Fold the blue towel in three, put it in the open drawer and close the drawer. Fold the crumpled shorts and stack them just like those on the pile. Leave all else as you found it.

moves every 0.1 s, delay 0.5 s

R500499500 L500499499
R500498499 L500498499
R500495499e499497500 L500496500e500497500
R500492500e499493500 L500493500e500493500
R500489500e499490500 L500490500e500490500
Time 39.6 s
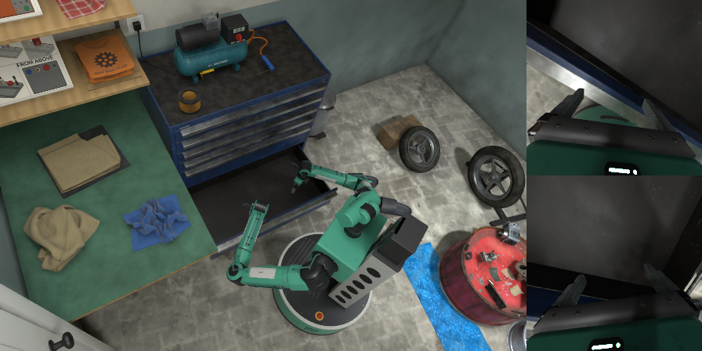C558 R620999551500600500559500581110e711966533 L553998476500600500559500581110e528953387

R500487499e499487500 L500487499e500487500
R500484499e499484500 L500483499e500484500
R500480500e499482500 L500480499e500482500
R501477500e499481500 L500478500e500481500
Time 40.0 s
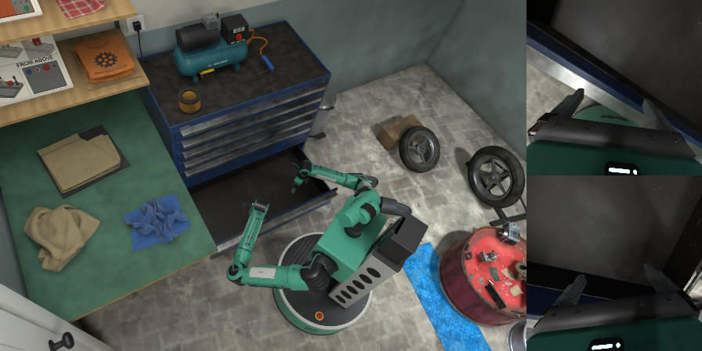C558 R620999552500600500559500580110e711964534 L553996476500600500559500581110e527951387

R500475499e499480501 L500476500e500479501
R500475499e499479501 L501475499e500479501
R500477500e499480501 L501477499e500479500
R500479500e499481500 L500480499e500480500
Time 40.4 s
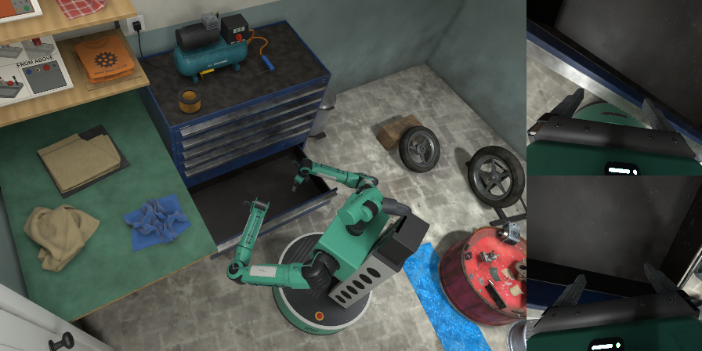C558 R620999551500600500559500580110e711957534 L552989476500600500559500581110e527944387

R500480499e499481500 L500480500e500480500
R500480499e499481500 L500480499e500481500
R501479499e499481500 L500479499e500481500
R501480499e499481500 L500481499e500481500
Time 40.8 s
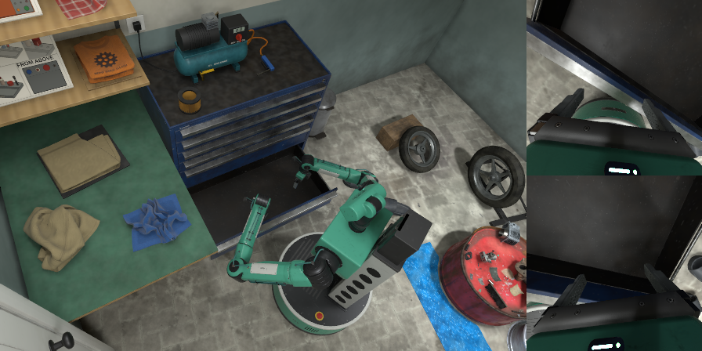C558 R620991551500600500559500580110e711948534 L553979476500600500559500581110e527935387

R500480500e499481500 L500480500e500481501
R500480500e499481500 L500480500e500481500
R500480499e499481500 L500480499e501481500
R500479499e499480500 L500479499e500480500
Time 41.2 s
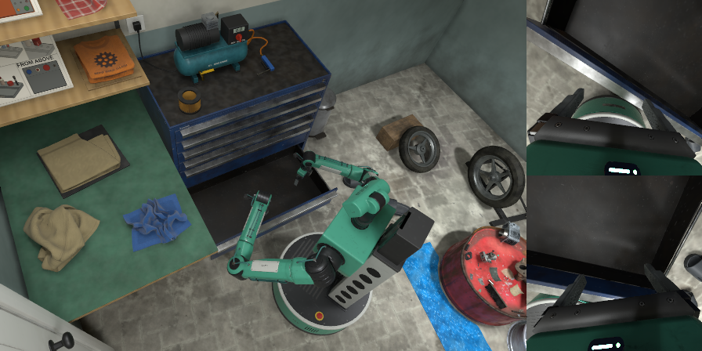C558 R620982551500600500559500580110e711939534 L552970476500600500559500581110e527926387

R500479499e499480500 L500479499e500480500
R500479499e499481500 L501480499e500480500
R500480499e499481500 L501481499e500481500
R500480500e499481500 L500480500e500481500
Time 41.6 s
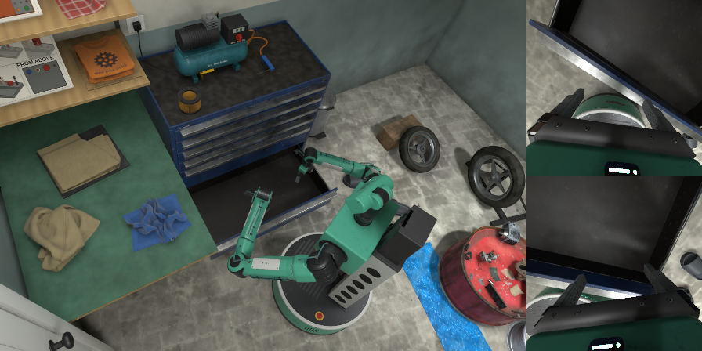C558 R620972551500600500559500580110e711931534 L552960476500600500559500581110e527917387

R500480500e499481500 L500480500e500481500
R500480499e499481500 L500480499e500481500
R500478499e499481500 L500478499e500480500
R500478499e499480500 L500478499e500480500
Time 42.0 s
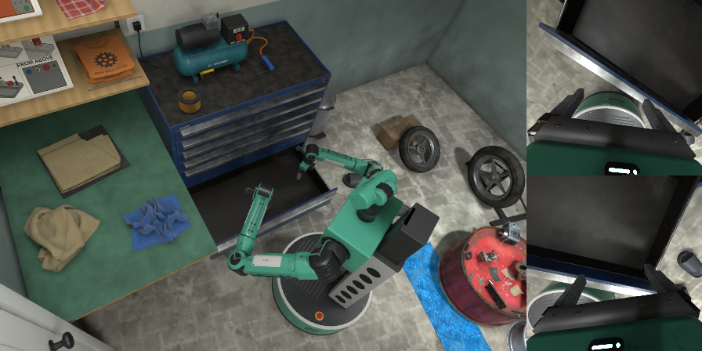C558 R620964551500600500559500580110e711922534 L553953476500600500559500581110e527908387

R500479499e499480500 L500480499e500480500
R501478499e499480500 L500479499e500480500
R501478500e499480500 L500479499e500480500
R500480499e499481500 L501480499e500480500
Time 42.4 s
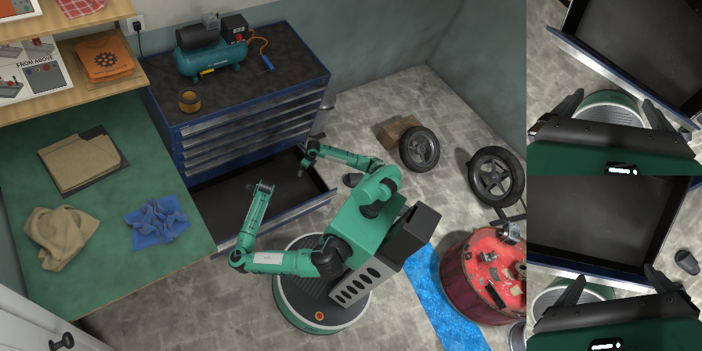C558 R620955552500600500559500580110e711913534 L552943476500600500559500581110e527900387

R500480499e498481500 L501480499e500480501
R500480499e499481500 L500480499e500480500
R500479499e499481500 L500479499e500480500
R500479499e499481500 L500479499e500480500
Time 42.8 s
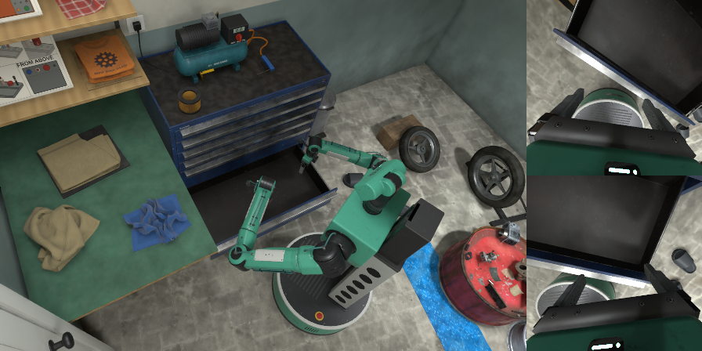C558 R620946552500600500559500580110e711904534 L552934476500600500559500581110e527891387

R500478499e499480500 L500479499e500480501
R500479499e499480500 L500480499e501481500
R500479499e499480500 L500479499e501480500
R500479499e499480500 L500479499e500479501
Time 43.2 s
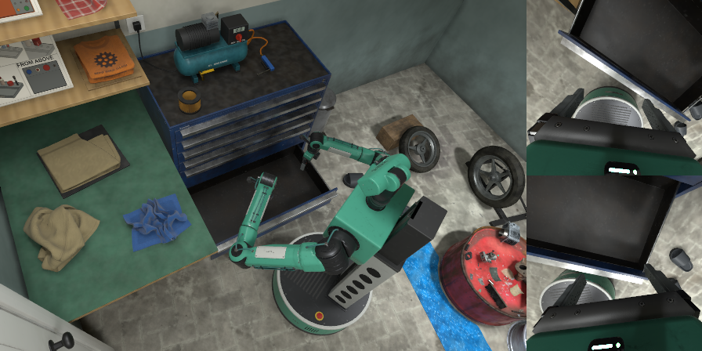C558 R620938551500600500559500580110e711895534 L553926476500600500559500581110e527882387

R501478499e499480500 L500478499e500479501
R501478499e499480500 L500479499e500480501
R500479499e498480500 L501479499e500480501
R500479499e498480500 L501479499e500480501
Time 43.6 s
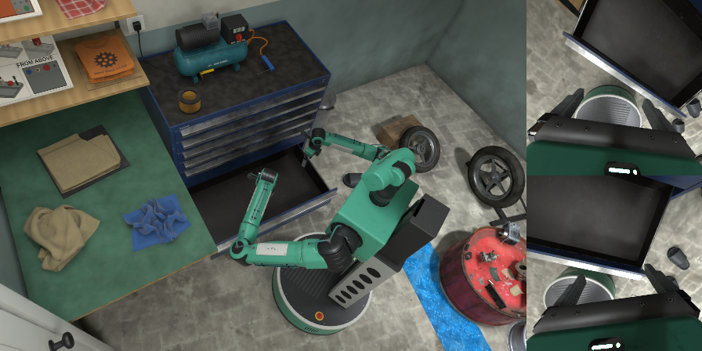C558 R620927551500600500559500580110e711886534 L552915476500600500559500581110e527873387

R500480499e498481500 L500480499e500480500
R500482499e499481499 L500482499e501481500
R500485499e499482499 L500486499e501482500
R500488499e499487499 L500489499e501487500
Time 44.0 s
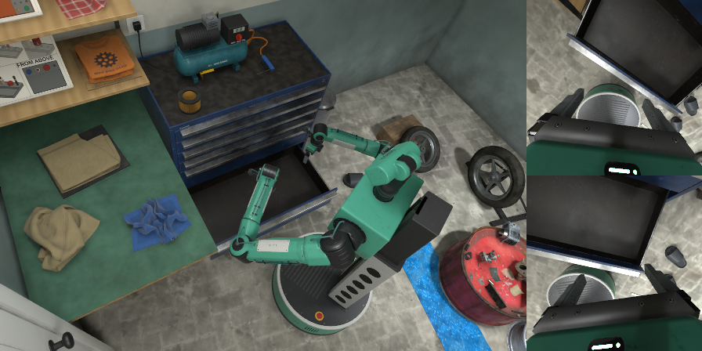C558 R620918551500600500559500580110e711877534 L553906476500600500559500581110e527863387

R500492499e499493500 L500492499e500492500
R501495499e499497500 L500495499
hold
hold
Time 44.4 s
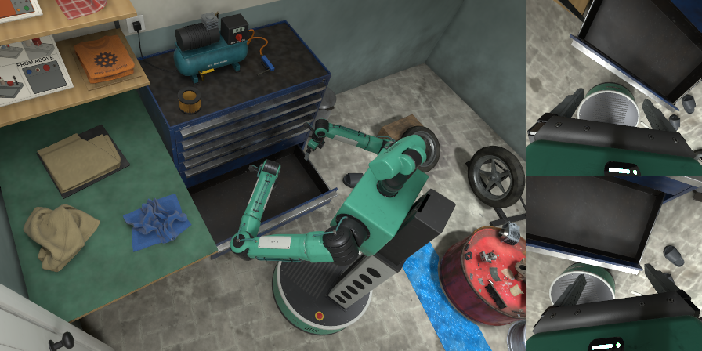C558 R620911552500600500559500580110e711868534 L553899476500600500559500581110e527855387

R500498499
hold
hold
R500497499 L500498499
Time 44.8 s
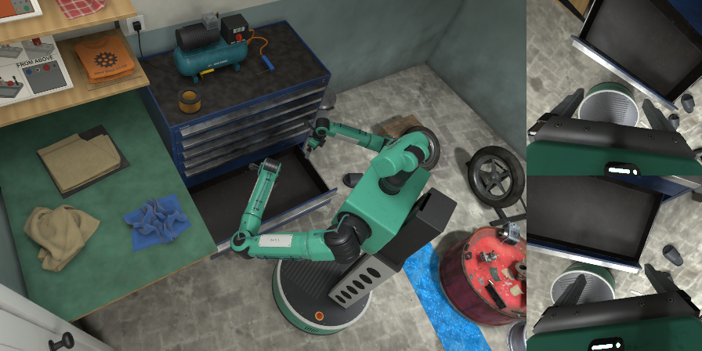C558 R620910552500600500559500580110e711866533 L552898476500600500559500581110e528853387

R500495499e498497501 L500495499e500497500
R500491499e498492500 L501491499e500493500
R500487499e498488500 L501488499e500488500
R500484499e499485500 L500484499e500484500
R500480499e499482500 L500481499e500481500
R501477499e499480501 L500477499e500479500
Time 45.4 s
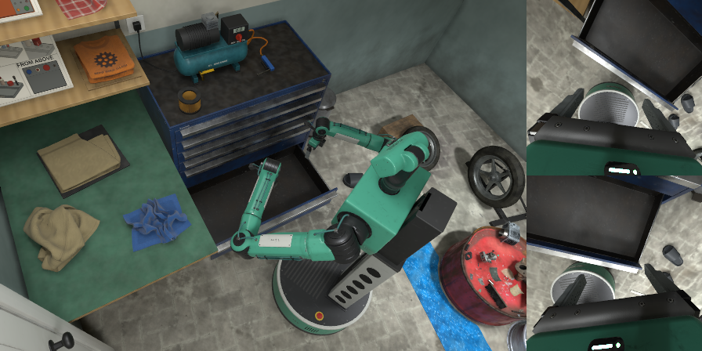C558 R620909552500600500559500580110e711865533 L552897476500600500559500581110e527852387

R501474499e498479502 L500474498e499478501
R500474499e498480501 L500475499e499479501
R500476499e498480501 L501477499e500480501
R500479499e498480500 L501478499e500480501
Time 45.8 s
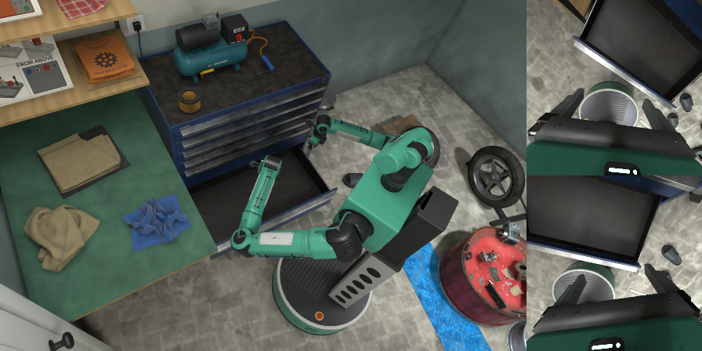C558 R620901552500600500559500580110e711859533 L553889476500600500559500581110e527845387

R500479499e498480500 L500479499e500479500
R500478498e498480500 L500479499e500479500
R500478498e498480500 L500478498e500479500
R500479499e498480500 L500479498e500479500
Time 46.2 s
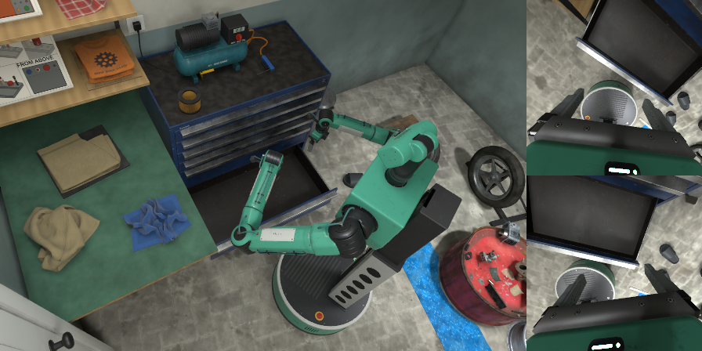C558 R620892552500600500559500580110e711849534 L553880476500600500559500581110e527836387

R501479499e499480500 L500479499e500480501
R501479499e499481500 L501480499e500481501
R500479499e498481500 L501480499e500480501
R500479499e498480501 L500479499e500480500
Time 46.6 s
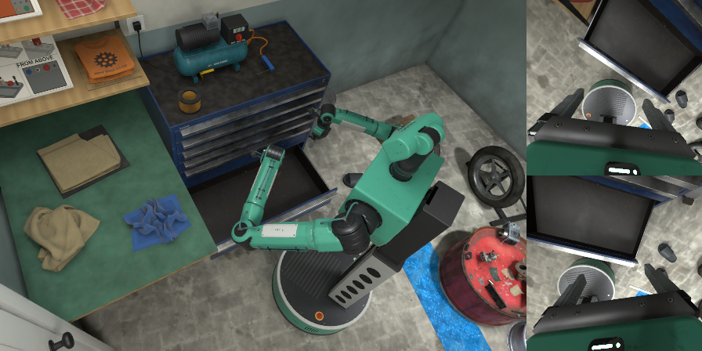C558 R620882552500600500559500580110e711840534 L552870476500600500559500581110e527827387

R500479499e498480501 L500479499e500480500
R500480498e498481500 L500480498e500480500
R500479498e498481500 L500479498e500480500
R501479499e498481500 L500479499e500480501
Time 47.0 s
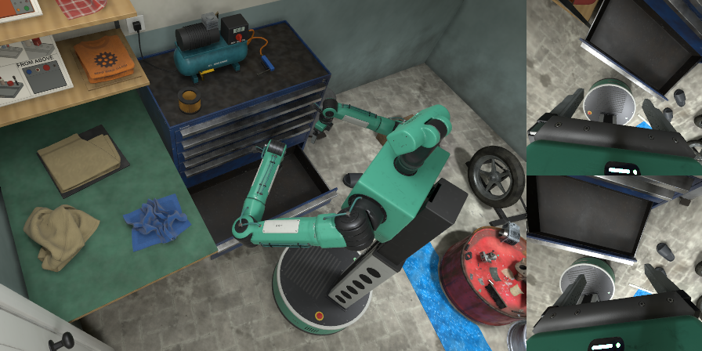C558 R620874552500600500559500580110e711831534 L553862476500600500559500581110e527818387

R501478499e498481500 L501479499e500480501
R500480499e498481500 L501480499e500480500
R500480499e498480500 L500480499e500480500
R500478498e498480501 L500479498e500480500
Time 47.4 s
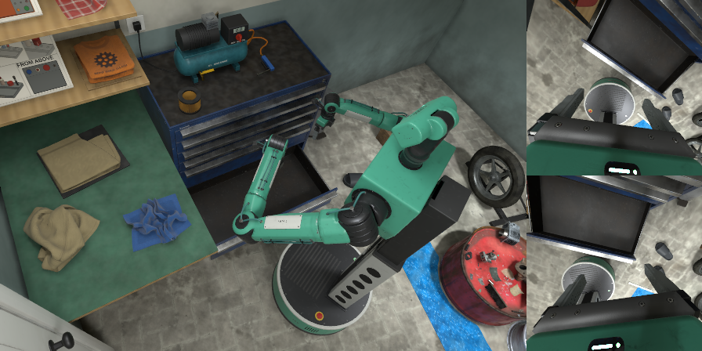C558 R620865552500600500559500581110e711822534 L552853476500600500559500581110e527809387

R500478498e498480501 L500479498e500480500
R500478499e498480500 L500479499e500480501
R501479499e498480500 L500479499e500479501
R501479499e498480500 L501479498e500479501
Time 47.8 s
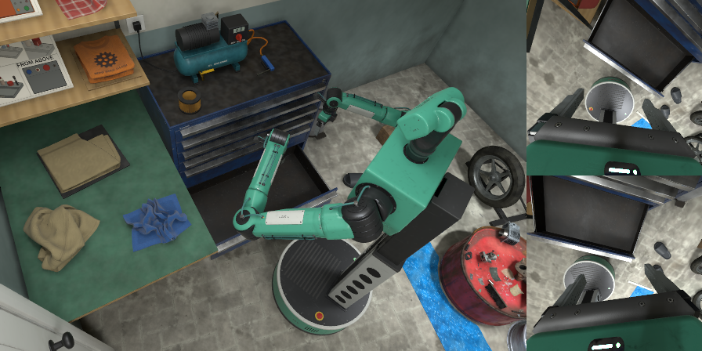C558 R620855552500600500559500580110e711813534 L552843476500600500559500581110e527800387

R500479498e498481500 L501479498e500480500
R500479498e498480500 L500479499e500480501
R500481499e498481500 L500481499e500480500
R500484499e498482499 L500485498e501482500
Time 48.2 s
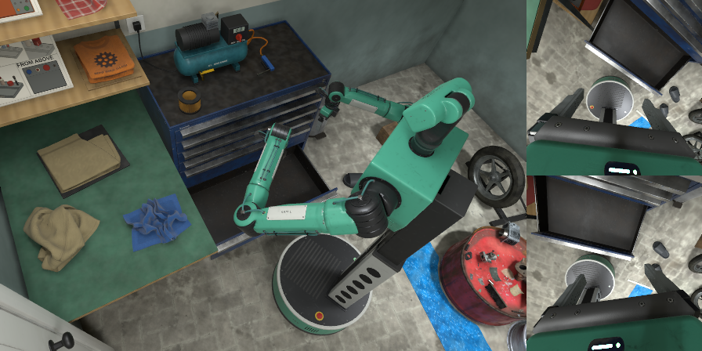C558 R620845552500600500559500580110e711804534 L552834476500600500559500581110e527791387

R500489498e498487499 L500489498e501487500
R501493498e498493500 L500493498e500492500
hold
L500498499
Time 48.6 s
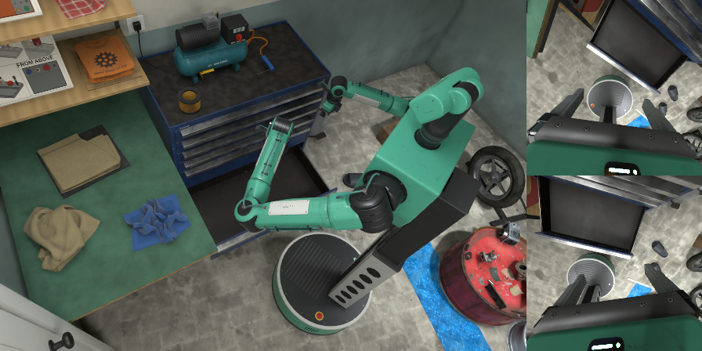C558 R620837552500600500559500580110e711795534 L553825476500600500559500581110e527782387

R500498499
hold
hold
hold
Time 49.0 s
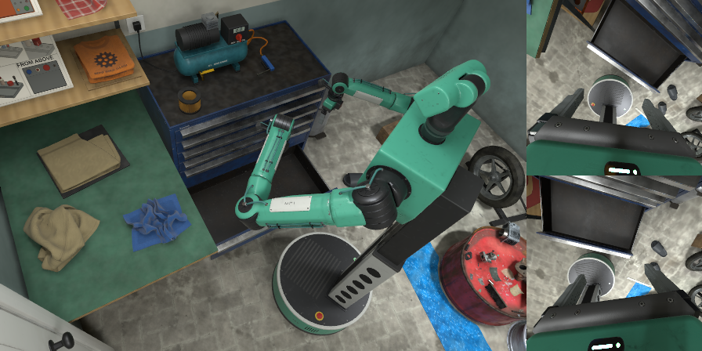C558 R620835552500600500559500580110e711791533 L552823476500600500559500581110e528778386

B500504499
B501510496
B502517494
B503523492
B503529490
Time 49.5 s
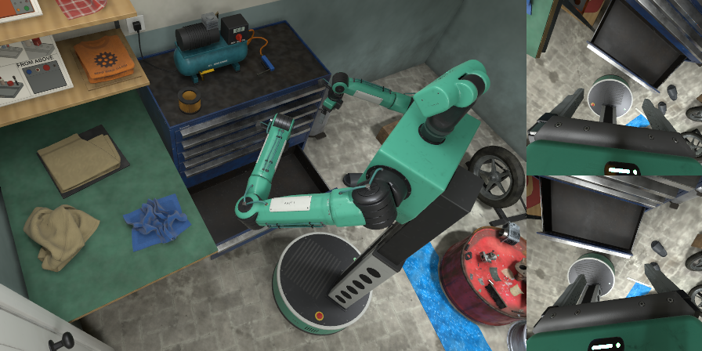C558 R620835552500600500559500580110e711791533 L552823476500600500559500581110e527778387

B504535488
B505541485
B506546483
B506550482
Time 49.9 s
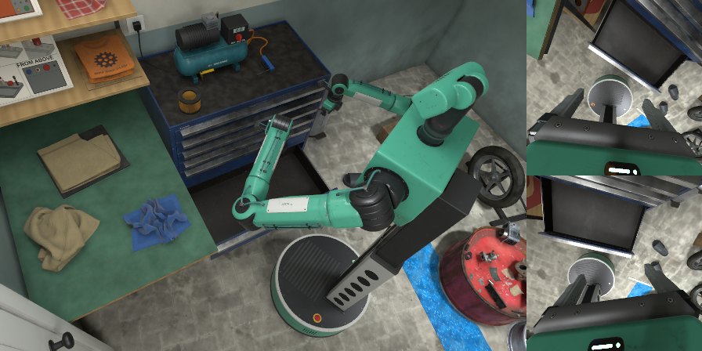C558 R618835547500600500561500579110e708791527 L549823473500600500561500580110e522778383

B507555481
B507559479
B508563478
B508566477
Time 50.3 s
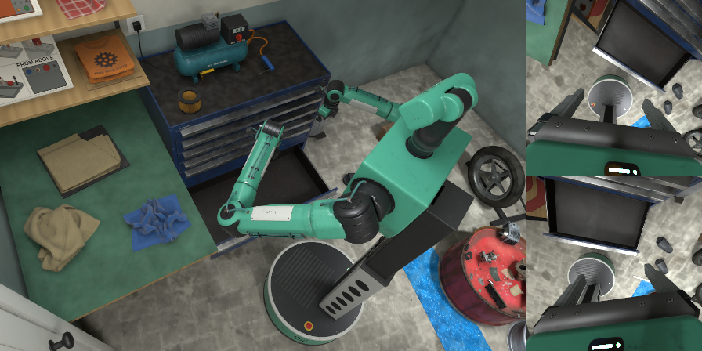C558 R611835534500600500565500576110e701791512 L538823464500600500565500576110e509778377

B509567476
B509568476
B509570475
B509571475
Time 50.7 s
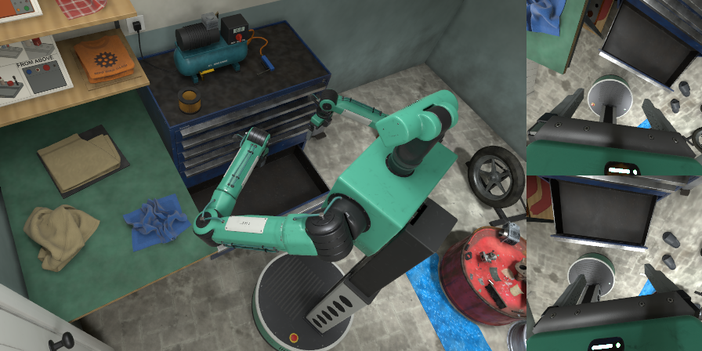C558 R600835518500600500570500572110e689791490 L523823452500600500569500572110e489778367

B509570475
B509569475
B508568476
B508566477
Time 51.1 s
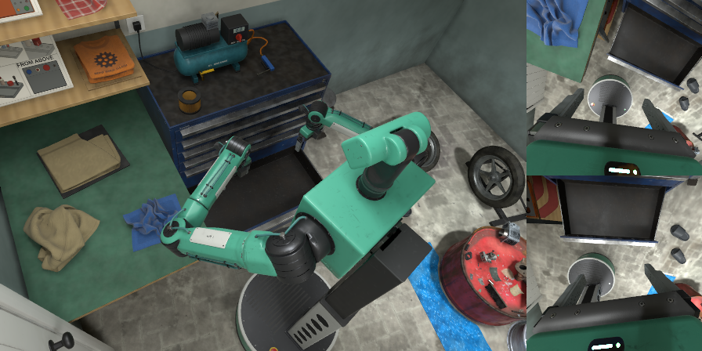C558 R587835500500600500575500566110e674791466 L505823440500600500575500566110e464778359

B508563478
B508559479
B507557480
B506553481
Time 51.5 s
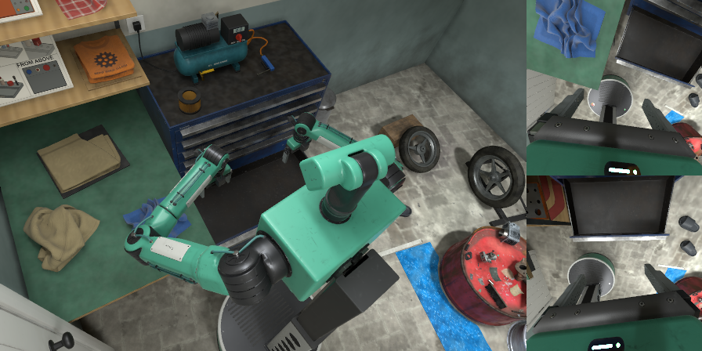C558 R574835485500600500579500561110e656791442 L488823431500600500579500561110e439778352

B506548483
B505542485
B504537487
B504530489
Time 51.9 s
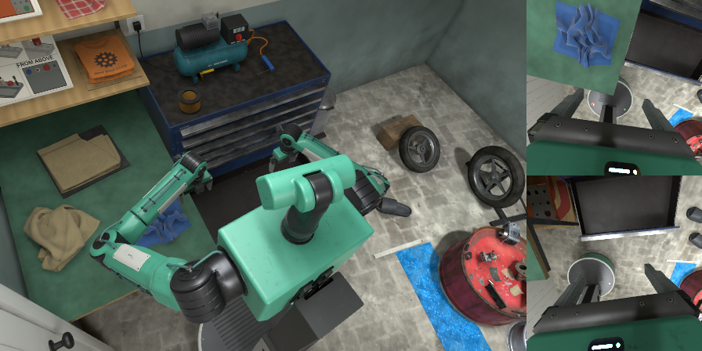C558 R560835471500600500583500556110e639791423 L470823423500600500583500556110e417778347

B503525491
B502519493
B501513496
B501506498
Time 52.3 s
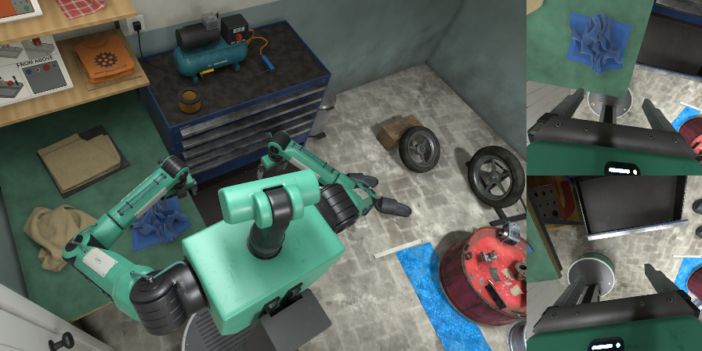C558 R548835460500600501586500551110e627791410 L456823417500600500586500551110e401778344

hold
hold
hold
hold
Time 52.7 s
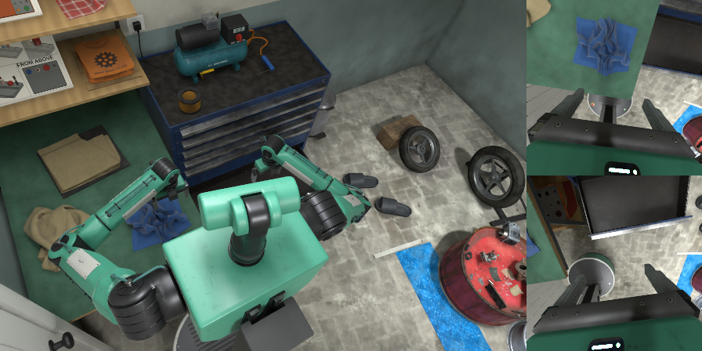C558 R544835457500600501587500550110e620791404 L452823415500600500587500550110e393778343

hold
hold
R500501499 L500501498
R500506499e498507501 L500506499e501506501
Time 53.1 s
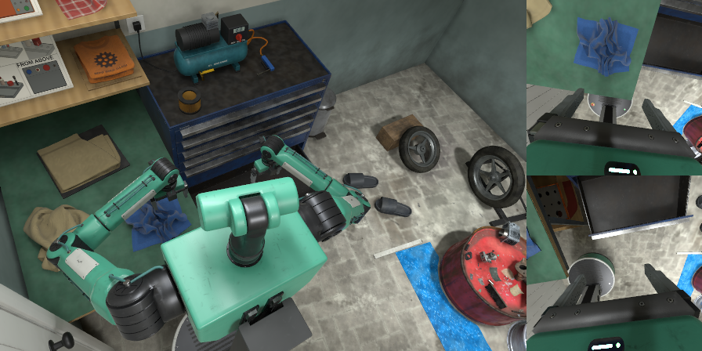C558 R545835457500600500587500550110e620791404 L452823416500600500587500550110e393778344

R500511498e498514501 L500512499e500513501
R500516498e498519502 L500517499e500518501
R500521499e498521501 L499521499e501521500
R500524499e498522500 L499524498e501522500
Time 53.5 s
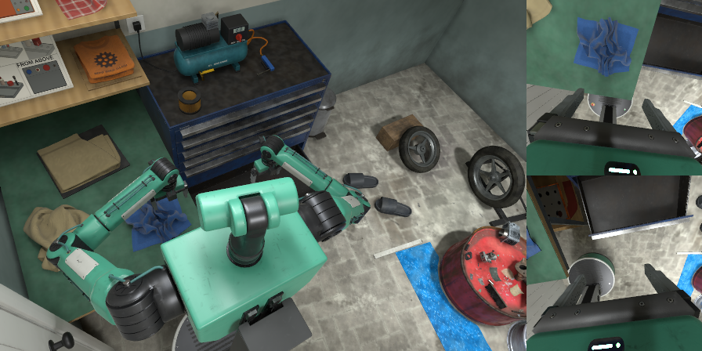C558 R544835457500600500587500550110e620791404 L452823415500600500587500550110e393778343

R500523498e498522501 L500523498e501521500
R500519498e498521501 L500520499e501520501
R500518499e498520502 L500518499e501520501
R499519499e498520502 L500519498e500520500
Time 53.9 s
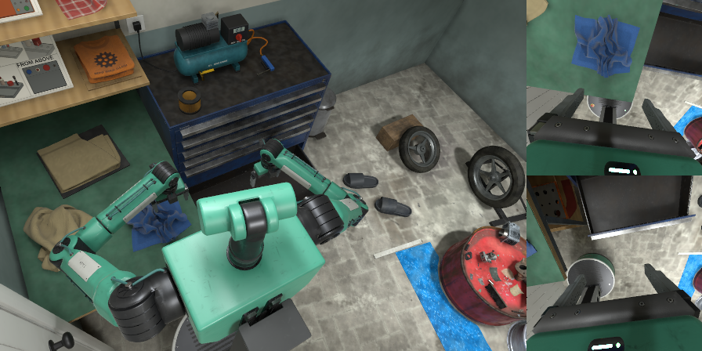C558 R545845457500600500587500550110e620798403 L452833416500600500587500550110e393785343

R499519499e498521501 L500520498e500520500
R500517499e498521501 L499518499e500519501
R500518499e499520501 L499518499e500520501
R500518499e498520502 L500518499e500520501
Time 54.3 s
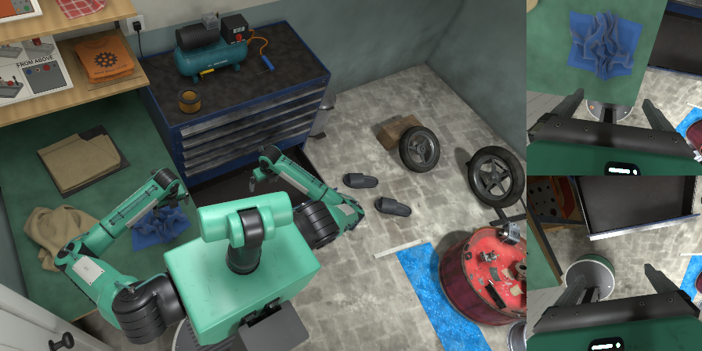C558 R545854457500600500587500550110e620808403 L452842416500600500587500550110e393795343

R500520498e498521501 L500520498e501521501
R499519498e498521501 L500520498e500520501
R499518499e498521501 L500519499e500520501
R500518499e498521501 L499519499e500520501
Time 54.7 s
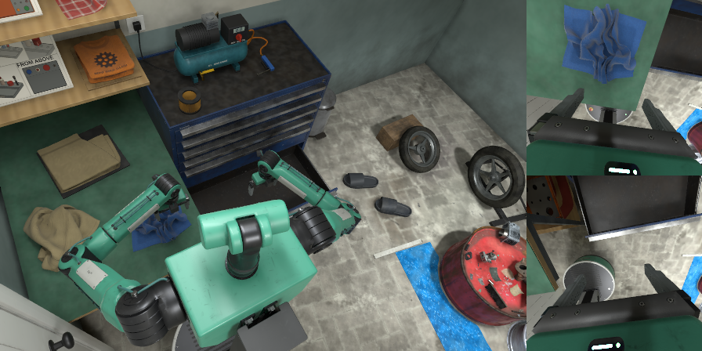C558 R545862457500600500587500550110e620817403 L452850416500600500587500550110e393804343

R500519499e499521501 L499519499e500520500
R500518499e499520502 L500518499e500520501
R500513499e499519503 L500513499e500518502
R500507498e499514502 L500508498e500512502
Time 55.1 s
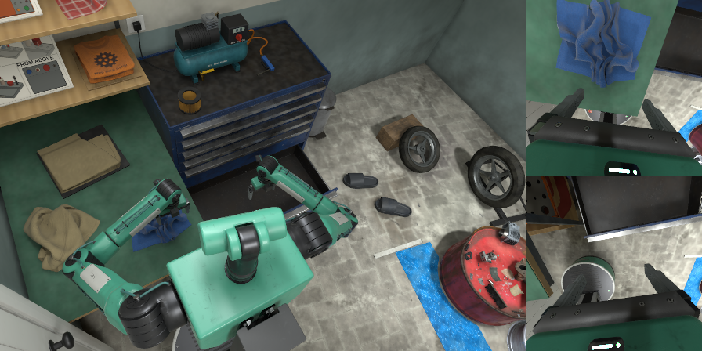C558 R544872457500600500587500550110e620826403 L452860416500600500587500550110e393813343

hold
hold
hold
hold
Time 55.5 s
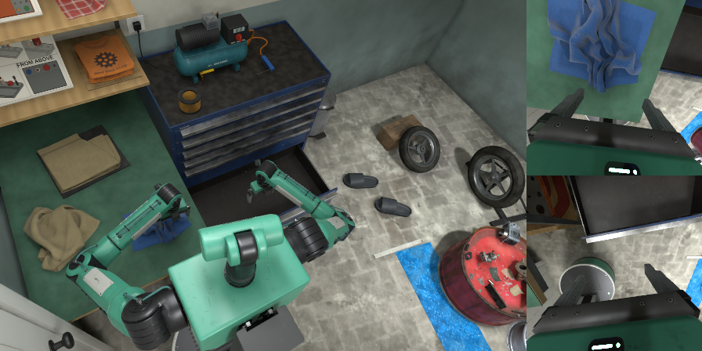C558 R545879457500600500587500550110e620835404 L452868416500600500587500550110e393822344

hold
R498500500500493500497 L500499499500500500497
R497499500500485500495 L500499499500500500494
R495498501500483500500 L499500498
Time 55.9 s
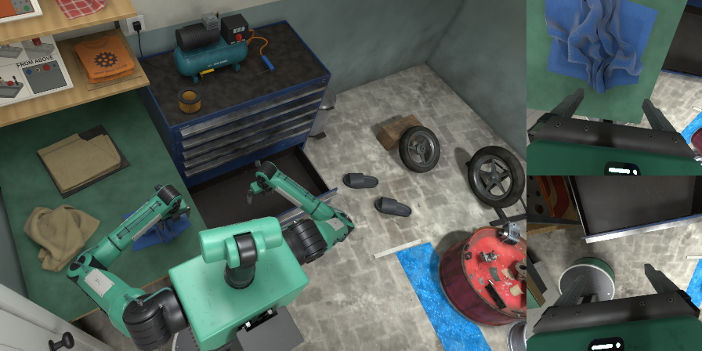C558 R545879457500600500587500550110e620836404 L452868415500600500587500550110e393823344

R492498502500483500497 L499500497500500500497
R490498503500483500500
R488497504500483500497 L500499497500500500497
R486497505500483500500 L500500496
R485497506501483500497 L499500496500500500497
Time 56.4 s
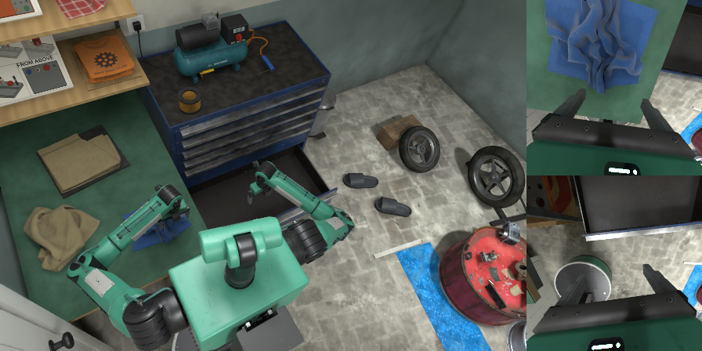C558 R544880457500600500579500562105e620834406 L452868415500600500587500550104e393823344

R483496506501483500500 L499500495
R481496506500484500500 L499500495501500500497
R480496506500484500500 L499500495
R479496507500483500495 L499500495500500500497
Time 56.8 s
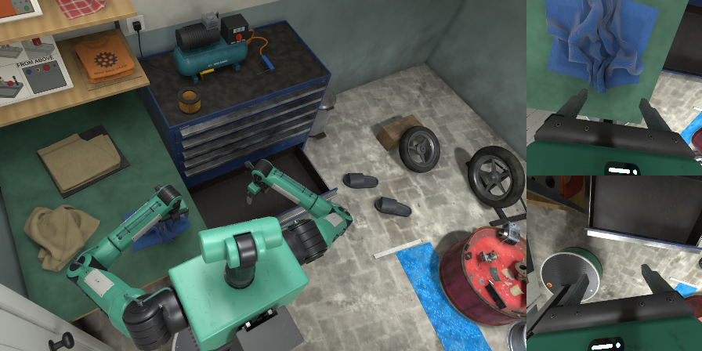C558 R539879459500600500560500580099e617833411 L452868415500600500587500550098e393823343

R478496507500483500500 L500499495
R477497506500483500497 L500499495500500500497
R477497506500483501500 L500500494
R477496506500484501497 L500500494500500500497
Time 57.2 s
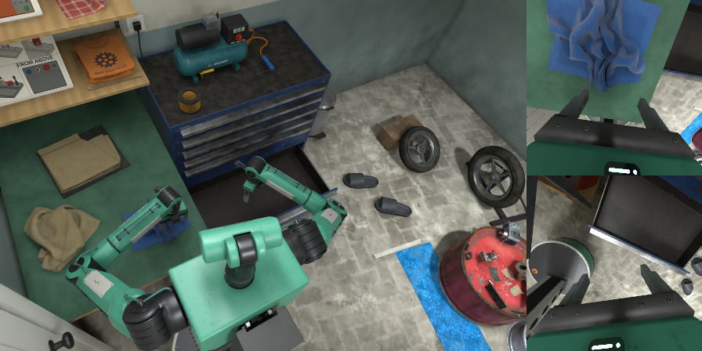C558 R531878463500600500537500593096e610832417 L452868413500600500587500550092e392823342

R477496506500484500500 L499500494
R476497505500483500500 L499500494500500500497
R477497505501483500500 L499500494
R477497504501483500495 L499499494500500500497
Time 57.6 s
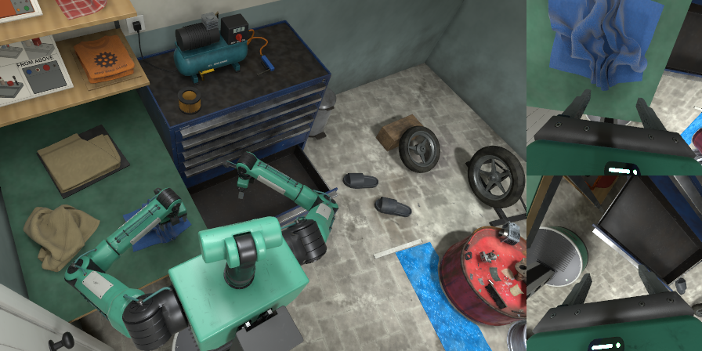C558 R521877466500600500511500599088e602832423 L452868411500600500587500550086e391823340

R478497503500483500500 L500499493
R478497502500483500497 L500500493
R480498501500484500500 L500500494
R480499499500484501497 L500500494500500499494
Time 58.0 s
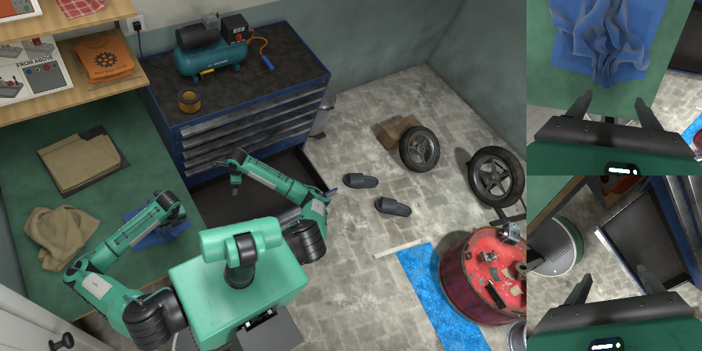C558 R511876469500600500485500599085e592831428 L451869409500600500587500550080e390824339

R480499499500483501500 L499500493
R479499497500482500497 L499500493
R478500496501482500500 L499500494
R475501495501482500496 L500500494500500500495
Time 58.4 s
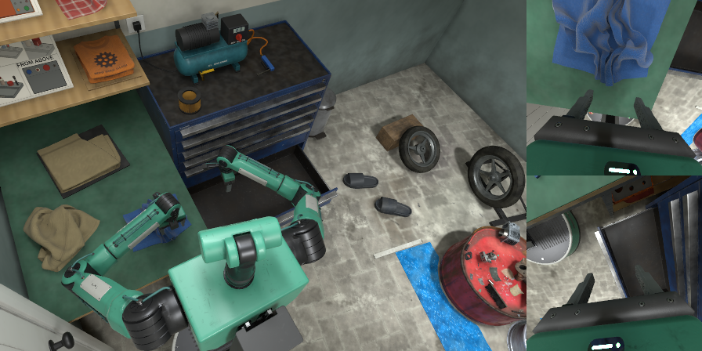C558 R500875471501600500457500590077e584829432 L451869407500600500587500550077e390824337

R474502495500482500500 L500500494
R472502493500482500497 L500500494500500501497
R471503492500482501500 L500500494
R471503492500482501497 L500499494500499500497
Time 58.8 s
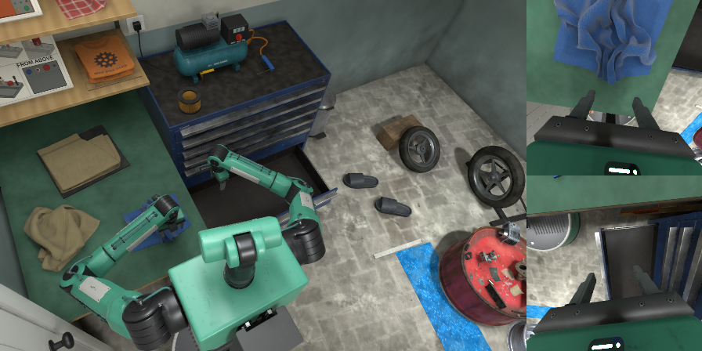C558 R492875470500600500437500578071e576828435 L451869404501600500587500550071e389824335

R471503492500482500500 L500499495
R470504491500482500497 L500500495500500500497
R470504491500482500500 L500500495
R471504491500481501497 L500500495500500500497
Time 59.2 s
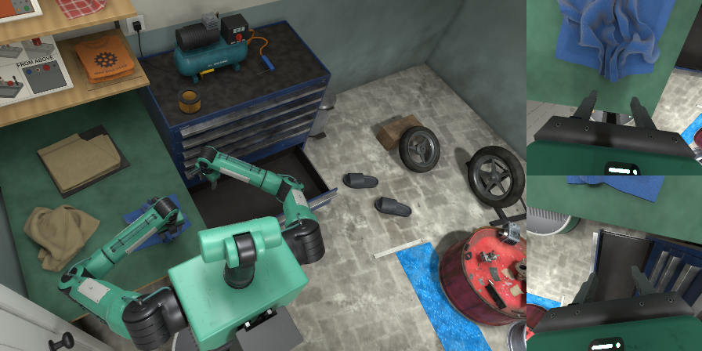C558 R478877467500600500416500554064e565826436 L451869402500600500587500550063e388825334

R472504491500482501500 L500500495
R474504491501482500496 L500499496500500500497
R476503492501482500500 L500499497
R478503492500482501497 L501500497500500500497
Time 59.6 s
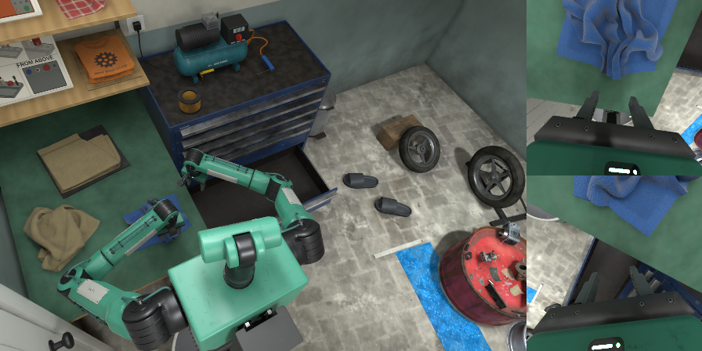C558 R464879464501600500404501528058e553824436 L450870400500600500586500550057e387825332

R479503493500482501500 L501500497
R482502494500482500497 L501499497501500500497
R486502494500482500500 L500499497
R489501495500482500497 L500499498500500500497
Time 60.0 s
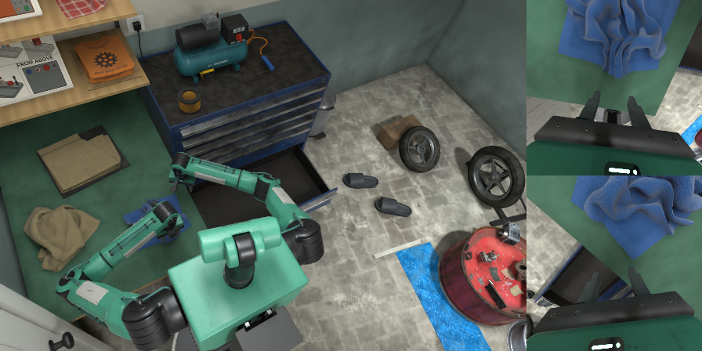C558 R453881460500600500400500503051e542822435 L450870398500600500586500550051e387825331

R492500497500482501500
R495500498500483501500 L501499499
R499500499500490500500
hold
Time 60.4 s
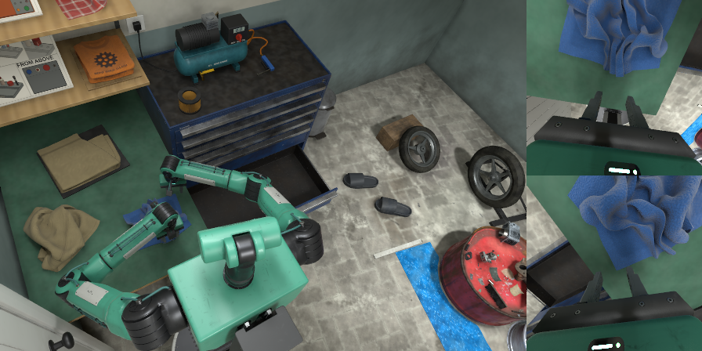C558 R444883458500600500403500475045e533820434 L450870397500600500586500550045e387825330

hold
hold
hold
hold
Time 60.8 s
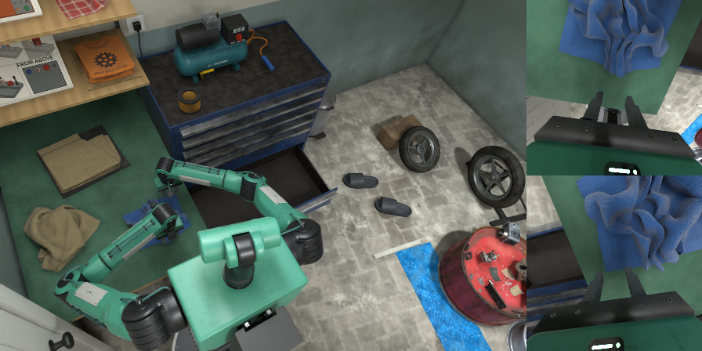C558 R441884457500600500413500451042e530818433 L450870397500600500586500550042e386825329

R502498499 L502499499
R503498499
hold
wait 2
R500503499
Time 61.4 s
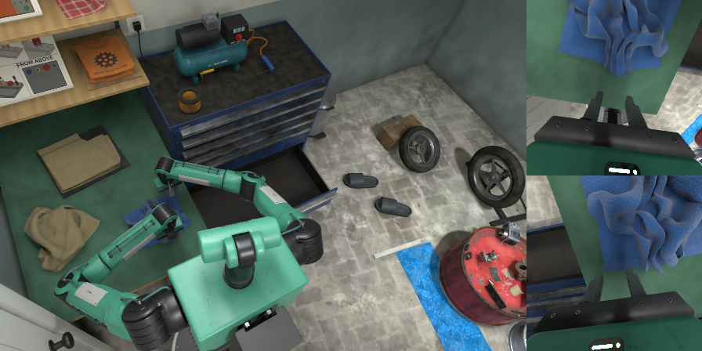C558 R441884456500600500413500451042e531818434 L450870397500600500586500550042e387825330

R500507499
R501511499
R501515500
R501517500
R500516499
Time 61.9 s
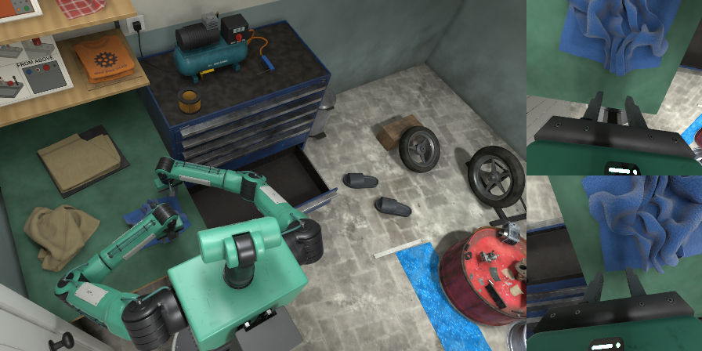C558 R441884457500600500413500451042e531819433 L450870397500600500586500550042e387825330

R500513499
R501508500
R501504500
hold
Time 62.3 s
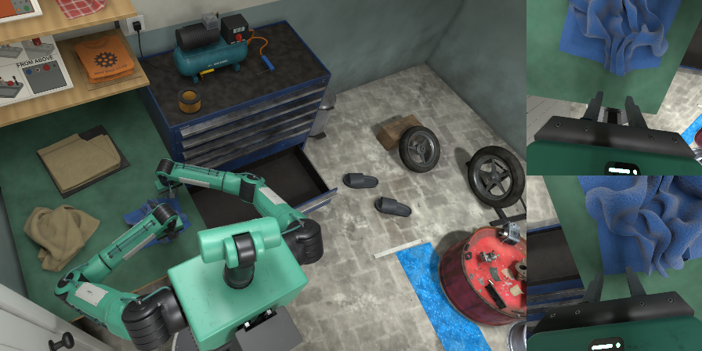C558 R441890457500600500413500451042e529820431 L450870397500600500586500550042e387825330

hold
hold
hold
R501501499
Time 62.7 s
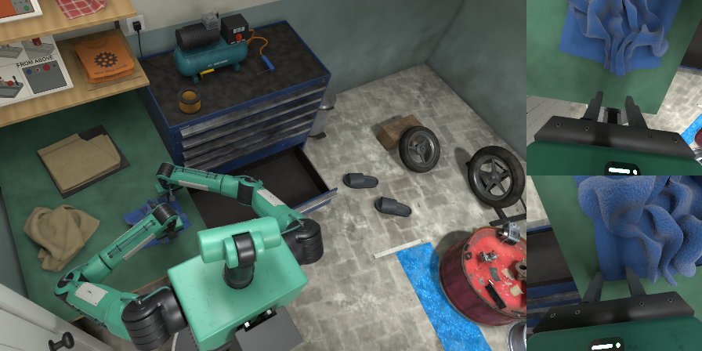C558 R441895457500600500413500451042e528822430 L450870397500600500586500550042e387825330

R501502499
R501502499
R501502499
R501502499
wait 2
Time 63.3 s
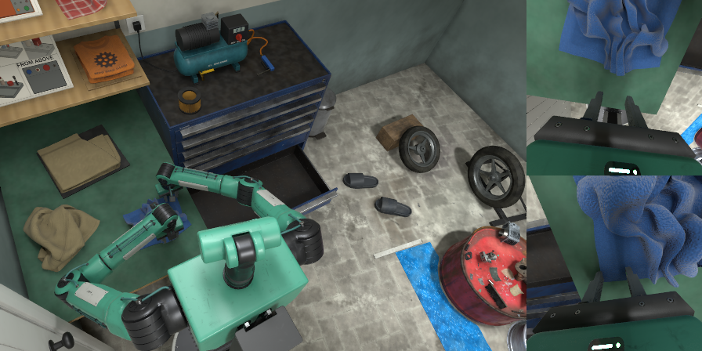C558 R441896457500600500413500451042e528822430 L450870397500600500586500550042e387825330

R501502499500500500493
hold
hold
hold
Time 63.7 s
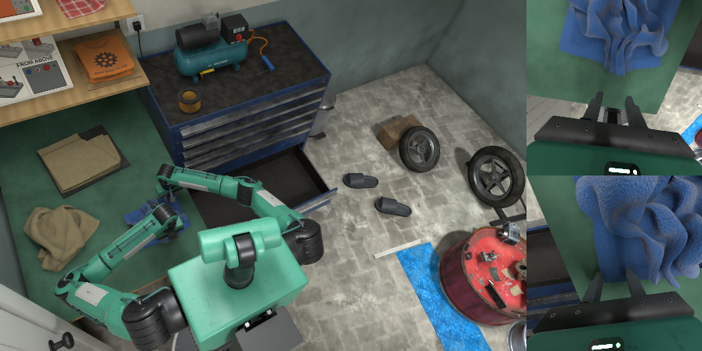C558 R441896457500600500413500451042e528822429 L450870397500600500586500550042e387825330

R502502499500500500493
hold
hold
hold
R503503500501500500494
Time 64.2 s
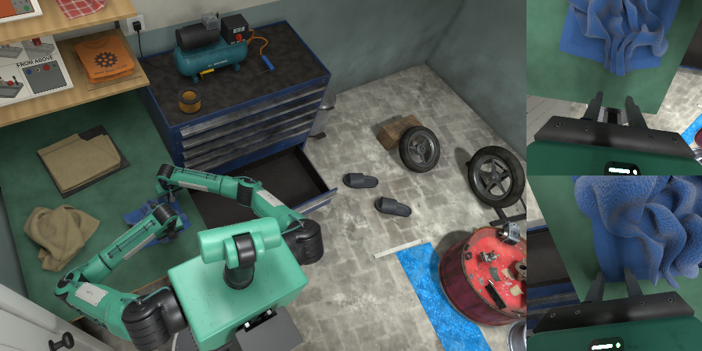C558 R441896457500600500413500451035e528822429 L450870397500600500586500550042e387825330

hold
R503502500500500499500 L501499500
hold
R503502500500500499492
hold
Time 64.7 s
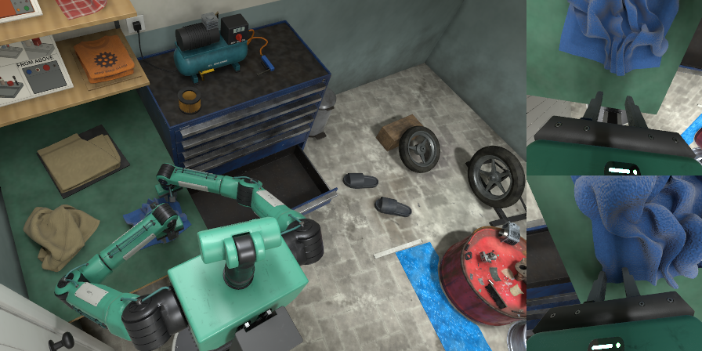C558 R441896457499600500413499450024e528822429 L450870397500600500586500550042e387825330

R502503499500500500500
R502502499
R502502499500500500493
hold
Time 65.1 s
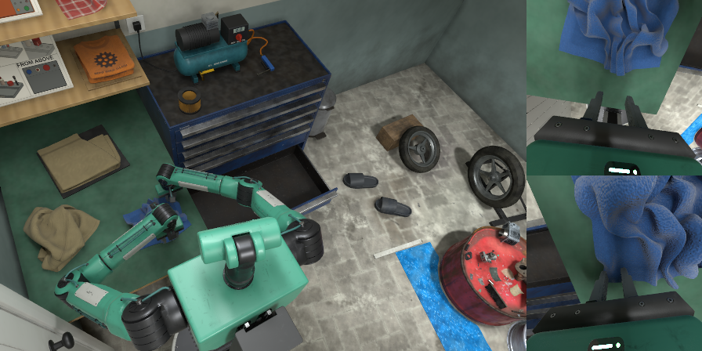C558 R441896457500600500413500450018e528822429 L450870397500600500586500550042e387825330

hold
hold
R502502499500500499494
hold
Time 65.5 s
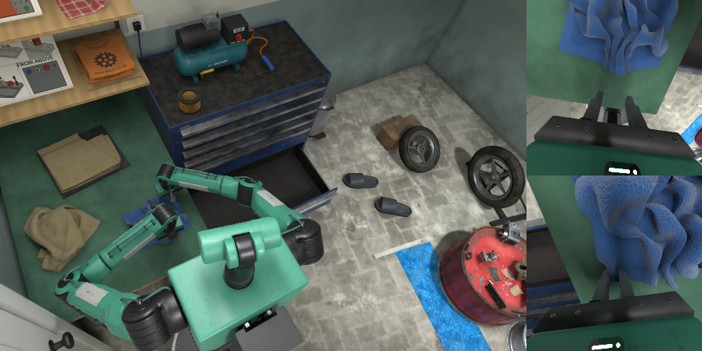C558 R441896457499600500413499450013e528822429 L450870397500600500586500550042e387825330

R502502500500500500500
hold
R502502500500500500495
hold
hold
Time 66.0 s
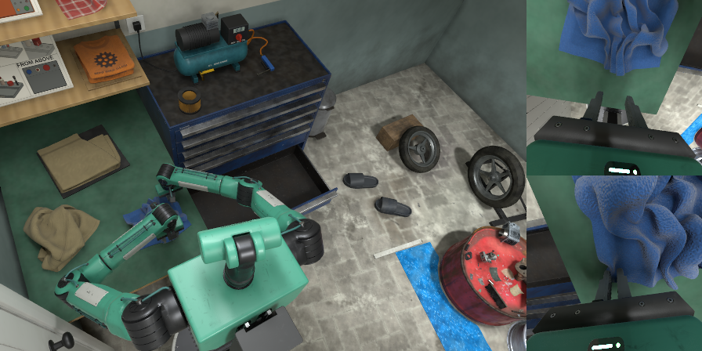C558 R441896457500600500413500450011e528822429 L450870397500600500586500550042e387825330

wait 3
R502498500 L502500502
R503494500 L503502505
R502489501 L505504510
R502485502501501499500 L507505513
R502486503501502499500 L509507516
R503488506500503500500 L510509518
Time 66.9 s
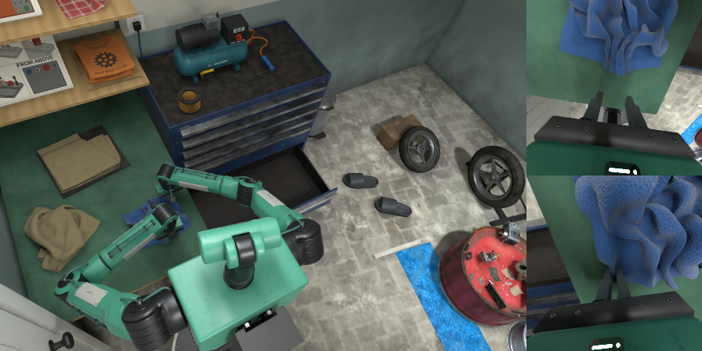C558 R441896457500600500413500450010e528822430 L451870397500600500586500550042e387825330

R503490511499503500500 L510510520
R503490514500503500500 L510510521
R504490515500504500500 L510510520
R505491516500504500500 L509509519e513499517
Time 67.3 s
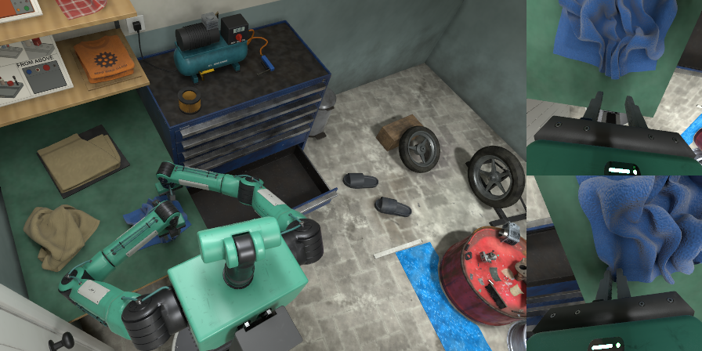C558 R441892457501600501413501451010e529820431 L452872402500600500586500550042e390827335

R504492516501503500500 L508508517
R503493514501503500500 L507506514
R503495510500503500500 L505504510
R502497506500503500500 L504502507
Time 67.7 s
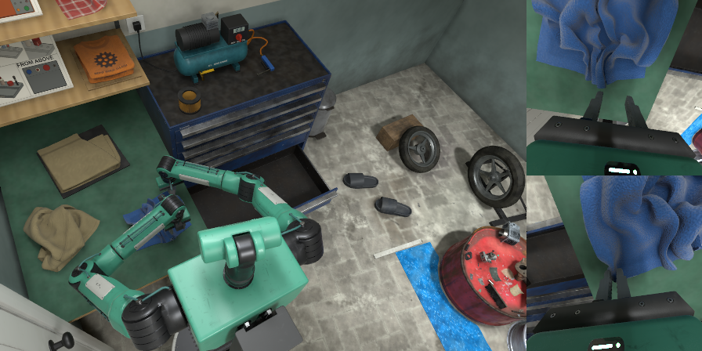C558 R442888463501600500410501455010e529818433 L456877412500600500586500550042e397828342

R501498503
hold
hold
hold
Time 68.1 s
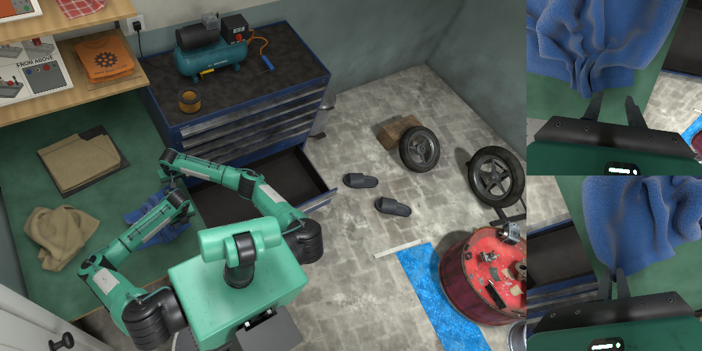C558 R444885470501600500408501460009e528815434 L460880419500600500586500550042e401828347

hold
hold
L500503500500495501500
L500507501500491501500
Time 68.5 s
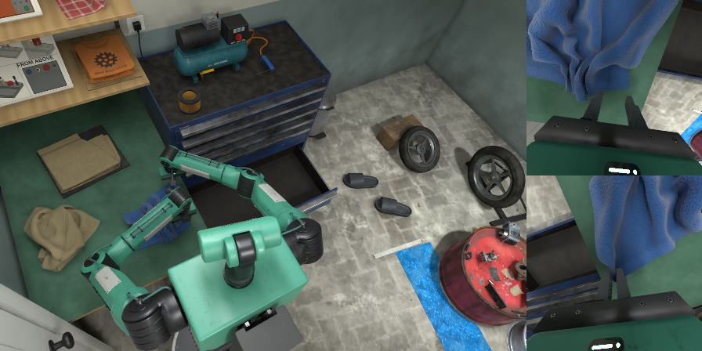C558 R444884471501600500407501462009e528815434 L460881420500600500586500550042e401828347

L501510502500490500500
L502513503500490500500
L501516503500489500500
L500516502500490500500
L500515501500494500500
L501514500
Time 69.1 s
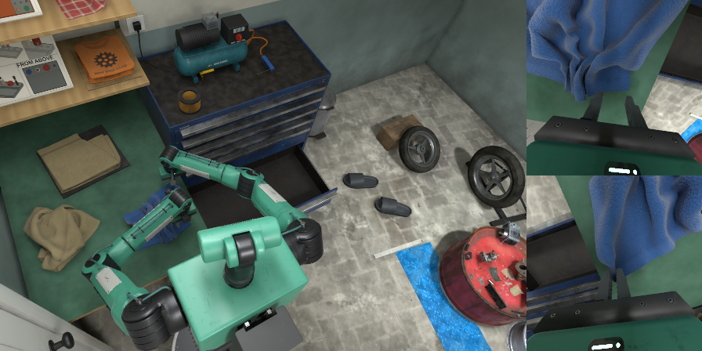C558 R444884471501600500407501462009e528815434 L460883421500600500582500558042e403830347

L500511500501499500500
L500509499
L500505499500499501500
hold
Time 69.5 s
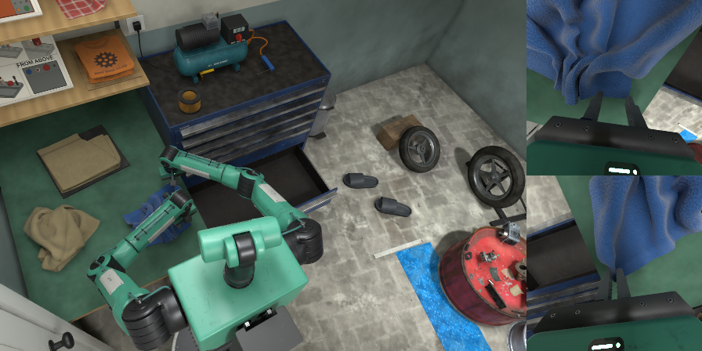C558 R444884471501600500407501462009e528815434 L460891422500600499571501570042e407833346

L501499499500500500500
hold
hold
L500500499
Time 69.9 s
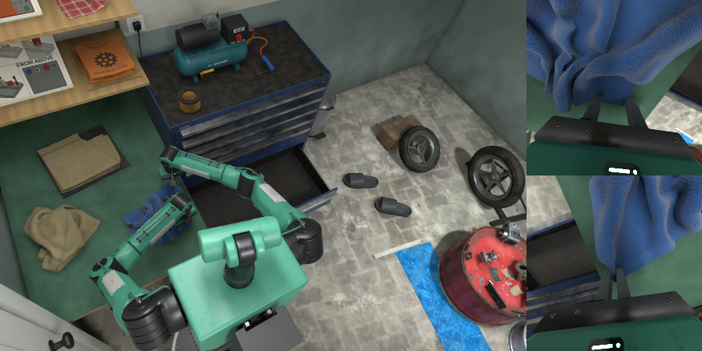C558 R444884471501600500407501462009e528815434 L460896422499600500570501571042e408835345

L500501499
L501502499
hold
L501502499
L501502499500500500493
hold
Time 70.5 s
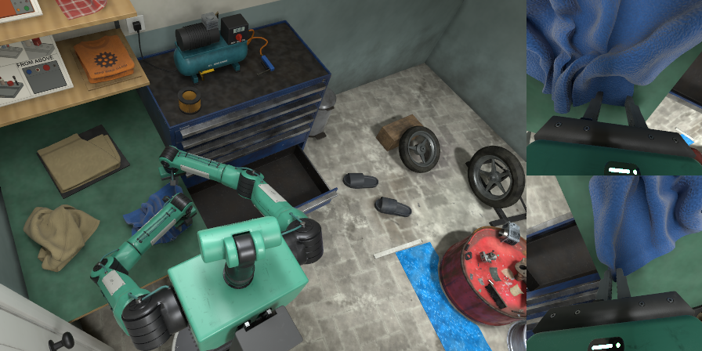C558 R444885471501600500407501462009e528815434 L460896422500600500570501571042e408835345

hold
hold
L500502499500500500493
hold
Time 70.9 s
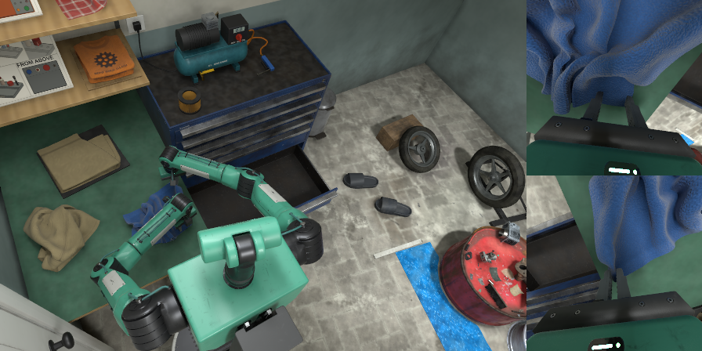C558 R444884471501600500407501462009e528815434 L460896422499600500570501571036e408835345

L500502499500500500493
hold
L500502499500500500493
hold
L500502499500500500493
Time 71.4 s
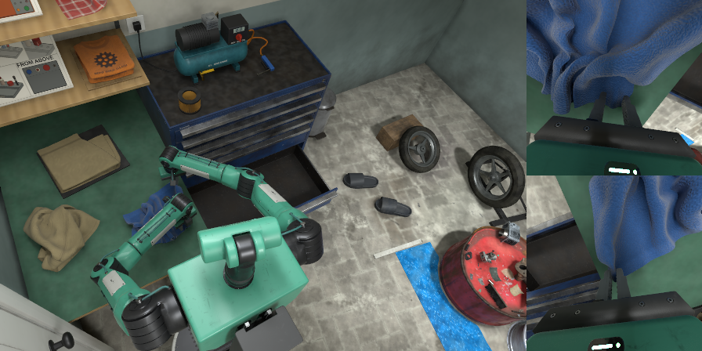C558 R444884471501600500407501462009e528815434 L460896422499600500570501571030e408835345

hold
L500502499500500500496
hold
hold
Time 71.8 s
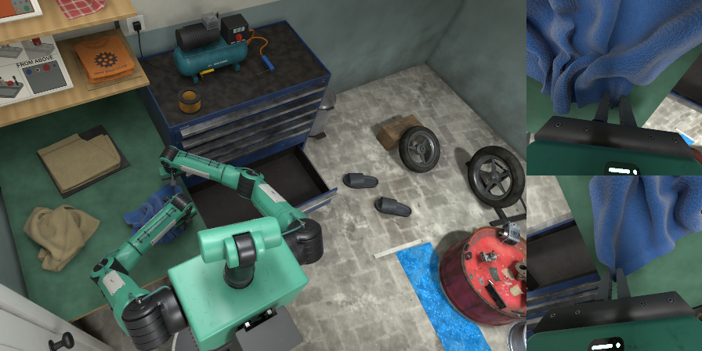C558 R444884471501600500407501462009e528815434 L460896422500600500570500571018e408835345

hold
hold
hold
hold
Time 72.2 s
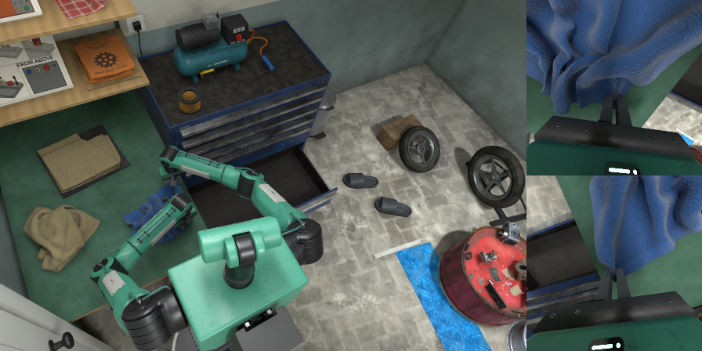C558 R444884471501600500407501462009e528815434 L460896422500600500570500571007e408835345

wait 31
L500503499
hold
L500502499
hold
hold
hold
hold
hold
hold
hold
hold
hold
hold
hold
hold
hold
hold
hold
R501498499500502501500 L500498499500503500500
R500497499500503501500 L500493499500506500500
R500495499500503500500 L500487499500507500500
R500493498500503500500 L500481499500508500500
R500492498500503500500 L500479499500508500495
R500491499500503500500 L500478499500508500500
R499489499500505501500 L497478497500511500500
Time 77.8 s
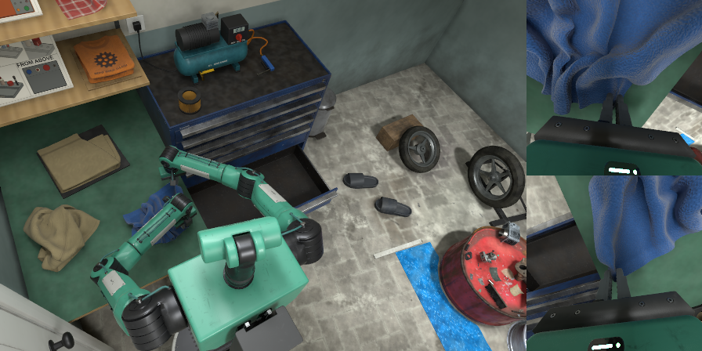C558 R444884471500600500407500464009e529815435 L460895422500600500573500569007e407834346

R499487498500508500500 L493477497500515500500
R499484497500509500500 L488477495500517500500
R498481496500509500500 L485476493500517500500
R498478496500509500500 L481475491499516500500
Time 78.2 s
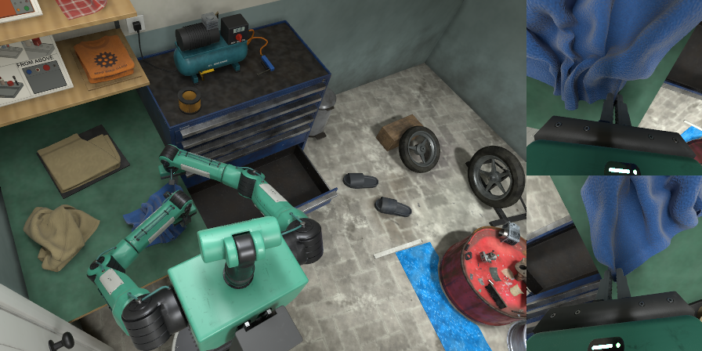C558 R444882471500600500405500468009e529814435 L460887422500600500580500560004e404831347

R497475496500509500500 L478474491499517500500
R497474496500509500500 L477473491500517500500e476479493
R497474496500508500500 L476473491500516500500
R498474496500508500500 L476474491500517500500
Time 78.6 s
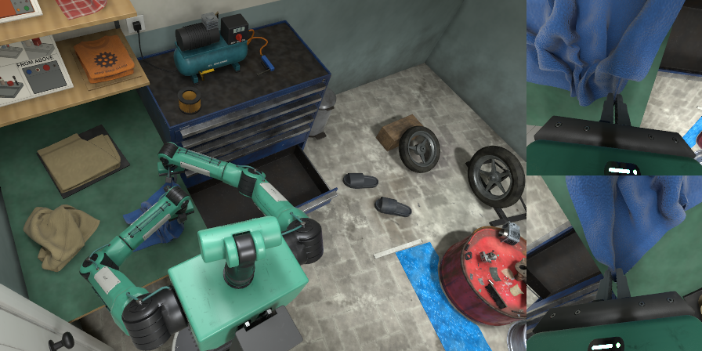C558 R443876470499600500402500480009e529813436 L456877421500600500592500540004e397825346

R498475496500509500500 L477474492500517500500
R499475496500511500500 L477473494500515500500
R499475496500513500500 L477474495500514500500
R500474495500514499500 L476474496500514501500
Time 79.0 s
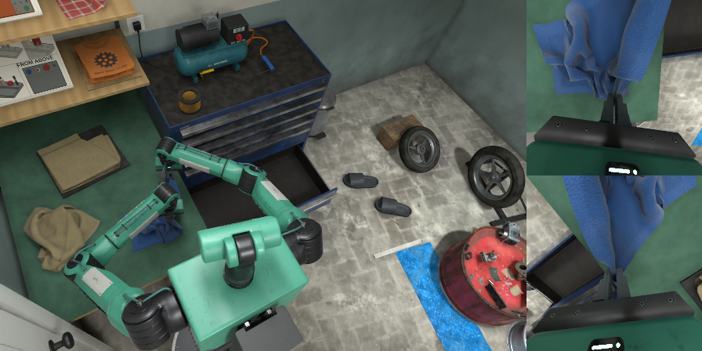C558 R441865469499600500400499494009e529810438 L446866417500600500599500515004e387817343

R501473494500514499500 L474473498500514501500
R501473494500514500500 L473473499499514500500
R501473494500514500500 L473473501499514500500
R502474494500513500500 L474474502500514500500
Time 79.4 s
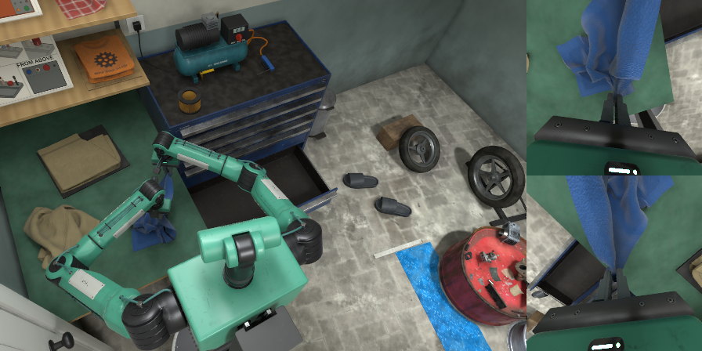C558 R440853467499600500401499512009e528808439 L434853413500600500599500488004e379808338

R502475494500513500500e497490503 L474475502500514500500
R502476493500514500500e499486506 L476477503500514501500
R502477493500514500500e500484507 L479478504500514501500
R502478492500513500500e500483507 L481478506500514500500
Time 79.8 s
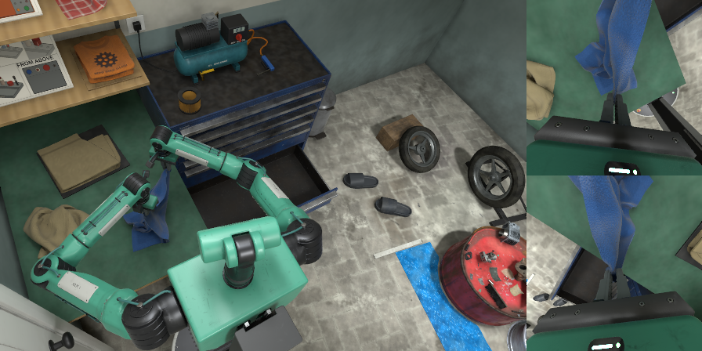C558 R440842465500600500405500531009e527805440 L423843413500600500595500470005e373800334

R502479491500512500500e501482507 L480478507500513500500
R503479490500512500500e501482507 L480479508500512501500
R503478489500512500500e501482506 L480479509501512501500
R503479488500512500500e501482506 L482479510501512500500
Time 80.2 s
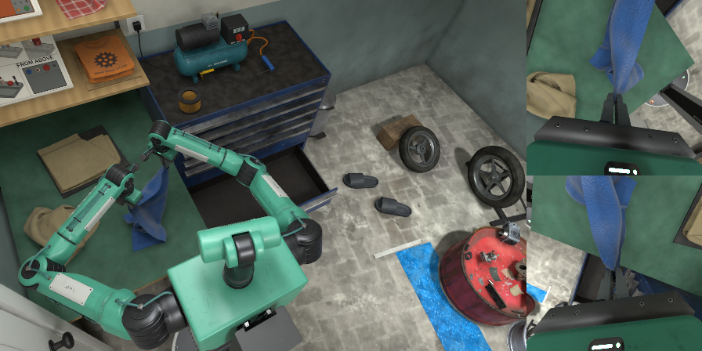C558 R440832463500600501414500551005e528800442 L411832414500600500587500450005e370793332

R503480488500512500500e502481506 L483480509500512500500
R503483490500512500500e500482505 L485483509500513501500
R503486491499512500500e501484504 L487485508500513501500
R502489493499512500500e502483504 L491489505500512500500
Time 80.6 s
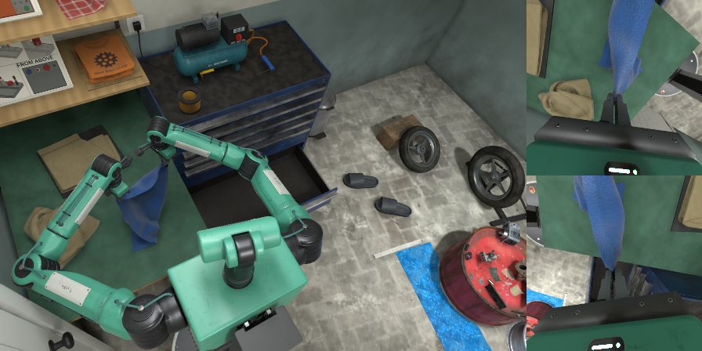C558 R440821458500600501427500568005e529792445 L401822418500600500574500432005e368787333

R502492496500511500500e502486503 L495493503500511500500
R502496497500507500500e502491502 L498496501501507500500
Re499497500 L501498500
hold
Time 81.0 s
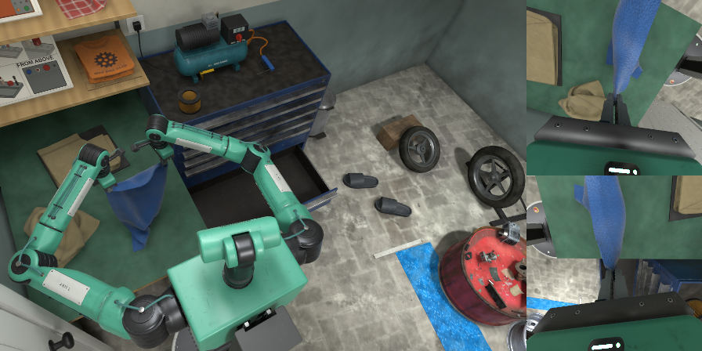C558 R441815454500600501439500579005e530785448 L394815422500600500561500421005e368782335

hold
hold
hold
hold
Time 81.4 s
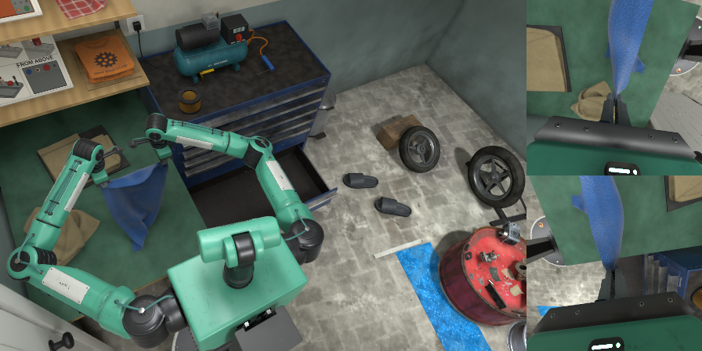C558 R441812452500600500450500586005e531780449 L391813423500600501551501414005e368781335

L502498499
hold
hold
L502499500
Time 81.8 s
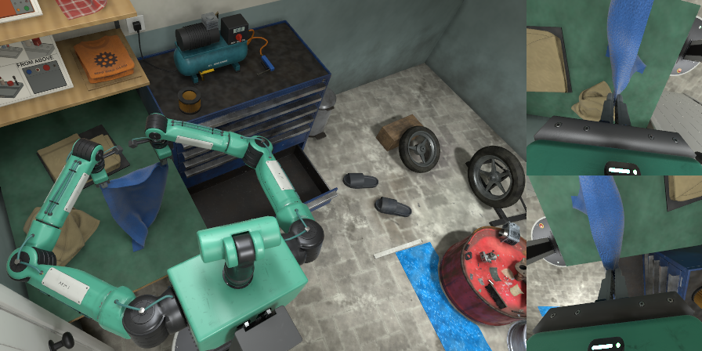C558 R441812452500600500450500586005e531780449 L391813423500600501551501414005e368780335

hold
hold
hold
hold
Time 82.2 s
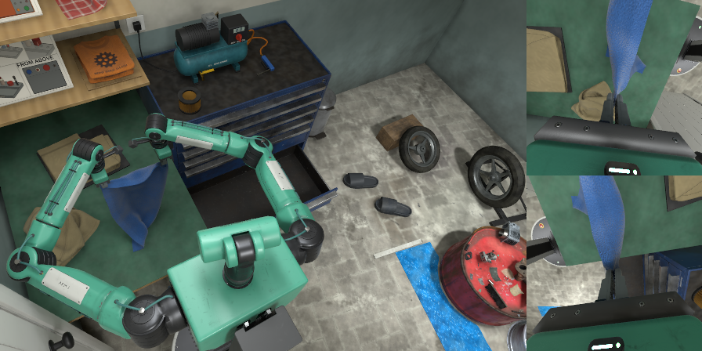C558 R441812452500600500450500586005e531780449 L391813423500600501551501414005e368780335

hold
hold
hold
hold
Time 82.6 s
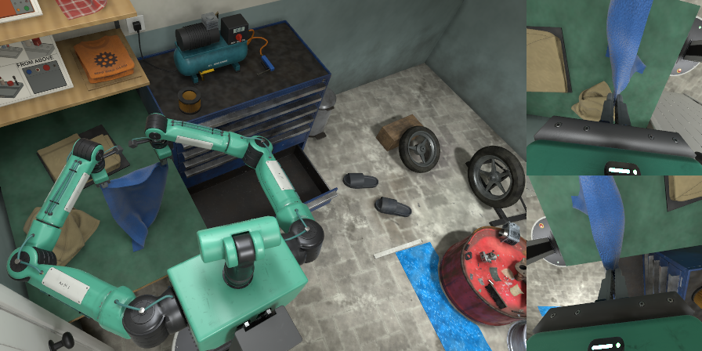C558 R441812452500600500450500586005e531780449 L391813424500600501551501414005e368780335

hold
hold
hold
hold
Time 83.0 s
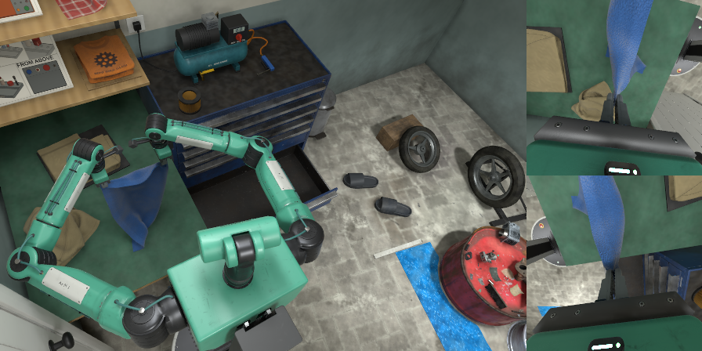C558 R441812452500600500450500586005e531780449 L391813424500600501551501414005e368780335

hold
R502497500 L502496499
R502492500e499493500 L502491499e501491503
R502485499e499486500 L501485499e501484503
R502479499e498482499 L501480499e502482503
R502476499e498479499 L502476499e502480504
R501474499e498476499 L502473499e502477504
R501475499e498477499 L502475499e502477504
R501476499e498478499 L501476500e502478504
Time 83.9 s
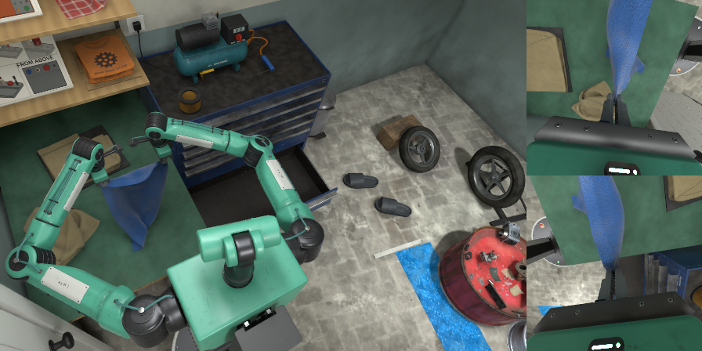C558 R441809453500600500450500586005e531777449 L391809424500600501551501414005e368777335

R502478499e499478499 L501478500e502478504
R502477500e499478500 L502477499e501478503
R502480500e498482499 L502480499e501482503
R502481499e498482499 L501480499e502482504
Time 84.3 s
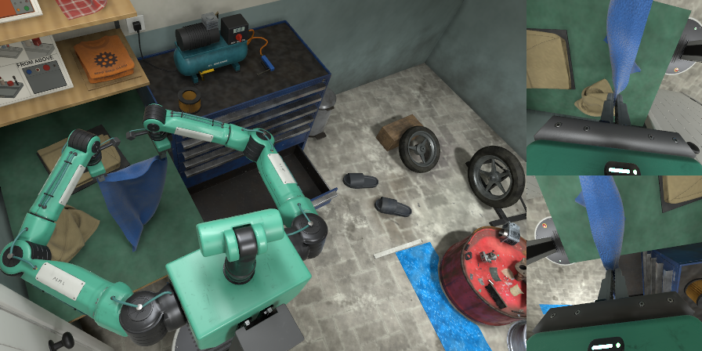C558 R441798452500600500450500586005e531767449 L392799423500600501551501414005e368767335

R501480499e498480499 L501480499e502480503
R501478499e498478499 L502478499e502479503
R502477499e498478499 L502477499e502478504
R502476499e499478500 L502476499e502478504
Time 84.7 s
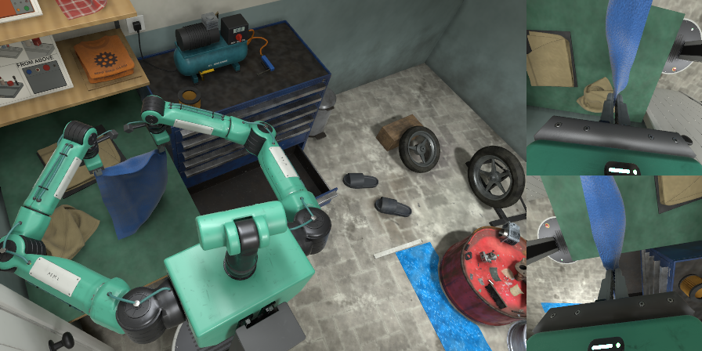C558 R441789453500600500450500586005e531758449 L392789423500600501551501414005e368757335

R502479500e499480500 L502479499e502480504
R502480500e498482499 L502480499e502481504
R502483499e499482499 L501483500e502481503
R501488499e499486499 L502488500e502485503
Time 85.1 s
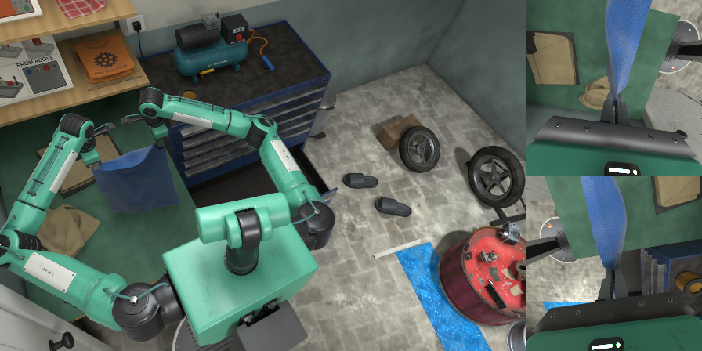C558 R441778452500600500450500586005e531748449 L391779423500600501551501414005e368748335

R502495499e499495499 L502495499
Re497500499
hold
hold
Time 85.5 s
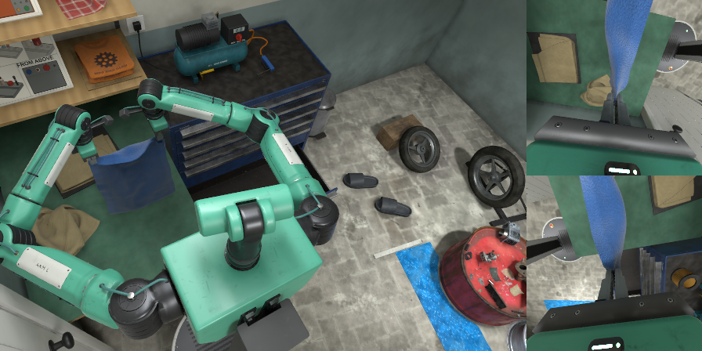C558 R441771452500600500450500586005e531739449 L391771424500600501551501414005e368739335

hold
hold
hold
hold
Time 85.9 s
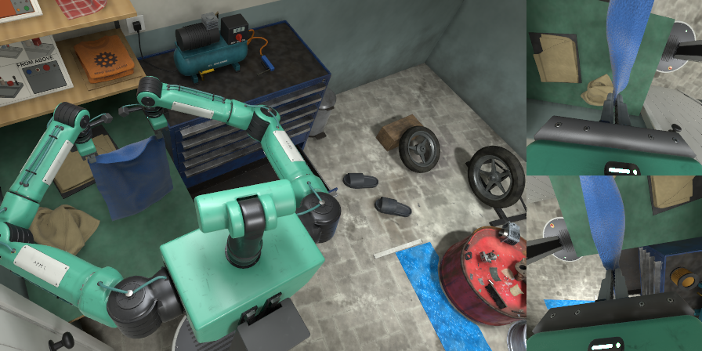C558 R441770453500600500450500586005e531738449 L391771424500600501551501414005e368738335

hold
hold
R502499499 L502498499499501500500 B501498501
R502499498500501501500 B501497503
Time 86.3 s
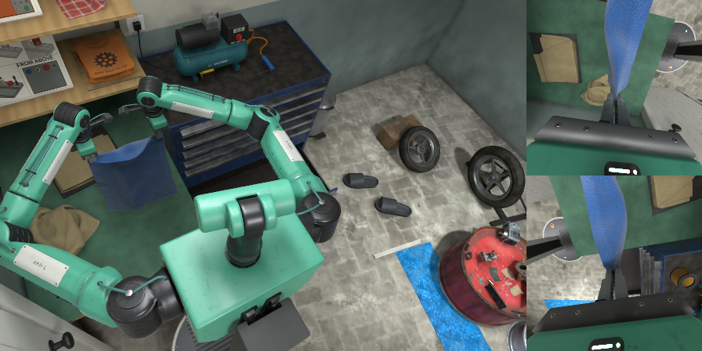C558 R441770452500600500450500586005e531738449 L391771424500600501551501414005e368738335

R503499498 L502498500500501500500 B502496504
R504499498500501500500 B502495504
R503498497500502500500 L502499499500502500500 B502493506
R503499496 B503492507
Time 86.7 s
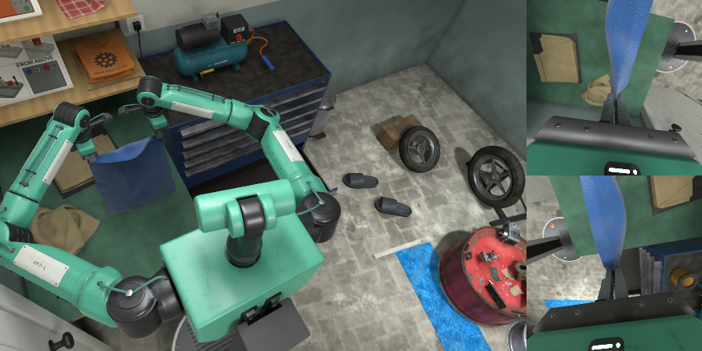C558 R441770452500600500449500586005e531738449 L391771423500600500551500414005e368737335

R504499496501501500500 L503498498500502501500 B504492507
R504499497500502500500 L502498499500502501500 B504491508
R504499496500502500500 L501499499500502500500 B504490509
R504499495500502500500 L502499499500503500500 B505489510
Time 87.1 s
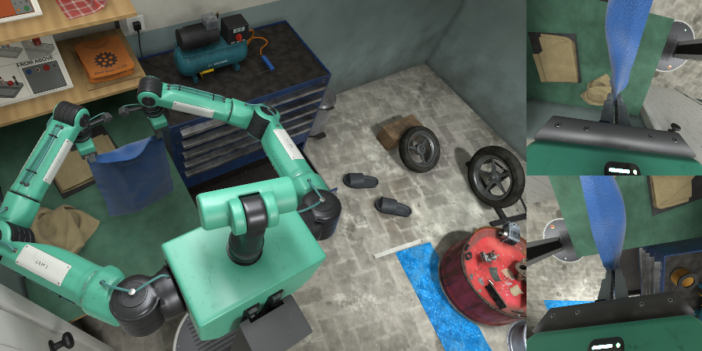C558 R441770452500600500450500587005e531739452 L391771424500600500550500414005e370737335

R505498495500503500500 B505488511
R505498495500503500500 L502498499500502500500 B505487512
R505499495500502500500 L503498498500503500500 B505487512
R505499494500502500500 L503499498500503500500 B506486512
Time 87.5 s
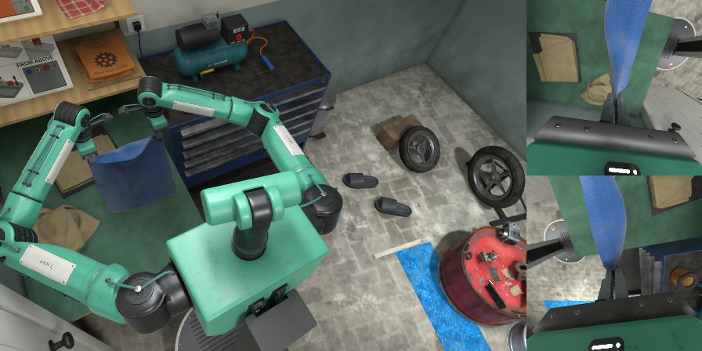C558 R441770452500600500450500586005e531739455 L391771423500600500551500414005e371737334

R504499494500503500500 L502499499500503500500 B506485513
R504499495500503500500 L502499499500503500500 B506485513
R505499494500503500500 L502499499500503500500 B506485513
R505499493500503500500 L502498498500503500500 B506485514
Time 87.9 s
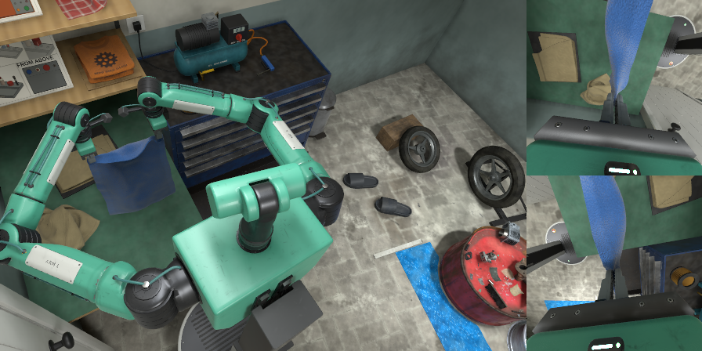C558 R441770452500600500450500586005e530740461 L391770423500600500550500414005e374737334

R505499494500503500500 L502498498500503500500 B506485514
R505499494500502500500 L502498499501503500500 B507485514
R505499494500502500500 L502499499501503500500 B507485514
R504499494500503500500 L502499499500503500500 B506485513
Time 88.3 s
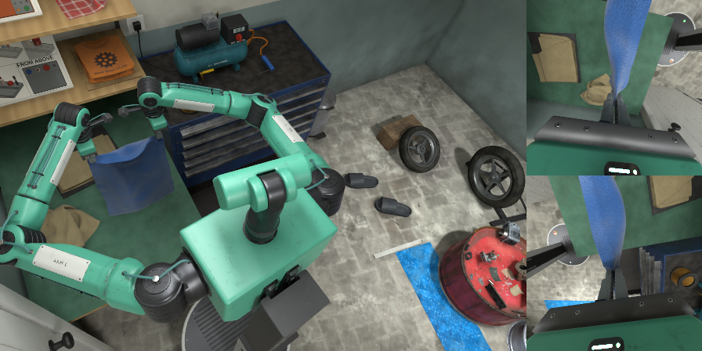C558 R441770452500600500450500587005e529741467 L391771423500600500550500414005e378737333

R504499494500503500500 L502499499500503500500 B506486513
R505498494500503500500 L503498499500503500500 B506486513
R505498494 L502499498500503500500 B506486512
R504499495500502500500 L502499499500503501500 B505487512
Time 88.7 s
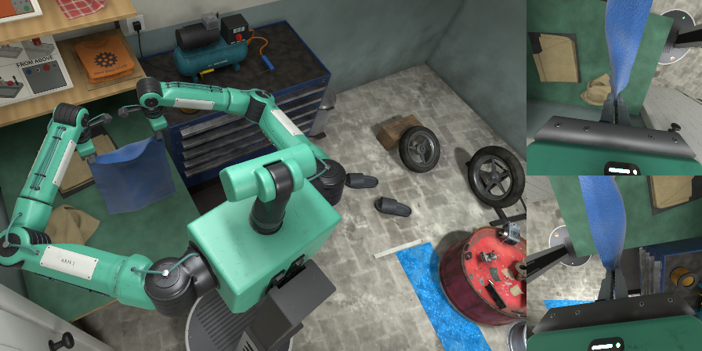C558 R441770452500600501450500587005e527742473 L391770423500600501551500414005e381737332

R504499495500503501500 L502499499500503501500 B505488511
R504499495 L502498499500503500500 B505488510
R504499495500502500500 B505489510
R504499496 L502499500500502500500 B504490510
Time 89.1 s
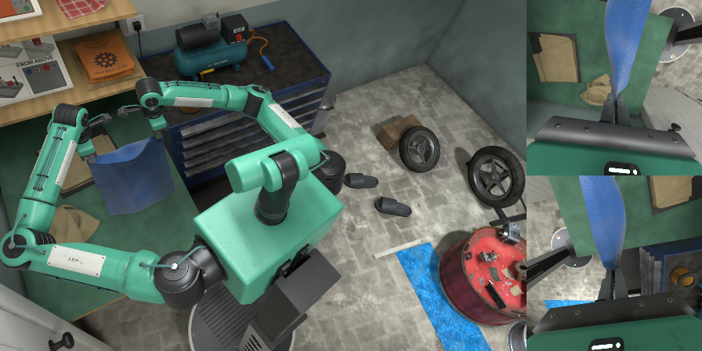C558 R441770452501600501450500586005e525743478 L391771423500600500550500414005e385737332

R503499496500502500500 L502499499500502500500 B503491508
R503499496 L502499498500502500500 B503491507
R504499496500501500500 B503492507
R503499498500501500500 L502498499500501500500 B503494506
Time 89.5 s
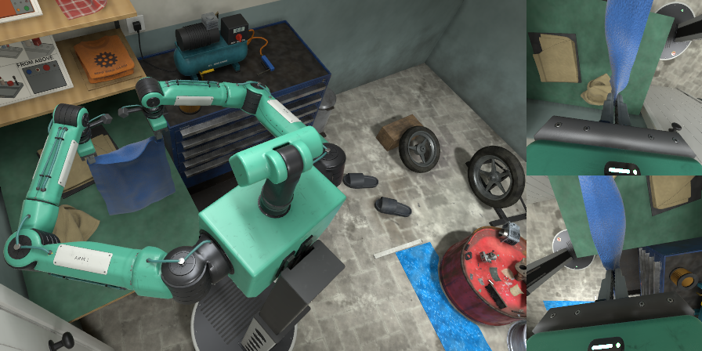C558 R441770452500600500450500587005e523743483 L391770423500600500551500414005e387737331

R502499498 B502496504
R502499498500501500500 L501499499500501500500 B501496503
R502499498 B501497502
hold
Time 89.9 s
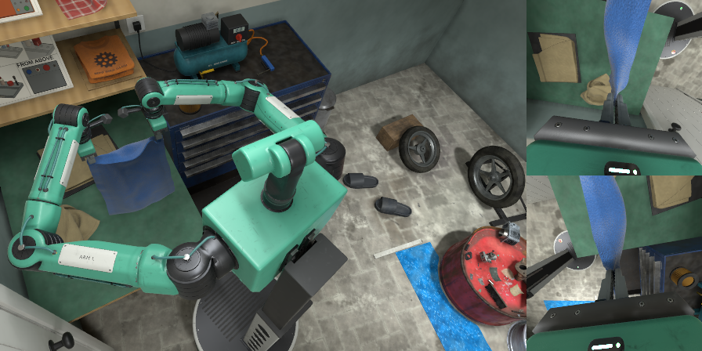C558 R441770451500600501450500586005e522744486 L391770422500600500551500414005e390737331

hold
hold
hold
hold
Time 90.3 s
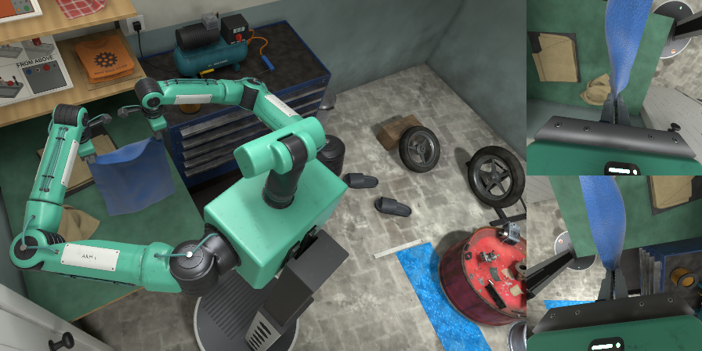C558 R441770451500600501450500587005e521744487 L391771422500600500551500414005e391737331

hold
hold
hold
hold
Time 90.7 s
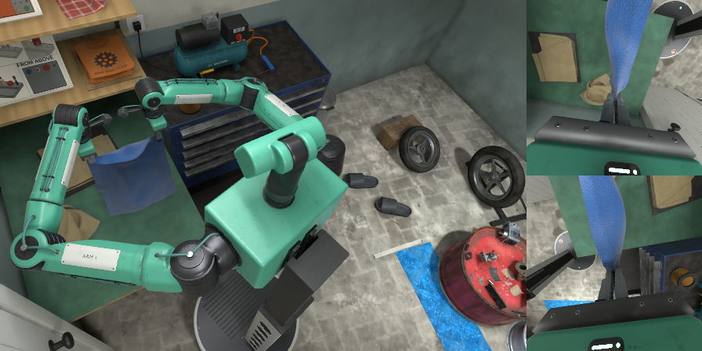C558 R441770451500600501450500587005e521744487 L391770422500600500551500414005e391737331

hold
hold
hold
hold
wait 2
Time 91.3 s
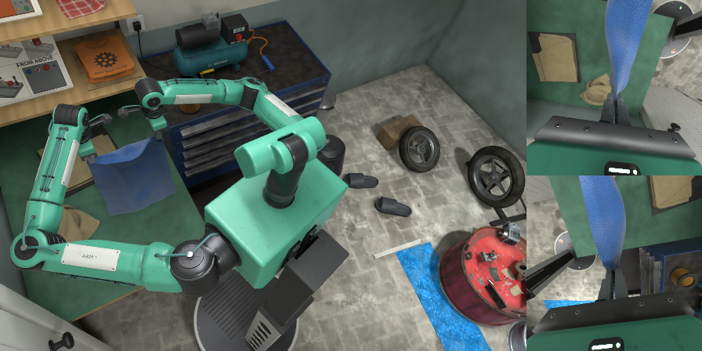C558 R441770451500600501450500587005e521744487 L391770422500600500551500414005e391737331

hold
hold
hold
R502499502e501495502 L502499502
R503499506e504491505 L502499505
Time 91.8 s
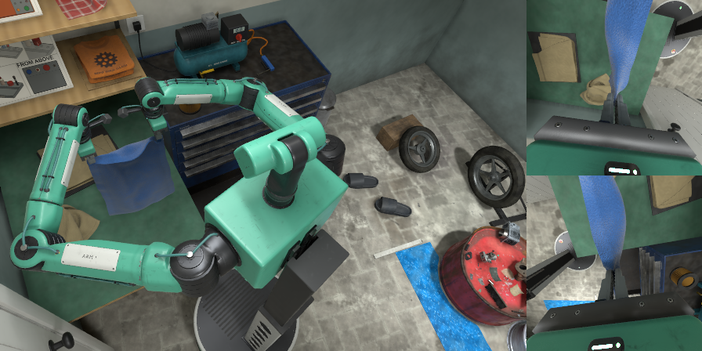C558 R441770451500600501450500587005e521744487 L391770422500600500551500414005e391737331

R504499511e507486508 L502499510
R504499516e509485509 L502499515
R505499521e511483510 L502499519
R505500524e513480511 L502499522
R506500527e513483510 L502499525
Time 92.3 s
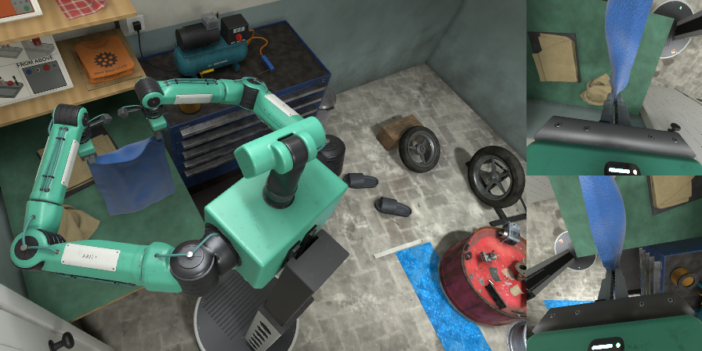C558 R441770452500600501450500587005e522742489 L391771423500600500551500414005e391737332

R506500529e513491508 L502499527
R506500530e511497506 L502500528
R506500531e510500505 L501500529
R506500532e510498505 L501500530500501501500
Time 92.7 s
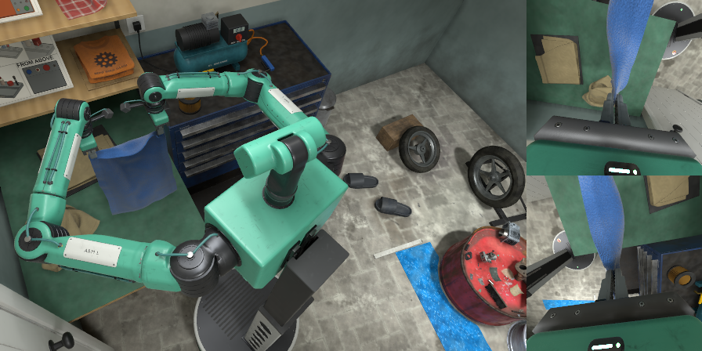C558 R442770461500600501450500587005e527734493 L391771432500600500551500414005e392737340

R506501532 L501500529
R505501530 L502501528
R505501529 L501501527
R505501526 L501501524
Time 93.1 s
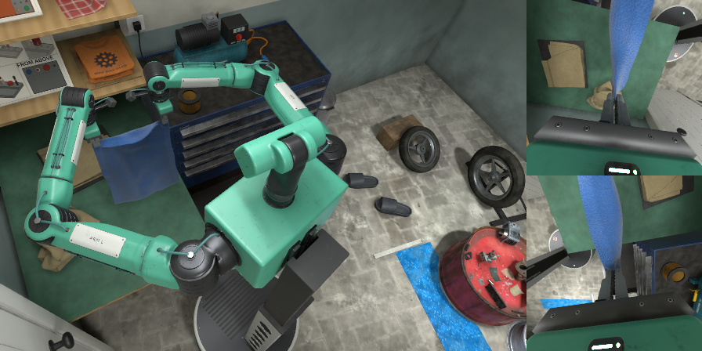C558 R444771473500600500450500586005e533732497 L391771443500600500551500414005e395735353

R505501523 L501500521501501500500
R504501520 L501500518
R503502516 L501501515
R502502510 L500502509
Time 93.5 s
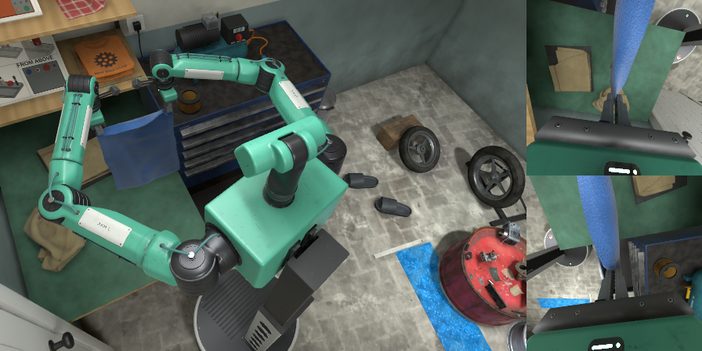C558 R445771488500600500450500586005e537731499 L391772456500600499550500414005e401733366

R502503505500501500500 L500502504
R503505499 L502505499
R504508494 L504508493
R506512490 L506512488
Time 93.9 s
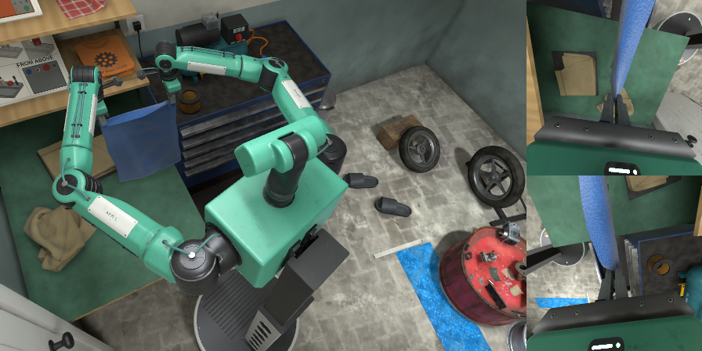C558 R447773498500600500450500587005e539731500 L391773466500600500550500413005e406732375

R508516486 L508516486
R509518484 L508518484
R509519484 L509518483
R509518484 L509519483
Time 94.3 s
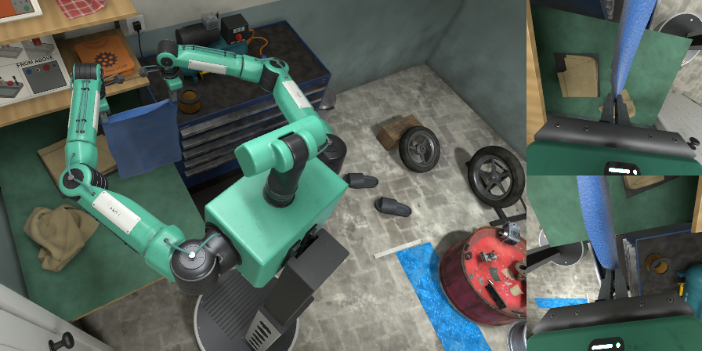C558 R448776500500600500450500587005e540733500 L392776468500600500550500413005e407733375

R510518484e506509500 L509519483e495510488
R511519483e506510500 L510519482
R511520481e507510500 L511519481
R512521479e506513499 L512521479
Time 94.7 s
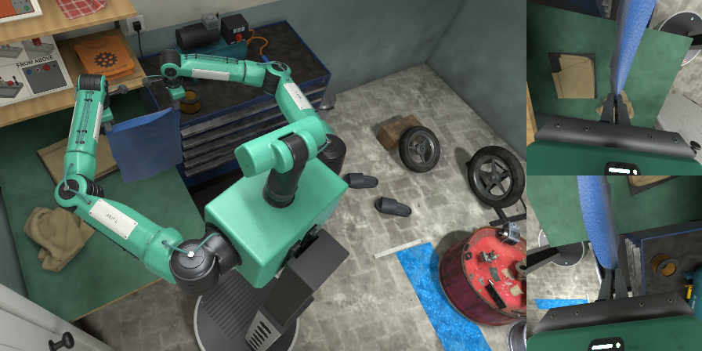C558 R451783495500600500450500587005e544738501 L394783462500600500550500413005e403740368

R512521479e507513499 L512521478
R513524478 L512523477
R513523478 L513524477
R514524476 L514524476
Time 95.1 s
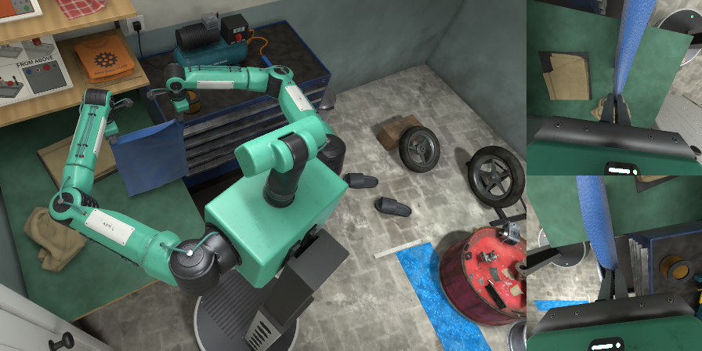C558 R455792487500600500451500587005e547742501 L399792455500600500550500413005e400745360

R514524476 L514524476
R515525475e506522494 L514524475
R515525475 L514524475
R515525475 L515525474
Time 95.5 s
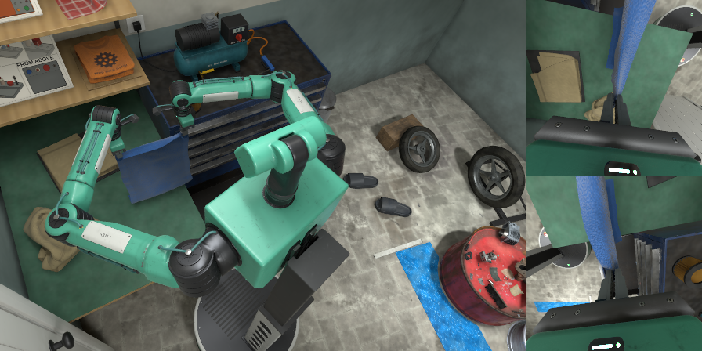C558 R460802478500600500451500587005e551748500 L404802446500600500550500413005e399752351

R515524475 L515525474
R515525475 L515525474
R515525475 L515524474
R515524475 L515523475
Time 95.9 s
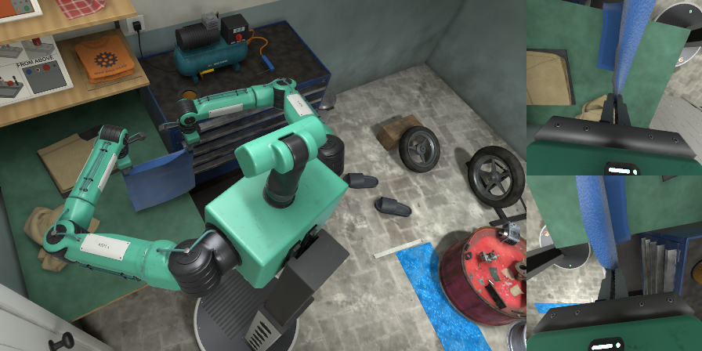C558 R467815466500600500451500587005e554757498 L411815434500600500550500413005e398758341

R515524475 L515524475
R514523476 L514523475
R514523476 L513522476
R514521476 L513522477
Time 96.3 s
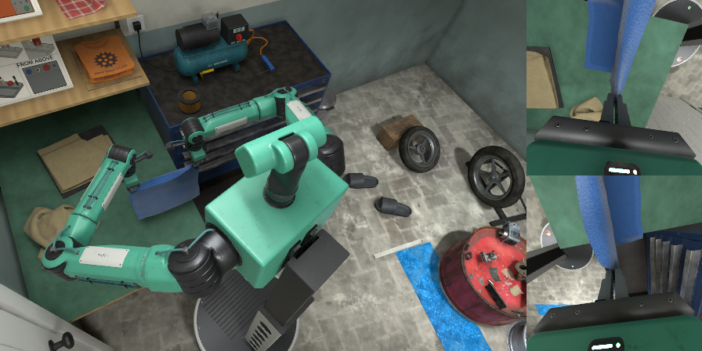C558 R473826455500600500451500587005e556764496 L417826423500600500550500413005e399764331

R514521477 L514521477e502506487
R513520478 L513520478
R513519479e501510494 L513518479
R512517481 L512517480
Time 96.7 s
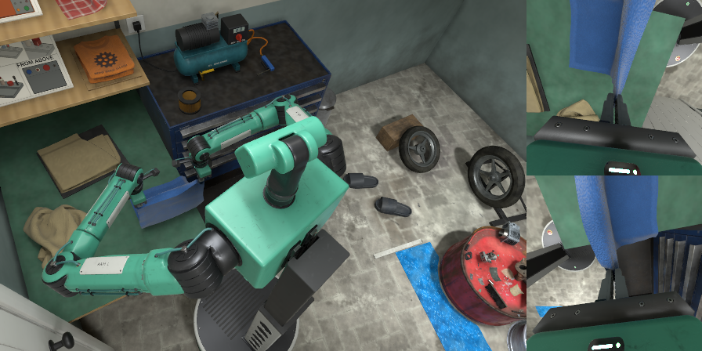C558 R479836446500600500451500587005e558771492 L422836414500600500550500413005e400769322

R512517482 L511516481
R512516481500500501500 L511516481
R512516481 L511516481
R511515482 L511516481
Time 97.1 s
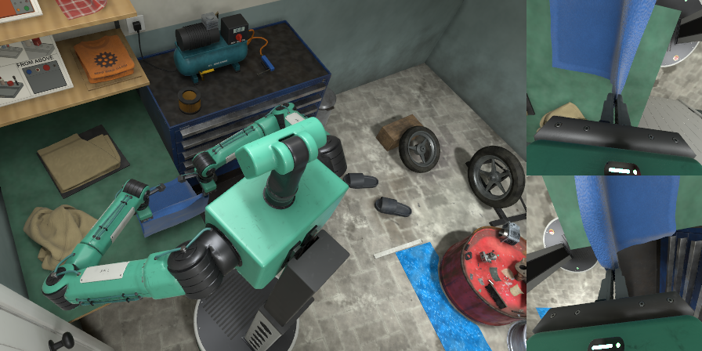C558 R485847435500600500451500587005e558777489 L429847403500600500550500413005e402771315

R510514483 L510514483
R509511487 L508510486
R506507491 L506506491
R503503496 L504503496
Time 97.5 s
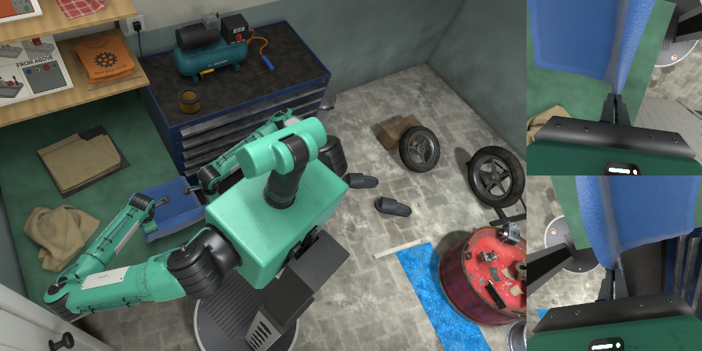C558 R489853428499600500451500587005e559783485 L433853396500600500550500413005e404774309

hold
L501499499
hold
hold
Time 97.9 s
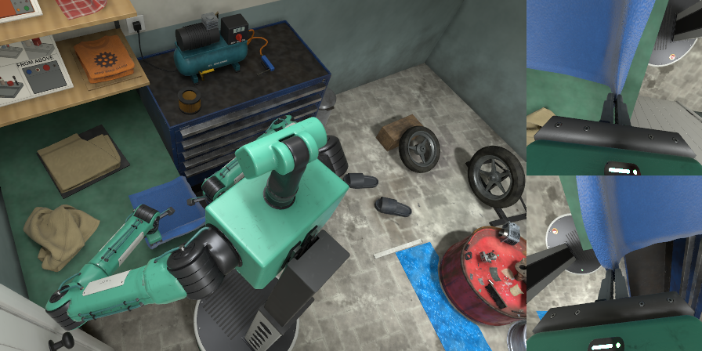C558 R493859421500600500451500587005e560787482 L437859389500600500550500413005e405775306

hold
L500499500
hold
L500499499
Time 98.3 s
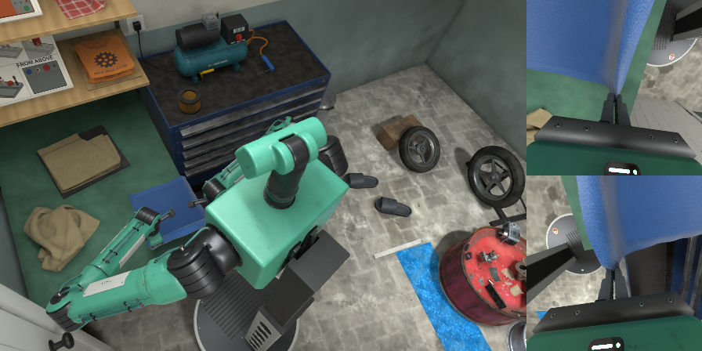C558 R493860420499600500451500587005e560787482 L437860388500600500550500413005e405775305

hold
hold
hold
hold
hold
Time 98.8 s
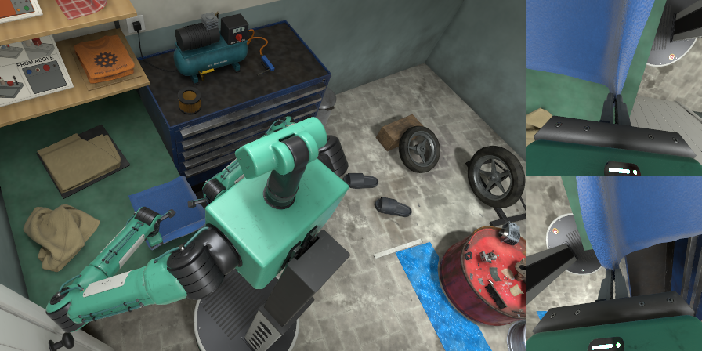C558 R493860420499600500451500587005e560787482 L437860388500600500550500413005e405775305

R502501500499500499500 L501501500499501499500
R501503500498500498500 L500502501497501499500
R500505501498500498500 L500504502497500499500
R500506502498499499500 L500506502497500499500
R500508504498499499500 L499508503498501499500
R499509504497500498500 L499509504498501499500
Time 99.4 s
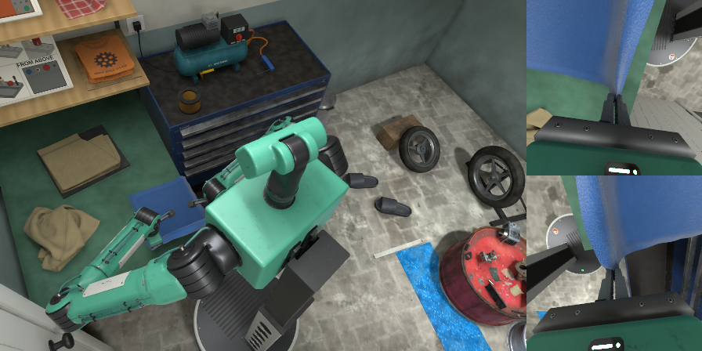C558 R493860420500600499451501587005e560787482 L437860388501600500550499413005e405775305

R498509504497500498500 L499509504497500499500
R498508504497500498500 L498508505497500499500
R497508506497500498500 L497508507496500498500
R496508508496500498500 L496508508495500497500
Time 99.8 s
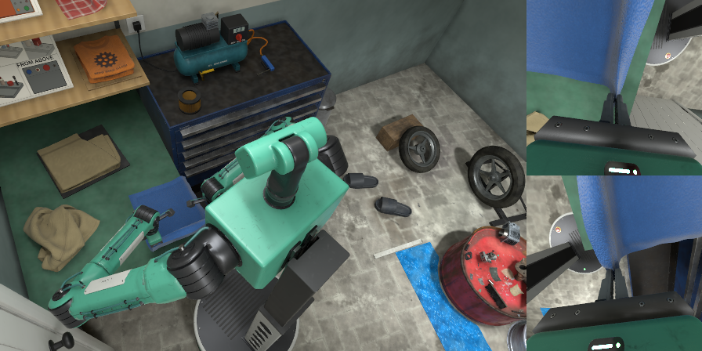C558 R492864422503600495450505586005e560787482 L436864390503600495549495413005e406777309

R495508510495500498500 L495508511495500497500
R494509512495500497500 L494508513495500498500
R492509514495500497500 L494509514495500498500
R492509514495500498500 L493509514495500497500
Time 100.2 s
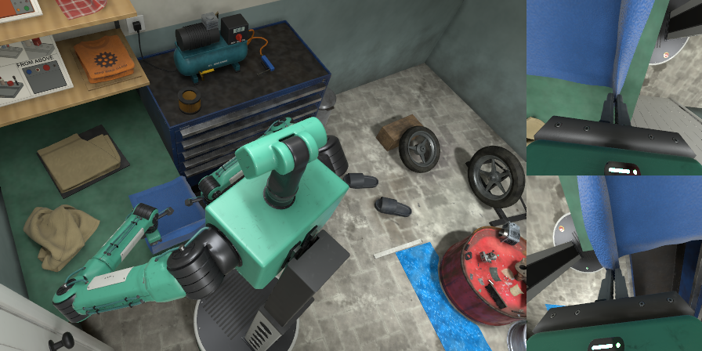C558 R491868424506599491450511586005e560787481 L435868392506599490549488414005e407779314

R493509513495500498500 L493509514496500497500
R493509513495500497500 L493509513496500498500
R493510512496500497500 L494510512495501498500
R494510511496500498500e489500497 L494510512495501498500
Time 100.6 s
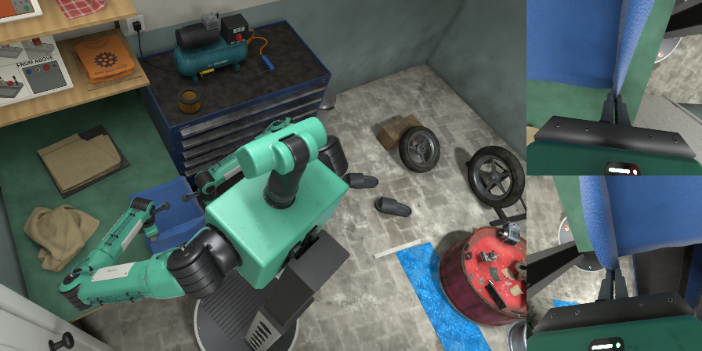C558 R487872430510598483451520585004e558787481 L431872398510598482549479415005e408782323

R494511511496500498500 L494510512496500498500
R494511512496500498500 L494511511496500498500
R495511511496500497500 L494511510495500498500
R495511510496500497500 L495511510495500498500
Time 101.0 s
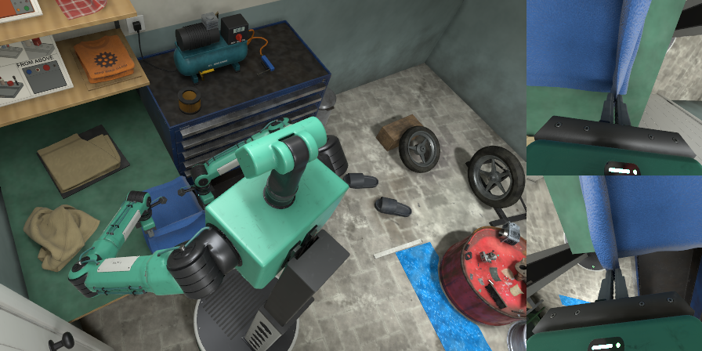C558 R484876435514596477452527583004e556788480 L428876404514596476547472416004e411784332

R495511509495500498500 L495511510496500498500
R496511509496500498500 L495511509496500498500
R496512508497500498500 L496512508496500498500
R496513507497500498500 L496512507497500498500
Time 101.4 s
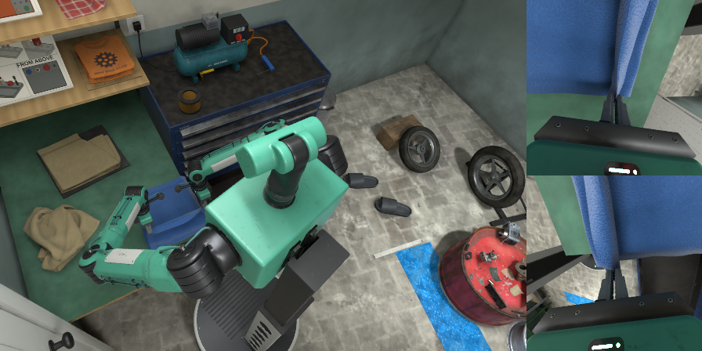C558 R481882441518594470453535581004e552788478 L425882409517594469546465419004e416786343

R497510505497500499500 L497510505497500499500
R498507504498500499500 L498508503497501499500
R499503502
L501500500500500500500
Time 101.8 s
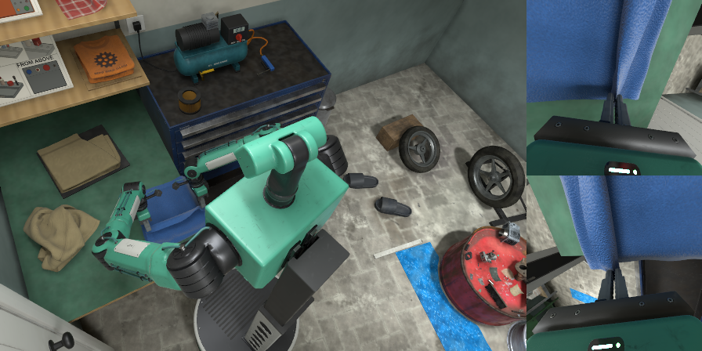C558 R478887445521591464454542579004e547790474 L423887413521591463545458421004e422788354

R501499500500500500500
hold
hold
hold
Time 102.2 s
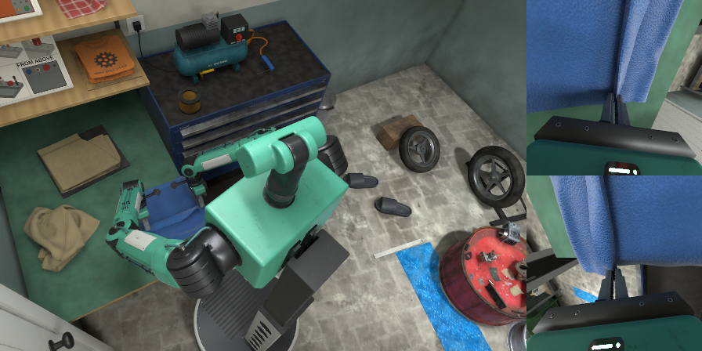C558 R477891447523589461455545577004e543792471 L422891415522589460544454423005e428789362

R501499499
hold
hold
R500499499
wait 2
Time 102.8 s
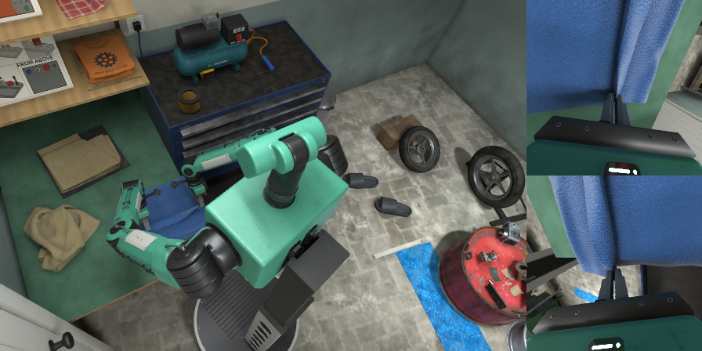C558 R477891447523589461455545577004e543792471 L422891415522589460544454423005e428789362

R501499499
hold
R501499499500500500506 L501498499500500500510
L501498499500500500507
R501498500500501500514 L500498499500500500512
R500497500 L500497500
R500497500500500500511 L501496500500500500519
R500497500500500500500 L501496500
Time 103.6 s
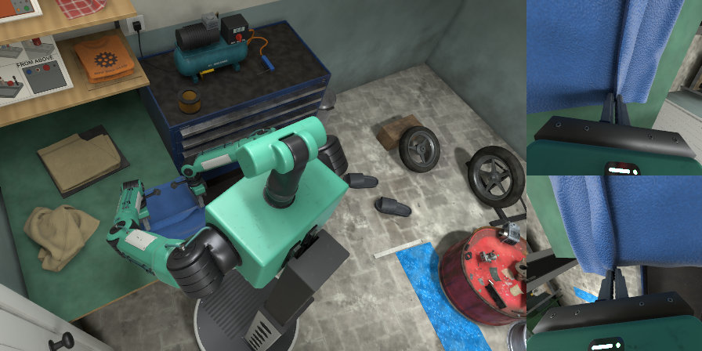C558 R477891447523589461455545577004e543792471 L422891415522589460544454423005e428789362

R500495501501501501503 L499495500501500500507
R499491503502501501500 L499491502502499501500
R499487504503500502500 L498487504503499502503
R498483505503500502500 L498483506504500502500e487491494
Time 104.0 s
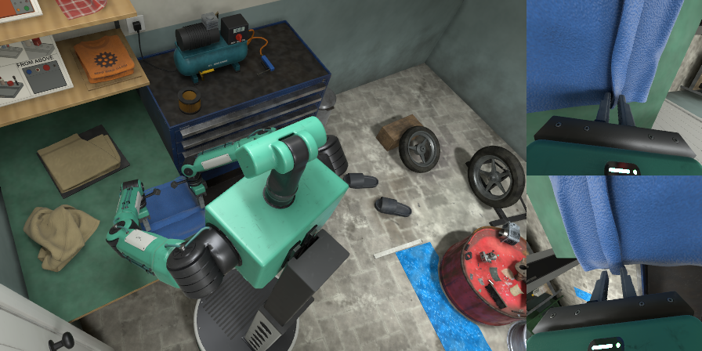C558 R477891447523589461456545577033e543792471 L422891416522589460544454423029e428789362

R497481506503500502505 L497480506504500502503
R496480508503500502500e500488511 L496479507503500502500
R495479509504500502500 L496479509503500502500
R493479511505500503500 L494479511505500503500
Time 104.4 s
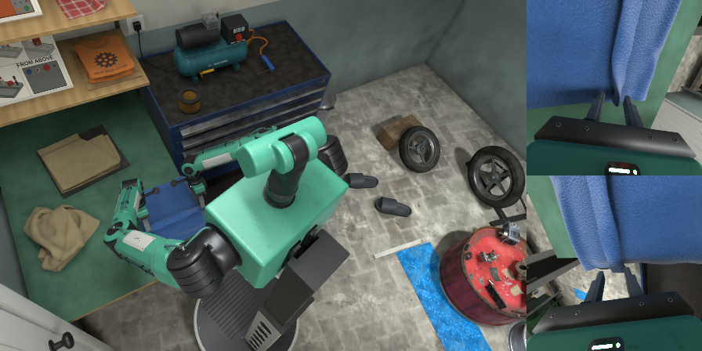C558 R476888448521590462456543578036e545790473 L421888417522590462545456422039e425788359

R490479512506500503500 L493479513506500503500
R487477514506500503500 L491477515506500503500
R485476515506500503500 L489475518506500503500
R484476517506500503500 L488475520506500503500
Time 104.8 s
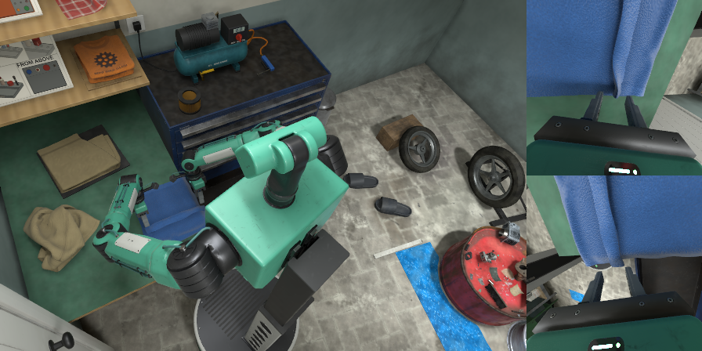C558 R475880451518593467454538581041e547785479 L419880420519593467546462420042e419783356

R482474517506500504500 L488475520507500504500
R481475517507500504500 L488475520507500504500
R482477516507500504500 L488476519506500503500
R482478516506499503500 L488477519506500503500
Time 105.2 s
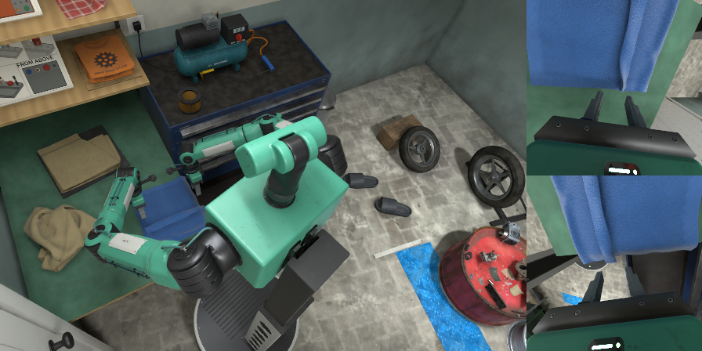C558 R468869458513596477453527584041e546780483 L414869428514596476548473417042e414779354

R484480515506500503500e488486504 L490480518506500504500
R486483512506500504500 L491483515506500504500
R490487510506500504500 L493487511506500503500e496492502
R494491507506500504500 L496491508507500503500
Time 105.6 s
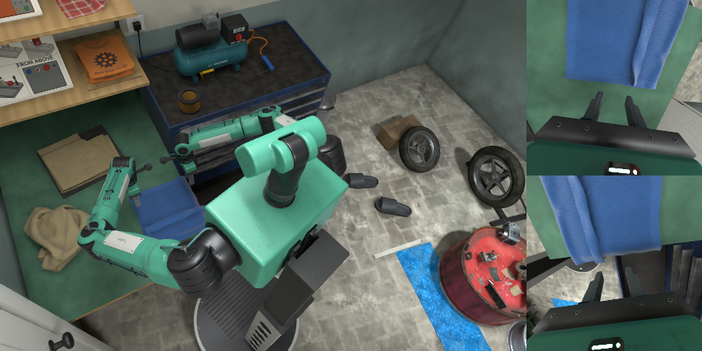C558 R461859465508599485451517586041e543774486 L409859436509598485549483415042e411774356

R496495504505500503500 L498494504505500503500
R499497501
L501499500
L501499500
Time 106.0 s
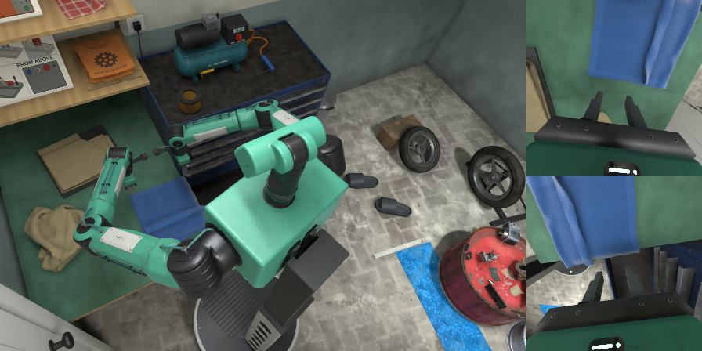C558 R454852472503600494450507587041e540769488 L404851443503600494550493414042e409770356

hold
R501501499 L501501499
R501506498e497507499 L501506499e501508502
R501514499e497515499 L501513499e501516502
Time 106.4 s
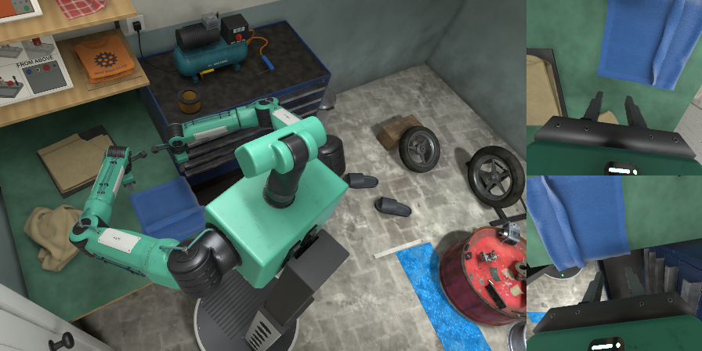C558 R452850473500600500450500587041e540768488 L403850445500600500550499413042e408770355

R501520500e497521498 L501520499e501521502
R500524500e497524497 L501525499e503523503
R501525499e497525496 L501525499e503524503
R501521499e498522498 L500520499e502521503
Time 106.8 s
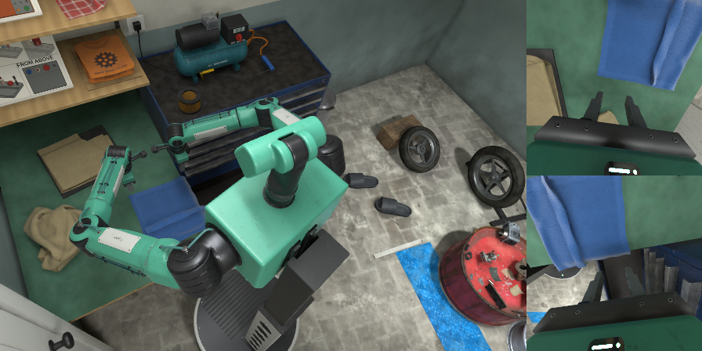C558 R452850473500600499450500587041e540770488 L403850445500600499550499413042e408771355

R501519499e497521499 L501519499e502521503
R501519499e497521499 L501519499e502521503
R501520499e498521498 L501520500e502521503
R501519500e498521499 L500518500e501520503
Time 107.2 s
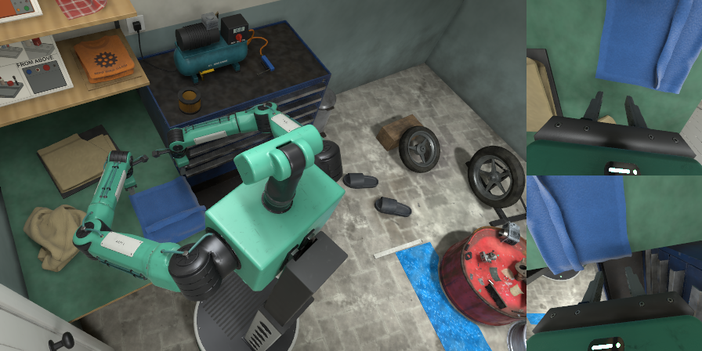C558 R452861473500600499450500587041e540780488 L403861445500600499550499413042e409781355

R501517500e498520499 L501517499e500520502
R501512499e498518501 L501513499e499518501
R501506499 L501506499e500511502
hold
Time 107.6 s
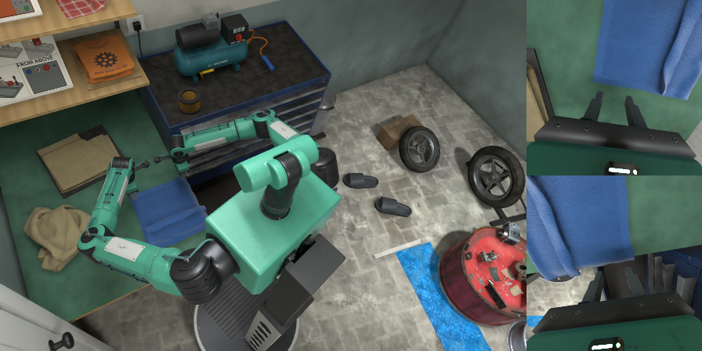C558 R452870473500600499450500587041e540789488 L403870445500600499550499413042e409790355

hold
hold
hold
R504500496500500500495 L503500495500500500495
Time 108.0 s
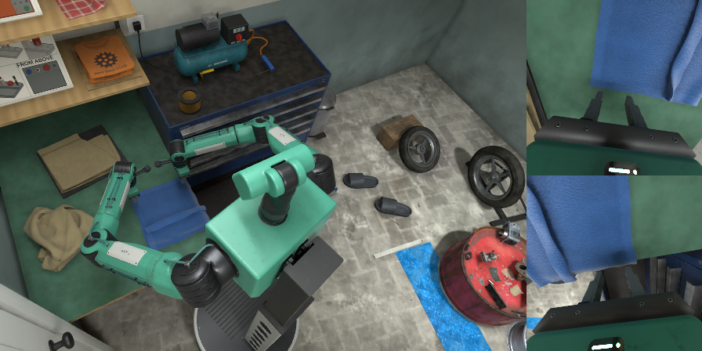C558 R452877473500600499451500587041e540796489 L403877445500600499550499413042e408797355

R508500491500500500489 L506500490501500500489
R514501485 L510501483
R518501478501500500495 L514501477500500500495
R523502474 L517503470
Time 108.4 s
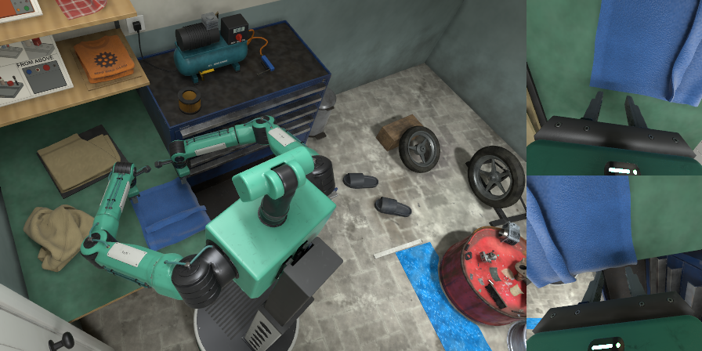C558 R452877473500600499450500587041e540796488 L403877445500600499550499413042e408797355

R526504471500500500494 L520504466500500500494
R528505469 L521504464
R530505467500500500495e514506500 L522505463500500500495
R530505467 L522505464
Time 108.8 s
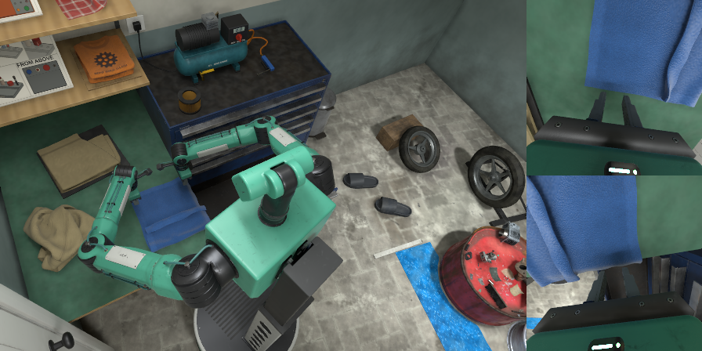C558 R457878467500600500450500587025e544797489 L407878439500600500550500413026e406798348

R528505469500500500495 L521506465500501500495
R525507472 L519507468e498501478
R521507477 L516506473
R516507482 L512507480
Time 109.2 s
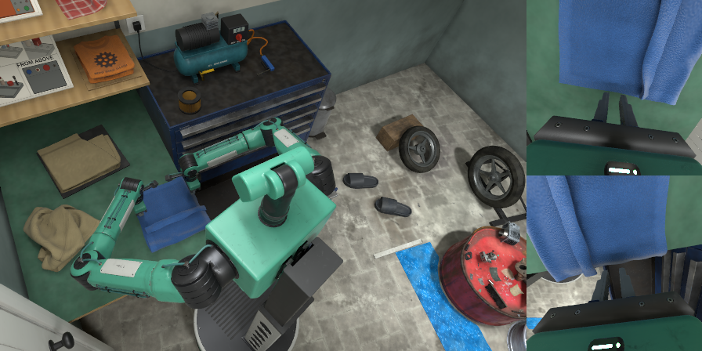C558 R470880454499600500450499587014e552800490 L416880423500600501550501413015e404800333

R511507487 L509508486
R506511492 L505509492
R503513496500499500503 L503512496500500499503
R502516498500499500503 L502514497500500500503
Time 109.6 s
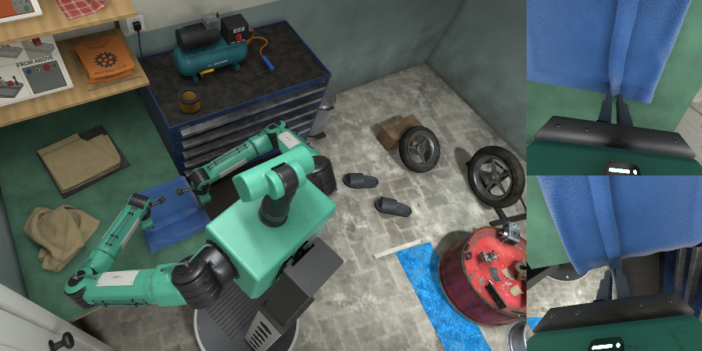C558 R480882442499600501450499587009e557804489 L424882410499600501549501413009e403801322

R502517498500500500496 L502515498500500500497
R502514498 L502512499500500500500
R501509499 L501508499
R500505501500500500500 L500504500
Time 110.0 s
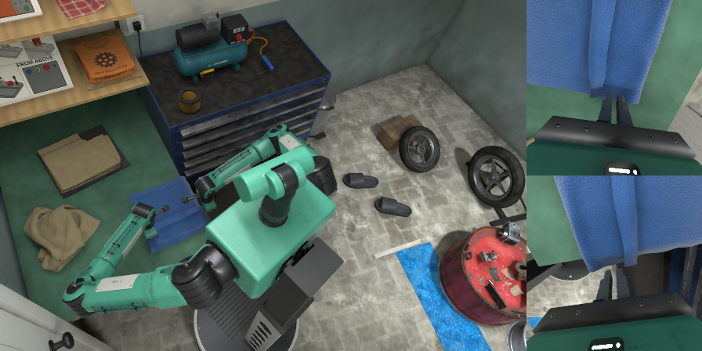C558 R484888438500600501450499587011e558807487 L427888405500600501549500413010e404803319

R499501503 L499501502
R497499505 L497499506
R495499508 L496499509
R494499511e495494503 L495499511
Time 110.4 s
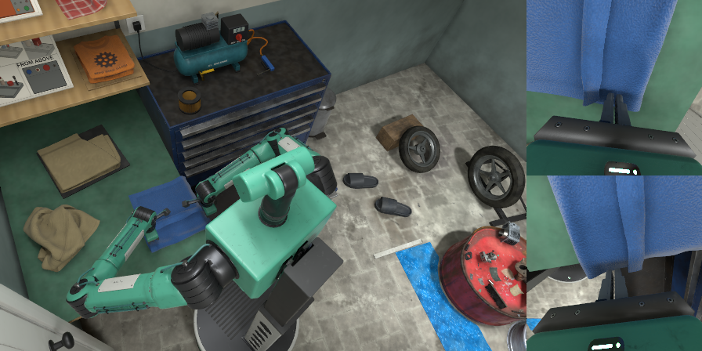C558 R484894437500600500450499587004e558810485 L427893405500600500549500413004e405805320

R494499512 L494499513
R493498514 L493499514
R492499515 L493499515
R491499515 L492498515
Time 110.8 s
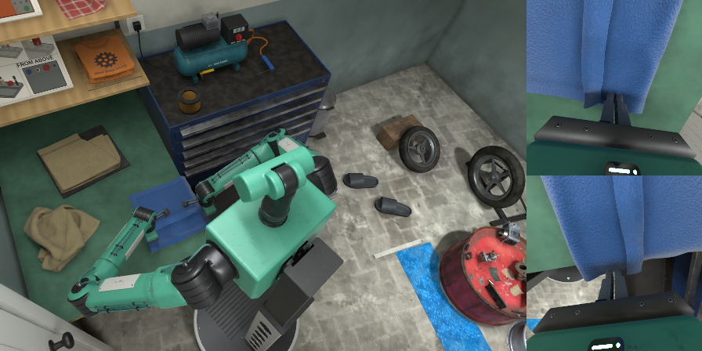C558 R483895439500600500450500587004e557810485 L426894406500600500549500413004e406805322

R491499514 L492498515
R492498514 L493499515
R492499514 L494499514
R493499512 L495499513
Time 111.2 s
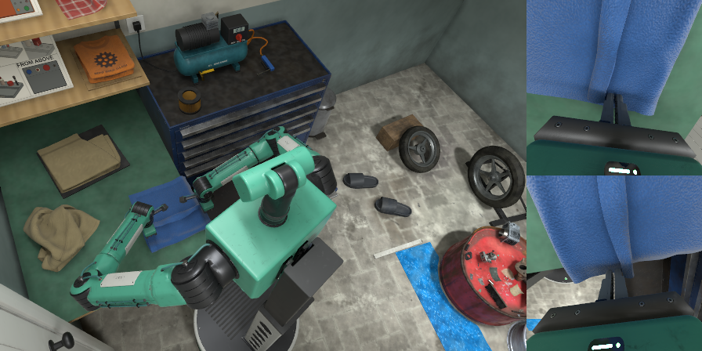C558 R479894445500600500450500587004e556807486 L423894412500600500549500413004e406806327

R494498510 L495499511
R493498508 L497498511
R492499506 L499498510
R490499503 L501499509
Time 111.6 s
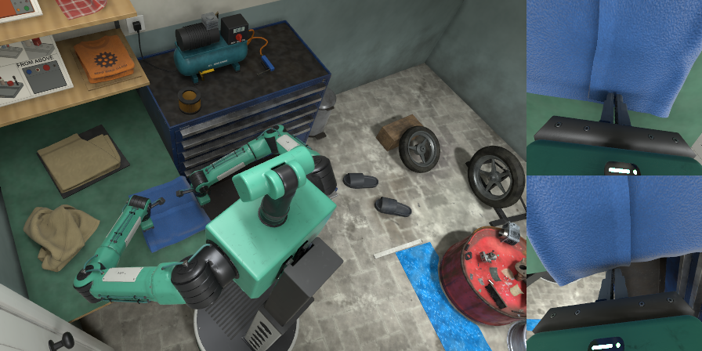C558 R475894451500600500450500587004e554806487 L419894419500600500549500413004e407806333

R488498501 L503499510
R487497501 L503498510
R487498502 L503498510
R488498501 L502498509
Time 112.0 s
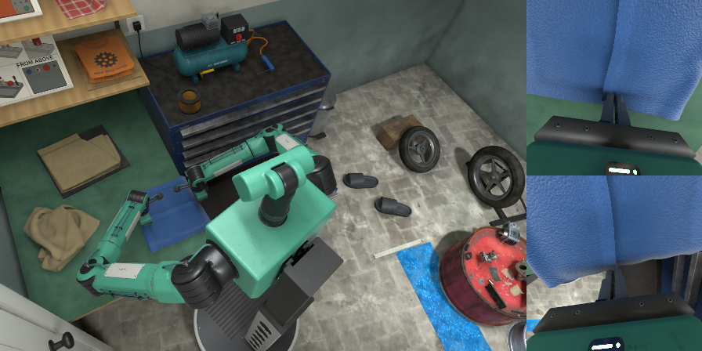C558 R472894456500600500450500587004e552805487 L417893425500600500549500413004e408806337

R490497503500500500507 L500498508500500500507
R491493505 L497495509
R492490506500500500508e491493502 L495490509500500500508
R493485508 L493485509e497491510
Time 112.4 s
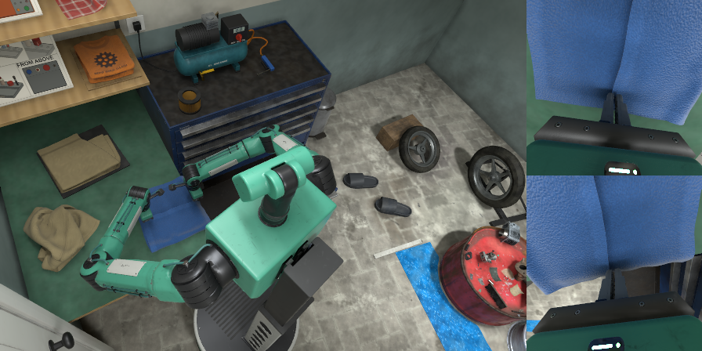C558 R466894457500600500450500587004e547805485 L418893429500600500549500413004e410806342

R492480510500500500507 L492481509500500501507
R492478509 L492477509
R492477509500500500508 L492476509500500500508
R494477508 L492477508
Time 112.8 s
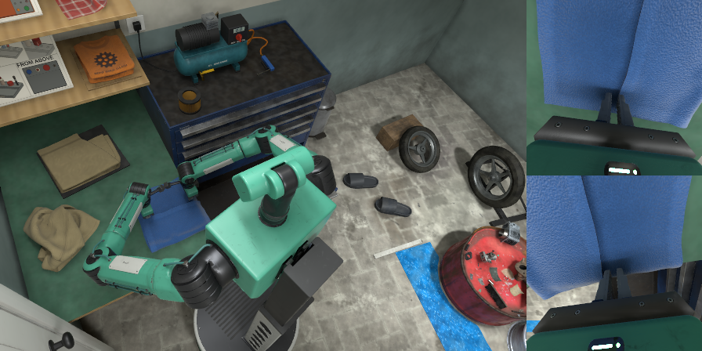C558 R461892459500600500450500587019e544804485 L417892434500600500549500413019e410806345

R495479507500500500508 L494480506500500500508
R496484505 L496485504
R498490503 L497489502
R499494501 L499494501
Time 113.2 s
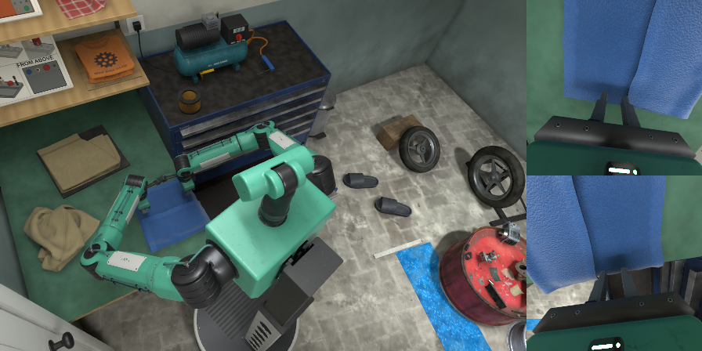C558 R457882464500600500450500587034e542799487 L413882438500600500549500413034e408801348

hold
hold
hold
R499502503 L498502502
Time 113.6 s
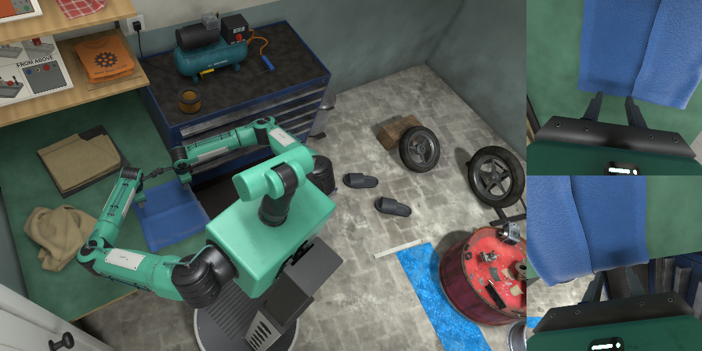C558 R455876466500600500450500587042e541796489 L410876440500600500549500413042e407798349

R498506508 L494505506
R495510513 L489510511
R493513517 L486513515
R492515519501500501500 L485515516500499500500
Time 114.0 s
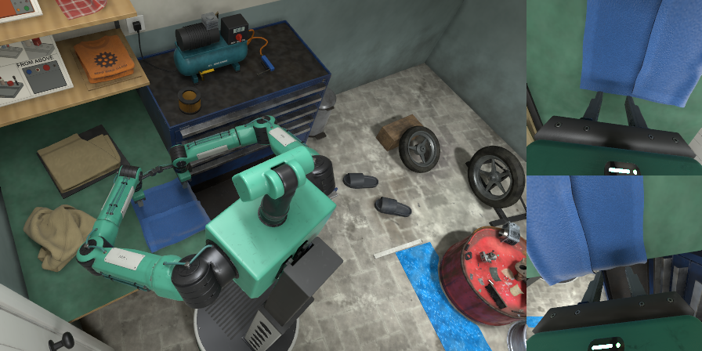C558 R454875466500600500450500587042e541796489 L410875441500600500549500413042e407798349

R493516518 L485516516
R494516514 L488516513
R497516511 L491515509
R498514506 L495514505
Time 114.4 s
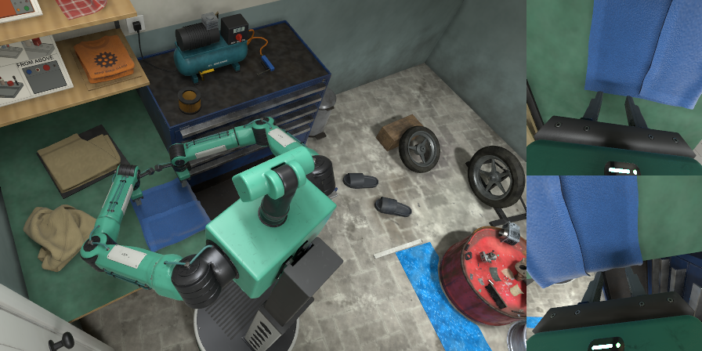C558 R451880473500600500450500587042e539797487 L404880447500600500550500413042e410799355

R499513502 L498513503
R500514501e492504493 L499513501
R501514501 L499512501
R500510501 L499509500
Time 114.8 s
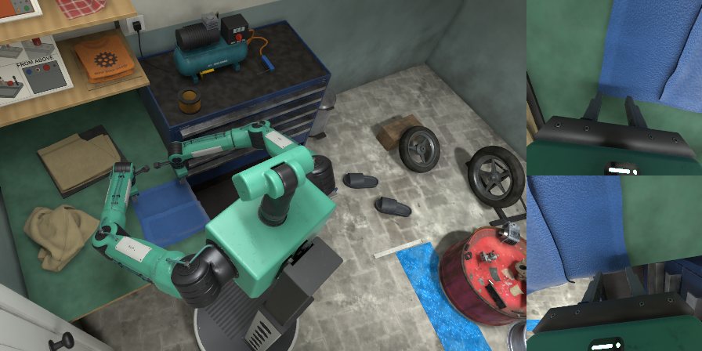C558 R449887479500600500450500587042e536800484 L399887452501600500550499413042e416801365

R501506500 L500506500
R501502499
hold
hold
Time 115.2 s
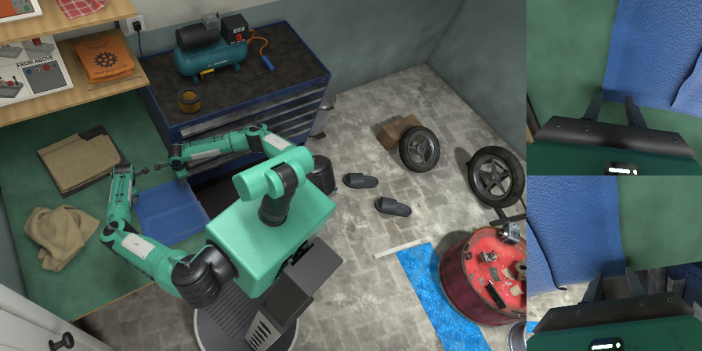C558 R448894480500600501450499587042e534802481 L398894453501600500550500413042e420803369

hold
hold
hold
hold
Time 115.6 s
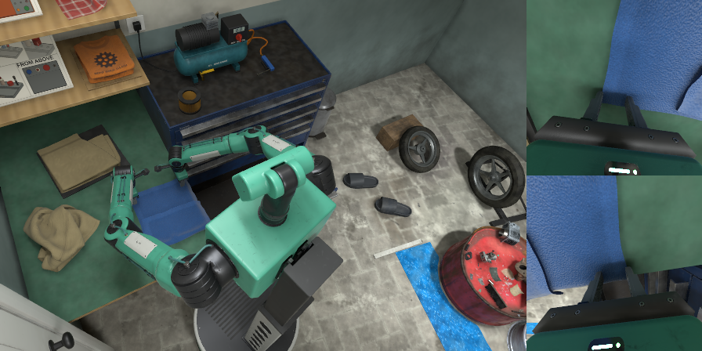C558 R448896480500600501450499587042e534803480 L398895453500600500550500413042e421803370

R501499500 L501499498
R501500500 L501501498
R501502499 L501502499
R501502499 L501502499
R501502499
R501503499
R501502499500500500493 L501502499500500500493
hold
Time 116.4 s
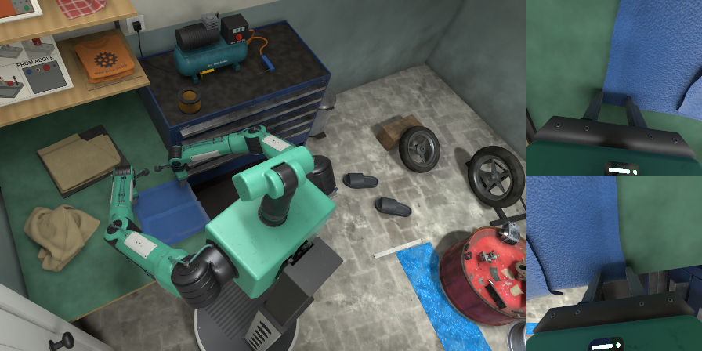C558 R448896480500600501450499587042e534803480 L398896453500600500550500413042e422804370

hold
hold
R500502500500500500493 L501502499500500500493
hold
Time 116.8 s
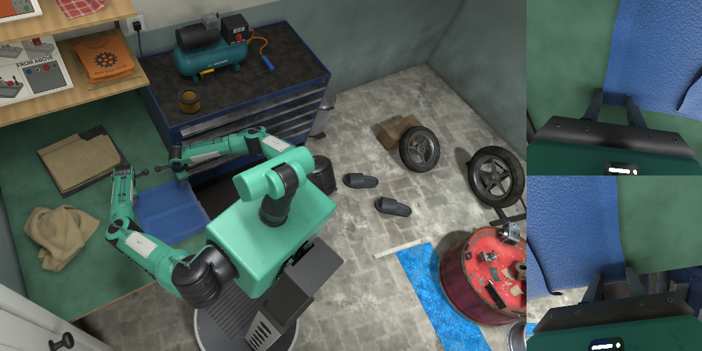C558 R448896480499600501450499587036e533803480 L398896453500600500550500413036e422804371

R501502500500500500493 L501501499500500500493
hold
R501502500500500500493 L501502499501500500493
hold
R501502499500500500493 L501502499500500500493
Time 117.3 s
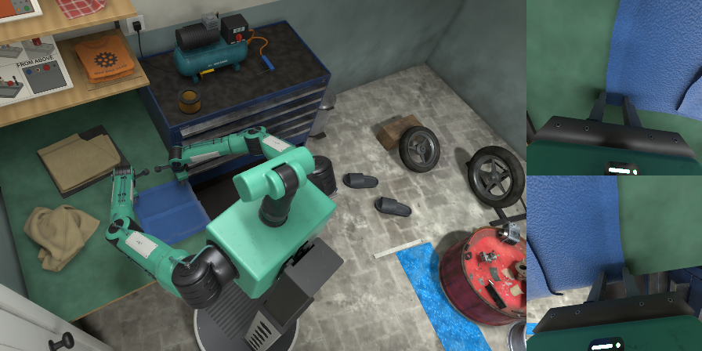C558 R448896480500600500450499587030e533803480 L398896453500600500550499413030e422803371

hold
R501502499500500500496 L501502499500500501493
hold
R501503499500500500495 L501502499500500500495
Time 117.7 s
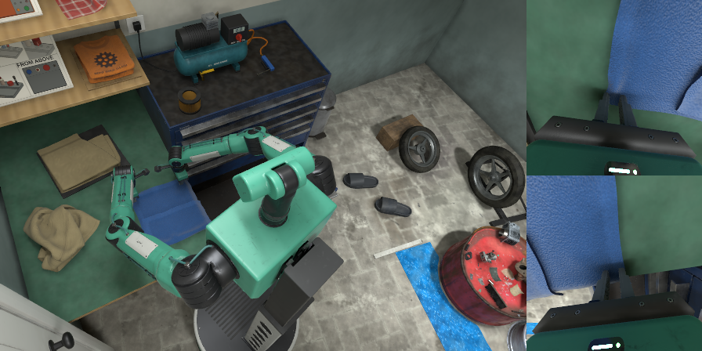C558 R448896480500600500450500587018e533803480 L398896453501600500550500414018e422804370

L501502499500500500495
R501502499 L501502499500500500495
hold
hold
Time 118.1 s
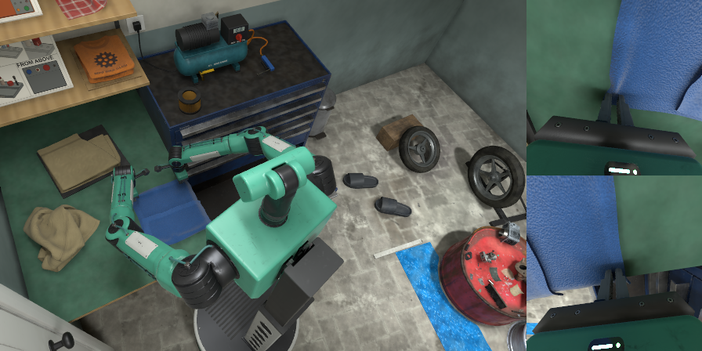C558 R448896480499600500450500587006e533803480 L398896453500600500550500414011e422804370

hold
L501501499
hold
L501502499
hold
R501501499
R501502499
hold
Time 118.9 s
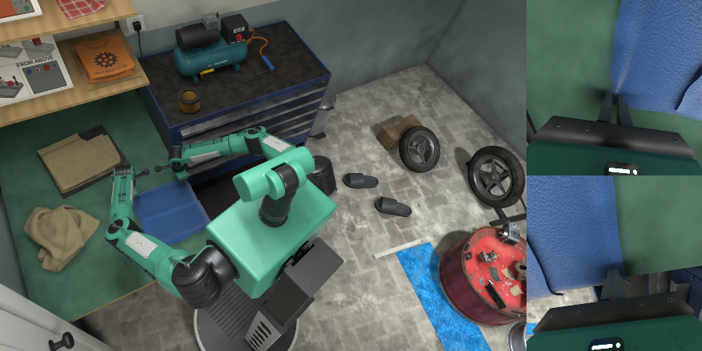C558 R448896480499600500450499587000e533803480 L398896453500600500550500414010e422804370

hold
hold
hold
hold
hold
hold
hold
hold
hold
R501503499
hold
R501502499
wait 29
R501495499499504502511
R501490499497507504522
R502484500496507505500 L501502499
R503479500496507505512
R503479501497508504500
R503484501496508504510
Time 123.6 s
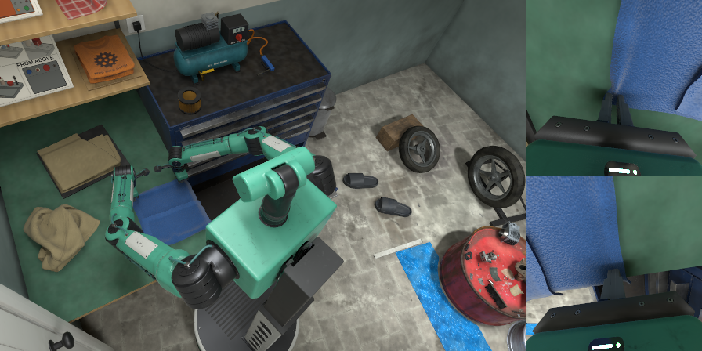C558 R448896480498600500452499588000e535803481 L398896453500600500550500414010e422804370

R503489502493510505500
R506494502491512506509
R508496503490513506500
R509496505489513506510
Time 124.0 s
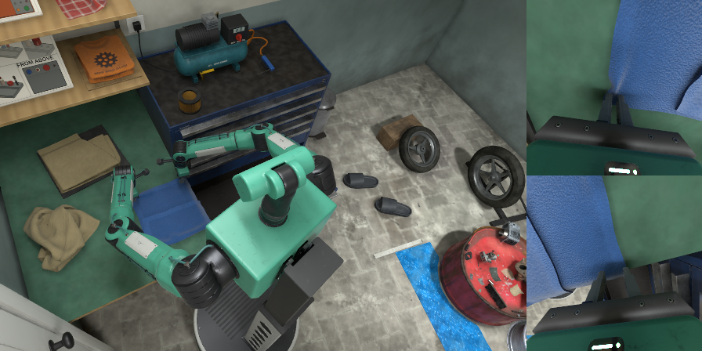C558 R449888480491599495463501593033e542801485 L398896453500600500550500414010e422804370

R510496507489513506500
R512496508490513506509
R512496507490513506500e524503503
R512496508489514506510
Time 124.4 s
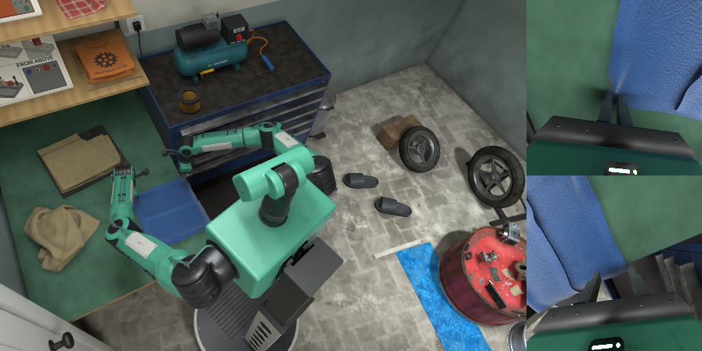C558 R452884482481597485479511597052e551803488 L398896453500600500550500414010e422804370

R512497508489514506500
R512497508490513506509
R510497507490513506500
R508497506490513506509
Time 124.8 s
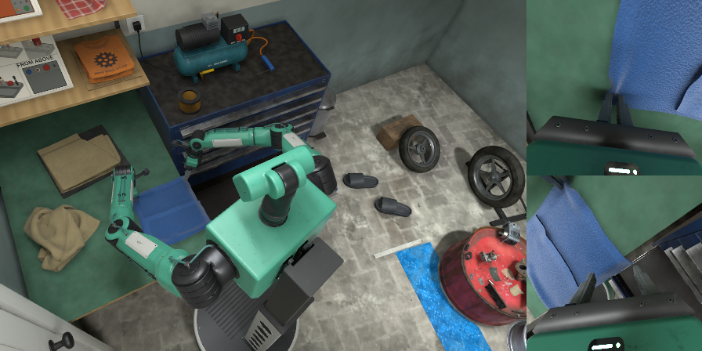C558 R456883485468591475497526597071e562805490 L398896453500600500550500414010e422804370

R506498505490513506500
R505498504489513506500
R503499501487511505500
R502501499486508504504
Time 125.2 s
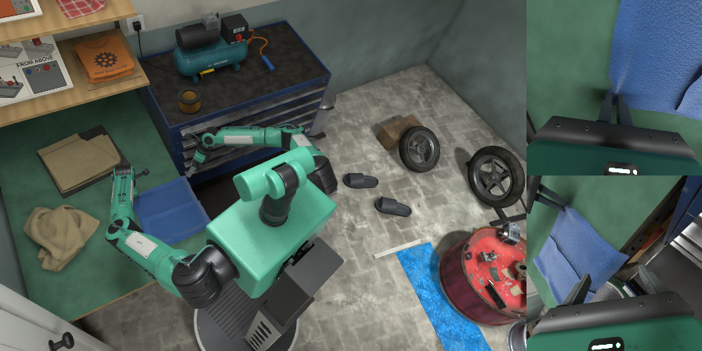C558 R461881489454583469514542590089e574807489 L398896453500600500550500414010e422804370

R502505499486507504500
R501508499486507504500
R501510499486507504500
R501512499486508503504
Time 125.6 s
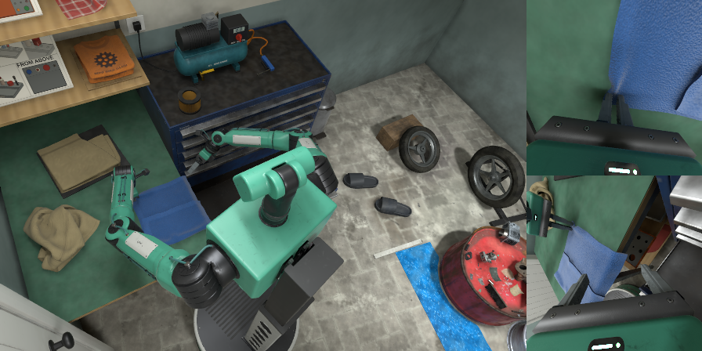C558 R464881491441573465526558577098e581811486 L398896453500600500550500414010e422804370

R501513499485508503500
R501512500486507504500
R500512499486507504500
R500511499486508503503e487510489
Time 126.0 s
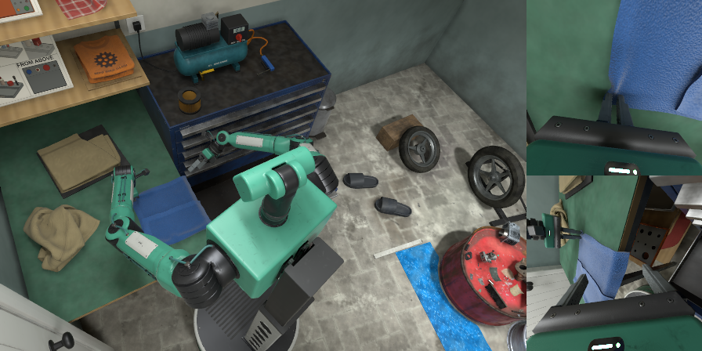C558 R464885492432559456530577556107e581817481 L398896453500600500550500414010e422804370

R500508499486508503500
R499505500487507503500
R496505497492504502500
R493504495
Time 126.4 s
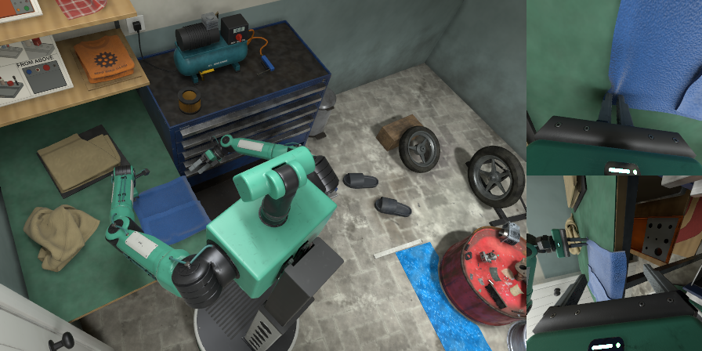C558 R465890492425546453531588537106e578824474 L398896453500600500550500414010e422804370

R488503493
R485503491
R482503489
R481503489
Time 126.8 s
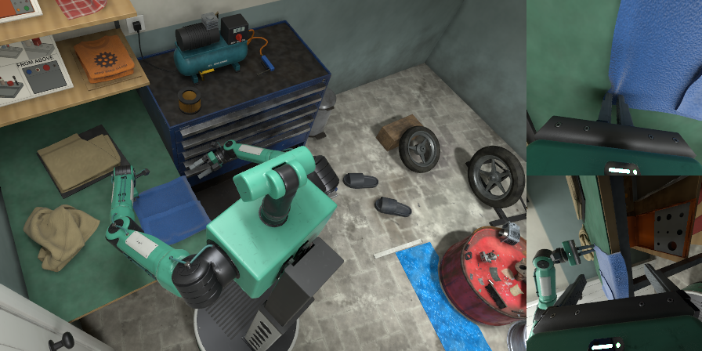C558 R464894491419534453530594517109e574827470 L398896453500600500550500414010e422803371

R481502489
R484501490
R488501492
R492500495
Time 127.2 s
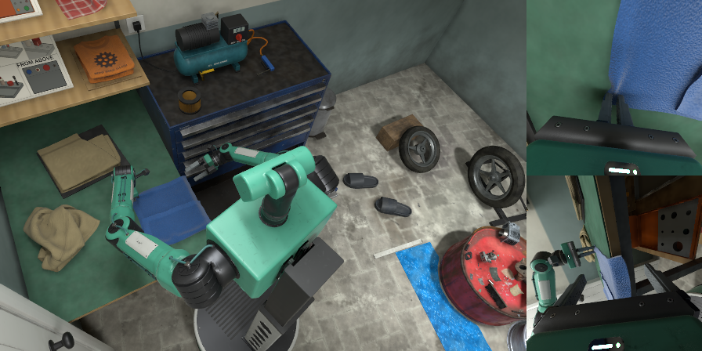C558 R458895488419534453530594517109e568829468 L398896453500600500550500414010e422803371

hold
hold
hold
R501499500500500500485
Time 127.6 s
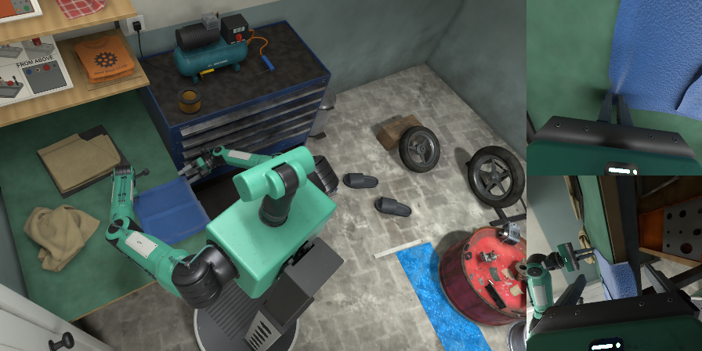C558 R450897484419534453530594517109e561829466 L398896453500600500550500414010e422803371

R502499500500500500469
R502498501
R503498501500500500484
hold
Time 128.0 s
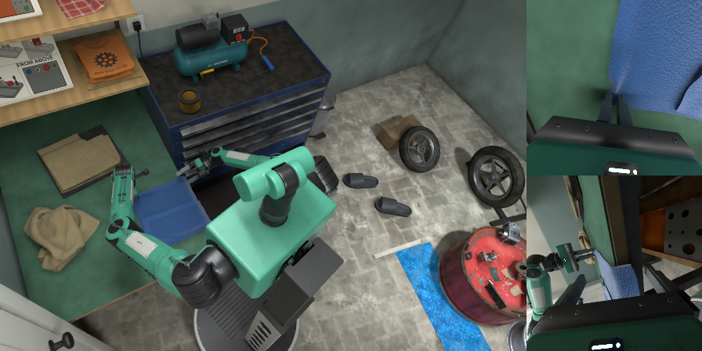C558 R449897484419534453530594517109e561829465 L398896453500600500550500414010e422803371

R502498500500500500484
R502498500
R502498500500500500485
R502498500
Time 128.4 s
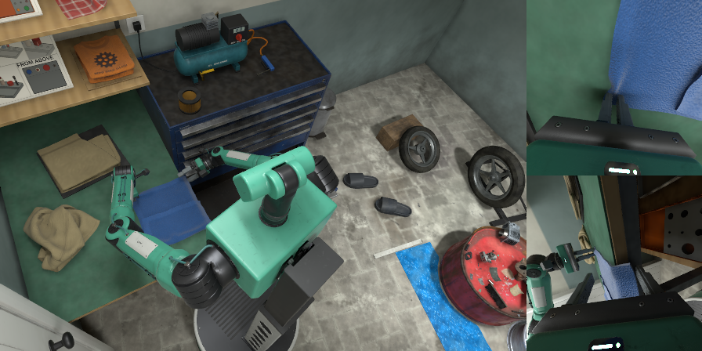C558 R450896484419534453530594517063e561829466 L398896453500600500550500414010e422803371

R503498501500500500484
R503498501
R502498501500500500485
R502498501
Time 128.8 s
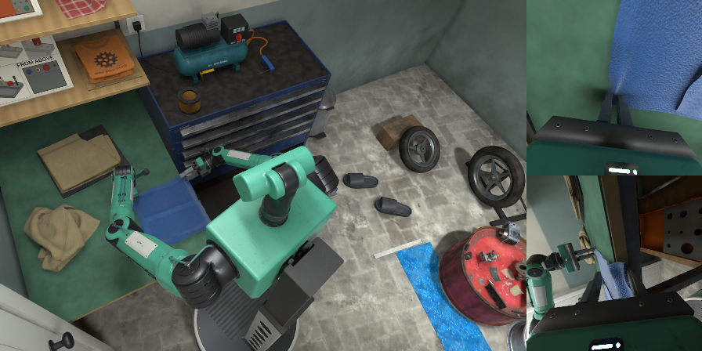C558 R451896485419534453530594517031e562829466 L398896453500600500550500414010e422803371

R502498501
hold
hold
hold
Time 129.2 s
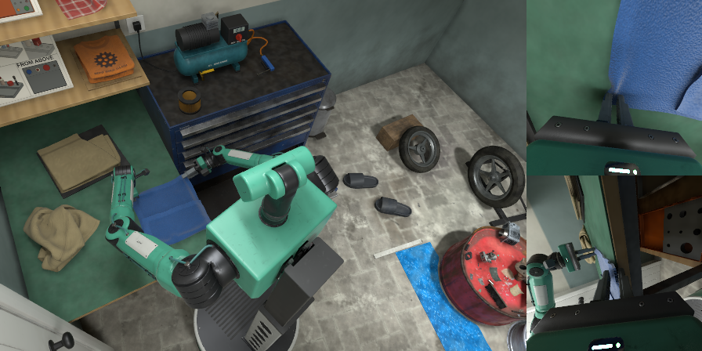C558 R452895485419534453530594517003e563829466 L398896453500600500550500414010e422803371

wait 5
R500499499
hold
hold
R500497499504498502500 L501500499
R501495498508497504500e503498503 L501498498
R502492497510497505500e507499504 L502494497501501500500
R502489496510496506500e507500502 L503489497
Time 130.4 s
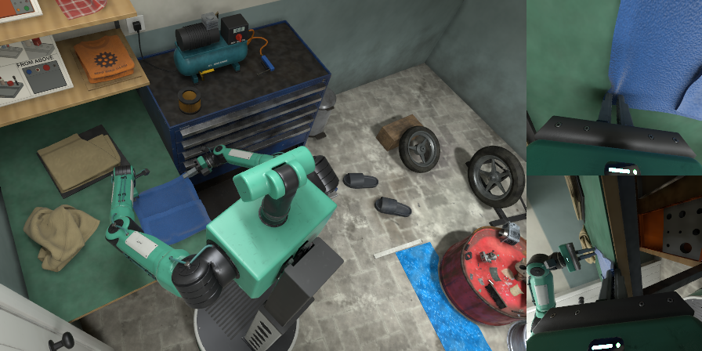C558 R452895486419534453530594517003e564829467 L398896453500600500550500414010e422803371

R502488496509496506500 L502487496
R502489496509496506500 L502488497
R502491497510496506500 L501491497
R501494498509496505500 L501493498
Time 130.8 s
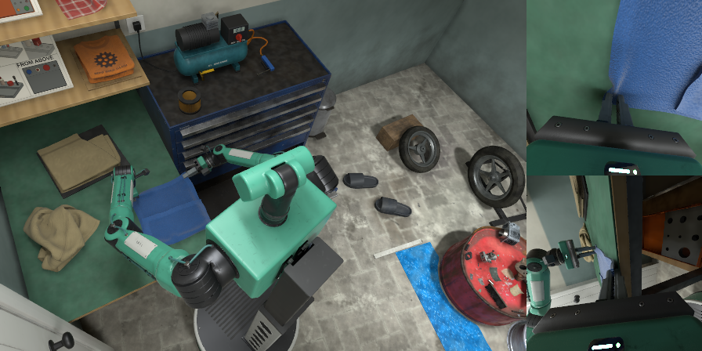C558 R453893485419535453523593529003e566829468 L399894453500600500550500413009e421803369

R501497499505498503500
hold
L500499499
R500498499
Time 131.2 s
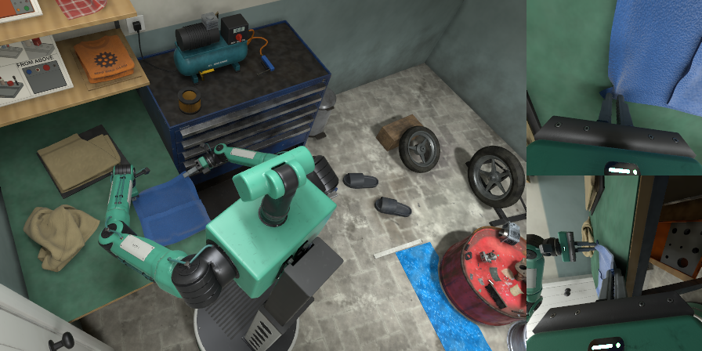C558 R453889484418534453514590542003e571829468 L399890452500600500550500413009e417802365

hold
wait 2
L500499498
hold
hold
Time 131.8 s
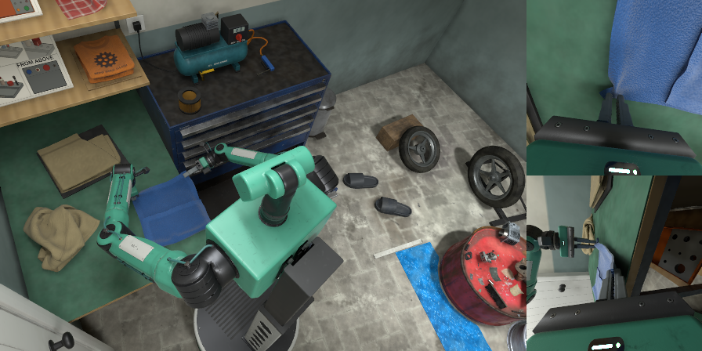C558 R453889484418534453511588545003e571829468 L399889452500600500550500413009e417802365

hold
R502497498506497503500 L501497498
R503494496512495507500 L502494496501500501500
R504491494514495508500 L503490494
R506488492513494507500 L505488492501500501500
R508486490513494507500 L505486491502500501500
R508484489513494508500e516498503 L506485490
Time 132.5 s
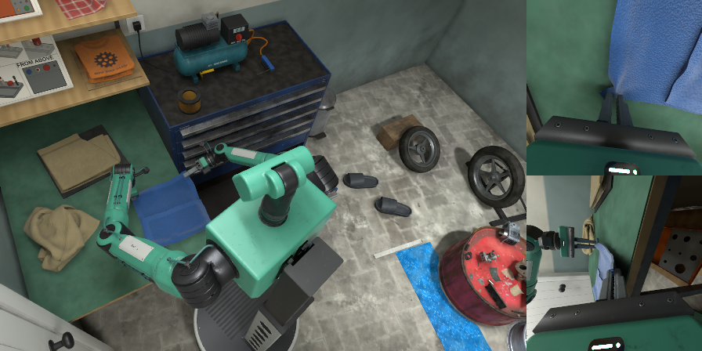C558 R454888484419534453507586551003e571829468 L399889451500600501550500413009e417802365

R508484488513495508500 L506484489501500500500
R509485488513495508500 L507484489
R509486488513494508500 L507486488501500500500
R509488487513494507500 L507488488501500501500
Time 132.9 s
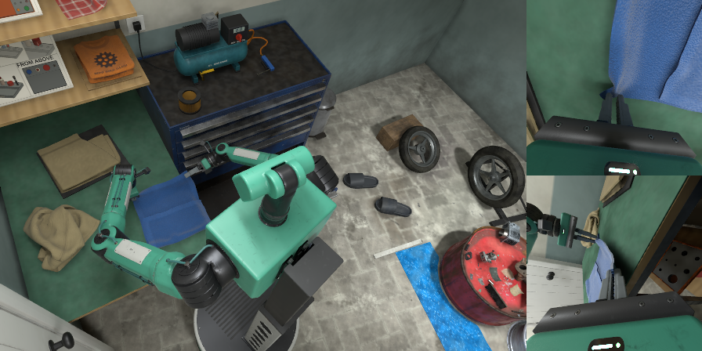C558 R456884481419535453495575566003e578829468 L401884449498600503549503413009e412801358

R508490488513495507500 L506491488501500501500
R508492488513495508500 L507492488502500501500
R509493487513494508500 L507493487502500501500
R510493486513494507500 L507493487502500501500
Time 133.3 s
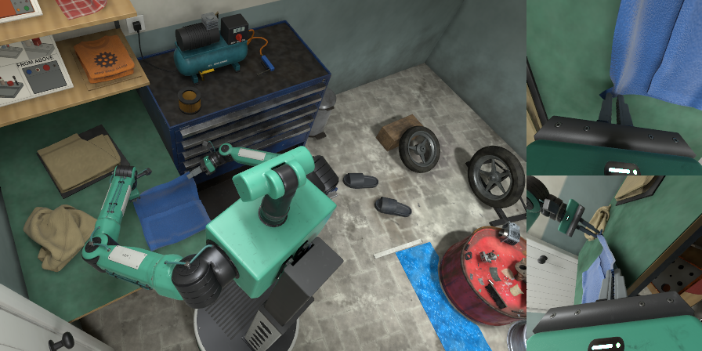C558 R459877476418534453480559578003e586829468 L404878444498600504549505413009e408800351

R509493486512495507500 L508493486502500501500e494496487
R510494486513495508500 L508494485502500501500
R510494485513494508500e511499497 L508494485
R510495484513494507500 L508495485502500500500
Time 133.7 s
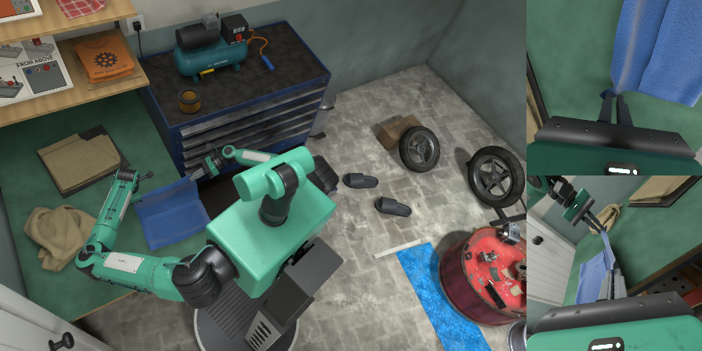C558 R464873470419535453466537587003e592829466 L407874438495600507549508413009e405799344

R509496485513495507500 L508497486502500501500
R509497485513495507500 L508498486502500501500
R509499485513494507500 L508498486502500501500
R509501485513494508500 L508500486502500501500
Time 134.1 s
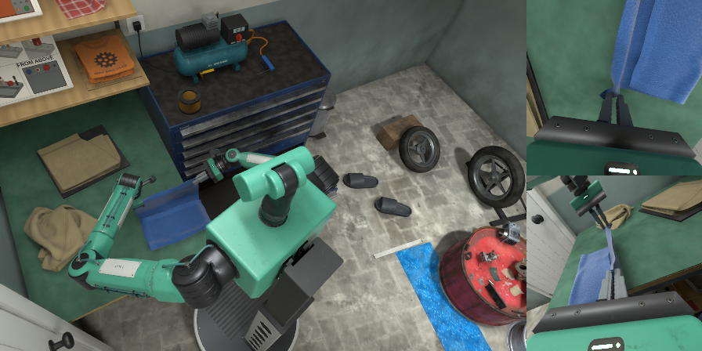C558 R467871465418534453457518588003e598829464 L410872433494599510549511414009e403798337

R509502485512495508500 L508502486502500501500
R509502485512495507500 L508502486502500501500
R509503484513494507500 L508503485502500501500
R509504485513494507500 L508505486
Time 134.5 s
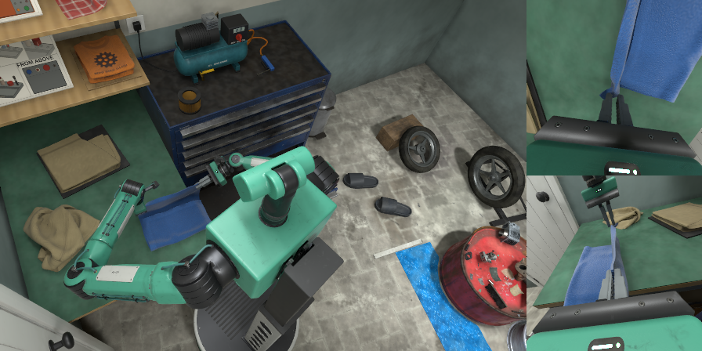C558 R471870457419535453448492585003e604830462 L414871426492599513549515414009e402798329

R508504485513495508500 L508505487501500501500
R508505486512495507500 L507505488502500502500
R505503492507497504500 L505503492
hold
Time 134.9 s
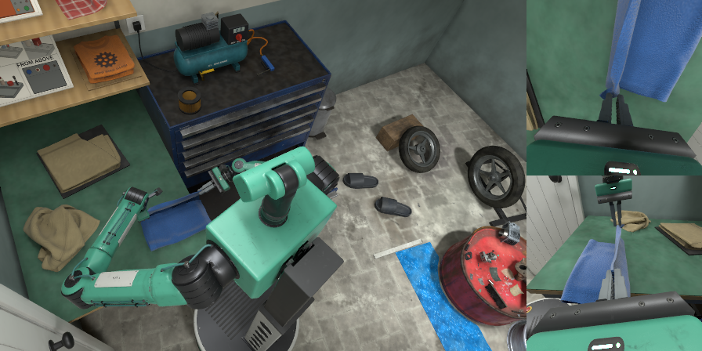C558 R475872452419535453444473578003e608831457 L417872421491598516549518415009e402799323

hold
hold
R501499499 L501499499
hold
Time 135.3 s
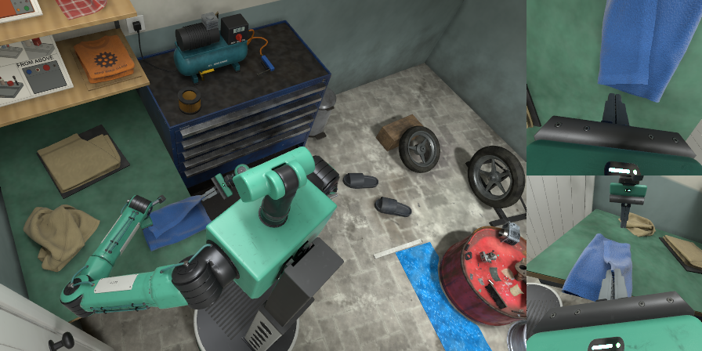C558 R478874446419535453442456569003e611832453 L420875416489598518548521415000e402800318

R502500497504498503500
R502502495509496505500
R504505491512495506500
R506508488512495507500
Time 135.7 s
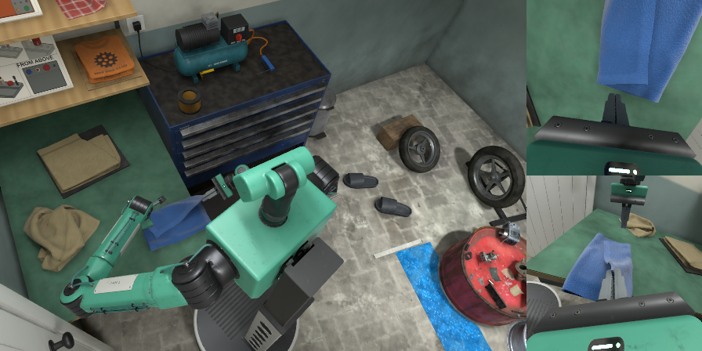C558 R478874447419534453442456569003e611832453 L420875417489598518549521415000e402800318

R507510485511496507500
R507510484511496507500
R507510485512495507500
R507510487512495507500
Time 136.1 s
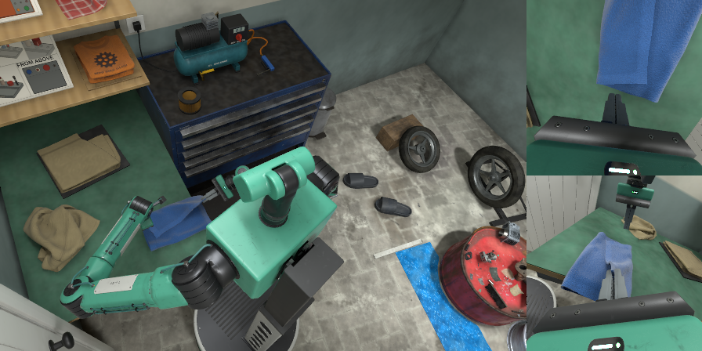C558 R479876444419535453442443558003e611833451 L420875416489598518549521415000e402800318

R506510489510496505500
R505510490508496504500
R505511491507497504500
R505512492507497504500
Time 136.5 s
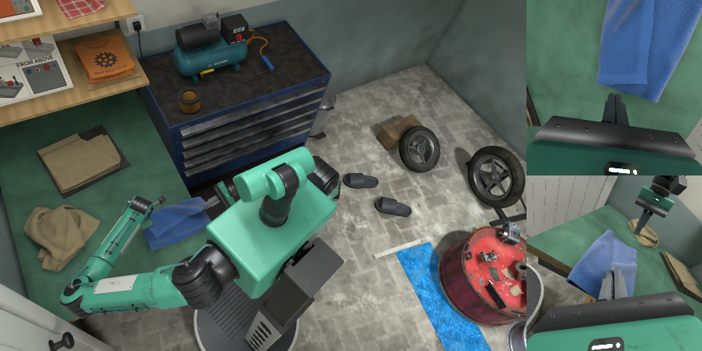C558 R482880438418534453445430545003e614835445 L420875416489598518549521415000e402800318

R505511492507497504500
R505509492507497504500
R504507494507497504500
R502505497507497504500
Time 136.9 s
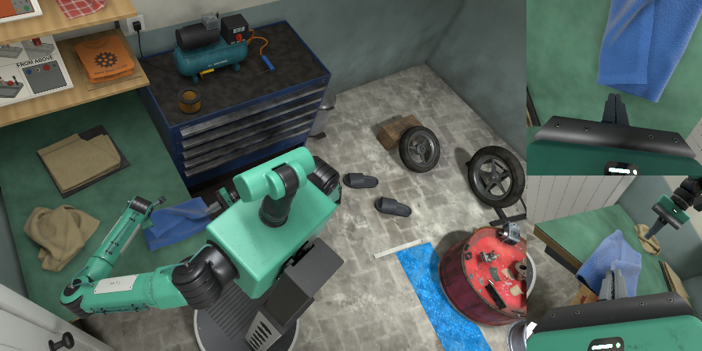C558 R484885434419534453448421532003e614837440 L420875416489598518549521415000e402800318

R501503498
R501500499502499501500
hold
hold
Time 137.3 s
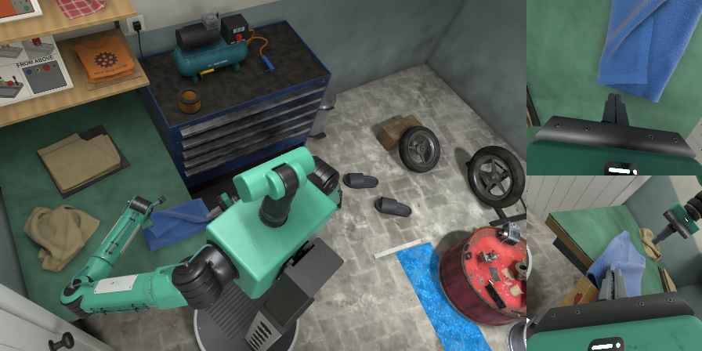C558 R486889431419534453452415521003e615838436 L420875416489598518549521415000e402800318

L503496499499500499509
L505492499497500498518
L507486499496500498500
L510482499496500498509
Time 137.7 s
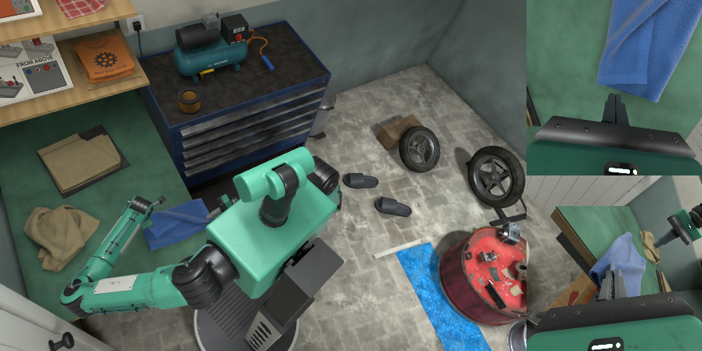C558 R486890431419534453454413516003e615838435 L420875416489598518549521415000e402800318

L513479499496500498500
L513476499496500498509
L513475500496500497500
L514476500496500497509
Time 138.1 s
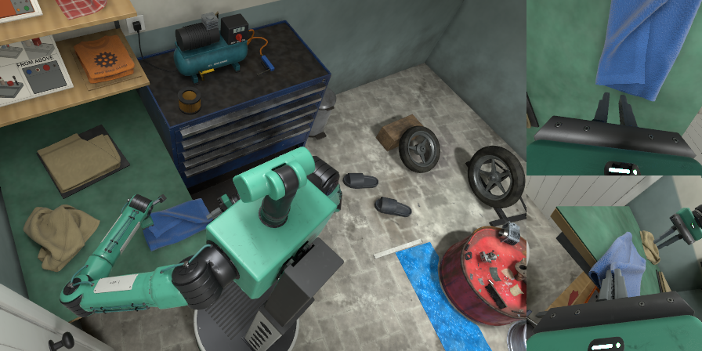C558 R486890431419534453454413516003e615838435 L422870416492599514549516414027e402799320

L513477499496500498500
L511480498496500498510
L508485499496500498500
L505491499496500498500
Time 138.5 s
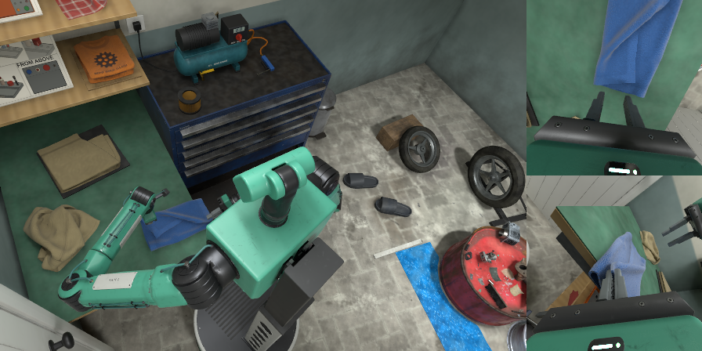C558 R486890431419534453454413516003e614838435 L427860416496600508550509414045e400796323

L503496499
hold
hold
L501502499501500500497
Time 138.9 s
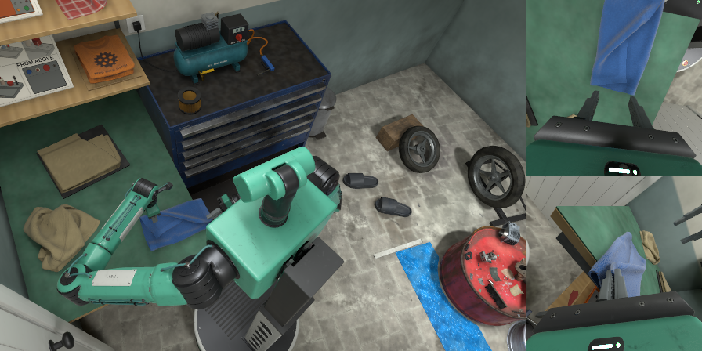C558 R486890431419534453454413516003e614838435 L431853416498600502550503413056e400794327

L501505498
L501510496502500501500
L501515495502500501497
L502520494502500501500
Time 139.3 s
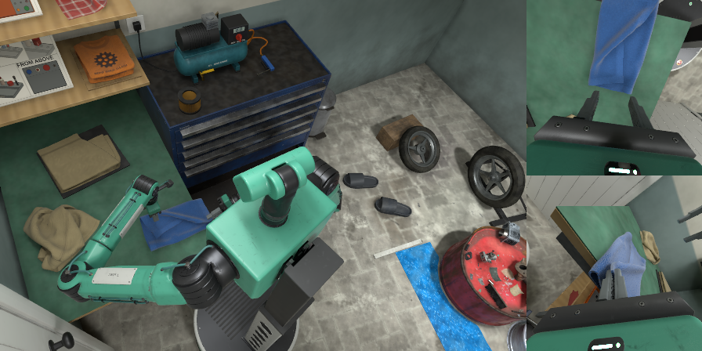C558 R486890431419534453454413516003e615838435 L432852416500600500550500413056e400794328

L503523494502500501500
L503525493502500501500
L502526493502500501496
L502527493502500501500
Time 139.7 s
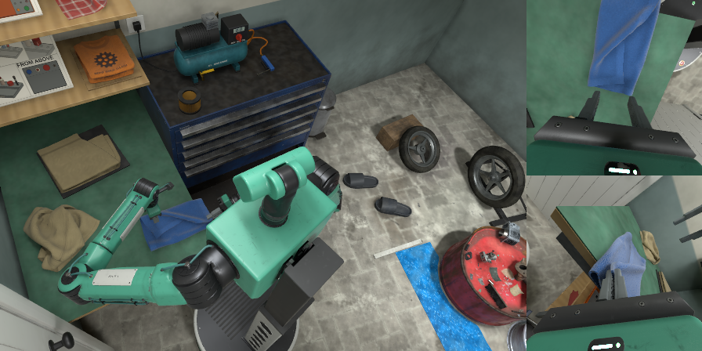C558 R486890431419534453454413516003e615838435 L432858414499600503550503413050e400796326

L502527493502500501500
L502525494502500501500
L501523495502500501496e504506498
L501520497
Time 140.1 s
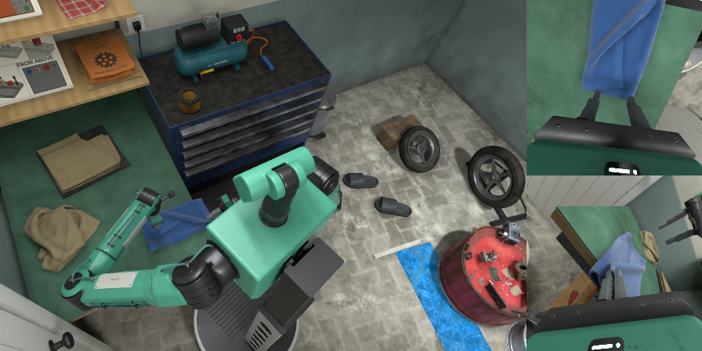C558 R486890431419534453454413516003e615838435 L433870412497600505550506413046e402800322

L501516498502500501500
L501514498
L501512499
L501511500
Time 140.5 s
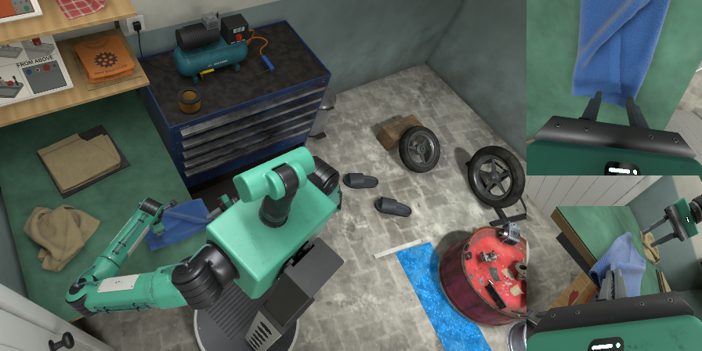C558 R486890431419534453454413516003e615838435 L433881410496600508550509414042e405804320

L501510499
L501509499
L500508500
L500505500
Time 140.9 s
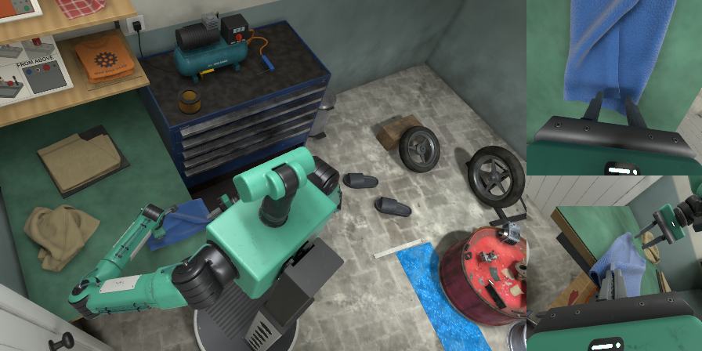C558 R486890431419534453454413516003e614838435 L433887409495599510550511414042e406807319

L501503499
hold
hold
hold
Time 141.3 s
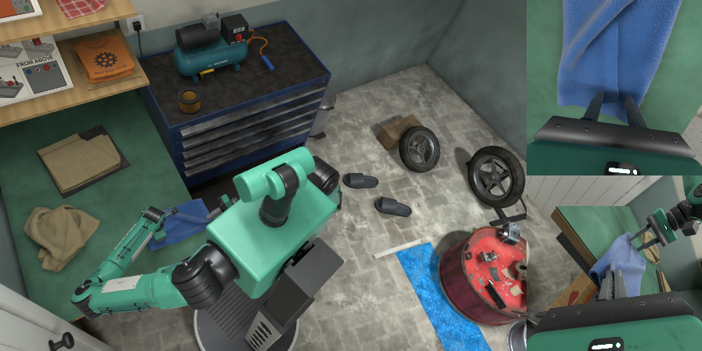C558 R486890431419534453454413516003e614838435 L433892409495599509550511414042e408808320

hold
L500500500
hold
L501501499
L501501499
hold
L500500500500500500494
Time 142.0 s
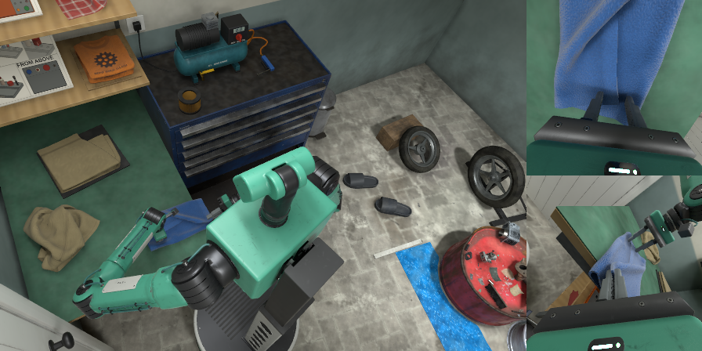C558 R486890431419534453454413516003e614838435 L433893409495599510550511414042e408809320

L499501502
L499501503500500500494
L499501502
L499500502500500500494
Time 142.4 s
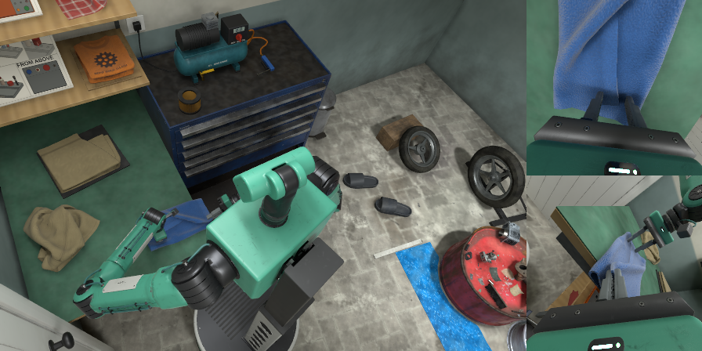C558 R486890431419534453454413516003e614838435 L433893409495599510550511414042e408809320

L499499503
L499500503500500500494
L499500503
L499500502500500500494
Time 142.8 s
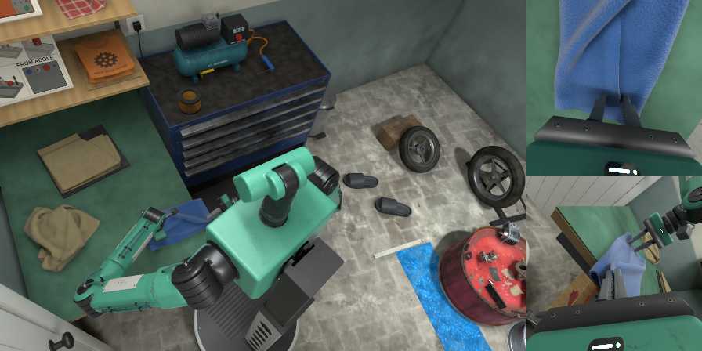C558 R486890431419534453454413516003e614838435 L433894410495599509550510414030e408809321

L499500502
L499500502500500501496
L498500503
L499500502
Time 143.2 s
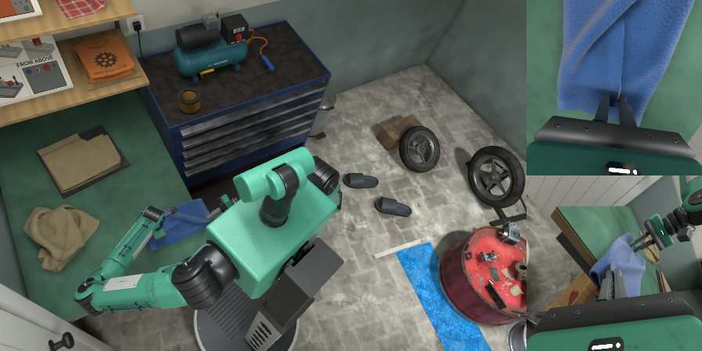C558 R486890431419534453454413516003e614838435 L432894412495599509550510414017e409809322

hold
hold
hold
hold
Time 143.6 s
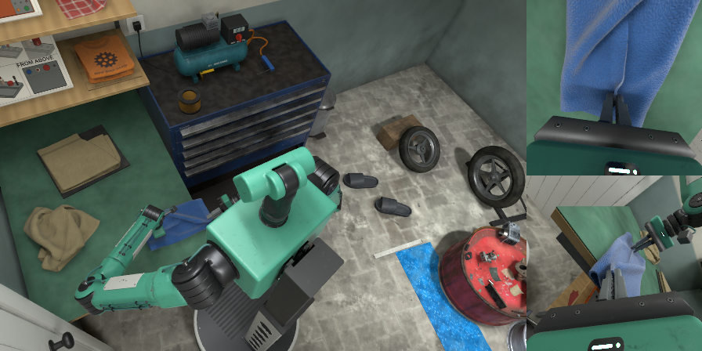C558 R486890431419534453454413516003e614838435 L432894413495599509549510414006e409810323

L500501500
hold
hold
hold
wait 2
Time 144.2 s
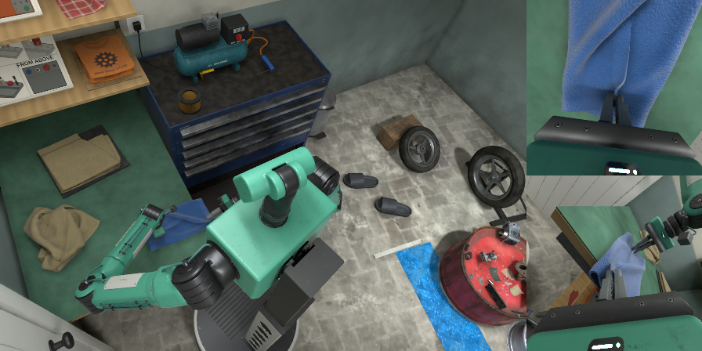C558 R486890431419534453454413516003e614838435 L431894413495599509549510414006e409810324

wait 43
L500498499
R501499500 L500495499
R501498500500501500500 L499491499
R502497499 L499488498
R502497499500500501500 L499489497500500500495
L499492497500500499500
R501499500 L499495497499500499500
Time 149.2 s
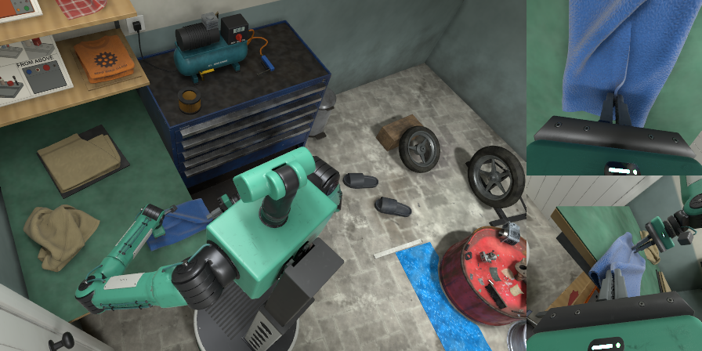C558 R486890431419534453454413516003e615838436 L431893413495599509549510414006e408809323

L498498496497500498500
R502499500 L496500495496500498500
L495499495497500498500
R502500499 L495499494497500498500
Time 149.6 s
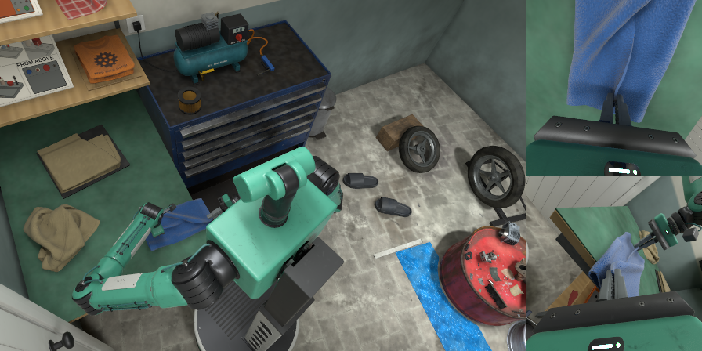C558 R486889431418534453454413517003e615838435 L430889412495599509550510414004e407807322

R502500499 L494499492496500498500
R502499500 L494499492496500498500
R502499500 L495499493496500498500
L495499494496500498500
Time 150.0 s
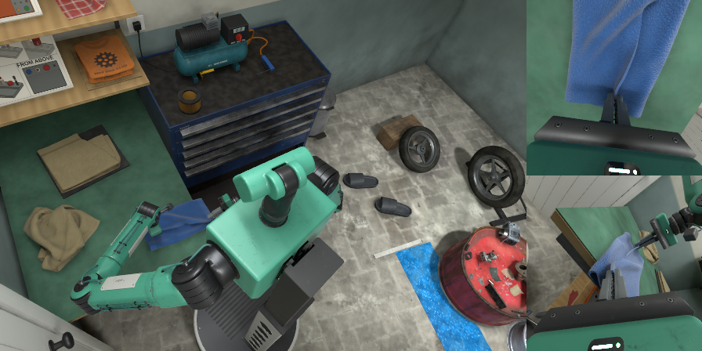C558 R487889431418534453454413517003e616838435 L429889411498600504550505413004e406806322

L496499494496500498500
R502499500 L497500494496500499500
R503500500 L497500495496500499500
L498501496
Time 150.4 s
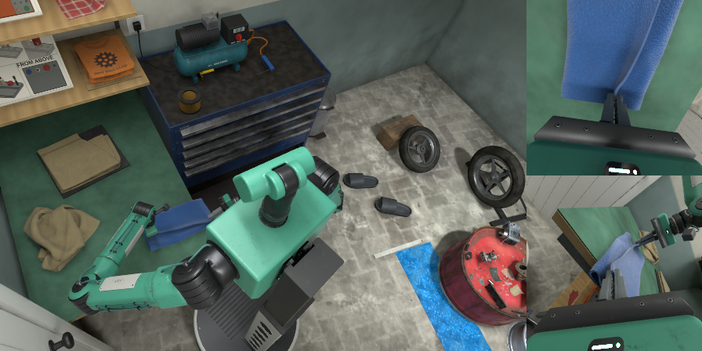C558 R487889431418534453454413517003e616838435 L426889408502600499550498413004e405805322

R503502500 L499502497
R503503500 L499504497
R503503499 L499505498
R502502499 L499505498
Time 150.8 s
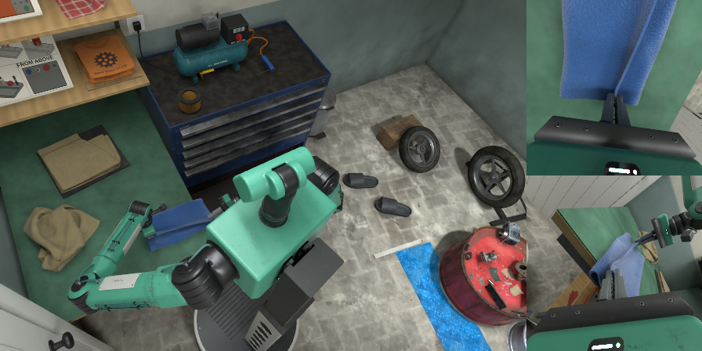C558 R487889431418533453455413517003e616838435 L425889406505600493549492413004e405805322

R502502500 L499504498
hold
hold
hold
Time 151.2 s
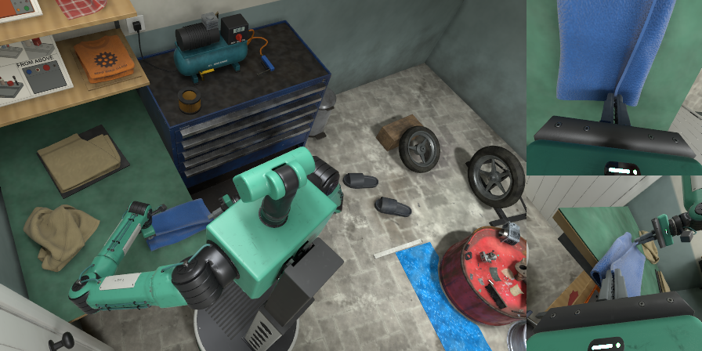C558 R487891431418533453455413517003e616838434 L425891405506600493549491413004e406805323

L499501499
R502500500 L499502499499500502500
R502501500500500499500 L500502499
R501501499500500499510e500498506 L500502498500500502510
R501500500500500499505e500498506 L501501497499500501506
L502500497498500499506
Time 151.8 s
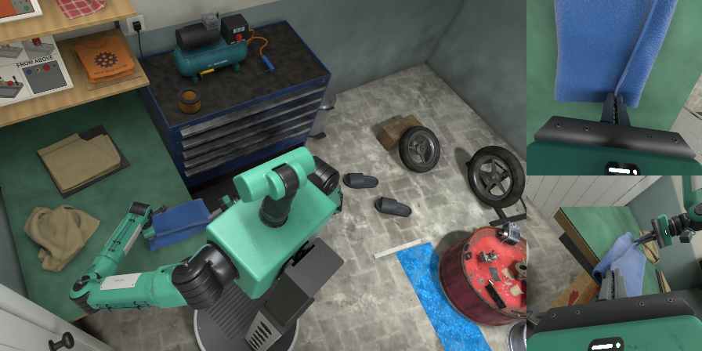C558 R487891430418534453455413517003e615838434 L425892405506600493549491413004e406806323

R501499500501500500504 L503499497498500499500
R501499499501500501511 L503499495497500499509
R501499499 L504499494497500499500
R502499500 L504499495498500499510
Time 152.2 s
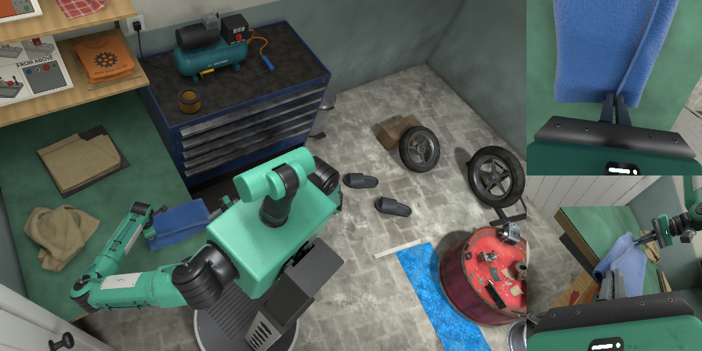C558 R487892430418534453453413517007e615838435 L425892405504600492549491414013e406806323

R505498503 L504499494498500499500
R510498505 L503499494498500499500
R515497507 L504499493498500499500
R518496509 L505499493
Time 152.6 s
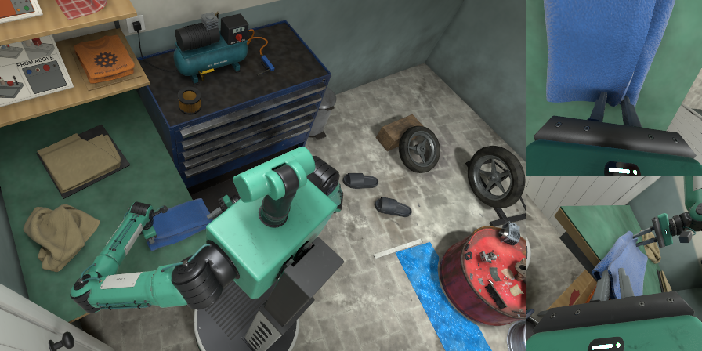C558 R487892430418534454454413517017e616838435 L426892403506599488549487414029e406806324

R517496509 L505500492
R515497508499500499504 L505500491
R511498506493502496500 L504499491
R507499505488505494505 L505499491
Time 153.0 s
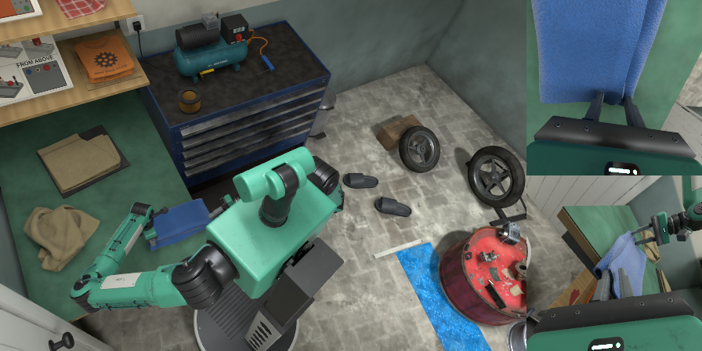C558 R490891432418534454454413517017e619836435 L428892401507599485549484414039e406806323

R505500504486506492500 L505500492
R505500504485506492505e502496509 L505500492
R505499504485505492500 L504499493
R505499505485505492505 L504498494
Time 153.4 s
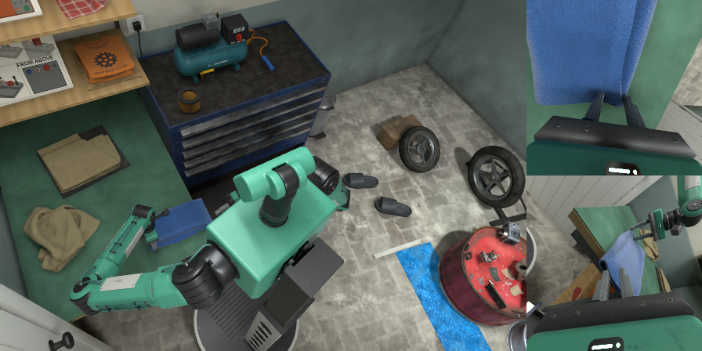C558 R497890437419534453452415521021e623833437 L430892397507599485549483415039e406806320

R504499505485506492500 L503495495
R503499504485506492505 L503491496
R503499504486506492500 L503485497
R502500505486506492505 L503480497
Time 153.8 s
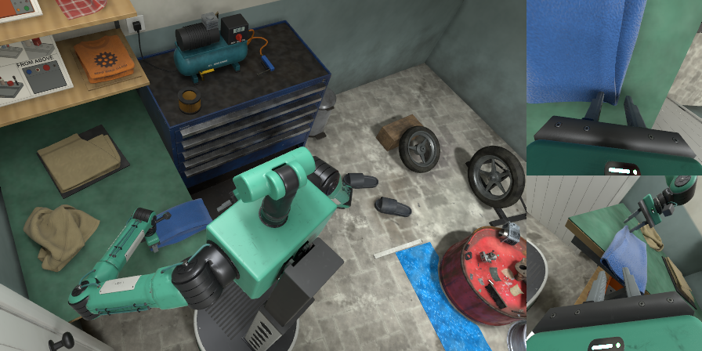C558 R499890439418534453446427541031e624832440 L432892395508599485549483414039e406806318

R502500505486505492500 L502478498
R502499504485505493505 L502478499500500500506e494490499
R501499504485506493500 L502479502501500500500e494490500
R501499504486506492505 L502480504502500501511
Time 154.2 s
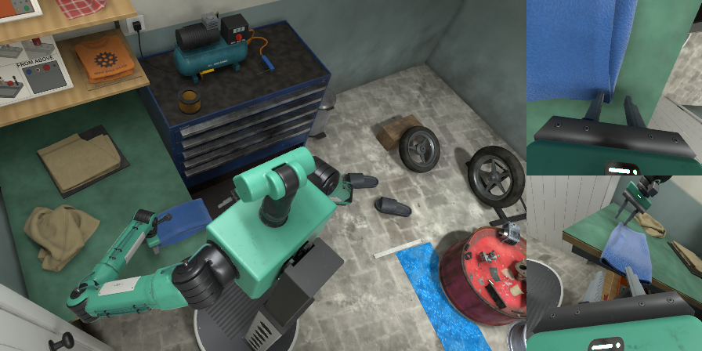C558 R501890441419533452442446561041e625830442 L433889393508599485549483414039e405805316

R501499504486505492500e499496511 L501479506502500501500
R501499504485505492505 L501478508503500501506
R500500504485506492500 L501478511503500501500
R500500503486506492505 L501478513502500502507
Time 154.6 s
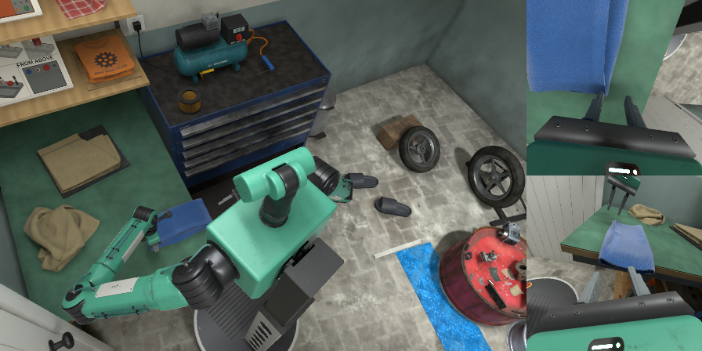C558 R501890443418532452444472578051e625830444 L434879393507599485549484414045e403800315

R500499502486505492500 L501478513502500502500
R500499503485506492504 L501478514503500501506
R499500503486506492500 L501478514503500501500
R498500502486505492505 L501480514502500501506
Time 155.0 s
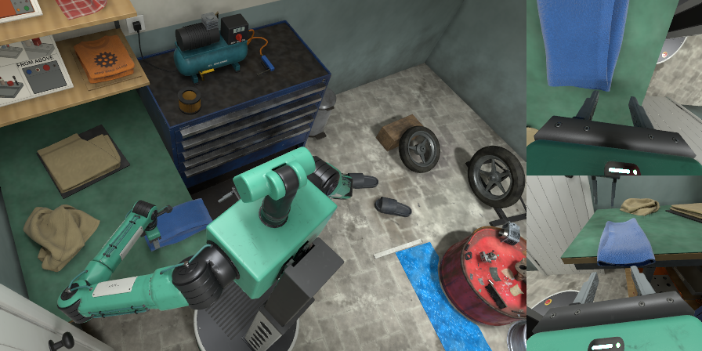C558 R501890445418532452448494585061e624828448 L434871396506599489549488414057e401798316

R498500501485505492500e495498509 L500482514502500501500
R498500500485505493504 L500484512502500502506
R497500501485505493500 L500486510503500502500
R497501500485504492505 L500488509503500501506
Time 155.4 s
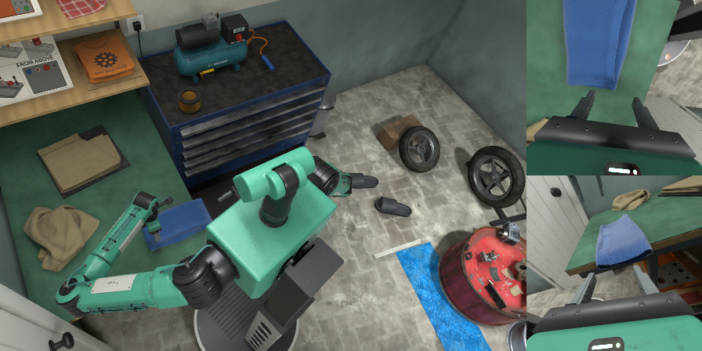C558 R501890447418531453457520588070e624827450 L434861402503600493549492413070e400796320

R496501501485504492500 L501491506503500501500
R496501501486505492504 L501495504502500501500
R496502500486505492500e494499507 L500497501501500501500
R496502500485505492504e493499507
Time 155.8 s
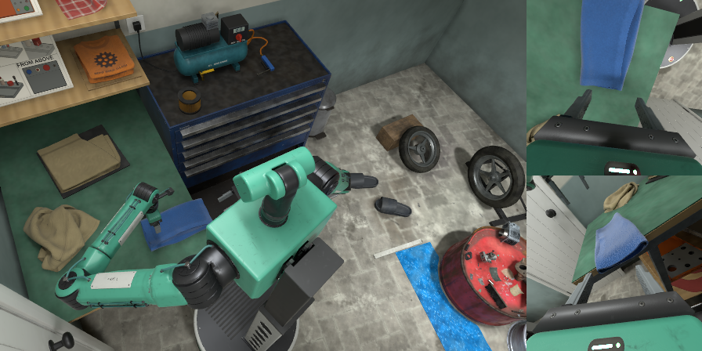C558 R500890448418530452469548582079e622827452 L434853409501600497550497413082e399794324

R496502500485505492500e493500505
R496502500485505492505e494501504 L500500499
R496501500485505493500e494501505
R497501500485505493504e494500505
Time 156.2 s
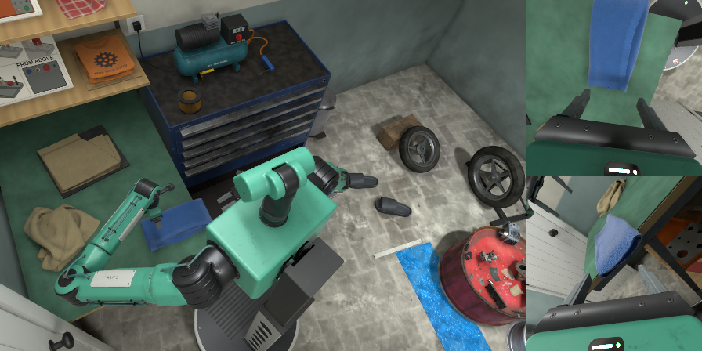C558 R498891448418529451481566572088e620827455 L434850411500600499550500413088e399793325

R498501500486505492500
R497501500486505492505
R498501499485505492500
R498500499485505492504
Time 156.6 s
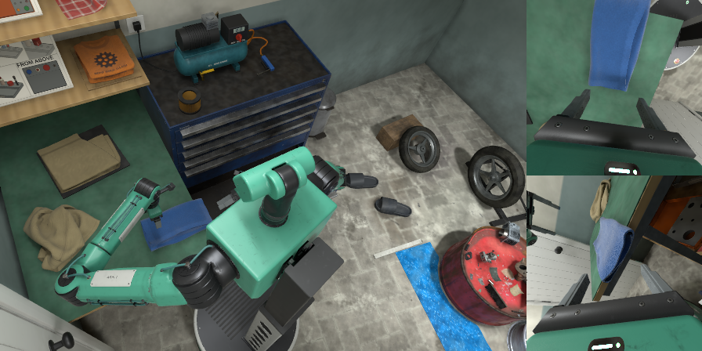C558 R496892449417528451495583555097e617827457 L434850411499600500550500413088e399793325

R499500500485505492500
R499500500486504493500
R500499500492502496500
hold
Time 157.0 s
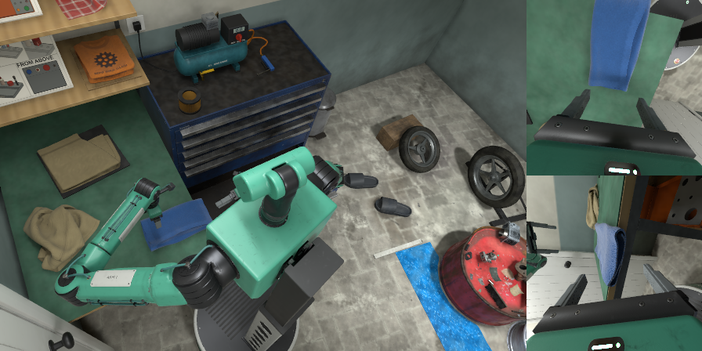C558 R495893449417527451509593535106e615827458 L434850411499600500550500413088e399793325

hold
hold
R498500497
R494500495
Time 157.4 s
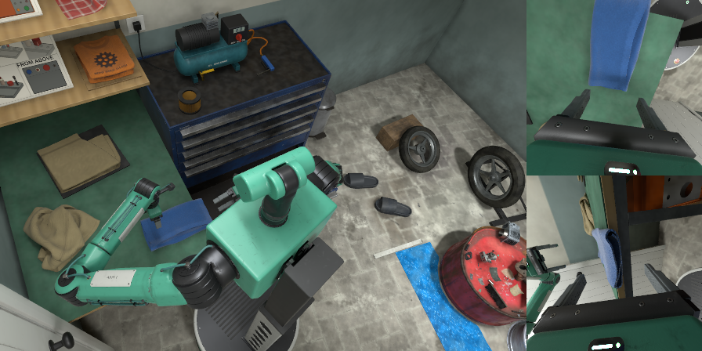C558 R494894449416526451522597513110e614826460 L434850411499600500550500413088e399793325

R490500493
R487501492
R483502490
R481502489501501500500
R481502489
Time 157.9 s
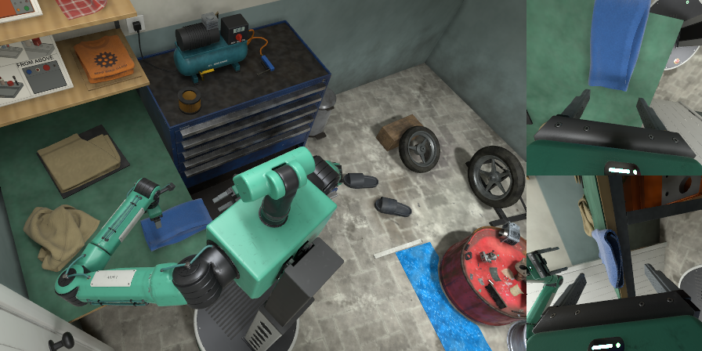C558 R493894448416525451522597512110e614827459 L434850411499600500550500413088e399793325

R481502488
R483501489
R485501490
R489501493
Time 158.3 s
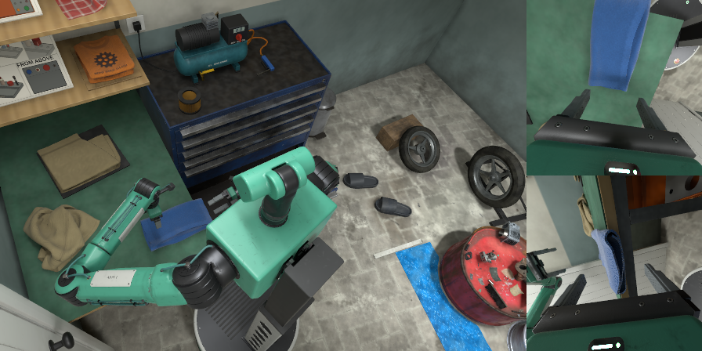C558 R487895445416525451522597513110e608830458 L434850411499600500550500413088e399793325

R493500496500500500490
R498498498
R501496499500500500481
R502495500
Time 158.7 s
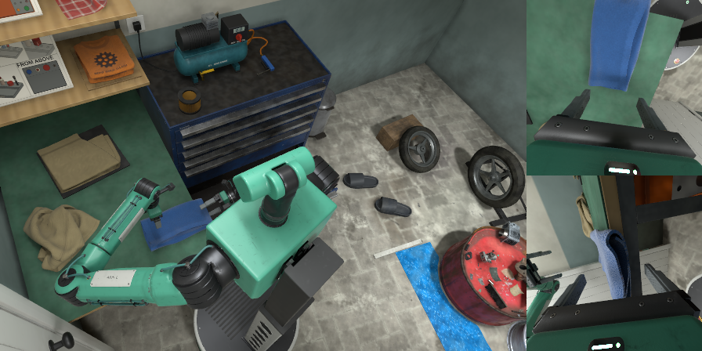C558 R478896440416526452522597513110e603833456 L434850411499600500550500413088e399793325

R502493500501500500490
R502490500
R502489500500500500490
R502489500
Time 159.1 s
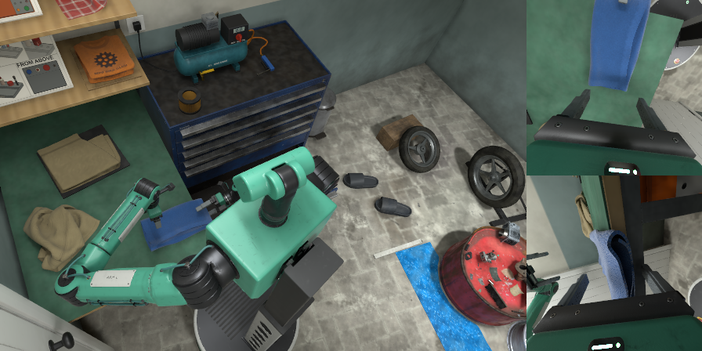C558 R476896439416526452522597513091e601834456 L434850411499600500550500413088e399793325

R503489501500500500490
R502490501
R501491500500500500489
R501493500
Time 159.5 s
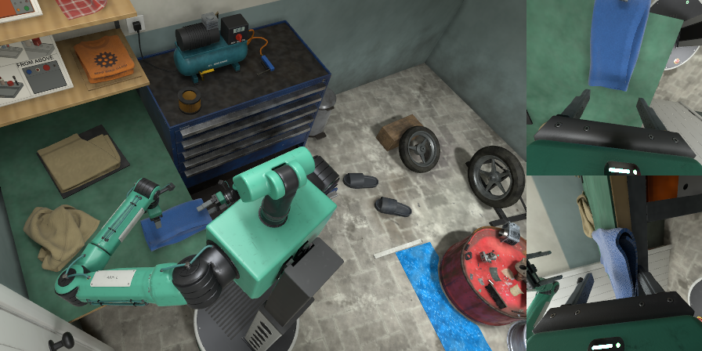C558 R476892439416526452523596513070e603832458 L434850411499600500550500413088e399793325

R501496500
R500498499
R498498497e495500502
R495499496e493501502
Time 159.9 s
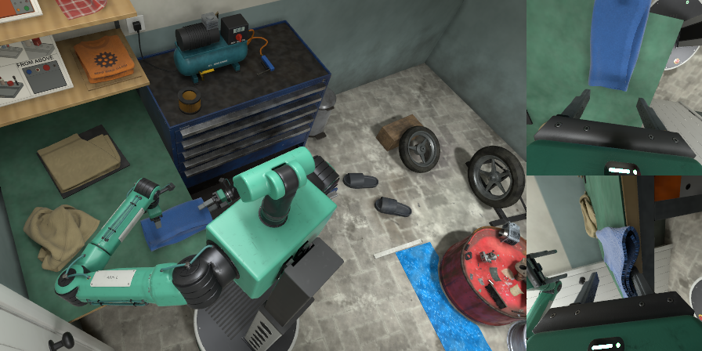C558 R477888439416526452523596513051e605830460 L434850411499600500550500413088e399793325

R493499496e492502501
R493499495e492503500
R493499495e492503500
R495500496e493502500
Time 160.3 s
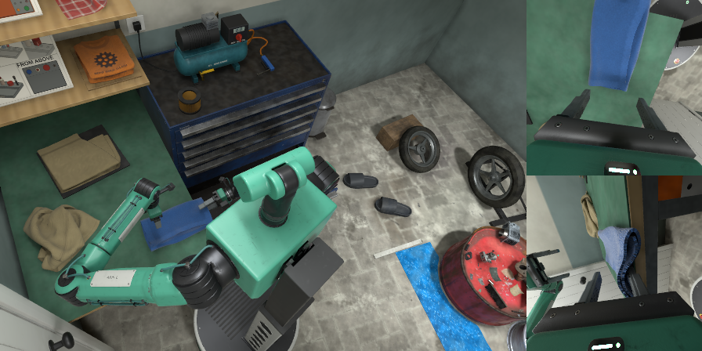C558 R477887439416526452523596513049e605830461 L434850411499600500550500413088e399793325

R497500497500500501491e495502500
Re496502500
R500500499500500500482
R501502500
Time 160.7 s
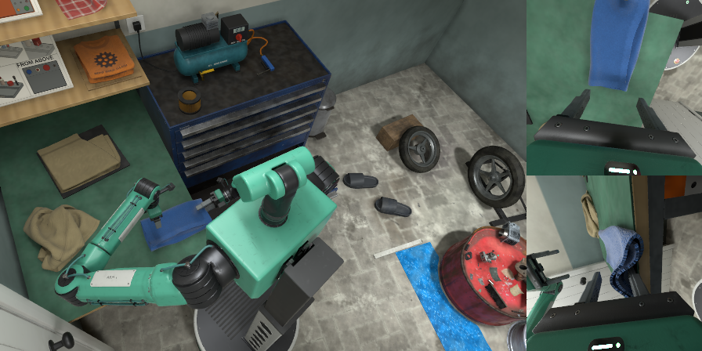C558 R473887437416526452523596513049e602830461 L434850411499600500550500413088e399793325

R501504500500500500490
R501505499
R502505500500500500490
R502505500
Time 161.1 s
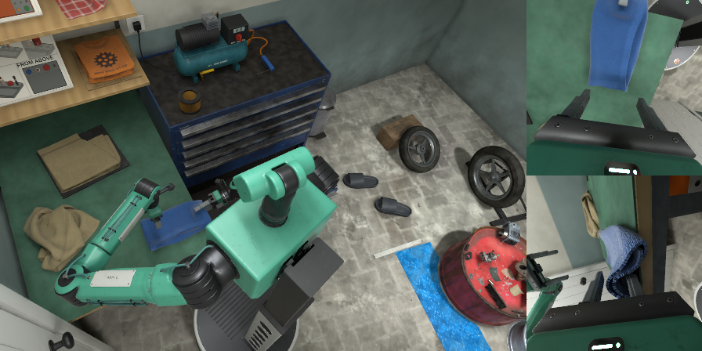C558 R472887437416526452522597513031e601831461 L434850411499600500550500413088e399793325

R502504500500500500494
R501503500500500500494
R501502499
hold
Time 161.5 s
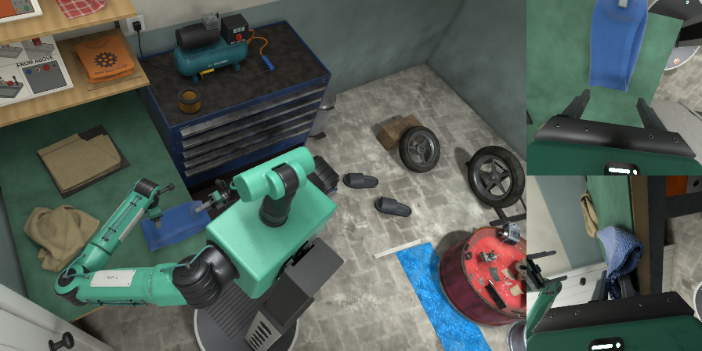C558 R473889437416526452522597513011e601832459 L434850411499600500550500413088e399793325

hold
hold
hold
hold
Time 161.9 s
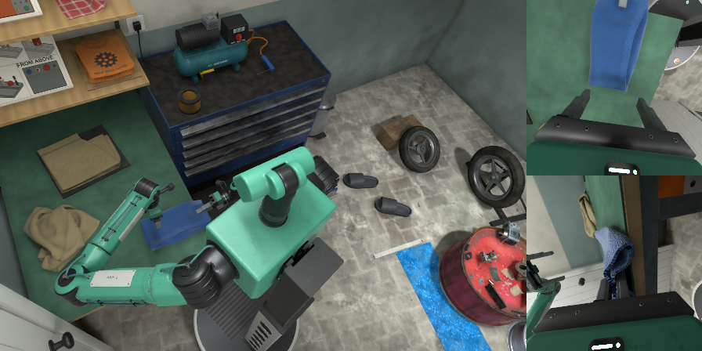C558 R473891437416526452522597513008e601833458 L434850411499600500550500413088e399793325

R500497500502499497500 L500499499500495500496
R500494500503498494500 L500498499500491500492
R500489500503498493500 L499497498500490500500
R500485500503498493500 L498495497500490500495
R500482500503498494500 L497494497501490500500
R499480500504498493500 L496493497501490500496
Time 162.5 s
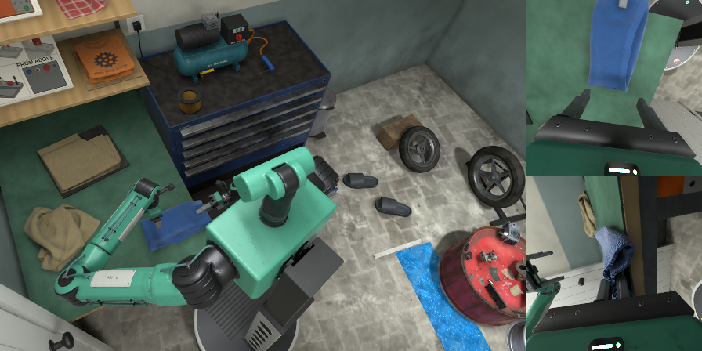C558 R473891437417528452524596514008e601832460 L434850411499600500552500415084e399793325

R499479500504498493500 L495493496500490500500
R498479500503498493500 L495492496500490500495
R498479500503498493500e471456539 L495491496500490500500
R497479501504499493500e465449539 L494491495500490500496
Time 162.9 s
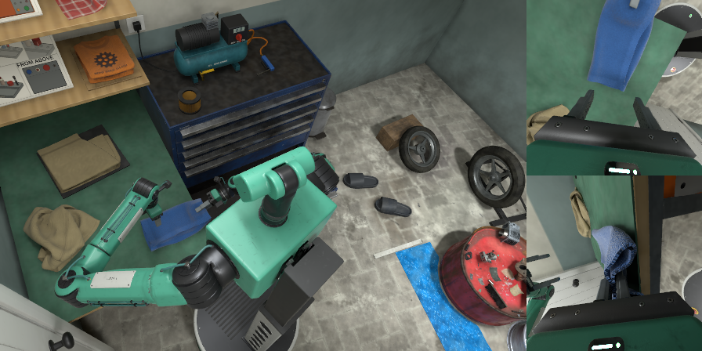C558 R473884437422539451534592520008e598823473 L432848410499600500566500425071e399794323

R497481502504499494500e462449533 L494491495500491500500
R496481501504498494500e457446528 L496491496500492500500
R495480501504498494500e449440524 L496491496500492500496
R494479502504498494500e447436517 L495492496500491500500
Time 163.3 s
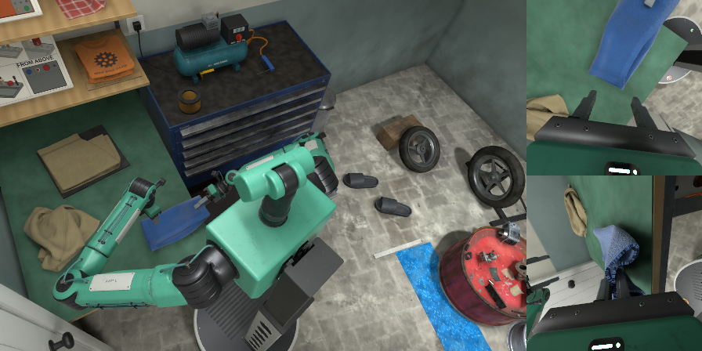C558 R471876437427548452542588524008e589806490 L430845409500600500576500435066e398793321

R494478504504499493500e450438509 L494492496500490500495
R494477504504499493500 L495490496500490500500
R493476505505499493500 L496490496500490500496
R493475504505499493500 L497491496500490500500e498494498
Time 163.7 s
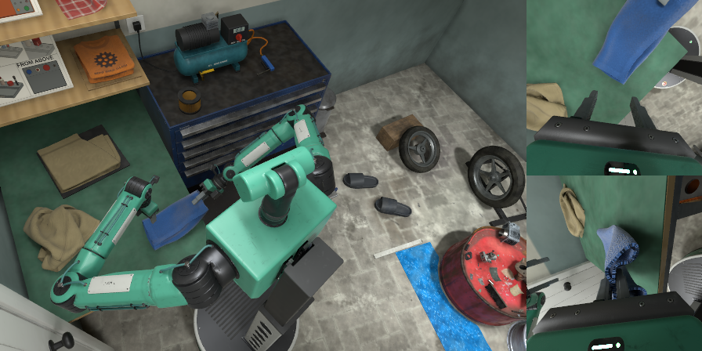C558 R469867438432556453548583530008e570781502 L428842408500600500584500446058e398791319

R493476504504498493500 L497492497500490500495
R493478504504498493500 L497492497500490500500
R495478505505499494500 L499493498500490500496
R495477505505499496500 L499493499500488500500
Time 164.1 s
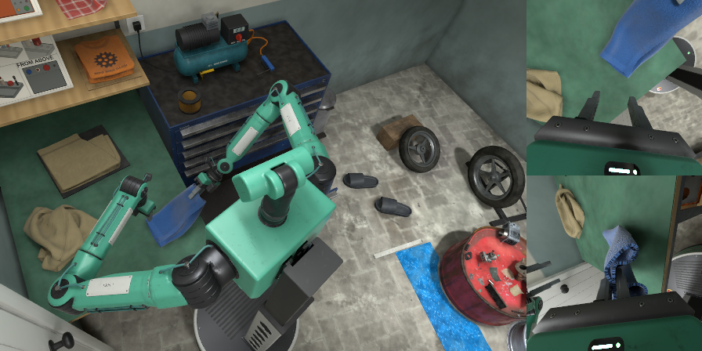C558 R465856440439567457556575536008e550754504 L425838406500600500592500461049e397790317

R495478504504498497500 L499493499500487500496
R495479504504498497500 L500493499500487501500
R495478506504498497500 L501493499500487501495
R495478506504498497500 L500494498500487500500
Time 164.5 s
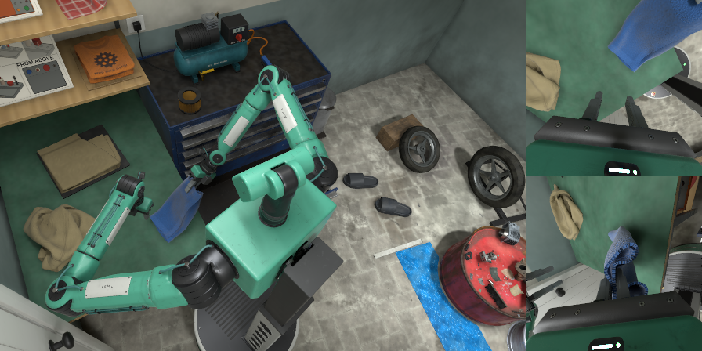C558 R463847442446574459561568541008e539734499 L423835405500600500597500474040e397789316

R495478505505498497500 L500494498500486500496
R495479505505498497500 L500493499500486500500
R495480505504498497500 L500493499500487500495
R496483505504498497500 L500494499500487500500
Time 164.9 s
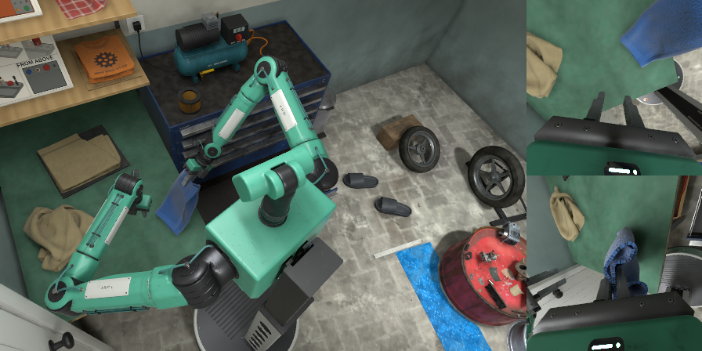C558 R460838445451578462563562547008e537722495 L423832405500600500600500495031e397789316

R497485506504499497500e501490496 L500494500500487500496
R498487505504499497500e501493497 L500493499500487500500
R498490505505498498500e499493496 L500494499500487500495
R497491505506498499500 L500495499500486501500
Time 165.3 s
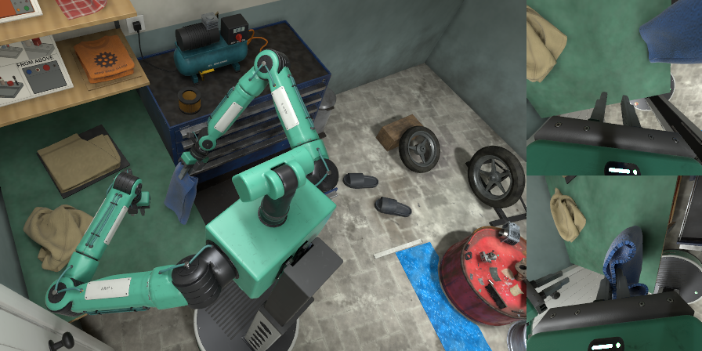C558 R457829447455583466564556553008e536712491 L422830404500600500599500516022e397789316

R497493505506499500500 L500495499500486501497
R498493505506500500500e493490490 L500495499500487500500
R499494505506500500500e495492492 L501495499500487500500e499497501
R499495506507500500500e495494494 L501496499500487500500e496491501
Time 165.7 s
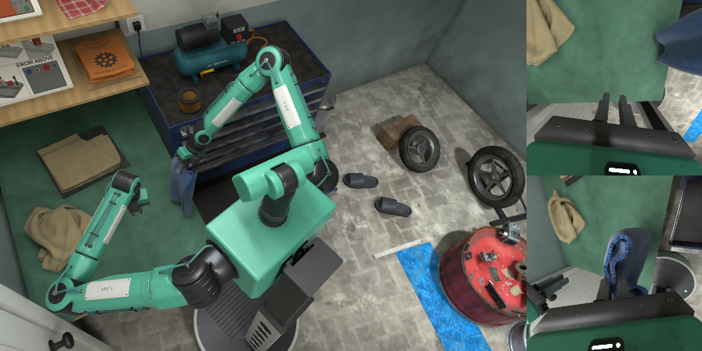C558 R455824450459586471565550558008e536706488 L422827404500600500593500536013e397790316

R499496505507499500500e496497496 L501497500500487500491e496490500
R499497503507499500500e496498496 L501498500500487500500
R500497502505500500500e497499497 L501498500500489500500
R501498500503500500500e499501500 L502499499500494500500
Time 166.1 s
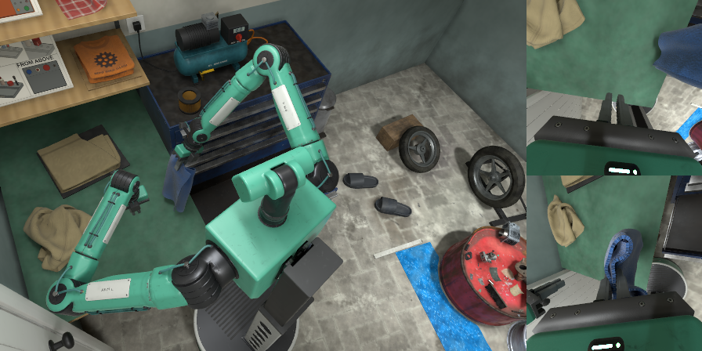C558 R454821452459589478564545562008e533701483 L421826404500600500584500555010e397789316

Re500503502
hold
hold
hold
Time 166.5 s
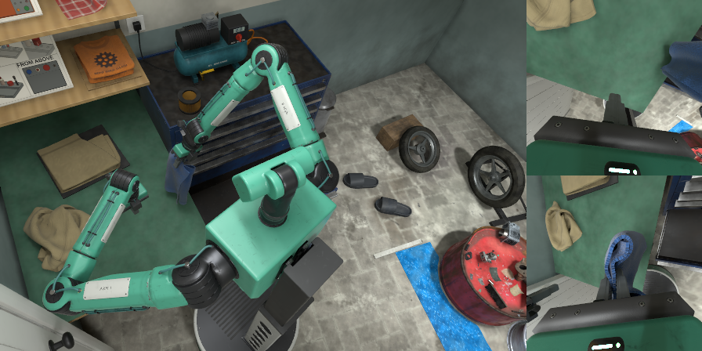C558 R453820454460590486564539566008e532698480 L421825404500600500572500570000e396787316

L501499500
R503500500 L502499501
hold
hold
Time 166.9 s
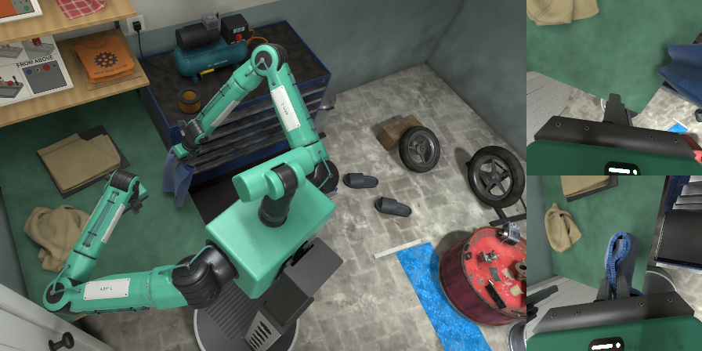C558 R453820454460591487564538567008e531698480 L421825404500600500571500571000e396787316

hold
hold
hold
hold
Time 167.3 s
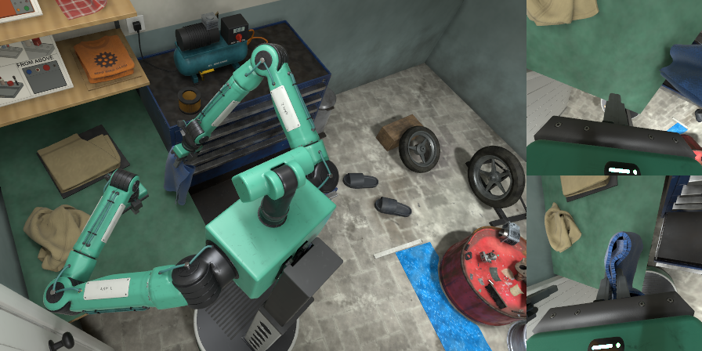C558 R453820454460591487564538567008e532698480 L421825404500600500571500571000e396787316

hold
hold
hold
hold
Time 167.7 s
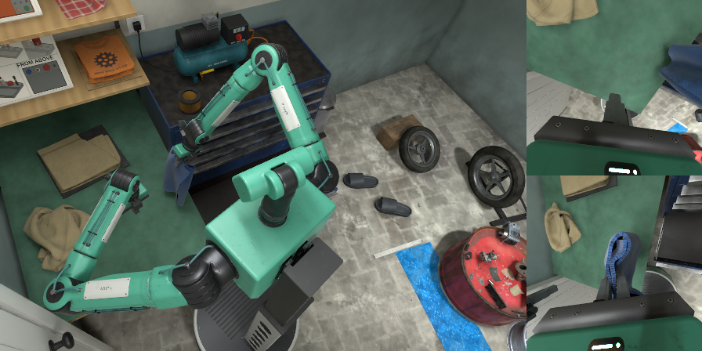C558 R453820454460591487564538567008e532698480 L421825404500600500571500571000e396787316

hold
hold
hold
hold
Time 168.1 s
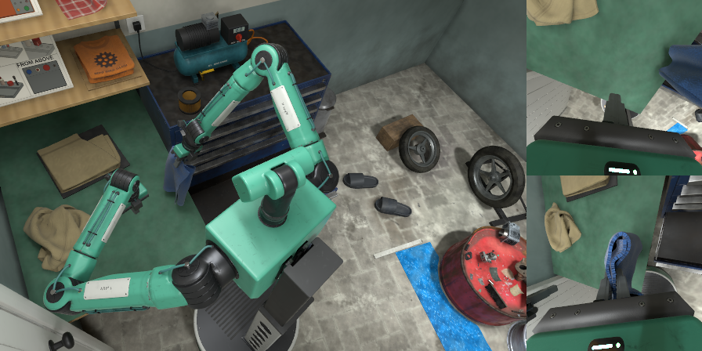C558 R453820454460591487564538567008e532698480 L421825404500600500571500571000e396787316

hold
hold
hold
hold
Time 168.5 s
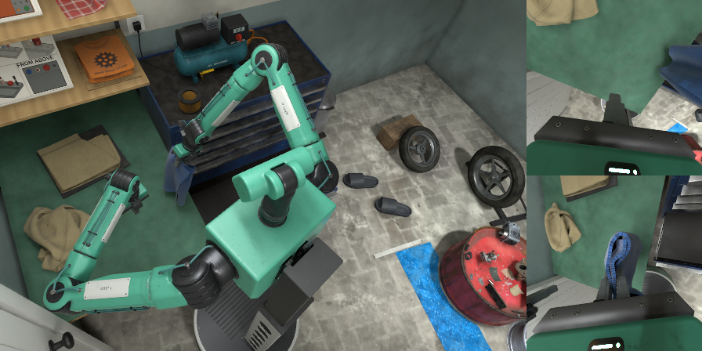C558 R453820454460591487564538567008e532698480 L421825404500600500571500571000e396787316

hold
hold
hold
B500497499
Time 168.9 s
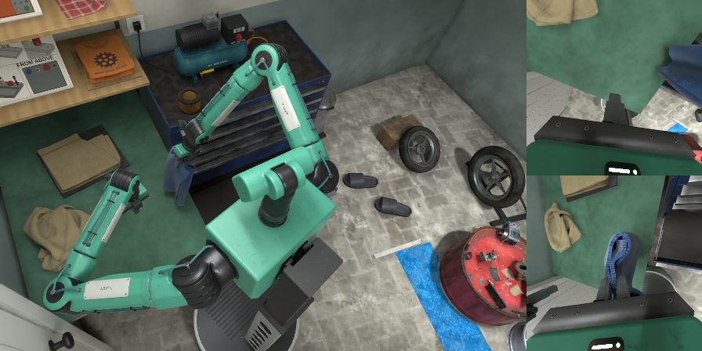C558 R453820454460591487564538567008e532698480 L421825404500600500571500571000e396787316

B499490497
B497482495
B496475493
B495469491
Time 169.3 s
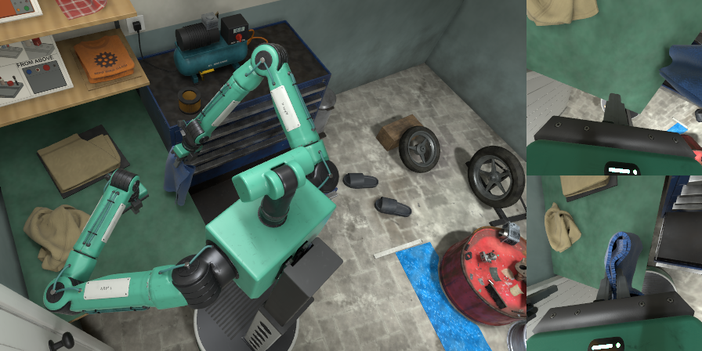C558 R453820454460591487564538567008e532698480 L421825404500600500571500571000e396787316

B495462489
B494456488
B493451486
B491445484
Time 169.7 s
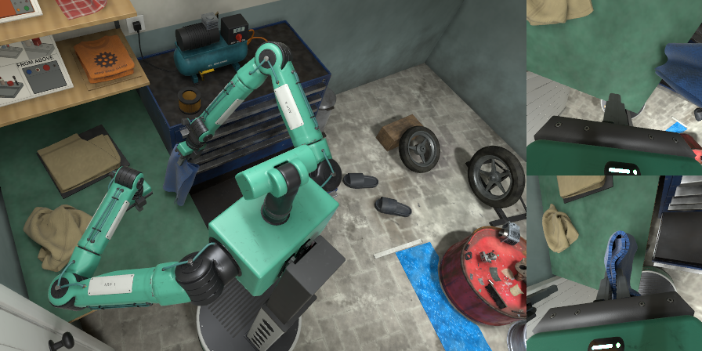C558 R460820459460591487565538566008e540698485 L428825410500600500572500569000e401788323

B491441483
B490437482
B490435481
B490433481
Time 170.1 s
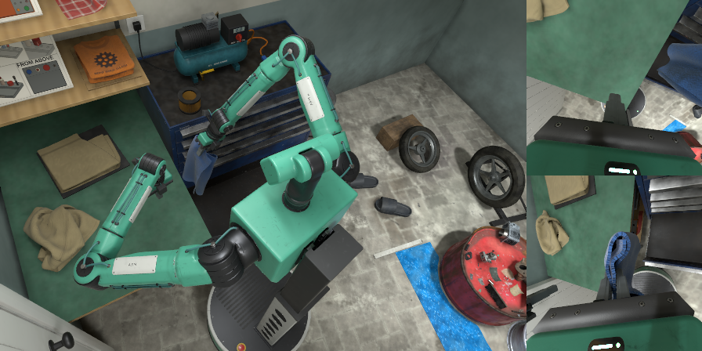C558 R480820474459591489567538563008e560698496 L446825426500600500575500567000e416788340

B490432481
B489431480
B489431480
B489433480
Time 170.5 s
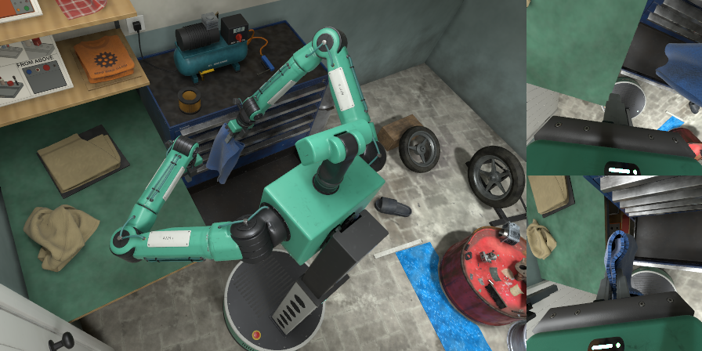C558 R510820494458591491571538560008e591698512 L473825448500600500578500562000e439788363

B490434481
B490437482
B491441483
R500499498 B492445484
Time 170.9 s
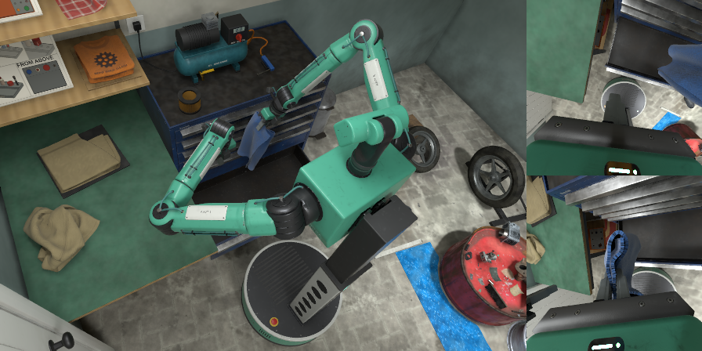C558 R544820514458591494574538555008e626698526 L504825470500600499582500558000e465787388

B493450486
B493455487
B494461489
R500499498500501500500 B495468491
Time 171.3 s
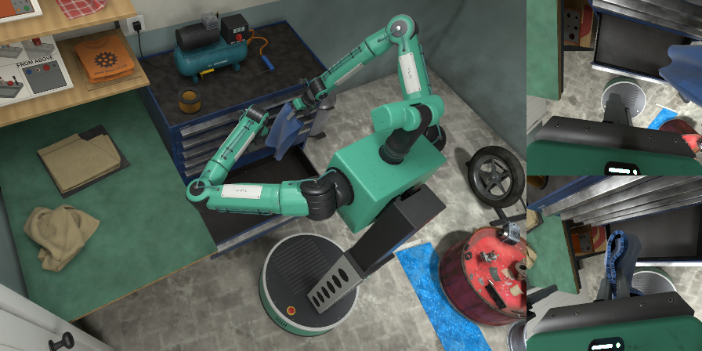C558 R581820532457590496577538550008e659698538 L538825491500600499585501552000e490788409

B496474492
B497482494
B499489497
hold
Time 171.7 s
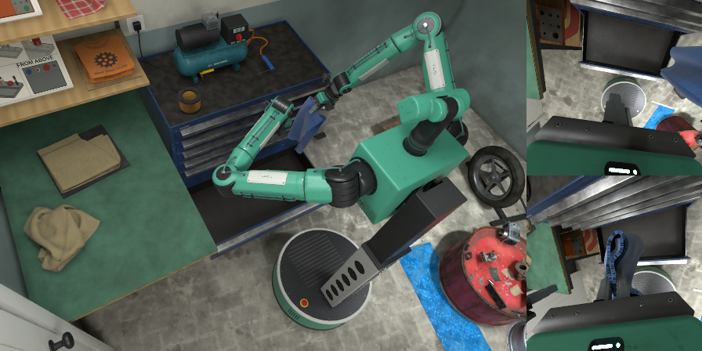C558 R601820541457590498579538548008e683698546 L557825502500600499587501549000e509787423

hold
hold
hold
hold
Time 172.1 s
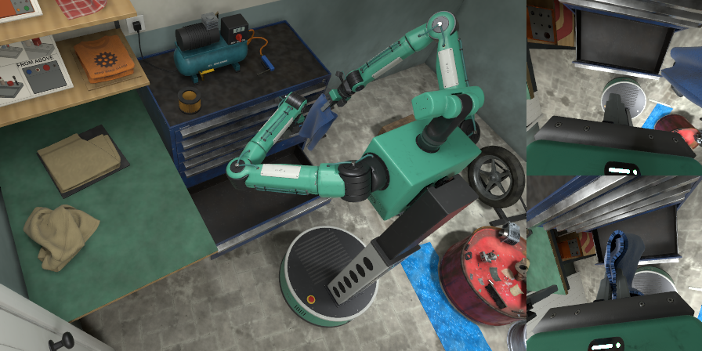C558 R612820546457590499580539546008e694698548 L567825507500600499588501548000e518788429

hold
hold
hold
hold
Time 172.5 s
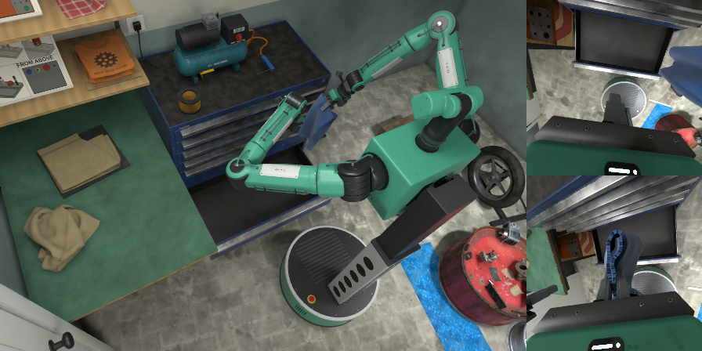C558 R611820545457591499580538546008e694698548 L566825506500600500588500548000e518787429

hold
hold
hold
hold
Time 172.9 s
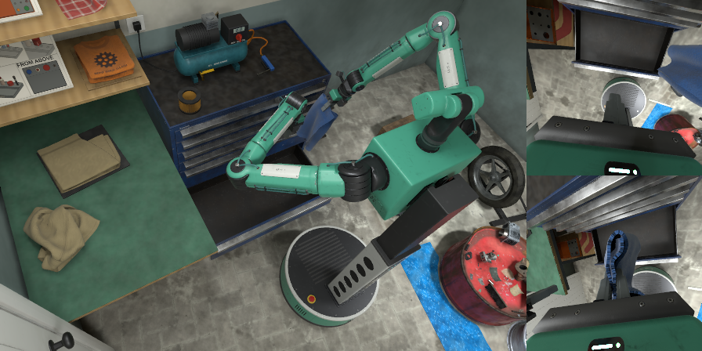C558 R611820546457590499580538546008e694698548 L567825506500600500588500548000e518787429

hold
hold
hold
hold
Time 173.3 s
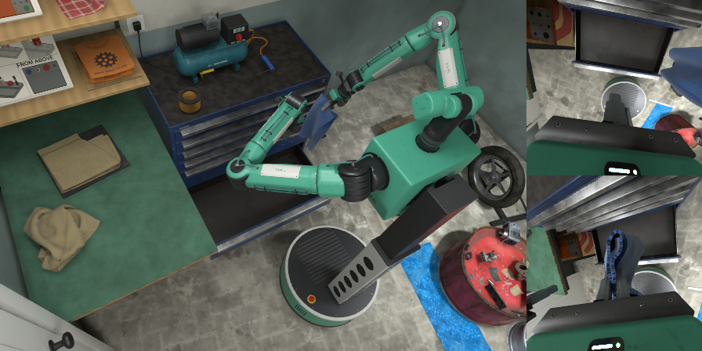C558 R611820545457590499580538546008e694698548 L567825506500600500588500548000e518787429

hold
hold
hold
hold
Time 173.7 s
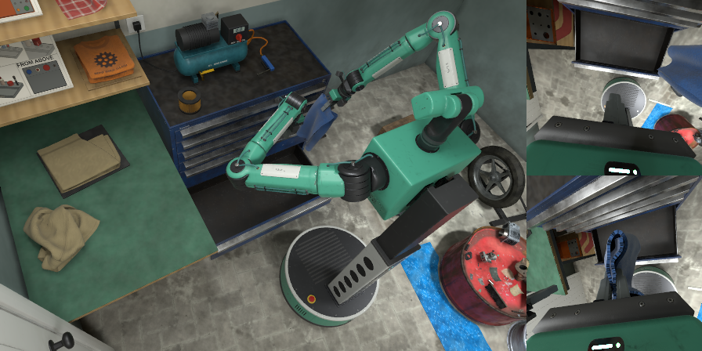C558 R611820545457590499580538546008e694698548 L567825506500600500588500548000e518787429

hold
hold
hold
hold
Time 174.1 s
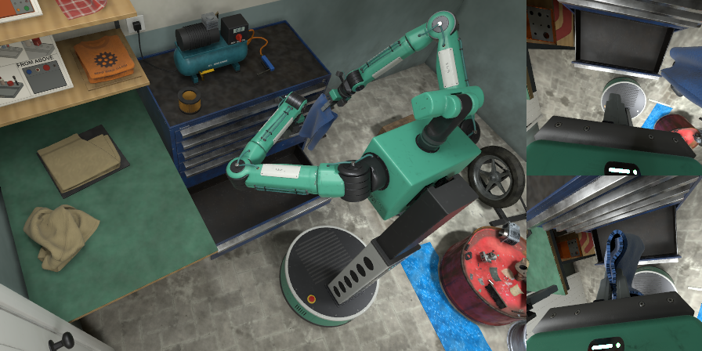C558 R611820545457590499580538546008e694698548 L567825506500600500588500548000e518787429

hold
hold
hold
hold
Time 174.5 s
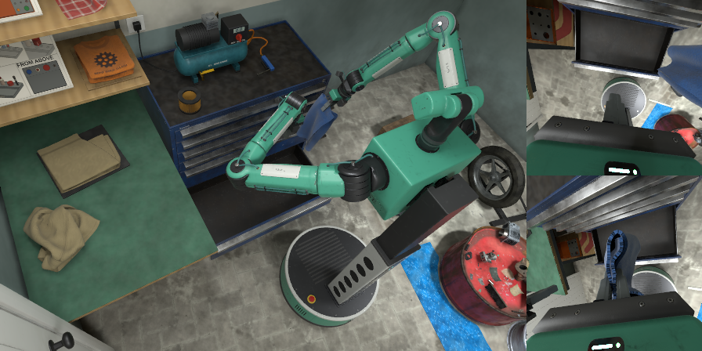C558 R611820545457590499580538546008e694698548 L567825506500600500588500548000e518787429

hold
hold
hold
hold
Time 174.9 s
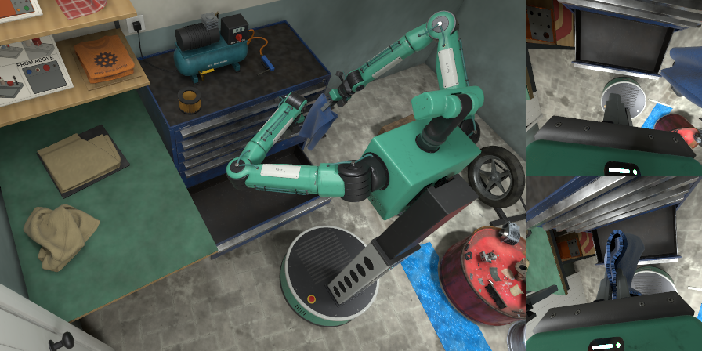C558 R611820545457590499580538546008e694698548 L567825506500600500588500548000e518787429

hold
hold
hold
hold
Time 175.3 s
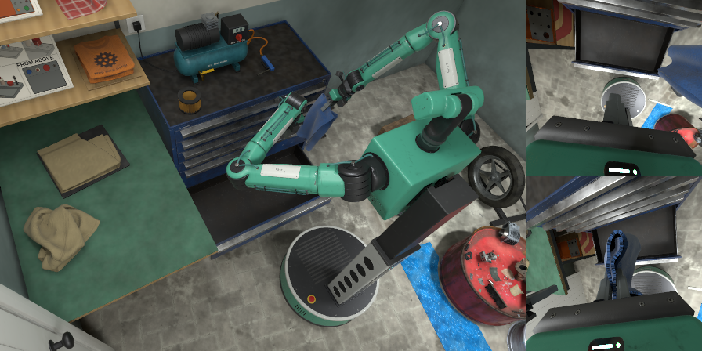C558 R611820545457590499580538546008e694698548 L567825506500600500588500548000e518787429

hold
hold
hold
hold
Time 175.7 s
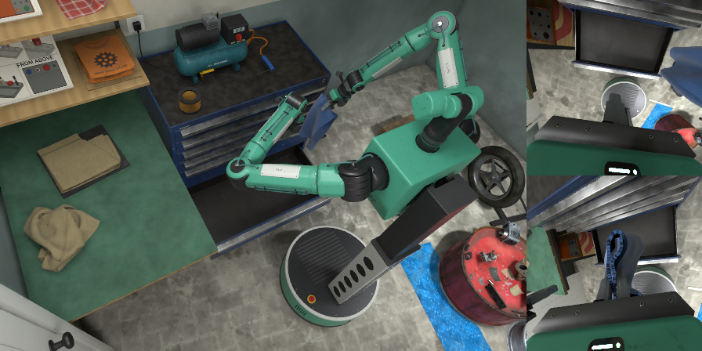C558 R611820545457590499580538546008e694698548 L567825506500600500588500548000e518787429

hold
hold
hold
hold
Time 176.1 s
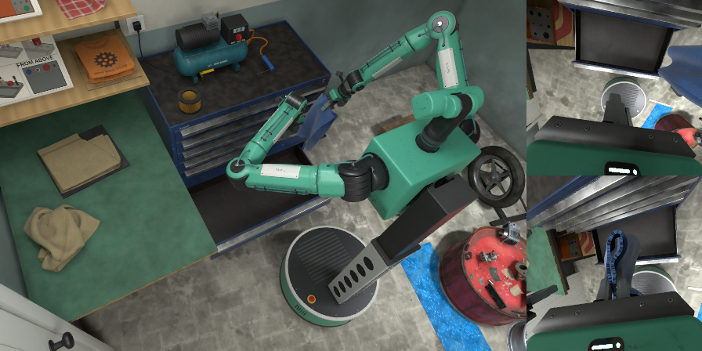C558 R611820545457590499580538546008e694698548 L567825506500600500588500548000e518787429

hold
hold
hold
hold
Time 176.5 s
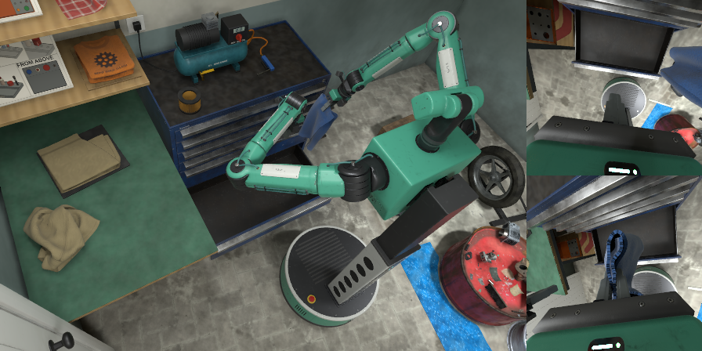C558 R611820545457590499580538546008e694698548 L567825506500600500588500548000e518787429

hold
hold
hold
hold
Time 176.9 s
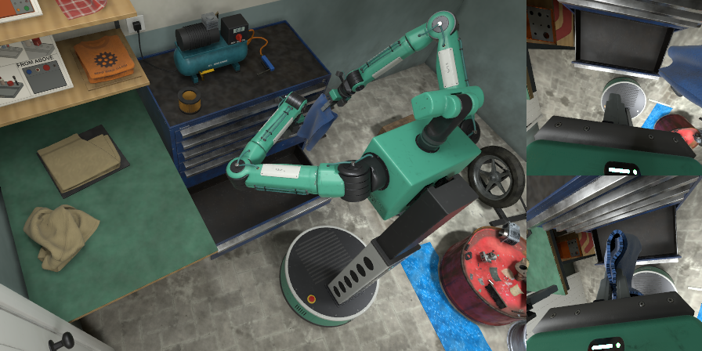C558 R611820545457590499580538546008e694698548 L567825506500600500588500548000e518787429

hold
hold
hold
hold
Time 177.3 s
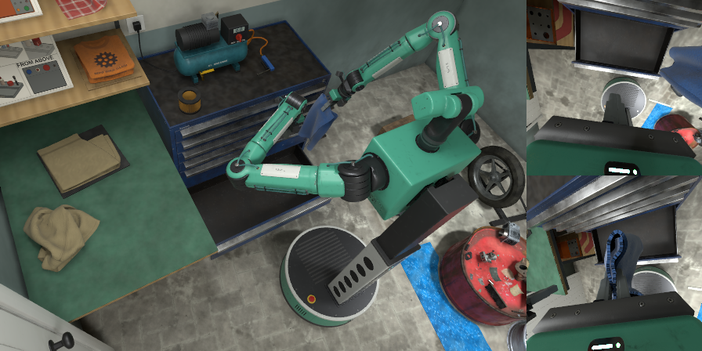C558 R611820545457590499580538546008e694698548 L567825506500600500588500548000e518787429

hold
R500500498499500500500 L501500498502500501500
R499501497499500499500e510516512 L502502497504500502500
R497502497499500499500 L503505495504500502500
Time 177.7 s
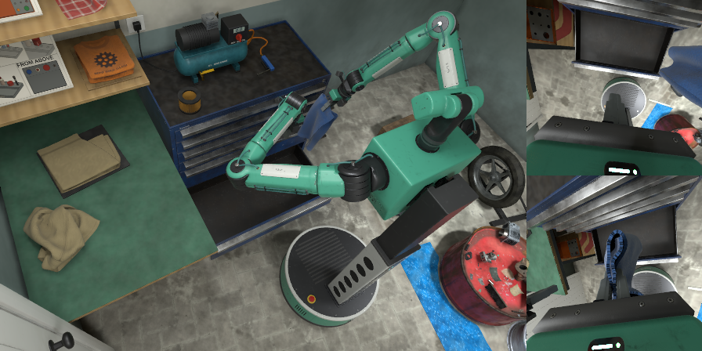C558 R611820545457590499580538546008e694698548 L567825506500600500588500548000e518787429

R494503496498499499500 L503507494504500502510
R491505495e503523513 L504510491504500502506
R488506495499500499500e501526513 L504512489504499502500
R486507494499500499500e496527511 L505514487504499503500
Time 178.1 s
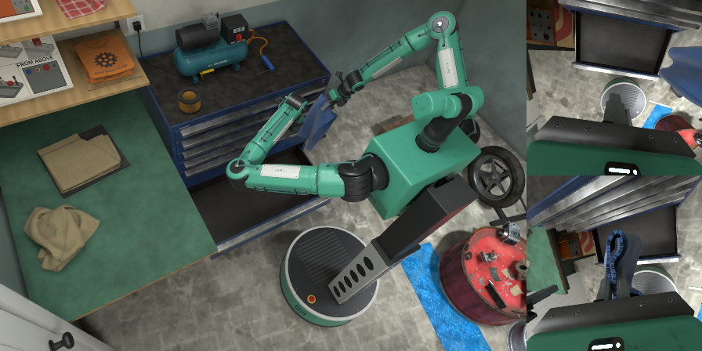C558 R610820545458591498580538546008e696700550 L567826506498600503588500548000e517788428

R485508493498499500500e495527510 L506516485504500503505
R483509492498499500500e492529509 L507518484504500502500
R482509493499500499500e491530508 L507519483504500502500
R481509492499500499500e490531507 L507520482504500502500
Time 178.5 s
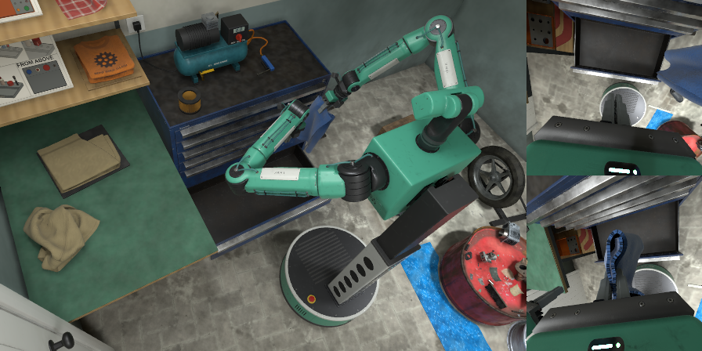C558 R606823543460591495580538546008e696709555 L568830503495600509588500548002e517789423

R480510492e487531505 L508521481504500502504
R480511492499500500500e482525501 L507522480504500502500
R479511491498499499500e479519498 L508522480504499502500
R479511491498499499500 L508522480504499502500
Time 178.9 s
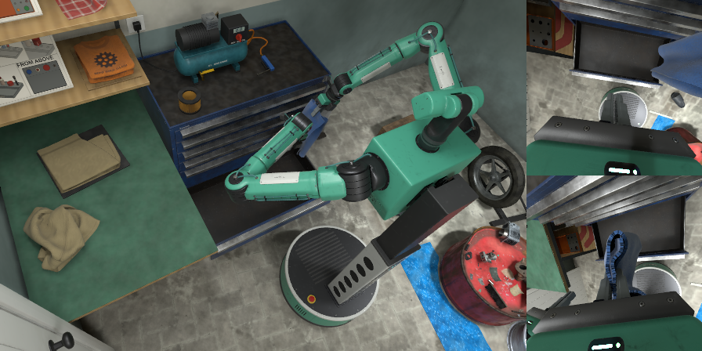C558 R598827541461592493580538546008e693720559 L570839496491599515587500549004e517792415

R479510492 L508522481504500502500
R480510492499500500500 L508522481504500502500
R480510492498499499500 L508521481504500503503
R481510493 L508520482504500503500
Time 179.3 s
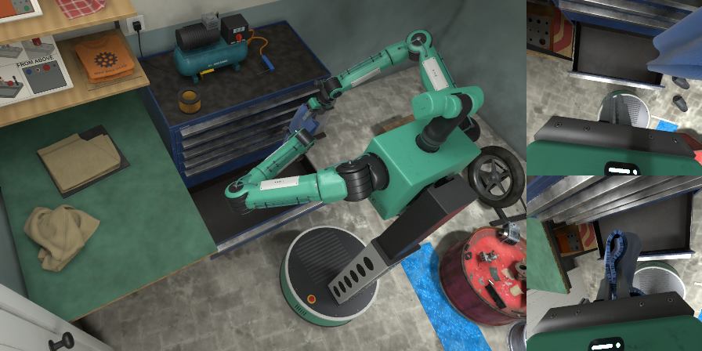C558 R589832537462592490580538546008e686731559 L573849487488597521587500549006e518795406

R482509493499500499500e480513492 L507519483503500502500
R483508493499500499500 L507518484504500502500
R485507493499500500500 L506516485504500502500
R487507494498499500500 L505514486504499502500
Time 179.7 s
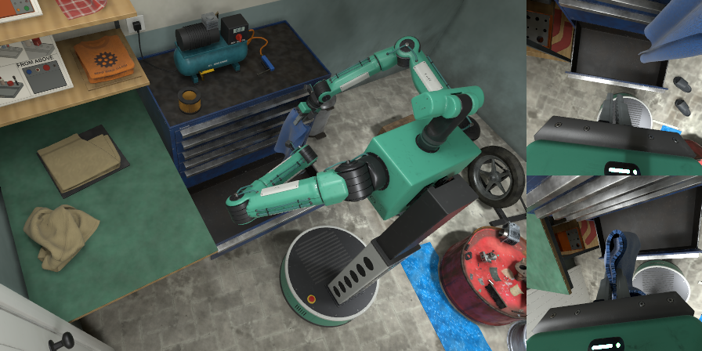C558 R579837534464592487580538547008e677739557 L576859479485595527587500549008e520798398

R488506495498499499500 L505513488504499502505
R491505496 L505511491504500502500
R493503496499500499500 L504508493504500503500
R496502497 L503505495504500503500
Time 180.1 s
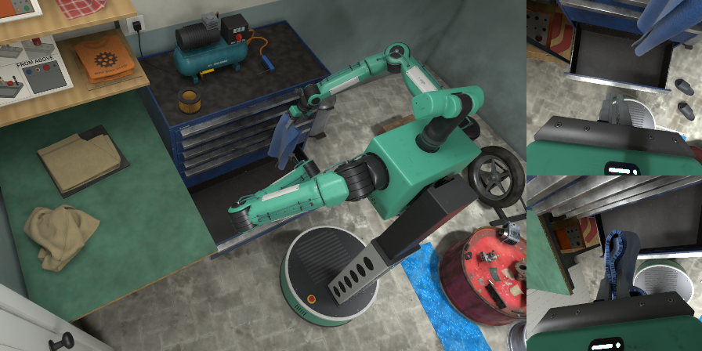C558 R571842531465593485580538546008e669744554 L579867472482593532587500550008e523801391

R498500498499500500500 L502502497504500502500
R500499499499500500500 L502500498
Le498499503
L501499500500500500503
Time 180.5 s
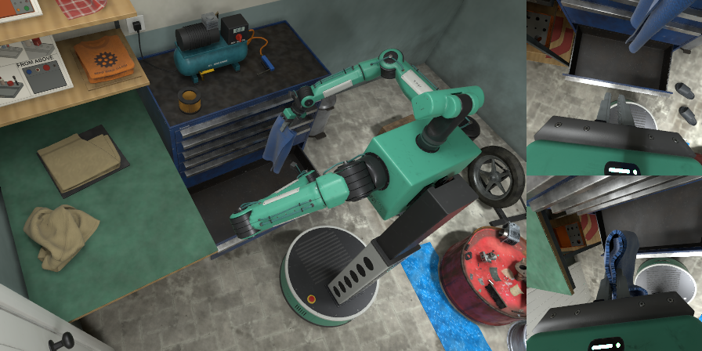C558 R565845529467593482580537547008e665750552 L580873468478590538586500550013e525803387

hold
L501499499500500500495
L502499499
hold
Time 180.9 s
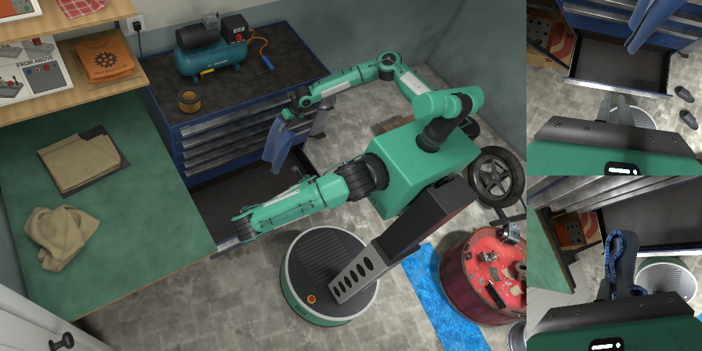C558 R565845529467593481580538547008e665751551 L581873467477588541586500550013e525803386

hold
L501499500
hold
hold
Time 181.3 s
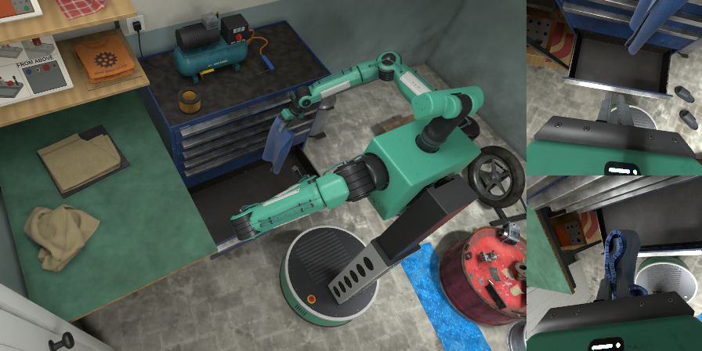C558 R565845529467593481580538547008e665751551 L580873467477588541586500550011e525803386

hold
R501498500
hold
hold
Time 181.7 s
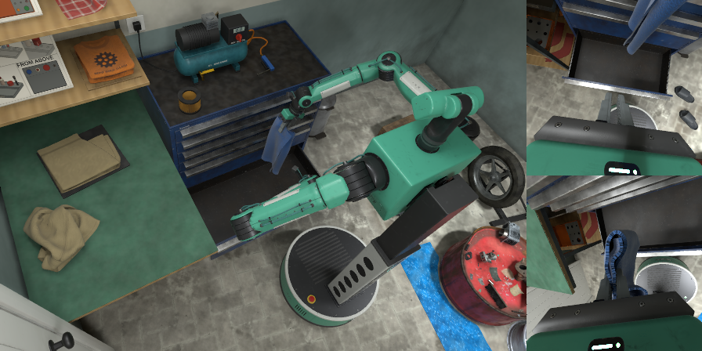C558 R565845529467593481580538547008e665751551 L580873467477588541586500550011e525803386

hold
hold
hold
hold
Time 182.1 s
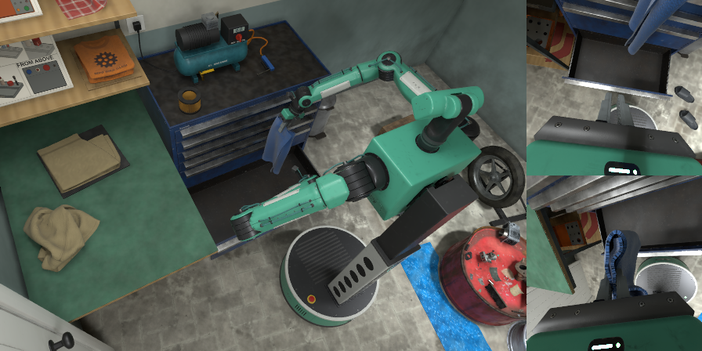C558 R565845529467593481580538547008e665751551 L580873467477588541586500550011e525803386

hold
hold
hold
hold
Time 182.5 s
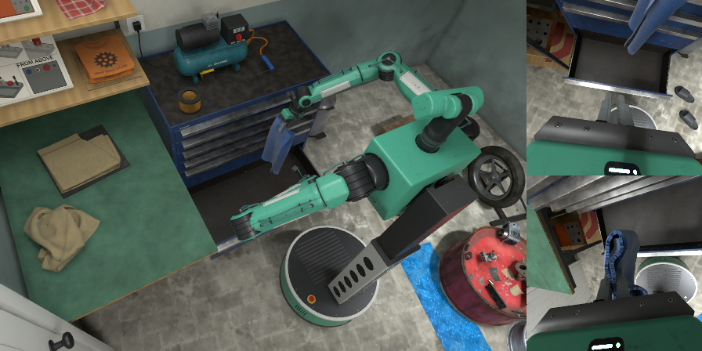C558 R564845529467593481580538547008e665751551 L580873467477588541586500550011e525803386

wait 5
Le502503497
Le509509488
Le514512482
Le517514480
L501499500e519515479
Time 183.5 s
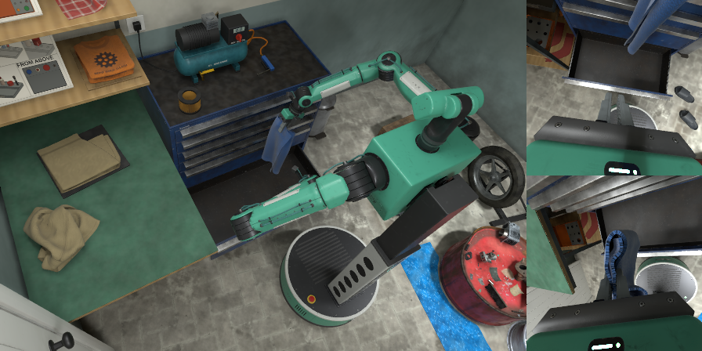C558 R564845529467593481580538547008e665751551 L580873467477588541586500550011e525803386

R502499500 Le520515479
Le522515480
Le524516480
Le527516480
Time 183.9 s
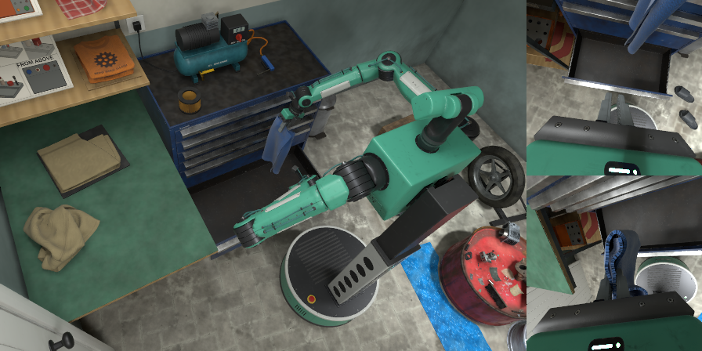C558 R565845529467593481580538547008e665751551 L580873467477589540586500550011e530808379

L502499500e529516481
Le532516481
Le535517482
Le537517483
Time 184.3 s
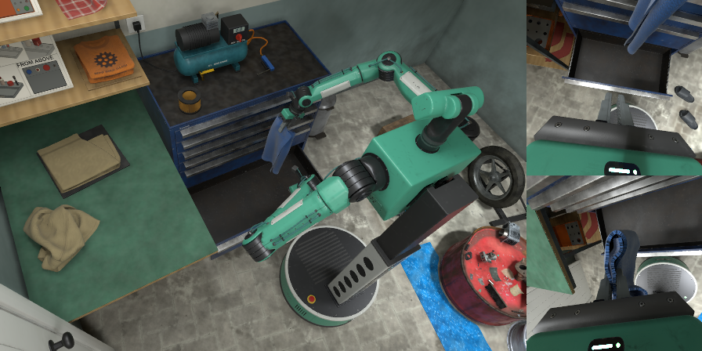C558 R565845529467593481580538547008e665751551 L580873467477589540586500550011e540814369

Le540517484
Le543516486
Le546515488
Le535511493
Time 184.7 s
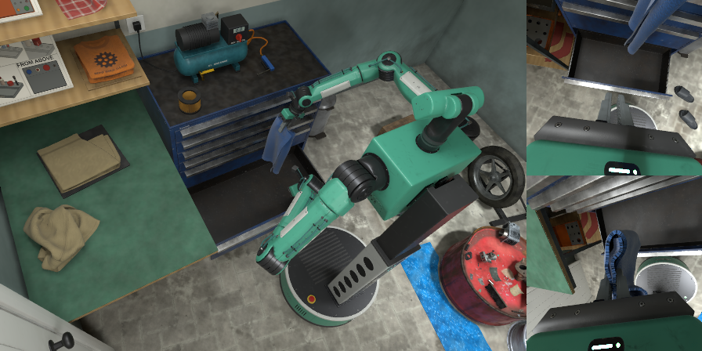C558 R565845529467593481580538547008e665751551 L580874467477589540586499550011e554821360

hold
hold
hold
hold
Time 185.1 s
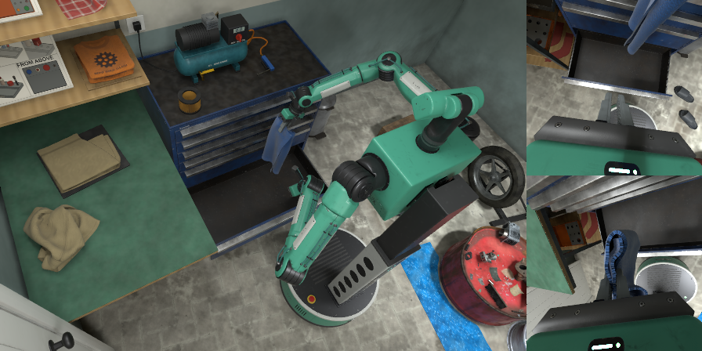C558 R565845529467593481580538547008e665751551 L580873467477589540586499550011e573828354

hold
hold
hold
hold
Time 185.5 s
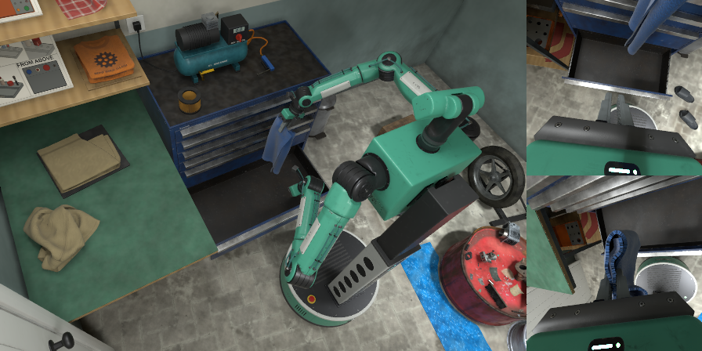C558 R565845529467593481580538547008e665751551 L580874467477589540586500550011e577829353

R501500499 L501500500
R501502499e498503499 L501503500e501505501
R502506500e498507499 L501506499e501509501
R502509500e499511500 L501509499e500512501
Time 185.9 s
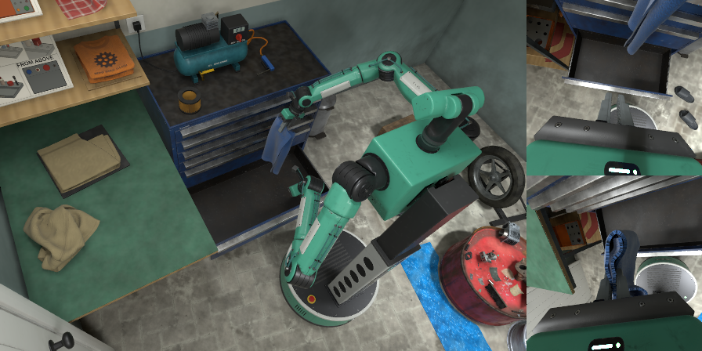C558 R565845529467593481580538547008e665751551 L580874467477589540586500550011e577829353

R502511500e499515500 L501512500e499514501
R501514500e499518500 L501515500e499517501
R501518500e499521499 L501518500e499520501
R502521499e499523499 L501521499e500521501
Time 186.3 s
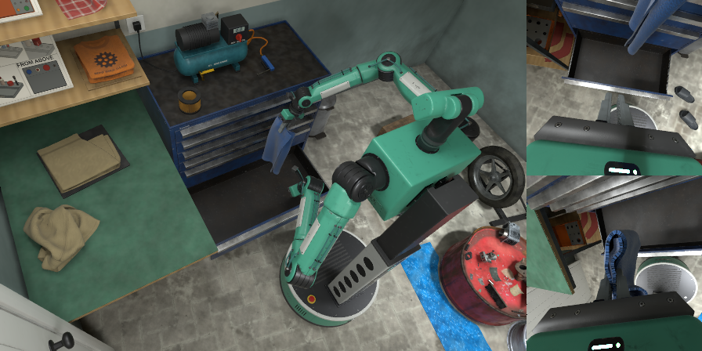C558 R565847529467593481580538547008e664753551 L580875467477589540586500550011e577831353

R502523499e499524499 L502523499e500521501
R502524499e499525499 L502524500e501521501
R501521500e499523499 L501521500e500520501
R501517500e499521499 L501518500e499520501
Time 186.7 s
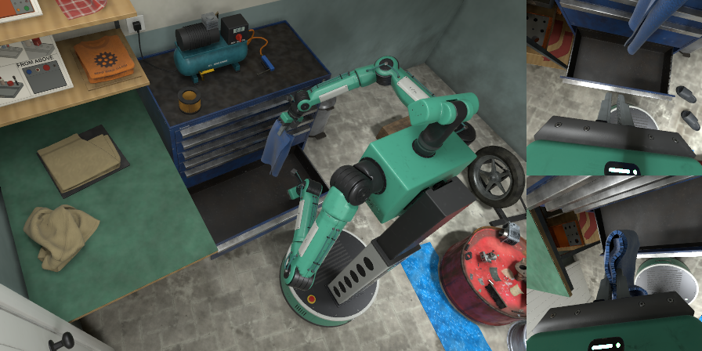C558 R565854529467593481580538547008e664760551 L580883467477588540586500550011e577838353

R501517500e499520500 L501518500e499520501
R502518500e499521500 L501519499e500520501
R502517500e500520500 L501517499e499520501
R502518499e499521500 L501518500e499521501
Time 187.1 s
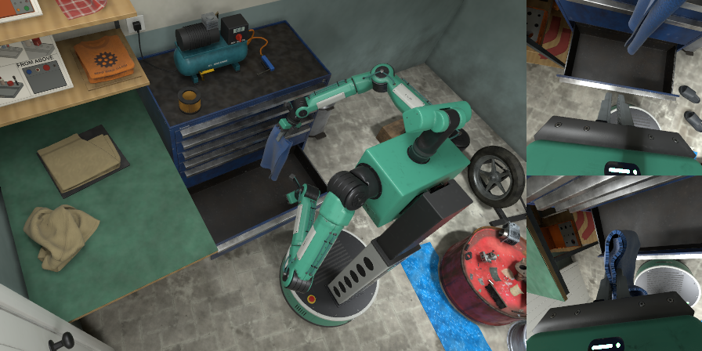C558 R565866529467593481580538547008e664770551 L580894467477589540586500550011e578847353

R501519499e499522499 L501520500e500521501
R501518499e499522499 L501519500e500521501
R501519500e499522499 L501519500e500520501
R502517500e499520500 L501517500e499519501
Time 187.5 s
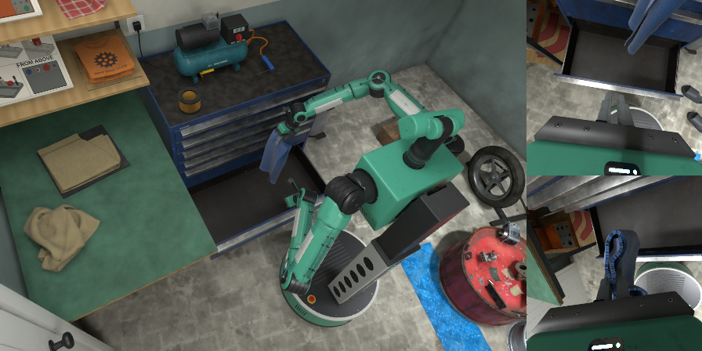C558 R565873529467593481580538547008e664779551 L581902467477589540586500550011e578856353

R502516500e499519500 L501517499e499519501
R501516500500500500500e499520499 L501517499e499520501
R501520499e499523499 L501520499e500521501
R501520499e499522499 L501520500e500521501
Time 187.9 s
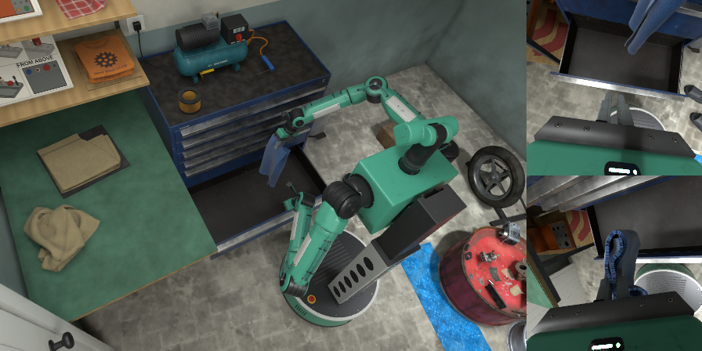C558 R565882529467593481580538547008e664788551 L580911467477588540586500550011e578865353

R501518500e499521500 L501519500e500520501
R501517500e499520500 L501518500e499520501
R502518500e499521500 L501518500e499520501
R501518500e499520500 L501518500e499520501
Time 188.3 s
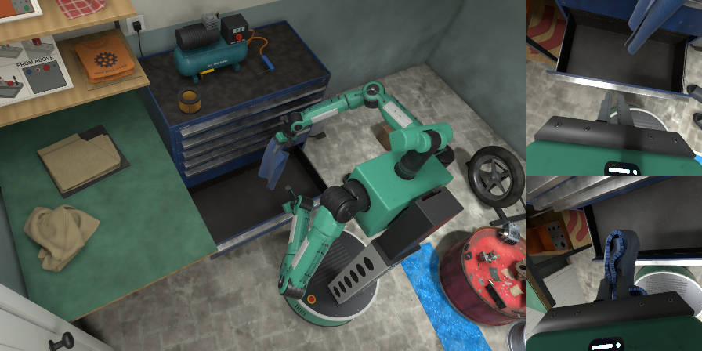C558 R565892529467593481580538547008e664796551 L580921467477589540586500550011e578873353

R501518499e499521500 L501518499e500520501
R501519499e499522500 L501519499e500520500
R502519500e500521500 L501519500e500520501
R502518500e499520500 L501519500e499520501
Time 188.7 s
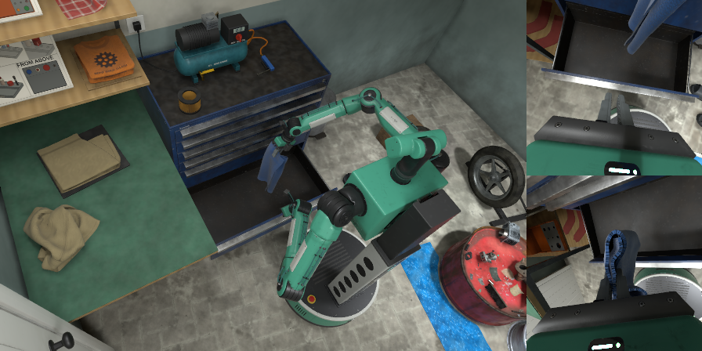C558 R565900529467593481580538547008e664805551 L580929467477588540586500550011e578882353

R501517500e499520500 L500517500e499520501
R501518499e499521499 L500518500e500520501
R501518499e499520500 L501518500e500520501
R501518500e499521500 L501519499e499520501
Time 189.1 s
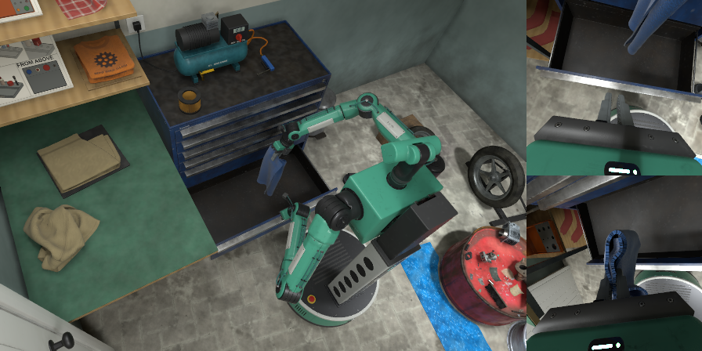C558 R565908529467593481580538547008e664814551 L581937467477589540586500550011e578891353

R501518500e500521500 L501519499e499520500
R501518500e500521500 L501519500e500520501
R501518500e499520500 L501518500e500520501
R501518500e499521500 L501518500e500520501
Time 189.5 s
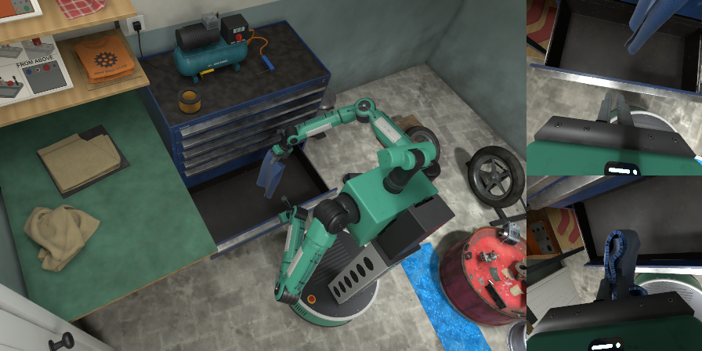C558 R565917529467593481580538547008e664822551 L580945467477589540586500550011e578900353

R501518499e499521500 L501519500e500520501
R501518499e499520500 L501519500e499520501
R501518500e499520500 L501518500e499520500
R501518500e500521500 L500518499e500520500
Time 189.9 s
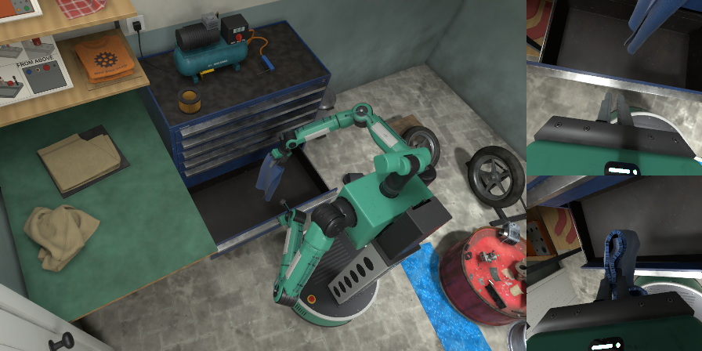C558 R565927529467593481580538547008e664831551 L580955467477588540586500550011e578908353

R501518500e500521500 L500518499e500520500
R501517500e500520500 L501517500e499520501
R501514500e500517500 L501515500e498520501
R501511499e500514500 L501512500e498518501
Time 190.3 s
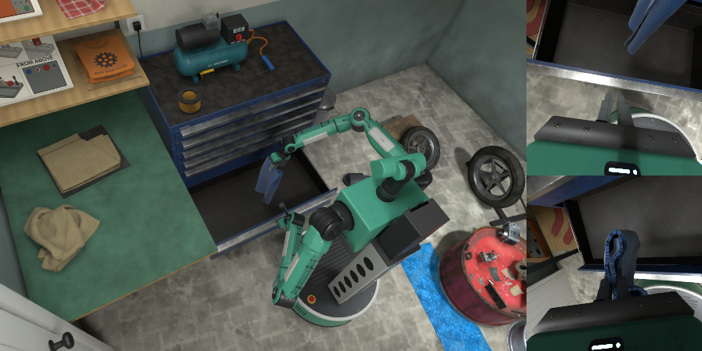C558 R565934529467593481580538547008e664840551 L581963467477588540586500550011e578917353

R501507499e500511500 L501508500e499512501
R501504500 L501504500e500506501
Le500503500
hold
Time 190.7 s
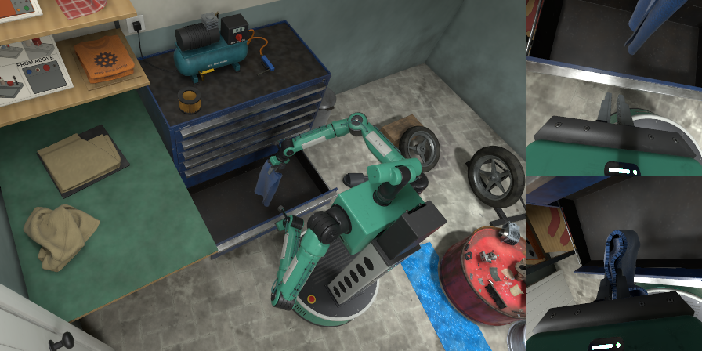C558 R565942529467593481580538547008e664848551 L581971467477588540586500550011e577926353

hold
hold
hold
hold
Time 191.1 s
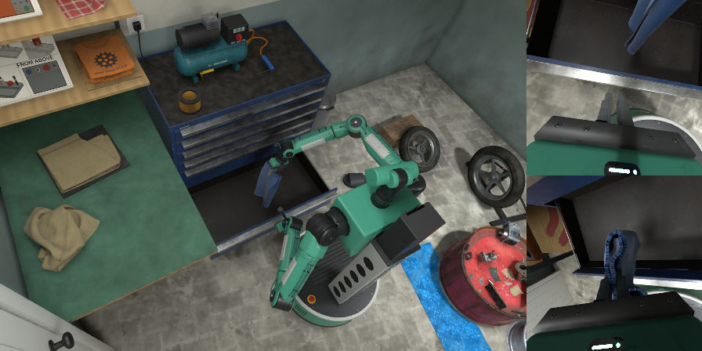C558 R565945529467593481580538547008e664851551 L581973467477588540586500550011e577929353

hold
hold
hold
R501500500 L500501500
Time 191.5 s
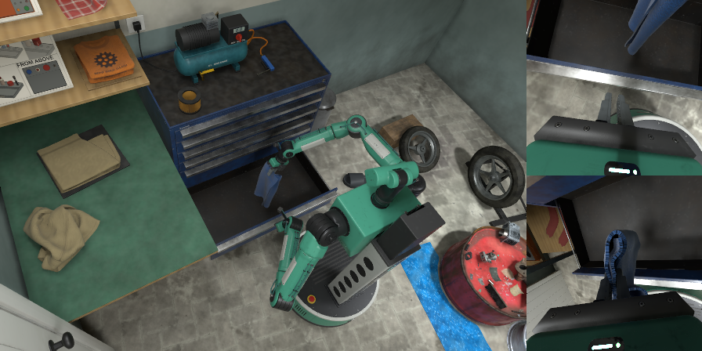C558 R565945529467593481580538547008e664851551 L581973467477588540586500550011e577929353

R501504500e499506499 L500505500e500505500
R501512499e499513499 L501512500e500513500
R501519499e499521499 L501519499e500519500
R501524500e499525499 L501524499e500521500
R501524500e499525499 L500524500e501521500
R501520500e499522500 L500520500e500520501
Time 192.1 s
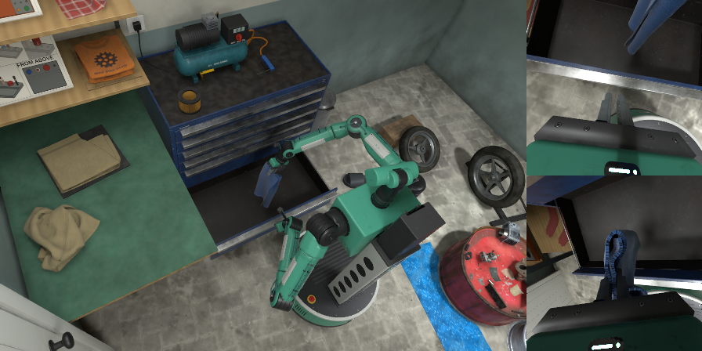C558 R565946529467593481580538547008e664852551 L580974467477588540586500550011e577930353

R501517500e500520500 L501518500e499520501
R501518500e500520500 L501518500e500520501
R501517500e500520500 L500517500e500520500
R501515500e500518500 L500515500e499520500
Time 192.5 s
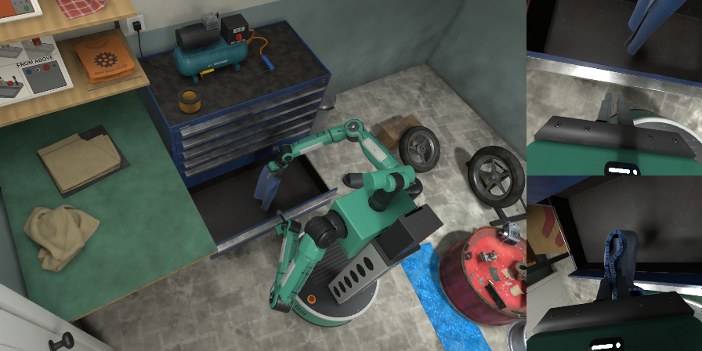C558 R565956529467593481580538547008e664862551 L580985467477589540586500550011e578939353

R501509500e500513500 L501510500e498517501
Le498508501
hold
hold
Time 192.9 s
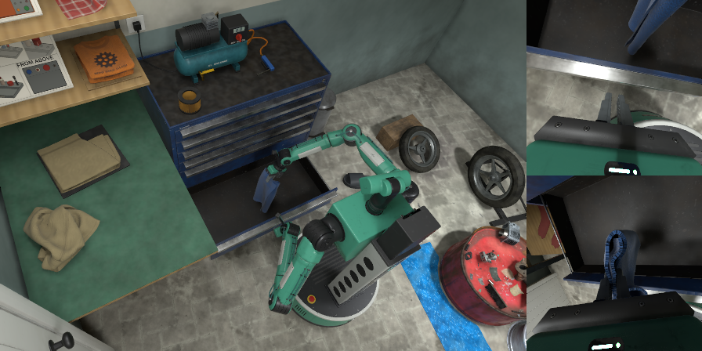C558 R565965529467593481580538547008e664870551 L580993467477588540586500550011e578948353

hold
hold
hold
hold
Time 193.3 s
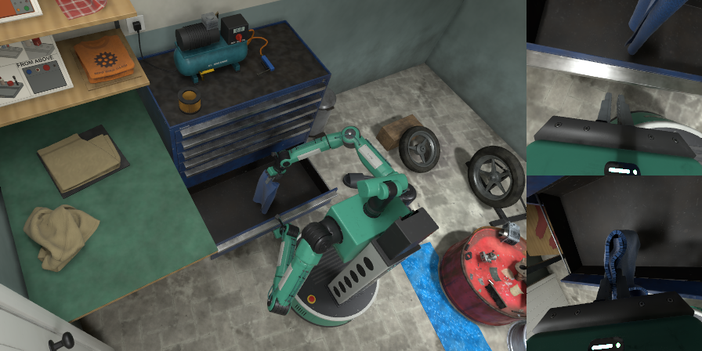C558 R565967529467593481580538547008e664873551 L581996467477588540586500550011e577952353

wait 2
R497500498
R492501496
R485502493
R479503490
R475504489
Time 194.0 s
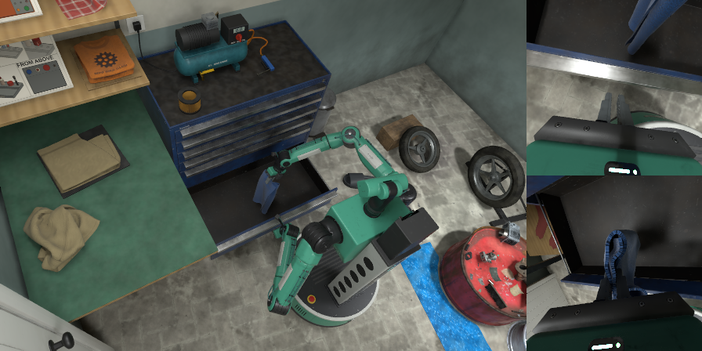C558 R565967529467593481580538547008e664873551 L581996467477588540586500550011e577952353

R472504488e475513480
R471506487e473515477
R471507487e473518475
R474507489500500500500e477517475
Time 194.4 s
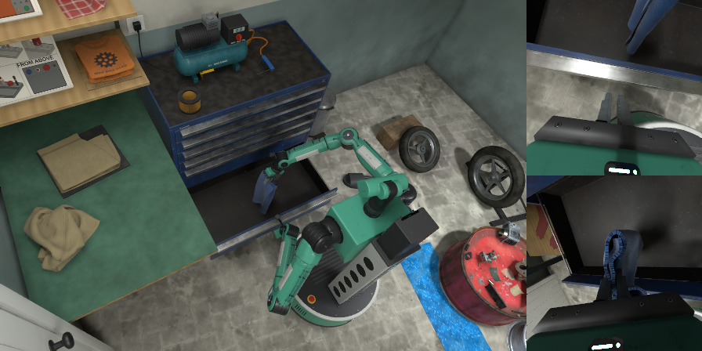C558 R558969526467593481580538547008e659877547 L581996467477589540586500550011e577952353

R478507490e479517476
R483508493e483514479
R490509495500501500500e488512484
R497510499
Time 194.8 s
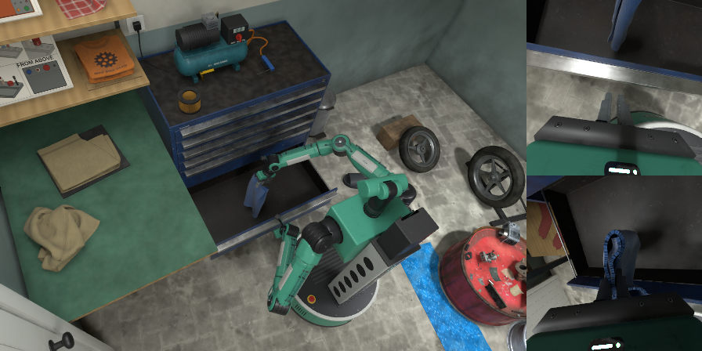C558 R547971521468593481580537547008e648883537 L581996467477589540586500550011e577952354

R503512501500500501500
R507514504499500502500
R510516505
R511516506499501502500
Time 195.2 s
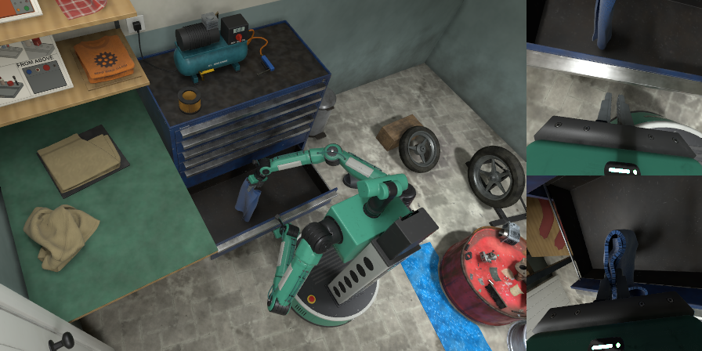C558 R538976518468593481580537547008e641889529 L581996467477589540586500550011e577952354

R511517505
R512517507499500502500
R512516506499500503500
R513516507498501503500
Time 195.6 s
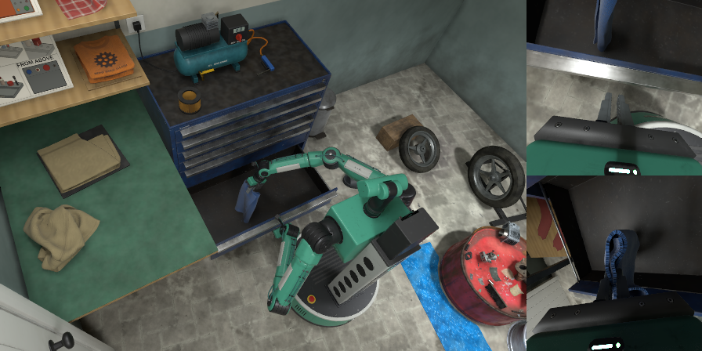C558 R540983519467592480579539547008e643894530 L581996467477589540586500550011e577952354

R514516507498500502500e511511506
R515518508498500503500e512512507
R515517508498500503500
R517517509498500503500
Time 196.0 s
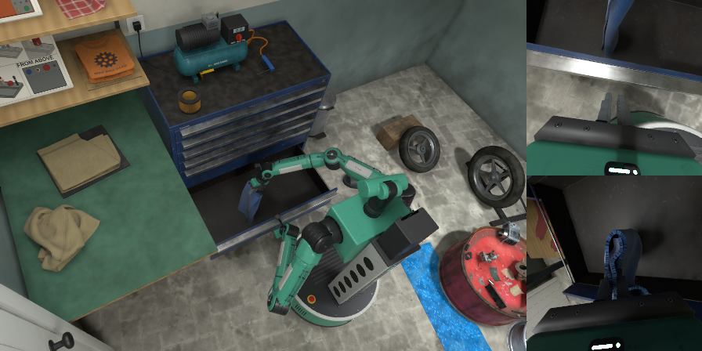C558 R544991522463591479578542546008e648900533 L581996467477589540586500550011e577952353

R517517509498501503500
R517518509498501503500
R518518509499500503500
R518517510499500503500
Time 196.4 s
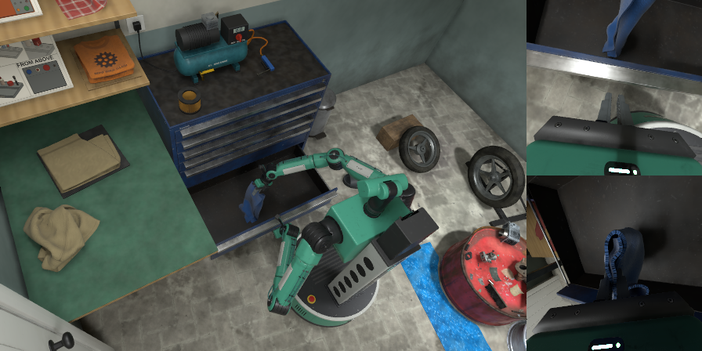C558 R550998525460589476577546545008e654905536 L581996467477589540586500550011e577952353

R518517510498500503500
R519518510498500503500
R519517510498500504500
R519517511498500504500e517516501
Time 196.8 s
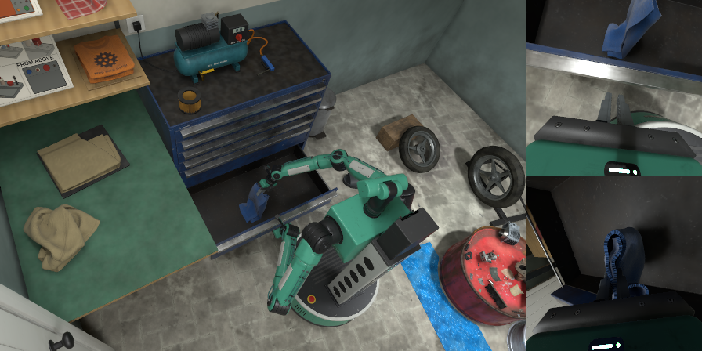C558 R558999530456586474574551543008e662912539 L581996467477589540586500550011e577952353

R519517511498500503500e516515499
R519516510498500503500
R519515509498500503500
R518515509498500503500
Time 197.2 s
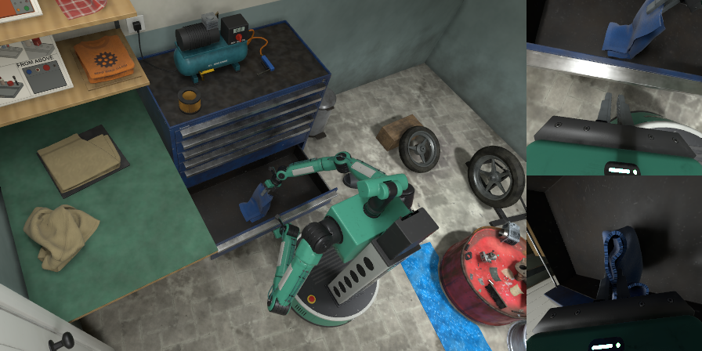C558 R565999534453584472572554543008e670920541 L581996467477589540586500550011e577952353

R517515510498500503500
R516514509498501504500
R517513509
R516513508499500503500
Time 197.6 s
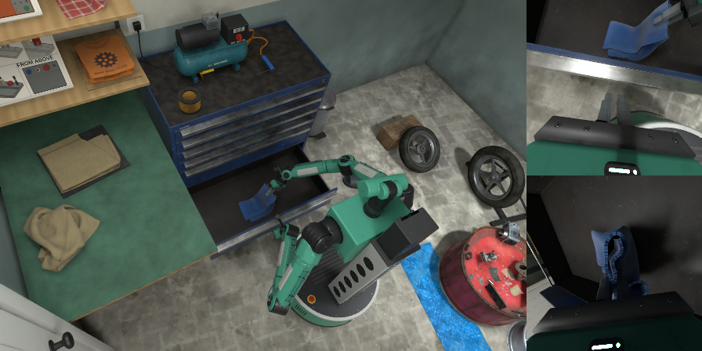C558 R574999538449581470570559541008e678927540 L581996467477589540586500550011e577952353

R514512508498500504500
R514512507498500503500
R514511508499500502500
R515512508499500502500
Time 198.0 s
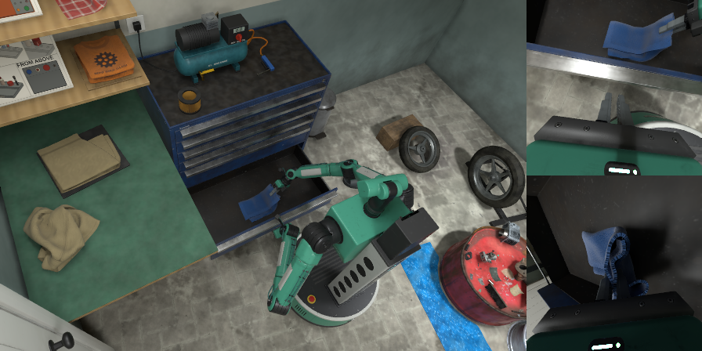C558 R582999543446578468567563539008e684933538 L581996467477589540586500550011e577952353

R516513508498500503500
R515511508
R514510507499500502500
R512509507499500503500
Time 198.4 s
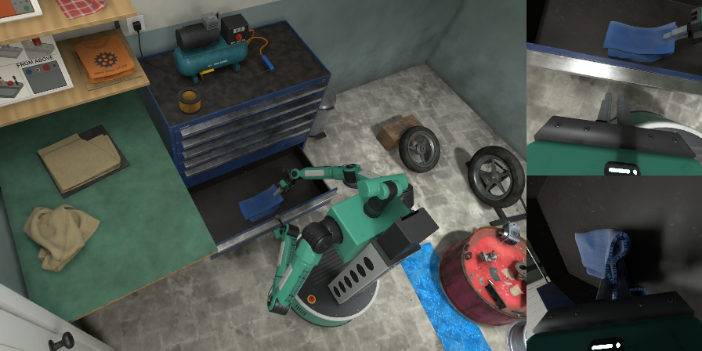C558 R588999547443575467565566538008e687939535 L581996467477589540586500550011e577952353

R510508505
R507504504499500502500
R505502503499500502500
hold
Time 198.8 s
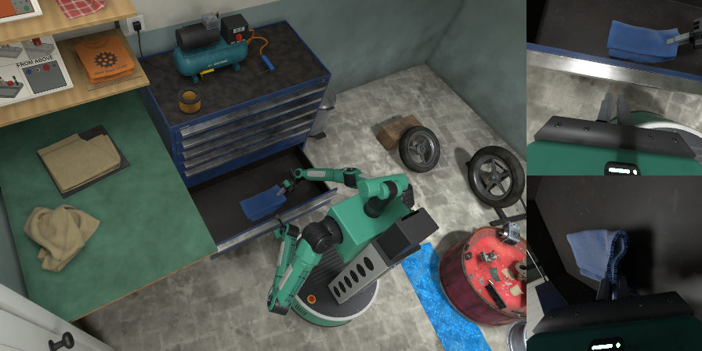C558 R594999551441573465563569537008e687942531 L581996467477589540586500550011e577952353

hold
hold
hold
hold
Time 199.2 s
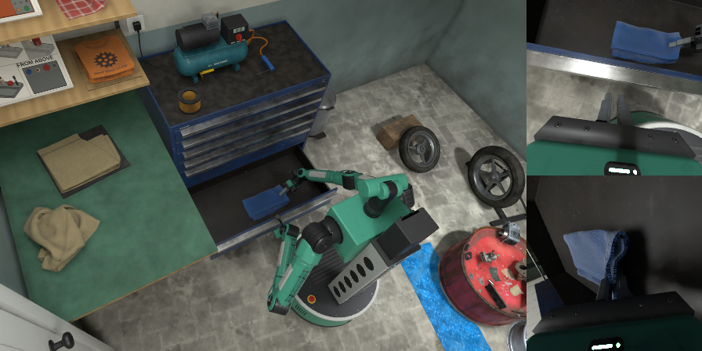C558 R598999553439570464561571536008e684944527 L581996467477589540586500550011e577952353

hold
R500498500
R500498500499500501500
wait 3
R501499499500500500504
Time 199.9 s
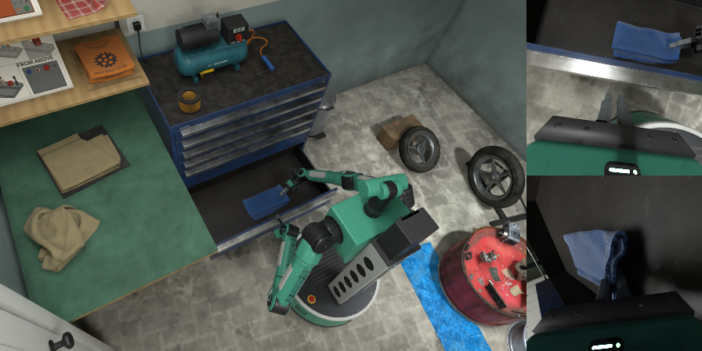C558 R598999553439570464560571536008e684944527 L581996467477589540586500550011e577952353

R501498499500500500509
hold
R501498499500501500509
hold
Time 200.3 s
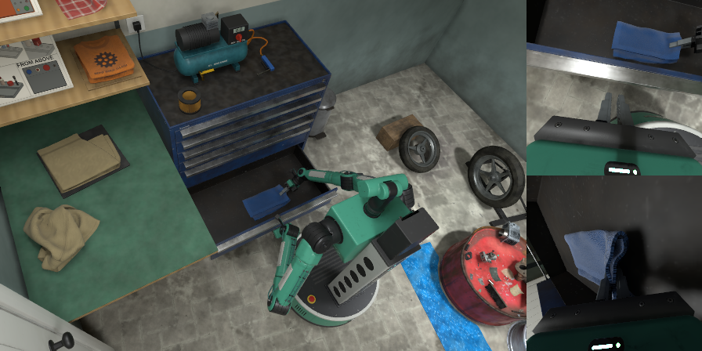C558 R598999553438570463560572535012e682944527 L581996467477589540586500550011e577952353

hold
R502498500501500500500
R504498502502500499500
R507498504502500498500
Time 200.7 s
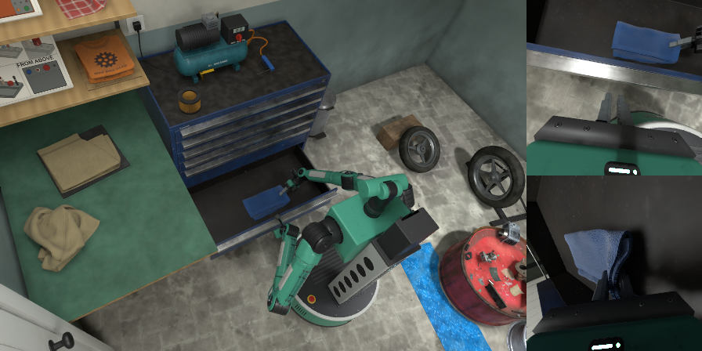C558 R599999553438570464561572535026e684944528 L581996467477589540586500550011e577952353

R509497505501500497500e508494510
R511496506501500497500
R512495507
R513495506501500498500
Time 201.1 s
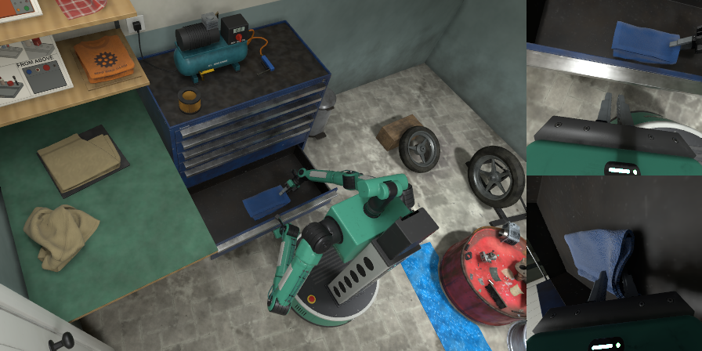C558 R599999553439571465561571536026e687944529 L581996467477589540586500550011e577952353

R513494506502499498500
R512494507502499498500
R511493507501500497503
R511489505502500496500
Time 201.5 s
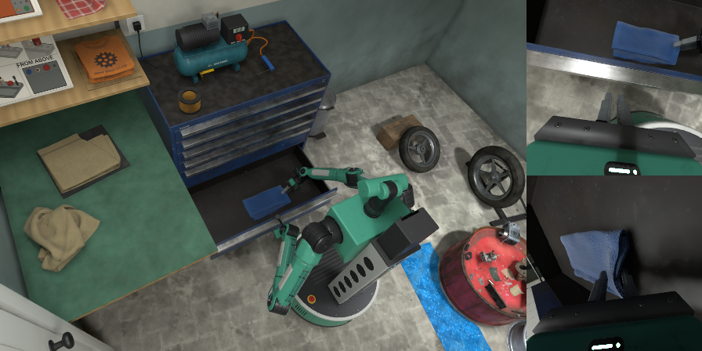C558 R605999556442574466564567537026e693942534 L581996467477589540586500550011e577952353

R512484504503500494500
R513478504504500493500e518473524
R513474503504500494504e516468526 L500500499
R512471501504500494500e514466524
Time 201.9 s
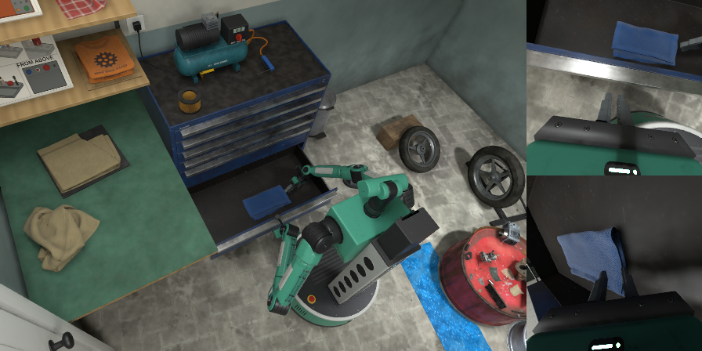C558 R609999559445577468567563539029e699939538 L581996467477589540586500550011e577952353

R511470500503500493503e510466522
R510469498503500493500
R510468497504500493504
R510466495504499493500
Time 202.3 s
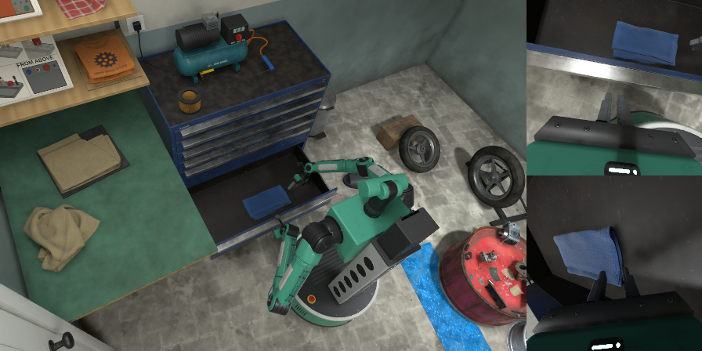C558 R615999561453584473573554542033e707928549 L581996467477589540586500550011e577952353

R510466493503499494504e502461514
R512464491503500494500
R512463490503500493503
R511463489504500493500
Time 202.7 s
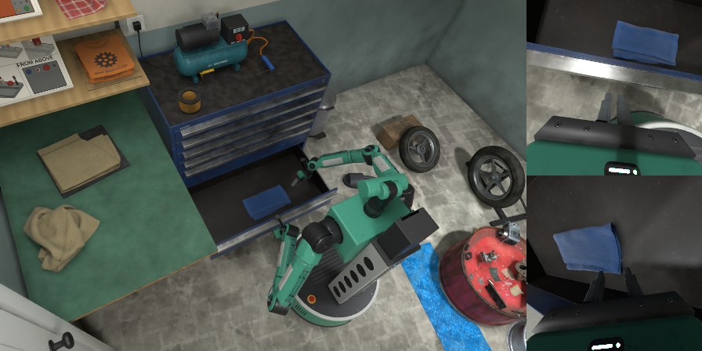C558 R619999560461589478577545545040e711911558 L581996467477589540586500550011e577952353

R511464489504500493504
R512464488503500493500e507476503
R512466487503500493504e508481502
R512468487504500494500
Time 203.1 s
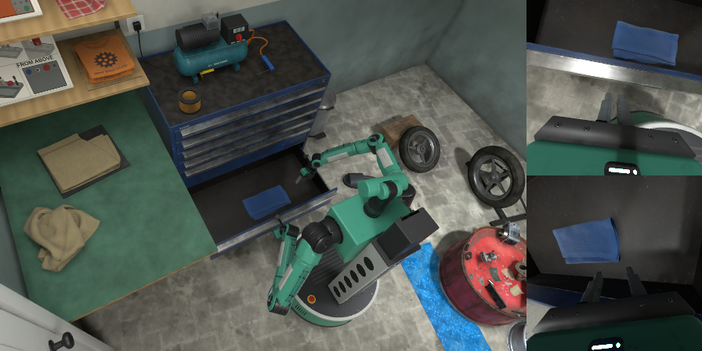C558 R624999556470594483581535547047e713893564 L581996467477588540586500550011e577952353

R512469487504500494500
R512469485503500494500
R513471483502500494505
R515471481502500495500e501476499
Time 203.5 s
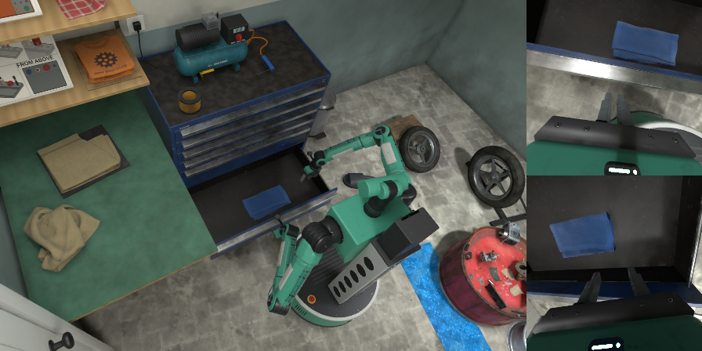C558 R629987551479597489584524549055e716880566 L581996467477588540586500550011e577951353

R515471480503500495503
R515473480503500495500
R513477482502500495503
R510483487502500495500
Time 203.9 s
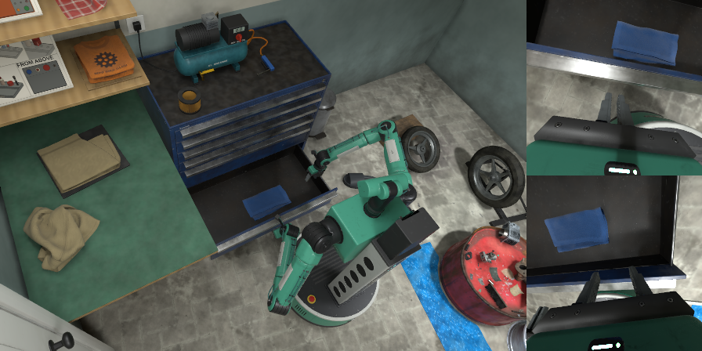C558 R635974545488599494586513550060e717870566 L581996467477589540586500550011e577952353

R508489492502500495500
R504494496502500497500
R501498498
hold
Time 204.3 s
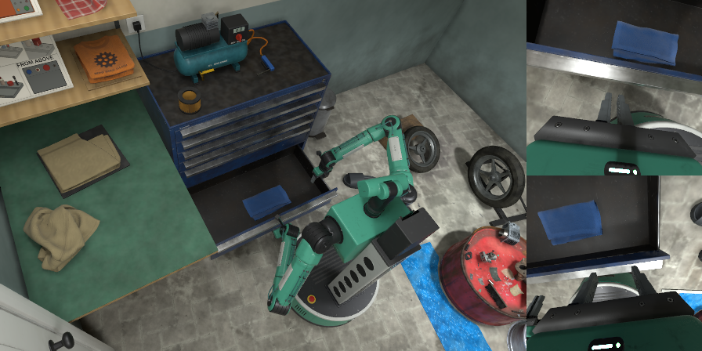C558 R642961536496600499586504550066e718860565 L581996467477589540586500550011e577952353

hold
hold
hold
R499500499
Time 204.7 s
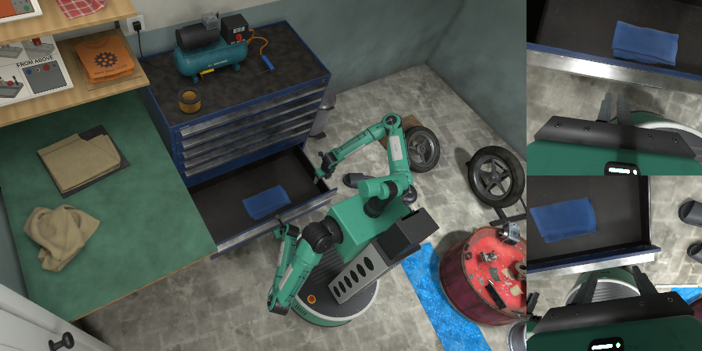C558 R643960534500600501587500550066e716858565 L581996467477589540586500550011e577952353

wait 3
L501501501501500501500
L501503501502500502500
L501507502503500502500
L502510503503500501500
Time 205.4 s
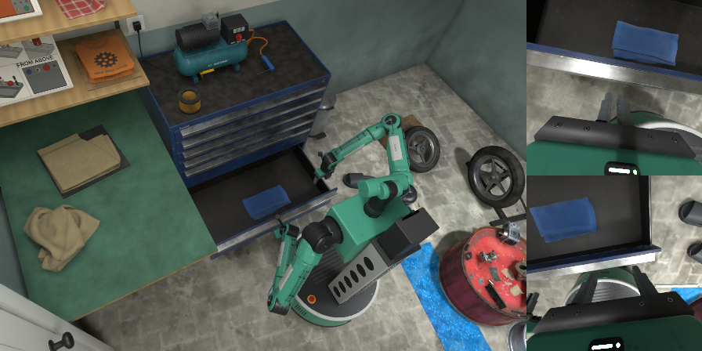C558 R643960534500600501586500550066e716858565 L581996467477589540586500550011e577952353

L502512504503500501500
L503514505502500502500
L503515505502500502500
L503514506503500501500
L502512505503500501500
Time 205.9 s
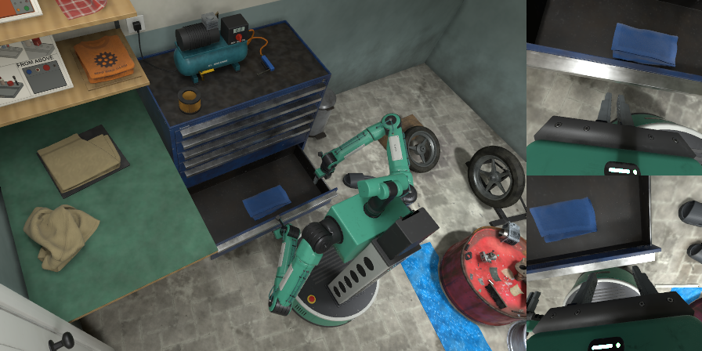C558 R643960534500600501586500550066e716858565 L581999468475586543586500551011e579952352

L502511505502500502500
L502509506502500502500
L501505506503500501500
L499502505
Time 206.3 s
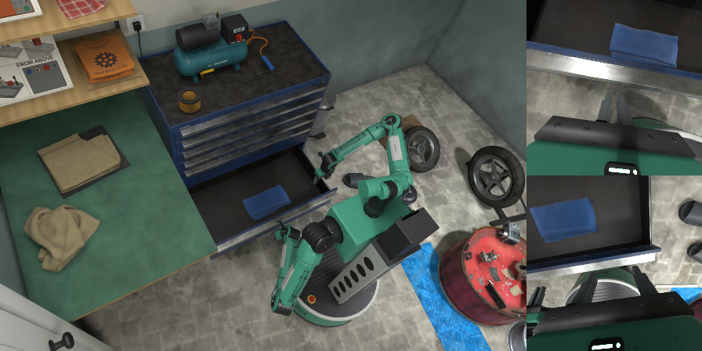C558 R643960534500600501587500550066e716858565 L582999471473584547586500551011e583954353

L499500506501500501500
L498500507501500501500
L498500507
L497499508501500501500
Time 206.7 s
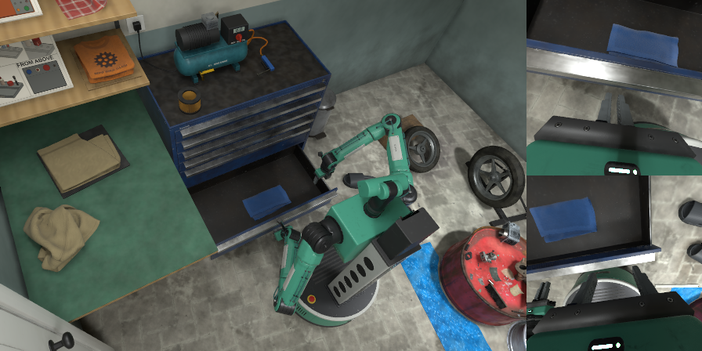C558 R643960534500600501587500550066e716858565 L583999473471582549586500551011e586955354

L496499509
L495499511502501500500
L494499512
L494499513502500501500
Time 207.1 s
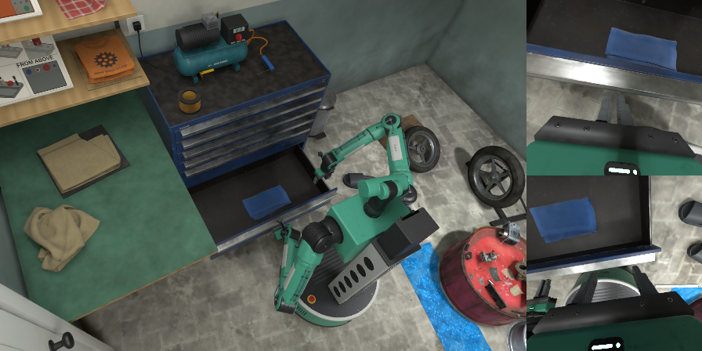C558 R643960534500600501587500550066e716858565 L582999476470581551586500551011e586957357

L493499514e496505512
L492499515502500501500e494505513
L491499517502500501500e495505514
L491499518502500501500e496506515
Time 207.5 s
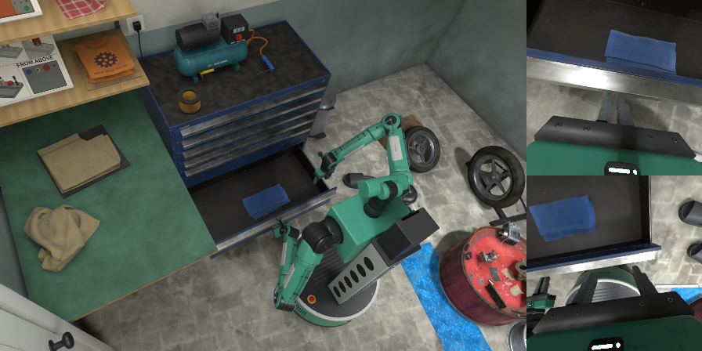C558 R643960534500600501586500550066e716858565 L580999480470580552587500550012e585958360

L490499519502500501500e495506516
L489499521502500501500e495506517
L488499522502500501500e495506519
L488499523502500501500e495506519
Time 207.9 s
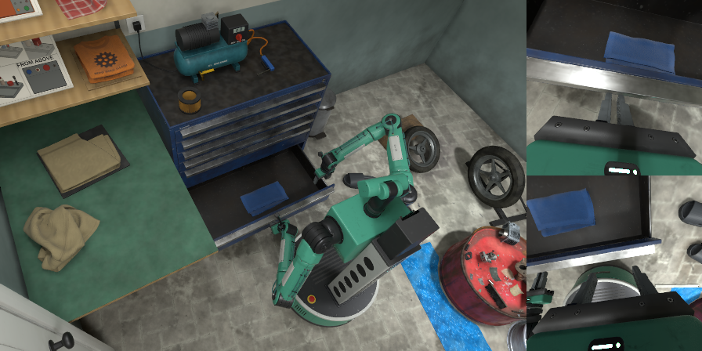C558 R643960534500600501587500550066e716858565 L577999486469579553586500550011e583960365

L488499523502500501500e494505520
L487499524502500501500
L486499524502500501500
L486499524502500501500
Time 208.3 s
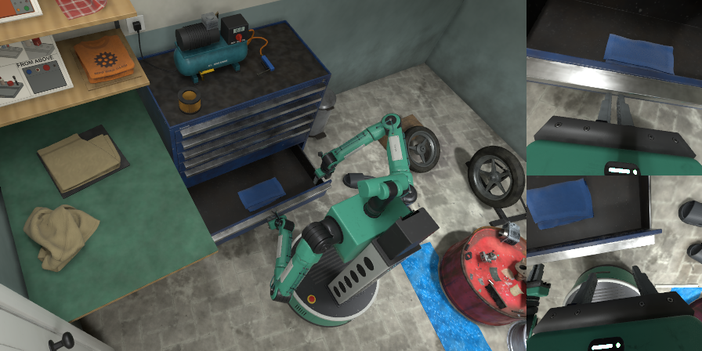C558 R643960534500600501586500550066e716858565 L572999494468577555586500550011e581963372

L486499525502500501500
L486499525502500501500
L486499524502500501500
L486499524502500501500
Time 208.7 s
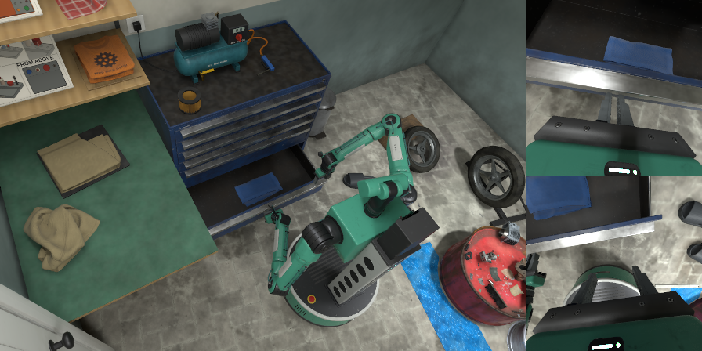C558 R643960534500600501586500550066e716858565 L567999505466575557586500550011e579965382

L486499524502500501500
L486499524502500501500e492500522
L487499523502500501500e492499522
L487499522502500501500
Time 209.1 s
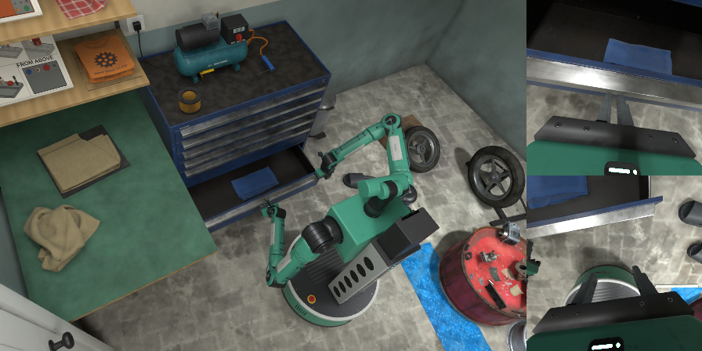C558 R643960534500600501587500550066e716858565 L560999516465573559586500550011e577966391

L487499522502500501500
L488499521502500501500
L488499520502500501500
L489499518
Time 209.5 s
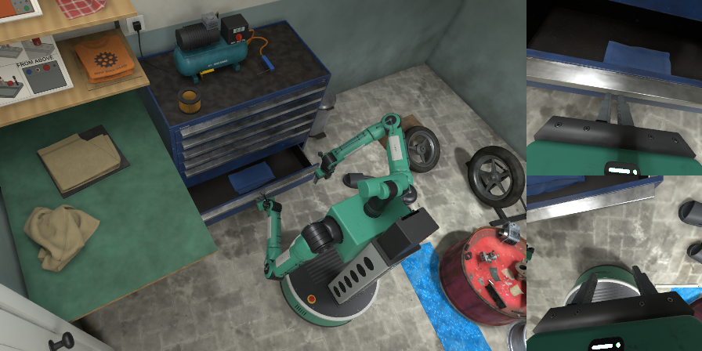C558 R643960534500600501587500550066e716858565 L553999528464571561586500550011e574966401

L490499518501500501500
L490499517502500502500
L491499515502500501500
L492498514
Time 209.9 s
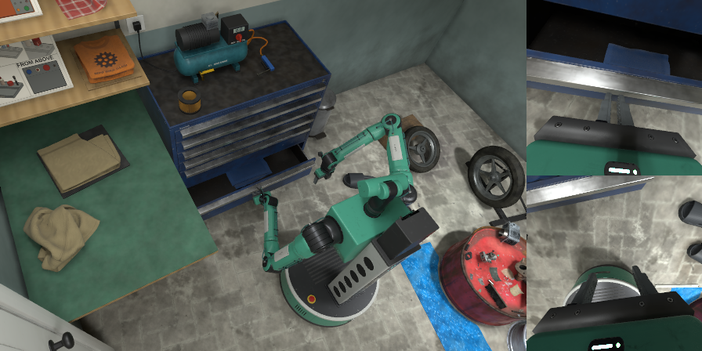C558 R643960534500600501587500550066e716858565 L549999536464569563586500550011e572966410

L492498514501500501500
L491498514
L492499514
L492499513502500500500
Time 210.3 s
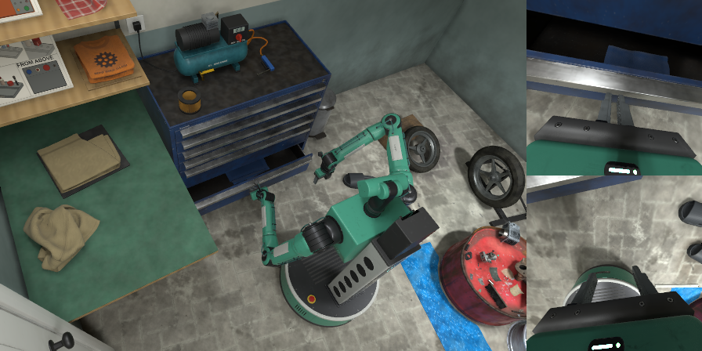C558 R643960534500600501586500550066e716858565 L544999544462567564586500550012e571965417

L492499512
L493499511501500501500
L495499509
L496499506501500501500
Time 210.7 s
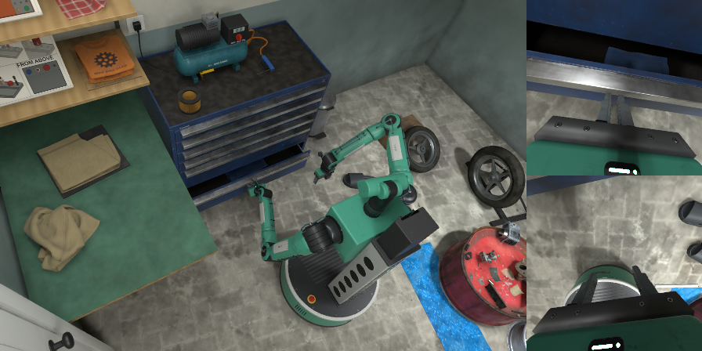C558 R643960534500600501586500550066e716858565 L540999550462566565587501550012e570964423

L498499504
hold
hold
hold
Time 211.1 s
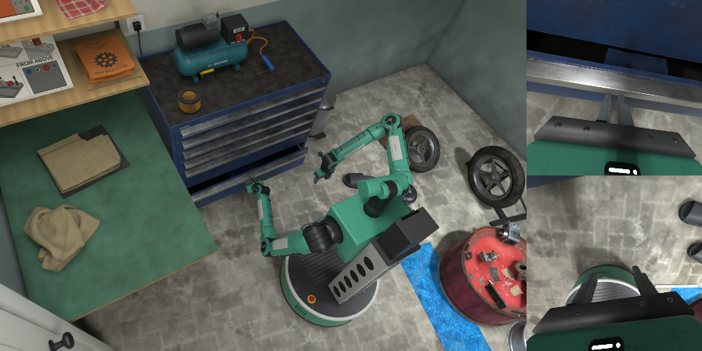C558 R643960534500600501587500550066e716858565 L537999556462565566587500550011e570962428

L499498501
L498498503
L497498505
L497498506e497496507
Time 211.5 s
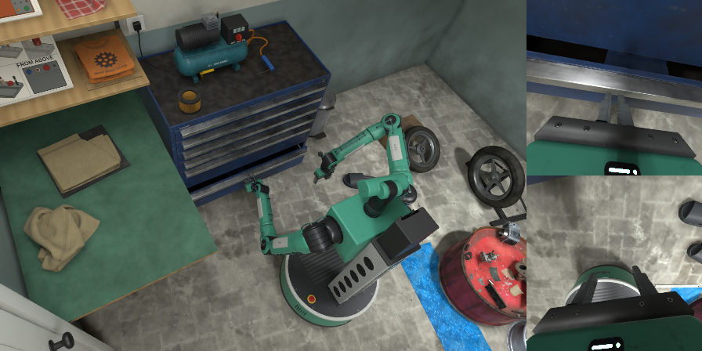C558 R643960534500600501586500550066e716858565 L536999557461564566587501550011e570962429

L497498505e497496507
L497498505e498497507
L497498505501499500500e499498507
L496498505e499498507
L497498505e499498507
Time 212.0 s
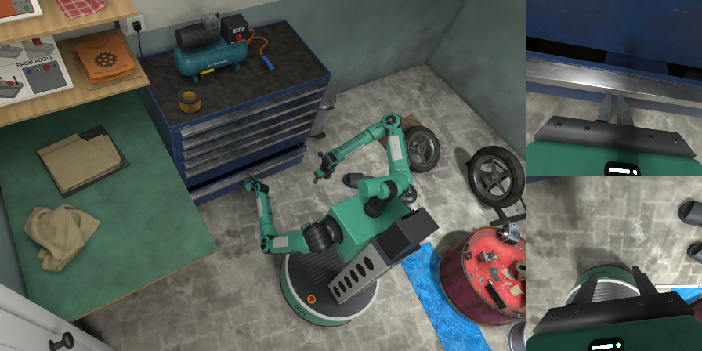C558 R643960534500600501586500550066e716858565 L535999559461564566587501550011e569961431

L497498505e499497507
L496498505e500497508
L496498505
L497498505
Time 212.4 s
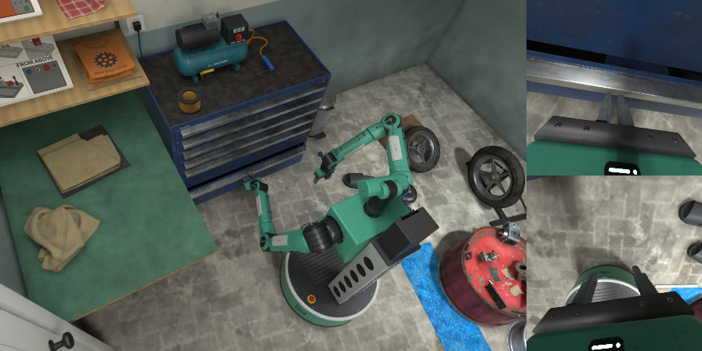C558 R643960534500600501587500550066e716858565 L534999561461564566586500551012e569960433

L497498505
L496498505
L497498505
L498499504
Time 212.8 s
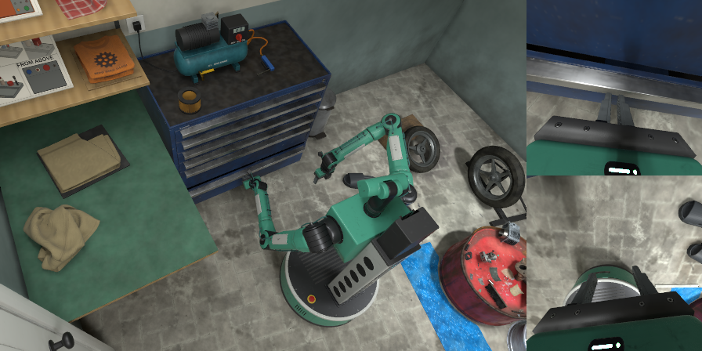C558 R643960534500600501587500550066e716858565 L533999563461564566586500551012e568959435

L498499504
L497498505
L497498504
L498499504
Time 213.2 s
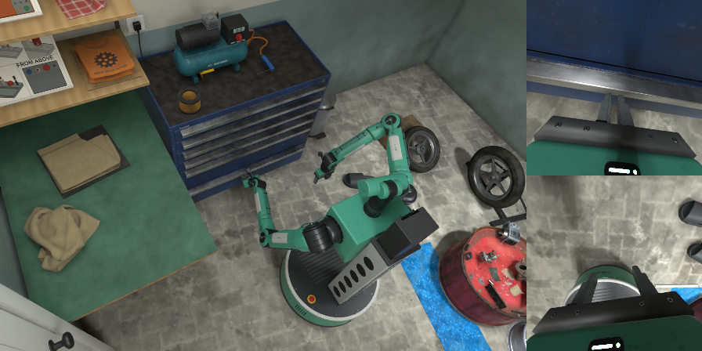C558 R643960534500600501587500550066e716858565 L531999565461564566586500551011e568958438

L498499504
L497499506
L496499507
L500499500
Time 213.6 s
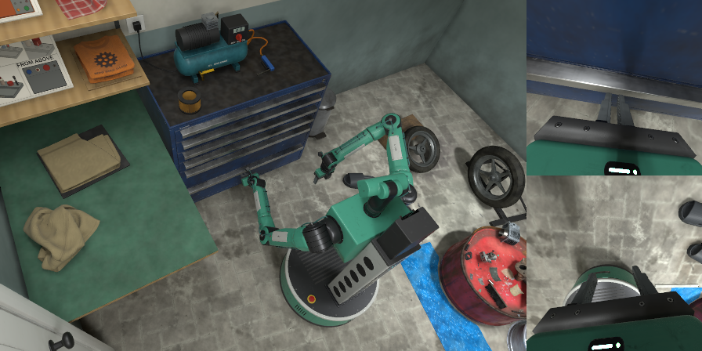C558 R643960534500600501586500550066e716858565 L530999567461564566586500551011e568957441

hold
L500500500500500500500
hold
hold
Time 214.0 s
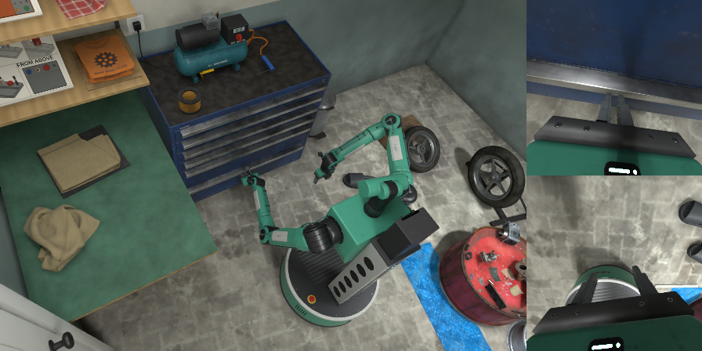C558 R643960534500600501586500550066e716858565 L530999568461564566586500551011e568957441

hold
L501498498
L503497495
L505496491499500499500
L507495487
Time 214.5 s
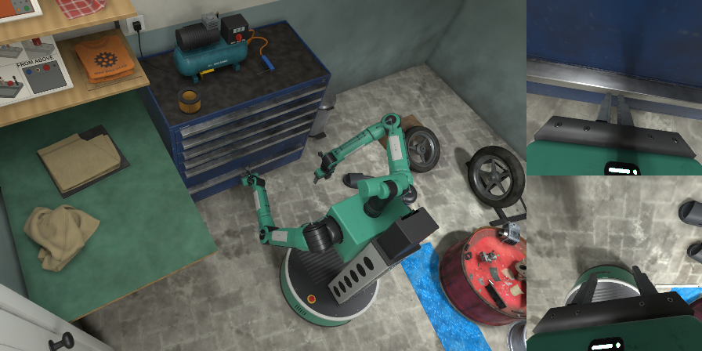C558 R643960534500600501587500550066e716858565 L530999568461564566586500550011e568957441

L508494485499500499500
L509494484
L509492483499500500500
L510493482498500499507
L510491482497500498500
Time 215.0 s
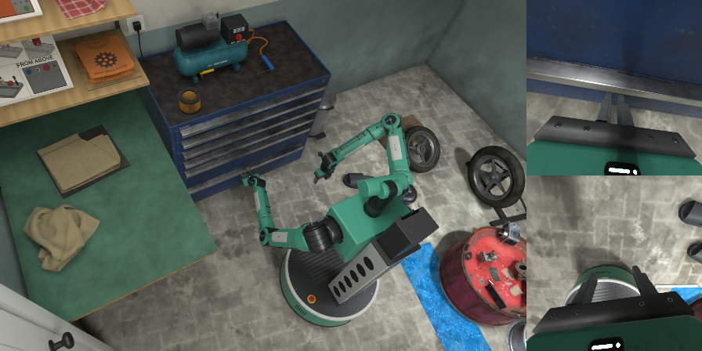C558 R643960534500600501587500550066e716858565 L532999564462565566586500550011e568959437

L511490480494500497509
L512488478493500496500
L514485476493500496507e492499486
L514482473493500496500
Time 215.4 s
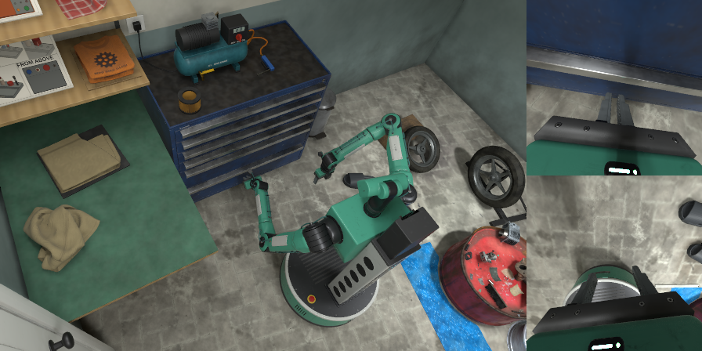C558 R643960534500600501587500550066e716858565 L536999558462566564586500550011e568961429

L515481471493500495508
L515479470492500496500
L516478470492500496507
L516477469493500496500
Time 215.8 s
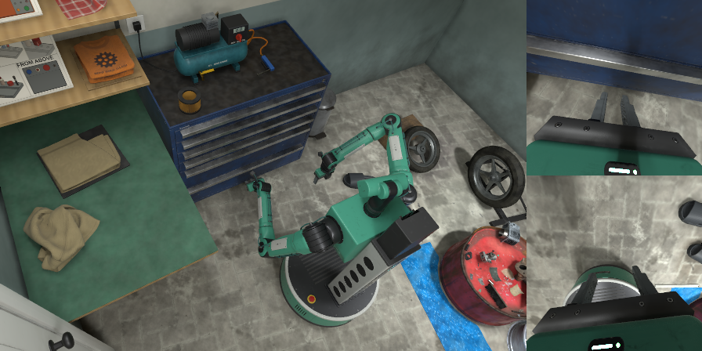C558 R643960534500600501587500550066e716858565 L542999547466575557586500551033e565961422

L516477470493500496507
L515479471492500496500
L514479473492500496508
L513480475493500495500
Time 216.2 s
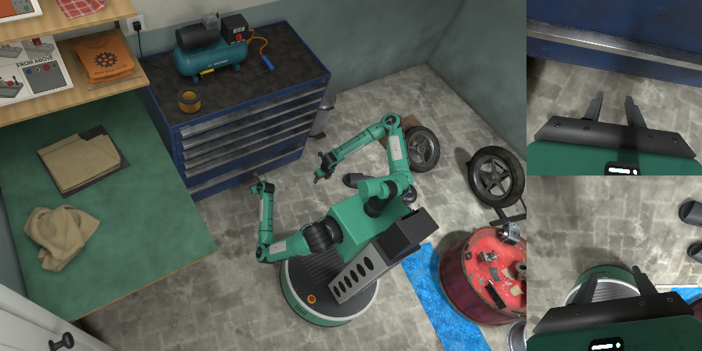C558 R643960534500600501587500550066e716858565 L549992534472583549586500550048e563961415

L512482477493500495507
L510485480492500496500
L508488484492499496507
L506492489493499496500
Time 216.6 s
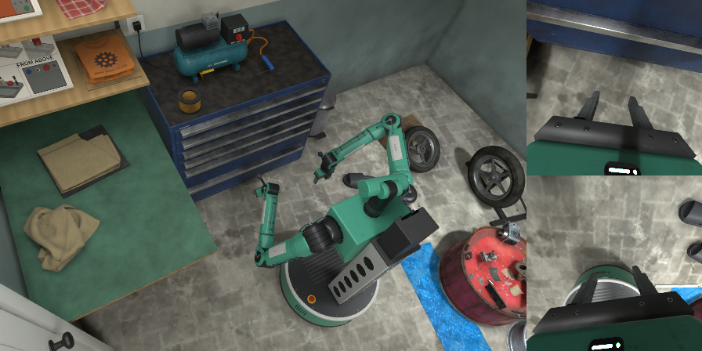C558 R643960534500600501587500550066e716858565 L555984522476588540587500550063e561961410

L505495492494500496500
L503497496496500498500
L501498499498500499500
hold
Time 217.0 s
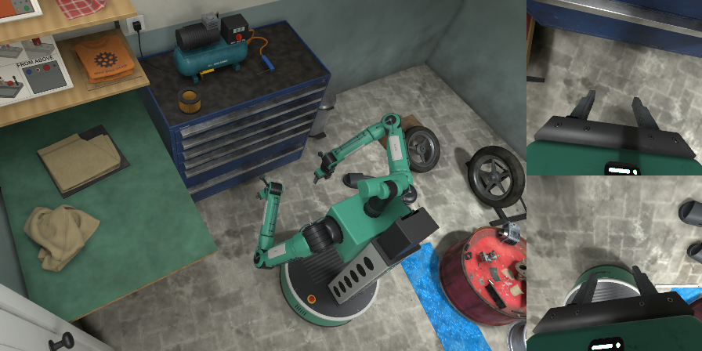C558 R643960534500600501587500550066e716858565 L560976513483594530587500550077e561960411

hold
hold
hold
hold
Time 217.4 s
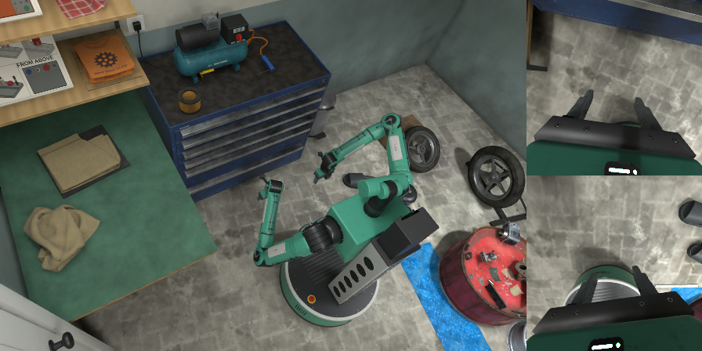C558 R643960534500600501587500550066e716858565 L561975510487596523586500550077e560960413

L499500499
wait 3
L500498500
R500496499 L500496500e497495501
R500492499e500494500 L501493500e497492500
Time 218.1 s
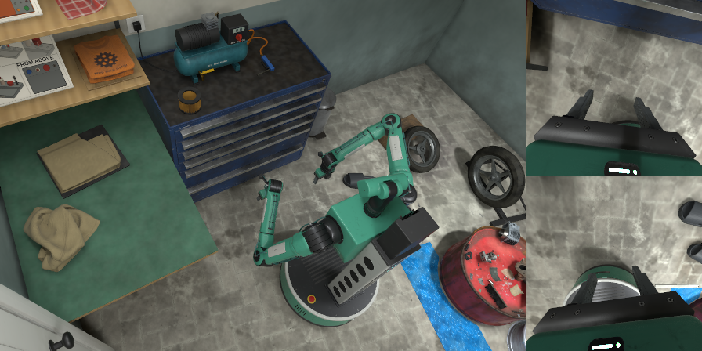C558 R643960534500600501586500550066e716858565 L561975510487597523586500550077e560960413

R500490500e500491500 L501490500e499490500
R501487500e500488500 L500486500e500487501
R501484500e500485500 L500483499e500484500
R500481499e499482500 L500481499e500481500
R500478499e499480500 L500479499e500480501
R500476499e501479500 L500476500e500480503
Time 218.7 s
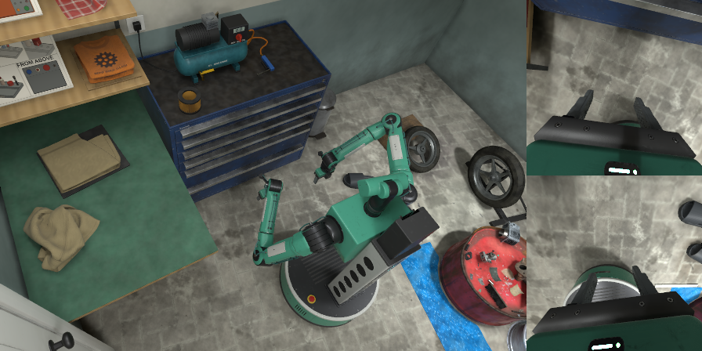C558 R643957534500600501587500550066e716855565 L561972510487597523586499550077e560957413

R501475500e502479500 L501474500e499480504
R501477500e501480500 L501477500e499480502
R500480499e499482500 L500480499e500480500
R500479499e499481500 L500479499e500480500
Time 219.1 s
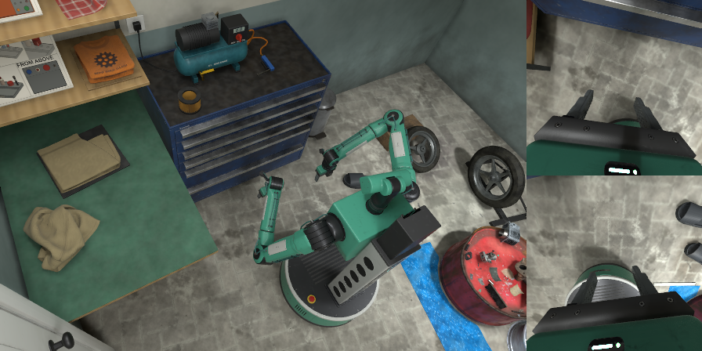C558 R643950534500600501587500550066e716847565 L561965510487597523586500550077e559949413

R500479500e499480500 L500479499e500480501
R500481500e499482500 L500481500e500480501
R500481499e499482500 L500481500e500480501
R501479499e500481500 L500479499e500480501
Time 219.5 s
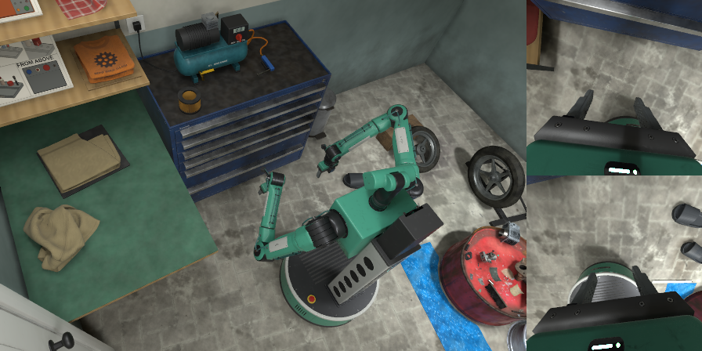C558 R643940534500600501587500550066e717837565 L561955510487597523586499550077e559940413

R501479499e500480500 L500479499e500480501
R500480500e499482500 L501480499e501481501
R500481500e499482500 L501481500e501481501
R501479499e500481500 L500479500e500480501
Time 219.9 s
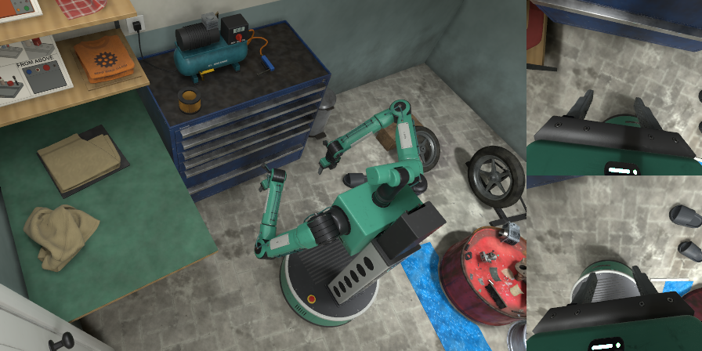C558 R643931534500600501587500550066e717829565 L561946510487597523586500550077e559931413

R501479499e500480500 L500478499e500479501
R500480499e499481500 L501479499e500479500
R500479499e499481500 L501479500e500479501
R500478500e500480500 L500479500e500479501
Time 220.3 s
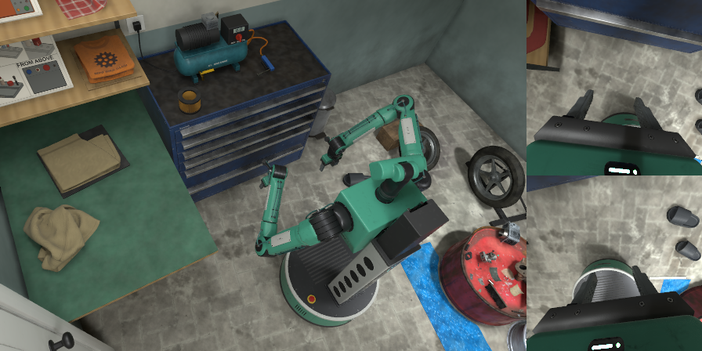C558 R643921534500600501587500550066e717820565 L561936510487597523586500550077e559923413

R501478500e500479500 L500478499e500479501
R501479499e499480500 L500478499e500479501
R500478499e499480500 L500478499e500479501
R500479499e499480500 L500479500e500480501
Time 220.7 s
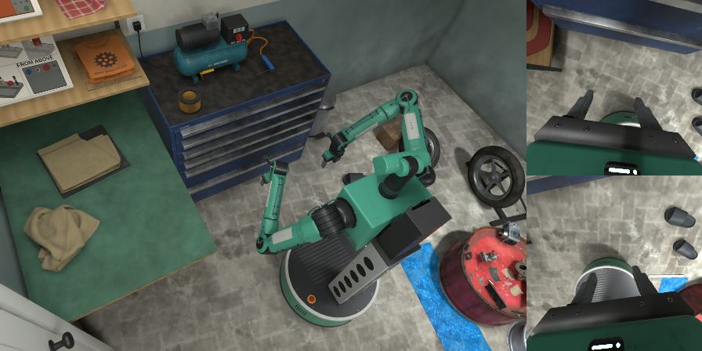C558 R643912534500600501586500550066e717811565 L561927510487597523586500550077e559913413

R500480499e499481500 L501480500e500480501
R501479499e500481500 L501479499e500480501
R501479500e500481500 L500479499e500480501
R500479500e500481500 L500479499e500480501
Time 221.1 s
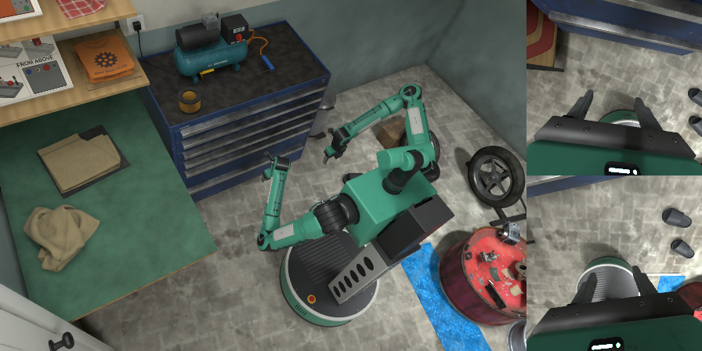C558 R643904534500600501587500550066e717801565 L561919510487597523586500550077e559904413

R500480499e499481500 L501480500e500480501
R501480499e499481500 L501480499e500480501
R501479499e500481500 L500479499e500480501
R500479499e500481500 L500479499e500480501
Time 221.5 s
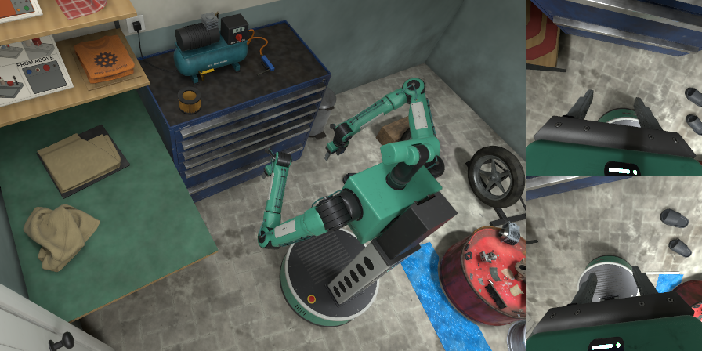C558 R643895534500600501586500550066e717792565 L561910510487597523586500550077e559895413

R500479499e499481500 L501478500e500480502
R500480499e499481500 L501479500e500480501
R501480499e499481500 L500480499e500480501
R501479499e500481500 L500480499e500480501
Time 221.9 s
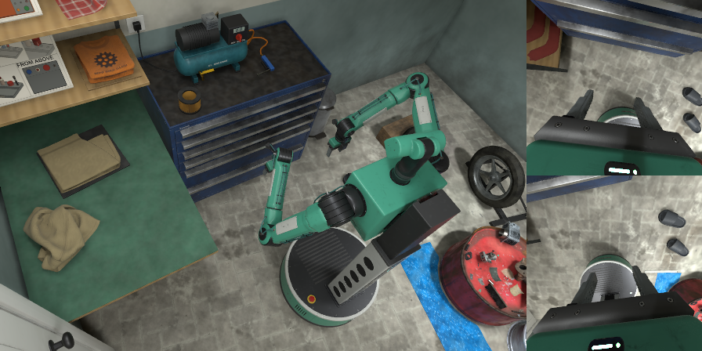C558 R643884534500600501586500550066e717783565 L561900510487597523586500550077e559886413

R501478500e500480500 L500479499e500480501
R500480500e499481500 L501479499e500480501
R500480499e499482500 L501480499e500480501
R501481499e499482500 L500481500e500480501
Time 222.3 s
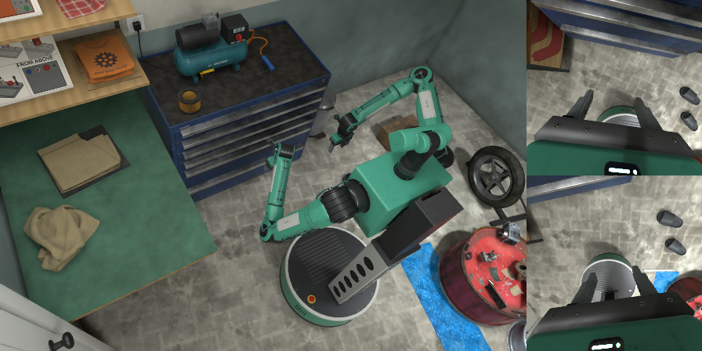C558 R643876534500600501586500550066e717774565 L561891510487597523586500550077e559877413

R501483499e499483500 L500483499e500480500
R500486499e498485501 L501486499e501482499
R500489499e498489500 L501489499e501487500
R501493499e499494500 L501493499e500493501
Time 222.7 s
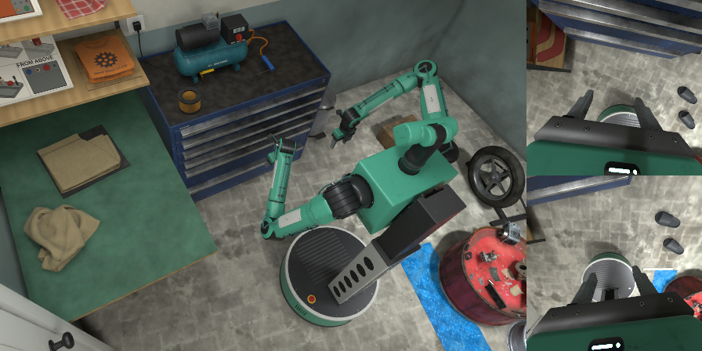C558 R642867534500600501586500550066e717765565 L561882510487597523586500550077e559868413

R501496499 L500495500e500497502
L500497500
hold
hold
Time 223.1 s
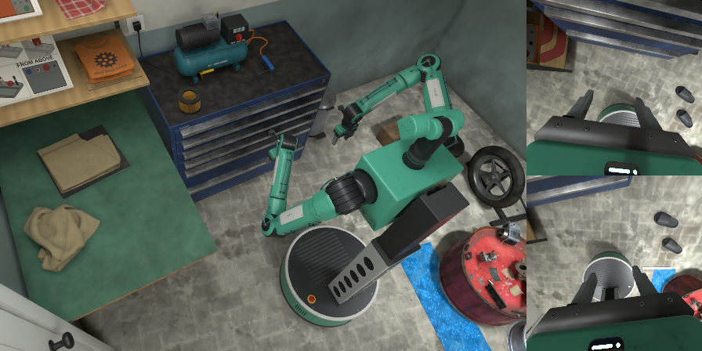C558 R642861534500600501586500550066e716758565 L561876510487597523586500550077e560861412

hold
R501497499 L501497499
R501493499e500495500 L501493499e499494501
R500487499e499489500 L500487499e499487501
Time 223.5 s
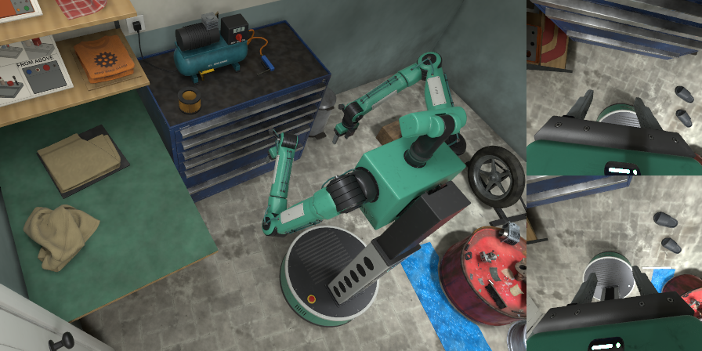C558 R643860534500600501586500550066e716758565 L561875510487597523586500550077e560860413

R500481499e499483500 L500481499e500482501
R501477499e500480500 L500477499e500480502
R501473499e501477500 L501473499e499479504
R501476499e500479500 L501476499e499479503
R500478500e500480500 L500477500e499479502
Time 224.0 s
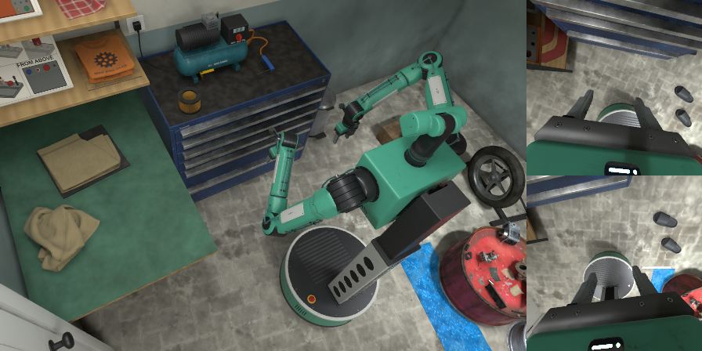C558 R643857534500600501587500550066e716755565 L561872510487597523586499550077e560857413

R500479500e500481500 L500478499e500479502
R500478499e500480500 L500478499e500479502
R501480499e499481500 L501480499e500480501
R501480499e499481500 L501480499e500480501
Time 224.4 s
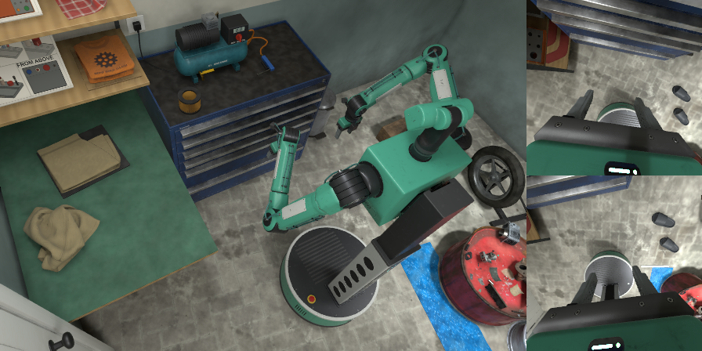C558 R643845534500600501587500550066e717745565 L561860510487597523586499550077e559848413

R501479499e499481500 L501480499e500480502
R500479499e499481500 L500479499e500480502
R500480499e499481500 L500479499e500480502
R501480499e499481500 L501480500e500480502
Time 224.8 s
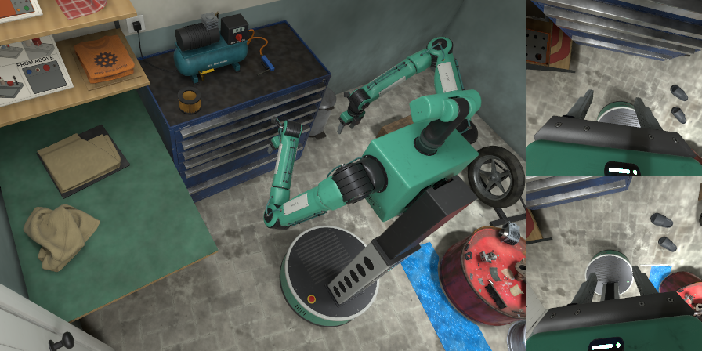C558 R643836534500600501587500550066e717736565 L561851510487597523586499550077e559839413

R501480499e500481500 L501480500e500480502
R501480499e499482500 L501480499e500480501
R501480499e499482500 L500480499e500480501
R500480499e499481500 L500480499e500480501
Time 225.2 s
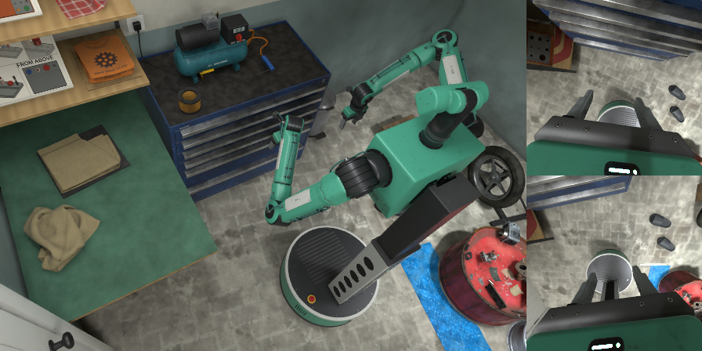C558 R642827534500600501587500550066e717727565 L561842510487597523586500550077e559830413

R500483499e498483500 L501483499e501480500
R501489499e498488501 L501489499e501485499
hold
hold
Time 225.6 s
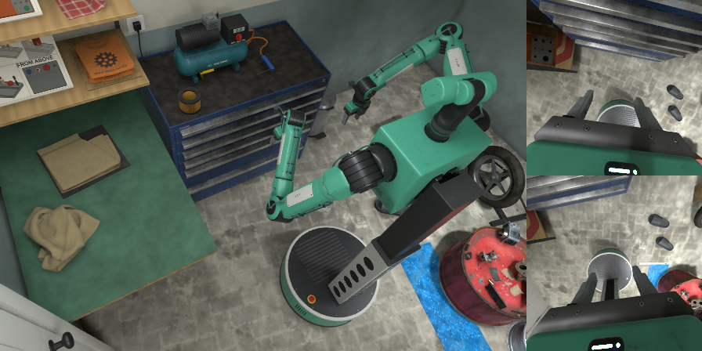C558 R643818534500600501587500550066e717718565 L561834510487597523586500550077e559821413

hold
hold
hold
hold
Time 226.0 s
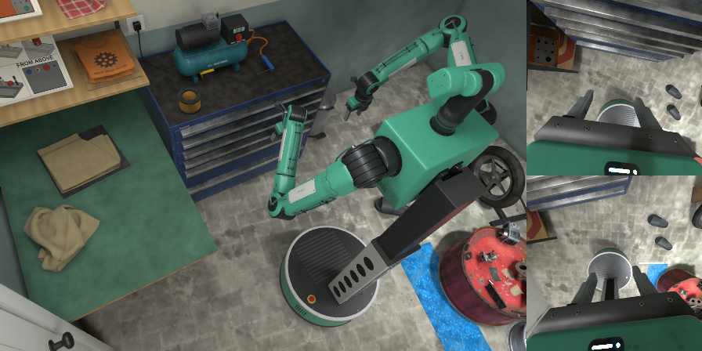C558 R643815534500600501586500550066e716713565 L561830510487597523586500550077e560815412

B501503502
B503508504
B505515506
B507522508
B509528511
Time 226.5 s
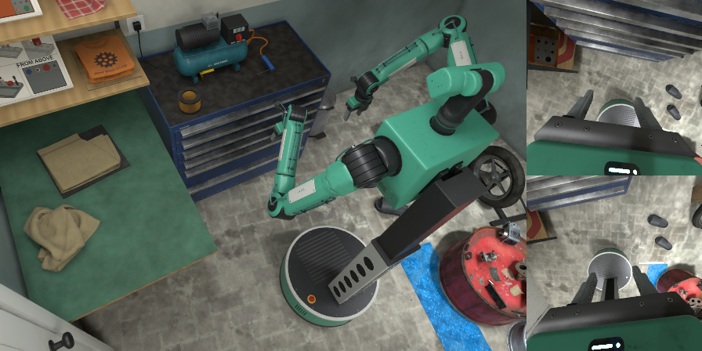C558 R643815534500600501586500550066e716713565 L561830510487597523586499550077e560815413

B511533514
L499499498 B513538516
B515544518
B516549520
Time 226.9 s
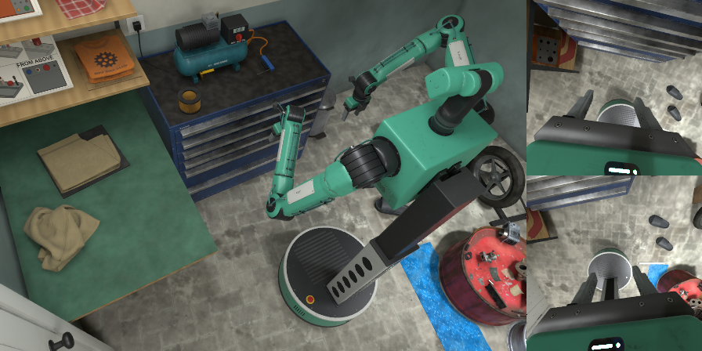C558 R637815533499600501586500551066e707713565 L556830508487597522586500552077e553815409

B517553522
B518556523
B520560525
B520563526
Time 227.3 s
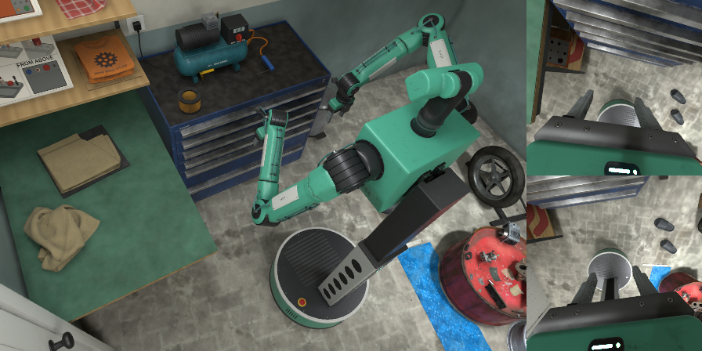C558 R612815527500600501583500556066e683713563 L532830498486597522583500556077e537815400

B520565527
B521566527
B522567527
B522567527
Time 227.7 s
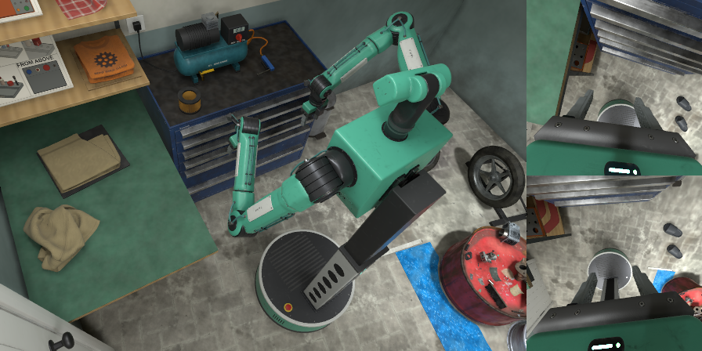C558 R583815519500600501579500561066e646713558 L505830485484597521579500561077e512815385

B521567528
B521566528
B521564527
B520561525
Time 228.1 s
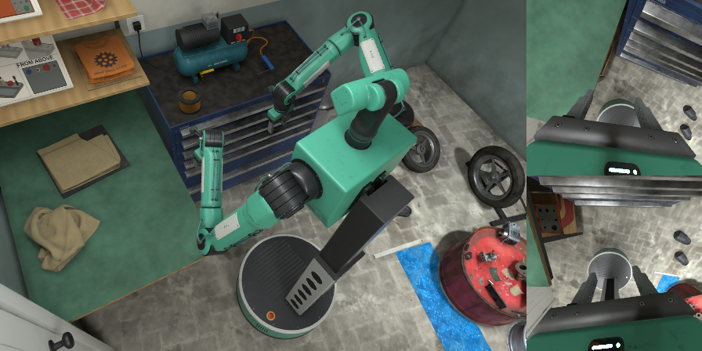C558 R540815503500600501573500568066e605713549 L466830461483597519573500568077e486815366

B519560524
B518556523
B517551521
B515546519
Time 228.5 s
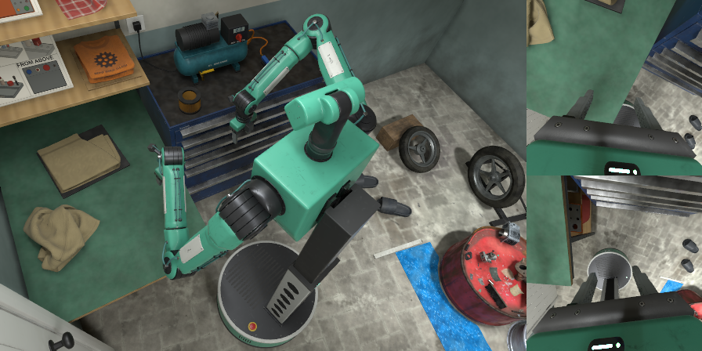C558 R503815485500600501567500574066e564713537 L432830437481597518567499574077e461815344

B514542517
B512537516
B510531513
B509525510
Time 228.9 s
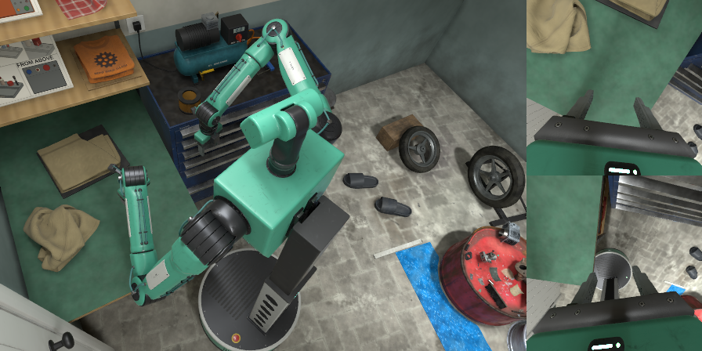C558 R476815469500600501562500578066e530713523 L409830417480597517562499578077e441815324

B507520508
B504513506
B502506503
hold
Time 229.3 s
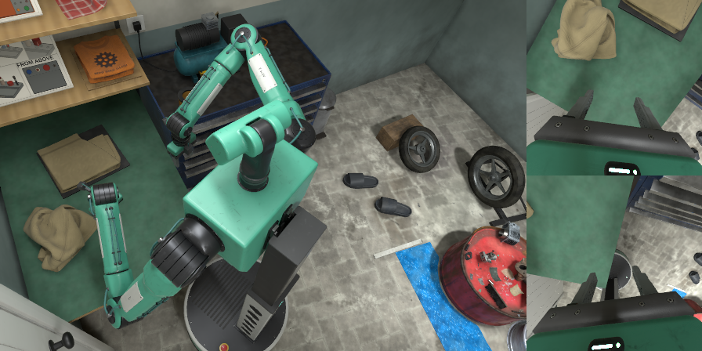C558 R453815454500600501558500582066e508713513 L389830398479597516558499582077e429815309

hold
hold
hold
hold
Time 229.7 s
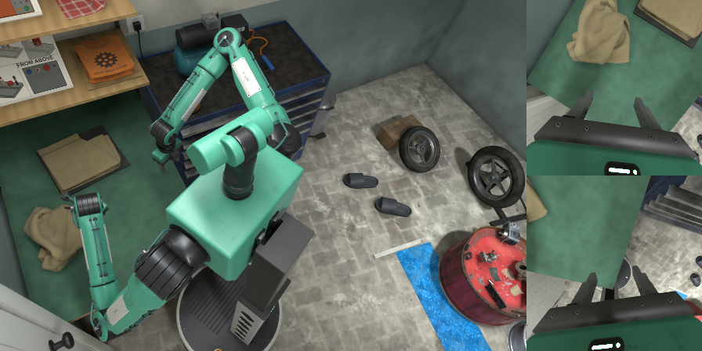C558 R446815449500600501556499583066e500713509 L383830392479597515556499583077e424815304

hold
R501499499
hold
hold
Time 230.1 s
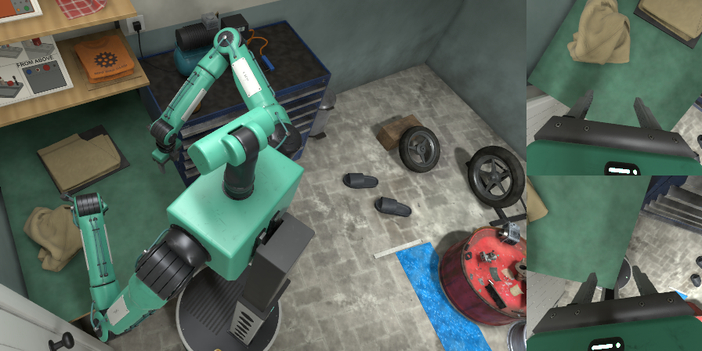C558 R447815450499600500556500583066e500713509 L384830393479597515556500583077e424815304

hold
Le506504507
Le518511515
L501499500e525514520
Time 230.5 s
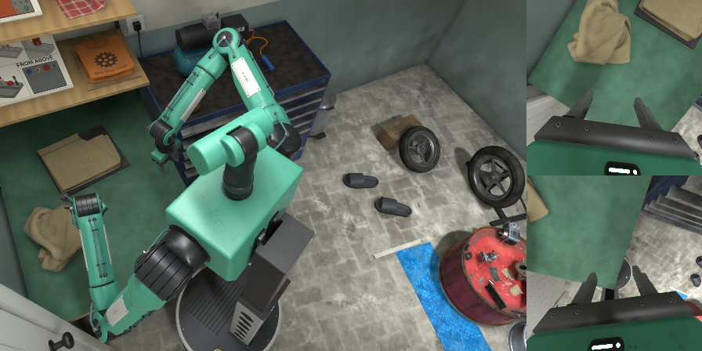C558 R446815449500600501556500583066e500713509 L383830392479597515556499583077e424815304

Le526513523
Le527512524
Le523509521
hold
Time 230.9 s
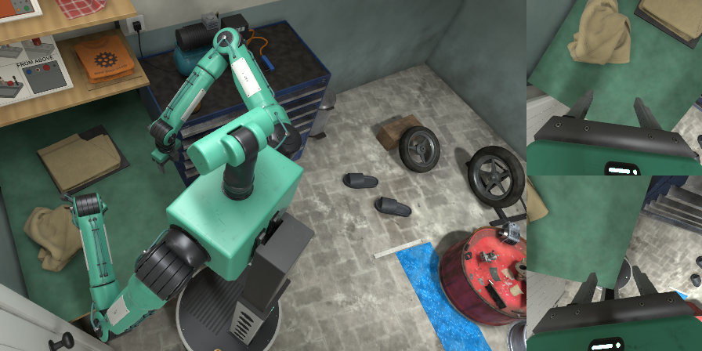C558 R446815449500600501556500583066e500713509 L383830392479597515556499583077e428817307

hold
hold
L498502498499504499503
L496505498498508498504
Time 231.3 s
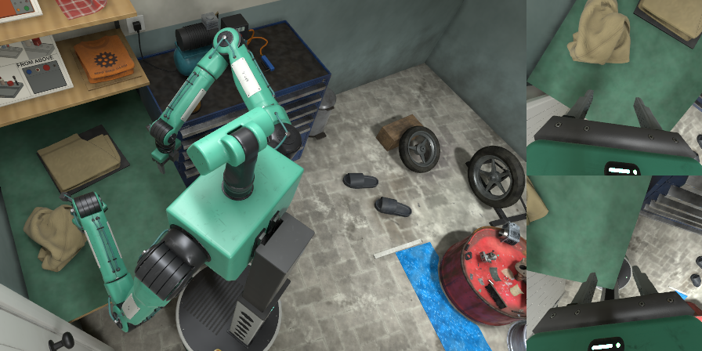C558 R447815450500600501556500583066e500713509 L383830393479597515556499583077e440822316

L492510497497510498500
L488515496497510498500
L484518495498510498500
L482521494498510498504
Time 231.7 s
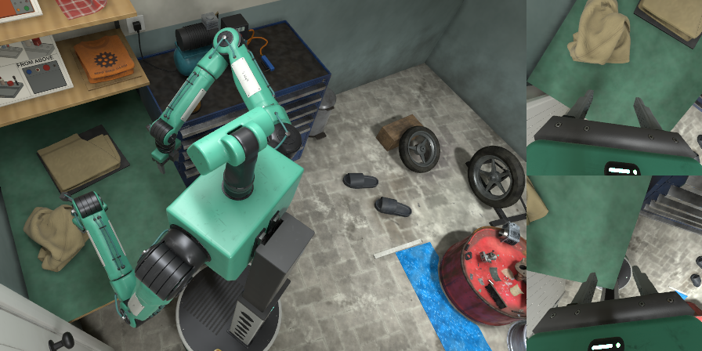C558 R447815449500600501556500583066e500713509 L383830392480597515558500581080e440822316

L480522493498510498500
L479523492497510498500
L479523492497509498500
L480522492498509498503
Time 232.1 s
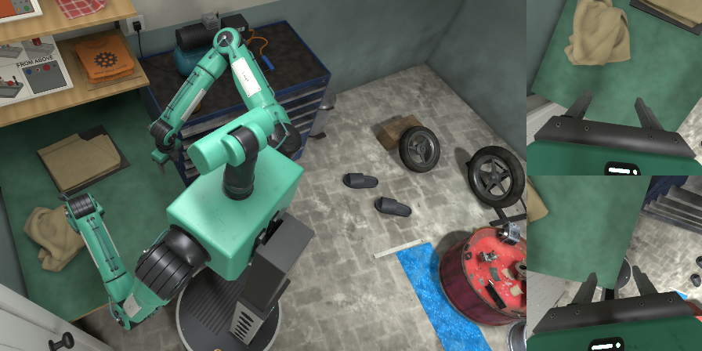C558 R447815450500600501556500583066e500713509 L378837391485598514570501571081e434820313

L482520491498510498500
L484517491498510499500
L486514490498510499500
L488512490498509499500
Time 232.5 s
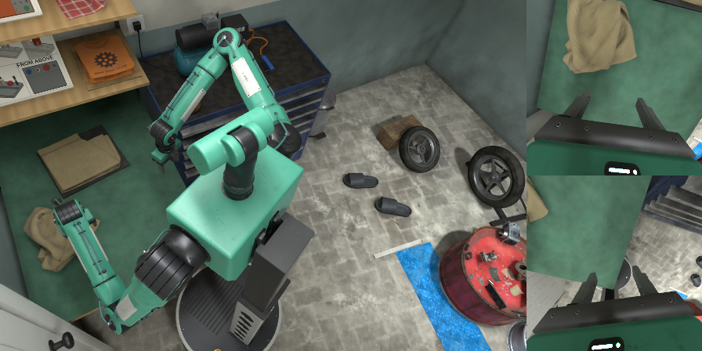C558 R447815449500600501556500583066e500713509 L368848388491599511580501560085e428818310

L492506494499506500500
hold
hold
hold
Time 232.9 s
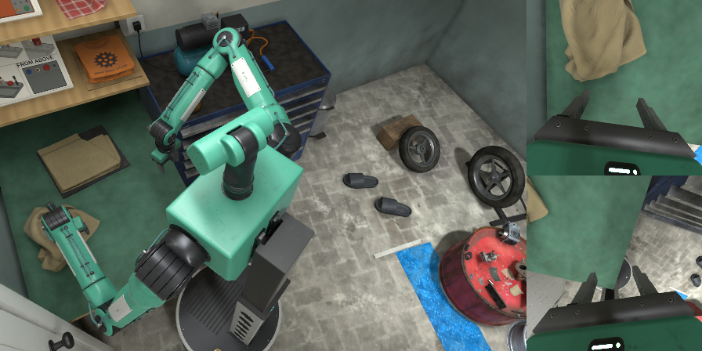C558 R447815449500600501556500583066e500713509 L361855385495599509587500548088e423815308

hold
hold
L495505494499504500500
L488511489498509500500
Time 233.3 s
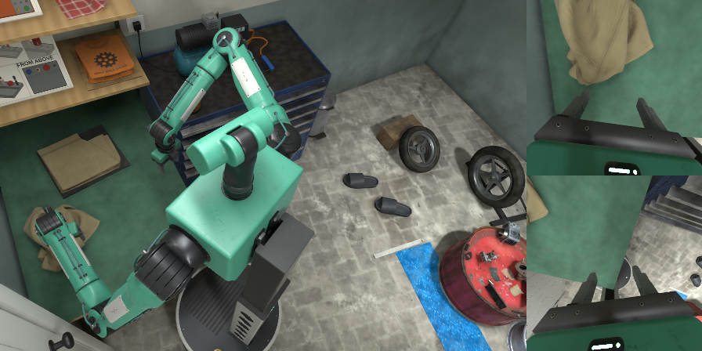C558 R446815449500600501556500583066e500713509 L358858383496600508591500542088e421814308

L486513486497511500500
L487512486497510499500
L487511487498510499500
L489510488498511500500
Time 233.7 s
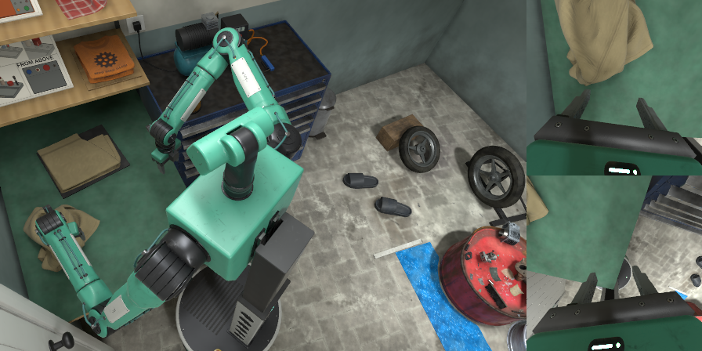C558 R447815449500600501556500583066e500713509 L357859382496600508592500540088e421813307

L491508489498511500500
L493506491498510500500
L495504493498510499500
L497502495498510499500
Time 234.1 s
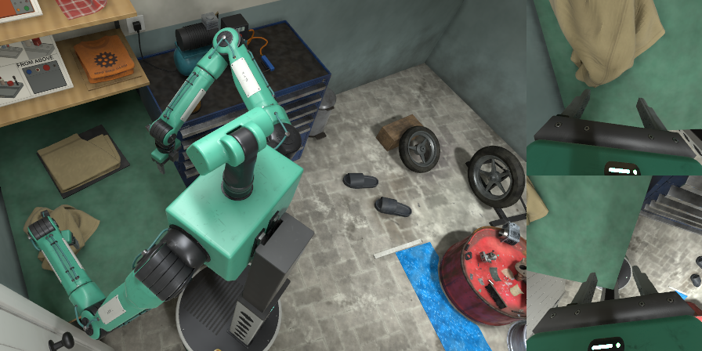C558 R446815449500600501556500583066e500713509 L350866375499600504598501522088e416810305

hold
hold
hold
hold
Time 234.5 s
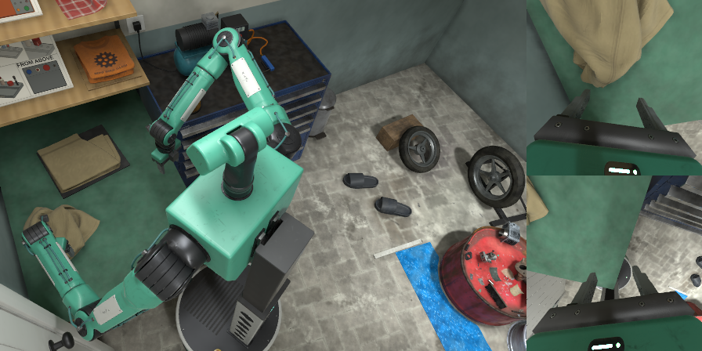C558 R447815449500600501556500583066e500713509 L347869372500600501600500506088e413808304

hold
hold
L502499500
hold
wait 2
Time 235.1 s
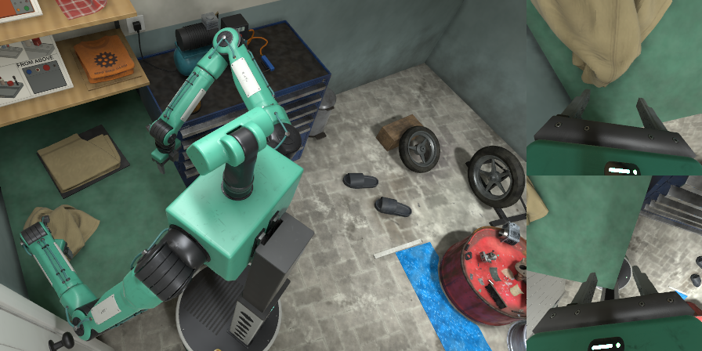C558 R447815449500600501556500583066e500713509 L347869372500600500600500503088e412807304

L500499500500506500497
L498500500500512500495
L496502500500514500500
L496504501500514500500
L495504501500514500500
L494505501500514501495
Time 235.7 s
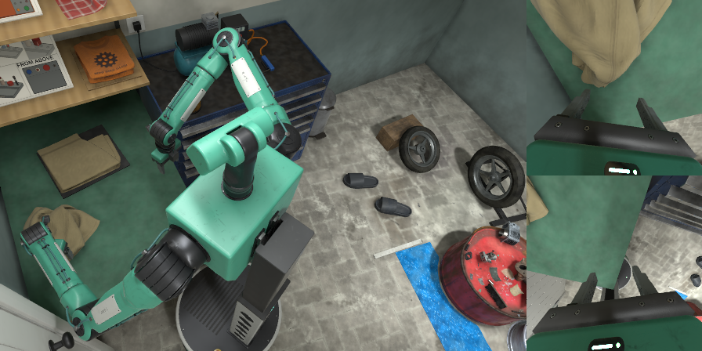C558 R447815449500600501556500583066e500713509 L347869372500600500600500502087e412807304

L494506502500513501500
L495507501500513500497
L496506501500513500500
L498507500500512500500
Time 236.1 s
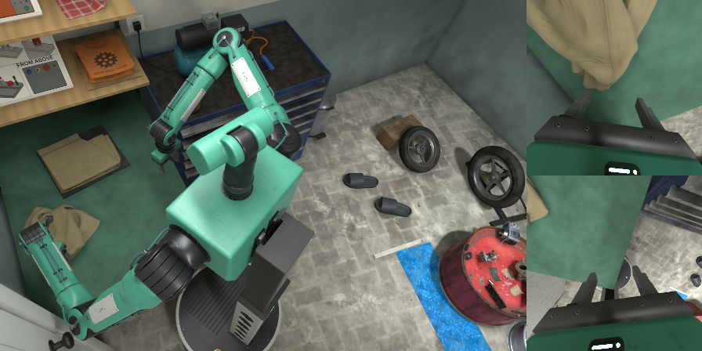C558 R446815449500600501556500583066e500713509 L345870372500600500598500481083e409805305

L500509499500508500500
L501510499
L501512500
L501514500
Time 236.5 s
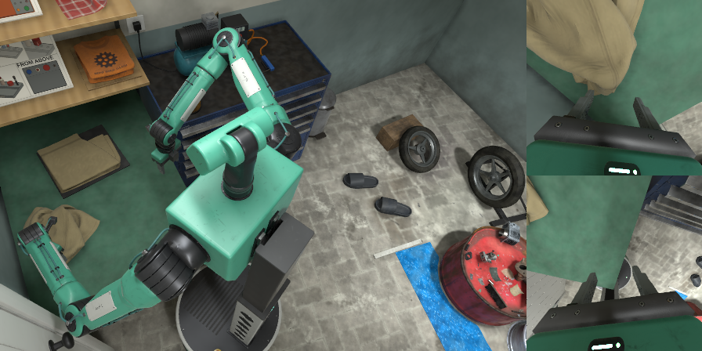C558 R447815449500600501556500583066e500713509 L342874373500600500592500461075e406803306

L501516500
L501516500
L501514500
L501512499
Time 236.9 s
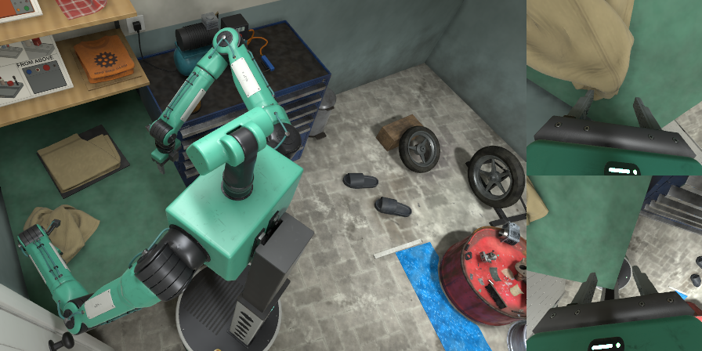C558 R446815449500600501556500583066e500713509 L341878373500600500588500452075e406803308

L501508499
L501505499
hold
hold
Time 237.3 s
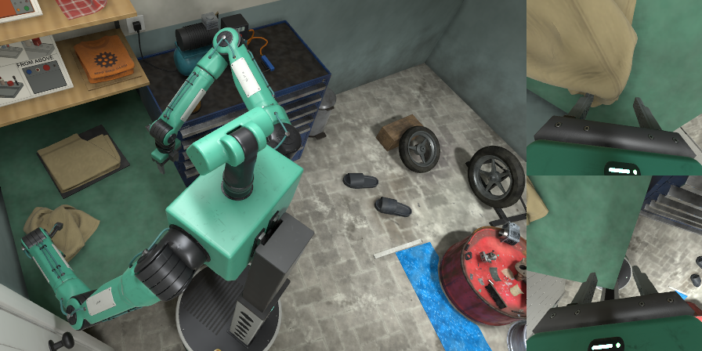C558 R446815449500600501556500583066e500713509 L341887373500600500588500452075e407804311

L501499500
hold
L501499500500500500486
hold
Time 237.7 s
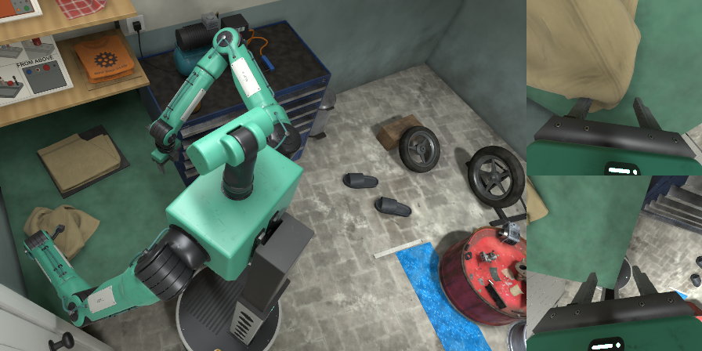C558 R447815449500600501556500583066e500713509 L341890373500600500588500452075e407805313

hold
hold
L501499499500500500483
hold
hold
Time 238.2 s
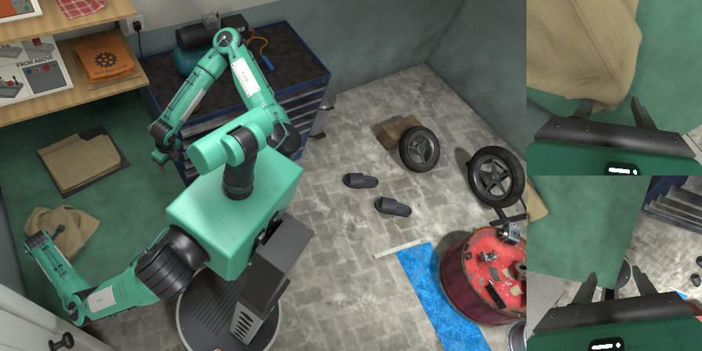C558 R447815449500600501556500583066e500713509 L341890373500600500588500452061e407805313

hold
L501499500500500500490
L501499500500500500490
L502498500500500500493
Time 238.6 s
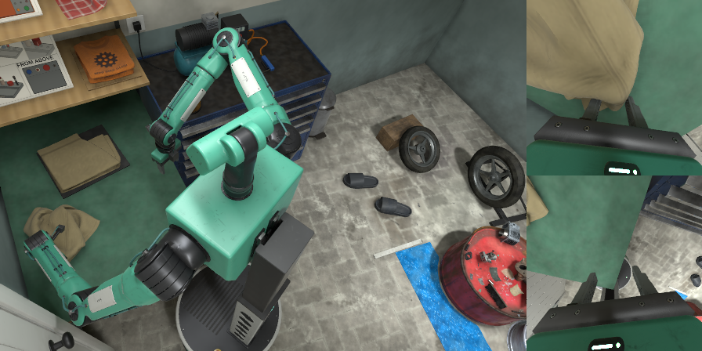C558 R447815449500600501556500583066e500713509 L341890373500600500588500452044e407805313

hold
hold
hold
L501499499500500501490
L501499500500500501490
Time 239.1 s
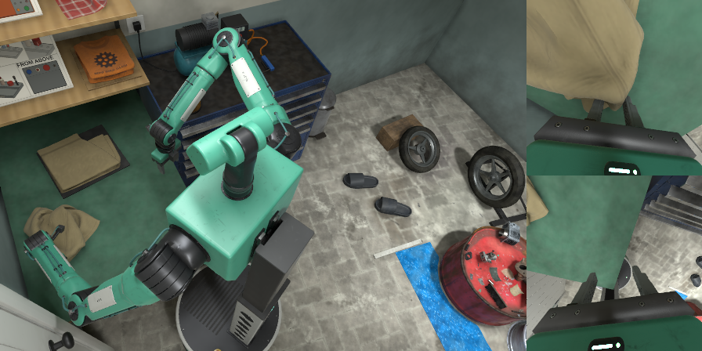C558 R446815449500600501556500583066e500713509 L341890373500600500588500452027e407805313

L501499500500500500493
hold
hold
L501499499500500500495
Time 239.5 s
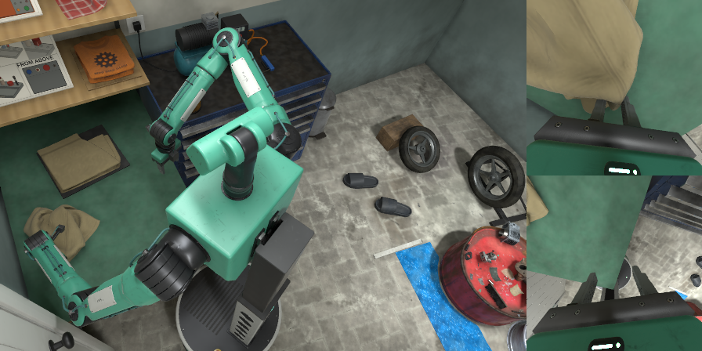C558 R446815449500600501556500583066e500713509 L341890373499600500588501452017e407805313

L501499499500500500495
hold
hold
hold
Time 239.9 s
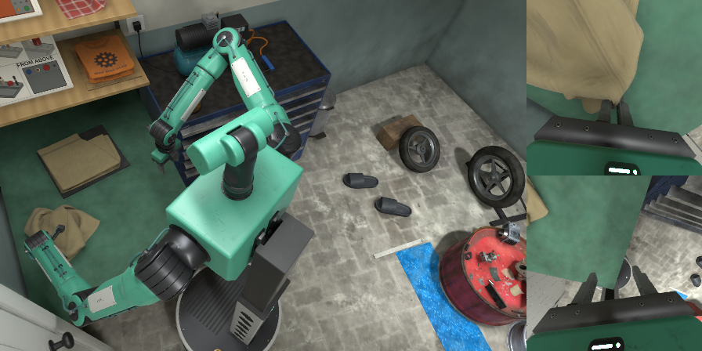C558 R447815449500600501556500583066e500713509 L341890373500600500588500452011e407805313

L501499500500500500490
hold
hold
hold
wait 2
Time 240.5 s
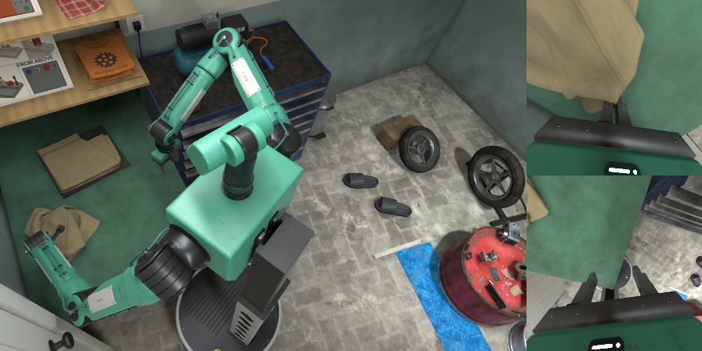C558 R447815449500600501556500583066e500713509 L341890373500600500588500452005e407805313

hold
L502495500500498500500
L502491502501496499500
L502486503502495499500
L503480505502496500500
L504477506501496500500
L504474507501495499500
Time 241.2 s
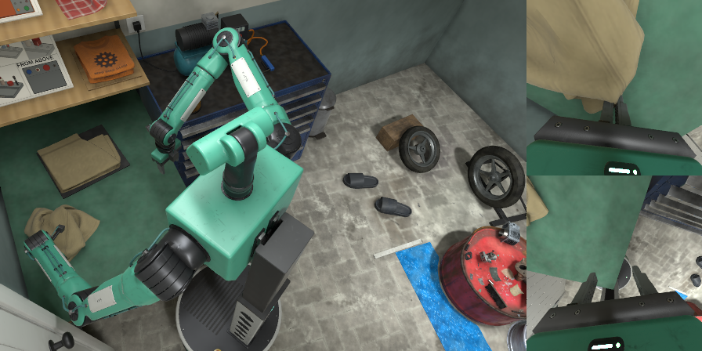C558 R446815449500600501556500583066e500713509 L341889373500600500589500454005e407805313

L504474507502495499500
L505474507502495499500
L507474508503493499500e502502500
L508474510505491499500
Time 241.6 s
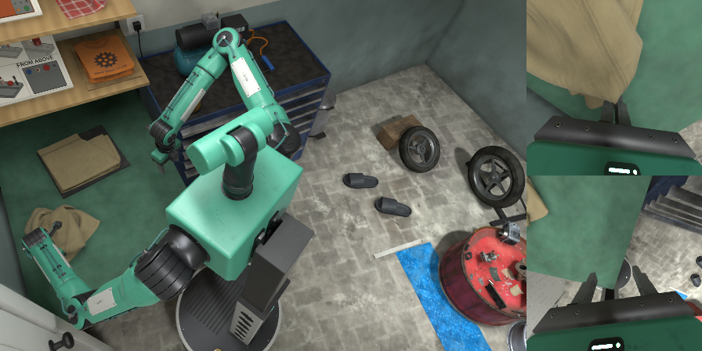C558 R447815449500600501556500583066e500713509 L342880375501600503592501460005e407805310

L511473512506490499500
L513471513506489499500
L515471513506489499500
L516470514506490499500
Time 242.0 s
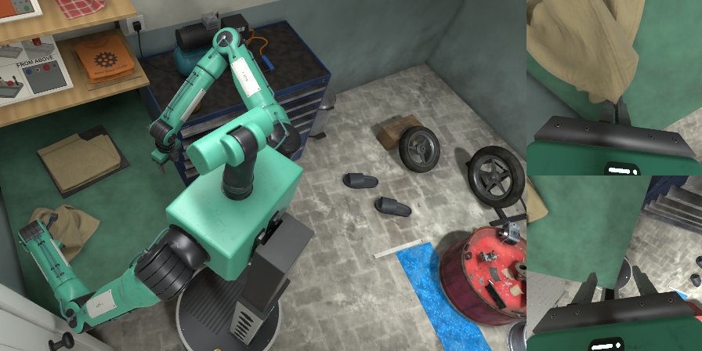C558 R446815449500600501556500583066e500713509 L344869379502600507595501469005e408805308

L516469515506490499500
L517469516506489499500
L518470516506489500500
L518470516506490500500
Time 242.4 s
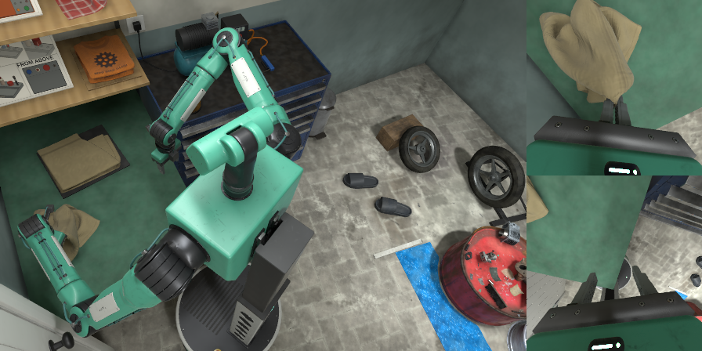C558 R446815449500600501556500583066e500713509 L349858384501599515599502483005e411807306

L517471515506490499500
L515471514506490499500
L514471515506492500500
L514471514506493501500e507506512
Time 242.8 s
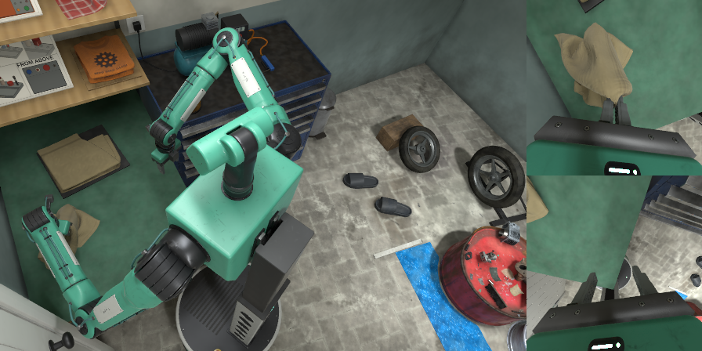C558 R446815449500600501556500583066e500713509 L356845391498597524600502500005e414809306

L515470515507494502500
L516469515507494503500
L516468516506494502500
L515468516506494502500
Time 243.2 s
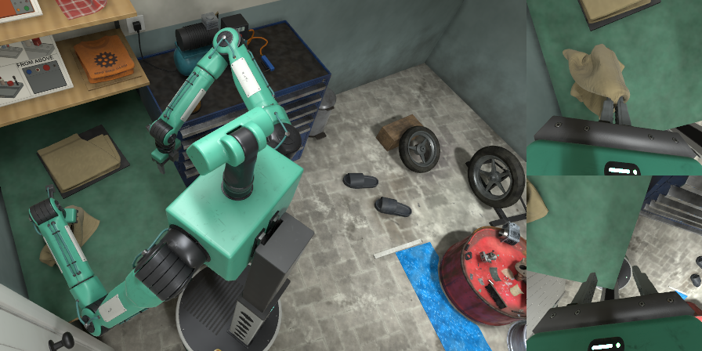C558 R447815449500600501556500583066e500713509 L362833398495595532599500514005e417812309

L515468516507494502500
L515469515507494502500
L515470515507494502500
L514471514507494503500
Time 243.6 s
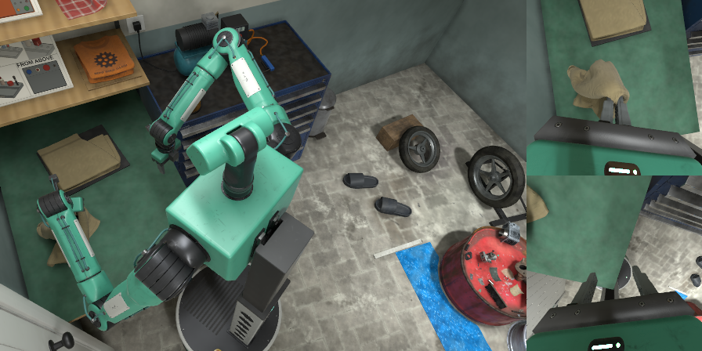C558 R447815449500600501556500583066e500713509 L369817405488590541597502525005e420814314

L513473512507494503500
L511476511507494502500e507503517
L509480509507494502500
L507483507507494502500
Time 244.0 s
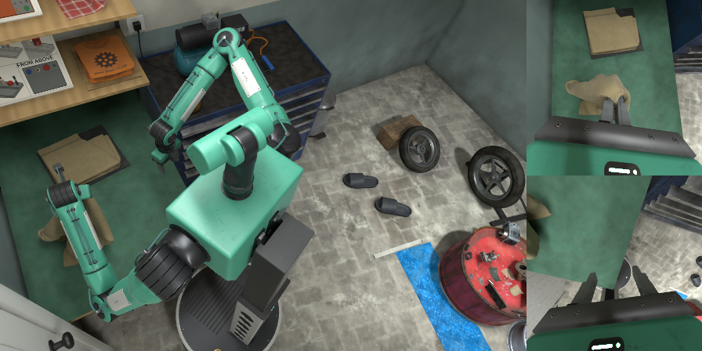C558 R447815449500600501556500583066e500713509 L375804412481585548594502534005e422815321

L505487505507494503500
L503491503506494503500
L502495501504496501500
hold
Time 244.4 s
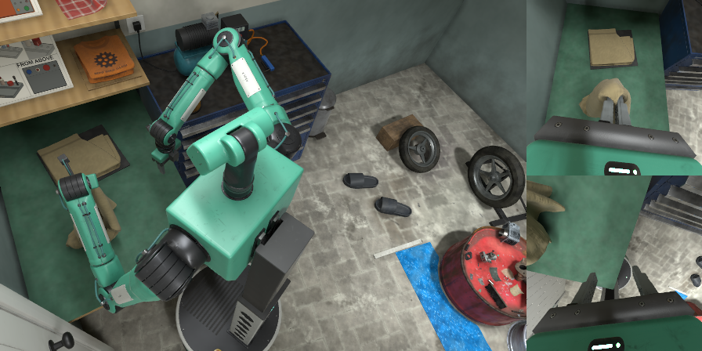C558 R447815450500600501556500583066e500713509 L379795417473579555590501543005e425816327

hold
hold
hold
hold
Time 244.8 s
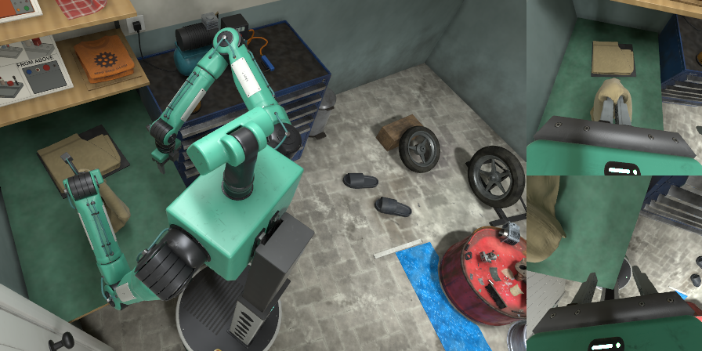C558 R447815449500600501556500583066e500713509 L380792419468575558587500549005e428817329

L500499498
hold
L501499499
hold
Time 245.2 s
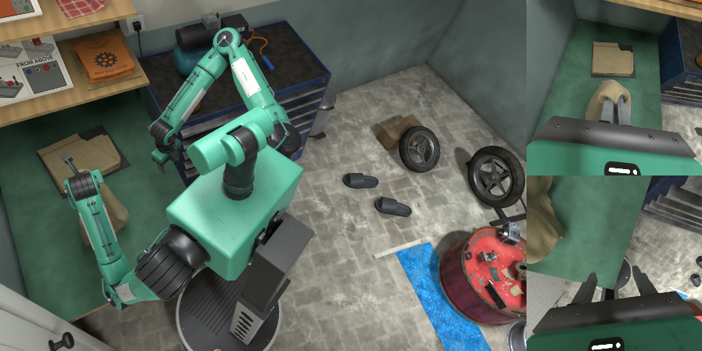C558 R447815450500600501556500583066e500713509 L380792419468575558587500549005e428817329

hold
L501498499
hold
hold
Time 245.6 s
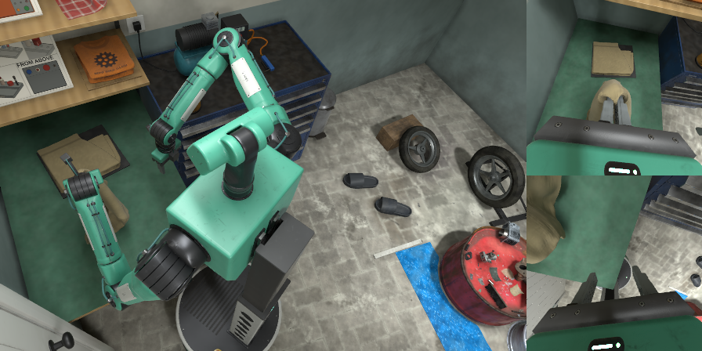C558 R447815449500600501556500583066e500713509 L380792419468575558587500549005e428817328

hold
hold
hold
hold
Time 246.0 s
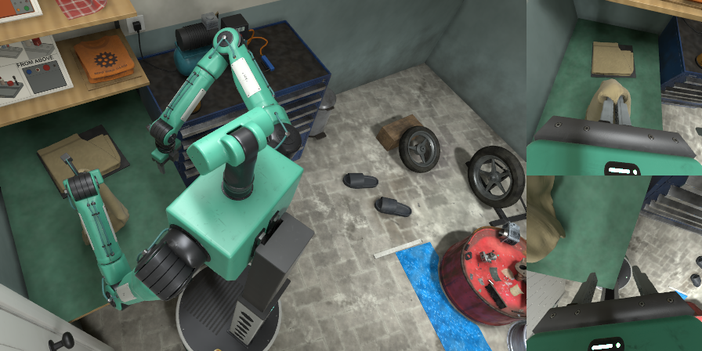C558 R447815450500600501556500583066e500713509 L380792419468575558587500549005e428817328

hold
hold
hold
hold
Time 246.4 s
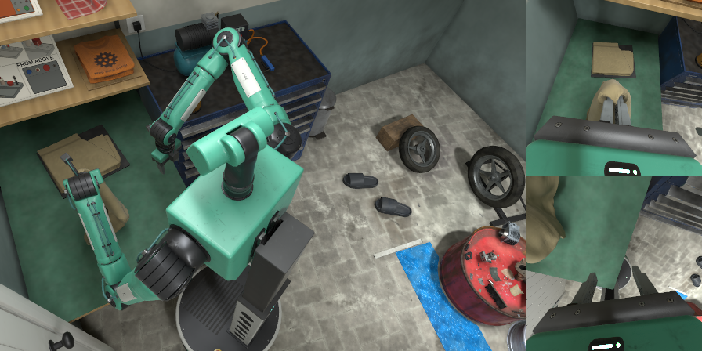C558 R447815450500600501556500583066e500713509 L380792419468575558587500549005e428817328

hold
hold
hold
hold
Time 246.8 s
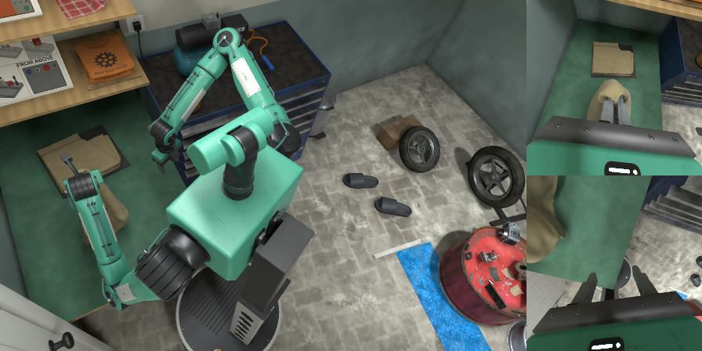C558 R447815450500600501556500583066e500713509 L380792419468575558587500549005e428817328

hold
hold
hold
hold
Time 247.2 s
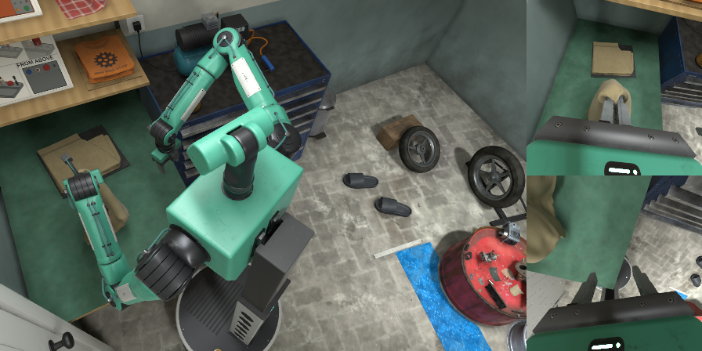C558 R447815450500600501556500583066e500713509 L380792419468575558587500549005e428817328

hold
hold
hold
hold
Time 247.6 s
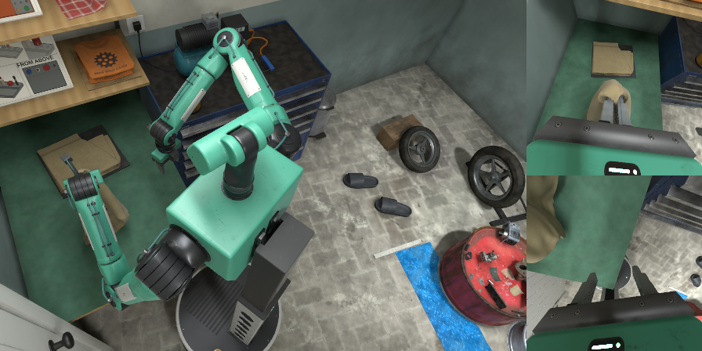C558 R447815450500600501556500583066e500713509 L380792419468575558587500549005e428817328

hold
hold
hold
hold
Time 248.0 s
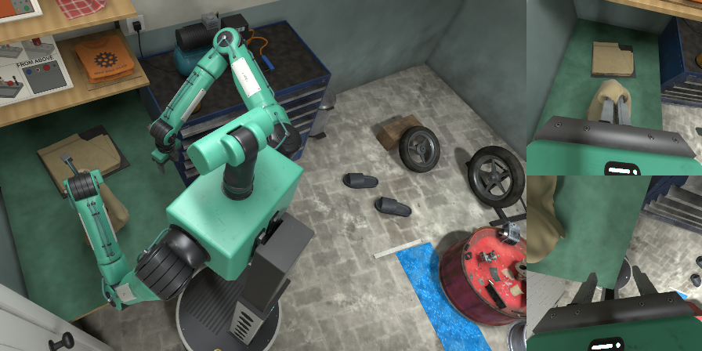C558 R447815450500600501556500583066e500713509 L380792419468575558587500549005e428817328

hold
hold
hold
hold
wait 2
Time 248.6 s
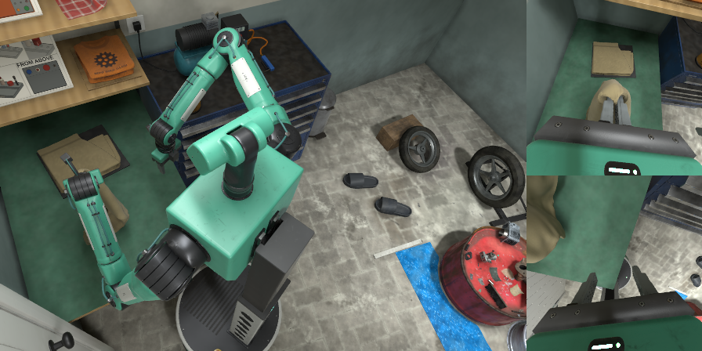C558 R447815450500600501556500583066e500713509 L380792419468575558587500549005e428817328

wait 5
B494495499
B484487497
B473478494
B464471492
B458465491
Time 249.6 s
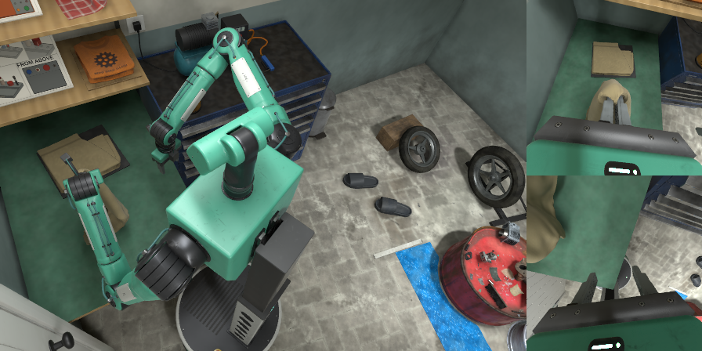C558 R447815450500600501556500583066e500713509 L380792419468575558587500549005e428817328

B457465491
B460468492
B467473493
L495501498501500500500 B477480495
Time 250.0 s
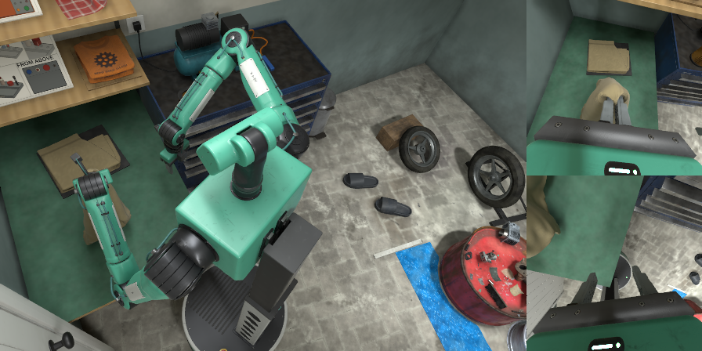C558 R461815451500600501558499582066e517713510 L394793421469575559588499547005e442818331

B488490497
hold
hold
hold
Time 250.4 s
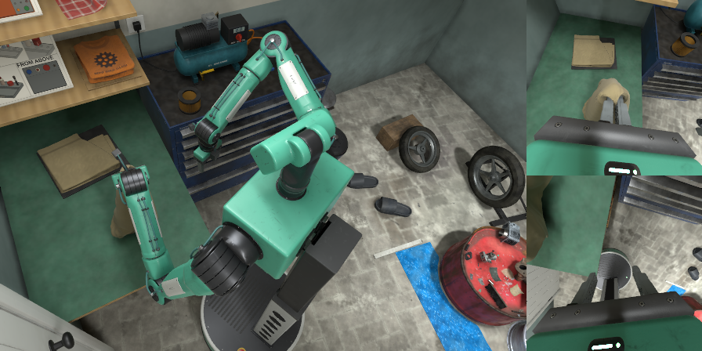C558 R490814455499600500560500580066e543713512 L422792427470575559589500545005e463817334

L503497498
hold
hold
hold
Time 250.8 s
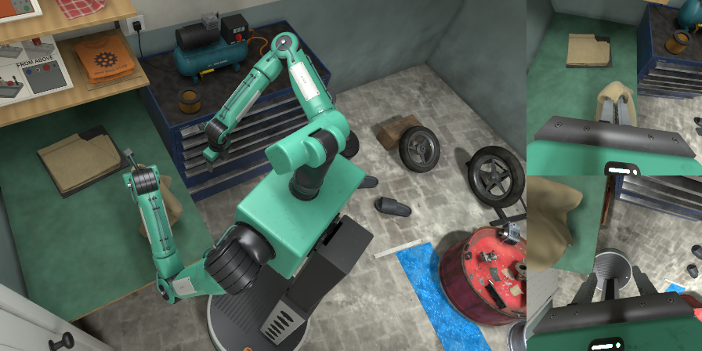C558 R491815455500600500560500580066e547713512 L423793427470575560589500545005e467818334

hold
hold
hold
hold
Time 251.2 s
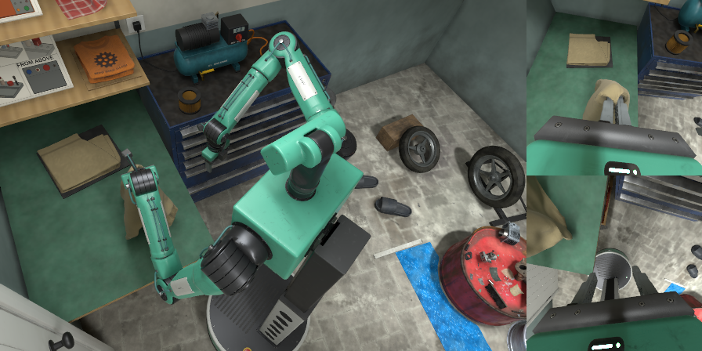C558 R492815455499600501560500580066e547713512 L424792427470574560589500545005e467818334

hold
hold
hold
hold
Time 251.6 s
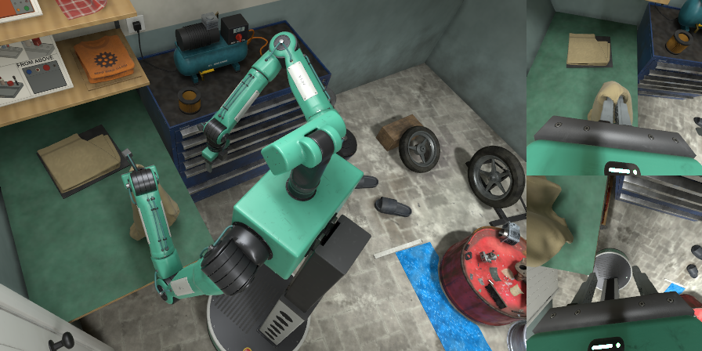C558 R491815455500600501560500580066e547713512 L424792427470575560589500545005e467818334

hold
hold
hold
hold
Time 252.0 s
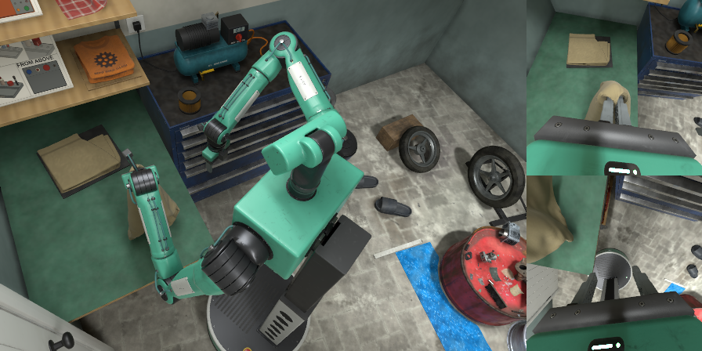C558 R492815455500600501560500580066e547713512 L424792427470575560589500545005e467818334

hold
hold
hold
hold
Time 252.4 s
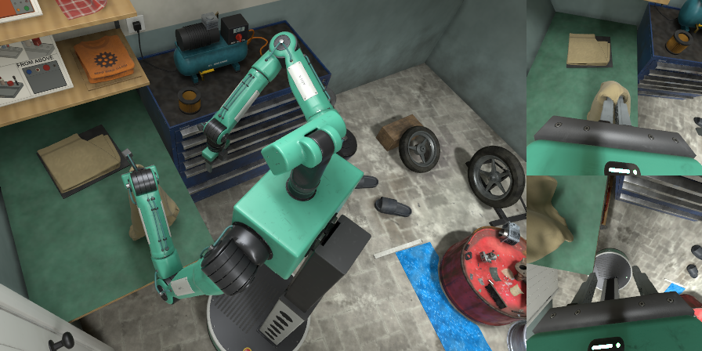C558 R492815455500600501560500580066e547713512 L424792427470575560589500545005e467818334

hold
hold
hold
hold
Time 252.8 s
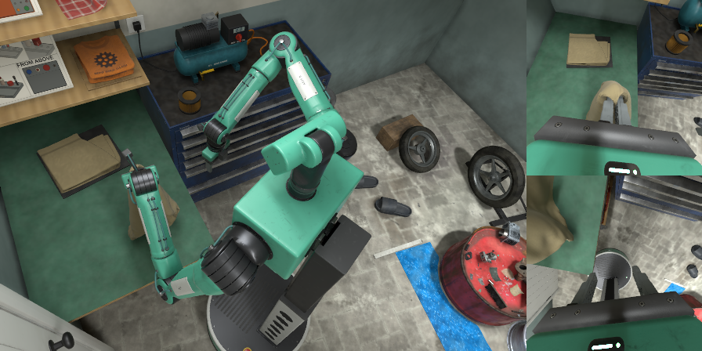C558 R492815455500600501560500580066e547713512 L424792427470575560589500545005e467818334

hold
hold
hold
hold
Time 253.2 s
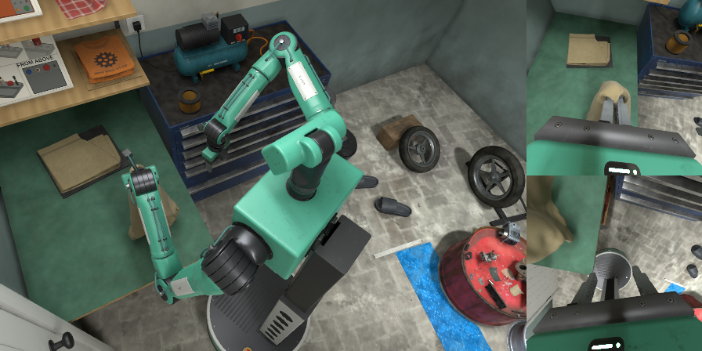C558 R492815455500600501560500580066e547713512 L424792427470575560589500545005e467818334

hold
hold
hold
hold
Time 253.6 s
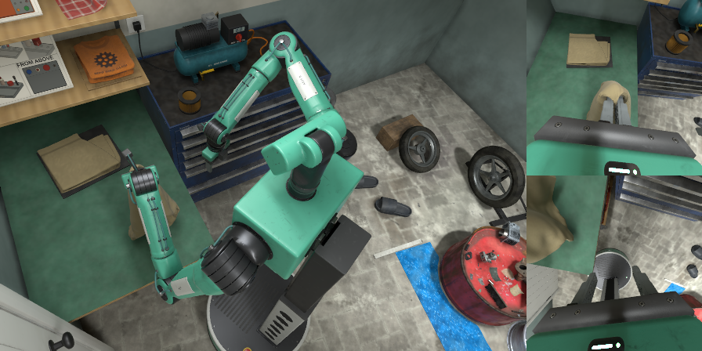C558 R492815455500600501560500580066e547713512 L424792427470575560589500545005e467818334

hold
hold
hold
hold
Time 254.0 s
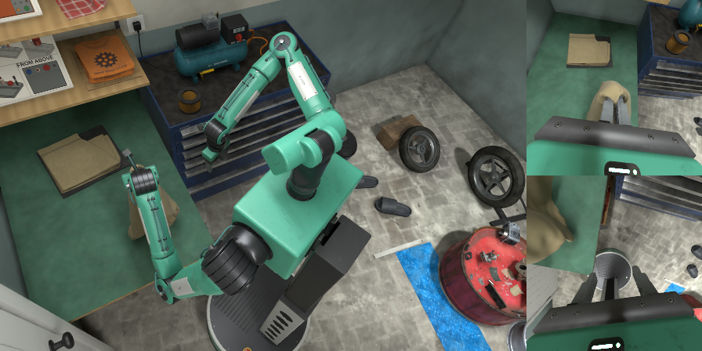C558 R492815455500600501560500580066e547713512 L424792427470575560589500545005e467818334

hold
hold
hold
hold
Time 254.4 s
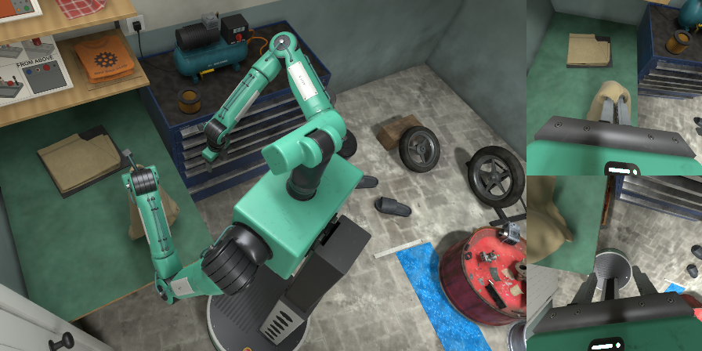C558 R492815455500600501560500580066e547713512 L424792427470575560589500545005e467818334

hold
hold
hold
hold
R500499499500497502503 L500498498499497497500
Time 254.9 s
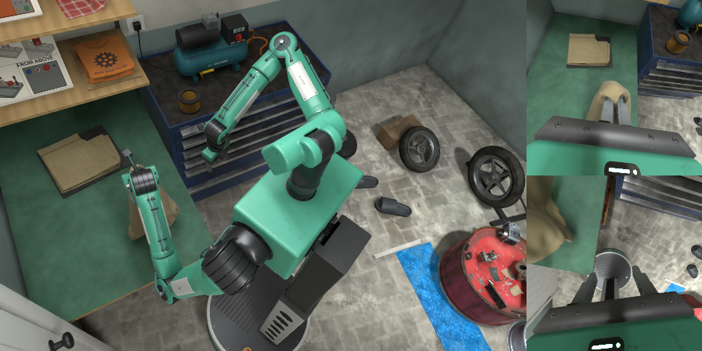C558 R492815455500600501560500580066e547713512 L424792427470575560589500545005e467818334

R500498499499495504505 L499498498497494494500
R500498499498494505500 L498497499496493493500
R499497499498494506503 L497497500496493492500
R499497499499494506500 L495495500496493492500
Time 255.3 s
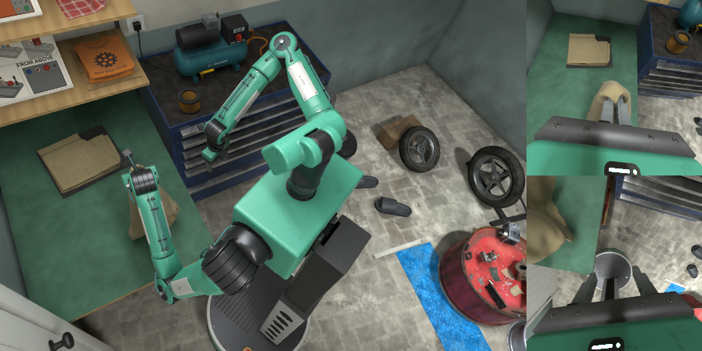C558 R492815455500600501560500580066e547713512 L424792427470575560589500545005e467818334

R498496499499495505503 L494494499496493493500
R498496499499495505500 L493493500497493493500
R498495498499494505500 L492492500497493493500
R498495498499494505500 L492491500497493493500
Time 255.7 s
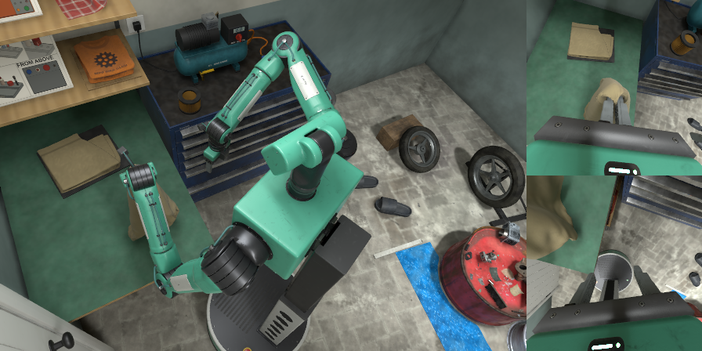C558 R491814455492600498553506585074e551713514 L422792427473581553584493553005e466816341

R497494499499494505505 L492491500496493493500e483486512
R497494499499494505500 L492491501496493493500e466480496
R497494499499494505503 L491491500497493493500e458475485
R497493498498494505500 L491490498497493492500e460474485
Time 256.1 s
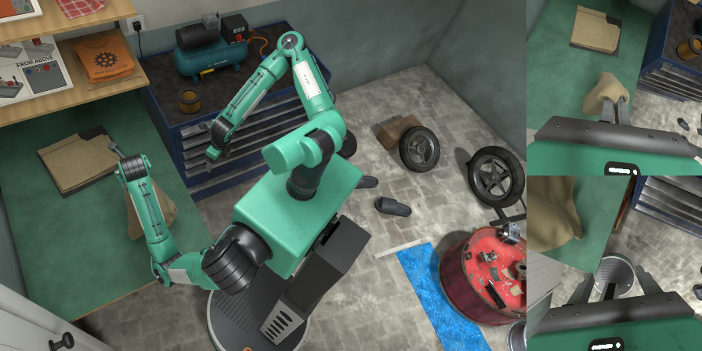C558 R490812455484599495543512589077e555713515 L418789428479587545576486563005e462812349

R497493498499495505503 L493490498497494492500e466474489
R497493499499495505500 L494491499497494492500e470475491
R497493499499494506500 L495491499497493492500e474476493
R497493499498494506500 L496490499498492492500e480479496
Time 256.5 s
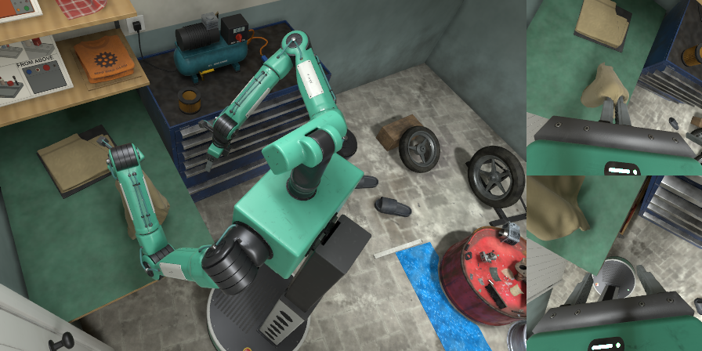C558 R488810455477597491534516593085e559713516 L414786428484592537567482572005e450804348

R498493499498494505505 L497489498499491493500e484482498
R498493499499494505500 L497489498499491493500e486484498
R497493498499494505503 L496489499499490492500e488484499
R496494499499495505500 L496489499500490492500e489484500
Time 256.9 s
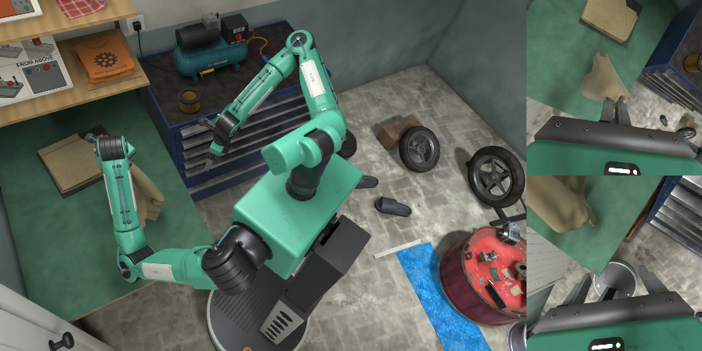C558 R486808455471595488525520595088e563713517 L412783428492595531558479579005e436793344

R497494499499495505503 L497489499500491492500e489485499
R498494498499494505500 L498488499499491492500e490485501
R497494498499494505500 L498488499499490492500e491485502
R497495500499495506500 L497488499499490492500e492486501
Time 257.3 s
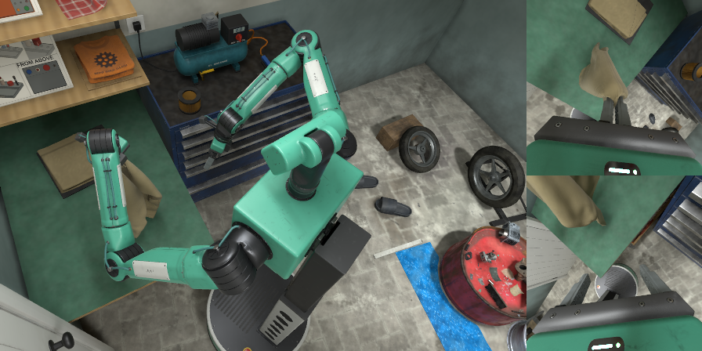C558 R485805454465592482515524596096e567713518 L410779428499596529544475586005e430785343

R496495500500495506500 L497488498499491492500e492487501
R496494499501495506500 L498487499499491493500e493487501
R495494499502495507500 L499487499500491493500e494488501
R494494500502495507500 L499488498500491492500e494489500
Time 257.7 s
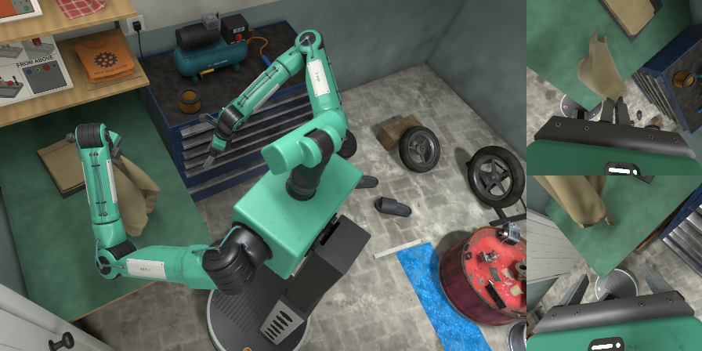C558 R483802454460589478504526596099e571713519 L408774428507596528527472592005e426779342

R494494501502495506500 L499489498499490492500e493488499
R494493501501495506500 L499489498499490492500e492485497
R494493500501495507500 L500489498499491492500e492485495
R494494500502495507500 L501489498499492492500e493486495
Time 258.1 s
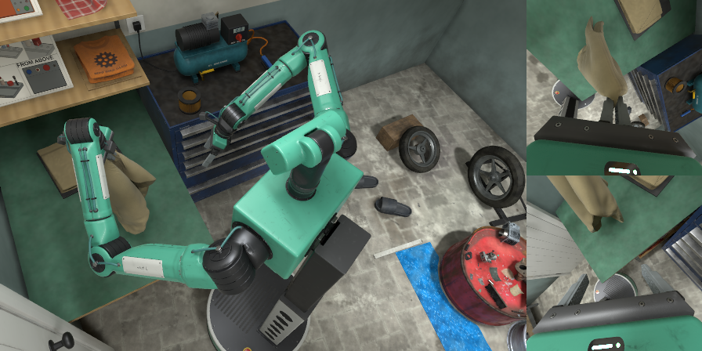C558 R480800455452584475493525597099e573714519 L407769428515595528508470595005e422774342

R493494500502495506500 L501488498500493491500e493486495
R493493500501495506500 L501488497500494491500e493485494
R493493500501495507500 L500489497500494491500e493485494
R493494501502496507500 L501488497500493491500e494487494
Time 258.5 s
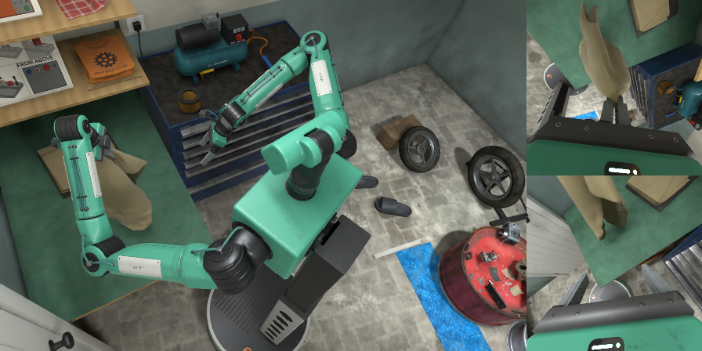C558 R477798456447580473484522596099e575714520 L406765428522593529493472596005e419768340

R494494501502496506500 L502487497499493491500e494486494
R494494500501495506500 L502487497499494491500e494485494
R494494500501495507500 L502488497500494491500e495486493
R495495500501495507500 L502489497500494491500e496488491
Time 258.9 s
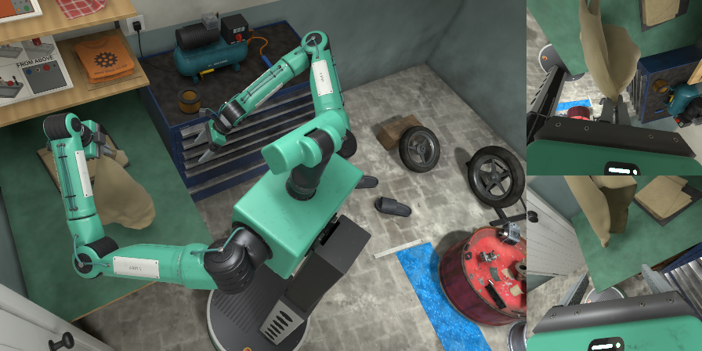C558 R473795456440575470474517595099e576715520 L406760427533589531478475594005e416762336

R496495500502495507500 L502489497500494491500e496488493
R496495500502495506500 L501489497500494491500e496488493
R496495499501495506500 L502490498500493491500e498494496
R497496498501495507500 L502492498499493490500
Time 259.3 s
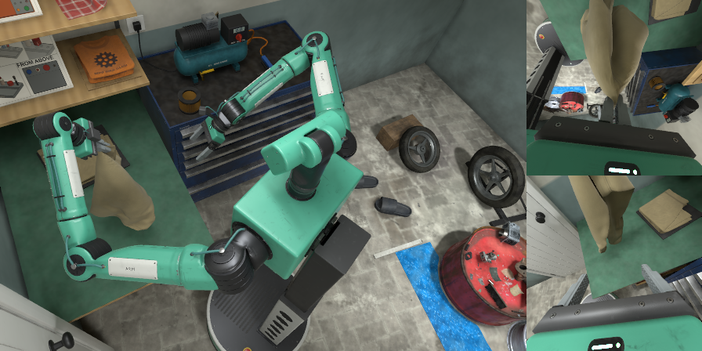C558 R471793457436570468467513593099e577715520 L406756426541585534467479592005e414756332

R498497499501495507500 L502493498499494490500
R499497499501495506500 L503494499499494491500
R500498498502496506500 L503495500500494492500
R500499498501498504500 L502497499500496495500
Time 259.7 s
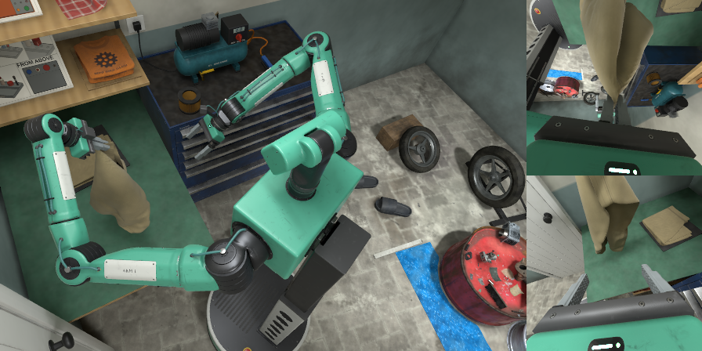C558 R468791457432564464458507591099e577715520 L407752426549578538456485588005e412752328

hold
hold
hold
hold
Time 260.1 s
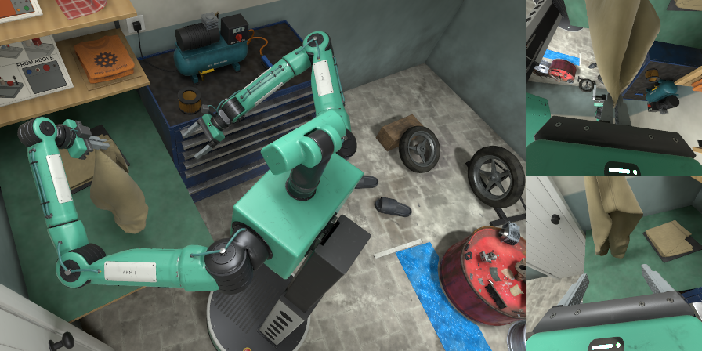C558 R467790457429558460451501587099e579716520 L407750426556571542446493584005e413754328

hold
R502499498 L502498499
hold
L502498499
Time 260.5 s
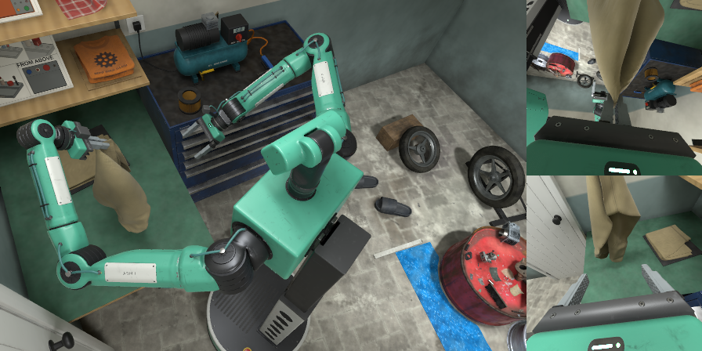C558 R467790457429557460451500587099e579717520 L407750426557570543445494583005e413754327

hold
hold
hold
hold
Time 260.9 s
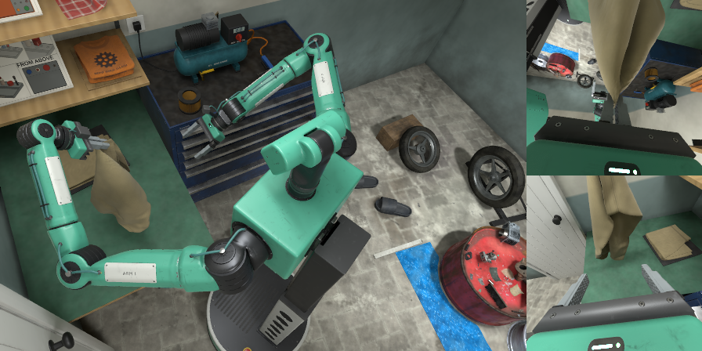C558 R467790457429557460451500587099e579717520 L407750426557571542445494583005e413754327

hold
hold
hold
hold
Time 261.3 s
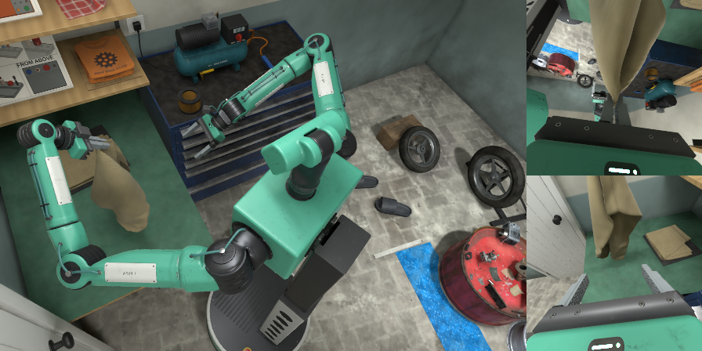C558 R467790457429557460451500587099e579717520 L407750426557571542445494583005e413754327

hold
hold
hold
hold
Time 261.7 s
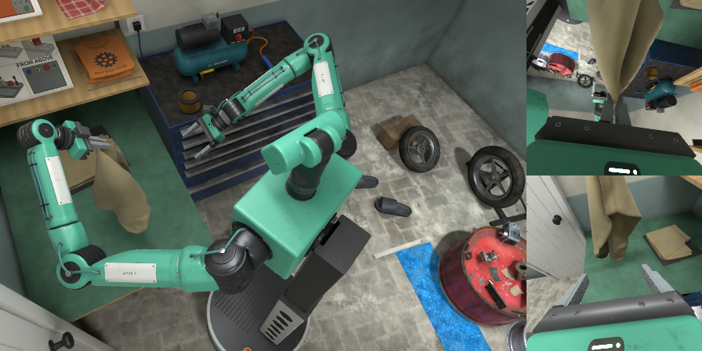C558 R467790457429557460451500587099e579717520 L407750426557571542445494583005e413754327

hold
hold
hold
hold
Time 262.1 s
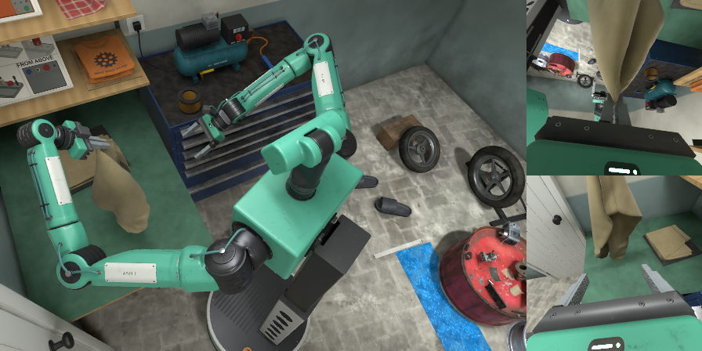C558 R467790457429557460451500587099e579717520 L407750426557571542445494583005e413754327

hold
hold
hold
hold
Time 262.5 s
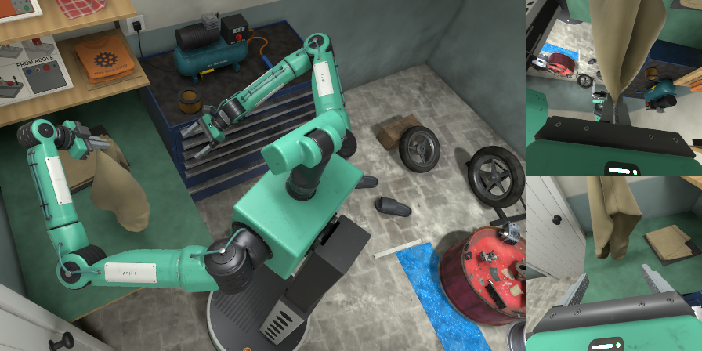C558 R467790457429557460451500587099e579717520 L407750426557571542445494583005e413754327

hold
hold
hold
hold
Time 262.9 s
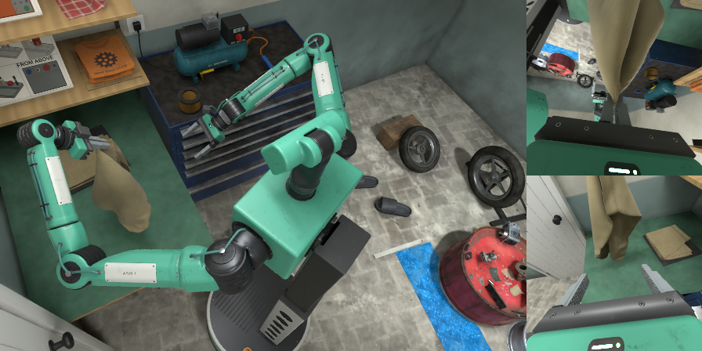C558 R467790457429557460451500587099e579717520 L407750426557571542445494583005e413754327

hold
hold
hold
hold
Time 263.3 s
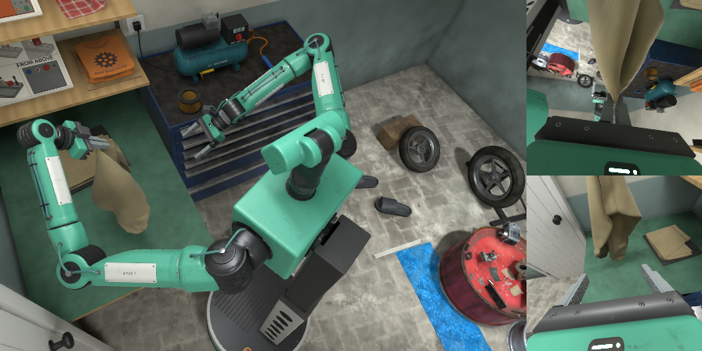C558 R467790457429557460451500587099e579717520 L407750426557571542445494583005e413754327

hold
hold
hold
hold
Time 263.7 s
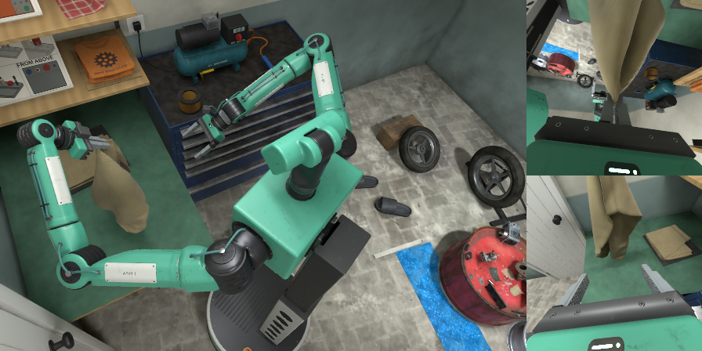C558 R467790457429557460451500587099e579717520 L407750426557571542445494583005e413754327

hold
hold
hold
hold
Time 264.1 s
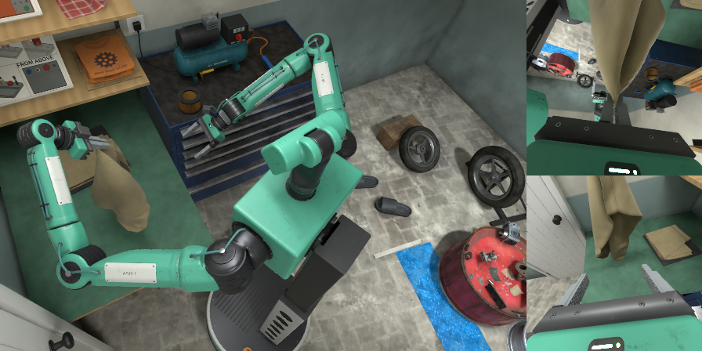C558 R467790457429557460451500587099e579717520 L407750426557571542445494583005e413754327

hold
hold
hold
hold
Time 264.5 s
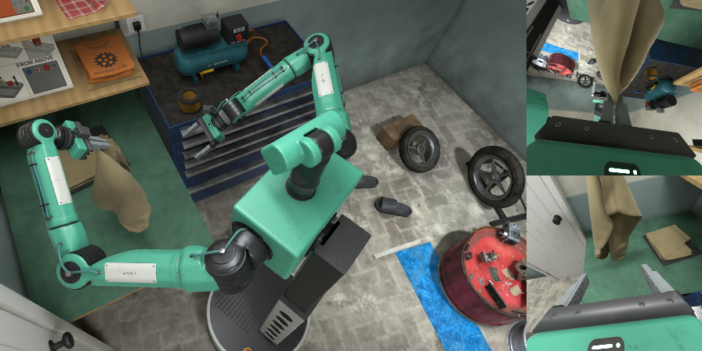C558 R467790457429557460451500587099e579717520 L407750426557571542445494583005e413754327

hold
hold
hold
hold
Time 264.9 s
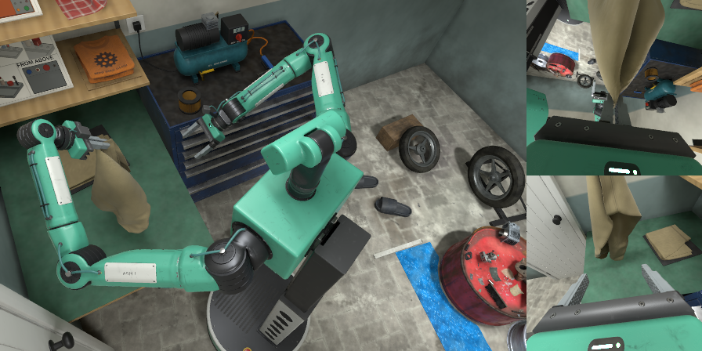C558 R467790457429557460451500587099e579717520 L407750426557571542445494583005e413754327

hold
hold
hold
hold
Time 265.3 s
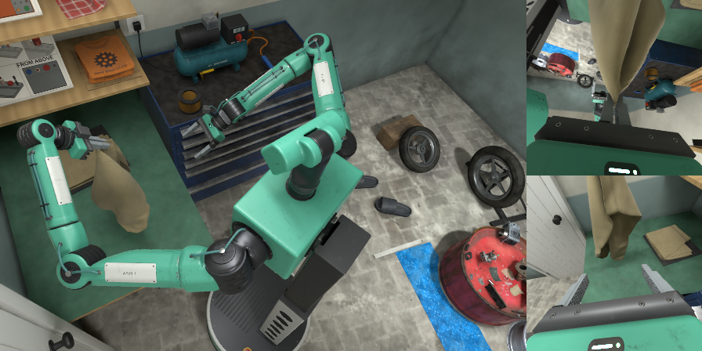C558 R467790457429557460451500587099e579717520 L407750426557571542445494583005e413754327

hold
R502500498501499501497
R500499497504497506500
R497499497506495511497
R495500497507495514500
R493500496508495515496
R491501496508495514500
R489502494508495514497
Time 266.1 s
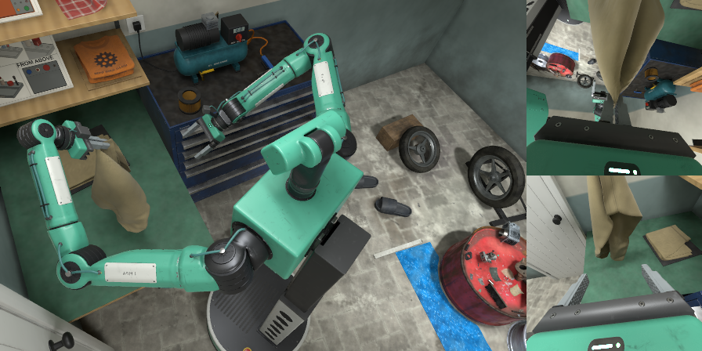C558 R467790457428557460450498586096e580720521 L407750426557571542445494583005e413754327

R488503493508494514500
R487503493507494514497
R486503493507495514500
R487504493508495514497
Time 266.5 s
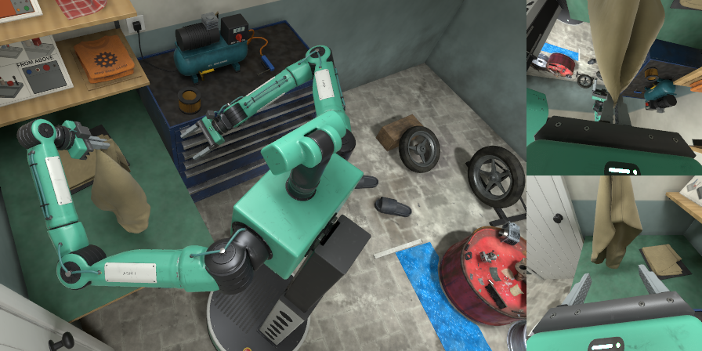C558 R463790456420544459445475580089e584736521 L407750426557571542445494583005e413754327

R487504493508495514500
R486504493508495514497
R487504493507495514500
R488504493507495514500
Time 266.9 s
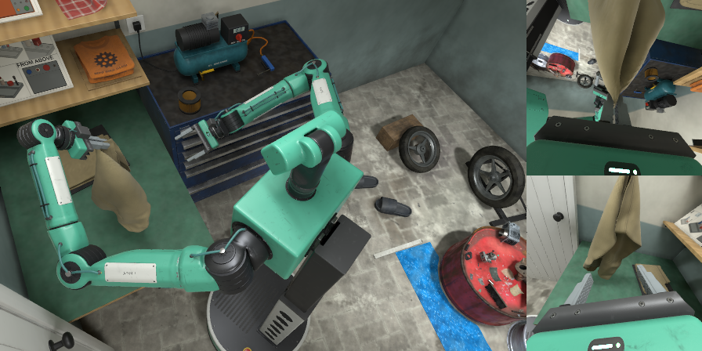C558 R458792453416533457446457572083e583750518 L407750426557571542445494583005e413754327

R487504493508498515500
R487504494509501515495
R486505494508501515500
R485505494508501515500
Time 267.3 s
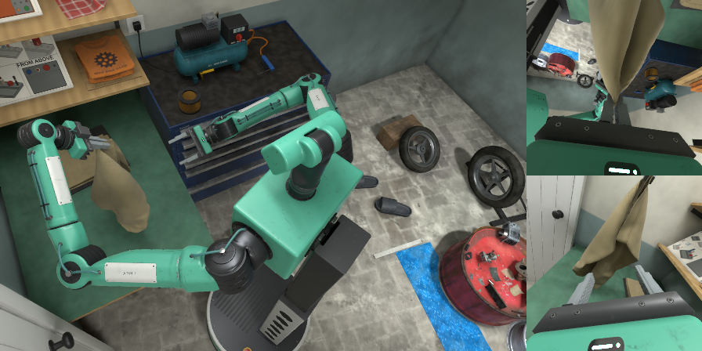C558 R451794450414520453452437561077e580764514 L407750426557571542445494583005e413754327

R484507493508502514500
R483507493508502514495
R484506494508502515500
R485507494508502515500
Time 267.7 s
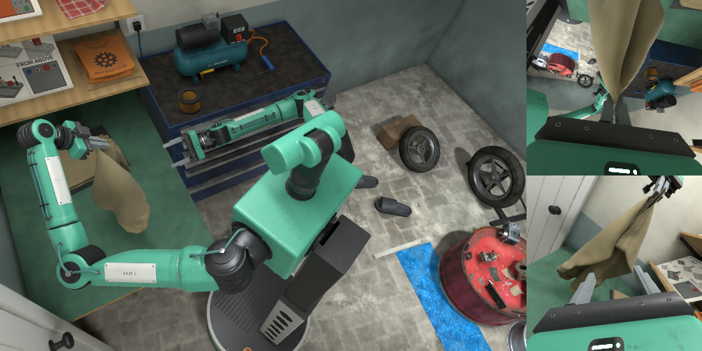C558 R445796448412507453466421551072e579780506 L407750426557571542445494583005e413754327

R487506494508502514500
R488505494509502515496
R490504495509502515500
R492503496508502514497
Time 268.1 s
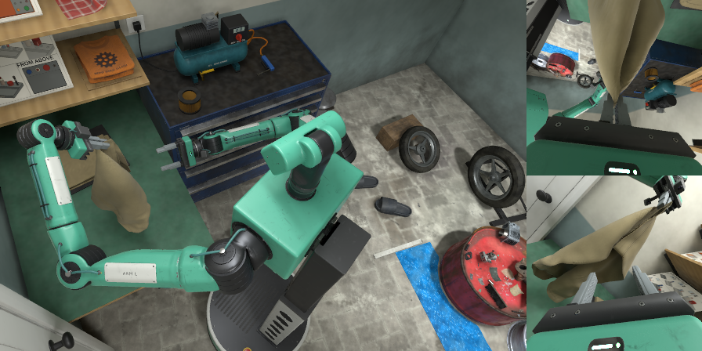C558 R437800445411493454487410541067e575796493 L407750426557571542445494583005e413754327

R495501497508502514500
R498500497508502514500
R501499498505501508500
R502498500501500503500
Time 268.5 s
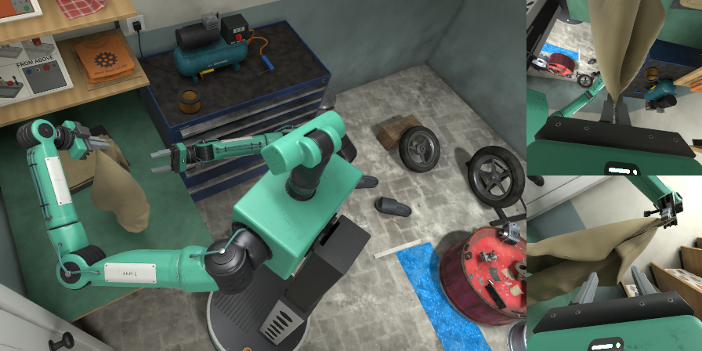C558 R431803443413478455509405528063e569806480 L407750425557571542445494583005e413754327

hold
hold
hold
hold
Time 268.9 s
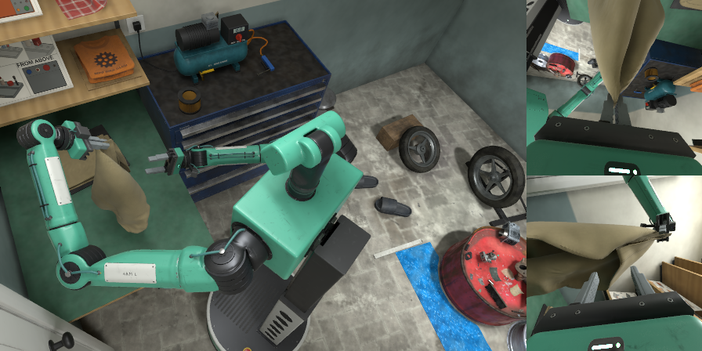C558 R428804442418466454529406517060e566811472 L407750425557570543445494583005e413754327

R501498500
R501497501
R502498501
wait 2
L502498500
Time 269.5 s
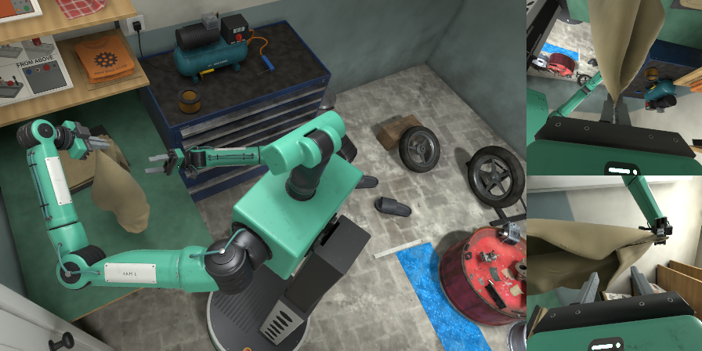C558 R428804442418466454530406517060e566811472 L407750425557570543445494583005e413754327

hold
R500498499499500501497
R498496498498500504500
R495494496497500507494
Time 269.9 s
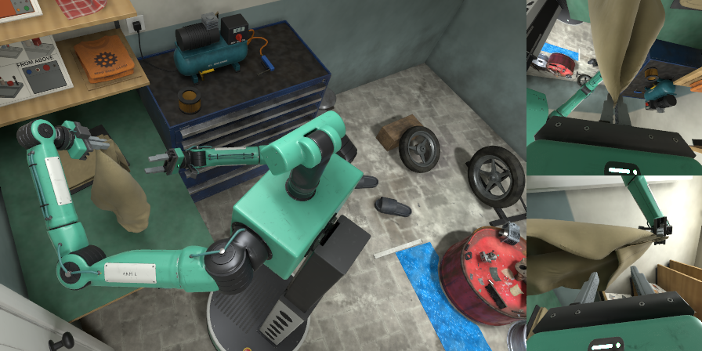C558 R428803442418466454530406517060e566811472 L407750425557570543445494583005e413754327

R491492495496500507500
R487490493496500507497
R486489492496500507500
R486490492496500507496
R487490493496500507500
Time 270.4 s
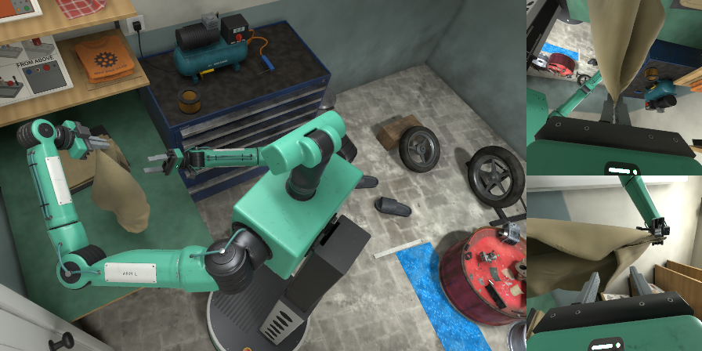C558 R426802441421458455537409520053e563812468 L407750426557571542445494583005e413754327

R489490493496500506500
R490491493497500504500
R490492493498500504500
R490492494498500504500
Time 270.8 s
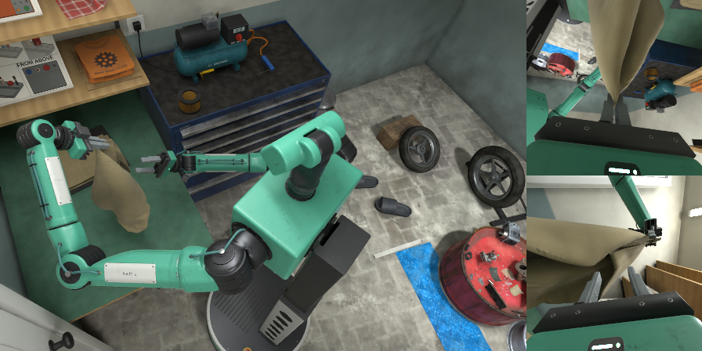C558 R419798438426447458546415526046e554813460 L407750425557570543445494583005e413754327

R492492494498500504500
R494492495498500504500
R497491497498500503500
R500489499
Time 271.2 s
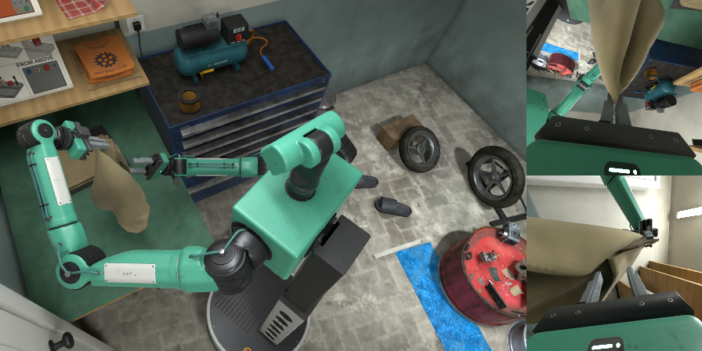C558 R414795434430440460552420529046e545812454 L407750425557570543445494583005e413754327

R502488500
R502488501
R502490501
R502492500
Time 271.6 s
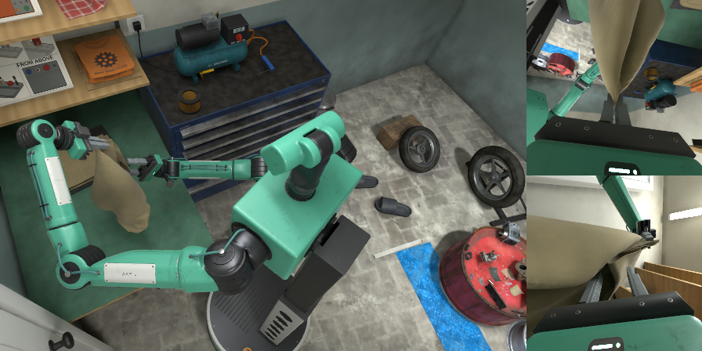C558 R411791433433436462556423532046e540810450 L407750425557570543445494583005e413754327

R502494500
hold
hold
hold
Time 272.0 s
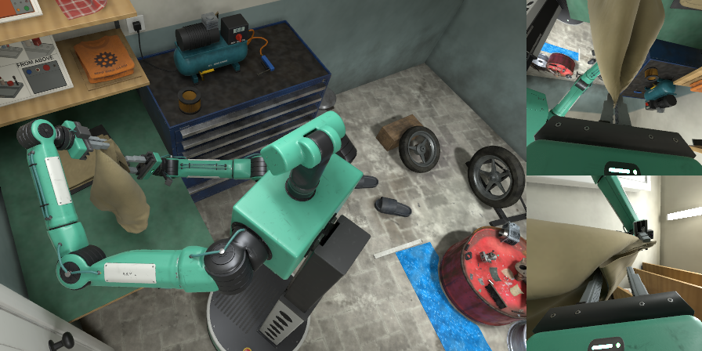C558 R411788433433436462556423532046e540810451 L407750426557570543445494583005e413754327

hold
hold
R503499500
hold
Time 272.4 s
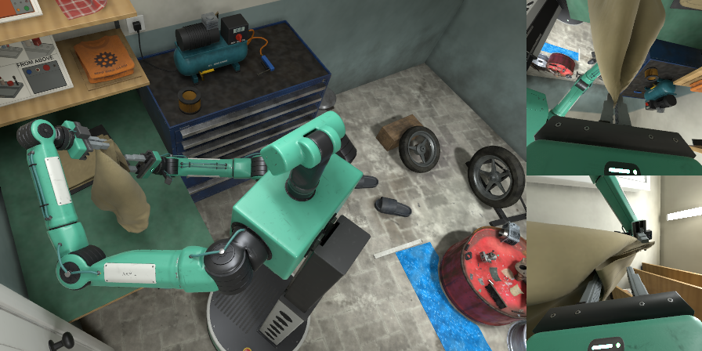C558 R411786433433436462556423532046e540810452 L407750425557570543445494583005e413754327

hold
R502499500
hold
hold
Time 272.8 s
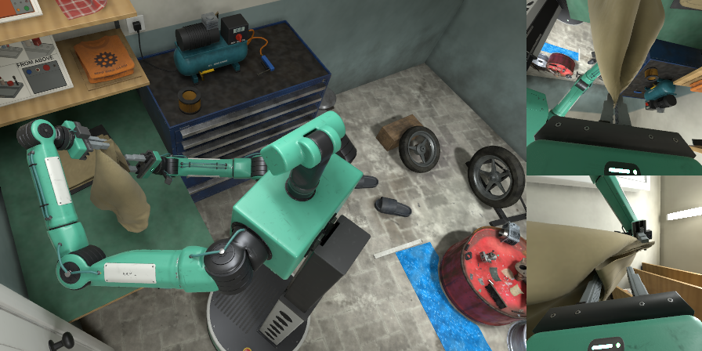C558 R411786433433436462556423532046e540810452 L407750425557570543445494583005e413754327

hold
hold
hold
hold
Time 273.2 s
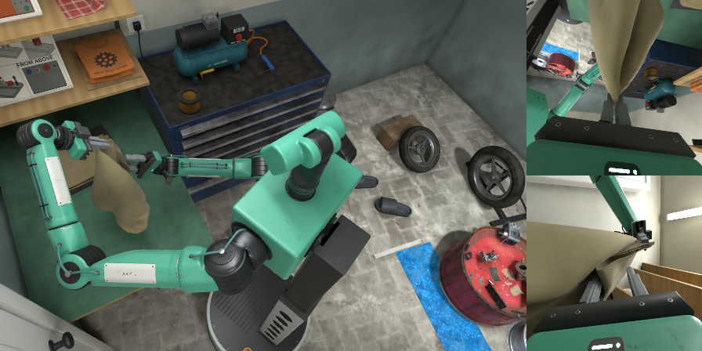C558 R411787433433436462556423532046e540811452 L407750425557570543445494583005e413754327

hold
hold
hold
hold
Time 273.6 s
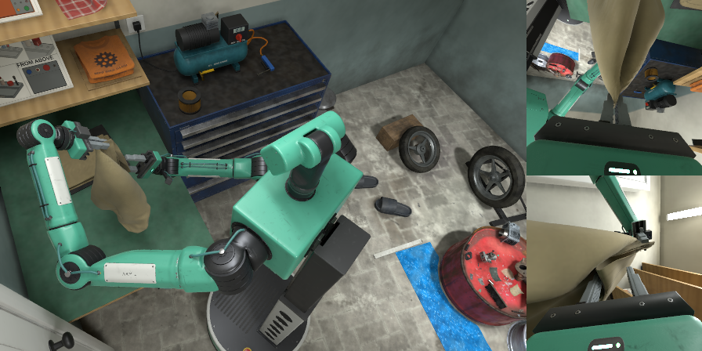C558 R411786433433436462556423532046e540810452 L407750425557570543445494583005e413754327

hold
hold
hold
hold
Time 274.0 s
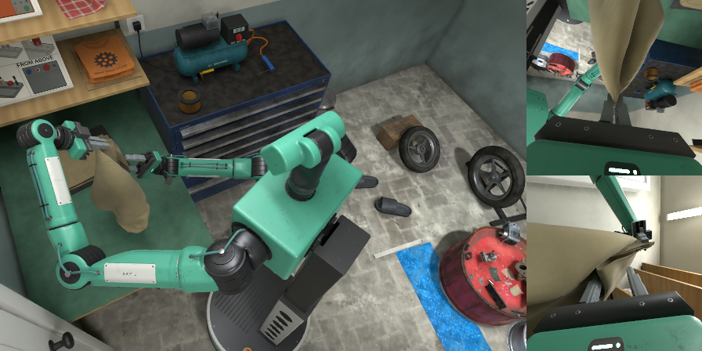C558 R411786433433436462556423532046e540810452 L407750425557570543445494583005e413754327

hold
hold
hold
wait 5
R502499500500500500489
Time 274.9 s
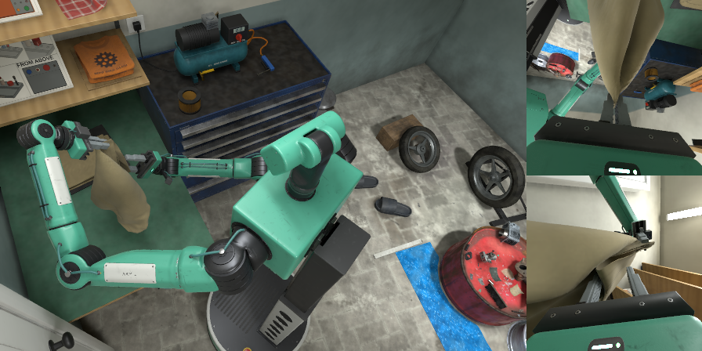C558 R411786433433436462556423532046e540810452 L407750425557570543445494583005e413754327

hold
R501498500500500500478
R500498499
R500498499500500501490
R500498499500500501490
R500497499500500500493
R501498500500500500493
R502498500
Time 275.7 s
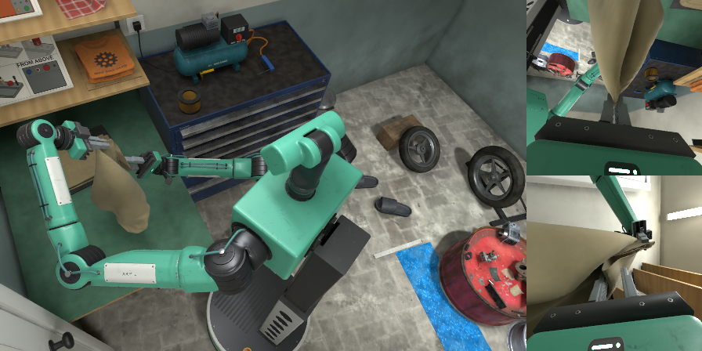C558 R410786433433436462555423532023e540810452 L407750425557570543445494583005e413754327

hold
hold
hold
hold
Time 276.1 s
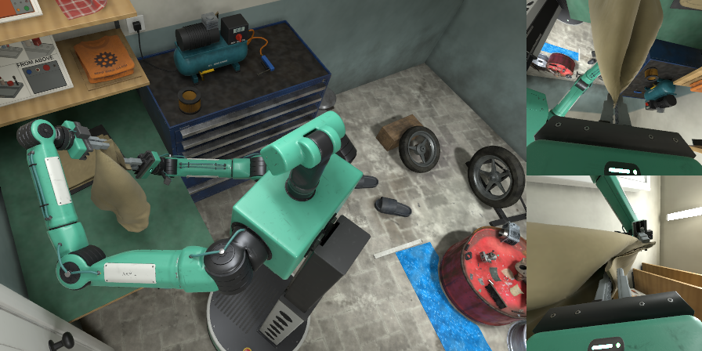C558 R410786432433436462556423532004e539810451 L407750425557570543445494583005e413754327

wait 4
R503499500498499495500
R504499501497497490500
R506497504497496488500
R509495505497495488500 L502499500
R511494505498495488500
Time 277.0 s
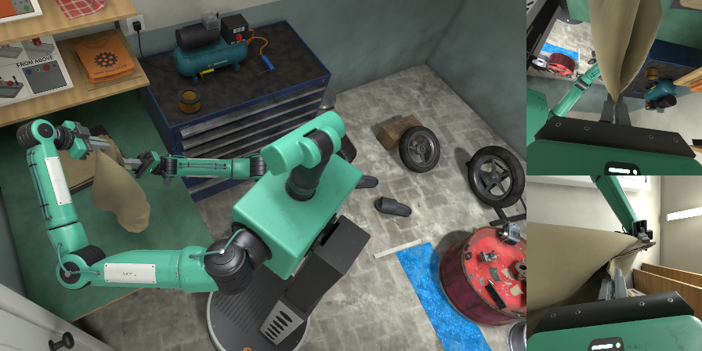C558 R410786432433436462555423532004e539810451 L407750425557570543445494583005e413754327

R512494505498496488500 L502500500
R513493506497496488500
R514492506497495488500 L502499500
R515491506497495488500 L501499500
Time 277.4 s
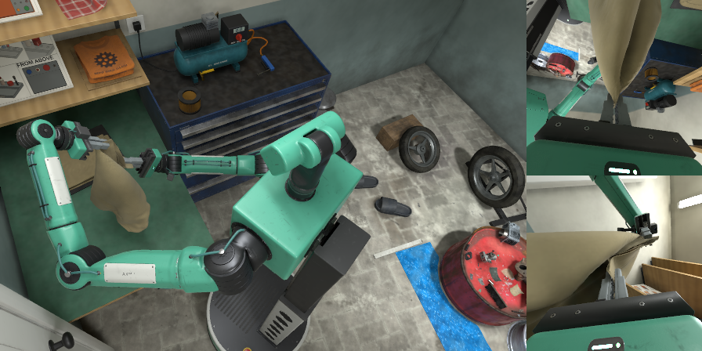C558 R411785433425446461540417538004e546810459 L407750425557570543445494583005e413754327

R514490506497496489500
R513491505498496489500 L502500500
R512491504497495488500
R511490504496497487500 L502500500500500500500
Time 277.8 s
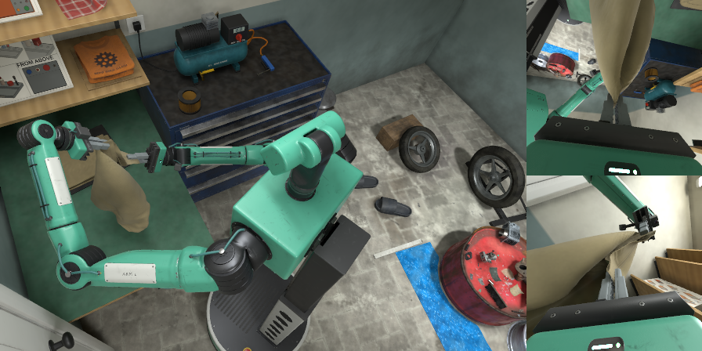C558 R416783436419460457521412544004e553807472 L407750425557570543445494583005e413755327

R510490504495499487500 L502499500500500499500
R511489504495499488500 L503500500
R511488503495499488500 L503500500501500499500
R511488503494500487500 L503501500
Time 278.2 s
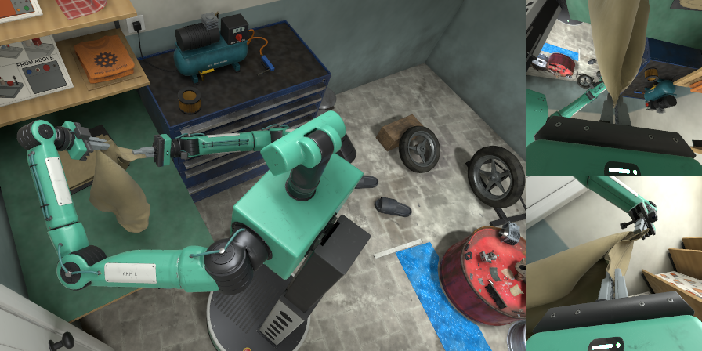C558 R422778439416475453499413549004e558797486 L407751426557570543445494583005e413755327

R510488503494500487500 L503501500501500499500
R510487503494499487500 L504501500
R510486503495499487500 L504501501500500499500
R510486502495500488500 L504501501500500499500
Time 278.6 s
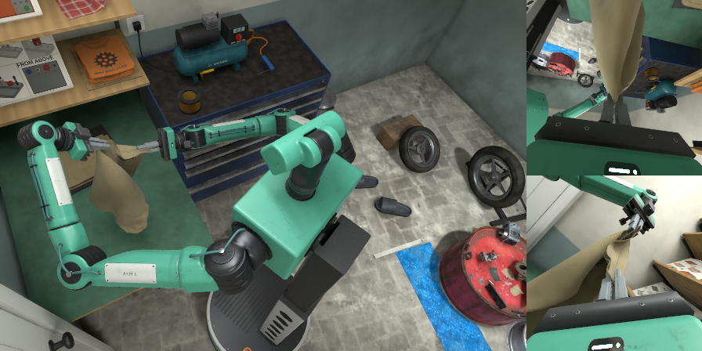C558 R425774440413486454484418555004e561786498 L407752426558569543445494584005e413756327

R510485502494500488500 L504502501501500499500
R509485501495499487500 L504502500501500499500
R508485500495499487500 L504501500
R507486501494500487500 L504501500500499499500
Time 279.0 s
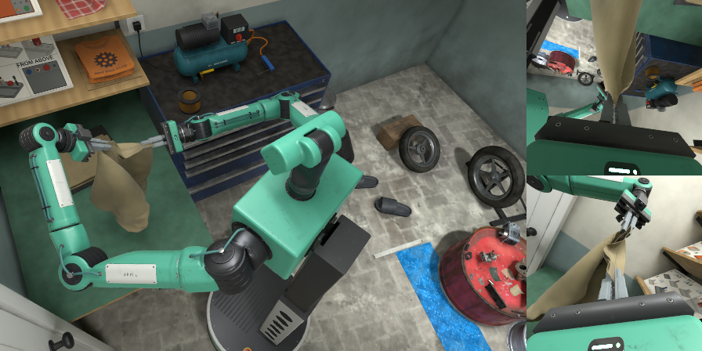C558 R429769441411500454468428562004e561769508 L408753426559568543445494584005e414757327

R507486500494500487500 L504502501
R506486501496501488500 L504502501501500499500
R505485501496503489500 L504502501
R504484500496504489500 L504502501501500499500
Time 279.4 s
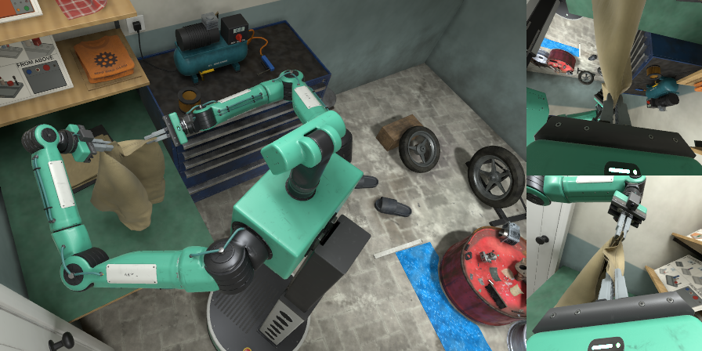C558 R433763442413513453455442568004e561749515 L409754427560567544446494584005e414758327

R504482499496504490500e495458497 L504502501
R504481499496503490500e496456495 L504501500500500499500
R505482499496503489500e495448491 L504501500500500499500
R505482499496504489500e494442486 L504501500
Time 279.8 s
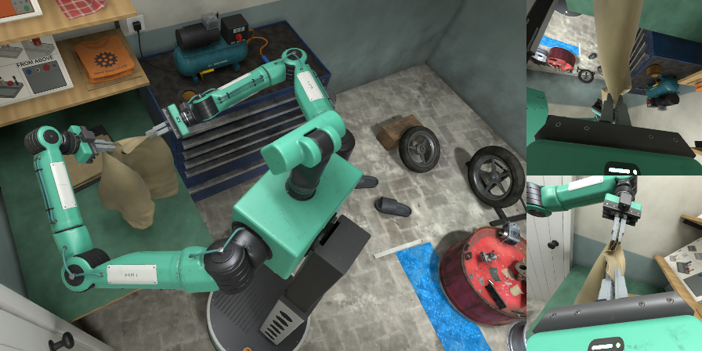C558 R435757443415526454447457573004e559729517 L410756428561565545445494584005e414760327

R505483499496504490500e495439481 L503501500501499499500
R504487499497503491500e494442478 L503501500
R503490499498502493500e494450477
R504491499498502494500e494456477 L502500500500500500500
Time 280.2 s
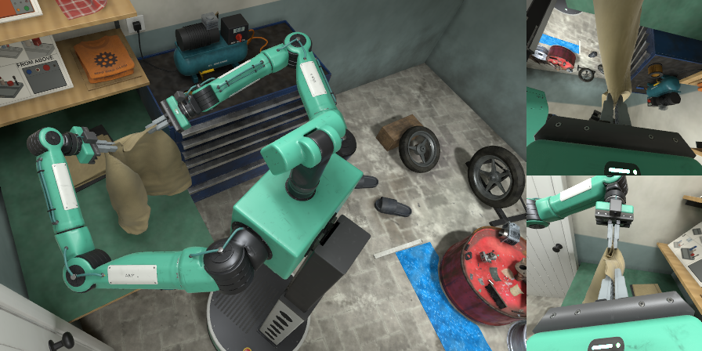C558 R436749443418538456445473579004e558709515 L412757428562564545445495584005e415761327

R504491499497503493500e498477488 L502500500500500499500
R504490498497504491500e501506504 L502500500
R506493498496504490500 L501501500500500500500
R506494500495504490500 L501500500500500500500
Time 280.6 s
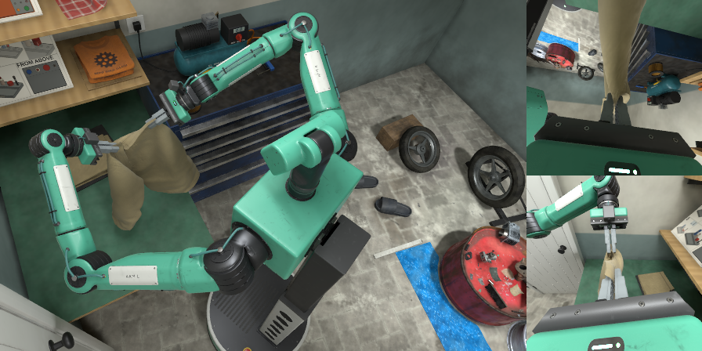C558 R437743443422546458446483582004e557687507 L413758429563563546445494583005e415762327

R505495499496502492500
R505497498498501496500
hold
hold
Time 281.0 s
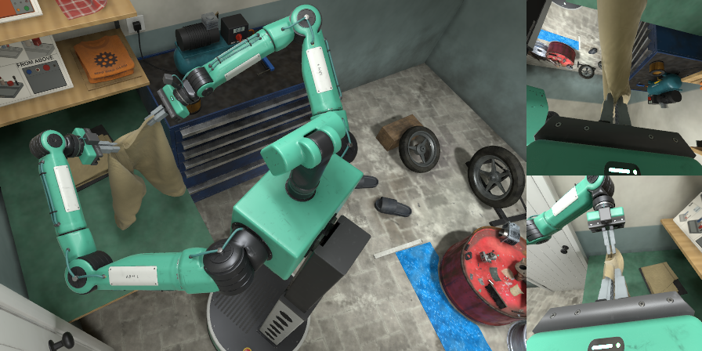C558 R437741443426554460449495586004e557681505 L413758429564561546445494584005e416763327

hold
hold
hold
hold
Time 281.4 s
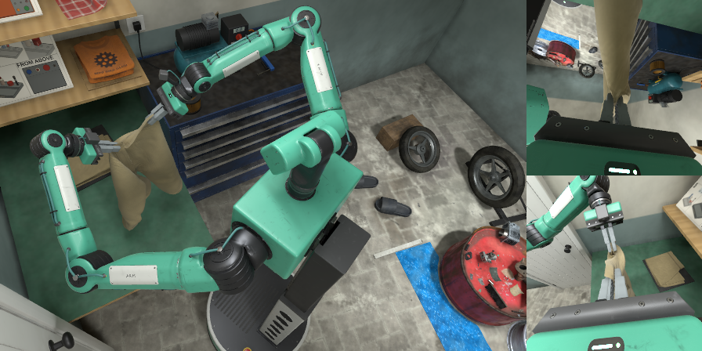C558 R437740443429558460451500587004e557683505 L413758429565561546446494584005e416763327

hold
hold
hold
hold
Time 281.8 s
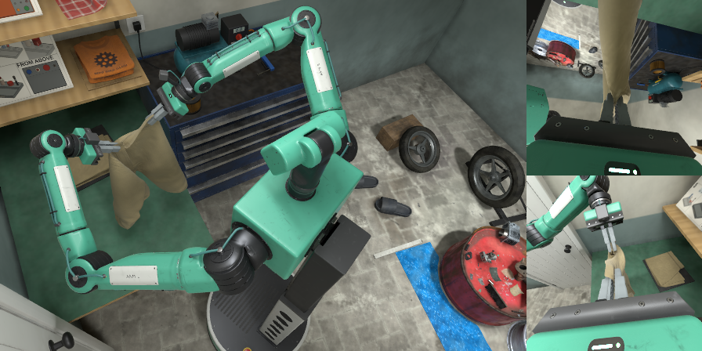C558 R437740443429558460451500587004e557683506 L413758429565561546445494584005e416763327

hold
hold
hold
hold
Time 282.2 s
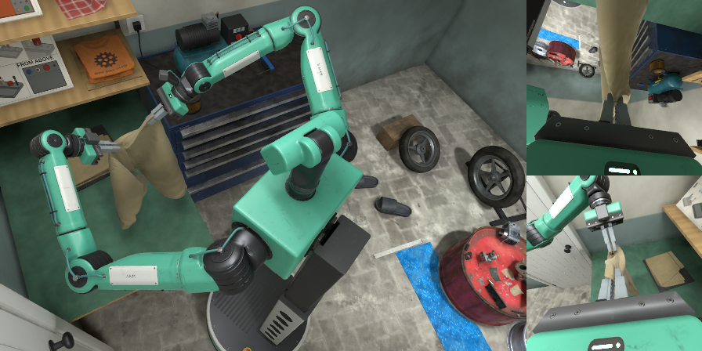C558 R437740443429558460451500587004e557683506 L413758429565561546445494584005e416763327

hold
hold
hold
hold
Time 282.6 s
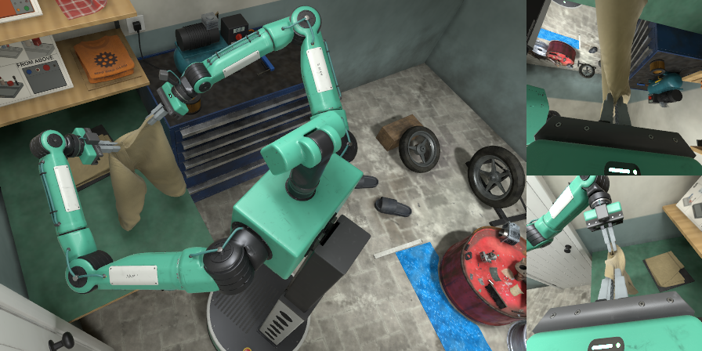C558 R437740443429558460451500587004e557683506 L413758429565561546445494584005e416763327

hold
hold
hold
hold
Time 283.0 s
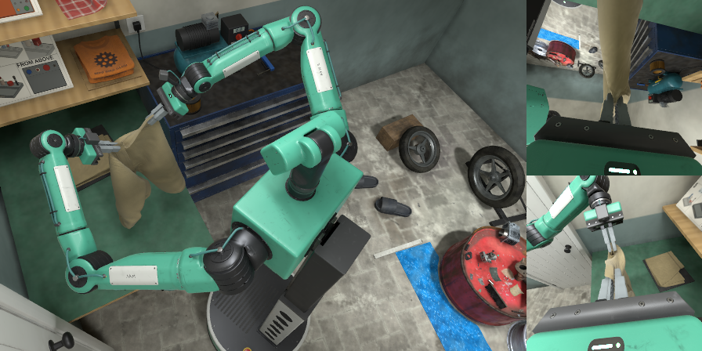C558 R437740443429558460451500587004e557683506 L413758429565561546445494584005e416763327

hold
hold
hold
hold
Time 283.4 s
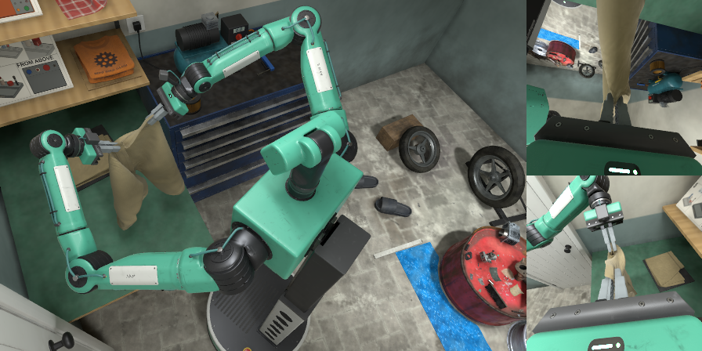C558 R437740443429558460451500587004e557683506 L413758429565561546445494584005e416763327

hold
hold
hold
hold
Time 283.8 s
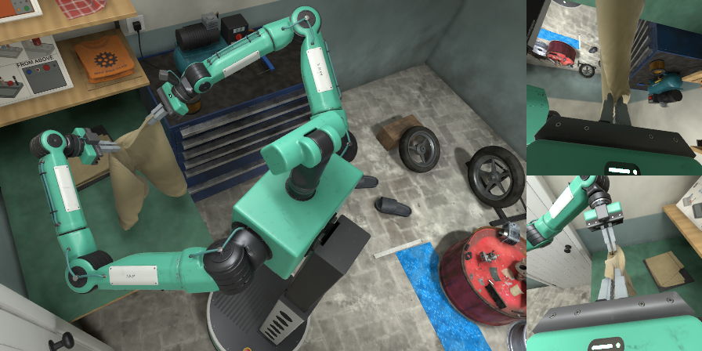C558 R437740443429558460451500587004e557683506 L413758429565561546445494584005e416763327

hold
hold
hold
hold
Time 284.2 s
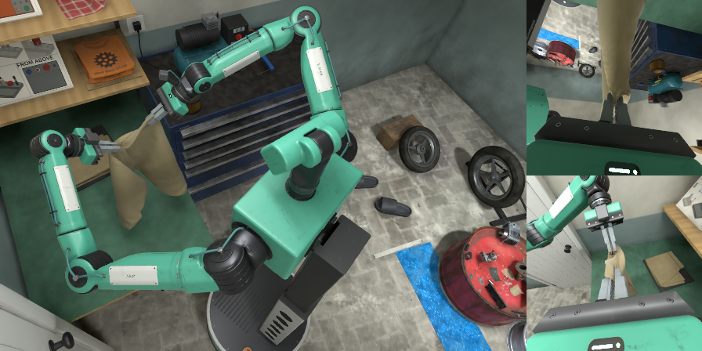C558 R437740443429558460451500587004e557683506 L413758429565561546445494584005e416763327

hold
hold
R502497499 L501501499499499501500
L502502499
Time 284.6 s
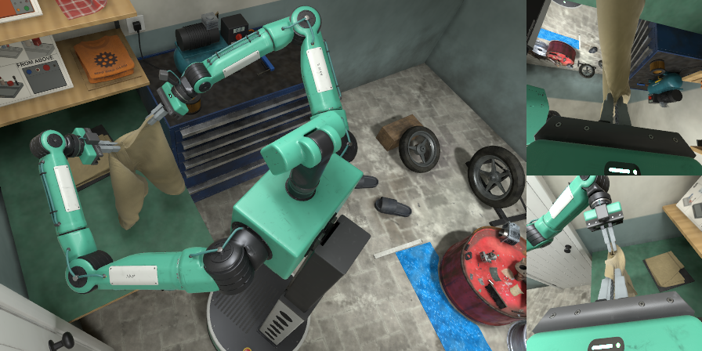C558 R437740443429558460451500587004e557683506 L413758429565561546445494584005e416763327

R502497498 L502502499499499501500
R501497498 L502502500499499501510
R502498498 L502501500499499501508
hold
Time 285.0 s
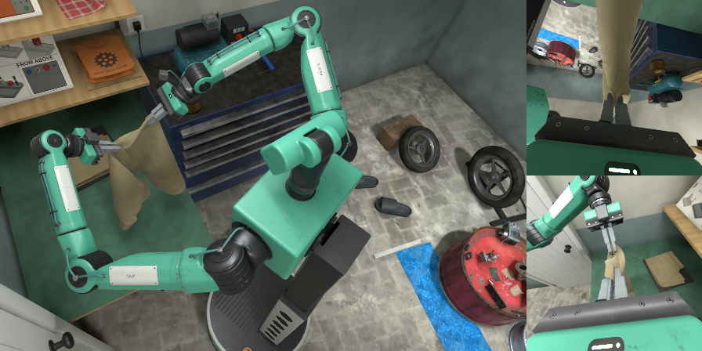C558 R437740443429558460451500587004e557683505 L414758429564561546445494583005e416763327

L501498499
L502499499500500500513
R502498499
hold
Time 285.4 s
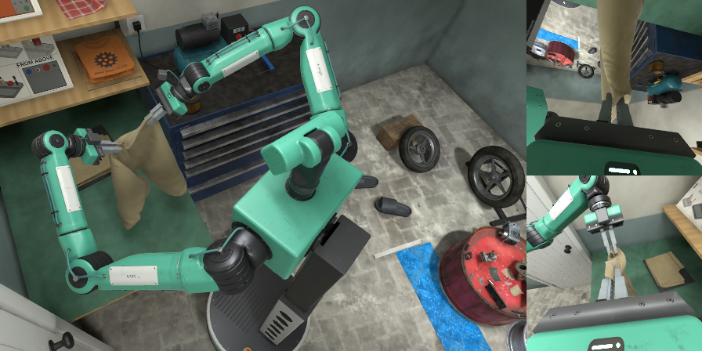C558 R437740443429558460451500587004e556683505 L414759430563562546444495583013e416763327

hold
L501499500500500500512
hold
L501499499
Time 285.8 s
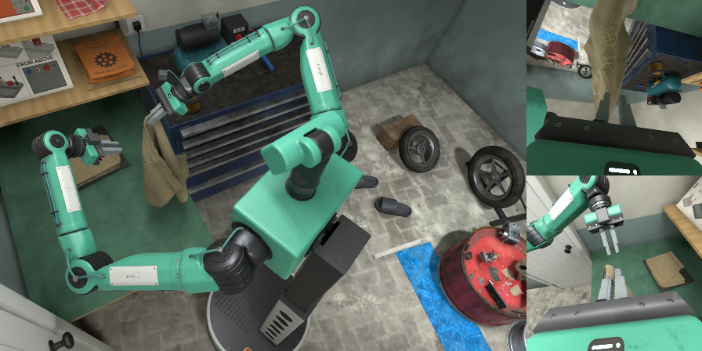C558 R437740443429558460451500587004e556683505 L414759429563562546444495583026e416763326

L499498497501500499500
L495496495502499497503
L491495492502499496500
L487494489503500496500
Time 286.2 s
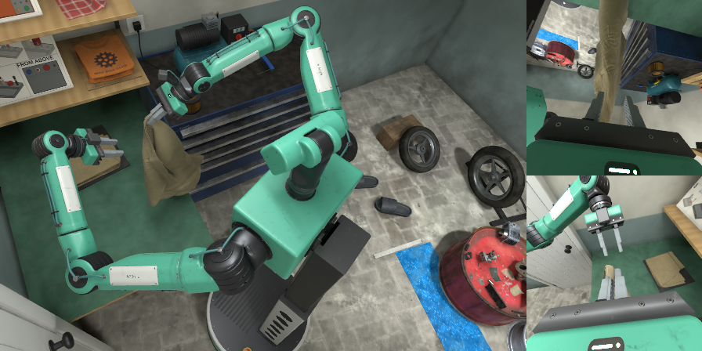C558 R437740443429558460451500587004e556683505 L414759430563562546444495583038e416763327

L484493488503500496500
R501498499 L483494487502499496503
R501497499 L484494488502499497500
R501496498 L487496489502500497500
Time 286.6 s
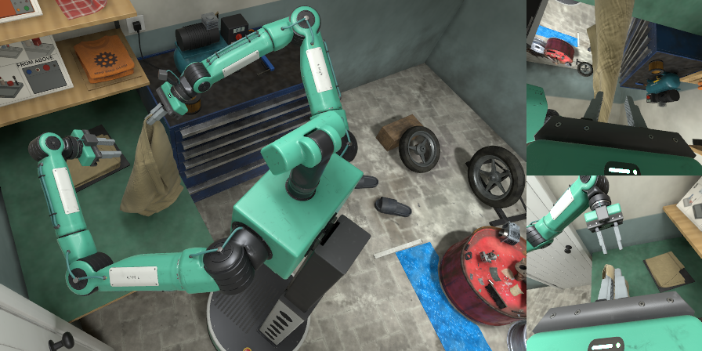C558 R437740443429557460451500587004e556683505 L411758428565558548443495582041e416764325

R500496498 L490499490502500497500
R500495498 L492502491502500497504
R499495498 L492506491502499498500
R499494498 L493509491502499498500
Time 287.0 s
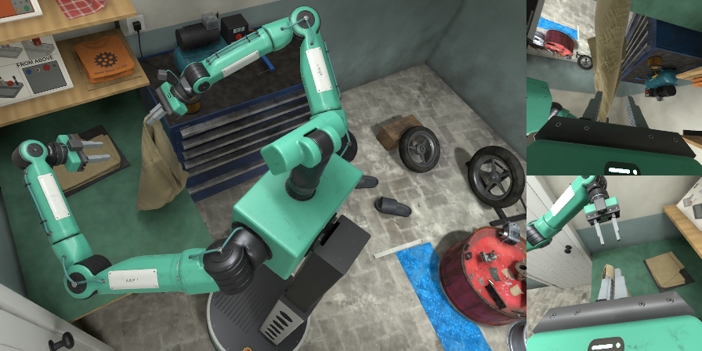C558 R437739442429558460451500587004e556683505 L402756422569552551442495582044e416763323

R499494498 L494512491502500498500
R499494498 L494515491501500498503
R499495498 L494516491501499498500
R499494498 L494518490502499497500
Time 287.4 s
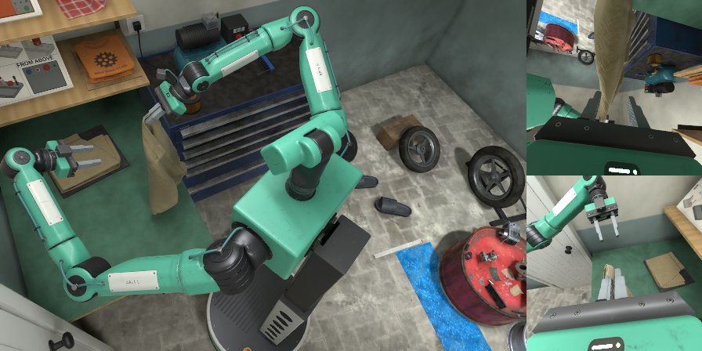C558 R436738442429558460451500587004e555683505 L398757418570548553442495581048e416764321

R499494498 L495519490502500497500
R499494498 L495519491501500498504
R499495498 L496519492501500498500
R500495498499500500500 L497519492501499498500
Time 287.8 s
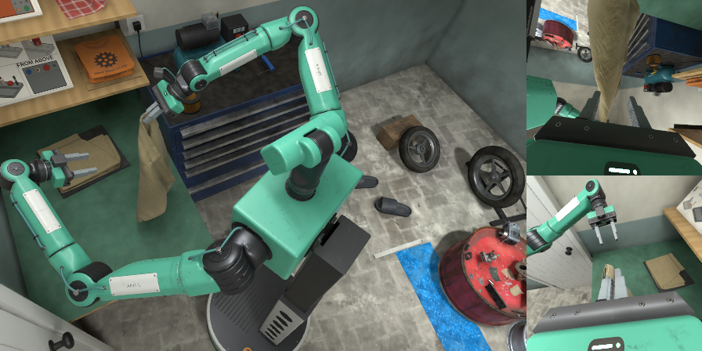C558 R434736441429558460451500587004e554683504 L394765413572543555441495581051e417767319

R500495498 L498517493502499498500
R500495498 L498515494502500498504e501502501
R500495498 L499513495501500498500
R501496499 L499510496501499498500
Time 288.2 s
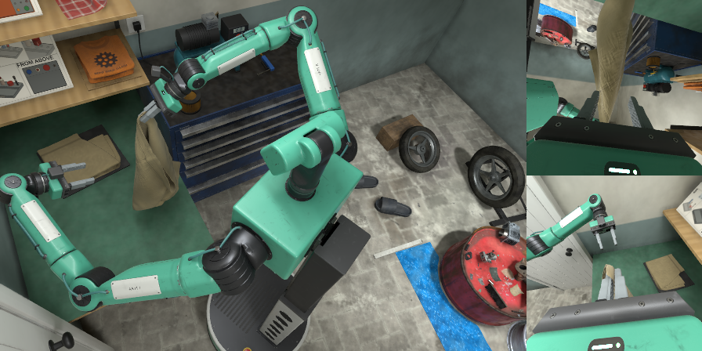C558 R433734440429558460451500587004e553682504 L391773410573539556441496580055e419770317

L500506498502499497500
R502498500 L501503499502500498500
L502501499501500499500
R502498500
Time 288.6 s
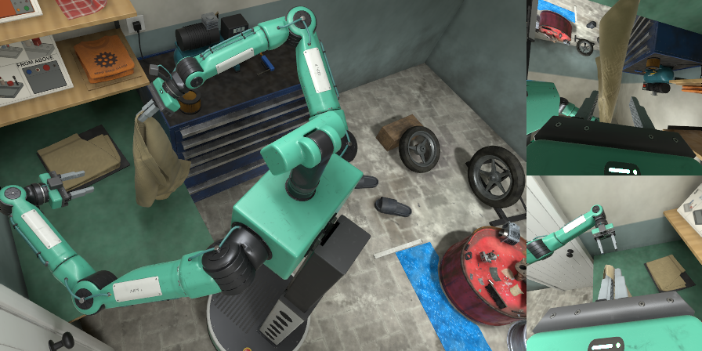C558 R432732439429558459451501587004e552682504 L389781407574535558440496580059e420773315

hold
hold
hold
hold
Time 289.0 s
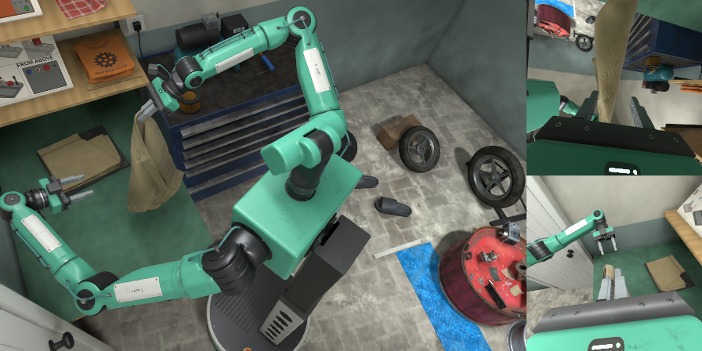C558 R431732439429558459451501587004e552682504 L389783406575531559439496579059e421774315

hold
L503498501
hold
hold
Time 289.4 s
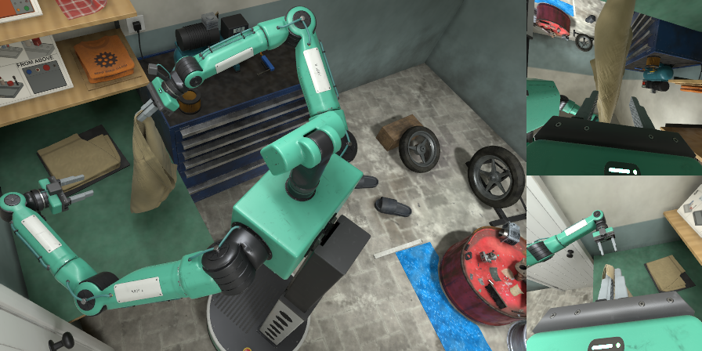C558 R431732439429558459451501587004e552682503 L389783406575531559439496579059e421774315

L502499500
hold
hold
hold
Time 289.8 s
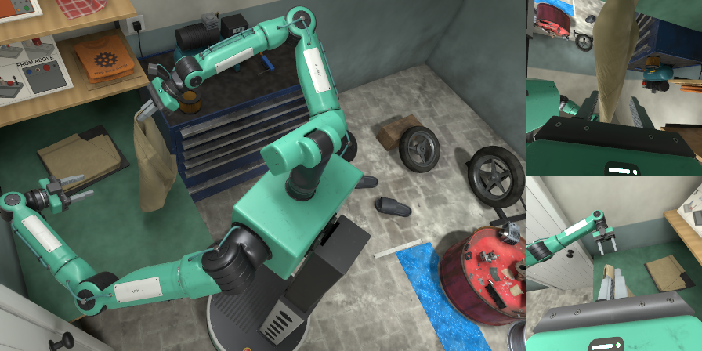C558 R431732439429558459451501587004e552682504 L389783407575531559439496579059e421774315

hold
hold
hold
hold
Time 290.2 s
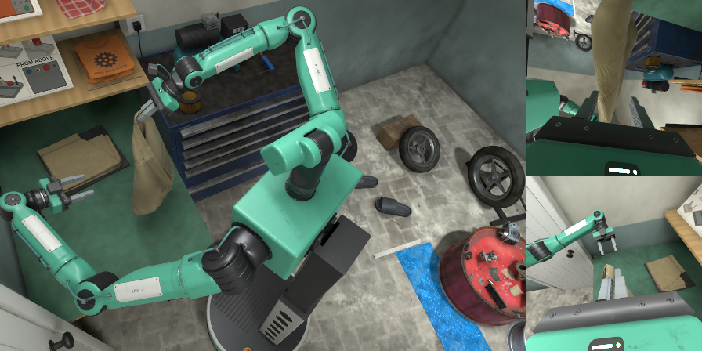C558 R431732439429557459451501587004e552682504 L389783407575531559439496579059e421774315

hold
hold
hold
hold
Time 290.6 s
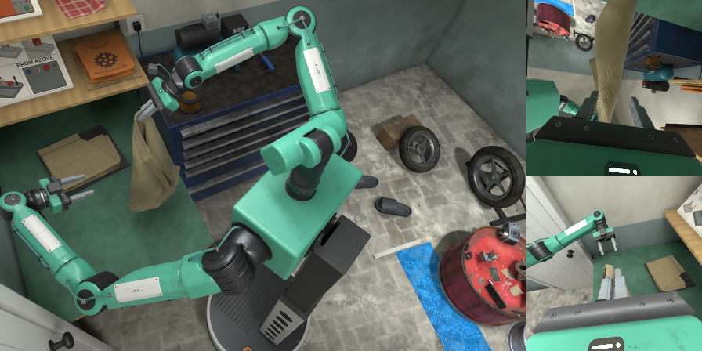C558 R431732439429557459451501587004e552682504 L389783407575531559439496579059e421774315

hold
hold
hold
hold
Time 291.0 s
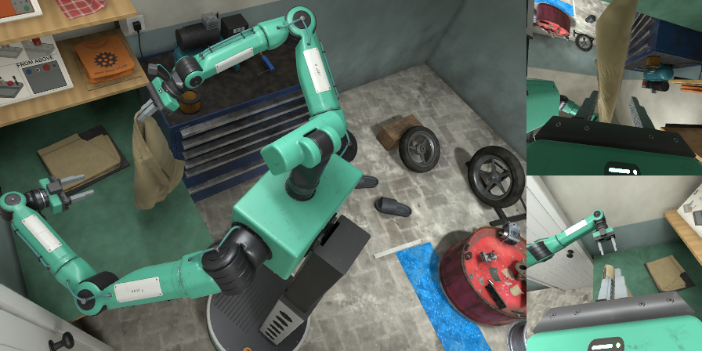C558 R431732439429558459451501587004e552682504 L389783407575531559439496579059e421774315

hold
hold
hold
hold
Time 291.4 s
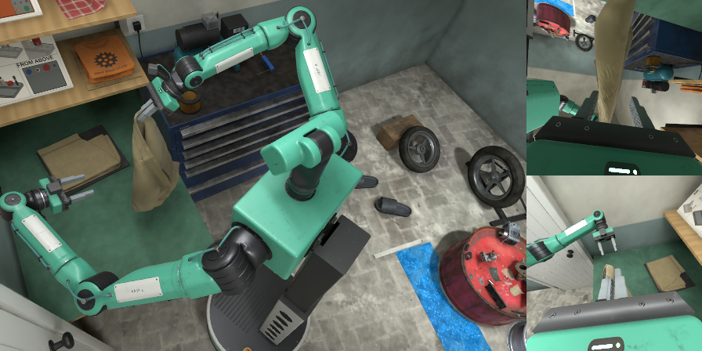C558 R431732439429557459451501587004e552682504 L389783407575531559439496579059e421774315

hold
hold
hold
hold
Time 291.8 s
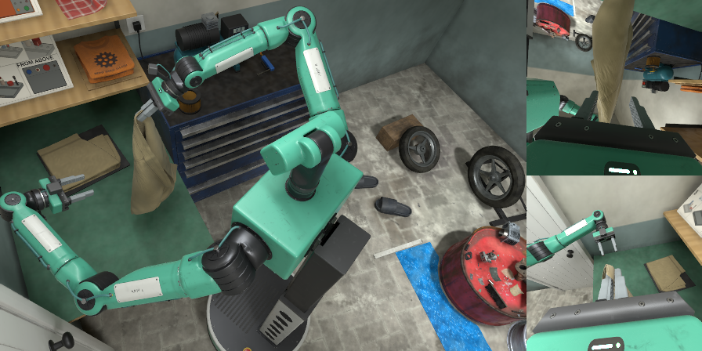C558 R431732439429557459451501587004e552682504 L389783407575531559439496579059e421774315

hold
hold
hold
hold
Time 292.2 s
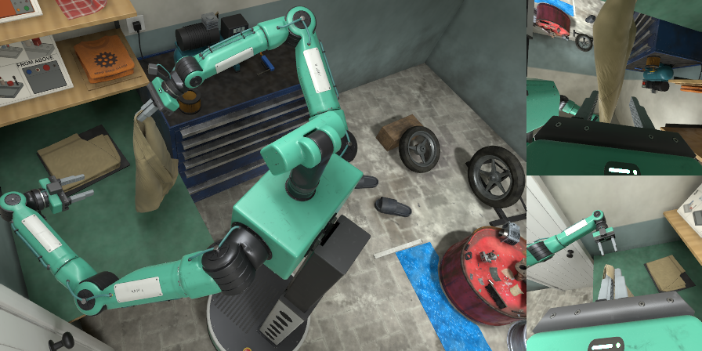C558 R431732439429557459451501587004e552682504 L389783407575531559439496579059e421774315

hold
hold
hold
hold
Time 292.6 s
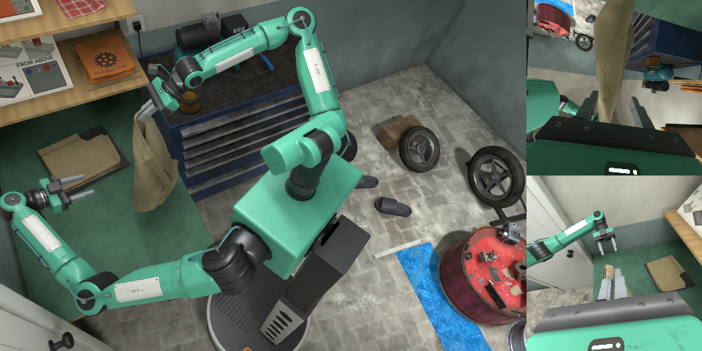C558 R431732439429557459451501587004e552682504 L389783407575531559439496579059e421774315

hold
hold
hold
hold
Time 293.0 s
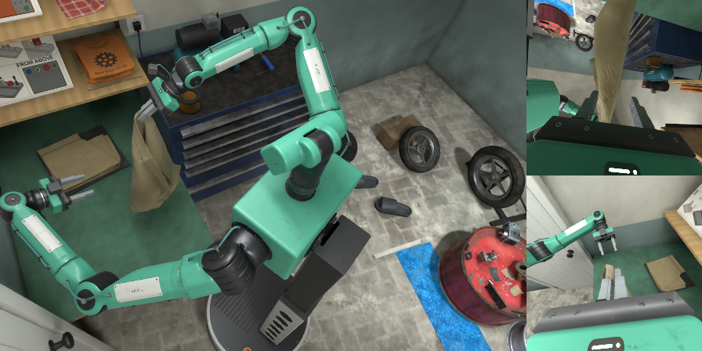C558 R431732439429557459451501587004e552682504 L389783407575531559439496579059e421774315

hold
hold
hold
hold
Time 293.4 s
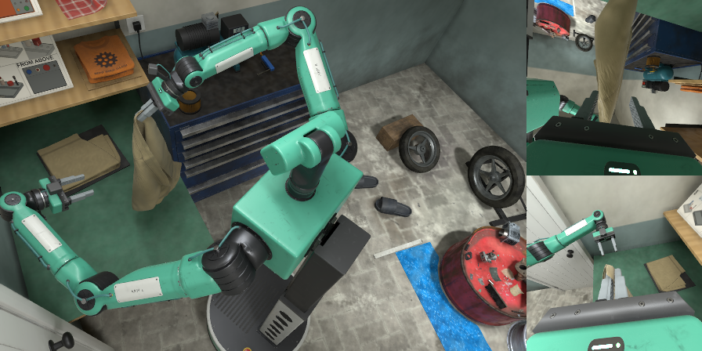C558 R431732439429557459451501587004e552682504 L389783407575531559439496579059e421774315

hold
hold
hold
hold
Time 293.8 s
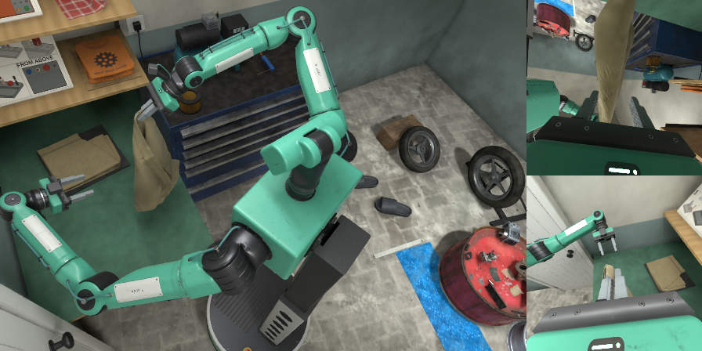C558 R431732439429557459451501587004e552682504 L389783407575531559439496579059e421774315

hold
hold
hold
hold
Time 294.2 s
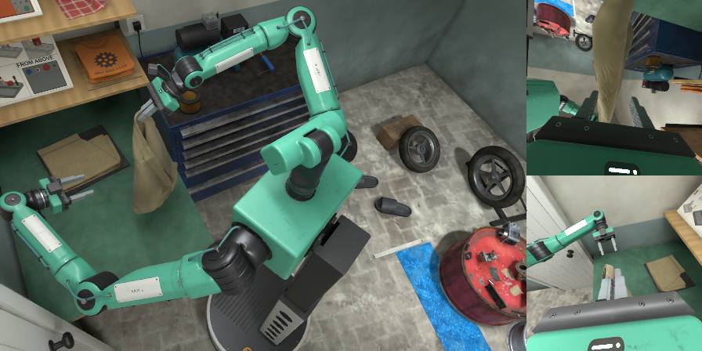C558 R431732439429557459451501587004e552682504 L389783407575531559439496579059e421774315

hold
hold
hold
hold
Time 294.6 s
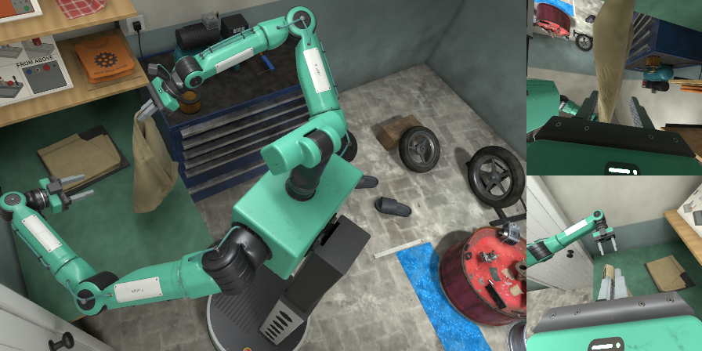C558 R431732439429557459451501587004e552682504 L389783407575531559439496579059e421774315

hold
hold
hold
hold
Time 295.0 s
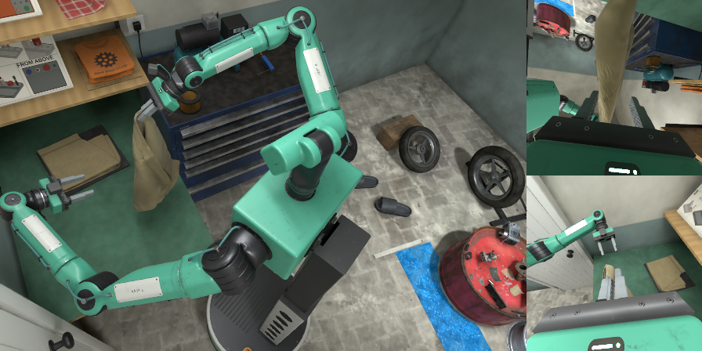C558 R431732439429557459451501587004e552682504 L389783407575531559439496579059e421774315

hold
hold
hold
hold
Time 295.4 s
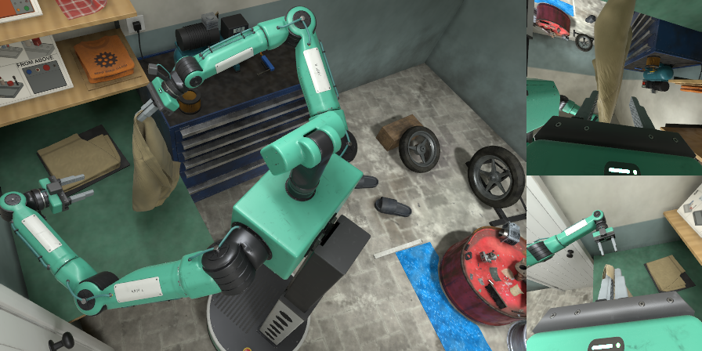C558 R431732439429557459451501587004e552682504 L389783407575531559439496579059e421774315

hold
hold
hold
hold
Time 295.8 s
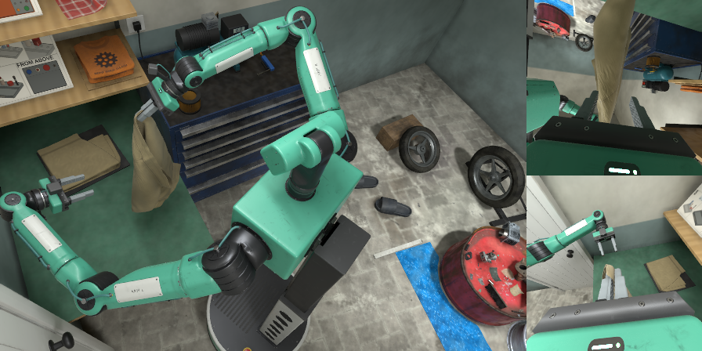C558 R431732439429557459451501587004e552682504 L389783407575531559439496579059e421774315

hold
hold
hold
hold
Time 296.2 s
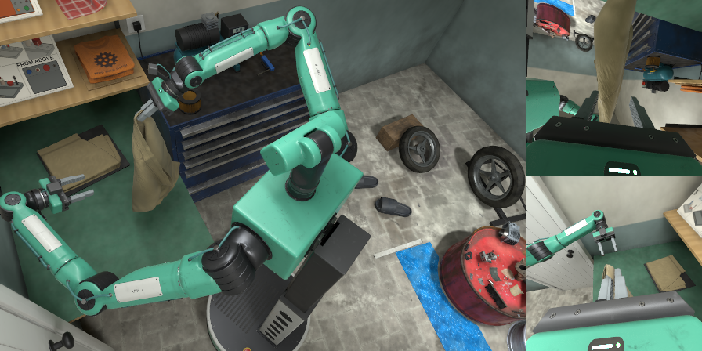C558 R431732439429557459451501587004e552682504 L389783407575531559439496579059e421774315

hold
hold
hold
hold
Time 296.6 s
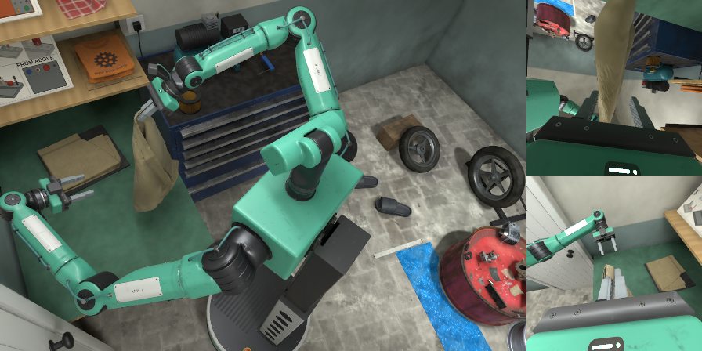C558 R431732439429557459451501587004e552682504 L389783407575531559439496579059e421774315

hold
hold
hold
hold
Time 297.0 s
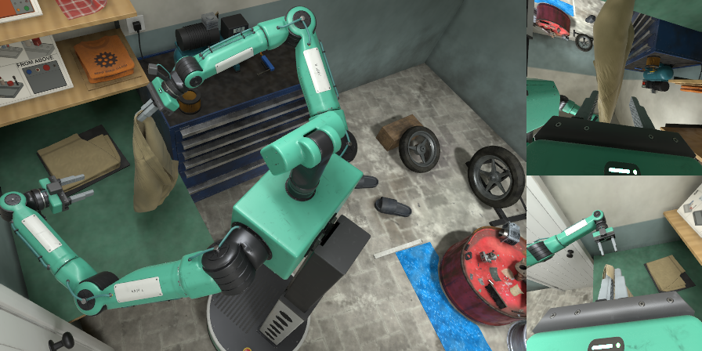C558 R431732439429557459451501587004e552682504 L389783407575531559439496579059e421774315

hold
hold
hold
hold
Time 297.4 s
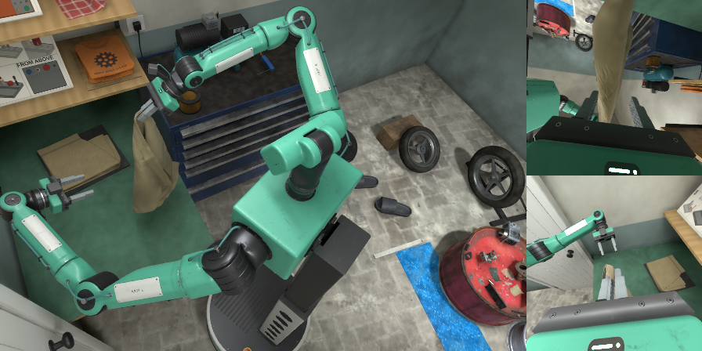C558 R431732439429557459451501587004e552682504 L389783407575531559439496579059e421774315

hold
hold
hold
hold
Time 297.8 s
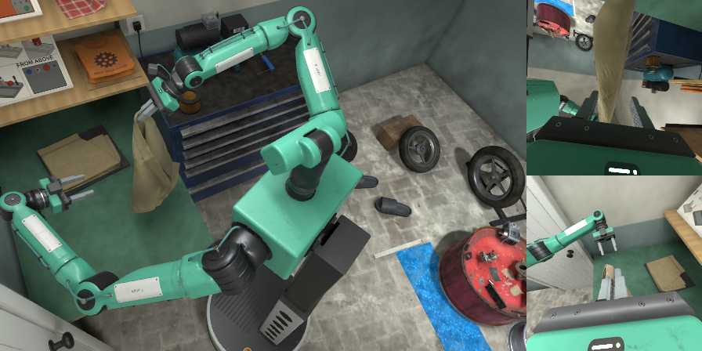C558 R431732439429557459451501587004e552682504 L389783407575531559439496579059e421774315

hold
hold
hold
hold
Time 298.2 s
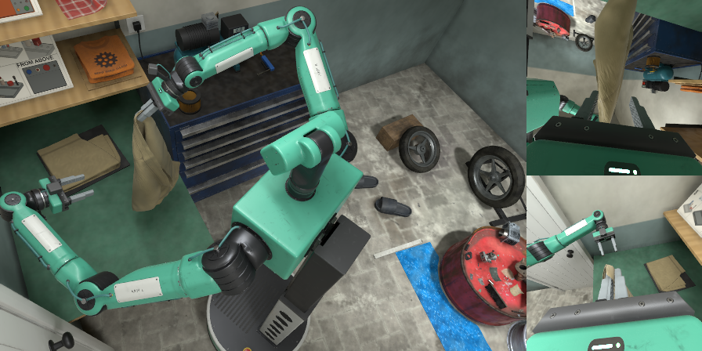C558 R431732439429557459451501587004e552682504 L389783407575531559439496579059e421774315

hold
hold
hold
hold
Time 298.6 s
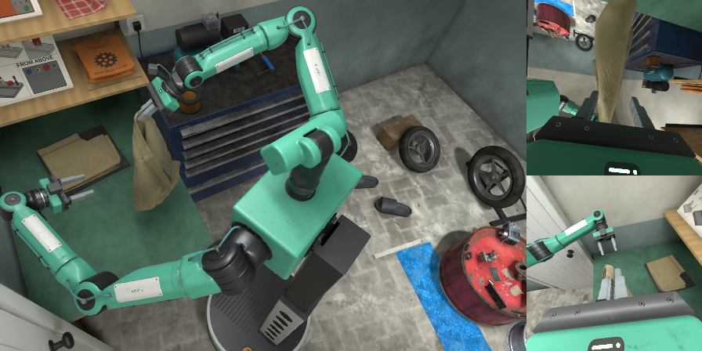C558 R431732439429557459451501587004e552682504 L389783407575531559439496579059e421774315

hold
hold
hold
hold
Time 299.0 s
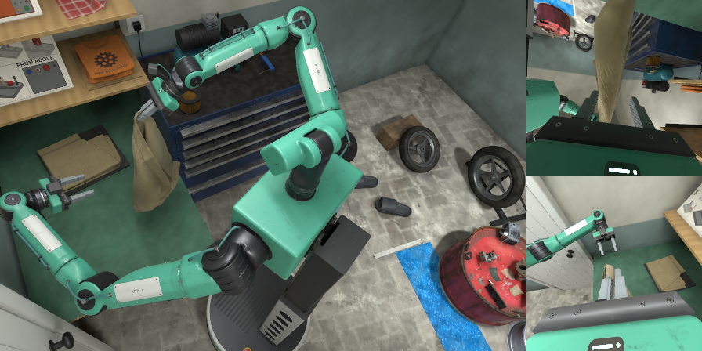C558 R431732439429557459451501587004e552682504 L389783407575531559439496579059e421774315

hold
hold
hold
hold
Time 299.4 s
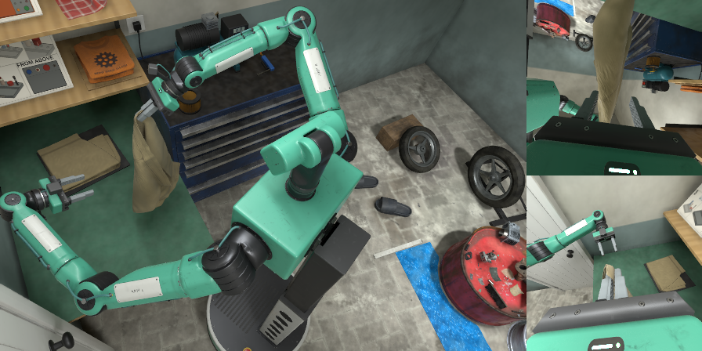C558 R431732439429557459451501587004e552682504 L389783407575531559439496579059e421774315

hold
hold
hold
hold
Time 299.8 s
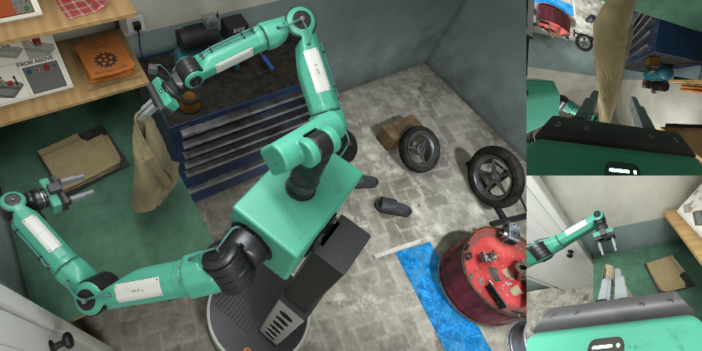C558 R431732439429557459451501587004e552682504 L389783407575531559439496579059e421774315

R502499500500503500500e498489493 L502499500503499503500
R501498501500506500500e498477486 L502500500506498507500
R501497501501508501500 L502501499507498508500
R501498502501508501500 L503501499507498507500
R500498503500507500500e497482484 L504503500507497507500
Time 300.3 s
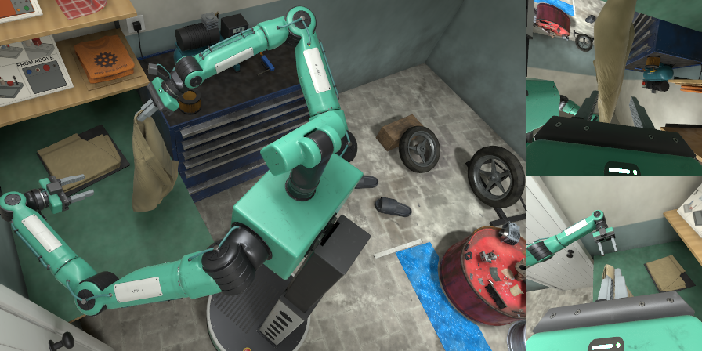C558 R431732439429557459451501587004e552682504 L389783407575531559439496579059e421774315

R500498505500507500500e496486485 L504504501507497508500
R500499506500508500500e495482482 L504505501507497508500
R500497506500508501500e495480479 L505506500507498507500
R500498505500508500500e495485482 L506507498507498507500
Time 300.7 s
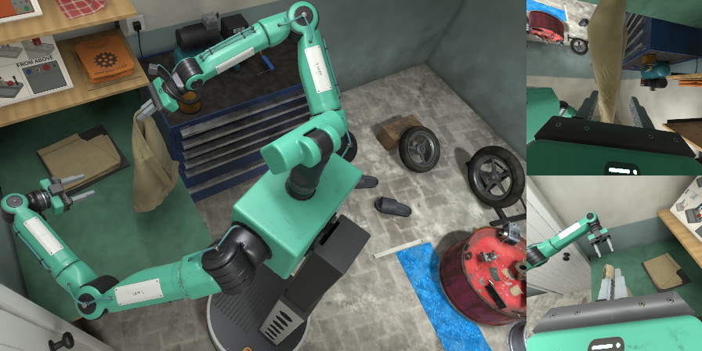C558 R431732440425558466459500591004e552669495 L389784407570533563438484577059e423776311

R500498504500507500500e495493489 L507507498507497507500
R499498506500507501500 L507508498507497508500
R499499507500508501500 L507508499507498508500
R499499508500508500500 L507509500507498507500
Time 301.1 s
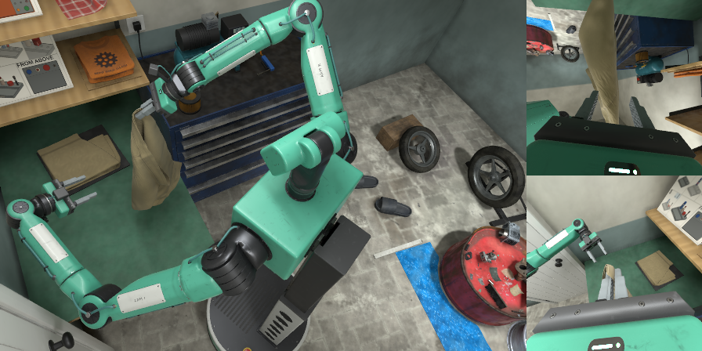C558 R430732442422558475469500595004e552659486 L390786407563533570437468571059e426780306

R499498508500508500500 L507509499507497507500
R498497506500507501500 L508510497507497507500
R499498506500507501500 L508510496507498508500
R499497507500508500500 L508510497507498508500
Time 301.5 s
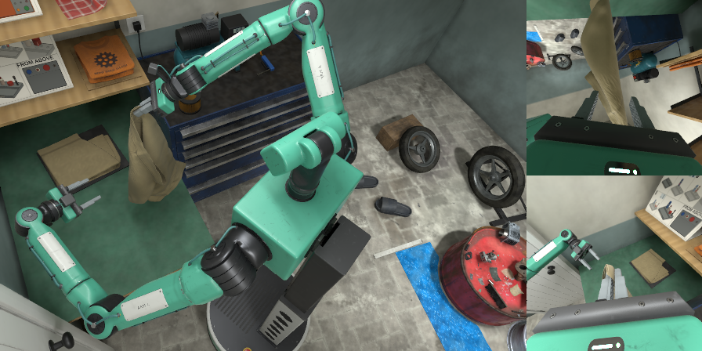C558 R428731445420558485481500598004e551659485 L392791406556532577440452564059e430785300

R499497508500508500500 L508510498507498507500
R498498508500507501500 L509510499507498507500
R498498508500507501500 L509510498506497507500
R498497508500507501500 L509511498506497507500
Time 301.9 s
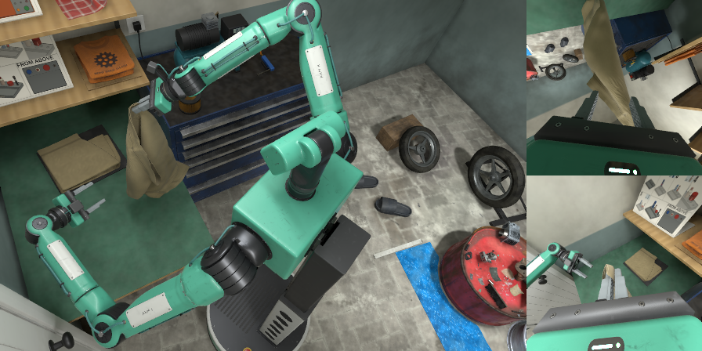C558 R427731448418558493491500600004e549662487 L395795405550530581443441557059e436789295

R499497507500507500500 L508511497507498508500
R499498507500508500500 L508510497507498508500
R499498508500508501500 L508510497507497507500
R499498508500507501500e493499494 L509510498507498507500
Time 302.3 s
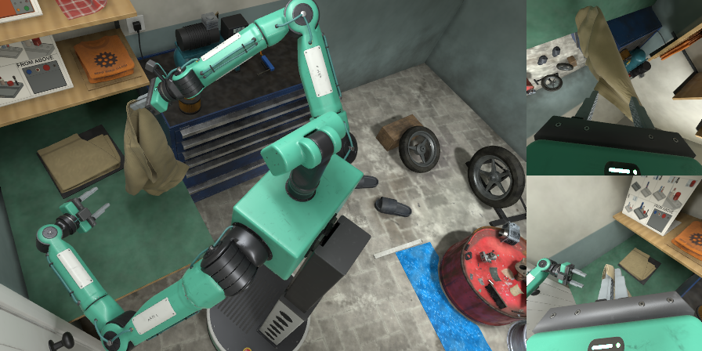C558 R425731452418557503504500600004e548662486 L398801404543526587449428547059e442794291

R499498508500507500500e492497492 L509510498507498507500
R499497507500507500500 L508509498507497508500
R499497507500508500500 L507509498507497508500
R500498507501508500500 L507508498507498507500
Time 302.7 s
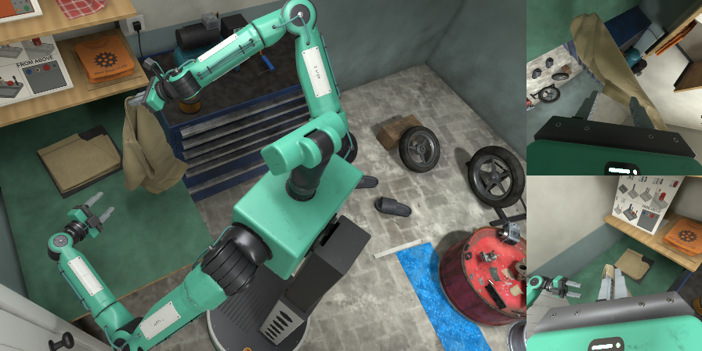C558 R423731454419557512514500599004e545662485 L400805403537522590456419538059e449799288

R500498506501507501500 L507508498507498507500
R500497506500507501500 L507507498507498507500
R500497506500507500500 L507506499507498507500
R500498505500507500500 L506506498507497508500
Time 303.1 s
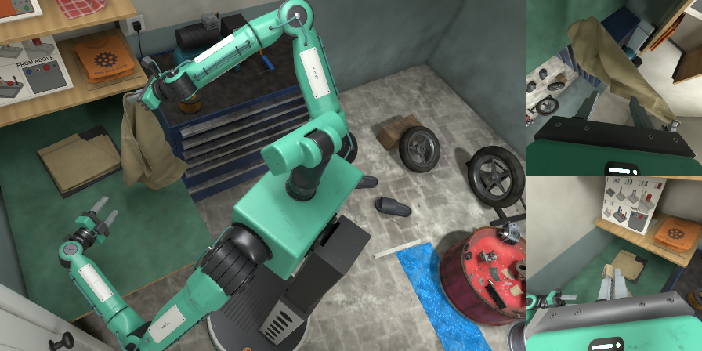C558 R422730458421558522527500596004e543661482 L403811402530515594465410526059e456804287

R501498505500508501500 L505505498507497508500
R501498505500508501500 L505504499507498507500
R501498504500507500500e492499491 L505503499507498507500
R502498503500507500500e492498490 L504502499506497507500
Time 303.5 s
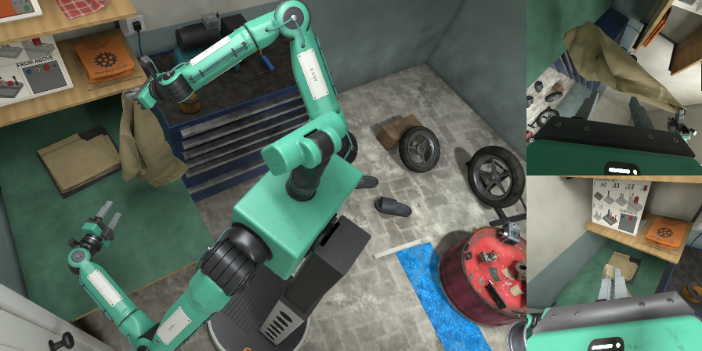C558 R421730461424557530536500593004e540661479 L405814401527509596474405516059e464809288

R502497503501507501500 L503501499506497508500
R502498502501507501500 L503499500507498508500
R503499502500507500500 L503499500507498507500
hold
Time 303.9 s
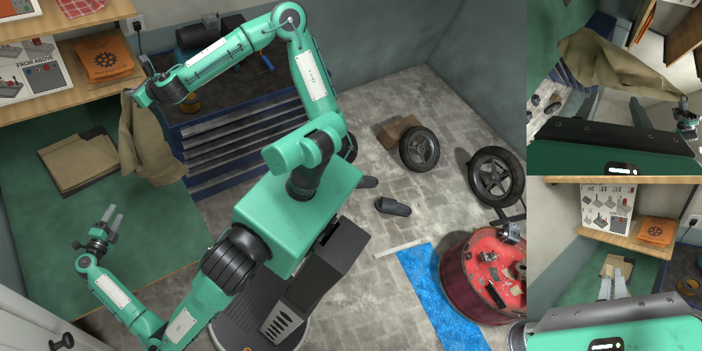C558 R420730463428557538546500589004e537660476 L407817400522501598485401504059e470814290

hold
hold
hold
hold
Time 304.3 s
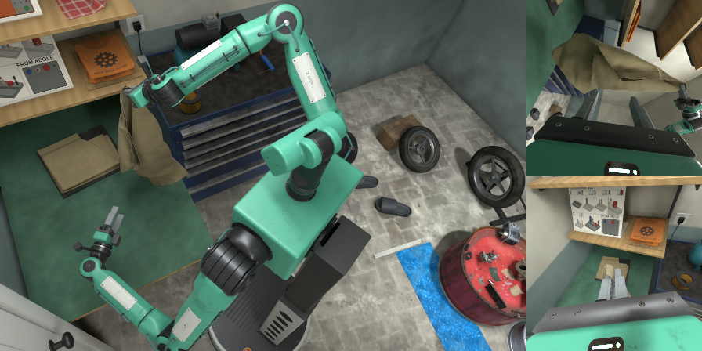C558 R420730464433557547557500582004e535659473 L408817400518492598498400492059e475817294

hold
hold
hold
hold
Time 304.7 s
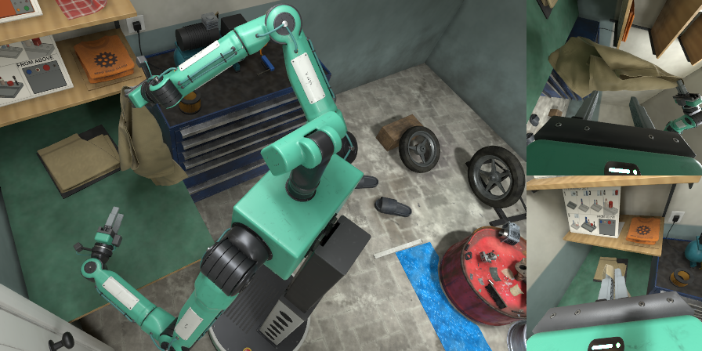C558 R420730464433557547557499582004e534659473 L408817400518492598498400492059e476817294

hold
hold
hold
hold
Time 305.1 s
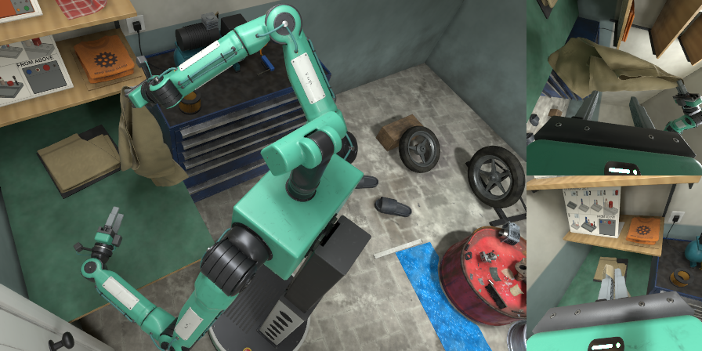C558 R420730464433557547557499582004e534659473 L408817400518492598498400492059e476817294

hold
hold
hold
hold
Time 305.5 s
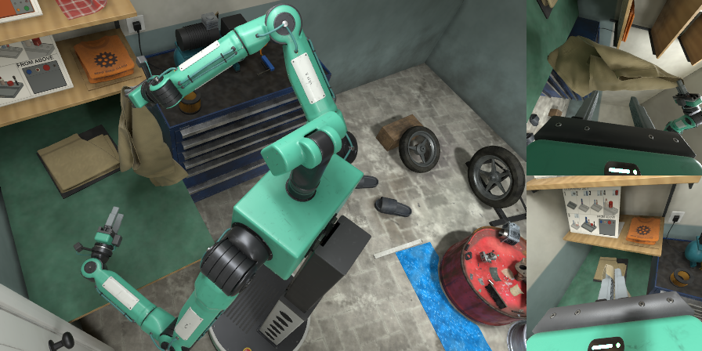C558 R420730464433557547557499582004e534659473 L408817400518492598498400492059e476817294

hold
hold
hold
hold
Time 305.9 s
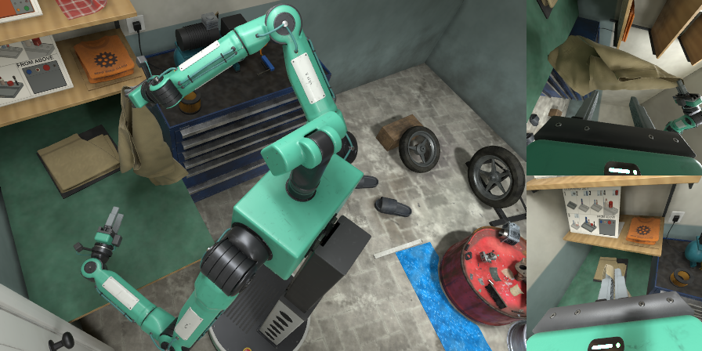C558 R420730464433557547557499582004e534659473 L408817400518492598498400492059e476817294

hold
hold
hold
hold
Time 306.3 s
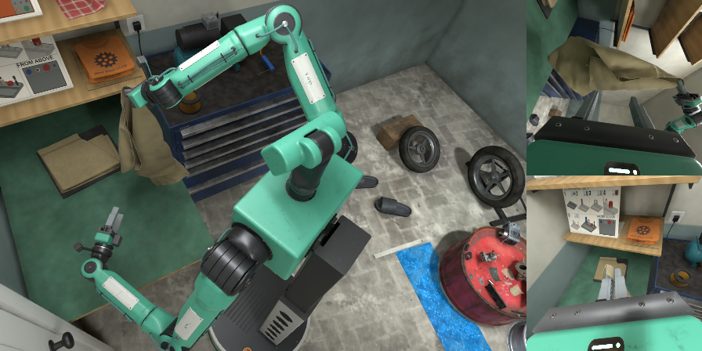C558 R420730464433557547557499582004e534659473 L408817400518492598498400492059e476817294

hold
hold
hold
hold
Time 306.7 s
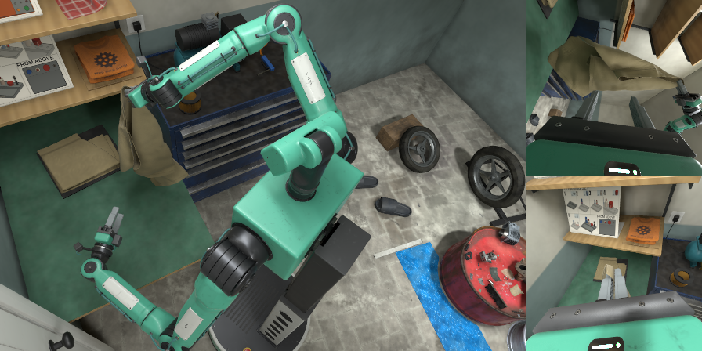C558 R420730464433557547557499582004e534659473 L408817400518492598498400492059e476817294

L502498501501500494500
L502498501501499487500
L503498502500499485500
L504497503500500485500
L505497504500500485500e500500499
L505497504500499485500e501500498
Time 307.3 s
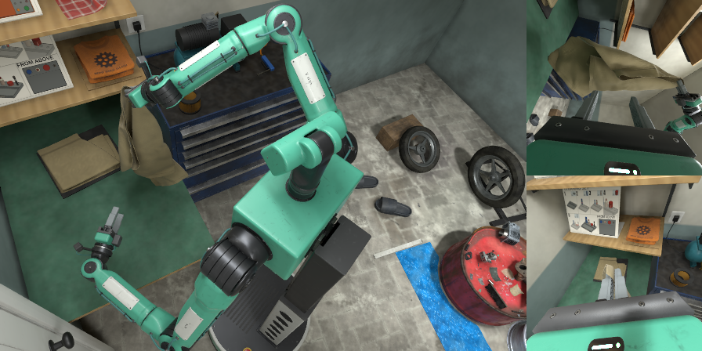C558 R420730464433557547557499582004e534659473 L408817400518490598494401491059e476817294

L505497504501499485500
L507498506501499485500
L508497507500500485500
L507496506500500485500
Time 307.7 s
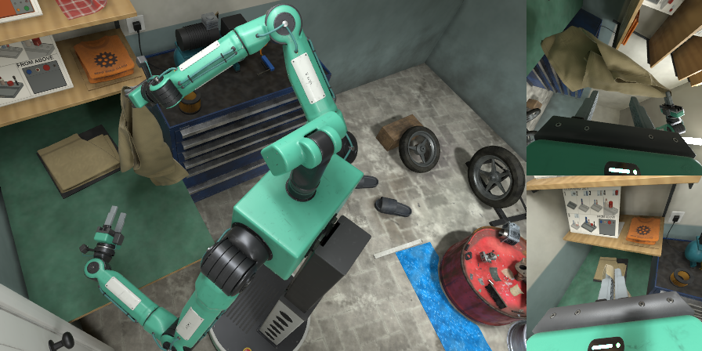C558 R420730464433557547557499582004e534659473 L409817402514486598468406491059e477818293

L507497506500499485500
L508497507500499485500
L508496507500499485500
L508497507500500485500
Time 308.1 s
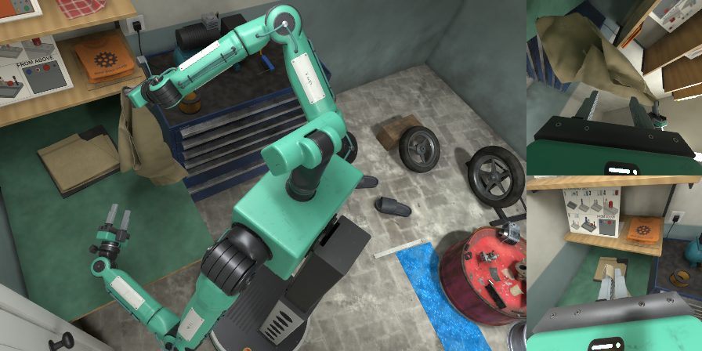C558 R420730464433557547557499582004e534659473 L411816404510483598449414490059e480818293

L508497507501500485500
L508497507501499485500
L508497507500499485500
L507497506500500485500
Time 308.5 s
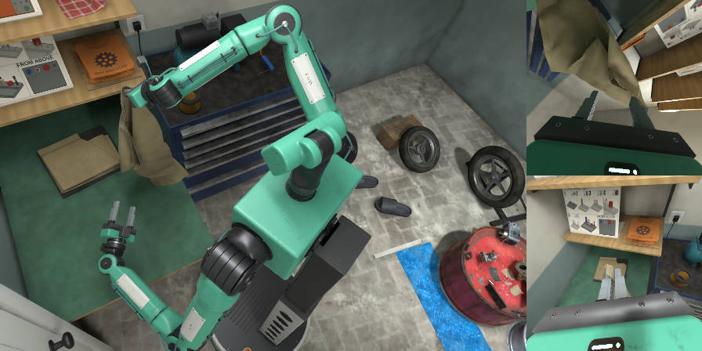C558 R420730464433557547557499582004e534659473 L414815407504481598428431489059e482819292

L507498505500500485500
L507498506500499485500
L506497505500499485500
L505498504500499485500e497498496
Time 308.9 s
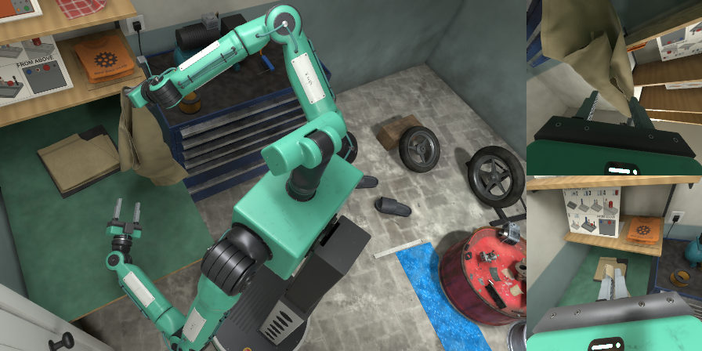C558 R420730464433557547557499582004e534659473 L416814410498480598414450488059e485819292

L504498504501499485500e496497496
L503499503501500485500e496497496
L503499502500500485500
L502499501500499486500
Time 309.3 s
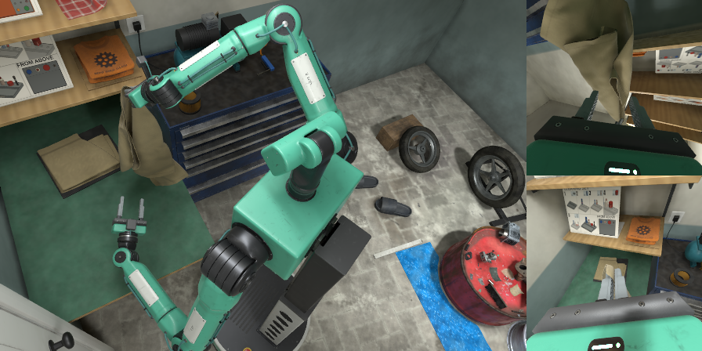C558 R420730464433557547557499582004e534659473 L418814412493480598406469487059e486819290

L502499500500499491500
L502499500
hold
hold
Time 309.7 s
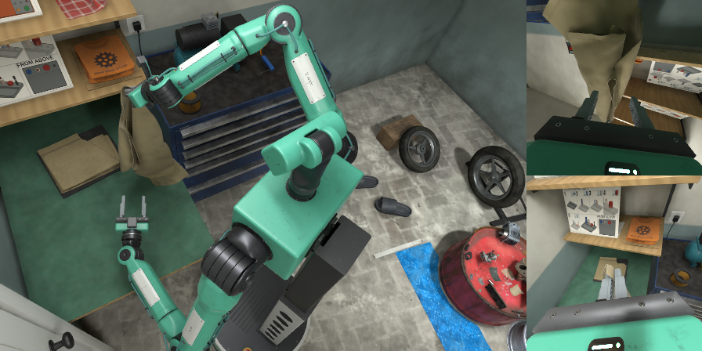C558 R420730464433557547557499582004e534659473 L419813414488482598401492487059e484817287

L502498502
L502497505500499501497
L502496509
L501496512500499500500
L501495515500499500500
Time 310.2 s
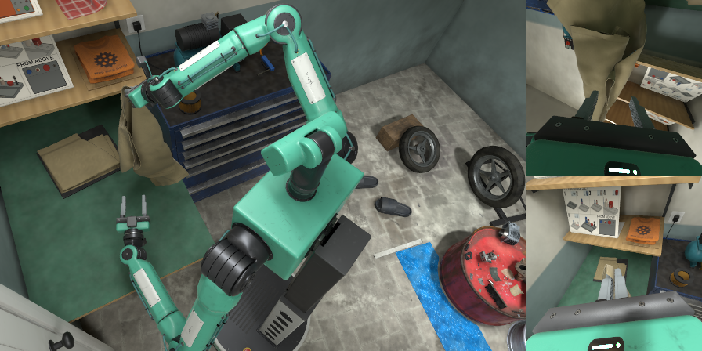C558 R420730464433557547557499582004e534659473 L419813414486483597401500486059e484817286

L501494518500498500496
L501493520
L502493521500499501500
L501494520500499501500
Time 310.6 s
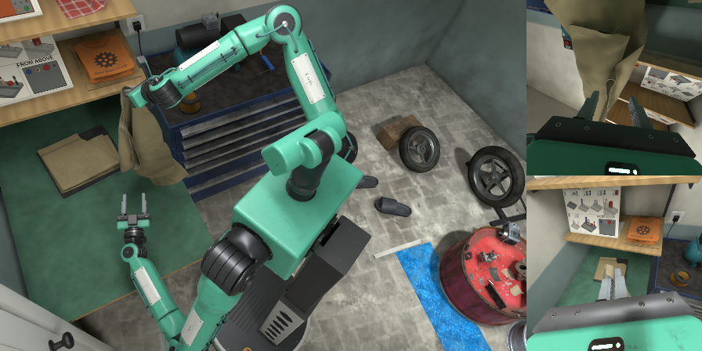C558 R420730464433557547557499582004e534659473 L419812418485482597401500485056e483818289

L501494520500498500496
R502498500 L501494519
L500495518499499500500
L499495517
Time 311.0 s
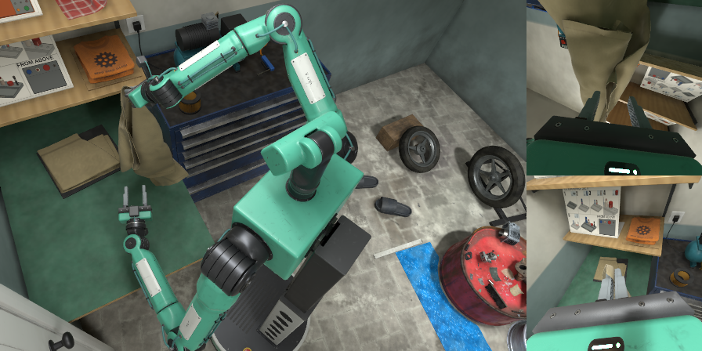C558 R420730464433557547557499582004e534659473 L419810425483482597402500483052e480819295

L499496517
L498496517
L499496518
L499496517
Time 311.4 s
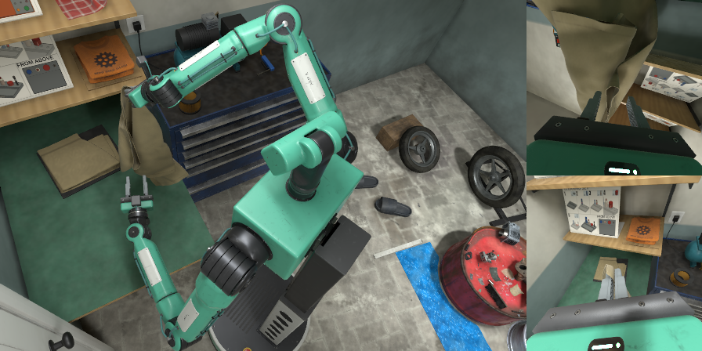C558 R420730464433557547557499582004e534659473 L418808434481482597402500481048e477820301

L499496515
L499498510
L500498507
L501498503
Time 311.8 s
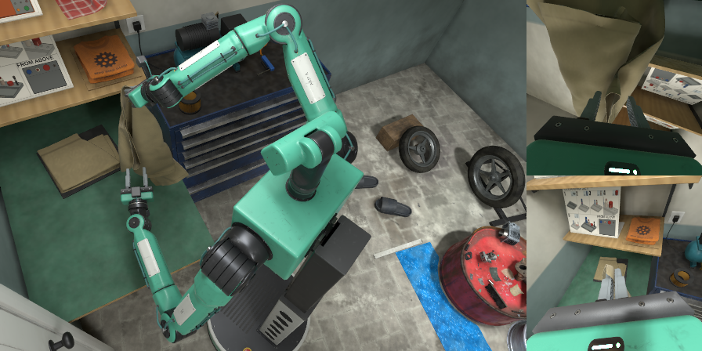C558 R420730464433557547557499582004e534659473 L417807442481483597402499480048e473819308

hold
hold
hold
hold
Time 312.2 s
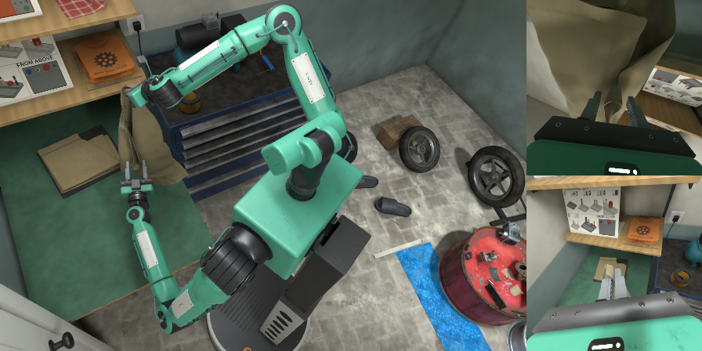C558 R420730464433557547557499582004e534659473 L416806448481483597402499480048e471819313

hold
L501500500
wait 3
L501499499500500500474
hold
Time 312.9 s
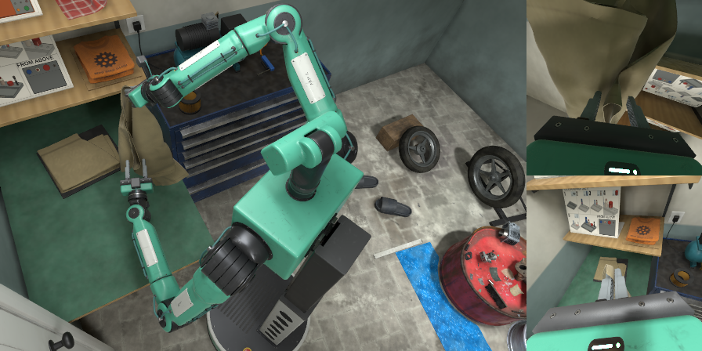C558 R420730464433557547557499582004e534659473 L416806448481483597402499480048e471819313

hold
L502498500
hold
hold
L501499500500500500490
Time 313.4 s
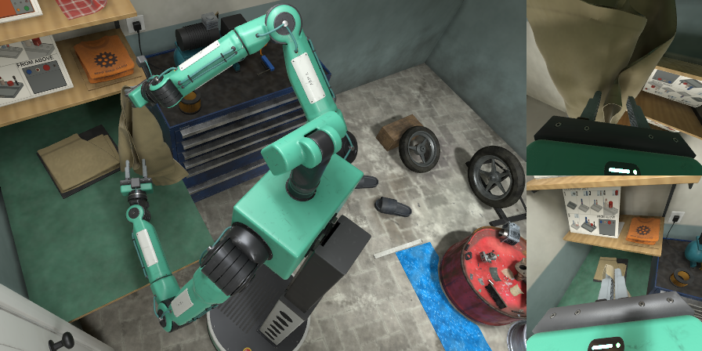C558 R420730464433557547557499582004e534659473 L416806448481483597402500480030e471819313

L501499500500500500490
L502499500501500501490
L502499500501500501494
L502499499500500500494
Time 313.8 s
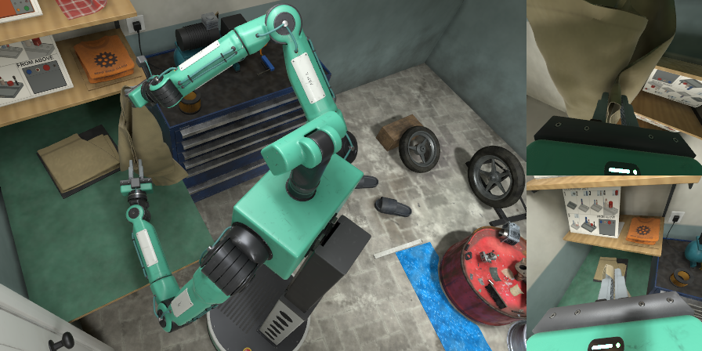C558 R420730464433557547557499582004e534659473 L416806448481483597402500480022e471819313

hold
hold
L501499500
hold
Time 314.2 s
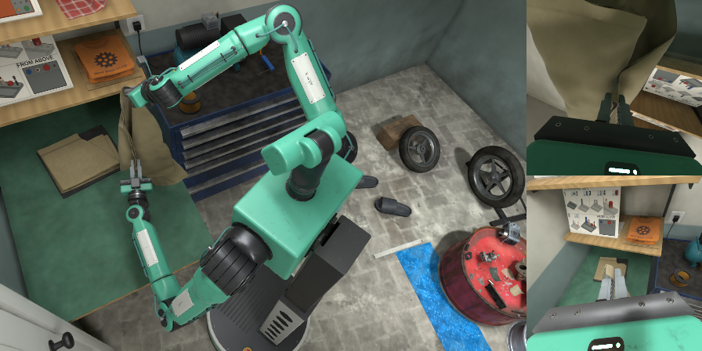C558 R420730464433557547557499582004e534659473 L416806449481482597402499480004e472820314

hold
hold
hold
hold
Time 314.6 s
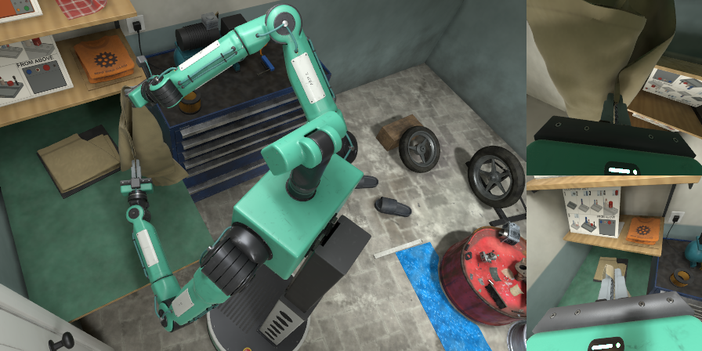C558 R420730464433557547557499582004e534659473 L416806448481482597402499481004e472820313

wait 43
R503499500500497501500 L501498499496501502500
R504499500500493501500 L501498498493503504500
R505500500500491501500 L500497496492505504500
R507500501500490501500e511503513 L499496494492505504500
R509500501500490501500 L497494491492504504500
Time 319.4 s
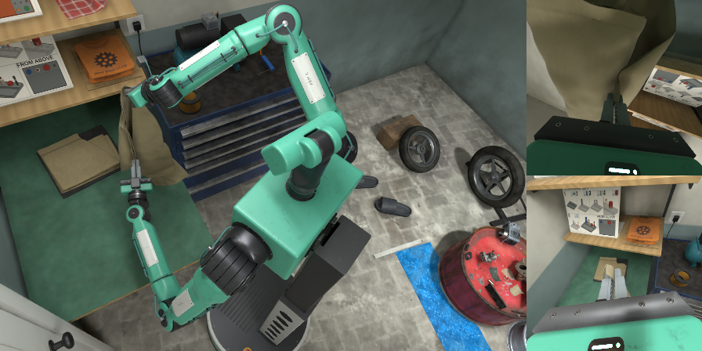C558 R420730464433557547557499582004e534659473 L416806448481482597402499480004e472820313

R512501501500491501500 L496492490492504504500
R514502502500491501500 L495490488492505504500
R514502504500491501500e516513523 L495490488492505504500
R514503504499491500500e517519528 L494489487492504505500
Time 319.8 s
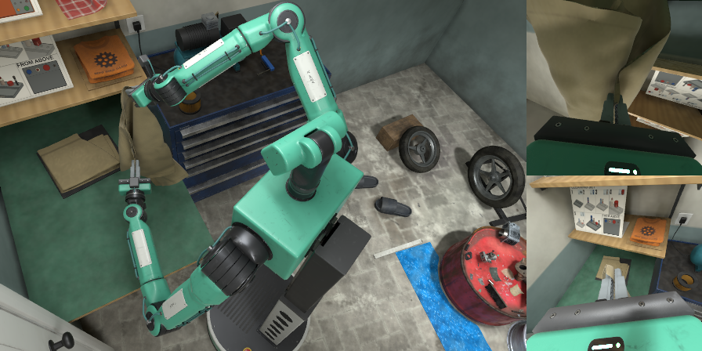C558 R421730464428557540548500588004e539660478 L415805447486492599401493486004e456810305

R515504504499490500500 L493488487491504505500
R516503504500490501500 L493486486491505504500
R517503503500491501500 L493486485492505504500
R516503502500491501500 L494486486492504504500
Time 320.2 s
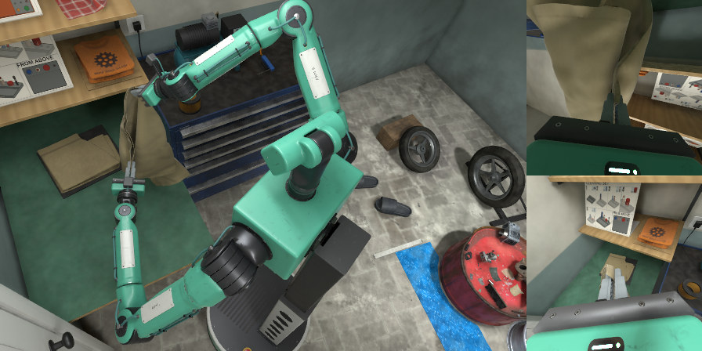C558 R426732465422555528534500594004e547663486 L412802442494504600401485495004e439794297

R515504503500491501500 L493485487492504504500e482459495
R515504503499491501500 L493485488492505504500e486463496
R514504503499491501500 L494486489492505504500e489468497
R513504502500490501500e514510510 L494485490492504504500e491471498
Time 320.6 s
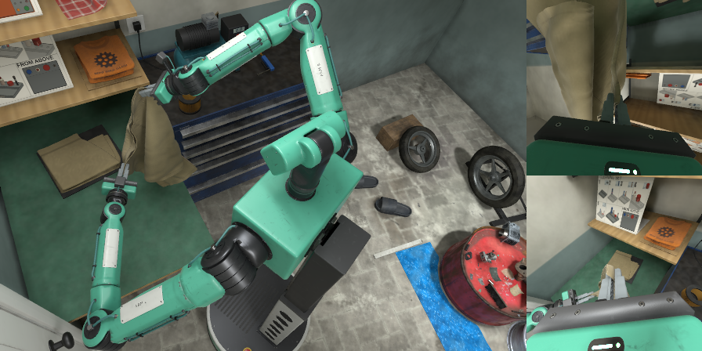C558 R431733467418555517521501598004e555668495 L409797437499516599402479502004e427774290

R512504501500490501500e512513511 L496485491492504504500
R511504500500491501500e510510509 L496485492492505505500
R511504500500491501500e509508507 L495484492491505505500
R511506499500491500500e508507506 L496482493491504504500
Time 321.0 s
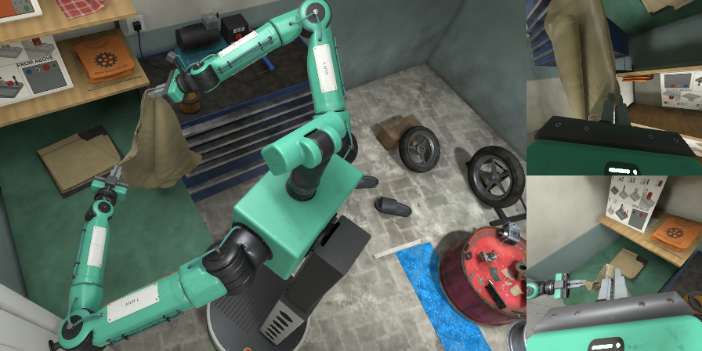C558 R437736468416554505507502600004e564671501 L405791431504528596404474512004e420757287

R511507499500490500500e507505504 L496479493492504504500
R511508499500490501500e505500501 L496476493492504504500
R511508499500491501500e502493496 L495476493492504504500
R511507497499492500500e499489493 L496478493493504504500
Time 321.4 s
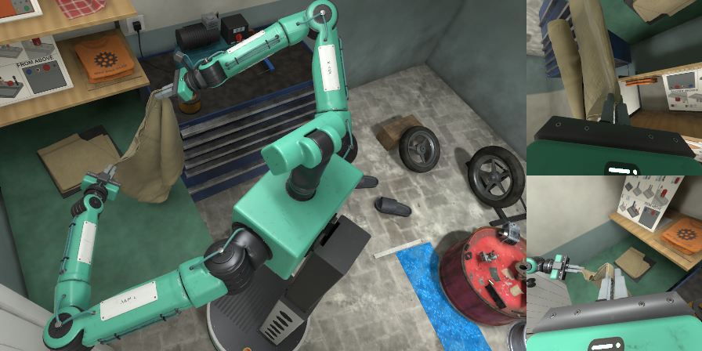C558 R441738469416553493493502600004e570676505 L402785427508540591407469521004e418746286

R509506497500493500500e503510506 L497479494494504503500
R508506497501492501500e510543524 L497478494494504503500
R510509498500491501500e514560530 L497477495493504504500
R512508500499491501500 L497476496492504504500
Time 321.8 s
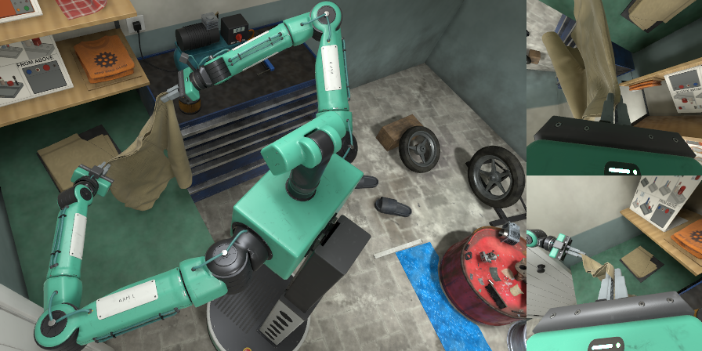C558 R446742469417553481478501598004e573676506 L400776424510552585411467531004e416738286

R512507499500490501500 L497476496492504504500
R510507497500490501500 L497477494492504504500
R509506496500490501500 L497479493492505504500
R508505496500490501500 L498482493492505504500
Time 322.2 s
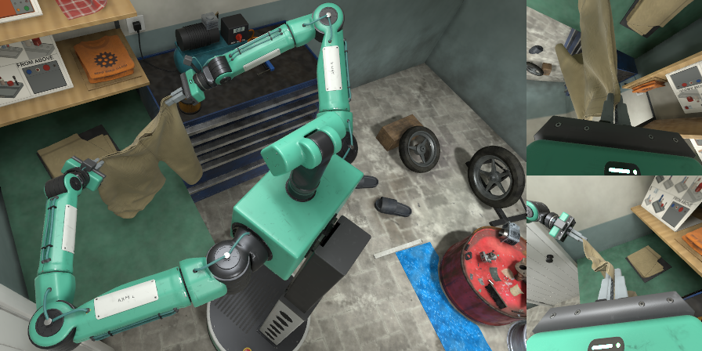C558 R448745468420552471467501594004e578689513 L397767420512561578415467540004e416732288

R506504497500491501500 L498485495492504505500
R506503497500491501500 L499488496492504505500
R505502497500490501500 L500492497492504504500
R504500498500492501500 L500495497493504503500
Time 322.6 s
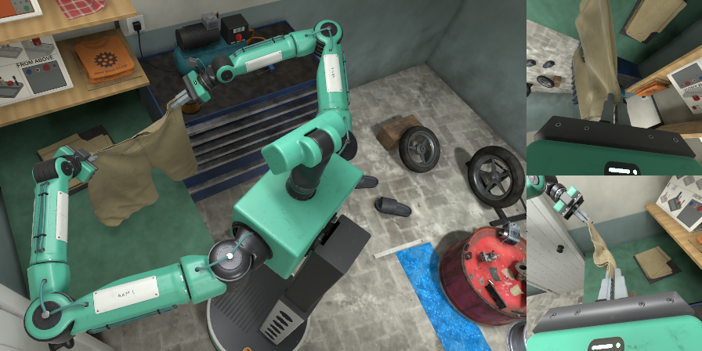C558 R453749468424551460454501589004e582707519 L395757419513571569420467549004e414727291

R503499498500496500500
hold
hold
hold
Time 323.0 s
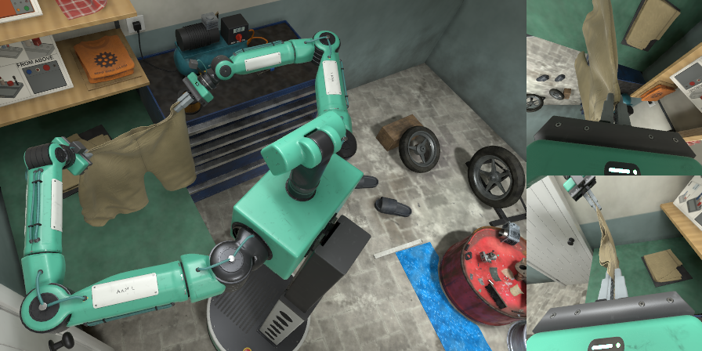C558 R455751467431550448440500580004e583717520 L394751417512581557426469560004e413722296

hold
hold
hold
hold
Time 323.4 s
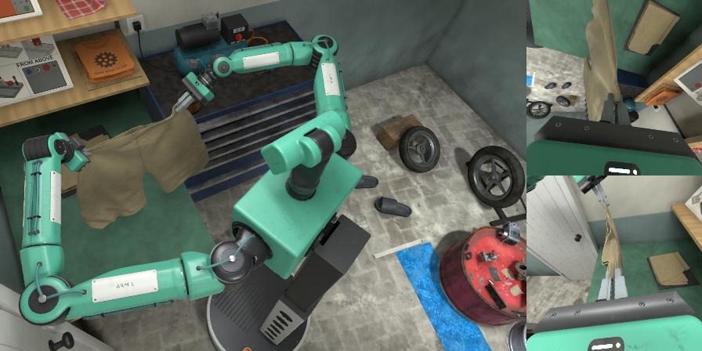C558 R455751467433550445437500578004e582718521 L394751416512583554428470562004e413721297

hold
L502498499
hold
hold
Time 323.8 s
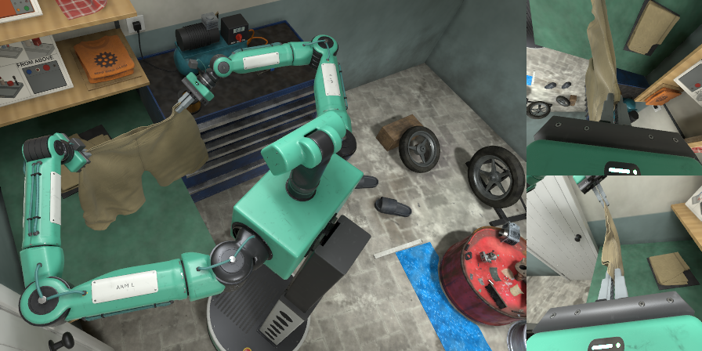C558 R455751467433550445437500578004e582718521 L394751416512583554428470562004e413721297

hold
hold
hold
hold
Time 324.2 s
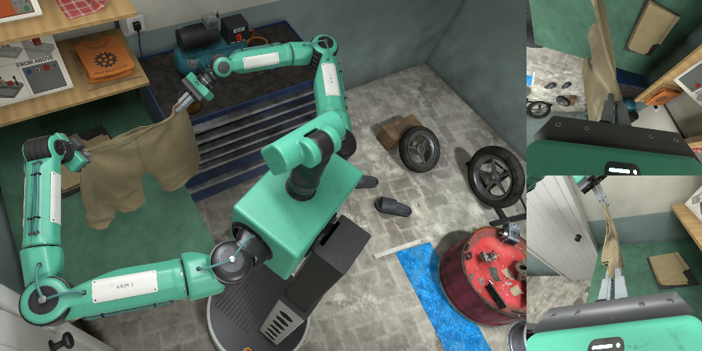C558 R455751467433550445437500578004e582718521 L394751416512583554428470562004e413721297

hold
hold
hold
hold
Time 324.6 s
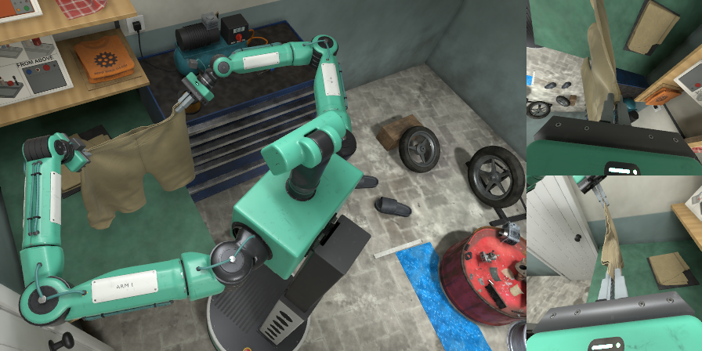C558 R455751467433550445437500578004e582718521 L394751416512583554428470562004e413721297

hold
hold
hold
hold
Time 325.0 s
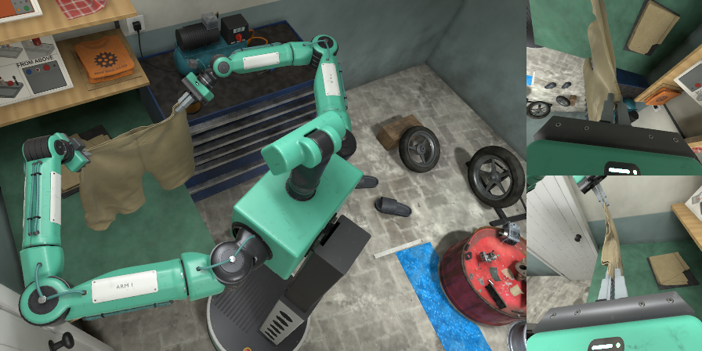C558 R455751467433550445437500578004e582718521 L394751416512583554428470562004e413721297

hold
hold
hold
hold
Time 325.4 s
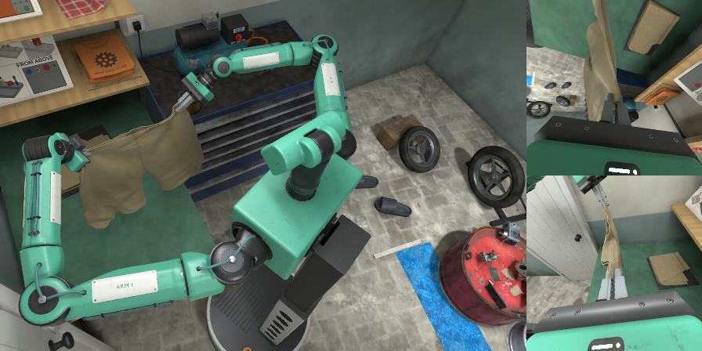C558 R455751467433550445437500578004e582718521 L394751416512583554428470562004e413721297

hold
hold
hold
hold
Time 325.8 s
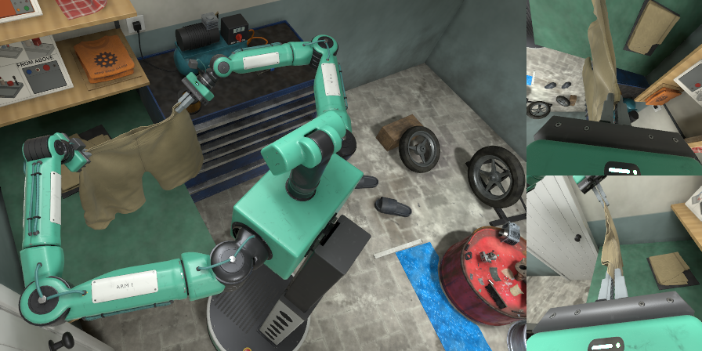C558 R455751467433550445437500578004e582718521 L394751416512583554428470562004e413721297

hold
hold
hold
hold
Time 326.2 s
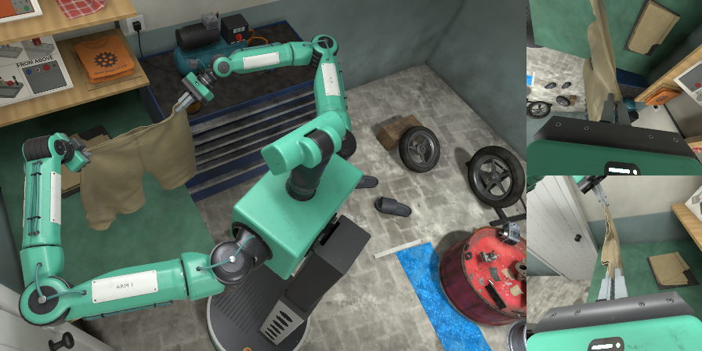C558 R455751467433550445437500578004e582718521 L394751416512583554428470562004e413721297

hold
hold
hold
hold
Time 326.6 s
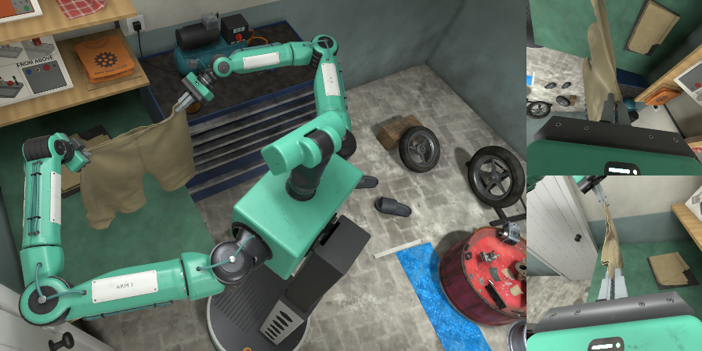C558 R455751467433550445437500578004e582718521 L394751416512583554428470562004e413721297

hold
hold
hold
hold
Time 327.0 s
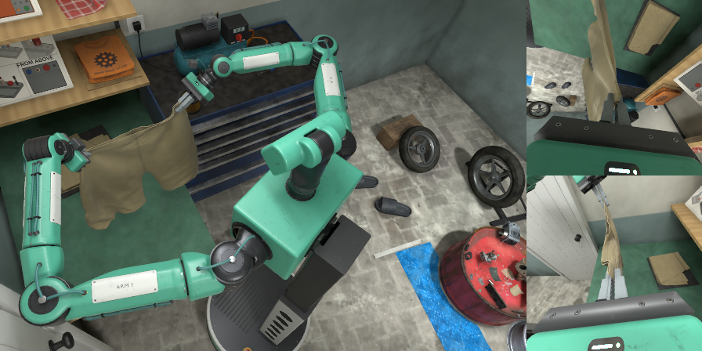C558 R455751467433550445437500578004e582718521 L394751416512583554428470562004e413721297

hold
hold
hold
hold
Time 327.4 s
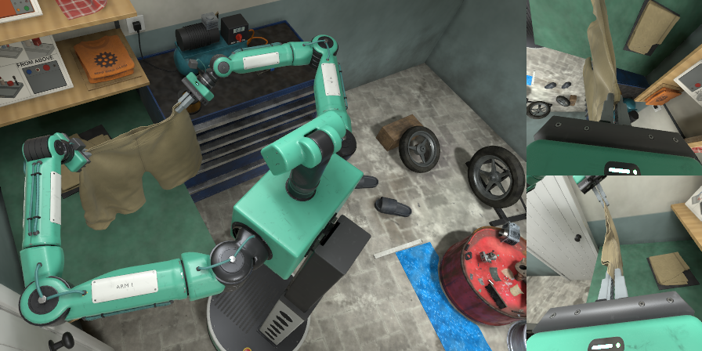C558 R455751467433550445437500578004e582718521 L394751416512583554428470562004e413721297

hold
hold
hold
hold
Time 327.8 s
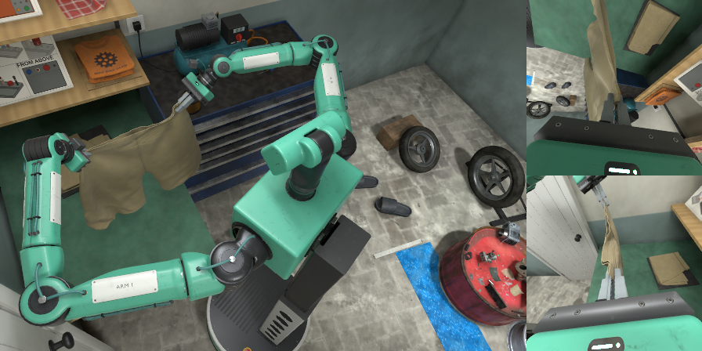C558 R455751467433550445437500578004e582718521 L394751416512583554428470562004e413721297

hold
hold
hold
R499500502501502501500 L499499501501500502500
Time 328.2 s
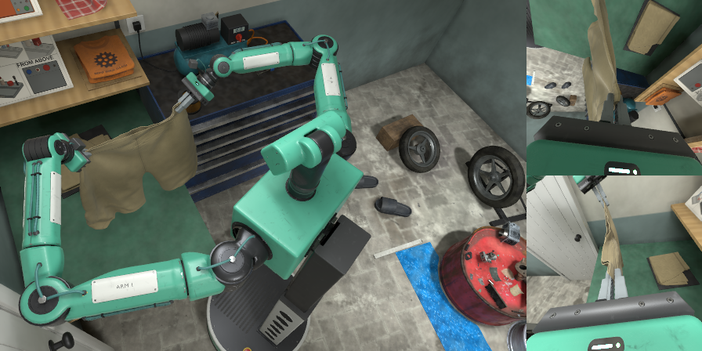C558 R455751467433550445437500578004e582718521 L394751416512583554428470562004e413721297

R497500504502505501500 L496499504501501504500
R494500506502506501500 L493500508501501505500
R492502509502506501500e493491499 L489501511501500505500e498497512
R489502512502506501500 L486502514502500504500
R487502514503506501500 L483502518502501505500
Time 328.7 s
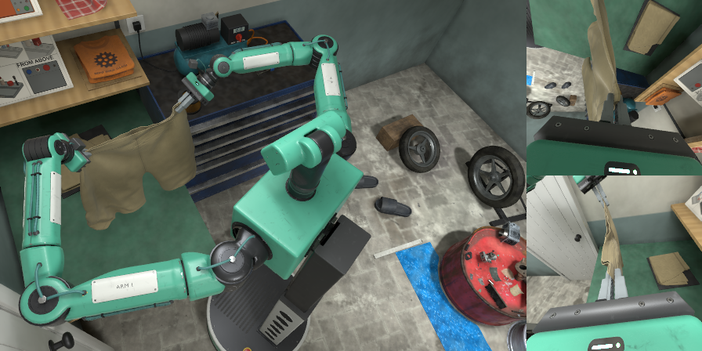C558 R455751468431550447439499579004e582718521 L393751417511583555428468562004e413721297

R485504515503506501500 L481504520501501505500
R483504517502506501500 L479503522501501505500
R482505518502506501500e484497498 L477503523502500505500
R481505519503506501500e481495497 L477504525502500505500
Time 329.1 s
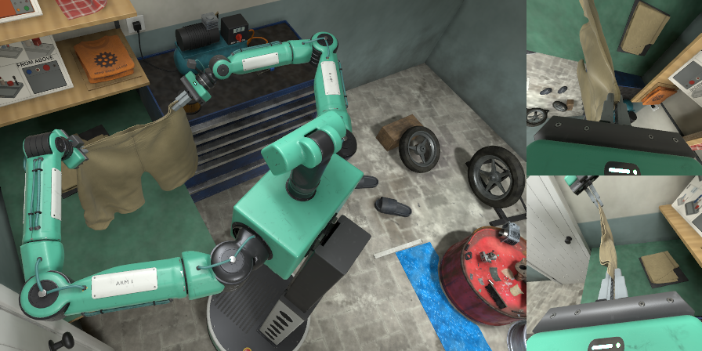C558 R451752472427550454445496584004e581714520 L388752422506582556431463562004e412721302

R480505519503506501500e481498497 L476505525501501504500
R480505519502506501500e481500497 L475506525501501505500
R481506519502506501500e481500497 L476506525502500505500
R481506519503506502500e479499496 L476506525502500505500
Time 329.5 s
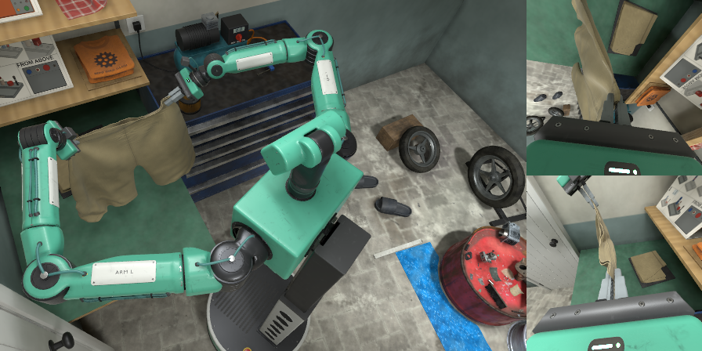C558 R442755479422551463453493588004e575712519 L378754432501582558434457562004e410722312

R482507518503506502500 L477507523502500505500
R484507517503506501500 L479507522502500505500
R485508515502506501500 L481507520501501505500
R487506513502506501500 L483507517501501505500
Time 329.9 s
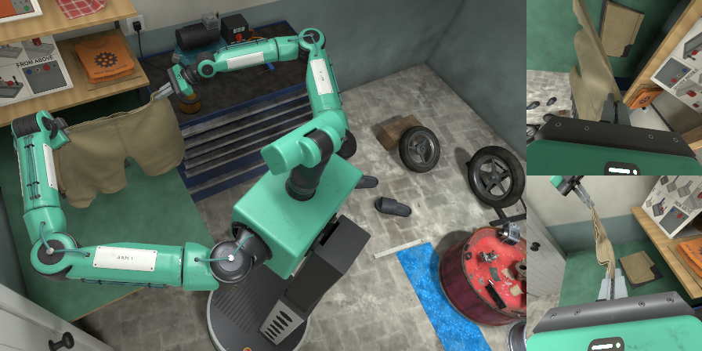C558 R431758489418551473462489592004e568711518 L365758445497580559439451562004e409723326

R494504507 L491503509
R499499501 L499499501
hold
hold
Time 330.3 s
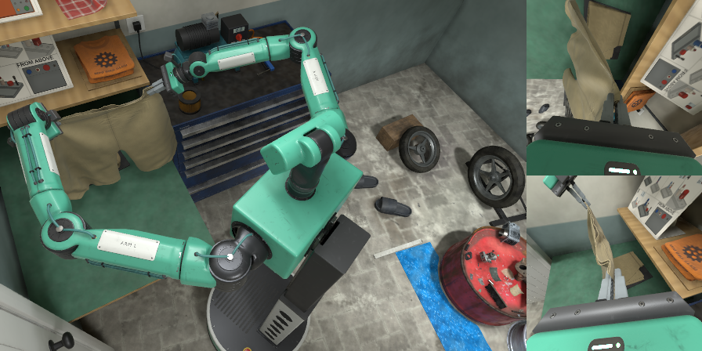C558 R424762496416550480469485594004e561710516 L356762454493579561442447562004e411726341

hold
hold
hold
R502499498
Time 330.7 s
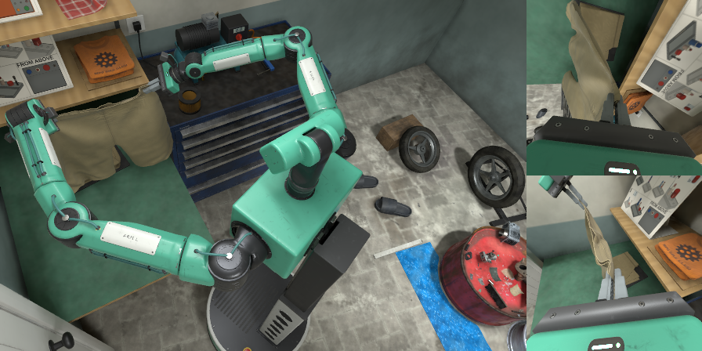C558 R422763498415550483472484595004e558709515 L354763457491578561444445562004e411727344

hold
hold
hold
hold
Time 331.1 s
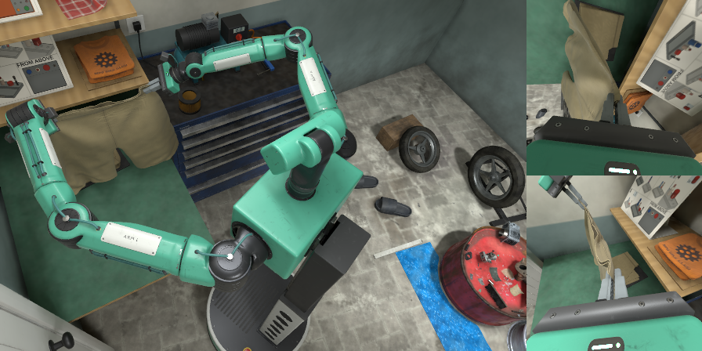C558 R422763498415550484472484595004e558709515 L354763457491578561444445562004e411727345

hold
hold
hold
hold
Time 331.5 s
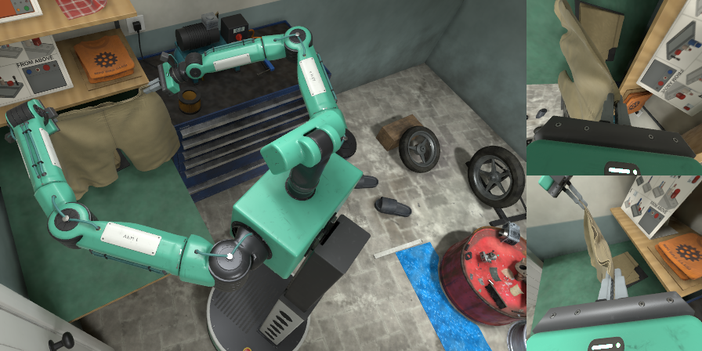C558 R422763498415550483472484595004e558709515 L354763457491578561444445562004e411727344

hold
R497503503502503501500 L496503504501500503500e502501514
R492508506502506501500 L491507509501500504500e505502521
R491511502502506501500e468465479 L491508508501500504500
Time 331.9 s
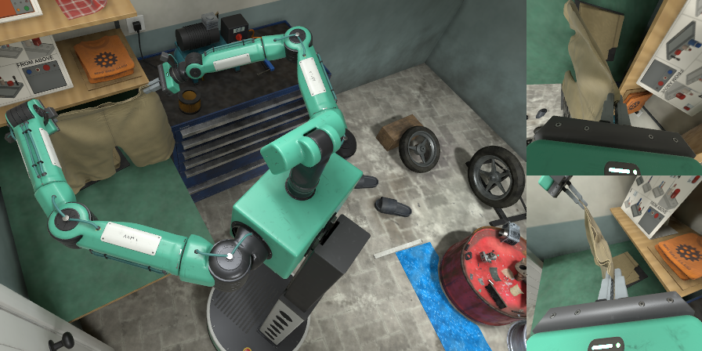C558 R422763498415550483472484595004e558709515 L354763457491578561444445562004e411727344

R497509504503505501500e464453470 L494509504501501505500
R502506502e474468476 L499510498
R506509495501502500500e485492489 L504511493500500501500
R509515490e488501495 L508513490499500499500
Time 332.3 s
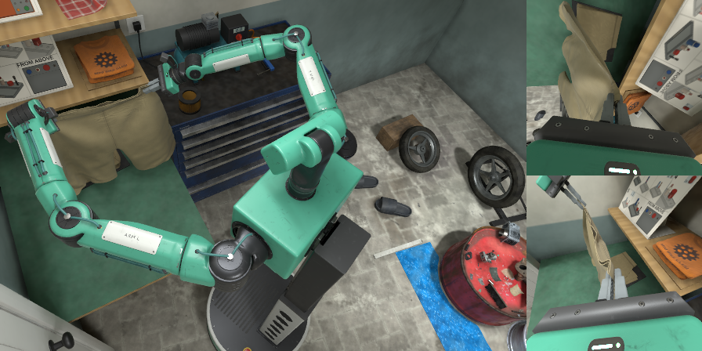C558 R420765500414549488476483596004e554704513 L352765459489578562445443561004e412727348

R510517488e490504497 L509515489
R510518487e493508500 L509516488499500500500
R510519484e495512503 L508518486498500500500
R509518484502498500500e496515505 L509518486
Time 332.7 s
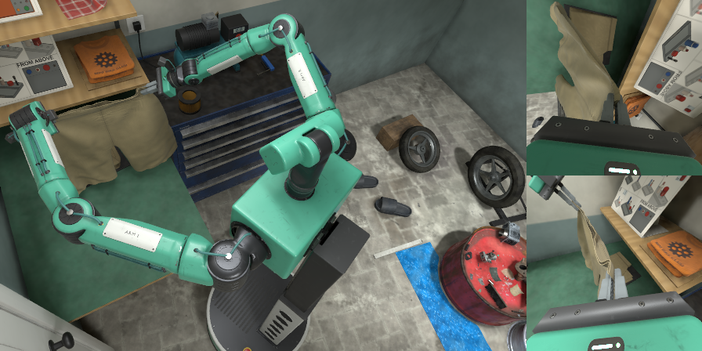C558 R419770500413549493481480596004e544688502 L350770459486577563448440562004e412730348

R509518484503495500500 L510517485
R511518483504494501500 L510517484
R512519482504494501500e496516504 L510518484
R511520481504494501500e497519506 L511520483
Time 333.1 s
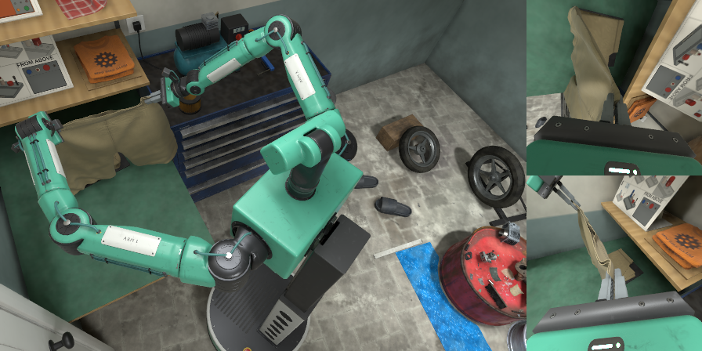C558 R423779494413549493481480596004e541689501 L353779454487578561448443563004e411733341

R511520481503495501500e496519505 L511520482499501501500
R512520481503495500500e496518504 L512521481
R513522479504494500500e498522506 L512520480
R513521478504494501500e502525509 L513521479
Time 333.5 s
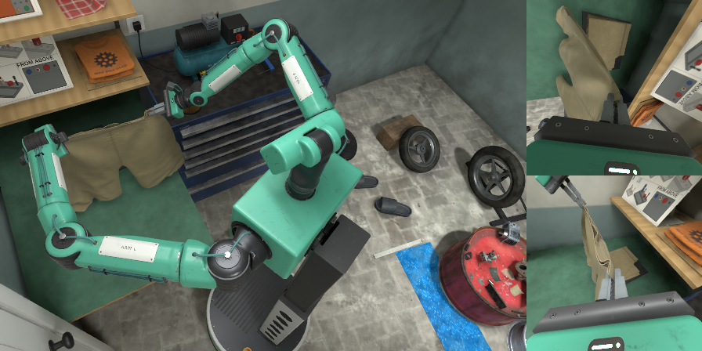C558 R427788487413548489473474593004e539693502 L357788447487578561448442563004e410736332

R514522478503495501500e503529510 L513522479
R515523478503495501500e504532510 L514522478499500501500
R514523478504494501500e503532508 L514522477
R515523477504494501500e505532508 L514522477
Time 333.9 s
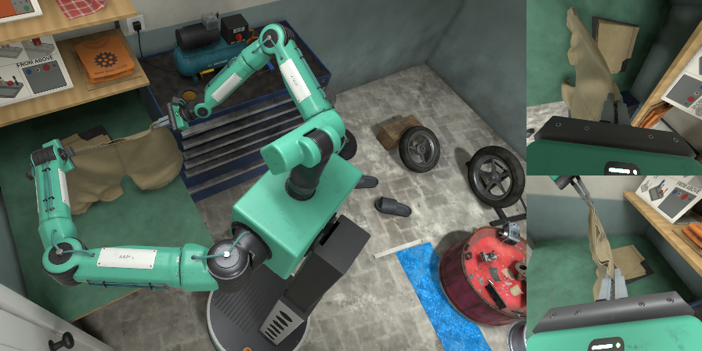C558 R431798478414548484466469589004e538700504 L362798439487579560449443564004e410740323

R515523476503494501500e505532507 L515523476
R515523476503494501500e502530504 L515523476
R515523476504495501500e502529503 L515523476
R515524475504495501500e500528501 L515524476499500501500
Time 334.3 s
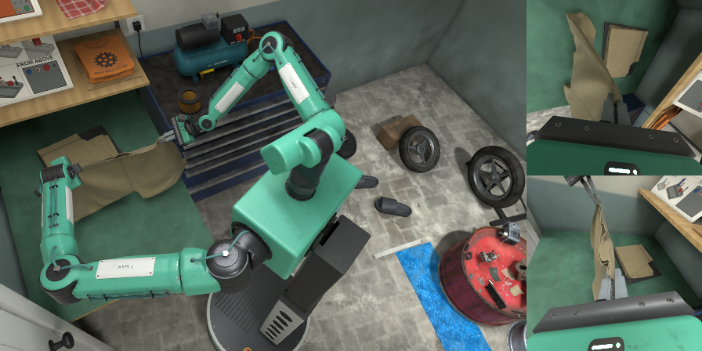C558 R437809468415548480459463584004e540712508 L367809429486579559449443564004e411743313

R515524475503494500500e501531500 L515524476
R515523476503494500500e499529498 L515523476
R516523477504495501500e498526497 L515522475
R516524475504495501500e499531496 L516523475
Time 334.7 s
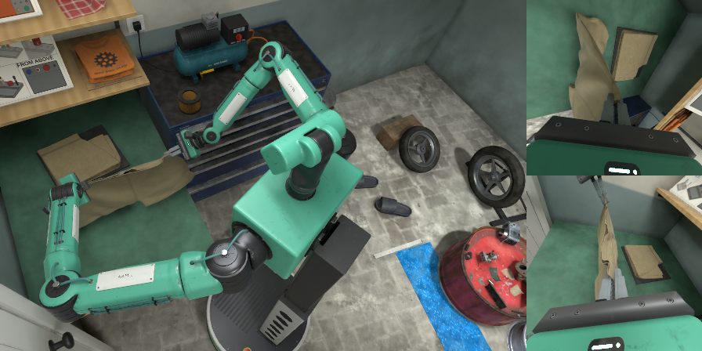C558 R442818459416548476454459579004e541724510 L373818420486579560449443564004e413745303

R515523475503494501500e503532497 L515523476499500501500
R515523476503494501500e503531496 L515523476
R515524477504495501500e500528494 L515523476
R515523477504495501500e503529494 L515523476
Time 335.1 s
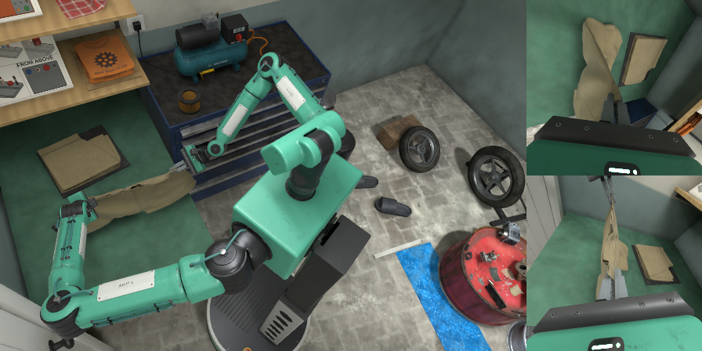C558 R449829449418549472448454572004e541736509 L379829409485579559449443565004e415748295

R515523477503494501500e502528493 L515522477
R515523478503494501500e497523491 L515522477499500501500
R514522478504494501500e500524491 L514522478
R513521479504495500500e504527491 L513521479
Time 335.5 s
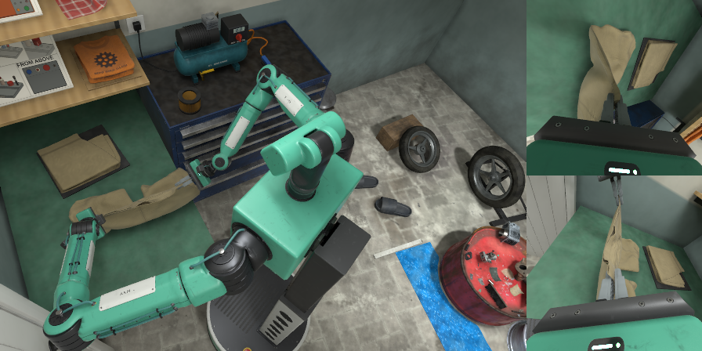C558 R455842436420550467442449564004e541749508 L386842397485580558450443565004e418751288

R514521480503495500500e501523491 L513521479
R514521480503494501500e500521490 L513520480
R513520480504494501500e505524490 L513520481499500501500
R512520482504495501500e504522490 L512519481
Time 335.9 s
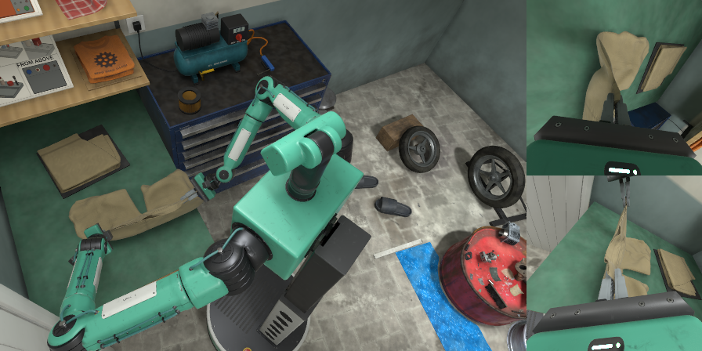C558 R460851428422551463438445556004e542760504 L391851388484580558450443566004e421753282

R512519483504495501500e500519489 L512519482
R511519483505495502500e504521489 L511518483501500502500
R511520483506495503500e505523488 L511519483502500503500
R512521483507495504500e504522486 L512520482503499503500
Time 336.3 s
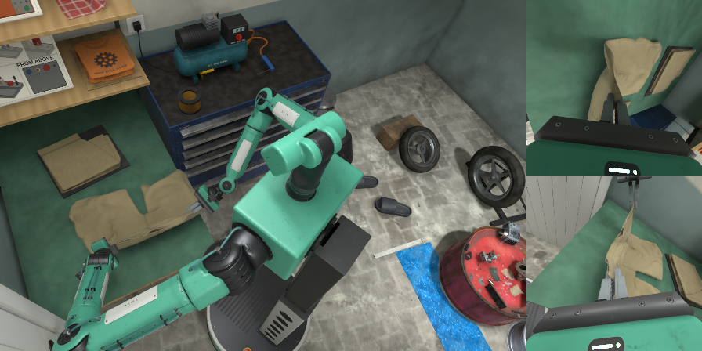C558 R466862418425552459434442547004e543771500 L396862378484580557451443566004e425757278

R512521482507495504500e507524485 L512521482503499502500
R511521482507495504500e506523484 L512521482503500502500
R511521482507495504500e506523484 L511520483503500503500
R510520484507495504500e509522485 L511519484503499503500
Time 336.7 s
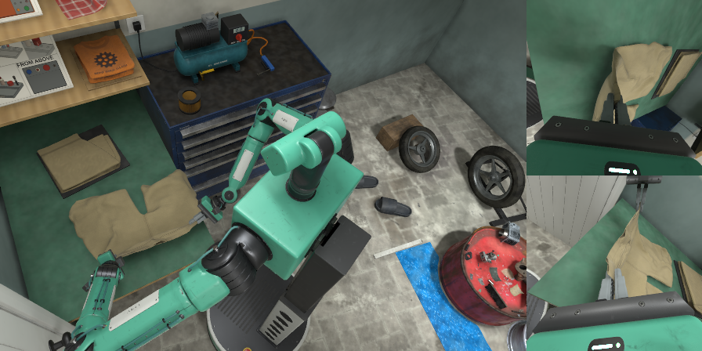C558 R470870411427553458432437538004e545780495 L400870371482579558452441565004e429762273

R510519486506495504500 L510517485503499503500
R509515487506495504500 L509514487503499503500
R508512489507495504500e502512488 L507512489503499503500
R506509493507495504500e507511491 L505508493503499503500
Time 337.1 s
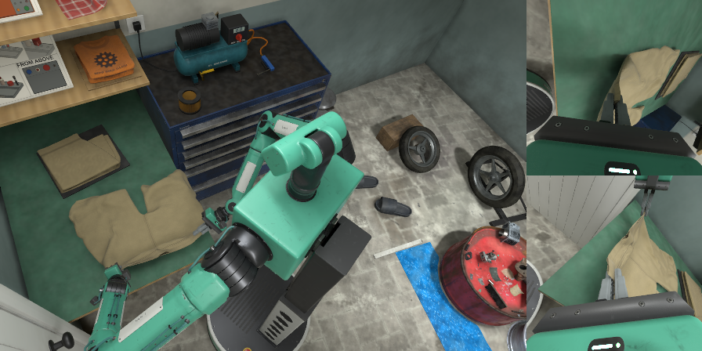C558 R475881402426553458435428524004e548790488 L405881362479575562454436561004e438771267

R504506496507495504500e504507495 L504504495502499503500
hold
hold
R501499500 L500499500
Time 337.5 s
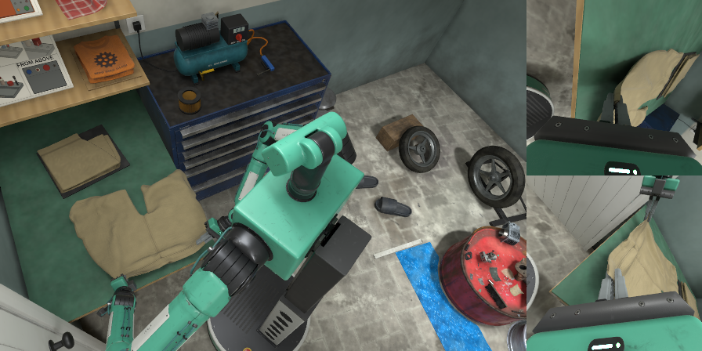C558 R478888397427553458437423513004e550797482 L408887357475572565455432558004e448779263

hold
hold
R501499500500500500504 L501498500501500500504
R501499500500500500509 L501499500501500500508
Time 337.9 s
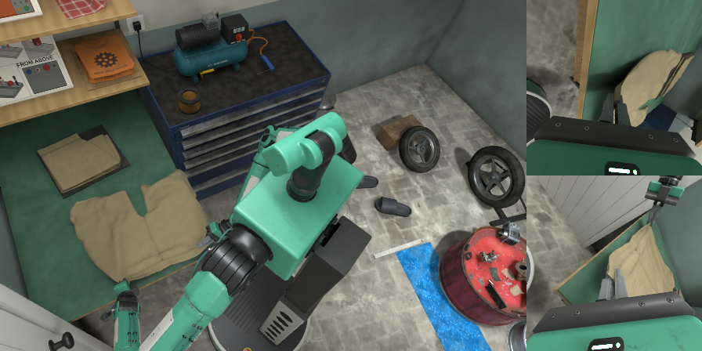C558 R479889396427553458440420505004e551799481 L409888356473570566457430556004e452782261

L501500500
R502499500500500501506 L502500501500500500507
R502499501 L501500500
hold
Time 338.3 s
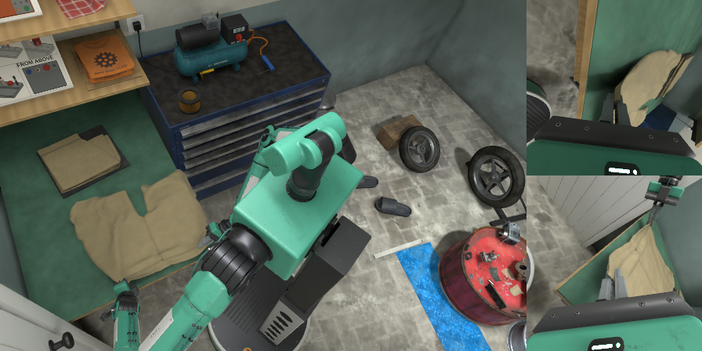C558 R479889396427553458439421505006e551799481 L409888356473570567456430556005e452782262

R504499502 L503498498
R507497504 L505497495
R511495507 L507495491
R513494509 L509493489
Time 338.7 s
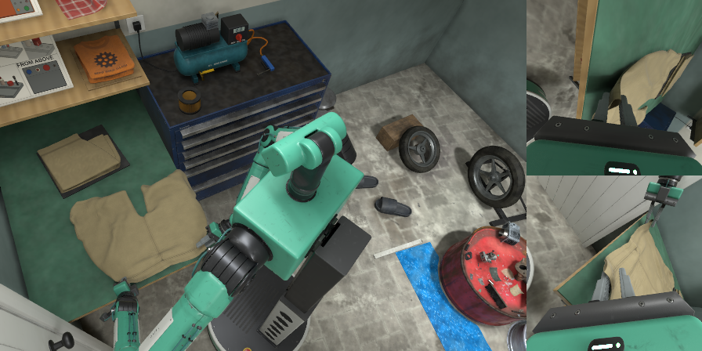C558 R479889396426553458440420505019e551799481 L409889356473569567456429556019e452783262

R515492509 L510492487
R516491510 L510491488500501500500
R514491510 L508491491
R512491509500501500505 L506490494499501500503
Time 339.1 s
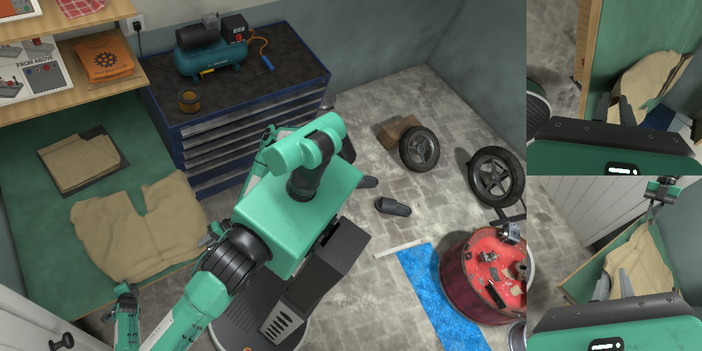C558 R482888398426553458440420505019e553798483 L410888354473569567456430556019e453782260

R509490509497502498500 L505489498496503502500
R507488510495503496507 L504486501494507503504
R504486513494503495500 L504483504493508503500
R502485516493504495505 L502480506492508503504
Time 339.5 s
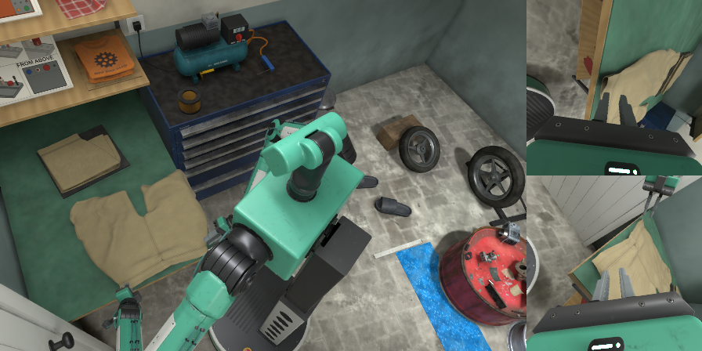C558 R488885402426553458440420505019e558795489 L414885349474570567457430556019e456778255

R501484519493504495500 L504477508491509503500
R499482521494504496506 L504474508492509504503
R498480522494504496500 L504473509492509503500
R497480523493504495505 L504471511492509503504
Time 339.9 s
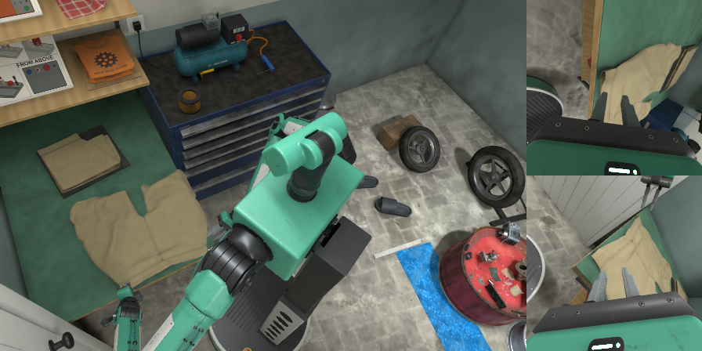C558 R490879408428554457436425514034e561791494 L415878349477575562466434567030e451771254

R496480524493503495500 L504470512492508503500
R496480524494503495505 L504471512492508503503
R496480524494504495500 L503472513492509503500
R495482522494504496505 L503473513492509503504
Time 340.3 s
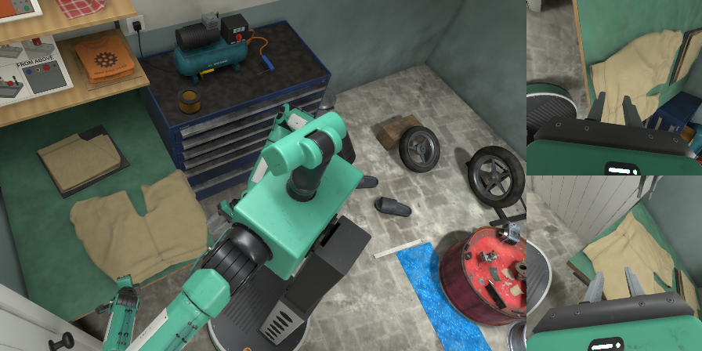C558 R489872416429555457432431524040e566783501 L416868353481581556477441577033e442760256

R496484520494504496500 L503476512492509504500
R496485519493504495506 L502477512492508504504e491496509
R496486516493504495500 L502479513494507502500
R497489513494504496505 L501480513495507501503
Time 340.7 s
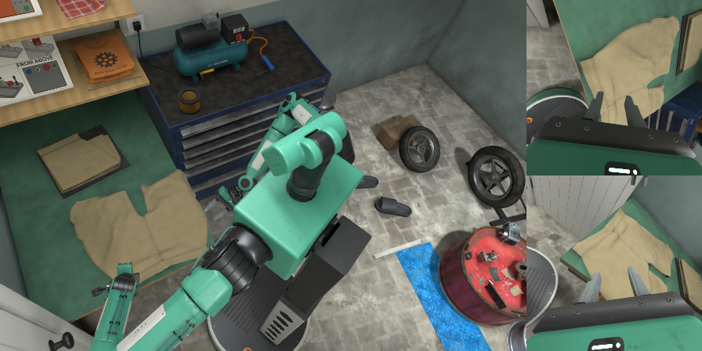C558 R487864427431556455428439534050e570774508 L417856358484586548491451586040e438753257

R498492508494503496500 L501480513496507501500
R500495505494503496500 L501479515496507502504
R501497503496502497500 L500479517496507502500
R501499501499501499504 L500479518496507501504
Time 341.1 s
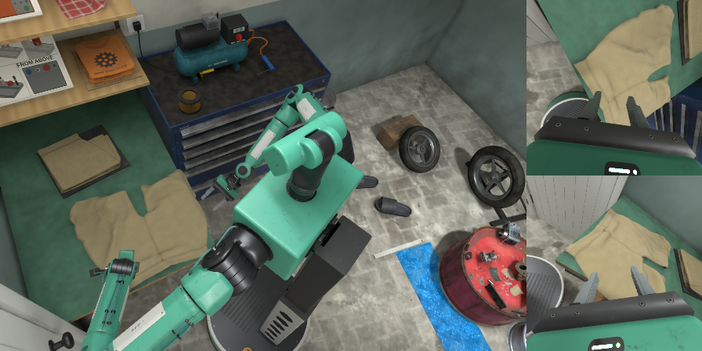C558 R485857435432557454427449545061e574768511 L417846364485591540504461592048e435751260

L500479518496507501500
R501499499500500500503 L500480519496507501503
L499480519496506502500
L499479519495506502504
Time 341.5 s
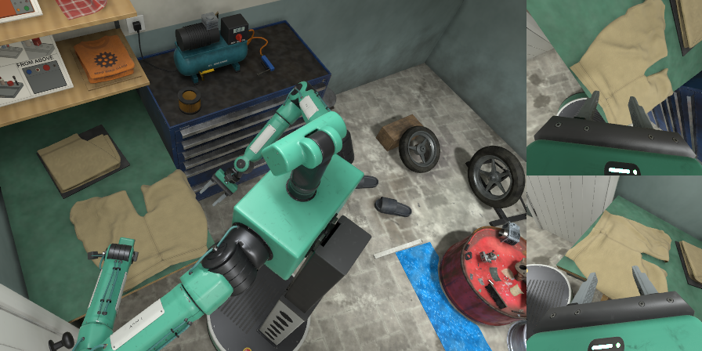C558 R484855438433557452426457552066e576767512 L417837370487593535515467593055e432752264

L499480519495507501500
R501499500500500501504 L498481519496507501504
L499482518496507501500
L499482517496507502503
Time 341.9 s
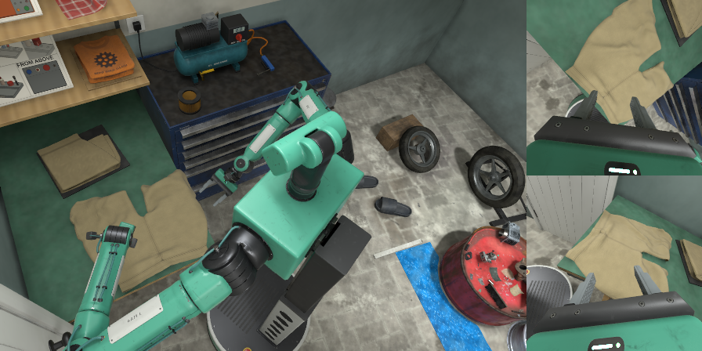C558 R484855438433557452426457552073e576767512 L416828378489595530525473593062e427754271

L499483517496507502500
R501500499500500500504 L499484516496507501504
L498486515496506501500e490497524
R501499500500500500503 L499487514496506502504
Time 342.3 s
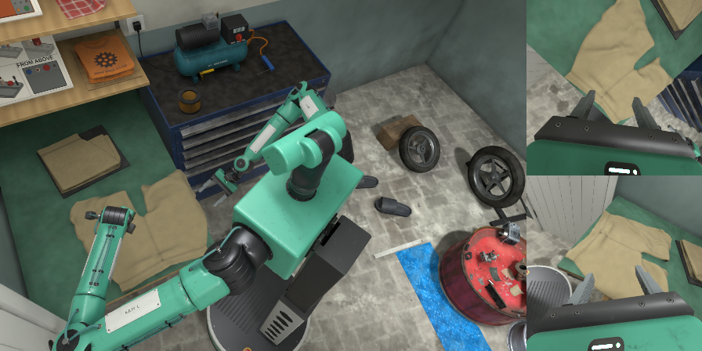C558 R484855438433557452426457552077e577767512 L415820387491597524536480591070e423755281

L499488512496507502500
L499489510495507501503
R501499499 L500491508495507501500
R501499499500500500504 L500493506496507502504
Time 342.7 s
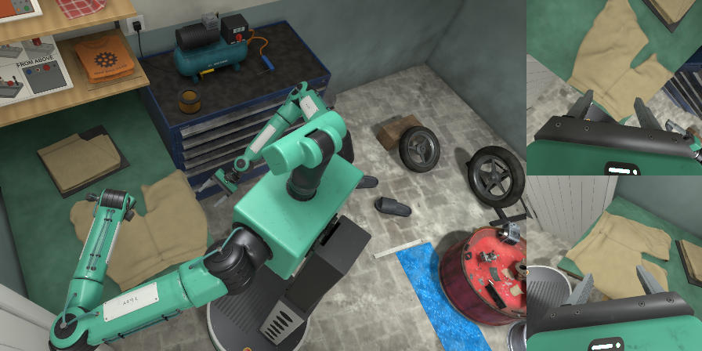C558 R484855438433557452426457552081e577767512 L414813394491598519546487588077e418755290

L500495504496507502500
L501497502496506501500
L501498500
hold
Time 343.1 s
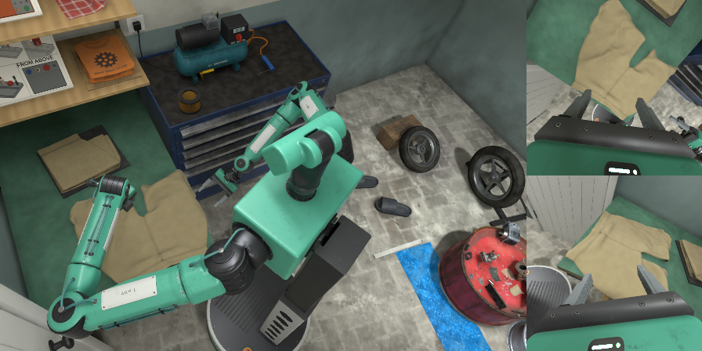C558 R484855438433557452426457552084e577767512 L414809399491599513555494583084e416753298

hold
L501499499500501500500
hold
hold
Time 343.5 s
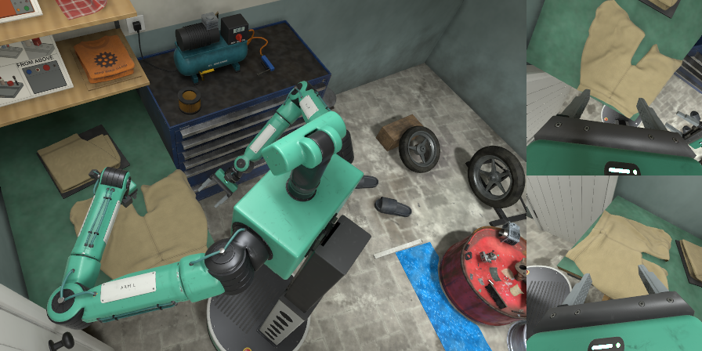C558 R484855438433557452426457552088e576767512 L413807401490599509562499579088e414753302

hold
hold
R500500499
hold
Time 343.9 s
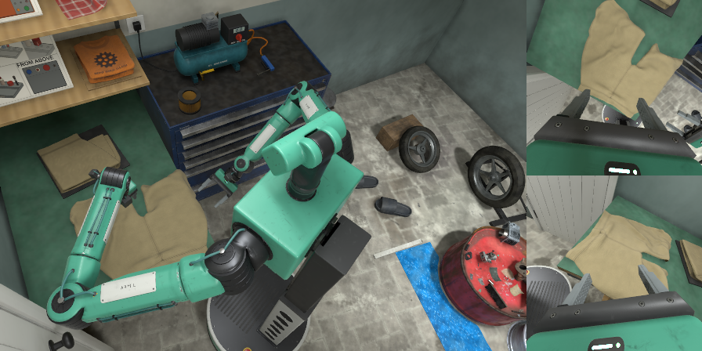C558 R484855438433557452426457552088e576767512 L413807400490599509563499578088e414753302

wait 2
R501499499
R500497497499500500500
R499495495498499499500
R498493492496499498500
R497491490493499497500
R497489487491498496500
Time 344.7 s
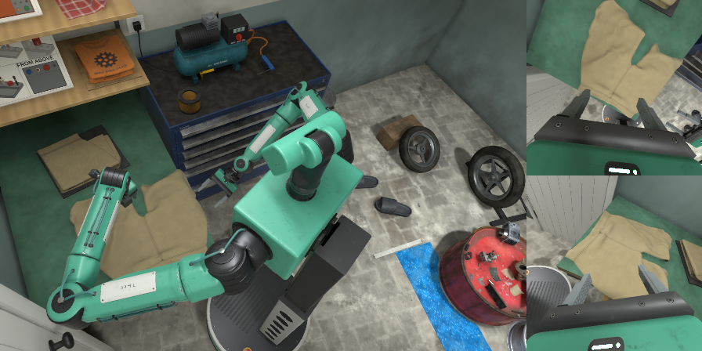C558 R484855438433557452426457552088e576767512 L413807400490599509563499578088e414753302

R497487485491498495500
R497485484490498494500e496503498
R497484483489497492500e499506497
R498484483489497490500e498506497
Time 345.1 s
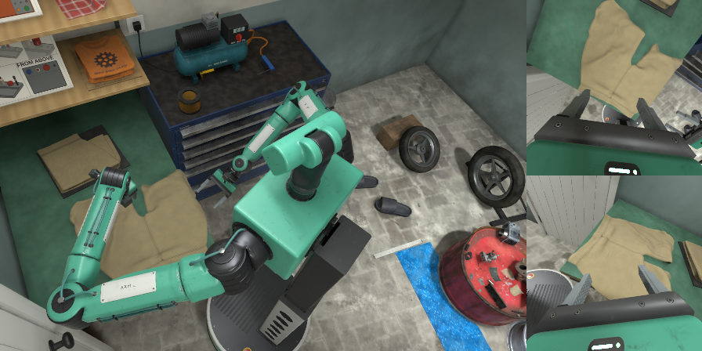C558 R482852434436555446424464554088e575767512 L413807400490599509563499578088e414753302

R499483484490497489500e497505497
R500484485491497486500e496505497
R501485488492497484500e496507496
R502487491494498483500e496507496
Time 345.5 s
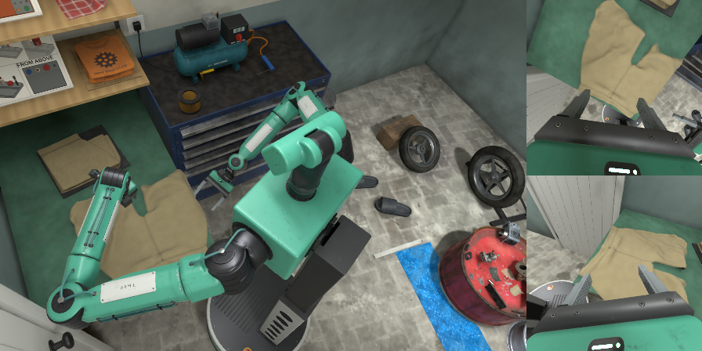C558 R481846428443552437419479555088e573768512 L413807400490599509563499578088e415753302

R503488494497500481500e495506496
R502490498500502480500e494506496
R501492503502504479500e493505496
R501493508504506478500e493505496
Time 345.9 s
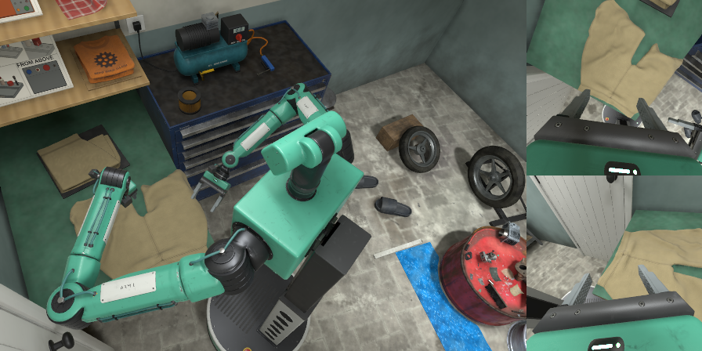C558 R480839421459554426415508553088e571770510 L413807400490599509563499578088e415753302

R500493514507509478500e493505496
R498494518509512479500e493505496
R497494521511515480500e492504496
R496494525512518481500e493504496
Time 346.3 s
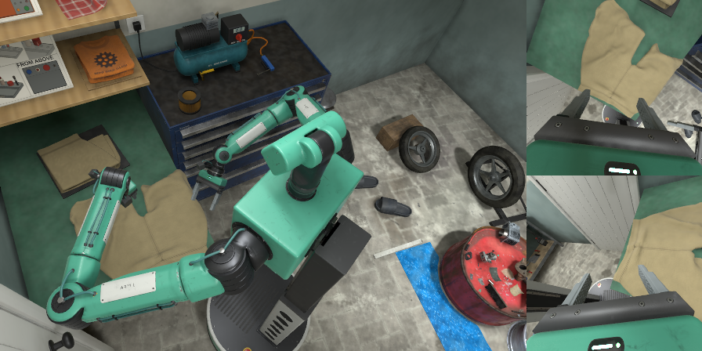C558 R481835422475565428424533556088e569772509 L413807400490599509563499578088e415753302

R495493529513520483500e493504496
R495492531514522484500e493505496
R495490532514525486500e493504496
R495489532514526489500e494503497
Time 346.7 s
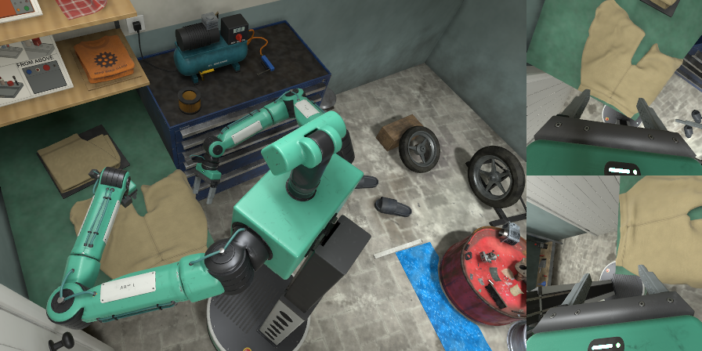C558 R480833429485579441446544572088e567773508 L413807400490599509563499578088e415753302

R496488532513526491500e494503497
R497487531512525492500e494504496
R497486529512524494500e494503496
R498487526511523496500e495502497
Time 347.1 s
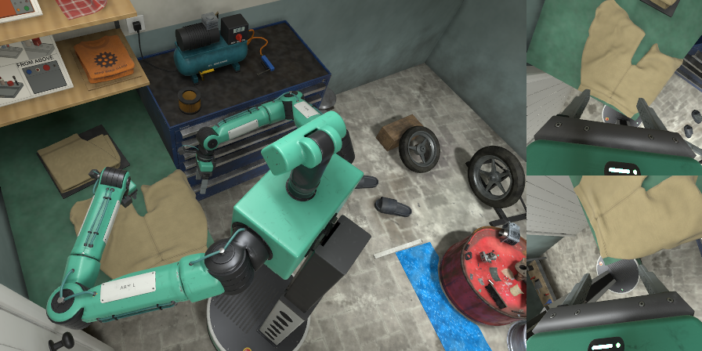C558 R476829444489593466490533594088e565775506 L413807400490599509563499578088e415753302

R500487524510522497500e496502498
R501488521508519498500e496502498
R501490518507516499500e496502498
R501491514506513499500e497502498
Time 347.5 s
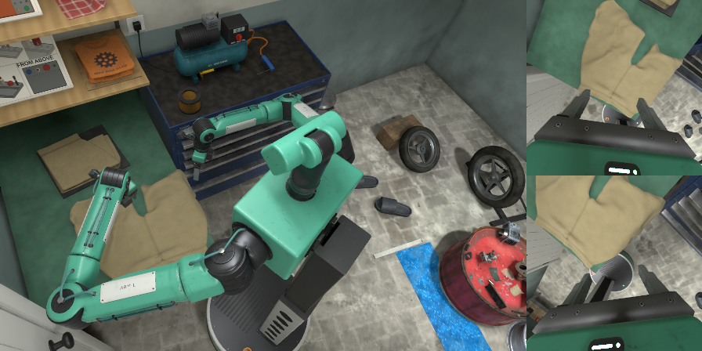C558 R474823458491599487529515594088e563777505 L413807400490599509563499578088e415753302

R502493510504510499500
R502495506502507500500
R501497503501503500500
hold
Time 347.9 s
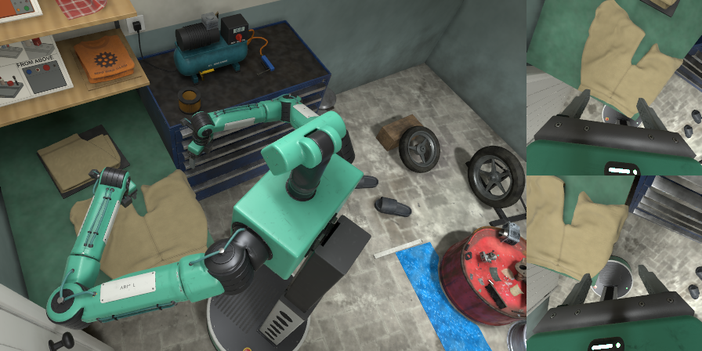C558 R474819466492600500553504585088e562777504 L413807400490599509563499578088e415753302

hold
hold
B500499503
B501496510
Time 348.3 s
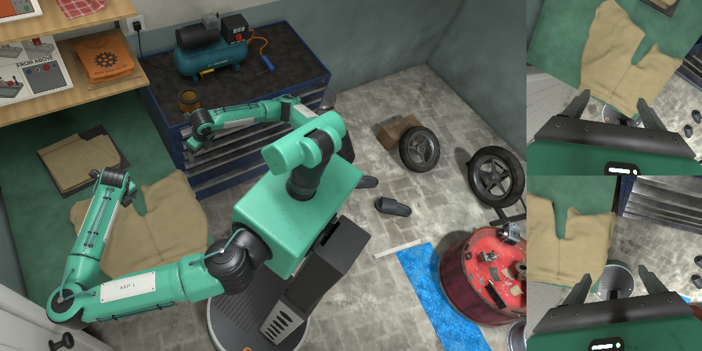C558 R474817470493600505562500578088e562777504 L413807400490599509563499578088e415753302

B502493519
B502490527
B503488534
B504486541
B505483547
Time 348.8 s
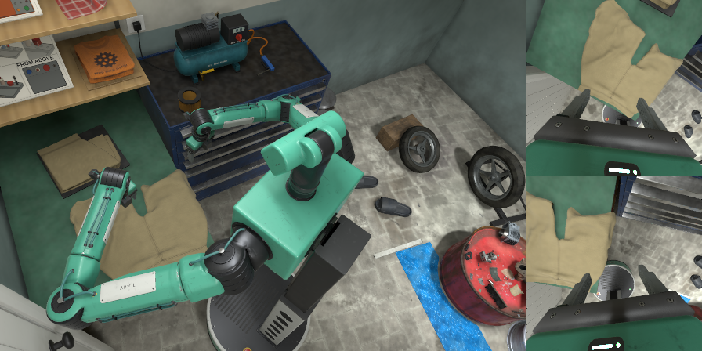C558 R474817469493600505561500579088e560777505 L413807399490599509562499578088e416753301

B505481554
B506479560
B507478565
B507476569
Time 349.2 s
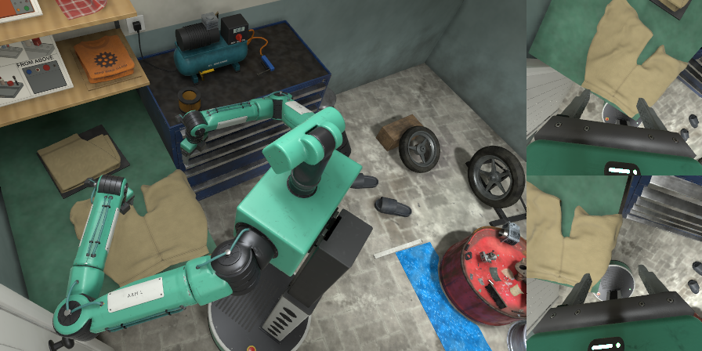C558 R466817465493600504554500584088e547777509 L412807390489599508554499584088e425753291

B507474573
B508473577
R502499501 B509473579
B509472580
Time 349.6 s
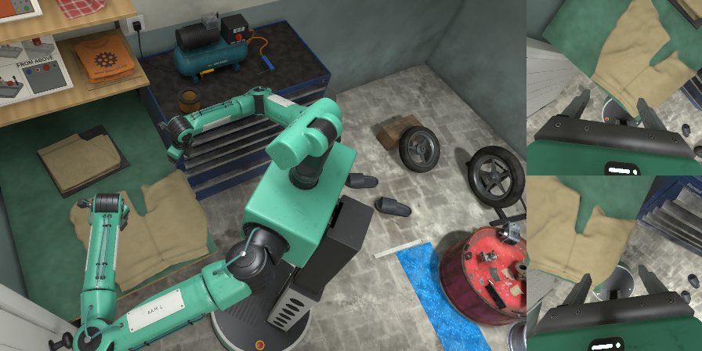C558 R453817456492600503538500592088e524777512 L412807372488599506539499592088e443753276

B509472581
B508472581
B508472580
B508473578
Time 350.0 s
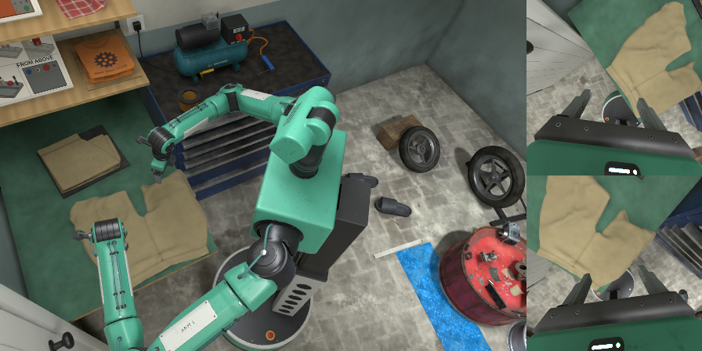C558 R436817437492600501513500599088e494777511 L419807346487599503514499599088e470753262

B508473576
B508474572
B508476568
B507478564
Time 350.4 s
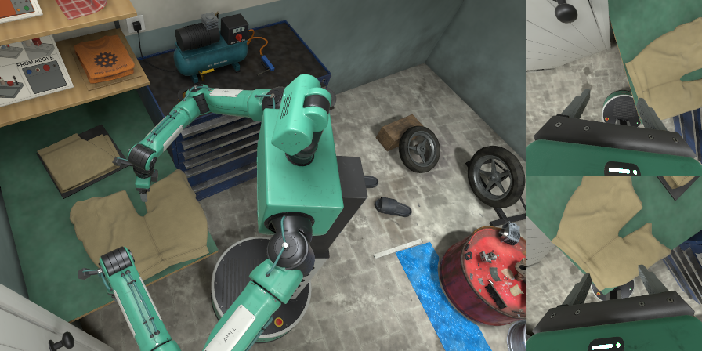C558 R426817419492600499491500600088e463777502 L429807326487599500492499600088e502753255

B506480559
B505482553
B504484546
B503486539
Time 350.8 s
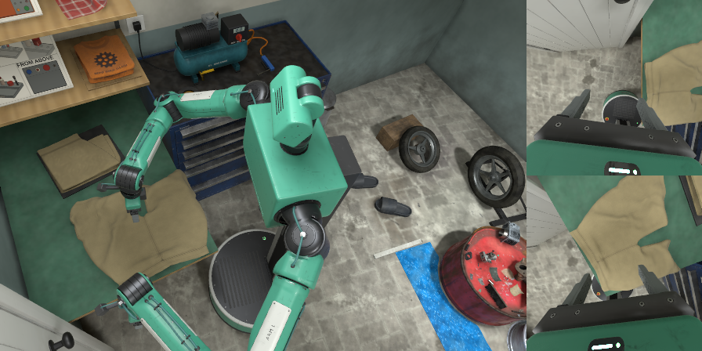C558 R420817398492600497468500595088e437777487 L445807308487599497469499595088e531753256

B503489532
B503491524
B502494517
B500497509
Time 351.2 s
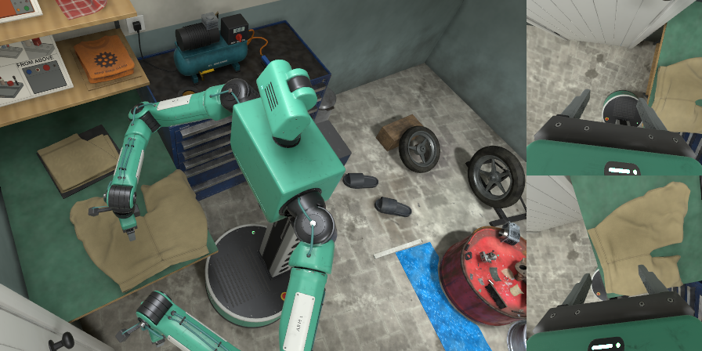C558 R420817379493600496451500587088e421777473 L461807296488599494451499587088e552753260

hold
hold
hold
hold
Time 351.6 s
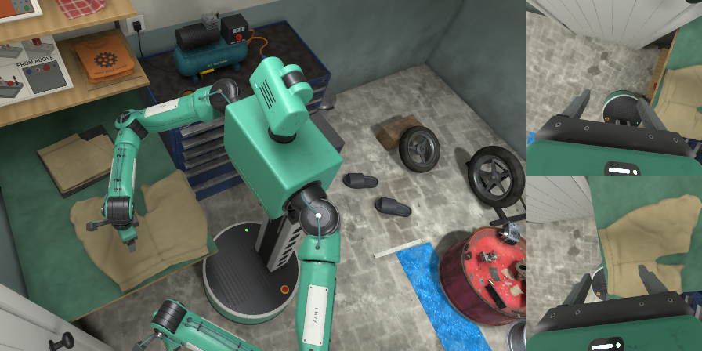C558 R420817372493600495444500583088e414777465 L467807292488599493445499584088e562753264

hold
hold
hold
hold
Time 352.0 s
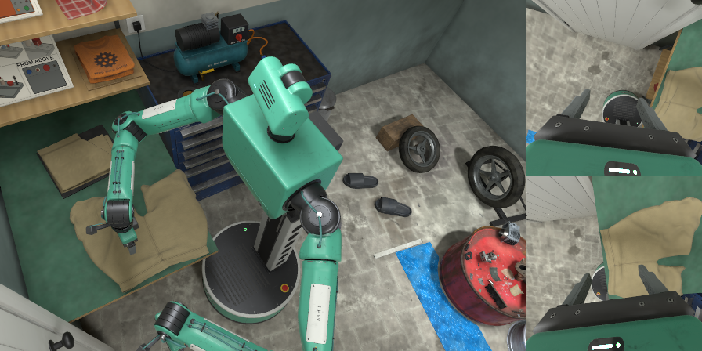C558 R421817371493600495444500583088e414777465 L468807292488599493444499583088e563753264

R501500501 L501500501
R500504501e500505499 L501504501e498506500
R500510501e500511499 L500509501e498511500
R501515501e500516499 L500514501e498516500
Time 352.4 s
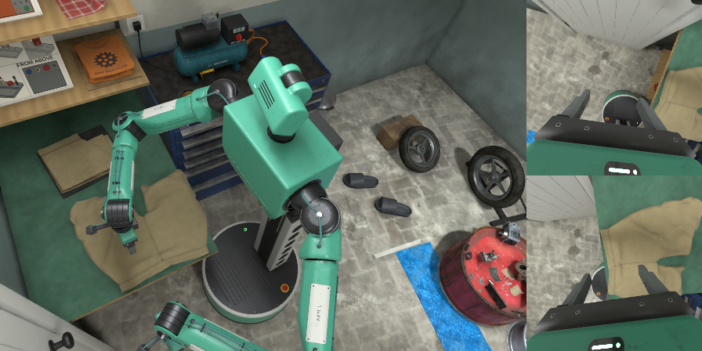C558 R420817371493600495444500583088e414777465 L468807292489599493444499583088e562753264

R501518501e500519499 L500519501e498520500
R501522501e500521499 L501523501e498523501
R500525501e501522499 L501524501e498524501
R500522501e501522499 L501521501e498522501
R501519501e500520499 L501519501e498520500
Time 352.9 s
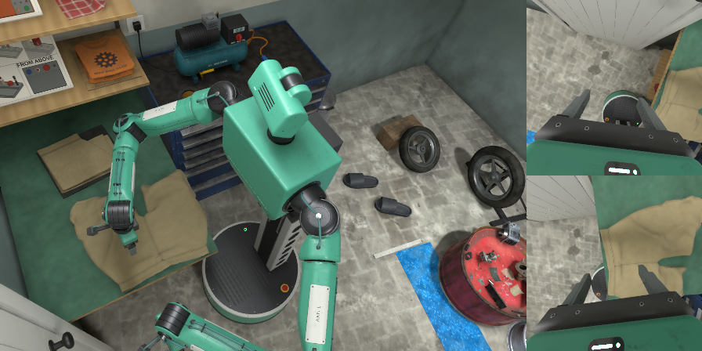C558 R420822371493600495444500583088e414782465 L468812292489599493444499583088e562757264

R501519501e500520499 L501519501e498520500
R501519502e500520499 L501519501e498521500
R501520501e500521499 L501520501e498521501
R501519501e500520498 L501519501e498521500
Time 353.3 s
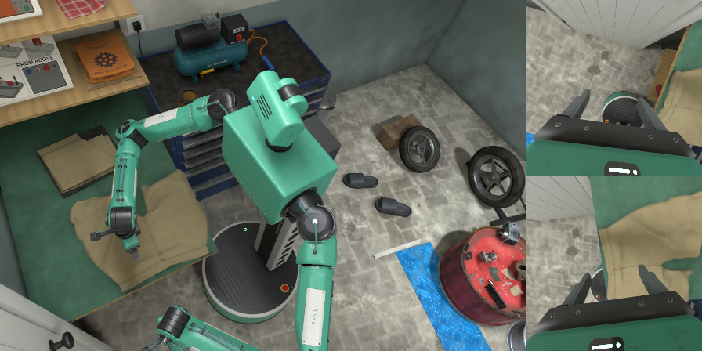C558 R420833371493600495444500583088e414791465 L468822292489599493444499583088e562767264

R500519501e500520499 L500518501e498521500
R500519501e500520499 L500519501e498521500
R501518501e500520499 L501518501e498520500
R501518501e500520499 L501518501e498520500
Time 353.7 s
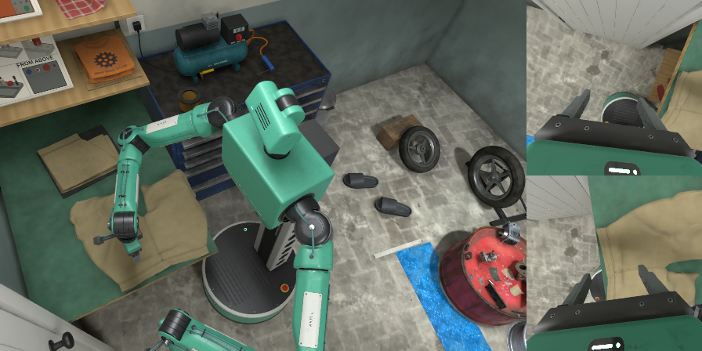C558 R420842371493600495444500583088e414801465 L468832292489599493444499583088e563776264

R501519501e500520499 L501518501e498521500
R500520501e500520499 L500520501e498521501
R500518501e500519499 L500518501e498520500
R501519501e500520499 L501519501e498520500
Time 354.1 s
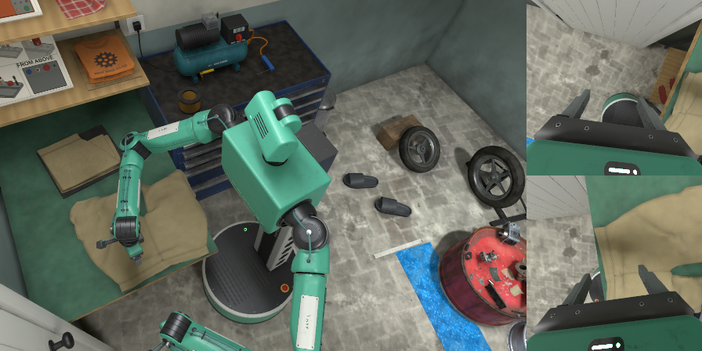C558 R420851371493600495444500583088e414810465 L468841292489599493444499583088e562785264

R501519501e500520499 L501519501e498521500
R501519501e500520499 L501519501e498521500
R500516501e499519498 L500516501e498520500
R500512501e499517498 L500511501e498517500
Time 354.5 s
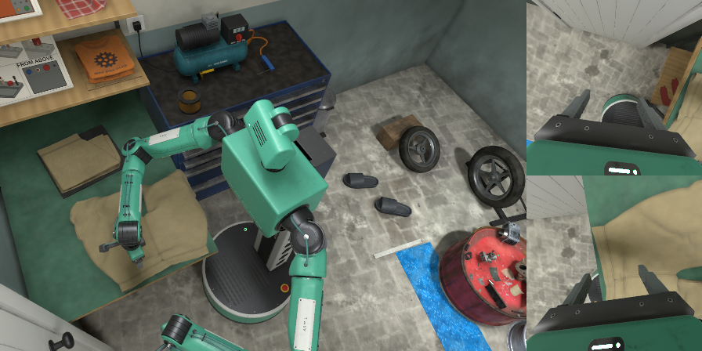C558 R420859371493600495444500583088e414818465 L468849292489599493444499583088e562794264

R501506501e499510498 L501506501e498511500
R501502501
hold
hold
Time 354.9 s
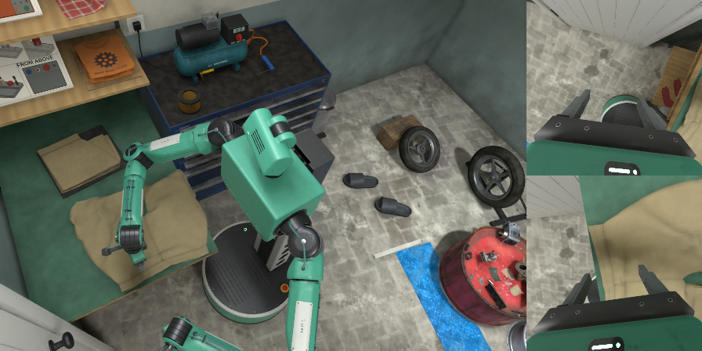C558 R420868371493600495444500583088e414827465 L468858292489599493444499583088e562803264

hold
L500500501
R500499501500502500497 L500500502500502500497
R499499502501507501500 L499500503500507499500
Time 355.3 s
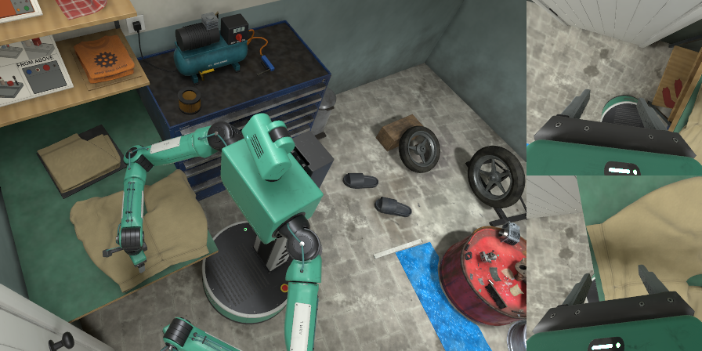C558 R420870371493600495444500583088e414830465 L468859292488599493444499583088e563805264

R496500504501511501497 L497500505500511499497
R492501506501513501500 L494501507501513499500
R489502509501513501500 L492502510501514499497
R486502511501513501500 L489503513500513499500
R483502513501513501495 L487504514500513498500
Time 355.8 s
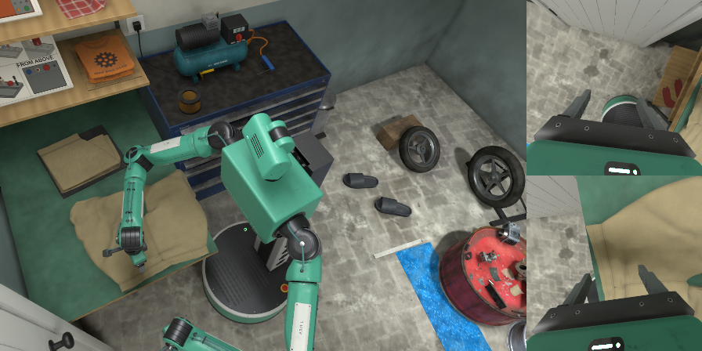C558 R420870371493600496446500584085e414830464 L468860292489599494447499585085e562805264

R480502514501513501500 L485505516501513498500
R478503516501513501497 L484506518501513499495
R476503517501513501500 L482506520500513499500
R474503518501513501497 L480506521500513499497e471503509
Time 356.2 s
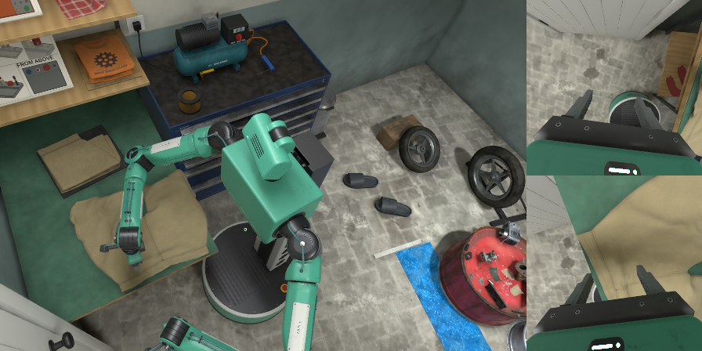C558 R416871374491600499463498593082e414831466 L465861295489599497465499594079e557806265

R472503519502513501500 L478507523501513499500e470503510
R471503520502513501497 L477507523501513499497
R471504520501513501500 L477507523500513499500
R470504521501513501497 L477508524500513499497
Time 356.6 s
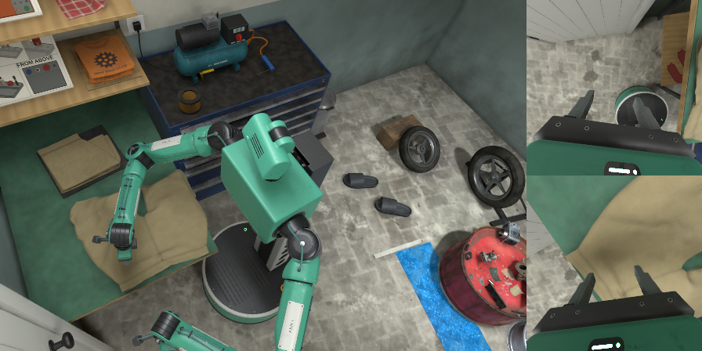C558 R407872380490599503483496598074e414830471 L458864302492600500484499599074e547808267

R469504522501513501500e498494508 L476508525501513499500
R468504521501513502497e498493507 L475508526501513499497
R468504521501513502500e498495504 L475508525500513499500
R469504521501513501497 L476508524500513499497
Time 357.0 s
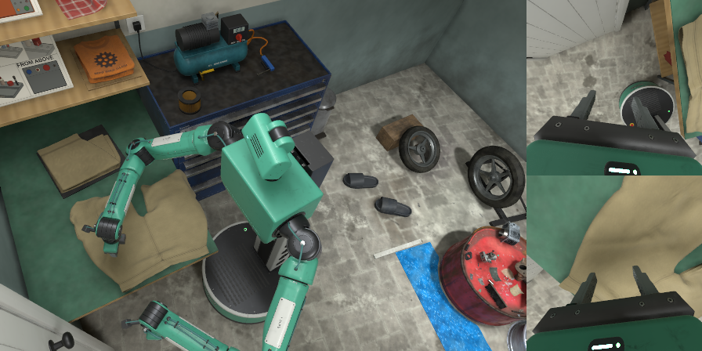C558 R392874389490599508506493600068e414829476 L446867313494600502507498600068e534810272

R469503521501513501500 L477508524501513499500
R470502520502513501497 L477508524501513499497
R471503519502513501500 L477508523500513499500
R472503518501513502500 L478507522500513499497
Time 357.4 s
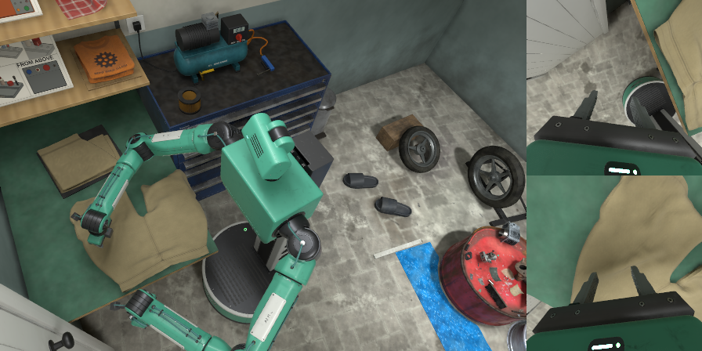C558 R379876398490599511524492597062e414827480 L436871323497600504525497597062e520812281

R474503518501513502500 L480506521501513499500e475498525
R476502517502513501495 L481505519501513500500
R478501515502513501500 L483505518501513500500
R480501514501513502497 L485505516500513499494
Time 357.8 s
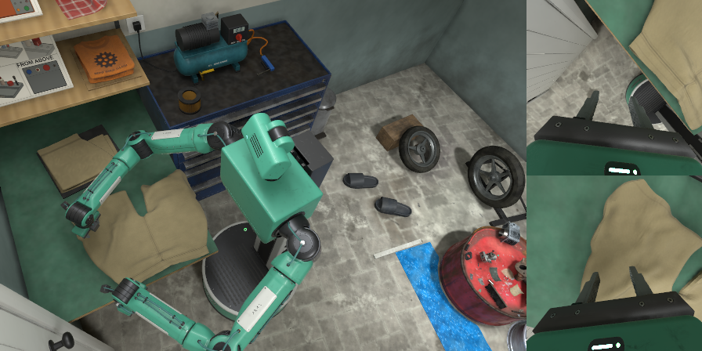C558 R365878407492599515543490590056e413825481 L425875334500600505544495590056e507814291

R482501513501513502500 L486504514500513499500
R485501511501513501497 L488503513501513499500
R488501508501513501500 L491503510501513499500
R491500506502513502497 L494502507500513499495
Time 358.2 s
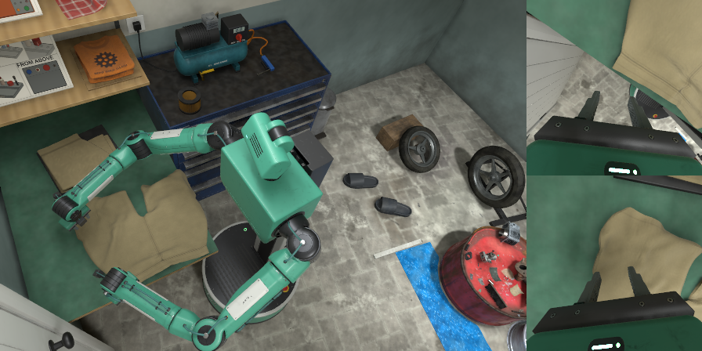C558 R352880415494598518561489579051e412824478 L415878343503600506561493579053e497813302

R495499505502513502500 L497501505500513499500
R498498503501511501500e497496491 L499500503501511499500
R500498501501506501500 L500499501501506500500
hold
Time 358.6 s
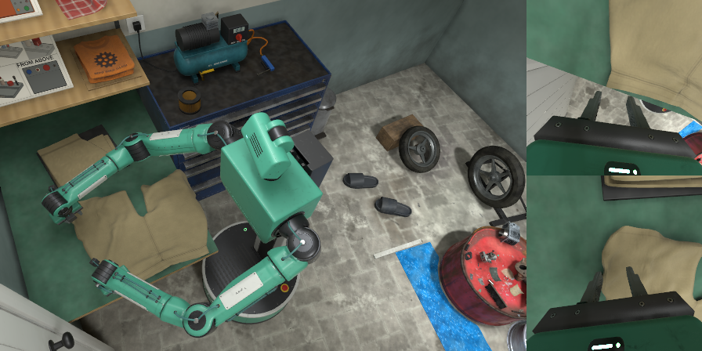C558 R344881420497598521575489565045e411823475 L409880349507600506576491565047e490813311

hold
R502499500
hold
hold
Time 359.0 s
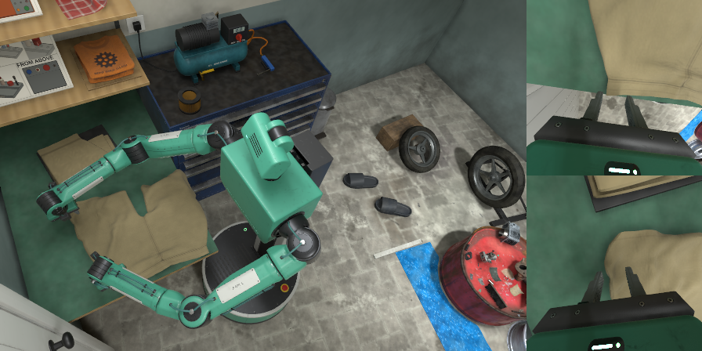C558 R341881422499597523586489549042e410822473 L407881351510599505586489550042e488812314

R502498499 L502499499
L503499498
R502498499
hold
hold
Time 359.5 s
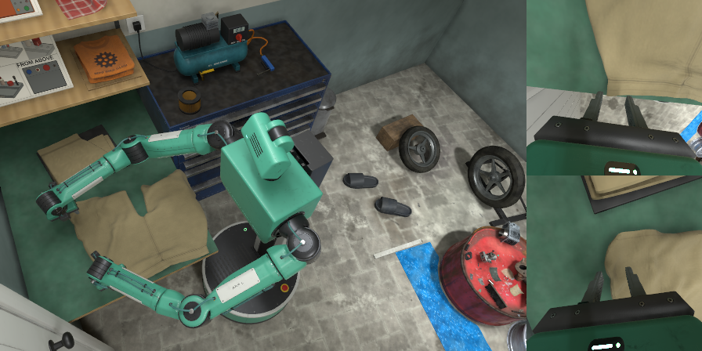C558 R341881422499597524586489550042e410822473 L407881351509599505586489550042e488812314

R502501500 L501502500
R501504500 L501505500
R501509500 L502509500499500500500
R501512500 L502513500
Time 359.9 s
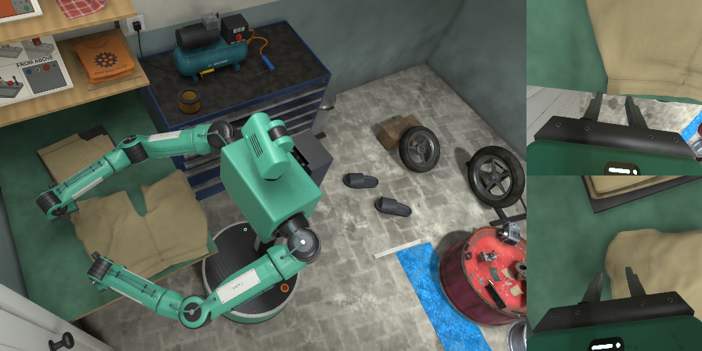C558 R342881422499597524586489550042e410822473 L407881351509599505586489550042e488813314

R500514501 L502515501
R500515501499500500500 L501516501
R500514500 L502516501
R500512499500500500500 L502514500
R501509499 L501510500
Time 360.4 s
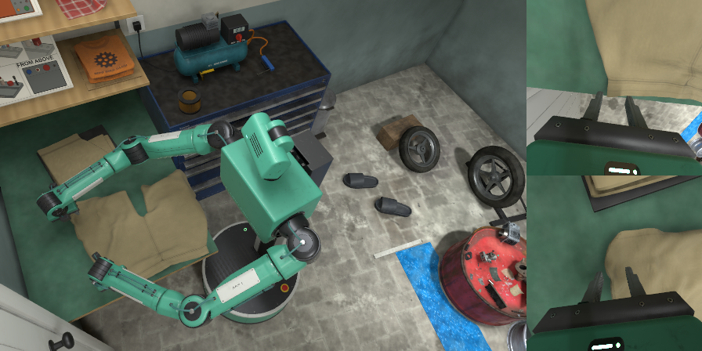C558 R342885422499597523586489550042e411824471 L407885351509599505586490550042e488815316

R501506500 L502506500e497500505
L502502500
hold
R502498500
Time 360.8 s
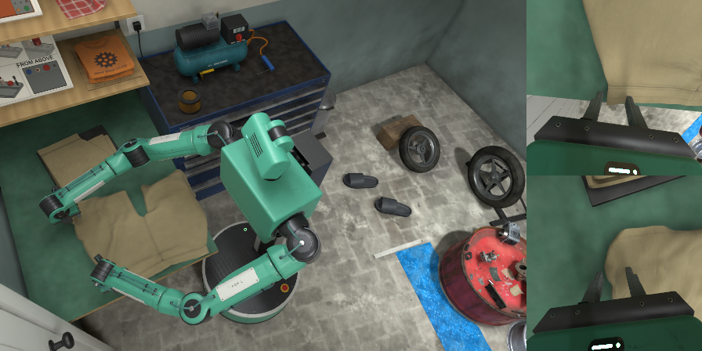C558 R341892422499597523586489550042e412826469 L407892352510599505586489550042e488818318

hold
hold
R501500500 L502500500
R501501500 L502501500
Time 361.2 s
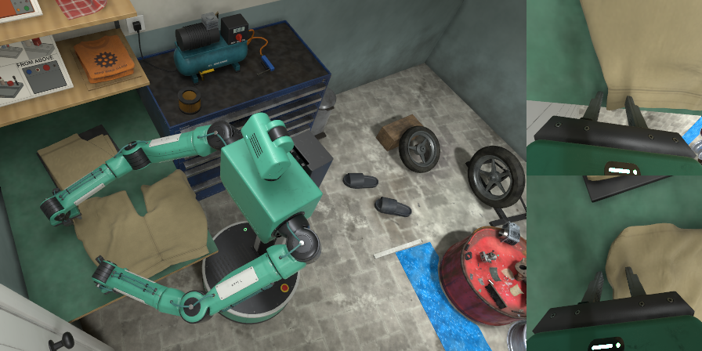C558 R340894422499597523586489550042e412826468 L407895352509599505586490550042e488818319

R502501500 L502501500
R502501501500500500492 L502501500500500500492
R503500501 L503500501
R505499501500500500484 L504499502500500500492
R505498502 L505499501
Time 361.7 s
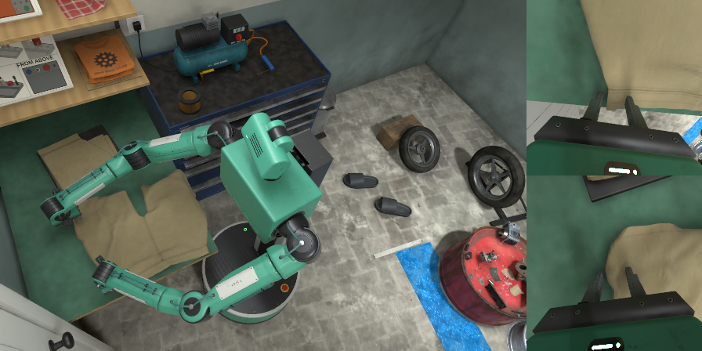C558 R340895422499597523586489550042e412827468 L407895352509599505586490550042e488818319

R505499503500500500491 L505500501500500500491
R505500502 L505501502
R505501502500500500493 L506501502500501500493
R505501503 L506501502
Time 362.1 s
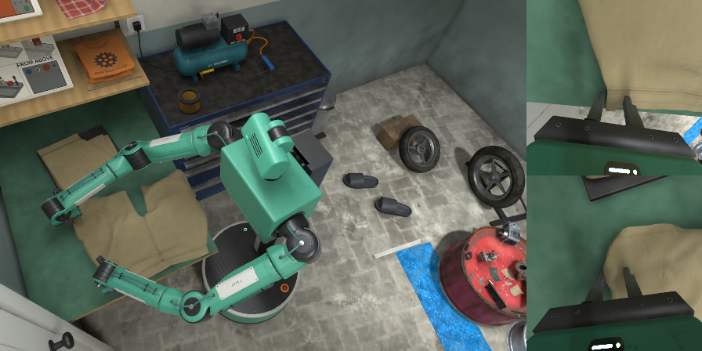C558 R342896423500597523586489550026e413827469 L408896352510599505586489550026e488819319

R505501503500500500497 L505501502500500500496
R505502502 L505501502
R504502502500501500495 L506501502500500500495
R505501502 L506501502500500500495
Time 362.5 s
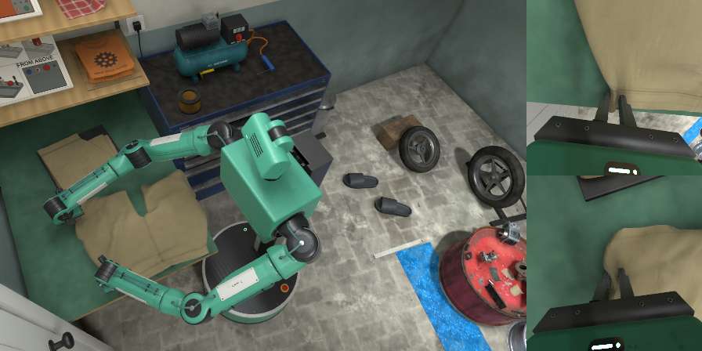C558 R343896423500597523586489550010e413828471 L409896353510599504586490550011e489819317

R505501502
R504501502
hold
hold
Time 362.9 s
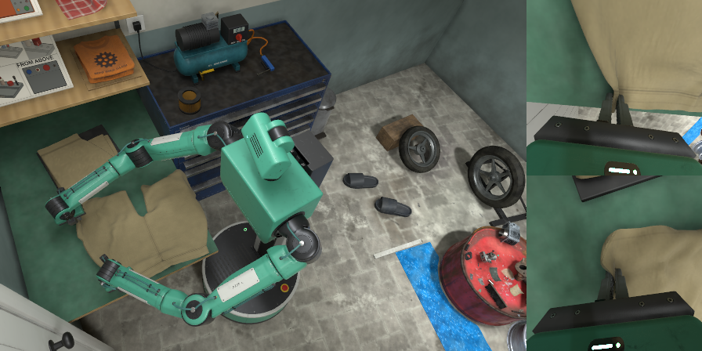C558 R344896424499597523586489549003e413828473 L410896353509600504586490550008e490819316

L503500501
R503498501e500497496 L503497501e499498503
R503492502e500491496 L503491501e499492503
R502484501e500484495 L503484500e499485504
R501476500e499479495 L502478500e498479503
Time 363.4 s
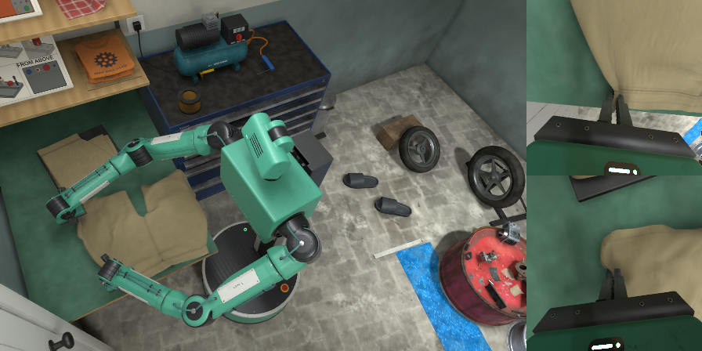C558 R344896424499597522586489549003e414829474 L411896354509600504586490550008e490820316

R501472500e499478496 L502473500e498478502
R501474500e499478497 L501474499e498478502
R501477500e499479496 L501478499e498480503
R501479500e499480495 L501479500e498481504
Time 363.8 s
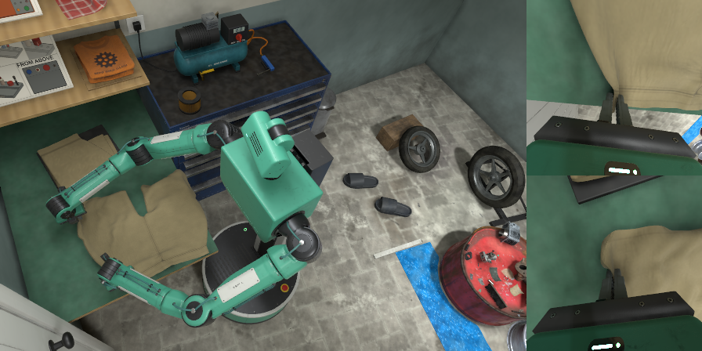C558 R345893425500597523586489549003e414825474 L411892354509599504586490550008e491816316

R501479500e500480495 L502479500e498481504
R502478499e500480495 L502479499e498480504
R502478499e499480495 L502479499e498480504
R502478500e499479496 L502478499e498480503
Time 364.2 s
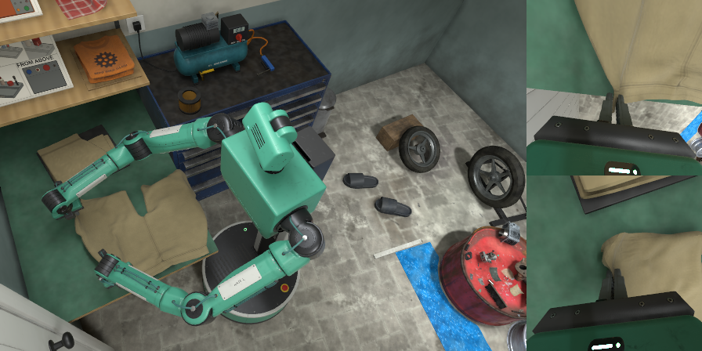C558 R345881425500597523586489549003e414815474 L411881354509599504586490550008e490806315

R501478500e499479496 L501478499e498480503
R501480500e499481495 L501480500e498481504
R501481500e500482495 L502481500e498482504
R501479500e500481495 L502480500e498481504
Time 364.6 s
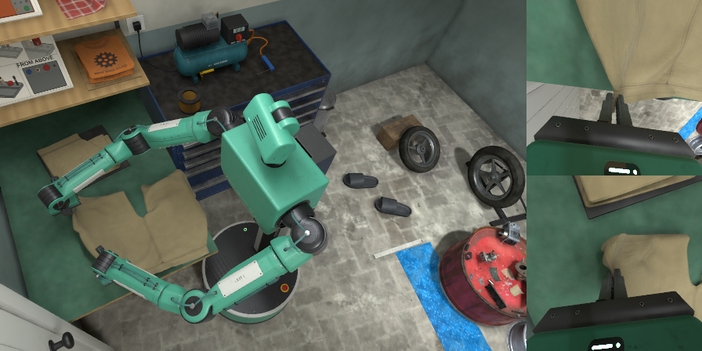C558 R345873425500597523586489549003e414806474 L411873354509599504586490550008e491797315

R502481500e500481494 L502482499e498482505
R502488500e500484493 L502488499e498486506
R502495500
L501498500
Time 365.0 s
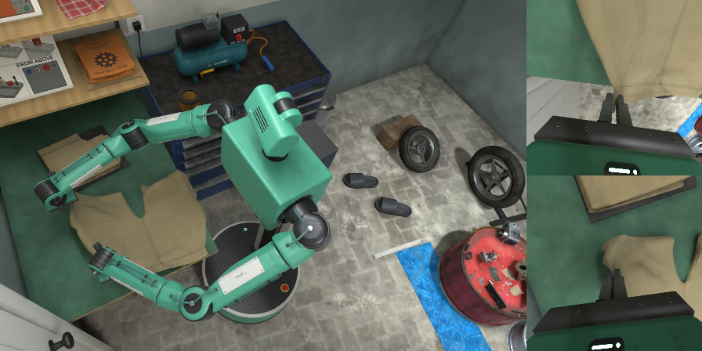C558 R345864425500597523586489549003e414798474 L411864354509599504586490550008e490788315

hold
hold
hold
hold
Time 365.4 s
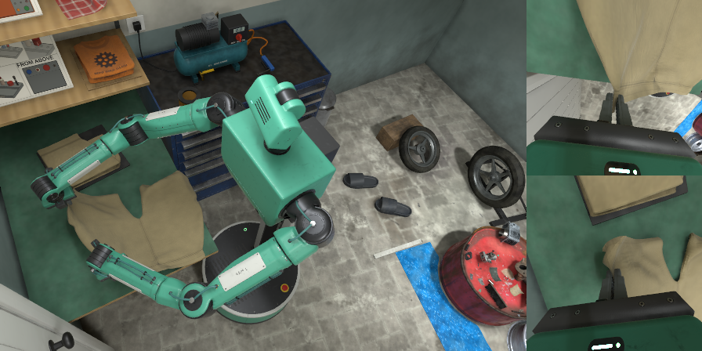C558 R345859425500597523586489549003e414791474 L411859354509599504586490550008e491782316

hold
hold
R501498500
hold
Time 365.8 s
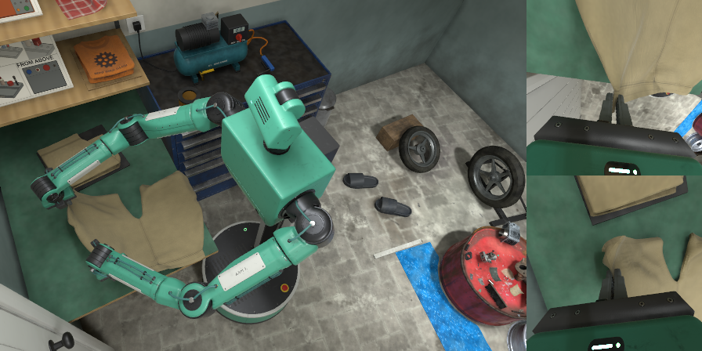C558 R345860425500597523586489549003e414792474 L411859354509599504586490550008e491783316

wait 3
R499498499499499502500 L499498498500500501500
R496498497498499504500 L497499497499500502500
R493498496498500505500 L493500496498500503500
R490498495498500504500 L490500494498500503500
R487498493498500504500 L488500492499500503500
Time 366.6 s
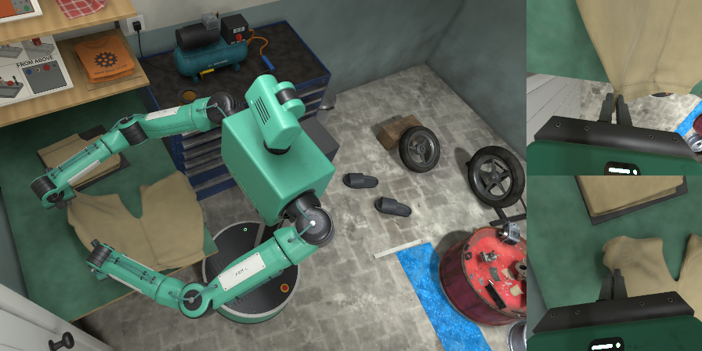C558 R345859425500597523586489549003e414792474 L411859354509599504586490550008e491783316

R486498492498500505500 L487500492499500503500
R486497491498500505500 L486500493499500503500
R486497492498500505500 L486500493498500503500
R487497493498500505500 L488500493498500503500
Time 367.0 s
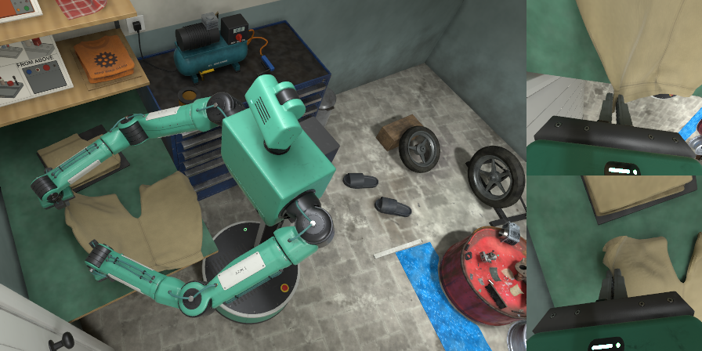C558 R340859423494598519587496550003e414791473 L407860352505600502587494550008e490782317

R489497493498500505500 L490500494499500503500
R492498495498500505500 L493500495499500503500
R495498497498499505500 L496499497499500503500
L499499499499500502500
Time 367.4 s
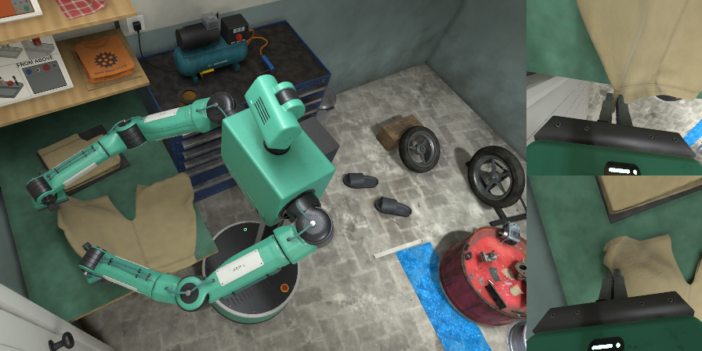C558 R334859420488598517587502550003e413790468 L401860349502600501587498550008e487781322

R501497500500500501500
L502498500
L502498499
hold
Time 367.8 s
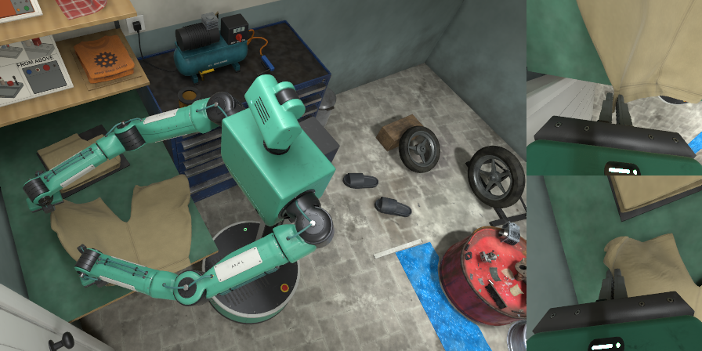C558 R329859417481597513586510550003e413790467 L396861347497600499587503550008e486781324

hold
hold
hold
L503498499
hold
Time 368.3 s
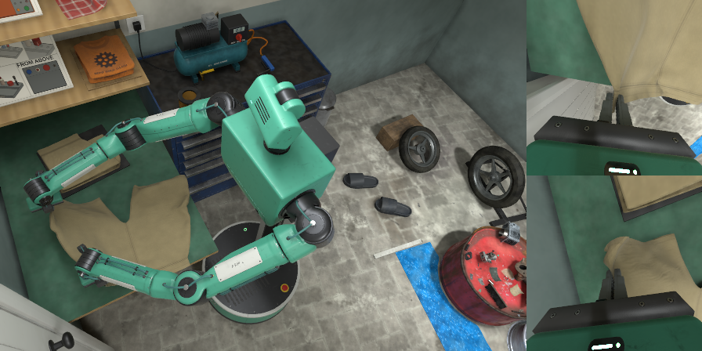C558 R329859417481597513586510550003e413790467 L396861347497600499587503550008e486781324

hold
hold
hold
hold
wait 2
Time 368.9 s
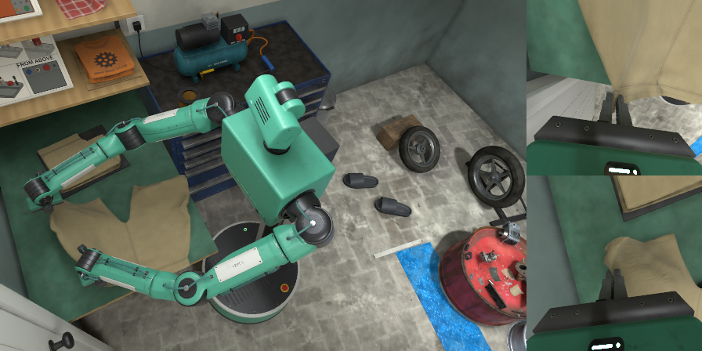C558 R329859417481597513586510550003e413790467 L397861347497600499587503550008e486781324

hold
B496501500
B486502500
B471504500
B458505501
B449507501
B445507501
B445507500
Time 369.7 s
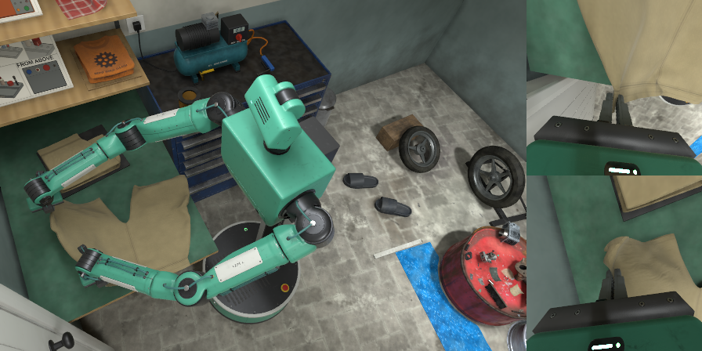C558 R332860418481597514586509550003e415790468 L399862348498600499587503550007e488781325

B451506500
B461505501
B474504501
B489502500
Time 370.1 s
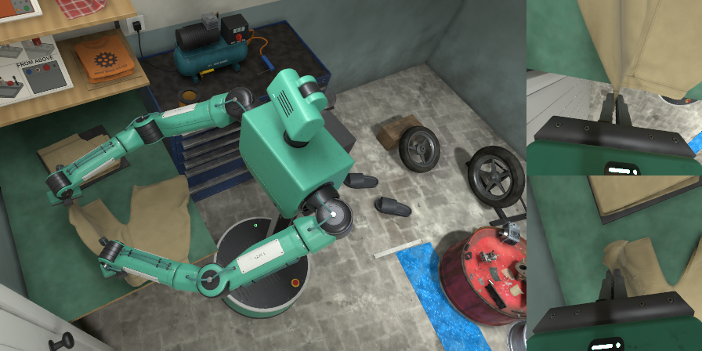C558 R352858428480597513586510550003e434790479 L419860358497600498586504550007e508781334

hold
hold
hold
hold
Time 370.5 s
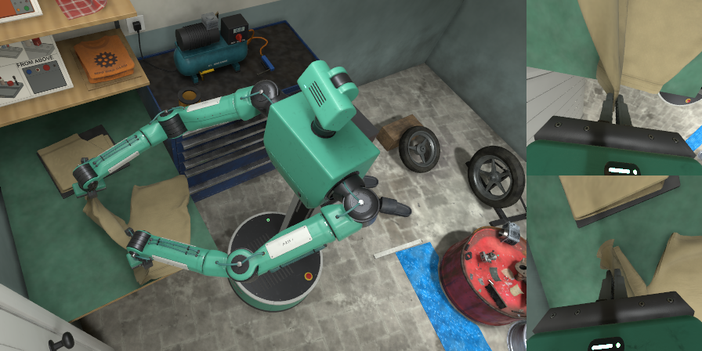C558 R368858436480597513586510550003e450790485 L436860366497600498586504550007e524781343

R505495502
hold
hold
hold
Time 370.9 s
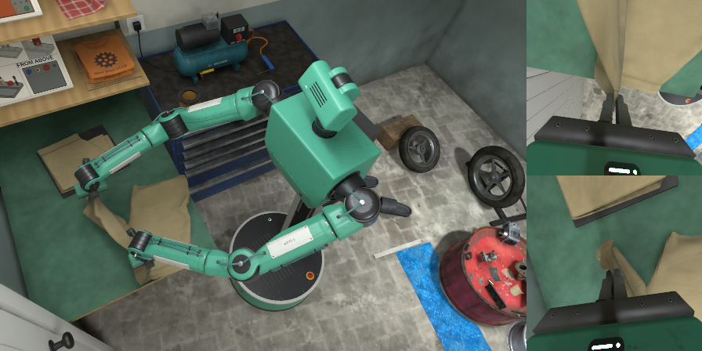C558 R366860435481597514586510550003e450790485 L434861365497600499586503550007e524781343

L501499500
hold
L503498500
hold
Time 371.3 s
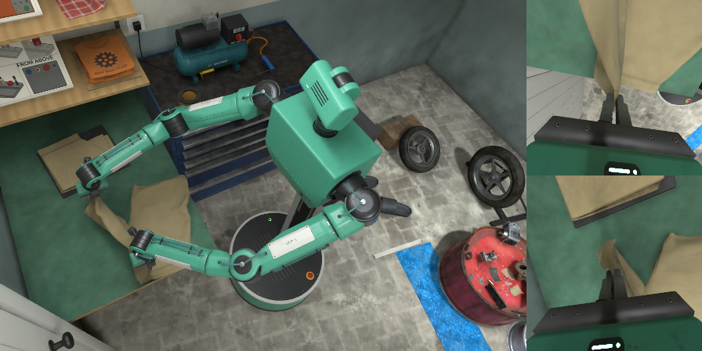C558 R367859435481597513586510550003e451790486 L435861365497600498586503550007e524781343

hold
hold
hold
R502498500
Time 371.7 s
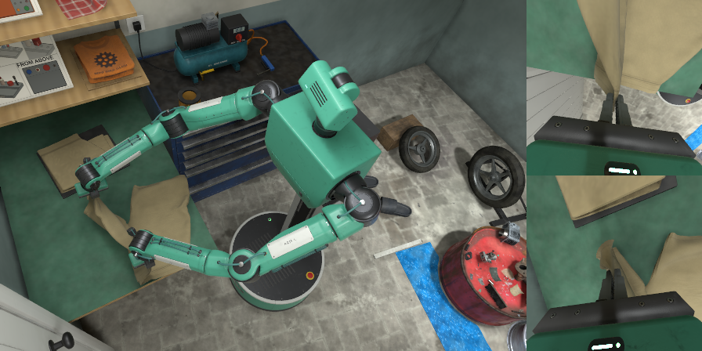C558 R367859435481597513586510550003e451790486 L435861365497600498586503550007e524781343

hold
R503497501 L503498500500500501500
R506495502499500502500 L503499500499500502500
R510492504498500503500 L503499500498500503500
R514489506498500502500 L504499501498500504500
R519487508498500502500 L506500501498500504500
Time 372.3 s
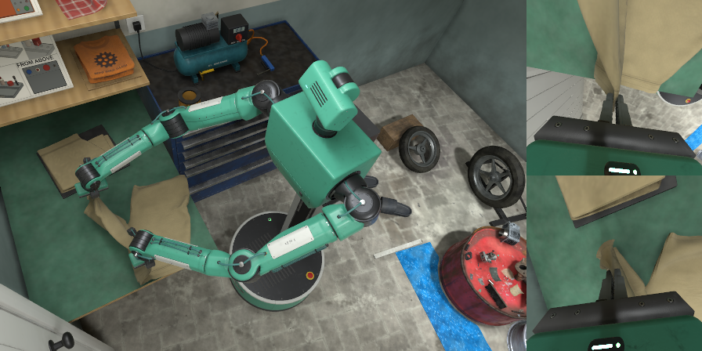C558 R367859435481597513586510550003e451790486 L435861365497600498586503550007e524781343

R523485510497500502500 L507501502498500503500
R525484512498500502500 L507501502499500503500
R527483513498501502500 L508502503499501504500
R529484513498501502500 L508502503498501504500
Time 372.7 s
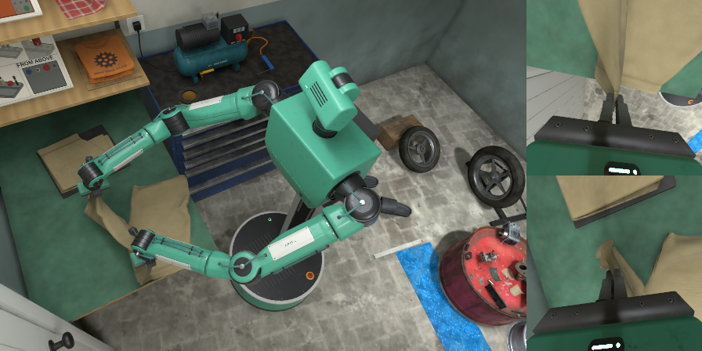C558 R370857437478597512585513550003e452792494 L435861365494600497586507550007e526782340

R530486514498500502500e508494531 L509502503498500503500
R528489513498500502500 L509502504499500503500
R527492513498500502500 L509503504499500503500
R527495513498500502500 L509504503498500503500
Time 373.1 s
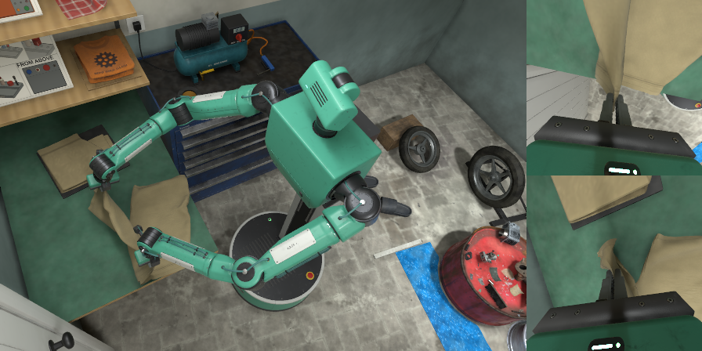C558 R380851441475596508585518550003e456792509 L437862366488599494586513550007e529783335

R527500512497500502500 L509505503498500504500
R527504512497500502500 L509506503498500504500
R528506513497499503500 L510507504498500504500
R529509514497499503500 L511509504498500504500
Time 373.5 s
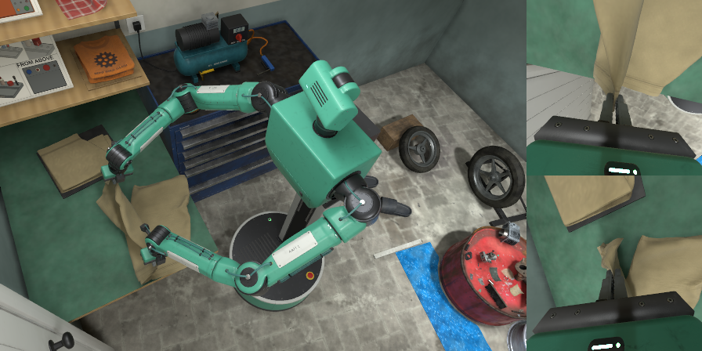C558 R393845448471596505584523549003e460789524 L441864368483598491585520549006e531784332

R530512514496500502500 L512510504498500504490
R529513513496500502500e512489522 L512511505498500504500
R528514513497499502500 L512511505498500504500e504505499
R527515512497499503500 L511511504498500504500
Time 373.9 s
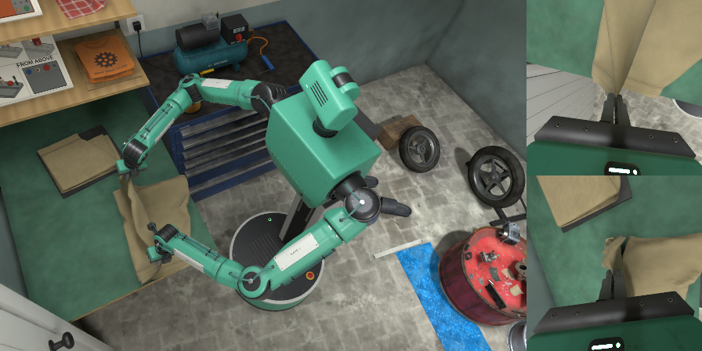C558 R405847454467595501583528548003e466787536 L444867370477597488584526548004e534787330

R526516511497500503500 L510511503498500504500
R524517511497500502500 L510511504498500504500
R523520511497500502500 L510512504498500504500
R523524510497500503500 L509513503498500504500
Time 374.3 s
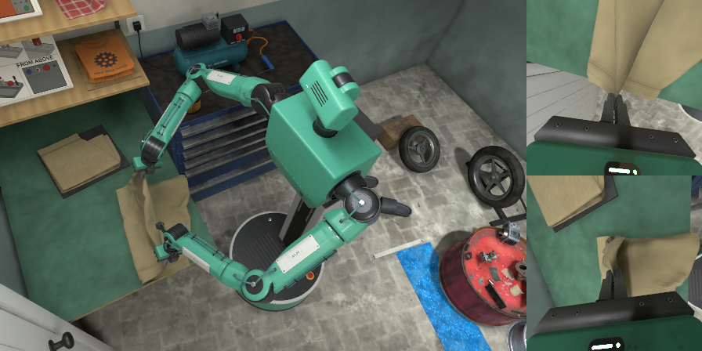C558 R417853460464593495582533547003e472782546 L449872372471594485582533547004e537790329

R523528510497500503500 L509514503499500503500
R522530510497500502500 L509514503499500503500
R522531509497500503500 L508514503498500503500
R520529508497500503500 L508513503498500503500
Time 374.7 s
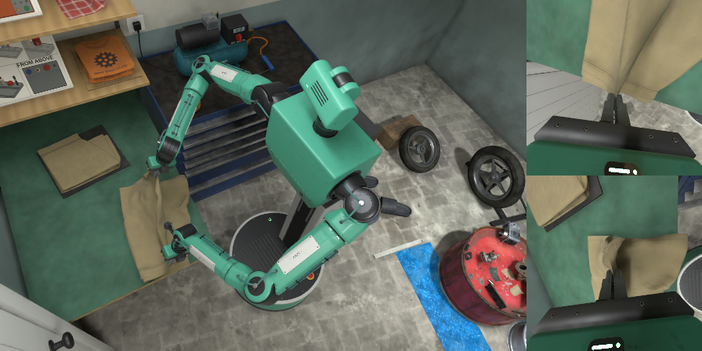C558 R427860464461592491580538546003e477779553 L452877374466592482580538546004e539793329

R517526507497500503500 L507511503498500504500
R513521505497501503500 L506509502498500504500
R509514503497501502500e514512503 L504506501499500503500
R506507502497500502500e512508503 L502502500499500502500
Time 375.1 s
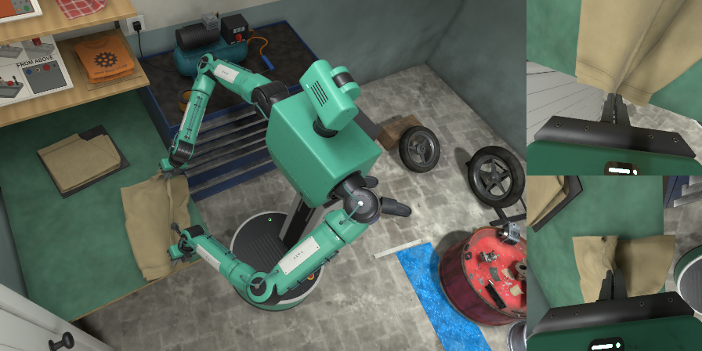C558 R436873469458590487579543544003e483782556 L456884375462590480578543545003e542798330

hold
L501499500500500501500
hold
hold
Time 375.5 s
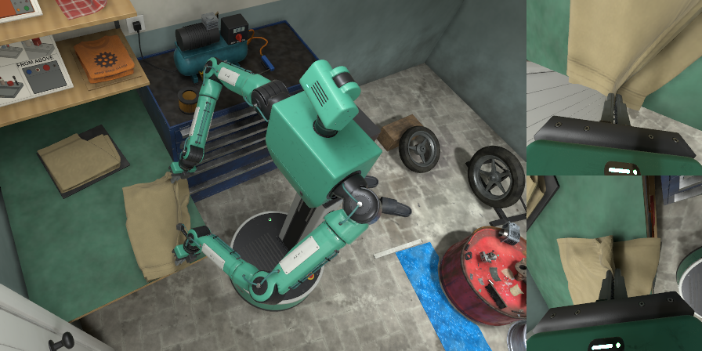C558 R442885472454587483577548541003e489788557 L458889377457587477576548544003e544801331

hold
hold
hold
hold
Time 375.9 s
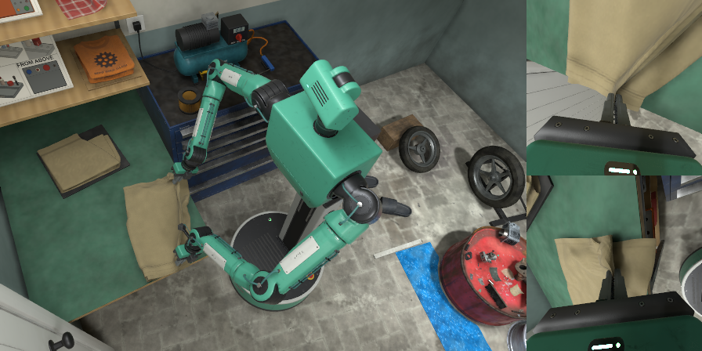C558 R443886472453586481576550540003e491788558 L458889376456587477575550544003e544801331

hold
R503501501501500499500 L501501500500500499500
R506503502502500498500e504505499 L503502501501500498500
R508505502501500497500e507508499 L505504502502500498500
R510507504501500497500e507507500 L506504502501500497500
R511506504502500498500e507506500 L506504502501500497500
R511504504502500498510e506504501 L506502503502500497510
R511502505503499496506e499499500 L507501503503500496505
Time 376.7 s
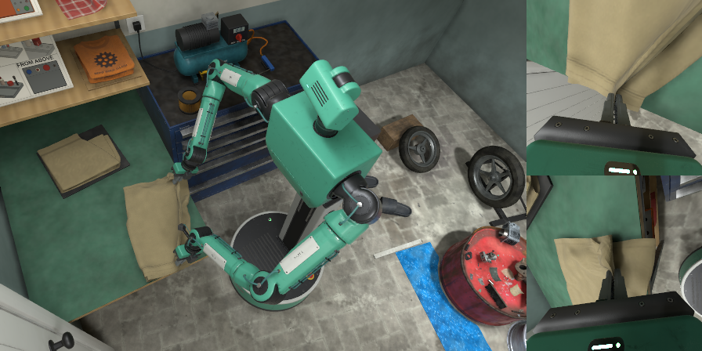C558 R444887472455587482577548541003e491789557 L458890377457588477576548544003e544801332

R510500505504497494507e493495499 L507500503503500494510
R509499504505496493500 L508500503503500493500
R510500504505497493506 L509500504504500493510
R511500504505497493500 L509499504504500493500e496496500
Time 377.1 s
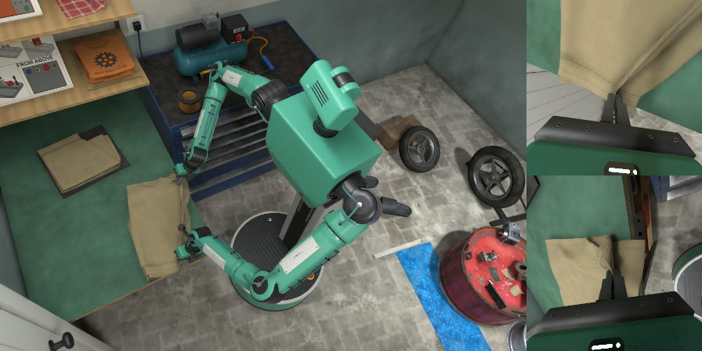C558 R448890474458590484579544542006e494791558 L460892378461590479578544545003e544802332

R511499504505496493507 L510499504504500493507
R510499505505496493500 L510499504504500493500
R510499505505497493507 L511498504504500493507
R511499505504497493500 L511498505504500493500
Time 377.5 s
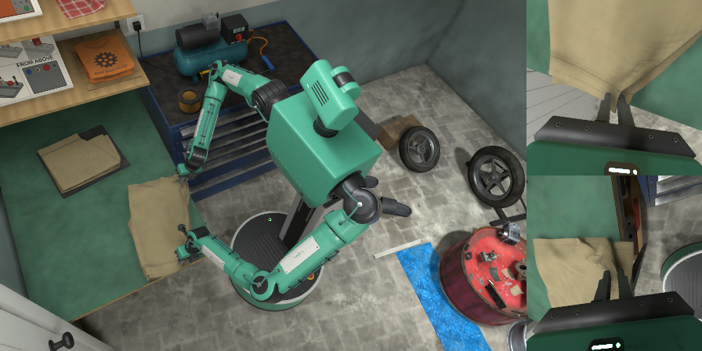C558 R451890476467594488581534548019e492789558 L463893379469594484581535547020e544801332

R511499505504497493500 L512498506503500493500
R512498505504497494500 L515497507503500494500
R513496506503497496500 L517496508503500495500
R511494505502498496500 L517495507502500496500
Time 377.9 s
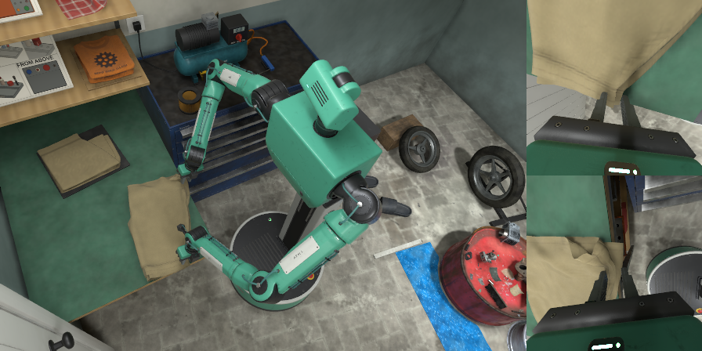C558 R456891479479598495581520555033e489788557 L468892381481598490585521549034e543800331

R509492504502498496500 L514492506502500497500
R503488500 L508487503501500498500
R496484496 L502481500500500499504
R489479492 L499474498e495486492
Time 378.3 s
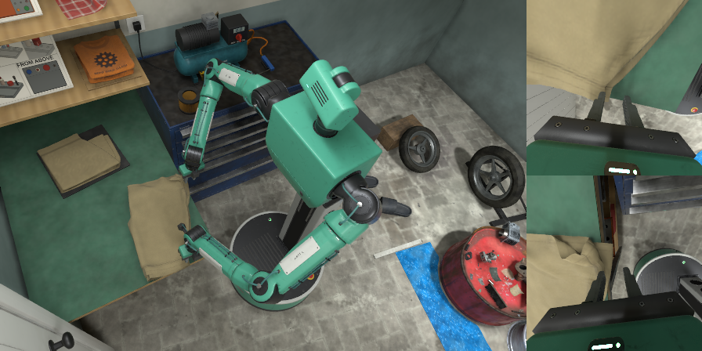C558 R461890481488599500580510560033e488786557 L473891385490599495586511549034e544801331

R485474488 L498468497500500500503e494483490
R483471486 L498464495
R481470486 L498463495500500500503
R481471487 L497464496
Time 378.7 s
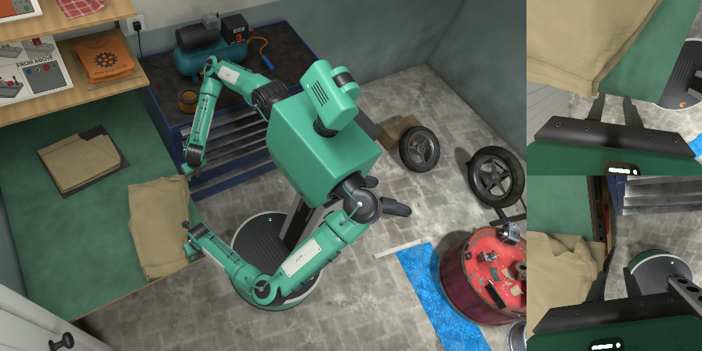C558 R462885481491600501579506561033e486783558 L477886386494600497587507550036e545799328

R484475488 L498469497
R489482490 L499477498
R493488494 L500484498
R497493497 L501491499
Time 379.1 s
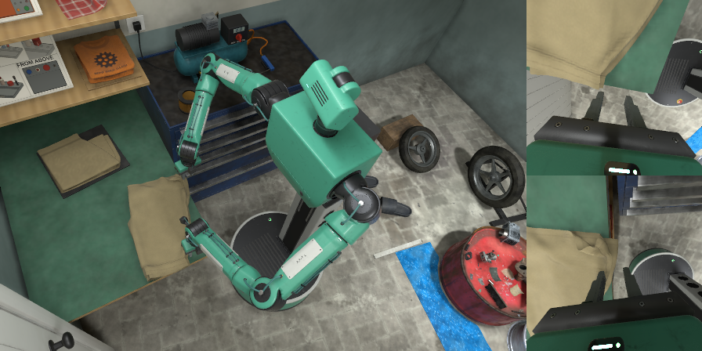C558 R455875476491600501579506561033e482780556 L476873385494600497587507550043e543792323

L501497500500500500503
hold
hold
hold
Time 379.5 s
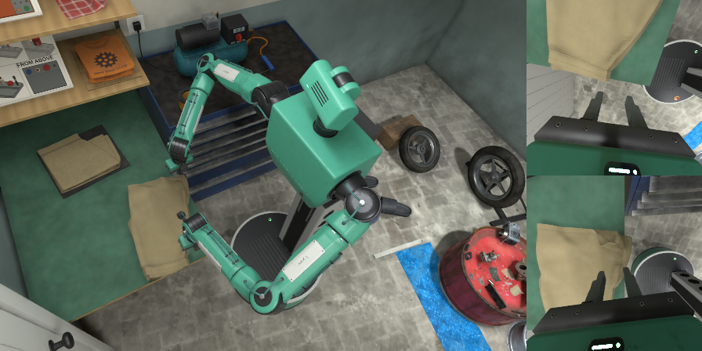C558 R448866472491600501579506561033e480780554 L474861384494600496587507550042e542787320

R502499500
hold
hold
R501503499498504498496
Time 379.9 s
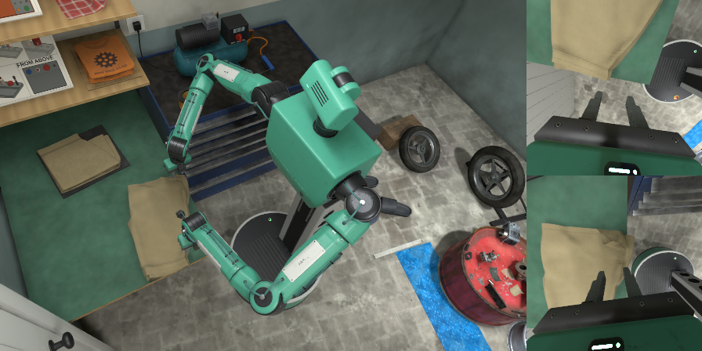C558 R448865471491600501579506561033e480780554 L474860383494600496587507550045e542787320

R500508497496507496493
R499514496496507496500
R498519495496508496497
R498524494495508496500e502515493
R497526494495508496496
R497526494495508497500
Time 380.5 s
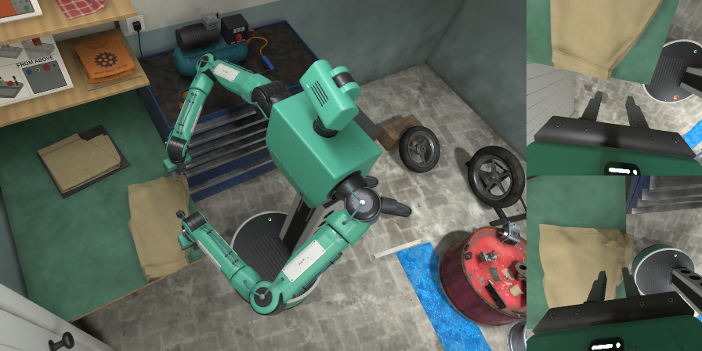C558 R447868470495600498583505556026e480781554 L474860383494600496587507550045e542787320

R498526494495508496497
R499522496495507496500
R500519497495507497500
R500515501
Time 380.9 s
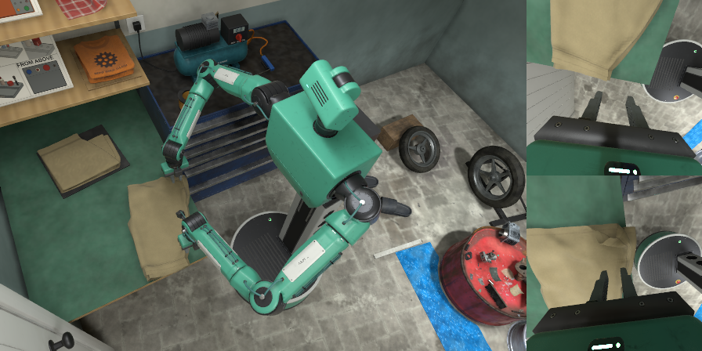C558 R445879468501600491589503545019e481788551 L474860383494600496587507550045e542787320

R500512505
R500509509500500500500
R500506512
R499503514
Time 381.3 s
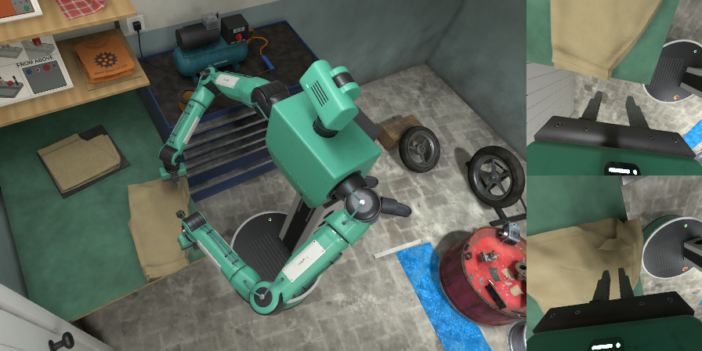C558 R445889467505598484594501535016e484795548 L474860383494600496587507550045e542787320

R499501516
R498499518
R498499520
R498499521
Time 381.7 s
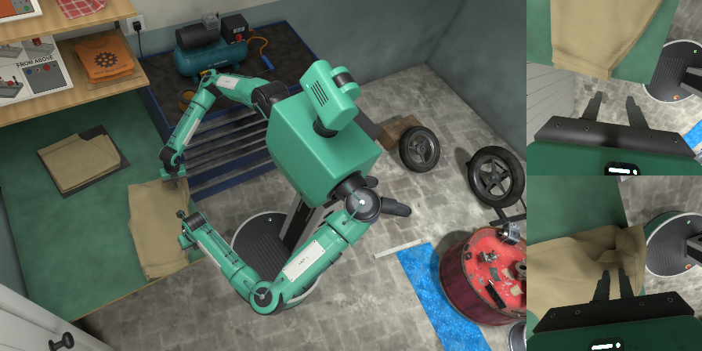C558 R444893470506598483594500535016e485795549 L474860383494600496587507550045e542787320

R497499522
R497500522
R497500522
R498500520
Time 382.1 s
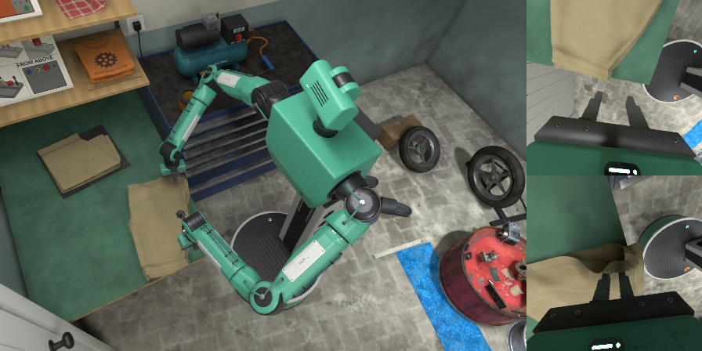C558 R443893478506598483594501535016e486791552 L474860383494600496587507550045e542787320

R497499517
R498499513
R498497510
R498492507
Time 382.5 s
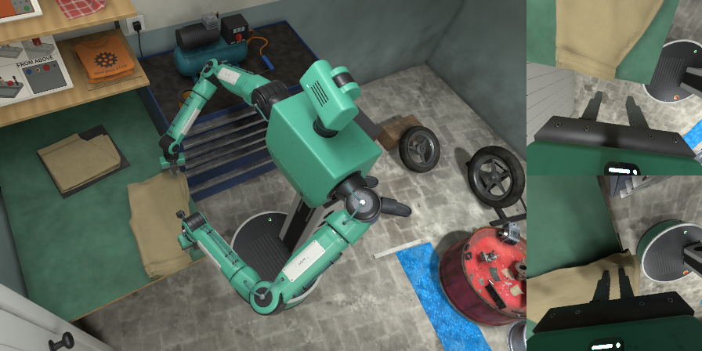C558 R441894488505598483594501535016e486786556 L474860383494600496587507550045e542787320

R498486505
R500481504
R501476502500500500503
R501474497502496501500
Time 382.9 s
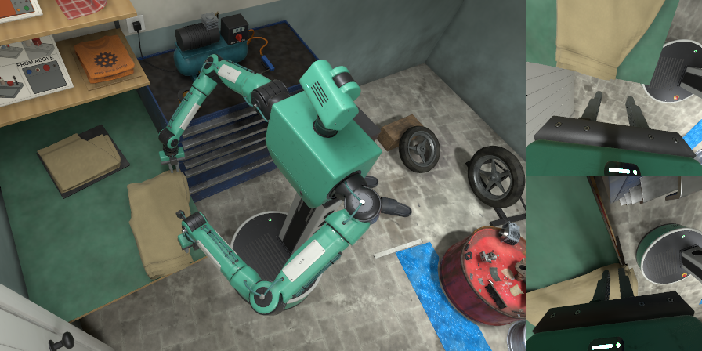C558 R439893494505598483594501535016e486783558 L474860383494600496587507550045e542787320

R501474492503492503504
R501472485504490503500
R502470479504490503503
R503470475504490503500
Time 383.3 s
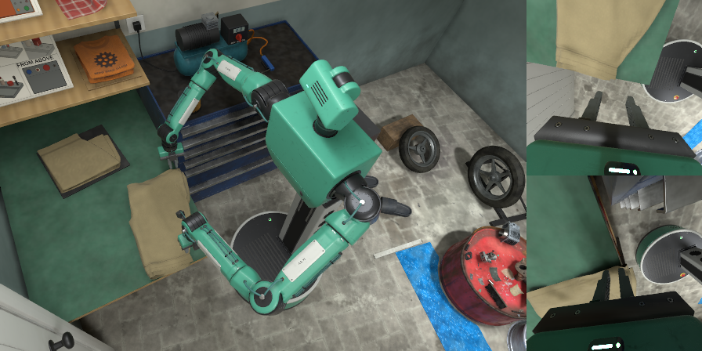C558 R439886496505598483594501535019e485775561 L474860383494600496587507550045e542787320

R503471473504490503503
R503474474504490503500
R502478477504490503504
R502483483503489503500
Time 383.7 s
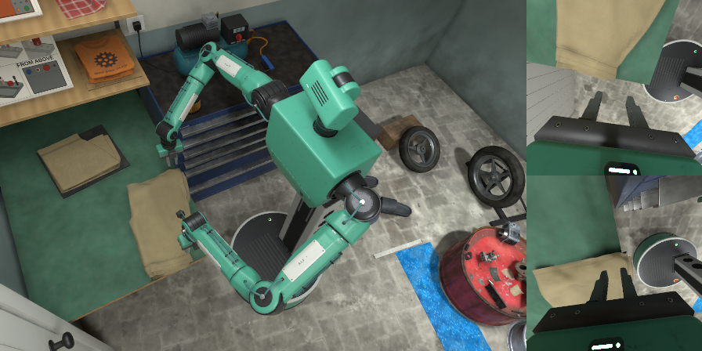C558 R439872488502600490587503549026e482770561 L474860383494600496587507550045e542787320

R502489489503490503500
R502495495
R501498498501498500500
hold
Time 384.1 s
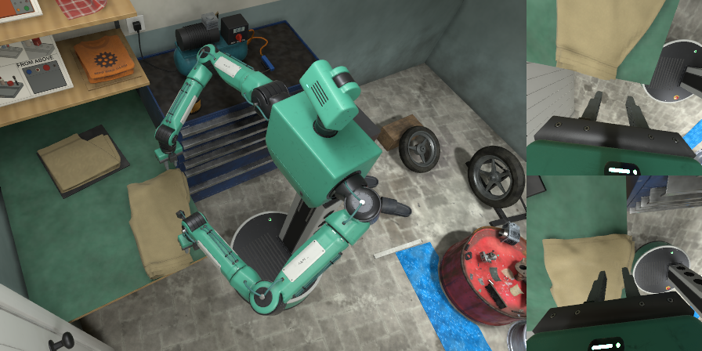C558 R439862478499600496579503561033e480773558 L474860383494600496587507550045e542787320

hold
hold
R502499500 B501503496
B502507490
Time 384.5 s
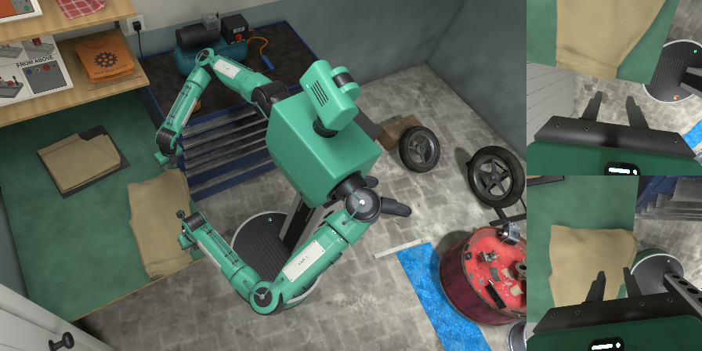C558 R440860476497600499573503568033e479775556 L474860383494600496587507550045e542787320

B503512483
B505517477
B506522470
B508527462
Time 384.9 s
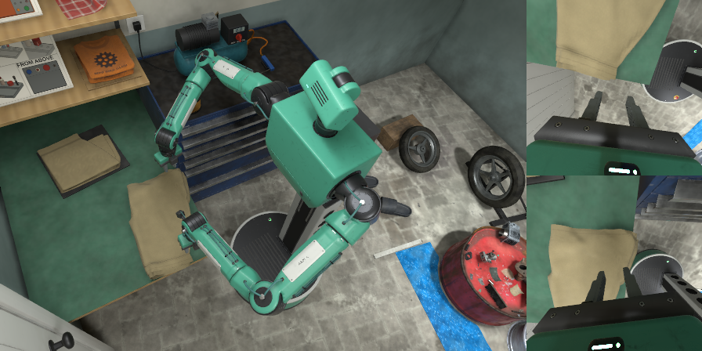C558 R440860476497600499574503568033e479775556 L474860384494600496587507549045e542787320

B509531456
B511535451
B512539446
B514543440
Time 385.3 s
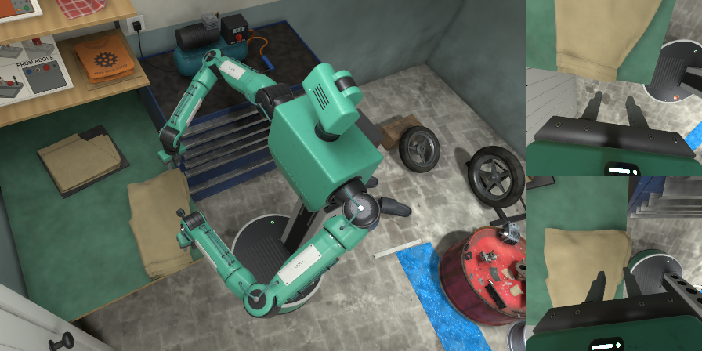C558 R446860480497600499579503562033e490775556 L472860385493600497591507542045e536787316

B515545436
B516548431
B517551428
B518553425
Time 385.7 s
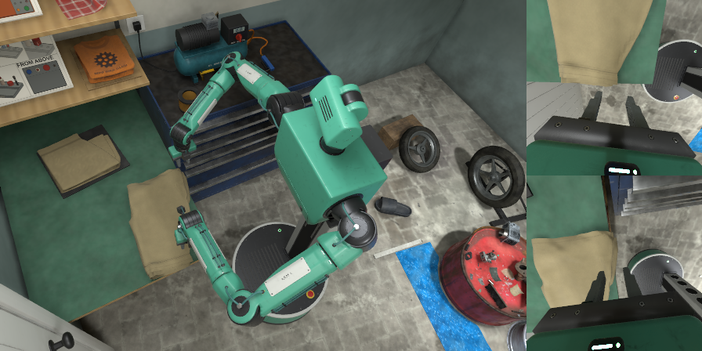C558 R459860485497600500588503548033e513775554 L469860388493600498596507527045e522787310

B518555423
B519557420
B520557419
B520557418
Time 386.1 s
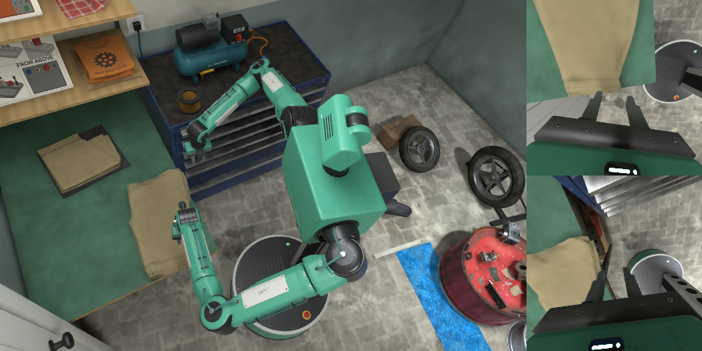C558 R474860489497600500595503531033e544775545 L466860391493600499599507508045e501787305

B520558418
B520558419
B519557420
B519556420
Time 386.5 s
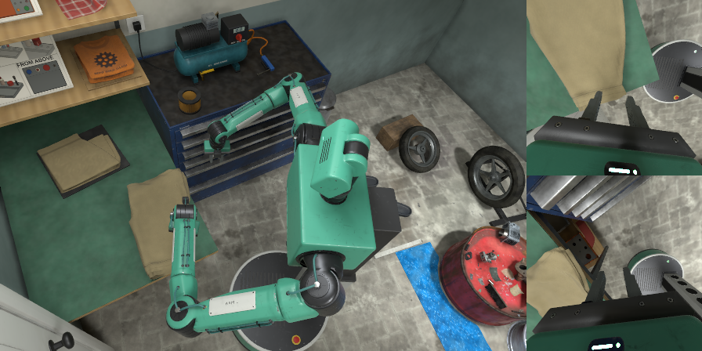C558 R495860490497600501600503507033e576775527 L464860397493600501598507484045e476787305

B518553424
B518552426
B517550429
B516547433
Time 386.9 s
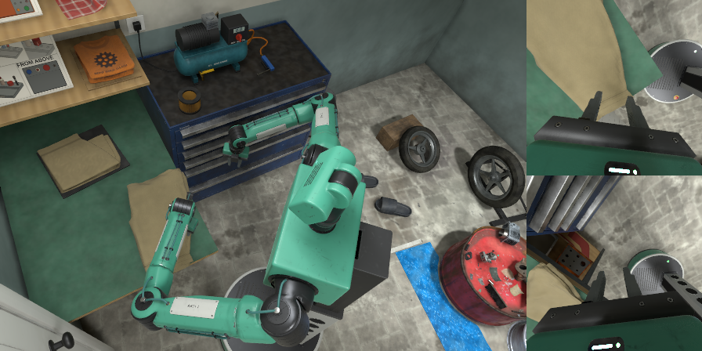C558 R516860485498600502598503481033e604775501 L462860403493600503591507459045e451787311

B514543439
B513540443
B511537449
B510533454
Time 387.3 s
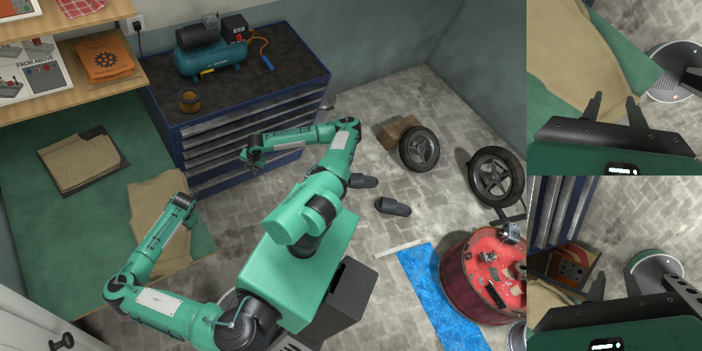C558 R534860476498600502591503459033e623775472 L463860409494600504579507439045e430787322

B509528460
B507524466
B505520473
B504514480
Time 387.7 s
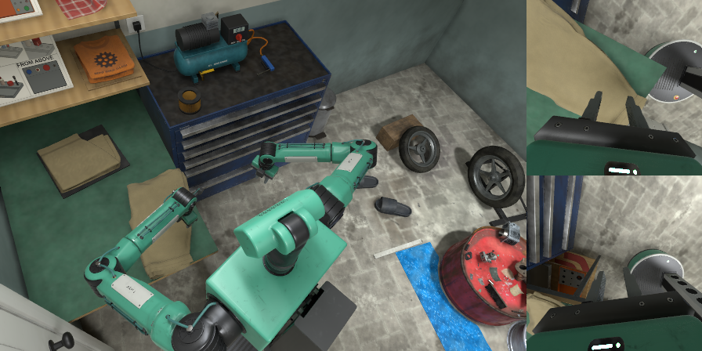C558 R547860466498600502582503442033e633775446 L464860414495600505566507425045e416787333

B503509486
B501504494
hold
hold
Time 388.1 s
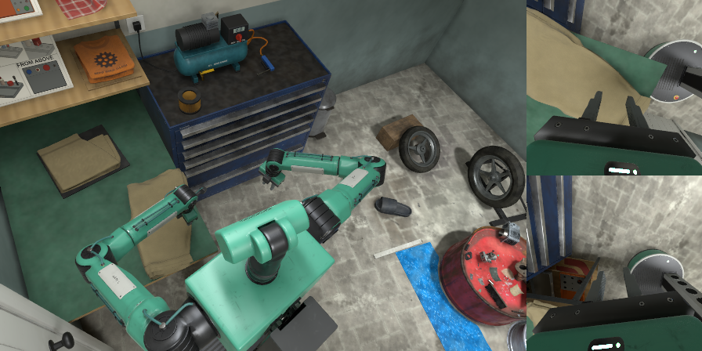C558 R552860460499600503576503435033e637775431 L464860416496600506559507420045e409787341

hold
hold
hold
L500499499e505514495
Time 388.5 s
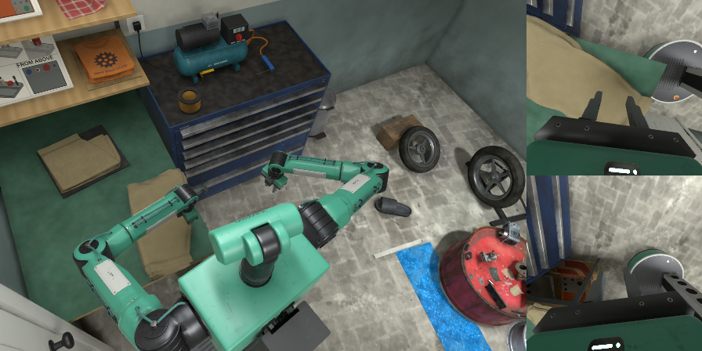C558 R554860459499600503574503433033e637775427 L465860416496600506557507418045e408787344

Le511531487
Le517540482
Le521541482
Le525539483
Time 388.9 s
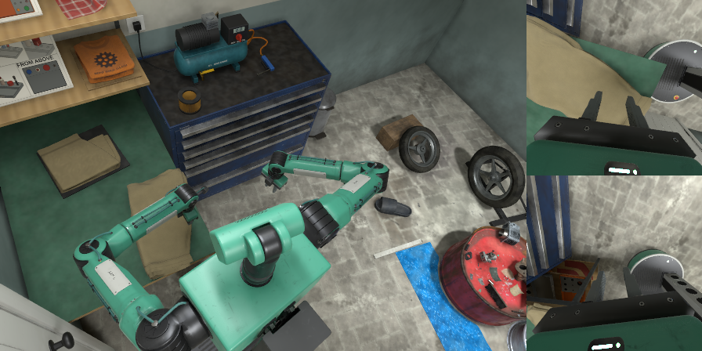C558 R554860459499600503574503433033e637775427 L465860416496600506557507418045e407787343

Le528536485
Le531534486
Le534531487
Le537528489
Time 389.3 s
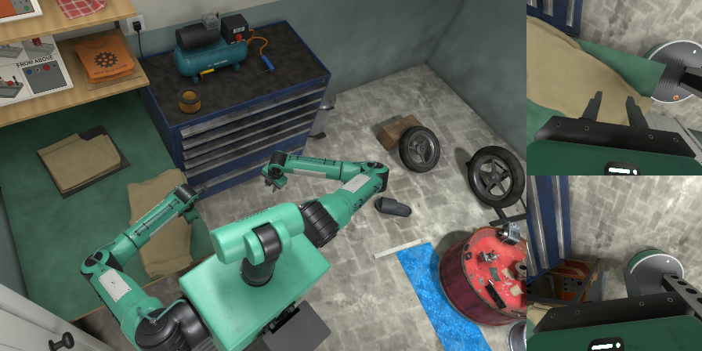C558 R554860459499600503574503433033e637775427 L465860416496600506557507418045e414803336

Le539526490
Le541523492
Le543519494
Le543515496
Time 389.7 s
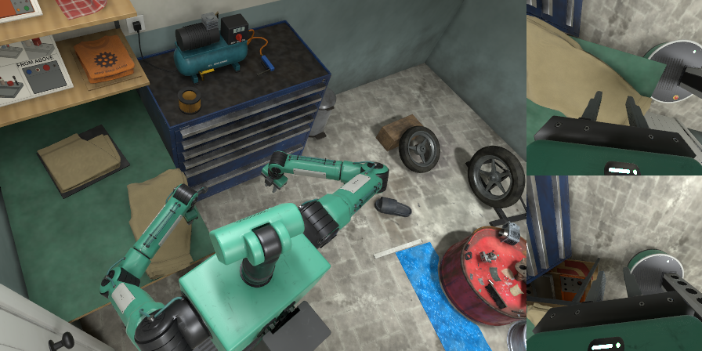C558 R554860459499600503574503433033e637775427 L465860416497600506557507418045e427818329

Le529509498
hold
hold
hold
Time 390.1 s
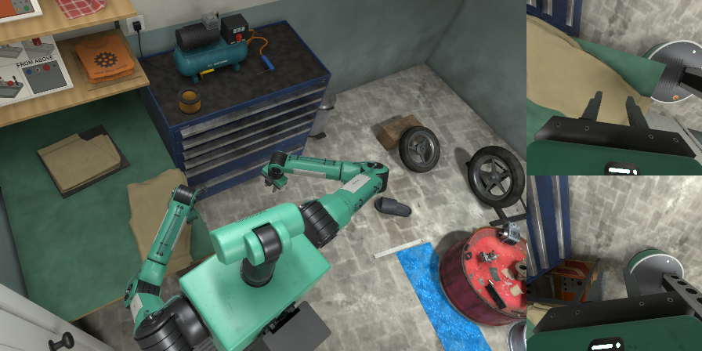C558 R554860459499600503574503433033e637775427 L465860416497600505557506418045e445828325

hold
L501500498501501499500
L503503495503502497500e506505492
L503506493505502495500e512509485
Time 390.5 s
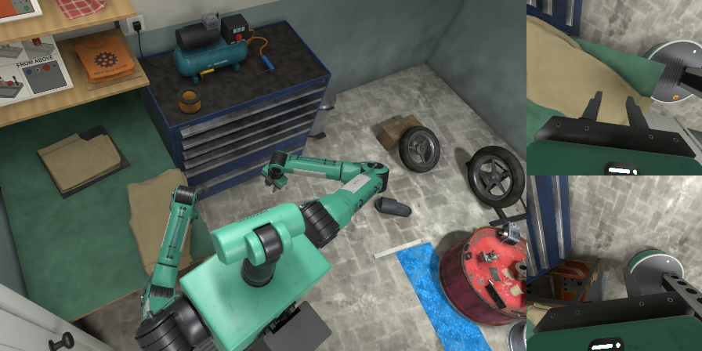C558 R554860459499600503574503433033e637776427 L465860416496600506557507418045e453831324

L503508490506502493500e514511480
L502509488508502493500e516512475
L500511485509503493500e519513469
L497512481510502493500e522513464
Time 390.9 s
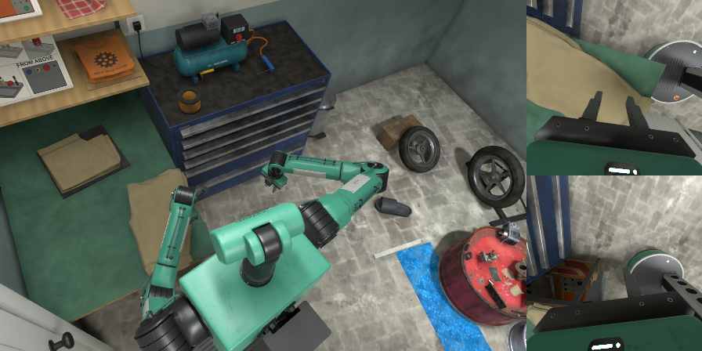C558 R554860459499600503574503433033e637775427 L466861416498600508556507417045e454832322

L493512477512501494500e525512459
L488513473512500496500e527510456
L483513468512499499500e528507454
L479512463511499502500e529504453
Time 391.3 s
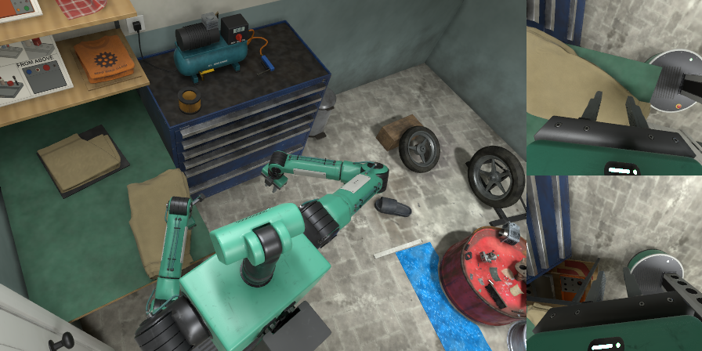C558 R554860459499600503574503433033e637775427 L466865411510598519554511416045e461837310

L476510459510498504500e529501453
L474508457509497506500e528497455
L473507455507498508500e526494457
L474505455505498509500e523492461
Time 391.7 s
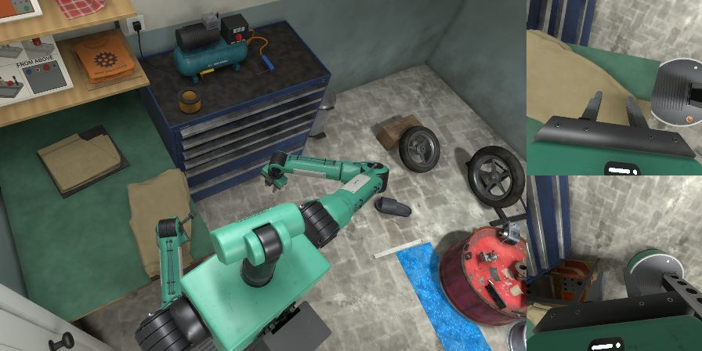C558 R554860459499600503574503433033e637775427 L461871399516592536554522419045e473842291

L476503457504498509500e521491465
L480501462502498509500e518491471
L484499468501499508500e515492477
L487499476501500506500e511493484
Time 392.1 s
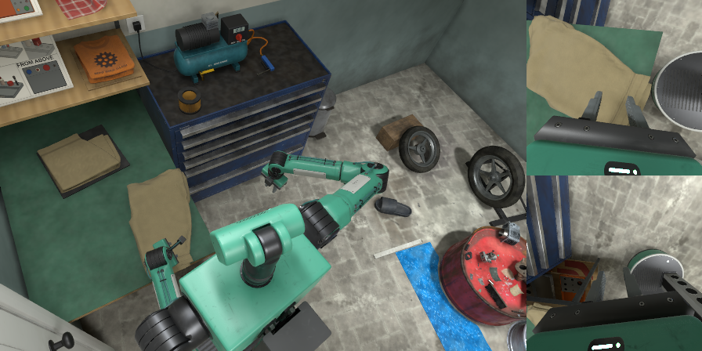C558 R554860459499600503574503433033e637776427 L450875381507587549554538425045e485841270

L491499484500500504500e507495490
L496499492500499502500e504498495
L499499497500499501500
hold
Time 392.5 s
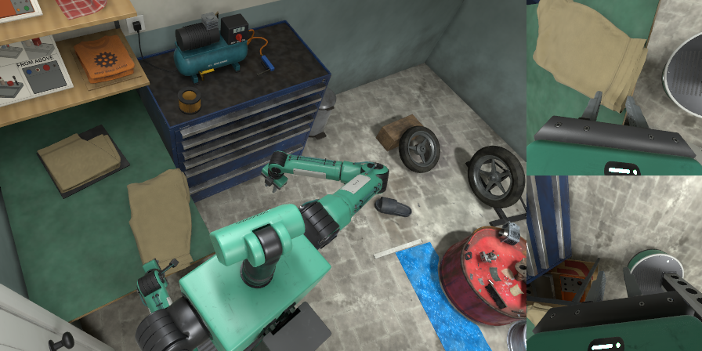C558 R554860459499600503574503433033e637776427 L441876364494585552550548428045e493837256

hold
L500500499
hold
hold
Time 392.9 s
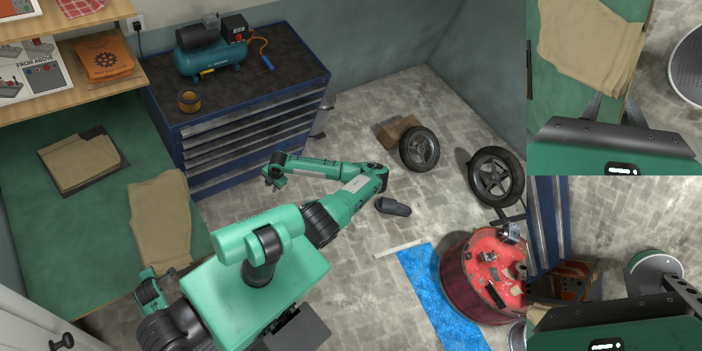C558 R554860459499600503574503433033e637776427 L439876359490585552549550428045e495836253

L500500499
hold
L500500499
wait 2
R499499498502493499500
R497499496504485498500
R493499493505483497500
R490499490505483497503
R488500488504483497500
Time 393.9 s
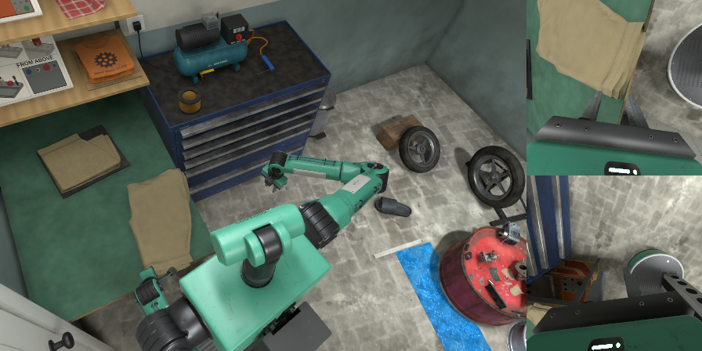C558 R554860459499600503574503433033e637776427 L439876360490585552549550428045e495836253

R485500485504484498500
R483500482504484498500
R481500480505483497500
R478500479505483497500
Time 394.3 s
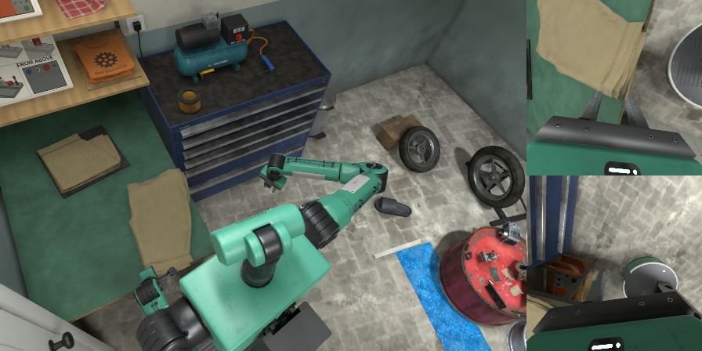C558 R552860457501600509587503450035e636778427 L439876360490585552549550428045e495836253

R476500477504483498503
R475501475504483498500
R474501475505483497500
R473501474505483497500
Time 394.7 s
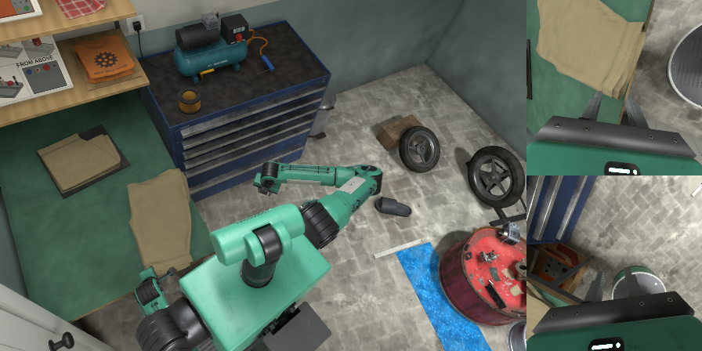C558 R544861449502599517598502478036e632784427 L439876360490585552549550428045e495836253

R472501473504484498500
R472501472504484498500
R472501472505483497500e472521500
R472501472505483497500e472519501
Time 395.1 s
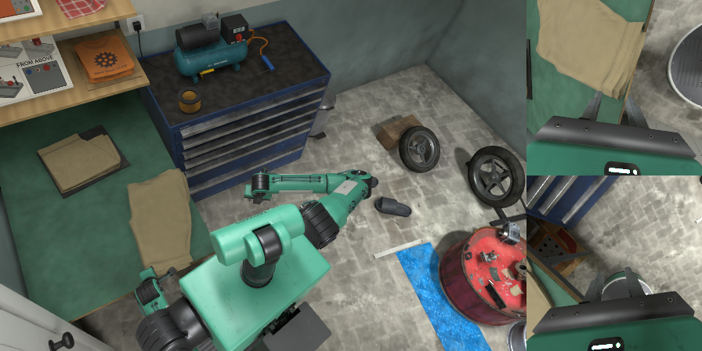C558 R534861440500597523600499501039e624794427 L439876360490585552549550428045e495836253

R472502473504483498503
R473502473504483498500
R474502474504483497500
R475502475504483497500
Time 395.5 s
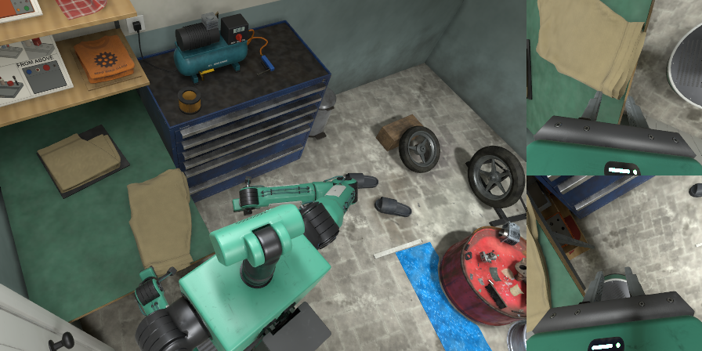C558 R521862427497595530595493529039e613805426 L439876360490585552549550428045e495836253

R476501477505484498500
R479502478505484498500e476508501
R480502480504483498500
R482502481504484498500
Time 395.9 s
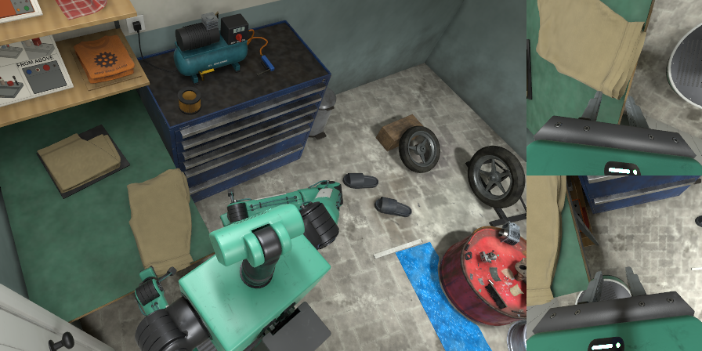C558 R510863417493594534586488550042e600813425 L439876360490585552549550428045e495836253

R482503481504485498500
R482504480504485497500
R481505480504485497500
R481506480503485498500
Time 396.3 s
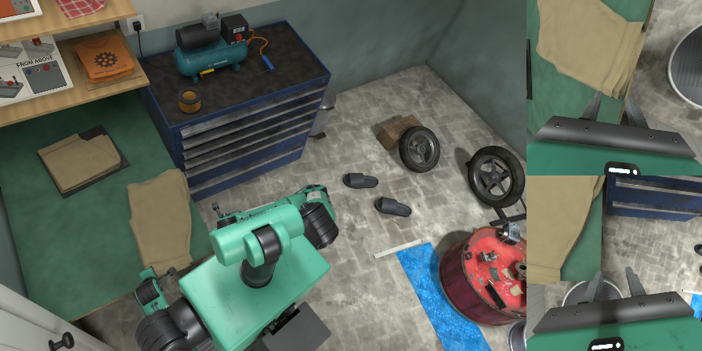C558 R500865407487591539570481569042e589817425 L439876360490585552549550428045e495836253

R481506480503485498500e478502500
R481506480504485498500
R482507480504485498500
R483507480504485498500
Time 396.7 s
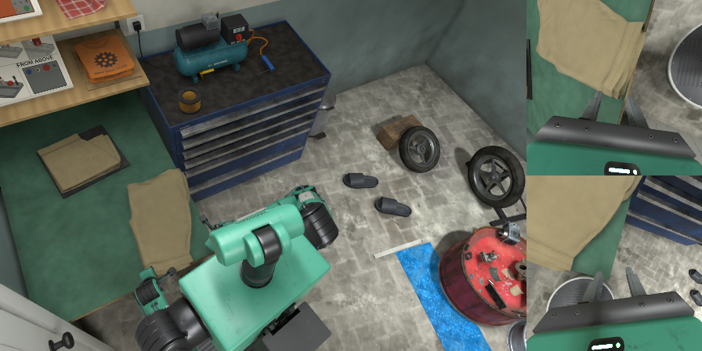C558 R492866399482589541551473582042e580820423 L439876360490585552549550428045e495836253

R483506481504485498500
R484506482503485498500
R485506484503485498500e480498501
R487506486504485498500
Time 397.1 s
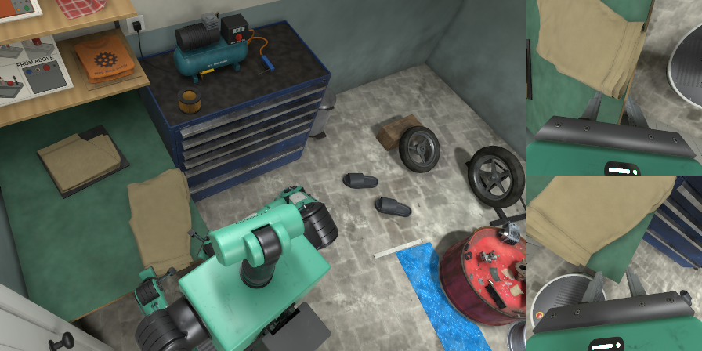C558 R483870390475588541530467590042e570822422 L439876360490585552549550428045e495835253

R489505487504485498500
R491504488504485498500
R492503490504485498500
R494502493504485498500
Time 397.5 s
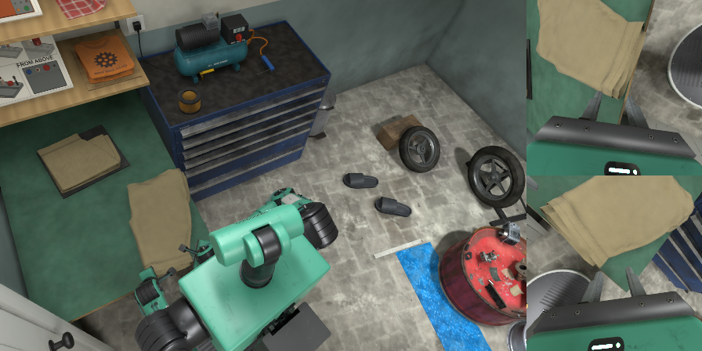C558 R475873382468586539507461592042e561822421 L439876359490585552549550428045e495836253

R497501496503487497500
R499500498502492498500
hold
hold
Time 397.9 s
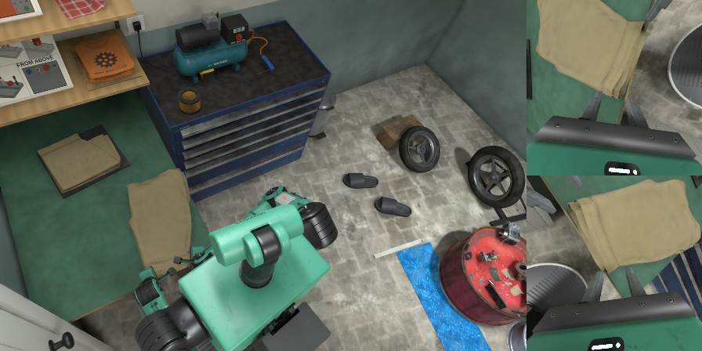C558 R470875376462585536482454587042e555821422 L439876359490585552549550428045e495836253

hold
hold
R501500500
hold
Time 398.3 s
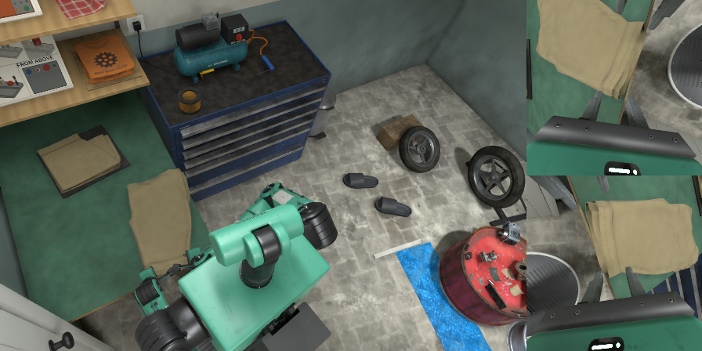C558 R469876375459585534469452582042e553819424 L438876360490585552549550428045e495836253

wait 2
R501502500495499498503e500495506 L499502501495502498503
R499504501491498495505 L498504503490504495506
R497506504489498494500 L495506506488505494500
R495508505489498494500 L494509508488505494504
R496510505489498494500 L493510509489504494500
R496510504489498494504 L494510509489504494503
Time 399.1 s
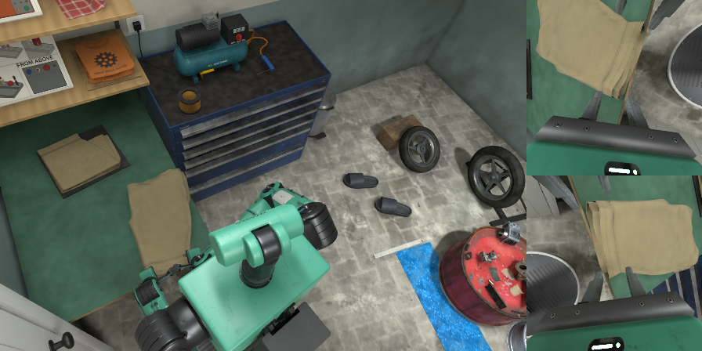C558 R469877375461587529468457584047e554818425 L438877360493588548548545425052e494837255

R497510503489498495500 L496510506488504494500e479505529
R499510502490498495500 L497509503489504494500e482503525
R500511500 L499509501494503496500e489501514
R500511499498499499500 L500511499498501499500
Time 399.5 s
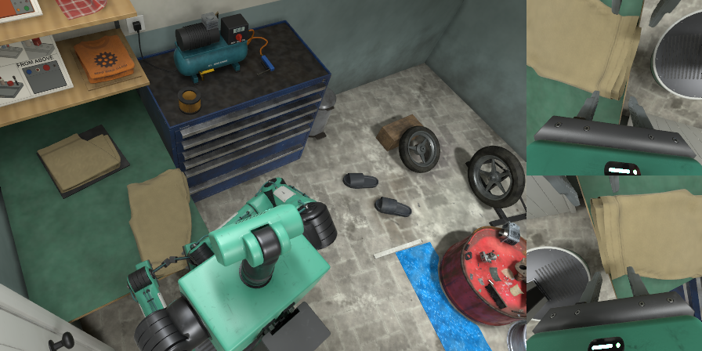C558 R467880378468594515462473589047e554815428 L436881363503594534546528416055e482841266

R501512498 L501512498
R501513499 L501512499
R501513499 L500512500
R501512500 L500511500
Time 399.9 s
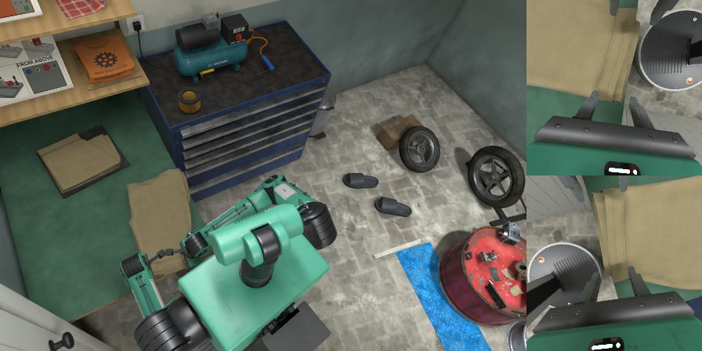C558 R466885379475597502459488590051e554814430 L434885366513597519543512410058e475842275

R501509500 L501508499
R501505499 L501505499
R501502499 L501502499
hold
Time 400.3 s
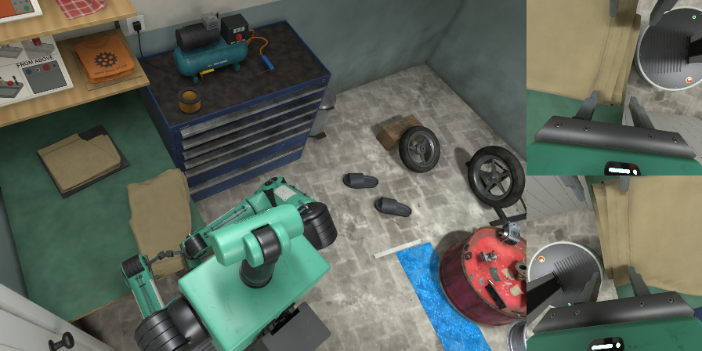C558 R466891378475597501458488590051e554815428 L434891365513597519543512410058e475842275

hold
hold
hold
hold
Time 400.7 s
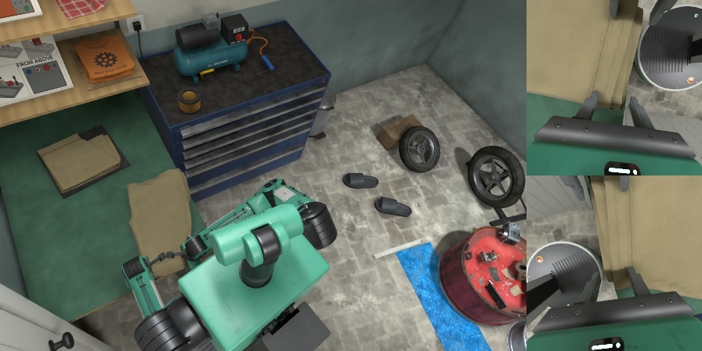C558 R466894379475597501458488590051e554816427 L434894365513597519543512410058e475842274

L501499500
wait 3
R500500499
hold
R500501499 L501501500
hold
R500501500 L501501500
R500501500 L501501500
hold
L501500499
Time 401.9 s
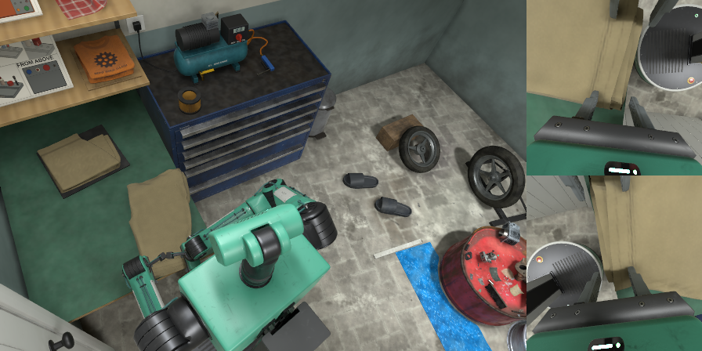C558 R466895378475597501458488590051e554816427 L434894366513597519543512410058e475842275

hold
hold
hold
R500500499 L500499501500500500489
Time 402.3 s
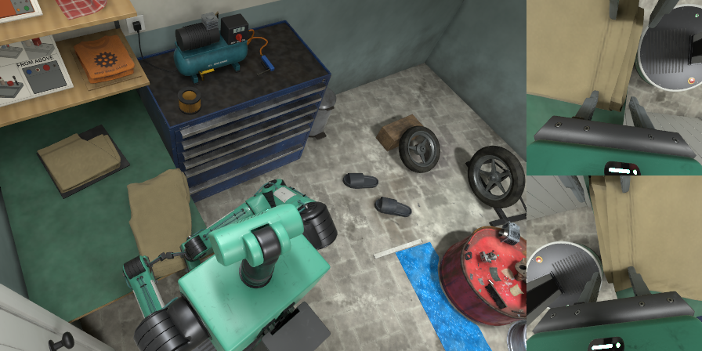C558 R466895379475597501458488590051e554817426 L434895366513597519543512411058e475842275

R500501499 L498499503
L498499503
R500501500 L500500501
hold
R501500499 L501501500
hold
R500501499 L500501501
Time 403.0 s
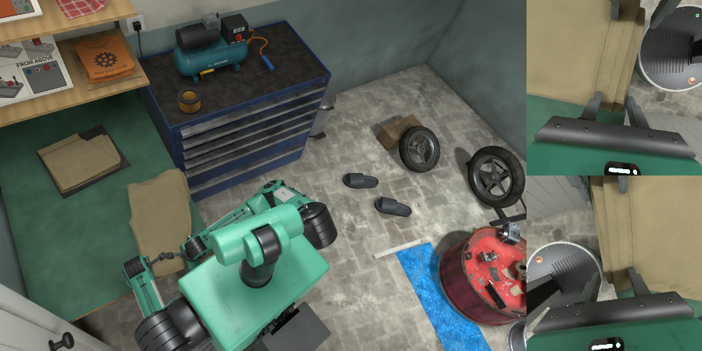C558 R466896379475597501458488590051e554817426 L434895367513597519543512410047e474842276

L501501500
L501501500
hold
hold
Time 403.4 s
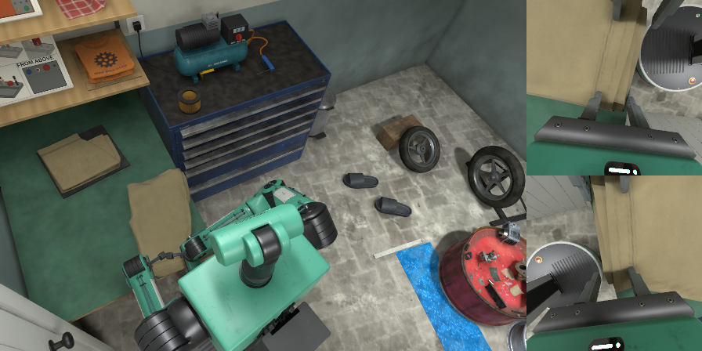C558 R466896379475597501458488590051e554817426 L434895367513597519543512411047e474842276

hold
hold
R500501501500500500491 L500501501501500500492
R499500502499500499500 L499501502
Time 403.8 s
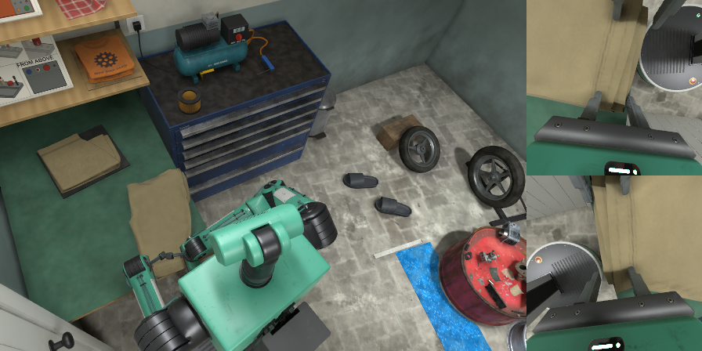C558 R465896379475597501458488590051e554817426 L434896367513597519543512410048e474842276

R498499503498500498488 L499500504502500501491
R498500504498500498500 L498500505503499502500
R499500504499500499490 L499500503504499502493
R499500504500500501490 L499500503504499502500
R499501503502500502493 L498499504504499502490
R498500504504501502500 L498500504504499503490
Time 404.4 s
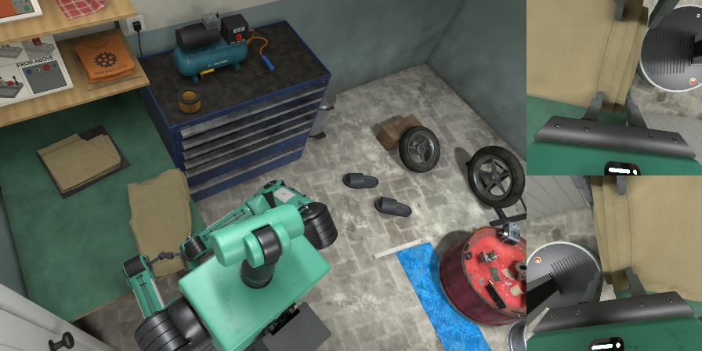C558 R465896379476597501458489590035e553816427 L434896368513597520543512411032e474842276

R499500503505502503492 L498500503504499503494
R499500504506502504500 L498499503504499502500
R499501504506501503496 L499500503504499502494
R499500504505501502500 L499500502503499502500
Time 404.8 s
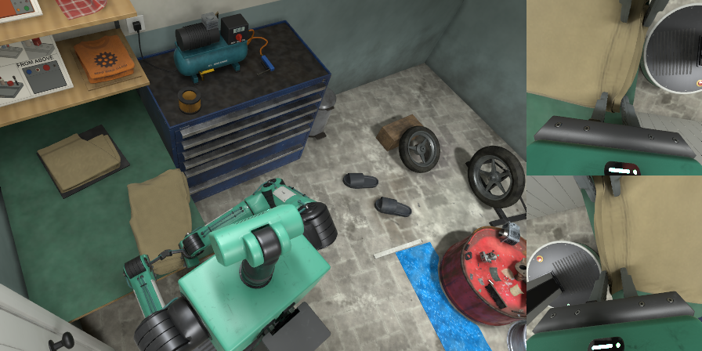C558 R464896381475597501458488590018e553816427 L433895370509596526544519412016e475842275

R499500503503501502500 L499500501
R500501502502501501500
hold
hold
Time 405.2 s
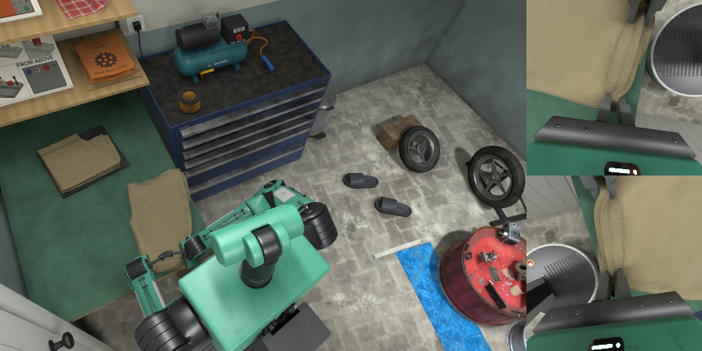C558 R463895382471595509461480590008e554817426 L432895371506595531544526414008e476842274

hold
hold
hold
hold
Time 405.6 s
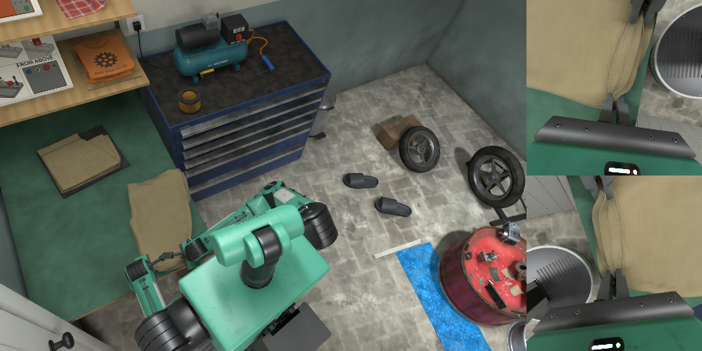C558 R463895383470595512462477589007e554818425 L432895371505595532545527415008e477842273

hold
hold
hold
hold
hold
hold
L499501500
hold
R500500502
hold
hold
R500501501
hold
L500500500
hold
hold
hold
L500501500
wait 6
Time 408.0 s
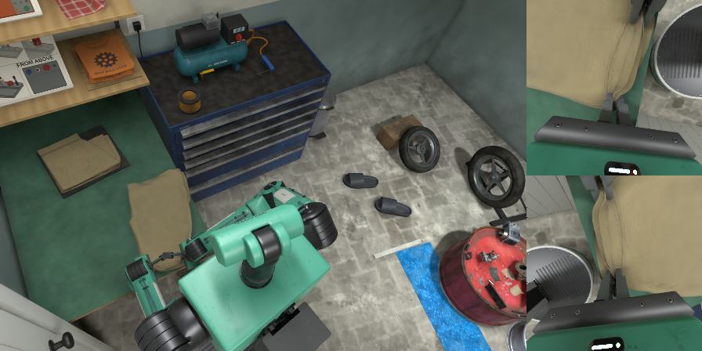C558 R463895383470595512462476589007e554818425 L432895372505595532545527415008e477842273

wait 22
R501499501 L499499500501500501500
R500497502501500501500 L499497500
R500494502 L499494500501500501500
R500491501501500501500 L500491500
R500488501502500501500 L500488500501499501500
R500487501 L500487500502499501500
R500487501 L500487501
R500488501501501500500 L500487501501500501500
R499489501501501501500 L500488501
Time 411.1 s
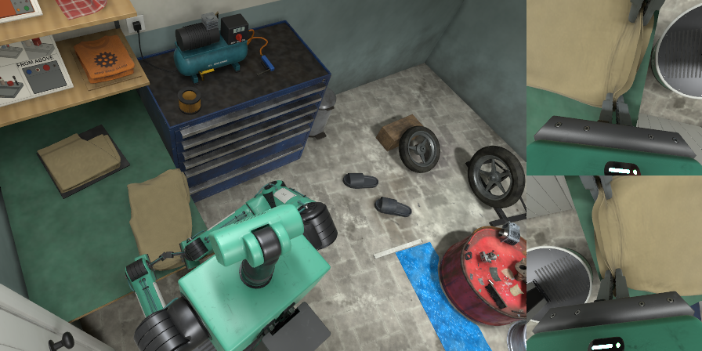C558 R463893384469594513462475589006e554817426 L432893372504594533544528415007e477842273

R499489501501500501500 L500490500501500501500
R500492501 L500492500
R500495500501500501500 L500495499501500501500e503500502
R501497499 L500497499
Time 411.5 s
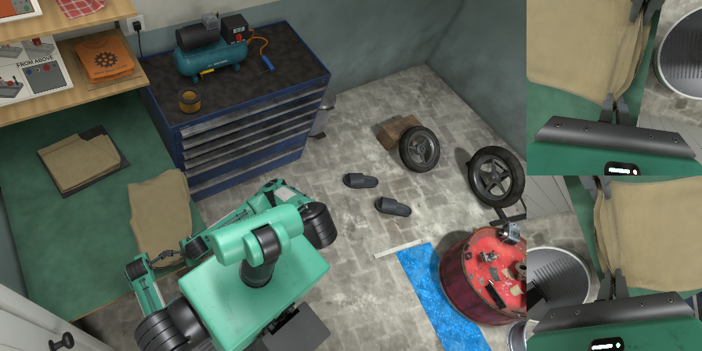C558 R463887385468594515463473589006e554816428 L431887373502593536545531416007e477842272

R501499499501500500500
hold
hold
R500495501 L500496501500499500500
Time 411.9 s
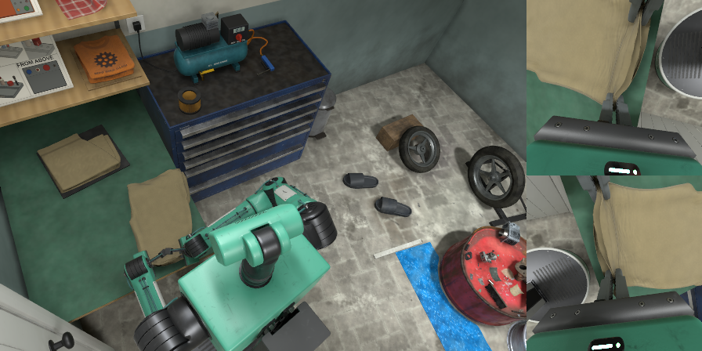C558 R462884385467593516463472589006e555815428 L431884373501593537544532416007e477842272

R499491502 L499491503
R498486505500501500500 L499486505500499499500
R497481507 L498482506
R496478507e496489510 L497479508
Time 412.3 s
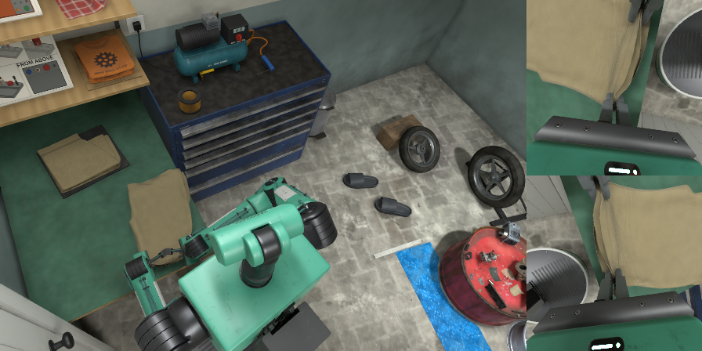C558 R462884385467593517463471588006e554815428 L431884373501593537544533416007e478842272

R496477508499501500500e496488511 L496478509
R495477509 L496478509500499500500
R495480510 L496480510
R495482511 L496483510
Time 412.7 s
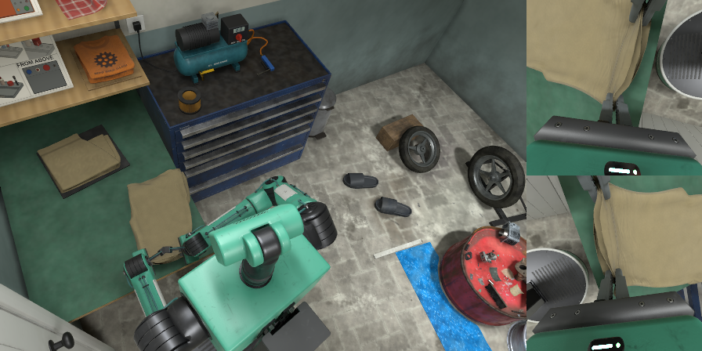C558 R461878387467593517464471589006e554813430 L430878375501593537546532417007e476842275

R495483512 L495484511499500499500e493499520
R494484514499500500500 L494484513
R493484516499500499500 L494484514
R492484517 L493485514499500500500
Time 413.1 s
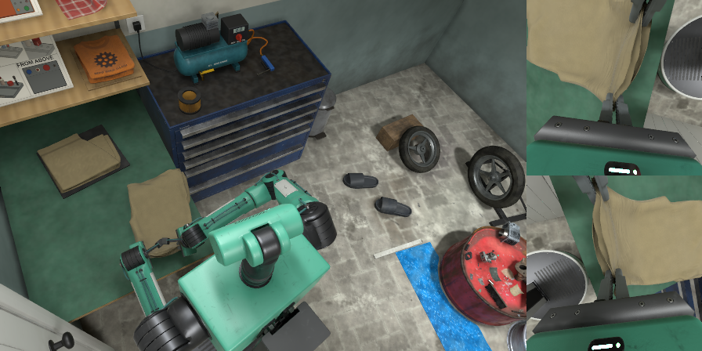C558 R459870391467593516465472589006e553808435 L429870379501593537546532417007e473843281

R493485515 L493486514
R494487514499500500500 L494488513
R495489512 L495489511
R496492509 L497492507499500499500
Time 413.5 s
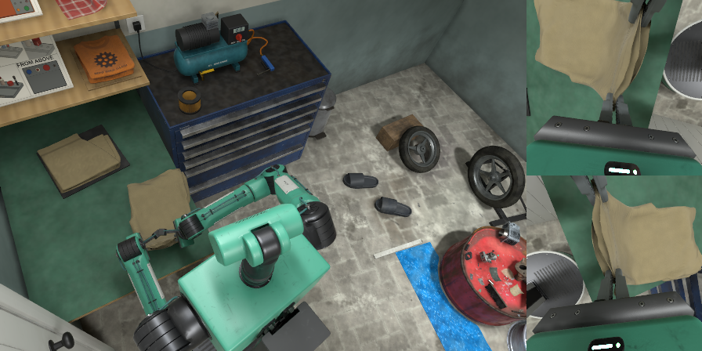C558 R456863397468593515465473590006e552804438 L426863385502593536547531417007e469842289

R498494506499500500500 L498494504
hold
R500498499
R500499498
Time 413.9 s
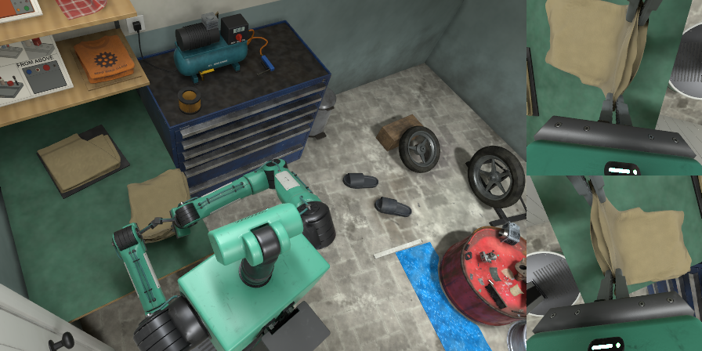C558 R453857404468594514464474590006e551800441 L423858391502594535547530417007e465841297

hold
hold
hold
hold
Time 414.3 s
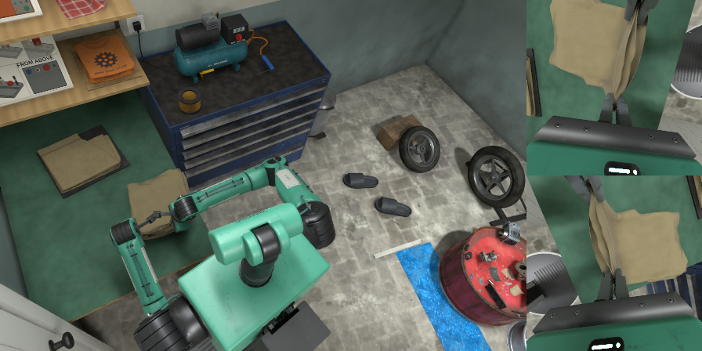C558 R452855407469594513464475590006e551799442 L422856393503594534547528416007e463840299

hold
B505499500
B514496500
B525493500
B534491500
B541490500
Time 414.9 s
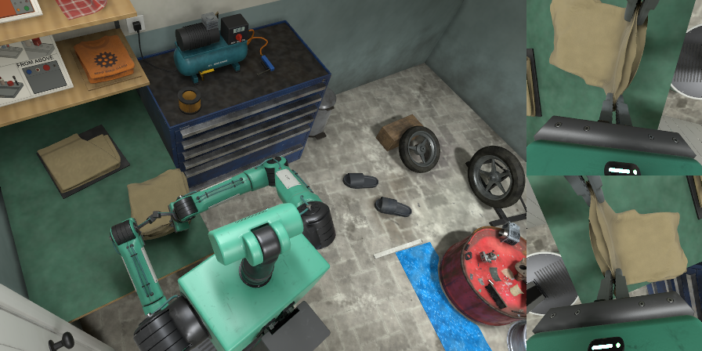C558 R452855407469594513464475590006e551799442 L422856393503594534547529416007e463840299

B547488500
B551487500
B554486500
B554486500
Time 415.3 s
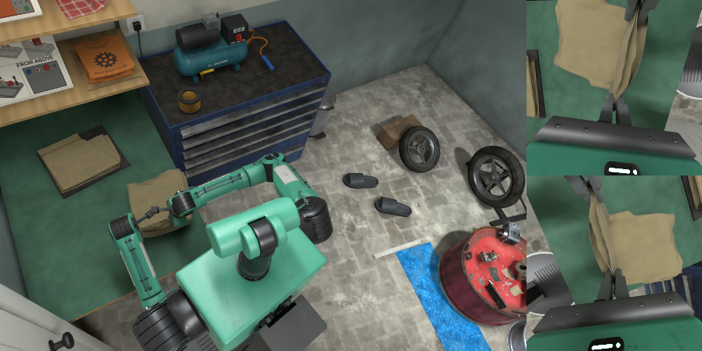C558 R447855418469594513464475590006e547799451 L417856404503594534547529416007e459840309

B552487500
B548488500
B543489500
B535491501
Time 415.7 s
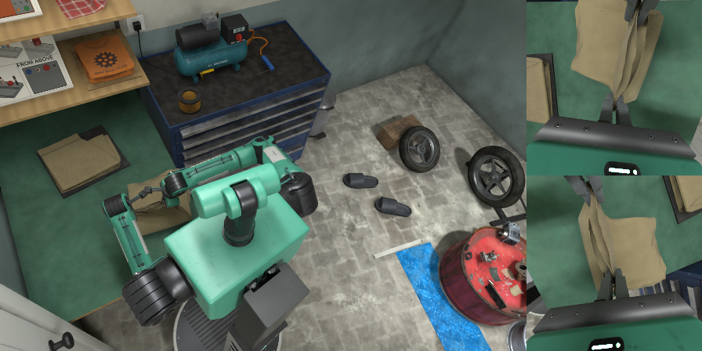C558 R438855437469594513464475590006e537799472 L408856423503594534547529416007e449840330

B526493500
B517495500
L501498498
hold
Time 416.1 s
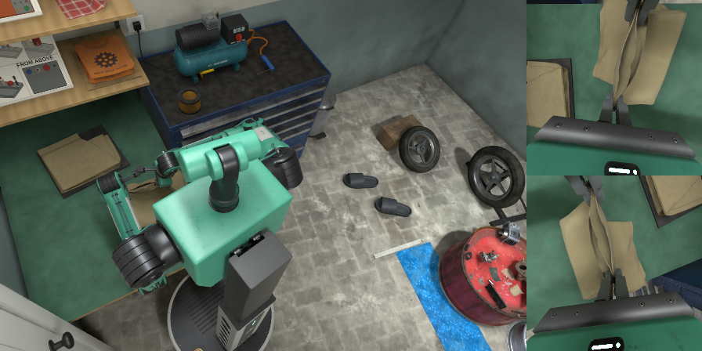C558 R427855459469594513464476590006e528799492 L397856446503594534547528416007e440840350

hold
hold
hold
hold
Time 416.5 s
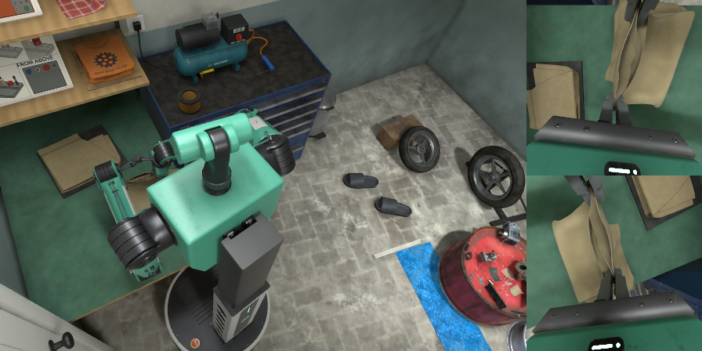C558 R425855465469594513464476590006e524799500 L395856451503594534547528416007e436840357

hold
hold
hold
hold
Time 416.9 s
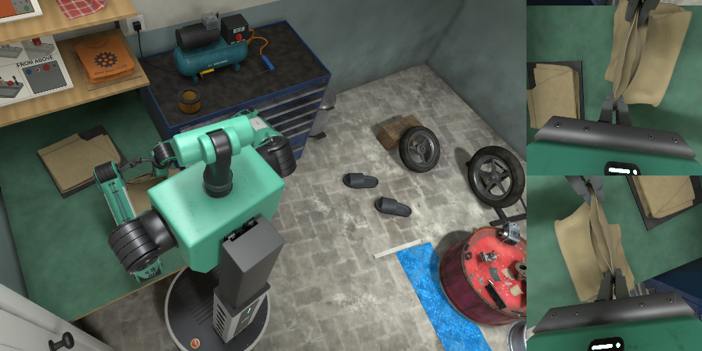C558 R425855464469594513464475590006e524799500 L395856451503594534547529416007e436840357

hold
R499501501498500499500 L499501501498501499500
R498503503496500497500 L499503503497501497500
R497505507496500496500 L497505506496501496500
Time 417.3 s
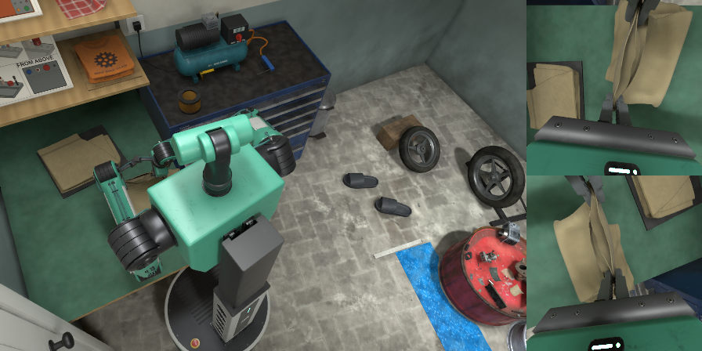C558 R425855464468594513464475590006e524799500 L395856451503594534547529416007e436840357

R495508510496499497500 L495508509496501497500
R493511512496499497500 L493510512496501497500
R493512514496500497500 L493512512496502497500
R493513514496500497500 L493513513496502497500
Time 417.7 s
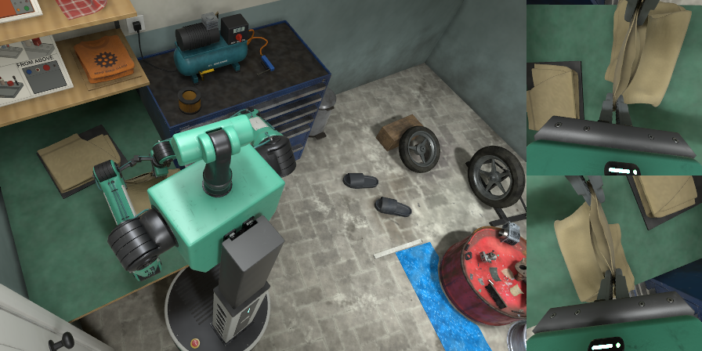C558 R424856465471595510464479591006e524799500 L395857452506595532547526415007e435840359

R493514514496500496500 L493513513496501497500
R493514513496500496500 L493513512496501497500
R494513512496500497500 L493513510496501497500
R495513510496500497500 L495513509497501497500
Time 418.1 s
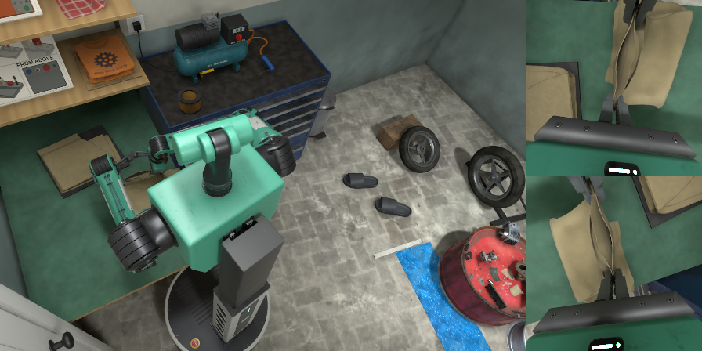C558 R421861471476597504462487592006e522798499 L392862457511596525546517413007e430838366

R496514509497500497500 L496513508497501497500
R496516509497500497500 L496515508497501498500
R496517509496500497500 L496517508497501498500
R496518509496500497500 L496518508497501498500
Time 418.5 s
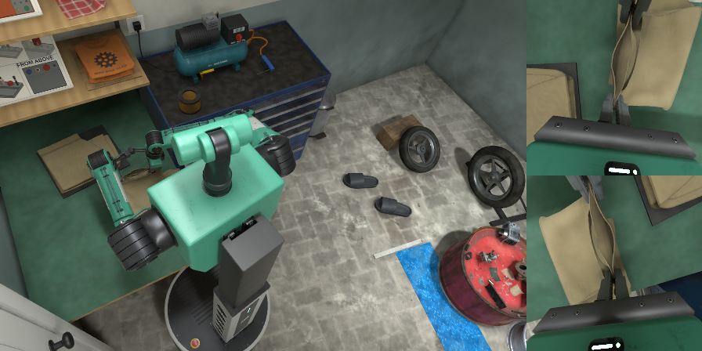C558 R418868478482598497461496592006e518799498 L388869463517597518545508411007e425834373

R496519508497501498500 L496519508496501498500e493489519
R497518508497501498500 L496518507496501498500
R497516507497500497500 L498516507497501497500
R497514506497500497500 L498513505497501497500
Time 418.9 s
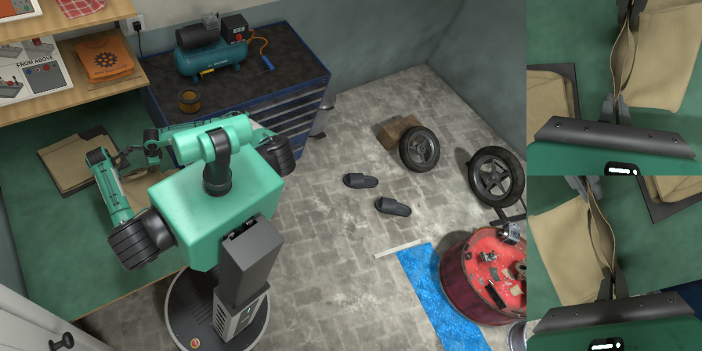C558 R416876483487599491461503592006e514800495 L386877467522597512543502410007e421831378

R498512504497501497500 L498511504497501498500
R500508503497501497500 L499508502497501498500
R500504500497500498500 L500505500497501498500
R501501500498500499500 L500501500
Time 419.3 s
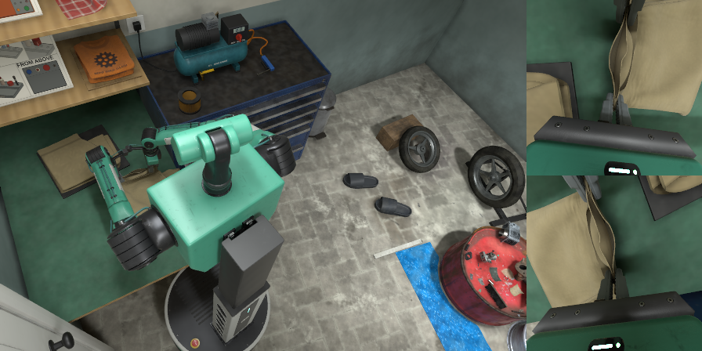C558 R414884486491599486462509592006e508802492 L385884471525596507542496409007e418827386

R501499499
L500498499500500500500
hold
hold
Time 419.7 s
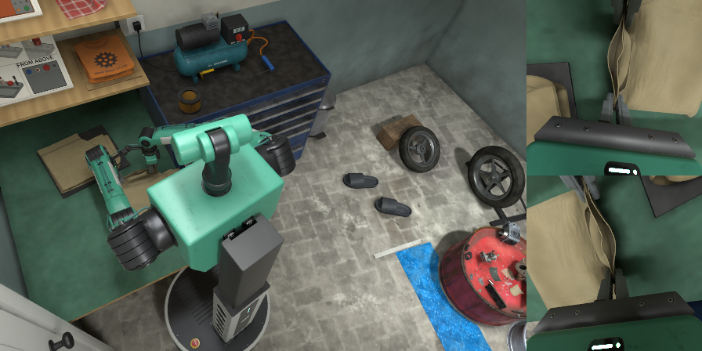C558 R413888487495598481463515592006e504803489 L384889472529596502540489409007e415823391

R500502501 L500502500500500501500
R499505502 L499505501499500501500
R499507503501500499500 L499506502499500501500
R499507505501500500497 L498505503500500502500
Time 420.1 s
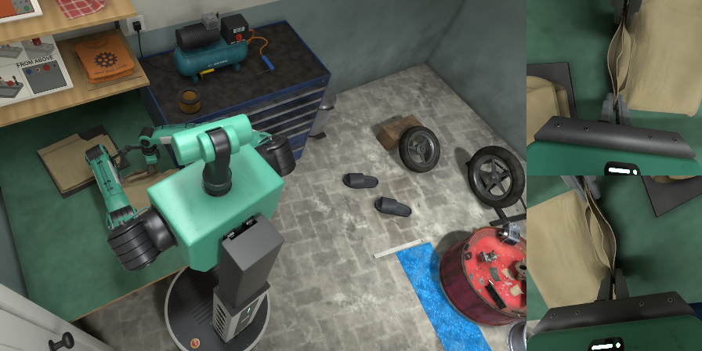C558 R413888487495598481463516592006e503803488 L384889472529596501540489409007e414822391

R498505506503501502500 L498504504502500503500
R498502506505501503503 L497502506504499503505
R497501506506501503500e499497502 L498501506505499503500
R497501507507501503507 L497500506505499504500
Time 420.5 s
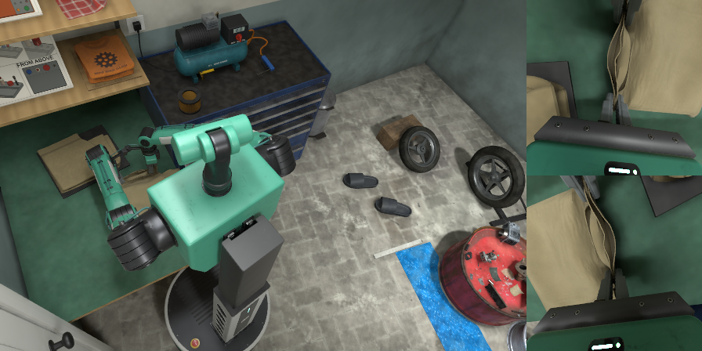C558 R413891489496598481464516592006e502804487 L383891473528596500540488409007e414821393

R497501509507501504500 L497500507505498504500
R497501508506501504504 L497500508506498503505
R497501508506501504500 L497500507506499503500
R496500508507501504504 L497499506505499504505
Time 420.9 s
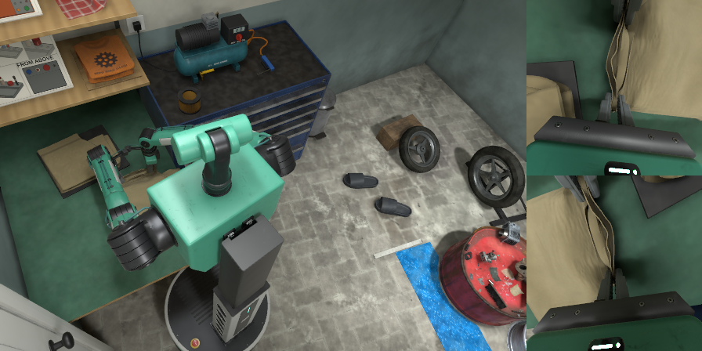C558 R411893492491599489464508593014e502803487 L382893476524597506542496409013e414821393

R496499508507501504500 L498499505505498504500
R497498506506501503500 L499499504505498504500
R497496505505501503500 L499495503505499503500
R497493505504500503500 L499490502504499502497
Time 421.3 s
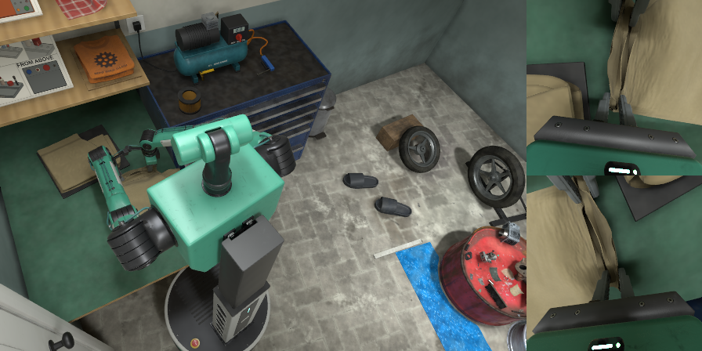C558 R410893495486599497466498594018e503803488 L380893479519597513544504410018e415823391

R498489505504500502500 L499487502504499502500
R499486503504501502503 L499485501504499503505
R502484499504500502500 L500483497503499503500
R505483494503499501504 L502482493502500503500
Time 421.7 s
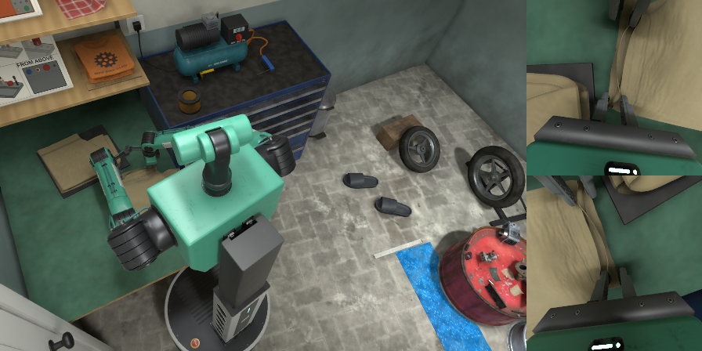C558 R407892499480598507468487594022e504803489 L379892482513597522546514412023e417825389

R508482489503499500500 L504481488502500503500
R511480485503499500500 L505480484502499503505
R514478481503499500500e514493510 L507479479502499502500e511510482
R517477479503499501505 L508478477502500502500e512510481
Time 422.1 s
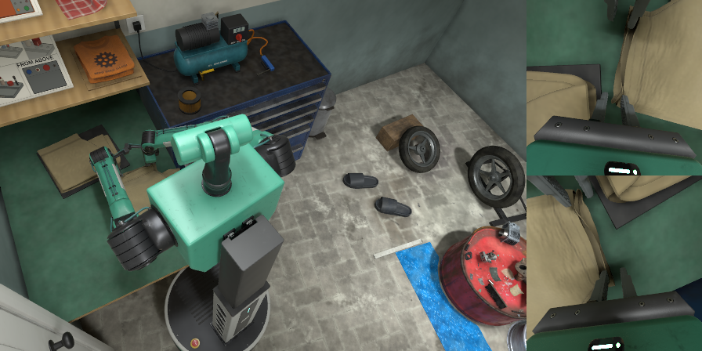C558 R407886500478597513468481593027e507802492 L379885481509596527546520414025e419828385

R518477477503499500500 L508478475502500503500
R518478476503499500500 L508480474502499503504
R517479477503498500500 L507481475502499503500
R517482478503498500504 L507482476502500503503
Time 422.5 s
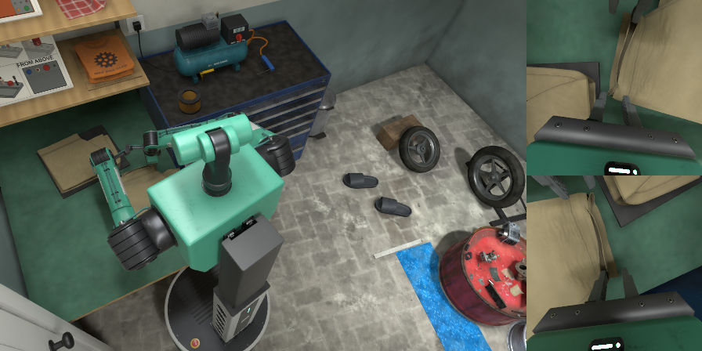C558 R412879494477596516467477591027e513799496 L381877475505596529546524415030e423832377

R514484480502499500500 L507485479501500503500
R512486484502499500503 L505488482501500503500
R509489488503499500500 L504491487502500502500
R506493492503499501500 L503494492502499502500
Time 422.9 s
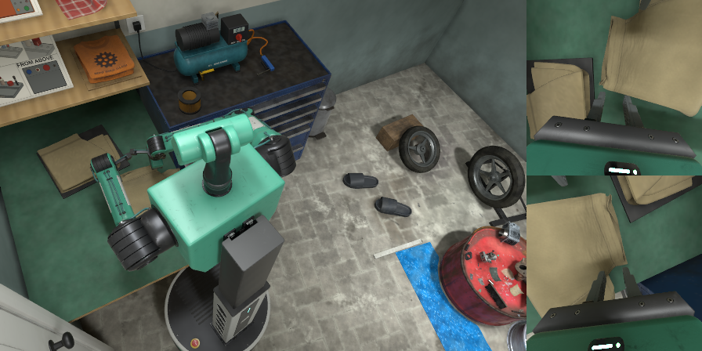C558 R420869484476595520465472589032e520798499 L384868464500595533546529416034e428837366

L501497496
R501499499 L501498499500500501503
hold
hold
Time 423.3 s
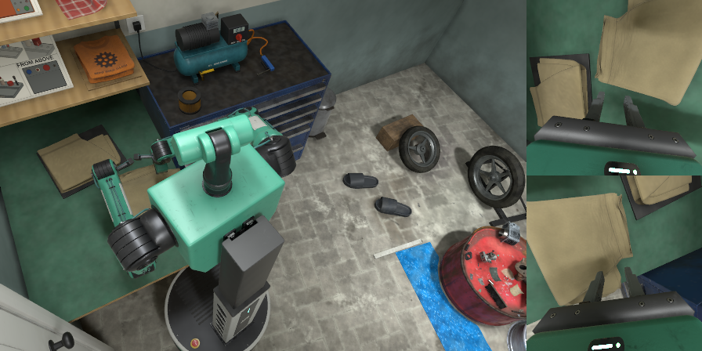C558 R425863477475594524464468588039e523797500 L386863456495594535544533417037e431839358

hold
hold
L500499499
hold
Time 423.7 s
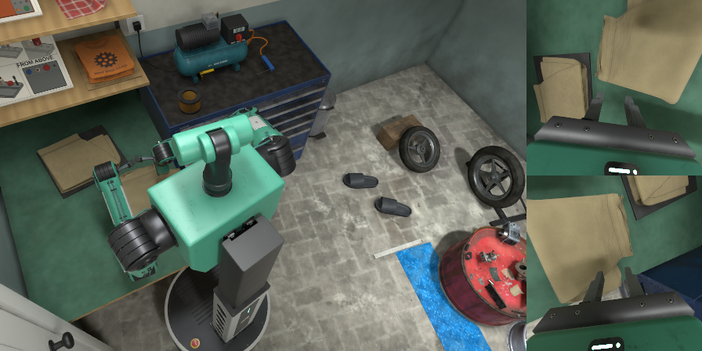C558 R426862476474593525463467587039e523798500 L387862456494593536544535417040e432840357

Le502500503
L500500499
hold
L500499499
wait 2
R502500498502499500500 L501500498501500501500
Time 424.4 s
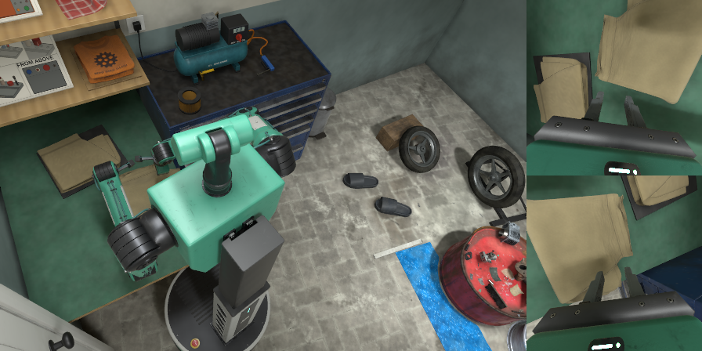C558 R426862476474593525463467587039e523798500 L387862456494593536544535417040e432840358

R503501497504499500500 L502501496503500502500
R505502495504499500500 L504502494503500502500
R507504492504499500500 L506504492502500502500
R509506490504499501500e501502498 L507506490503500503500
R510508488503498501503 L508508488503500503500
R512509487504498500500 L509508486503500502500
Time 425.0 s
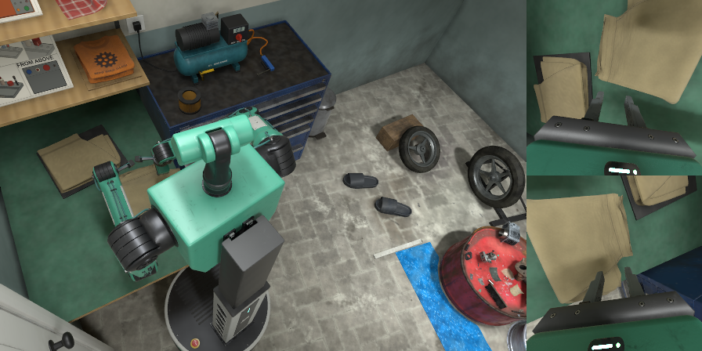C558 R426863476474593526463465586039e523798500 L386863455493593537544536418040e433840356

R514510485504499500500 L510509485503500502503
R514510484504499501500 L511510484502500503500e515503479
R516511483504499500500 L512511483502500503500e516502479
R516511483503499500500 L513512482503500502500e515500476
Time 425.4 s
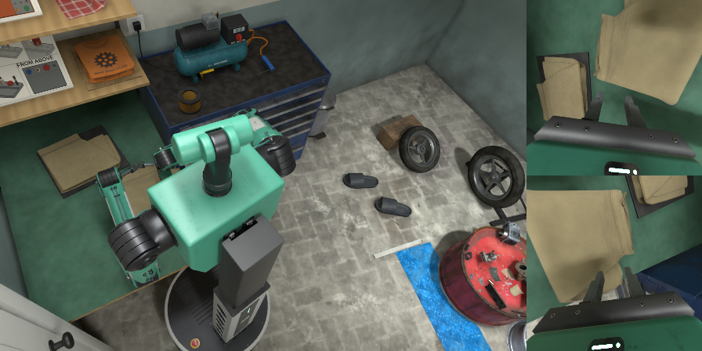C558 R430865472472591532461459583042e524799499 L390866451489591541542542419040e437841348

R516512482503499501500 L513512481503500502500e515499475
R516513482504499501500 L512512481502500502500e514498476
R516512482504498500503 L512511482502500503500e514497476
R516511482504498500500 L512512482503500503500e514496476
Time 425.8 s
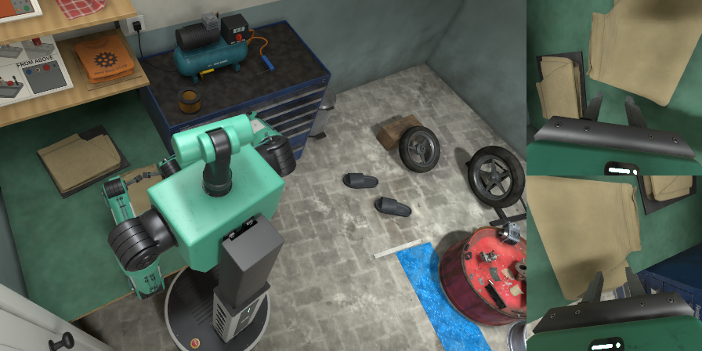C558 R435870466472589536460455580042e526804497 L393870445485589544541546421043e444842339

R515511483504499501500 L513511482503500502500e514496477
R515511483504499500500 L512510483503500502500e513495479
R514510485504499500500 L511510485503500503503e512494480
R512509486503499500500 L509509486502500503500e510494482
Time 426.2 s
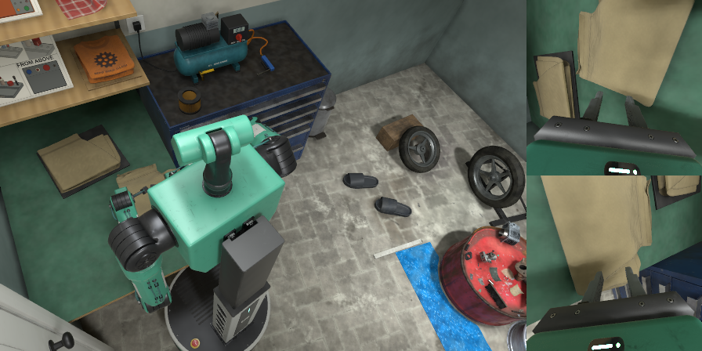C558 R442876458470587540459450576042e528808493 L399875437482586547539550423043e451841327

R511507488504499500500 L508507488502500502500e509495485
R509506490504499501500 L507506489503500502500e509495487
R507505492504499501500 L506505491503500502500
R505503494504498500500 L504503494502500503500
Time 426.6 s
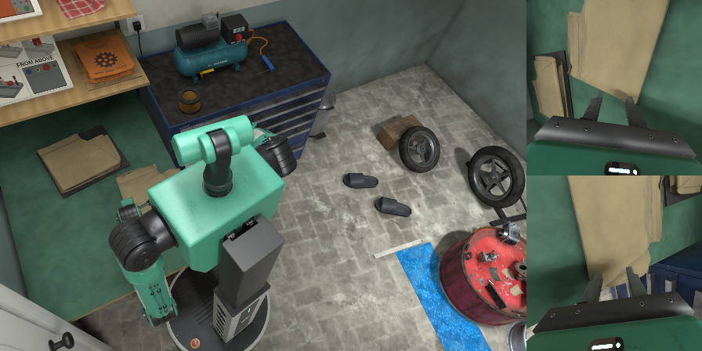C558 R450881450469583545458445572045e529813489 L405881429479583551537555425046e457839317

R504502496503498500500 L503502496502500503500
hold
hold
hold
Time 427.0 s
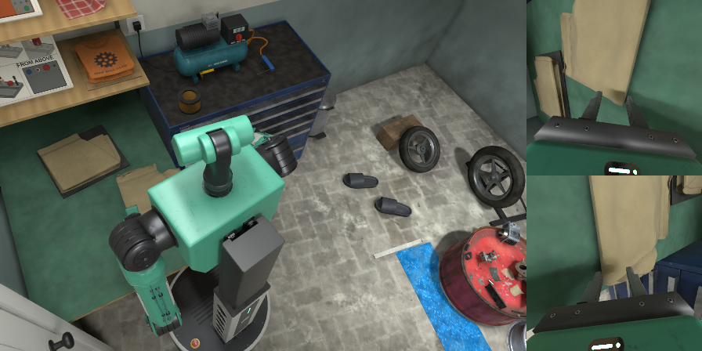C558 R453884446467581549457441569045e530816486 L407884425476581554535559427046e461837310

R500501500 L500502500
R499503501 L499504501
R499506502 L499506502
R498508503500500501500 L499508503
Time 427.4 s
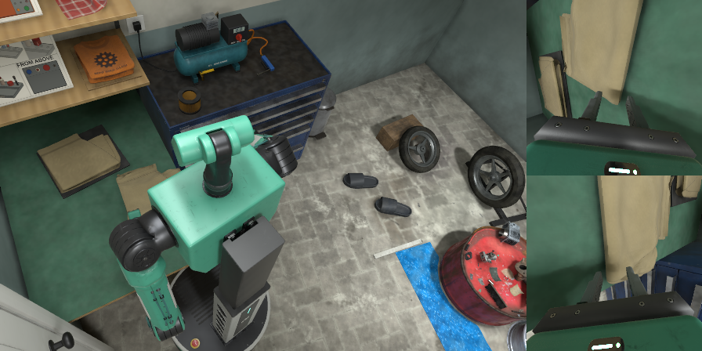C558 R454885445466579551456439566045e530816485 L408885424474579556533562429046e463836309

R498509503 L499509504
R499508503 L499509504
R499507502 L499507503
R499504501 L499504501
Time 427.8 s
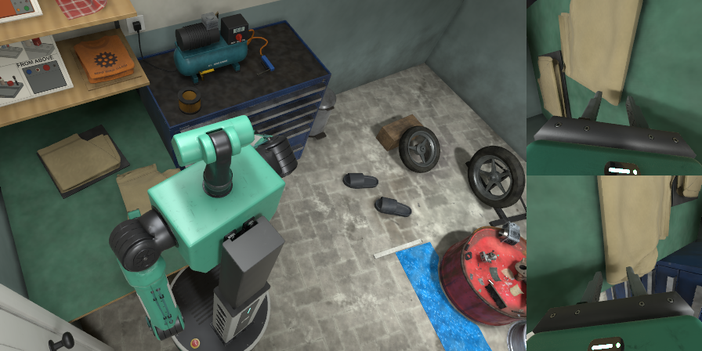C558 R454887446466579551456439566045e530817485 L408887424474579556534562429046e462836309

R500502500 L500501500
hold
hold
hold
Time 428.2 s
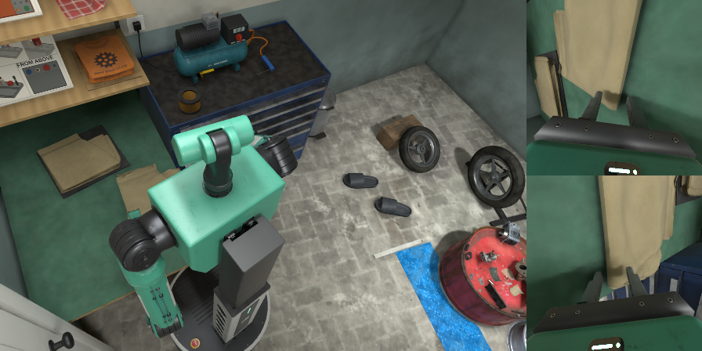C558 R453891447466579551456438566045e530817484 L407891426474579556534562429046e461837311

hold
L500500499
R500500499 L500501499
R500501499
L501500500
R501500500 L501500500
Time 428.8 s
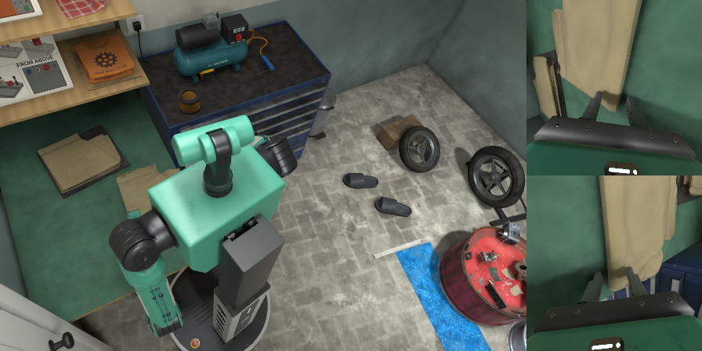C558 R453891448466579551456439566045e530817484 L407891426474579556534562429046e461837312

R501500500
hold
hold
hold
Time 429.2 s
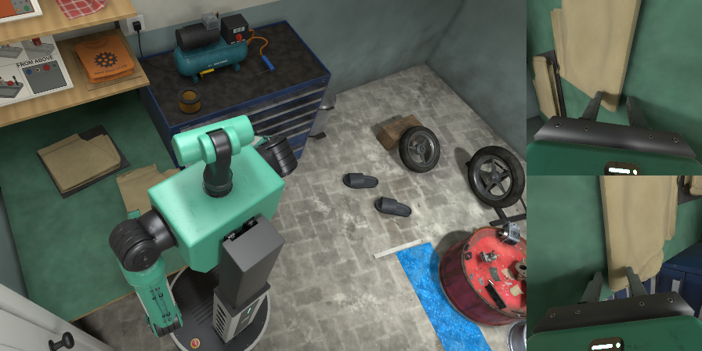C558 R453892448466579551456438566045e530818484 L407892426474579556534562429046e461837312

R499500500 L500500500500501500500
R499500502 L499500502
R498500504 L498500503
R498501504 L498500504
R498501505 L498500505
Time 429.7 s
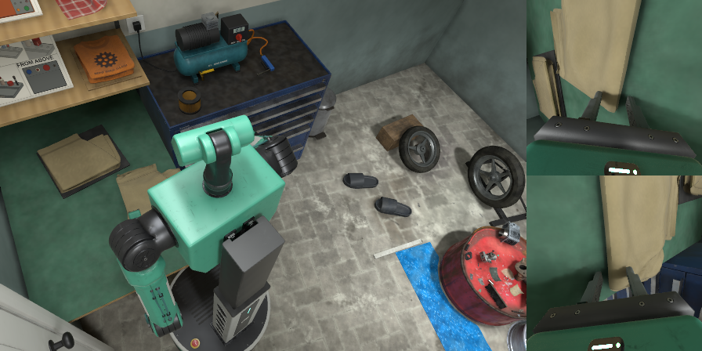C558 R453892448466579551456438566045e530818484 L407892426474579556534562429046e461837312

R497501506501501500496 L498500506501500500495
R497501507 L498500505
R499501504501500501494 L498501503500500500495
R499501503 L499501502
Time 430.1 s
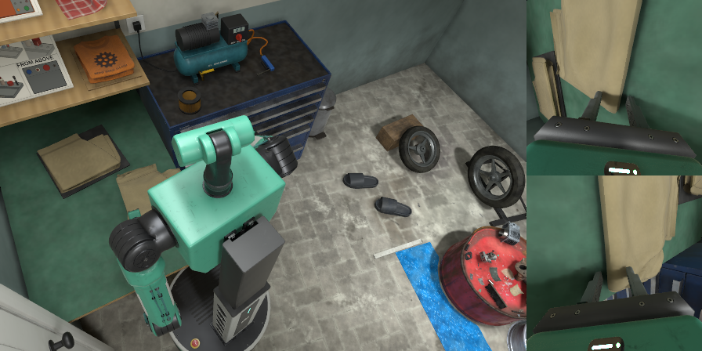C558 R452892449466579551456439566045e530817484 L406892428474579556533561428046e459838313

R500501502500500500494 L500500502500500500493
R499501503 L500500502
R499501502500500500495 L499501503501500500495
R500502502 L499501503
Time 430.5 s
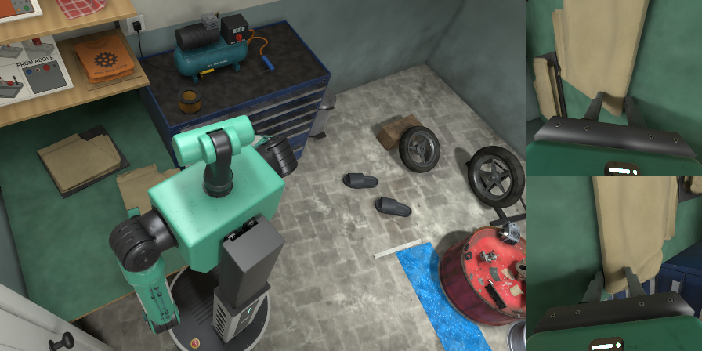C558 R451893451466579552457438566035e530817485 L405893430475579556533561428036e458838314

R500503502500500500494 L499501502500500500494
R500503503 L499501502
R500502503500500500493 L499501502500500500494
L500501501
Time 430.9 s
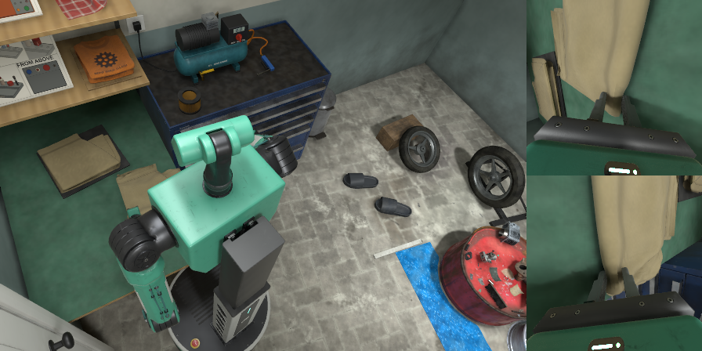C558 R451894452466579552457438566024e530817485 L405893431475579556533562429024e457839316

R500501502501500500493 L500501501500500501493
hold
R500501502500500500494 L500500500500500500493
R500500502500500500494 L500500500500500500493
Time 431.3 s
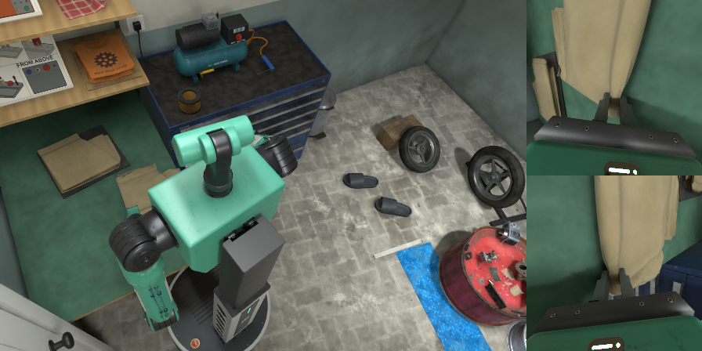C558 R451895453466579551457439566014e530817485 L404894432475579556533562429015e456839317

R501500502500500500494 L499500500500500500494
R501501501
hold
hold
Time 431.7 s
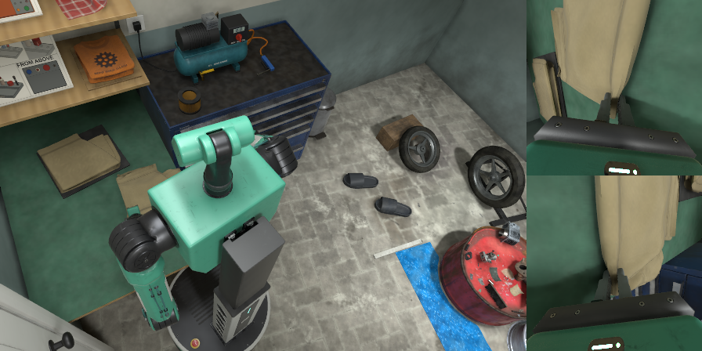C558 R450895453466579551457438566012e530816485 L404894432475579556533562429013e457839317

R500498502501501500500 L500498501
R500495503 L499495502501499501500
R500492504501500500500 L499491502
R500488504 L499487502
R499484504501500500500 L499484503
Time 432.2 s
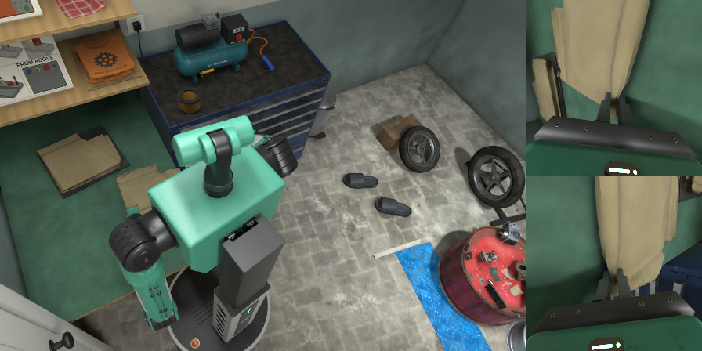C558 R450895453465579551457438566012e530816485 L404894432475579556533562428013e456839317

R498481504 L498482504501500501500
R498480504502500500500 L498481504
R498479505 L498480504
R498479505501501501500e498491508 L497480505501499501500e501501507
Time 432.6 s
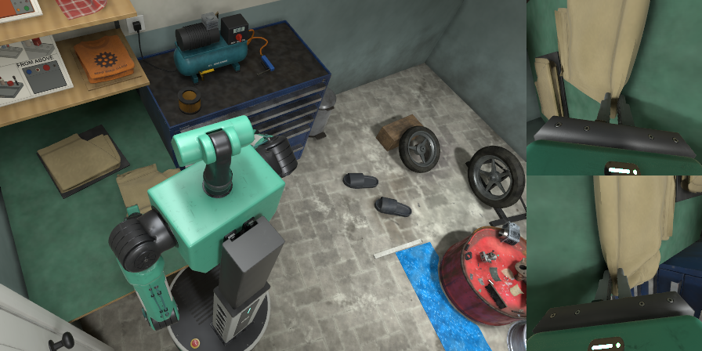C558 R450891455465578552457438565012e531815487 L404890433474578557533562429013e457839317

R498480505501501501500e497491508 L497481505e502501507
R497481506502500501500 L497481506502500501500e500501506
R496481507503499502500 L496480506504500501500e499502505
R496480508504500502500 L496480507504499502500e498502506
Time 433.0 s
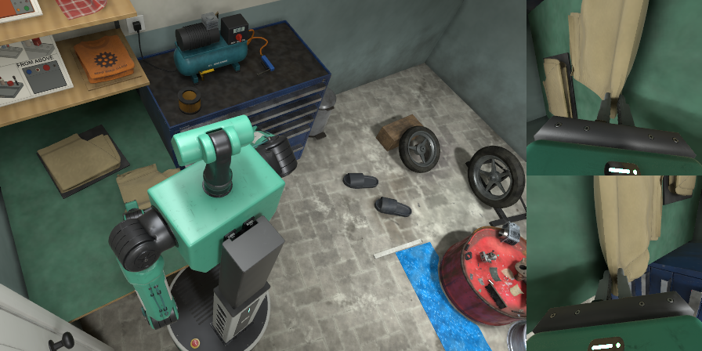C558 R449884457465577553457436564012e531813489 L403883435473578557533563430013e456840318

R495479509503500502500 L495480509504499502500e497502508
R494478511503499502500 L494478510504500502500e496501510
R494478511504499502500 L494478510503500502500
R494478511504500502500 L494478511503499502500
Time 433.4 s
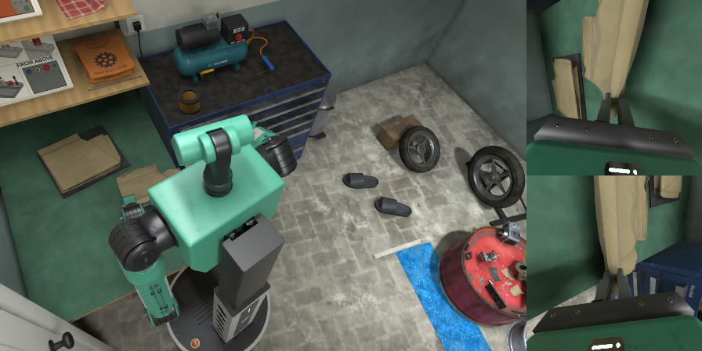C558 R447875459464575555458434563012e530809493 L401875438472576559532565431013e456840321

R493477512503500503500 L493477511504499502500
R493477512503500503500 L493477511504500502500
R494478512504500502500 L493477511504500502500
R494478511504499502500e497488509 L494477510504499501500
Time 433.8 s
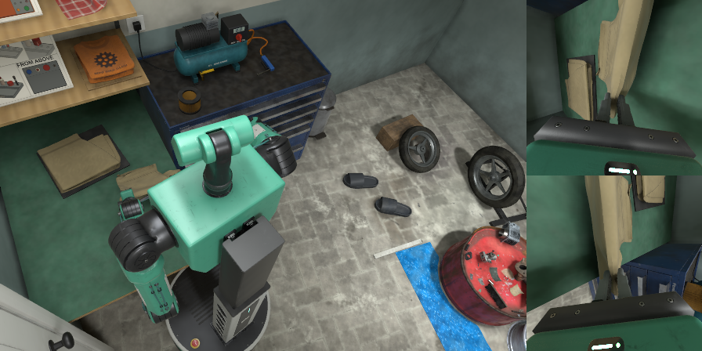C558 R445866464461571558460430559012e529805496 L399866442469572563531570435013e455841324

R493478511503499502500e497487509 L494477510504499501500
R494478511503500502500e498489507 L494478509504499502500
R495479509504500502500e498490506 L495479508504499502500
R495478509504499503500 L495478507504499503500
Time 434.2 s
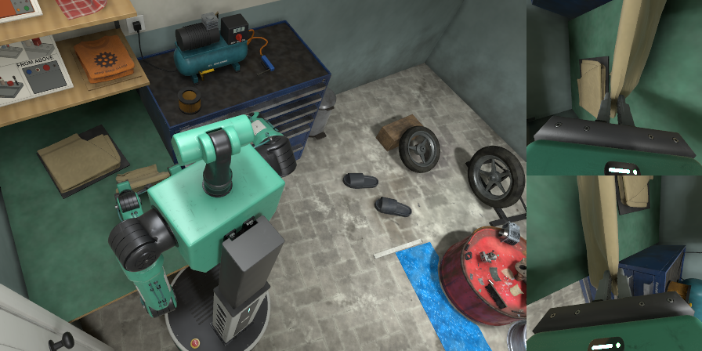C558 R442856470458567562462426555012e529801499 L396856447467567566529574439013e452842329

R494478509505499504500 L495477507505499503500e499500511
R493477509505499504500 L495477507505499503500e500500511
R493476508505499503500 L494476506505499503500e498500510
R493475509505499503500 L494475506506499503500e497501510
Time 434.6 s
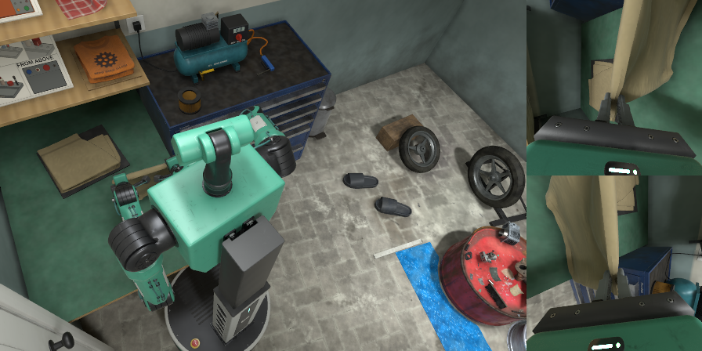C558 R438846475456562565464421551012e528796503 L393846453465562570528578445013e450842334

R493475508505499504500 L494475506506499503500
R493474508505499504500 L494475505506498503500
R492474508505499504500 L494475505505498503500
R493476507505499504500e497487506 L494475505505499503500
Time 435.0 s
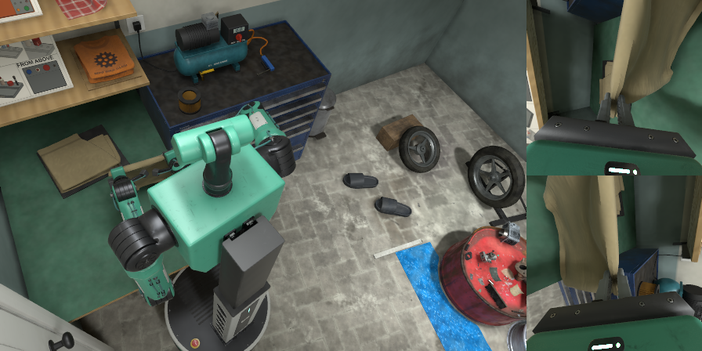C558 R435836480451555568468416544012e528791505 L390836456461555573525583451013e450842338

R493477507505499503500 L494476505506499503500
R493478507505499503500 L494478504506499503500
R493478506505499504500 L494479503505499503500e498499510
R494480505505498504500 L495480503505498503500
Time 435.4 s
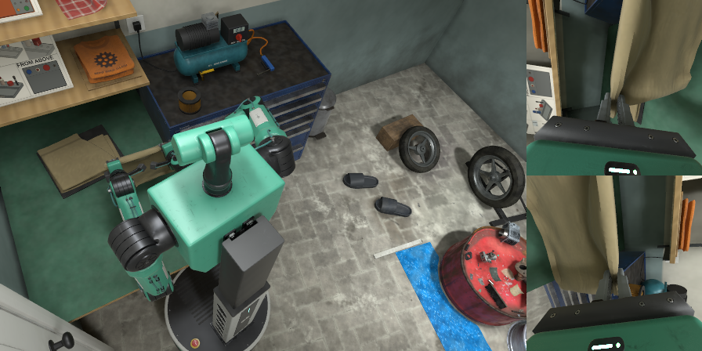C558 R431825484447547571472412538011e527787508 L387825459457547577523588458012e448842343

R495482504505498504500 L496482502505498503500
R497485503505499504500 L497485501505499503500
R497488502505499503500 L497487501506499503500
R497490502505499503500 L497490500506499503500
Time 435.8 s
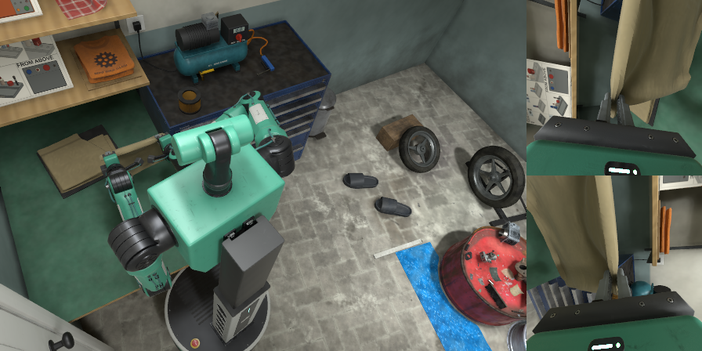C558 R428817487444540573475408532011e526782510 L385817461454540579520592465012e446842346

R499493501504499504500 L499494500505499503500
L500497499503499502500
R501498499501500501500
hold
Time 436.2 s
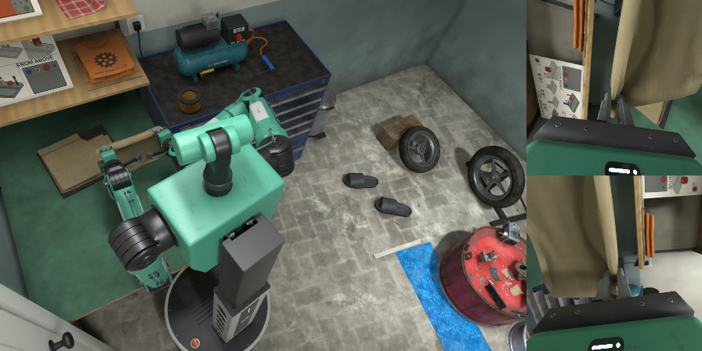C558 R426810489440531574480405524011e526780511 L383810463451532581516595472012e447842348

hold
hold
hold
hold
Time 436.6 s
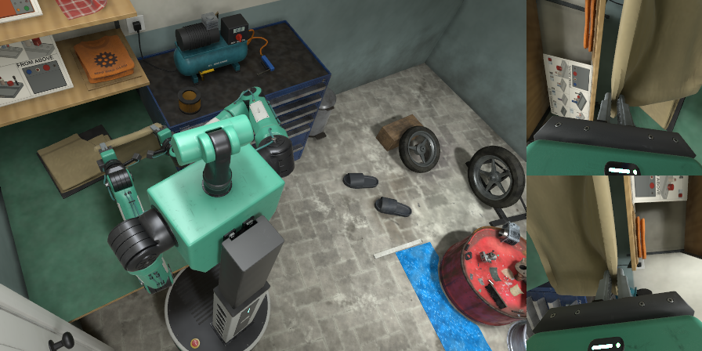C558 R425808490438526574484403520011e526780511 L382808463449526582514597478012e448842347

hold
hold
hold
hold
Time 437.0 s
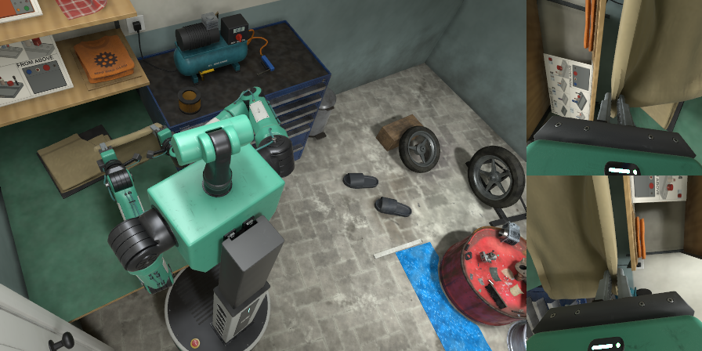C558 R425808490438526574484403520011e526780511 L382808463449526582514597478012e448842347

hold
hold
hold
hold
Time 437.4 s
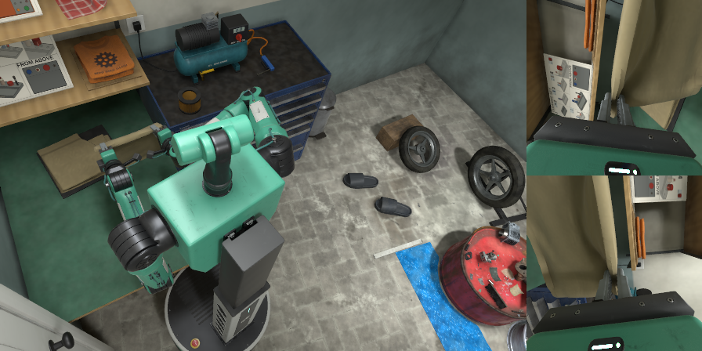C558 R425808490438526574484403520011e526780511 L382808463449526582514597478012e448842347

hold
hold
hold
hold
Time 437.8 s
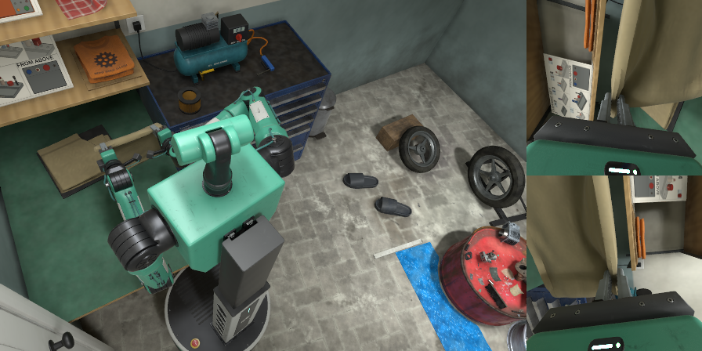C558 R425808490438526574484403520011e526780511 L382808463449526582514597478012e448842347

hold
hold
hold
hold
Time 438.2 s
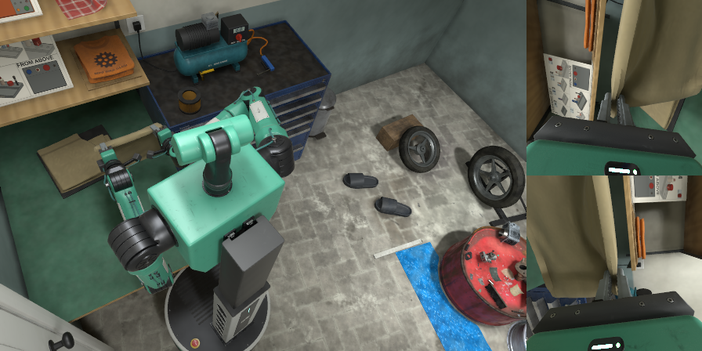C558 R425808490438526574484403520011e526780511 L382808463449526582514597478012e448842347

hold
hold
hold
hold
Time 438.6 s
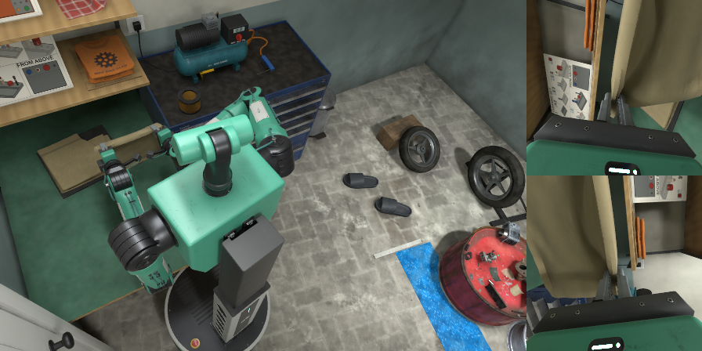C558 R425808490438526574484403520011e526780511 L382808463449526582514597478012e448842347

hold
hold
hold
hold
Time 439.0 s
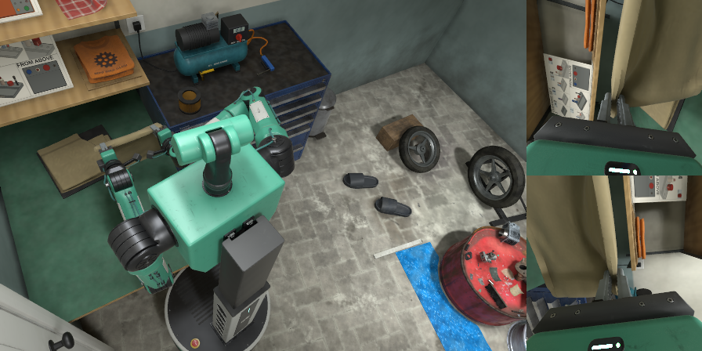C558 R425808490438526574484403520011e526780511 L382808463449526582514597478012e448842347

hold
hold
hold
hold
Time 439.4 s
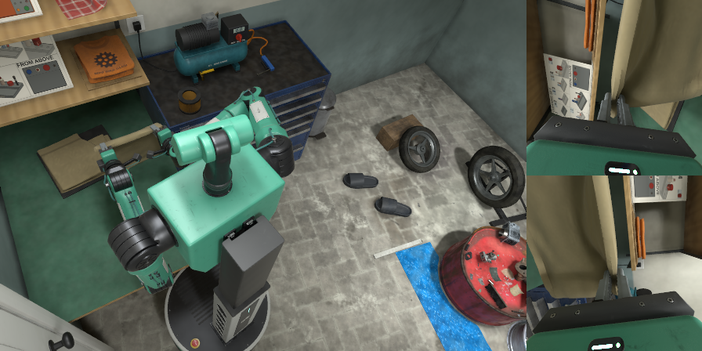C558 R425808490438526574484403520011e526780511 L382808463449526582514597478012e448842347

hold
hold
hold
hold
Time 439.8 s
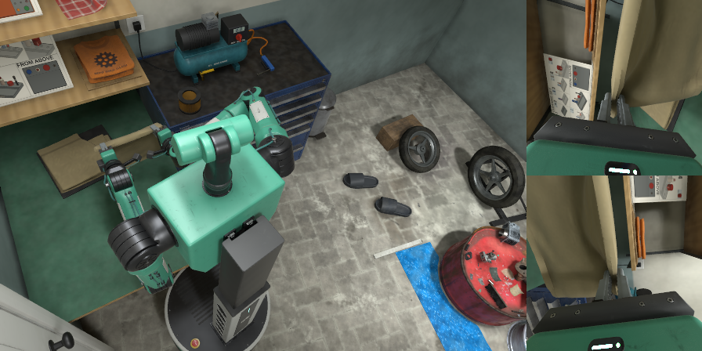C558 R425808490438526574484403520011e526780511 L382808463449526582514597478012e448842347

B502504503
B506516510
L498499498 B512530519
B515539525
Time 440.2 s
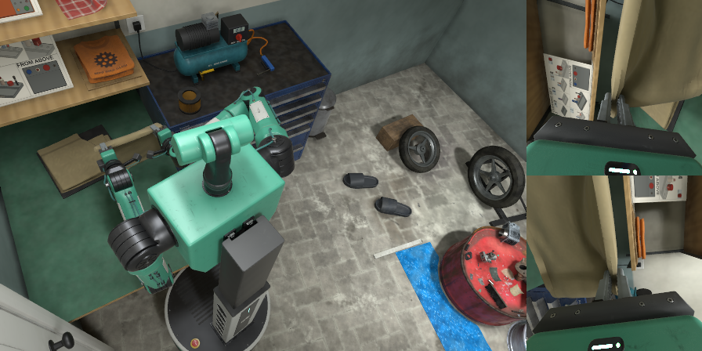C558 R425808490438526574484403520011e526780511 L382808463449526582514597478012e448842347

B516539525
B513532521
B507518512
hold
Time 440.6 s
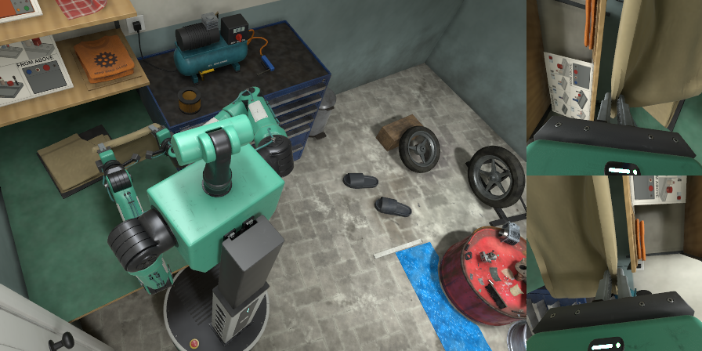C558 R420808488437525573484403520011e514780509 L377807460447526581513597478012e441842343

hold
hold
hold
hold
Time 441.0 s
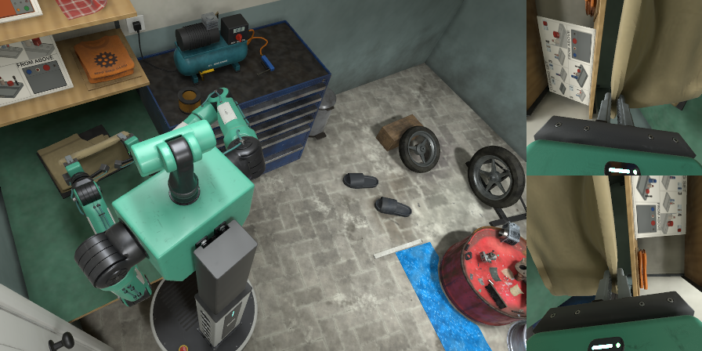C558 R391808474432526569481403518011e492780505 L351808443442526577516597480012e429842335

hold
hold
hold
hold
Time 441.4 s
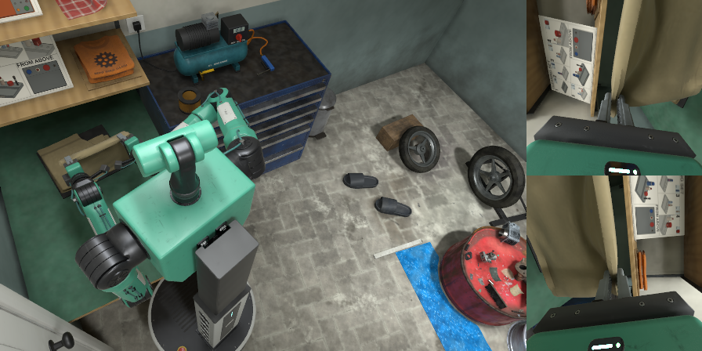C558 R396808475432525568482403518011e493780505 L355807445442526577515597479012e430842335

hold
hold
hold
hold
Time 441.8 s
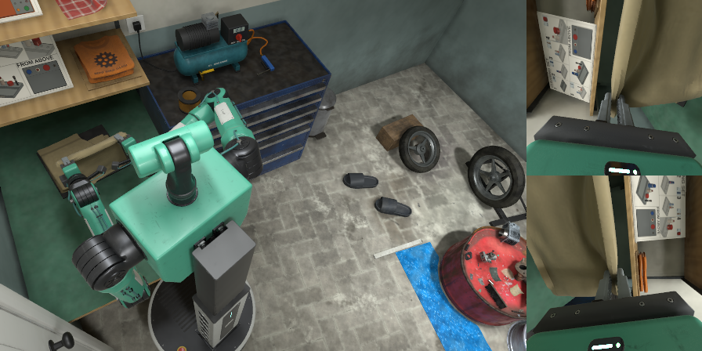C558 R393808475432526569482403518011e492780505 L353808444442526577516597479012e429842335

hold
hold
hold
hold
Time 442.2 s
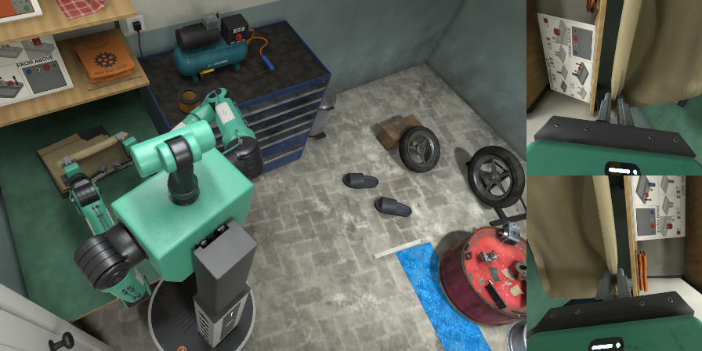C558 R394808475432526568482403518011e492780505 L353808444442526577516597479012e429842335

hold
hold
hold
hold
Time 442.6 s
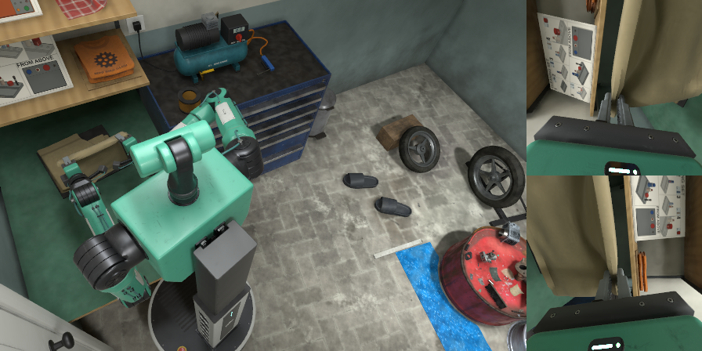C558 R394808475432526568482403518011e492780505 L353808444442526577516597479012e429842335

hold
hold
hold
hold
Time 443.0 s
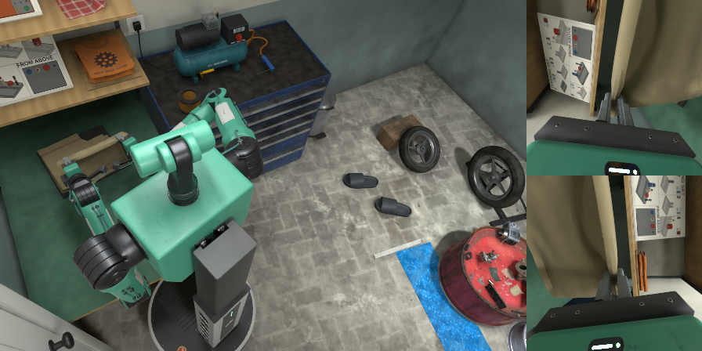C558 R394808475432526568482403518011e492780505 L353808444442526577516597479012e429842335

hold
hold
hold
hold
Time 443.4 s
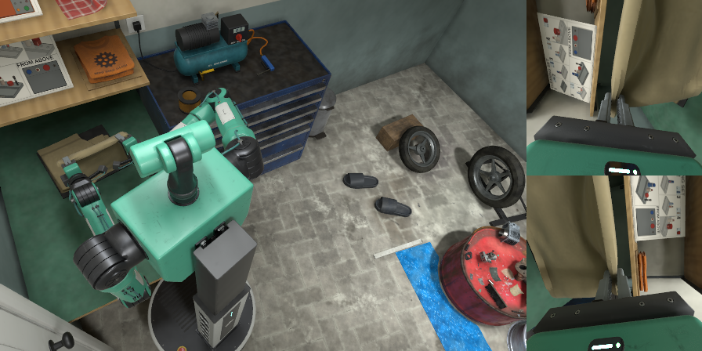C558 R394808475432526568482403518011e492780505 L353808444442526577516597479012e429842335

hold
L501500499
R501504499e500505500 L501504499e498505501
R501512499e500513500 L500512499e498513501
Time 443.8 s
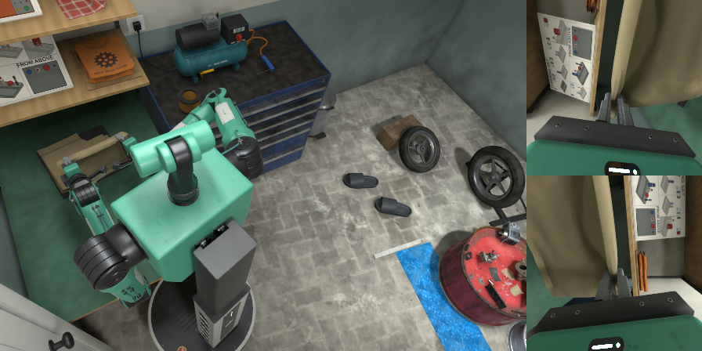C558 R394808475432526568482403518011e492780505 L353808444442526577516597479012e429842335

R500519499e500520500 L500519499e499519501
R500523499e500523499 L500523499e500521499
R501524499e500523499 L500524498e500521499
R501521498e500521500 L501520498e499521500
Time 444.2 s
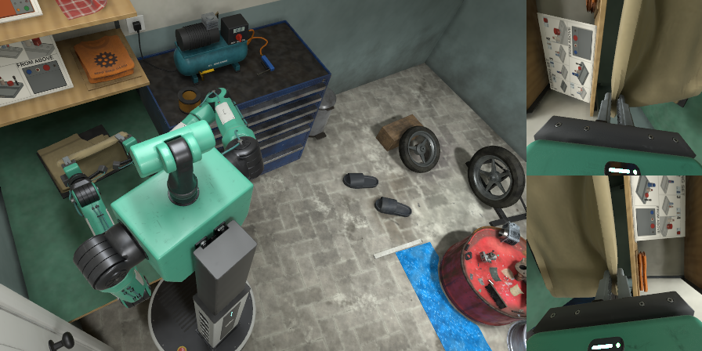C558 R394808475432526569482403518011e492780505 L353808444442526577516597479012e429843335

R501519499e500520500 L501518498e499520501
R501518499e500520500 L500518499e499520502
R501514499e500517501 L500514499e497520504
R501506499e499511501 L500507499e497514505
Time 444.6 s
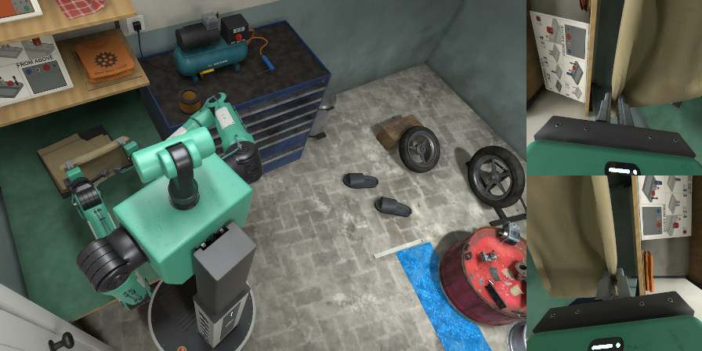C558 R394818475432526569482403518011e493790504 L353818444442526577516597479012e430852334

hold
hold
hold
hold
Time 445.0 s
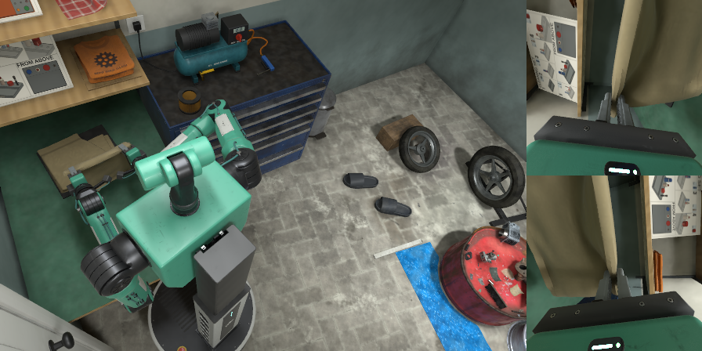C558 R394827475432526569482403518011e492799505 L353827444442526577516597479012e429861335

R500500499
hold
hold
hold
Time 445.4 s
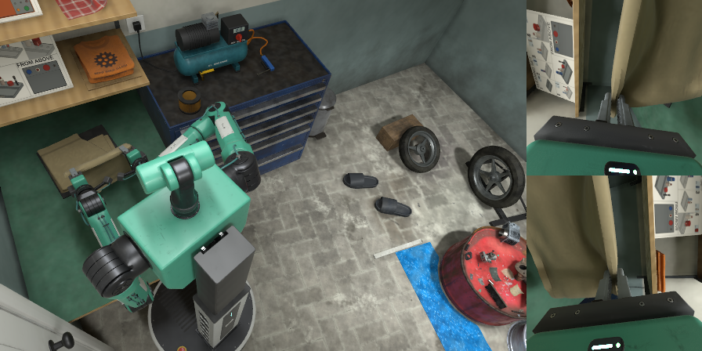C558 R394828475432525569482403518011e492800505 L353828444442526577516597479012e429862335

hold
hold
hold
hold
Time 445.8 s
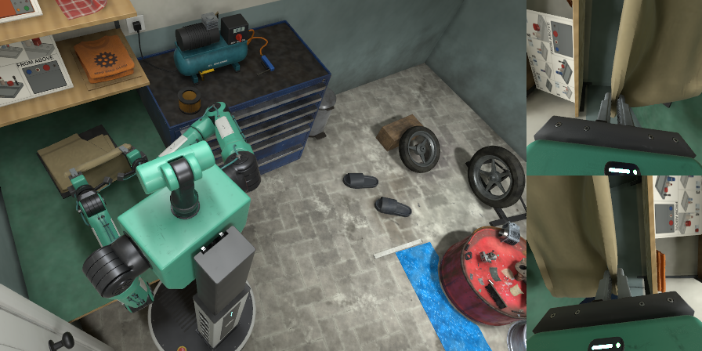C558 R394828475432526569482403518011e492800505 L353828444442526577516597479012e429862335

R499498500501500501500 L499498500502499501500
R496497502503499502500 L496497501503499502500
R492497504503499503500 L492497503503499503500
R488498506503499503500 L489497505503499503500
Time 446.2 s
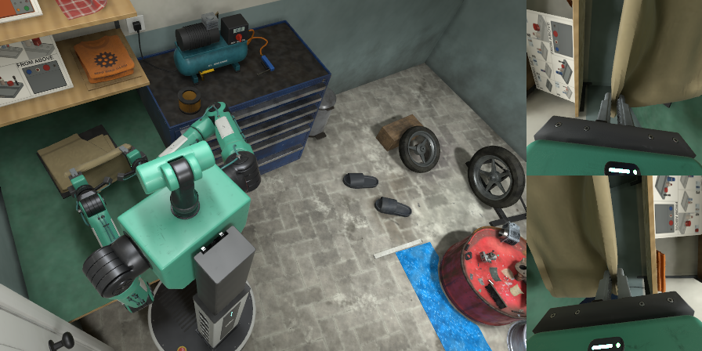C558 R394828475432526569482403518011e492800505 L353828444442526577516597479012e429862335

R485497508503499503500 L486497507503500503500
R483497510503499503500 L484497509503500502500
R481496511503499503500e492494500 L481497510504499502500
R479496512503499503500 L480497510504499503500
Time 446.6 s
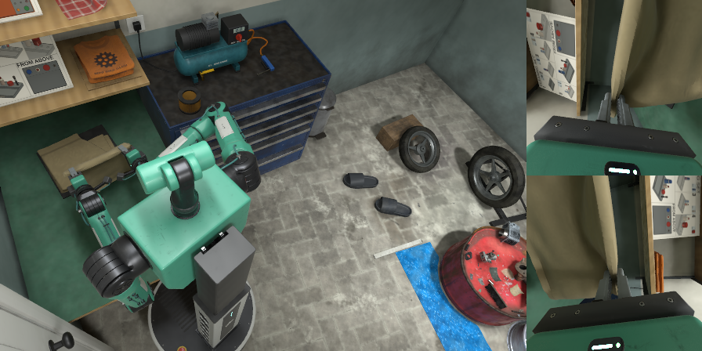C558 R392827476431522569484402515011e492800505 L351827445440522577513598482012e429862336

R478497513502499503500 L480496511503499503500
R479497514502499503500 L480497512503499502500e486497515
R480496515503499503500 L480497513503499502500e487496516
R480496515503499503500 L480497514503499503500e487496515
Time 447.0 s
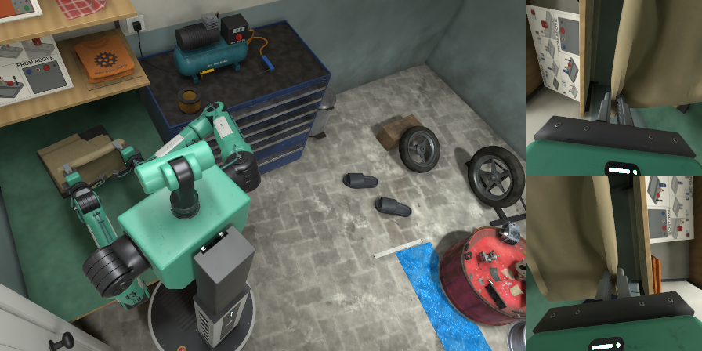C558 R384826481429516568489401511011e489798504 L344826450439516577510599487012e424862339

R481497515503499503500 L482497514503499503500e487496515
R483498515503499503500 L484497513503499502500e489496515
R484498515502499502500 L485497513503500502500e489495515
R485498515502499502500 L485499515503500502500
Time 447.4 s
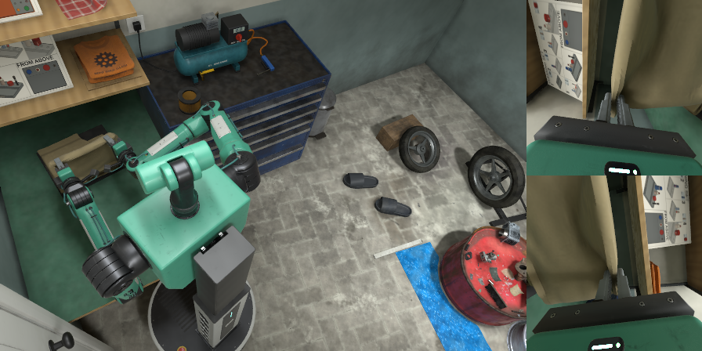C558 R374826487427510568493400507011e486797504 L334825456437510577507599492012e417860344

R485498517502500502500 L484499516502500502500
R484499519502500502500e491497497 L483499518502500502500
R483499520e490496497 L483500519
R482499520501500501500e489498496 L482500520502500501500
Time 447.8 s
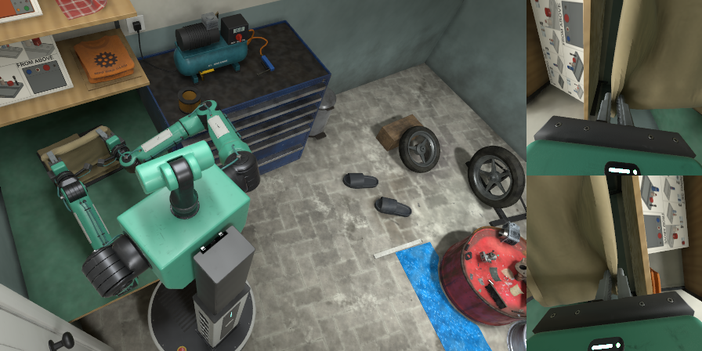C558 R364825496426504567497400503011e482796503 L325825463437504577503600497011e412858350

R483500521502500502500e488499495 L482499521502500502500
R483500522502500502500 L482500522502499502500
R482500523501500502500 L482500522502499501500
R483500523501500502500 L483500522502500501500
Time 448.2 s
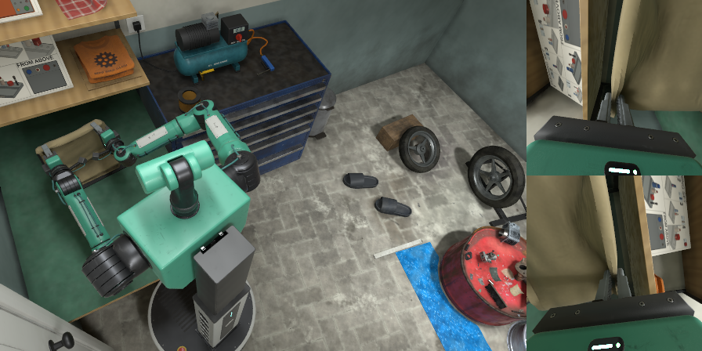C558 R356825505426501567499400500011e479795502 L318825472437501577500600499011e406855357

R483500521502500502500 L482500521502500502500
R484501521502500502500e483500491 L482500520502500502500
R484500520 L484500520
R485499520502500501500 L484500520502500501500
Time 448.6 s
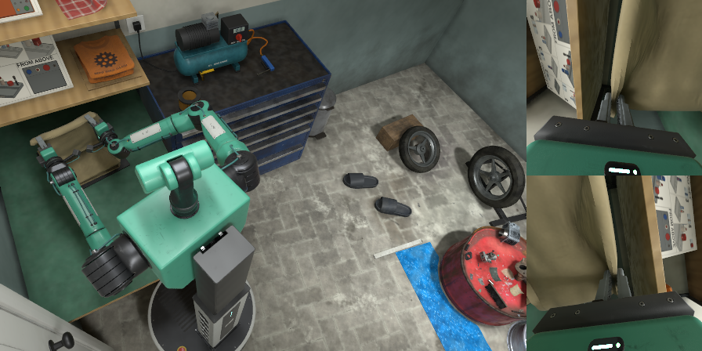C558 R348826515426497567502400498011e474795499 L309826483436497577498600502011e401850367

R487500519502500502500 L485499518502500502500
R488501517501500502500 L487500517502500502500
R489500515501501502500 L488500514
R491499513502501502500 L490499512501500501500
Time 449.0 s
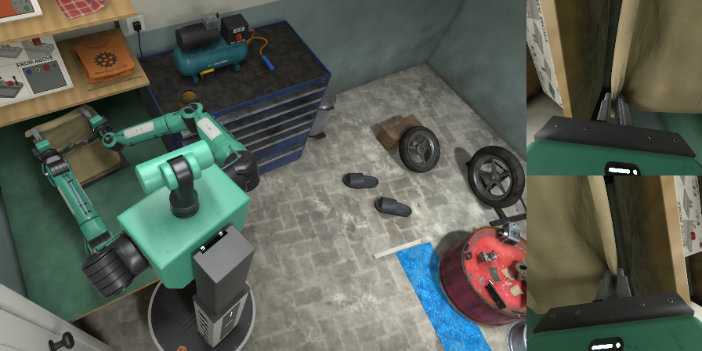C558 R340827525426494567504400496011e468795496 L301827492436494577496600505011e394843376

R493499510502500502500 L491498510502500502500
R495498508502500502500 L493498508
R497498505502500502500 L496499505502499501500
R499498502 L499498502502499501500
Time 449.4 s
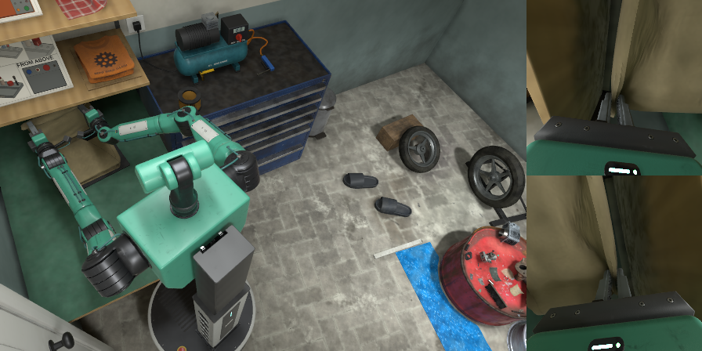C558 R334828533426490567507400494011e461797491 L295827500437490577494600507011e390835384

R500498500501500501500
hold
hold
R502498499
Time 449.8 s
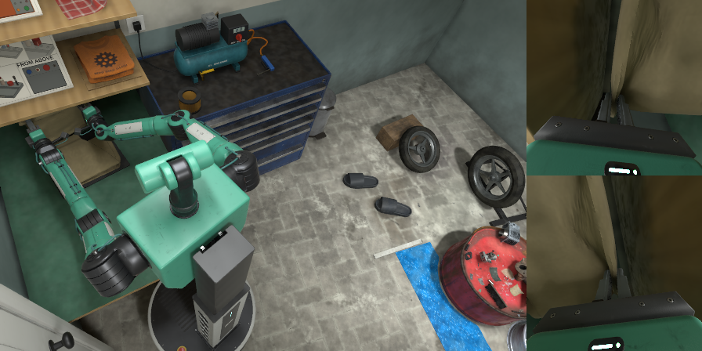C558 R331828536426487566510401491011e457798487 L292828504437487576492599510011e387829390

hold
hold
R502497498 L500498498
L500497497
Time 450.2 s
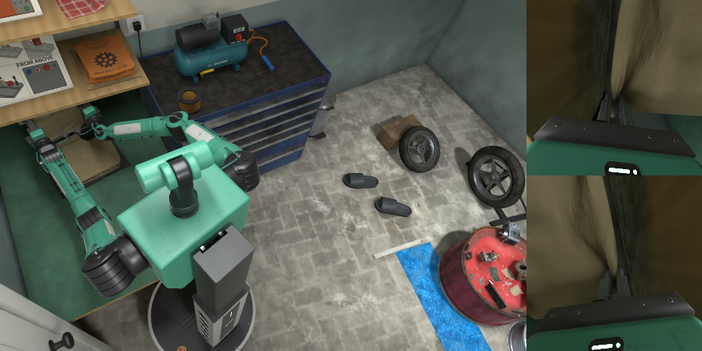C558 R331828537426486566510401490010e456798486 L292827504437486576491599510011e387828390

hold
hold
hold
hold
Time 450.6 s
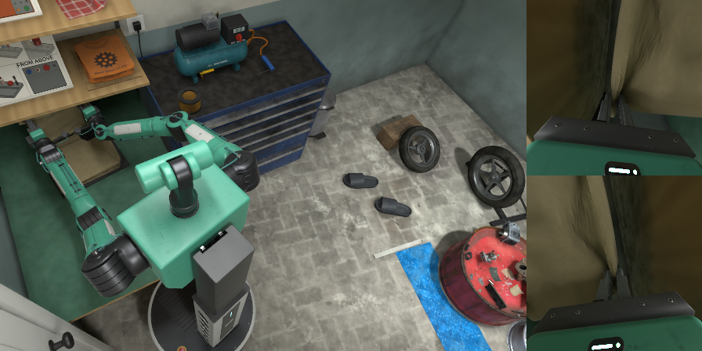C558 R331828536426486566510401490010e456798486 L292827504437486576491599510011e387828390

hold
hold
L501498498
hold
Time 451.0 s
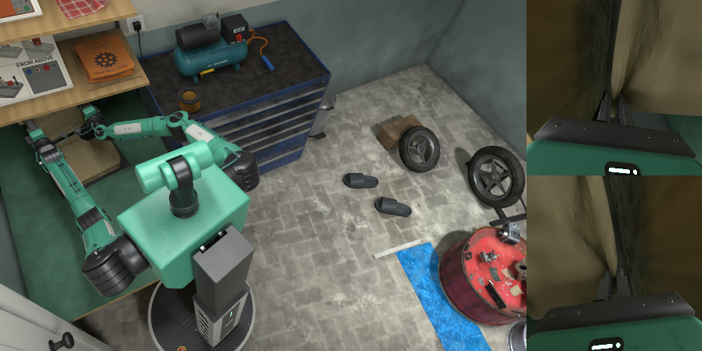C558 R331828536426486566510401490010e456798486 L292827504437486576491599510011e387828390

hold
hold
hold
hold
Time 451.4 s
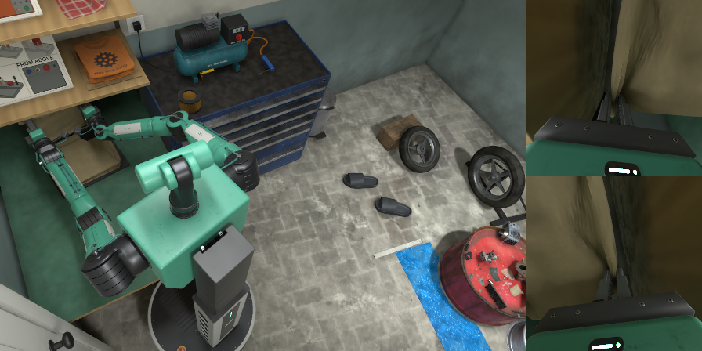C558 R331828536426486566510401490010e456798486 L292827504437486576491599510011e387828390

hold
L501499498
R503500498499500500500 L502501497500500500500
R505503496498500499500 L503504495499500500500
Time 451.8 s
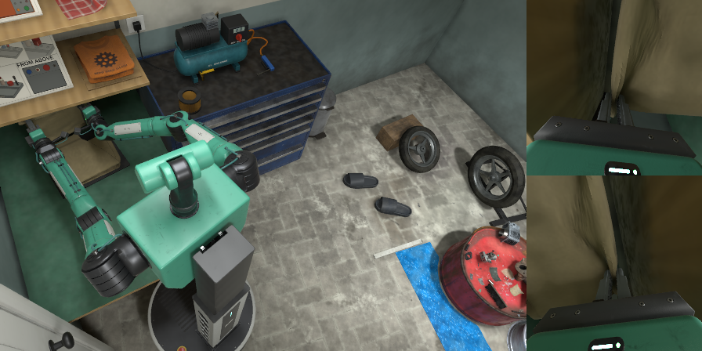C558 R331828536426486566510401490010e456798486 L292827504437486576491599510011e387828390

R507507494 L505507493499500499500
R508509492499500499500 L507509491499500499500
R509511491499500498500e502502501 L507511490498500499500
R509512491498500498500e502502501 L507511490498500499500
R508511492498500498500 L507512490498500498500
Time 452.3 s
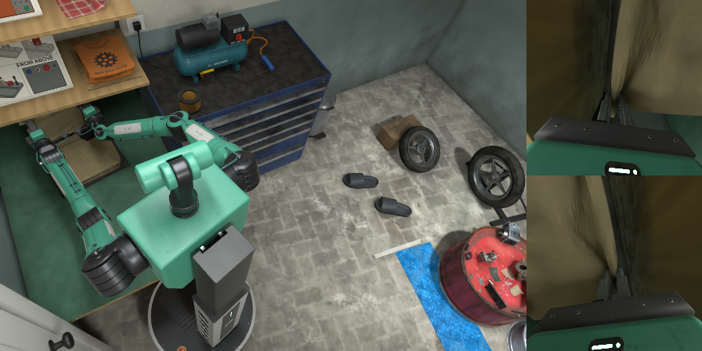C558 R331828536426487566510401492010e457798487 L292828504437487576492599510011e387829389

R508511491498500498500 L506511490498500498500
R508511491498500498500 L507511490498500498500
R509511491498501497500 L507511490497500498500
R509511490498501497500 L507512489497500498500
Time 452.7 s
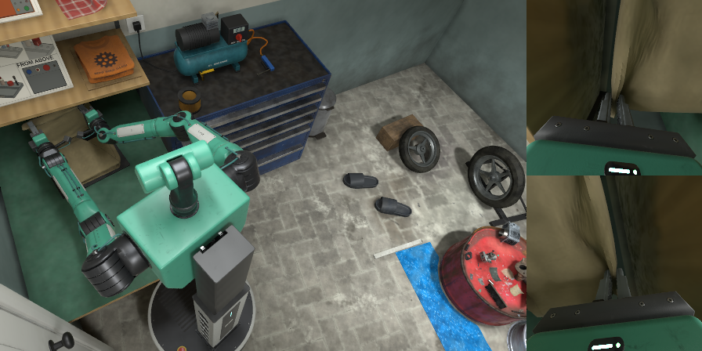C558 R334833533426490566507400493010e460799489 L295833501437490577494600507011e390834385

R508511490497500498500 L508511489498500498500
R509512490497500498500 L508512489497500498500
R509512490498500497500 L508512489497499498500
R509512490498500497500 L508512489498499498500
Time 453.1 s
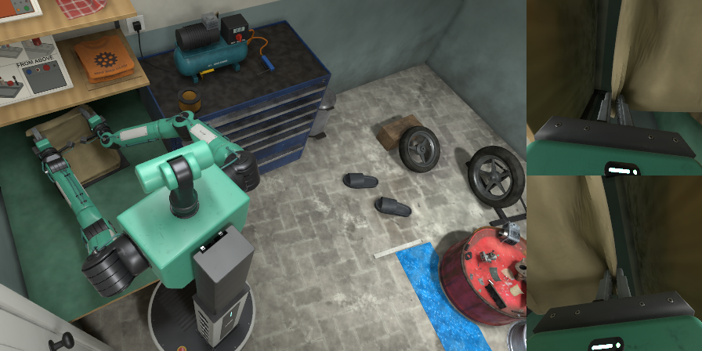C558 R337839529426495567503400497010e463801490 L298839497437495577497600504011e392839381

R509511490498500498500 L508512489497500498500
R508512490497500498500 L507511489497500498500
R508512490497500497500 L507512489497500497500
R509512490497500497500e502502500 L508512490497500497500
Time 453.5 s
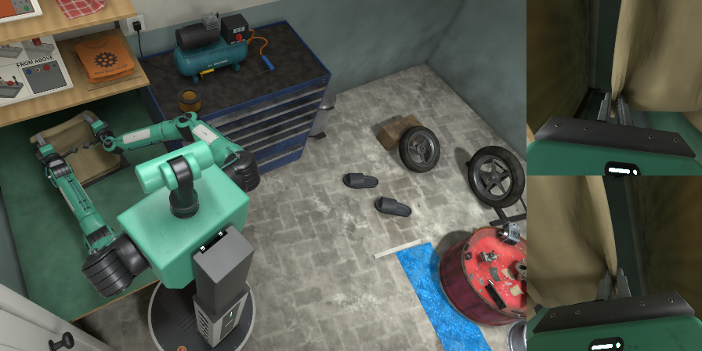C558 R341846525426502567498400501010e466804491 L302846492437501577501600499011e395843376

R509512490497500497500e502501500 L509513489497500498500
R509512490498500497500 L508513489497500498500
R509513490498500497500 L508513489497500497500
R509512490497500497500 L508512489497500497500
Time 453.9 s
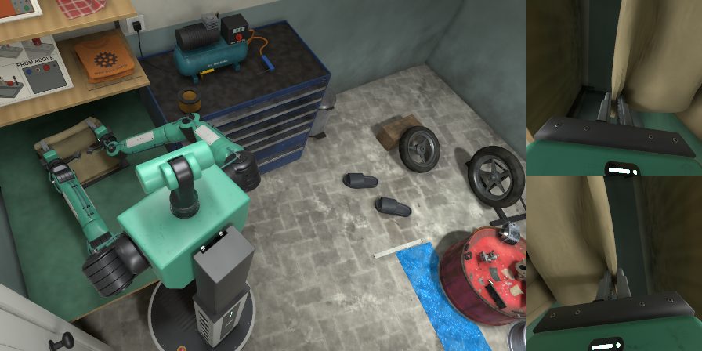C558 R344851521426507567495400505010e468806491 L305851489437506577504600495011e398847372

R509512490497501497500 L508512489497500498500
R509512490497501497500 L508512490497500498500e506504495
R509511490498500497500 L507512490497500497500
R509511491498500497500 L508511490497499497500
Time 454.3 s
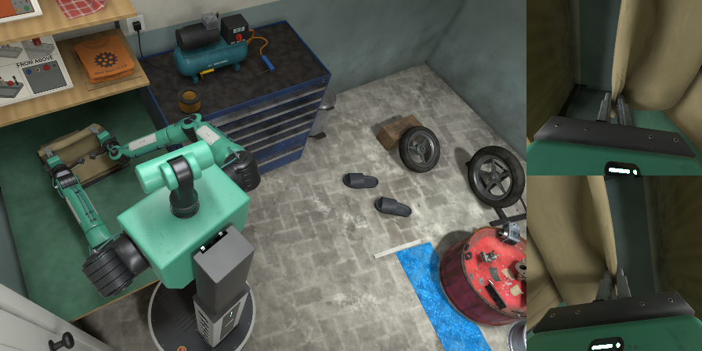C558 R348858516426514566490401509010e470807492 L309858484437513577509599490011e400850367

R508512491497500497500 L508511490497499498500
R508512490497500498500 L507512490497500498500
R508512490498500498500e500502499 L507512490497500498500
R508512490498500497500 L507512490497500498500
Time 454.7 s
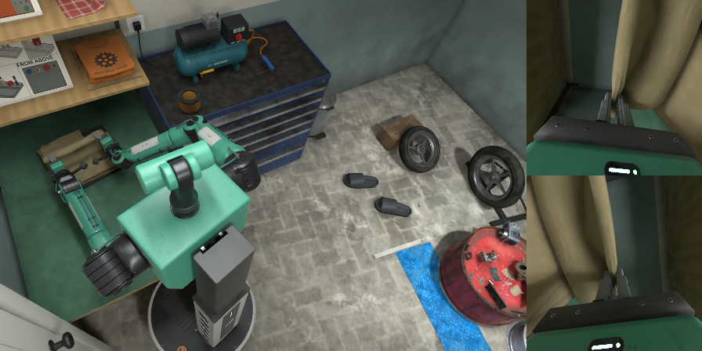C558 R351863512427520566486402513010e472809492 L312863480438519576512598486011e403852363

R507510491498500497500 L507512490497500498500
R508510491498500497500 L507510491497500498500
R508509492498500497500 L508510491497500498500
R507509492497500498500 L507509491497500497500
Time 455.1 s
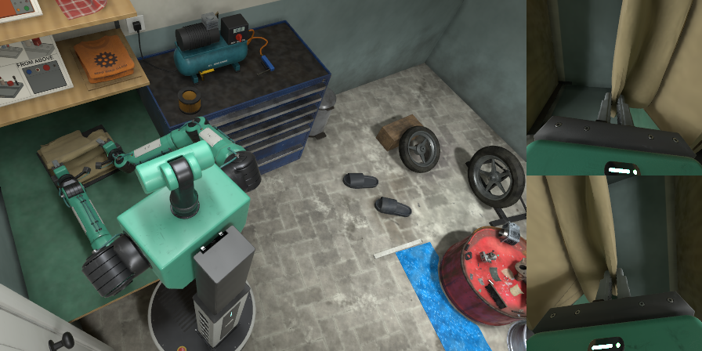C558 R355869508428526565481403517010e474811492 L316869476439525575516597481011e406854359

R507508492497500498500 L506507492497500497500
R507507492498500498500 L506506492
R507506492499501498500 L506506492499500499500
R507505492 L506505492499500499500
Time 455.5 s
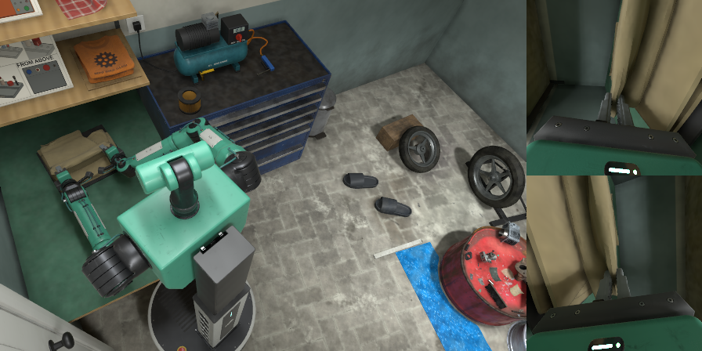C558 R358874504429530564477405520009e475812491 L318874472439530574519595477011e408856356

R506503493499500499500 L506504492
R505502495 L505503494499500499500
R504502497499500499500 L503501496498500499500
R502501498
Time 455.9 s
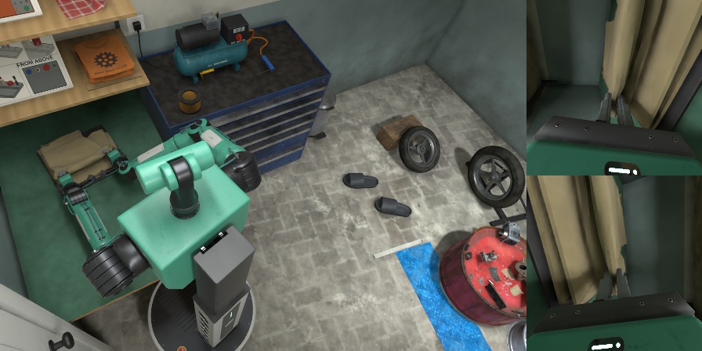C558 R360877501430535563474406523009e476814491 L321878469441534573522594474011e409857352

hold
hold
hold
hold
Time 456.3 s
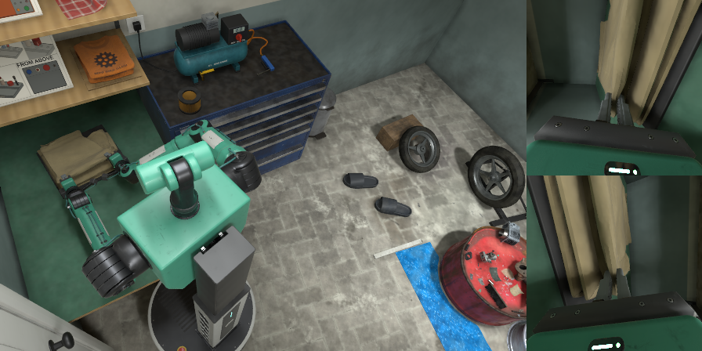C558 R363879498431536562473407525009e477814491 L323879466441536572523593472011e410858350

hold
R502500498 L501500498
R504501497 L502501497
R506502495 L504502496
R507503493e501499500 L504503496
R507504492500500499500 L504504495500499500500
R506503493 L504504495
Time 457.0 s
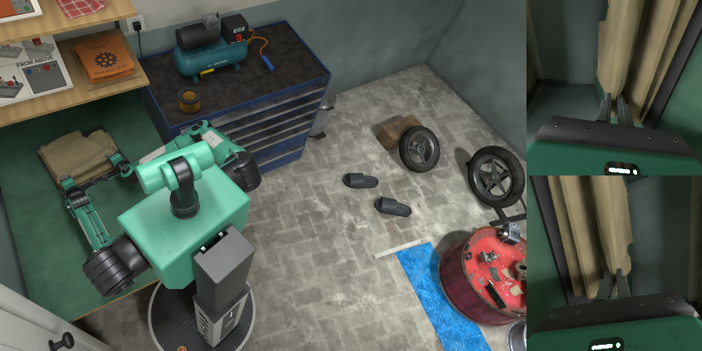C558 R363880498431537562473407525009e478815491 L323880466441537572524593471011e410858350

R506503494 L504502496
R504501496 L503500497
R502500497 L501500498
hold
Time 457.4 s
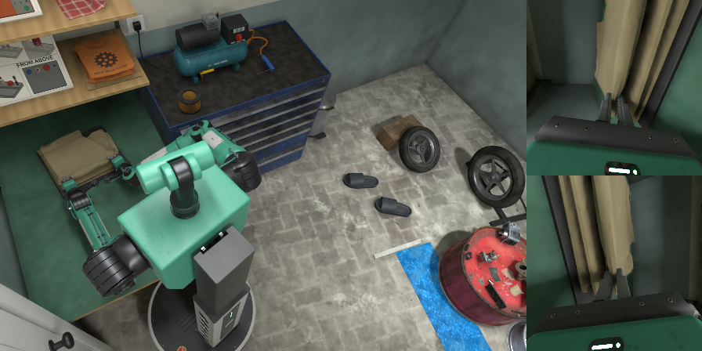C558 R366881495431538562472407525009e478815491 L325882464441537572524593471011e412859349

R501499499
hold
hold
hold
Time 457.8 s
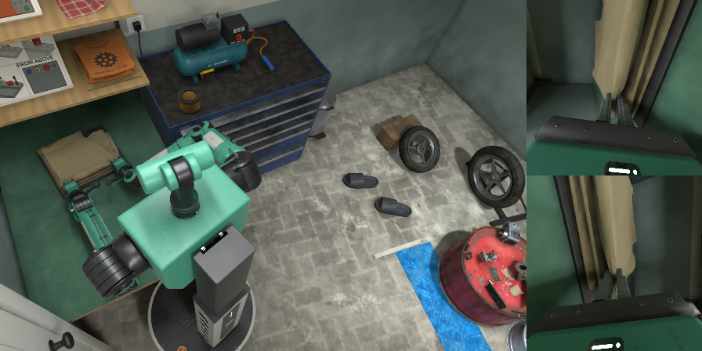C558 R367882494431538562472407525009e479816491 L326882463441537572524593472011e414859348

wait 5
R501499500500500500510 L501499499500500500510
L501499500499501500500e499499503
R501497500 L500498501e499499504
R500495500499499501508 L499496501500500500508e498499504
R499494501 L499494501e497499503
R500495500500500500500 L500495500
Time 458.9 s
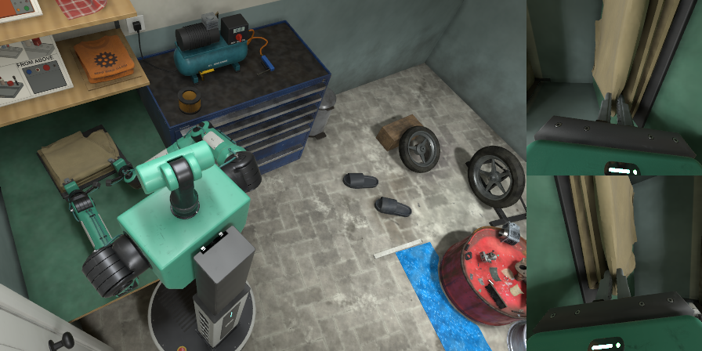C558 R367883494431538562472407525020e479816491 L326882463441537572524593471021e414859348

R502496498 L502496498
R504498495 L504498495
R507498491 L507498492
R510499487 L510498489
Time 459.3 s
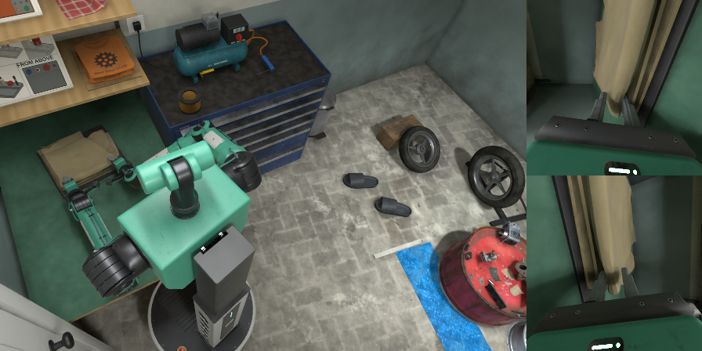C558 R367881494431538561472407526027e480815492 L326881464441538572524593471029e414859349

R512499485 L512499486
R512499485 L512498485
R511498485 L512499486
R511499486e502501500 L511499487
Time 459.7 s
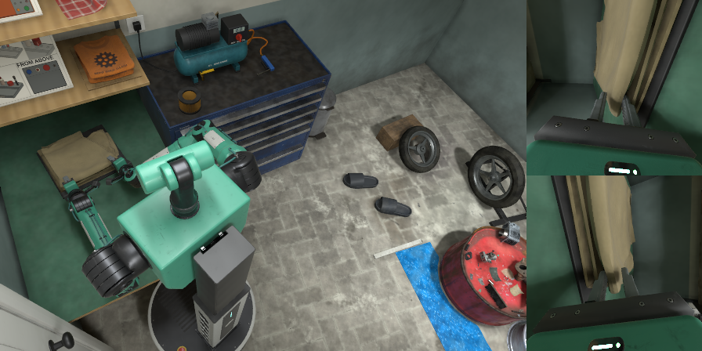C558 R368880492431538561472407526027e481815492 L327880462441538572524593471029e415859347

R509499490 L509499489
R507498493 L507499491
R505498496499500498500 L505497493498500499500
R503496497497501497500 L504495494496500497500
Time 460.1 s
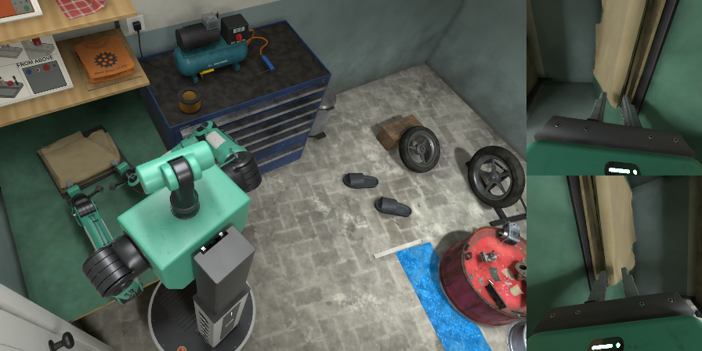C558 R373880486431538561472407526027e484817492 L332880456441538572524593471029e420861341

R502493499496501496500 L503493495496500496500
R503490499496501496500 L502490495496500497500
R503486498496501496500 L502487495496500497500
R503484498497501496500 L502485495496500497500e497499504
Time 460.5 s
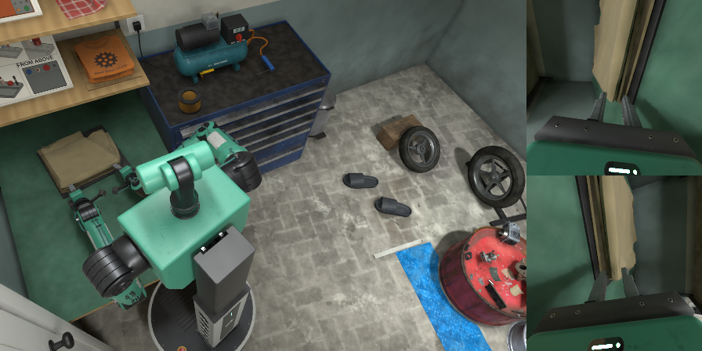C558 R376879483432540561471408527027e485817493 L336880452442540571525592469029e422862337

R503483499497500496500 L502482495496500497500
R503482499496500497500 L502481496496500496500
R502479499496501497500e498485508 L502479496496500496500
R502478499496501496500 L501478496496500497500
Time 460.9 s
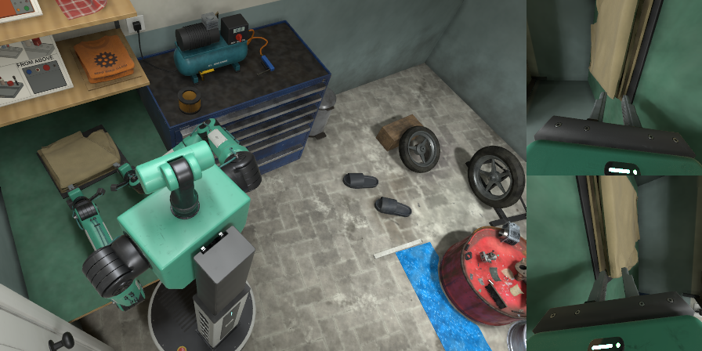C558 R377876482435547560466412532027e485814495 L336876450444547568529588464029e421862336

R502477499497501496500 L501478496496500497500
R503478498497501496500 L501478496496500497500
R503478498496501496500 L501477496496500497500
R502478499496501496500 L501478496496500496500e492497514
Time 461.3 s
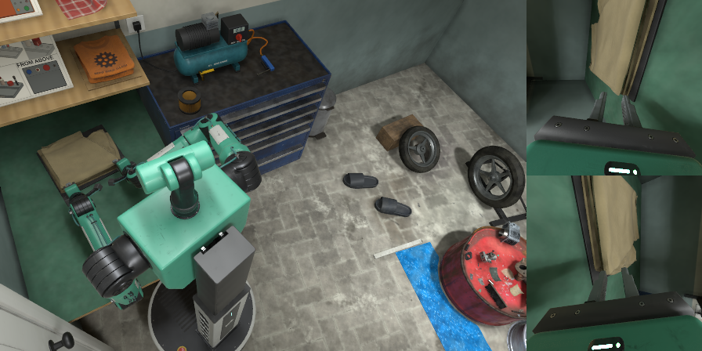C558 R378868482438554557462416537027e486808498 L337868448447554565534584458029e419861338

R502479499497500496500 L501479496496500496500
R502481499497501496500 L502481497496500497500
R502482499496501496500e496486504 L501482497496500497500
R501483499496501497500 L501484497496500497500
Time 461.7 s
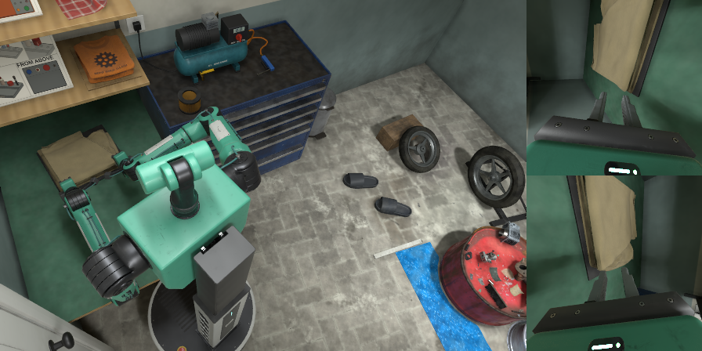C558 R379857482443561554456421543027e486802502 L338857447450561561539579452029e414860341

R502487499496501497500 L501486497496500497500
R502490498496501496500 L501489497496500496500
R502492499497501496500 L501492498496500497500
R501495498497500496500 L501495498496500497500
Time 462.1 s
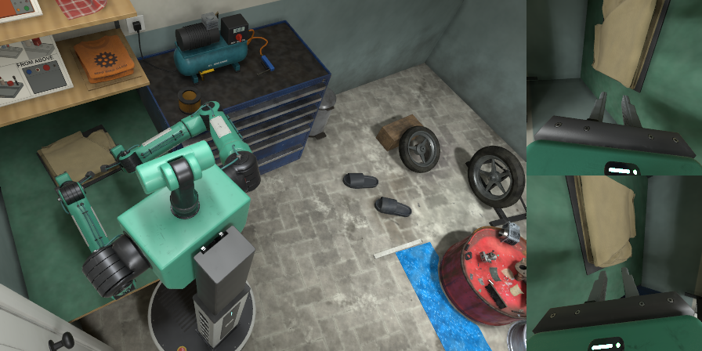C558 R380850482447567552452426547027e485796504 L338850446453567558542574448029e411859347

R501497498498500498500
hold
hold
hold
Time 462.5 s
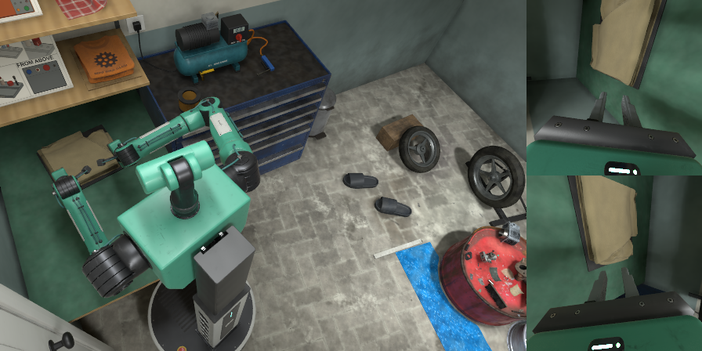C558 R381845481452573548449432552027e484793505 L338845445457573553546568443029e407857351

hold
hold
R499500500 L500501500
hold
hold
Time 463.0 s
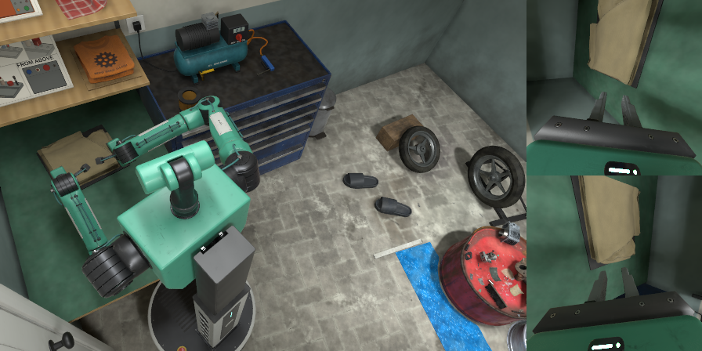C558 R381845481453574547448433553027e484792505 L338845445458574552547567442029e406856352

hold
R503499498500500500510 L502498498500499500509
R506498496500500500519 L504497496500499500519
R510496494 L507496493
R513495491500500500529 L509495489500500500509
R516494489 L511494487e507503495
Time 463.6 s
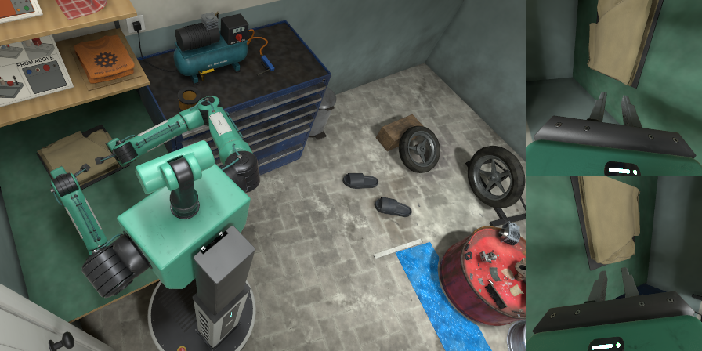C558 R380845481453574547448433553027e484792505 L338845445458574552547567443029e406856352

R518494487500500500538 L513494485500500500510e509503495
R520494486 L514494484e508503493
R521493486500500500510 L515493483500500500509e507503491
R521493485 L515493483e507503491
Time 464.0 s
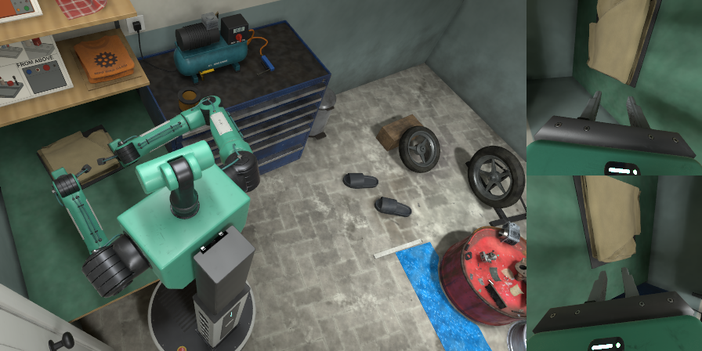C558 R385844478453575547448433553037e486792505 L341844441457574552548567443057e407857351

R522494485501500499509 L515492483500500500510e507503492
R521494486 L514493483e507502492
R519494487500501500510 L512494485500500500509e506502493
R516495489 L511495487e505502494
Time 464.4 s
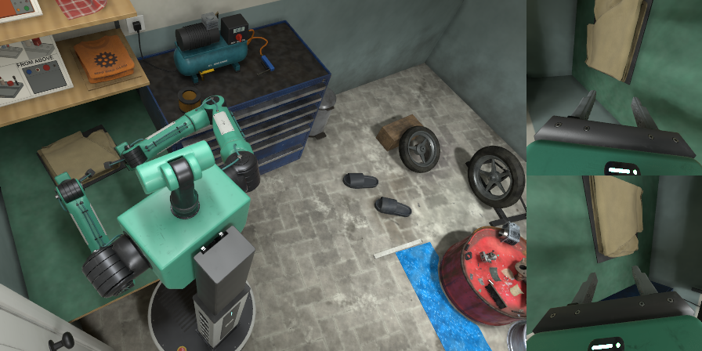C558 R394841473453574547448433553076e489792507 L347841434457574552548567443076e411859347

R513496490500500500510 L510495489500500500510e504501495
R510496493 L507496491e503500497
R507497495 L504498494
L502499497
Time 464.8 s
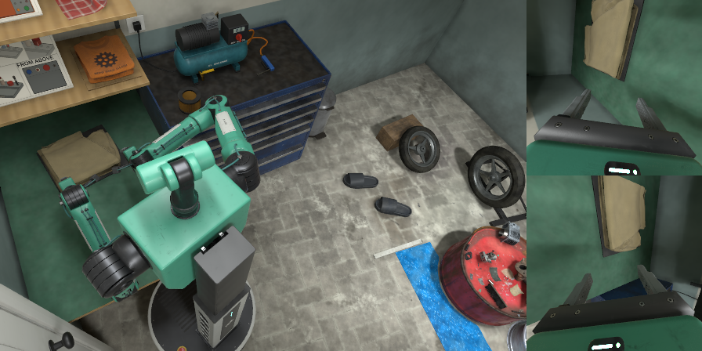C558 R403838467453574548448433553095e492792507 L353838428457574552548567443095e415860343

hold
hold
hold
hold
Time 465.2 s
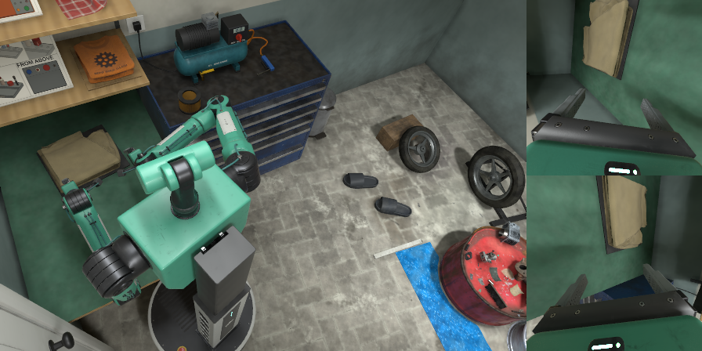C558 R406837464453574548448433553105e493793508 L356837425458574552548567443105e417861341

hold
hold
hold
hold
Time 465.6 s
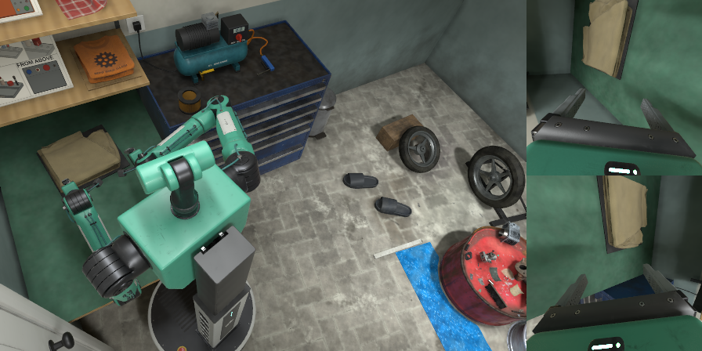C558 R406837465453574548448433553105e493793508 L356837425458574551548567443105e417861341

hold
hold
hold
hold
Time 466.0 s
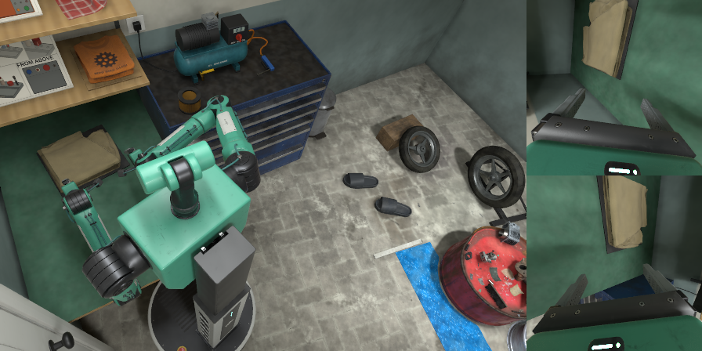C558 R406837465453574548448433553105e493793508 L356837425458574551548567443105e417861341

done
